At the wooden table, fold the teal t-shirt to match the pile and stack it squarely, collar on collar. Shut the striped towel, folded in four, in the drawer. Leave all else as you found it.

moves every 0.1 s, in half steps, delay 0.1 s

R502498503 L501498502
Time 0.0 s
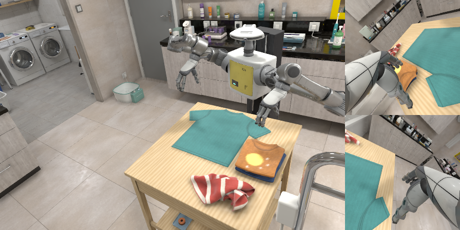C534 R500664567500600500415500447104t509490633i525612635m507613635r489613631e485630659 L588682492500600500585500553104t509510633i525388635m506387635r489387631e679685507

E492500
E472501
R499498503 E441502
E408504
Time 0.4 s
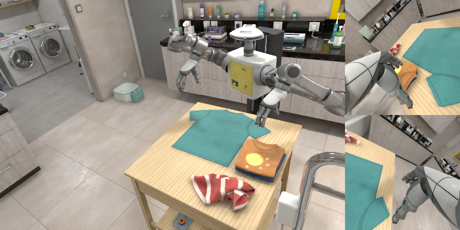C534 R501664567500600500415500447104t509490633i525612635m507613635r489613631e485629659 L588682492500600500585500553104t509510633i525388635m506387635r489387631e679685507

E379505
E357506
E345506
E343506
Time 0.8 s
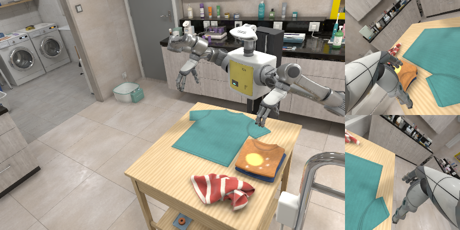C534 R500664567500600500415500447104t509490633i525612635m507613635r489613631e485630659 L588682492500600500585500553104t509510633i525388635m506387635r489387631e679685507

E351506
E370505
E397504
E431503
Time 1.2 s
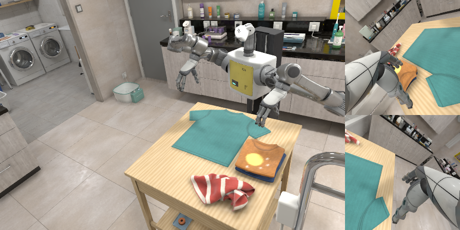C534 R500664567500600500415500447104t509490633i525612635m507613635r489613631e485629659 L588682492500600500585500553104t509510633i525388635m506387635r489387631e679685507

L501498504
hold
hold
hold
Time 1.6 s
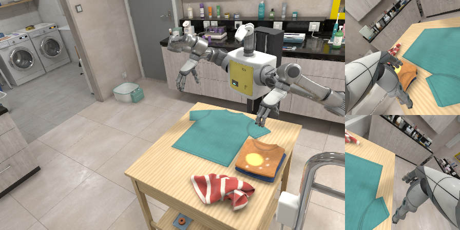C534 R500664567500600500415500447104t509490633i525612635m507613635r489613631e485629659 L588682492500600500585500553104t509510633i525388635m506387635r489387631e679685507

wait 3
B500498501
B502491505
B504481511
B507472517
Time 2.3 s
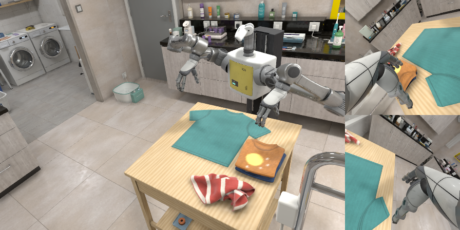C534 R500664567500600500416500446104t509490633i525612635m507613635r489613631e484630659 L588682492500600501585500553104t509510633i525388635m506387635r489387631e679685509

B509463522
B511454527
B513447532
B514441535
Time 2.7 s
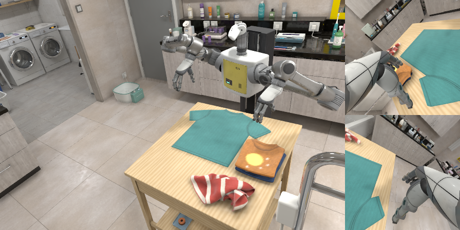C534 R494664572500600500419500441104t509490633i525612635m507613635r489613631e472630662 L587682502500600501581500558104t509510633i525388635m506387635r489387631e677685524

B515437537
B516434539
B517433540
B517432540
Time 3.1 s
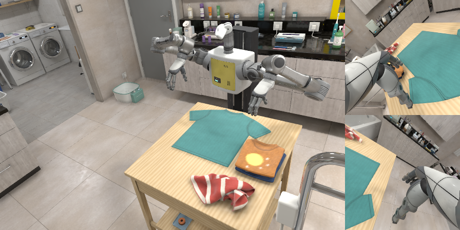C534 R484664578500600500426500433104t509490633i525612635m507613635r489613631e452630665 L583682519500600500574500567104t509510633i525388635m506387635r489387631e670685550

B517434539
B516437538
B514441535
B512447531
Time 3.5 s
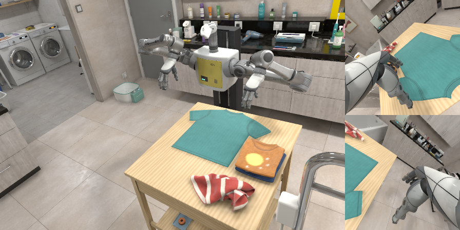C534 R471664583500600500435500424104t509490633i525612635m507613635r489613631e430630665 L577682536500600500566500575104t509510633i525388635m506387635r489387631e660685577

B511454527
B509463523
B507472517
B504481511
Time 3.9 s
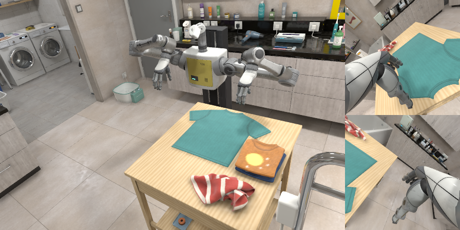C534 R463664585500600500441500419104t509490633i525612635m507613635r489613631e415629664 L572682547500600500560500580104t509510633i525388635m506387635r489387631e652685595

B502491505
hold
hold
hold
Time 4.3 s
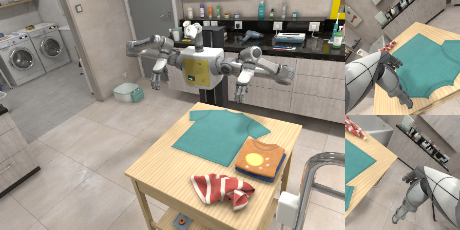C534 R460664586500600500443500418104t509490633i525612635m507613635r489613631e411629664 L571682550500600500558500582104t509510633i525388635m506387635r489387631e649685600

hold
hold
hold
hold
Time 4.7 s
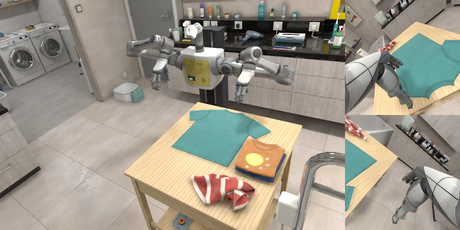C534 R461664586500600500443500418104t509490633i525612635m507613635r489613631e411630664 L571682550500600500558500582104t509510633i525388635m506387635r489387631e649685599

hold
B501498503
B503494508
B506489515
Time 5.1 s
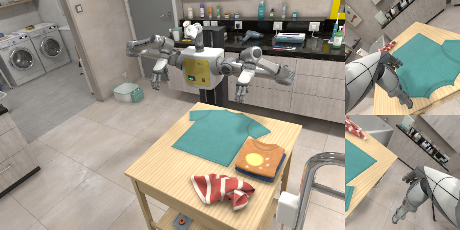C534 R461664585500600500443500418104t509490633i525612635m507613635r489613631e411630663 L571682550500600501558500582104t509510633i525388635m506387635r489387631e649685600

B509484522
B511479529
B514474535
B517470541
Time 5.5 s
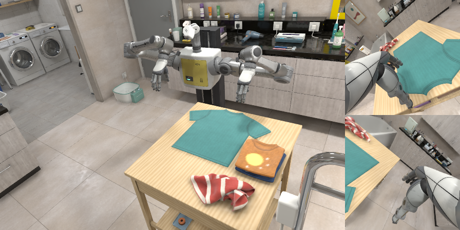C534 R461664582500600500448500415104t509490633i525612635m507613635r489613631e406630657 L573682553500600501553500585104t509510633i525388635m506387635r489387631e648685608

B519465548
B521461554
B524457560
B527454565
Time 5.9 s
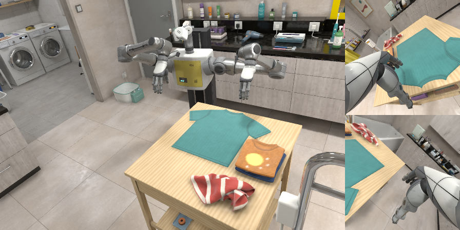C534 R463664574500600500462500407104t509490633i525612635m507613635r489613631e396630636 L578682563500600500538500592104t509510633i525388635m506387635r489387631e642685632

B529451569
B531448573
B532446576
B533443579
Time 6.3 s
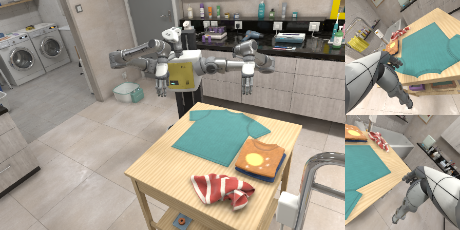C534 R467664563500600500482500402104t509490633i525612635m507613635r489613631e389630609 L582682576500600500518500598104t509510633i525388635m506387635r489387631e630685658

B534442581
B536441584
B537440586
B537439587
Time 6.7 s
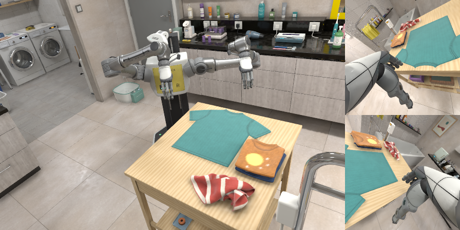C534 R473664553500600500503500400104t509490633i525612635m507613635r489613631e387630586 L583682591500600500497500600104t509510633i525388635m506387635r489387631e616685677

B536439586
B536439586
B536440585
B536441583
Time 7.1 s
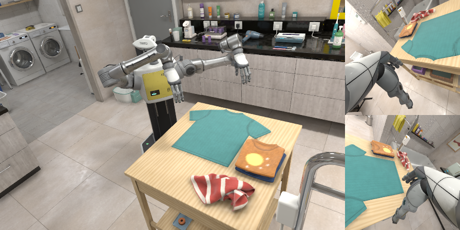C534 R485664543500600500532500405104t509490633i525612635m507613635r489613631e395630546 L580682610500600500469500595104t509510633i525388635m506387635r489387631e583685705

B535442582
B533444579
B532446576
B530448572
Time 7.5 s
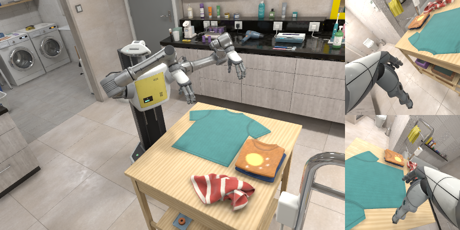C534 R496664537500600500551500414104t509490633i525612635m507613635r489613631e405630524 L574682623500600500450500586104t509510633i525388635m506387635r489387631e561685715

B528451568
B526455564
B525458559
B522462553
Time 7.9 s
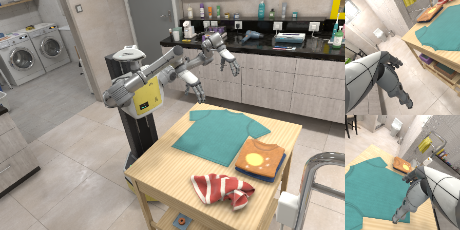C534 R508664534500600500569500428104t509490633i525612635m507613635r489613631e424629499 L565682635500600500431500573104t509510633i525388635m506387635r489387631e528685722

B519466547
B516470542
B514474535
B511479529
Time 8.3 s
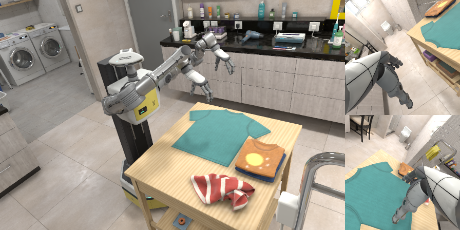C534 R515664534500600500577500437104t509490633i525612635m507613635r489613631e433629490 L559682641500600500423500564104t509510633i525388635m506387635r489387631e515685723

B508485521
B506490514
B503494507
hold
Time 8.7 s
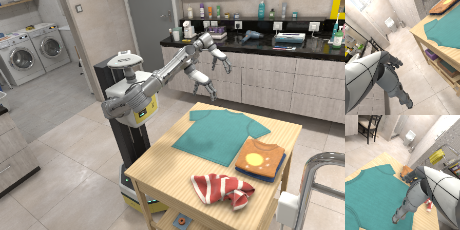C534 R518664534500600500581500442104t509490633i525612635m507613635r489613631e440629485 L555682643500600500419500559104t509510633i525388635m506387635r489387631e506685722

hold
hold
hold
hold
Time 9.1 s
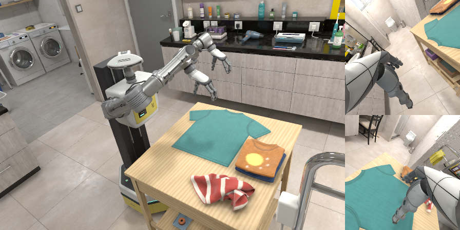C534 R518664534500600500582500442104t509490633i525612635m507613635r489613631e440629484 L555682644500600500419500558104t509510633i525388635m506387635r489387631e505685722

hold
hold
hold
E510501
E534503
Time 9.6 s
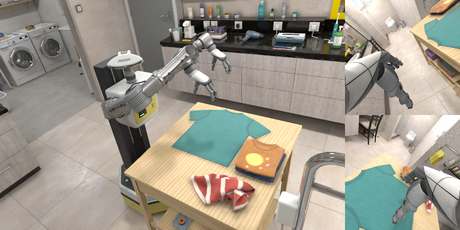C534 R518664534500600500582500442104t509490633i525612635m507613635r489613631e440630484 L555682644500600500419500558104t509510633i525388635m506387635r489387631e505685722

E567506
E600510
E623512
E632513
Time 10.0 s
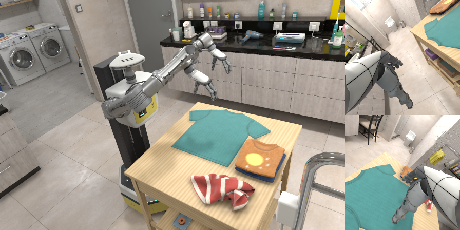C534 R518664534500600500582500442104t509490633i525612635m507613635r489613631e440630484 L555682644500600500419500558104t509510633i525388635m506387635r489387631e505685722

E625512
E602510
E566507
hold
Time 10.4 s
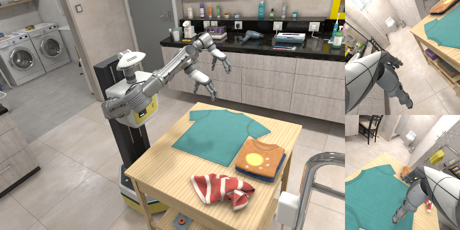C534 R518664534500600500582500442104t509490633i525612635m507613635r489613631e440630484 L555682644500600500419500558104t509510633i525388635m506387635r489387631e505685722

hold
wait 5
L497498500
hold
R497500500e504498499 Le498498501
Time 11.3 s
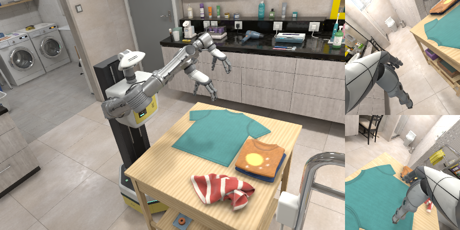C534 R518664534500600500582500442104t509490633i525612635m507613635r489613631e440630484 L555682644500600500419500558104t509510633i525388635m506387635r489387631e505685722

Re503494498
Re505492497 Le497496502
Re505494497 L497500500e497498502
Re505492497 L497500500e497496502
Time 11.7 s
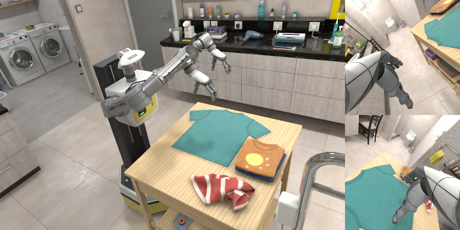C534 R518664534500600500582500442104t509490633i525612635m507613635r489613631e440628484 L555682644500600500419500558104t509510633i525388635m506387635r489387631e505685722

Re505490497 Le494494502
Re507486495 Le494492502
Re505486494 Le492492503
R497500500e507484495 Le492490503
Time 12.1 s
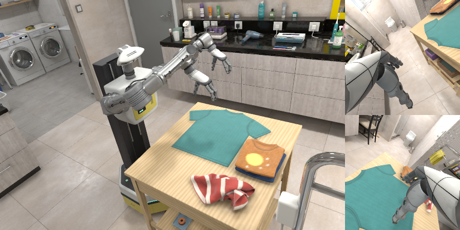C534 R519664534500600500582500442104t509490633i525612635m507613635r489613631e441625482 L555682643500600500419500558104t509510633i525388635m506387635r489387631e503683723

Re508484494 Le490490503
Re508482494 Le490490503
Re508480494 Le490488503
Re508480494 Le488488504
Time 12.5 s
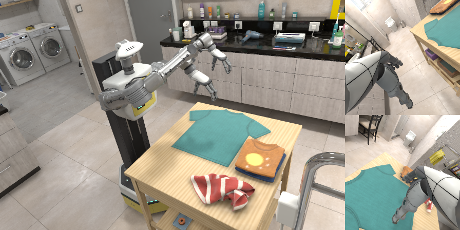C534 R519664534500600500582500442104t509490633i525612635m507613635r489613631e442622481 L555682643499600500419500558104t509510633i525388635m506387635r489387631e502681723

Re508480494 Le487486502
Re508480494 Le487486502
Re508480494 Le485486503
Re508480494 Le484484502
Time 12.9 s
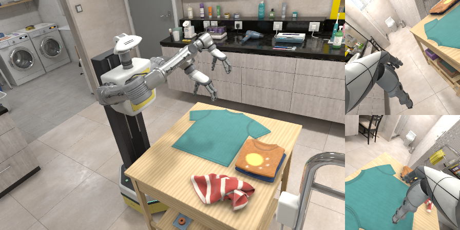C534 R519665534500600500582500442104t509490633i525612635m507613635r489613631e443617480 L555682643499600500419499558104t509510633i525388635m506387635r489387631e499679724

Re509480496 Le484484502
Re508480497 Le484482502
Re508480497 Le486484500
Re508482497 Le486484500
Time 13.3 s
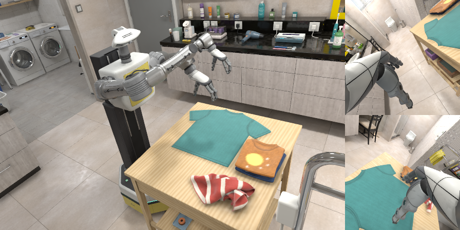C534 R519665534500600500582500442104t509490633i525612635m507613635r489613631e445612479 L555682643499600500419500558104t509510633i525388635m506387635r489387631e495675725

Re508482497 Le484484499
Re508482497 Le484482499
Re509482499 Le484482499
Re509482499 Le484482499
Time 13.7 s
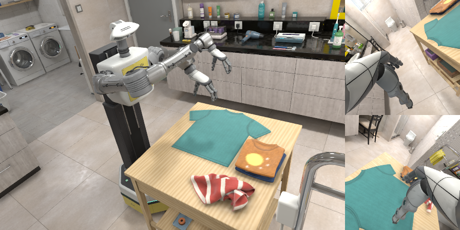C534 R519665534500600500582500442104t509490633i525612635m507613635r489613631e446608478 L555682643499600500419499558104t509510633i525388635m506387635r489387631e492672725

Re507482500 Le484482499
Re507484500 Le486484498
Re507484500 Le488484497
Re507484500 Le487484495
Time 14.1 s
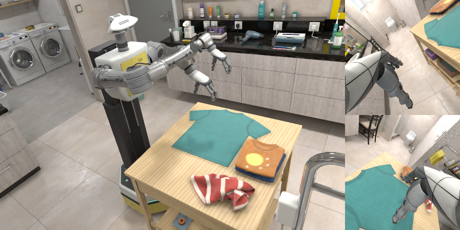C534 R519665534500600500582500442104t509490633i525612635m507613635r489613631e447603478 L555682643499600500419499558104t509510633i525388635m506387635r489387631e487667724

Re507484500 Le485482496
Re507484500 Le485480496
Re506486501 Le487484495
Re506490501 Le491488494
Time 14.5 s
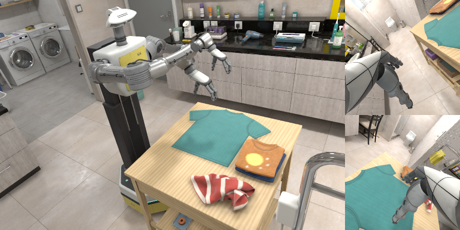C534 R518665534500600500582500442104t509490633i525612635m507613635r489613631e449599477 L555682643499600500419499558104t509510633i525388635m506387635r489387631e484663724

R496496498e503492500 L498496501e495490496
Re503492500 Le496490498
Re503494500 Le498492497
Re504496502 Le498494497
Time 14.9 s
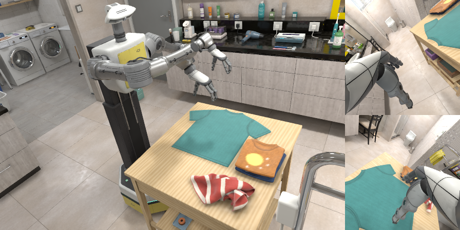C534 R518664534500600500582500442104t509490633i525612635m507613635r489613631e449598477 L555682644499600500419500558104t509510633i525388635m506387635r489387631e483662723

hold
hold
hold
hold
R489500491t500502501i500498501m500498500r500498500 L494498482t500498501i500502501m500502500r500502500
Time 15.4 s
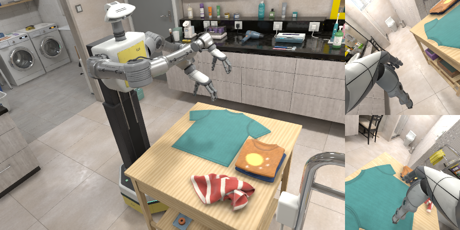C534 R518664534500600500582500442104t509490633i525612635m507613635r489613631e449597477 L555682644499600500419500558104t509510633i525388635m506387635r489387631e482661723

R478504483t501505501i500495501m500494500r500495500 L491500467t501495501i500505501m500506500r500506500
R471508477t501508500i500492500m500491500r500491500 L490502455t501492500i500508500m500509500r500509500
R468510476t502510500i500492499m500490500r500490500 L488504449t502490500i500508499m500510500r500510500
R465512476t502510500m500490500r500489500 L486506446t502490500m500510500r500510500
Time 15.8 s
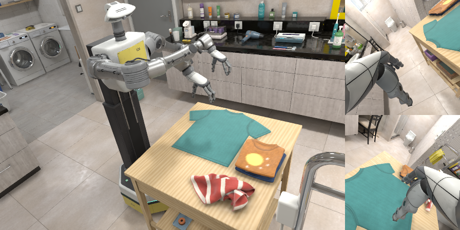C534 R515666531500600500582500442095t510495634i525606637m506607635r489608631e446597474 L554683638500600500419500558095t510505634i525394637m506393635r489393631e485662721

R464514474t502510500i500495499m500490500r500490500 L484508443t502490500i500506499m500511500r500510500
R462518471t502510500i500493500m500489500r500489500 L480508441499498498500t502490500i500508500m500511500r500511500
R462520471t502511500i500490500m500489500r500489500 L478508437t502489500i500510500m500511500r500511500
R459522470t502511500i500489500m500489500r500489500 L473510438t502489500i500510500m500511500r500511500
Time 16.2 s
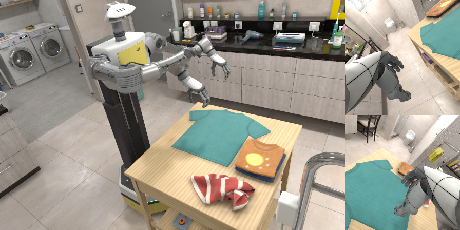C534 R508669525500600500582500442071t512508634i525597635m506594635r489594631e440598469 L551685626500600500418500558070t512492634i525404635m506407635r489406631e492666714

R459522470t502510500i500489500m500489500r500489500 L469512439t501491500i500510500m500505500r500505500
R464522474t501509500i500489500m500495500r500495500 L469512443t500498500i500505500m500505500r500505500e513550439
R467522477t500502500i500495500m500495500r500495500 L471512449t500498500i500505500e481606393
R468522476t500502500i500495500m500497500 L467512447t500499500i500501500m500501500e456636352
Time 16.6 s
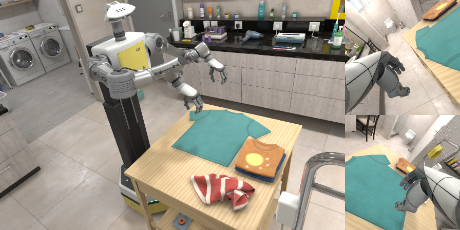C534 R500674519500600500582500442045t514521634i525583635m506581635r489581631e432601464 L546688613500600500418500557049t513481634i525415635m506416635r489416631e497674704

R464526474i500499500m500499500 L459516439t501489498i500506499m500503499e457614354
R461532473t501511498i500494499m500497499 L452516433t500499500i500501500m500501500e475566393
R463534475t500501500i500499500m500499500 L451518434t500496500i500503500m500502500e487536426
R464532477t500503500i500498500m500498500 L448520441t499505501i500499501m500499501e489524444
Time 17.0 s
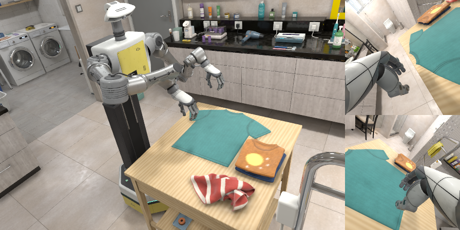C534 R494680514500600500582500442038t514525634i525578635m506578635r489578631e425603460 L538691600500600499418501557039t514475633i525420635m506420635r489418631e489696677

R465534478t499496501i500501500m500501500 L447522447m500499500e485520454
R466536480 L445520453
R469538480i500501500m500501500 L444522459t500501500
R470540482 L442524463
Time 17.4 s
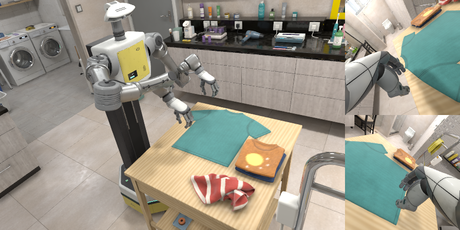C534 R487688509500600500582500442037t514525634i525577635m506578635r489578631e418607457 L527695589501600500418501557045t514480634i525419636m506419635r489418631e485701668

R473540483 L444524466
R474538484 L446524470
R476538487 L449524473
R480536490 L453522475
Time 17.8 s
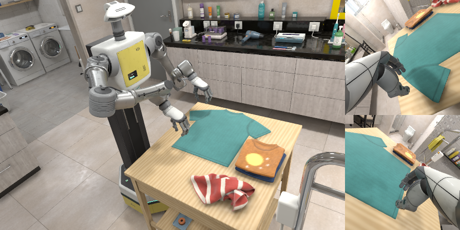C534 R481697505500600500582500442038t514524634i525578635m506578635r489578631e413612455 L515701581501600500418501557045t514480634i525419636m506419635r489418631e478705663

R481536491 L454522476
R483532490499500498500 L459520480
R485528493 L464518484
R489520495 L472514488
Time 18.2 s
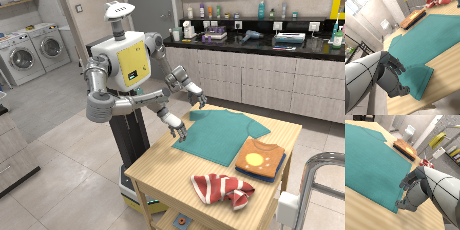C534 R477705502500600500582500442038t514524634i525578635m506578635r489578631e409617454 L506706576501600500418500558045t514480634i525419636m506419635r489418631e471707660

R494512499 L484508494
hold
R500498503
L500498503
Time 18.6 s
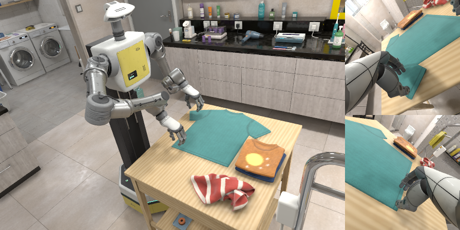C534 R476708502500600500582500442038t514524634i525578635m506578635r489578631e408619453 L502708574500600500418500558045t514480634i525419636m506419635r489418631e469708659

hold
hold
R500496503 L498498504e510498500
R498496504 Le510498500
hold
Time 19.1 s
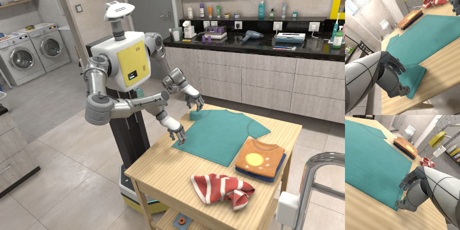C534 R476708502500600500582500442038t514524634i525578635m506578635r489578631e408619453 L502708574500600500418500558045t514480634i525419636m506419635r489418631e469708659

L498498501
hold
hold
R498502501 L498502504
R497506502 L495506506
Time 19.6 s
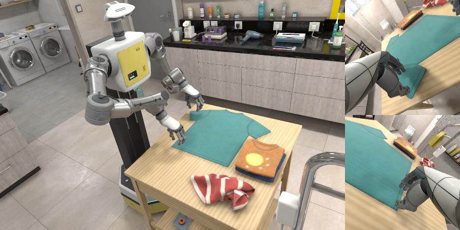C534 R476708502500600500582500442038t514524634i525578635m506578635r489578631e408619453 L502708574500600500418500558045t514480634i525419636m506419635r489418631e470708660

R496510505 L494510509499500498500
R496514505 L494514509
R496516505 L496516508499500498500
R497518502 L496516505499500498500
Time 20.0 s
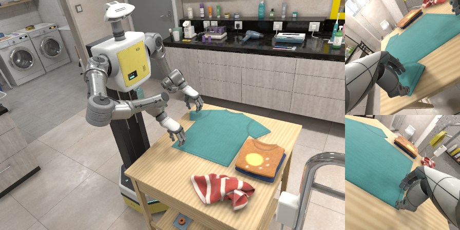C534 R475710502500600500582500442038t514524634i525578635m506578635r489578631e408620454 L501710576501600499418501558045t514480634i525419636m506419635r489418631e468708663

R497516502 L498516504499500498500
R498516501 L500516503
R498514501 L500514503
R500512503 L498512501
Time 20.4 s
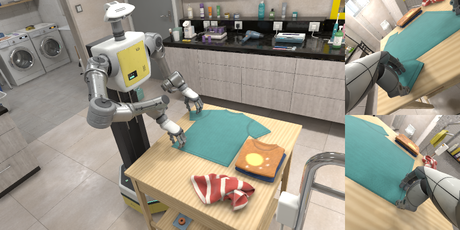C534 R475714502500600500582500442038t514524634i525578635m506578635r489578631e408623454 L501714576502600499418502558045t514480634i525419636m506419635r489418631e466707666

R500506503 L498508501
hold
hold
R498502501 L498502501
R498506501 L498506501
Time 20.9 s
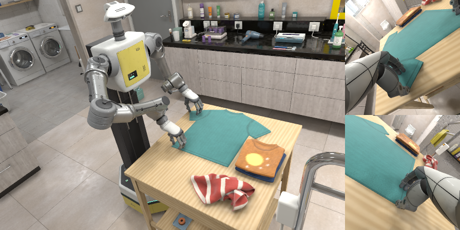C534 R475716502500600500582500442038t514524634i525578635m506578635r489578631e408625454 L501715576502600499418502558045t514479634i525419636m506419635r489418631e465707667

hold
Ri500500501m500500501
hold
hold
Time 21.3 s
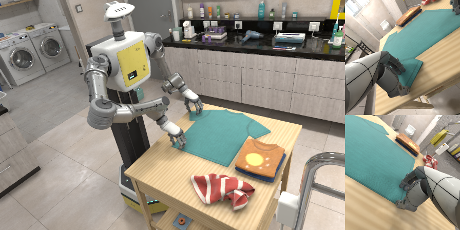C534 R475716502501600500582499442037t514524634i525577635m506578635r489578631e408625454 L501716576502600499418502558044t514479634i525419636m506419635r489418631e465707667

hold
Lt500501501
Ri501501500
Li500501499
Lt500502500
hold
Li500499500
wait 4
Rm501501500
Rt500501500i500499500m500499500r500498500 Lt500500501m500501500r500502500
R501504502t501505500i500495500m500495500r500495500 L502504499t501496500i500504500m500505500r500505500
R503504500r500495500 L503504498r500505500
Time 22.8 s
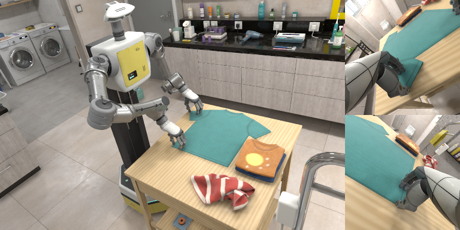C534 R475716502501600500582499442037t514524634i525577635m507577635r489577631e408625454 L501716576501600499418502558044t514479634i525419635m506419635r489419631e465707667

R502504499i500495500m500495500r500495500 L503504498t501495500m500505500r500505500
R502504499t501504500i500495500m500495500r500495500 L504504499t501495500i500503501m500505500r500505500
R502504499i500495500r500495500 L504504499i500503501m500505500r500505500
R502504499t501504500i500495500m500495500r500495500 L504504499t501495500i500504500m500505500r500505500
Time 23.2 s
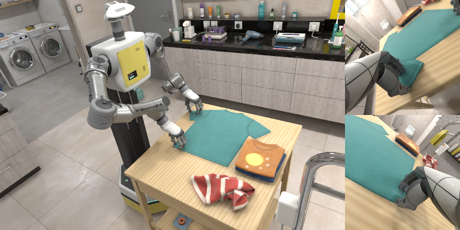C534 R476716502501600500582499442027t515529634i525572635m507571635r489571631e408625454 L501716575501600499418502558037t514477634i525423635m506425635r489425631e465707666

R502504499t501504500i500495500m500495500r500495500 L505504497t501495500i500506500m500505500r500505500
R502504499t501504500i500495500r500495500 L505504497t501495500i500506500m500505500r500505500
R502504499t501504500i500495500m500495500r500495500 L503504498t501494500i500505500m500505500r500505500
R502504499t501504500i500495500m500495500r500495500 L504504499t501494500i500506500m500505500r500505500
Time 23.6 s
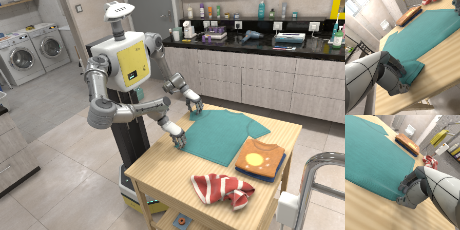C534 R477716501501600500582499442017t516533634i525566635m507566635r489565631e409624454 L502715575501600499418502558028t515474634i525429636m506431635r489432631e466707665

R502504499t501504500i500495500r500495500 L504504499t501494500i500506500m500505500r500505500
R503504500t501504500i500495500m500495500r500495500 L503504498t501494500i500506500m500505500r500505500
R503504500t501504500i500494500m500495500r500495500 L503504498t501494500i500506500m500505500r500505500
R502504499t501505500i500494500m500495500r500494500 L503504498t501494500i500506500m500505500r500505500
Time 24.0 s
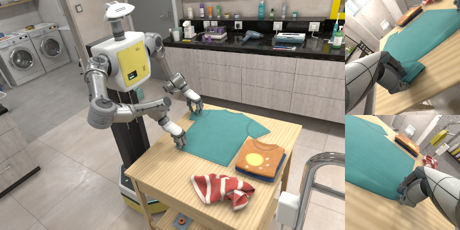C534 R478716501501600500582499442007t516537634i525560636m507561635r489559632e409624454 L503715574501600499418502558016t515469635i525436636m506437635r489438631e467707665

Rt501505500i500494499m500495500r500494500 L506504498t501493500i500507500m500505500r500505500
Rt501506500i500494499m500495500 Lt501493500i500507500m500505500r500505500
Rm500495500 L502504499t501493500i500507499m500506500r500506500
Rt501511497i498495498m499497499 Lt501493499i500506498m500506499
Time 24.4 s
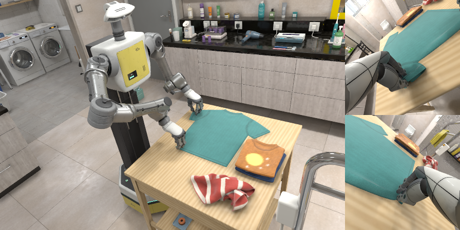C534 R478716500501600500582499442000t517539635i526554636m507555636r489552632e409624454 L504715574502600499418502558003t516462635i525443636m506443636r489444632e468707664

Rt503526490i496487495m499493496 Lt501495499i500503499m500501499
Rt505538481i494480490m499489493 Lt502481494i497511496m500505497
R498504501t505540479i493478489m499488493 Lt504468486i495518492m499509495
Rt505540479 Lt506459479i493523488m499512493
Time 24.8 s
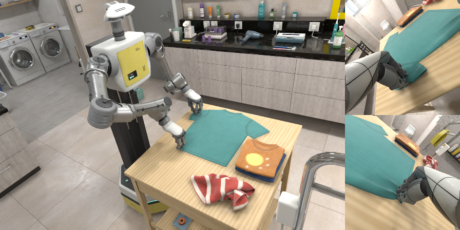C534 R478716500500600500582499442000t517541635i526553635m507554635r489551632e409624454 L504715573502600499418502558000t517461635i526446636m507446636r489448632e468707664

Rt505539480 Lt506459479
Rt505539480m501489494 Lt505460479i495524488
Rt505539480 Lt505461479m498511494
Rt505539480 Lt505461479
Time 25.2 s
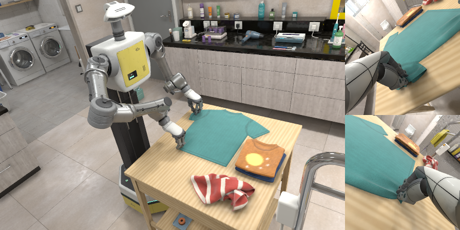C534 R478716500500600500582500442000t517542635i526553635m505553635r489551632e409624454 L504715573502600499418502558000t517459635i526445636m508446635r489448632e468707664

Rt505539480i493478489 Lt505461480
Rt505539480 Lt505461480
Rt505539480 Lt505461480
Rt505539480 Lt505461480
Rt505539480 Lt505461480
Rt505539480 Lt505461480
Rt505539480 Lt505461480
Rt505539480 Lt505461480
Rt505539480 Lt505461480
R498498501t505539480 L501492502t505461480
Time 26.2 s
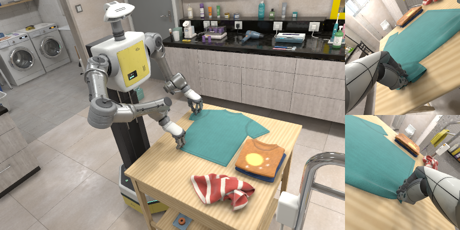C534 R478716500500600500582500442000t517542635i526553635m508553635r489551632e409624454 L504715573502600499418502558000t517459635i525445636m504448634r489449631e468707664

R498490501t505539480 L501476502t505461480
R500484500t505539480 L503466498t505461480
R501484502t505539480 L503464498t505461480e524496478
R501486502t505539480 L506464498t505461480
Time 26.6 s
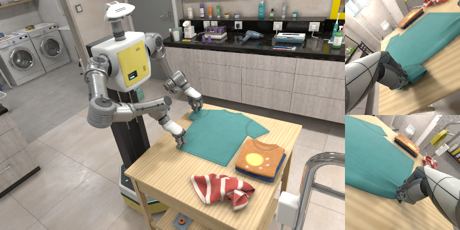C534 R478713500500600500582500442000t517542635i526553635m508553635r489551632e409622454 L505710573502600499418502558000t517458635i526445636m504448634r489449631e470707661

R503486500t505539480 L509468496t505462480
R503486498501500502500t505539480 L511468492502500503500t505462480
R503486498502500503500t505539480 L511468492503500505500t505462480
R503488498503500505500t505539480 L515468490503500505500t505461480
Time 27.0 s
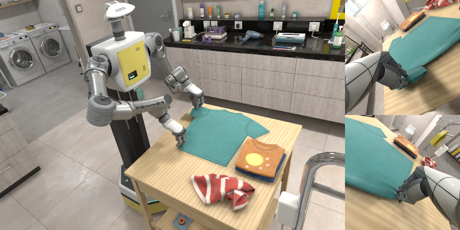C534 R479711500500600501582501442000t517542635i526553635m508553635r489551632e409621454 L507704571500600500418501558000t517458635i526445636m504448634r489449631e474707656

R505488497505500507500t505539480 L516472488505500507500t505461480
R507488495504500509500t505539480 L518472487506500508500t505462480
R507488495506500508500t505539480 L521472485506500508500t505462480e583470478
R506490498506500508500t505539480 L524474483506500508500t505462480e654426520
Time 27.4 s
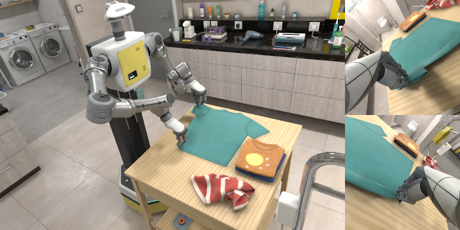C534 R480709499494600504582507443000t517542635i526553635m508553635r489551632e409617454 L510698569495600503418494558000t517458635i526445636m504448634r489449631e480706646

R508490497507500510500t505539480 L527476486507500510500t505461480e659412527
R510490497508500511500t505539480 L528478487508500511500t505461480e615424506
R508490494508500511500t505539480 L526480484507500513500t505462480e580440492
R507492493508500511500t505539480 L526480481508500514500t505462480e563448485
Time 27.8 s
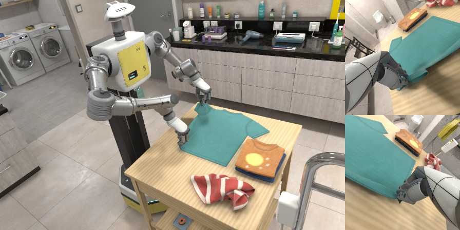C534 R482707498487599509581516443000t517542635i526553635m508553635r489551632e410614454 L516693565489599509419485557000t517458635i526445636m504448634r489449631e508691648

R508492494509500513500t505539480 L529482479508500514500t505462480e550454481
R509494496509500513500t505539480 L529484479508500514500t505462480e540460477
R509494496509500513500t505539480 L530488481509500513500t505462480e539460479
R507494495506500508500t505539480 L522492487506500508500t505462480e530468486
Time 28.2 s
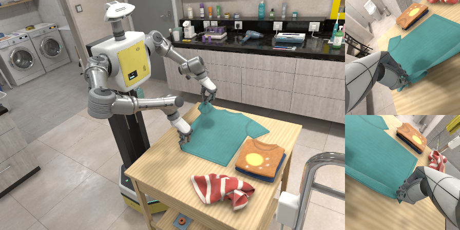C534 R483706497477596515579527445000t517543635i526553635m508553635r489551632e412612454 L522690561478596516421473556000t517458635i526445636m504448634r489449631e519681644

R503496498504500502500t505539480 Lt505462480
R498498501t505539480 L498496501498500501500t505462480
Rt505539480 Lt505462480
Rt505539480 Lt505462480
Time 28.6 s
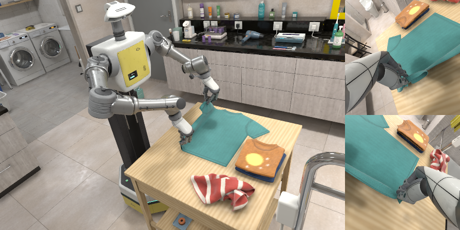C534 R484705496475595518578531445000t517543635i526553635m508553635r489551632e412612454 L524690560475595517422470555000t517458635i526445636m504448634r489449631e523677643

Rt505539480 Lt505462480
Rt505539480 Lt505462480
Rt505539480m498488494 Lt505462480
Rt505539480 L500500500t505462480
Rt505539480 Lt505462480
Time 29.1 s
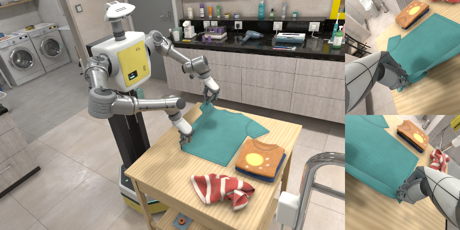C534 R484705496475595518578531445000t517543635i526553635m508553635r489551632e412612454 L524690560476595517422470555000t517458635i526445636m504448634r489449631e523677643

Rt505539480 Lt505462480
Rt505539480 Lt505462480
Rt505539480 Lt505462480
Rt505539480 Lt505462480
Rt505539480 Lt505462480
Rt505539480 Lt505462480
Rt505539480 Lt505462480
Rt505539480 Lt505462480
Rt505539479 Lt505462480
Rt505539479 Lt505462480
Rt505539479 Lt505462480
Rt505539480 Lt505462480
Rt505539480 Lt505462480
R502498499501500504500t505539479 L507498495502500503500t505462480e514484495
R505496497505500511500t505539479e515496504 L520496486507500510500t505462480e531462488
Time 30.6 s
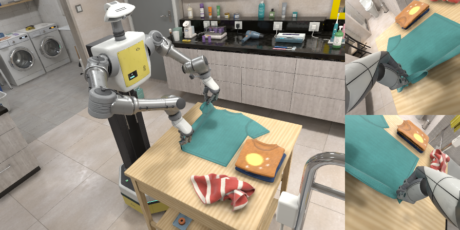C534 R484705496475595518578531445000t517543635i526553635m508554635r489551632e412612454 L524690559475595517422470555000t517458635i526445636m504448634r489449631e523677643

R508498494509500513500t505539479 L530496481509500513500t505462480e538450485
R510498493509500513500t505539479 L532496480509500513500t505462480e537446483
R510498493509500513500t505539479 L529498479509500513500t505462480e534448483
R509498496509500513500t505539479 L529500479508500514500t505462480e532448482
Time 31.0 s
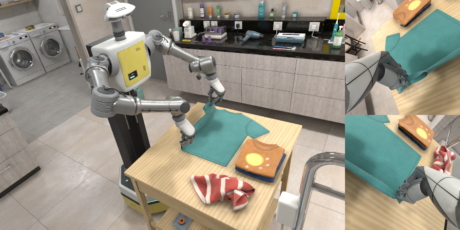C534 R486705495466591523574541447000t517543635i526553635m508554635r489551632e415612455 L530689555467591524426459553000t517458635i526445636m504448634r489449631e530668640

R508500494509500513500t505539479 L530502481508500514500t505462480e529450482
R508500494508500511500t505539479 L530504481508498511500t505462480e527450479
R508502494510500510500t505539479 L528508480508498511500t505462480e523452477
R508502494508500511500t505539479 L526510481506500513500t505462480e520454476
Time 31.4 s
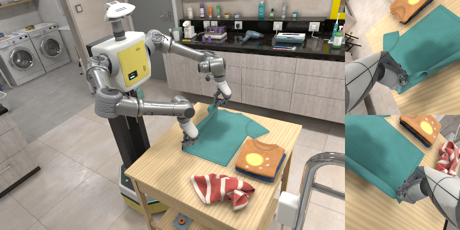C534 R488705493457585530569553451000t517544635i526553635m508554636r489551632e418615457 L537691550457585531431447548000t517458635i526445636m504448634r489449631e537654635

R508502494508500511500t505539479 L527510483505500511500t505462480e516458474
R508504497508500511500t505538479 L526512484507500510500t505462480e514460471
R507504495507500510500t505538479 L524514485507500510500t505462480e507472468
R507506495507500510500t505538480 L523516484506500508500t505462480e499488464
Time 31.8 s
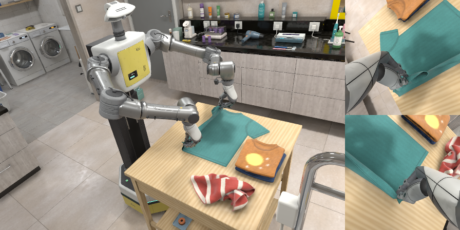C534 R489706492450579535565561455000t517544635i526553635m508554636r489551632e422617458 L542694547450578536436438545000t517458635i526445636m504448634r489449631e540646629

R505506497506500508500t505538480 L521518485506500508500t505462480
R505506497506500508500t505538480 L520520486505500507500t505462480
R505506497505500507500t505538480 L519522489505500507500t505462480
R506506498505500507500t505538480 L516524488503500505500t505462480
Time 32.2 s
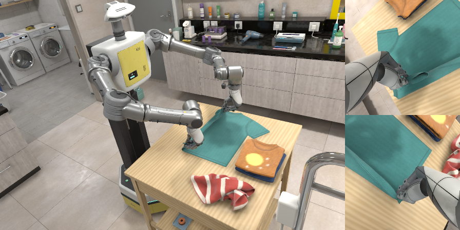C534 R490707491445574539561567457000t517544635i526553635m508554636r489551632e424620459 L547697544445574539439433543000t517458635i526445636m504448634r489449631e539646624

R503508498503500505500t505538480 L515524490502500503500t505462480
R502508499502500503500t505538480 L511524492502500503500t505462480
R502508499501500502500t505538480 L511526495t505462480
R503508500501500502500t505538480 L508528494501500502500t505462480
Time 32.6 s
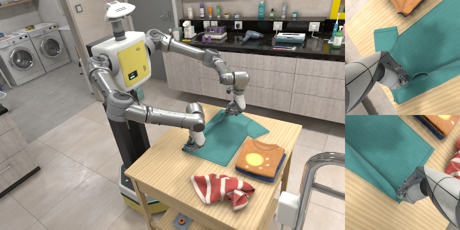C534 R491709491443571540559570459000t517544635i526553635m508554636r489551632e426622461 L550703541442571541442429541000t517458635i526445636m504448634r489449631e537647618

R502510499t505538480 L508528497t505462480
R500510500t505538480 L506528498t505462480
R498508501t505538480 L502528499t505462480
R500508503t505538480 L500528500t505462480
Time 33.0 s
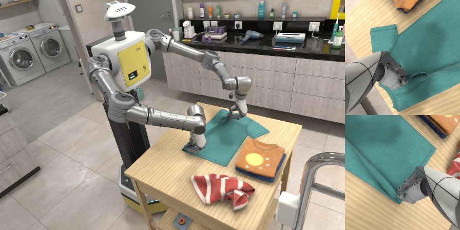C534 R492712490442571541558571459000t517544635i526553635m508554636r489551632e427624462 L552710540442570541443429540000t517458635i526445636m504448634r489449631e536648614

R498506501t505538480 L500520500t505462480
R498502501t505538480 Lt505462480
Rt505538480 Lt505462480
Rt505538480 Lt505462480
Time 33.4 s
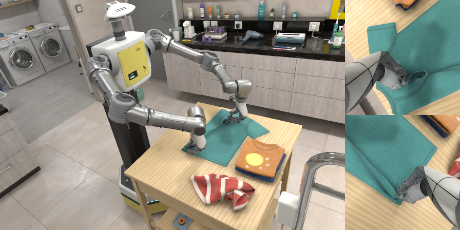C534 R492713490443571541558571459000t517544635i526553635m508554636r489551632e427625462 L552713540442570541443429541000t517458635i526445636m504448634r489449631e534650613

Rt505538480 L498498504t505462480
Rt505538480 Lt505462480
Rt505538480 Lt505462480
Rt505538480 Lt505462480
Rt505538480 L497496502t505462480
Rt505538480 L493492505t505462480
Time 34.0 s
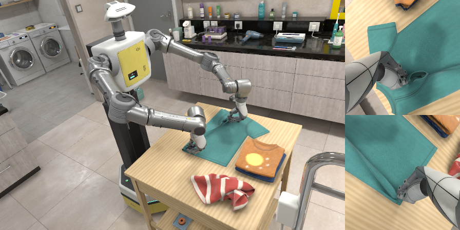C534 R492713490443571541558570459000t517544635i526553635m508554636r489551632e427625462 L552713540442570541443429541000t517458635i526445636m504448634r489449631e534650613

Rt505538480 L489486508t505462480
Rt505538480 L487486512t505462480
Rt505538480 L483490514t505462480
Rt505538480 L482498513t505462480
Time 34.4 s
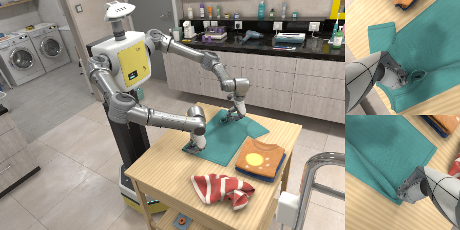C534 R492713490443571541558570459000t517544635i526553635m508554636r489551632e427625462 L550711541442571541442429541000t517458635i526445636m504448634r489449631e535650616

Rt505538480 L484504512t505462480
Rt505538480 L489508508t505462480
Rt505538480 L492508506t505462480
Rt505538480 Lt505462480
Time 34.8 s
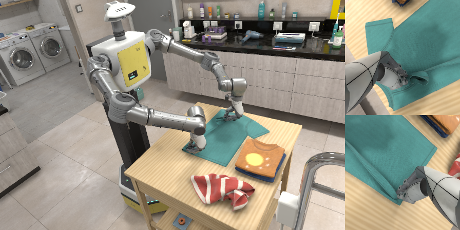C534 R492713490443571541558570459000t517544635i526553635m508554636r489551632e427625462 L547713543442570541442429541000t517458635i526445636m504448634r489449631e535652619

Rt505538480 Lt505462480
Rt505538480 Lt505462480
Rt505538480 Lt505462480
Rt505538480 Lt505462480
Rt505538480 Lt505462480
Rt505538480 L497498502t505462480
Rt505538480 Lt505462480
Rt505538480 Lt505462480
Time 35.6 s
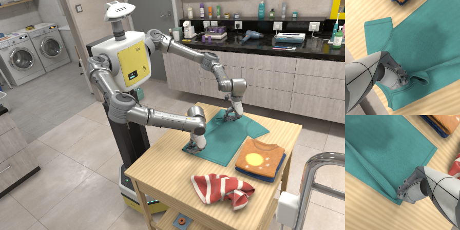C534 R492713490443571541558570459000t517544635i526553635m508554636r489551632e427625462 L547713543442570541443429541000t517458635i526445636m504448634r489449631e535652619

Rt505538480 Lt505462480
Rt505538480 Lt505462480
Rt505538480 Lt505462480
Rt505538480 Lt505462480
Rt505538480 Lt505462480
Rt504534482i494481490m498490494r500502500 L497496502t504466483i494521490m501508496r500498500
R498496501t501516492i498495497m498501497r500508500 Lt501483492i498505497m502498498r500492501
R497494502t499495499i500511500m499513500r500516500 L496496505t499503498i499491499m502487500r500483500
R495494503t498486500i501516500m499514500r500519501 L496494505t498511500i499485500m502484501r500487500
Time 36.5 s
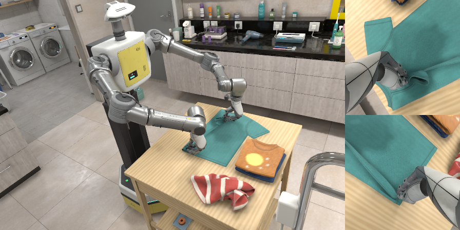C534 R492713490443571541558570459000t518545634i526555636m507557635r489556631e427625462 L546712544442570541443429541000t517457634i526443636m505445634r489444632e535652619

R495494503t497483501i498516499m499514500r500512500 L495492503t498515501i499485499m501484502r500492499
R498494504t498488501i499510500m499507500 Lt498511501i500490500m501491501r500494500
R501492502t499497500i499503500 L500494500t499503501i500497500m500497501
R504492499i500499500 L506492498i500501500
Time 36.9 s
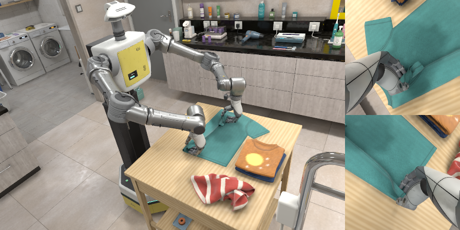C534 R492712491443571541558570459026t515529634i525572635m506571635r489571631e427624461 L546712544442570541443429541026t515471634i525428635m507429635r489431631e535652620

R508490494 L510490493t500499500
R513488491i500499500m500499500 L513488491
R518486487 L516484488499500498500m500500499
R522482487499500498500 L521482485498500497500
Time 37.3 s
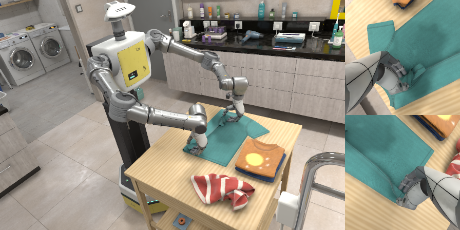C534 R494710489443571541558570459025t515530634i525571635m506571635r489571631e428624462 L549710542442570541443429541025t515470634i525429635m506429636r489429631e536651618

R524476483495500493500 L526478484495500493500
R528472480492500489500 L527474483492500489500
R528470480488500484500 L528468480488500484500
R530468481483500480500 L529466479485500479500
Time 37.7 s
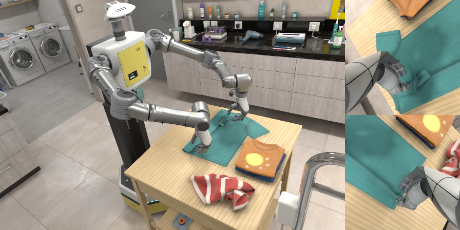C534 R501705484448577537563564456024t515530634i525571635m506570635r489571631e430620462 L556704537448577537437436544025t515470634i525429635m506429635r489429631e536647615

R529468479481500477500 L530468481483500476500e510484510
R530468481481500474500 L530470481481500474500
R528472480481500474500 L529472482481500474500
R526474481481500474500 L524474483480500472500
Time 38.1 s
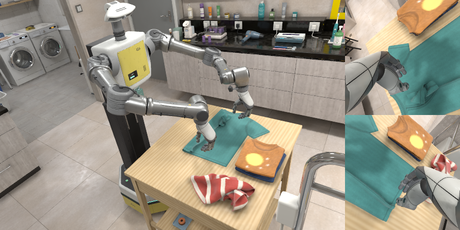C534 R508699479463589526573545448024t515530634i525571635m506570635r489571631e427614461 L563699532463589527427454552025t515470634i525429635m506429635r489429631e539644619

R518482487485500479500 L518482487485498479500
R508490494492500489500 L507492495493500490500
L500498500498500497500
hold
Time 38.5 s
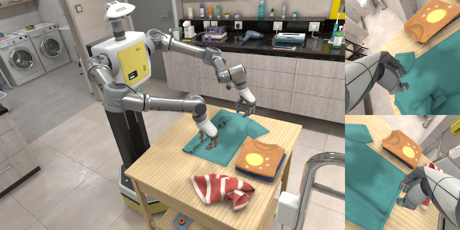C534 R511697477472594519577534446024t515530634i525571635m506570635r489571631e426611460 L566697530472594520423465554025t515470634i525429635m506429635r489429631e539645621

hold
R506500498498500497500t499496500i500504500m500505500r500505500 L488498511498500497500t499504500i500496500m500496500r500495500
R513502493494500492500t499493500i500508500m500508500r500508500 L478498518494500492500t499507500i500492500m500493500r500492500
R519504489492500489500t499493500 L470500524492500489500t498510500i500490500m500490500r500490500
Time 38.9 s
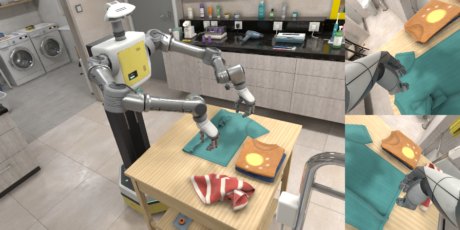C534 R513698475474595518578532445032t515527634i525574635m506575635r489575631e426611460 L564697531475595518422469555032t515473634i525425635m506425635r489425632e539646625

R523506484491500487500r500504500e508504504 L464504526492500489500t499507500
R526508481490500485500e512506506 L459506529491500487500
R528508480488500484500e512506506 L457508529490500485500
R528510480488500484500 L456512531490500485500
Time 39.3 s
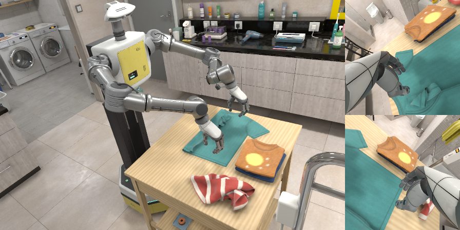C534 R519699472482598512580521444039t514523634i525579635m506578635r489579631e427611461 L558698536484598512420480556045t514480634i525419635m506418635r489418632e539650633

R528508480488500484500 L456514531490500485500
R524508483488500484500 L458516530491500487500e489524543
R523508484491500484500 L459518529492500489500
R520508486492500486500 L466518524493500490500
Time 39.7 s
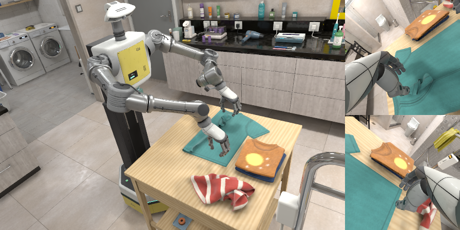C534 R526702467495600504582506443040t514523634i525579635m506578635r489579631e429613462 L549702543496600503418495557046t514480634i525418635m506418635r489418632e536657645

R516506488492500489500 L471516518494500492500
R510502493 L483510510497500495500
hold
hold
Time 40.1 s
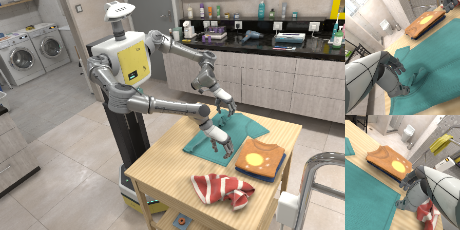C534 R529703465500600500582501443040t514523634i525579635m506578635r489579631e430614462 L545704545500600500418500557046t514480634i525418635m506418635r489418632e534661648

L498498501
hold
L498504504499500498500
L497510507497500495500
L497516507497500495500
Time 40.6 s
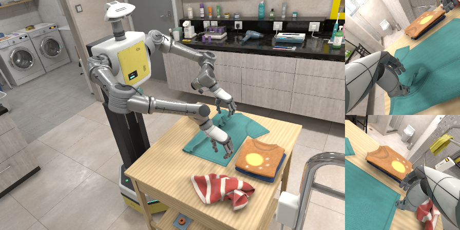C534 R529703465500600500582500443040t514523634i525579635m506578635r489579631e430614462 L545704545500600500418500557046t514480634i525418635m506418635r489418632e534661649

L496518505497500495500
L498520504495500493500
L497520502495502493500
L497518502497500495500
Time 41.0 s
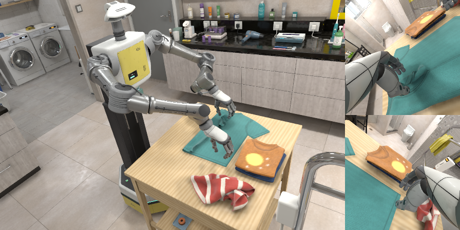C534 R529703465500600500582500443040t514523634i525579635m506578635r489579631e430614462 L545708546504600497418505557046t514480634i525418635m506418635r489418632e532664651

L497512502498500497500
L498506501
L498502501499500498500
hold
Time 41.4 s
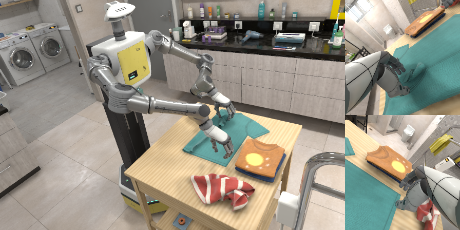C534 R528703465500600500582500443040t514523634i525579635m506578635r489579631e430614462 L545711546507600496419508557046t514480634i525418635m506418635r489418632e530666652

hold
L500498500501500502500t501497500i500501500m500501500r500502500
L503498498t501494500i500504500m500504500r500505500
L505498497501500502500t501494500r500505500
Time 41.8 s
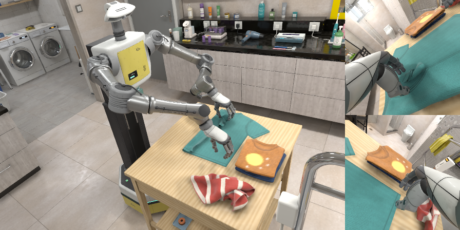C534 R528703465500600500582500443040t514523634i525579635m506578635r489579631e430614462 L545712546507600496418508557045t514480634i525419635m506418635r489418632e530667652

L505498497501500502500t501495500i500504500m500504500r500505500
L505498497501500502500t501496500i500504500m500504500r500505500
L503496498502500503500t501496500i500504500m500504500r500506500
L503496498t501496500i500504500m500504500r500506500
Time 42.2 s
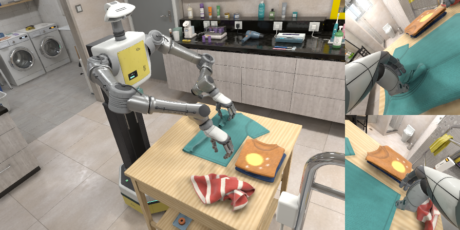C534 R529703465500600500582500443040t514523634i525579635m506578635r489579631e430614462 L546712545505600497418506557033t515473634i525424635m506423635r489425632e531666651

L505498497501500502500t501496500i500504500m500504500r500506500
L505498497501500502500t501496500i500504500m500504500r500506500
L505498497501500502500t501496500i500504500m500504500r500506500
L503498498501500502500t501496500i500504500m500504500r500506500e507490493
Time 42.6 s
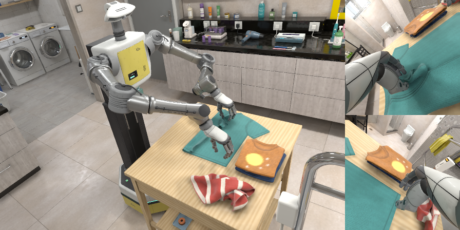C534 R529703465500600500582500443040t514523634i525579635m506578635r489579631e430614462 L547712544503600498418504558023t516468634i525429635m506429635r489433632e531665649

L503498498502500503500t501496500i500504500m500504500r500506500
L504498499t501496500i500504500m500504500r500506500
L505498497501500502500t501496500i500504500m500504500r500506500
L505498497501500502500t501496500i500505500m500504500r500506500
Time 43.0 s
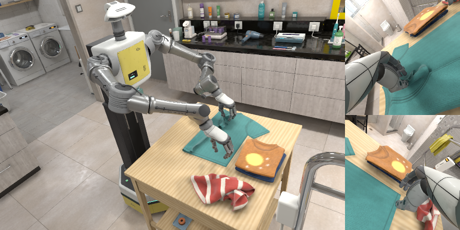C534 R529703465500600500582500443040t514523634i525579635m506578635r489579631e430614462 L548712543501600499418501558013t516463634i525434635m506434635r489440632e532663648

L503496498501500502500t501496500i500505500m500504500r500506500
L502498499501500502500t501496500i500505500m500504500
L500498500t501496500i500505500m500505500r500503499
Lt501496500i500505500m500505500
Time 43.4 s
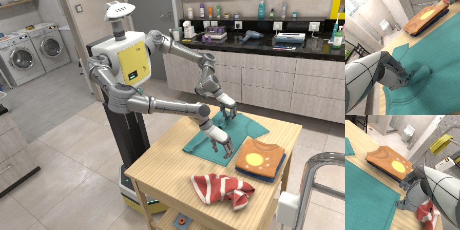C534 R529703465500600500582500443040t514523634i525579635m506578635r489579631e430614462 L550712543500600500418500558003t517458634i525440635m506438635r489447632e533663647

Lt501496500i500506500m500505500
Lt501494500i500507499m500505500
Lt501493499i499507498m500506499
Lt501495498i499505498m500504499
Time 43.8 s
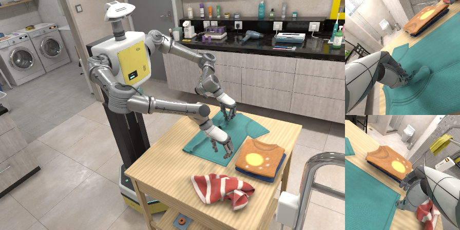C534 R528703465500600500582500443040t514523634i525579635m506578635r489579631e430614462 L550712543500600500418500558000t517458636i526443637m506443636r489449631e533663647

Lt502480493i496512496m500506497
Lt504466485i494520492m499510494
Lt506457478i493525488m499513493
Lt506457478
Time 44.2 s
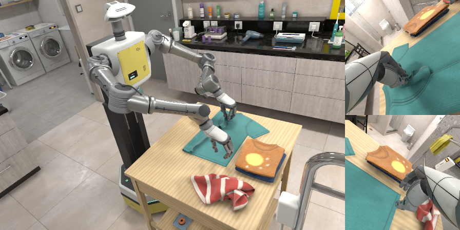C534 R528703465500600500582500443040t514523634i525579635m506578635r489579631e430614462 L550712543500600501418500558000t517458636i526444636m507444636r489449631e533663647

Lt506458478i492522489
L498492501501500502500t506458478
L498484501503500505500t506458478i492524488
L498478501505500507500t506458478
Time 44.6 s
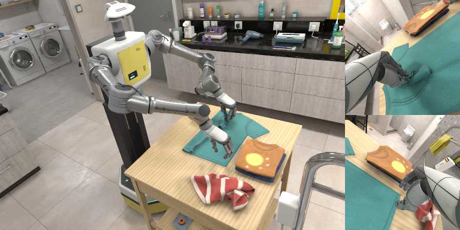C534 R528703465500600500582500443040t514523634i525579635m506578635r489579631e430614462 L550711543499600501418499558000t517456635i527445636m508444636r489449631e533663647

L498474501506500508500t506458478
L497472502507500510500t506458478
L497470502507500510500t506458478
L495468503507500510500t506458478
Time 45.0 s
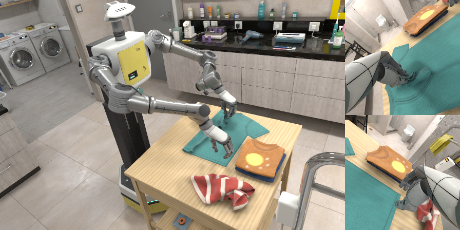C534 R529703465500600500582500443040t514523634i525579635m506578635r489579631e430614462 L549707543493600505419492557000t517456635i527445636m508444636r489449631e535659645

L495468506508500511500t506458478
L490466507506500508500t506458478
L487464509503500505500t506458478
L480462514t506458478
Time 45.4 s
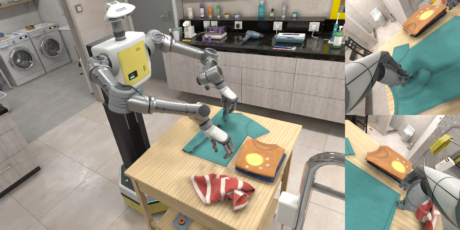C534 R529703465500600500582500443040t514523634i525579635m506578635r489579631e430614462 L548700544486599509419483557000t517456635i527445636m508443636r489449631e537654644

L477460519t506458478
L472462523t506458478e509480509
L467464523t506458478
L466468524499500498500t506458478
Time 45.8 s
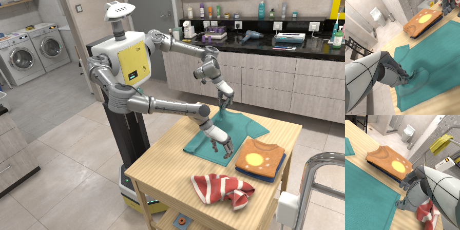C534 R528703465500600500582500443040t514523634i525579635m506578635r489579631e430614462 L543692548486598510419483557000t517456635i527445636m508443636r489449631e539651646

L464474526498500497500t506458478
L463478527497500495500t506458478
L461480528497500492500t506458478
L460484526496500491500t506458478
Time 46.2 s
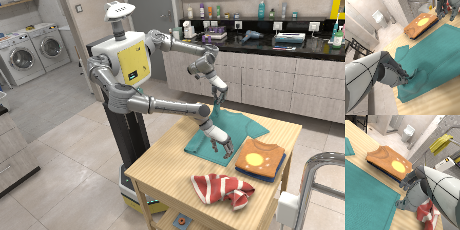C534 R528703465500600500582500443040t514523634i525579635m506578635r489579631e430614462 L536687553489599508419486557000t517456635i526445636m508443636r489449631e539650650

L460488526494500492500t506458478
L463492527494500492500t506458478
L464498526494500492500t506458478
L466504524493500490500t506458478
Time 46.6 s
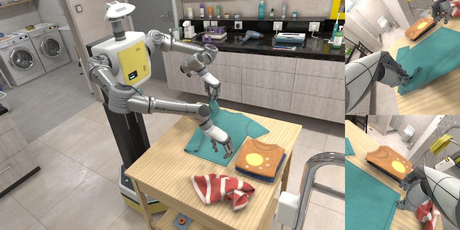C534 R528703465500600500582500443040t514523634i525579635m506578635r489579631e430614462 L528684558495600503418494557000t517456635i526445636m508443636r489449631e538652654

L468508520493500490500t506458478
L470512519496500491500t506458478e491516511
L474516519497500492500t506458478
L477516516495500493500t506458478e483526514
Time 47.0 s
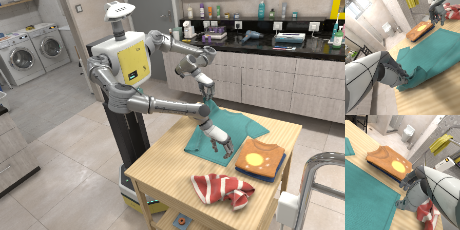C534 R528703465500600500582500443040t514523634i525579635m506578635r489579631e430614462 L522686562502600498418503557000t517456635i526445636m509443637r489449631e535656657

L479516515495500493500t506458478e477538512
L485510510t506458478e481530508
Lt506458478
Lt506458478
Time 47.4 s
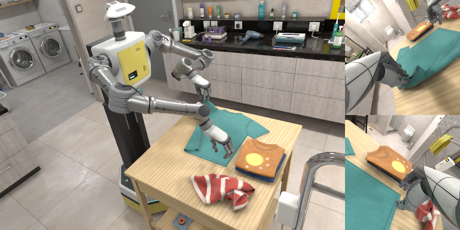C534 R528703465500600500582500443040t514523634i525579635m506578635r489579631e430614462 L519689565507600495418508557000t517456636i526445636m509443637r489449631e531663660

L497500500t506458478
Lt506458478
Lt506458478
Lt506458478
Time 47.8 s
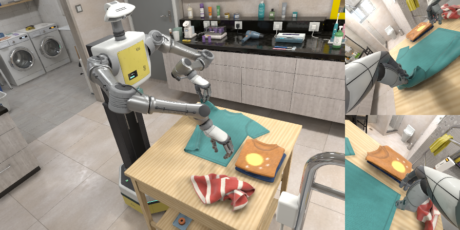C534 R529703465500600500582500443040t514523634i525579635m506578635r489579631e430614462 L518689565507600496418508557000t517456636i526445636m509443636r489449631e531663660

Lt506458478
Lt506458478
Lt506458478
Lt506458478
Lt506458478
Lt506458478
Lt506458478
Lt506458478
Lt506458478
Lt506458478
Lt506458478
Lt506458478
L503498498501500502500t506458478
L510498493503500505500t506458478
L515498490506500508500t506458478
L517498486507500510500t506458478
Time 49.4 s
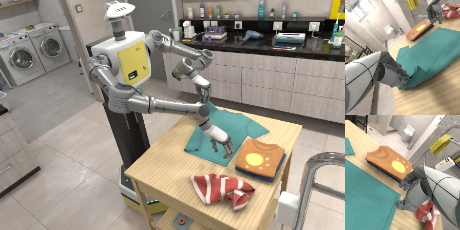C534 R528703465500600500582500443040t514523634i525579635m506578635r489579631e430614462 L519689564505600497418506557000t517457636i526445636m509443636r489449631e531662659

L518498484507500510500t506458478
L520498483508500511500t506458478
L522496482509500513500t506458478
L524496483509500513500t506458478
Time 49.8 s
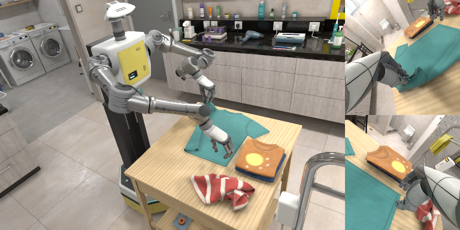C534 R529703465500600500582500443040t514523634i525579635m506578635r489579631e430614462 L523689561497600503418496557000t517457636i526445636m509443636r489449631e534659656

L526498481509500516500t506458478
L525500480509500516500t506458478
L527502479510500515500t506458478
L527506479510500515500t506458478e512480472
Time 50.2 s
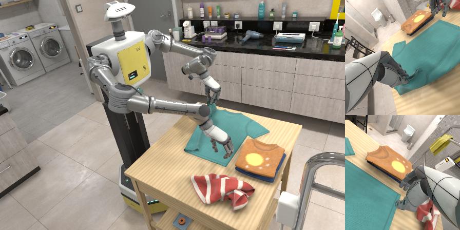C534 R529703465500600500582500443040t514523634i525579635m506578635r489579631e430614462 L529689557484598511420481556000t517457636i526445636m509443636r489449631e537655650

L528510480512500516500t506458478
L526514481512500516500t506458478
L525516480512500516500t506458478
L527516479512500516500t506458478
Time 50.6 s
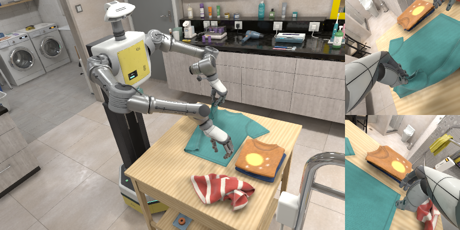C534 R529703465500600500582500443040t514523634i525579635m506578635r489579631e430614462 L535692553472594520423466554000t517457636i526445636m509443636r489449631e538652643

L528516480510500515500t506458478
L526518481510500515500t506458478
L524520483510500515500t506458478
L524520483510500515500t506458478
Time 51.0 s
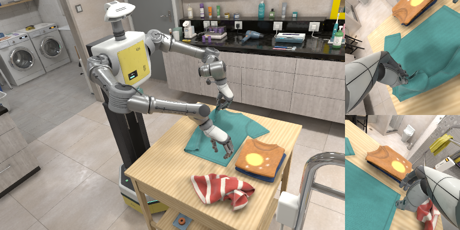C534 R529703465500600500582500443040t514523634i525579635m506578635r489579631e430614462 L540696549462589527428453551000t517457636i526445636m509443636r489449631e539651638

L524522483510500515500t506458478
L523524484509500513500t506458478
L521526485508500511500t506458478
L520526486508500511500t506458478
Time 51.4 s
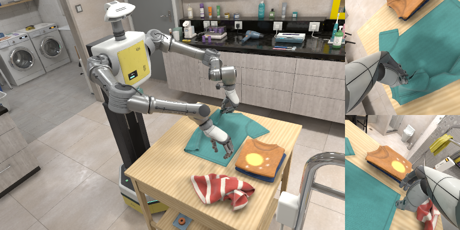C534 R529703464500600500582500443040t514523634i525579635m506578635r489579631e430614462 L545701545452581534434441547000t517456636i526445636m509443636r489449631e538650629

L518530487508500511500t506458478
L518532487507500510500t506458478
L516530488506500508500t506458478
L516528491505500507500t506458478
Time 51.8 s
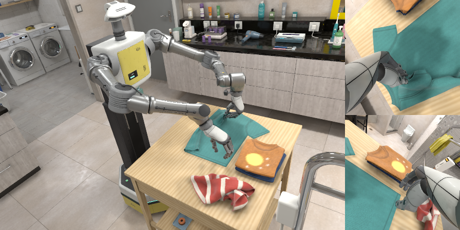C534 R529703464500600500582500443040t514523634i525579635m506578635r489579631e430614462 L549708542444573540441431542000t517456636i526445636m509443636r489449631e536651618

L511518495502500503500t506458478
L502508499t506458478
L498500501t506458478
R498496504 Lt506458478
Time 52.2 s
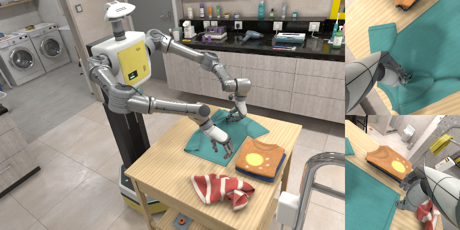C534 R529703464500600500582500443040t514523634i525579635m506578635r489579631e430614462 L551711541442570541443429541000t517456636i526445636m509443636r489449631e535651615

Lt506458478
Lt506458478
Lt506458478
Lt506458478
Lt506458478
Lt506458478
Lt506458478
Lt506458478
Lt506458478
Lt506458478
Lt506458478
Lt506458478
Lt506458478
R497498502 Lt506458478
R488500511 Lt506458478
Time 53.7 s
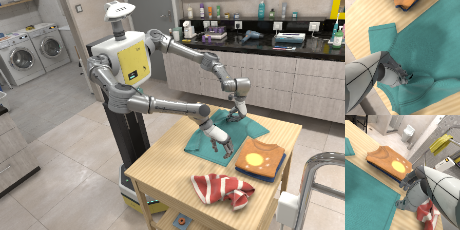C534 R528703465500600500582500443040t514523634i525579635m506578635r489579631e430614462 L551711540442571541442429541000t517456636i526445636m509443636r489449631e535651615

R475504523 Lt506458478
R463506534 Lt506458478
R457506540 Lt506458478
R453508548 Lt506458478
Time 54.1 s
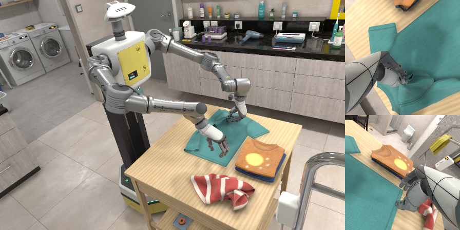C534 R523704470500600500582500443040t514523634i525579635m506578635r489579631e428613461 L551711540442571541442429541000t517456636i526445636m509443636r489449631e535651615

R450508550 Lt506458478
R447510550 Lt506458478
R446510551 Lt506458478
R449510549 Lt506458478
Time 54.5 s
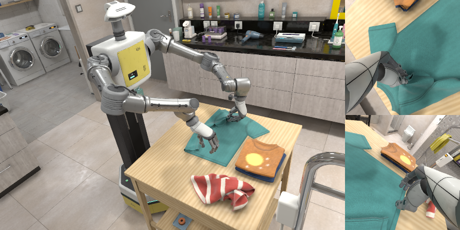C534 R513706480500600500582500443040t514523634i525579635m506578635r489579631e424613459 L551711540442571541442429541000t517456636i526445636m509443636r489449631e535651615

R453508548 Lt506458478
R460506541 Lt506458478
R466506534 Lt506458478
R478504521 Lt506458478
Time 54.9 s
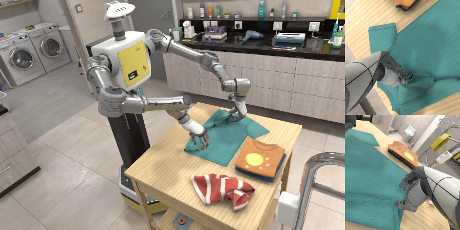C534 R503708489500600500582500443040t514523634i525579635m506578635r489579631e421614458 L551711540442571541442429541000t517456636i526445636m509443636r489449631e535651615

R490500510 Lt506458478
Lt506458478
Lt506458478
Rt500502500r500499500 Lt506458478
R496500505t501504500i500496500m500496500r500496500 Lt506458478
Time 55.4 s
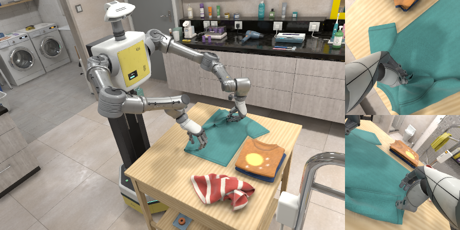C534 R501708491500600500582500443040t514523634i525579635m506578635r489579631e420615458 L551711540442571541442429541000t517456636i526445636m509443636r489449631e535651615

R494504509t501507499i500497500m500499500 Lt506458478
R493508510t500501500i500500501r500499500 Lt506458478
R491508511t500500501i500499500m500499500r500499500 Lt506458478
R493510510t500508499i499494499m500497500 Lt506458478
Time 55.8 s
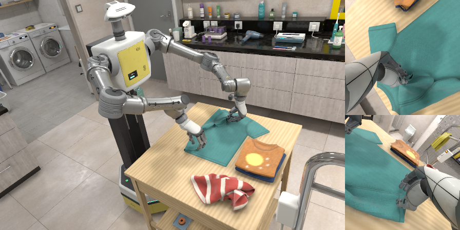C534 R500710492500600500582500443034t515527634i525577636m506577635r489576631e421616458 L551711540442571541442429541000t517456636i526445636m509443636r489449631e535651615

R496512508t500499500i500498499m501500500 Lt506458478
R498514504t500499500m500499500 Lt506458478
R497514502 Lt506458478
R497512502m500499500 Lt506458478
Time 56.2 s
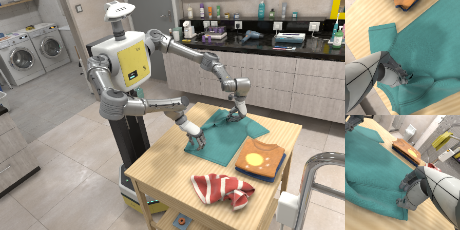C534 R500713493500600500582500443031t515528634i525574635m506575635r489575631e421618458 L551711540442571541442429541000t517456636i526445636m509443636r489449631e535651615

R500510503t500499500 Lt506458478
Lt506458478
R498500501 Lt506458478
Lt506458478
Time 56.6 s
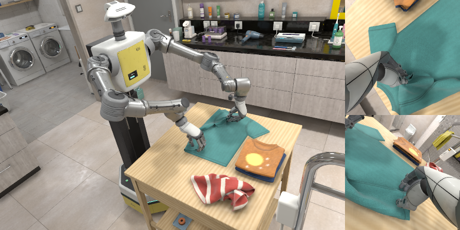C534 R500715493500600500582500443032t515527634i525575635m507575635r489575631e421619458 L551711540442571541442429541000t517456636i526445636m509443636r489449631e535651615

Lt506458478
Lt506458478
Ri500501500r500499500 Lt506458478
Rt501504500i500498500m500496500r500495500 Lt506458478
R497498502i500497500r500495500 Lt506458478
R495498503t501504500m500495500r500495500 Lt506458478
Rt501504500i500497500m500495500r500495500 Lt506458478
R496498505i500497500m500495500r500495500 Lt506458478
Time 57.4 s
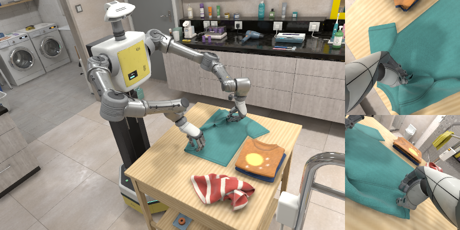C534 R499715493500600500582500443025t515530634i525572635m507571635r489570631e421619458 L551711540442571541442429541000t517456636i526445636m509443636r489449631e535651615

Rt501503500i500497500m500495500r500495500 Lt506458478
R495498503t501504500i500497500m500495500r500495500 Lt506458478
R495500503i500497500m500495500r500495500 Lt506458478
R495500503t501504500i500497500m500495500r500494500 Lt506458478
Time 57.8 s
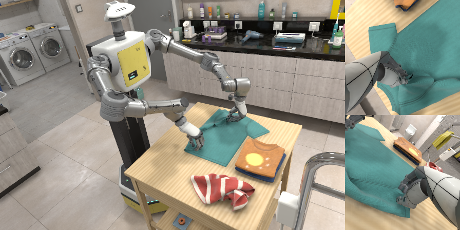C534 R499715494500600500582500443015t516535634i525568635m507563635r489563632e421619458 L551711540442571541442429541000t517456636i526445636m509443636r489449631e535651615

R495498503t501504500i500497500m500495500r500494500 Lt506458478
R495498503i500497500m500495500r500494500 Lt506458478
R495498503t501504500i500496500m500495500r500494500 Lt506458478
Rt501504500m500495500r500495500 Lt506458478
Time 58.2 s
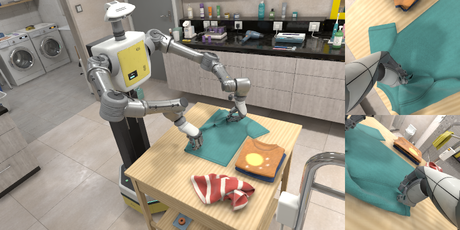C534 R498715494500600500582500443006t517539634i525565635m507557636r489555632e421620458 L551711540442571541442429541000t517456636i526445636m509443636r489449631e535651615

Rt501504500i500496500m500494499 Lt506458478
Rt501505500i500496500m500495499 Lt506458478
Rt501506500i500496500 Lt506458478
Rt501507500i500495500 Lt506458478
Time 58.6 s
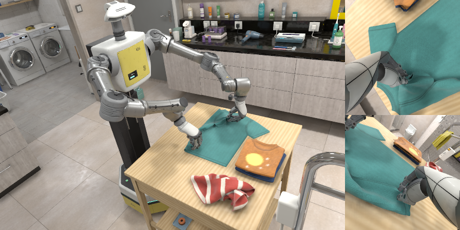C534 R498715494500600500582500443001t517540635i525561635m507555637r489551632e421620458 L551711540442571541442429541000t517456636i526445636m509443636r489449631e535651615

Rt500502499i500495500m499497498 Lt506458478
Ri499494499 Lt506458478
Ri499493498 Lt506458478
Rt501508498i499496499 Lt506458478
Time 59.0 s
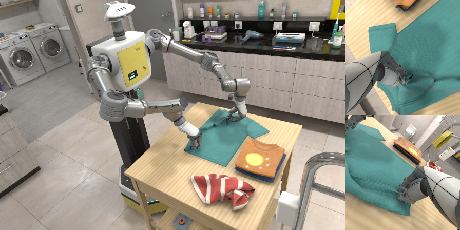C534 R498715494500600500582500443000t517539636i525557636m506555636r489551632e421619458 L551711540442571541442429541000t517456636i526445636m509443636r489449631e535651615

Rt503523493i498491496m500494497 Lt506458478
Rt505536484i496484492m499490494 Lt506458478
Rt506541479i495479490m499487493 Lt506458478
R495488503t505540479 Lt506458478
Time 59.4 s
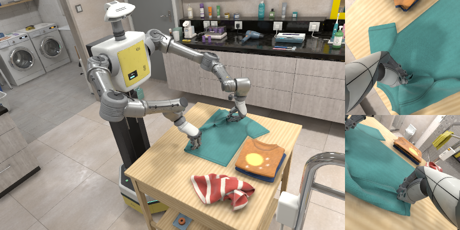C534 R498715494500600500582500443000t517543635i525556635m506555636r489551632e421620458 L551711540442571541442429541000t517456636i526445636m509443636r489449631e535651615

R491478504t505539479 L497496502t506458478
R486474505t505539479i495479489 L497494502t506458478
R483474504t505539479 L497494502t506458478
R478476503t505539479 L498494504t506458478
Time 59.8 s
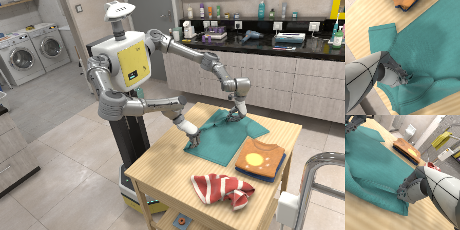C534 R496711495500600500582500443000t517543635i525556636m506554636r489551632e419617457 L551711540442571541442429541000t517456636i526445636m509443636r489449631e535651615

R475480503t505539480 L498494504t506458478
R470482506t505539480 L495494503t506458478
R465484506t505539480 Lt506458478
R460490506t505539479 L497494502t506458478
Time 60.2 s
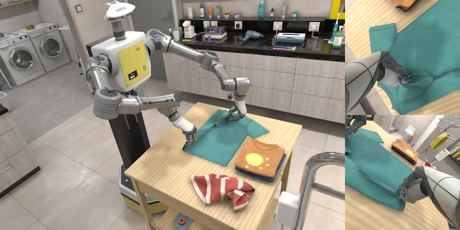C534 R490707495500600500582500443000t517544635i525556636m506555636r489551632e414614455 L551710541442571541442429541000t517456636i526445636m509443636r489449631e535651615

R456496507t505539479 L498494504t506458478
R457500509t505539479 L496492505t506458478
R461504508501500502500t505539479 L496494505t506458478
R478504503503500508500t505539479 L498494504t506458478
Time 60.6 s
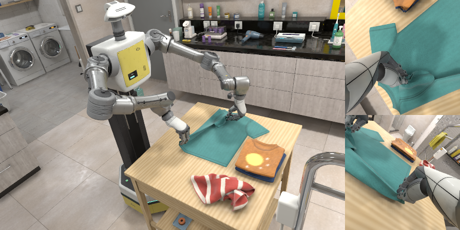C534 R483706496500600500582500443000t517544635i525556636m506555636r489551632e410613454 L550709541443571541442429541000t517456636i526445636m509443636r489449631e535650616

R494502499506500513500t505539479 L498494504t506458478
R507498495509500513500t505539479 L496492505t506458478
R509498496510500515500t505539479 L496492505t506458478
R510498493510500515500t505539479 L496492505t506458478
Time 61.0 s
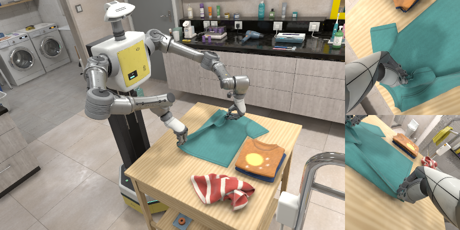C534 R480707496493600505582508443000t517544635i525556636m506555636r489551632e409612454 L550708542442571541442429541000t517456636i526445636m509443636r489449631e535650617

R510496493510500515500t505539479e515486504 L496492505t506458478
R511498492510500515500t505539479e516488506 L496492505t506458478
R511498492510500515500t505538479 Lt506458478
R511498492510500515500t505538479 L500498503501500502500t506458478
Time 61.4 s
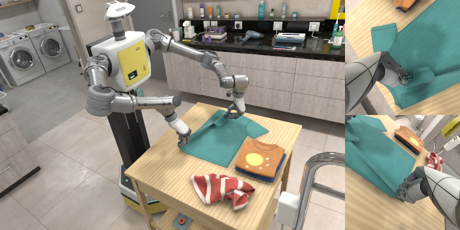C534 R482707495482598512580522444000t517544635i525556636m506555636r489551632e412609454 L549707542443571541442429541000t517456636i526445636m509443636r489449631e536650618

R510498493509500513500t505538479 L500498500t506458478
R508500494509500513500t505538480 L500502500t506458478
R508500494510500515500t505538480 L500504500t506458478
R508502494510500515500t505538480 L501504502t506458478
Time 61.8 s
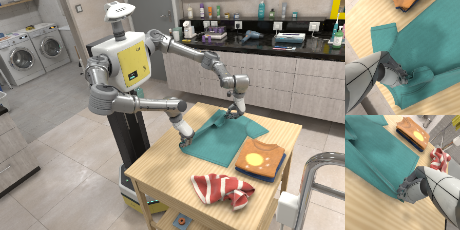C534 R484707493472594519577534446000t517544635i525556636m506555636r489551632e414609455 L550707542442570541443429541000t517456636i526445636m509443636r489449631e536650617

R508504494509500513500t505538480 L503504500t506458478
R508506494509500513500t505538480 L502504499t506458478
R508506494509502513500t505538480 L500504500t506458478
R508506497511500512500t505538480 L500504500t506458478
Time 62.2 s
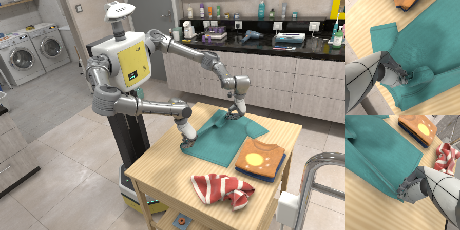C534 R486708492462589526573546449000t517544635i525556636m506555636r489551632e417611456 L550709542442570541443429541000t517456636i526445636m509443636r489449631e535650616

R508504497510500510500t505538480 Lt506458478
R507504495508500511500t505538480 L501502502t506458478
R505506497508500511500t505538480 L501502502t506458478
R506508498508500511500t505538480 L500502500t506458478
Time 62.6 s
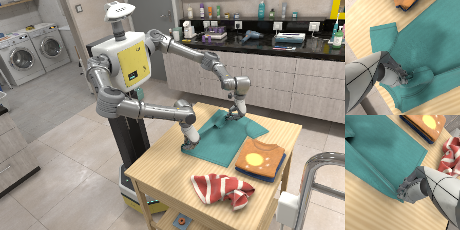C534 R488709491455583532568556452000t517544635i525557636m506555636r489551632e420615457 L551710541442570541443429541000t517456636i526445636m509443636r489449631e535651616

R506506498507500510500t505538480 L500502500t506458478
R504506499507500510500t505538480 L500502503t506458478
R503506498506500508500t505538480 L500502503t506458478
R504506499506500508500t505538480 Lt506458478
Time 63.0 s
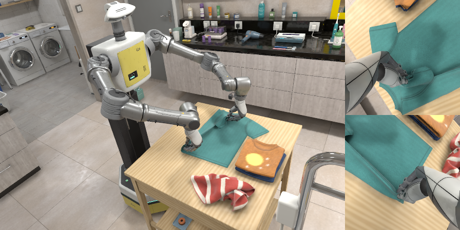C534 R489710490448577537563564456000t518545635i525557636m506555636r489551632e423618459 L551710541442570541443429541000t517456636i526445636m509443636r489449631e535651615

R504506499506500508500t505538480 L500500500t506458478
R502506499504500509500t505538480 L500502500t506458478
R502504499503500508500t505538480 Lt506458478
Rt505538480 Lt506458478
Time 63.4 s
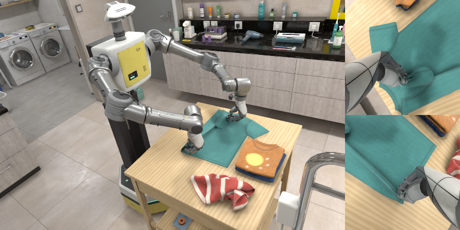C534 R490712490443572540559569459000t518545635i525557636m506555636r489551632e426621460 L551711541442570541443429541000t517456636i526445636m509443636r489449631e535651615

Rt505538480 Lt506458478
R498498501t505538480 Lt506458478
Rt505538480 Lt506458478
Rt505538480 Lt506458478
Rt505538480 Lt506458478
Rt505538480 Lt506458478
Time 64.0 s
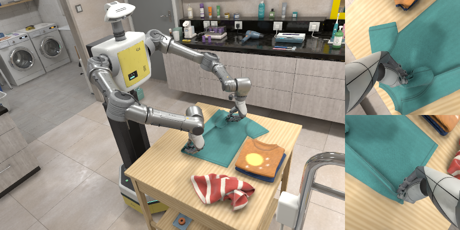C534 R490712490442571540558571459000t518545635i525557636m506555636r489551632e427622461 L551711541442570541443429541000t517456636i526445636m509443636r489449631e535651615

Rt505538480 Lt506458478
Rt505538480 Lt506458478
Rt505538480 Lt506458478
Rt505538480 Lt506458478
Rt505538480 Lt506458478
Rt505538480 Lt506458478
Rt505538480 Lt506458478
Rt505538480 Lt506458478
Rt505538480 Lt506458478
Rt505538480 Lt506458478
Rt505538480 Lt506458478
Rt505538480 Lt506458478
Rt503529485i496485492m500492494r500504500 Lt504467484i495518492m497508495r500496501
R497496502t500507495i499501498m501506498r500511500 L497496502t500491495i498500498m498496498r500492500
R495494503t498487499i500514499m500511498r500523502 L495494503t498512498i500486500m499487499r500480501
R495494503t497481501i501515500m500517500r500516500 L495494503t497517499i502484499m500487499r500484500
R498494504t497479502i501515501m500516501 L495494503t497520500i501483499m500486500r500491500
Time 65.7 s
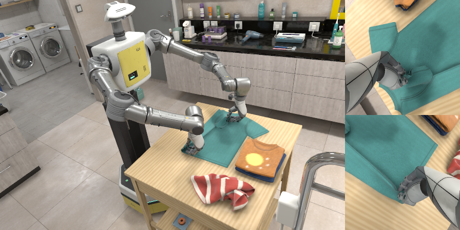C534 R489712490442571540558571459015t516536633i525568635m506566634r489571633e426622461 L551711541442570541443429541015t516464634i525433636m507433635r489432632e535651615

R498494504t498491501i500506501m500509501r500504498 L497494502t498509500i500492499m500493500r500494500
R501492502i500501500 L501492502t500502500i500499500
R505492497t500501500r500502500 L506490498
R511490492t500501500i500499500m500499500 L511488492
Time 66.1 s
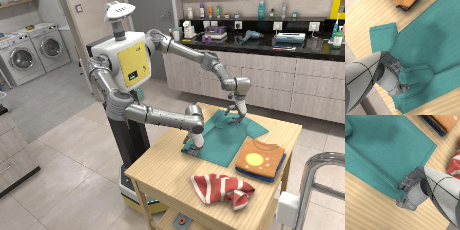C534 R490711490442571540558571459032t515527634i525574636m506574635r489574631e426621461 L551710541442570541443429541031t515473634i525426635m507426635r489426632e535651615

R515488490m500499500 L515488490
R520484486e520492510 L518484487499500498500
R522480487498500497500e516492508 L523480484497500495500
R526474484494500492500e511492505 L526476484493500490500
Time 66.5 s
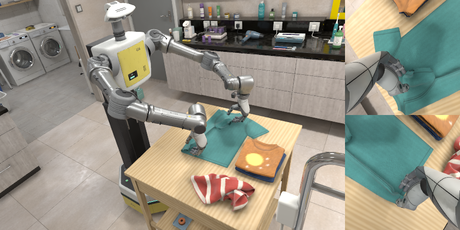C534 R494708487443571540558570459030t515527634i525574636m506574635r489574631e429619462 L556707537443571541442430541031t515473634i525426635m507426635r489426632e535647610

R529472482491500487500e507486503 L527472483491500487500
R529468479487500482500e503474500 L529468479487500482500
R529468479485500479500e499472498 L532468480485500479500
R529468479483500476500e494476495 L530468481483498476500
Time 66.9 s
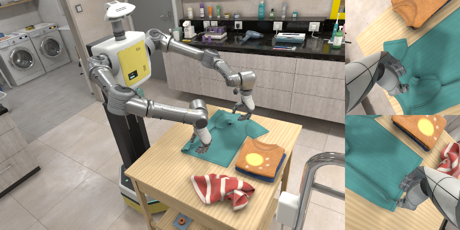C534 R500703482450579535565561454030t515527634i525574636m506574635r489574631e429616462 L562702533450579535436439546031t515473634i525426635m507426635r489426632e536644610

R530470481481500474500e491478494 L528470480481498474500e510498517
R529470482480500472500 L527472483480500472500e510494520
R526472481480500472500 L524472483480500472500
R513486491487500482500 L513488491487500482500
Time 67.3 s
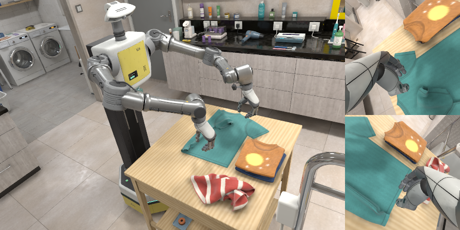C534 R508697477467591523575541447030t515527634i525574636m506574635r489574631e426609460 L569696528467591524425459552031t515473634i525426635m507426635r489426632e538643614

R505494497
R500500500499500498500 L500500500499500498500
hold
Rm500501500r500501500 Lt500501500i500498500m500499500r500498500
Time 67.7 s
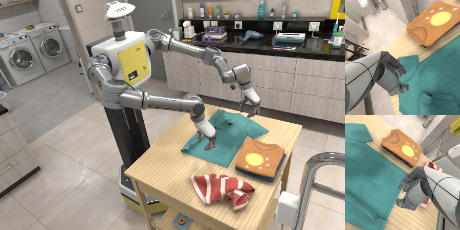C534 R509697476472594520577534446030t515527634i525574636m506574635r489574631e425607460 L571695527472594520423465554031t515473634i525426635m507426635r489426632e538643617

R504498499498500497500t500499500i500501500m500502500r500502500 L503498500498500497500
R513500493495500493500 L511502495495500493500
R519506489493500490500 L519506489494500492500
R521510485492500489500 L523510484492500489500
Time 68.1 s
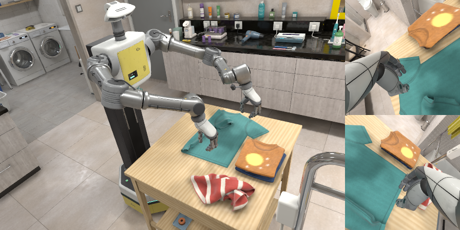C534 R512697474476596517578530445032t515526634i525575636m506575635r489576631e426607460 L573696525475595518422470555033t515474634i525425635m507425635r489424632e538644616

R524512483491500487500 L526512481491500487500
R527514483490500485500 L524516483490500485500
R527518483488500484500 L527520483490500485500
R529520482488500484500 L527522483490500485500
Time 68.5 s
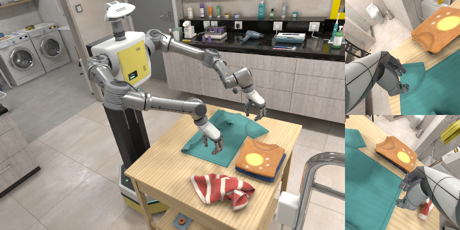C534 R518701470485598510580518443033t515526634i525575636m506575635r489576631e428610461 L580700521485598511420481556033t515474634i525425635m507425635r489424632e537646614

R529522479490500485500 L526524481488500484500
R528522480490500485500 L524526483488500484500
R527524483491500487500 L522528487490500485500
R526526484492500489500 L521528488491500487500
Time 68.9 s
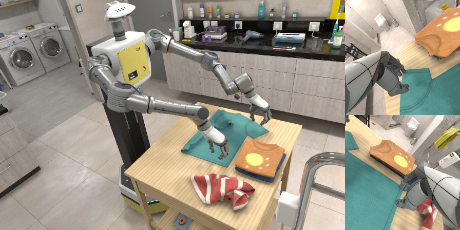C534 R524706466494600504582507443033t515526634i525575636m506575635r489576631e430612462 L585705517494600505419492557033t515474634i525425635m507425635r489424632e535649613

R521524485493500490500 L516528488492500489500
R518520487494500492500 L511524492493500490500
R510512493 L505516497
R503504500498500497500
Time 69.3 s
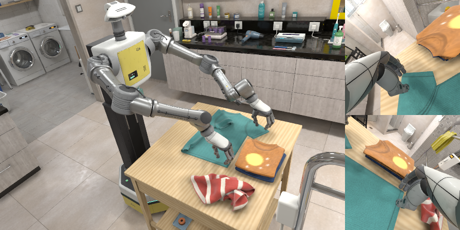C534 R529711462500600500582500443033t515526634i525575636m506575635r489576631e432617464 L589711514501600500418501558033t515474634i525425635m507425635r489424632e532653611

hold
L500496503
hold
hold
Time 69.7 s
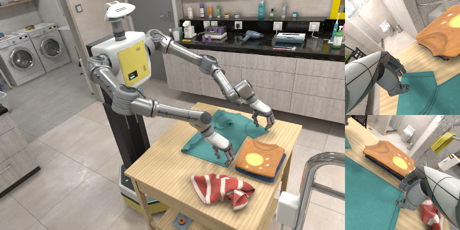C534 R530711462501600499582499443033t515526634i525575636m506575635r489576631e433618464 L590711514501600500418501558033t515474634i525425635m507425635r489424632e532654611

R500502500 L500500503
R502504499 L501504502
R503508500 L503508500
R503508500 L503510500
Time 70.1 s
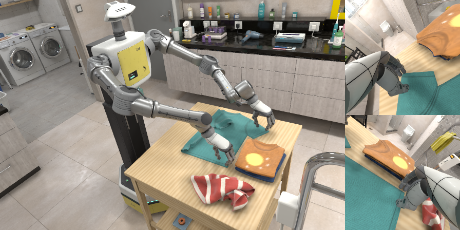C534 R530712462501600499582499443033t515526634i525575636m506575635r489576631e433618464 L590712514501600500418501558033t515474634i525425635m507425635r489424632e532654611

R502510499 L501510502
R500510500 L500512503
R498510504 L497510502
R498510504 L497508502
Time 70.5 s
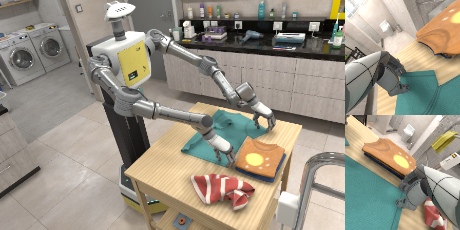C534 R531715461500600499582499443033t515526634i525575636m506575635r489576631e434620465 L591715514501600500418501558033t515474634i525425635m507425635r489424632e531655609

L497504502
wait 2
Li500501500
Rt500502500i500498500m500499500r500499500 Lr500502500
R497502502t501505500i500494500m500496500r500495500 Lt501497500i500504500m500504500r500506500
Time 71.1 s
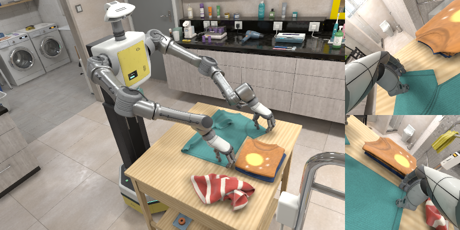C534 R531716461500600499582499443033t515526634i525575636m506575635r489576631e434621465 L591716514501600500418501558033t515474634i525425635m507425635r489424632e530655609

R495502503t501506500m500495500 L496502505i500505500
R493500505i500494500m500495500r500495500 L495502506t501496500i500505500m500504500r500506499
R493502505t501505500i500494500m500495500r500495500 L495502506i500505500m500504500r500506499
R495502503t501505500i500494500m500495500r500495500 L493502505t500497500i500505500m500504500r500506500
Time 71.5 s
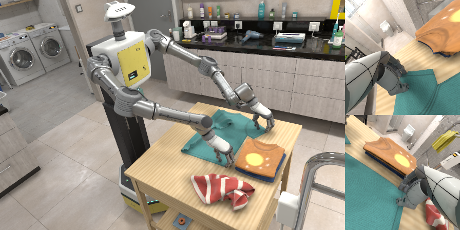C534 R530716462500600499582499443023t515531634i525569636m506571635r489571631e434621465 L590716514502600499418502558026t515471634i525429635m507429635r489430632e531655610

R493502505t501505500i500493500m500495500r500495500 L493502505t500497500i500505500m500504500
R493502505t501505500i500493500m500495500r500495500 L493502507t500497501i500505500m500504501r500505500
R493502505t501505500i500493499m500495500r500495500 L493502507t500497501i500506500m500504501r500506500
R495502506t501505500i500493499m500495500r500495500 L493502505t501496500i500506500m500505500
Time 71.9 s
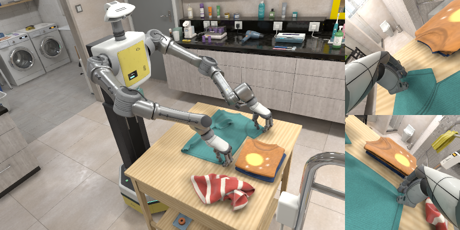C534 R529716462501600499582499443011t516536635i525561636m506564635r489565632e434621465 L589715515502600500418502558017t516467634i525434636m507434635r489437632e531656611

R495502506t501506500i500493499m500495500r500495500 L493502505t501495500i500506500m500506500r500505500
R495502503t501506500m500495500r500494500 L493502505t501495500i500506500m500506500r500506500
R493502505t501506500i499495499m500495500r500494500 L495502506t501495500i500506500m500506500r500506500
Rt501508499m500494499r500494500 Lt501495500i500507499m500506499r500505500
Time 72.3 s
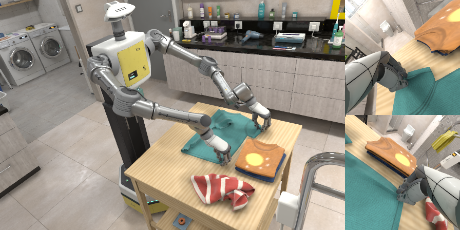C534 R529716463501600499582499443001t517540635i526555636m506559636r489558632e433620464 L588715515502600500418502558005t516462634i525442636m507440636r489444632e531656612

Rt501503499i499497499m500493499r500495500 Lt501494500m500506500
Rt501509497i498495498m500497498 Lt501494500m500506500
Rt503524491i496487495m499493496 Lt501494498i499504498m499502499
Rt505537483i494480491m499490494 Lt503478492i496513495m499507496
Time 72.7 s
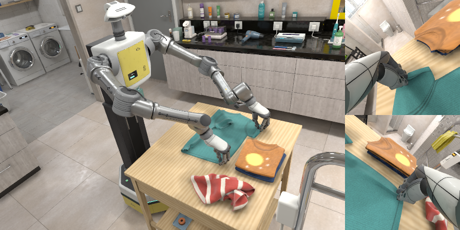C534 R528715463501600499582499443000t517540636i526555636m507556637r489552632e433620464 L588715515502600500418501558000t517460636i526445636m507446637r489448632e531656612

Rt506543478i494476488m499488493 L498504504t505465484i494520491m499511494
Rt506542478 Lt506459479i493524488m499513493
Rt506542479i493477489 Lt506459479
Rt506541479 Lt506459479
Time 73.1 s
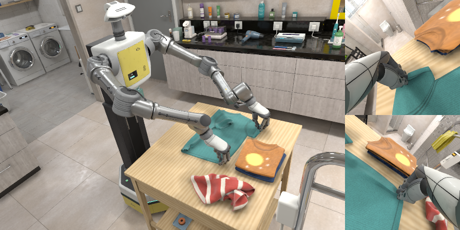C534 R528716463501600499582499443000t517543635i526555636m506556635r489551632e433620464 L588715515501600500418501558000t517459635i526447635m507447636r489448632e531657612

Rt506541478 Lt506459479
Rt506541478 Lt505460479
R498498501t506541478 L498494504t505460479
R497490502t506541478 L498480504t505460479e508486501
R496484501t506541478 L495468503t505460479
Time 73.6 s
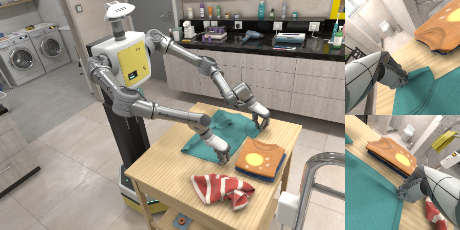C534 R528715463501600499582499443000t517543635i525555636m506556635r489551632e433620464 L588715516501600500418501558000t517458635i526446636m506447636r489448632e531656613

R494480502t506541478 L492462506t505460479
R493480505t506541478 L489462508t505460479
R495482506t506541478 L487466509497500500500t505460479
R495484506499500498500t506541478 L487468509496500498500t505460479
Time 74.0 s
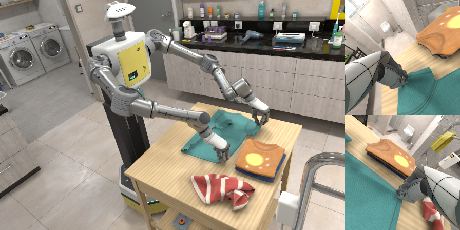C534 R528712464501600499582499443000t517543635i525555636m506555635r489551632e432618463 L587708516502600500418502558000t517458635i526446636m506447636r489448632e534654616

R493486505t506541478 L487470512498500497500t505460479
R492486506498500497500t506541478 L482470513497500495500t505460479
R490486507498500497500t506541478 L479472515497500495500t505460479
R489486508498500497500t506541478 L477472516495500493500t505460479
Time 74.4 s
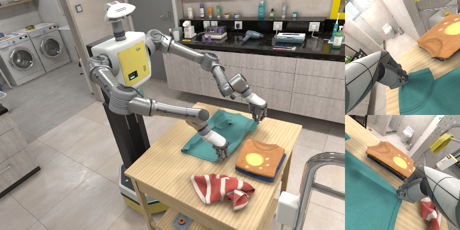C534 R527710464502600498582497443000t517543635i525555636m506555635r489551632e430616462 L584702518504600497418505558000t517458635i526446636m506447636r489448632e535653621

R489486508497500495500t506541478 L476474517495500493500t505460479
R489488508497500495500t506541478 L474476519494500492500t505460479
R489490508497500495500t506541478 L472478520494500492500t505460479
R490492507t506541478 L477484516495500493500t505460479e501502519
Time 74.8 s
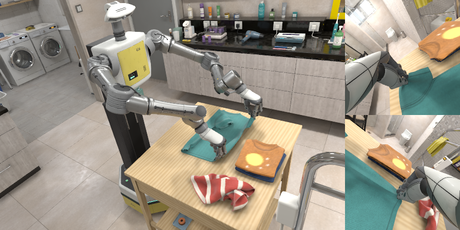C534 R525707465505600496582493443000t517543635i525555636m506555635r489551632e428614461 L579697521510599493419512557000t517458635i526446636m506447636r489448632e536655628

R493496505499500498500t506541478 Lt505460479
R498498501t506541478 Lt505460479
Rt506541478 Lt505460479
Rt506541478 Lt505460479
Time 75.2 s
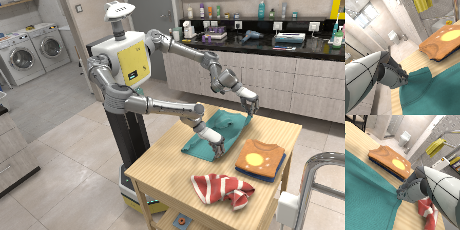C534 R524706466507600495582491443000t517543635i525555636m506555635r489551632e427613461 L577695523513599491419516557000t517458635i526446636m506447636r489448632e536655631

Rt506541478 Lt505460479
Rt506541478 Lt505460479
Rt506541478e511490505 Lt505460479
Rt506541478e526470513 Lt505460479
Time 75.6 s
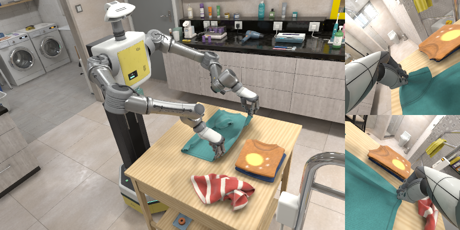C534 R524706466507600495582492443000t517543635i525555636m506555635r489551632e427613461 L577695523513599491419515557000t517458635i526446636m506447636r489448632e536655631

R500498503t506541478e534458520 Lt505460479
Rt506541478e540454525 Lt505460479
Rt506541478e540452528 Lt505460479
R498494501t506541478e541458530 Lt505460479
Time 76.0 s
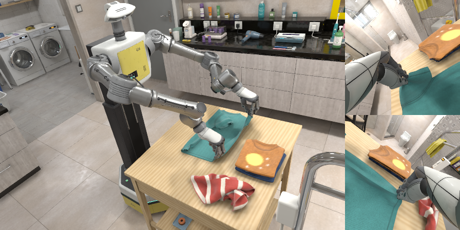C534 R524706466507600495582491443000t517543635i525555636m506555635r489551632e434602465 L577695523513599491419515557000t517458635i526446636m506447636r489448632e536655631

R492494503497500500500t506541478e528470522 L489494508498500497500t505460479
R487492506495500496500t506541478e507488507 L477488516494500492500t505460479
R485492510495500493500t506541478e499502498 L469484522492500489500t505460479
R485494510495500493500t506541478e495504496 L466486522492500489500t505460479
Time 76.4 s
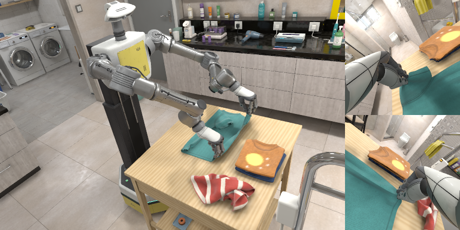C534 R523705467510599493581488443000t517543635i525555636m506555635r489551632e436598467 L574693526517598488420521556000t517458635i526446636m506447636r489448632e536657636

R487494509495500493500t506541478 L468488520492500489500t505460479
R487496509495502493500t506541478 L468492520492500489500t505460479
R484498509495502493500t506541478 L466496522492500489500t505460479
R484498509495500493500t506541478 L465498523492500489500t505460479
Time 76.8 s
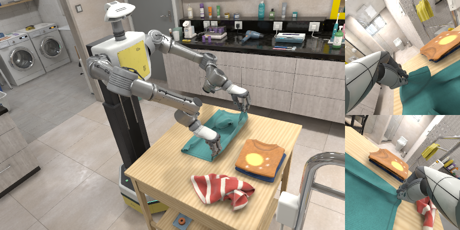C534 R521705468514599490580483443000t517543635i525555636m506555635r489551632e434598466 L568691529525595482422530555000t517458635i526446636m506447636r489448632e534661641

R485498510495498493500t506541478 L467500523492500489500t505460479
R485500510495500493500t506541478 L469502522492500489500t505460479
R487502509495500493500t506541478 L469506522495500489500t505460479e487518524
R487502509494500495500t506541478 L469508522495500489500t505460479e486518522
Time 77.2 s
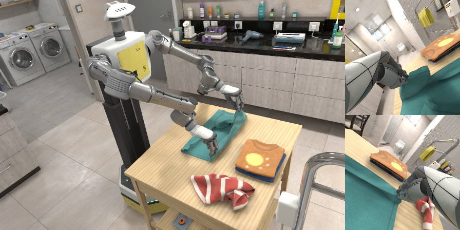C534 R518705470519597487579477444000t517543635i525555636m506555635r489551632e432600464 L561692534534591476425541552000t517458635i526446636m506447636r489448632e530667648

R487504509494500495500t506541478 L470510519493500490500t505460479e483522522
R487504509495500493500t506541478 L470512519493500490500t505460479e481524521
R487504507495500493500t506541478 L471514518493500490500t505460479e481522518
R489506508497500495500t506541478 L473516517493500490500t505460479
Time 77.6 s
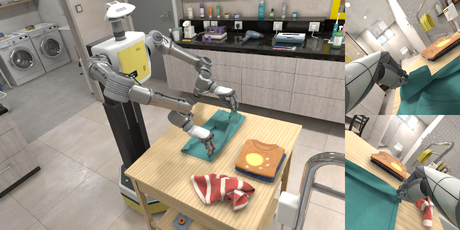C534 R516705472523596483578472445000t517543635i525555636m506555635r489551632e431602463 L556694538540588473428548550000t517458635i526446636m506447636r489448632e527670652

R490508507497500495500t506541478 L476520517494500492500t505460479
R490508507497500495500t506541478 L479520515495500493500t505460479
R492508506t506541478 L480522514497500495500t505460479
R492510506499500496500t506541478 L482524513497500495500t505460479
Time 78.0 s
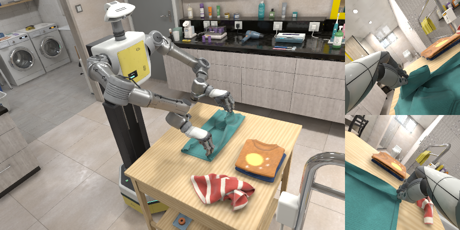C534 R514708473526595481577468446000t517543635i525555636m506555635r489551632e430606462 L551698541545584469431554548000t517458635i526446636m506447636r489448632e522676657

R494528533503498498500t506541478e563480541 L484524512497500495500t505460479
R493528532t506541478e643418611 L486524508t505460479
R497500495496500501500t505540478e661392653 L491524509499500498500t505460479
R498486477493504500500t505540479e624428643 L494526512t505460479
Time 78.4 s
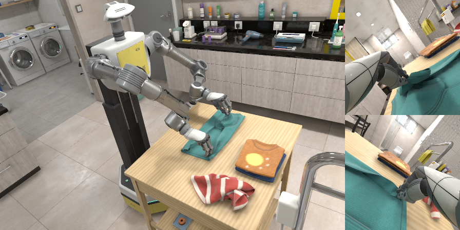C534 R513712476528594483578467446000t517543635i525555636m506554635r489551632e451593480 L549704543547582468433557547000t517458635i526446636m506447636r489448632e518680659

R497494485t505540479e583470610 L490526507t505460479
R493506493t505540479e548500564 L491526501t505460479
R492508496t505540479e523510528 L494524499t505460479
Rt505540479 L496514498t505460479
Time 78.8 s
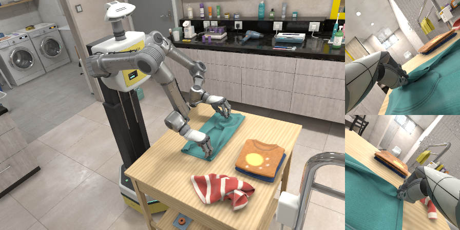C534 R512712474527594481577467446000t517543635i525555636m506554635r489551632e461590493 L548709544547582467433557547000t517458635i526446636m506447636r489448632e517681660

Rt505540479 Lt505460479
Rt505540479 Lt505460479
R498498501498500501500t505540479 Lt505460479
Rt505540479 Lt505460479
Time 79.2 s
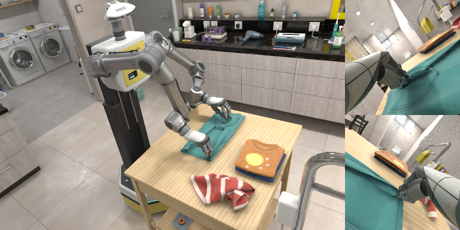C534 R512713474527594480577467446000t517543635i525555636m506554635r489551632e462590495 L547710544547582467433557547000t517458635i526446636m506447636r489448632e516682660

Rt505540479 Lt505460479
Rt505540479 Lt505460479
Rt505540479 Lt505460479
Rt505540479 Lt505460479
Rt505540479 Lt505460479
Rt505540479 Lt505460479
Rt505540479 Lt505460479
Rt505540479 L497498500t505460479
Rt505540479 Lt505460479
Rt505540479 L496498501t505460479
Rt505540479 L492498503499500498500t505460479
Rt505540479 L489498505t505460479
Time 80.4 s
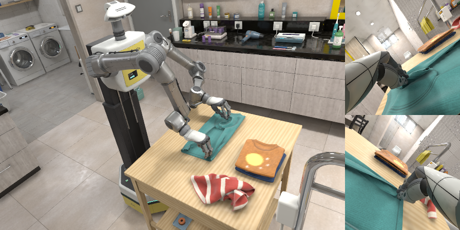C534 R512713474527594480577467446000t517543635i525555636m506554635r489551632e462590495 L547710544547582467433557547000t517458635i526446636m506447636r489448632e516682660

Rt505540479 L487498507499500498500t505460479
Rt505540479 L487498509499500498500t505460479
Rt505540479 L485498510499500498500t505460479
Rt505540479 L484500509499500498500t505460479
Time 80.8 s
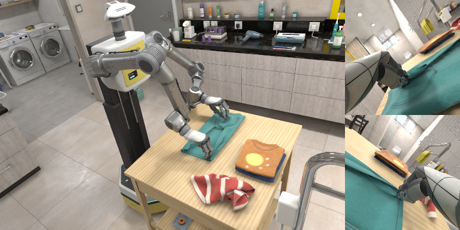C534 R512713474527594480577467446000t517543635i525555636m506554635r489551632e462590495 L545710545548581467433558547000t517458635i526446636m506447636r489448632e514683662

Rt505540479 L484500509499500498500t505460479e499502506
Rt505540479 L486500508499500498500t505460479e501500504
Rt505540479 L489498508499500498500t505460479
Rt505540479 Lt505460479
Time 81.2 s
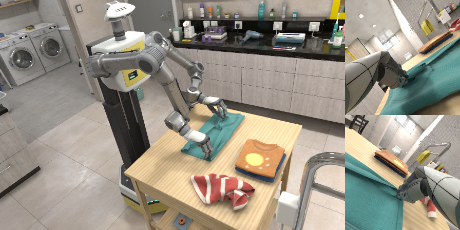C534 R512713474527594480577467446000t517543635i525555636m506554635r489551632e462590495 L542710547549580466434559546000t517458635i526446636m506447636r489448632e514683663

Rt505540479 Lt505460479
Rt505540479 L497498500t505460479
Rt505540479 Lt505460479
Rt505540479 Lt505460479
Rt505536482i495479490m500492496r500502500 Lt505464482i494520490m499509494r500498500
R499496498503500500500t502518491i498493496m500501498r500508500 Lt502482492i497505497m500498498r500492500
R500496497t499496498i500508499m500511500r500515500e493500490 L498496501t499504498i500489500m501485499r500484500
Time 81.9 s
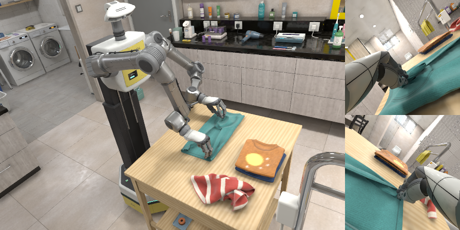C534 R512713474527594480577467446000t517543635i525555636m506555635r489551632e462590495 L542710548549580466434560546000t517458635i526446636m506447635r489448632e513683664

R500494497t498488499i499508498m500514500r500512500e485500479 L499494498t498513499i500484499m501486500r500480501
R499494498t498485500i499514499m500514501r500509499e481502474 L499492498t497517500i499483499m500483501r500488500
R497494500t498489501i500510500m500507501r500506500e483502476 L497492500t498512501i499490500m500492501r500494499
R494494502t499497501i500505501m500502501e485502479 L495492503t499503500i500497500r500499499
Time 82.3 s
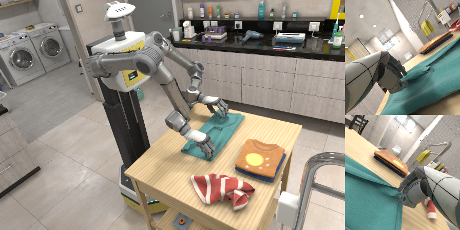C534 R513712474526595481577468445017t516534634i524565635m507569634r489566631e460589491 L542710547549580466434559546020t516467634i525431635m506432635r489429632e514683664

R492492506i500500501m500499501e486502480 L492492506i500501500
R487490509501500502500m500499500r500501500e486496483 L487490509502500503500t500499500
R481490511505500507500e484488484 L484488512508500511500i500501500
R476486515507498510500e481482484 L480484514513500518500
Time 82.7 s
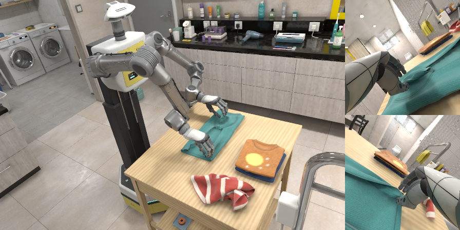C534 R511711475526595481577468445023t515531635i524570636m507570636r489570631e456589487 L540708548548581466433559546027t515471634i525428635m507428635r489428631e514683665

R474484516508500511500e475478479 L476480515515500521500
R474480519510500510500e470478475 L474478516518500522500
R471476518510500510500e467476474 L471474518518500522500
R470472519508500511500e467472477 L471470518515500521500
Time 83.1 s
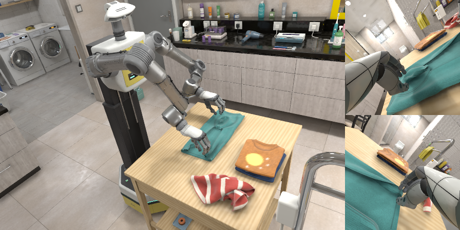C534 R506708478519597486579477444023t515531635i524570636m507570635r489570631e451584483 L536705552535590475426543552027t515471634i525428635m507428635r489428631e517680664

R471468518508500511500e466470480 L473466517515500521500
R474464519508500511500e466468483 L477462516515500521500
R479462515508500511500e464466484 L479460512515500521500
R484462512508500511500e467468489 L484460509518500522500
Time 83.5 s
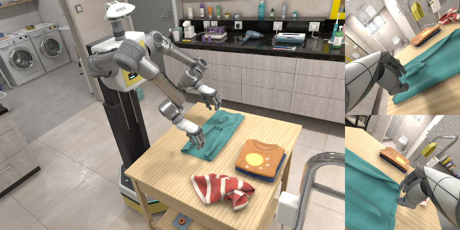C534 R500702483511599492581487443023t515531635i524570636m507570635r489570631e444577478 L530699556520597485421525556027t515471634i525428635m507428635r489428631e521676662

R487462507508500511500e470468492 L489460505518500522500
R491472504509500509500e479476495 L492468503513500518500
R495486503e492490499
Re500498500
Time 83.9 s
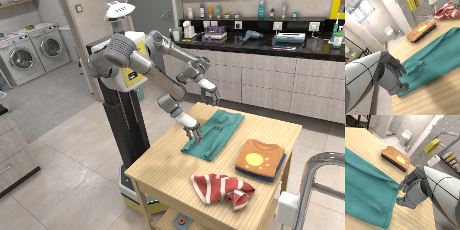C534 R497695484503600497581496442023t515531635i524570636m507570635r489570631e437571476 L527692558506600496419507558027t515471634i525428635m507428635r489428631e526672656

R498498501
L498498501
hold
hold
R497500500
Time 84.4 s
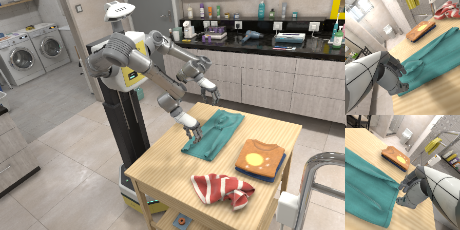C534 R497694485503600498581497442023t515531635i524570636m507570635r489570631e437571476 L527692558505600496419506558027t515471634i525428635m507428635r489428631e526671656

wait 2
R496498501
hold
R499498498501500502500
R507500495502500506500e508502504 L504498495504500502500
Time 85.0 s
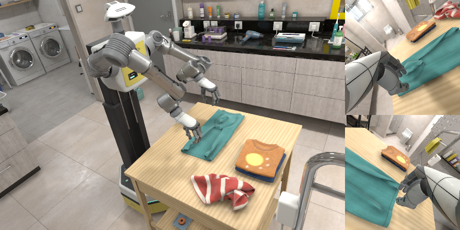C534 R497694484503600498581497442023t515531635i524570636m507570635r489570631e436571476 L527692558505600496418506558027t515471634i525428635m507428635r489428631e526671656

R516502491504500509500e508502504 L509500489506500505500
R525504487508500511500e512506506 L514502482507500510500
R530504484511500512500e513510505 L518504480506500513500
R533506481510500515500e514518502 L518504477509500513500
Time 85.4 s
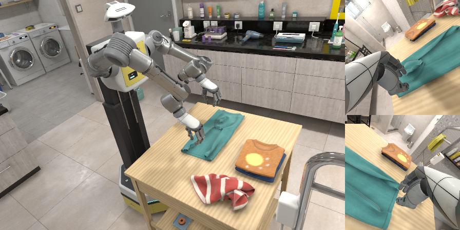C534 R500695483497600502581504442023t515531635i524570636m507570635r489570631e438571477 L529692556501600500418501558027t515471634i525428635m507428635r489428631e528670653

R535508480512500516500e507532490 L520506476509500513500
R538512478513500515500e499554474 L524510475510500515500
R540514474513500515500e488576459 L527514476510500515500
R537518473513498515500e491592460 L526518474510500515500
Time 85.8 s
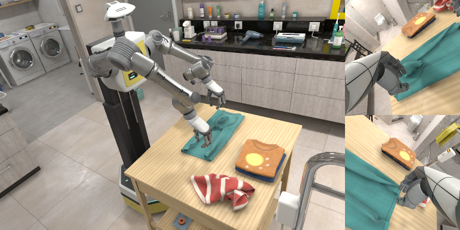C534 R508697479485598510580518443023t515531635i524570636m507570635r489570631e439577475 L533694551490599508419488557027t515471634i525428635m507428635r489428631e530667647

R536520472514500517500e499594471 L529518475510500515500
R539522472514500517500 L531520475509500516500
R540524474513500515500 L533524477508500514500
R529528479510500510500 L527528483508500511500
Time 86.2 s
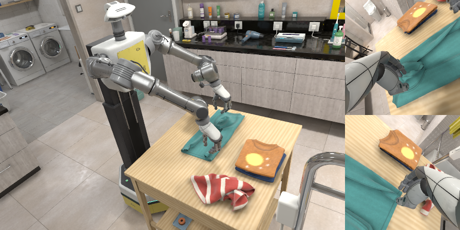C534 R516701473472594519577534446023t515531635i524570636m507570635r489570631e439595470 L539699546478596516421473556027t515471634i525428635m507428635r489428631e531665639

R516532488506500508500 L517528490506498508500
R505534497503500505500 L507528495502498503500
R498532501 L500526500500500500500
R497518502 L497516502
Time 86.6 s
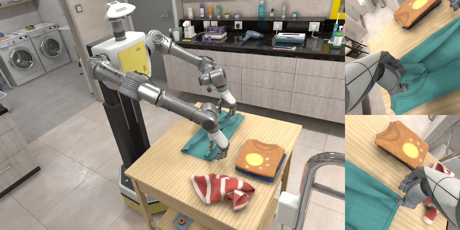C534 R521708470465590525574543448023t515531635i524570636m507570635r489570631e444608471 L543705543471594520423465554027t515471634i525428635m507428635r489428631e531665635

R498506501 L497506502
L498500501
hold
R497498502
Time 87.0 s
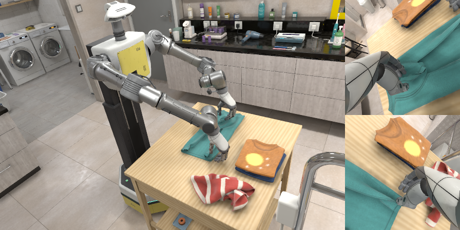C534 R521711470465590525574543448023t515531635i524570636m507570635r489570631e444610471 L543707543472594520423465554027t515471634i525428635m507428635r489428631e530666635

hold
R495498503 L495498503
R490498507 L492498506
R485498510 L489498508
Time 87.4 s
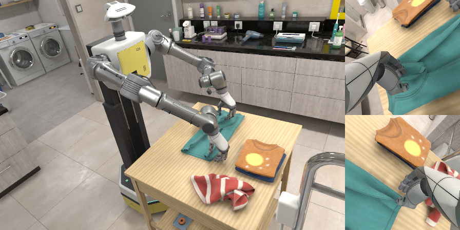C534 R520711470465590525574543448023t515531635i524570636m507570635r489570631e444609471 L543707543472594520423466554027t515471634i525428635m507428635r489428631e530666636

R481496511 L485498510
R479496512 L484500512
R479498515 L484500512
R477498516 L482500513
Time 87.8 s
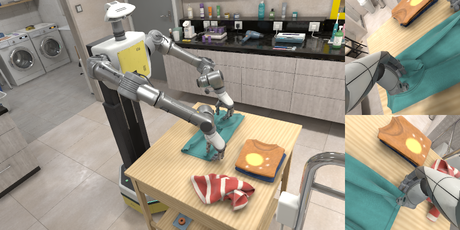C534 R517711472465591525574542448023t515531635i524570636m507570635r489570631e442607470 L540708545472594520423466554027t515471634i525428635m507428635r489428631e530667637

R476496517 L480502514
R474496519 L479502515
R474496519 L479502515
R474496519e498482501 L479502515
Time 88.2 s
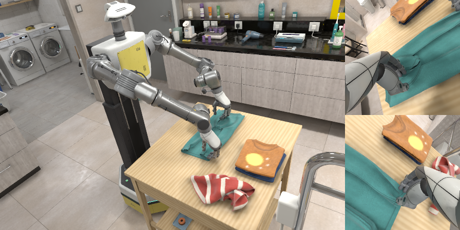C534 R512711476465591525574542448023t515531635i524570636m507570635r489570631e440603469 L536708548472594520423466554027t515471634i525428635m507428635r489428631e529669640

R472498520e497486500 L479502515
R471500521e496492498 L477502516
R472502520 L474502516
R472502520 L474502516
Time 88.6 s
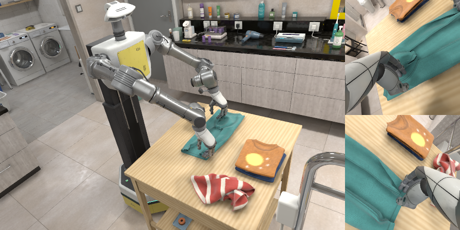C534 R506711480466591525574542448023t515531635i524570636m507570635r489570631e439599468 L532709551472594520423466554027t515471634i525428635m507428635r489428631e528671643

R471502521 L477500516
R471498521499500498500 L480496517
R472494520498500497500 L479490515499500498500
R476486517497500495500e489486495 L480484514497500495500
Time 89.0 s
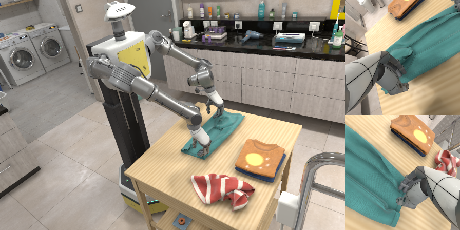C534 R500711484467591524575541447023t515531635i524570636m507570635r489570631e437594468 L527709555473594519423467554027t515471634i525428635m507428635r489428631e526673646

R480478514495500493500e485486493 L485482510497500495500
R483474510495500493500e487482495 L489480508497500495500
R487474509495500493500e488482497 L491480504497500495500
R491476509495500493500e490488497 L492480503495500493500
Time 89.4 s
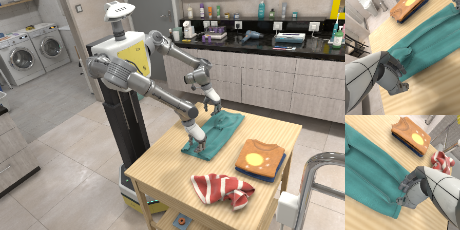C534 R497707486471593521576536446023t515531635i524570636m507570635r489570631e434590467 L525705556476596517422471555027t515471634i525428635m507428635r489428631e526673648

R493476505494500495500e490490497 L495480503495500493500
R492476503494500495500e490490497 L495480503497500495500
R493478505495498493500 L495482503498500494500
R495480503495500493500 L497482502498500494500
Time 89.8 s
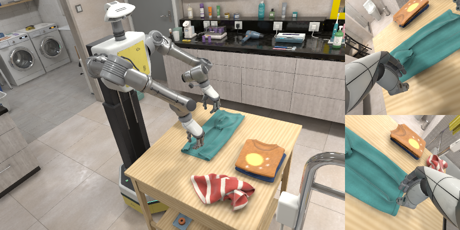C534 R496702487476595517578530445023t515531635i524570636m507570635r489570631e432586467 L524701557480597514421476556027t515471634i525428635m507428635r489428631e526672649

R497482502497500495500 L498484501498500497500
R497486502498500497500 L498488501
L498494501499500498500
hold
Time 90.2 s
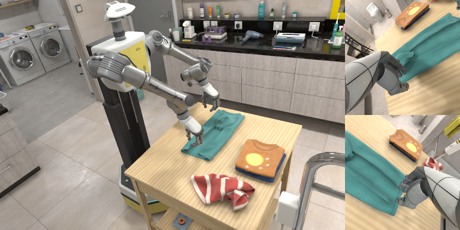C534 R496699487479597515579526444023t515531635i524570636m507570635r489570631e430583467 L524699557482598513420478556027t515471634i525428635m507428635r489428631e527672649

hold
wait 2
R500498503
L500500503
hold
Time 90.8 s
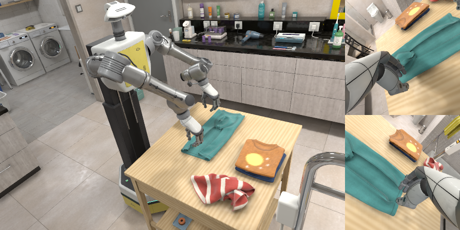C534 R496699487479597515579526444023t515531635i524570636m507570635r489570631e430583467 L524699557483598512420479556027t515471634i525428635m507428635r489428631e527672649

hold
hold
L508498497498500497500t499504500i500496500m500496500r500495500
L519500492495500493500i500495500
L528502487494500492500t499504500m500496500
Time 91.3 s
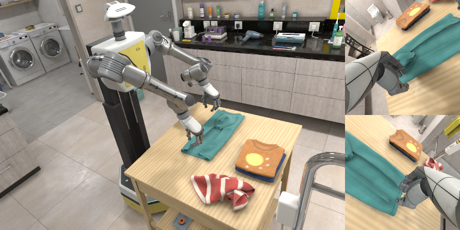C534 R496699487479597515579526444023t515531635i524570636m507570635r489570631e430583467 L525699556484598511420481556031t515473634i525426635m507426635r489425631e527672649

L533502484493500490500
L536502482492500489500e506490501
L536502482492500489500
L536502484492500489500
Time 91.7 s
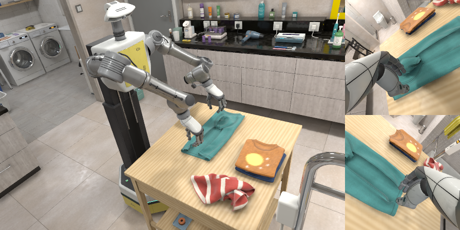C534 R496699487479597515579526444023t515531635i524570636m507570635r489570631e430583467 L534700552492600506419490557036t514475634i525423635m507423635r489423631e528670649

L534502486492500489500
L530502486493500490500
L525500490494500492500
hold
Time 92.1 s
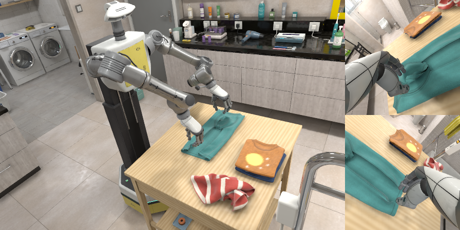C534 R496699487479597515579526444023t515531635i524570636m507570635r489570631e430583467 L541701549498600502418497557036t514475634i525423635m507423635r489423631e528670649

L503500500498500497500
L498500501
hold
Lt500502500i500498500m500498500r500498500
L500500497502500503500
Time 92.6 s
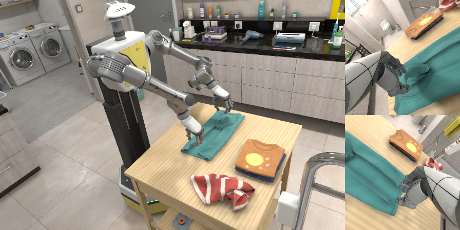C534 R496699487479597515579526444023t515531635i524570636m507570635r489570631e430583467 L542701548500600501418500558036t514475634i525423635m507423635r489423631e528670650

L503502493502500506500
L506506491503500508500
L507510493506500508500
L507514493506500508500
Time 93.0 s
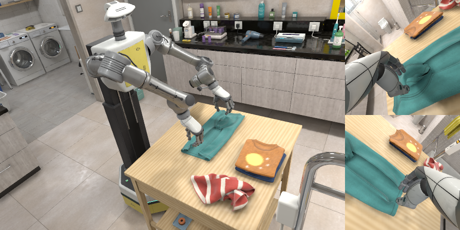C534 R496699487479597515579526444023t515531635i524570636m507570635r489570631e430583467 L543702547496600502418496558040t514477634i525421635m507421635r489421631e528670648

L504518495506500508500
L502520499505500507500
L500522500503500505500
L498524501502500503500
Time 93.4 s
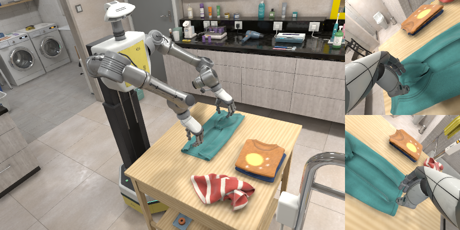C534 R496699487479597515579526444023t515531635i524570636m507570635r489570631e430583467 L544706546490599507419488557040t514477634i525421635m507421635r489421631e528669645

L498520501501500502500
L498512501
L498502501500500500500
hold
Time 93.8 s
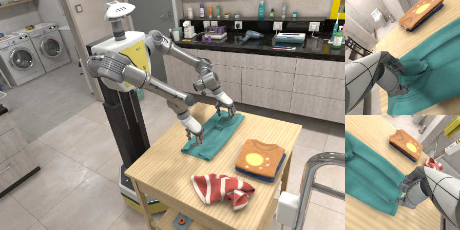C534 R496699487479597515579526444023t515531635i524570636m507570635r489570631e430583467 L544710546488599508419486557040t514477634i525421635m507421635r489421631e527671645

hold
L497498502499500498500t500499500i500501500m500502500r500501500
L495498503498500497500t501495500i500504500m500505500r500505500
L493498505498500497500m500505500
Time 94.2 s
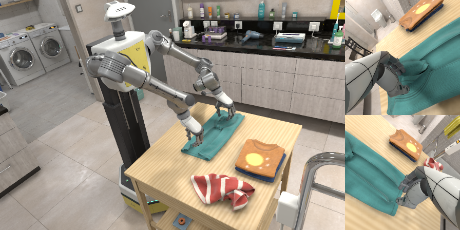C534 R496699487479597515579526444023t515531635i524570636m507570635r489570631e430583467 L544710546489599508419487557037t514476634i525423635m507423635r489422631e527671646

L493498505497500495500i500504500m500505500r500505500
L493498505t500497500i500504500m500505500r500505500
L491498504498500497500t500497500i500504500m500505500r500505500
L492498503497500495500i500504500m500505500r500505500
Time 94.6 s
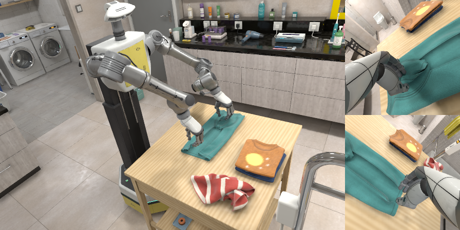C534 R496699487479597515579526444023t515531635i524570636m507570635r489570631e430583467 L542710547492600506419490557026t515471634i525428635m507430635r489429631e526672647

L493498505497500495500t500497500i500504500m500505500r500505500
L493496505498500497500t501497500i500504500m500505500r500505500
L493496505498500497500t501497500i500504500m500506500r500505500e502498503
L493498505498500497500t501496500i500504500m500506500r500505500e503498505
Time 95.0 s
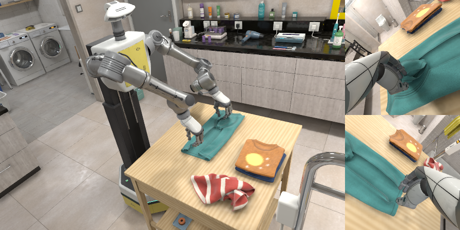C534 R496699487479597515579526444023t515531635i524570636m507570635r489570631e430583467 L542710547495600504418493557018t516468634i525432635m507435636r489435631e526673648

L493496505497500495500i500504500m500506499r500505500
L493496505t501496500i500505500m500506499r500505500
L493498505498500497500t501497500i500505500m500505500r500505500
L493498505497500495500t501496500i500505500m500504500r500505500
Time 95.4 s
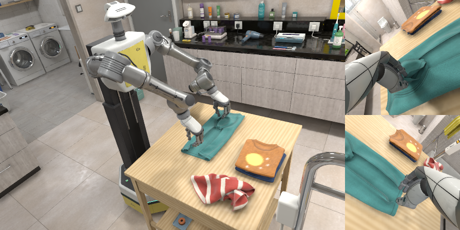C534 R496699487479597515579526444023t515531635i524570636m507570635r489570631e430583467 L541710548497600502418497557007t516464634i525438635m507443635r489441631e526673650

L493496505i500505500m500505500r500505500
L495496503t501496500i500505500r500505500
Li500505500m500503500r500504500
Lt501496500i500505499
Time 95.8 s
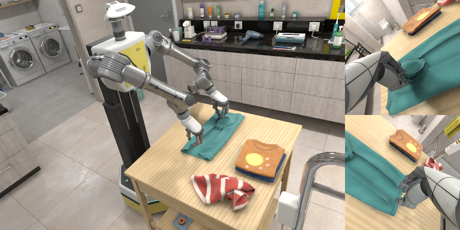C534 R496699487479597515579526444023t515531635i524570636m507570635r489570631e430583467 L540709549499600500418499558000t517460634i525444636m507448635r489447631e525674651

Li500505499
Lt501496500
L498498501499500498500t501495500
Lt501495500
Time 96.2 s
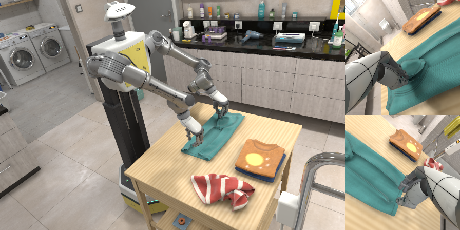C534 R496699487479597515579526444023t515531635i524570636m507570635r489570631e430583467 L540709549499600500418499558000t517458635i526447635m507448636r489449631e525674651

Lt501494500
Lt501493499
Lt502483494i497510496m499505497
L495494503495500493500t504470486i494517492m499510495
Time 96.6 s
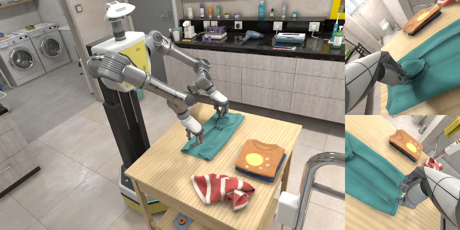C534 R496699487479597515579526444023t515531635i524570636m507570635r489570631e430583467 L540709549500600500418500558000t517456636i526446636m507447636r489449631e525674651

L490492507491500487500t505461478i492523488m499513492
L487492509488500479500t505463479i492522489m499512493
L485492510484500477500t504465480i491521489
L484494512481500474500t504468481i491523488m500504498
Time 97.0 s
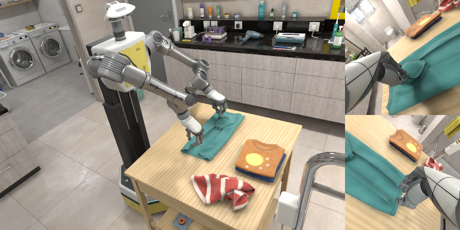C534 R496699487479597515579526444023t515531635i524570636m507570635r489570631e430583467 L539708549511599493419513557000t519449633i527445636m505457630r489449631e523676654

L484498512480500472500t504468482m500502499
L483504510480500472500t504469482e469524532
L483508510480500472500t504469482i491524488e468522530
L485510510480500472500t499506502i497501499m501487505r500496500e466524529
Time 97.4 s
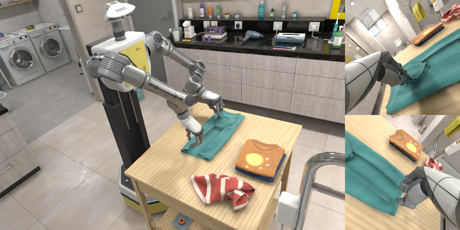C534 R496699487479597515579526444023t515531635i524570636m507570635r489570631e430583467 L536708551529593479424536554000t519448633i528445636m506458630r489449631e516681661

L485512510481500474500e465524527
L487514509484500477500
L489512505487500482500t500498499i498506498m500494503
L492508503492502489500t502489495i497514495m500502501r500504500
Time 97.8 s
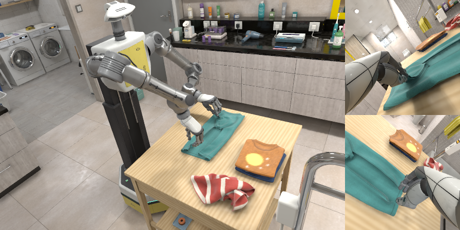C534 R496699487479597515579526444023t515531635i524570636m507570635r489570631e430583467 L535710553545584469431555548000t518450634i526442636m506451632r489445631e509686667

Lt502480490i495520492m500505499r500504500
Lt504468482i492527488m499508497
Lt504468482
Lt504468482i493527487
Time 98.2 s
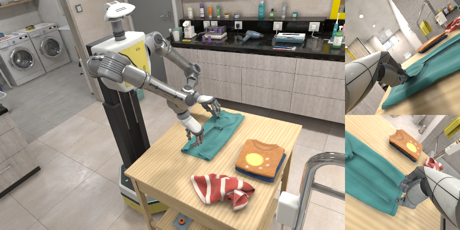C534 R496699487479597515579526444023t515531635i524570636m507570635r489570631e430583467 L534710553548581466434558547000t519449633i526443637m507454633r489449631e507687669

Lt504469482
Lt504469482
Lt504469482
Lt504469482i492523489
Lt502476487i493519491m499501498r500496500
Lt499498497i497504497m500488502r500488501
L498496501t496521501i498486499m500472505r500479500
L498494501t495527502i498482500m501476504r500483500
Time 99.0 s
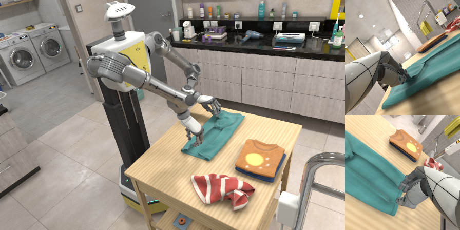C534 R496699487479597515579526444023t515531635i524570636m507570635r489570631e430583467 L534710553548581466434558547000t519448632i528444636m506453632r489444631e507687669

L497494502t496524502m500484502r500491499
L495494503t498511501i499491500m499493499r500494500
L490494507501500502500t500502500i499497499
L487494509503500505500
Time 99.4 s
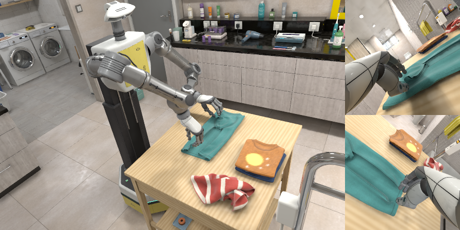C534 R496699487479597515579526444023t515531635i524570636m507570635r489570631e430583467 L534709553548581466434558547031t515474634i526426636m506427635r489426631e507687669

L484492512507498510500m500499500
L480488514512498516500
L478484513514500520500e517490490
L478480513515500521500e522486487
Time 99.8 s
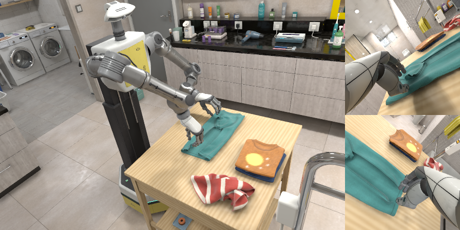C534 R496699487479597515579526444023t515531635i524570636m507570635r489570631e430583467 L531708555542586471429551549032t515473634i525425635m506425635r489425631e507687669

L479474515516500523500
L480466514517500524500
L484460512517500524500
L487456509518500522500
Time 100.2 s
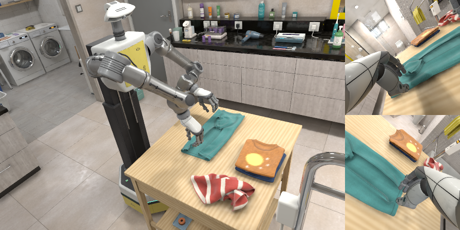C534 R496699487479597515579526444023t515531635i524570636m507570635r489570631e430583467 L526704559526595481423533554032t515473634i525425635m506425635r489424631e512684666

L489456505517500520500
L492460503515500521500
L496472501510500515500
L498486501
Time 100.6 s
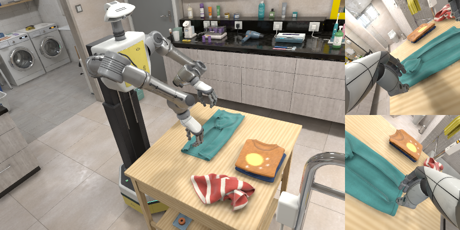C534 R496699487479597515579526444023t515531635i524570636m507570635r489570631e430583467 L523696560511599492419513557032t515473634i525425635m506425635r489424631e517681659

hold
hold
L509498499t500502500i500499500m500498500r500499500e509490499
L518500494501500502500t499505500i500495500m500495500r500495500e513486498
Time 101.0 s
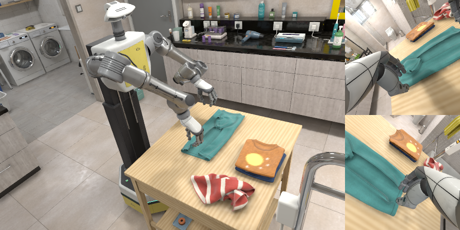C534 R496699487479597515579526444023t515531635i524570636m507570635r489570631e430583467 L523694561508599494419510557032t515473634i525425635m506425635r489424631e519679658

R498498501 L527500493t499508500i500492500m500492500r500492500
L529500492501500502500t498510500i500490500m500490500r500490500
L531500492501500502500t498511500i500489500m500489500r500489500
L533500491501500502500t498511500i500489500m500489500r500489500
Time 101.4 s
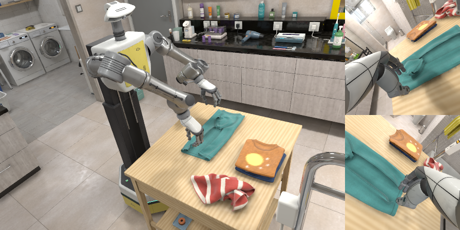C534 R496699487479597515579526444023t515531635i524570636m507570635r489570631e430583467 L528694559507600495419509558048t513481634i525417635m506417635r489417632e521677658

L535502490501500502500t498511500i500489500m500489500r500489500
L536502492501500502500t498511500i500489500m500489500r500489500
L534504493502500503500t498511500i500489500m500489500r500489500
L533506491t498511500i499490500m500489500r500489500
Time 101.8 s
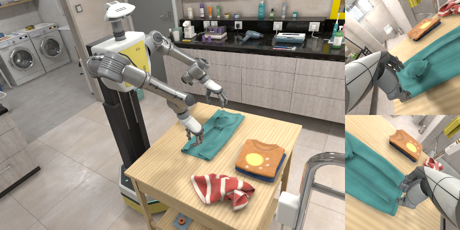C534 R496699487479597515579526444023t515531635i524570636m507570635r489570631e430583467 L536695557505600497419506558076t511495634i525403635m506403636r489402632e523675657

L530506491501498502500t499508500i499492500m500492500
L529508492501500502500
L524508493501500502500i500499500
L523508494501500502500e509490496
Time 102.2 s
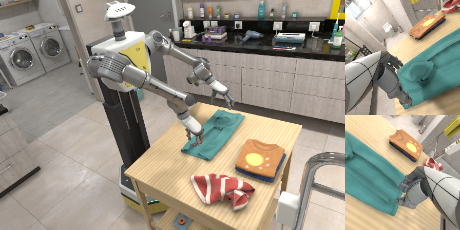C534 R496699487479597515579526444023t515531635i524570636m507570635r489570631e430583467 L543697555503600498418503558099t509506634i524391635m506392636r489392632e525673656

L521510495501500502500
L519512496501500502500
L514518495
L511522495
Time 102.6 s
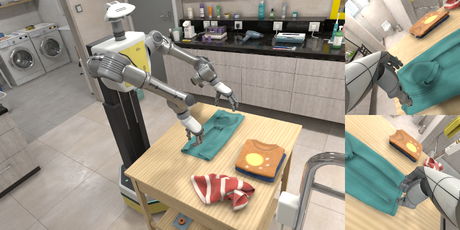C534 R496699487479597515579526444023t515531635i524570636m507570635r489570631e430583467 L548700554501600500418501558099t509506634i525392635m506392636r489391632e526672655

L509524499
L507524500
L504524499
L504520499
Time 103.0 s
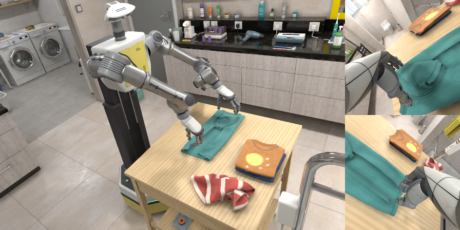C534 R496699487479597515579526444023t515531635i524570636m507570635r489570631e430583467 L550705553501600500418501558099t509506634i525392635m506392636r489391632e525673655

L503510500
hold
hold
L498504501
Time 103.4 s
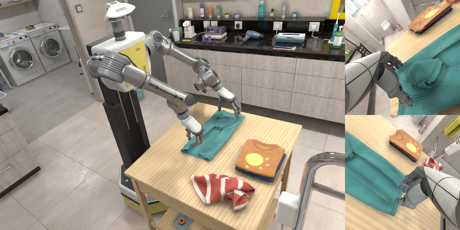C534 R496699487479597515579526444023t515531635i524570636m507570635r489570631e430583467 L551708552501600500418501558099t509506634i525392635m506392636r489391632e524674655

L500508500
L502512499
L502514499
L500516500
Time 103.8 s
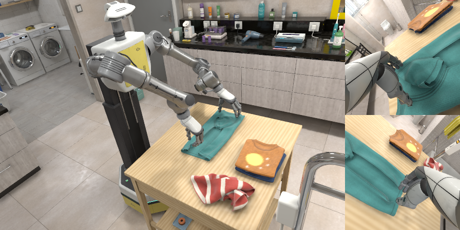C534 R496699487479597515579526444023t515531635i524570636m507570635r489570631e430583467 L551710552501600500418501558099t509506634i525392635m506392636r489391632e523675655

L497516500
L497516500
L498514501
L498512501
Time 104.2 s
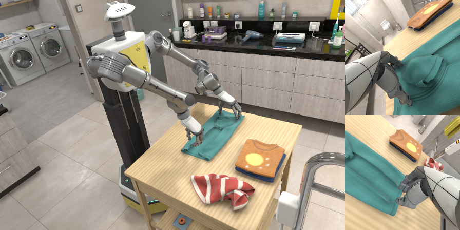C534 R496699487479597515579526444023t515531635i524570636m507570635r489570631e430583467 L551714552501600500418501558099t509506634i525392635m506392636r489391632e522676655

L498510501
hold
L498502501
hold
hold
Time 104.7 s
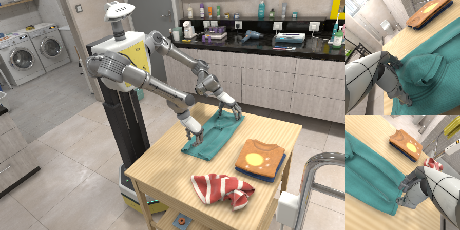C534 R496699487479597515579526444023t515531635i524570636m507570635r489570631e430583467 L552715552501600499418501558099t509507634i525391635m506391635r489391632e521677655

L501502504
L504502509
L506502513t500499500
L507502517
L508502519e505490514
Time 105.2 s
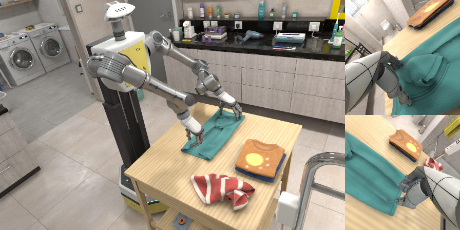C534 R496699487479597515579526444023t515531635i524570636m507570635r489570631e430583467 L553715553501600499418501558099t509507634i525391635m507391635r489391632e522677656

L511502519
L511502519
L511502519
L511502519m500501500
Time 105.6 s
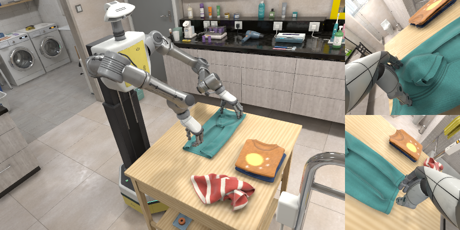C534 R496699487479597515579526444023t515531635i524570636m507570635r489570631e430583467 L555716557501600499418502558099t509506634i525391635m507391635r489391632e522675660

L512502521
L512500521
L512500521
L510502520
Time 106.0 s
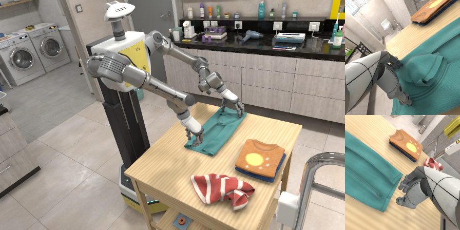C534 R496699487479597515579526444023t515531635i524570636m507570635r489570631e430583467 L558715560501600499418501558099t509506634i525391635m507391635r489391632e522674663

L508502519
L509502516
L509502516
L508500514
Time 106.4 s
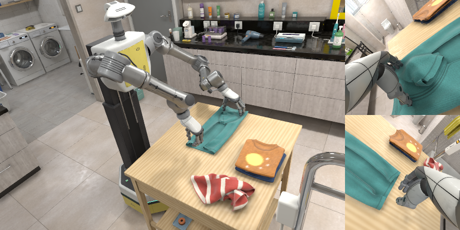C534 R496699487479597515579526444023t515531635i524570636m507570635r489570631e430583467 L560716563501600499418501558099t509506634i525391635m507391635r489391632e522673666

L507500513m499501500
L504502509
hold
hold
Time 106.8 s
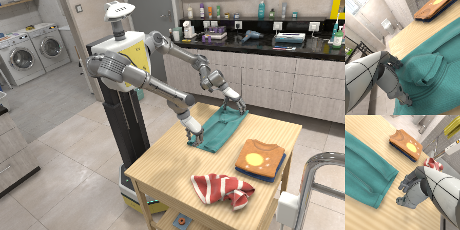C534 R496699487479597515579526444023t515531635i524570636m507570635r489570631e430583467 L561716565501600499418501558099t509506634i525392635m507391635r489391632e522672668

hold
Lm499500501
R499494498499496498500t500498500i500503500m500503500r500503500 L498494501t501496500i500504500m500504500r500502500
R501486492498490497500t499495500i500506500m500506500r500506500 L498480501t501493500i500508500m500508500r500506500
R503480488498484497500m500505500 L498466501t502490500i500510500m500511500r500509500
R504476482499480496500 L498456501t502490500i500510500m500511500r500510500
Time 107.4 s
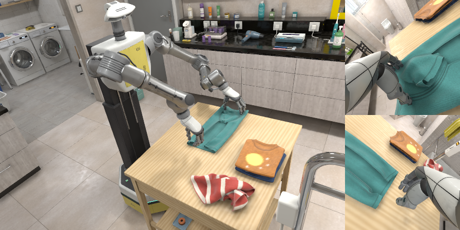C534 R497698486479597514581525447028t515529635i524573636m507573635r489573631e429582466 L561714565501600500418501558091t510503634i525396635m506395635r489394632e523672668

R505472479498478494500 L497454500t502490500i500510500m500511500r500510500
R504472478497476492500 L497456500500498500500t502490500i500511500m500511500r500511500e518478494
R505470477499474491500 L489458495500494500500t502489500i500511500m500511500r500511500
R507470475500472493500 L480458490501490502500t502489500i500511500m500511500r500511500
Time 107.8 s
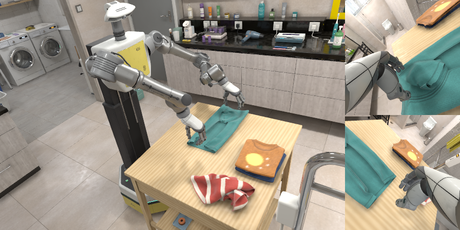C534 R498693482481598509589521460033t514526635i524576636m507576635r489576631e424580464 L561705565501600499418501557064t512490634i525409635m506410635r489407632e526668668

R509470474499472491500 L468460479501486502500t502490500i500511500m500511500r500511500
R509470474499470491500 L456464470501484502500t501491500i500505500m500505500r500505500
R509470474499470491500 L448470466501484502500t500498500i500504500m500504500r500505500
R509472474499468491500 L446476465501484502500t500498500r500504500
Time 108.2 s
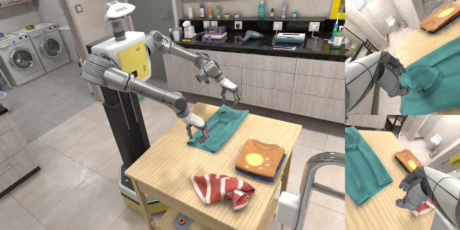C534 R501687476486599504597515480034t514526635i524576636m507576635r489576631e415582460 L555697561500600499413501549039t514477634i525422635m506422635r489420632e527668661

R509478481499472491500e459558473 L447482464501486502500t500496500i500503500
R503486488498484494500e461570473 L451486466503486500500t501482496i499510498m500505499
L463490475502490499500t500499500i501500500m500501500
R497498500 L480494490i501498500m500499500
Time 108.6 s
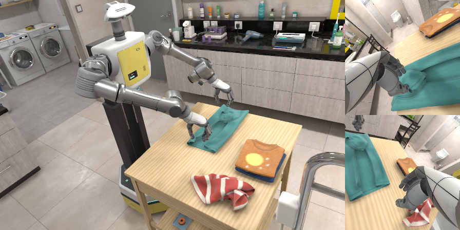C534 R503682472490600500600510498034t514526635i524576636m507576635r489576631e407592455 L544693554500600500408500539029t515471633i524427635m506425635r489424632e526672648

Li501495501
hold
hold
hold
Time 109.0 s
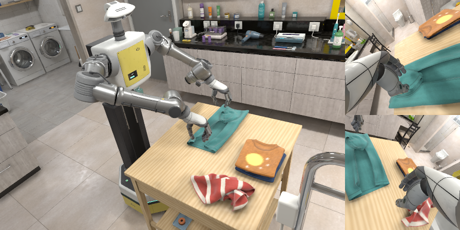C534 R503682471491600500600509498034t514526635i524576636m507576635r489576631e406593454 L542693552500600500407500537034t515474634i525425635m506424635r489424632e526673645

L499500498
R496498501 B500500501
R492498499 L495498496 B501500503
R488498496500502500500 L493498493500502500500 B501500505
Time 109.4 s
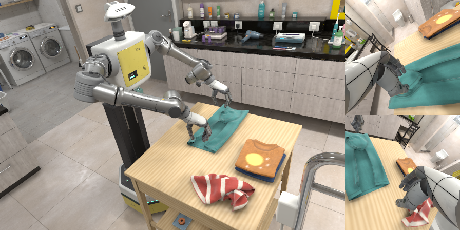C534 R503682471491600500600509498034t514526635i524576636m507576635r489576631e405593454 L542693552500600500407500537034t515474634i525425635m506424635r489424632e526673645

R484498494 L492498489 B501500507
R480498492500504500500 L489500488500504500500 B502499509
R476498490500504500500 L487498485500504500500 B502499511
R472498488500506500500 L486498480500504500500 B502499512
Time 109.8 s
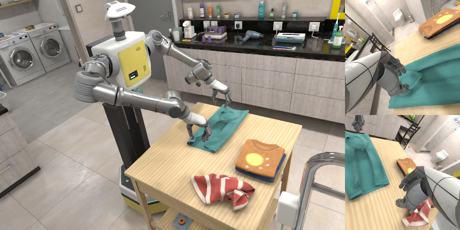C534 R503682471491600500600509499034t514526635i524576636m507576635r489576631e406593453 L542693552500600501407500537034t515474634i525425635m506424635r489424632e525673645

R467498486500506500500 L486498478498506501500e504496481 B503500514
R464498485500506500500 L482498476498508501500e504496481 B503499516
R464498485500506500500 L481500474500508500500e503498475 B503499517
R458498482500508500500 L479500471500508500500e499500472 B504499519
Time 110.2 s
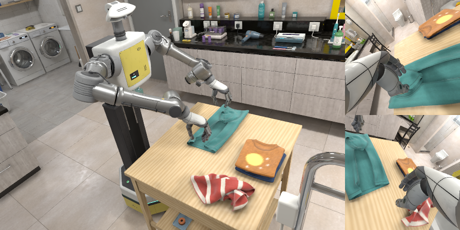C534 R503682471491600501600509499034t514526635i524576636m507576635r489576631e406592451 L542693552500600500407500537034t515474634i525425635m506424635r489424632e525673645

R453498480500508500500 L478498467500508500500e500498469 B504499520
R456498480499508503500 L478498467500508500500 B504499521
R451498479499508503500 L476498465500508500500 B504499522
R449498478500510500500 L474498464498510501500 B505499523
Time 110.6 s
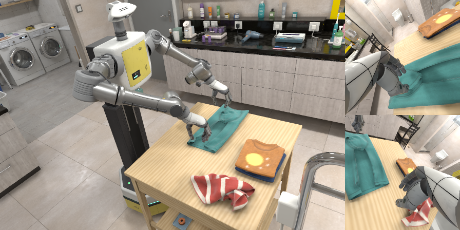C534 R502682471491600500600509499034t514526635i524576636m507576635r489576631e408590449 L542693552500600501407499537034t515474634i525425635m506424635r489424632e524673645

R447498476500510500500 L474498464498510501500 B505499524
R448498477500510500500 L475498463498510501500 B505499525
R447498477500510500500e457490498 L474498464499508498500 B504499525
R445498477501510502500 L472498462499510498500 B504499524
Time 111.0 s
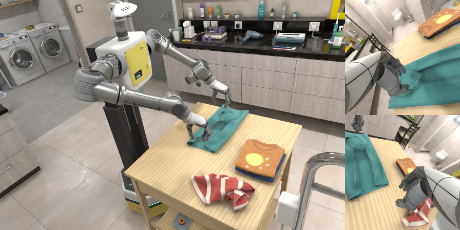C534 R503682471491600501600509498034t514526635i524576636m507576635r489576631e409589447 L542693552499600501407499537034t515474634i525425635m506424635r489424632e522673645

R447498477501508502500 L472498462500510500500 B505499524
R447498477498508501500 L473498461498510501500 B505499525
R447500476498510501500 L476498462498510501500e503494469 B505499524
R449498476500510500500 L476498464500510500500 B505499524
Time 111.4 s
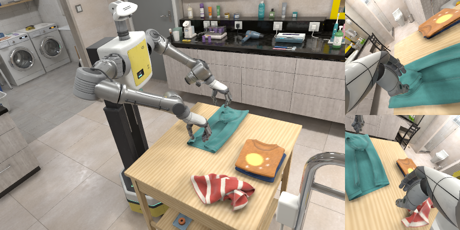C534 R503682471491600500600509499034t514526635i524576636m507576635r489576631e411587446 L542693552500600501407499537034t515474634i525425635m506424635r489424632e520673645

R450498479501508502500 L475498466500508500500 B504499523
R451498480501508502500 L474498466498508501500 B504499522
R452496479500508500500 L475496468498508501500 B504499521
R456496480500508500500 L478498469500508500500 B504499520
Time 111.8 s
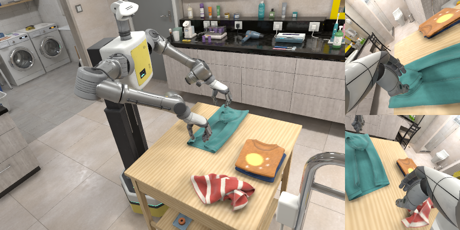C534 R503682471491600501600509499034t514526635i524576636m507576635r489576631e412586445 L542693552499600500407499537034t515474634i525425635m506424635r489424632e518672646

R460498482500508500500 L482500472500508500500 B504499519
R462498483498508501500 L481498474500508500500 B503499517
R466498486498506500500 L482498478500506500500 B503499516
R469498489500506502500 L483498479498504499500 B503499514
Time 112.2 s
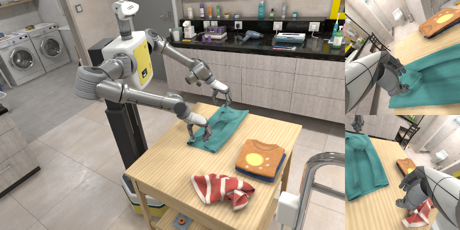C534 R503682471491600500600509499034t514526635i524576636m507576635r489576631e412586445 L542693552499600501407499537034t515474634i525425635m506424635r489424632e517672646

R473498490 L486498483498504498500 B503500512
R478498490500504500500 L488498484500504500500e505492487 B502500511
R480498494 L491498487500504500500 B501500509
R483498497500502500500 L492498491 B501499507
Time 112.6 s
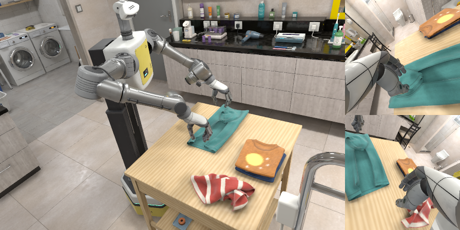C534 R504682471491600500600509499034t514526635i524576636m507576635r489576631e413585445 L542693552500600500407500536034t515474634i525425635m506424635r489424632e517672646

R487498496500502500500 L493498495500502500500 B501499505
L495498497
R496498501
hold
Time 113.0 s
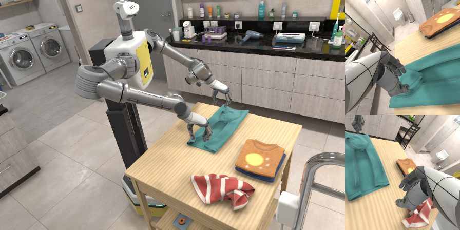C534 R504682471491600501600509499034t514526635i524576636m507576635r489576631e413585445 L542693552500600501407499536034t515474634i525425635m506424635r489424632e516671646

hold
hold
L498498502
hold
hold
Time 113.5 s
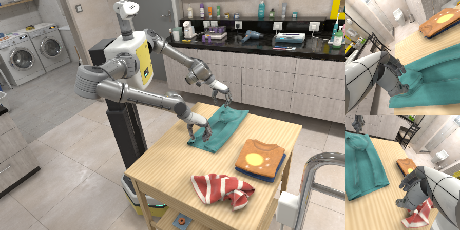C534 R503682471491600501600509499034t514526635i524576636m507576635r489576631e413585445 L542693552500600501407499537034t515474634i525425635m506424635r489424632e516671646

hold
R499496508502502500500
R501494516508506501500
R505492526516510499500
R508490533522516500500
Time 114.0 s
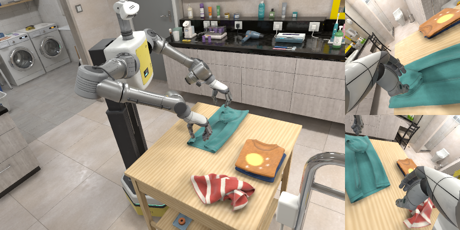C534 R504682473491599505599509497034t514526635i524576636m507576635r489576631e413585445 L542693552500600501407499537034t515474634i525425635m506424635r489424632e516671646

R512484543529520501500
R517480552537526502500
R520474557543532502500
R525468561549536503500
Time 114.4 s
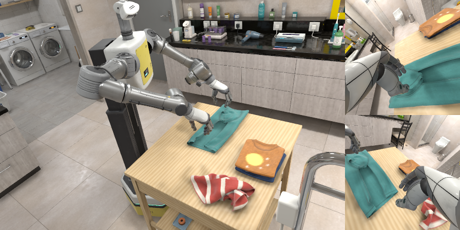C534 R507678484493595529598513483034t514526635i524576636m507576635r489576631e415586445 L542693552500600501407499537034t515474634i525425635m506424635r489424632e516671646

R531460561556540504500
R539454560560546507500
R546448555567552510500
R553444545572558514500
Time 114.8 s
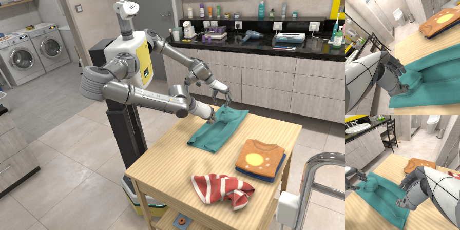C534 R515669497503575566588530462034t514526635i524576636m507576635r489576631e418587445 L542693552500600501407499537034t515474634i525425635m506424635r489424632e516671646

R557444532574562517500e517524495
R560444520577566521500e513522494
R563450503582570524500
R569456486584574528500
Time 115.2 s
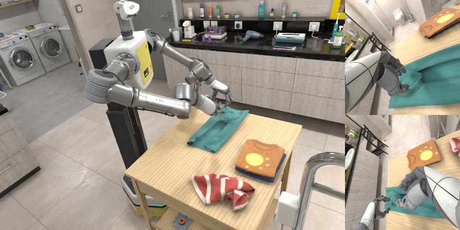C534 R529656503533533588559566453034t514526635i524576636m507576635r489576631e421590444 L542693552500600501407499537034t515474634i525425635m506424635r489424632e516671646

R568472470585576531500
R563488454588578537500
R553508442589580541500
R541528434587580543500
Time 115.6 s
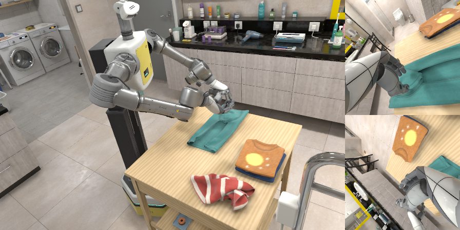C534 R545650494575496566519597485034t514526635i524576636m507576635r489576631e424594443 L542693552500600501407499537034t515474634i525425635m506424635r489424632e516671646

R530548430588582547500
R520562429586582550500
R512568433582582548500e520530498
R508570433574582548500e520534498
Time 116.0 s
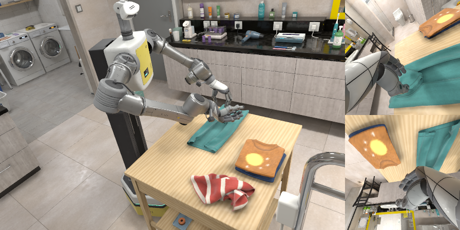C534 R553661476599502510494589546034t514526635i524576636m507576635r489576631e427600442 L542693552500600501407500537034t515474634i525425635m506424635r489424632e516671646

R502566435567580547500e520532498
R493560440561578546500e522530500
R483556448555576547500e520528500
R470552467554570549500e518526501
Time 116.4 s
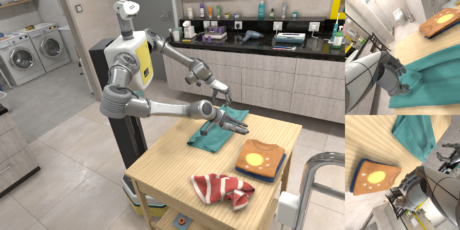C534 R553677461584541465507555583034t514526635i524576636m507576635r489576631e430606442 L542693552500600501407499537034t515474634i525425635m506424635r489424632e516671646

R461546489554562549500e518526501
R455540508551554548500e518522501 Le500492500
R454534525549548546500e519522503
R454524539547540544500e516522501
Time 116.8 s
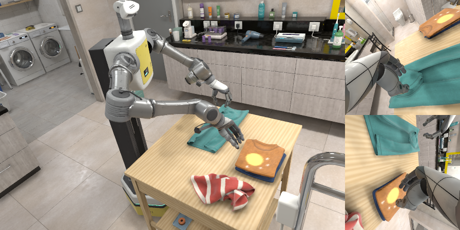C534 R541690459540584462534524591034t514526635i524576636m507576635r489576631e433611442 L542693552500600501407499537034t515474634i525425635m506424635r489424632e516671646

R456512547546532542500e514518501
R458502550542526539500e513518502
R463494551537522536500e513518502
R468490548534518530500e511520502
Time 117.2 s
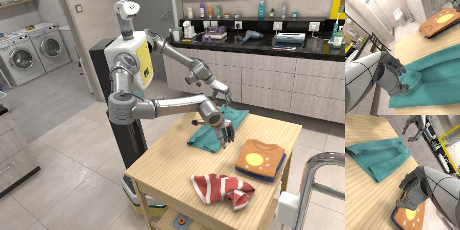C534 R532692469511598483547510588034t514526635i524576636m507576635r489576631e435614442 L542693552500600501407499537034t515474634i525425635m506424635r489424632e517671646

R473486543529512525500e511516502
R478486536524508522500e511514502
R483486528517506517500e511510502
R487490521512504510500e504512501
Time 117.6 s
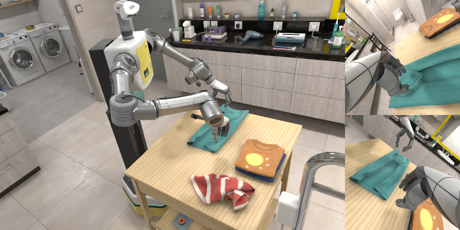C534 R526690478492600503554502584034t514526635i524576636m507576635r489576631e436616442 L542693552500600501407499537034t515474634i525425635m506424635r489424632e517671646

R492492512507502505500e504510501
Re504508501
R498498502
hold
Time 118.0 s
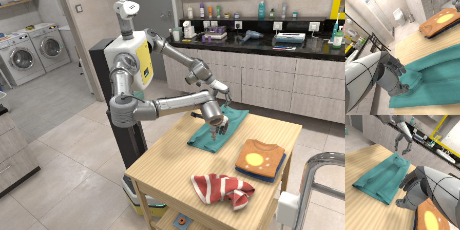C534 R525689480489599508555500584034t514526635i524576636m507576635r489576631e436617442 L542693552500600501407499537034t515474634i525425635m506424635r489424632e517671646

hold
hold
hold
R499496504
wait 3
B501499494
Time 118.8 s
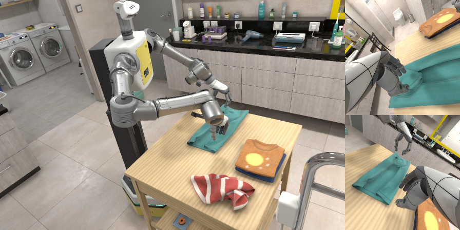C534 R525689480489599508555500584034t514526635i524576636m507576635r489576631e436617443 L542693552500600501407499537034t515474634i525425635m506424635r489424632e517671646

B505498480
B508497466
B509497462
B507498472
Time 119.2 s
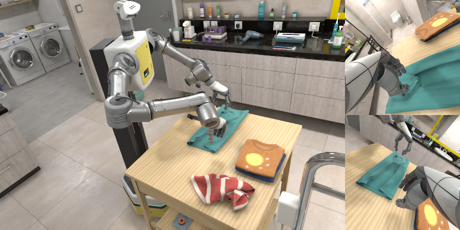C534 R520689474489599508559500581034t514526635i524576636m507576635r489576631e429617440 L541693544500600500409500541034t515474634i525425635m506424635r489424632e521671639

hold
hold
hold
hold
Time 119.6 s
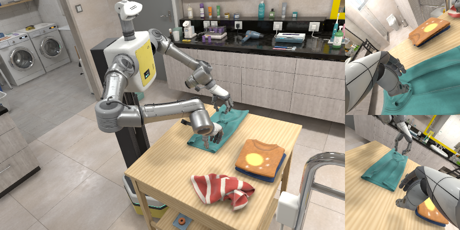C534 R515689467489599509563500578034t514526635i524576636m507576635r489576631e423617439 L540693537500600501411500546034t515474634i525425635m506424635r489424632e524671633

hold
hold
hold
hold
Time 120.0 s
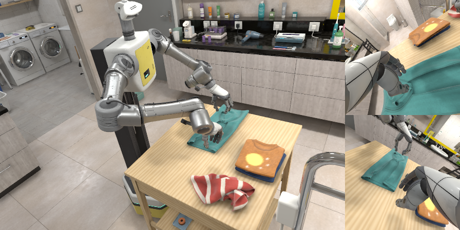C534 R515689467489599509563500578034t514526635i524576636m507576635r489576631e423617439 L540693537500600501411499546034t515474634i525425635m506424635r489424632e524671633

hold
hold
R504502507 L485502500498494501500
R510506512500498500500 L472504498498488501500
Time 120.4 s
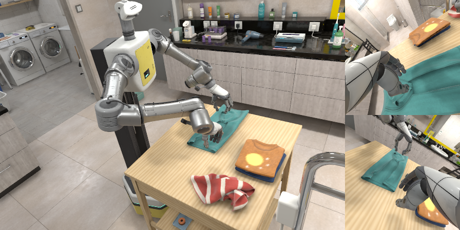C534 R515689467489599509563500578034t514526635i524576636m507576635r489576631e423617439 L540693537500600501411499546034t515474634i525425635m506424635r489424632e524671633

R511508516500496500500 L462506497496484501500e493506481
R513510517500496500500 L459506493496482501500e501494481
R514512521500496500500 L454508490496482501500e501490475
R515512523500494500500 L450510485496480501500e499490469
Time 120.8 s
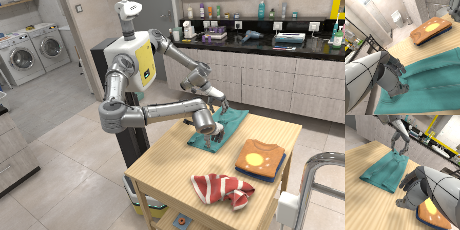C534 R518691470489599509561500579034t514526635i524576636m507576635r489576631e426620439 L533694536499600498407500536034t515474634i525425635m506424635r489424632e522672630

R515514523499494498500 L449512481494478502500e502484462
R513516523499494498500 L448512478494476502500e502478456
R511518524498494501500 L447512474494474502500e499476446
R511520524498494501500 L447512467496474501500e495474439
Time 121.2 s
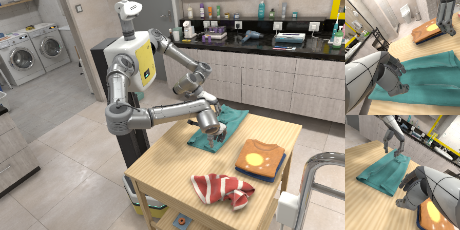C534 R521695474489599508558500581034t514526635i524576636m507576635r489576631e430624440 L522697531499600494402500520034t515474634i525425635m506424635r489424632e522669622

R509520524500496500500 L448514463496474501500e491472432
R509518523499496498500 L449512459496474501500e486470431
R505520524499498498500 L450512456494476502500e481470428
R503520524 L452514456494476500500e480468429
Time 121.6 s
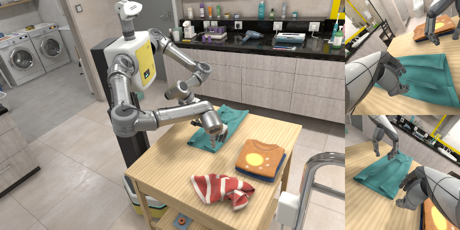C534 R524700478488599508555500584034t514526635i524576636m507576635r489576631e434628441 L512701523500600490400500501034t515474634i525425635m506424635r489424632e520664609

R500520523 L456516456496480499500e478464431
R502520520 L461516457498484501500e477462436
R500518521 L465516458498488501500e477464442
R498518521 L467516459498490501500e474468447
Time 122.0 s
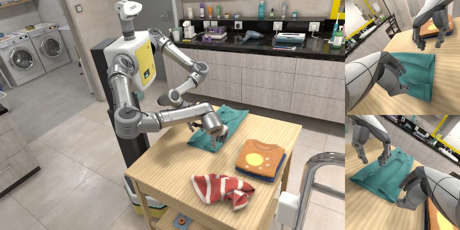C534 R524704483489599507555500584034t514526635i524576636m507576635r489576631e436631442 L502705513502599488401501485034t515474634i525425635m506424635r489424632e515657594

R497514518 L471514465498492501500e476470453
R496512514 L477512471498492501500e478472460
R496506509 L487506485e487484477
Le496492493
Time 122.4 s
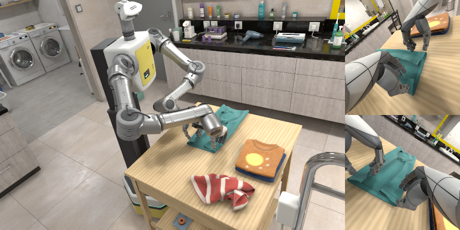C534 R524708486489599508555500584034t514526635i524576636m507576635r489576631e437633443 L497708505503599487402500478034t515474634i525425635m506424635r489424632e510651584

L499498502
hold
hold
R501502504 L499502502e501494498
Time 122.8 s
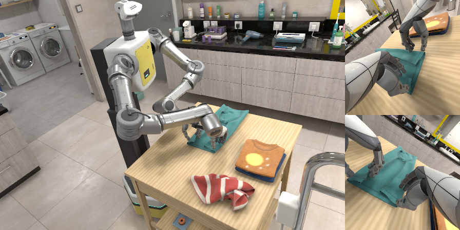C534 R524709486489599508555500584034t514526635i524576636m507576635r489576631e437633443 L496709504503599487402500478034t515474634i525425635m506424635r489424632e510650583

R502506506 L499506504e503490497
R500510506 L502510506e505486496
R500510506 L501512504e503486495
R500512506 L499512504e501490496
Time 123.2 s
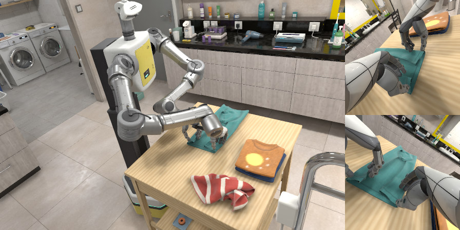C534 R524711487489599508555500584034t514526635i524576636m507576635r489576631e438635443 L497711504503599487402500478034t515474634i525425635m506424635r489424632e511647583

R499514504 L499512502e500488494
R499514502 L499514502e500488494
R499514502 L499514502e498490494
R499512502 L499510502e499494496
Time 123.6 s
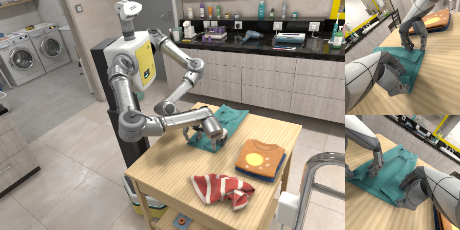C534 R525713487489599508555500584034t514526635i524576636m507576635r489576631e438636444 L497714505503599487402500478034t515474634i525425635m506424635r489424632e511646582

R497510503 L499508502
Rt500499499
L499504502m500500501r500499500
Lt500501501
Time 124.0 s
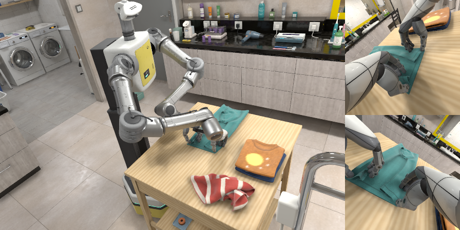C534 R525715487489599508555500584033t515526634i524576636m507575635r489576631e438637444 L497715505503599487402500478033t515473634i525425635m506424635r489424632e511645581

Rm500501501
Rt500501501i500497500m500500501r500498500 Lt500500501i500501500m500501501r500502500
R499502504t501503501i500494500m500496501r500495500 L501504504t501496500i500505500m500504500r500505500
R502504506t501504501i500494500r500495500 L503504503t501495500m500505500r500505500
R502504508t501506500i500494500m500495500r500495500 L505504503t501494500i500505500m500505500r500506500
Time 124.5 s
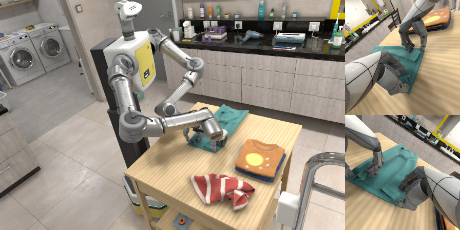C534 R525715488489599508555500584029t515527635i524572636m507573635r489573631e438637444 L497715505503599487402500478029t515472634i525427635m507427635r489427632e511645581

R500504506t501506499i500494499m500495500r500495500 L506504505t501495500i500505500m500504500r500506500
R500504506t501506499i500493499m500496500r500495500 L506504505t501495500i500505500m500504500r500506500
R502504506t501505500i500494500m500496501r500495500 L505504503t501495500i500505500m500504501r500506500
R502502508m500496501r500495500 L507504502t501494500i500505500m500504501r500506500
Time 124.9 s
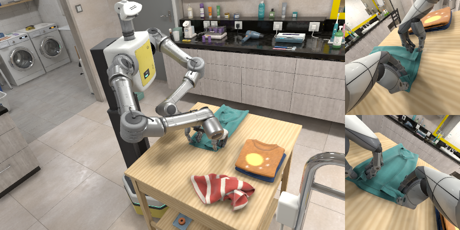C534 R526715489489599508555500584016t516533634i525564635m507566635r489566631e439638445 L498715505503599487402500478017t516467635i525434635m507433635r489435632e512645582

R502502508t501504500i500495500m500496501r500495500 L507504504t501494500i500505500m500504501r500506500
R502504508t501505500i500494500m500496500r500495500 L507504504t501494500i500505500m500505500r500506499
R502504508t501506500i500494500m500496500r500495500 L506504505t501493499i500505500m500505500r500506499
R502502508i500494500m500496501r500495500 L506504505t501493499i500506500m500504500r500506500
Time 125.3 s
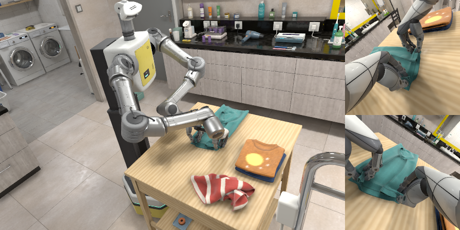C534 R527715490489599507555500584007t516536635i525558636m507560635r489560632e440638445 L500715505503599487402500478006t516461635i525440636m507439635r489442631e513645583

Rt501507500i500493499m500496501r500494500 L507504504t501493500i500506500m500504501r500505500
R500504506t500502499m500496500r500494500 Li499506499m500504500r500505500
R499504504m500495500r500495500 Lt500499499i499506498m500504500
Ri500498500m500495500 Lm500505500
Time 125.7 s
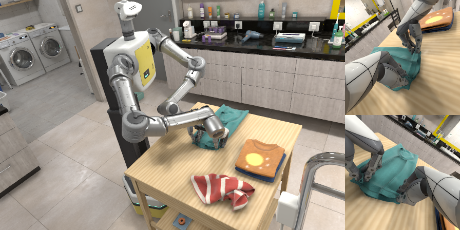C534 R527715491489599507555500584004t516535636i525553635m507557635r489553632e441638445 L501715506503599487402500478000t517460636i525445636m507443635r489447632e513645583

Rm500495500 Lm500505500
Rt502519495i498492497m499497498 Lt501494499i499501500m500500499r500501500
Rt504533488i495484493m499494496 Lt502480494i498507497m499502498
Rt506543480i493478489m499491494 Lt504466486i496515493m499506496
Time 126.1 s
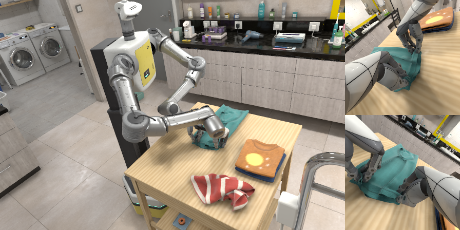C534 R527715491489599507555500584002t516535635i526553635m507554635r489551632e441639445 L501715506503599487402500478000t516461635i525446636m507445635r489449632e513645583

Rt506542480 Lt506458479i495521489m499510494
Rt506542480m499489494 Lt505460480i493520490
Rt506541480 Lt505461480i493520490m500510495
Rt506542480 Lt505461479
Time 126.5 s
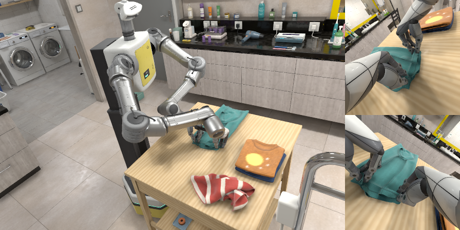C534 R527715491489599507555500584001t516537635i525553635m507555635r489551632e441639445 L501715506503599487402500478000t517458635i526445636m506445634r489449632e513645583

R499500502t506542480 L499500502t505461479
R499486502t506542480 L499486504t505461480i494522489
R499470504t506541480m498488494 L501470504t505461480
R502460506t506541480 L502460506t505461480m498511495e511476501
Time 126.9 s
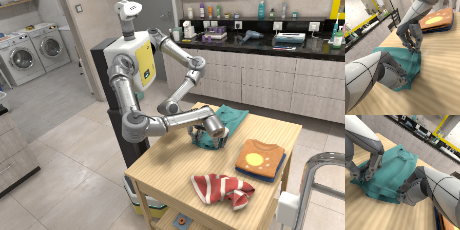C534 R527713491489599508555500584001t516537635i525553635m507556636r489551632e441638445 L501713506503599487402500478000t517458635i526445636m507445635r489449632e513644583

R500458508t506541480 L500460508t505461480e513460496
R503460510t506541480 L503462512t505461480e518448497
R505462511t506541480 L505462511t505461480e516458499
R506462513t506541480 L508462512498500501500t505461480e518458503
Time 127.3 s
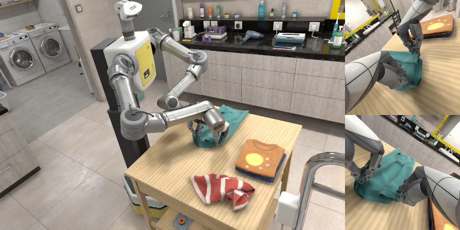C534 R528705492489599507555500584000t516537635i525553635m504555635r489551632e440634444 L502705507503599486402500478000t517457635i526445636m505446635r489449631e517637583

R506464515499500502500t506541480 L509464516t505461480e517450501
R509462516t506541480 L509464518t505461480e519456509
R510464520499500502500t506541480 L509464518499500502500t505461480i494523489e521470517
R510466520497500503500t506541480 L512464519497500503500t505461480e521462515
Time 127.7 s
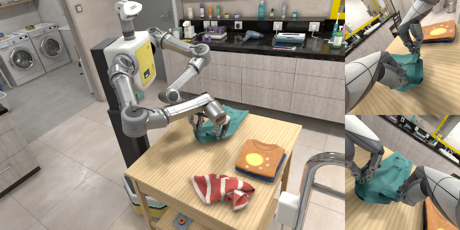C534 R530698495488599507555501584000t516537635i525553635m504555635r489551632e442631444 L504698510503599485402500478000t517457635i526445636m505446635r489449631e521627585

R512466521t506542480 L514466521497500503500t505461480e521452515
R513466523495500504500t506542480 L514468525497500503500t505461480e523458521
R515468525495500504500t506542480 L514468527497500503500t505461479
R516470527495500504500t506541480 L517468529495500504500t505461479
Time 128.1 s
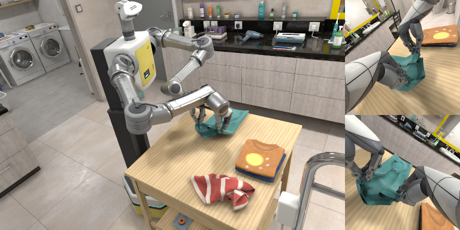C534 R533690499485599504555505584000t516537635i525553635m504555636r489551632e448627445 L507690515501598482402497478000t517458635i525445636m505446635r489449631e527617590

R517470529495500504500t506541480 L518472528495500506500t505461479
R517470530493500504500t506541480 L519474530495500506500t505461480
R517474530493500504500t506542480 L520474532495500504500t505461480
R519474530493500504500t506542480 L520476534493500504500t505461479
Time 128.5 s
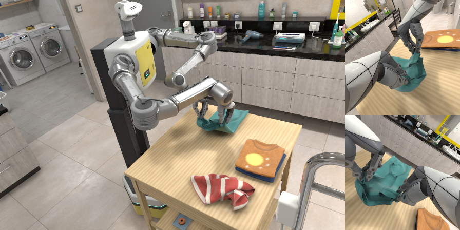C534 R536685504482598500555510583000t516537635i525553635m504555636r489551632e453626447 L511685520498598479403493479000t517458635i525445636m505446635r489449631e532615597

R520476534493500504500t506541480 L520476534493500506500t505461479
R520478534493500504500t506542479 L520478534493500506500t505461479
R521480536493500504500t506542479 L523480535493500504500t505461479e524504555
R521480536491500505500t506542480 L523482537493500504500t505461479e523510558
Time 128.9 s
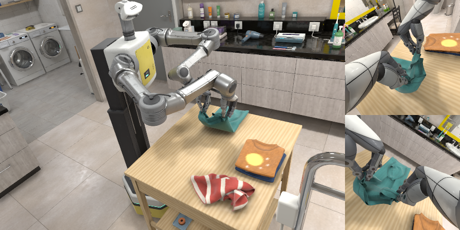C534 R541681510479598495554516583000t516537635i525553635m504555636r489551632e461624450 L515681526494596473403488479000t517458635i525445636m505446635r489449631e537614607

R520482534491500505500t506542480 L521484536493500506500t505461479
R512488521t506542479 L513492523t505461480
Rt506542479 L503496510t505461480
R496498501t506542479 Lt505461479
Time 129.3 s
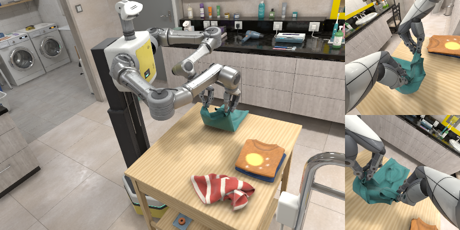C534 R545678516476597490553521582000t516538635i525553635m504555636r489551632e469622454 L519678532491595470403484480000t517458635i525445636m505446635r489449631e541615618

Rt506542479 Lt505461479
Rt506542479 Lt505461479
Rt506542479 Lt505461479
Rt506542479 L502500506t505461479
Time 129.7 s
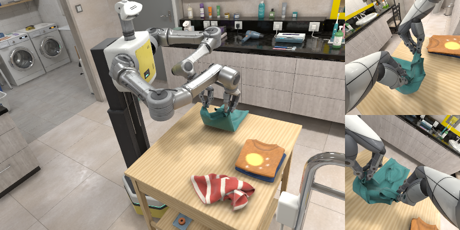C534 R544678515477597491554521582000t516538635i525553635m504555636r489551632e469623454 L519678532491595470403485480000t517458635i525445636m505446635r489449631e541615618

R499500504t506542479 L502500506t505461479
Rt506542479 L499498504t505461480
Rt506542479 Lt505461480
Rt506542479 Lt505461479
Rt506542479 Lt505461479
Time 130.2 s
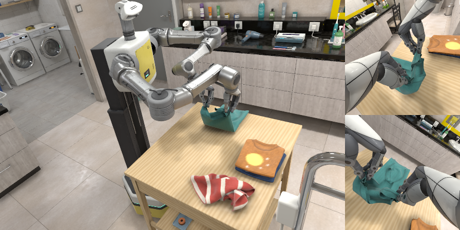C534 R544678516477597491554521582000t516538635i525553635m504555636r489551632e469623455 L519678532491595470403484479000t517458635i525445636m505446635r489449631e541615618

Rt506542479 Lt505461479
Rt506542479 L499498502498500501500t505461479
Rt506542479 Lt505461479
R502496508499500502500t506542479 L502496508t505461480
R512490519495500504500t506542479e528492519 L509492523496500501500t505461480
R521486531493500504500t506542479e541486528 L515488537493500504500t505461479
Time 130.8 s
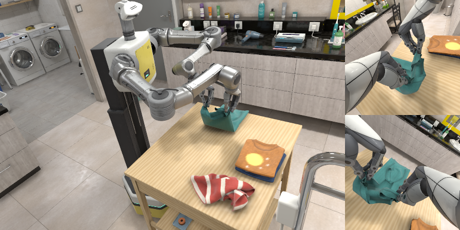C534 R545678516475596490553522582000t516538635i525553635m504555636r489551632e470623455 L520678533491595469403484480000t517458635i525445636m505446635r489449631e542615619

R526486538493500504500t506542479 L519488544491500507500t505461479
R524490541493500504500t506542479 L519492544493500506500t505461479
R523492537493500504500t506542479 L518492543493500504500t505461480
R523494535493500504500t506542479 L518494543493500504500t505461480
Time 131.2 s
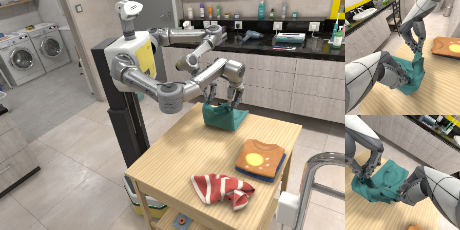C534 R551676524472595485552529580000t516538635i525553635m504555636r489551632e480620463 L524676542487592463404479481000t517458635i525445636m505446635r489449631e545616634

R525496536493500504500t506542479 L518496543495498504500t505461479e507502567
R526498538492500502500t506542479 L519500544495500506500t505461479e503498562
R523500537492500502500t506542479 L519502544495500506500t505461479e502500564
R523502535493500504500t506542479 L519502543493500504500t505461480
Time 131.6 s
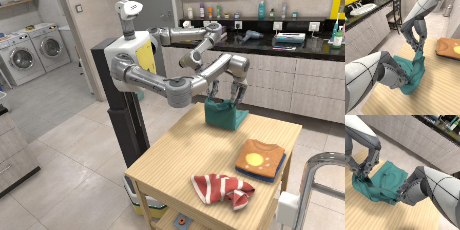C534 R556676531469593480551534579000t516538635i525553635m504555636r489551632e489620471 L529676551484590460405475481000t517458635i525445636m505446635r489449631e546616648

R525502535495500504500t506542479 L518504541493500504500t505461480
R523504535494500502500t506542480 L520506540495500504500t505461480
R521508536492500502500t506542480 L521508538495500504500t505461479
R520510534493500504500t506542479 L521510538493500504500t505461479
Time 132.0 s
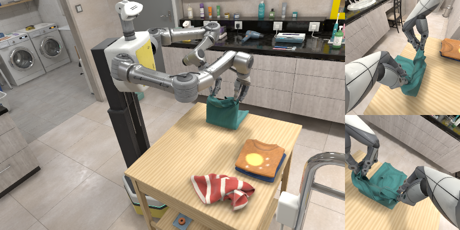C534 R561677538466591476550539577000t516538635i525553635m504555636r489551632e494620478 L533677558482588456406472483000t517457635i525445636m505446635r489449631e545617658

R520512534493500504500t506542479 L523512535493500504500t505461479e488508560
R520512534493500504500t506542479 L523514535493500504500t505461480e486506554
R520514532493500504500t506542479 L520516534493500504500t505461480
R518518528494500502500t506542479 L520518532493500504500t505461480
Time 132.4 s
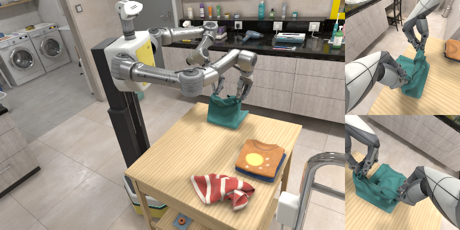C534 R566680545463588472549545575000t516538635i525553635m504555636r489551632e501620488 L538680565479585452407468484000t517457635i525445636m505446635r489449631e543619670

R518518528494500502500t506542479 L519518530495500504500t505461479
R516520527494500502500t506542479 L518520528495500504500t505461479
R514522527494500502500t506542479 L517522529495498504500t505461480
R514522525494498502500t506542479 L516524527495498504500t505461480
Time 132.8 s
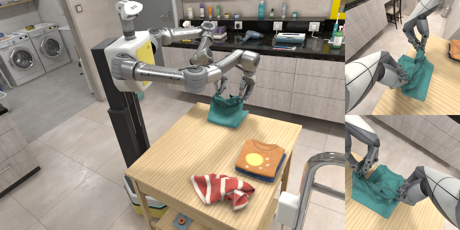C534 R570684550460586468548549573000t516538635i525553635m504555636r489551632e506621498 L542684572476582448408464486000t517457635i525445636m505446635r489449631e539622681

R513522523497498503500t506542479 L515524525495500504500t505461480
R511520518496500501500t506542479 L512522519t505461479
R505512509t506542479 Lt505461479
R498502501t506542479 L498500501t505461480
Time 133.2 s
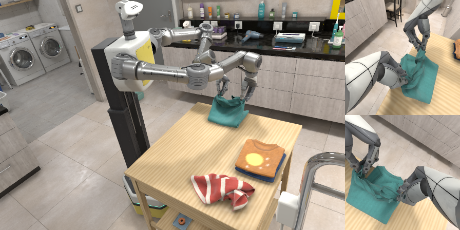C534 R573689555459584465546552572000t516538635i525553635m504555635r489551632e509623508 L545689577474580446409461486000t517457635i525445636m505446635r489449631e536625688

Rt506542479 Lt505461480
Rt506542479 Lt505461480
Rt506542479 Lt505461479
Rt506542479 Lt505461479
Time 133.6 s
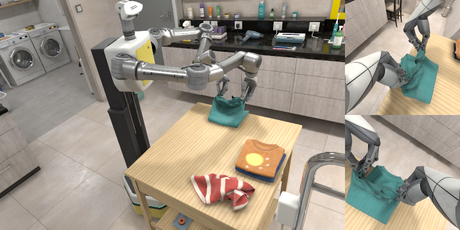C534 R573689555459584465547552572000t516538635i525553635m504555635r489551632e509624508 L545689576475580446409462486000t517457635i525445636m505446635r489449631e536625688

R495498497t506542479 L497498497t505461480
R494498495t506542479 L496498493t505461480
Rt506542479 Lt505461480
Rt506542479 Lt505461479
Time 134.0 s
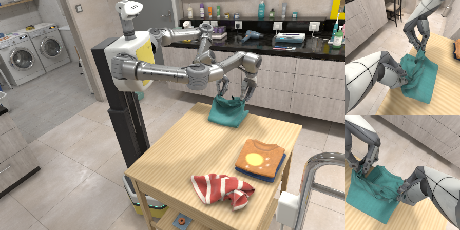C534 R573689555459585465547552572000t516538635i525553635m504555635r489551632e509624508 L545689576474580446409462487000t517457635i525445636m505446635r489449631e536625688

R496498499501500502500t506542479 Lt505461479
Rt506542479 Lt505461479
R498502501t506542479 L499502502t505461480
R501508502t506542479 L501510504498500501500t505461480
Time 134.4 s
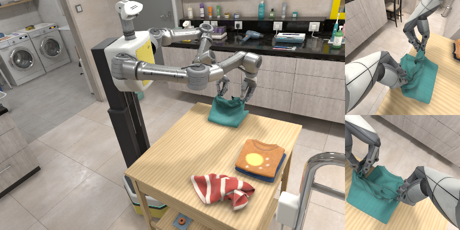C534 R573689555458584466546552572000t516538635i525553635m504555635r489551632e509624508 L545689576474580446409462486000t517457635i525445636m505446635r489449631e536625687

R502516506t506542479 L502518508t505461480e496504507
R504522507498500501500t506542479 L505524509t505461479e496508507
R505526509t506542479 L505526511t505461479
R505530509498500501500t506542479 L505530511499500502500t505461479
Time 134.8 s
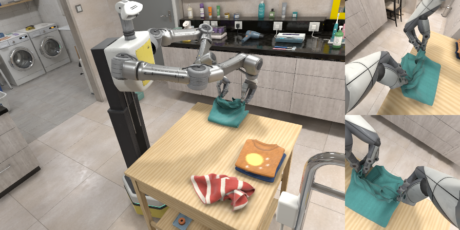C534 R574694556458584465546553571000t516538635i525553635m504555635r489551632e510627513 L547694578474579445409461487000t517457635i525445636m505446635r489449631e535628690

R503532510t506542479 L505532511t505461480
R503532510t506542480e504512536 L505534509498500501500t505461480
R502532508498500499500t506542480 L502532508t505461480
R502532506t506542479 L502532508t505461479
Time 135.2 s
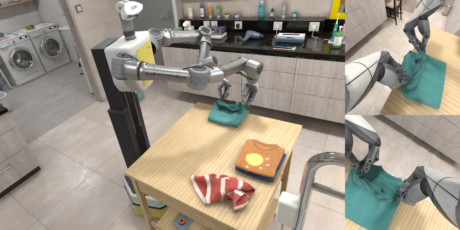C534 R576701558457583464546554571000t516538635i525553635m504555635r489551632e510629518 L548701580473578444409460488000t517457635i525445636m505446635r489449631e533631691

R500532508t506542479 L502532506t505461479
R501530504t506542479 L501530504t505461479
R499526502t506542479 L501526504498500501500t505461480
R499520502t506542479 L499524502t505461480e498510499
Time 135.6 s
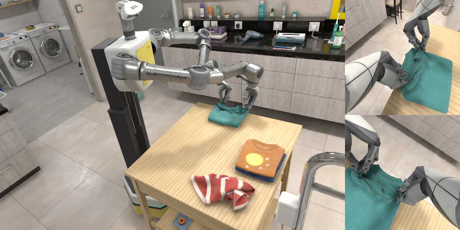C534 R577708560457583464546554570000t516538635i525553635m504555635r489551632e510632524 L549707581473578444409460488000t517457635i525445636m505446635r489449631e531636692

R497512503t506542479 L499516502t505461480e500506494
R498504499500500500500t506542479 Lt505461479
R496500499t506542479 Lt505461479
Rt506542479 Lt505461479
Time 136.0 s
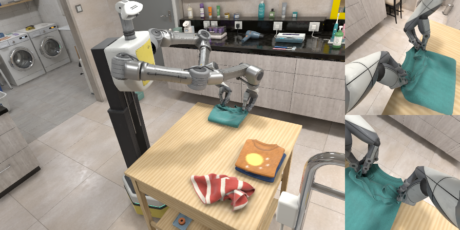C534 R577710560457583464546554570000t516538635i525553635m504555635r489551632e510634527 L549710582473578443409459488000t517457635i525445636m505446635r489449631e531637692

Rt506542479 Lt505461480
Rt506542479 Lt505461480
R495498497t506542479 Lt505461479
R494496495t506542479 Lt505461479
Rt506542479 Lt505461479
Rt506542479 Lt505461480
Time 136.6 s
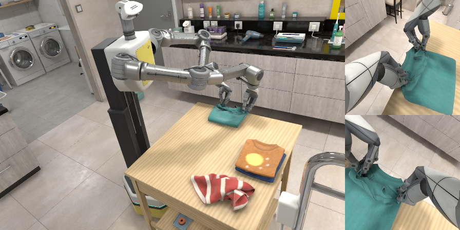C534 R577710560457583464546554570000t516538635i525553635m504555635r489551632e510634527 L549710582473578443409459488000t517457635i525445636m505446635r489449631e531637692

Rt506542479 Lt505461480
Rt506542479 Lt505461479
Rt506542479 L499498498t505461479
Rt506542479 L503496495t505461479
Rt506542479 L507494494t505461480
Rt506542479 L509494493t505461480
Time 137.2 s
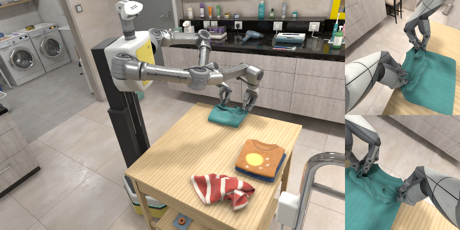C534 R577710560457583464546554570000t516538635i525553635m504555635r489551632e510634526 L550710582473578443409459488000t517457635i525445636m505446635r489449631e531637692

Rt506542479 L509496493t505461479
Rt506542479 L507500496t505461479
Rt506542479 L505502496t505461479
Rt506542479 Lt505461480
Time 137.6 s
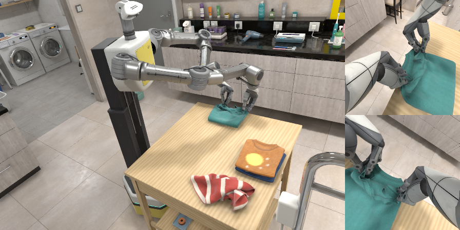C534 R577710560457583464546554570000t516538635i525553635m504555635r489551632e510634526 L552710581473578443409459488000t517457635i525445636m505446635r489449631e532637691

Rt506542479 Lt505461480
Rt506542479 L498498499t505461479
Rt506542479 Lt505461479
Rt506542479 Lt505461479
Rt506542479 Lt505461480
Rt505541480m501488494 Lt505461480
Rt504533485i495484492m501492495r500504500 Lt504469485i496517492m501506496r500496500
Rt501513494i499501498m502505498r500508500 L498496499t500490494i499500498m501494499r500488501
R496494499t499495499i499510500m501513500r500518500 Lt498509499i502487500m501484500r500485500
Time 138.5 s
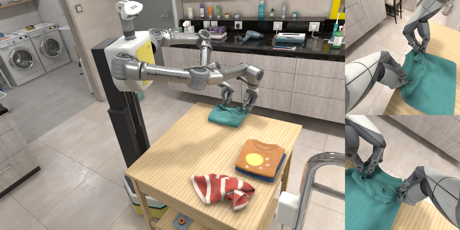C534 R577710560457583464546554570000t516538635i526553635m505556636r489553632e510634526 L552710580473578443409459488000t517457635i521443636m506445634r489447631e532637691

Rt499491499i499518500m501514500r500514500 L498494499t498514500i503489499m500483502r500484500
R496492499501500498500t498488501i499518500m501513501r500509499 L498494501503500497500t497517501i502486499m500487501r500489499
R496492499505500496500t499493500i500511500m500506500r500506500 L499494502507500496500t499509501i501493500m500496501r500494500
R499494502510500493500t500498500i500502500m500501500r500504500 L501494504510500493500t500502500i501497500
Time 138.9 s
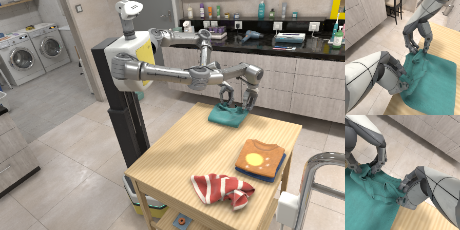C534 R577709560458584465546553571028t515529634i525574635m507573635r489570631e510634524 L553709581474579445409461487028t515472634i525427635m506427635r489428631e532636690

R500494506514500490500 L504492505514500490500i500501500m500501500
R503490512518500489500t500501500 L507490510518500489500
R506488513519500488500 L508488514519500488500
R506484513519500486500 L508484512519500486500
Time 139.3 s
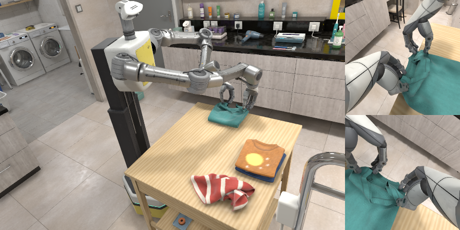C534 R579708563464590473549542576026t515529634i525572635m506572635r489572631e509635519 L554708583480586453406469483027t515471634i525428635m506428635r489428632e534634688

R503480512521500486500 L505480509519500486500e516476477
R501474502521500486500 L501474504519500486500
R496468495521500486500 L497466497521500486500
R487466485518500489500 L490464486519500488500
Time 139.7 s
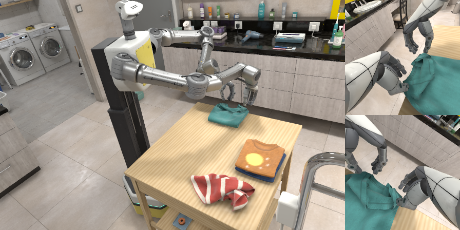C534 R581704565474596486553526581026t515530634i525572635m506572635r489572631e507636510 L556704586489593465404481480027t515471634i525428635m506428635r489428632e536630684

R481466476514500492500e481496443 L481468476514500492500
R474472468511500495500 L474474466509500493500
R470478461507500496500 L469478459507500496500
R469486459 L469484457e515498444
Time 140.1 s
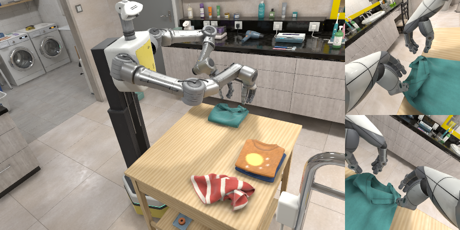C534 R577698560480598495554515583026t515530634i525572635m506572635r489572631e502636496 L552698581495596474403489478027t515471634i525428635m506428635r489428632e540627676

R470490461 L472490460e511500451
R478496473 L480496474e506504469
L491498490e502504487
Le501500496
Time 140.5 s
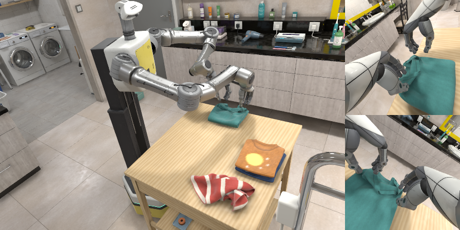C534 R572697553481598496554513583026t515530634i525572635m506572635r489572631e496636486 L548697574495597475403490478027t515471634i525428635m506428635r489428632e543628666

hold
hold
hold
hold
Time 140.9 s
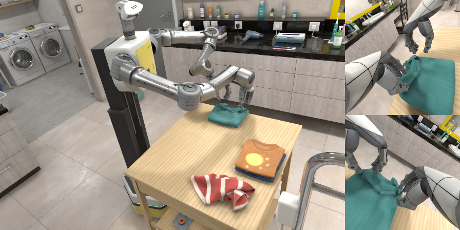C534 R572697553481598496554514583026t515530634i525572635m506572635r489572631e496636486 L548697574495597475403489478027t515471634i525428635m506428635r489428632e543627666

R498498501
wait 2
R498498501
hold
R494498502t499497500i500503500m500504500r500503500 L496498501t500503500i500497500m500496500r500496500
R485500506503500497500t499493500i500507500m500507500r500507500 L493498506t499506500i500493500m500493500r500493500
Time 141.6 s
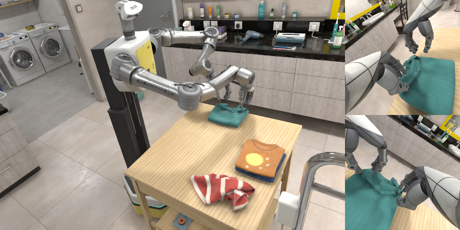C534 R572697554481598496554514583026t515530634i525572635m506572635r489572631e497636486 L548697574495597475403489478027t515471634i525428635m506428635r489428632e543627666

R476502511506500492500t498491500i500509500m500509500r500509500 L491500511
R470502513505500490500 L487500514
R467504516507500490500 L485500515
R467508516509500489500 L484500517
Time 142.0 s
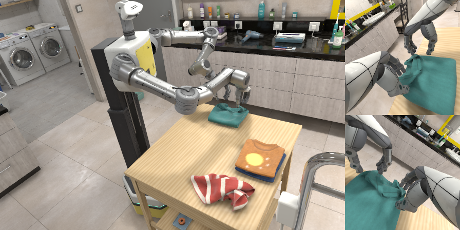C534 R568697556486599500554508583044t514521634i525581635m507581635r489582631e493638483 L546697576495597475403489478039t514477634i525421635m507422635r489421632e542628668

R467510516509500489500 L485502519
R469510515509500487500 L483502521
R473512516509500487500 L483500521
R477514515509500487500 L483500520
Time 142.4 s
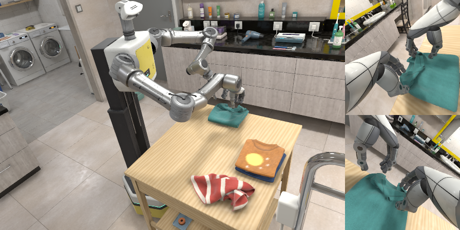C534 R562700560495600506555498584045t514520634i525581635m507581635r489582631e487643477 L543697580495597475403489478039t514477634i525421635m507422635r489421632e541629671

R479516512508500485500 L485500519
R482518511508500485500 L485502519
R484518509507500488500 L485502519e496500514
R489520505505500490500 L484500517e497496511
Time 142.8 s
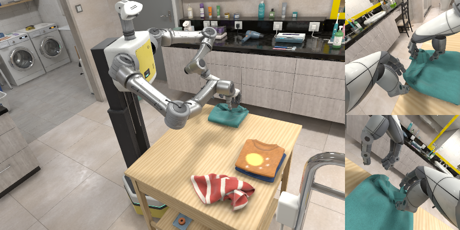C534 R559703563505599512554487583045t514520634i525581635m507581635r489582631e481651475 L540698585495597475403489478039t514477634i525421635m507422635r489421632e540629675

R493522504504500493500 L486500517e497496511
R497524503503500495500 L489500513
R496522501 L493500510
R498512499
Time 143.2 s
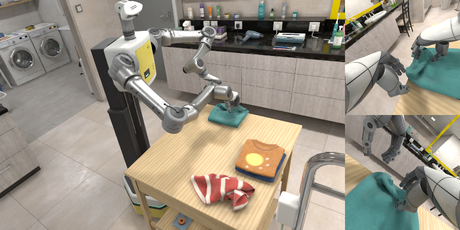C534 R558708563510598514554483583045t514520634i525581635m507581635r489582631e478656475 L538698588495597475403489478039t514477634i525421635m507422635r489421632e539629677

hold
L496498499
hold
R499498502t501503500i500497500m500497500r500497500
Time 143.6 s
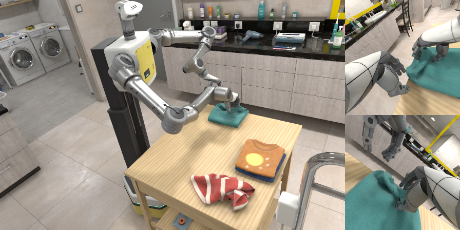C534 R558709563510598514554483583045t514520634i525581635m507581635r489582631e477657475 L538698588495597475403489478039t514477634i525421635m507422635r489421632e539629678

R499498504498502501500t501506500i500495500m500495500r500495500
R502498506497502503500i500495500m500495500r500495500
R502496506495500504500t501504500i500495500m500495500r500495500
R502496506495498504500t501503500i500495500m500495500r500495500
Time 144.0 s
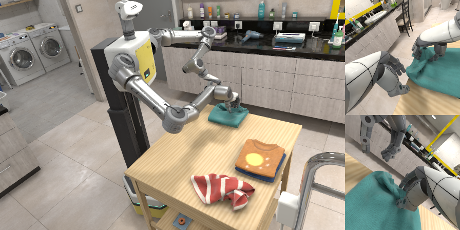C534 R559709564508599512554485583034t515526634i525576635m506576635r489576631e479657476 L538698588495597475403489478039t514477634i525421635m507422635r489421632e539629678

R502496506495500504500t501503500i500495500m500495500r500495500
R502496506t501503500i500495500m500495500r500495500
R502498506496500501500t501503500i500495500m500495500r500495500
R502498506494500502500t501504500i500495500m500495500r500495500
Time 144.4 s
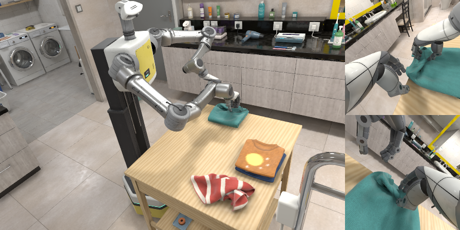C534 R560709565506599509554489583024t515529634i525569635m506569635r489570631e481655478 L538698588495597475403489478039t514477634i525421635m507422635r489421632e539629678

R502496506495500504500i500495500m500495500r500495500
R502496506497500503500t501504500i500495500m500495500r500495500
R502496506497500503500t501504500i500495500m500495500r500495500
R502496506495500504500i500495500m500495500r500495500
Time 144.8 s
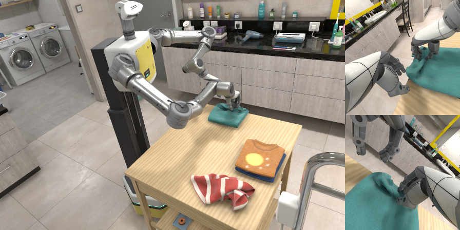C534 R560709566504600506555492583014t516533634i525564636m506564635r489564631e483654479 L538698588495597475403489478039t514477634i525421635m507422635r489421632e539629678

R502496506t501504500i500495500m500495500r500495500
R501496504496500501500t501504500i500494500m500495500r500495500
R501494504495500504500i500494500m500495500r500495500
R502494506495500504500t501504501i500494500m500495500r500495500e518484512
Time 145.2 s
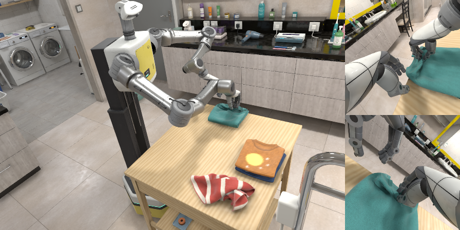C534 R561709567502600503555496584003t517538634i525558636m506557636r489558632e485653481 L538698588495597475403489478039t514477634i525421635m507422635r489421632e539629678

R502496506497500503500i500494499m500494500r500495500
R501496504496500501500t501505500r500496500
R499496502t501506499
Rt501507500
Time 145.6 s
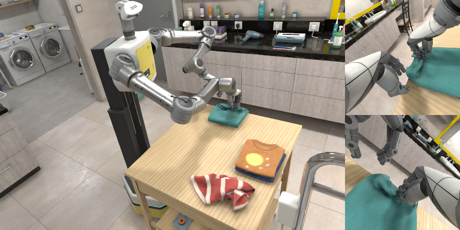C534 R562708568500600500555500584000t517541635i526552635m507552636r489552632e488650483 L538698588495597475403489478039t514477634i525421635m507422635r489421632e539629678

hold
Rt501508499
Rt502516494i497493497m499495497
R498498501499500502500t504529487i495485494m499491495
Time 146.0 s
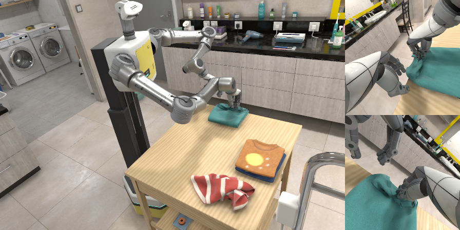C534 R562708568500600500555500584000t517544636i526553636m507553637r489552632e488650483 L538698588495597475403489478039t514477634i525421635m507422635r489421632e539629678

R501492504495500504500t505540478i493478489m499487492
R505488509490500507500t505538479
R508486512484500511500t504534481
R508488514482500511500t504533481m500496498
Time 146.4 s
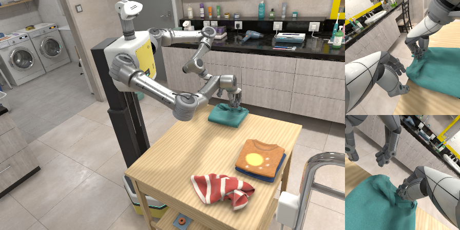C534 R562707569496600495555507583000t519551633i527556636m505543631r489552632e491648485 L538698588495597475403489478039t514477634i525421635m507422635r489421632e539629678

R508490514481500512500t504533481m500498499
R506494515481500514500t499495501i498499499m501512505r500504500
R509498516481500514500
R509502516481500512500r500503500
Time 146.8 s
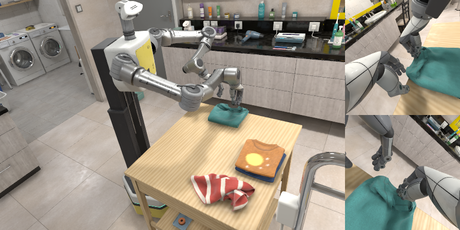C534 R564705571486597481553523581000t518550634i526557637m506546632r489554631e499642494 L538698588495597475403489478039t514477634i525421635m507422635r489421632e539629678

R509506516481500512500t500506498i498492497m500505502
R508506514482500511500t501510496i497489496m500503501
R508506512486500508500t501505498i498492497m500505502
R502506508490500507500t500499500i499495499m500506503
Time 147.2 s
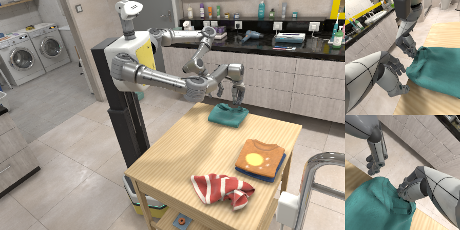C534 R566707574478592469550539577000t519551633i526558636m506548632r489555632e505638506 L538698588495597475403489478039t514477634i525421635m507422635r489421632e539629678

R499502504t500497500i499496499
R498500501
hold
Rt500500499
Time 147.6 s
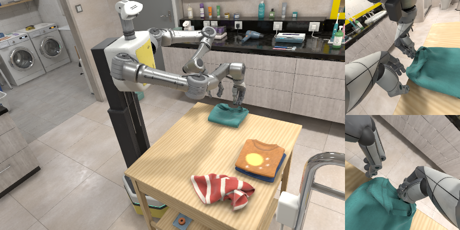C534 R567708575475591465549542576000t518548633i526558637m506549633r489555632e507637511 L538698588495597475403489478039t514477634i525421635m507422635r489421632e539629678

R497496497501500498500t500499500i500498499m500506503r500501500
R494492495505500496500t498489501i501509501m500511502r500510501
R491488492509500493500t496476501i501520501m500523503r500519501
R488486489510500493500t495471501i500523500m500526503r500523500
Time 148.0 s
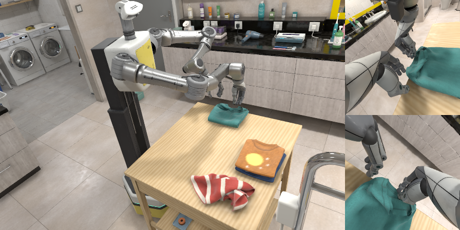C534 R566707575477592468550540577000t517543633i526562637m506557634r489561632e506638509 L538698588495597475403489478039t514477634i525421635m507422635r489421632e539629678

R487484485512500492500t497480500i499518499m500516500r500514499
R487484485514500490500i499508499m500511500r500509499
R485486485514500490500t500498500i499502499
R483488484516500489500
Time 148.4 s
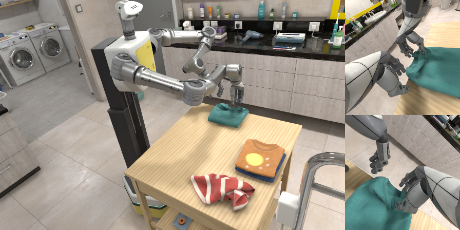C534 R565704572484596476552529580046t513519634i526583636m506579636r489581631e502639500 L538698588495597475403489478039t514477634i525421635m507422635r489421632e539629678

R484490482518500489500e474512451
R484492482518500489500m501501500
R482496480518500489500t500501500
R479498479518500489500
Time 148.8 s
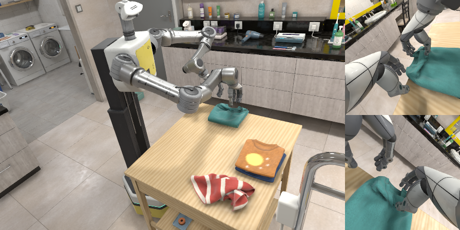C534 R562703569492599488554515583047t513519634i525582636m506582636r489582631e496642489 L538698588495597475403489478039t514477634i525421635m507422635r489421632e539629678

R479502477518500489500
R479502477516500489500
R482504480516500489500
R485506485516500489500
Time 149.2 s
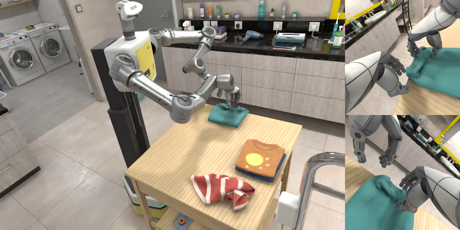C534 R558703565501600500555500584047t514520634i525582636m507582636r489582631e488647479 L538698588495597475403489478039t514477634i525421635m507422635r489421632e539629678

R488510489514500492500
R492516494510500493500
R495524497507500496500
R498532499505500496500
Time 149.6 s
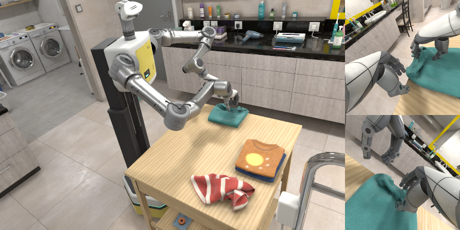C534 R557706564507599509554489583047t514520634i525582636m507582636r489582631e480652475 L538698588495597475403489478039t514477634i525421635m507422635r489421632e539629678

R498530501503500497500
R496518501
hold
hold
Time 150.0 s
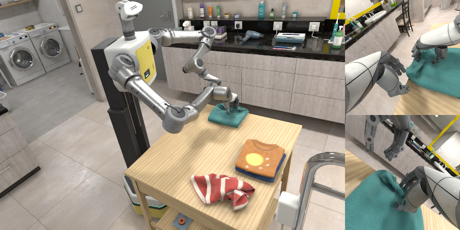C534 R557711564508599511554486583047t514520634i525582636m507582636r489582631e478657475 L538698588495597475403489478039t514477634i525421635m507422635r489421632e539629678

hold
R500498500t500502500i500496499m500496499r500497500
R501498502499500502500t501504501i500494500m500494500r500495500
R501498504497500503500t501504500m500494500r500495500
R502498506497500503500t501504500i500496500m500495500r500495500
R502498506496500501500t501505500i500494500m500494500r500495500
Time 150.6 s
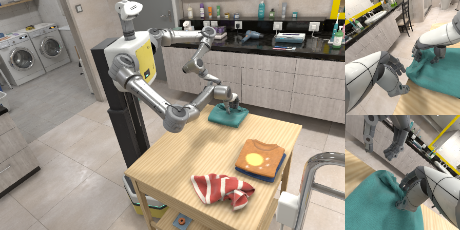C534 R557711564507599509554489583037t514523634i525577636m507576636r489577631e480656476 L538698588495597475403489478039t514477634i525421635m507422635r489421632e539629678

R499498504496500501500m500494500r500495500
R499498504497500503500t501504500i500495500m500494500r500495500
R501498504497500503500t501504500i500494500m500494500r500495500
R501498504496500501500t501505500i500494500m500494500r500495500
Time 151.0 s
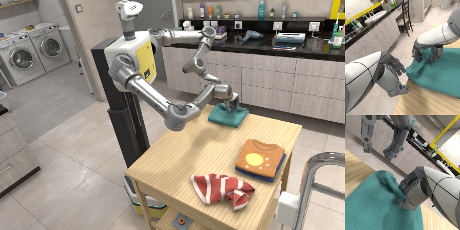C534 R558711565505600507555491583027t515528634i525571636m507570636r489571631e481655477 L538698588495597475403489478039t514477634i525421635m507422635r489421632e539629678

R501498504496500501500i500494500m500494500r500495500
R499498504497500503500t501504500i500494500m500494500r500495500
R499498504497500503500t501504500i500494500m500494500r500495500
R501498504497500503500t501505500i500494500m500494500r500495500
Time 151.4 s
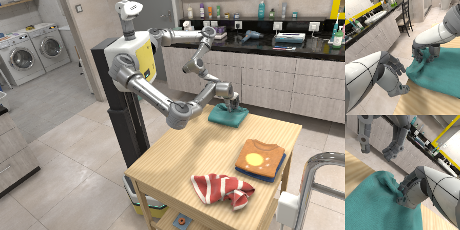C534 R558711566503600504555495584013t516533634i525563636m507561636r489564631e483654479 L538698588495597475403489478039t514477634i525421635m507422635r489421632e539629678

R501498504496500501500t501505500i500494499m500494499r500495500
R501498504496500501500t501505500i499494499m500494499r500495500
R499498504497500503500t501505500i499494499m500494499r500494500
R501498504497500503500t501505500r500494500
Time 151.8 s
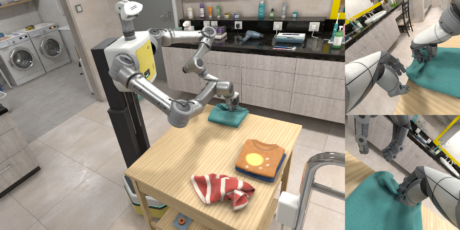C534 R559711566502600502555497584002t516538634i525556635m507555635r489559632e485653480 L538698588495597475403489478039t514477634i525421635m507422635r489421632e539629678

Rt501507499i500495499r500494500
R499498502498500501500t501510497i499496498
Rt503524491i497488495m499491496
Rt505537483i495481491m498487493
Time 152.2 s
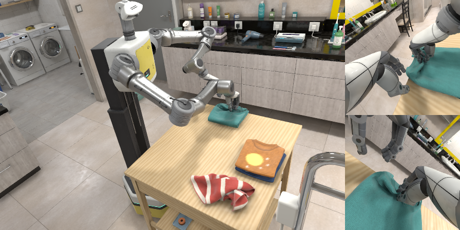C534 R559711567500600500555500584000t516538635i525554635m507554637r489552632e486652482 L538698588495597475403489478039t514477634i525421635m507422635r489421632e539629678

Rt505540480i494479490m498486492
Rt505540480m499486492
Rt505538480i495477489
Rt505538480
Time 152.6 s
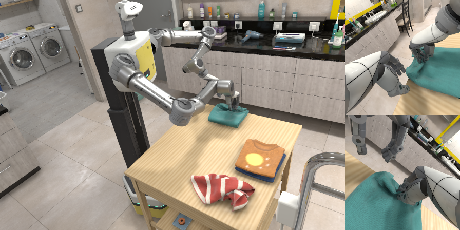C534 R559711567500600500555500584000t517542634i526555636m507552636r489551632e486652482 L538698588495597475403489478039t514477634i525421635m507422635r489421632e539629678

Rt505537481
Rt505537481
Rt505537481
Rt505537480
Rt505537480
Rt505537480
Rt505537480
Rt505537480
Rt505537480
Rt505537480
R498496499t505537480
R501490502497500503500t505537480
R502482506493500504500t505537480
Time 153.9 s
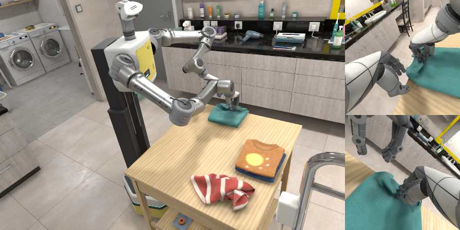C534 R559711567500600500555500584000t517542634i525556636m505550635r489551632e486652482 L538698588495597475403489478039t514477634i525421635m507422635r489421632e539629678

R503478510490500507500t505537480
R503478510488500508500t505537480
R507482509486500510500t505537480
R507488510484500511500t505537480
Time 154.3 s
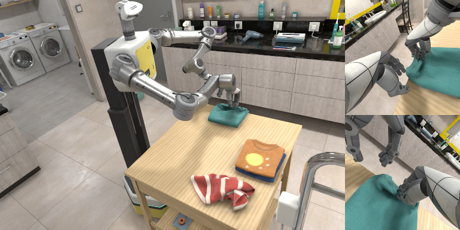C534 R560707568495600492555510583000t517542634i525556636m505550635r489551632e491648485 L538698588495597475403489478039t514477634i525421635m507422635r489421632e539629678

R506494513484500511500t505537480
R506496515482500511500t505537480
R508498514482500511500t505537480i494476488
R508498514482500511500t505537481
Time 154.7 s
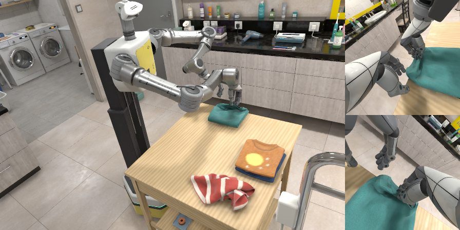C534 R562706571486597480553524581000t517543634i525556636m505550635r489551632e498642493 L538698588495597475403489478039t514477634i525421635m507422635r489421632e539629678

R510498514482500511500t505537481
R510498514482500511500t505537481
R508502512482500511500t505537481
R508506512484500511500t505537481
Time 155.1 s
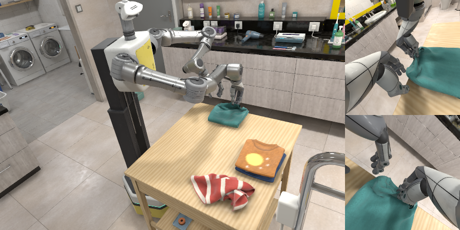C534 R564706573476591467550541576000t517543634i526556636m505550635r489551632e505637507 L538698588495597475403489478039t514477634i525421635m507422635r489421632e539629678

R507508510486500508500t505537481
R505510511488500508500t505536480
R505508509488500508500t505536480
R502508508489500505500t505536480
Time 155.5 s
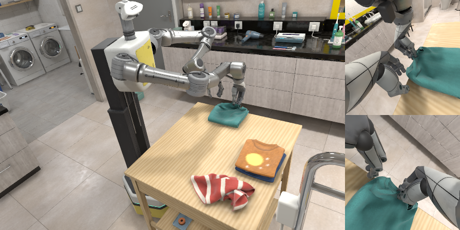C534 R566709575470586458546552572000t517543634i526556636m505550635r489551632e509636518 L538698588495597475403489478039t514477634i525421635m507422635r489421632e539629678

Rt505536481
R500500500498498501500t505536481
Rt505536481
Rt505536481
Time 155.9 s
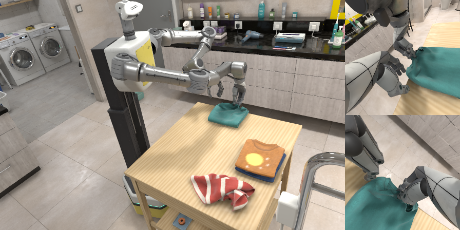C534 R566709576469584455545555571000t517543634i526556636m505550634r489551632e509636521 L538698588495597475403489478039t514477634i525421635m507422635r489421632e539629678

Rt505536481
Rt505536481
Rt505536481
Rt505536481
Rt505536481
Rt505536481
Rt505536481
Rt505536481
Rt505536481
Rt505536481
Rt505536481
Rt505536481
Rt505536481
Rt505536481
Rt505536481
Rt505536481
Rt505536481
Rt505536481
Rt505536481
Rt505536481
Rt505536481
Rt505536481
Rt505536481
Rt505536481
Rt505536481
Rt505536481
Rt505536481
R498500501t505536481
R502502506t505535481
R505506509t505535481
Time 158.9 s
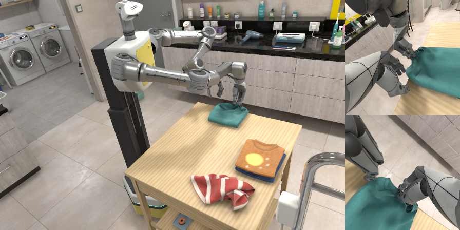C534 R566710576469584455545555571000t517544634i526557636m505549634r489551632e509636521 L538698588495597475403489478039t514477634i525421635m507422635r489421632e539629678

R505506509t505535481
R502504506t505535481
Rt505535481
Rt504535481
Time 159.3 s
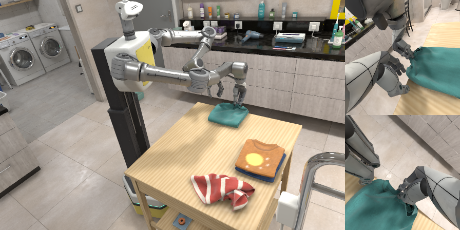C534 R568711578469584455545555571000t517544634i526557636m505549634r489551632e509637525 L538698588495597475403489478039t514477634i525421635m507422635r489421632e539629678

Rt504535481
Rt504535481
Rt504535481
Rt504535481
Rt504532484i494478490m501493496r500502500
Rt501515493i497492496m501504499r500508500
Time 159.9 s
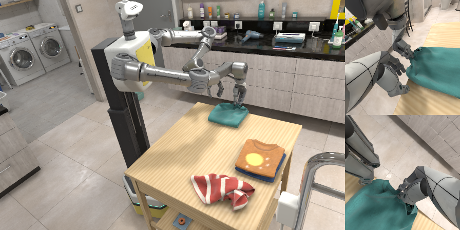C534 R568711578469584455545555571000t517544634i526557636m505549634r489551632e509637525 L538698588495597475403489478039t514477634i525421635m507422635r489421632e539629678

Rt498493499i499509499m501518500r500516500
Rt497484501i500516500m500522501r500518500
Rt497481501i499519500m499520501r500512500
Rt498487501i499511499r500508500
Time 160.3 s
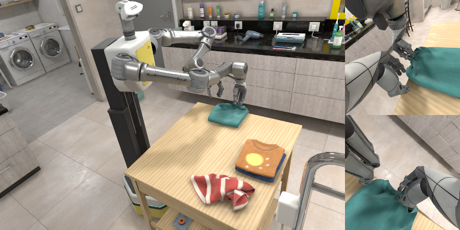C534 R568711578469584455545555571018t516535634i525568636m507569635r489568632e509637525 L538698588495597475403489478039t514477634i525421635m507422635r489421632e539629678

Rt499496500i500502499m500502500
Rr500503500
Rt500501500
R498498501
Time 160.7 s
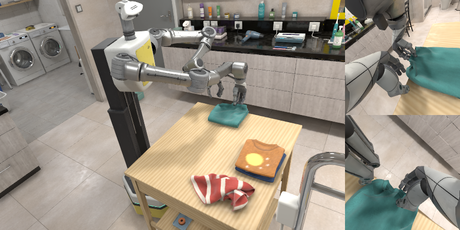C534 R568711578469584455545555571031t515527634i525574635m507574635r489574632e509637525 L538698588495597475403489478039t514477634i525421635m507422635r489421632e539629678

R499498502501500498500
R501496504507500494500
R504496507512500492500
R505496511518500489500e496506478
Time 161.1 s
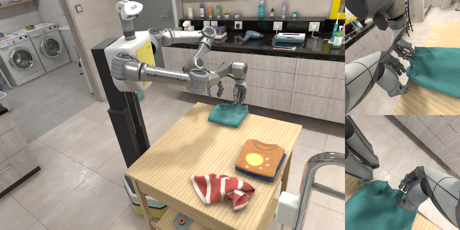C534 R569711579471586458546551572030t515527634i525574635m507574635r489574632e509637524 L538698588495597475403489478039t514477634i525421635m507422635r489421632e539629678

R506496515519500486500
R509492516519502486500
R511488516519502488500
R513482511520500490500
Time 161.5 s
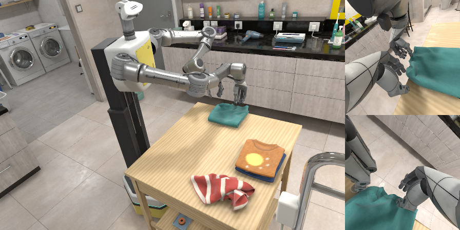C534 R571710583479593470551537578030t515527634i525574635m507574635r489574632e508639519 L538698588495597475403489478039t514477634i525421635m507422635r489421632e539629678

R516474499519500493500
R521466486516502497500
R525460470515504502500
R525464451514504504500
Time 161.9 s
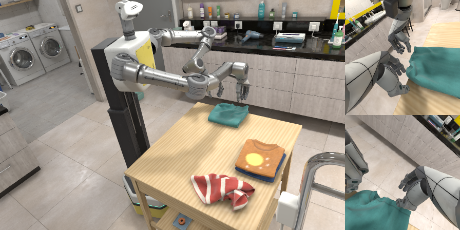C534 R576705583482597482553525581030t515527634i525574635m507574635r489574632e507639514 L538698588495597475403489478039t514477634i525421635m507422635r489421632e539629678

R524472439514502506500
R517482435514502504500
R509490443511502503500
R502496456
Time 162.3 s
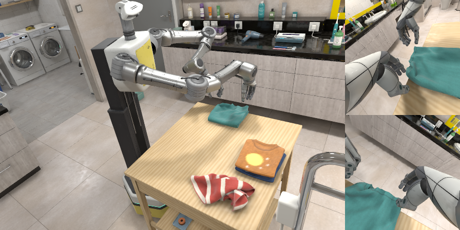C534 R581700571479597492554518582030t515527634i525574635m507574635r489574632e506638508 L538698588495597475403489478039t514477634i525421635m507422635r489421632e539629678

R497498474
hold
R497498497
hold
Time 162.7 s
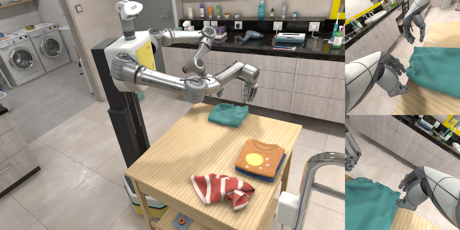C534 R581700566478597494554517583030t515527634i525574635m507574635r489574632e504638504 L538698588495597475403489478039t514477634i525421635m507422635r489421632e539629678

hold
R495498497 L497498497
R492498494 L494498493 B501502500
R489498491 L491498490 B502505500
R488498487 L490500486 B503508500
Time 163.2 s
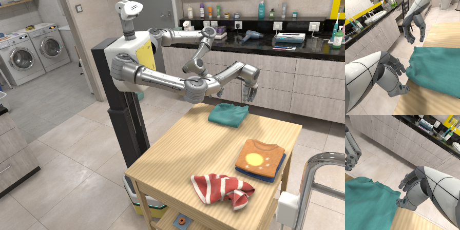C534 R581700566478597494554517583030t515527634i525574635m507574635r489574632e504638503 L537698588495597475403489478039t514477634i525421635m507422635r489421632e540630677

R487498483e493496481 L487500483 B503511500
R485498477 L484498480 B504512500
R481496478 L481498476 B505513500
R480498475 L480498475 B505514500
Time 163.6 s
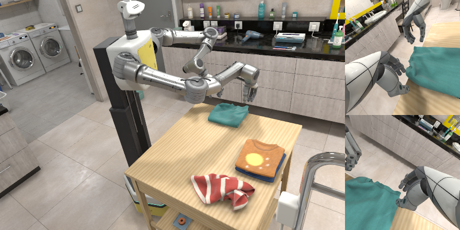C534 R581700566478597493554518582030t515527634i525574635m507574635r489574632e505638502 L537698588495597475403489478039t514477634i525421635m507422635r489421632e543631677

R480498474 L482498474 B504514499
R481498476 L483498476e506504469 B504513499
R481496478 L482498480e504502472 B504512500
R486498481 L484498482 B504511500
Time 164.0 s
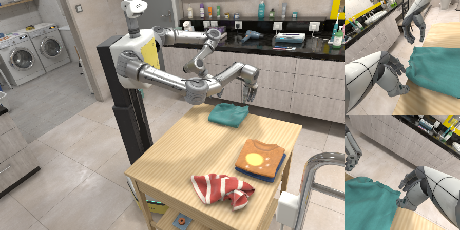C534 R581700566478597493554518582030t515527634i525574635m507574635r489574632e505638501 L538698588495597475403489478039t514477634i525421635m507422635r489421632e548633675

R490500486 L490500486 B503508500
R491498492 L493498490 B502505500
R493498496 L494498495
hold
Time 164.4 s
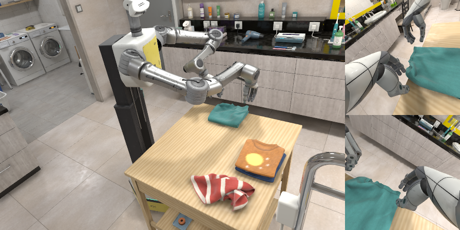C534 R581700566478597493554518582030t515527634i525574635m507574635r489574632e506638501 L538698588495597475403489478039t514477634i525421635m507422635r489421632e550634674

hold
hold
hold
R499502502497500503500t500498500i500502500m500502500r500502500 L506502498497498503500t500501500i500499500m500499500r500499500
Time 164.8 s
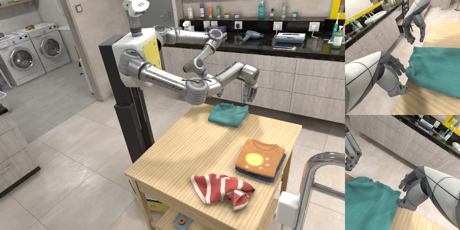C534 R581700566478597494554518582030t515527634i525574635m507574635r489574632e506638501 L538698588495597475403489478039t514477634i525421635m507422635r489421632e550634674

R499504504495498504500t499495500i500505500m500505500r500505500 L512506497493496506500t499505500i500496500m500495500r500495500
R500506506492498507500t499492500i500509500m500509500r500509500 L516508497492494507500t499508500i500492500m500492500r500492500
R498508507490498507500t498490500i500510500m500510500r500510500 L518510497492494509500t498510500i500490500m500490500r500490500
R498510509490498507500t498489500i500511500m500511500r500511500 L522512496490494509500t499508500i500492500m500492500r500492500
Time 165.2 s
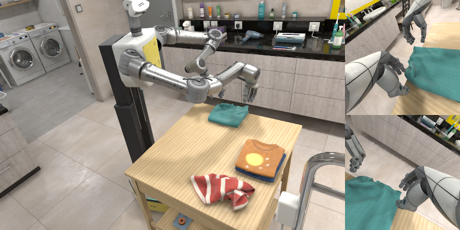C534 R581701566475596490553522582040t514523634i525579635m507579635r489579632e507638504 L540699587492596472404485476048t513481634i525417635m507417635r489416632e550635676

R500512508490498507500t499491500i500508500m500508500r500508500 L526514495488492510500
R500514508488498510500 L525514493487492512500
R501512510486496510500 L525514493487492512500
R499512511486496510500 L526514495487492512500e493504521
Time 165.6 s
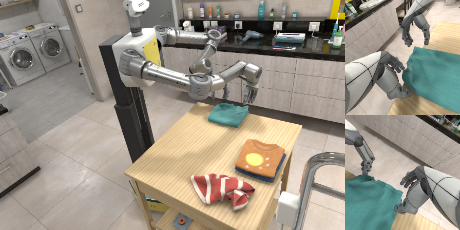C534 R581704568469593482550532581062t512512634i525590635m507590635r489591632e511637511 L545702585486592464407475473063t512489634i525409635m507409635r489409632e548637681

R498512509488498508500 L526514495486492510500e493504519
R500512508488498508500 L526514495486492510500
R500512508488496508500 L526514495488492510500
R498512509490496507500 L523512493490492509500
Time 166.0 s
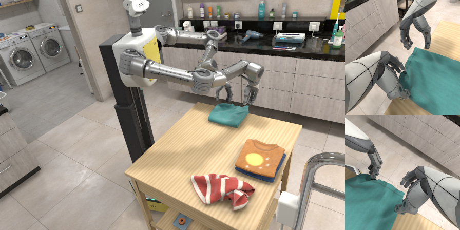C534 R581707569463589473545543578063t512511634i525590635m507590635r489591632e515636521 L551706584481587454411465470063t512489634i525409635m507409635r489408632e546639686

R498510507490498507500 L519512494490494509500
R497506505492498507500 L515510496492494509500
R497504505493498504500 L513506496493494506500
hold
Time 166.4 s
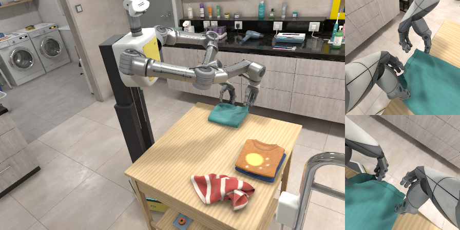C534 R582709571458584465540551576063t512511634i525590635m507590635r489591632e517635532 L556709582477581447416455469063t512489634i525409635m507409635r489408632e545641688

L499500498
hold
hold
R496502499 L502498506
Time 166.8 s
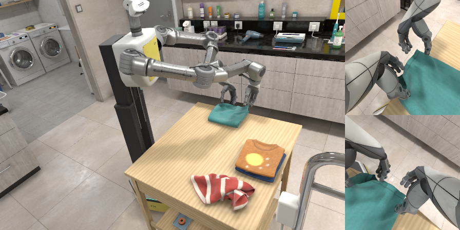C534 R582710571458583464540553575063t512511634i525590635m507590635r489591632e517635532 L557709582477581446417455468063t512489634i525409635m507409635r489408632e545641688

R496506499 L508498512
R496508499 L511498518
R496508499 L511500518500500500500
R496510499 L509500516
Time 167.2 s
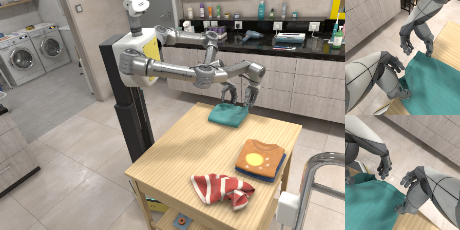C534 R582711571458583464540553575063t512511634i525590635m507590635r489591632e517636533 L558709584477581446417455468063t512489634i525409635m507409635r489408632e544641691

R495512497 L506500513
R495512497 L504504507
R496512499500500500500 L501508502e501500498
R496512499 L497516497e501506496
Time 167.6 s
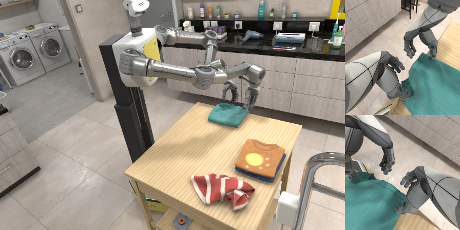C534 R581714571458583464540553575063t512511634i525590635m507590635r489591632e517638534 L560710587476580446417454469063t512489634i525409635m507409635r489408632e543640693

R496512499 L497524497e498516492
R496512499 L494526495e496518495
R496510499 L494522495
R495510497 L494518495
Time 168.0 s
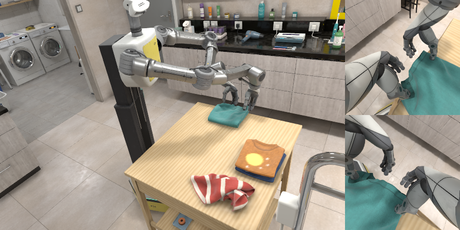C534 R581718571458583464540553575063t512511634i525590635m507590635r489591632e517640537 L560715587476580446417454469063t512489634i525409635m507409635r489408632e543643692

R495510497 L492516494
R496508499 L494514493
R496506499 L494512495
hold
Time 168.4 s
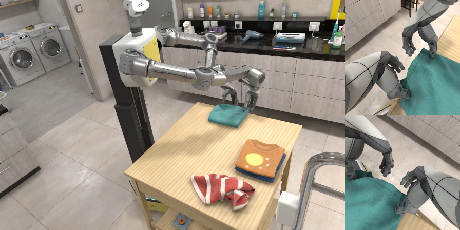C534 R581720571458583464540553575063t512511634i525590635m507590635r489591632e516641538 L559718586476581446417454469063t512489634i525409635m507409635r489408632e542645691

hold
Rt500501500
hold
Rt500502500
hold
Ri500499500m500499500r500499500 Lt500498500i500501500m500501500
R495496497t501505500i500496500m500496500r500496500 Lt501495500i500504500m500504500r500504500
R493496496i500495500m500495500r500495500 L495498497t501494500i500505500m500505500r500505500
R492496494t501505500i500495500m500495500r500495500 L493496496i500505500m500505500r500505500
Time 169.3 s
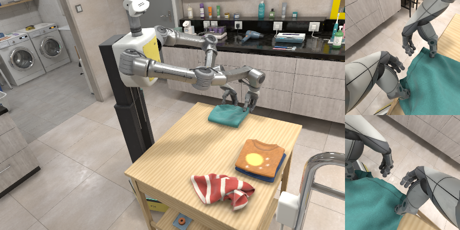C534 R581720571458583464540553575062t512511634i525589635m507589635r489590632e516641538 L559719586476580446417454469061t512488634i525411635m507410635r489409632e542646691

R491496492t501505500i500495500m500495500r500495500 L490496495t501496500i500505500m500505500r500505500
R492494494i500495500m500495500r500495500 L493496496t501496500i500505500m500505500r500505500
R494494493t501504500i500495500m500495500r500495500 L493496496t501496500i500505500m500505500r500505500
R494494493t501504500i500495500m500495500r500494500 L493496496t501496500i500505500m500505500r500505500
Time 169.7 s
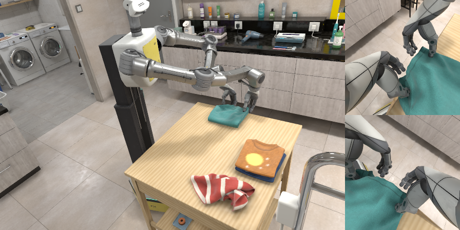C534 R581719570458583464540553575051t513516634i525582635m507582635r489583632e516641535 L558719585476580446417454469050t513483634i525417635m507417635r489416632e542646690

R494494493t501504500i500495500m500495500r500494500 L491496496t501496500i500505500m500505500r500506500
R492494494t501504500i500495500m500495500r500494500 L491494496t501496500i500505500m500505500r500506500
R492494494t501504500i500495500m500495500r500494500 L491494496t501496500i500505500m500505500r500506500
R494494493t501504500i500495500m500495500r500494500 L492496494t501496500i500505500m500505500r500506500
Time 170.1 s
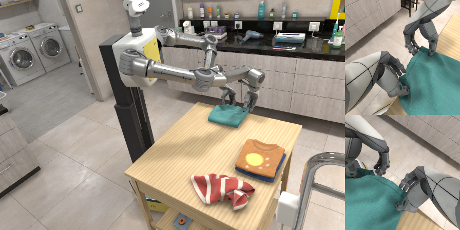C534 R580719569458583464540553575039t514520634i525575635m507575635r489575632e516641532 L556718584476581446417454469037t514478634i525424635m506424635r489424632e542647690

R494494493t501504500i500495500m500495500r500494500 L493496496t501496500i500505500m500505500r500506500
R494494493t501504500i500495500m500495500r500494500 L493496496t501496500i500505500m500505500r500506500
R494494493t501504500i500495500m500495500r500494500 L493496496t501496500i500505500m500505500r500506500
R492494494t501504500i500494500m500495500r500494500 L491496496t501496500i500505500m500505500r500506500
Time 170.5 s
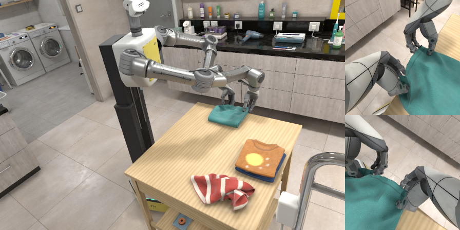C534 R580718568458583464540553575029t514524634i525570636m507570635r489568632e516640531 L555717584476581446417454469028t515474634i525430635m506430635r489431632e542647690

R492494494t501504501i500494500m500495500r500494500 L491496498t501496500i500505500m500505500r500506500
R494494493t501504501i499494500m500495500r500494500 L491496496t501496500i500505500m500505500r500506500
R494494493t501505500i499494500m500495500r500494499 L493494496t501496500i500505500m500505500r500506500
R494496493t501507500i500493500m500495500r500494499 L493494496t501496500i500506500m500505500r500506500
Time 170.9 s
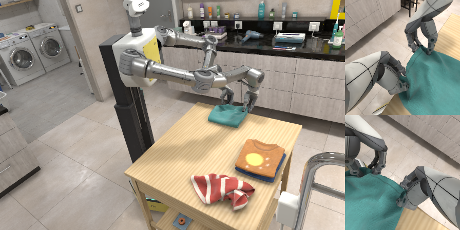C534 R579717567458583464540553575019t515529635i525564636m507563635r489560632e515640529 L554717583477581446417454468017t515469634i525436636m506436636r489438632e542647689

R494496493t501507500i500493500m500495500r500494500 L493496496t501496501i500506500m500505500r500506499
R494494493t501506500i500492499m500494500 L491496496t501496501i500506500m500506500r500506499
R494494493t501507500i499492498m500494500r500496500 L490496495t501495500i499508499m500506500r500505500e505496494
Rt501508499m500494499e503494503 L490498495t501493499i499508498m500502499e505496494
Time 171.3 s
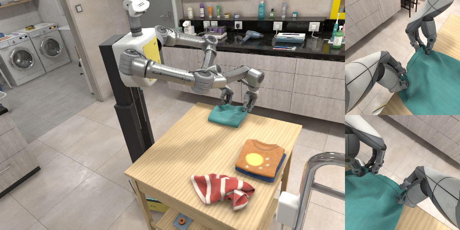C534 R579716566458583464540553575007t516534635i525557637m507557636r489553632e515640527 L553716583477581446417455468008t516465635i526440637m507441636r489446631e542647689

Rt502509499m499499499 Lt501492499i499507498
Rt502513496i498493497m499494497
Rt502513496 Lt501490497i498506498m500506498
R494498495t501512496 Lt501490497i498507498m500508498
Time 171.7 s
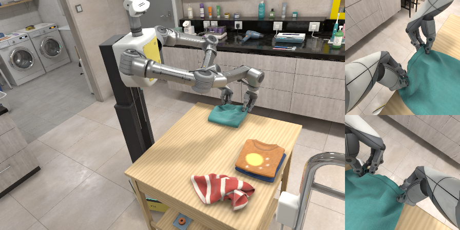C534 R578716566458583464540553575004t516537635i525555636m507558637r489551631e515639526 L553716583477581446417455468004t516462635i526444636m507439637r489449632e543646689

Rt501511497 Lt501490497
Rt501511497 Lt501491497i498508497
Rt501511497 Lt501490497m499507497
Rt501511497 Lt501489497
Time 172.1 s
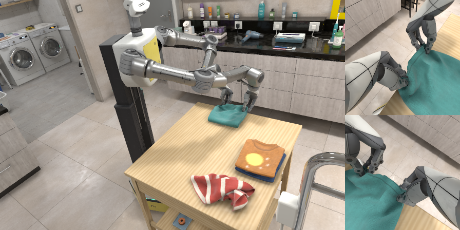C534 R579716566458583464540553575003t516537635i525555636m507557637r489551631e515639526 L553716583477581446417455468003t516462635i525445636m507440637r489449632e543646689

Rt501511497 Lt501489497
Rt501511497 Lt501489497
R495494497t501511497 L494494495t501489497
R498488501t501511497 L498488499
R499480504501500498500t501511497 L499480502502500499500
R499474504503500497500t501512497 L501474504503500497500t501488497
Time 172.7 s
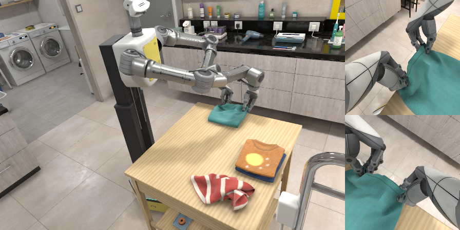C534 R579715566458583464540553575003t516537635i525555636m507556636r489551631e515638526 L553715583477581446417455468003t516463635i525446635m507442636r489449632e543646689

R498470501505500496500t502513496i498492497r500499500 L500470500503500497500t502486496i498507498m500505498
R497468497505500496500t502514496i498491497 L497468497505500496500t502485496
R494464493507500496500t502515496m500494498r500499499 L494466493507500496500t502484495i498508497
R491462490507500496500t502516495i498490496m499494497 L491462490507500496500t502484495i498510496m499506497e514476477
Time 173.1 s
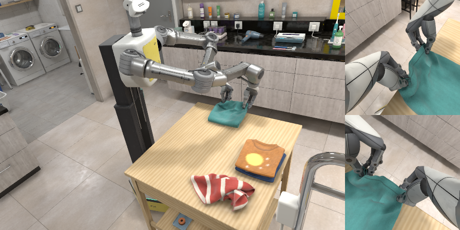C534 R579709566460585467541549576002t516537635i525555636m507555636r489550631e515636522 L553709584478583448416457467002t516462635i525445636m507444636r489449632e544642689

R490462486507500496500t502518494 L490462488507502496500t502483494i497511496e516472475
R488462487507500496500t502519494i497490496m499493497 L490462486508502493500t502482494i497511496e516474470
R488464489509500495500t502520494i496489496m500493497 L490464486508500493500t502481493i496512495e514480469
R488464487509500495500t502521493i496488495 L488464487507500496500t502479493i497513495m500507497e513476467
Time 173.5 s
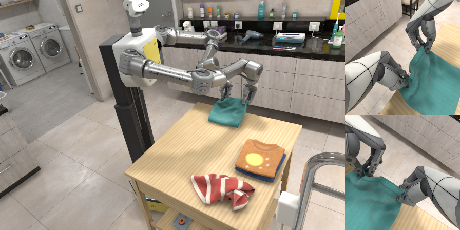C534 R577701564464589472543543579002t516537635i526554636m506555636r489550630e512633511 L552701582482587453414463465001t516462635i525445636m506444636r489449632e548636682

R487466485507500496500t503522492m500493496 L487466485507500496500t502479493
R487468485507500496500t503524492i497488495m499492496 L487468485507500496500t502479493
R490470486507500496500t503526491i497488495 L488470487507500496500t502478493m499508496
R488472487505500496500t503527490i497487494r500499500 L488472487507500496500t503478492
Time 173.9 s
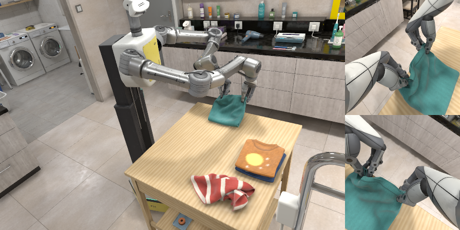C534 R576695562467591476544537581001t516536635i524552635m507555636r489550630e510631505 L550695579485589457413467463001t516462635i526446636m507443637r489449632e550633678

R488474487505502496500t503528489i497486494m500491495 L488476487505500496500t503478492
R490478488506502498500t503529489 L490480488505500496500t503478492
R493486492504500499500t504530488m499491495r500499499 L491486492t503478492
Rt504531488i496485493 Lt503478492
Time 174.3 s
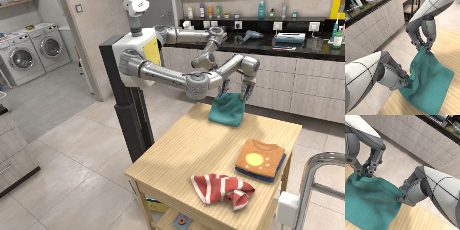C534 R574690559469593480546533583001t516536635i525552635m508554636r489549630e507630499 L548690577487591461412471462001t516461635i527446636m507443637r489449632e552630672

Rt504532487i496484493m498490495 Lt503478492
Rt504533486 Lt503478492
Rt504534485i495484492m499489494 Lt503478492
Rt504535485i495482492 Lt503478492
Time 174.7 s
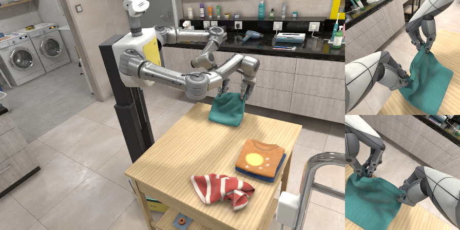C534 R574690559469593481546532583000t516537635i524552635m506554636r489548629e507630498 L548690576487591461412472462001t516461635i527446636m507443637r489449632e552629671

Rt505536485i495481491 Lt503478492
Rt505536484 Lt503478492
Rt505537483m501488494 Lt503478492
Rt505538482i494480490r500499500 Lt503478492
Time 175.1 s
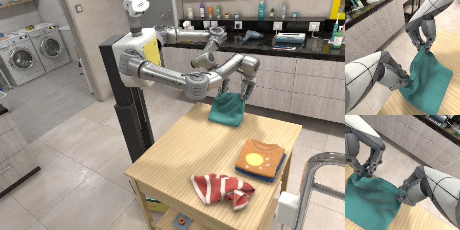C534 R574690559469593481546532583000t516537635i526552635m505554636r489548629e507630498 L548690576487591461412472462001t516461635i527446636m507443637r489449632e552629671

Rt505539482m499487493 Lt503478492
Rt505541481i493479489 Lt503478492
Rt506541480i494478489 Lt503478492
Rt506541480 Lt503478492
Rt506541480r500499500 Lt503478492
Rt506541480 Lt503478492
Rt506541479m496486492 Lt503478492
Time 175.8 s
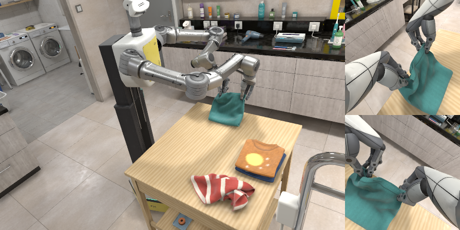C534 R574690559469593481546532583000t516538635i525553635m509554636r489546629e507630499 L548690576487591461412472462001t516461635i527446636m507443637r489449632e552629671

R496496499t506541479 Lt503478492
R493490496502500499500t506541479 L494490493501500498500t503478492
R488480489503500497500t506541479 L490480486505500496500t503478492
R485472484507500494500t506541479 L486474481507500496500t503478492
R484468480507500494500t506541479 L483470478508500493500t503478492
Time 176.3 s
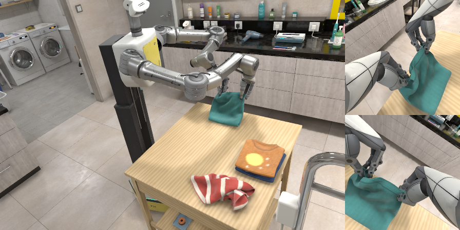C534 R573687558471594482546530583000t516538635i525553635m508554636r489546629e505629496 L547687575489592463412474461001t516461635i527446636m507443637r489449632e552628669

R484466480509500495500t506541479e483488471 L483466478508500493500t503478492
R484464480509500495500t506541479 L483464478508500493500t503478492
R484462480509500495500t506541479 L482462480508502493500t503478492e504468455
R481460478508500493500t506541479 L482458480508502493500t503478492e503462451
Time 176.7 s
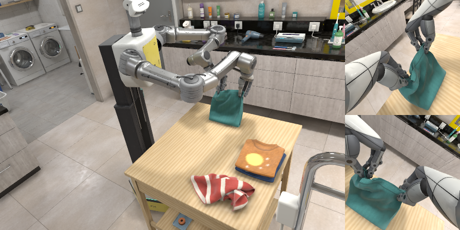C534 R570680553475596488547523585000t516538635i525553635m508554636r489546629e500627489 L544680570493595469411481460001t516461635i527446636m507443637r489449632e553624659

R483452478510502493500t506541479 L482452482510502493500t503478492
R483450476511504495500t506541479 L482448482511504495500t503478492e500448458
R482444474509506495500t506541479 L482442482510506493500t503477492i495513495m499509496
R480442473508508493500t506541479 L483438484510508493500t502478492e492388459
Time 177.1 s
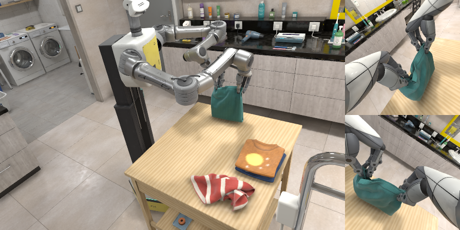C534 R567670548480598496550514585000t516538635i525553636m508554637r489546629e494624481 L541670566497597476409488461001t517461635i526446636m507443637r489449632e554614650

R483446476508508493500t506541479 L484444488510510493500t502478492e491388469
R488450481510510493500t506541479 L490450493508510493500t503475491i497515494e488414481
R492464488507514496500t506541479 L496466499507514496500t503478492i498514494e490438495
R496478493503518497500t506541479 L504476505503518497500t502478493e493454510
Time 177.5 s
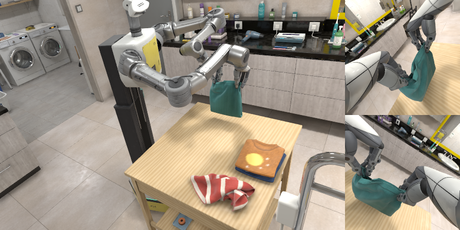C534 R564659543485599504558505581000t516538635i525553636m508554637r489546629e486620472 L538659564501599483405496468000t516462635i527447635m506444637r489449632e551591642

R499484498501520498500t506541480 L509484510501522498500t503476492i495512495
R499486498502522499500t506541480 L514486513501522498500t503477492i495510496
R499486496501522498500t506541479 L518486513501522498500t503478492
R497488497501522498500t506541479 L521488515501522498500t503478492
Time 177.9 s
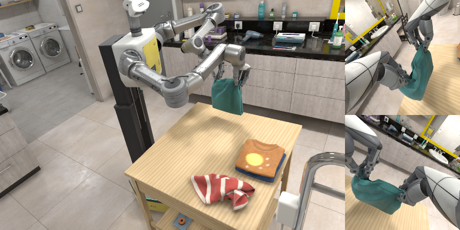C534 R564656542488599507570503571000t516538635i525553636m508554637r489546629e482619470 L542656566501599485401498484000t516461635i527447636m506444637r489449632e551587648

R497490497501522498500t506541479 L521490517501524498500t503478492
R498490499501522498500t505541480 L524492518501524498500t503477492
R498492501501522498500t505541480 L524492518499522498500t503476491i495512495e504514551
R496494501501524498500t505541479 L524494518499522498500t503472489i494514494m500510495e505522553
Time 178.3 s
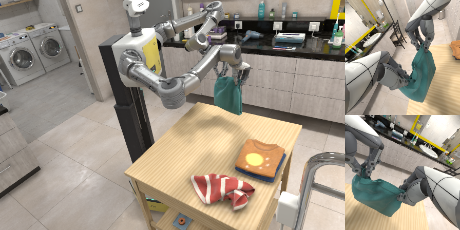C534 R564655541490599510579502561000t517539635i525553636m508554637r489546629e480619468 L546655568500599486400500499000t516461635i527447635m506444637r489449632e552587656

R496496501501524498500t505541479 L522496519499522498500t504468487i494516493m499511494e502518549
R499498502501522498500t505541480 L520498517499522498500t504465484i494519491m499512493e499510546
R497498503500522500500t505541480 L520498517500522500500t505462482i496523489m499513493
R495500506500522500500t505541480 L520498517500522500500t506459479i494524488m499514493
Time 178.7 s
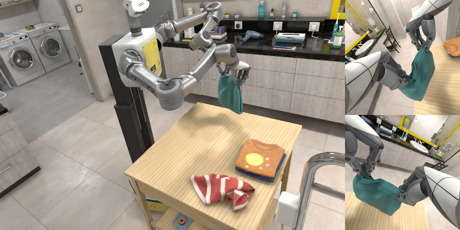C534 R564654541494599512589500546000t517539635i525553636m508554637r489546629e478620467 L551654571498599486401500515000t517461635i525446636m506445636r489449632e552590666

R496498507500522500500t505541480 L519498515500522500500t506459479
R496498509500522500500t505541480 L519500515500522500500t506459479
R496498509500522500500t505541479 L520500517498520501500t506458479
R495498512500520500500t505541479 L520498517498520501500t506458479
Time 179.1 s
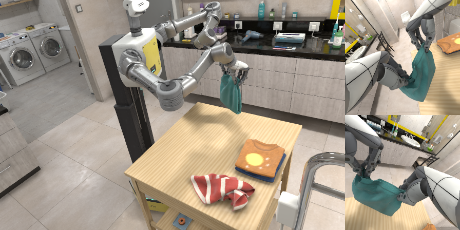C534 R563654543496599514596500529000t517539635i526554636m508555637r489546629e478621467 L556655575496599487405500533000t517460635i526447636m510444637r489449632e551591677

R495498512498520501500t505541480 L519496515498520501500t506458479
R495498512498520501500t505541480 L517498514500520500500t506458479
R496498514500520500500t505541480 L517498514499520498500t506458479m496515492
R494498514500518500500t505541479e513500509 L517498514500518500500t505462482i493521490m496514493
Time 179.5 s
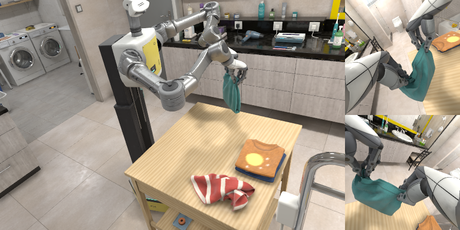C534 R563654545497599514599500516000t517539635i526554636m508555637r489546629e480622468 L560655577494599488411500545000t517460635i526447636m509444637r489449632e550592683

R494498514498516499500t505541479 L517498516500518500500t506459479i492523489m497515492
R496498514499516498500t505541479 L515498515498516501500t505464483i493520490m500512493e491494526
R494498514500516500500t505541480 L514496513498514499500t504469486i495517492m498510494e492494523
R493498512500516500500t505541480 L514496511499514498500t504469487
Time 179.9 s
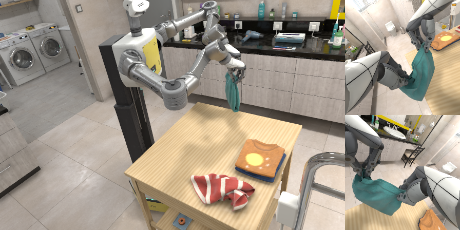C534 R562654548500599514600500502000t517539635i526554636m508555637r489546629e483623470 L564654580492599488418500557000t517460635i526446636m507446636r489449632e547591690

R495498512500514500500t505541479 L512498511500514500500t503475491i495515494m499509496
R495498512498514501500t505541479 L512500511500514500500t502479492i497514494m498508496
R495498512498512501500t505541479 L511498509500512500500t502478492
R495498512500510500500t505541479 L509498510500510500500t503478492
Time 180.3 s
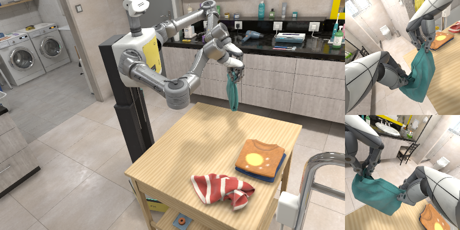C534 R562654550501599513600500493000t517539635i526554636m508555637r489546629e485623472 L567655582492599489423500564000t517460635i524444636m507446637r489449632e546590693

R496498507500506500500t505541479 L504498507500506500500t503478492
Rt505541480 Lt503478492
Rt505541480 Lt503478492
Rt505541479 Lt503478492
Rt505541479 Lt503478492
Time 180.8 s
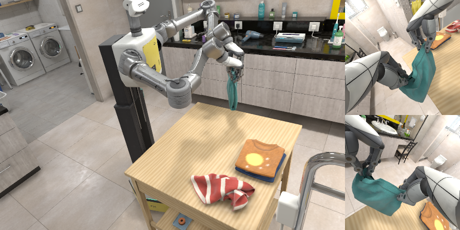C534 R562654551502599513599500490000t517539635i526554636m508555637r489546629e487623474 L568654583491599490426500567000t517460635i525445636m507446637r489449632e545590694

Rt505541479 Lt503478492
Rt505541479 Lt503478492
Rt505541479 Lt503478492
Rt505541479 Lt503478492
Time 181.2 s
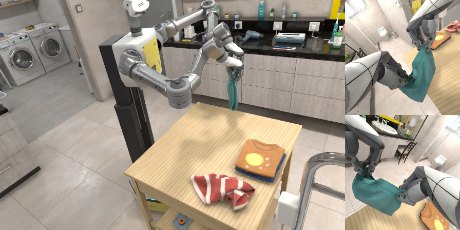C534 R562654551502599513599500490000t517539635i526554636m508555637r489546629e487623474 L568654583491599490426500567000t517460635i525445636m507446637r489449632e545590694

Rt505541479 Lt503478492
Rt505541479 Lt503478492 B500502498
Rt505541479 Lt503478492 B499505493
Rt505541479 Lt503478492 B498510486
Rt505541479 Lt503478492 B498516480
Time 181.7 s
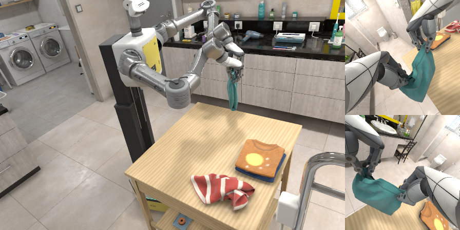C534 R561654551502599513599500488000t517539635i526554636m508555637r489546629e486623474 L567655582491599490427500568000t517460635i525445636m507446637r489449632e546590694

Rt505541479 Lt503478492 B498522473
Rt505541479 Lt502478492 B497527466
Rt505541479 Lt502478492 B496531459
Rt505541479 Lt502478492 B496536453
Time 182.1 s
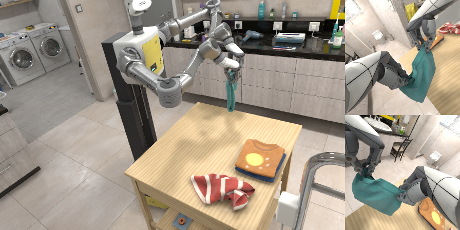C534 R557654548503599513598500480000t517539635i526554636m508555637r489546629e477623478 L566655579490599491433500574000t517460635i525445636m507446637r489449632e554590693

Rt505541479 Lt502478492 B496541447
Rt505541479 Lt502478492 B496545442
Rt505541479 Lt502478492 B495549436
Rt505540479 Lt502478492 B495553431
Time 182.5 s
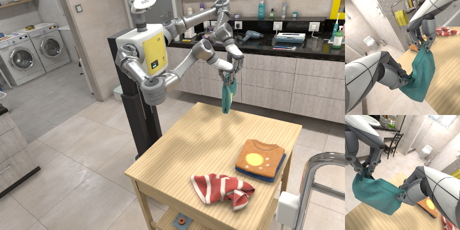C534 R549654545505599513593500464000t517539635i526554636m508555637r489546629e460623487 L563654574489599492445500584000t517460635i525445636m507446637r489449632e569590688

Rt505540479 Lt502478492 B495556427
Rt505540480 Lt502478492 B495559424
Rt505540480 Lt502478492 B495561421
Rt505540480 Lt502478492 B495563418
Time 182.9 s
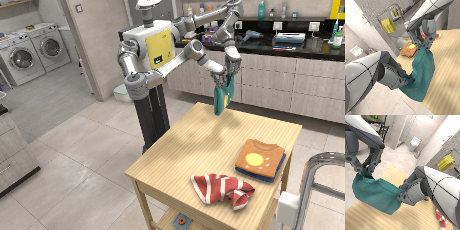C534 R536654542508599511582500442000t517539635i526554636m508555637r489546629e433623510 L557654566487599495468500595000t517459635i525445636m507446637r489449632e592590674

Rt505540480 Lt502478492 B495565416
Rt505540480 Lt502478492 B495567415
Rt505540480 Lt502478492 B495567414
Rt505540480 Lt502478492 B495567413
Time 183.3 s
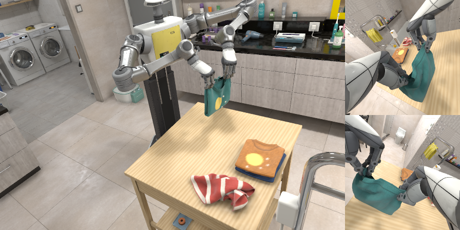C534 R525654542510599509567500426000t517539635i526554636m508555637r489546629e419623530 L550654561486599498489500599000t517459635i525445636m507446636r489449632e606590661

Rt505540480 Lt502478492 B496567413
Rt505540480 Lt502478492 B496566415
Rt505540480 Lt502478492 B495565416
Rt505540480 Lt502478492 B495564418
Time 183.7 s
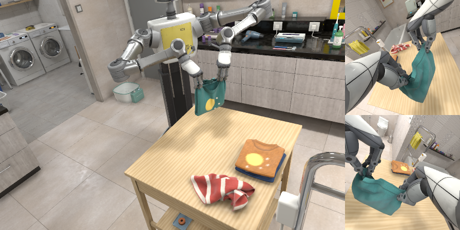C534 R512654545512599506546500411000t517539635i526554636m508555637r489546629e407623560 L541654557486599502515500599000t517459635i525445636m507446636r489449632e620590639

Rt505540480 Lt502478492 B495561421
Rt505540480 Lt502478492 B495559424
Rt505540480 Lt502478492 B495556427
Rt505540480 Lt502478492 B496553431
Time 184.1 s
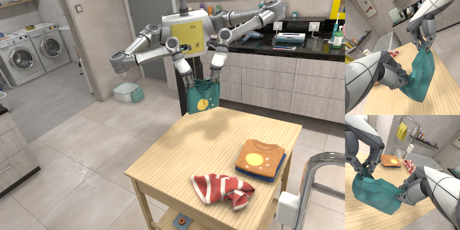C534 R501654551513599503524500403000t517539635i526554636m508554637r489546629e402623590 L533654556487599505537500593000t517459635i525445636m507446636r489449632e628590617

Rt505540480 Lt502478492 B496549436
Rt505540480 Lt502478492 B495546441
Rt505540480 Lt502478492 B495542447
R498498504t505540480 Lt502478492 B496537452
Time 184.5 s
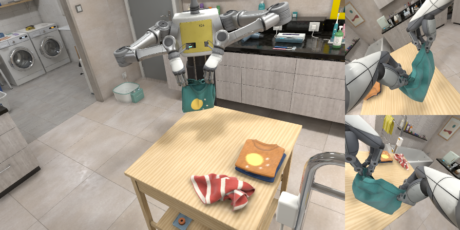C534 R493654557513599501506500400000t517539635i526554636m508554637r489546629e404623615 L525655556488599507554500584000t517459635i525445636m507446636r489449632e631590598

Rt505540480 Lt502478492 B497532459
Rt505540480 Lt502478492 B497527465
Rt505540480 Lt502478492 B497522471
Rt505540480 Lt502478492 B498516478
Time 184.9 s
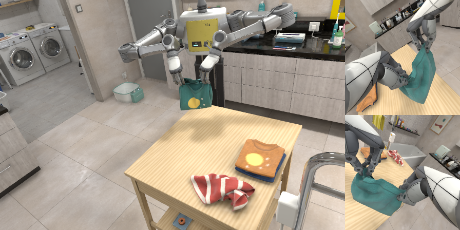C534 R489655561513599499494500400000t517539635i526554636m508554637r489546629e407624631 L521655557489599509563500577000t517459635i525445636m507446636r489449632e631590585

Rt505540480 Lt502478492 B499511486
Rt505540480 Lt502478492 B499506493
Rt505540480 Lt502478492 B500504497
Rt505540480 Lt502478492 B502506498
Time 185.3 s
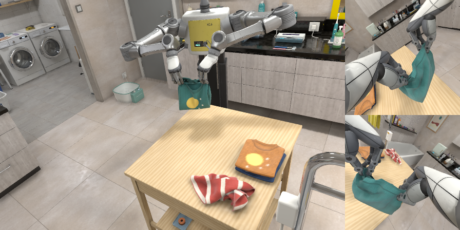C534 R488654563513599499491500400000t517539635i526554636m508554637r489546629e409624637 L520654557490599509566500575000t517459635i525445636m507446636r489449632e630590580

Rt505540480 Lt502478492 B504513496
Rt505540480 Lt502478492 B506520494
Rt505540480 Lt502478492 B508527492
Rt505540480 Lt502478492 B510534490
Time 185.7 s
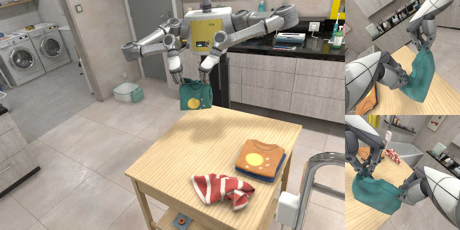C534 R491654560514599498489500401000t517539635i526554636m508554637r489546629e413624636 L522654554490599509567500574000t517459635i525445636m507446636r489449632e633590576

Rt505540480 Lt502478492 B512540488
Rt505540480 Lt502478492 B514545486
Rt505540480 Lt502478492 B516550484
Rt505540480 Lt502478492 B518555483
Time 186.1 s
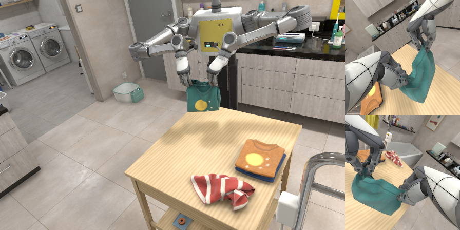C534 R501654552513599498485500401000t517539635i526554636m508554637r489546629e425624631 L533654545490599509570500572000t517459635i525445636m507446636r489449632e643590564

Rt505540480 Lt502478492 B519559482
Rt505540480 Lt502478492 B519563481
Rt505540480 Lt502478492 B520566480
Rt505540480 Lt502478492 B521568479
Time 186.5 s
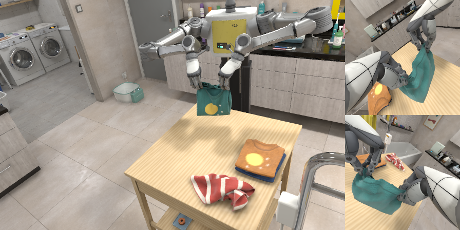C534 R517654538513599497479500402000t517539635i526554636m508554637r489546629e448624621 L548654529491599510574500567000t517459635i525445636m507446636r489449632e661590539

Rt505540480 Lt502478492 B522570478
Rt505540480 Lt502478492 B522570478
Rt505540480 Lt502478492 B522570478
Rt505540480 Lt502478492 B522570478
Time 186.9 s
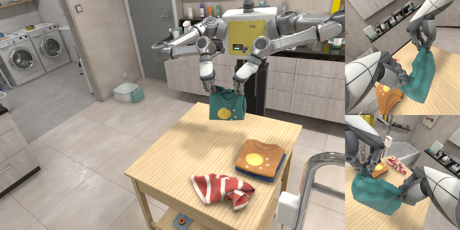C534 R531654525513599496474500404000t517539635i526554636m508554637r489546629e463624613 L561655514491599511578500563000t517459635i525445636m507446636r489449632e672590521

Rt505540480 Lt502478492 B522569479
Rt505540480 Lt502478492 B521567480
Rt505540480 Lt502478492 B520565480
Rt505540480 Lt502478492 B519562481
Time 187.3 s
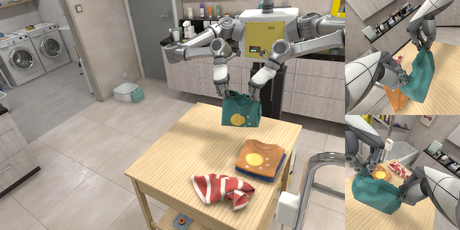C534 R545654509513599496468500405000t517539635i526554636m508554637r489546629e483624601 L575655496492599511582500558000t517459635i525445636m507446636r489449632e686590496

Rt505540480 Lt502478492 B519559482
Rt505540480 Lt502478492 B517554483
Rt505540480 Lt502478492 B515549485
Rt505540480 Lt502478492 B513543487
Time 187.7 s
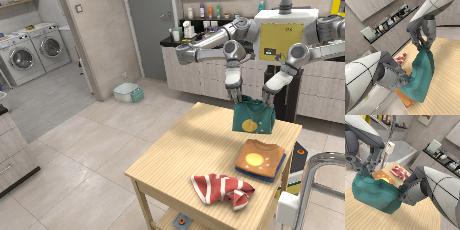C534 R557655493512599495462500407000t517539635i526554636m508554637r489546629e503623587 L586655479492599512585500553000t517459635i525445636m507446636r489449632e698590470

Rt505540480 Lt502478492 B512537488
Rt505540480 Lt502478492 B510532490
Rt505540480 Lt502478492 B507525492
Rt505540480 Lt502478492 B505518494
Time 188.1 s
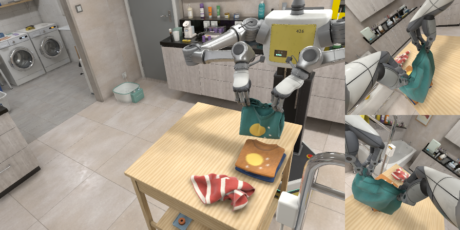C534 R562654486512599495460500408000t517539635i526554636m508554637r489546629e510623582 L591655471493599512586500551000t517459635i525445636m507446636r489449632e702590459

Rt505540480 Lt502478492 B503512497
Rt505540480 Lt502478492
Rt505540480 Lt502478492
Rt505540480 Lt502478492
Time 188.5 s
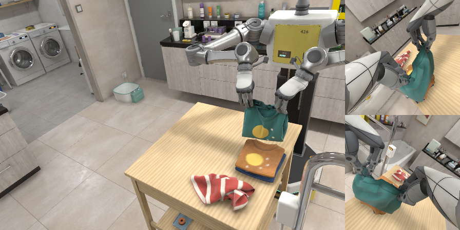C534 R564654484512599494459500409000t517539635i526554636m508554637r489546629e513623579 L593654468493599512587500550000t517459635i525445636m507446636r489449632e705590455

Rt505540480 Lt502478492
Rt505540480 Lt502478492
Rt505540480 Lt502478492
Rt505540480 Lt502478492
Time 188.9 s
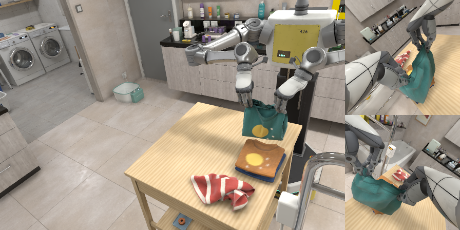C534 R564654484512599494459500409000t517539635i526554636m508554637r489546629e513623579 L592654468493599512587500550000t517459635i525445636m507446636r489449632e705590455

Rt505540480 Lt502478492
Rt505540480 Lt502478492
Rt505540480 Lt502478492
Rt505540480 Lt502478492
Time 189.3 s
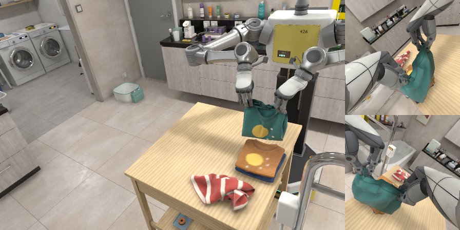C534 R564654484512599494459500409000t517539635i526554636m508554637r489546629e513623579 L592654468493599512587500550000t517459635i525445636m507446636r489449632e705590455

Rt505540480 Lt502478492
Rt505540480 Lt502478492
Rt505540480 Lt502478492
Rt505540480 Lt502478492
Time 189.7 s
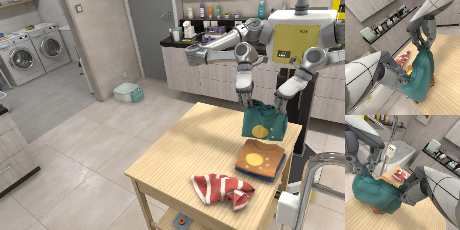C534 R564654484512599494459500409000t517539635i526554636m508554637r489546629e513623579 L592654468493599512587500550000t517459635i525445636m507446636r489449632e705590455

Rt505540480 Lt502478492
Rt505540480 Lt502478492
Rt505540480 Lt502478492
Rt505540480 Lt502478492
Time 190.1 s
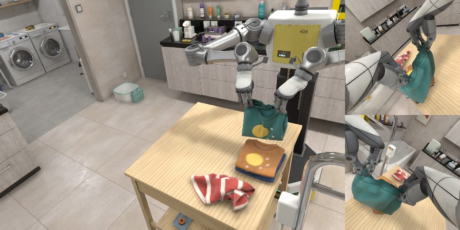C534 R564654484512599494459500409000t517539635i526554636m508554637r489546629e513623579 L592654468493599512587500550000t517459635i525445636m507446636r489449632e705590455

R498498497t505540480 L498498497t502478492
R494498487498502501500t505540480 L493498486498502501500t502478492
R490498478497502502500t505540480 L489498476497502502500t502478492
R486500473497502502500t505540480 L487500470497502502500t502478492
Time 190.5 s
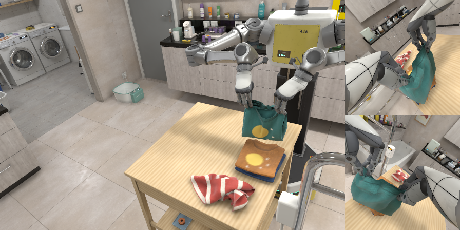C534 R563654482512599494459499409000t517539635i526554636m508554637r489546629e514624579 L591654466493599511587501549000t517459635i525445636m507446636r489449632e704590455

R484500470495502503500t505540480 L484500465495502503500t502478492
R484498465495504503500t505540480 L481500462495502503500t502478492
R481498462494504502500t505540480 L481498458495504503500t503477491i497515494
R480500460494502502500t505540480 L481500455493504505500t503473489i496517493m498509495
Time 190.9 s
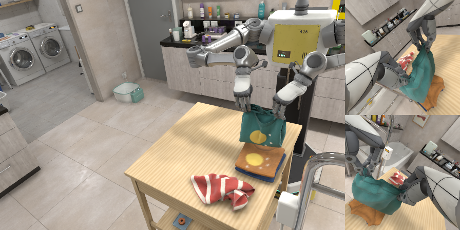C534 R559655474510599491457496410000t517539635i526554636m508554637r489546629e515624575 L587655458491599509588504548000t517459635i525445636m507446637r489449632e702592454

R480502460493502505500t505540480 L480502456493504505500t504469487i495519492m498511495
R481502458493504505500t505540480 L478502454493502505500t504466484i493519491m499512493e477506499
R479502459492504503500t505540480 L477500453493502505500t505462482i493521490m500512493
R481502458491504504500t505540480 L478502454492504506500t505459479i493524488m499513492
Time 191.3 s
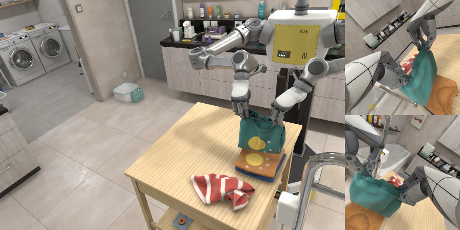C534 R555655465508599487455492411000t517539635i526554636m508554637r489546629e518626571 L582655447489599505589508545000t517459635i525445636m507446636r489449632e700593454

R482506459490506507500t505540480 L480506456492504506500t505460479
R482508459490506507500t505540480e514508478 L480508456492504506500t505460479
R483510461492504506500t505540480 L480510456492504506500t505460479
R482510464492504506500t505540480 L482514459492504506500t505460479
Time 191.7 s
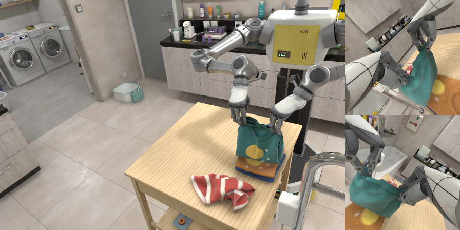C534 R550657455503598481453485413000t517539635i526554636m508554637r489546629e520628567 L577657437485599500590513542000t517458635i526446636m508446636r489449632e696595454

R486514469492504506500t505540480 L484514462492504506500t505460479
R487514470492504506500t505540480 L485512467492504506500t505460479
R489512473493504505500t505540480 L487510470493504505500t505460479
R490510478493504505500t505540480 L489510473493502505500t505460479
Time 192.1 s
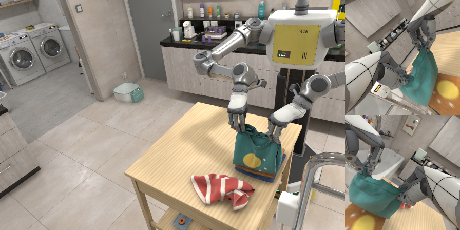C534 R546661447499597476451479416000t517539635i526554636m508554637r489546629e524631562 L573661428482598495591519537000t517458635i526445636m508446636r489449632e692600453

R493506486t505540480 L493506483t505463482i493522489m498513493
Rt505540480 L497502495t504469486i494519491m498511494
R501498502t505540480 Lt503476490i495515493m497509495
Rt505540480 Lt502480492i496514494m497508496
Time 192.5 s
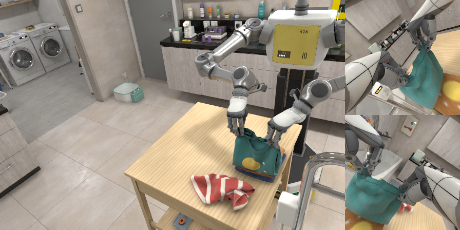C534 R545662444497597474450477416000t517539635i526554636m508554637r489546629e525632561 L571662425480598494591521537000t517458635i525445636m509445637r489449632e691602453

Rt505540480 Lt502479492
Rt505540480 Lt502480493
Rt505540480 Lt502479493
R500498500t505540480 Lt502479492m498508496
Rt505540480 Lt502479492
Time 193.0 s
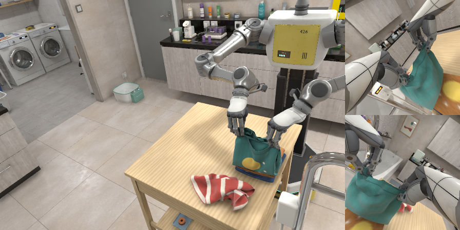C534 R545662444497597474450476417000t517539635i526554636m508554637r489546629e525632561 L571662425480598494591521537000t517458635i526444636m508445637r489449632e691602453

Rt505540480 Lt502479492
Rt505540480 Lt502480492
Rt505540480 Lt502480492
R499498503497502499500t505540480 L500500500t502480493
R495504493497504499500t505540480 L493504490500504500500t502479493e482496502
R490512485500506500500t505540480 L488512482500506500500t502479492e471498503
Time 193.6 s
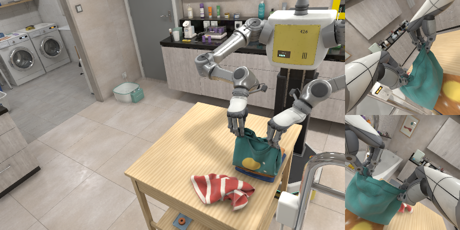C534 R545662444497596474450476417000t517539635i526554636m508554637r489546629e525632561 L571662425480598494591521537000t517458635i526444636m506445637r489449632e691602453

R490518485t505540480 L488518482498504501500t503478492i496516494m500509496e471502503
R495522493t505540480 L493522490498504501500t503474489i495518493m500510495e479510502
R503516505497502502500t505540480 L502516503498502501500t503475490i495517493
R512508518495502503500t505540480 L512510518497500502500t502480493i495513495m499508496
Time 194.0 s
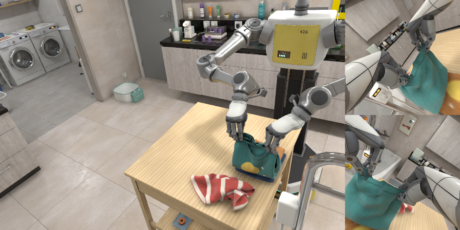C534 R543666441497597474448476418000t517539635i526554636m508554637r489546629e527634559 L569666421480598494592521533000t517458635i527446636m507445637r489449632e687602453

R520504533495498503500t505540480 L523504533493498505500t502479492
R524502542493496505500t505540480e486514526 L529502546492496506500t502479492
R526504545490496507500t505540480e486518529 L531506552493496507500t503475490i495515494m499509495
R526508545488496508500t505540480 L529510553491496508500t503472488i493516493m499510494
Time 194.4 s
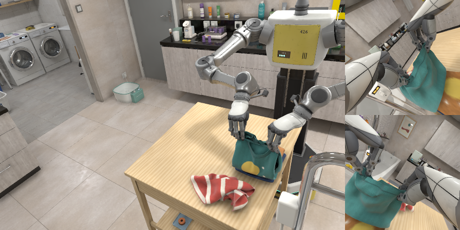C534 R548667447494595469450470419000t517539635i526554636m508554637r489546629e524638565 L573667428477597489590526534000t517459635i528446636m507445637r489449632e697611452

R526512545491496508500t505540480 L529512550488496508500t504468486i493518492m499512494
R526512545491494508500t505540480 L528512551488496508500t504465483i492519491m499513493
R526514545488494508500t505540480 L529514550490494510500t505462481i491521490
R523518545488496508500t505540480 L527518550490496510500t505461479i493524488m499514492e530554509
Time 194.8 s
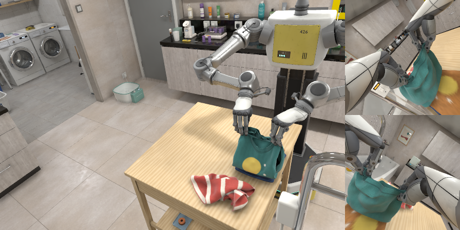C534 R552669455489592462454462420000t517539635i526554636m508554637r489546629e523643570 L578670436472594482588533534000t517458635i526445636m507445637r489449632e703620453

R522524543487496509500t505540480 L526522548487496509500t505461479e524552510
R519528542487496509500t505540480 L523526547485496510500t505461479
R520528540487494509500t505540480e500534536 L522530546487496509500t505462480
R518528536487494509500t505540480e501530533 L522530543488496508500t505462480
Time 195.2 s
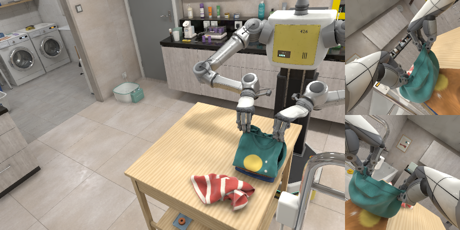C534 R557674464485587453459451423000t517539635i526554636m508554637r489546629e522651579 L584674446466590472584543534000t517457635i526445636m504447636r489449632e710631455

R518532536488494508500t505540480 L522532543488496508500t505462480
R518536536488496508500t505540480 L521536541487494506500t505462480
R519536535488496508500t505540480 L518538541487496506500t505462480
R518536534487496506500t505540480 L519536538488496508500t505462480
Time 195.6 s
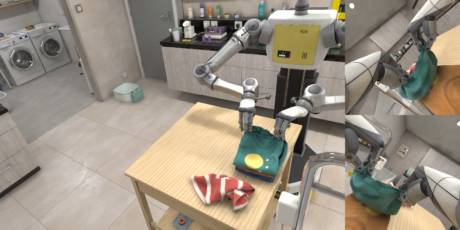C534 R560680471481581445465442426000t517539635i526554636m508554637r489546629e523659587 L588680454462585463580550533000t517457635i526445636m504447636r489449632e713644459

R517540532487498506500t505540480e511534534 L518538536488498508500t505462480
R516540530487498506500t505540480e511532531 L518540534488498508500t505462480
R512540528488496508500t505540480 L514540531487498506500t505462480e506548527
R510540525488496508500t505540480 L512540528487496506500t504465482i493523489m502511493e505546525
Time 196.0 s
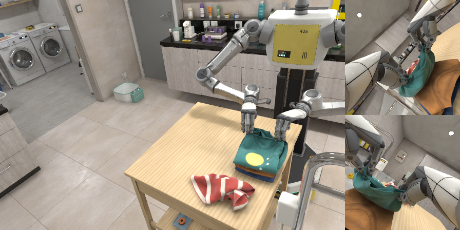C534 R564689478478574437471433432000t517539635i526554636m508554637r489546629e526668596 L592689462458578454576558529000t517457635i526445636m504447636r489449632e717659467

R509538520490498507500t505540480 L510538525490498507500t504466484i493522490m502511494e505542525
R511538519491498504500t505540480 L510540522492498506500t503472488i494519492m500510495e507538524
R509534516492498503500t505540480 L511534517492498503500t502479492i495515494m497508496
R506528513t505540480 L509528513494498502500t502481493i496514495
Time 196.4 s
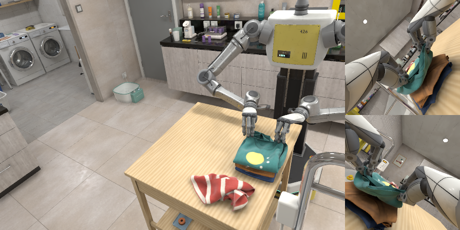C534 R566697481476569432475428436000t517539635i526554636m508554637r489546629e528673600 L594697466456573448573563527000t517457635i526445636m508445637r489449632e718666471

R503516508498498501500t505540480 L504514509t502480493
Rt505540480 L502504503t502480493
Rt505540480 Lt502480492
Rt505540480 Lt502480492i494512495
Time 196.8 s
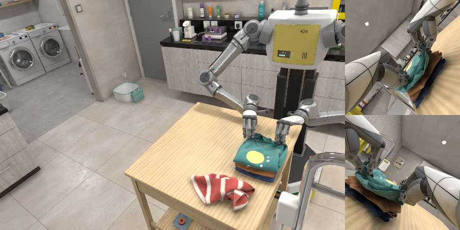C534 R566701483476567430476426437000t517539635i526554636m508554637r489546629e530675602 L595700468456571446572564525000t517458635i528446635m506446637r489449632e718669473

Rt505540480 Lt502480492
Rt505540480 Lt502479492
Rt505540480 Lt502479492
Rt505540480 Lt502479492
R501500502t505540480 L501500504t502479492
R502502506t505540480 L502504506t502479492
R503506512498500501500t505540480 L504506509498500501500t502479492
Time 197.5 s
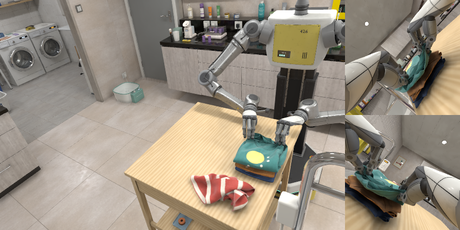C534 R566701483476567430476426437000t517539635i526554636m508554637r489546629e530675602 L595701468456571446572564525000t517458635i527446636m506446637r489449632e718669473

R505508514t505540480 L505508514t502479492
R505510514498500501500t505540480 L503508515497500502500t502479492
R505508514497500502500t505540480 L503508515t502479492
R503508515t505540480 L505508514498500501500t502479492
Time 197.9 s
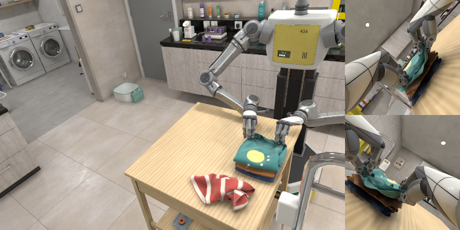C534 R567703486475566429477425438000t517539635i526554636m508554637r489546629e530676604 L595703470455570445571566524000t517458635i527446636m506446637r489449632e718672476

R505508514498500501500t505540480 L505508514498500501500t502479492
R503506512t505540480i493477488 L503506512t502479492
R503504508t505540480 L503502508t502479492
R501504504500500500500t505540480 Lt503475490i495515494m500509495
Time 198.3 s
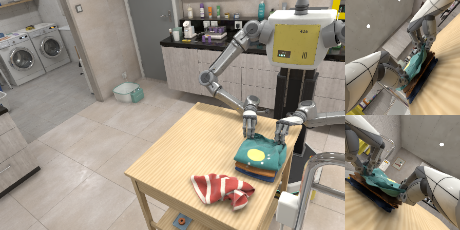C534 R568704488475565428477424439000t517540635i526554636m508555637r489546629e531677606 L596704472454569444571566524000t517458635i527446636m506446637r489449632e719673477

R501502502t505540480 Lt503471488i494517493m500510495
R501502502500500500500t505540480 Lt504468485i493518492m499511494
Rt505540480 L501500502t505464483i491519491m498512493
Rt505540480 Lt505461480i491522489m498514492
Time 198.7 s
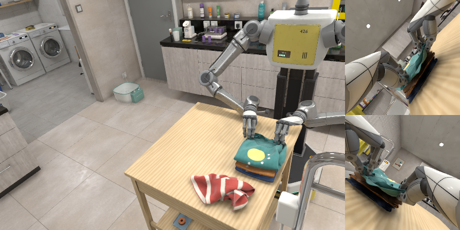C534 R568704488475565428477424440000t517540635i526555636m508555637r489546629e531677606 L596704472454569444571566524000t517458635i526446636m506446637r489449632e719674477

Rt505540480 Lt505463481m501513493
Rt505540480 Lt503471487i493519492m501510495
Rt505540480 Lt502479492i494515494m499508496
Rt505540480 Lt502481493i494513495m502507497
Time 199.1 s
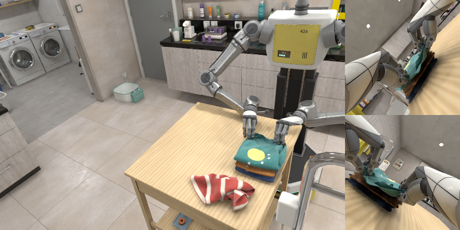C534 R568704488475565428477424440000t517540635i526555636m508555637r489546629e531677606 L596704472454569444571566524000t517457635i528446636m505446636r489449632e719674477

Rt505540480 Lt502481493
Rt505540480 Lt502481492m500507496
Rt505540480 Lt502481493
Rt505540480 Lt502481493
Rt505540480 Lt502481493
Rt505540480 Lt502481493
Rt505540480 Lt502481493
Rt505540480 Lt502481493
Rt505540480 Lt502481493
Rt505540480 Lt502481493
Rt505540480 Lt502481493
Rt505540480 Lt502481493
Rt505540480 Lt502481493
Rt505540480 Lt502481493
Rt505540480 Lt502481493
Rt505540480 Lt502481493
Rt505540480 Lt502481493
Rt505540480 Lt502481493
R500500500t505540480 Lt502481493
Rt505540480 Lt502481493
Rt505540480 Lt502481493
Rt505539481 Lt502481493
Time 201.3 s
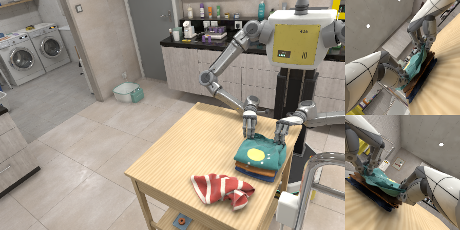C534 R568704488475565428477424439000t517540635i526555636m508555637r489546629e531677606 L596704472454569444571566524000t517457635i527445636m506446636r489449632e719674477

Rt504531486i495483492m498491494r500505501 Lt501487495i496508497m500503498r500496500
R500500500t500510495i498500498m499505498r500512502 L500498500t499501498i498495500m501492499r500486501
R499498498t498491500i500515501m499510498r500523503 L497496499t498513499i499485500m501482499r500481501
R499494498t498487500i500517500m499517500r500523501 L496494501t498515500i500482500r500482500
R501492497t497484501i500517499m499517500r500515500 L496494501t497516500i499482497m500485499r500489499
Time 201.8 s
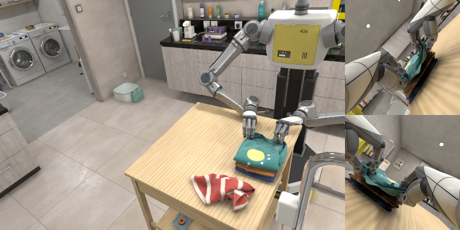C534 R567704487475565428477424439013t516537634i525567636m507565635r489567632e531677606 L595704472454569444571566524016t516464633i525433637m507431635r489431632e718673477

R501492497t498486500i500508499m500509500r500507499 L496494501t498514501i499491498m500494500
R499494496t498487500i500502499m500502500r500502500 L496496498t498513501i500498500m500498501
R499494496t498489500i500498500 L496496498t498511501m500501501e493494493
R499496498 L497496499t499501501i500499500m499500500r500502500
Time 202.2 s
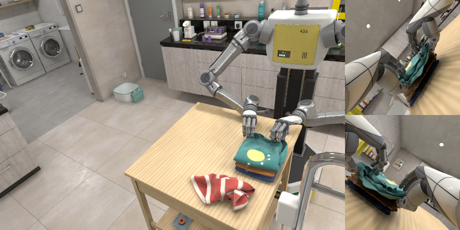C534 R567702486475565428477424439032t515526633i525575635m506574635r489574631e531677605 L594702472454569444571566524031t515472633i525425636m507425636r489426631e717673476

R500498500t499493501 Lt501491499i499502499m500501499
R502496503t499495501e495494496 L503496505t501485498i499504499m500502499
R505496511t499496502 L507494510t501485497i500506499m500503499
R507494517t499498502 L510492515t500492498i500504499r500502500
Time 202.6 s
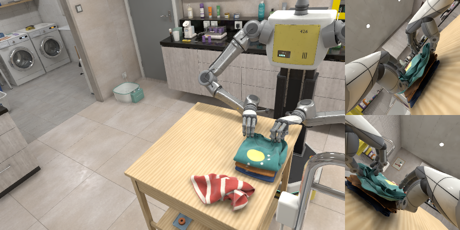C534 R567702486475565428477424439034t514523633i525573635m506574635r489574631e530676605 L594702472454569444571566524019t517463632i524428635m507427635r489428631e717673476

R509492520 L513492515498500501500t499499500i500501500m500502500r500503500
R510488522t500500501 L517488518t499504501i500499500
R511488524t500503500 L518486519t498505502i500498501m500500501r500502500
R512486525t501505499 L519486521t499505502i500498501
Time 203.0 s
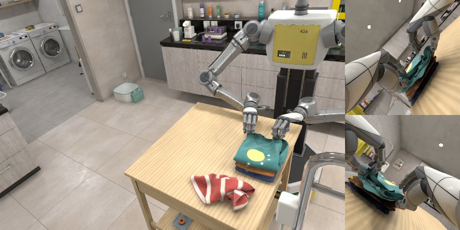C534 R569700490475565428477424439035t514522635i525573635m506574635r489574631e530676607 L597700475454569444571566524015t517460632i524430634m506429635r489431631e719673477

R512484528e495496511 L519484521r500501500e509496499
R513480530 L521482524r500501500e509494499
R515480529t500501500 L520480525t499508501i501499500m500499500r500495500
R515478533 L524476527m500498500r500494500
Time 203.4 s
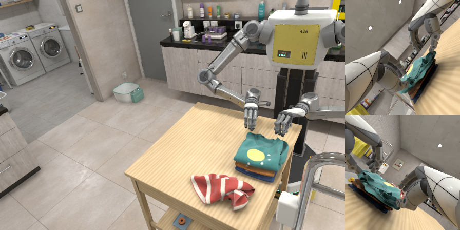C534 R572696496475565428477424439031t515527634i525573635m506574635r489574631e529676610 L601697480454569444571567524020t516464634i524428635m506428635r489432631e722673477

R516472535 L525472529i500499500
R516468535 L525470529
R517468532e495496511 L524468527t500501500e508494497
R514470527e495494506 L520468523
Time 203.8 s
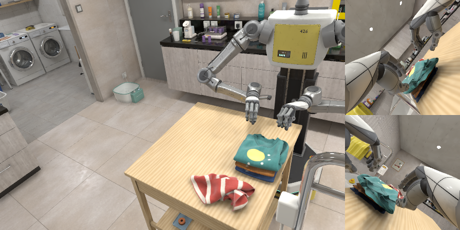C534 R575690504475565428477424439030t515527635i525573635m506574635r489574631e529675615 L607690486454569444571566523029t515472634i525427635m506427635r489426631e725672478

R510470522e496496505 L517470518
R506480515e498498504 L512480514
hold
R502498503
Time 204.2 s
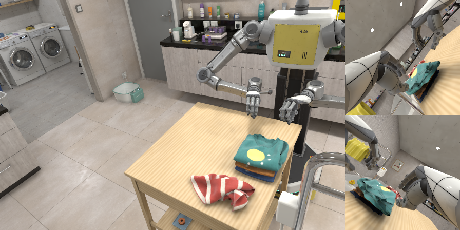C534 R577686507475565428477424439030t515527635i525573635m506574635r489574631e528675616 L610686489454569444571566524029t515472634i525427635m506427635r489426631e726672478

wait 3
Lt500499500i501497501
Lt502486499i501483501m500489503r500497501
Lt508456490i503452494m500461504r499481503
Lt512438477i503431476m499429490r496448496
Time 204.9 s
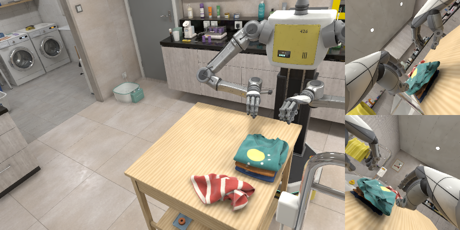C534 R577686507475565428477424439030t515527635i525573635m506574635r489574631e528675616 L609686489454569444571566524030t515469634i525421636m506424636r489425632e726672478

Lt513440468i503439468m498431479r494434482
Li501468477m498455477r494443473
Lt503486488r496470479
Lt501496496i500497497m500489490r498487488
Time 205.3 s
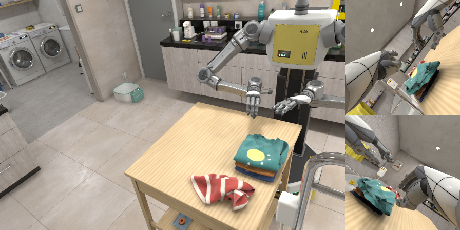C534 R577686507475565428477424439030t515527635i525573635m506574635r489574631e528675616 L609686489454569444571566524037t530399604i529347607m505343619r482351613e726672478

Lt501498498m500493493
Rt500501500i500503500 Li500499498
Rt502515499i501517501m500510503r500503501
Rt508543491i503551493m500533504r499519503
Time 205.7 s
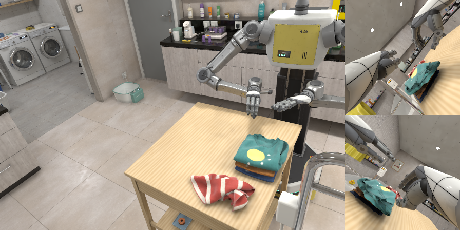C534 R577686507475565428477424439030t515528635i525574635m506574635r489574631e528675616 L609686489454569444571566524040t530396602i529345605m505335611r481344606e726672478

Rt512563477i503564481m499565493r496550496
Rt513560468i502555474m498575475r494564484
Ri501532477m498555471r494555476
Rt504516486i501515486m499526480
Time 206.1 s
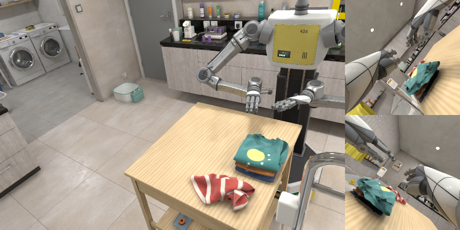C534 R577686507475565428477424439037t528594611i528645615m505651624r484633624e528675616 L609686489454569444571566524040t530396601i529345604m505335610r481344606e726672478

Rt501506495i501506493m500508492r498511490
Rr499507493
R501500497502500499500 L499500498503500501500
R497504488506498498500 L495502489507498500500
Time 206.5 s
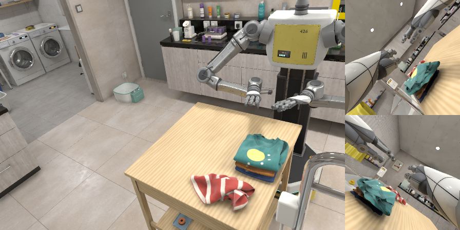C534 R577686507475565428477424439040t530604602i529654605m505665610r481653609e528675616 L609686489454569444571566524040t530396601i529345604m505335610r481344606e726672478

R490506478511496498500r500500499 L491506480512494499500
R487510470515494497500 L488508475516492501500
R485512467517494496500e481472472 L485510471518492502500
R485514464518492495500e479468469 L482512466520492501500
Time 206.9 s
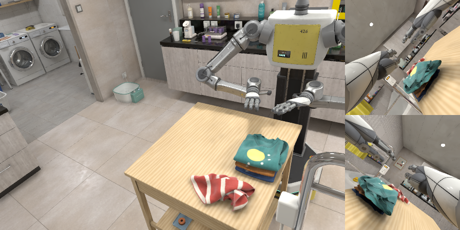C534 R575688502479572434478430432040t530604601i529655605m505665610r481656606e526671611 L607688484456574449570564533040t530396601i529345604m505335610r481344606e724672477

R484514462520492494500e480466467 L482516464523492501500
R482516459520492494500e481464465 L481516462523490501500
R481516458521492495500 L482518459523490501500
R481518458523494494500 L478520457523490499500
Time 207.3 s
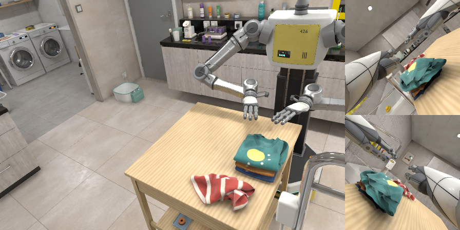C534 R571692495485580442479440423040t530604601i529655605m505665610r481656605e522666606 L603692477459581458567558546040t530396601i529345604m505335610r481344606e723671476

R480518456523496494500 L478520454522492493500e478482479
R478516454523498494500 L476518454518496488500e471468469
R477516455523500494500 L474518452518500483500
R479516459523500494500 L476520454516500482500
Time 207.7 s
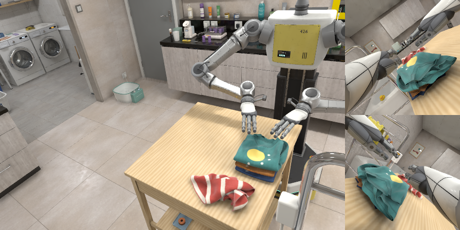C534 R567697485490589457480455413040t530604601i529655605m505666610r481656605e520658597 L598697468465589470567546558040t530396601i529345604m505335610r481344606e718667472

R484518465521500495500 L480520460515500483500
R487520475519500496500e499472460 L484520470513500484500
R490524482515500497500e502480467 L488524479510500486500
R493528490509500499500 L492532488506500491500
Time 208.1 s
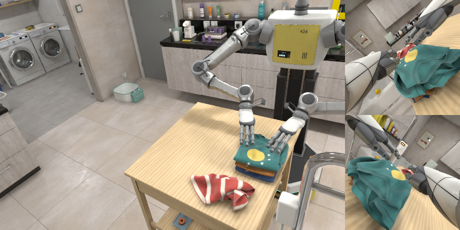C534 R563703477494596473478473406040t530604601i529655605m505666610r481656605e519651586 L594703459479596482573528563040t530396601i529345604m505335610r481344606e710660466

R497532495504500499500 L495534496504500495500
R500528500 L498528501
R499522503 L501522502
R501520502 L503520501
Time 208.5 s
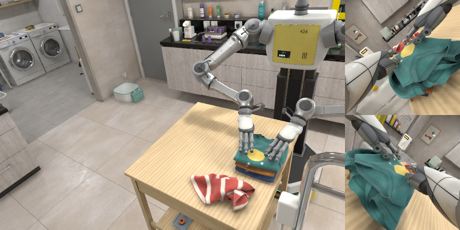C534 R562709476494597477478476405040t530604601i529655605m505666610r481656605e520653585 L593709458482597484574524563040t530396601i529345604m505335610r481344606e709662467

R501520502 L501518502e498506504
R501516502 L501518502
R501514502 L501514502
R501512502 L499512503
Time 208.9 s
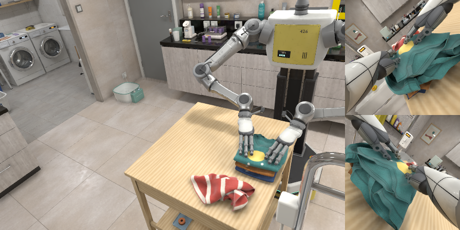C534 R562713476494597476478476405040t530604601i529655605m505666610r481656605e522656586 L593714458482597484574524563040t530396601i529345604m505335610r481344606e709664468

R501508502 L499508503
L501504502
hold
hold
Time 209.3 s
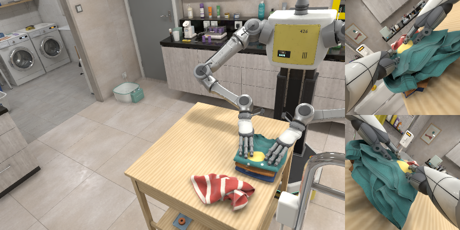C534 R562715476494597476478475406038t531606600i529655605m505666610r481656605e522657586 L593716458482597484573525563039t531395600i529345604m505334610r481344606e709665469

Rt499498502 Lt500501502
Rt499498503
Lt499502502
hold
Rt499497503 Lt499503504
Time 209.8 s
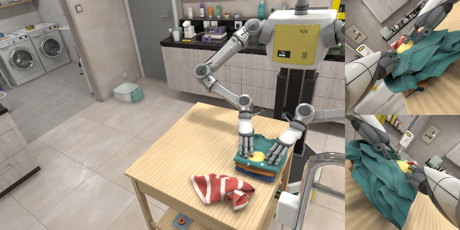C534 R562715476494597476478475406039t531606600i529655605m505666610r481656605e523658586 L593716458481597484573525563038t531394600i529345604m505334610r481344606e709665469

Lt499502503
Rt499497504 Lt499503504
hold
hold
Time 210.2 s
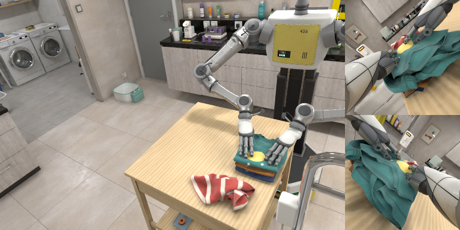C534 R562715476494597476478475406039t531605600i529655605m505666610r481656605e523658586 L593716458481597484573525563039t531395600i529345604m505334610r481344606e709665469

hold
R501494502 L501494502
R501486502t499497504 L501486502t499503503
R501476502e492480491 L501476502
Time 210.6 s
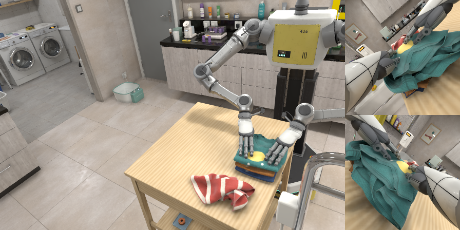C534 R562714476495597476478475406040t530604601i529655605m505666610r481656605e522657586 L593715458482597484573524563040t530396601i529345604m505334610r481344606e709665469

R499470503e490476492 L501468502
R499464503t500500499e490476492 L501464502t500499500
R502460503t500501498e491476494 L502462503t500498498
R508462512t501503497 L506462513
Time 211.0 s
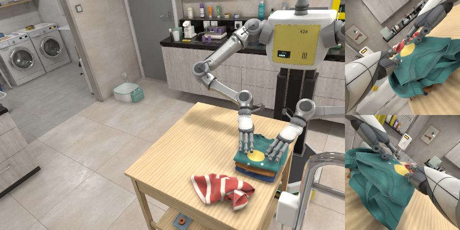C534 R562708476494597476478475406042t530602604i529655605m505666610r481656605e520653585 L593709458482597484573524563041t530397603i529345604m505334610r481344606e709662467

R513466523t502506494 L513464523
R523472537t500502499 L522472536e511492495
R532480546t500501498 L529480546500500500500e514498500
R534490550t500498502 L532488551e516506506
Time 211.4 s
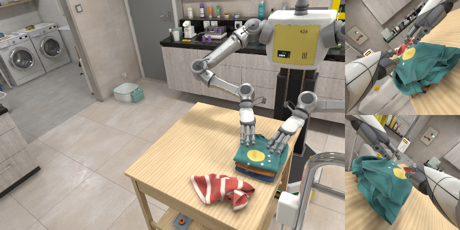C534 R566701483494597476478475406039t531605600i529655605m505666610r481656605e518650588 L597702465481597484573525563040t530396601i529345604m505334610r481344606e712660466

R532496551t501502497 L532496551e517512510
R530504547t501503496 L530504547e515514511
R525508541t500499502 L525506544e512514511
R520510533 L519508535e508514509
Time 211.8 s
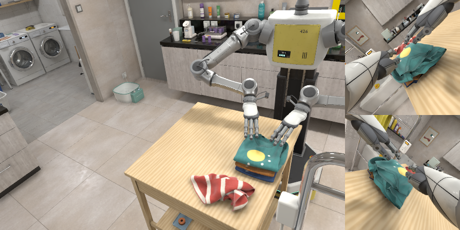C534 R573702493494597476478475406037t531607598i529655605m505666610r481656605e518653592 L604702474481597484573525563040t530396601i529345604m505334610r481344606e716663469

R514508524 L514508524
R509504513 L507506514
hold
hold
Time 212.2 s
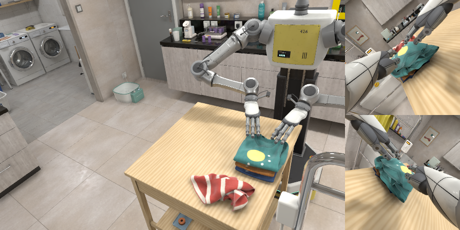C534 R574703496494597476478475406040t530604601i529655605m505666610r481656605e519655593 L605704478482597484573524563040t530396601i529345604m505334610r481344606e716665470

hold
R500510500 L496510501
R501520497 L494520502
R501526497 L496526501
R500526500e506510501 L498526501
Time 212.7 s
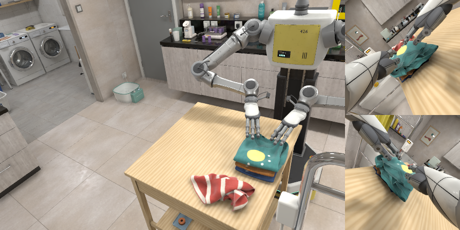C534 R574706495494597476478476405040t530604601i529655605m505666610r481656605e520657594 L604706478482597484574524563040t530396601i529345604m505334610r481344606e716666471

R501526502e506510501 L501526502
R501524502e506512501 L502524503
R501522502 L501522502
R499518503 L501518502
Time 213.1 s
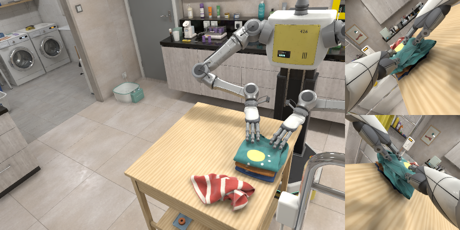C534 R574711495494597476478476405040t530604601i529655605m505666610r481656605e520659594 L604712477482597484573524563040t530396601i529345604m505334610r481344606e716669472

R499514503 L501514502
R501510502 L501510502
R503506501 L501508502
R501504502
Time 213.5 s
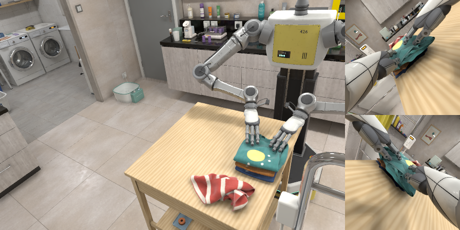C534 R574714495494597476478476406040t530604601i529655605m505666610r481656605e521661595 L604715478482597484573524563040t530395601i529345604m505334610r481344606e717670474

R501502502 L501502502
hold
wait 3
Lt500501502
hold
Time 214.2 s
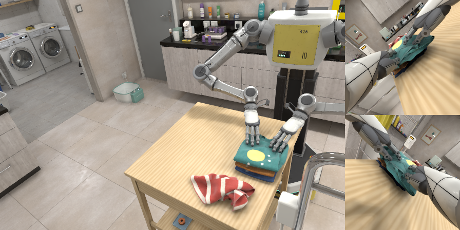C534 R574715495494597476478476406040t530605601i529655605m505666610r481656605e522661595 L604716478482597484573524563039t531395600i529345604m505334610r481344606e717671474

hold
Lt499502502
R501496502 L500496500t500499499
R501490502 L501490502e497488492
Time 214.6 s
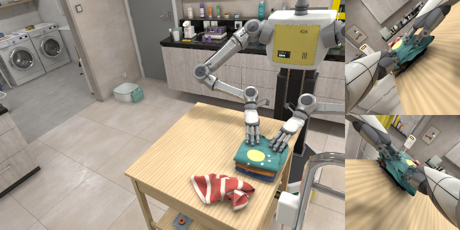C534 R574715495494597476478476406040t530605601i529655605m505666610r481656605e522661595 L604716477482597484573524563039t531395600i529345604m505334610r481344606e717671474

R501480502 L501480502t500500501
R501472502 L501472502t500500499
R501466502 L501466502t500499498
R500460500e489476488 L501460502t501497497
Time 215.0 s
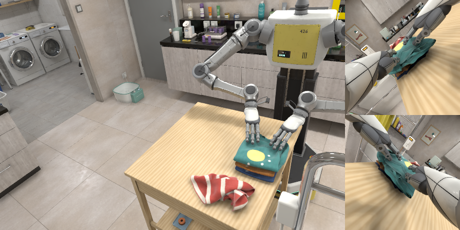C534 R574711495495597476478476406040t530604601i529655605m505666610r481656605e521660595 L604712477482597484573524563039t531395600i529345604m505334610r481344606e716668473

R499456506502504499500e487470487 L503458501502498499500t500500501
R497456514506508498500 L507460500502496496500
R497452521508510497500 L513458498504494495500
R494446526511514498500 L518452498505490494500e493468478
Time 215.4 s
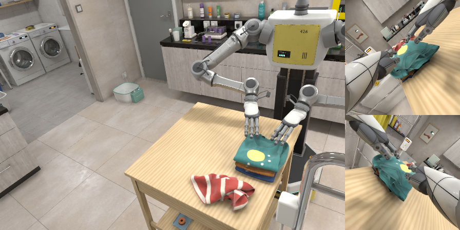C534 R574702497495598479474478406040t530604601i529655605m505666610r481656605e518654593 L605703477483597485573522565039t531395601i529345604m505334610r481344606e715665470

R489442530512516497500 L521446495509488492500
R483442531512518497500 L523442491508488490500
R475442531514520495500 L524442489508488490500
R470442530514522495500e482448495 L526440485510486490500
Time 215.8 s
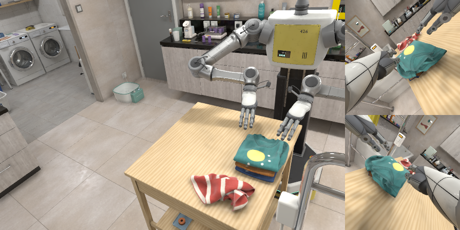C534 R571691503496599487462486408040t530604601i529655605m505666610r481656605e516648592 L610692476490599489568515572039t530395601i529345604m505335610r481344606e714658466

R466446528512522497500 L526442482510486490500
R464454525512522497500 L526448482510488490500
R463460520511520495500 L522454483509488492500
R465466516509516496500 L520462484507490493500e501460484
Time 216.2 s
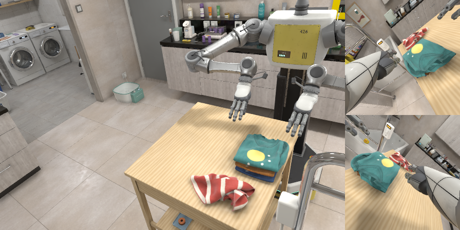C534 R563680509499600496448496415040t530604601i529655605m505666610r481656605e512638593 L616681472497600497561504579039t530395601i529345604m505335610r481344606e714650462

R475476513506510498500 L515472487505494494500
hold
hold
hold
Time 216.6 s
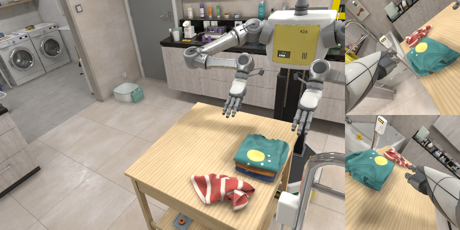C534 R559677511500600500443500418040t530604601i529655605m505666610r481656605e510633595 L618677470500600500558500581039t530395601i529345604m505335610r481344606e715644459

hold
hold
Lt498510510i499505507m500502503
Lt491540529i498516516m501514512r501506506
Lt484577535i497532525m502533521r504516514
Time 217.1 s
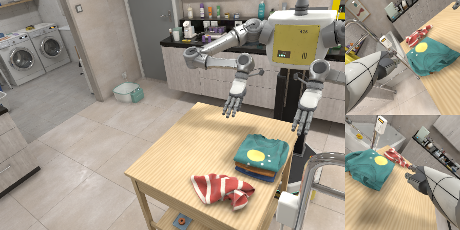C534 R559677511500600500443500418040t530604601i529655605m505666610r481656605e510633595 L618677470500600500558500581043t529401607i528348608m505336612r481344606e715644459

Lt482598522i497533522m502539520r506532521
Lm501535512r506533518
Lt493543496i499513506m500521504
Lt498517496m500511501r502512504
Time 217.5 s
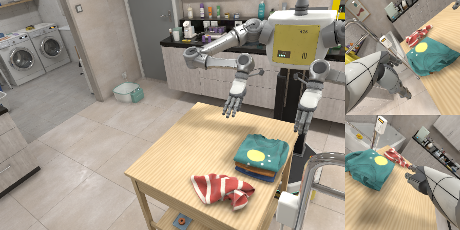C534 R559677511500600500443500418040t530604601i529655605m505666610r481656605e510633595 L618677470500600500558500581101t510499636i525383633m507381635r488379629e715644459

hold
Lt500503499r500503501
Rt498491510i499495506m500497503r500500501
Rt491460529i498482517m501485513r501494507
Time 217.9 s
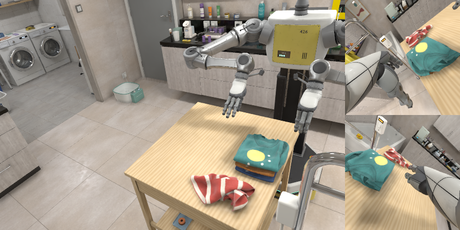C534 R559677511500600500443500418040t530604601i529655605m505666610r481656605e510633595 L618677470500600500558500581104t509509633i525387635m507387635r489386631e715644459

Rt484423535i497473522m501469520r504483515
Rt482402522i497466522m502465518r506470521
Rm501468512r506472516
Rt494459496i499485507m500479506
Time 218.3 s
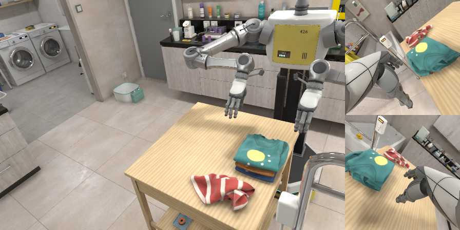C534 R559677511500600500443500418092t513518638i526622631m506631632r486633624e510633595 L618677470500600500558500581104t509510633i525387635m507387635r489387631e715644459

Rt498483496m500487502r502485505
Rt499492498
hold
Rm500499500 B499497501
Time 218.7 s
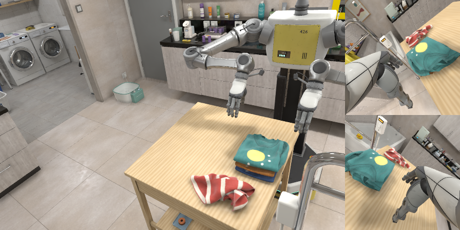C534 R559677511500600500443500418104t509490633i525613635m506613635r489614631e510633595 L618677470500600500558500581104t509510633i525387635m507387635r489387631e715644459

B497491503
B495485506
R497498507 B494479508
B492472510
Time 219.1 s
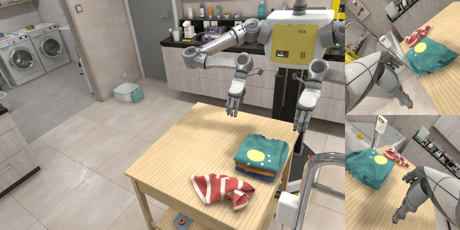C534 R557677514500600500444500417104t509490633i525613635m506613635r489613631e507633598 L617677474500600500557500582104t509510633i525387635m507387635r489387631e713644465

B490466512
B489461514
B487456516
B485451518
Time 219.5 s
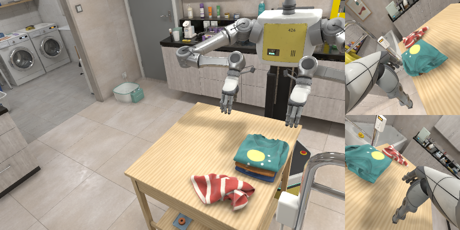C534 R551677522500600500447500415104t509490633i525613635m506613635r489613631e499633602 L612677483500600500554500584104t509510633i525387635m507387635r489387631e710644475

B484446520
B484442521
B483438522
B481435524
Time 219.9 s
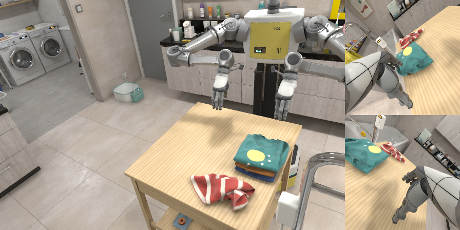C534 R540677534500600500452500412104t509490633i525613635m506613635r489613631e484633611 L603677499500600500549500587104t509510633i525387635m507387635r489387631e702644496

L499498503 B480432525
B480430525
B480428526
B480428526
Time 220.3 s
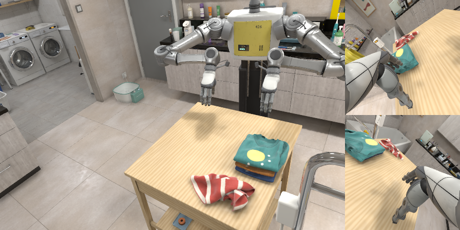C534 R526677548500600500459500409104t509490633i525613635m506613635r489613631e465633620 L591677518500600500542500591104t509510633i525387635m507387635r489387631e690644522

B480428526
B480428526
B480429526
B480431525
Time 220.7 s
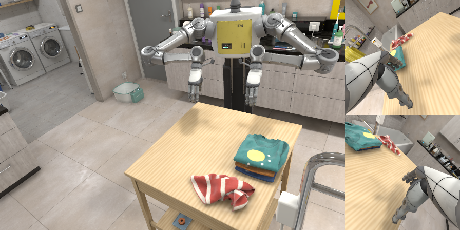C534 R507677563500600500467500406104t509490633i525613635m506613635r489613631e438633631 L575677539500600500534500594104t509510633i525387635m507387635r489387631e671644555

B481432525
B482435524
B482438522
B483442521
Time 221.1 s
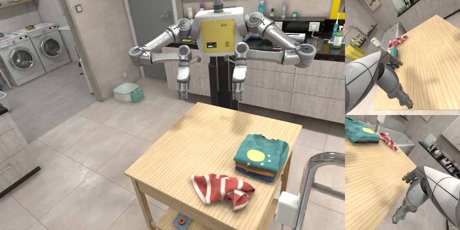C534 R493677573500600500473500404104t509490633i525613635m506613635r489613631e422633635 L562677553500600500528500596104t509510633i525387635m507387635r489387631e659644572

B484445520
B486450518
B487455516
B489461515
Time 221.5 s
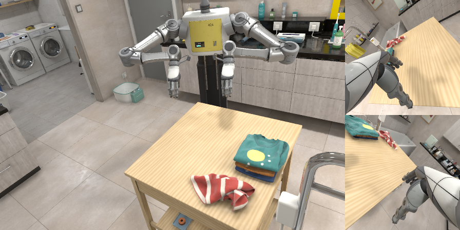C534 R478677582500600500479500402104t509490633i525613635m506613635r489613631e401633641 L548677566500600500522500597104t509510633i525387635m507387635r489387631e642644594

B490466513
B491472510
B493478508
B495484506
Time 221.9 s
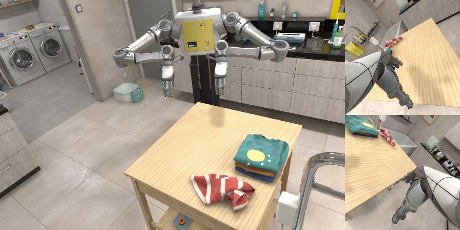C534 R471677586500600500482500402104t509490633i525613635m506613635r489613631e393633642 L542677572500600500519500598104t509510633i525387635m507387635r489387631e636644602

B497491503
B499496501
B502497502
B504493506
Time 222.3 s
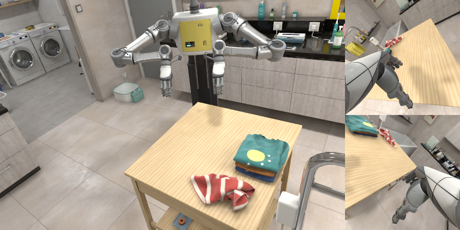C534 R469677587500600500482500402104t509490633i525613635m506613635r489613631e390633643 L540677574500600500518500598104t509510633i525387635m507387635r489387631e633644605

B505488509
B507483512
B509479515
B511474518
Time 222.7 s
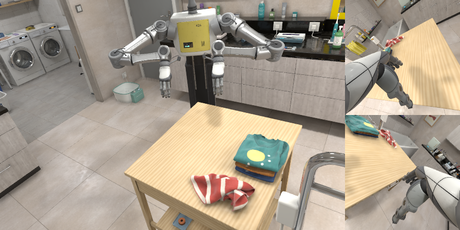C534 R467677584500600500485500401104t509490633i525613635m506613635r489613631e386633638 L538677573500600500516500599104t509510633i525387635m507387635r489387631e630644607

B513470522
B515466525
B517462528
B519458530
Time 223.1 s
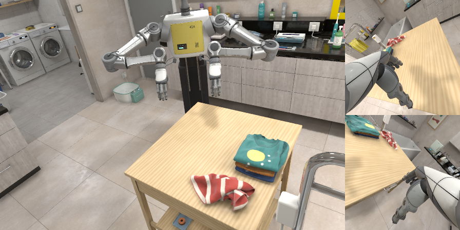C534 R462677576500600500492500400104t509490633i525613635m506613635r489613631e378633626 L534677570500600500509500600104t509510633i525387635m507387635r489387631e623644610

B521454533
B522451536
B524448538
B525444540
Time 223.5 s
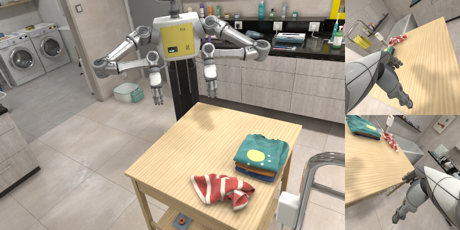C534 R455677564500600500502500400104t509490633i525613635m506613635r489613631e367633606 L527677566500600500499500600104t509510633i525387635m507387635r489387631e613644614

B526442542
B528439544
B529437546
B530435547
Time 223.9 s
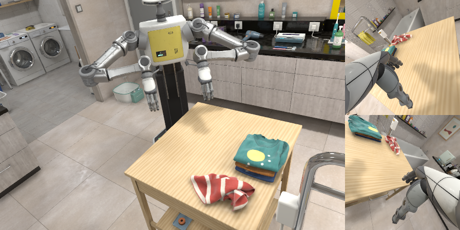C534 R447677549500600500515500401104t509490633i525613635m506613635r489613631e355633580 L519677559500600500486500599104t509510633i525387635m507387635r489387631e598644618

B531434548
B532433549
B532432550
B532431550
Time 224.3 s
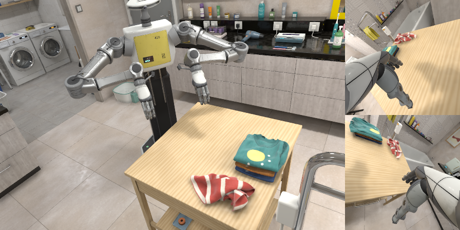C534 R441677530500600500529500404104t509490633i525613635m506613635r489613631e346633548 L511677550500600500472500596104t509510633i525387635m507387635r489387631e581644620

B532430551
B533430551
B533430551
B532432550
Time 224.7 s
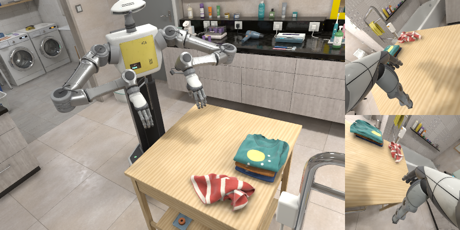C534 R438677510500600500543500410104t509490633i525613635m506613635r489613631e342633513 L504677540500600500458500591104t509510633i525387635m507387635r489387631e563644620

B531432549
B531433549
B531435548
B530437546
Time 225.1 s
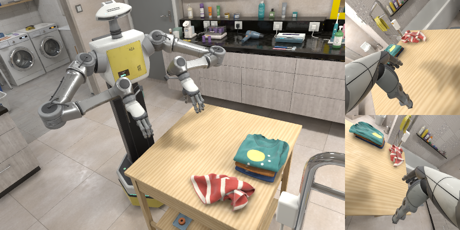C534 R438677490500600500556500417104t509490633i525613635m506613635r489613631e342633479 L499677530500600500445500584104t509510633i525387635m507387635r489387631e545644617

B528438545
B527441543
B526443541
B524446539
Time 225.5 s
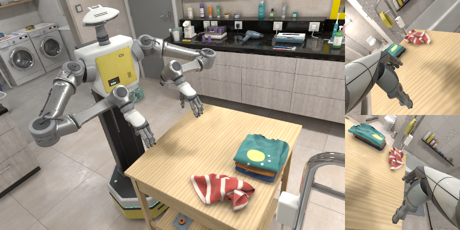C534 R441677470500600500567500426104t509490633i525613635m506613635r489613631e349633441 L495677518500600500434500575104t509510633i525387635m507387635r489387631e527644610

B523449537
B522452535
B520456531
B518460529
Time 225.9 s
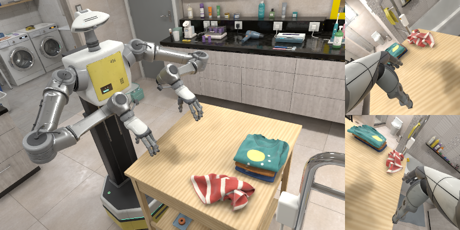C534 R445677457500600500574500432104t509490633i525613635m506613635r489613631e354633423 L494677510500600500427500568104t509510633i525387635m507387635r489387631e518644606

B516464526
B514468523
B512472520
B510476517
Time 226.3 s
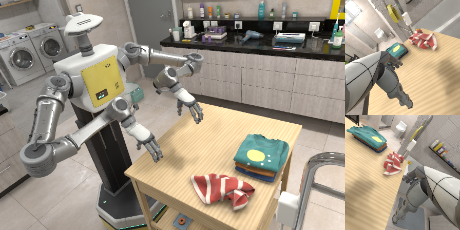C534 R448677448500600500578500438104t509490633i525613635m506613635r489613631e361633406 L493677504500600500422500563104t509510633i525387635m507387635r489387631e510644601

B508481514
B506486510
B504490507
hold
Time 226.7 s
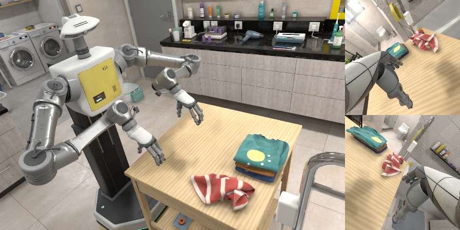C534 R450677443500600500581500441104t509490633i525613635m506613635r489613631e366633396 L493677501500600500420500560104t509510633i525387635m507387635r489387631e505644598

hold
hold
hold
hold
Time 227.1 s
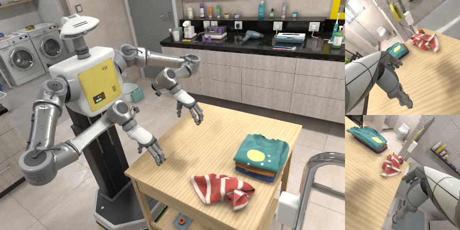C534 R450677443500600500581500441104t509490633i525613635m506613635r489613631e366633395 L493677501500600500420500559104t509510633i525387635m507387635r489387631e505644598

hold
hold
hold
R497498500t500502501i500498501 L497498500t500499501
R493498493500494500500t501505501i500495501m500496500r500496500 L494498482497498495500t501494501i500504501m500504500r500504500
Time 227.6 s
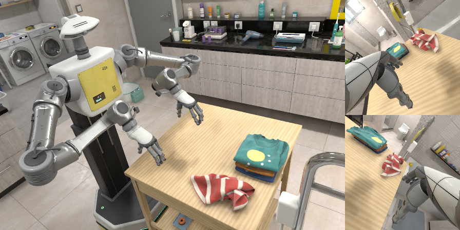C534 R450677443500600500581500441104t509490633i525613635m506613635r489613631e366633395 L493677501500600500420500559104t509510633i525387635m507387635r489387631e505644598

R487498482500490500500t501509501i500492501m500493500r500493500 L491500463493496490500t502490501i500508501m500507500r500508500
R484498474500486500500t502510500i500491499m500490500r500490500 L486502449492494486500t502490501i500510501m500510500r500510500
R482498468500484500500t501507500i500496498m500489500r500490500 L486502442490494483500t501493500i500510500m500510500r500510500
R483498466502482499500m500489500r500489500 L485504434487494482500i500510499m500511500r500510500
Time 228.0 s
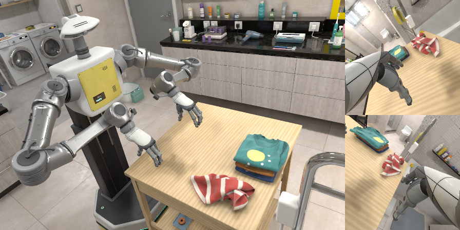C534 R449677439500600500585500447089t510498635i525602638m506606635r489606631e360631394 L492677494506600496418507557091t510502634i525396636m506394635r489394631e505648590

R482498464502482499500t501502499i500497499m500489500r500489500 L485508430486494480500i500509499m500511500r500511500e487524423
R483498463500480500500t501506500i500493500m500489500r500489500 L488510428487492478500t498513498i500509500m500511500r500511500e485522420
R485498462499478498500t502509500i500491500m500489500r500490500 L488512425485492476500i500509500m500511500r500511500e481522421
R488498459500476500500t502510500i500490500m500490500r500490500 L492516423484492477500i500505500m500505500r500505500e476522424
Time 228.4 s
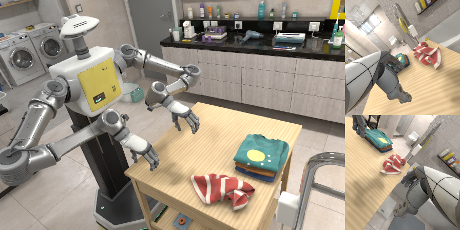C534 R445677432500600500591500459074t511504634i525596635m506591635r489592631e347626392 L490678479521597488418524552077t510501634i525408635m506408635r489408631e502653574

R490500458500476500500t502510500i500490500m500495500r500495500 L496516422484492477500i500505500m500504500r500504500e472518426
R494498460502476499500t502510500i500495500m500497500r500496500 L500520424487492478500t500492502i500502500m500501500r500502500e472516429
R497500461502478499500t501503500i500495500 L504522423487494478500t501479503i500508499m500504499e471512432
R498500460500478500500t501503500i500496500 L506526422487494478500t501496500i500501500m500501500e469510436
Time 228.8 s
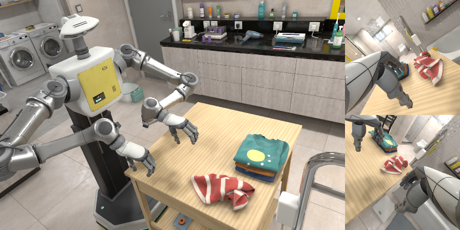C534 R443677422500600500597500476051t513517634i525585635m506582635r489583632e337619392 L490682461537591481420542543077t509508633i525415635m506415636r489415631e496657557

R501502460500476500500t500502500i500498500m500499500 L507532424488496479500t500499499e466510438
R504504460500476500500t501511498i500495499m500496499 L508536428489496481500t500501498e464512442
R504506460499478498500t500501500i500499500m500499500 L510538431489496481500t501494500e462512443
R506506464500480497500t500499500m500501500 L512540438490496483500t502491500
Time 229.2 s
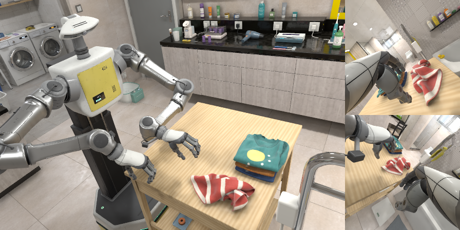C534 R444678413499600500600501494043t514522634i525581635m506580635r489582632e334614392 L492688444552582476426557536067t510500634i525416635m506416635r489415631e489659544

R507508465502480499500 L514540441490498483500t502490500
R507508468500482500500i500501500 L513538446491498484500t502489500
R509508471497484500500 L514536451492498486500t500493500i500504500m500502500
R508508477498486501500 L514532458494498487500t501480497i499512498m500506498
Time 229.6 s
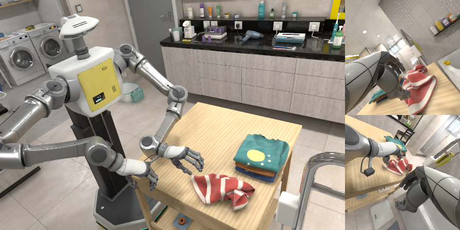C534 R445680405500600501600500509044t514521634i525581635m506581635r489582632e334612392 L495697430563573472434569530056t512488634i525416635m506416635r489415631e480662533

R507504483500488500500 L513528466493498490500t500498500i500499500m500499500
R506500491 L507516483t500501500m500498500
L503506498i501493501
R500498503
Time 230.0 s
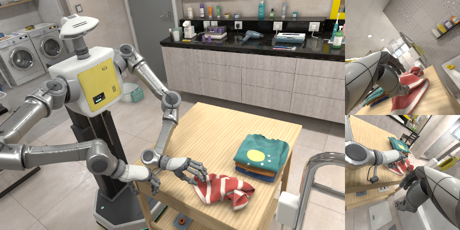C534 R447682401500600500599500517044t514521634i525581635m506581635r489582632e336611392 L497702422569567471439575526048t513481634i524417635m506417635r489415631e472664526

R498498504
hold
hold
L501498504
L502498506
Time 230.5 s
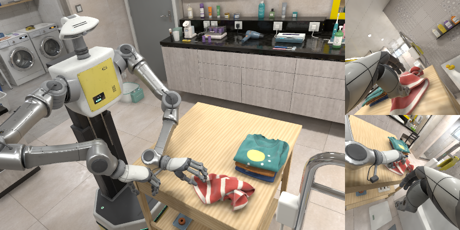C534 R447682401500600500599500517044t514521634i525581635m506581635r489582632e336611392 L498702422568567470438574526049t513482634i525417635m506417635r489415631e472664526

L502498506
hold
hold
hold
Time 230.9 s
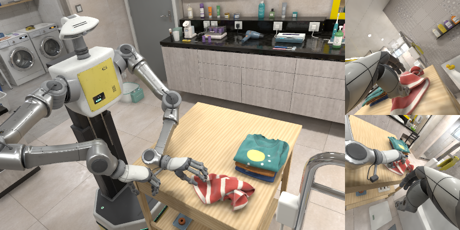C534 R447682401500600500599500517044t514521634i525581635m506581635r489582632e336611392 L498702423568567470438574526049t513482634i525417635m506417635r489415631e473664526

L506504498503500505500
L513510494504500509500
L517516490504500512500e496492488
L519518489504500512500
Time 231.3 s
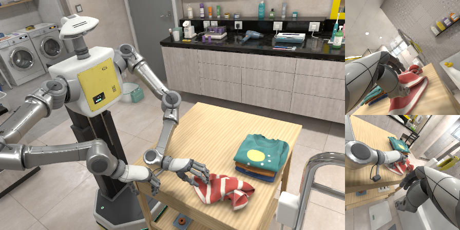C534 R447682401500600500599500517044t514521634i525581635m506581635r489582632e336611392 L500704422565570472435571528049t513482634i525417635m506417635r489415631e472664526

L522516489504500509500
L520514491503500508500
L519510492
L519506492
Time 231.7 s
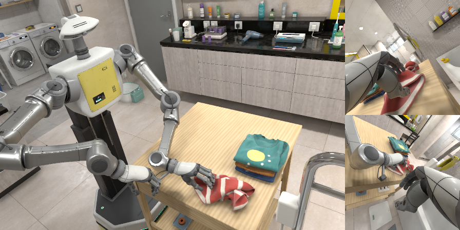C534 R447682401500600500599500517044t514521634i525581635m506581635r489582632e336611392 L504709419560575474431566529050t513482634i525417635m506417635r489415631e471663524

L520502493
L519500496
L519498496
L518498494
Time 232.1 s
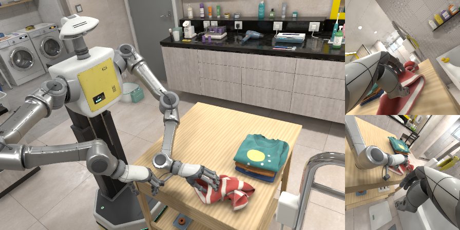C534 R447682401500600500599500517044t514521634i525581635m506581635r489582632e336611392 L509710417560575474431566529050t513482634i525417635m506417635r489416631e470663522

L518496494
L517496496
L512496499
hold
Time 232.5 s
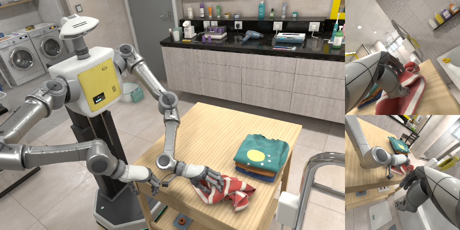C534 R447682401500600500599500517044t514521634i525581635m506581635r489582632e336611392 L512710415560575474431566529050t513482634i525417635m506417635r489416631e469662521

hold
hold
L500498503
Lt500498500i500502500m500501500r500502500
L500498503t501494500i500505500m500505500r500505500
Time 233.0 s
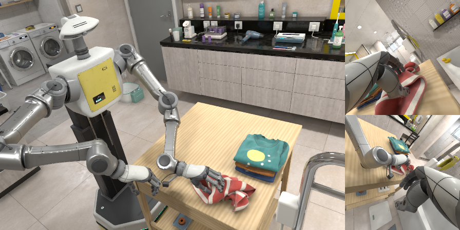C534 R447682401500600500599500517044t514521634i525581635m506581635r489582632e336611392 L513710415560575474431566529049t513482634i525417635m506417635r489416631e469662521

Li500505500r500505500
L500498503i500505500m500505500r500505500
Lt500497500i500505500m500504500r500505500
Lt500497500i500505500m500504500r500505500
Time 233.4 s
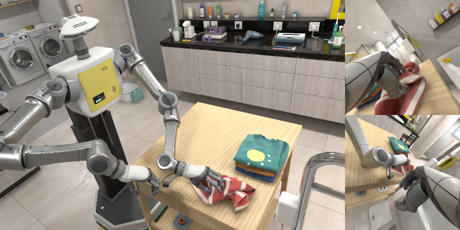C534 R447682401500600500599500517044t514521634i525581635m506581635r489582632e336611392 L513710415560575474431566529038t514477634i525423635m506422635r489422631e469662521

Li500505500m500504500r500505500
Lt500497500i500505500m500504500r500505500
Lt501497500i500505500m500504500r500505500
Lt501496500i500505500m500504500r500505500
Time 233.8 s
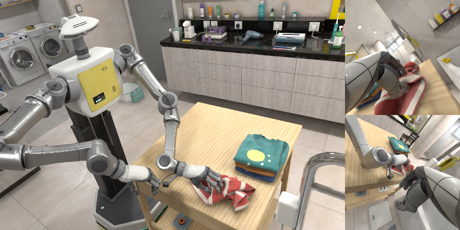C534 R447682401500600500599500517044t514521634i525581635m506581635r489582632e336611392 L513710415560575474431566529029t515474634i525429635m506427635r489428631e468662520

Li500505500m500505500r500505500
Lt501497500i500505500m500505500r500506500
Lt501496500i500506500m500505500r500506500
Li500506500m500505500r500506500
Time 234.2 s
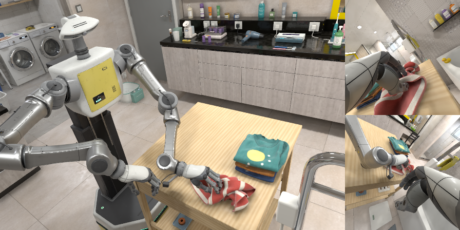C534 R447682401500600500599500517044t514521634i525581635m506581635r489582632e336611392 L513710415560575474431566529018t515469634i525436636m506434635r489435632e468662520

Lt501496500i500506500m500505500r500506500
Lt501496500i500506499m500505500r500506500
Li500506499m500505500r500506499
Lt501496500i500505499m500505500r500507499
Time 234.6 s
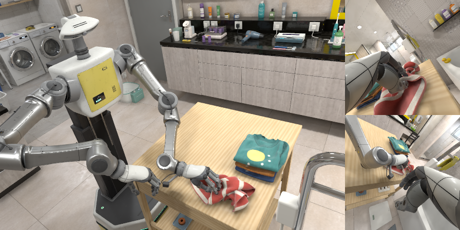C534 R447682401500600500599500517044t514521634i525581635m506581635r489582632e336611392 L513710415560575474431566529008t516465634i525443635m506439635r489441632e468662520

Lt501496500i500504500m500505500r500506500
Lt501495500i499504499m500505500r500505500
Lt501494500i499504499m500505500
Lt501493500m500505500
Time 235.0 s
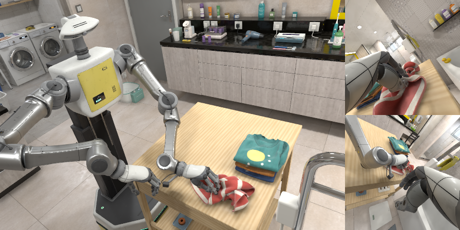C534 R447682401500600500599500517044t514521634i525581635m506581635r489582632e336611392 L513710415560575474431566529003t516464635i525446636m506444636r489448632e468662520

Lt502484495i498509497m500505497
Lt504469487i495517492m499510494
Lt506458479i493524488m499514491
L502498503t505459480i492522489
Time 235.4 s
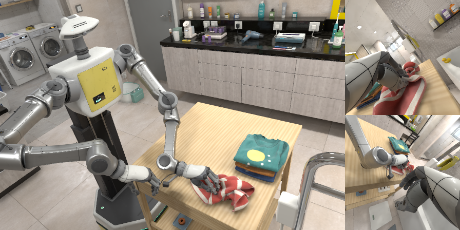C534 R447682401500600500599500517044t514521634i525581635m506581635r489582632e336611392 L513710415560575474431566529000t517461635i526447635m506445636r489448632e468662520

Lt505461480i492522489m501513493
L503500500t505461480
L503500500t505461480
L504500502t505461480
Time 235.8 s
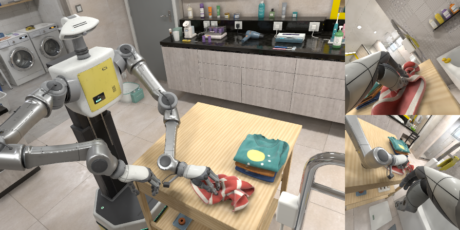C534 R447682401500600500599500517044t514521634i525581635m506581635r489582632e336611392 L513710414560575474431566529000t517461635i526447635m502448635r489451631e468662520

Lt505461480
L503498500t505461480
L503498500t505461480
L502496503t505461480
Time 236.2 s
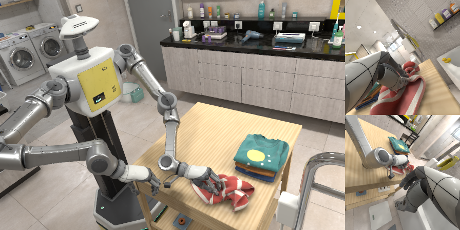C534 R447682401500600500599500517044t514521634i525581635m506581635r489582632e336611392 L514710414560575474431566529000t517461635i526447635m502448635r489451631e468662520

L502496503t505461480
L502494503t505461480
L500492503t505461480
L498492504t505461480
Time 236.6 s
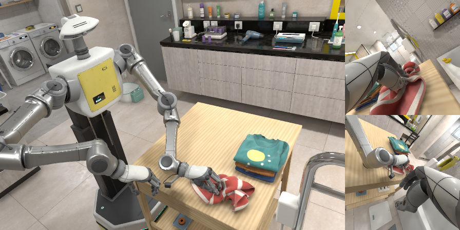C534 R447682401500600500599500517044t514521634i525581635m506581635r489582632e336611392 L515710414560575474431566529000t517461635i526447635m502448635r489451631e468662520

L496492505t505461480
L496492505t505461480
L496492505t505461480
L498492504t505461480
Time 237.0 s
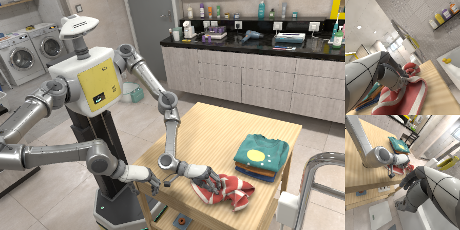C534 R447682401500600500599500517044t514521634i525581635m506581635r489582632e336611392 L514709414560575474431566529000t517461635i526447635m502448635r489451631e469661520

L498494504t505461480
L498496504t505461480
Lt505461480
Lt505461480
Lt505461480
Lt505461480
Lt505461480
Lt505461480
Lt505461480
Lt505461480
Lt505461480
L498496504t505461480
Lt505461480
Lt505461480
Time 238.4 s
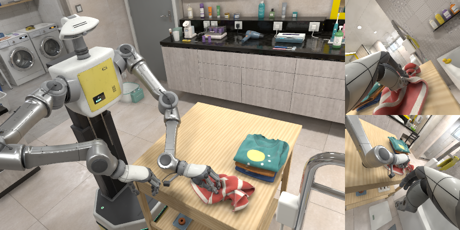C534 R447682401500600500599500517044t514521634i525581635m506581635r489582632e336611392 L514708414560575474431566529000t517461635i526447635m502448635r489451631e469661520

Lt505461480
Lt505461480
Lt505461480
Rt500501500r500499500 L498494504501502502500t505461480
Rt500506500i500497500m500499500 L498488504505506507500t505461480e519484506
Rt500501500i500499500 L501480504505510511500t505461480
Rt500503500i500498500 L499478506506514513500t505461480
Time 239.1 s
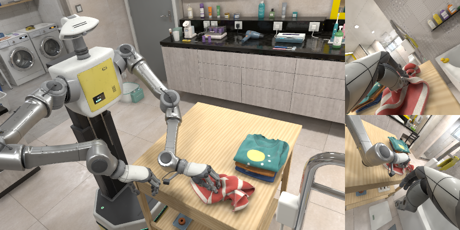C534 R447682401500600500599500517040t514524634i525579635m506581635r489581632e336611392 L513707414556578474429562534000t517461635i526447635m502448635r489451631e473659522

Rt500498500i500501500m500499500 L499476506506514513500t505461480
Ri500500501 L501476504508516514500t505461480
Ri500501500 L501478502509518516500t505461480
L501480502509520516500t505461480
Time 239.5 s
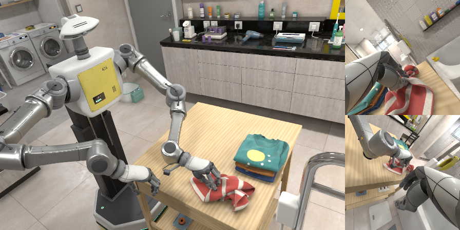C534 R447682401500600500599500517041t514523634i525580636m506580635r489581632e336611392 L513703415546584473428554544000t517461635i526447635m502448635r489451631e480655526

L502478503509522513500t505461480
L502478503510524510500t505461480
Ri500499500 L502480503511524512500t505461480e529462514
L502482503511526512500t505461480
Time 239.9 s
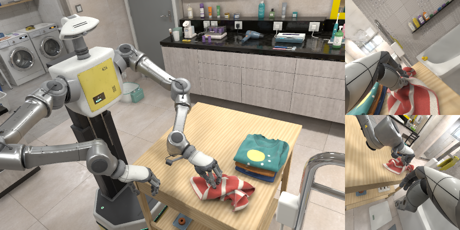C534 R447682401500600500599500517042t514522634i525580635m506580635r489581632e336611392 L513700415534590473432544559000t517461635i526447635m502448635r489451631e487650531

L502480503513528511500t505461480
L502482503514528512500t505461480
R501498509 L501482502514528512500t505461480
R504500519500502497500 L502484503514528512500t505461480
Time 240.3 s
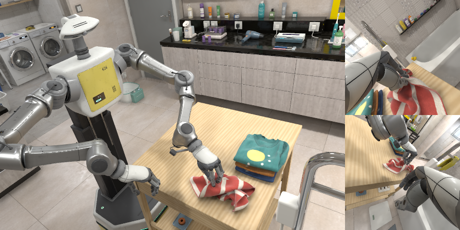C534 R447682401500600500599500517041t514522634i525579635m506580635r489581632e336611392 L513697415521595476443532575000t517460635i526447635m503448635r489451631e493642534

R505502528501504494500 L502484503511528512500t505461480
R506502533500506493500 L504484502511528509500t505461480
R508504536500506493500 L501486502513528508500t505461480
R511506539501508492500e504524499 L501486502512530506500t505461480e499438474
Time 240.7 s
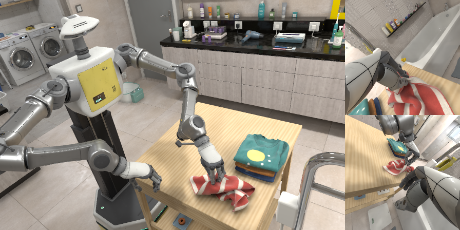C534 R448683406504600500599496513041t514522634i525579635m506580635r489581632e336614392 L513694415510598482458521588000t517460635i526447635m503448635r489451631e496632534

R513506540502510489500 L501488502510530503500t505461480
R512508541501510487500 L502488503511528502500t505461480
R513512542500510486500 L501488504511526502500t505461480
R515512541500510486500 L500486503511526502500t505461480
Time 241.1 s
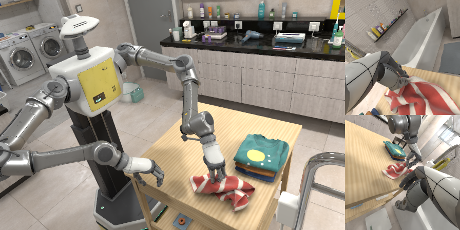C534 R452684414512599501599488506041t514522634i525579635m506580635r489581632e336620392 L514693415504599488477512597000t517460635i526447635m503448635r489451631e496620530

R517514542500510486500 L498490504508524501500t505461480
R518514543500510486500 L498492504508524501500t505461480
R520516542500510486500 L499494506508522501500t505461480
R521516539500510486500 L496494505508520501500t505461480
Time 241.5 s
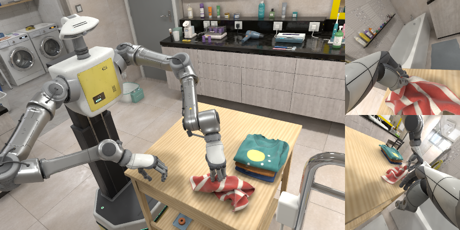C534 R456688423523597499597477498041t514522634i525579635m506580635r489581632e337638395 L514691415501600494497506600000t517460635i526447635m503448635r489451631e492616525

R523518540500510486500 L499494506508518501500t505461480
R523518540498512484500 L499496506508516501500t505461480
R525520539497512485500 L499496506506512501500t505461480
R524520537498512487500 L496496505t505461480
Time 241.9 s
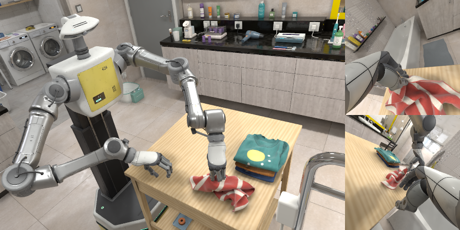C534 R461691430532595497594468491041t514522634i525579635m506580635r489581632e339651399 L514691415500600499507501600000t517460635i526447635m503448635r489451631e489619522

R525520536498510487500e524568534 L499496506502502499500t505461480
R524520534496510488500 L499496506t505461480
R524520530497508490500 Lt505461480
R522518528497508490500 Lt505461480
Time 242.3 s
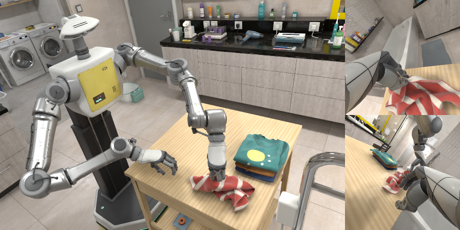C534 R467696436540591493590459484041t514522634i525579635m506580635r489581632e343666407 L514690415500600500509500600000t517460635i526447635m503448635r489451631e488620520

R520516525497508490500 Lt505461480
R517514524499506491500 Lt505461480
R513510518498504494500 Lt505461480
Lt505461480
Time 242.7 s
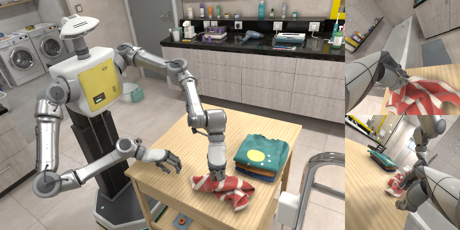C534 R471699441545589490586454480041t514522634i525579635m506580635r489581632e346677415 L514690415500600500509500600000t517460635i526447635m503448635r489451631e488619520

Lt505461480
Lt505461480
Lt505461480
Lt505461480
Lt505461480
R501498504 L497496507t505461480
Lt505461480
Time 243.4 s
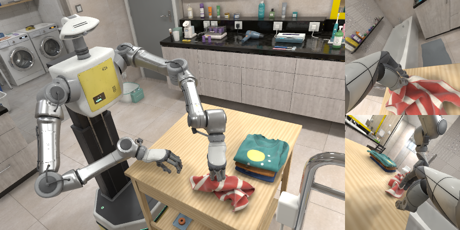C534 R472699441546588489586453480041t514522634i525579635m506580635r489581632e347678416 L514690415500600500509500600000t517460635i526447635m503448635r489451631e488619520

L496496505t505461480
L496498505t505461480
Lt505461480
R502498503 Lt505461480
R508498504499502498500 Lt505461480
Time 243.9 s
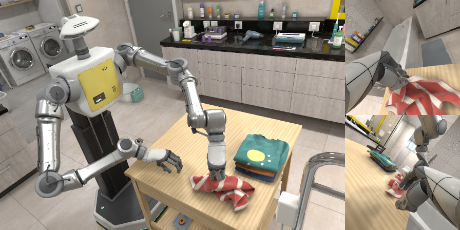C534 R472699441546588489586453480041t514522634i525579635m506580635r489581632e347679416 L514690415500600500509500600000t517460635i526447635m503448635r489451631e488619520

R513498505500504497500 Lt505461480
R518500504499504496500 Lt505461480
R522502504498504494500 Lt505461480
R522504504498506494500 Lt505461480
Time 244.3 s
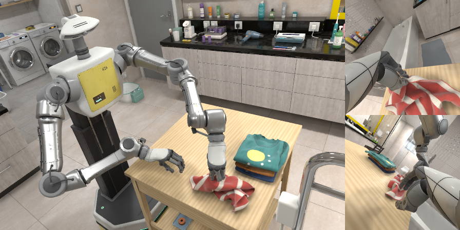C534 R476700442548587488584450478041t514522634i525579635m506580635r489581632e350682419 L514691415500600500509500600000t517460635i526447635m503448635r489451631e488619521

R523506505498508494500 Lt505461480
R525508504497508492500 Lt505461480
R525510504497508492500 Lt505461480
R524512503497506492500 Lt505461480
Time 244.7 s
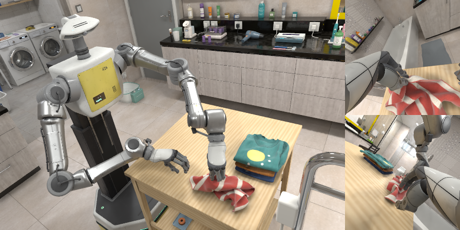C534 R481701442551584484581446474041t514522634i525579635m506580635r489581632e353685424 L514691415500600500509500600000t517460635i526447635m503448635r489451631e488619520

R524512503497506492500e520516525 Lt505461480
R523514501497508492500 Lt505461480
R523514501497508492500 Lt505461480
R520518501498508494500 Lt505461480
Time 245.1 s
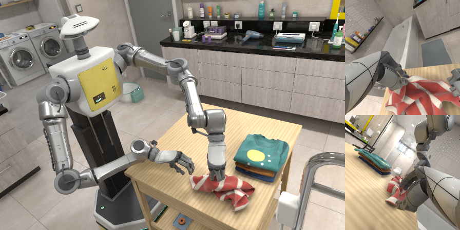C534 R486705441554581480576442471041t514522634i525579635m506580635r489581632e357690430 L514691415500600500509500600000t517460635i526447635m503448635r489451631e488619520

R516520501497506495500 Lt505461480
R510520500497504495500 Lt505461480
R507518500 Lt505461480
R504516499499502498500 Lt505461480
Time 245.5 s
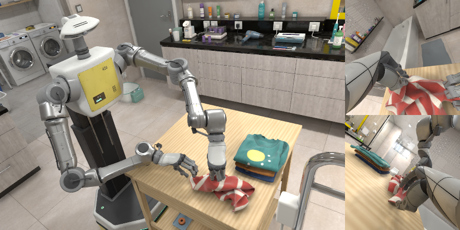C534 R490709441556579476573439469041t514522634i525579635m506580635r489581632e359694436 L514691415500600500509500600000t517460635i526447635m503448635r489451631e488619520

R503514500 Lt505461480
Lt505461480
Lt505461480
Lt505461480
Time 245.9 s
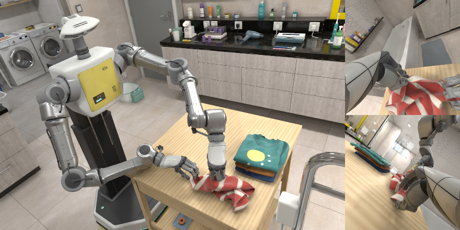C534 R490711440556579476573439469041t514522634i525579635m506579635r489580632e359695438 L514690415500600500509500600000t517460635i526447635m503448635r489451631e488619520

Lt505461480
Rt500501500i500499500m500499500r500498500 Lt505461480
R501498502t501504500i500495500m500496500r500495500 Lt505461480
Rm500496500r500495500 Lt505461480
R503500500t501504500i500495500m500496500r500495500 Lt505461480
R503502500t500503500i500495500m500496500r500494500 Lt505461480
R504502499t500503500m500496500r500494500 Lt505461480
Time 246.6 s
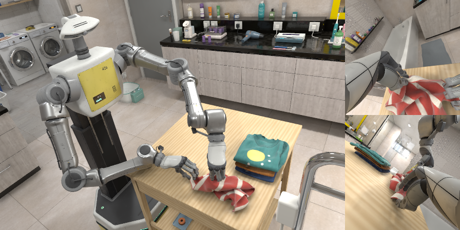C534 R491712440556579476573439469032t515526634i525573635m506575635r489575632e359695438 L514691415500600500509500600000t517460635i526447635m503448635r489451631e488619520

R506500501t500503500i500495500m500496500r500494500 Lt505461480
R506500501t501503500i500495500m500496500r500494500 Lt505461480
R503500500t501504500i500495500m500496500r500494500 Lt505461480
R503500500i500495500m500496500r500494500 Lt505461480
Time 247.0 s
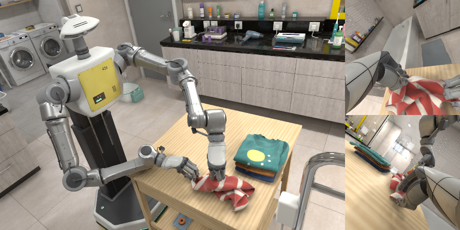C534 R492713440556579476573439469023t515530634i525567635m506570635r489567632e360695438 L514691415500600500509500600000t517460635i526447635m503448635r489451631e488619520

R503500500t501504500i500495500m500496500r500494500 Lt505461480
R503500500t501504500i500495500m500495500r500494500 Lt505461480
Ri500495500m500495500r500494500 Lt505461480
R501498502t501504500i500495500m500495500r500494500 Lt505461480
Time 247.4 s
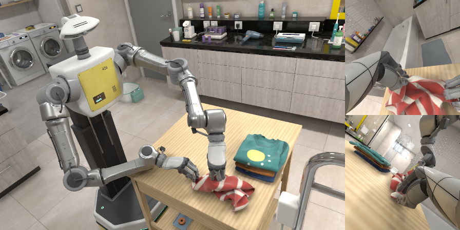C534 R493713439556579476573439469012t516534634i525561636m506564635r489559632e361695438 L514691415500600500509500600000t517460635i526447635m503448635r489451631e488619520

R501496502t501504500i500494500m500495500r500494500 Lt505461480
Rt501504500i500494500m500495500r500495499e505494494 Lt505461480
R498494501t501504500i500494499m500495500 Lt505461480
Rt501504500i500495499m500495500 Lt505461480
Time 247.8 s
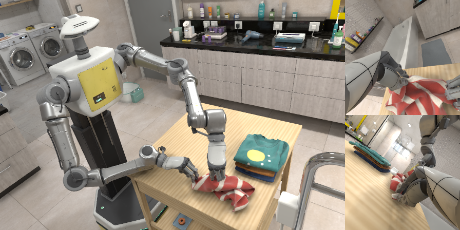C534 R493712439556579476573438469003t516538634i526555636m506558636r489552631e361694437 L514690415500600500509500600000t517460635i526447635m503448635r489451631e488619520

R500494503t501505500m500495500 Lt505461480
Rt501506500i499496499m500494500 Lt505461480
R500496503t501504499m500499499 Lt505461480
R497496502t502518494i497490496m500495497 Lt505461480
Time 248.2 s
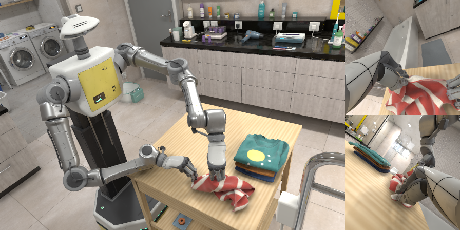C534 R493712439556579476573439469000t516538636i526554636m507554637r489552631e361694437 L514691415500600500509500600000t517460635i526447635m503448635r489451631e488619520

Rt504532486i494483492m499490494 Lt505461480
Rt506541479i492477488m499487493 Lt505461480
Rt505540480i492479489 Lt505461480
Rt505539480 Lt505461480
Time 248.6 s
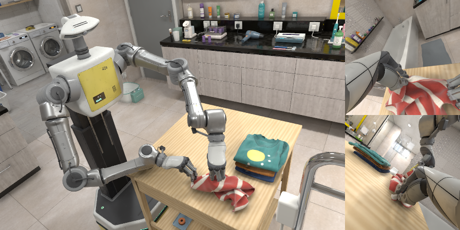C534 R493712439556579476573438469000t517541635i527552635m508554636r489552631e361694437 L514690415500600500509500600000t517460635i526447635m503448635r489451631e488619520

Rt505539480 Lt505461480
R500496503t505538480 Lt505461480
R497488502502496503500t505538480 L496494505500502500500t505461480
R492480503503490508500t505538480 L497490507500506500500t505461480
R488474504503486510500t505538480 L497488507500506500500t505461480
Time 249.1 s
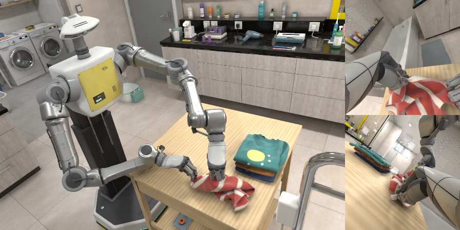C534 R492710440556580478574440470000t517542634i526553635m509554636r489552631e361693436 L514690415500600500510500600000t517460635i526447635m503448635r489451631e488619520

R488470504504486512500t505538480 L497488507500506500500t505461480
R486468505505484514500t505538480 L497486507500508500500t505461480
R486466505503482515500t505538480 L499486508500508500500t505461480
R485466506503480515500t505538480 L497484510500508500500t505461480
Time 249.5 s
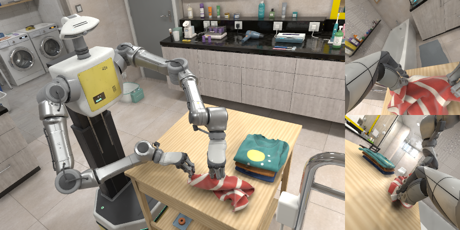C534 R489704441550586487583449479000t517542634i526553635m509554636r489552631e361683423 L514688416500600500516500599000t517460635i526447635m503448635r489451631e488619520

R485464506503480515500t505538480 L495482511500510500500t505461481
R483464507500476514500t505538480 L495480511500510500500t505461481
R481464508499474513500t505538480i492478489e506418437 L495478511500510500500t505461481
R480464509499472513500t505538480e506412439 L494474512500508500500t505461480
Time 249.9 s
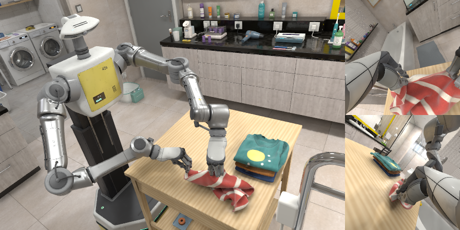C534 R486698442543590494590457491000t517542634i526553635m509554636r489551631e361673414 L514685417500600500522500598000t517460635i526447635m503448635r489451631e489618521

R480464509498472514500t505538480 L492474513500508500500t505461480
R481462511498470514500t505538480i492479489 L493472515500508500500t505461480
R482462513498470514500t505538480 L493470517500510500500t505461480e503486500
R482462513498470514500t505538480 L490466517498510501500t505461480e506482508
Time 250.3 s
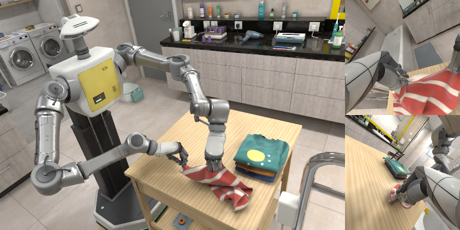C534 R482691444535594500593465511000t517542634i526552635m509554636r489551631e361655402 L513680419500600500528500596000t517460635i526447635m503448635r489451631e491615523

R481462511498468514500t505538480 L490466517498508501500t505461480e507482510
R481460511498468514500t505538480 L491464519500508500500t505461480
R480460509498470514500t505538480 L491464519500508500500t505462480
R478460511498470514500t505538480 L489466520501508502500t505462480
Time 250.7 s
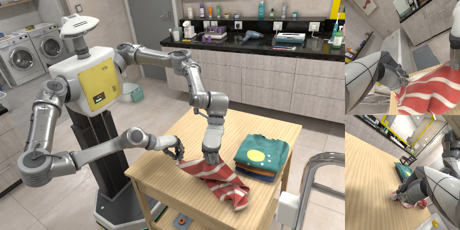C534 R477684446525597505591475532000t517542634i526553635m509554636r489551631e363634395 L511673421500600500534500594000t517460635i526447635m502448635r489451631e494610527

R480460509498468514500t505538480 L489466520501510502500t505461480
R480458509498468514500t505538480 L491466519500508500500t505462480
R480456509498470514500t505538480 L491468519500506500500t505462480
R479456508496470512500t505538480 L493470517t505462480
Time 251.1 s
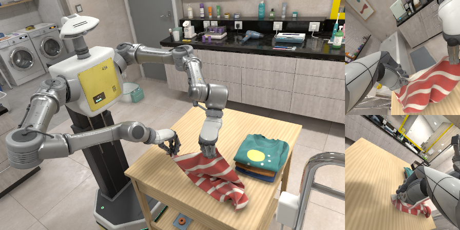C534 R472676448515599507583484553000t517542634i526553635m509554636r489551631e367610393 L509666424500600500539500592000t517460635i526447635m503448635r489451631e496607530

R479454508494470509500t505538480 L491470519t505462480
R479454508495470506500t505538480 L491472519500502500500t505462480
R477456506495472506500t505538480 L493472517t505462480
R477458506495472506500t505538480 L494474516501502502500t505462480
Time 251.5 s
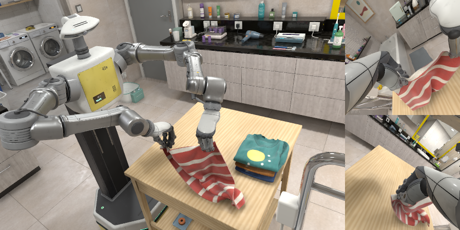C534 R467668448508599506571490569000t517542634i527553635m509554636r489551631e369594395 L508661428500600500540500591000t517460635i526447635m503448635r489451631e498603534

R479458505495472506500t505537480 L494474516t505462480e501488504
R479458505495474506500t505537480 L494476516500502500500t505462480e500482507
R481460504493476505500t505537480 L494476516t505462480e502488506
R482464503495478503500t505537481 L494478516500502500500t505462480e502496506
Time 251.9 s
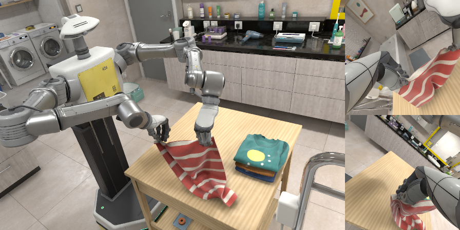C534 R461659449503600503555496583000t517543634i527553635m509554636r489551631e368590396 L507655431500600500541500591000t517460635i526447635m503448635r489451631e500598538

R483466504496480505500t505537481 L493482515t505462480e501496502
R485470503496482505500t505537481 L496484512500502500500t505462480
R487474502495484503500t505537481e511488505 L498484511t505462480
R491484501t505537481 Lt505462480
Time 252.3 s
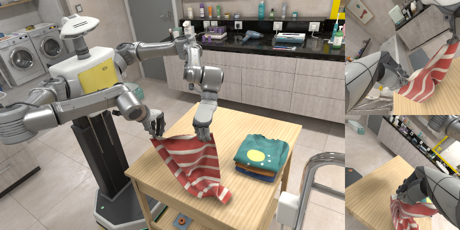C534 R458653449501600501545499589000t517543634i527553635m509555636r489552631e368589396 L506652433500600500542500591000t517460635i526447635m503448635r489451631e501597540

R497492502t505537481 L496496505t505462480
Rt505537481 Lt505462480
Rt505537481 L500498503t505462480
Rt505537481 Lt505462480
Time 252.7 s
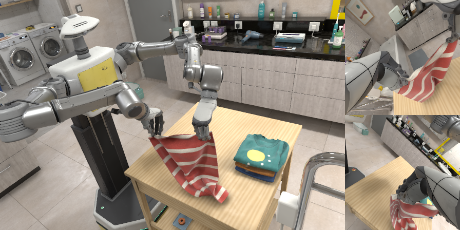C534 R458652448500600500543500590000t517543634i527553635m509555636r489551631e368587396 L506652433500600500542500591000t517460635i526447635m503448635r489451631e501596540

Rt505537481 Lt505462480
Rt505537481 Lt505462480
Rt505537481 Lt505462480
Rt505537481 Lt505462480
Rt505537481m496486493 Lt505462480
R499492508500498500500t505537481 L499492508t505462480
R497486517t505537481 L497486517t505462480
R495478523500496500500t505537481 L497478524t505462480
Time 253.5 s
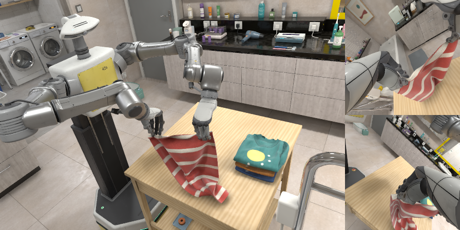C534 R458651449500600500542500591000t517543634i527553635m509555636r489552631e368587396 L506651433500600500542500591000t517460635i526447635m503448635r489451631e501596541

R494474529500496500500t505537481 L498474528t505462480
R493472532500496500500t505537481 L498470531t505462480
R493472532500494500500t505537481 L499468533t505462480
R493468535500494500500t505537481 L498468536t505462480
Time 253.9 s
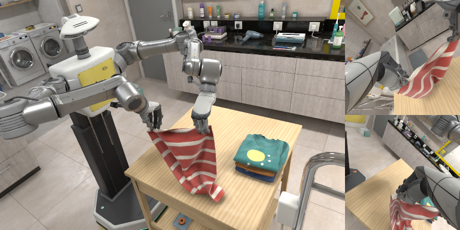C534 R457647454500600500540500592000t517543634i527553636m509555636r489552631e369585397 L506646438500600500542500591000t517460635i526447635m503448635r489451631e503593546

R494466536500494500500t505537481 L498466536t505462480
R492466537501494502500t505537481 L497464537t505462480
R491466536501494502500t505537481e515480511 L497464537t505462480
R491466536500494500500t505537481e515480511 L498466536t505462480e503480525
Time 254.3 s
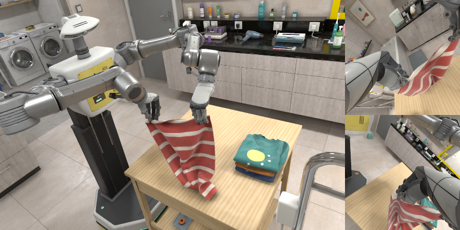C534 R455639462500600500535500594000t517544634i527553636m509555636r489552631e371580399 L506639446500600500542500591000t517460635i526447635m503448635r489451631e505588556

R491468536500494500500t505537481 L500468534t505462480
R492470533500496500500t505537480 L498470531t505462480
R492472530500496500500t505537480 L498472528t505462480
R494476526500496500500t505537480 L499474526t505462480
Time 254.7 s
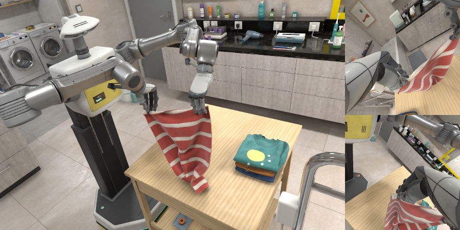C534 R454633468500600500532500595000t517544634i527554636m509555636r489552631e373577400 L506633452500600500542500591000t517460635i526447635m503448635r489451631e506585560

R493480522501496502500t505537480 L499478523t505462480
R494486516t505537480 L499486516t505462480
Rt505537480 L500494507t505462480
Rt505537480 Lt505462480
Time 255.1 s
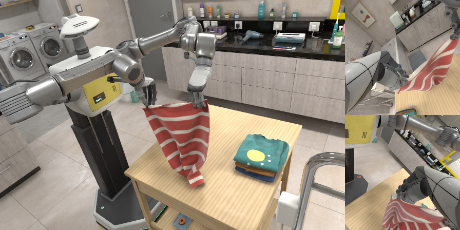C534 R453629472500600500530500595000t517544634i527554636m509555636r489552631e374575402 L505629456500600500542500591000t517460635i526447635m503448635r489451631e506583565

Rt505537480 Lt505462480
Rt505537480 Lt505462480
R496498501t505537480 Lt505462480
R496494501t505537480 L500494503t505462480
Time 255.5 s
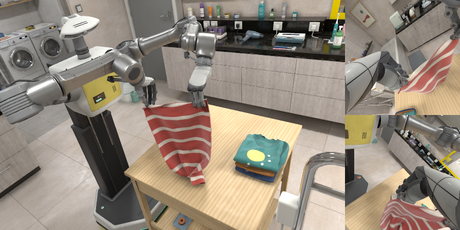C534 R453629472500600500530500595000t517544634i527554636m509555636r489552631e375575402 L505629456500600500542500591000t517460635i526447635m503448635r489451631e506583565

R497486502t505537480e504486502 L500484500t505462480e499488491
R497472502t505537480e504472502 L500472500t505462480e499474491
R496460501t505537480e504464499 L500458500t505462480e499464491
R496450501t505537480e503460500 L500448503t505462480e500460493
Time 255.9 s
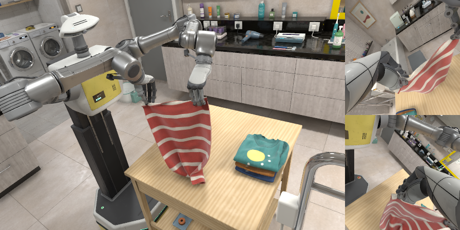C534 R453625472500600500530500595000t517544634i527554636m509555636r489552631e374570402 L505625456500600500542500591000t517460635i526447635m503448635r489451631e506577565

R497448502t505537480e504458502 L501446502t505462480e499458491
R497454502t505537480e506462501 L501452502t505462480e499462491
R498458501t505537481e504464499 L500456500t505462480e500464490
R497458500t505537481e504462499 L500456500t505462480e501464492
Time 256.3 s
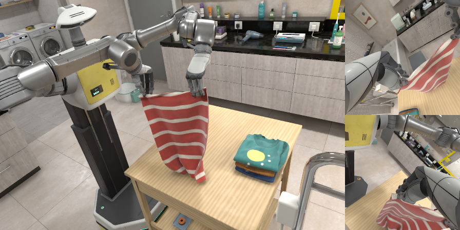C534 R453616472500600500530500595000t517544634i527554636m509555636r489552631e374562402 L505616456500600500542500591000t517460635i526447635m503448635r489451631e506570565

R497458500t505537480e504460499 L500456500t505462480e500462493
R496454501t505537480e504460499 L500454503t505462480e500460493
R497454502t505537480e504460499 L500454503t505462480e500460493
R497454502t505537480e504460499 L498452501t505462480e499460491
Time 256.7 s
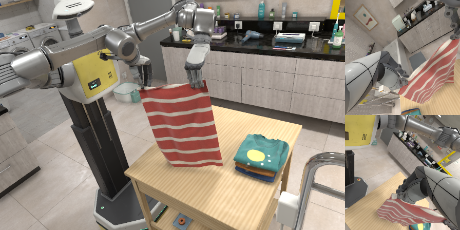C534 R453605472500600500530500595000t517544634i527554636m509555636r489552631e374551402 L505605456500600500542500591000t517460635i526447635m503448635r489451631e506558565

R497458502t505537480e504462499 L500456500t505462480e500464490
R497458500t505537480e504460499 L501456502t505462480e500462490
R497456500t505537480e504460499 L501456502t505462480e499460491
R497458502t505537480e504462499 L501456502t505462480e499462491
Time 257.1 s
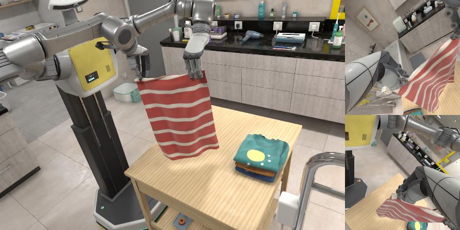C534 R453597472500600500530500595000t517544634i527554636m509555636r489552631e374544402 L505597456500600500542500591000t517460635i526447635m503448635r489451631e506551565

R497464502t505537480e504464499 L498462501t505462480e501466492
R497476502t505537480e506470498 L498474501t505462480e501474492
R496488501t505537480 L501488502t505462480e501488492
Rt505537480 Lt505462480
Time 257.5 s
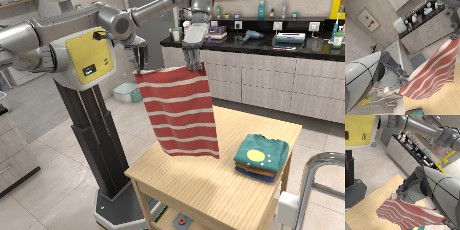C534 R453589472500600500530500595000t517544634i527554636m509555636r489552631e374535402 L505589456500600500542500591000t517460635i526447635m503448635r489451631e506543565

Rt505537480 Lt505462480
Rt505537480 L500496500t505462480
R497498502t505537480 Lt505462480
Rt505537480 Lt505462480
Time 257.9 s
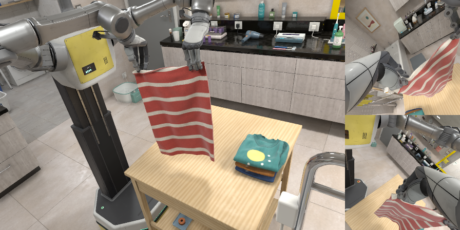C534 R453589472500600500530500595000t517544634i527554636m509555636r489552631e374535402 L505589456500600500542500591000t517460635i526447635m503448635r489451631e506542565

Rt505537480 Lt505462480
Rt505537480 Lt505462480
Rt505537480 Lt505462480
Rt505537480 Lt505462480
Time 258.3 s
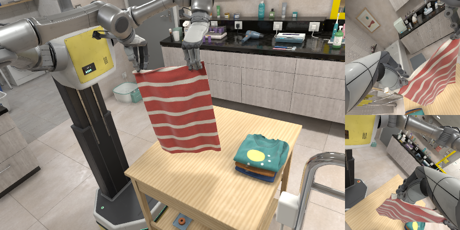C534 R453589472500600500530500595000t517544634i527554636m509555636r489552631e374534402 L505589456500600500542500591000t517460635i526447635m503448635r489451631e506542565

Rt505537480 Lt505462480
Rt505537480 Lt505462480
Rt505537480 Lt505462480
Rt505537480 Lt505462480
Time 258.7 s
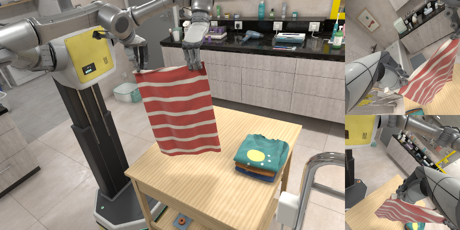C534 R453589472500600500530500595000t517544634i527554636m509555636r489552631e374534402 L505589456500600500542500591000t517460635i526447635m503448635r489451631e506542565

Rt505537480 Lt505462480
Rt505537480 Lt505462480
Rt505537480 Lt505462480
Rt505537480 Lt505462480
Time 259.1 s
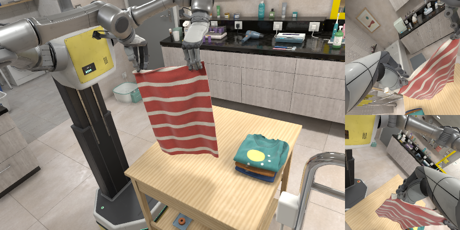C534 R453589472500600500530500595000t517544634i527554636m509555636r489552631e374534402 L505589456500600500542500591000t517460635i526447635m503448635r489451631e506542565

Rt505537480 Lt505462480
Rt505537480 Lt505462480
Rt505537480 Lt505462480
Rt505537480 Lt505462480
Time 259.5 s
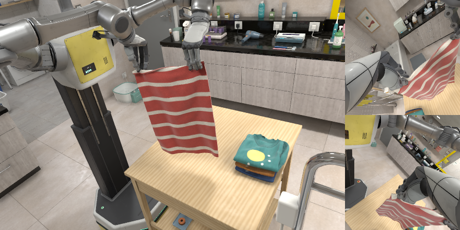C534 R453589472500600500530500595000t517544634i527554636m509555636r489552631e374534402 L505589456500600500542500591000t517460635i526447635m503448635r489451631e506542565

Rt505537480 Lt505462480
Rt505537480 Lt505462480
Rt505537480 Lt505462480
Rt505537480 Lt505462480
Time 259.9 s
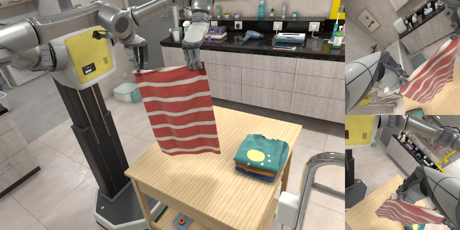C534 R453589472500600500530500595000t517544634i527554636m509555636r489552631e374534402 L505589456500600500542500591000t517460635i526447635m503448635r489451631e506542565

Rt505537480 Lt505462480
Rt505537480 Lt505462480
Rt505537480 Lt505462480
Rt505537480 Lt505462480
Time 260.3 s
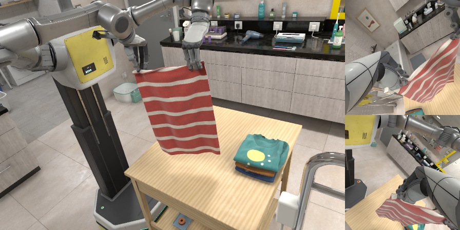C534 R453589472500600500530500595000t517544634i527554636m509555636r489552631e374534402 L505589456500600500542500591000t517460635i526447635m503448635r489451631e506542565

Rt505537480 Lt505462480
Rt505537480 Lt505462480
Rt505537480 Lt505462480
Rt505537480 Lt505462480
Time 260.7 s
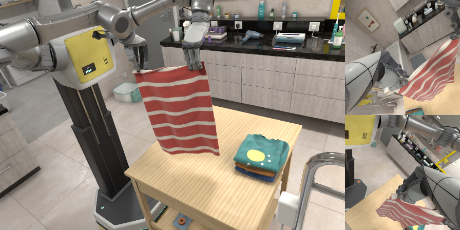C534 R453589472500600500530500595000t517544634i527554636m509555636r489552631e374534402 L505589456500600500542500591000t517460635i526447635m503448635r489451631e506542565

Rt505537480 Lt505462480
Rt505537480 Lt505462480
Rt505537480 Lt505462480
Rt505537480 Lt505462480
Rt505537480 Lt505462480
Rt505537480 Lt505462480
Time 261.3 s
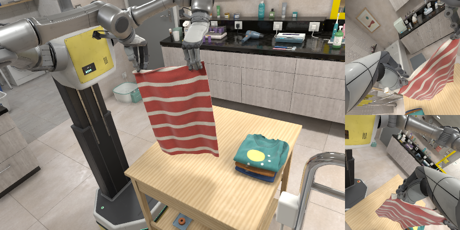C534 R453589472500600500530500595000t517544634i527554636m509555636r489552631e374534402 L505589456500600500542500591000t517460635i526447635m503448635r489451631e506542565

Rt505537480 Lt505462480
Rt505537480 Lt505462480
Rt505537480 Lt505462480
Rt505537480 Lt505462480
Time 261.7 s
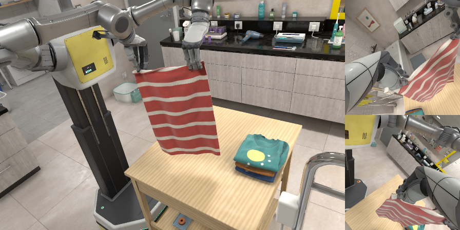C534 R453589472500600500530500595000t517544634i527554636m509555636r489552631e374534402 L505589456500600500542500591000t517460635i526447635m503448635r489451631e506542565

Rt505537480 Lt505462480
Rt505537480 Lt505462480
Rt505537480 Lt505462480
Rt505537480 Lt505462480
Rt505537480 Lt505462480
Rt505537480 Lt505462480
Rt505537480 Lt505462480
Rt505537480 Lt505462480
Rt505537480 Lt505462480
Rt505537480 Lt505462480 B499505500
Rt505537480 Lt505462480 B497516500
Rt505537480 Lt505462480 B495530500
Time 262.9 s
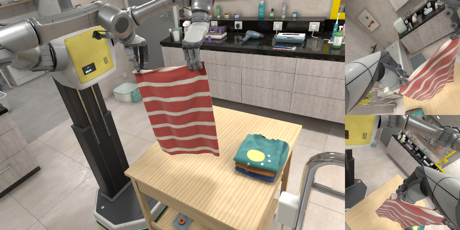C534 R453589472500600501530499595000t517544634i527554636m509555636r489552631e375534402 L505589457500600500542500591000t517460635i526447635m503448635r489451631e506542566

Rt505537480 Lt505462480 B493542500
Rt505537480 Lt505462480 B492552500
Rt505537480 Lt505462480 B490558501
Rt505537480 Lt505462480 B490561501
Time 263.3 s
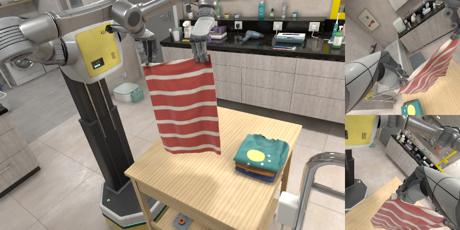C534 R462589491500600500530500595000t517544634i527554636m509555636r489552631e383534418 L514589475500600500542500591000t517460635i526447635m503448635r489451631e514542581

Rt505537480 Lt505462480 B490558500
R493500493500500500500t505537480 Lt505462480 B491552500
Rt505537480 Lt505462480 B493543500
Rt505537480 Lt505462480 B495531500
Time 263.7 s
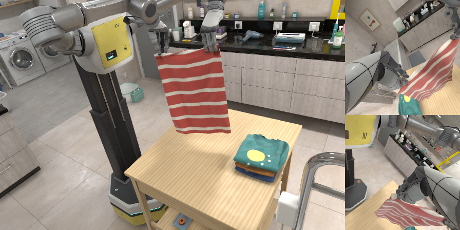C534 R474589515500600500529500596000t517544634i527554636m509555636r489552631e395534444 L526589499499600500542500591000t517460635i526447635m503448635r489451631e526542607

Rt505537480 Lt505462480 B497516500
Rt505537480 Lt505462480
Rt505537480 Lt505462480
Rt505537480 Lt505462480
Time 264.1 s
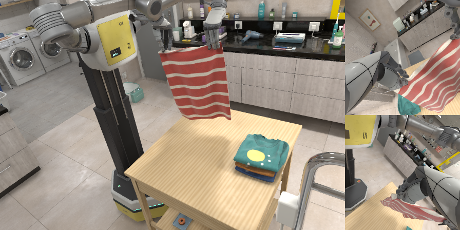C534 R476589518500600500529500596000t517544634i527554636m509555636r489552631e396535447 L528589503499600500542500591000t517460635i526447635m503448635r489451631e528542610

Rt505537480 Lt505462480
Rt505537480 Lt505462480
Rt505537480 Lt505462480
Rt505537480 Lt505462480
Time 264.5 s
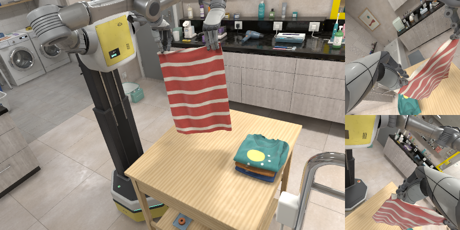C534 R475589517500600500530500596000t517544634i527554636m509555636r489552631e396534447 L527589502500600500542500591000t517460635i526447635m503448635r489451631e528542610

Rt505537480 Lt505462480
Rt505537480 Lt505462480
Rt505537480 Lt505462480
R497498502t505537480 L497498502t505462480
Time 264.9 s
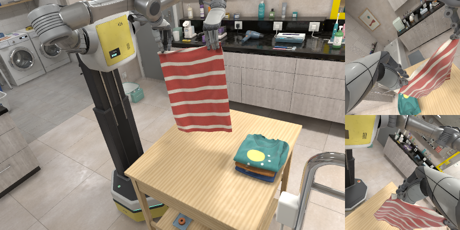C534 R475589517500600500530500596000t517544634i527554636m509555636r489552631e397534447 L527589502500600500542500591000t517460635i526447635m503448635r489451631e528542610

Rt505537480 Lt505462480
Rt505537480 Lt505462480
R504498512500502500500t505537480 L504496509500502500500t505462480
R509496523500504500500t505537480 L509496516500504500500t505462480
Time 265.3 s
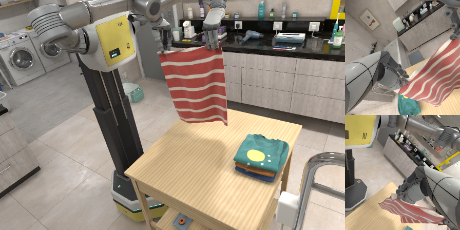C534 R475589518500600500530500595000t517544634i527554636m509555636r489552631e397534447 L527589502500600500542500591000t517460635i526447635m503448635r489451631e528542611

R514494534500506500500t505537480 L515494524500506500500t505462480
R517494542500506500500t505537480 L516494530500506500500t505462480
R520494549500506500500t505537480 L517494534500508500500t505462480
R521492554500508500500t505537480e539482524 L519492538500508500500t505462480
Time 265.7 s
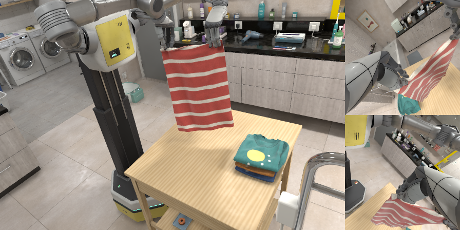C534 R479588525499600500533500594000t517544634i527554636m509555636r489552631e401533450 L530588507500600500546500589000t517460635i526447635m503448635r489451631e529543614

R522490555499508498500t505537480e540476528 L522490538500508500500t505462480
R523490557499510498500t505537480e541478530 L521492539500510500500t505462480
R524492559502510499500t505537480e544484530 L522492541500510500500t505462480
R524492559502510499500t505537480e543482533 L523492540502510499500t505462480
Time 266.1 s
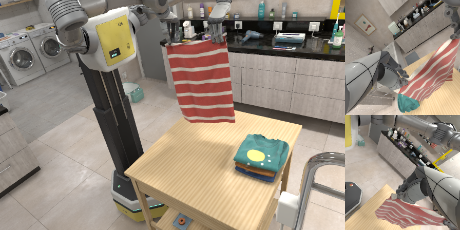C534 R485586536499600499539501592000t517544634i527554636m509555636r489552631e409528456 L535586515500600500552501586000t517460635i526447635m503448635r489451631e530544619

R524492559502510499500t505537480e543480536 L523490540502510499500t505462480
R523490557499508498500t505537480e539480538 L522490538500510500500t505462480
R522490555499508498500t505537480e538482539 L521490537500508500500t505462480
R521492554502508499500t505537480e537484538 L520492535500508500500t505462480
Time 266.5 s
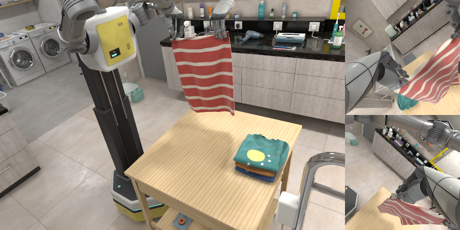C534 R491585548500600499545501589000t517544634i527554636m509555636r489552631e418523463 L540585523500600499557501582000t517460635i526447635m503448635r489451631e530545624

R519492551502508499500t505537480 L519492533502508499500t505462480
R515492546502508499500t505537480 L516492530502508499500t505462480
R513494540502508499500t505537480 L515492524500508500500t505462480
R510494532500506500500t505537480 L512494521500506500500t505462480
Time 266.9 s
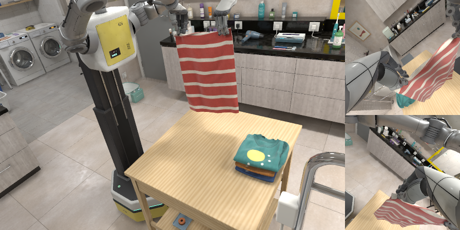C534 R496583559500600500550500586000t517544634i527554636m509555636r489551631e426518473 L544583531500600499562501578000t517460635i526447636m503448635r489451631e530545629

R503496522t505537480 L508496511t505462480
R497498510502502499500t505537480 L502498503502502499500t505462480
Rt505537480 Lt505462480
Rt505537480 Lt505462480
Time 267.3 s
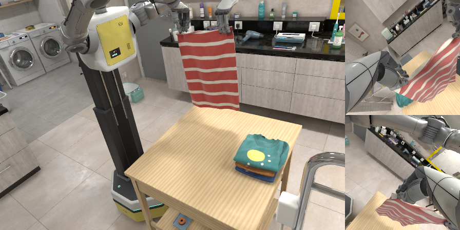C534 R498583562500600500552500586000t517544634i527554636m509555636r489551631e427517475 L545583533500600500563500578000t517459635i526447636m503448635r489451631e530545630

Rt505537480 Lt505462480
Rt505537480 Lt505462480
R495506503t505537480e504508502 L500504500t505462480e500504490
R494518502t505537480e503520500 L500518500t505462480e499516488
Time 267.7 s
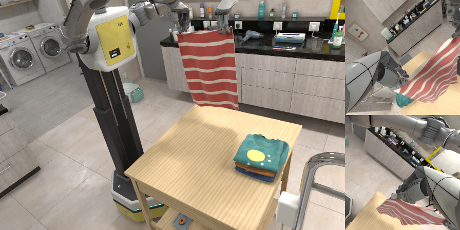C534 R497583561500600500552500586000t517544634i527554636m509555636r489551631e427517475 L545583533500600500563500578000t517459635i526447636m503448635r489451631e530545629

R493534500t505537480e503538500 L499534498t505462480e500534490
R493548500t505537480e504550499 L499546496t505462480e502548489
R493554500t505537480e506554498 L499550496t505462480e502552489
R494548502t505537480e506552498 L498546497t505462480e503550490
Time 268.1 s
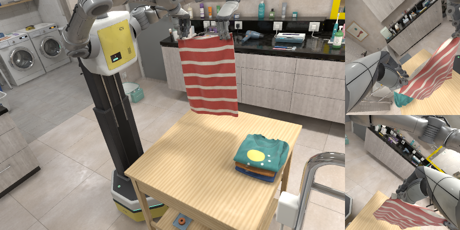C534 R497593561500600500552500586000t517544634i527554636m509555636r489551631e427525476 L545593533500600500563500578000t517459635i526447636m503448635r489451631e530554630

R494540502t505537480e504548499 L499540498t505462480e500546490
R492540503t505537480e504546499 L499538498t505462480e502546489
R491538501t505537480e503546498 L497536500t505462480e502544489
R493524500t505537480e500540500 L499524498t505462480e499536488
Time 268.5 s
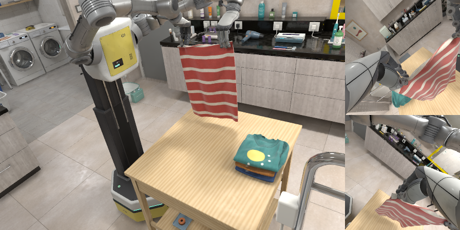C534 R497601562500600500552500586000t517544634i527554636m509555636r489551631e427532476 L545601533500600500563500578000t517459635i526447636m503448635r489451631e531560630

R494508502t505537480e500524500 Lt505462480
Rt505537480e503512500 Lt505462480
Rt505537480 Lt505462480
Rt505537480 Lt505462480
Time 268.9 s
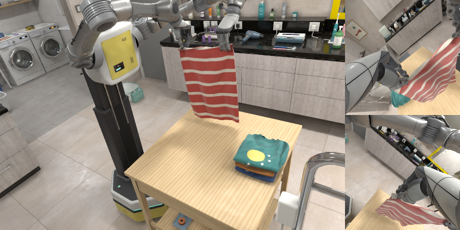C534 R498603562500600500552500586000t517544634i527554636m509555636r489551631e427536476 L545603533500600500563500578000t517459635i526447636m503448635r489451631e530565629

R493500500t505537480 Lt505462480
Rt505537480 Lt505462480
Rt505537480 Lt505462480
Rt505537480 Lt505462480
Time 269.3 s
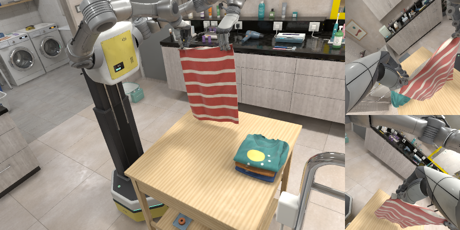C534 R497603562500600500552500586000t517544634i527554636m509555636r489551631e427536476 L545603533500600500563500578000t517459635i526447636m503448635r489451631e530565629

Rt505537480 Lt505462480
Rt505537480 Lt505462480
Rt505537480 Lt505462480
Rt505537480 Lt505462480
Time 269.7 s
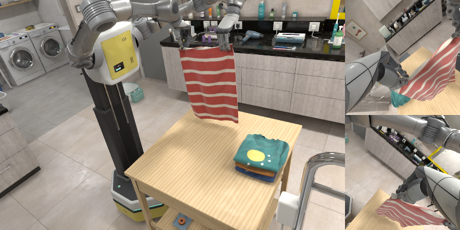C534 R497603562500600500552500586000t517544634i527554636m509555636r489551631e427536476 L545603533500600500563500578000t517459635i526447636m503448635r489451631e530565629

Rt505537480 Lt505462480
Rt505537480 Lt505462480
Rt505537480 Lt505462480
Rt505537480 Lt505462480
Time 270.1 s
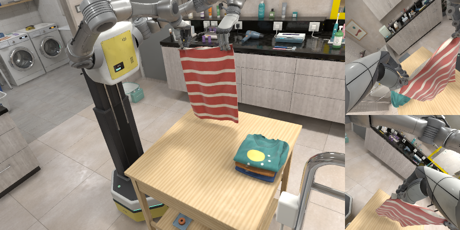C534 R497603562500600500552500586000t517544634i527554636m509555636r489551631e427536476 L545603533500600500563500578000t517459635i526447636m503448635r489451631e530565629

Rt505537480 Lt505462480
Rt505537480 Lt505462480
Rt505537480 Lt505462480
Rt505537480 L498498497t505462480
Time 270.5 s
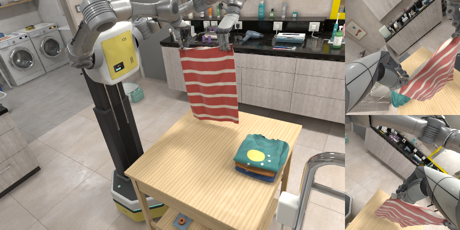C534 R497603562500600500552500586000t517544634i527554636m509555636r489551631e427536476 L545603533500600500563500578000t517459635i526447636m503448635r489451631e530565629

R489500495t505537480 L496498491t505462480
R482502488t505537480 L493500483t505462480
R472506478498502501500t505537480 L484504470t505462480
R466510470t505537480 L473508462499502498500t505462480
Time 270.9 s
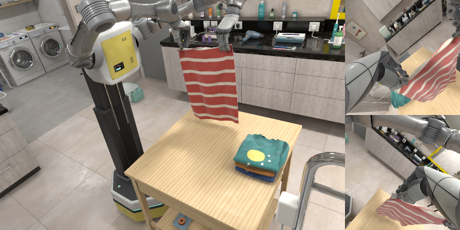C534 R496603560500600500552500586000t517544634i527554636m509555636r489551631e426536474 L544603531500600500563500578000t517459634i526446636m503448635r489451631e530565628

R463518465501502502500t505537480 L469516456499504498500t505462480
R461526459t505537480 L465524451t505462480e500510458
R460536457501504502500t505537480e467510467 L463534448500504500500t505462480e500512456
R458542458500506500500t505537480 L462540446t505462480e500516451
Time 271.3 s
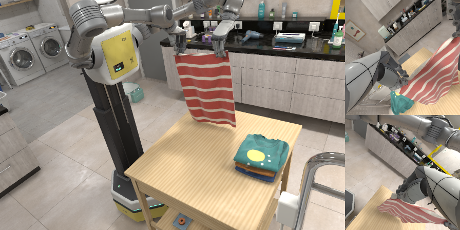C534 R490608552500600500553500585000t517544634i527554636m509555636r489551631e420538468 L537608522500600500564500577000t517459634i526446636m503448635r489451631e530566623

R459548460t505537480 L461546449499504498500t505462480
R459552460500504503500t505537480 L461550449497506500500t505462480
R458554458500504503500t505537480 L463552448497506500500t505462480
R460556457501504502500t505537480 L463554448t505462480
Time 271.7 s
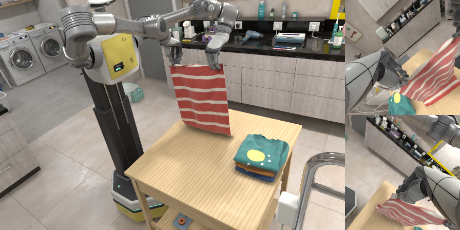C534 R483618543500600500556500583000t517544634i527554636m509555637r489551631e412540462 L529618511499600500567500574000t517459634i526446636m503448635r489451631e531570614

R459556456500504500500t505537480 L463554448499504498500t505462480
R459556456t505537480e468530469 L463554448t505462480e491528445
R459556456501502502500t505537480 L464554449t505462480e489526446
R460556457t505537480 L467552450t505462480e487528448
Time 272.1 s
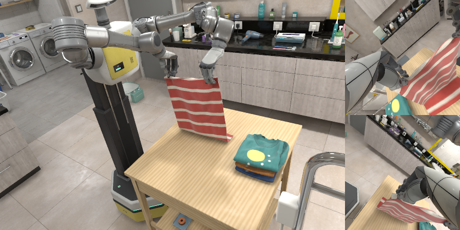C534 R475629533501600500557500582000t517544634i527554636m509555637r489551631e405545455 L521629501500600501568500573000t517459634i526446636m503448635r489451631e530576604

R459556456t505537480 L467554450t505462480
R459556456t505537480 L468554451t505462480
R459556456t505537480 L466554453t505462480
R460554457t505537480 L468552451t505462480
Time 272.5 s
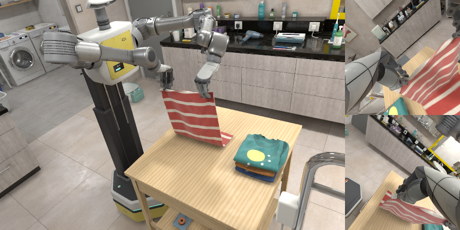C534 R468641523500600500557500582000t517544634i527554636m509555637r489551631e397553448 L514641490500600501568500573000t517459634i526446636m503448635r489451631e527581594

R460554457t505537480 L468552451t505462480
R460554457t505537480e463528482 L469552453t505462480e475532444
R462552461t505537480e468524486 L470550458t505462480e472530446
R465550464t505537480e472524488 L471546459t505462480e473532448
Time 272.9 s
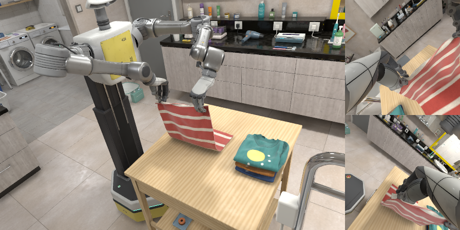C534 R461652513500600500557499582000t517544634i527554636m509555637r489551631e388561443 L507652480499600501568500573000t517459634i526446636m503448635r489451631e523588584

R467546467t505537480 L476542463t505462480
R470538472t505537480 L480536468t505462480
R475530478t505537480 L484528474t505462480
R481522484t505537480 L489520481t505462480
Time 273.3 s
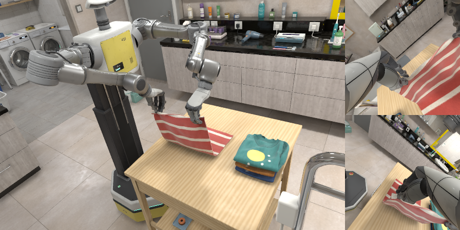C534 R456661505500600500557499582000t517544634i527554636m509555637r489551631e381565441 L501661472500600501568500573000t517459634i526446636m503448635r489451631e518593576

R487514495t505537480 L496510491t505462480
Rt505537480 Lt505462480
R495502506t505537480 Lt505462480
Rt505537480 L504498502t505462480
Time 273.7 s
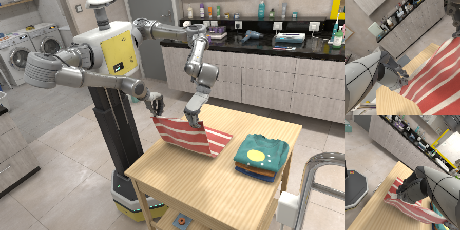C534 R454663503500600500557500582000t517544634i527554636m509555636r489551631e379566440 L500663470500600500568500573000t517459634i526446636m503448635r489451631e516596573

Rt505537480 Lt505462480
Rt505537480 Lt505462480
Rt505537480 Lt505462480
Rt505537480 Lt505462480
Rt505537480 Lt505462480
Rt505537480 Lt505462480
Rt505537480 Lt505462480
Rt505537480 Lt505462480
R500500510498502501500t505537480 L508496504498502501500t505462480
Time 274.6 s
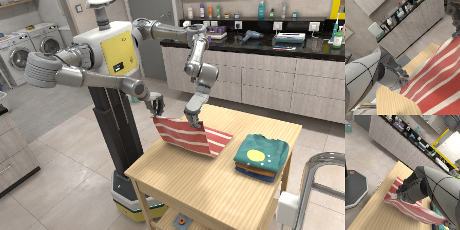C534 R454663503500600500557500582000t517544634i527554636m509555637r489551631e379566440 L500663470500600500568500573000t517459634i526446636m503448635r489451631e516596573

R508500519497504502500t505537480 L517496507497504502500t505462480
R520500528496504505500t505537480 L528498515494504502500t505462480
R530500532495502506500t505537480 L539498524492502503500t505462480
R535502536492502506500t505537480 L545498529492500506500t505462480e515514528
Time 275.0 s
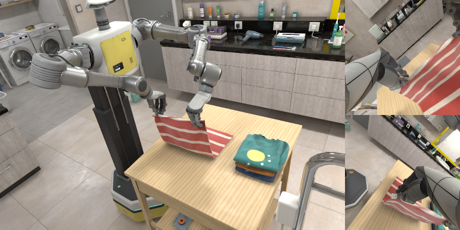C534 R458663505498600498559503581000t517544634i527554636m509555637r489551631e383568440 L503663472498600497570503572000t517459634i526446636m503448635r489451631e517597575

R539504538490500507500t505537480 L550502533490500507500t505462480e516520530
R541508540490500510500t505537480 L550506536489500508500t505462480e517526534
R540510543490500510500t505537480 L552510539487500506500t505462480
R540514546489502508500t505537480 L552514542487500506500t505462480
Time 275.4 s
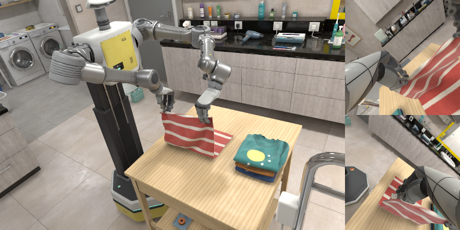C534 R467664512493599490558512580000t517544634i527553636m509555637r489551631e398569443 L512664478492599490569512571000t517459634i526446636m503448635r489451631e522600583

R538520547489502508500t505537480e587508536 L549518541489500508500t505462480
R537522545487500509500t505537480 L545520539487500509500t505462480
R534524545485500510500t505537480 L545524539484500509500t505462480
R531528544485500510500t505537480 L542528539484502509500t505462480
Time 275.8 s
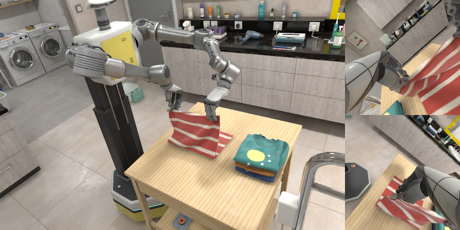C534 R477669521485597480557525578000t517544634i527553636m509555637r489551631e420570453 L522669487485597480568525569000t517459634i526446636m503448635r489451631e526610595

R530532542485500510500t505537480 L539530538485500510500t505462480
R526534540486500512500t505537480 L535532536485500510500t505462480e493544517
R523536540485500510500t505537480 L534536535484500512500t505462480e489544513
R516528530489502508500t505537480 L526528526487500509500t505462480e490534503
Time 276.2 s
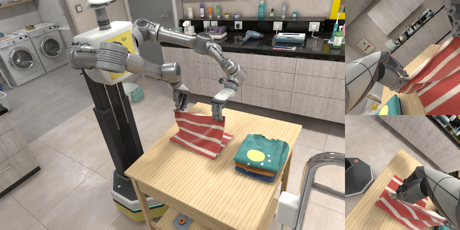C534 R483675527478593471555536575000t517544634i527553636m509555636r489551631e432572462 L528675494479593471566536566000t517459634i527446636m503448635r489451631e526617601

R504514517t505537480 Lt505462480
R495502506498500501500t505537480 L503500500t505462480
Rt505537480 Lt505462480
Rt505537480 Lt505462480
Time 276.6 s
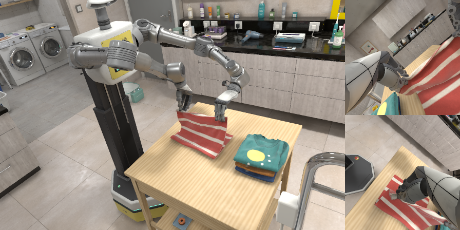C534 R485678530476591466554541574000t517544634i527553636m509555636r489551631e439573468 L531678496475591467564541565000t517459634i527446636m502448635r489451631e525621603

Rt505537480 L502498499499500498500t505462480
Rt505537480 Lt505462480
Rt505537480 L502496499t505462480
Rt505537480e497504500 Lt505462480e499506488
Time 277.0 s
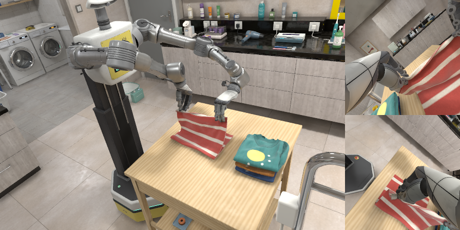C534 R485678530476591466554541574000t517544634i527553636m509555636r489551631e439573468 L531678496475591467564541565000t517459634i527446636m502448635r489451631e525622603

Rt505537480e496506501 Lt505462480e501510492
R492498503t505537480e494508499 L502496499t505462480e503514493
Rt505537480e494508499 Lt505462480e503514493
Rt505537480e493510500 Lt505462480e503518493
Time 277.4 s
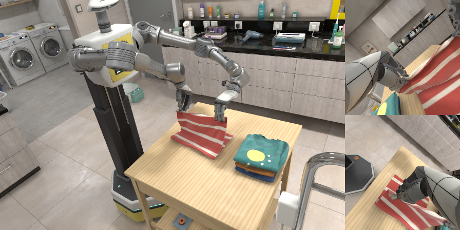C534 R485678529476591467554541574000t517544634i527554636m509555636r489551631e439574468 L531678496476591467565540565000t517459634i527446636m502448635r489451631e526623604

Rt505537480e493512500 Lt505462480e504520495
Rt505537480e490514500 Lt505462480e504520495
Rt505537480e490514500 Lt505462480e504520495
Rt505537480e490514500 Lt505462480e503520493
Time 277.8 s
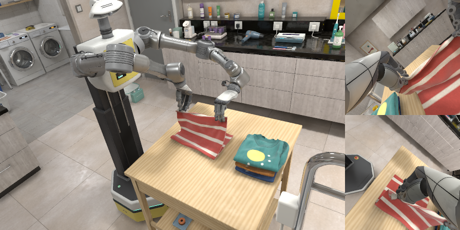C534 R485678529477591466554541574000t517544634i527554636m509555637r489551631e437576468 L531678496476591467564540565000t517459634i527446636m502448635r489451631e528627605

Rt505537480e491514501 Lt505462480e503520493
Rt505537480e491516501 L503494498t505462480e503520493
Rt505537480e488518501 Lt505462480e503522493
Rt505537480e488518501 Lt505462480e501522492
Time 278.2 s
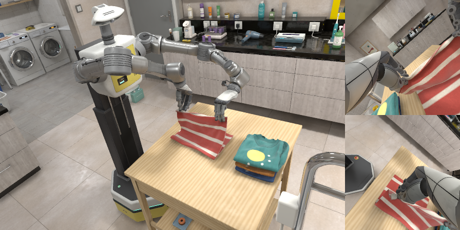C534 R485678529477591466554541574000t517544634i527554636m509555636r489551631e434578468 L531678496476591467564540565000t517459634i527446636m502448635r489451631e529631607

Rt505537480e491516501 Lt505462480e501518492
Rt505537480e493514500 L502496499t505462480e500514490
R492500503t505537480e496514501 L502498499t505462480e499512491
R492502503501502502500t505537480 Lt505462480e497512490
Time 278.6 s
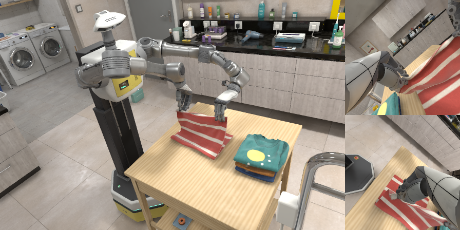C534 R485677529477591466554541574000t517544634i527554636m509555636r489551631e432581468 L531678496476591467564540565000t517459634i527446636m502448635r489451631e530634607

Rt505537480 Lt505462480
Rt505537480 Lt505462480
Rt505537480 Lt505462480
Rt505537480 Lt505462480
Rt505537480 Lt505462480
Rt505537480 Lt505462480
Rt505537480 Lt505462480
R492496499t505537480 L499496496t505462480
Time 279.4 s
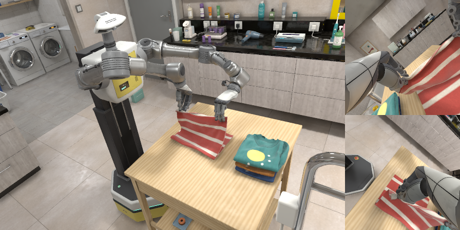C534 R485678529476591467554541574000t517544634i527553636m509555636r489551631e431582468 L531678496476591467564541565000t517459634i527445636m502448635r489451631e530635608

R484486492502500499500t505537480 L494486487500500497500t505462480
R477474482503500498500t505537480 L487472475502500496500t505462480
R470464472506500498500t505537480 L479462466504500495500t505462480
R465462464506502498500t505537480 L473458458504500495500t505462480
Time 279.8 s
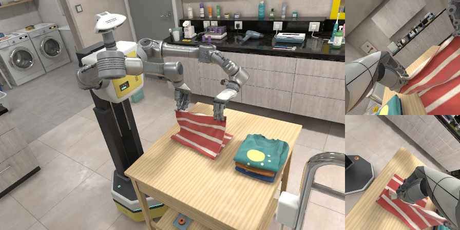C534 R483674527478592468554539574000t517544634i527553636m509555637r489551631e428580466 L529674493476592468565539565000t517459634i527445636m503448635r489451631e530633606

R462462456508502497500t505537480 L471460452505500494500t505462480
R458468454508500497500t505537480 L467464447507500495500t505462480e483464441
R455474451508500497500t505537480e426496462 L466472445507500493500t505462480
R454480449508502497500t505537480e425500463 L462478443507500493500t505462480
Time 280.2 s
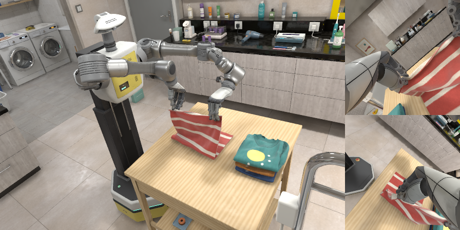C534 R476667517481594472555534576000t517544634i527553636m509555637r489551631e414578458 L522667483479594473566534567000t517459634i527446636m503448635r489451631e528627597

R453488447508502497500t505537480e423510461 L462484443507498493500t505462480
R453496447508500497500t505537480e423516464 L464492445507498493500t505462480
R457502450509500496500t505537480e426518469 L466500445507500493500t505462480
R459506453508500497500t505537480 L469504449505500494500t505462480
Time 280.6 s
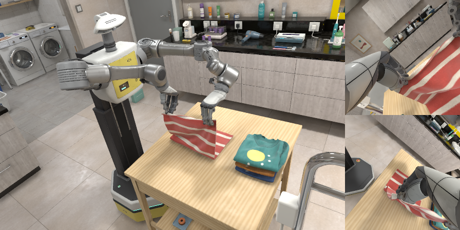C534 R468664505485596478557527578000t517544634i527553636m509555637r489551631e397579450 L514665472483596479567527569000t517459634i527446636m503448635r489451631e523621585

R463510458506502498500t505537480 L472508456503500493500t505462480
R468514469t505537480 L477510465501500494500t505462480
R476512480t505537480 L485510476t505462480
R484510492500500500500t505537480 L495506486t505462480
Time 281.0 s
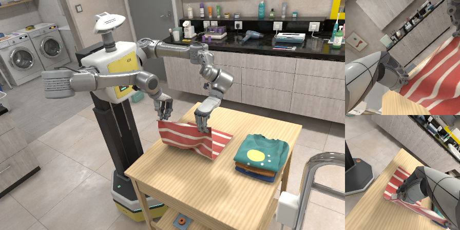C534 R462667497487597482558523579000t517544634i527553636m509555637r489551631e384582445 L507667463486597482568522569000t517459634i527446636m503448635r489451631e517620574

R492506503t505537480 L503504498t505462480
R500504514500500503500t505537480 L510500510t505462480
R508502526498500504500t505537480 L519498523497500500500t505462480
R517502534496502505500t505537480 L528500532494500502500t505462480
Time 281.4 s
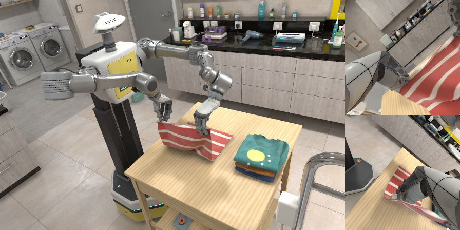C534 R462668497487597481557523579000t517544634i527553636m509555637r489551631e383583445 L507668463486597482568523569000t517459634i527446636m503448635r489451631e516621573

R520504542495502506500t505537480e558490516 L532504539493500505500t505462480e521514534
R522510545493500505500t505537480e565492520 L533510543493500505500t505462480
R524520547492500506500t505537480 L533518543492500506500t505462480
R522530545493500507500t505537480 L533528540492500506500t505462480
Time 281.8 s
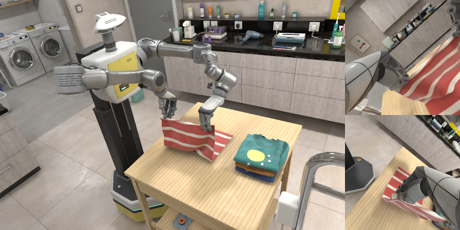C534 R467669504484596477556528578000t517544634i527553636m509555637r489551631e394581448 L513669471483596477568528568000t517459634i527446636m503448635r489451631e521623581

R522538545493502507500t505537480 L533536540492500506500t505462480
R522544545492502506500t505537480 L532540541492500506500t505462480
R522546545492500506500t505537480 L533546543489500505500t505462480
R522548545490500507500t505537480 L533546543487500506500t505462480e506550533
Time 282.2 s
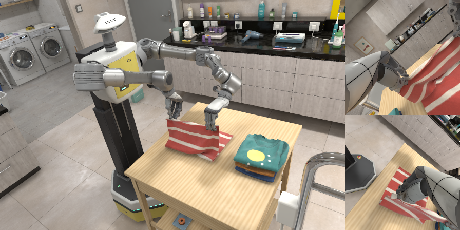C534 R473677512479593471555536575000t517544634i527553636m509555637r489551631e410584453 L518677479479594472566535567000t517459634i527446636m503448635r489451631e525631590

R522548545489500508500t505537480 L533548543489500508500t505462480e502548530
R521548544489500508500t505537480 L531546540489500508500t505462480e498548526
R520544542490500507500t505537480 L528544536490500507500t505462480
R515538536493502505500t505537480e557524538 L525536531492500506500t505462480
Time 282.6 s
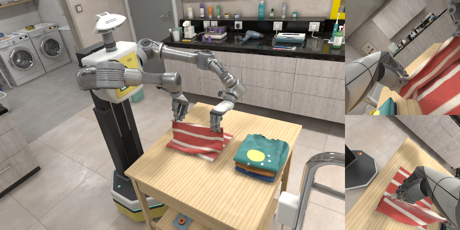C534 R479687521474589463553545572000t517544634i527553636m509555637r489551631e426588461 L524687487473589464564544563000t517459634i527445636m502448635r489451631e527641599

R510530527495502503500t505537480e541518530 L520528525494500502500t505462480
R504522519t505537480e528514522 L514518517496500501500t505462480
R499510513t505537480e514512510 L507510507t505462480
Rt505537480 Lt505462480
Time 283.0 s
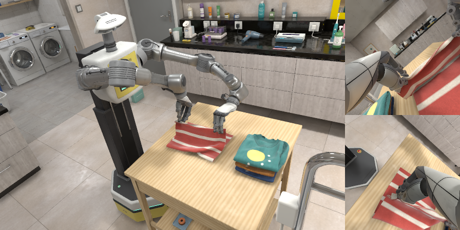C534 R482692525471587460552549570000t517544634i527553636m509555637r489551630e435591468 L528693492471587461562548562000t517459634i527445636m502448635r489451631e527647604

R492502503501500502500t505537480 Lt505462480
Rt505537480 Lt505462480
Rt505537480 Lt505462480
Rt505537480 Lt505462480
R493498505500500500500t505537480 L503496500t505462480
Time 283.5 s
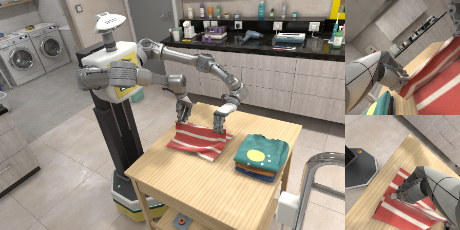C534 R482693525471587460551549570000t517544634i527553636m509555637r489551630e436592468 L528693492471587461562548562000t517459634i527445636m502448635r489451631e527648604

R491496509498498501500t505537480 L503494508499496498500t505462480
R492494516497498502500t505537480 L506492515t505462480
R495492523495498506500t505537480 L507490524498498501500t505462480
R499492530493500507500t505537480 L508490526497498502500t505462480
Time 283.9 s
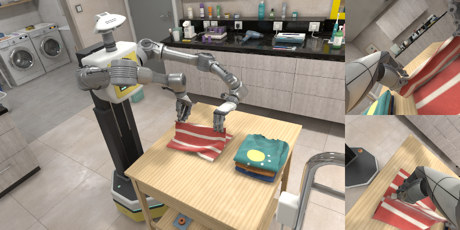C534 R482692527471586458550551570000t517544634i527553636m509555637r489551630e437591470 L528692494472587460561548562000t517459634i527445636m502448635r489451631e527647607

R501498533492500506500t505537480 L510496527494500502500t505462480
R503506532492500506500t505537480 L512504528494500502500t505462480
R506516533493502507500t505537480 L514514527495500503500t505462480
R508524531495502506500t505537480 L516522526495500503500t505462480e496516508
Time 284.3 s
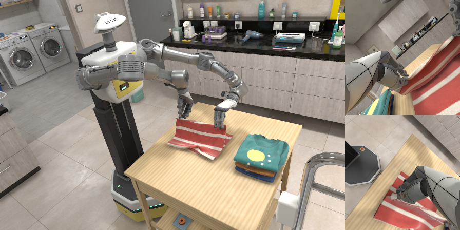C534 R483692533468582453547557567000t517544634i527553636m509555637r489551630e443590477 L530692500470585458560551561000t517459634i527445636m502448635r489451631e528649613

R508530529493500505500t505537480 L517528524495500503500t505462480
R508532526492500506500t505537480 L519530523493500505500t505462481
R508532526492502506500t505537480 L518530522494500502500t505462481
R508530526493502505500t505537480 L517530520494500502500t505462481
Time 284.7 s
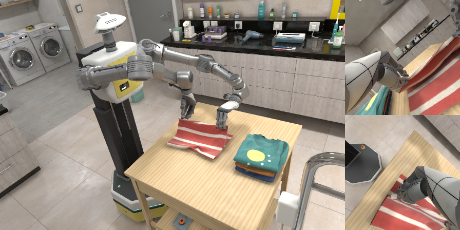C534 R487698538464578449545563564000t517544634i527553636m509555637r489551630e450595485 L533698505467583454558556559000t517459634i527445636m502448635r489451631e527653616

R506528523493500505500t505537480e526520540 L514526517t505462481
R503524518493500505500t505537480e524522537 L511522512497500502500t505463480
R500518514495500503500t505536480e518518529 L509514509t505463480
R498512511497500502500t505536480e512518516 L506510505t505463480
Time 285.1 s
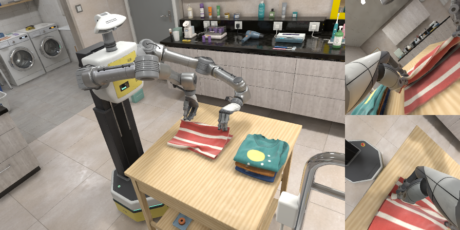C534 R489703542461574445543567560000t517544634i527553636m509555637r489550630e456599494 L535703509465581452557559557000t517459634i527445636m502448635r489451631e526658617

Rt505536480e506510508 L504504502t505463481
Rt505536480 Lt505463481
Rt505536480 Lt505463481
R494500502t505536481 Lt505463481
R494502502t505536481 L502500499502498496500t505463481
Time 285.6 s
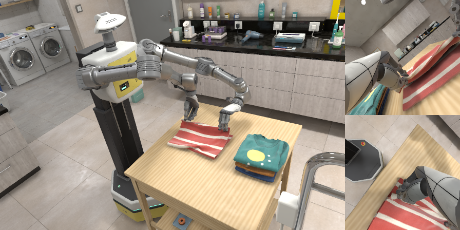C534 R489704543461573444542568560000t517544634i527553636m509555637r489550630e457600496 L536704510465581452557559557000t517459634i527445636m502448635r489451631e526658617

R493508505498502501500t505536481 L500506500512498489500t505463481
R493514507497502502500t505536480 L498510504520500483500t505463481
R494516509496500505500t505536480 L500510503523500481500t505463481
R494516509498500504500t505536481 L501510502525500480500t505463481
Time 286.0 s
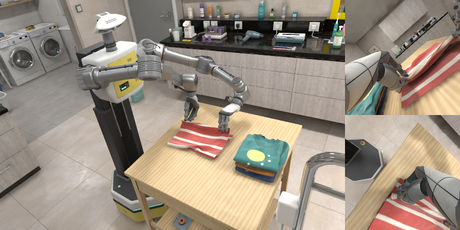C534 R490706543460572443542570558000t517544634i527553636m509555637r489550630e458602498 L536706511472587461561548563000t517459634i527445636m502448635r489451631e527654618

R495516506t505536481 L500512500528500480500t505463481e509460479
R495516506t505536481 L500510500528500478500t505463481e510456473
R493516507t505536480 L500510500528500478500t505463481e508458470
R493516507t505536480 L502510499527500479500t505463481
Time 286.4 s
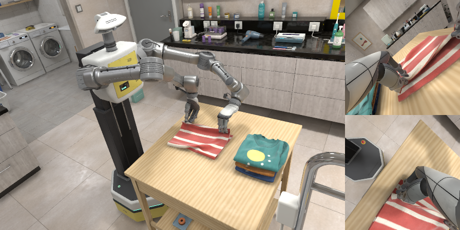C534 R490709544459571442541571558000t517544634i527553636m509555637r489550630e459604499 L536710512483596477566529569000t517459634i527445636m502448635r489451631e529648616

R495516506t505536481 L502512499525500480500t505463481
R496512505t505536481 L502510499522500482500t505463481
R495510506t505536481 L500508497517500486500t505463481
R493508505t505536481 L500504497512500489500t505463481
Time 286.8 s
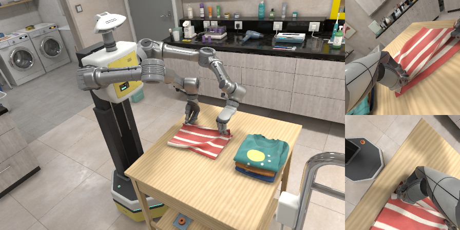C534 R490712545459571442541571558000t517544634i527553636m509555637r489550630e460607501 L537713513496600496568505573000t517459634i527445636m502448635r489451631e530640610

Rt505536480 Lt505463481
Rt505536480 Lt505463481
Rt505536481 Lt505463481
Rt505536481 Lt505463481
R493496500t505536481 L502496496t505463481
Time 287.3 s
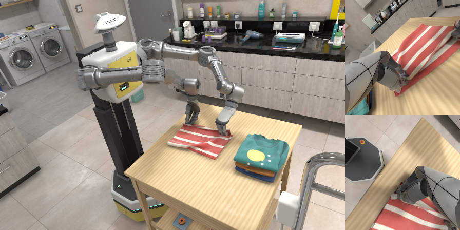C534 R490713545460571442541571558000t517544634i527553636m509555637r489550630e460608501 L537713513499600500568501573000t517459634i527445636m502448635r489451631e530639609

R492486496502502499500t505536481 L500488490497500500500t505463481
R489472488503502498500t505536480 L495476482496500501500t505463481
R482460481505500497500t505536481 L487462475496500501500t505463481
R475450476508500497500t505536481e476460459 L480452468497500502500t505463481e499480474
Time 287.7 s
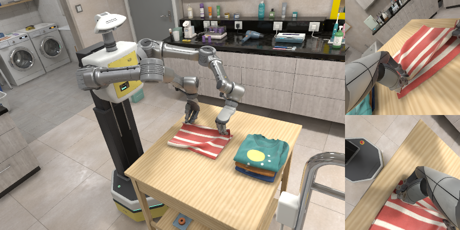C534 R489708543461573443542569559000t517544634i527553636m509555637r489550630e458603497 L535709510498600498568503573000t517459634i527445636m502448635r489451631e530638608

R471442469508502497500t505536481 L474444460497500502500t505463481e496476471
R466438463508502497500t505536481 L470438455494502502500t505463481e495476469
R463436458505500497500t505536481 L469436453494502502500t505463481
R460436454505500497500t505536481 L468436451495500503500t505463481
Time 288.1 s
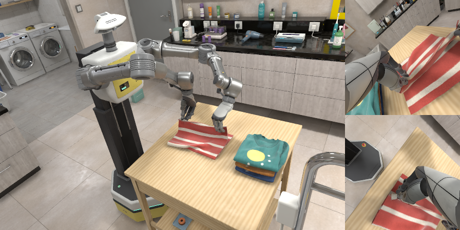C534 R485697537463576447544565562000t517544634i527553636m509555637r489550630e452595489 L530699503496600495569506572000t517459634i527445636m502448635r489451631e530633605

R460438454506502498500t505536481 L467438450495500503500t505463481
R460438454508502497500t505536481 L467440450494500502500t505463481
R460440454506502498500t505536481 L467442450494500502500t505463481
R460442454506502498500t505536481 L467444450t505463481e486476459
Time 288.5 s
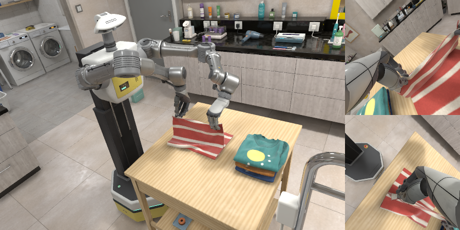C534 R477683525466580451546560565000t518544634i527553636m509556637r489550630e437583473 L522685491494599491568511572000t517459634i527445636m502448635r489451631e528628597

R460444454506502498500t505536481e433466454 L467448450495500503500t505463481e485476454
R462450453506500498500t505536481e432470455 L467454450495500503500t505463481
R460454454506500498500t505536481e431478458 L467460450494500502500t505463481
R460462454506500498500t505536481e431486458 L468470451494500502500t505463481
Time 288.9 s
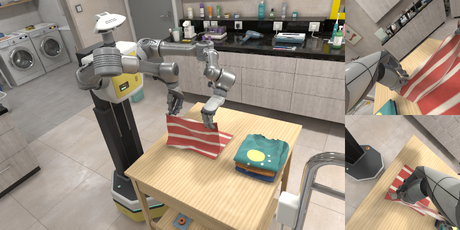C534 R470672516469583454548555568000t518544634i527553636m509556637r489551630e422576464 L515675481492599489568514572000t517459634i527445636m502448635r489451631e525623589

R462468456506502498500t505536481e433492461 L468480451494500502500t505463481
R464474457508502497500t505536481e433496464 L468486451494500502500t505463481
R464482459508502497500t505536481 L469494453t505463481
R467488464505500497500t505536481 L473500458t505463481
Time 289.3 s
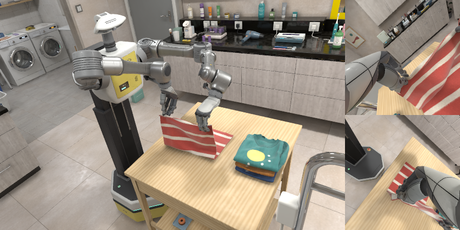C534 R463667506471586459550550571000t518544634i527553636m509556637r489551630e406574456 L508672471490598486568517571000t517459634i527445636m502448635r489451631e521622580

R473494472505500497500t505536481 L477506467t505463481
R480498482t505536481 L485506479t505463481
R489500495t505536481 L496506491t505463481
R500498510496502505500t505536481 L506502505t505463481
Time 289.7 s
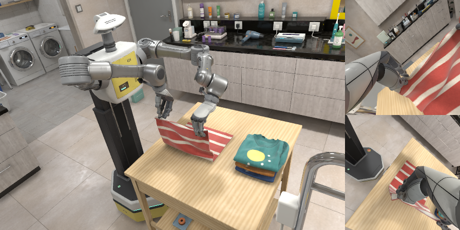C534 R460667501473588461551547572000t518545634i527554636m509556637r489551631e399576452 L504673466490598486568517571000t517459634i527445636m502448635r489451631e518623576

R510498525493500505500t505536481 L517500520t505463481
R519498538493500505500t505536481 L525496532t505463481
R524500544495500503500t505536481 L529498538t505463481
R525506546495502503500t505536481 L531502540t505463481e516502526
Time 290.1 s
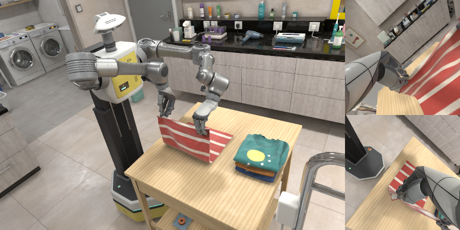C534 R464667507470585457549552570000t518545634i527554636m509556637r489551631e408574457 L508673471490598485568518571000t517459634i527445636m502448635r489451631e521624581

R524514544495502503500t505536481 L531508540t505463481
R525522546495500503500t505536481e565504537 L529516538t505463481
R525532546495500503500t505536481 L529524538502500499500t505463481
R526542548495500503500t505536481 L531532540t505463481
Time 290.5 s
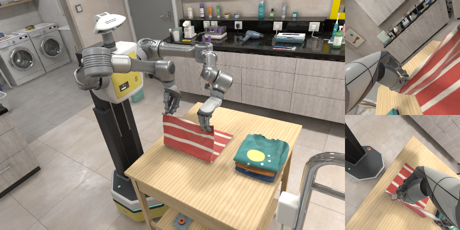C534 R469670514468583454548556568000t518544634i527554636m509556637r489551631e418575462 L512676478490598485568517571000t517459634i527445636m502448635r489451631e524624587

R526548548495500503500t505536481 L529538538503500498500t505463481
R526552548495500503500t505536481 L531542540t505463481
R526554548495500503500t505536481 L529542538t505463481
R525554546495500503500t505536481 L528544539502500496500t505463481e506518523
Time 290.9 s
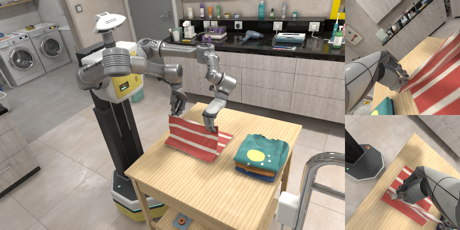C534 R476681523466580451546560566000t518544634i527553636m509556637r489551631e432580471 L519684486491599487568516572000t517459634i527445636m502448635r489451631e527628593

R525554546495502503500t505536481 L527544538t505463481
R524552544497500502500t505536481 L525544536503500498500t505463481
R523552543496500501500t505536481e550538550 L526544533t505463481
R521550539494500502500t505536481 L524542530502500496500t505463481
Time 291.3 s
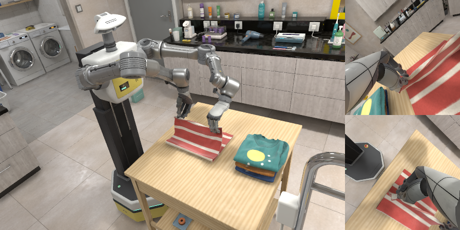C534 R482693533463577448544564563000t518544634i527553636m509556637r489551631e447590483 L525695495492599489568514572000t517459634i527445636m502448635r489451631e529634601

R517544534495500503500t505536481 L520538528t505463481
R514538530497500502500t505536481 L517532524t505463481
R509530523497500502500t505536481 L514526517503500498500t505463481
R505522518497500502500t505536481 L510518510t505463481
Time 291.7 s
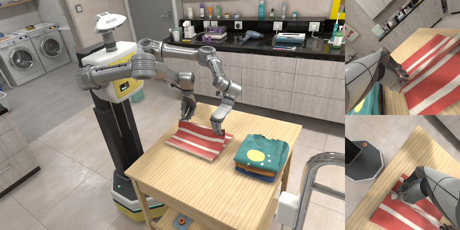C534 R486700539461574445542567561000t518544634i527553636m509556637r489551631e453596490 L528701500493599490568512572000t517459634i527445636m502448635r489451631e529637604

R500512510t505536481 L502510503t505463481
Rt505536481 Lt505463481
Rt505536481 L499498498t505463481
Rt505536481 Lt505463481
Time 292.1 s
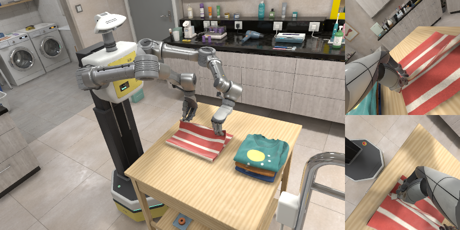C534 R487703540461573444542568560000t518544634i527553636m509556637r489551631e455598493 L529703501493599491568511572000t517459634i527445636m502448635r489451631e529638604

R495502503t505536481 L502500499t505463481
R497508507498500501500t505536481 L504508502500500497500t505463481
R501514512t505536481 L505514507502500496500t505463481
R504518512498502501500t505536481 L507518510505500497500t505463481
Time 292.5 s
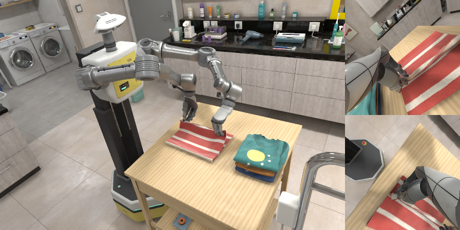C534 R488704541461572443541569559000t518544634i527553636m509556637r489551631e456599494 L530705502494599492568510573000t517459634i527445636m502448635r489451631e529638604

R504520512498502501500t505536481 L507518507505500497500t505463481
R502520513498500501500t505536481 L506520505504500495500t505463481e497500485
R502520513498500501500t505536481 L503520505505500494500t505463481e495502486
R502520513t505536481 L503516505505500494500t505463481e495506486
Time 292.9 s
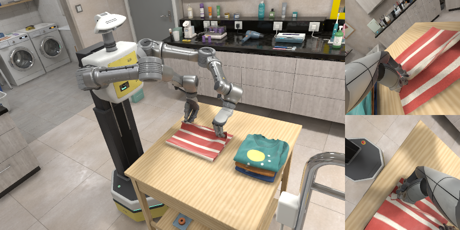C534 R490708543459571442541571558000t518544634i527553636m509556637r489551631e459604498 L531709504497600496568505573000t517459634i527445636m502448635r489451631e529639604

R501520512t505536481 L502516503507500495500t505463481e495506482
R500518510500500500500t505536481 L503514500505500497500t505463481
R500514507t505536481 L502510499504500495500t505463481
R499510508t505536481 L501508502t505463481
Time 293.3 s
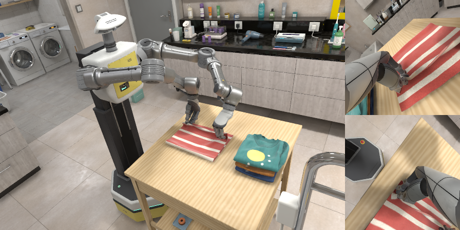C534 R491712545459571442541571558000t518544634i527553636m509556637r489551631e460607500 L532712505499600499568501573000t517459634i527445636m502448635r489451631e528639603

R497506507t505536481 L500506500t505463481
R495504503t505536481 Lt505463481
Rt505536481 Lt505463481
Rt505536481 Lt505463481
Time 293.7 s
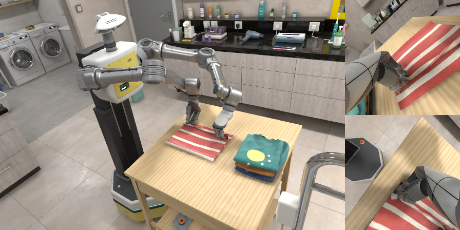C534 R491713545459571442541571558000t518544634i527553636m509556637r489551631e460608501 L532714506500600500568500573000t517459634i527445636m502448635r489451631e528639603

Rt505536481 Lt505463481
Rt504534482i493480490m496487492r500501501 Lt504465483i493521490m503510495r500496501
R494498502t501517491i497495497m497497495r499509502 Lt501483492i497507496m503499498r500492501
R496496501t498492499i499510500m500513500r500515501 L502498499t498508499i499486500m503481500r500476502
R498494497t496475503i500518501m501527505r500518500 L500500503t497521500i499480499m502475501r500476501
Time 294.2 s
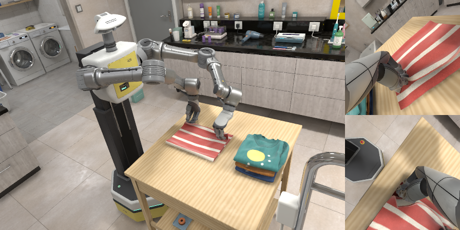C534 R491713546459571442541571558000t519551631i526556636m505550632r489556632e460608501 L533713505500600500568500573000t517458634i526443636m505445635r489445631e528639602

R495494496i499517500m501521503r500511499 L502500506t496523501i499479500m501480500r500483500
R496494498i499512500m500512500r500510499 L502498506i499483500m501486500r500491499
R497496500m500510500 L502498506t499504500i499493500m500494500r500494499
R501496504i499504500m500510501r500505500 L503498508m500498500
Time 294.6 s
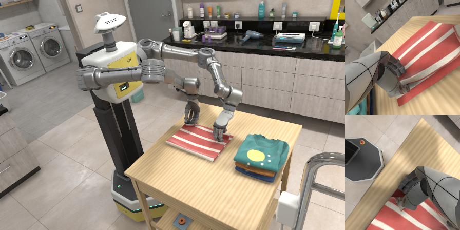C534 R490712545459571442541571558027t515528634i525573636m506570635r489571631e460607501 L533714506500600500568500573042t514479634i525422636m506422635r489424632e528639603

R504494509i500503499m500509501 L505498507
R509494516i500501499m501508501 L505498507
R509494520 L502498506
R512492524502500499500i500499500e508502521 L502498506
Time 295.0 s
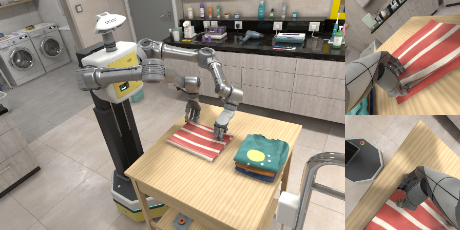C534 R492711547459571442541571558034t515526634i525576635m506576635r489576631e460607502 L535714507500600500568500573044t514479634i524419636m506420635r489419631e529640604

R516488526505500497500 L502498506
R520484528508500494500m500501501 L502498506
R519480531511500492500m500497501 L501498504
R520474532515500487500m499495500 L502496503
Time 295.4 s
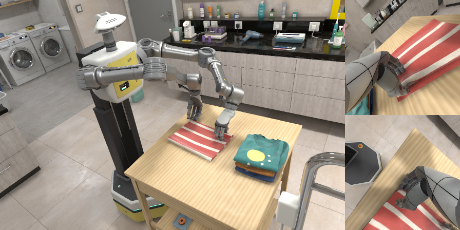C534 R496709553460573445542568560035t515526634i525575635m507580635r489576631e462607505 L536714509500600500568500573043t514479634i524419635m506420635r489419631e529640605

R519468531518500485500
R518464529521500485500 L500496503
R516462526523500484500m500499500
R513460522523500484500e486490466
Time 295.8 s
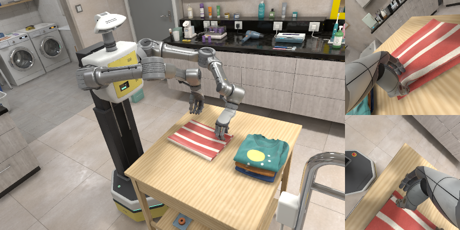C534 R501703560468583455548555568033t515526634i525575635m506576635r489576631e460605502 L536713509500600500568500573043t514479634i524419635m506420635r489419631e529639605

R509466516520500486500e486490470
R503482508513500494500
hold
R497498500
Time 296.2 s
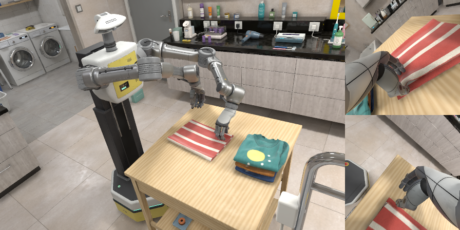C534 R504697564476591466553541574033t515526634i525575635m506575635r489576631e458602496 L536713510500600500568500573043t514479634i524420635m506420635r489419631e529640606

hold
hold
hold
R495500496 L496498498
L497498495
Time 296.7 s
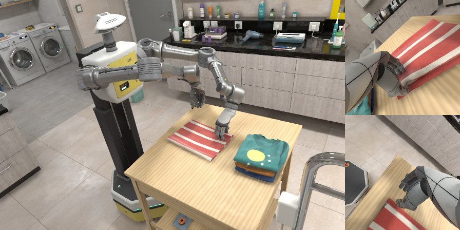C534 R504697564476591467552541575033t515526634i525575635m506575635r489576631e458602496 L537713510500600500568500573043t514479634i524420635m506420635r489419631e529639606

R496500498
hold
L496498501
hold
R496498501e500532486
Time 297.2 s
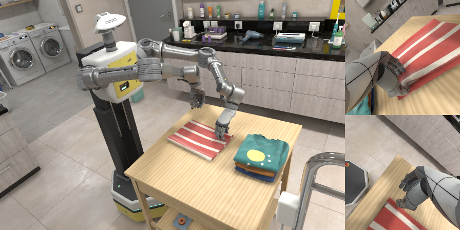C534 R503697564476591467552541575033t515526634i525575635m506575635r489576631e457602496 L536713509500600500568500573043t514479634i524420635m506420635r489419631e529640605

Re495568469
Re493596466
Re489606471 Le497508495
Re489608481
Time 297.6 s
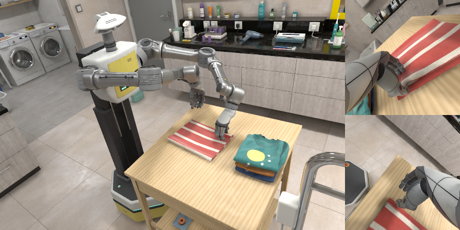C534 R503697564476591467553541575033t515526634i525575635m506575635r489576631e456614491 L536714509500600500568500573043t514479634i524420635m506420635r489419631e529640605

Re487608492 Le497498490
Re486608500
R496498498499500498500r500499500e485596506 L498492501
R490490497502506496500e483562497 L500482503
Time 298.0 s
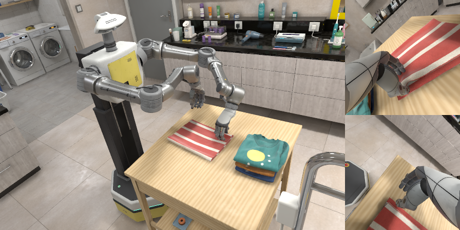C534 R503697564476591467553541575033t515526634i525575635m506575635r489576631e454636488 L536713509500600500568500573043t514479634i524420635m506420635r489419631e529639605

R487478492504510495500 L502466503
R483472490505514494500 L504460502
R482470488507516493500 L503462505500498500500
R482468486509518491500 L505466507500492500500
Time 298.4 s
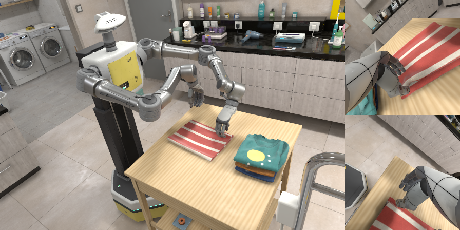C534 R501694562477593471559537572033t515526634i525575635m506575635r489575631e450644485 L537708509501600499568500573043t514479634i524420635m506420635r489419631e530636606

R481470484510518493500 L504468509500486500500
R477476482510520493500 L503470510500482500500
R475482481510522490500 L499470513500480500500e507478524
R473490480508522487500 L498472518500478500500e508474529
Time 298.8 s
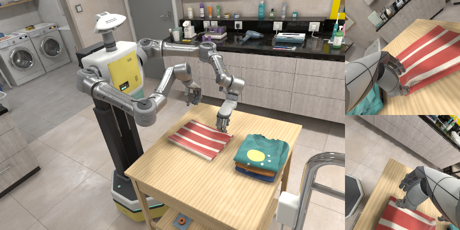C534 R498688559480596481571528565033t515526634i525575635m506575635r489575631e445645478 L539702511501600499561500579043t514479634i524420635m506420635r489419631e531632611

R474496477505524487500 L496474522500478500500e507476534
R473500475504526488500 L495474523498478501500e506476540
R472500474505526487500 L494476526500476500500
R472498471505526487500 L494476529500476500500
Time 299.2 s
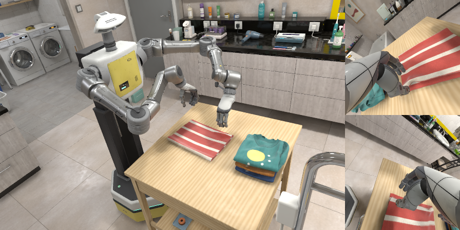C534 R492687554488599490585516550033t515526634i525575635m506575635r489575631e435652469 L539696516501600499546501589043t514479634i524420635m506420635r489419631e533624622

R472498468505526487500 L492478530500476500500
R471500466505526487500 L490480531500476500500
R471500466504528485500 L489482530500476500500
R473500465504528485500 L489482530501476502500
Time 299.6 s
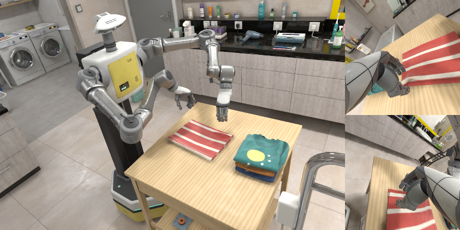C534 R488687548495600495593506535033t515526634i525575635m506575635r489575631e428657465 L538692522501600500531500595043t514479634i524420635m506420635r489419631e534620629

R472500464504528485500 L490482531500476500500
R473500462505528487500 L492484530500476500500
R475500464505528487500 L489484530498474501500e496486532
R477502465502528486500 L489484530498474501500
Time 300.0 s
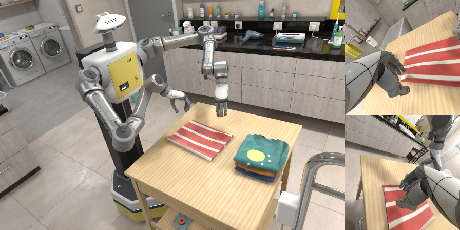C534 R483687541506600499599494515033t515526634i525575635m506575635r489575631e418665461 L536688528501600500513500599043t514479634i524420635m506420635r489419631e533616638

R477502467501528484500e458542503 L488484531500476500500
R480502468498526484500e452592539 L488488531500476500500
R481504467497526485500e443626572 L488488531500476500500
R481508467495526486500e447606567 L488488531500478500500
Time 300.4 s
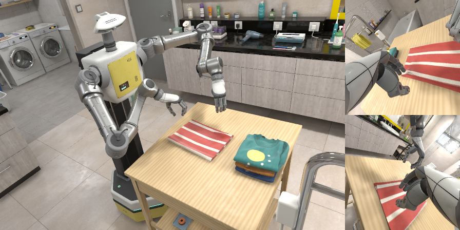C534 R479687533517598499598483494033t515526634i525575635m506575635r489575631e408676463 L534686535501600499494501600043t514479634i524420635m506420635r489419631e532614647

R484508467492524486500e454566545 L488488531500480500500
R486510466492524486500e460540523 L486492529501480502500
R489512466495522486500 L488492528501480502500
R490512468495520486500 L488494525502482499500
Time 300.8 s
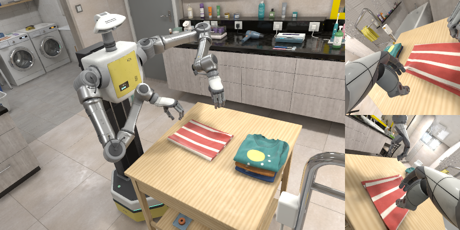C534 R477688526527596492593472477033t515526634i525575635m506575635r489575631e397693473 L532683541500600499478501598043t514479634i524420635m506420635r489419631e530615654

R491510470495520486500 L488492525502482499500
R490510473496518488500 L487494524500484500500
R493510476496516491500 L489494523500486500500
R494508477497516492500 L489496520500486500500
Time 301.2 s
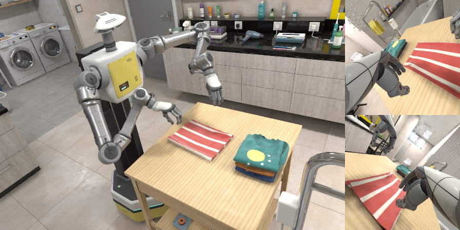C534 R475691519534593486586463465033t515526634i525575635m506575635r489575631e389696474 L530682547500600500465501594043t514479634i524420635m506420635r489419631e529616659

R493506480497514492500 L490496517500488500500
R495502489
hold
hold
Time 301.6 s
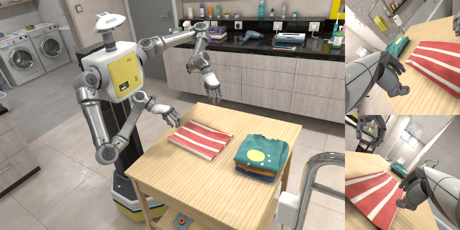C534 R475692515537591481581458459033t515526634i525575635m506575635r489575631e386698475 L529682550501600499458501591043t514479634i524420635m506420635r489419631e528616661

hold
hold
R500498500 L497498502
hold
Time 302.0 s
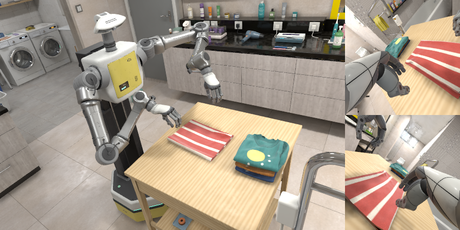C534 R475692515537591481581458459033t515526634i525575635m506575635r489575631e386698475 L529682550500600500458501591043t514479634i524420635m506420635r489419631e528616661

hold
hold
B496500500
B487500500
B475500500
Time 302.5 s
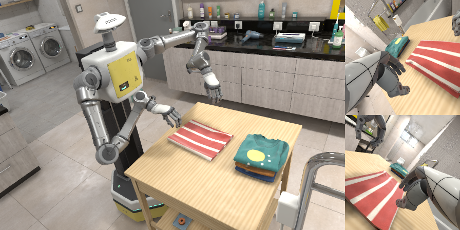C534 R475692515537591481581458459033t515526634i525575635m506575635r489575631e386698476 L529682551500600500458500591043t514479634i524420635m506420635r489419631e527616662

B463500501
B452499501
L494496502 B444499501
B438499500
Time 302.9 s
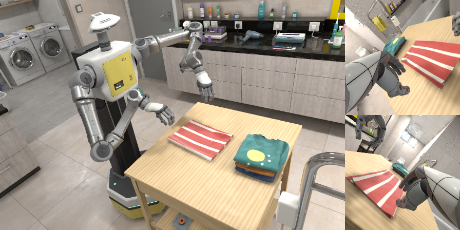C534 R463692524537591481581458459033t515526634i525575635m506575635r489575631e374698484 L517682560500600500458501591043t514479634i524420635m506420635r489419631e515616671

B434499500
B434499501
B437499501
B442499501
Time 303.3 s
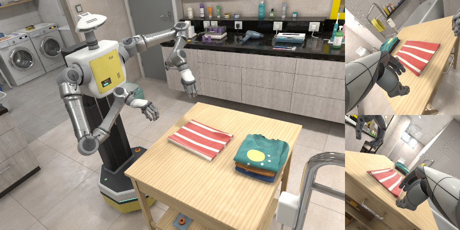C534 R437692541537591481581458459033t515526634i525575635m506575635r489575631e347698503 L491682577501600500458501591043t514479634i524420635m506420635r489419631e487616690

B449499500
B459499500
B471500500
B483500501
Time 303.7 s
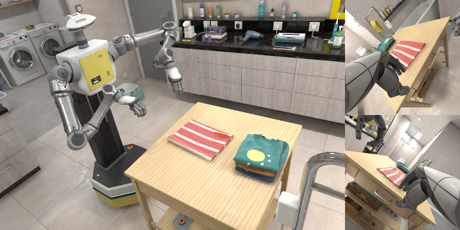C534 R422692552538591481581458459033t515526634i525575635m506575635r489575631e334698511 L476682587501600499458501591043t514479634i524420635m506420635r489419631e475616698

hold
hold
hold
hold
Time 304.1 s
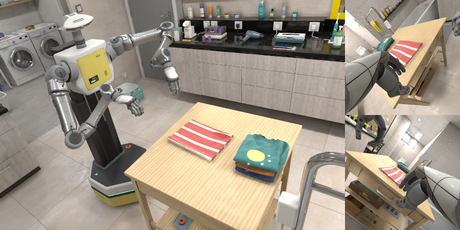C534 R419692554537591481581458459033t515526634i525575635m506575635r489575631e331698514 L473682590500600500458501591043t514479634i524420635m506420635r489419631e471616701

hold
hold
hold
hold
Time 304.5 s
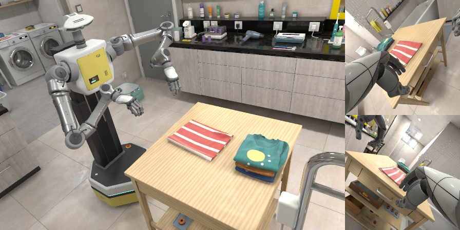C534 R419692554537591481581458459033t515526634i525575635m506575635r489575631e331698514 L472682590501600500458501591043t514479634i524420635m506420635r489419631e471616701

R500506500498502497500
R501514502497502492500
R503522505495502489500
R505526504495504489500
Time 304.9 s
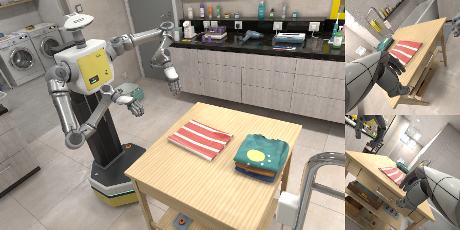C534 R420693554539590479580456459033t515526634i525575635m506575635r489575631e329699514 L473682590500600500458501591043t514479634i524420635m506420635r489419631e471616701

R507528503494504487500
R508532501492504486500
R511534502492504486500e485506503
R513536501492504486500
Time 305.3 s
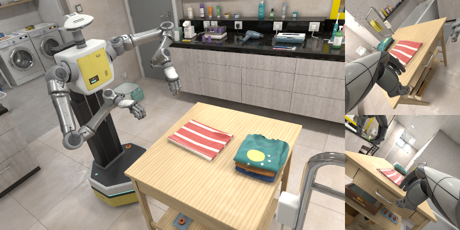C534 R422700555547584473573445459033t515526634i525575635m506575635r489575631e324702517 L473682590500600500458501591043t514479634i524420635m506420635r489419631e471616701

R516538499491506484500
R516540499491506484500
R519540499490504482500
R520542498490504482500e503504508
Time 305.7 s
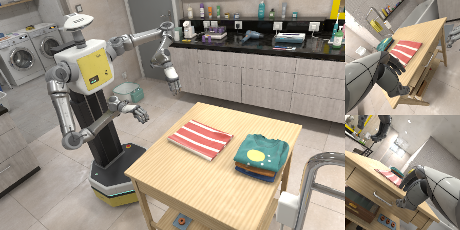C534 R426707554554577466566436460033t515526634i525575635m506575635r489575631e323704519 L473682590501600500458501591043t514479634i524420635m506420635r489419631e471616701

R527546496491504484500
R530548494491502484500
R533548492490502485500
R535548488490502485500
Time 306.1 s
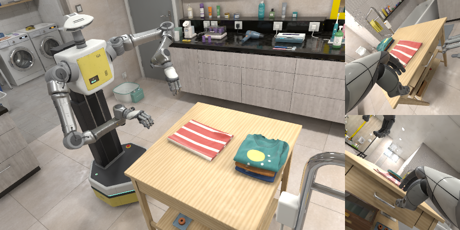C534 R432717553562567459556426463033t515526634i525575635m506575635r489575631e324705522 L473682590501600500458501591043t514479634i524420635m506420635r489419631e471616701

R536546485491502484500e530500511
R536544485491502484500e535500512
R537542484490502485500e536500516
R535540483491502487500e534502518
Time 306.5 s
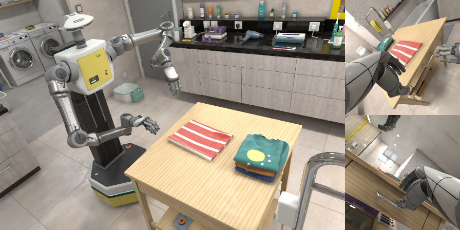C534 R440727550568556453546417468033t515526634i525575635m506575635r489575631e329706525 L473682590501600500458501591043t514479634i524420635m506420635r489419631e471616701

R532534480e532498514
R533528477e527496508
R530524474e526496506
R528524478e525496504
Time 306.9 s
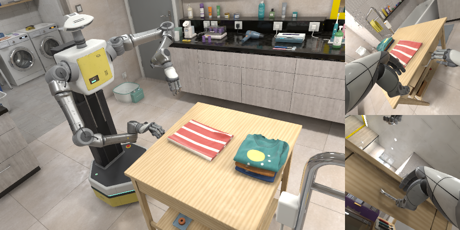C534 R449735545571550450541413471033t515526634i525575635m506575635r489575631e337705528 L473682590501600500458501591043t514479634i524420635m506420635r489419631e471616701

R527520479e526494506
R525518480e523494506
R522514482e522496507
R517510486e519498506
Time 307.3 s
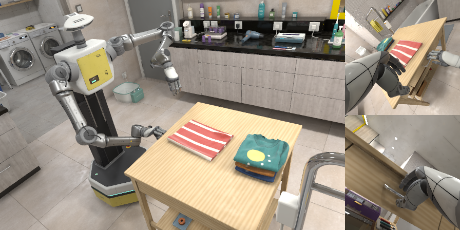C534 R455739541571550450541413471033t515526634i525575635m506575635r489575631e341704529 L473682590501600500458501591043t514479634i524420635m506420635r489419631e471616701

R509506491e512498504
Re508498501
hold
hold
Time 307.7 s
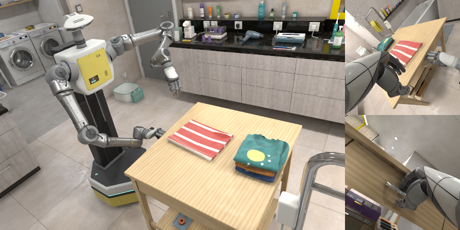C534 R457741540571549450540413472032t515526634i525575635m506574635r489575631e343704530 L472682590501600500458501591043t514479634i524420635m506420635r489419631e471616701

R504498495t500503500m500499500r500499500
Rt501506500i500497501m500495500r500495500 L497498500
R504498492
R504500492t501505500i500496500m500495500r500495500
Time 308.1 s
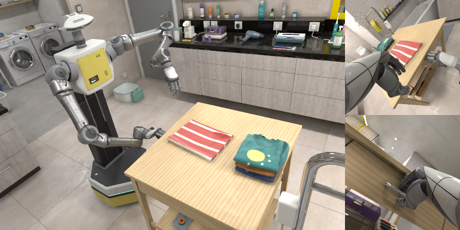C534 R457741540571549450540413472026t515530635i525574636m506570635r489572631e343704530 L472682590501600500458501591043t514479634i524420635m506420635r489419631e471616701

Rt501505500i500494500m500495500r500495500
R500496497501500502500t501505500i500494500m500496501r500495500
Rt501505500i500494500m500495500r500495500
Rt501505500i500494500m500495500r500495500
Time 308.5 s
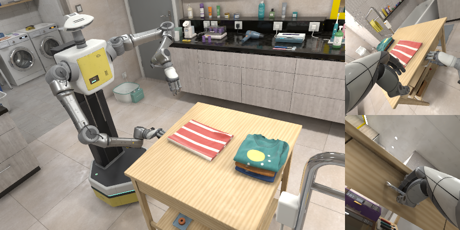C534 R458741539571550450541413471013t516536634i525567636m506564636r489566631e344704530 L473682590500600500458501591043t514479634i524420635m506420635r489419631e471616701

Rt501505500i500494500m500494500r500495500
Rt501505500i500494500m500495500r500495500
Rt500500499i500493500m500495500r500495500
Rt500502499i500496499m500499499r500495500
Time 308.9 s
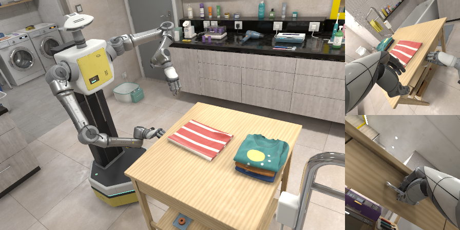C534 R458741539571550450541413471002t517540635i525560636m506557636r489560631e343704529 L473682590500600500458501591043t514479634i524420635m506420635r489419631e471616701

Rt501511496i499495497m500498498r500494500
Rt503524492i498490495m500495497
Rt504535483i497485492m500492495
R498496501t504535482i497485492m499492496r500494497
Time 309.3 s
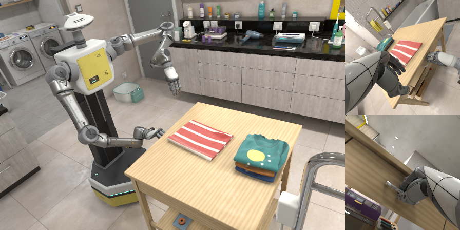C534 R458742539571550450541414471000t518544634i524554634m506552633r489554632e343704530 L473682590500600500458501591043t514479634i524420635m506420635r489419631e471616701

Rt504534482i497485492r500493497
Rt504533483
Rt504533483
R495492503t504533482
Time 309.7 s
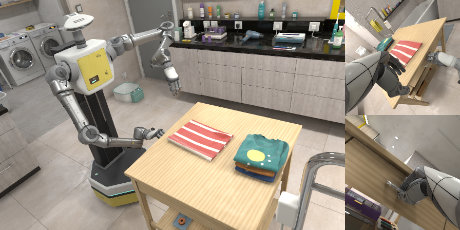C534 R458742539571550450541413472000t518545633i522554633m505550632r488553631e344704530 L473682590500600500458501591043t514479634i524420635m506420635r489419631e471616701

R492492506t504533482
R489492508t504533482
R484492511t504533482
R480492514t504533482
R477492516t503533482
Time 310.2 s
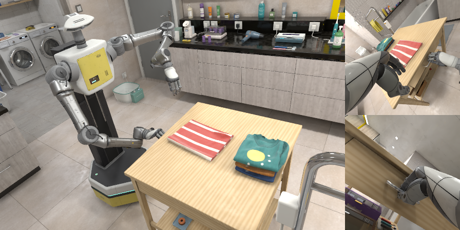C534 R457742539571550450541413472000t518545633i522554633m505550632r488553631e342704530 L473682590500600500458501591043t514479634i524420635m506420635r489419631e471616701

R472492519t503533482
R469492522t503533482
R466492524t503533483
R462492526t503533483
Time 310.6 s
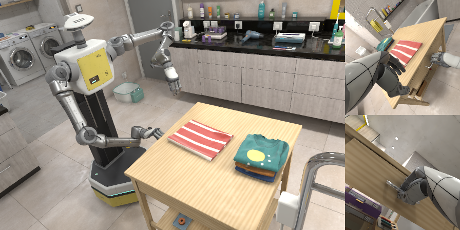C534 R452742543571550450541413472000t518545633i522554633m505550632r488553631e339706530 L473682590500600500458501591043t514479634i524420635m506420635r489419631e471616701

R459492529t503533483
R457492530t503533482e480508502
R457492530t503533482
R457492530t503533483
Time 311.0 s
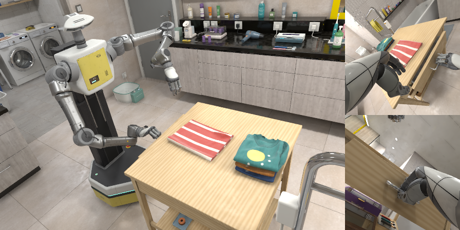C534 R445742548571550450541414472000t518545633i522554633m505550632r488553631e334708530 L473682590500600500458501591043t514479634i524420635m506420635r489419631e471616701

R456492531t503533483
R456492531t503533483m501495497
R456492531t503533483
R457492530t503533483
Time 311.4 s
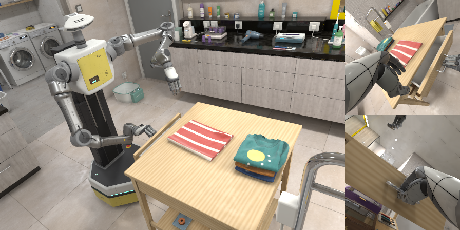C534 R437742554571550450541413472000t518545633i522554633m505550632r488553631e329710532 L473682590500600500458501591043t514479634i524420635m506420635r489419631e471616701

R457492530t503533482i499485492e481506508
R457492530t503533482e483506507
R457492530t503533482
R457492530t503534483
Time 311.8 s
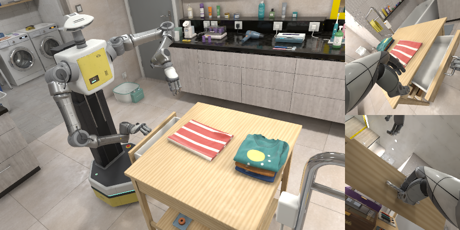C534 R429742559571550450541413472000t518544633i522553633m507550632r488553631e324711533 L473682590500600500458501591043t514479634i524420635m506420635r489419631e471616701

R461492527t503533483
R464492525t503534483
R470494521t503534482
R475492517t503534482
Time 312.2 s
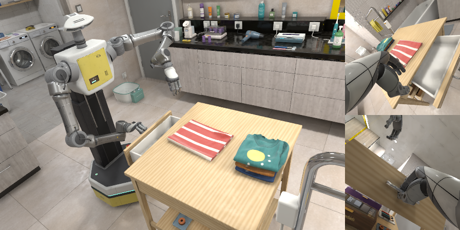C534 R421742565571550450541413472000t518544633i522553633m507550632r488553631e319713535 L473682590500600500458501591043t514479634i524420635m506420635r489419631e471616701

R480492514t502534483
R484494511t502534483
Rt502534483
Rt502534483
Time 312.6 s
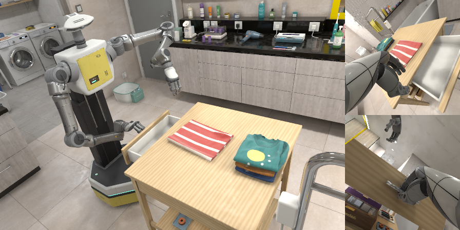C534 R418742567571550450541413472000t518544633i522553633m507550632r488553631e317713537 L473682590500600500458501591043t514479634i524420635m506420635r489419631e471616701

Rt502534482
Rt502534482
R494492502t502531485i499486494m499496498
R492492503t501526489i500489496m499498499r500496498
R490492507t500522490i500491496m499499499
R485494510t499520492i500493497m500499500
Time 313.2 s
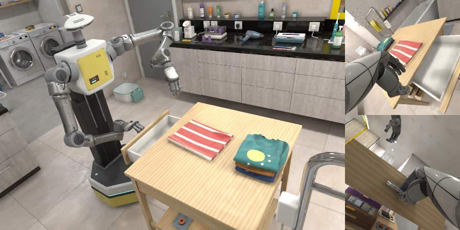C534 R417742567571550450541413472000t518544634i523554634m506551633r488553631e317713537 L473682590500600500458501591043t514479634i524420635m506420635r489419631e471616701

R480494514t499518493i498494497r501497498
R478494513t499516494i499495498m501500500e495502503
R476494514t499516494r501497499e495502503
R477494516t499515494i499496498r500498499
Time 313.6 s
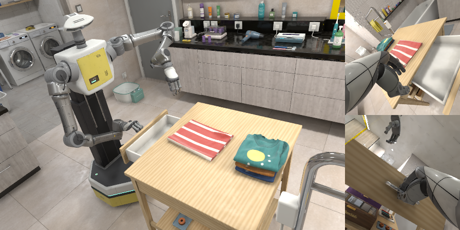C534 R414741569571550450541413471000t517543634i524554634m506551633r489553631e315714537 L473682590500600500458501591043t514479634i524420635m506420635r489419631e471616701

R477494516t499515495
R476496514t499514495m499500500
R476496514t499514495
R474496516t499514495
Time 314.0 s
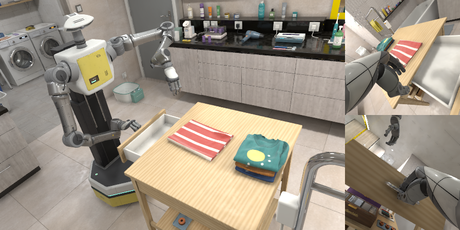C534 R411741572571550450541413471000t517543634i524554634m507551633r489553632e313714539 L473682590500600500458501591043t514479634i524420635m506420635r489419631e471616701

R474496516t499514495i499496499
R476496514t499514495
R476496514t499514495
R476496514t499514495
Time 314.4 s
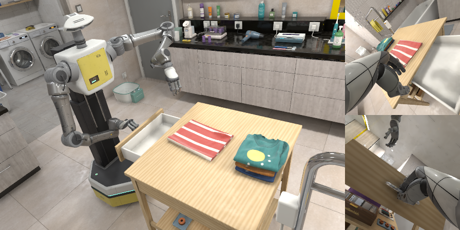C534 R406741575571550450541413471000t517543634i524554634m506552633r489553632e310715540 L473682590500600500458501591043t514479634i524420635m506420635r489419631e471616701

R476496514t498514495
R479496512t498514495
R481496511t498514495
R481496511t498514495
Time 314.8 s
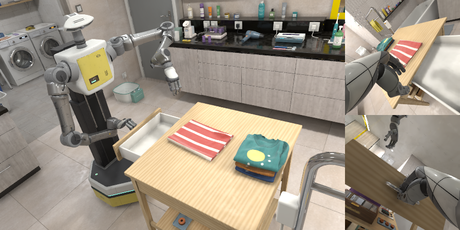C534 R403741578571550450541413471000t517543634i524554634m506552633r489553632e308716542 L473682590500600500458501591043t514479634i524420635m506420635r489419631e471616701

R482496513t498514495e498500504
R482496513t498514495
R482496510t498514495
R484496509t498514495
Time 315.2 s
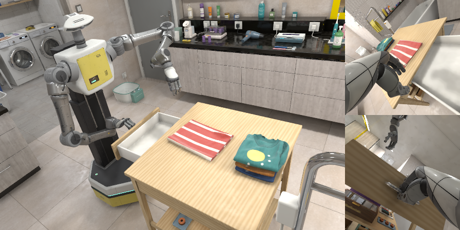C534 R400741580571550450541413471000t517543634i524554634m506552633r489553632e307716543 L473682590500600500458501591043t514479634i524420635m506420635r489419631e471616701

R486496508t498514495
R487496506t498514495
R489496505t498514495
Rt498514495r500498499
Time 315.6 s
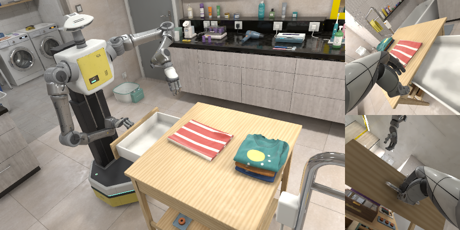C534 R398741581571550450541413471000t517543634i524554634m506552633r489553632e306716543 L473682590500600500458501591043t514479634i524420635m506420635r489419631e471616701

Rt498514495
Rt498514495
Rt498514495
Rt499510496i500497498 Lt500501500i500499500m500498500r500498500
Rt500504499i500499500r500499500
Rt500499500i500501500r500501500 Lm500499500r500499500
Rm500501500
Ri500501500m500502500r500501500
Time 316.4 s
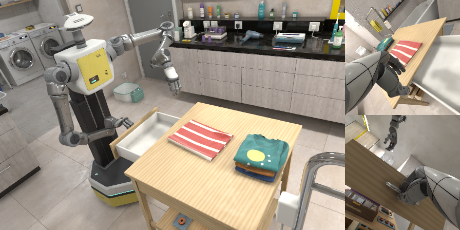C534 R397741582571550450541413471000t517541635i524554635m506552633r489554632e305716544 L473682590500600500458501591045t514480634i524419635m506418635r489418631e471616701

Rt500500499i500502500m500502500r500501500
Rt500498499i500504500m500504500r500503500
Rt499494500i500508501m500510501r500504498
Rt498490500i501511501m500513501r500511499
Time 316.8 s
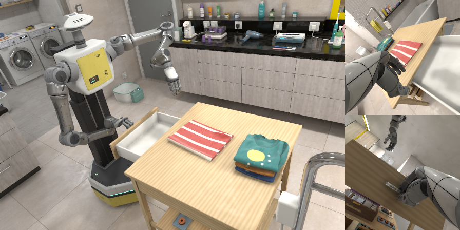C534 R397741582571550450541413471002t517539634i524558634m506556633r489557632e305716544 L473682590500600500458501591045t514480634i524419635m506418635r489418631e471616701

Rt498489500i501513501m500514501r500515500
Rt498490500i501513500m500513501r500517501
Rt498490500i500512500m501513501r500514500
Rt499492500i500510500m501510501r500511500
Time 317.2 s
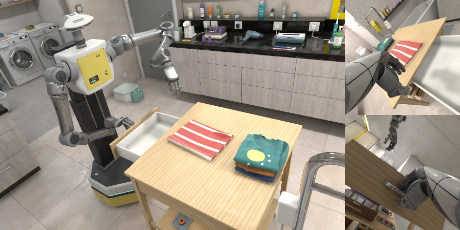C534 R397741582571550450541414471031t515526634i525573635m506573635r489574631e305716544 L473682590500600500458501591045t514480634i524419635m506418635r489418631e471616701

Rm500506500r500506500
Ri500505500m500504500
hold
Ri500505501m500503500
hold
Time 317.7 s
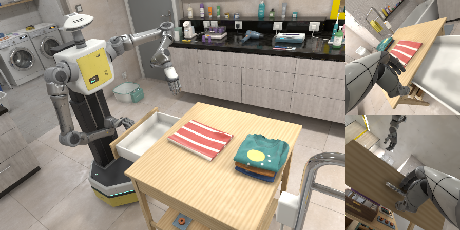C534 R397741582571550450541413471045t513520634i524580635m506581635r489582631e305716544 L473682590500600500458501591045t514480634i524419635m506418635r489418631e471616701

Ri501505501m500503501
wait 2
R497498502i501505500
R495498503
R491498504m500499500
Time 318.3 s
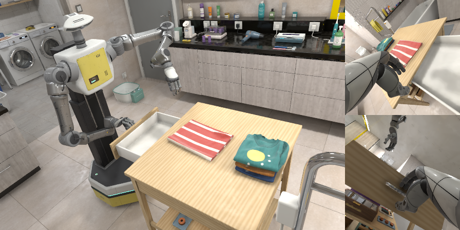C534 R396741582571550450541413471048t513519634i525584635m506583636r489582631e305716544 L473682590500600500458501591045t514480634i524419635m506418635r489418631e471616701

R487496506i500501500
R482492510i499498500
R482488510i499497500
R486478508i499497500
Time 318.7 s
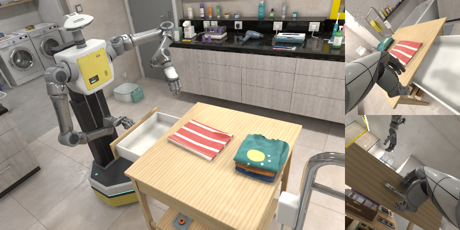C534 R394740584571550450541414471048t513519634i525584635m506582636r489582631e304716545 L473682590500600500458501591045t514480634i524419635m506418635r489418631e471616701

R492466503500498500500i500498500
R494460499500496500500
R495456496499494498500e503492473
R493452493500492500500e503490466
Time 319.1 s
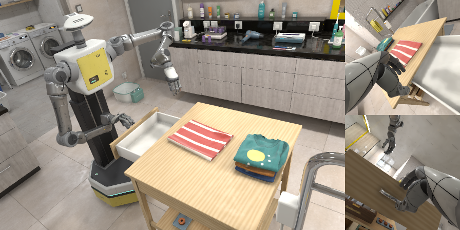C534 R392733585571551452542414472047t513519634i525582635m506582636r489582631e302716543 L473682590500600500458501591045t514480634i524419635m506418635r489418631e471616701

R492450489501490502500e497486461
R490446482503490500500e495480455
R491444477502488499500
R497446471501486502500
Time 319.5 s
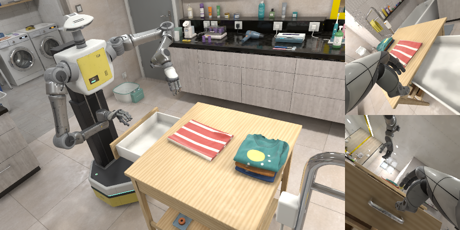C534 R391722582574552458545415474047t513519634i525582635m506582636r489582631e301713535 L473682590501600500458501591045t514480634i524419635m506418635r489418631e471616701

R502448467501486502500
R509454464502488506500
R519458460504490509500
R527462454505490511500e513464442
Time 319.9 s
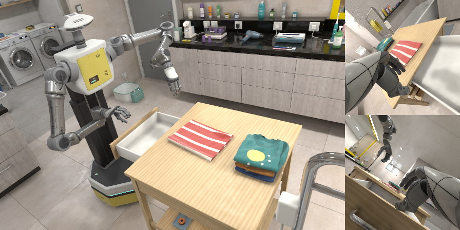C534 R393712575575556466551417477047t513519634i525582635m506582636r489582631e300706523 L473682590501600500458501591045t514480634i524419635m506418635r489418631e471616701

R531464447505490514500e519456436
R535466439505490514500e518446431
R537468435506492515500e515438431
R539468434506492515500e516434433
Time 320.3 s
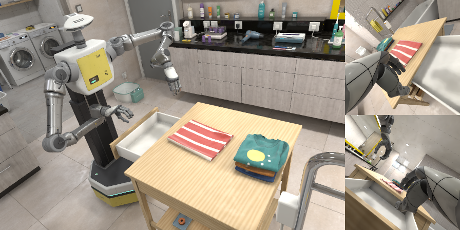C534 R400705564571565474561424478047t513519634i525582635m506582636r489582631e303697509 L473682590501600500458501591045t514480634i524419635m506418635r489418631e471616701

R540466435506492515500e519432436
R542464439507496517500e528436446
R548462442508502521500e536444453 L499498498
R552462445509504523500e547444460 L508498490500498500500
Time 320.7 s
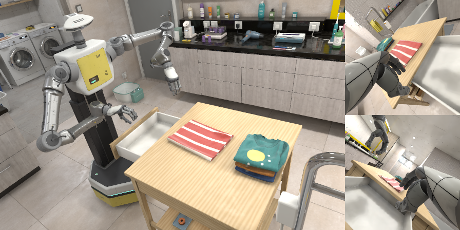C534 R409699550563575481572434477047t513519634i525582635m506582636r489582631e307683496 L473682590501600500458501591045t514480634i524419635m506418635r489418631e471616701

R555464447508504521500e553440461 L516498481
R558464447506504523500e556436465 L522498472500496500500
R561468448507504524500e557434470 L526500467500496500500
R562474449507504524500e557434473 L528500463499496498500
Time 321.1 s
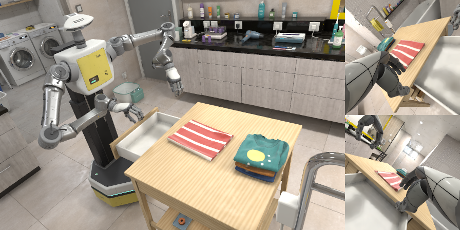C534 R421692539548586484582449472047t513519634i525582635m506582636r489582631e318670488 L477682585500600500456500590045t514480634i524419635m506418635r489418631e472617697

R563480451506504523500e557438480 L529500461499494498500
R562486452507506520500e549448486 L532500458500494500500
R562490452506506515500e543458492 L533502457500494500500
R564494453506506513500e544466496 L534504454499494498500
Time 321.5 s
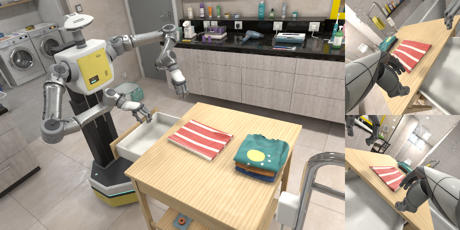C534 R434690529533594488588465467047t513519634i525582635m506582636r489582631e329657483 L484683576500600500453500588045t514480634i524419635m506418635r489418631e475618689

R566498454506506513500e547472501 L536504453499494498500
R568498457505506511500e552472505 L536506450499494498500
R569498459505506511500 L538506449499492498500
R569498459504506512500 L537506448499492498500
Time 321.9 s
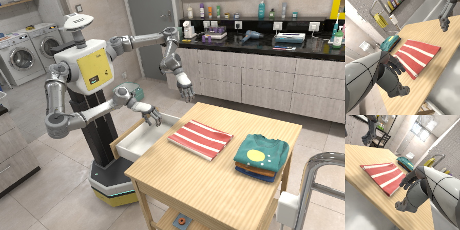C534 R448689520523597491589475462047t513519634i525582635m506582636r489582631e338650483 L492684566500600500449500586045t514480634i524419635m506418635r489418631e476620678

R569498462504506512500 L537506448499494498500
R565498464504506509500 L535508449499494498500
R564498465504506509500 L534508447499492498500
R562496466504506509500e559478522 L532510448498492501500
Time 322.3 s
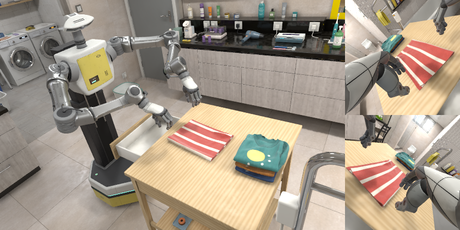C534 R462689512514599494590485458047t513519634i525582635m506582636r489582631e350645485 L500686555500600500444499583045t514480634i524419635m506418635r489418631e477623666

R559498466504506509500 L531512449498494501500
R555500467503504508500 L532514451497496500500e493514434
R551502469503504505500 L532516451496496501500e490516436
R547508472505504504500 L528518453496494501500e486520441
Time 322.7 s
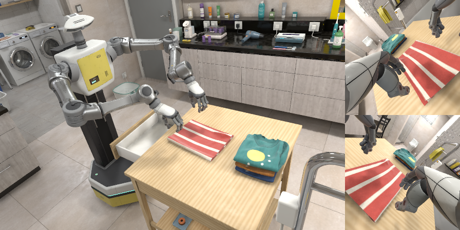C534 R475690505506600498589493455047t513519634i525582635m506582636r489582631e361641490 L507690543498600499441499581045t514480634i524419635m506418635r489418631e476626653

R544512472504502502500 L526520457496494501500
R540522474504502502500 L524522461497496502500
R537526476504502499500 L522522462498496501500
R534526479504502499500 L522520465497496500500
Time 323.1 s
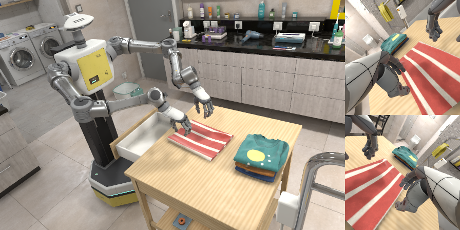C534 R484693499504600503588498453047t513519634i525582635m506582636r489582631e370640495 L513694534495600498438499579045t514480634i524419635m506418635r489418631e473629641

R531526478503502500500 L519518467497496500500
R529524482503502500500 L518516473497496500500
R524522486 L514514478
R513514491500500500500 L506508488
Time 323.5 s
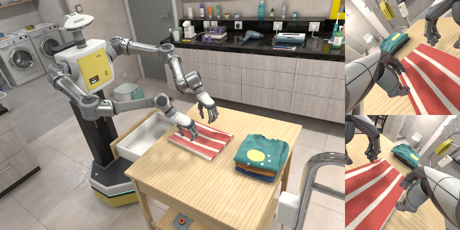C534 R491698495503600506588500453047t513519634i525582635m506582636r489582631e376642501 L518699527494600496436499577045t514480634i524419635m506418635r489418631e469633631

hold
hold
R497498502
hold
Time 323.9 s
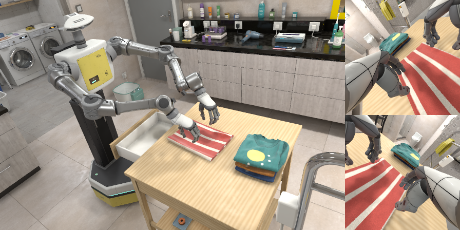C534 R493699494503600506588500453047t513519634i525582635m506582636r489582631e379642504 L518699526495600496436500577045t514480634i524419635m506418635r489418631e468634628

hold
hold
R497500502 L498498504
hold
hold
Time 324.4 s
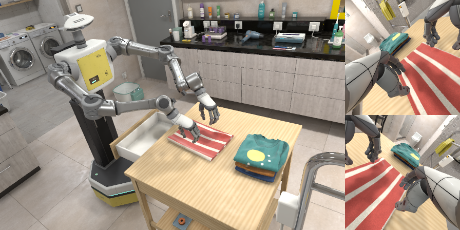C534 R493700494503600506588500453047t513519634i525582635m506582636r489582631e379643504 L519700526495600496436500577045t514480634i524419635m506418635r489418631e468634628

hold
R498504504 L497504502
R496510505 L497510502
R496516505 L497516502
R496518505 L495518503
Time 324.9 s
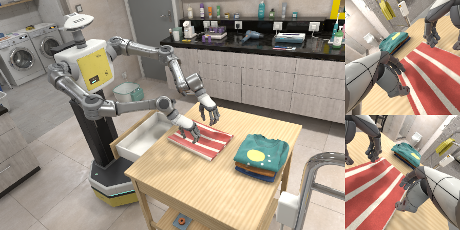C534 R493701495503600506588500453047t513519634i525582635m506582636r489582631e379643504 L519701526495600496436500577045t514480634i524419635m506418635r489418631e467635628

R496520505 L494522502
R496522505 L497522502
R498522504 L497522502
R498524504 L497524502
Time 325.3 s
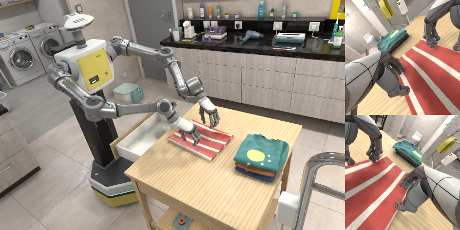C534 R492706495503600506588500453047t513519634i525582635m506582636r489582631e379646505 L519706526495600496436500577045t514480634i524419635m506418635r489418631e466638627

R497524502 L495526503
R496524501e506510513 L497524502
R497522502e509508513 L497520502
R497518502 L497518502
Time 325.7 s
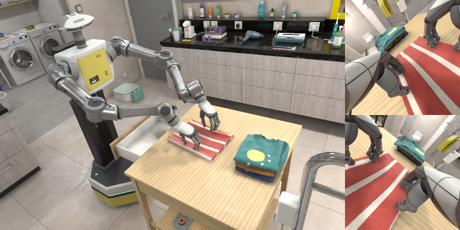C534 R493712495503600506588500453047t513519634i525582635m506582636r489582631e379649506 L519712526495600496436500577045t514480634i524419635m506418635r489418631e465642626

R497516502 L495516503
R497512502 L495514503
R497508502
hold
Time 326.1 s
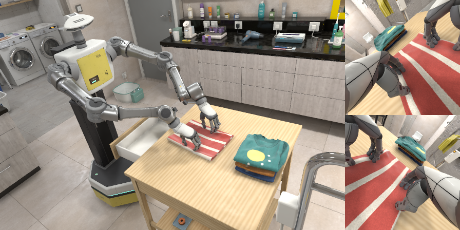C534 R493714496503600506588500453046t514520634i525582635m506582636r489582631e380650508 L519715526495600495436501577045t514480634i524418635m506418635r489418631e464644625

Lt500501500i501500500
Lm500500501
Rt500501500i500498500m500498500r500498500 Lt500498500i500502500m500501501r500502500
Rt501504500i500495500m500495500r500495500 Lt501496500i500505500m500504500r500505500
Lm500505500
Rt501504500i500495500m500495500r499495500 Lt501495500i500505500m500505500r500505500
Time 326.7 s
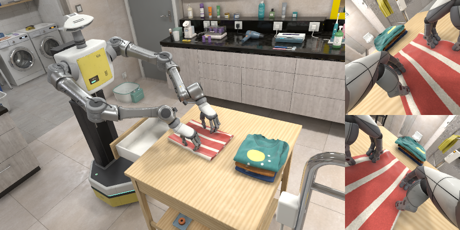C534 R493715496503600506588500453041t514522634i525579635m506579635r489580631e380650508 L519715526496600495436501577042t514479634i525421636m507420635r489421631e464644624

Rt501504500i500495500m500495500r499495500 Li500505500m500504500r500505500
Ri500495500m500495500r500495500 Lt501496500i500505500m500504500r500505500
Rt501504500i500495500m500495500r500495500 Lt501495500i500506500m500504500r500505500
Rt501504500i500495500m500495500r500495500 Li500506500m500504501r500505500
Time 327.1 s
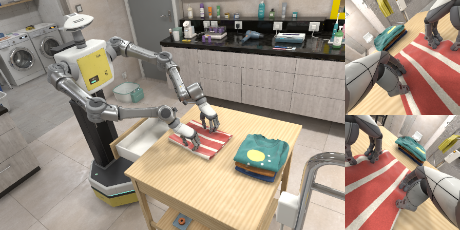C534 R493715496503600506588500453032t514525634i525573636m506573635r489573631e380650508 L519715526495600496436501577034t514476634i525427636m507426635r489427631e464644624

Rt501505500i500495500m500495500r500495500 Lt501495500i500506500m500504501r500505500
Rt501505500i500494500m500495500r500495500 Lt501494500i500507500m500504501r500505500
Rt501505500i500494500m500495500r500495500 Lt501494500i500507500m500505500r500505500
Rt501505500i500494500m500495500r500495500 Lt501494500i500507500m500506500r500505500
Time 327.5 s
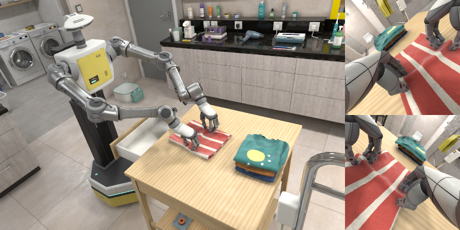C534 R493715496503600506588500453022t515529634i525567636m506568635r489567631e380650508 L519714526495600495436501577024t515472635i525434636m507430636r489433632e464644624

Rt501505500i500493500m500495500r500495500 Lt501493500i499508499m500506500r500506500
Rt501506500i500493499m500495500r500495500 Lt501493500i499508499m500505500r500506500
Rt501506500i500493499m500495500r500495500 Lt501492499i499508499m500506500r500506500
Rt501507500i500493500m500495500r500495500 Lt502491499i500507499m500505500r500506500
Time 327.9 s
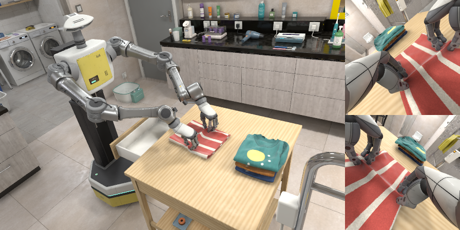C534 R493715496503600506588500453014t516532635i525561636m507564636r489561631e380650508 L519714526495600495436501577014t515468635i525440636m507436635r489439632e464644624

Rt501505500i500494500m500494500r500495500 Lt501491499i500507499m500505500r500506499
Rt501503499i499492498m500493499r500495500 Lt501497499m500506500r500506499
Rt502513497i498492497m500496498r500494500 Li499502499r500505499
Rt503528491i496485494m499493496 L496508505501500502500t501494499i499503499m499502499
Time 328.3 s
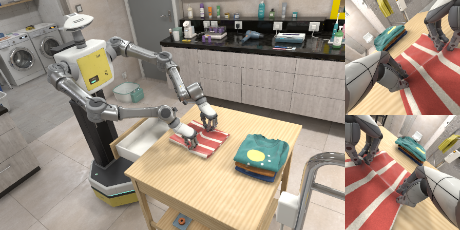C534 R493714496503600506588500453008t516533635i526556636m507559636r489554632e380650508 L519714526495600495436501577008t516467635i525445636m507441636r489447631e464644624

R496506501t505540483i494479490m499490494 Lt502479494i497510496m499504497r500502500
Rt506542480i494476489m499489494 Lt504465487i496516493m499508495
Rt505541480 Lt506458480i495521489m499511494
Rt505541480m499488494 Lt505459481
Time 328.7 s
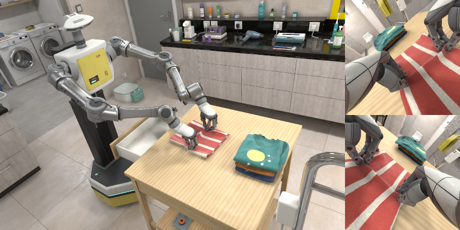C534 R493715496503600506588500453004t516537635i525555636m506559635r489552632e380650508 L518714526495600495436500577003t516464635i525448635m506442635r489447632e464644624

Rt506542480i494477489 Lt505460481i494520490m499511495
Rt506542480 Lt505461481
Rt506542480 Lt505461481
Rt506542479i493476488 Lt505461481i494522489m500512495
Rt506542479 Lt505461481
Rt506542479 Lt505461481
Rt506542479m500488494 Lt505460480
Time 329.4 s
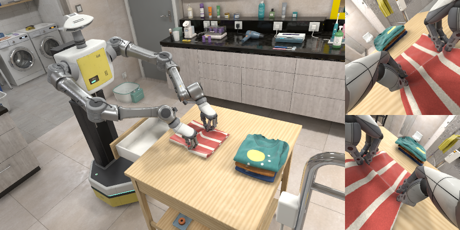C534 R493715496504600506588500453004t516537635i526554636m506559635r489552632e380650508 L518714526495600495436500577001t517462634i525446636m505442635r489448632e464644624

Rt506542479 Lt505460480
Rt506542479 Lt505460480
Rt506542479 Lt505460480
Rt506542479 Lt505460480i494523488
R496506498500500500500t506542479 Lt505460480
Rt506542479 Lt505460480
Rt506542479 Lt505460481
Rt506542479 Lt505460481
Rt506542479 Lt505460480
Rt506542479 Lt505461480m500512494
Rt506542479 Lt505461480
Rt506542479 Lt505461480
Rt506542479 Lt505461480
Rt506542479 Lt505461480
Rt506542479 Lt505461480
Rt506542479 Lt505461480
Rt506542479 Lt505461480
R496502498t506542479 L498506504t505461480
R496498498t506542479 L498500504t505461480e497496492
R496492498t506542479 L498494504t505461480e498492494
R494484499t506542479 L498486504t505461480
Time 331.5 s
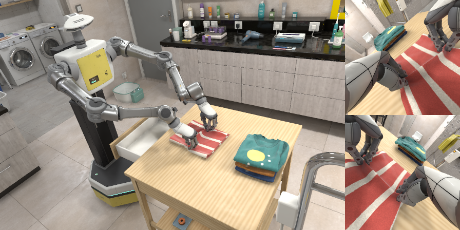C534 R493714496503600506588500453003t516537635i526554636m506558635r489552632e380650508 L519714526495600496436500577001t517461635i525446636m505442635r489448632e464643624

R496476501t506542479 L496478505t505461480m501512494
R496470501t506542479 L496470505t505461480
R497464502t506542479 L496462505t505461480
R496460501t506542479 L498460504t505461481
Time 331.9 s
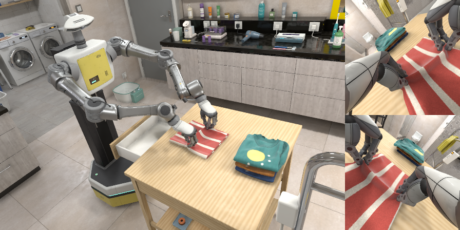C534 R493709496503600506588500452003t516537635i526554636m506558635r489552632e379648506 L519710526495600496436500577001t517461634i525446636m507442636r489448632e465641626

R496458501t506542479 L498458504t505461480
R496458501t506542479 L497456502t505461480
R498456501t506542479 L497454502t505461480
R498454501t506542479 L497454502t505461480
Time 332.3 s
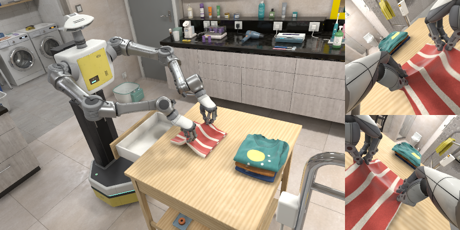C534 R493701496503600506588500452003t516537635i526554636m506558635r489552632e378644504 L519701526495600496436500577001t517461634i525446636m507442636r489448632e467636628

R497454502t506542479e507472500 L496456505t505461480e503474498
R497456502t506542479e509470499 L498456504t505461480
R496456501t506542479 L497454502t505461480
R496456501t506542479 L497456502t505461480
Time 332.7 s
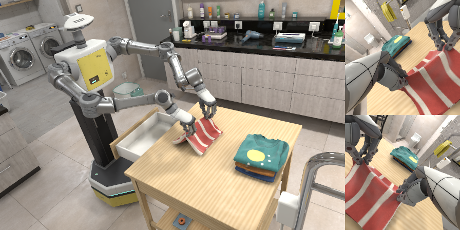C534 R493692496503600506588500452003t516537635i526554636m506558635r489552632e378639502 L519692526495600496436500577001t517461634i525446636m507442636r489448632e469630629

R498456501t506542479 L497456502t505461480
R498460501t506542479 L497460502t505461480
R497462502t506542479 L498462504t505461480
R497464502t506542479 L497464502t505461480
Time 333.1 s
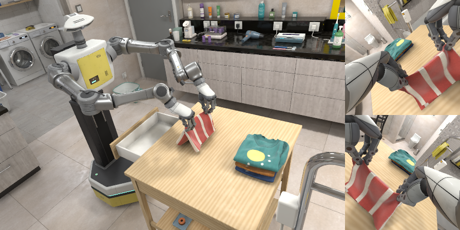C534 R493683496503600506588500452003t516537635i526554636m506558635r489552632e378633501 L519683526495600496436500577001t517461634i525446636m507442636r489448632e470625630

R496466501t506542479 L497466502t505461480
R496470501t506542479 L497470502t505461480
R498474501t506542479 L497474502t505461480
R498478501t506542479 L498478504t505461480
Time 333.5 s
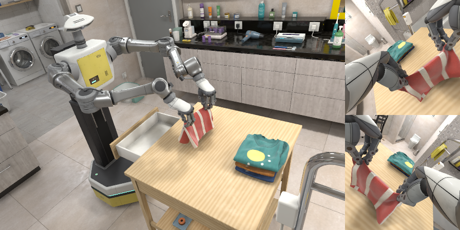C534 R493676496503600506588500452003t516537635i526554636m506558635r489552632e378630500 L518677526495600496436500577001t517461634i525446636m507442636r489448632e470622630

R497482502t506542479 L498482504t505461480
R497488502t506542479 L497486502t505461480
Rt506542479 Lt505461480
R496496501t506542479 Lt505461480
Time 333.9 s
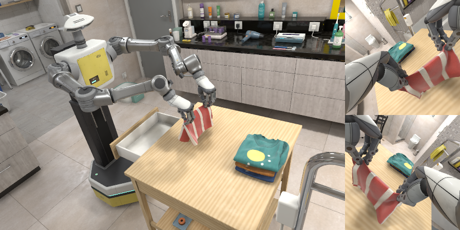C534 R493674496503600506588500453003t516537635i526554636m506558635r489552632e378629500 L518674526495600496436500577001t517461634i525446636m507442636r489448632e470620631

Rt506542479 Lt505461480
Rt506542479 Lt505461480
Rt506542479 Lt505461480
Rt506542479 Lt505461480
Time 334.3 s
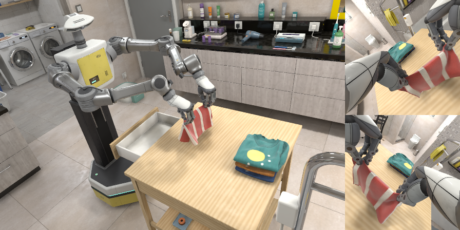C534 R492674496503600506588500453003t516537635i526554636m506558635r489552632e378629500 L518674526495600496436500577001t517461634i525446636m507442636r489448632e470620631

Rt506542479 Lt505461480
Rt506542479 Lt505461480
Rt506542479 Lt505461480
Rt506542479 Lt505461480
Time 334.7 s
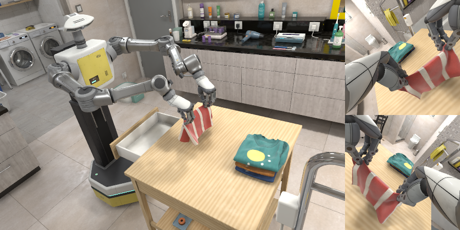C534 R492674496503600506588500452003t516537635i526554636m506558635r489552632e378629500 L518674526495600496436500577001t517461634i525446636m507442636r489448632e470620631

Rt506542479 Lt505461480
Rt506542479 Lt505461480
Rt506542479 Lt505461480
Rt506542479 Lt505461480
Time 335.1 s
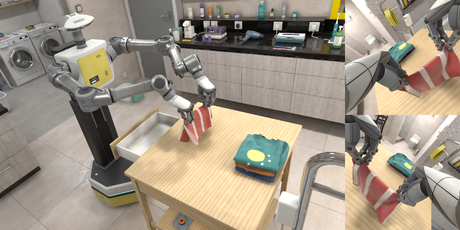C534 R492674496503600506588500453003t516537635i526554636m506558635r489552632e378629500 L518674526495600496436500577001t517461634i525446636m507442636r489448632e470620631

Rt506542479 Lt505461480
Rt506542479 Lt505461480
Rt506542479 Lt505461480
Rt506542479 Lt505461480
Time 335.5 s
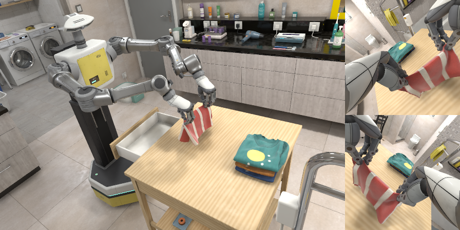C534 R492674496503600506588500453003t516537635i526554636m506558635r489552632e378629500 L518674526495600496436500577001t517461634i525446636m507442636r489448632e470620631

Rt506542479 Lt505461480
Rt506542479 Lt505461480
Rt506542479 Lt505461480
Rt506542479 Lt505461480
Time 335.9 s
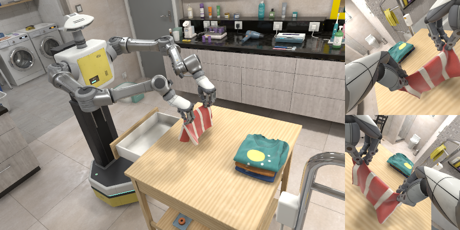C534 R492674496503600506588500453003t516537635i526554636m506558635r489552632e378629500 L518674526495600496436500577001t517461634i525446636m507442636r489448632e470620631

Rt506542479 Lt505461480
Rt506542479 Lt505461480
Rt506542479 Lt505461480
Rt506542479 Lt505461480
Rt506542479 Lt505461480
R495498503t506542479 L496496505499500498500t505461480
R486496508499500498500t506542479 L487494509498498497500t505461480e506496508
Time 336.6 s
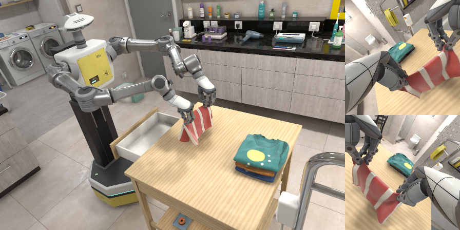C534 R492674496503600506588500453003t516537635i526554636m506558635r489552632e378629500 L518674526495600496436500577001t517461634i525446636m507442636r489448632e470620631

R476494514497498495500t506542479 L477494516497498495500t505461480e510494525
R469492519495498493500t506542479 L468492520494500495500t505461480
R467492518495498493500t506542480 L464492522494500495500t505461480
R465492520494498495500t506542480e471500479 L463494524494498495500t505461480
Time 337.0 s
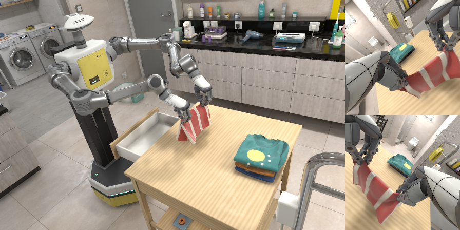C534 R487673499508600503588495453003t516537635i526555636m506558635r489552632e372631495 L513673529499600492435506576001t517461634i525446636m507442636r489448632e473619640

R464494522493498493500t506542480m500488494 L461494525494498495500t505461480
R460494523494498492500t506541480 L460494526494500492500t505461480
R457496525494498492500t506541480m499487494 L456496528494500492500t505461480
R455496527494498492500t506541480 L453498528493498493500t505461480
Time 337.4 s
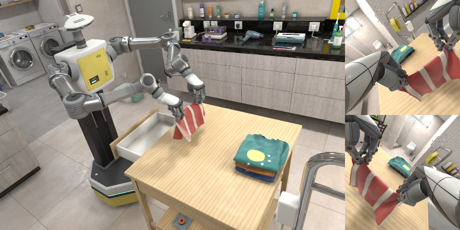C534 R480672503514599498588487454003t516538635i526555636m507558635r489552632e364632490 L505672534505599487435513575001t517460634i525446636m507441636r489448632e475621649

R453498528494496492500t506541480 L452500529493498493500t505461481
R453500528493496493500t506542480 L450500530494498492500t505461481e505512528
R452502529491498491500t506542480 L449500531494498492500t505461481
R450500530493498490500t506542480 L449500531493498490500t505461481i493524488
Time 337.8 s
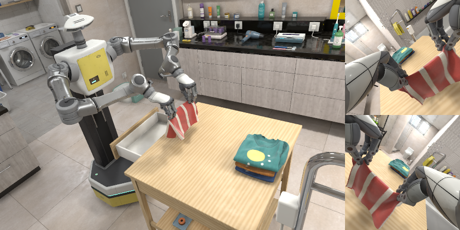C534 R471672508519598493588480457003t516538635i526555636m505558636r489552632e358635487 L496672539511598483435520573001t517460634i525446636m507441636r489448632e476623656

R450500530493496490500t506542479e464514486 L447500532493500490500t505461481
R450502530493496490500t506542479e468510489 L447502532493498490500t505462481
R449504531491498491500t506542479e469516490 L447502532491498491500t505461481m498514493
R449504531493498493500t506541479 L447504532491498491500t505461480
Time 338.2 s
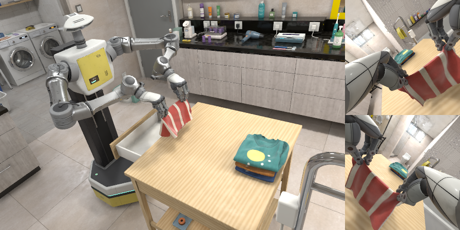C534 R461672514528595488587470460003t516538635i527555636m505558636r489552632e350638484 L486672546519596478435529571000t517460634i526446636m507441637r489448632e477627663

R450504530494498492500t506541479 L447502532493498490500t505461480
R450504530493498490500t506541479 L449504531493498490500t505461480
R450504530491498491500t506541480 L449504531493498490500t505462480m501513493e497522510
R453504530491498491500t506541480 L450504530494498492500t505462480e498520511
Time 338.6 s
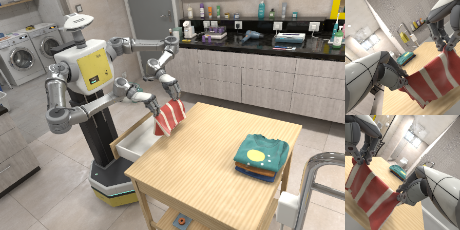C534 R451673520534592484585462463002t516539635i527556636m505559636r489552632e343643482 L476673552526592472437538567000t517459634i526445636m504442636r489448631e476633667

R455506529493498490500t506541480 L452506529494500492500t505462480e496520505
R456510528494498492500t506541480m500486493 L452510529494500492500t505462480
R457512525493498493500t506541480 L453510528494500492500t505462481
R460514526493500493500t506541480e485524503 L458514527494498492500t505462481
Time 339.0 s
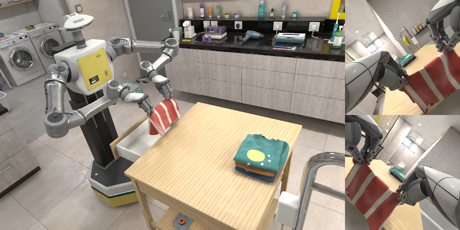C534 R441675527541588479582454467002t517539635i527556636m505559637r489552632e337650482 L465675559533589467439546565000t517459634i526445636m505442636r489448631e475639670

R461514525495500493500t506541480 L460516526496498491500t505462481
R464514522495498493500t505541480 L461516525496500491500t505462481
R466514521495498493500t505541480 L463514521495500493500t505462481e493526497
R469514522495500493500t505541479 L467514518495500493500t505462481
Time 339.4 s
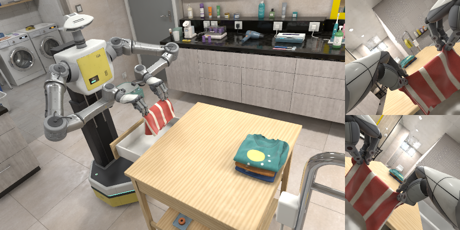C534 R434678530546586476580449469002t517539635i527556636m505559637r489552632e334654483 L458678563538585464442552563000t517459634i526445636m505442636r489448631e474645670

R472514519495500493500t505541479 L469514519497500495500t505462481
R474512516495500496500t505541479 L474512518497498495500t505462481
R478508513498500497500t505541479 L479508515497498495500t505462481
R487504509499500498500t505541479 L486504508t505462481
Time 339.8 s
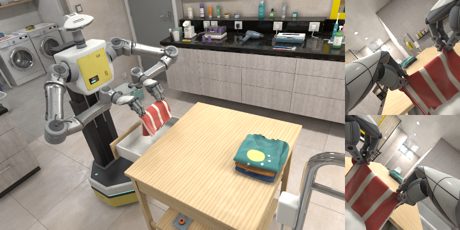C534 R429680534549583474578445470002t517539635i527556636m505559637r489552632e331660485 L452680567541583462443556560000t517459634i526445636m505442636r489448631e472651670

Rt505541479e500496497 Lt505462481
Rt505541479 L498500501t505462481
Rt505541479 Lt505462481
R498498501t505541479 Lt505462481
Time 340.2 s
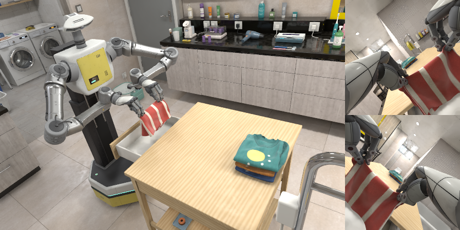C534 R428681535549583473578444470002t517539635i527556636m505559637r489552632e331660485 L451681567542582462444557560000t517459634i526445636m505442636r489448631e472653670

Rt505541479 Lt505462481
Rt505541479 Lt505462481
Rt505541479 Lt505462481
Rt505541479 Lt505462481
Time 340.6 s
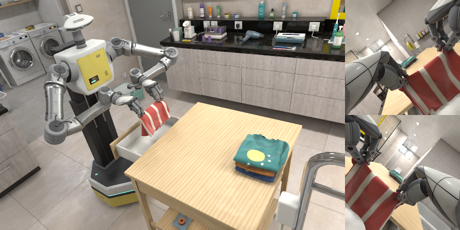C534 R428681535549583474578444470002t517539635i527556636m505559637r489552632e331660485 L451681567542582462444557560000t517459634i526445636m505442636r489448631e472653670

Rt505541479 Lt505462481
Rt505541479 Lt505462481
Rt505541479 Lt505462481
Rt505541479 Lt505462481
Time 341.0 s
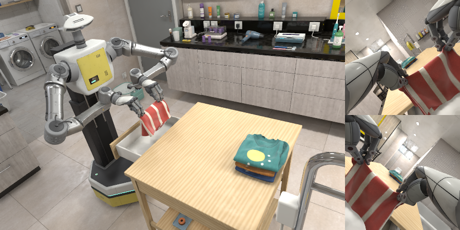C534 R428681535549583474578444470002t517539635i527556636m505559637r489552632e331660485 L451681567542582462444557560000t517459634i526445636m505442636r489448631e472653670

Rt505541479 Lt505462480
Rt505541479 Lt505462480
Rt505541479 Lt505462481
Rt505541479 Lt505462481
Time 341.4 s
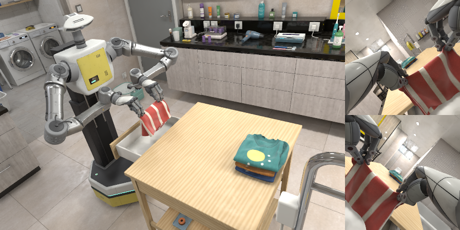C534 R428681535549583474578444470002t517539635i527556636m505559637r489552632e331660485 L451681567542582462444557560000t517459634i526445636m505442636r489448631e472653670

Rt505541479 Lt505462481
Rt505541479 Lt505462481
R497500502499500498500t505541479 L497500502t505462481
R490510507t505541479 L490508507t505462480
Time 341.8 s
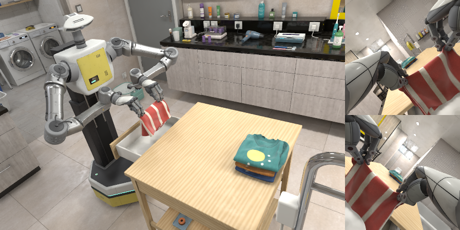C534 R428681535549583473578444470002t517539635i527556636m505559637r489552632e331660485 L451681567542582462444557560000t517459634i526445636m505442636r489448631e472653670

R484520511498500497500t505541479 L484520511499500498500t505462480e497514502
R480532517t505541479 L479532515498500497500t505462481e492526506
R478542518498498497500t505541479 L477540516497500495500t505462481e487534506
R480548514497498495500t505541479 L480546514497500495500t505462481e486536508
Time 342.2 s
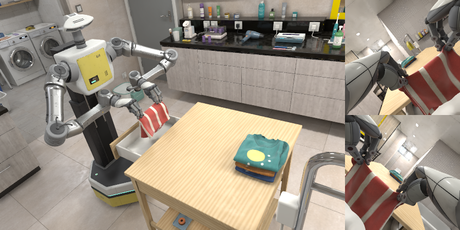C534 R425686537551582473577443471002t517539635i527556636m505559637r489552632e329664486 L448686569543581461444558559000t517459634i526445636m505442636r489448631e471656670

R487550509495500493500t505541479 L487550509498500494500t505462481e486534508
R495550503495500493500t505541479 L495552503495500493500t505462481e489528508
R505548497495500493500t505541479 L506548498495500493500t505462481
R518542487497500495500t505541479 L519542489497500495500t505462481
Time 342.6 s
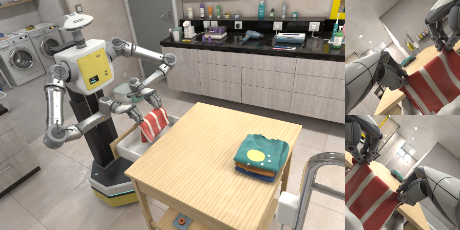C534 R423698538555578470574438474002t517539635i527556636m505559637r489552632e324672490 L447698570547578459447563557000t517459634i526445636m505442636r489448631e467665671

R528532481497500495500t505540479e506500501 L530532479497502495500t505462481
R536524475497500495500t505540479e512492496 L536524475497502495500t505462481
R541518471t505540479 L539518473498500497500t505462481
R541512469499500498500t505540480 L543512470t505462481
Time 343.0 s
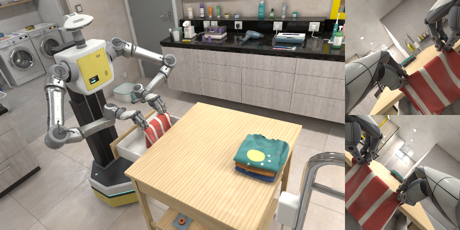C534 R431704532557576468572435475002t517539635i527556636m505559637r489552632e326672490 L454704565550575457450565556000t517459634i526445636m505442636r489448631e467665671

R540508470t505540480 L542508473499500498500t505462480e506486488
R538506474t505540480 L539506475t505462480e508484487
R533508477t505540480 L533508477t505462481e505490489
R526514482t505540480 L526514482t505462481e501498492
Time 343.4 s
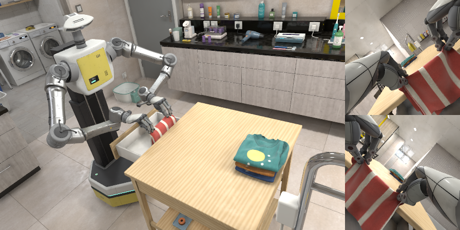C534 R440707526557576468572435475002t517539635i527556636m505559637r489552632e329671490 L463707559550575457450566556000t517458634i526445636m505442636r489448631e468663669

R516518489t505540480 L516518489t505462481e500502493
R503522498t505540480 L503522498t505462480
R492526506t505540480 L492526506t505462480
R480530514502500503500t505540480e495510506 L482530513502500503500t505462480
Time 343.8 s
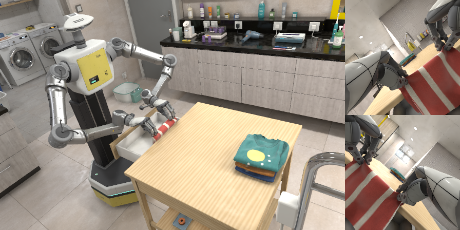C534 R442711525557575468572435475002t517539635i527556636m505559637r489552632e330672490 L465711557550575457450566556000t517458634i526445636m505442636r489448631e467664668

R474530518505500507500t505540479 L474530518506500508500t505462481
R470530521508500511500t505540479 L470532523508500511500t505462481
R469534522510500515500t505540480 L470534523510500515500t505462480e496510508
R469536522511500516500t505540480 L469536522513500518500t505462480e499506506
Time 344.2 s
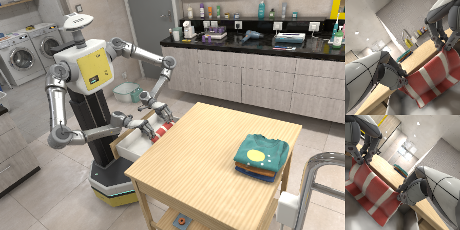C534 R436718529552580472576441472002t517539635i527556636m505559637r489552632e327675492 L459718561545580460446560559000t517459634i526445636m505442636r489448631e465668669

R469538522513500518500t505541480 L469536522513500518500t505462480e498504504
R469538522514500520500t505541480 L469538522513500518500t505462480
R469540522514500520500t505541480 L469540522514500520500t505462480
R469540522514500520500t506541480e500500500 L469540522514500520500t505462480
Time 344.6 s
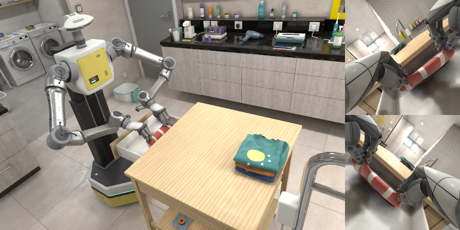C534 R429727533541589480583454467002t517539635i527556636m505558637r489552632e325676492 L453727566534589468438546564000t517459634i526445636m505443636r489448631e464669671

R470538521514500520500t506541480 L470538521514500520500t505462480
R474536518514500520500t506541480 L474536518514502520500t505462481
R475534517513500518500t506541479 L475532517513502518500t505462481e502498499
R477528516510500515500t506541479 L478528518510500515500t505462480e502498499
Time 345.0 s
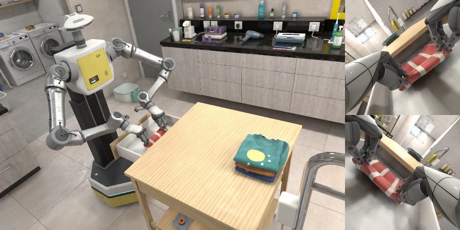C534 R423736538528595489588470463002t516539635i527556636m505558636r489552632e324677493 L446736570520595477433531568000t517459634i526445636m505443635r489448631e463672672

R480522514509500513500t506542479 L481522515509500513500t505462480
R484516511506498513500t506542479 L484516511508500511500t505462480
R489512508504498509500t506542479 L489512508506500508500t505462480
R493506505503500505500t506542479 Lt505462480
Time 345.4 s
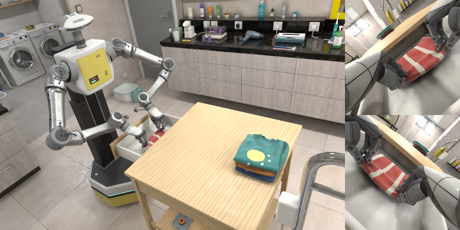C534 R419741541519598494590480462002t516539635i527555636m505558636r489551632e324677493 L442741573512598483431520569000t517459634i526445636m505443635r489448631e463672672

Rt506542479 Lt505462480
Rt506542479 Lt505462480
Rt506542479 Lt505462480
R498502501t506542479 L498500501501500502500t505462480
R497506502t506542479 L497504502t505462480
R497510502501500502500t506542479 L495510503501500502500t505462480
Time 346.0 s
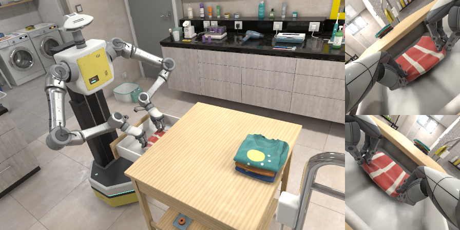C534 R419741541518598496591481462002t516539635i527555636m505558636r489551631e324677493 L442741574510598484431519570000t517459634i526445636m505443635r489448631e463672672

R497512502t506542479 L495512503t505462480
R496514501502500503500t506542479 L498510504504500502500t505462480
R496514501t506542479 L500510503t505462480
Rt506542479 L500510503501500502500t505462480
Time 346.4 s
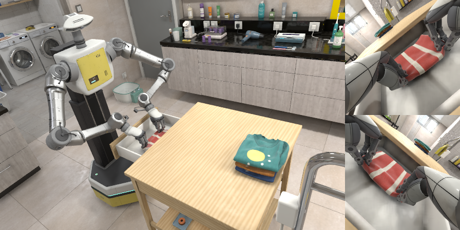C534 R418742542517598497591483462002t516538635i527555636m505558636r489551631e324678493 L441742574510598485431517570000t517459635i526446636m505443635r489448631e463672672

R497514500t506542479 L500510503t505462480
Rt506542479 Lt505462480
Rt506542479 Lt505462480
Rt506542479 Lt505462480
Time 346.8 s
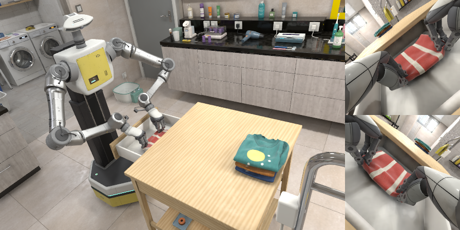C534 R418742542517598496591482462002t516538635i526555636m505558636r489551631e324678493 L441743574509598485431518570000t517459635i526446636m505443635r489448631e463672672

Rt505540481i492477489m501488494 Lt505463482i493522489m501511495r500499500
Rt503526489i496490496m501496497r500508501 Lt502477490i496509496m501503498r500493501
Rt500503497i499507499m501509499r500518501 Lt499500498i499492499m501490500r500483501
R498510501t498490499i500517500m500513499r500521500 Lt498513500i500484500m500487500r500480500
Rt498488499i499518499m501515501r500517500 Lt498515500i499482499m500484501r500485500
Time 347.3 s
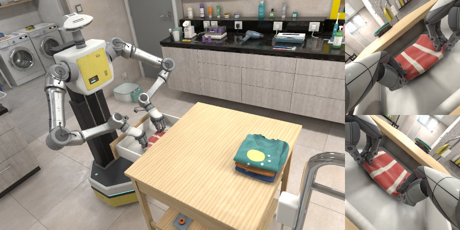C534 R418743542517598497591483462007t516538634i526560636m506562634r489561631e324678493 L441743574509598485431517570004t517460634i525440636m506439634r489437632e463672672

Rt498488500i498516499m501513502r500514500 Lt498515500i499484499m500485502r500492499
Rt499495500i498512499m501510502r500510500 Lt499505500i499488499m500488502
Rt500500501i498507499m500507501r500507500 Li499493499m500492501
Rt500502500m500504501 Lt500498500
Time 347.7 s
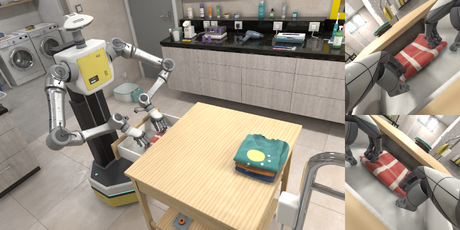C534 R418743541517599497591483462035t515526634i524578634m507576635r489577630e324678493 L441744574509598485431517570036t514474634i524422634m506423635r489426631e462673672

R498500501i499500500r500502501 L498500501i500500501m500498501
R498498501501500502500i501498501m500501502r500500501 L498498501501500502500t500499500i500502501m501500501
R497498502i501497501m500500501r500499501 L498496501i500503501
R497496502501500502500i501496501m500499501r500498501e509492496 L498494501501500502500i500504500m500502500
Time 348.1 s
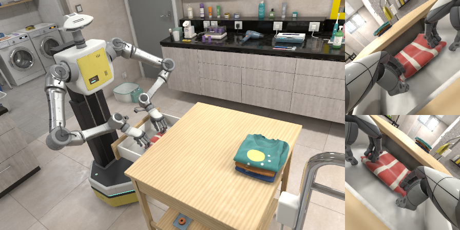C534 R418743542516599497591484462035t515528634i524579635m506578636r489578631e324678493 L441743574508599485430516570035t515473634i524421635m507422635r489425631e462673672

R497496502502500503500i501496500m500498500 L497494502501500502500i501504500m500502500
R497494502i501495500m500497500r500498500 L495492503502500503500m500503500
R493490505501500502500m500497500 L492490506i501503500m500503500e505490494
R490488507501500502500i500496500m500497500r500498500 L490490507501500502500
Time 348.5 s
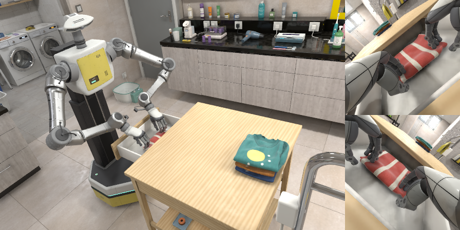C534 R417742542515599498591486461031t515528634i525575635m506576636r489576632e325676492 L440742575507599487430514570032t515473634i525425635m507424636r489425631e463672673

R490488510502500503500i500498500r500499500 L490488507501500502500i500501500m500502500
R490486510i499500500 L489484508
R490480510501500502500i500501500m500500499 L489480508501500502500
R489474508 L489474508
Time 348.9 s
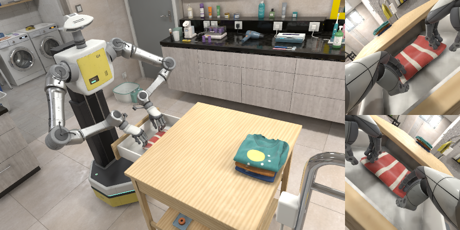C534 R415739544513599499591487461029t515528634i525573635m506574636r489575632e324676492 L438739576506599487430513570030t515473634i525427635m507426636r489425631e464670673

R487468506 L490468507501500502500
R490462502 L491462509e512478499
R492454499 L497454510e514470500
R494446495 L504446509e515466504
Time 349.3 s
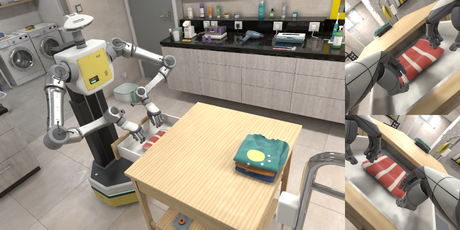C534 R413732544513599499591488461030t515528634i525573635m506574635r489575632e324674490 L437732578505599488430512570030t515473634i525427635m507427636r489425631e465668673

R495440489 L509440509e517462507
R496436483 L515436511e519456513
R496434481 L518434512e519450513
R494436477 L521438512
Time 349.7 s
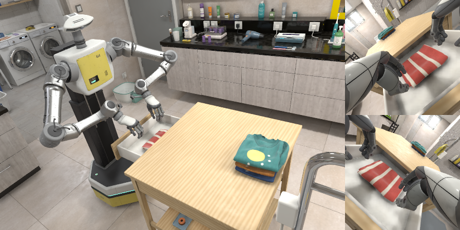C534 R412720541513599500591488461030t515528634i525573635m506574635r489575632e323666486 L439720580505599488430512570030t515473634i525427635m507427636r489425631e469660675

R494442475e493446476 L522444514
R496452476 L521452512
R497464482 L515464511
R496474488 L510474508
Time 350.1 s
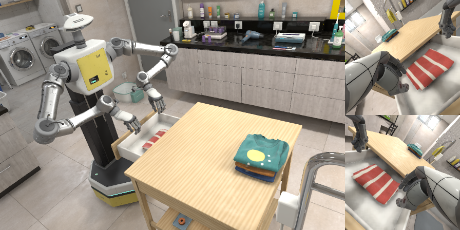C534 R411708536513599499591488461030t515528634i525573635m506574635r489575632e321656481 L444709582505599488430512570030t515473634i525427635m507427636r489425631e472650680

L503486505
R497496500
hold
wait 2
R500498493500494497500 L508498501498506497500
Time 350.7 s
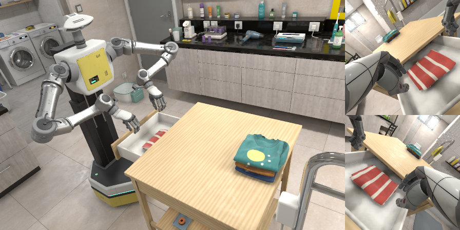C534 R411706535513599499591488461030t515528634i525573635m506574635r489575632e320653480 L445706583505599488430512570030t515473634i525427635m507427636r489425631e472647681

R503498483499488496500 L518498502495512496500
R506498477499484491500 L525498504492516496500
R506498474499484488500 L528498505491518497500
R505498469499482488500 L531498505489520495500e494476548
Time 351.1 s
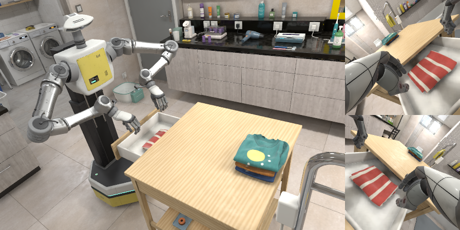C534 R412706532516599500594485468030t515528634i525573635m506574635r489575632e316650479 L448706583506599485436515575030t515473634i525427635m507427636r489425631e472645686

R508500465499478488500 L535498505488522494500
R508500463501476487500 L538500505488524494500
R510500462500476486500 L539500504487526495500
R510498459500476486500 L541498506487528495500
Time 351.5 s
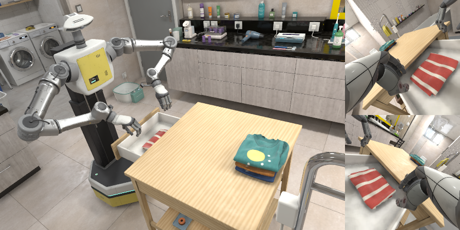C534 R414706525524597502596477483030t515528634i525573635m506574635r489575632e307646478 L456706583507597477449524583030t515473634i525427635m507427636r489425631e471641696

R510498459500474486500 L543498506487528495500
R510498459499474484500 L543498506487526495500
R509498457499474484500 L543498506485526493500
R509500460500476486500 L542498505485528493500
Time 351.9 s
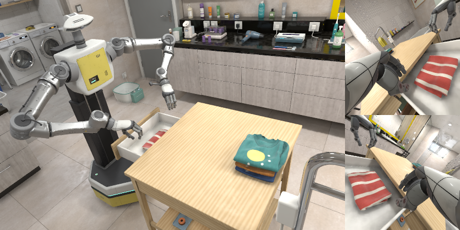C534 R417706516533594507594467501030t515528634i525573635m506574635r489575632e299643478 L465706584505594467467533589030t515473634i525427635m507427636r489425631e468639705

R509500460500476486500 L541500506488526494500
R508500463498476487500 L541500506489524495500
R509500464499478488500 L538500505489524495500
R509498467499480488500 L535500505489522495500
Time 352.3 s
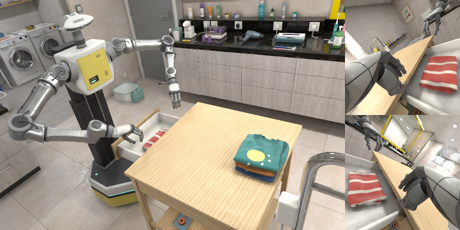C534 R420706507541590513588457521030t515528634i525573635m506574635r489575632e296645479 L475706584502590457489543590030t515473634i525427635m507427636r489425631e463646711

R507498471500482490500 L531500503489518495500
R506500477499484491500 L527498503490516497500
R505500479500488493500 L521498502493514497500
R502498486499494496500 L511498502496508498500
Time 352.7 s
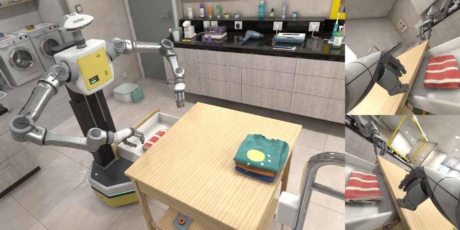C534 R422706502545588518582452531030t515528634i525573635m506574635r489575632e297647480 L480706585498587452501548587030t515473634i525427635m507427636r489425631e462651711

hold
L498498501
R498498504500500500500
hold
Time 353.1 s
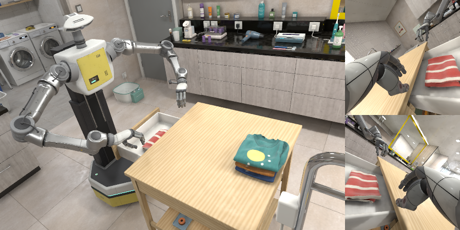C534 R422706500546587519580450533030t515528634i525573635m506574635r489575632e298648480 L482706585497587450505550587030t515473634i525427635m507427636r489425631e462652710

hold
hold
L500498500
hold
hold
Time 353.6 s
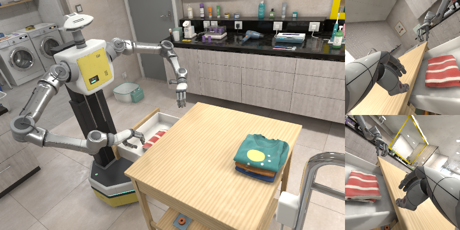C534 R422706500546587519580450533030t515528634i525573635m506574635r489575632e298648480 L482706584497587450505550587030t515473634i525427635m507427636r489425631e462652710

hold
R498500511500498503500 L486498498504502499500
R497500524497496507500 L475500496507504500500
R497500531495494511500 L468502493510504498500
R498504536494494512500 L468502493513506498500
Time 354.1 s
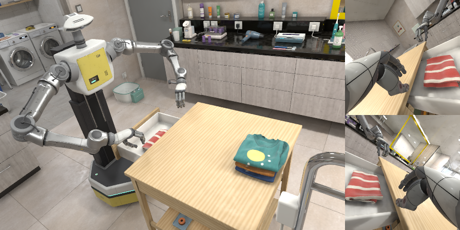C534 R422706502544588519581452535030t515528634i525573635m506574635r489575632e299646479 L480706584497588453506548588030t515473634i525427635m507427636r489425631e463650709

R499506540494494512500 L464504491514506500500
R498508543493494515500 L460508489516506499500
R499508544491492516500 L456510487516508499500
R500512546491492516500 L455512485518508497500
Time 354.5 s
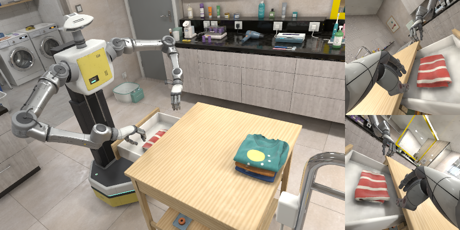C534 R422708511535592517583462540030t515528634i525573635m506574635r489575632e306639477 L472708582496592462510538592030t515473634i525427635m507427636r489425631e468641704

R502514548493492517500 L456514482519508499500
R504516548493492517500 L456516479519510499500
R508520553491490516500 L456520475518510497500
R508524558491490516500 L451524471518508495500
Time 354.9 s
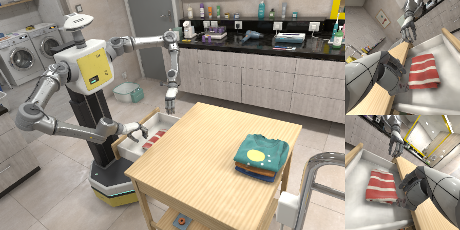C534 R422712520522597513584474547030t515528634i525573635m506574635r489575632e319629475 L463712578495597474516526595030t515473634i525427635m507427636r489425631e473630692

R511528561489492515500 L448528468518508495500
R512534560489492515500 L448532468517510496500
R513538554490490514500 L453538472517510496500
R513540547490492514500 L458540475517508496500
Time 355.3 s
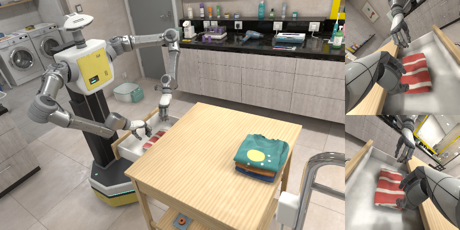C534 R424719532511599507583487554030t515528634i525573635m506574635r489575632e337622478 L453719572497599487523513596030t515473634i525427635m507427636r489425631e477622672

R510540535490492514500 L470540482517508496500
R505540521491492511500 L480542489514508495500
R501540512495496506500 L489542495508504497500
R499542506 L494542499
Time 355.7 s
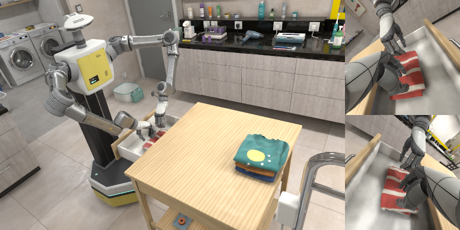C534 R426729539500600500580500560030t515528634i525573635m506574635r489575632e355622484 L447729568500600499530501596030t515473634i525427635m507427636r489425631e476621652

R498542501 L498542501
R498542501 L497542502500500500500
R498538501 L498536501
R498532501 L498530501
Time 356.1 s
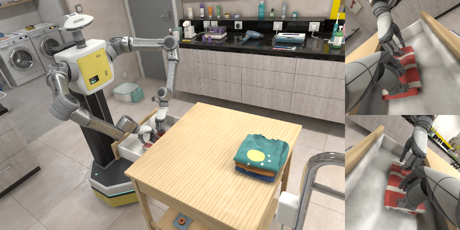C534 R426738540500600500580500560030t515528634i525573635m506574635r489575632e355629485 L446737568500600500529500596030t515473634i525427635m507427636r489425631e475628652

R498518501 L500518503
hold
L498500501
Ri500501500
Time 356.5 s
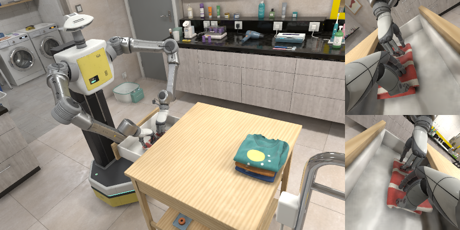C534 R426742540500600500580500560030t515528634i525573635m506574635r489574632e355633485 L447742569500600500530500596030t515472634i525427635m507427635r489425631e475632652

hold
R498502501m500500501 Lm500499500
R498506501 L498504501i499499501
R498508501 L498508501
R498508501
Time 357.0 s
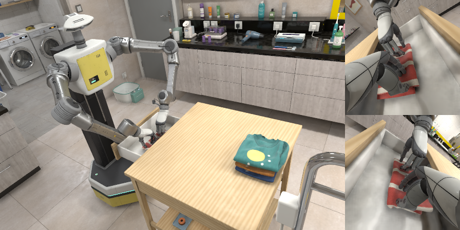C534 R426742540500600500580500560030t515528634i525573635m506573635r489574632e355634485 L446742568500600500529500596030t515472634i525427635m507426635r489425631e475633652

L500504500i500499500
Rt500500501 Lt500500501
hold
Lm499499500
hold
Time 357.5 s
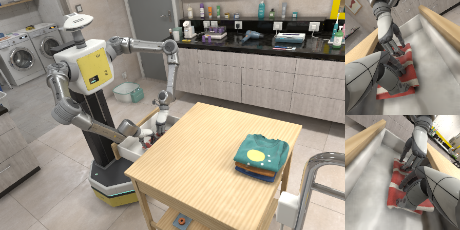C534 R426743540500600500580500560030t515527635i525573635m506573635r489574632e355634485 L446743568500600500530500596029t515472635i524427635m507427635r489426631e475634652

Ri500502501 L500504503t500501500
R492504503 L495504506
R487504509t500500499m500501500r499500499 L490502510i501499501m500499501
R484506511t500500499 L485502510m501499501
R482506513 L484502511t500501500i501499500
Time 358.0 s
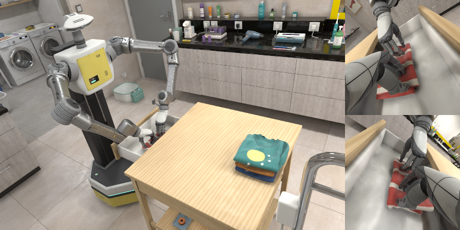C534 R425743541500600500580500560030t515527634i525573636m506573635r488574631e354634485 L445742569500600500529500596029t515472635i525426636m506426635r489425631e475633653

R482504513 L484504511
R482504513r500500501 L485504513
R484506511r501500501e504502502 L485504513t500501499
R482506513m501501501e504502502 L484502511e500498493
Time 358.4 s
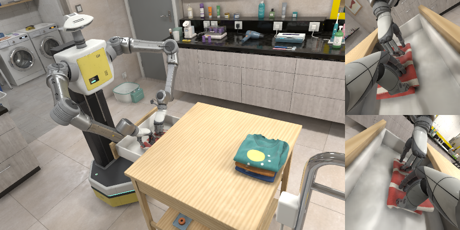C534 R422743542500600500580500560030t515527634i525573636m506574635r488574631e353634485 L443743571500600499529500596030t515472634i525426635m506426635r489425631e475633653

R482504513e500502500 L484502511
R482504513e497506500 L484502511t500502500i500499500
Rt500500501i500501500 Lt500499500i500501500m500501500r500502500
L495504506t500494499i499504499m500502499r500506500
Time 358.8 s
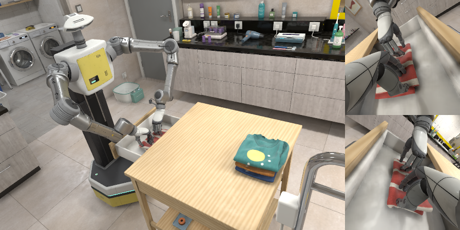C534 R420743545501600500580500559030t515528634i525574636m507574635r489574631e353634485 L440742573500600499529500596031t515472633i525426635m507426635r489425631e475632653

Lt501490498i499507499m500503499
Rm500501500 Lt500490498m500503499
R494506502t500499500 Lt500494499r500502500
Lt499498500m500502500r500502500
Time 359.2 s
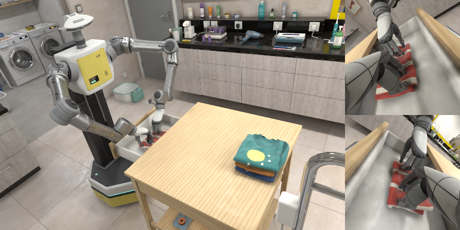C534 R419743545501600500580500560030t515529634i525574636m507574635r489574631e353634485 L440743573500600499530500596020t516466632i524430635m506428634r489431631e475632653

Rt500498500m499500501 Lt499501501i500501500r500503500
Ri501500499 Lt499502501
Ri501499499 L498502504t499503501i501500500r500502500
R492504506 L495502506r500502500
R489504508t500498500i500499500m500499500r499500500 L490502510t499503501m500501501
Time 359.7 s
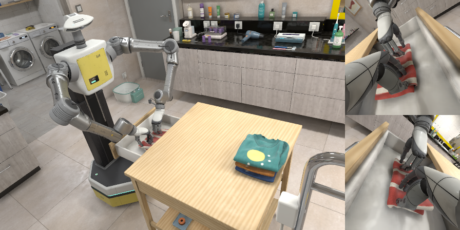C534 R419743545501600500580500560030t515528634i525574635m506574636r489574632e353634484 L439743573500600499530500596020t516466633i525431635m506429635r489434631e475632653

R484504509 L486502512
R482504510i500499501 L485502510
R482506510m501500500 L485502510m500501500r500501500
R484506509 L485502510
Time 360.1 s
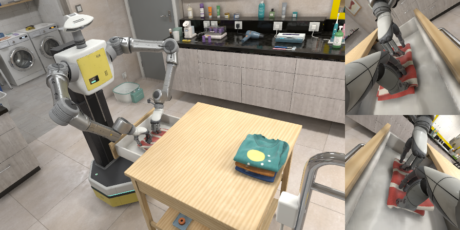C534 R417742547501600500580500560030t515527634i525574635m506574636r488574632e353634484 L437742575500600499530500596022t516468634i525431635m506430635r489435631e475632653

R484504509r501500499 L486502512
R482504510t500499501 L486502512
R482504510 L486502512
R482504510 L487502509
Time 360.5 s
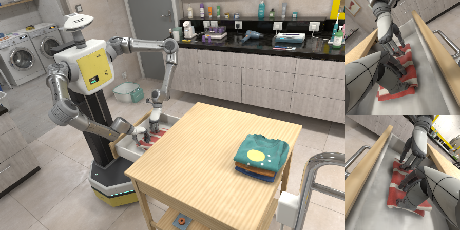C534 R415742548501600500580500560030t515527634i525573636m507574635r489574631e352634484 L435742577500600499530500596022t515468634i525431635m506430635r489435631e475631653

Rr500500501 L490502507
R492506503i499500500
hold
hold
hold
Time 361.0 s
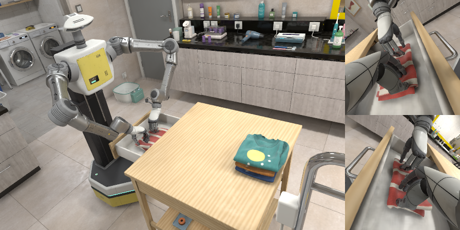C534 R413742549500600500580500560030t515528635i524574636m507574635r489574632e352634484 L433742578500600500530500596022t515468634i525431635m506430635r489435631e475631653

R491504504t500499500 L493502507
R484504509 L488502511
R482506513i501500500 L484502511
R482506513 L484502511
R482504510 L485502513
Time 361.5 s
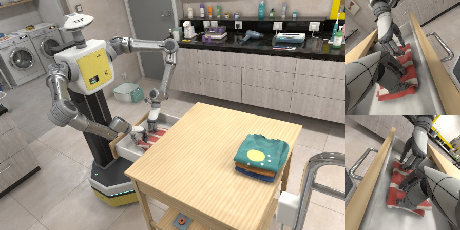C534 R411742550501600500580500560030t515528634i524574636m507574635r489574632e351635484 L432742579500600500529500596022t515468634i525431635m506430635r489435631e475631653

R482504510t500499500 L485502513
R482506513m499500500r499500499 L485502510
R481506511 L485502510
R482504510 L484502511e499502496
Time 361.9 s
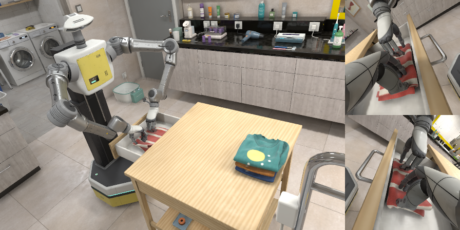C534 R408743552501600500580500560030t515528634i525574636m506574635r488574631e350635483 L429742581500600500529500596022t515468634i525431635m506430635r489436631e475631653

R482504510i500500499 L486502512e499500496
Rr501500501 L491502509
Rm501499500
L497502502
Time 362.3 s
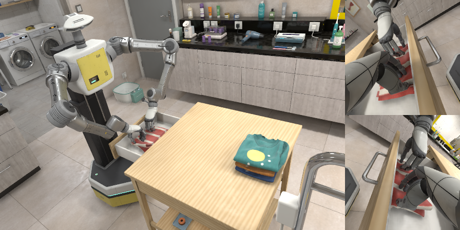C534 R406742554500600500580500560030t515528634i525574635m506574635r488575631e350636483 L427742582500600499529500596022t515468634i525431635m506430635r489436631e475631652

hold
Ri500499501
R497502502 L497500502
R497490502 L497488502
R496478501t500499500 L500474503
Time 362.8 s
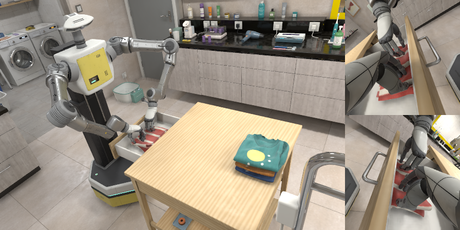C534 R406742554500600500580500560030t515527634i525573636m507574635r489574632e350636483 L426742582500600500529500596022t515468634i525431635m506430635r489436631e475631652

R496466501 L500462503
R497456500502500499500 L500456503498500501500
R498450494502502496500t500501500 L505452504496496501500t499503500i500495501m500496500r500490500
R497450485505506494500i500501500m500501500 L515450507492494503500t499504500
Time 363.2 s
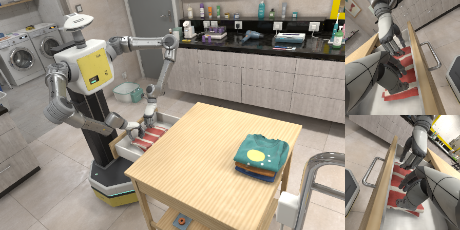C534 R406735553501600501580499559030t515527634i525573636m507573635r489574632e349630482 L427734583500600499529501596022t515469634i525431635m506430635r489435631e476624653

R496450473506508491500 L525450512491494504500
R494450463506508491500 L531450517488492504500
R494454460508508490500 L535454519487492502500
R493458459510508486500 L537458521485492503500e498508594
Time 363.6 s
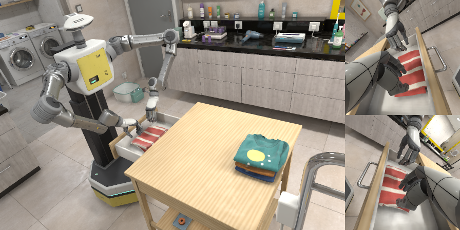C534 R406724547507600505583492555030t515528634i525574636m507574635r489574632e338625478 L432724585498600491524509597030t515472634i525427636m506426635r489426631e477620666

R492462457510508483500 L539462521481492504500e489526603
R492464454509508481500 L540464523481492504500
R491466452509508481500 L542468525481492504500
R490468451509508481500 L544468525478490503500
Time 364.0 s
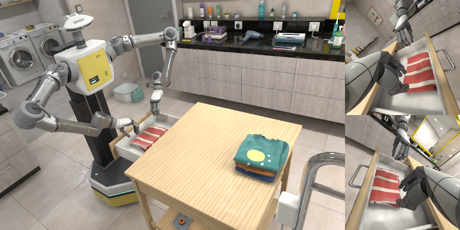C534 R405716538520598510584478549030t515528634i525574636m507574635r489574632e317627475 L441715589497598478518522596030t515472634i525426636m506426635r489426631e475622687

R489472449510508483500 L544472525478490503500
R491476448510508483500 L546476527480492502500
R491480448509508481500 L544480525482492503500
R490484451509508481500 L543484526482492503500
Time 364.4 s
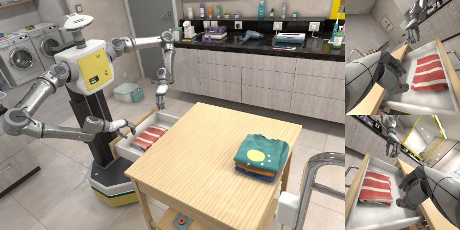C534 R403709526533593516583463542030t515528634i525574636m507574635r489574632e292639479 L451709594496593463511537592030t515472634i525426636m506426635r489426631e463639715

R490488454509508484500 L539486524482492503500
R492490457508508487500 L539490524484492501500
R492492461506508488500 L535494519487494502500
R494496467505506489500 L530498515488494501500
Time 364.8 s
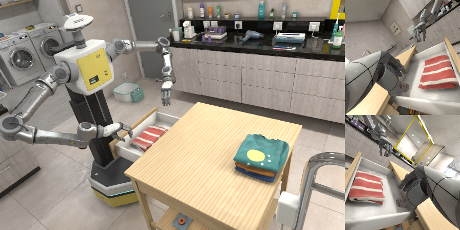C534 R402706518542589519581454536030t515528634i525574636m507574635r489574632e282647483 L458706598497589454507546588030t515472634i525426636m506426635r489426631e455649724

R495500479 L517498510
L505500504497498500500
hold
L498500501
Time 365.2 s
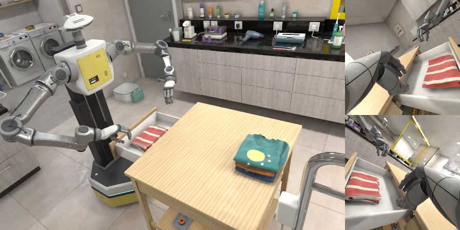C534 R402706515546587520580450534030t515528634i525574636m507574635r489574632e278651486 L462706599497587450505550587030t515472634i525426636m506426635r489426631e450655727

R497498502t500502500i500497500m500498500r500498500
R482498510500504497500t501505500i500494500m500495500r500494500
R467498518501508494500i500494500
R455500527503510493500t501504500i500494500m500495500r500494500
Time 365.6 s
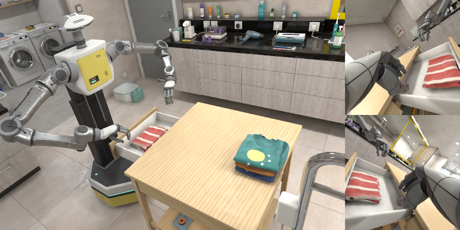C534 R400706516547586519580449532024t515531634i525570636m507571635r489571632e276652487 L462706599497587450505550587030t515472634i525426636m506426635r489426631e450655727

R450502530503510493500t501504500i500494500m500495500r500494500
R448504534503512493500t501504500i500494500m500495500r500494500
R446506538501512492500t501504500i500494500m500495500r500494500
R449506543501514492500t501504500i500494500m500495500r500494500
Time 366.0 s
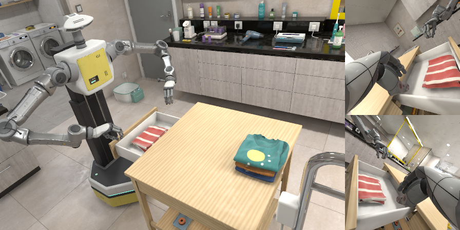C534 R390706522553584516580445524012t516536634i525563636m507565635r489563632e263658495 L462706599497587450505550587030t515472634i525426636m506426635r489426631e450655727

R451508549503516491500t501504500i500493499m500495500r500494500
R451512556504516488500t501504500m500495500r500495499
R451516559501518484500t501504500m500495500
R451524563502520482500t501504500i500499500m500495500
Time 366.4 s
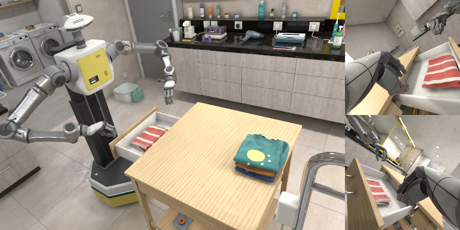C534 R379708532561579511578438514000t517541634i525555635m507559635r489556631e247669513 L462706599497587450505550587030t515472634i525426636m506426635r489426631e450655727

R451530563502520482500t501504500
R457538557502522482500t500501500i499500500m500499500e465568715
R465542551502522482500t501509497i498494498m499497498e488556721
R475546544500520483500t502522491i497487495m499493497e514542702
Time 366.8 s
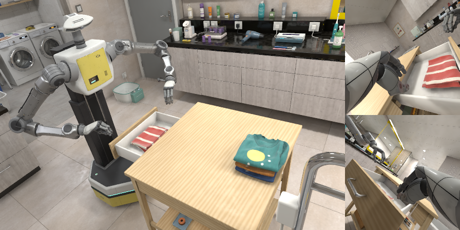C534 R370715544572570501570428502000t517543634i525556635m507555636r489556631e235685554 L462706599497587450505550587030t515472634i525426636m506426635r489426631e450655727

R486550536500518483500t503525489i497485494m499493496e534532674
R498558533501516484500t501515494i498490496m500496498e554530648
R508566533500514486500t500506498i498495498m501500500
R515568531499514488500t500499500i499498499m501501501
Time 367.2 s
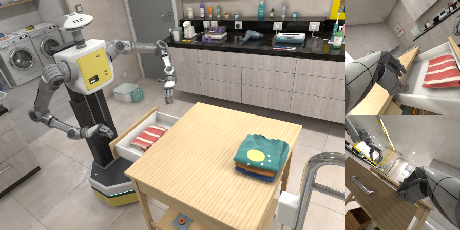C534 R369728552580559490559419493000t518546633i525555636m506552634r489556631e246694599 L462706599497587450505550587030t515472634i525426636m506426635r489426631e450655727

R518564529499514488500
R519554521499512488500t500501499i500498499e557520550
R522546511499508491500e543520519
R523538498500506493500e536522499
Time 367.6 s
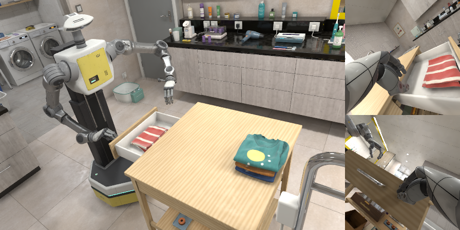C534 R373738556583552482551415489000t518544634i525555635m507553635r489556631e256697611 L462706599497587450505550587030t515472634i525426636m506426635r489426631e450655727

R523528491499504496500e533522494
R514514492e521516495
hold
R499500498
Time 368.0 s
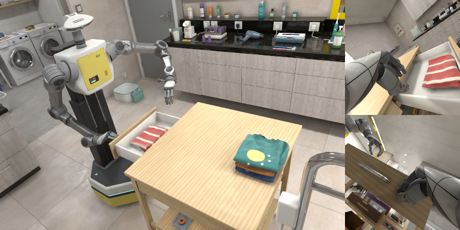C534 R377743555584550480549413489000t518544633i525555635m507553635r489555631e263702611 L462706599497587450505550587030t515472634i525426636m506426635r489426631e450655727

hold
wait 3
R498500497
hold
Ri499497500
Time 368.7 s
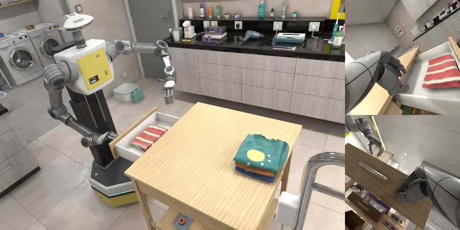C534 R377743555584550480549414488000t518544633i525555635m507553635r489555630e263702611 L462706599497587450505550587030t515472634i525426636m506426635r489426631e450655727

hold
Rt500503500i499497499
R502498496
R510498490
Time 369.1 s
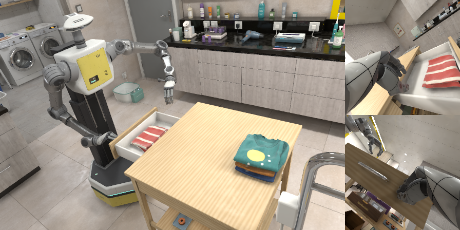C534 R377743555584550480549414488000t517544634i525554636m507553635r489555630e263702611 L462706599497587450505550587030t515472634i525426636m506426635r489426631e450655727

R517500486m500501500
R520500483502502499500t501504499i500501500
R525500483t501503499
R526500482500502500500
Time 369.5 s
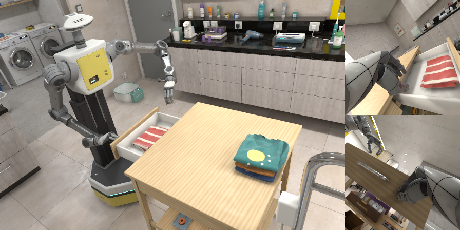C534 R380743553584550480549413488000t517543635i524553635m507554635r489553630e265703609 L462706599497587450505550587030t515472634i525426636m506426635r489426631e450655727

R528500481500502500500t501504498i501501500
R530498479500502500500
R530500477500502500500
R531500478500502500500i500501500
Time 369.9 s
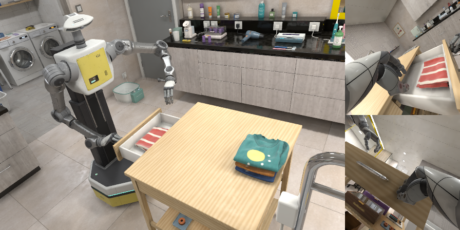C534 R386743549584550478548413487000t517543634i525553635m507554635r489553629e269707607 L462706599497587450505550587030t515472634i525426636m506426635r489426631e450655727

R533500477500504500500
R534498476
R536498475500502500500
R538500474500502500500
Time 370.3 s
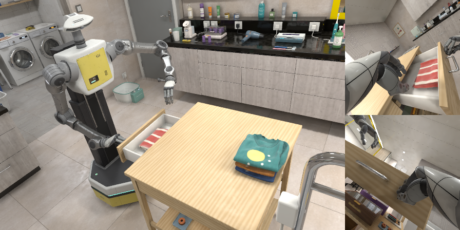C534 R394743543583550476548413486000t517543634i525553635m507554635r489552629e277711603 L462706599497587450505550587030t515472634i525426636m506426635r489426631e450655727

R538500474500504500500
R538498474t501503499e529514475
R538498474500502500500e525514470
R537498472500502500500i501502500
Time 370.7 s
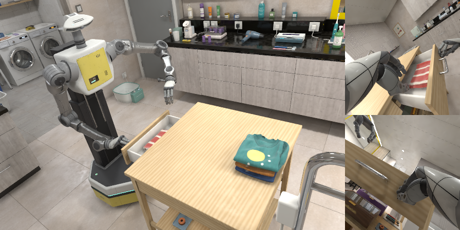C534 R401743538583550474548413485000t517543634i525553635m507553635r489552629e282713600 L462706599497587450505550587030t515472634i525426636m506426635r489426631e450655727

R538500474500504500500i501502500
R539500473e532514475
R539498473500504500500e527514469
R538498474e527512469
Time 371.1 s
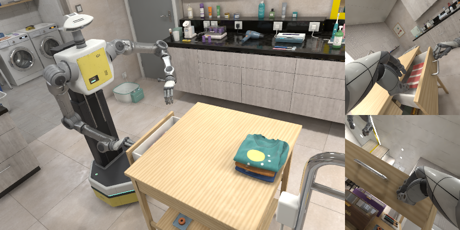C534 R410744533582550473547413484000t517542634i525553635m507553635r489553629e289716595 L462706599497587450505550587030t515472634i525426636m506426635r489426631e450655727

R536498475500502500500e532508475
R536498475501504502500e534508476
R536498475e534508476
R536498475500502500500e533508474
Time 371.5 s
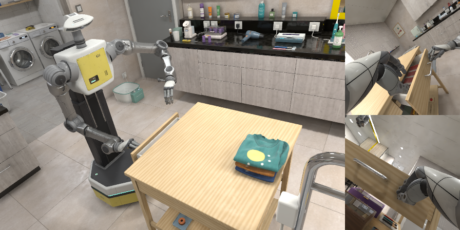C534 R418743527581550471547413483000t517542634i525553635m507553634r489553629e295718589 L462706599497587450505550587030t515472634i525426636m506426635r489426631e450655727

R534498476500502500500e532506475
R533500477500504500500e530506477
R533498477e530504477
R531498478500502500500e528504478
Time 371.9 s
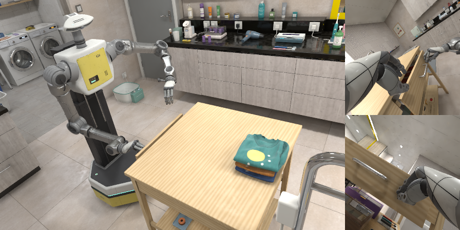C534 R425743522581550469546413481000t517542634i525553635m507553634r489553630e302720584 L462706599497587450505550587030t515472634i525426636m506426635r489426631e450655727

R530498479500502500500e528502478
R528500481500502500500e528502481
R525500483500502500500e529502485
R523498484500502500500i501503500e526502489
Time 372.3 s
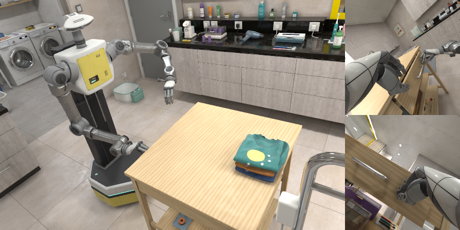C534 R432743518580550468546413481000t517542634i525553635m507553634r489553630e307720580 L462706599497587450505550587030t515472634i525426636m506426635r489426631e450655727

R521498485e524500488
R520498486500502500500e522500487
R515498490e516498489
Re508500494
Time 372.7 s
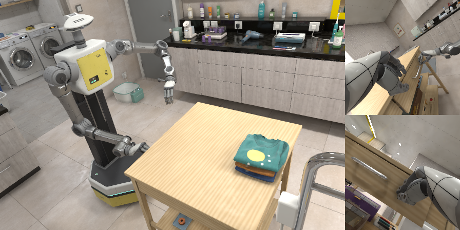C534 R437743514580550466545413480000t517542634i525553635m507553634r489554630e312721577 L462706599497587450505550587030t515472634i525426636m506426635r489426631e450655727

hold
Ri500502500
hold
R500500497
R505500494i501502500
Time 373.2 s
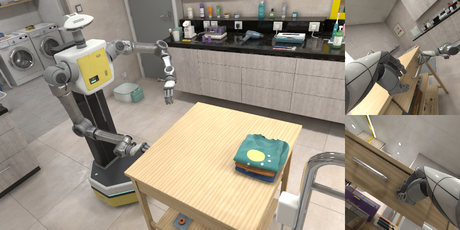C534 R438743514580550466546413480000t517542634i525553635m507553634r489554630e313721577 L462706599497587450505550587030t515472634i525426636m506426635r489426631e450655727

R509500491e510500486
R510500490e509500484
R510498490e510498486
R510498490e512498486
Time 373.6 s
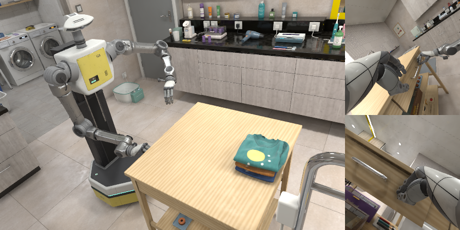C534 R439743513580550466545413480000t517542634i525553635m507553634r489554630e314721575 L462706599497587450505550587030t515472634i525426636m506426635r489426631e450655727

R510498490e514498488
R510500490t501503499e515500490
R507498493e511500492
R504498495e505500494
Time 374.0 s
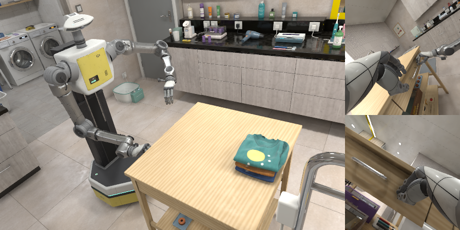C534 R442743511580550466545413480000t517542634i525553635m507552634r489553630e317720573 L462706599497587450505550587030t515472634i525426636m506426635r489426631e450655727

Re505500494
R502500496m500502501
hold
R499500498t500499499i501507501m500506502r499507503 L498498501t500503500i500497500m500497500r500497500
R491500504t497483502i504522504m501522505r499519505 L495498503t499506500i500493500m500493500r500493500
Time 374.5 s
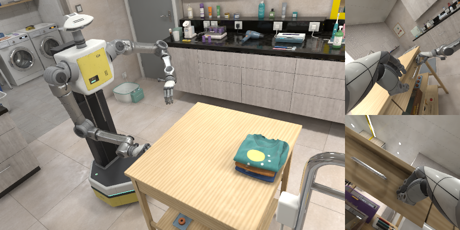C534 R442743511580550466546413480000t517542634i525553635m506551633r489553629e317720573 L462706599497587450505550587030t515472634i525426636m506426635r489426631e450655727

R481498511t494465501i502541503m501541504r500538503 L493496507t498509500i500490500m500490500r500491500
R475496517500498500500t494463499i501544499m501543501r500540501 L491496511497498500500t498511500i500489500m500489500r500490500
R475494517t496475498i499532497m499535498r501533498 L492496513t498511500i500489500m500489500r500489500
R474494516i499522493m498522496r500522497 L492496513500498500500t498511500i500490500m500489500r500489500
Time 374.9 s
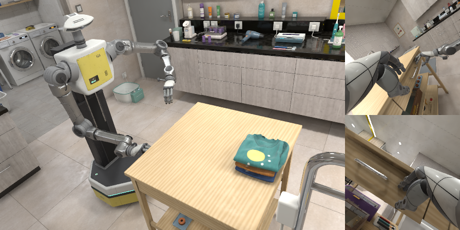C534 R438744513580550466546414480055t512512635i527584640m507584637r489582633e313721575 L461705601498586450504550586049t513481634i525416636m506416635r489416631e448655729

R468496517500498500500t500497500i498507497m498513497 L492496513500498500500t498511500i500490500m500489500r500489500
R462496519i499500500m499509498r500501500 L489496515t499508500i500492500m500492500r500492500
R459496521500498500500t500501500i499496501m500500501r500497501 L490494517497496500500
R458496520500496500500m501494502r500496501 L490494517
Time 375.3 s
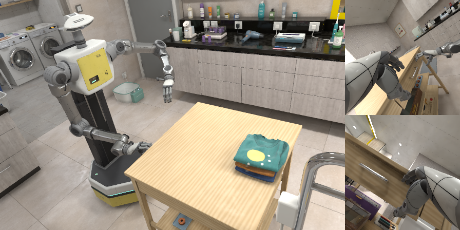C534 R432743517580550467546414480087t511502634i525603635m505606633r489603630e306721578 L460705604498586449503551586076t511495634i525403636m507403635r489403632e445655732

R459496519501496502500t500501500i500498500m501492502 L490496517500498500500
R460494516501494502500t500501500i500499500 L490496517500498500500
R458492517501494502500 L489496515500496500500
R455488517501494502500 L487494516
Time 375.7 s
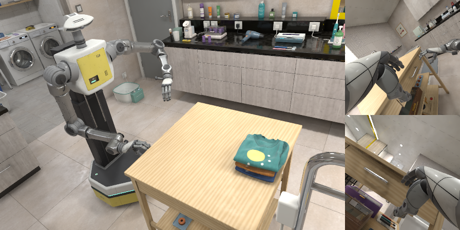C534 R423742522580552470548414482080t511503634i525599635m506599635r489600631e294720580 L458704608499586448501552586079t511496634i525402636m507401635r489401632e441655737

R456484514501494502500 L488494518499498498500
R456484514 L488496518499496498500
R458484513501496502500 L489496515
R459484511500494503500 L491494516500498500500
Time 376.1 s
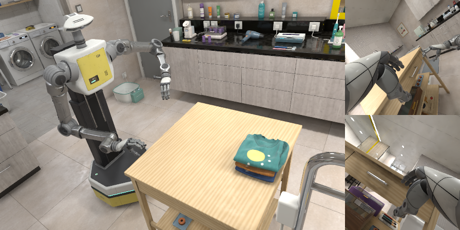C534 R415739525580553473550415483080t511503634i525599635m506599635r489599631e286718580 L456703611501585448499552585079t511496634i525402636m507401635r489401632e438655740

R460484509501494502500 L490494514498498501500
R461484508501496502500 L490496514
R465482505501496502500 L490496514500498500500
R467482506501496502500 L492496513500496500500
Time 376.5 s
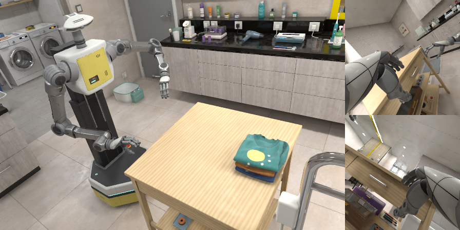C534 R406736527580555476552416484080t511503634i525599635m506599635r489599631e276715579 L454703614501585447498553585079t511496634i525402636m507401635r489401632e434654743

R471484503 L492496510
R473486504500498500500 L493496507
R481490501500498500500 L495498506
R490496500500498500500 L495498503
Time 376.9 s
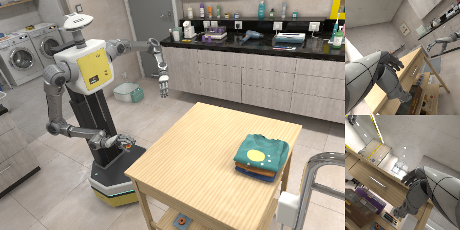C534 R400733529580556478554417485080t511503634i525599635m506599635r489599631e269713578 L453702617502585447496553585079t511496634i525402636m507401635r489401632e432654745

R497498500
hold
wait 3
R496498501 L496498498
hold
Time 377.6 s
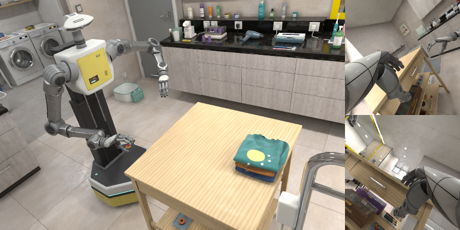C534 R399732529580556478554417485080t511503634i525599635m506599635r489599631e268712578 L453702617502585447496553585079t511496634i525402636m507401635r489401632e431653745

hold
R497500500
hold
hold
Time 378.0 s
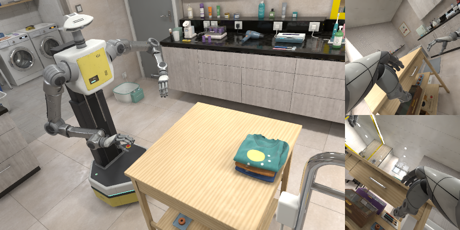C534 R399732529580556478554417485080t511503634i525599635m506599635r489599631e268712578 L453702617502585447496553585079t511496634i525402636m507401635r489401632e431653745

hold
hold
hold
hold
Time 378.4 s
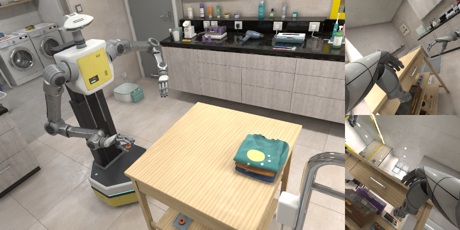C534 R399732529580556478554417485080t511503634i525599635m506599635r489599631e268712578 L453702617502585447496553585079t511496634i525402636m507401635r489401632e431653745

done
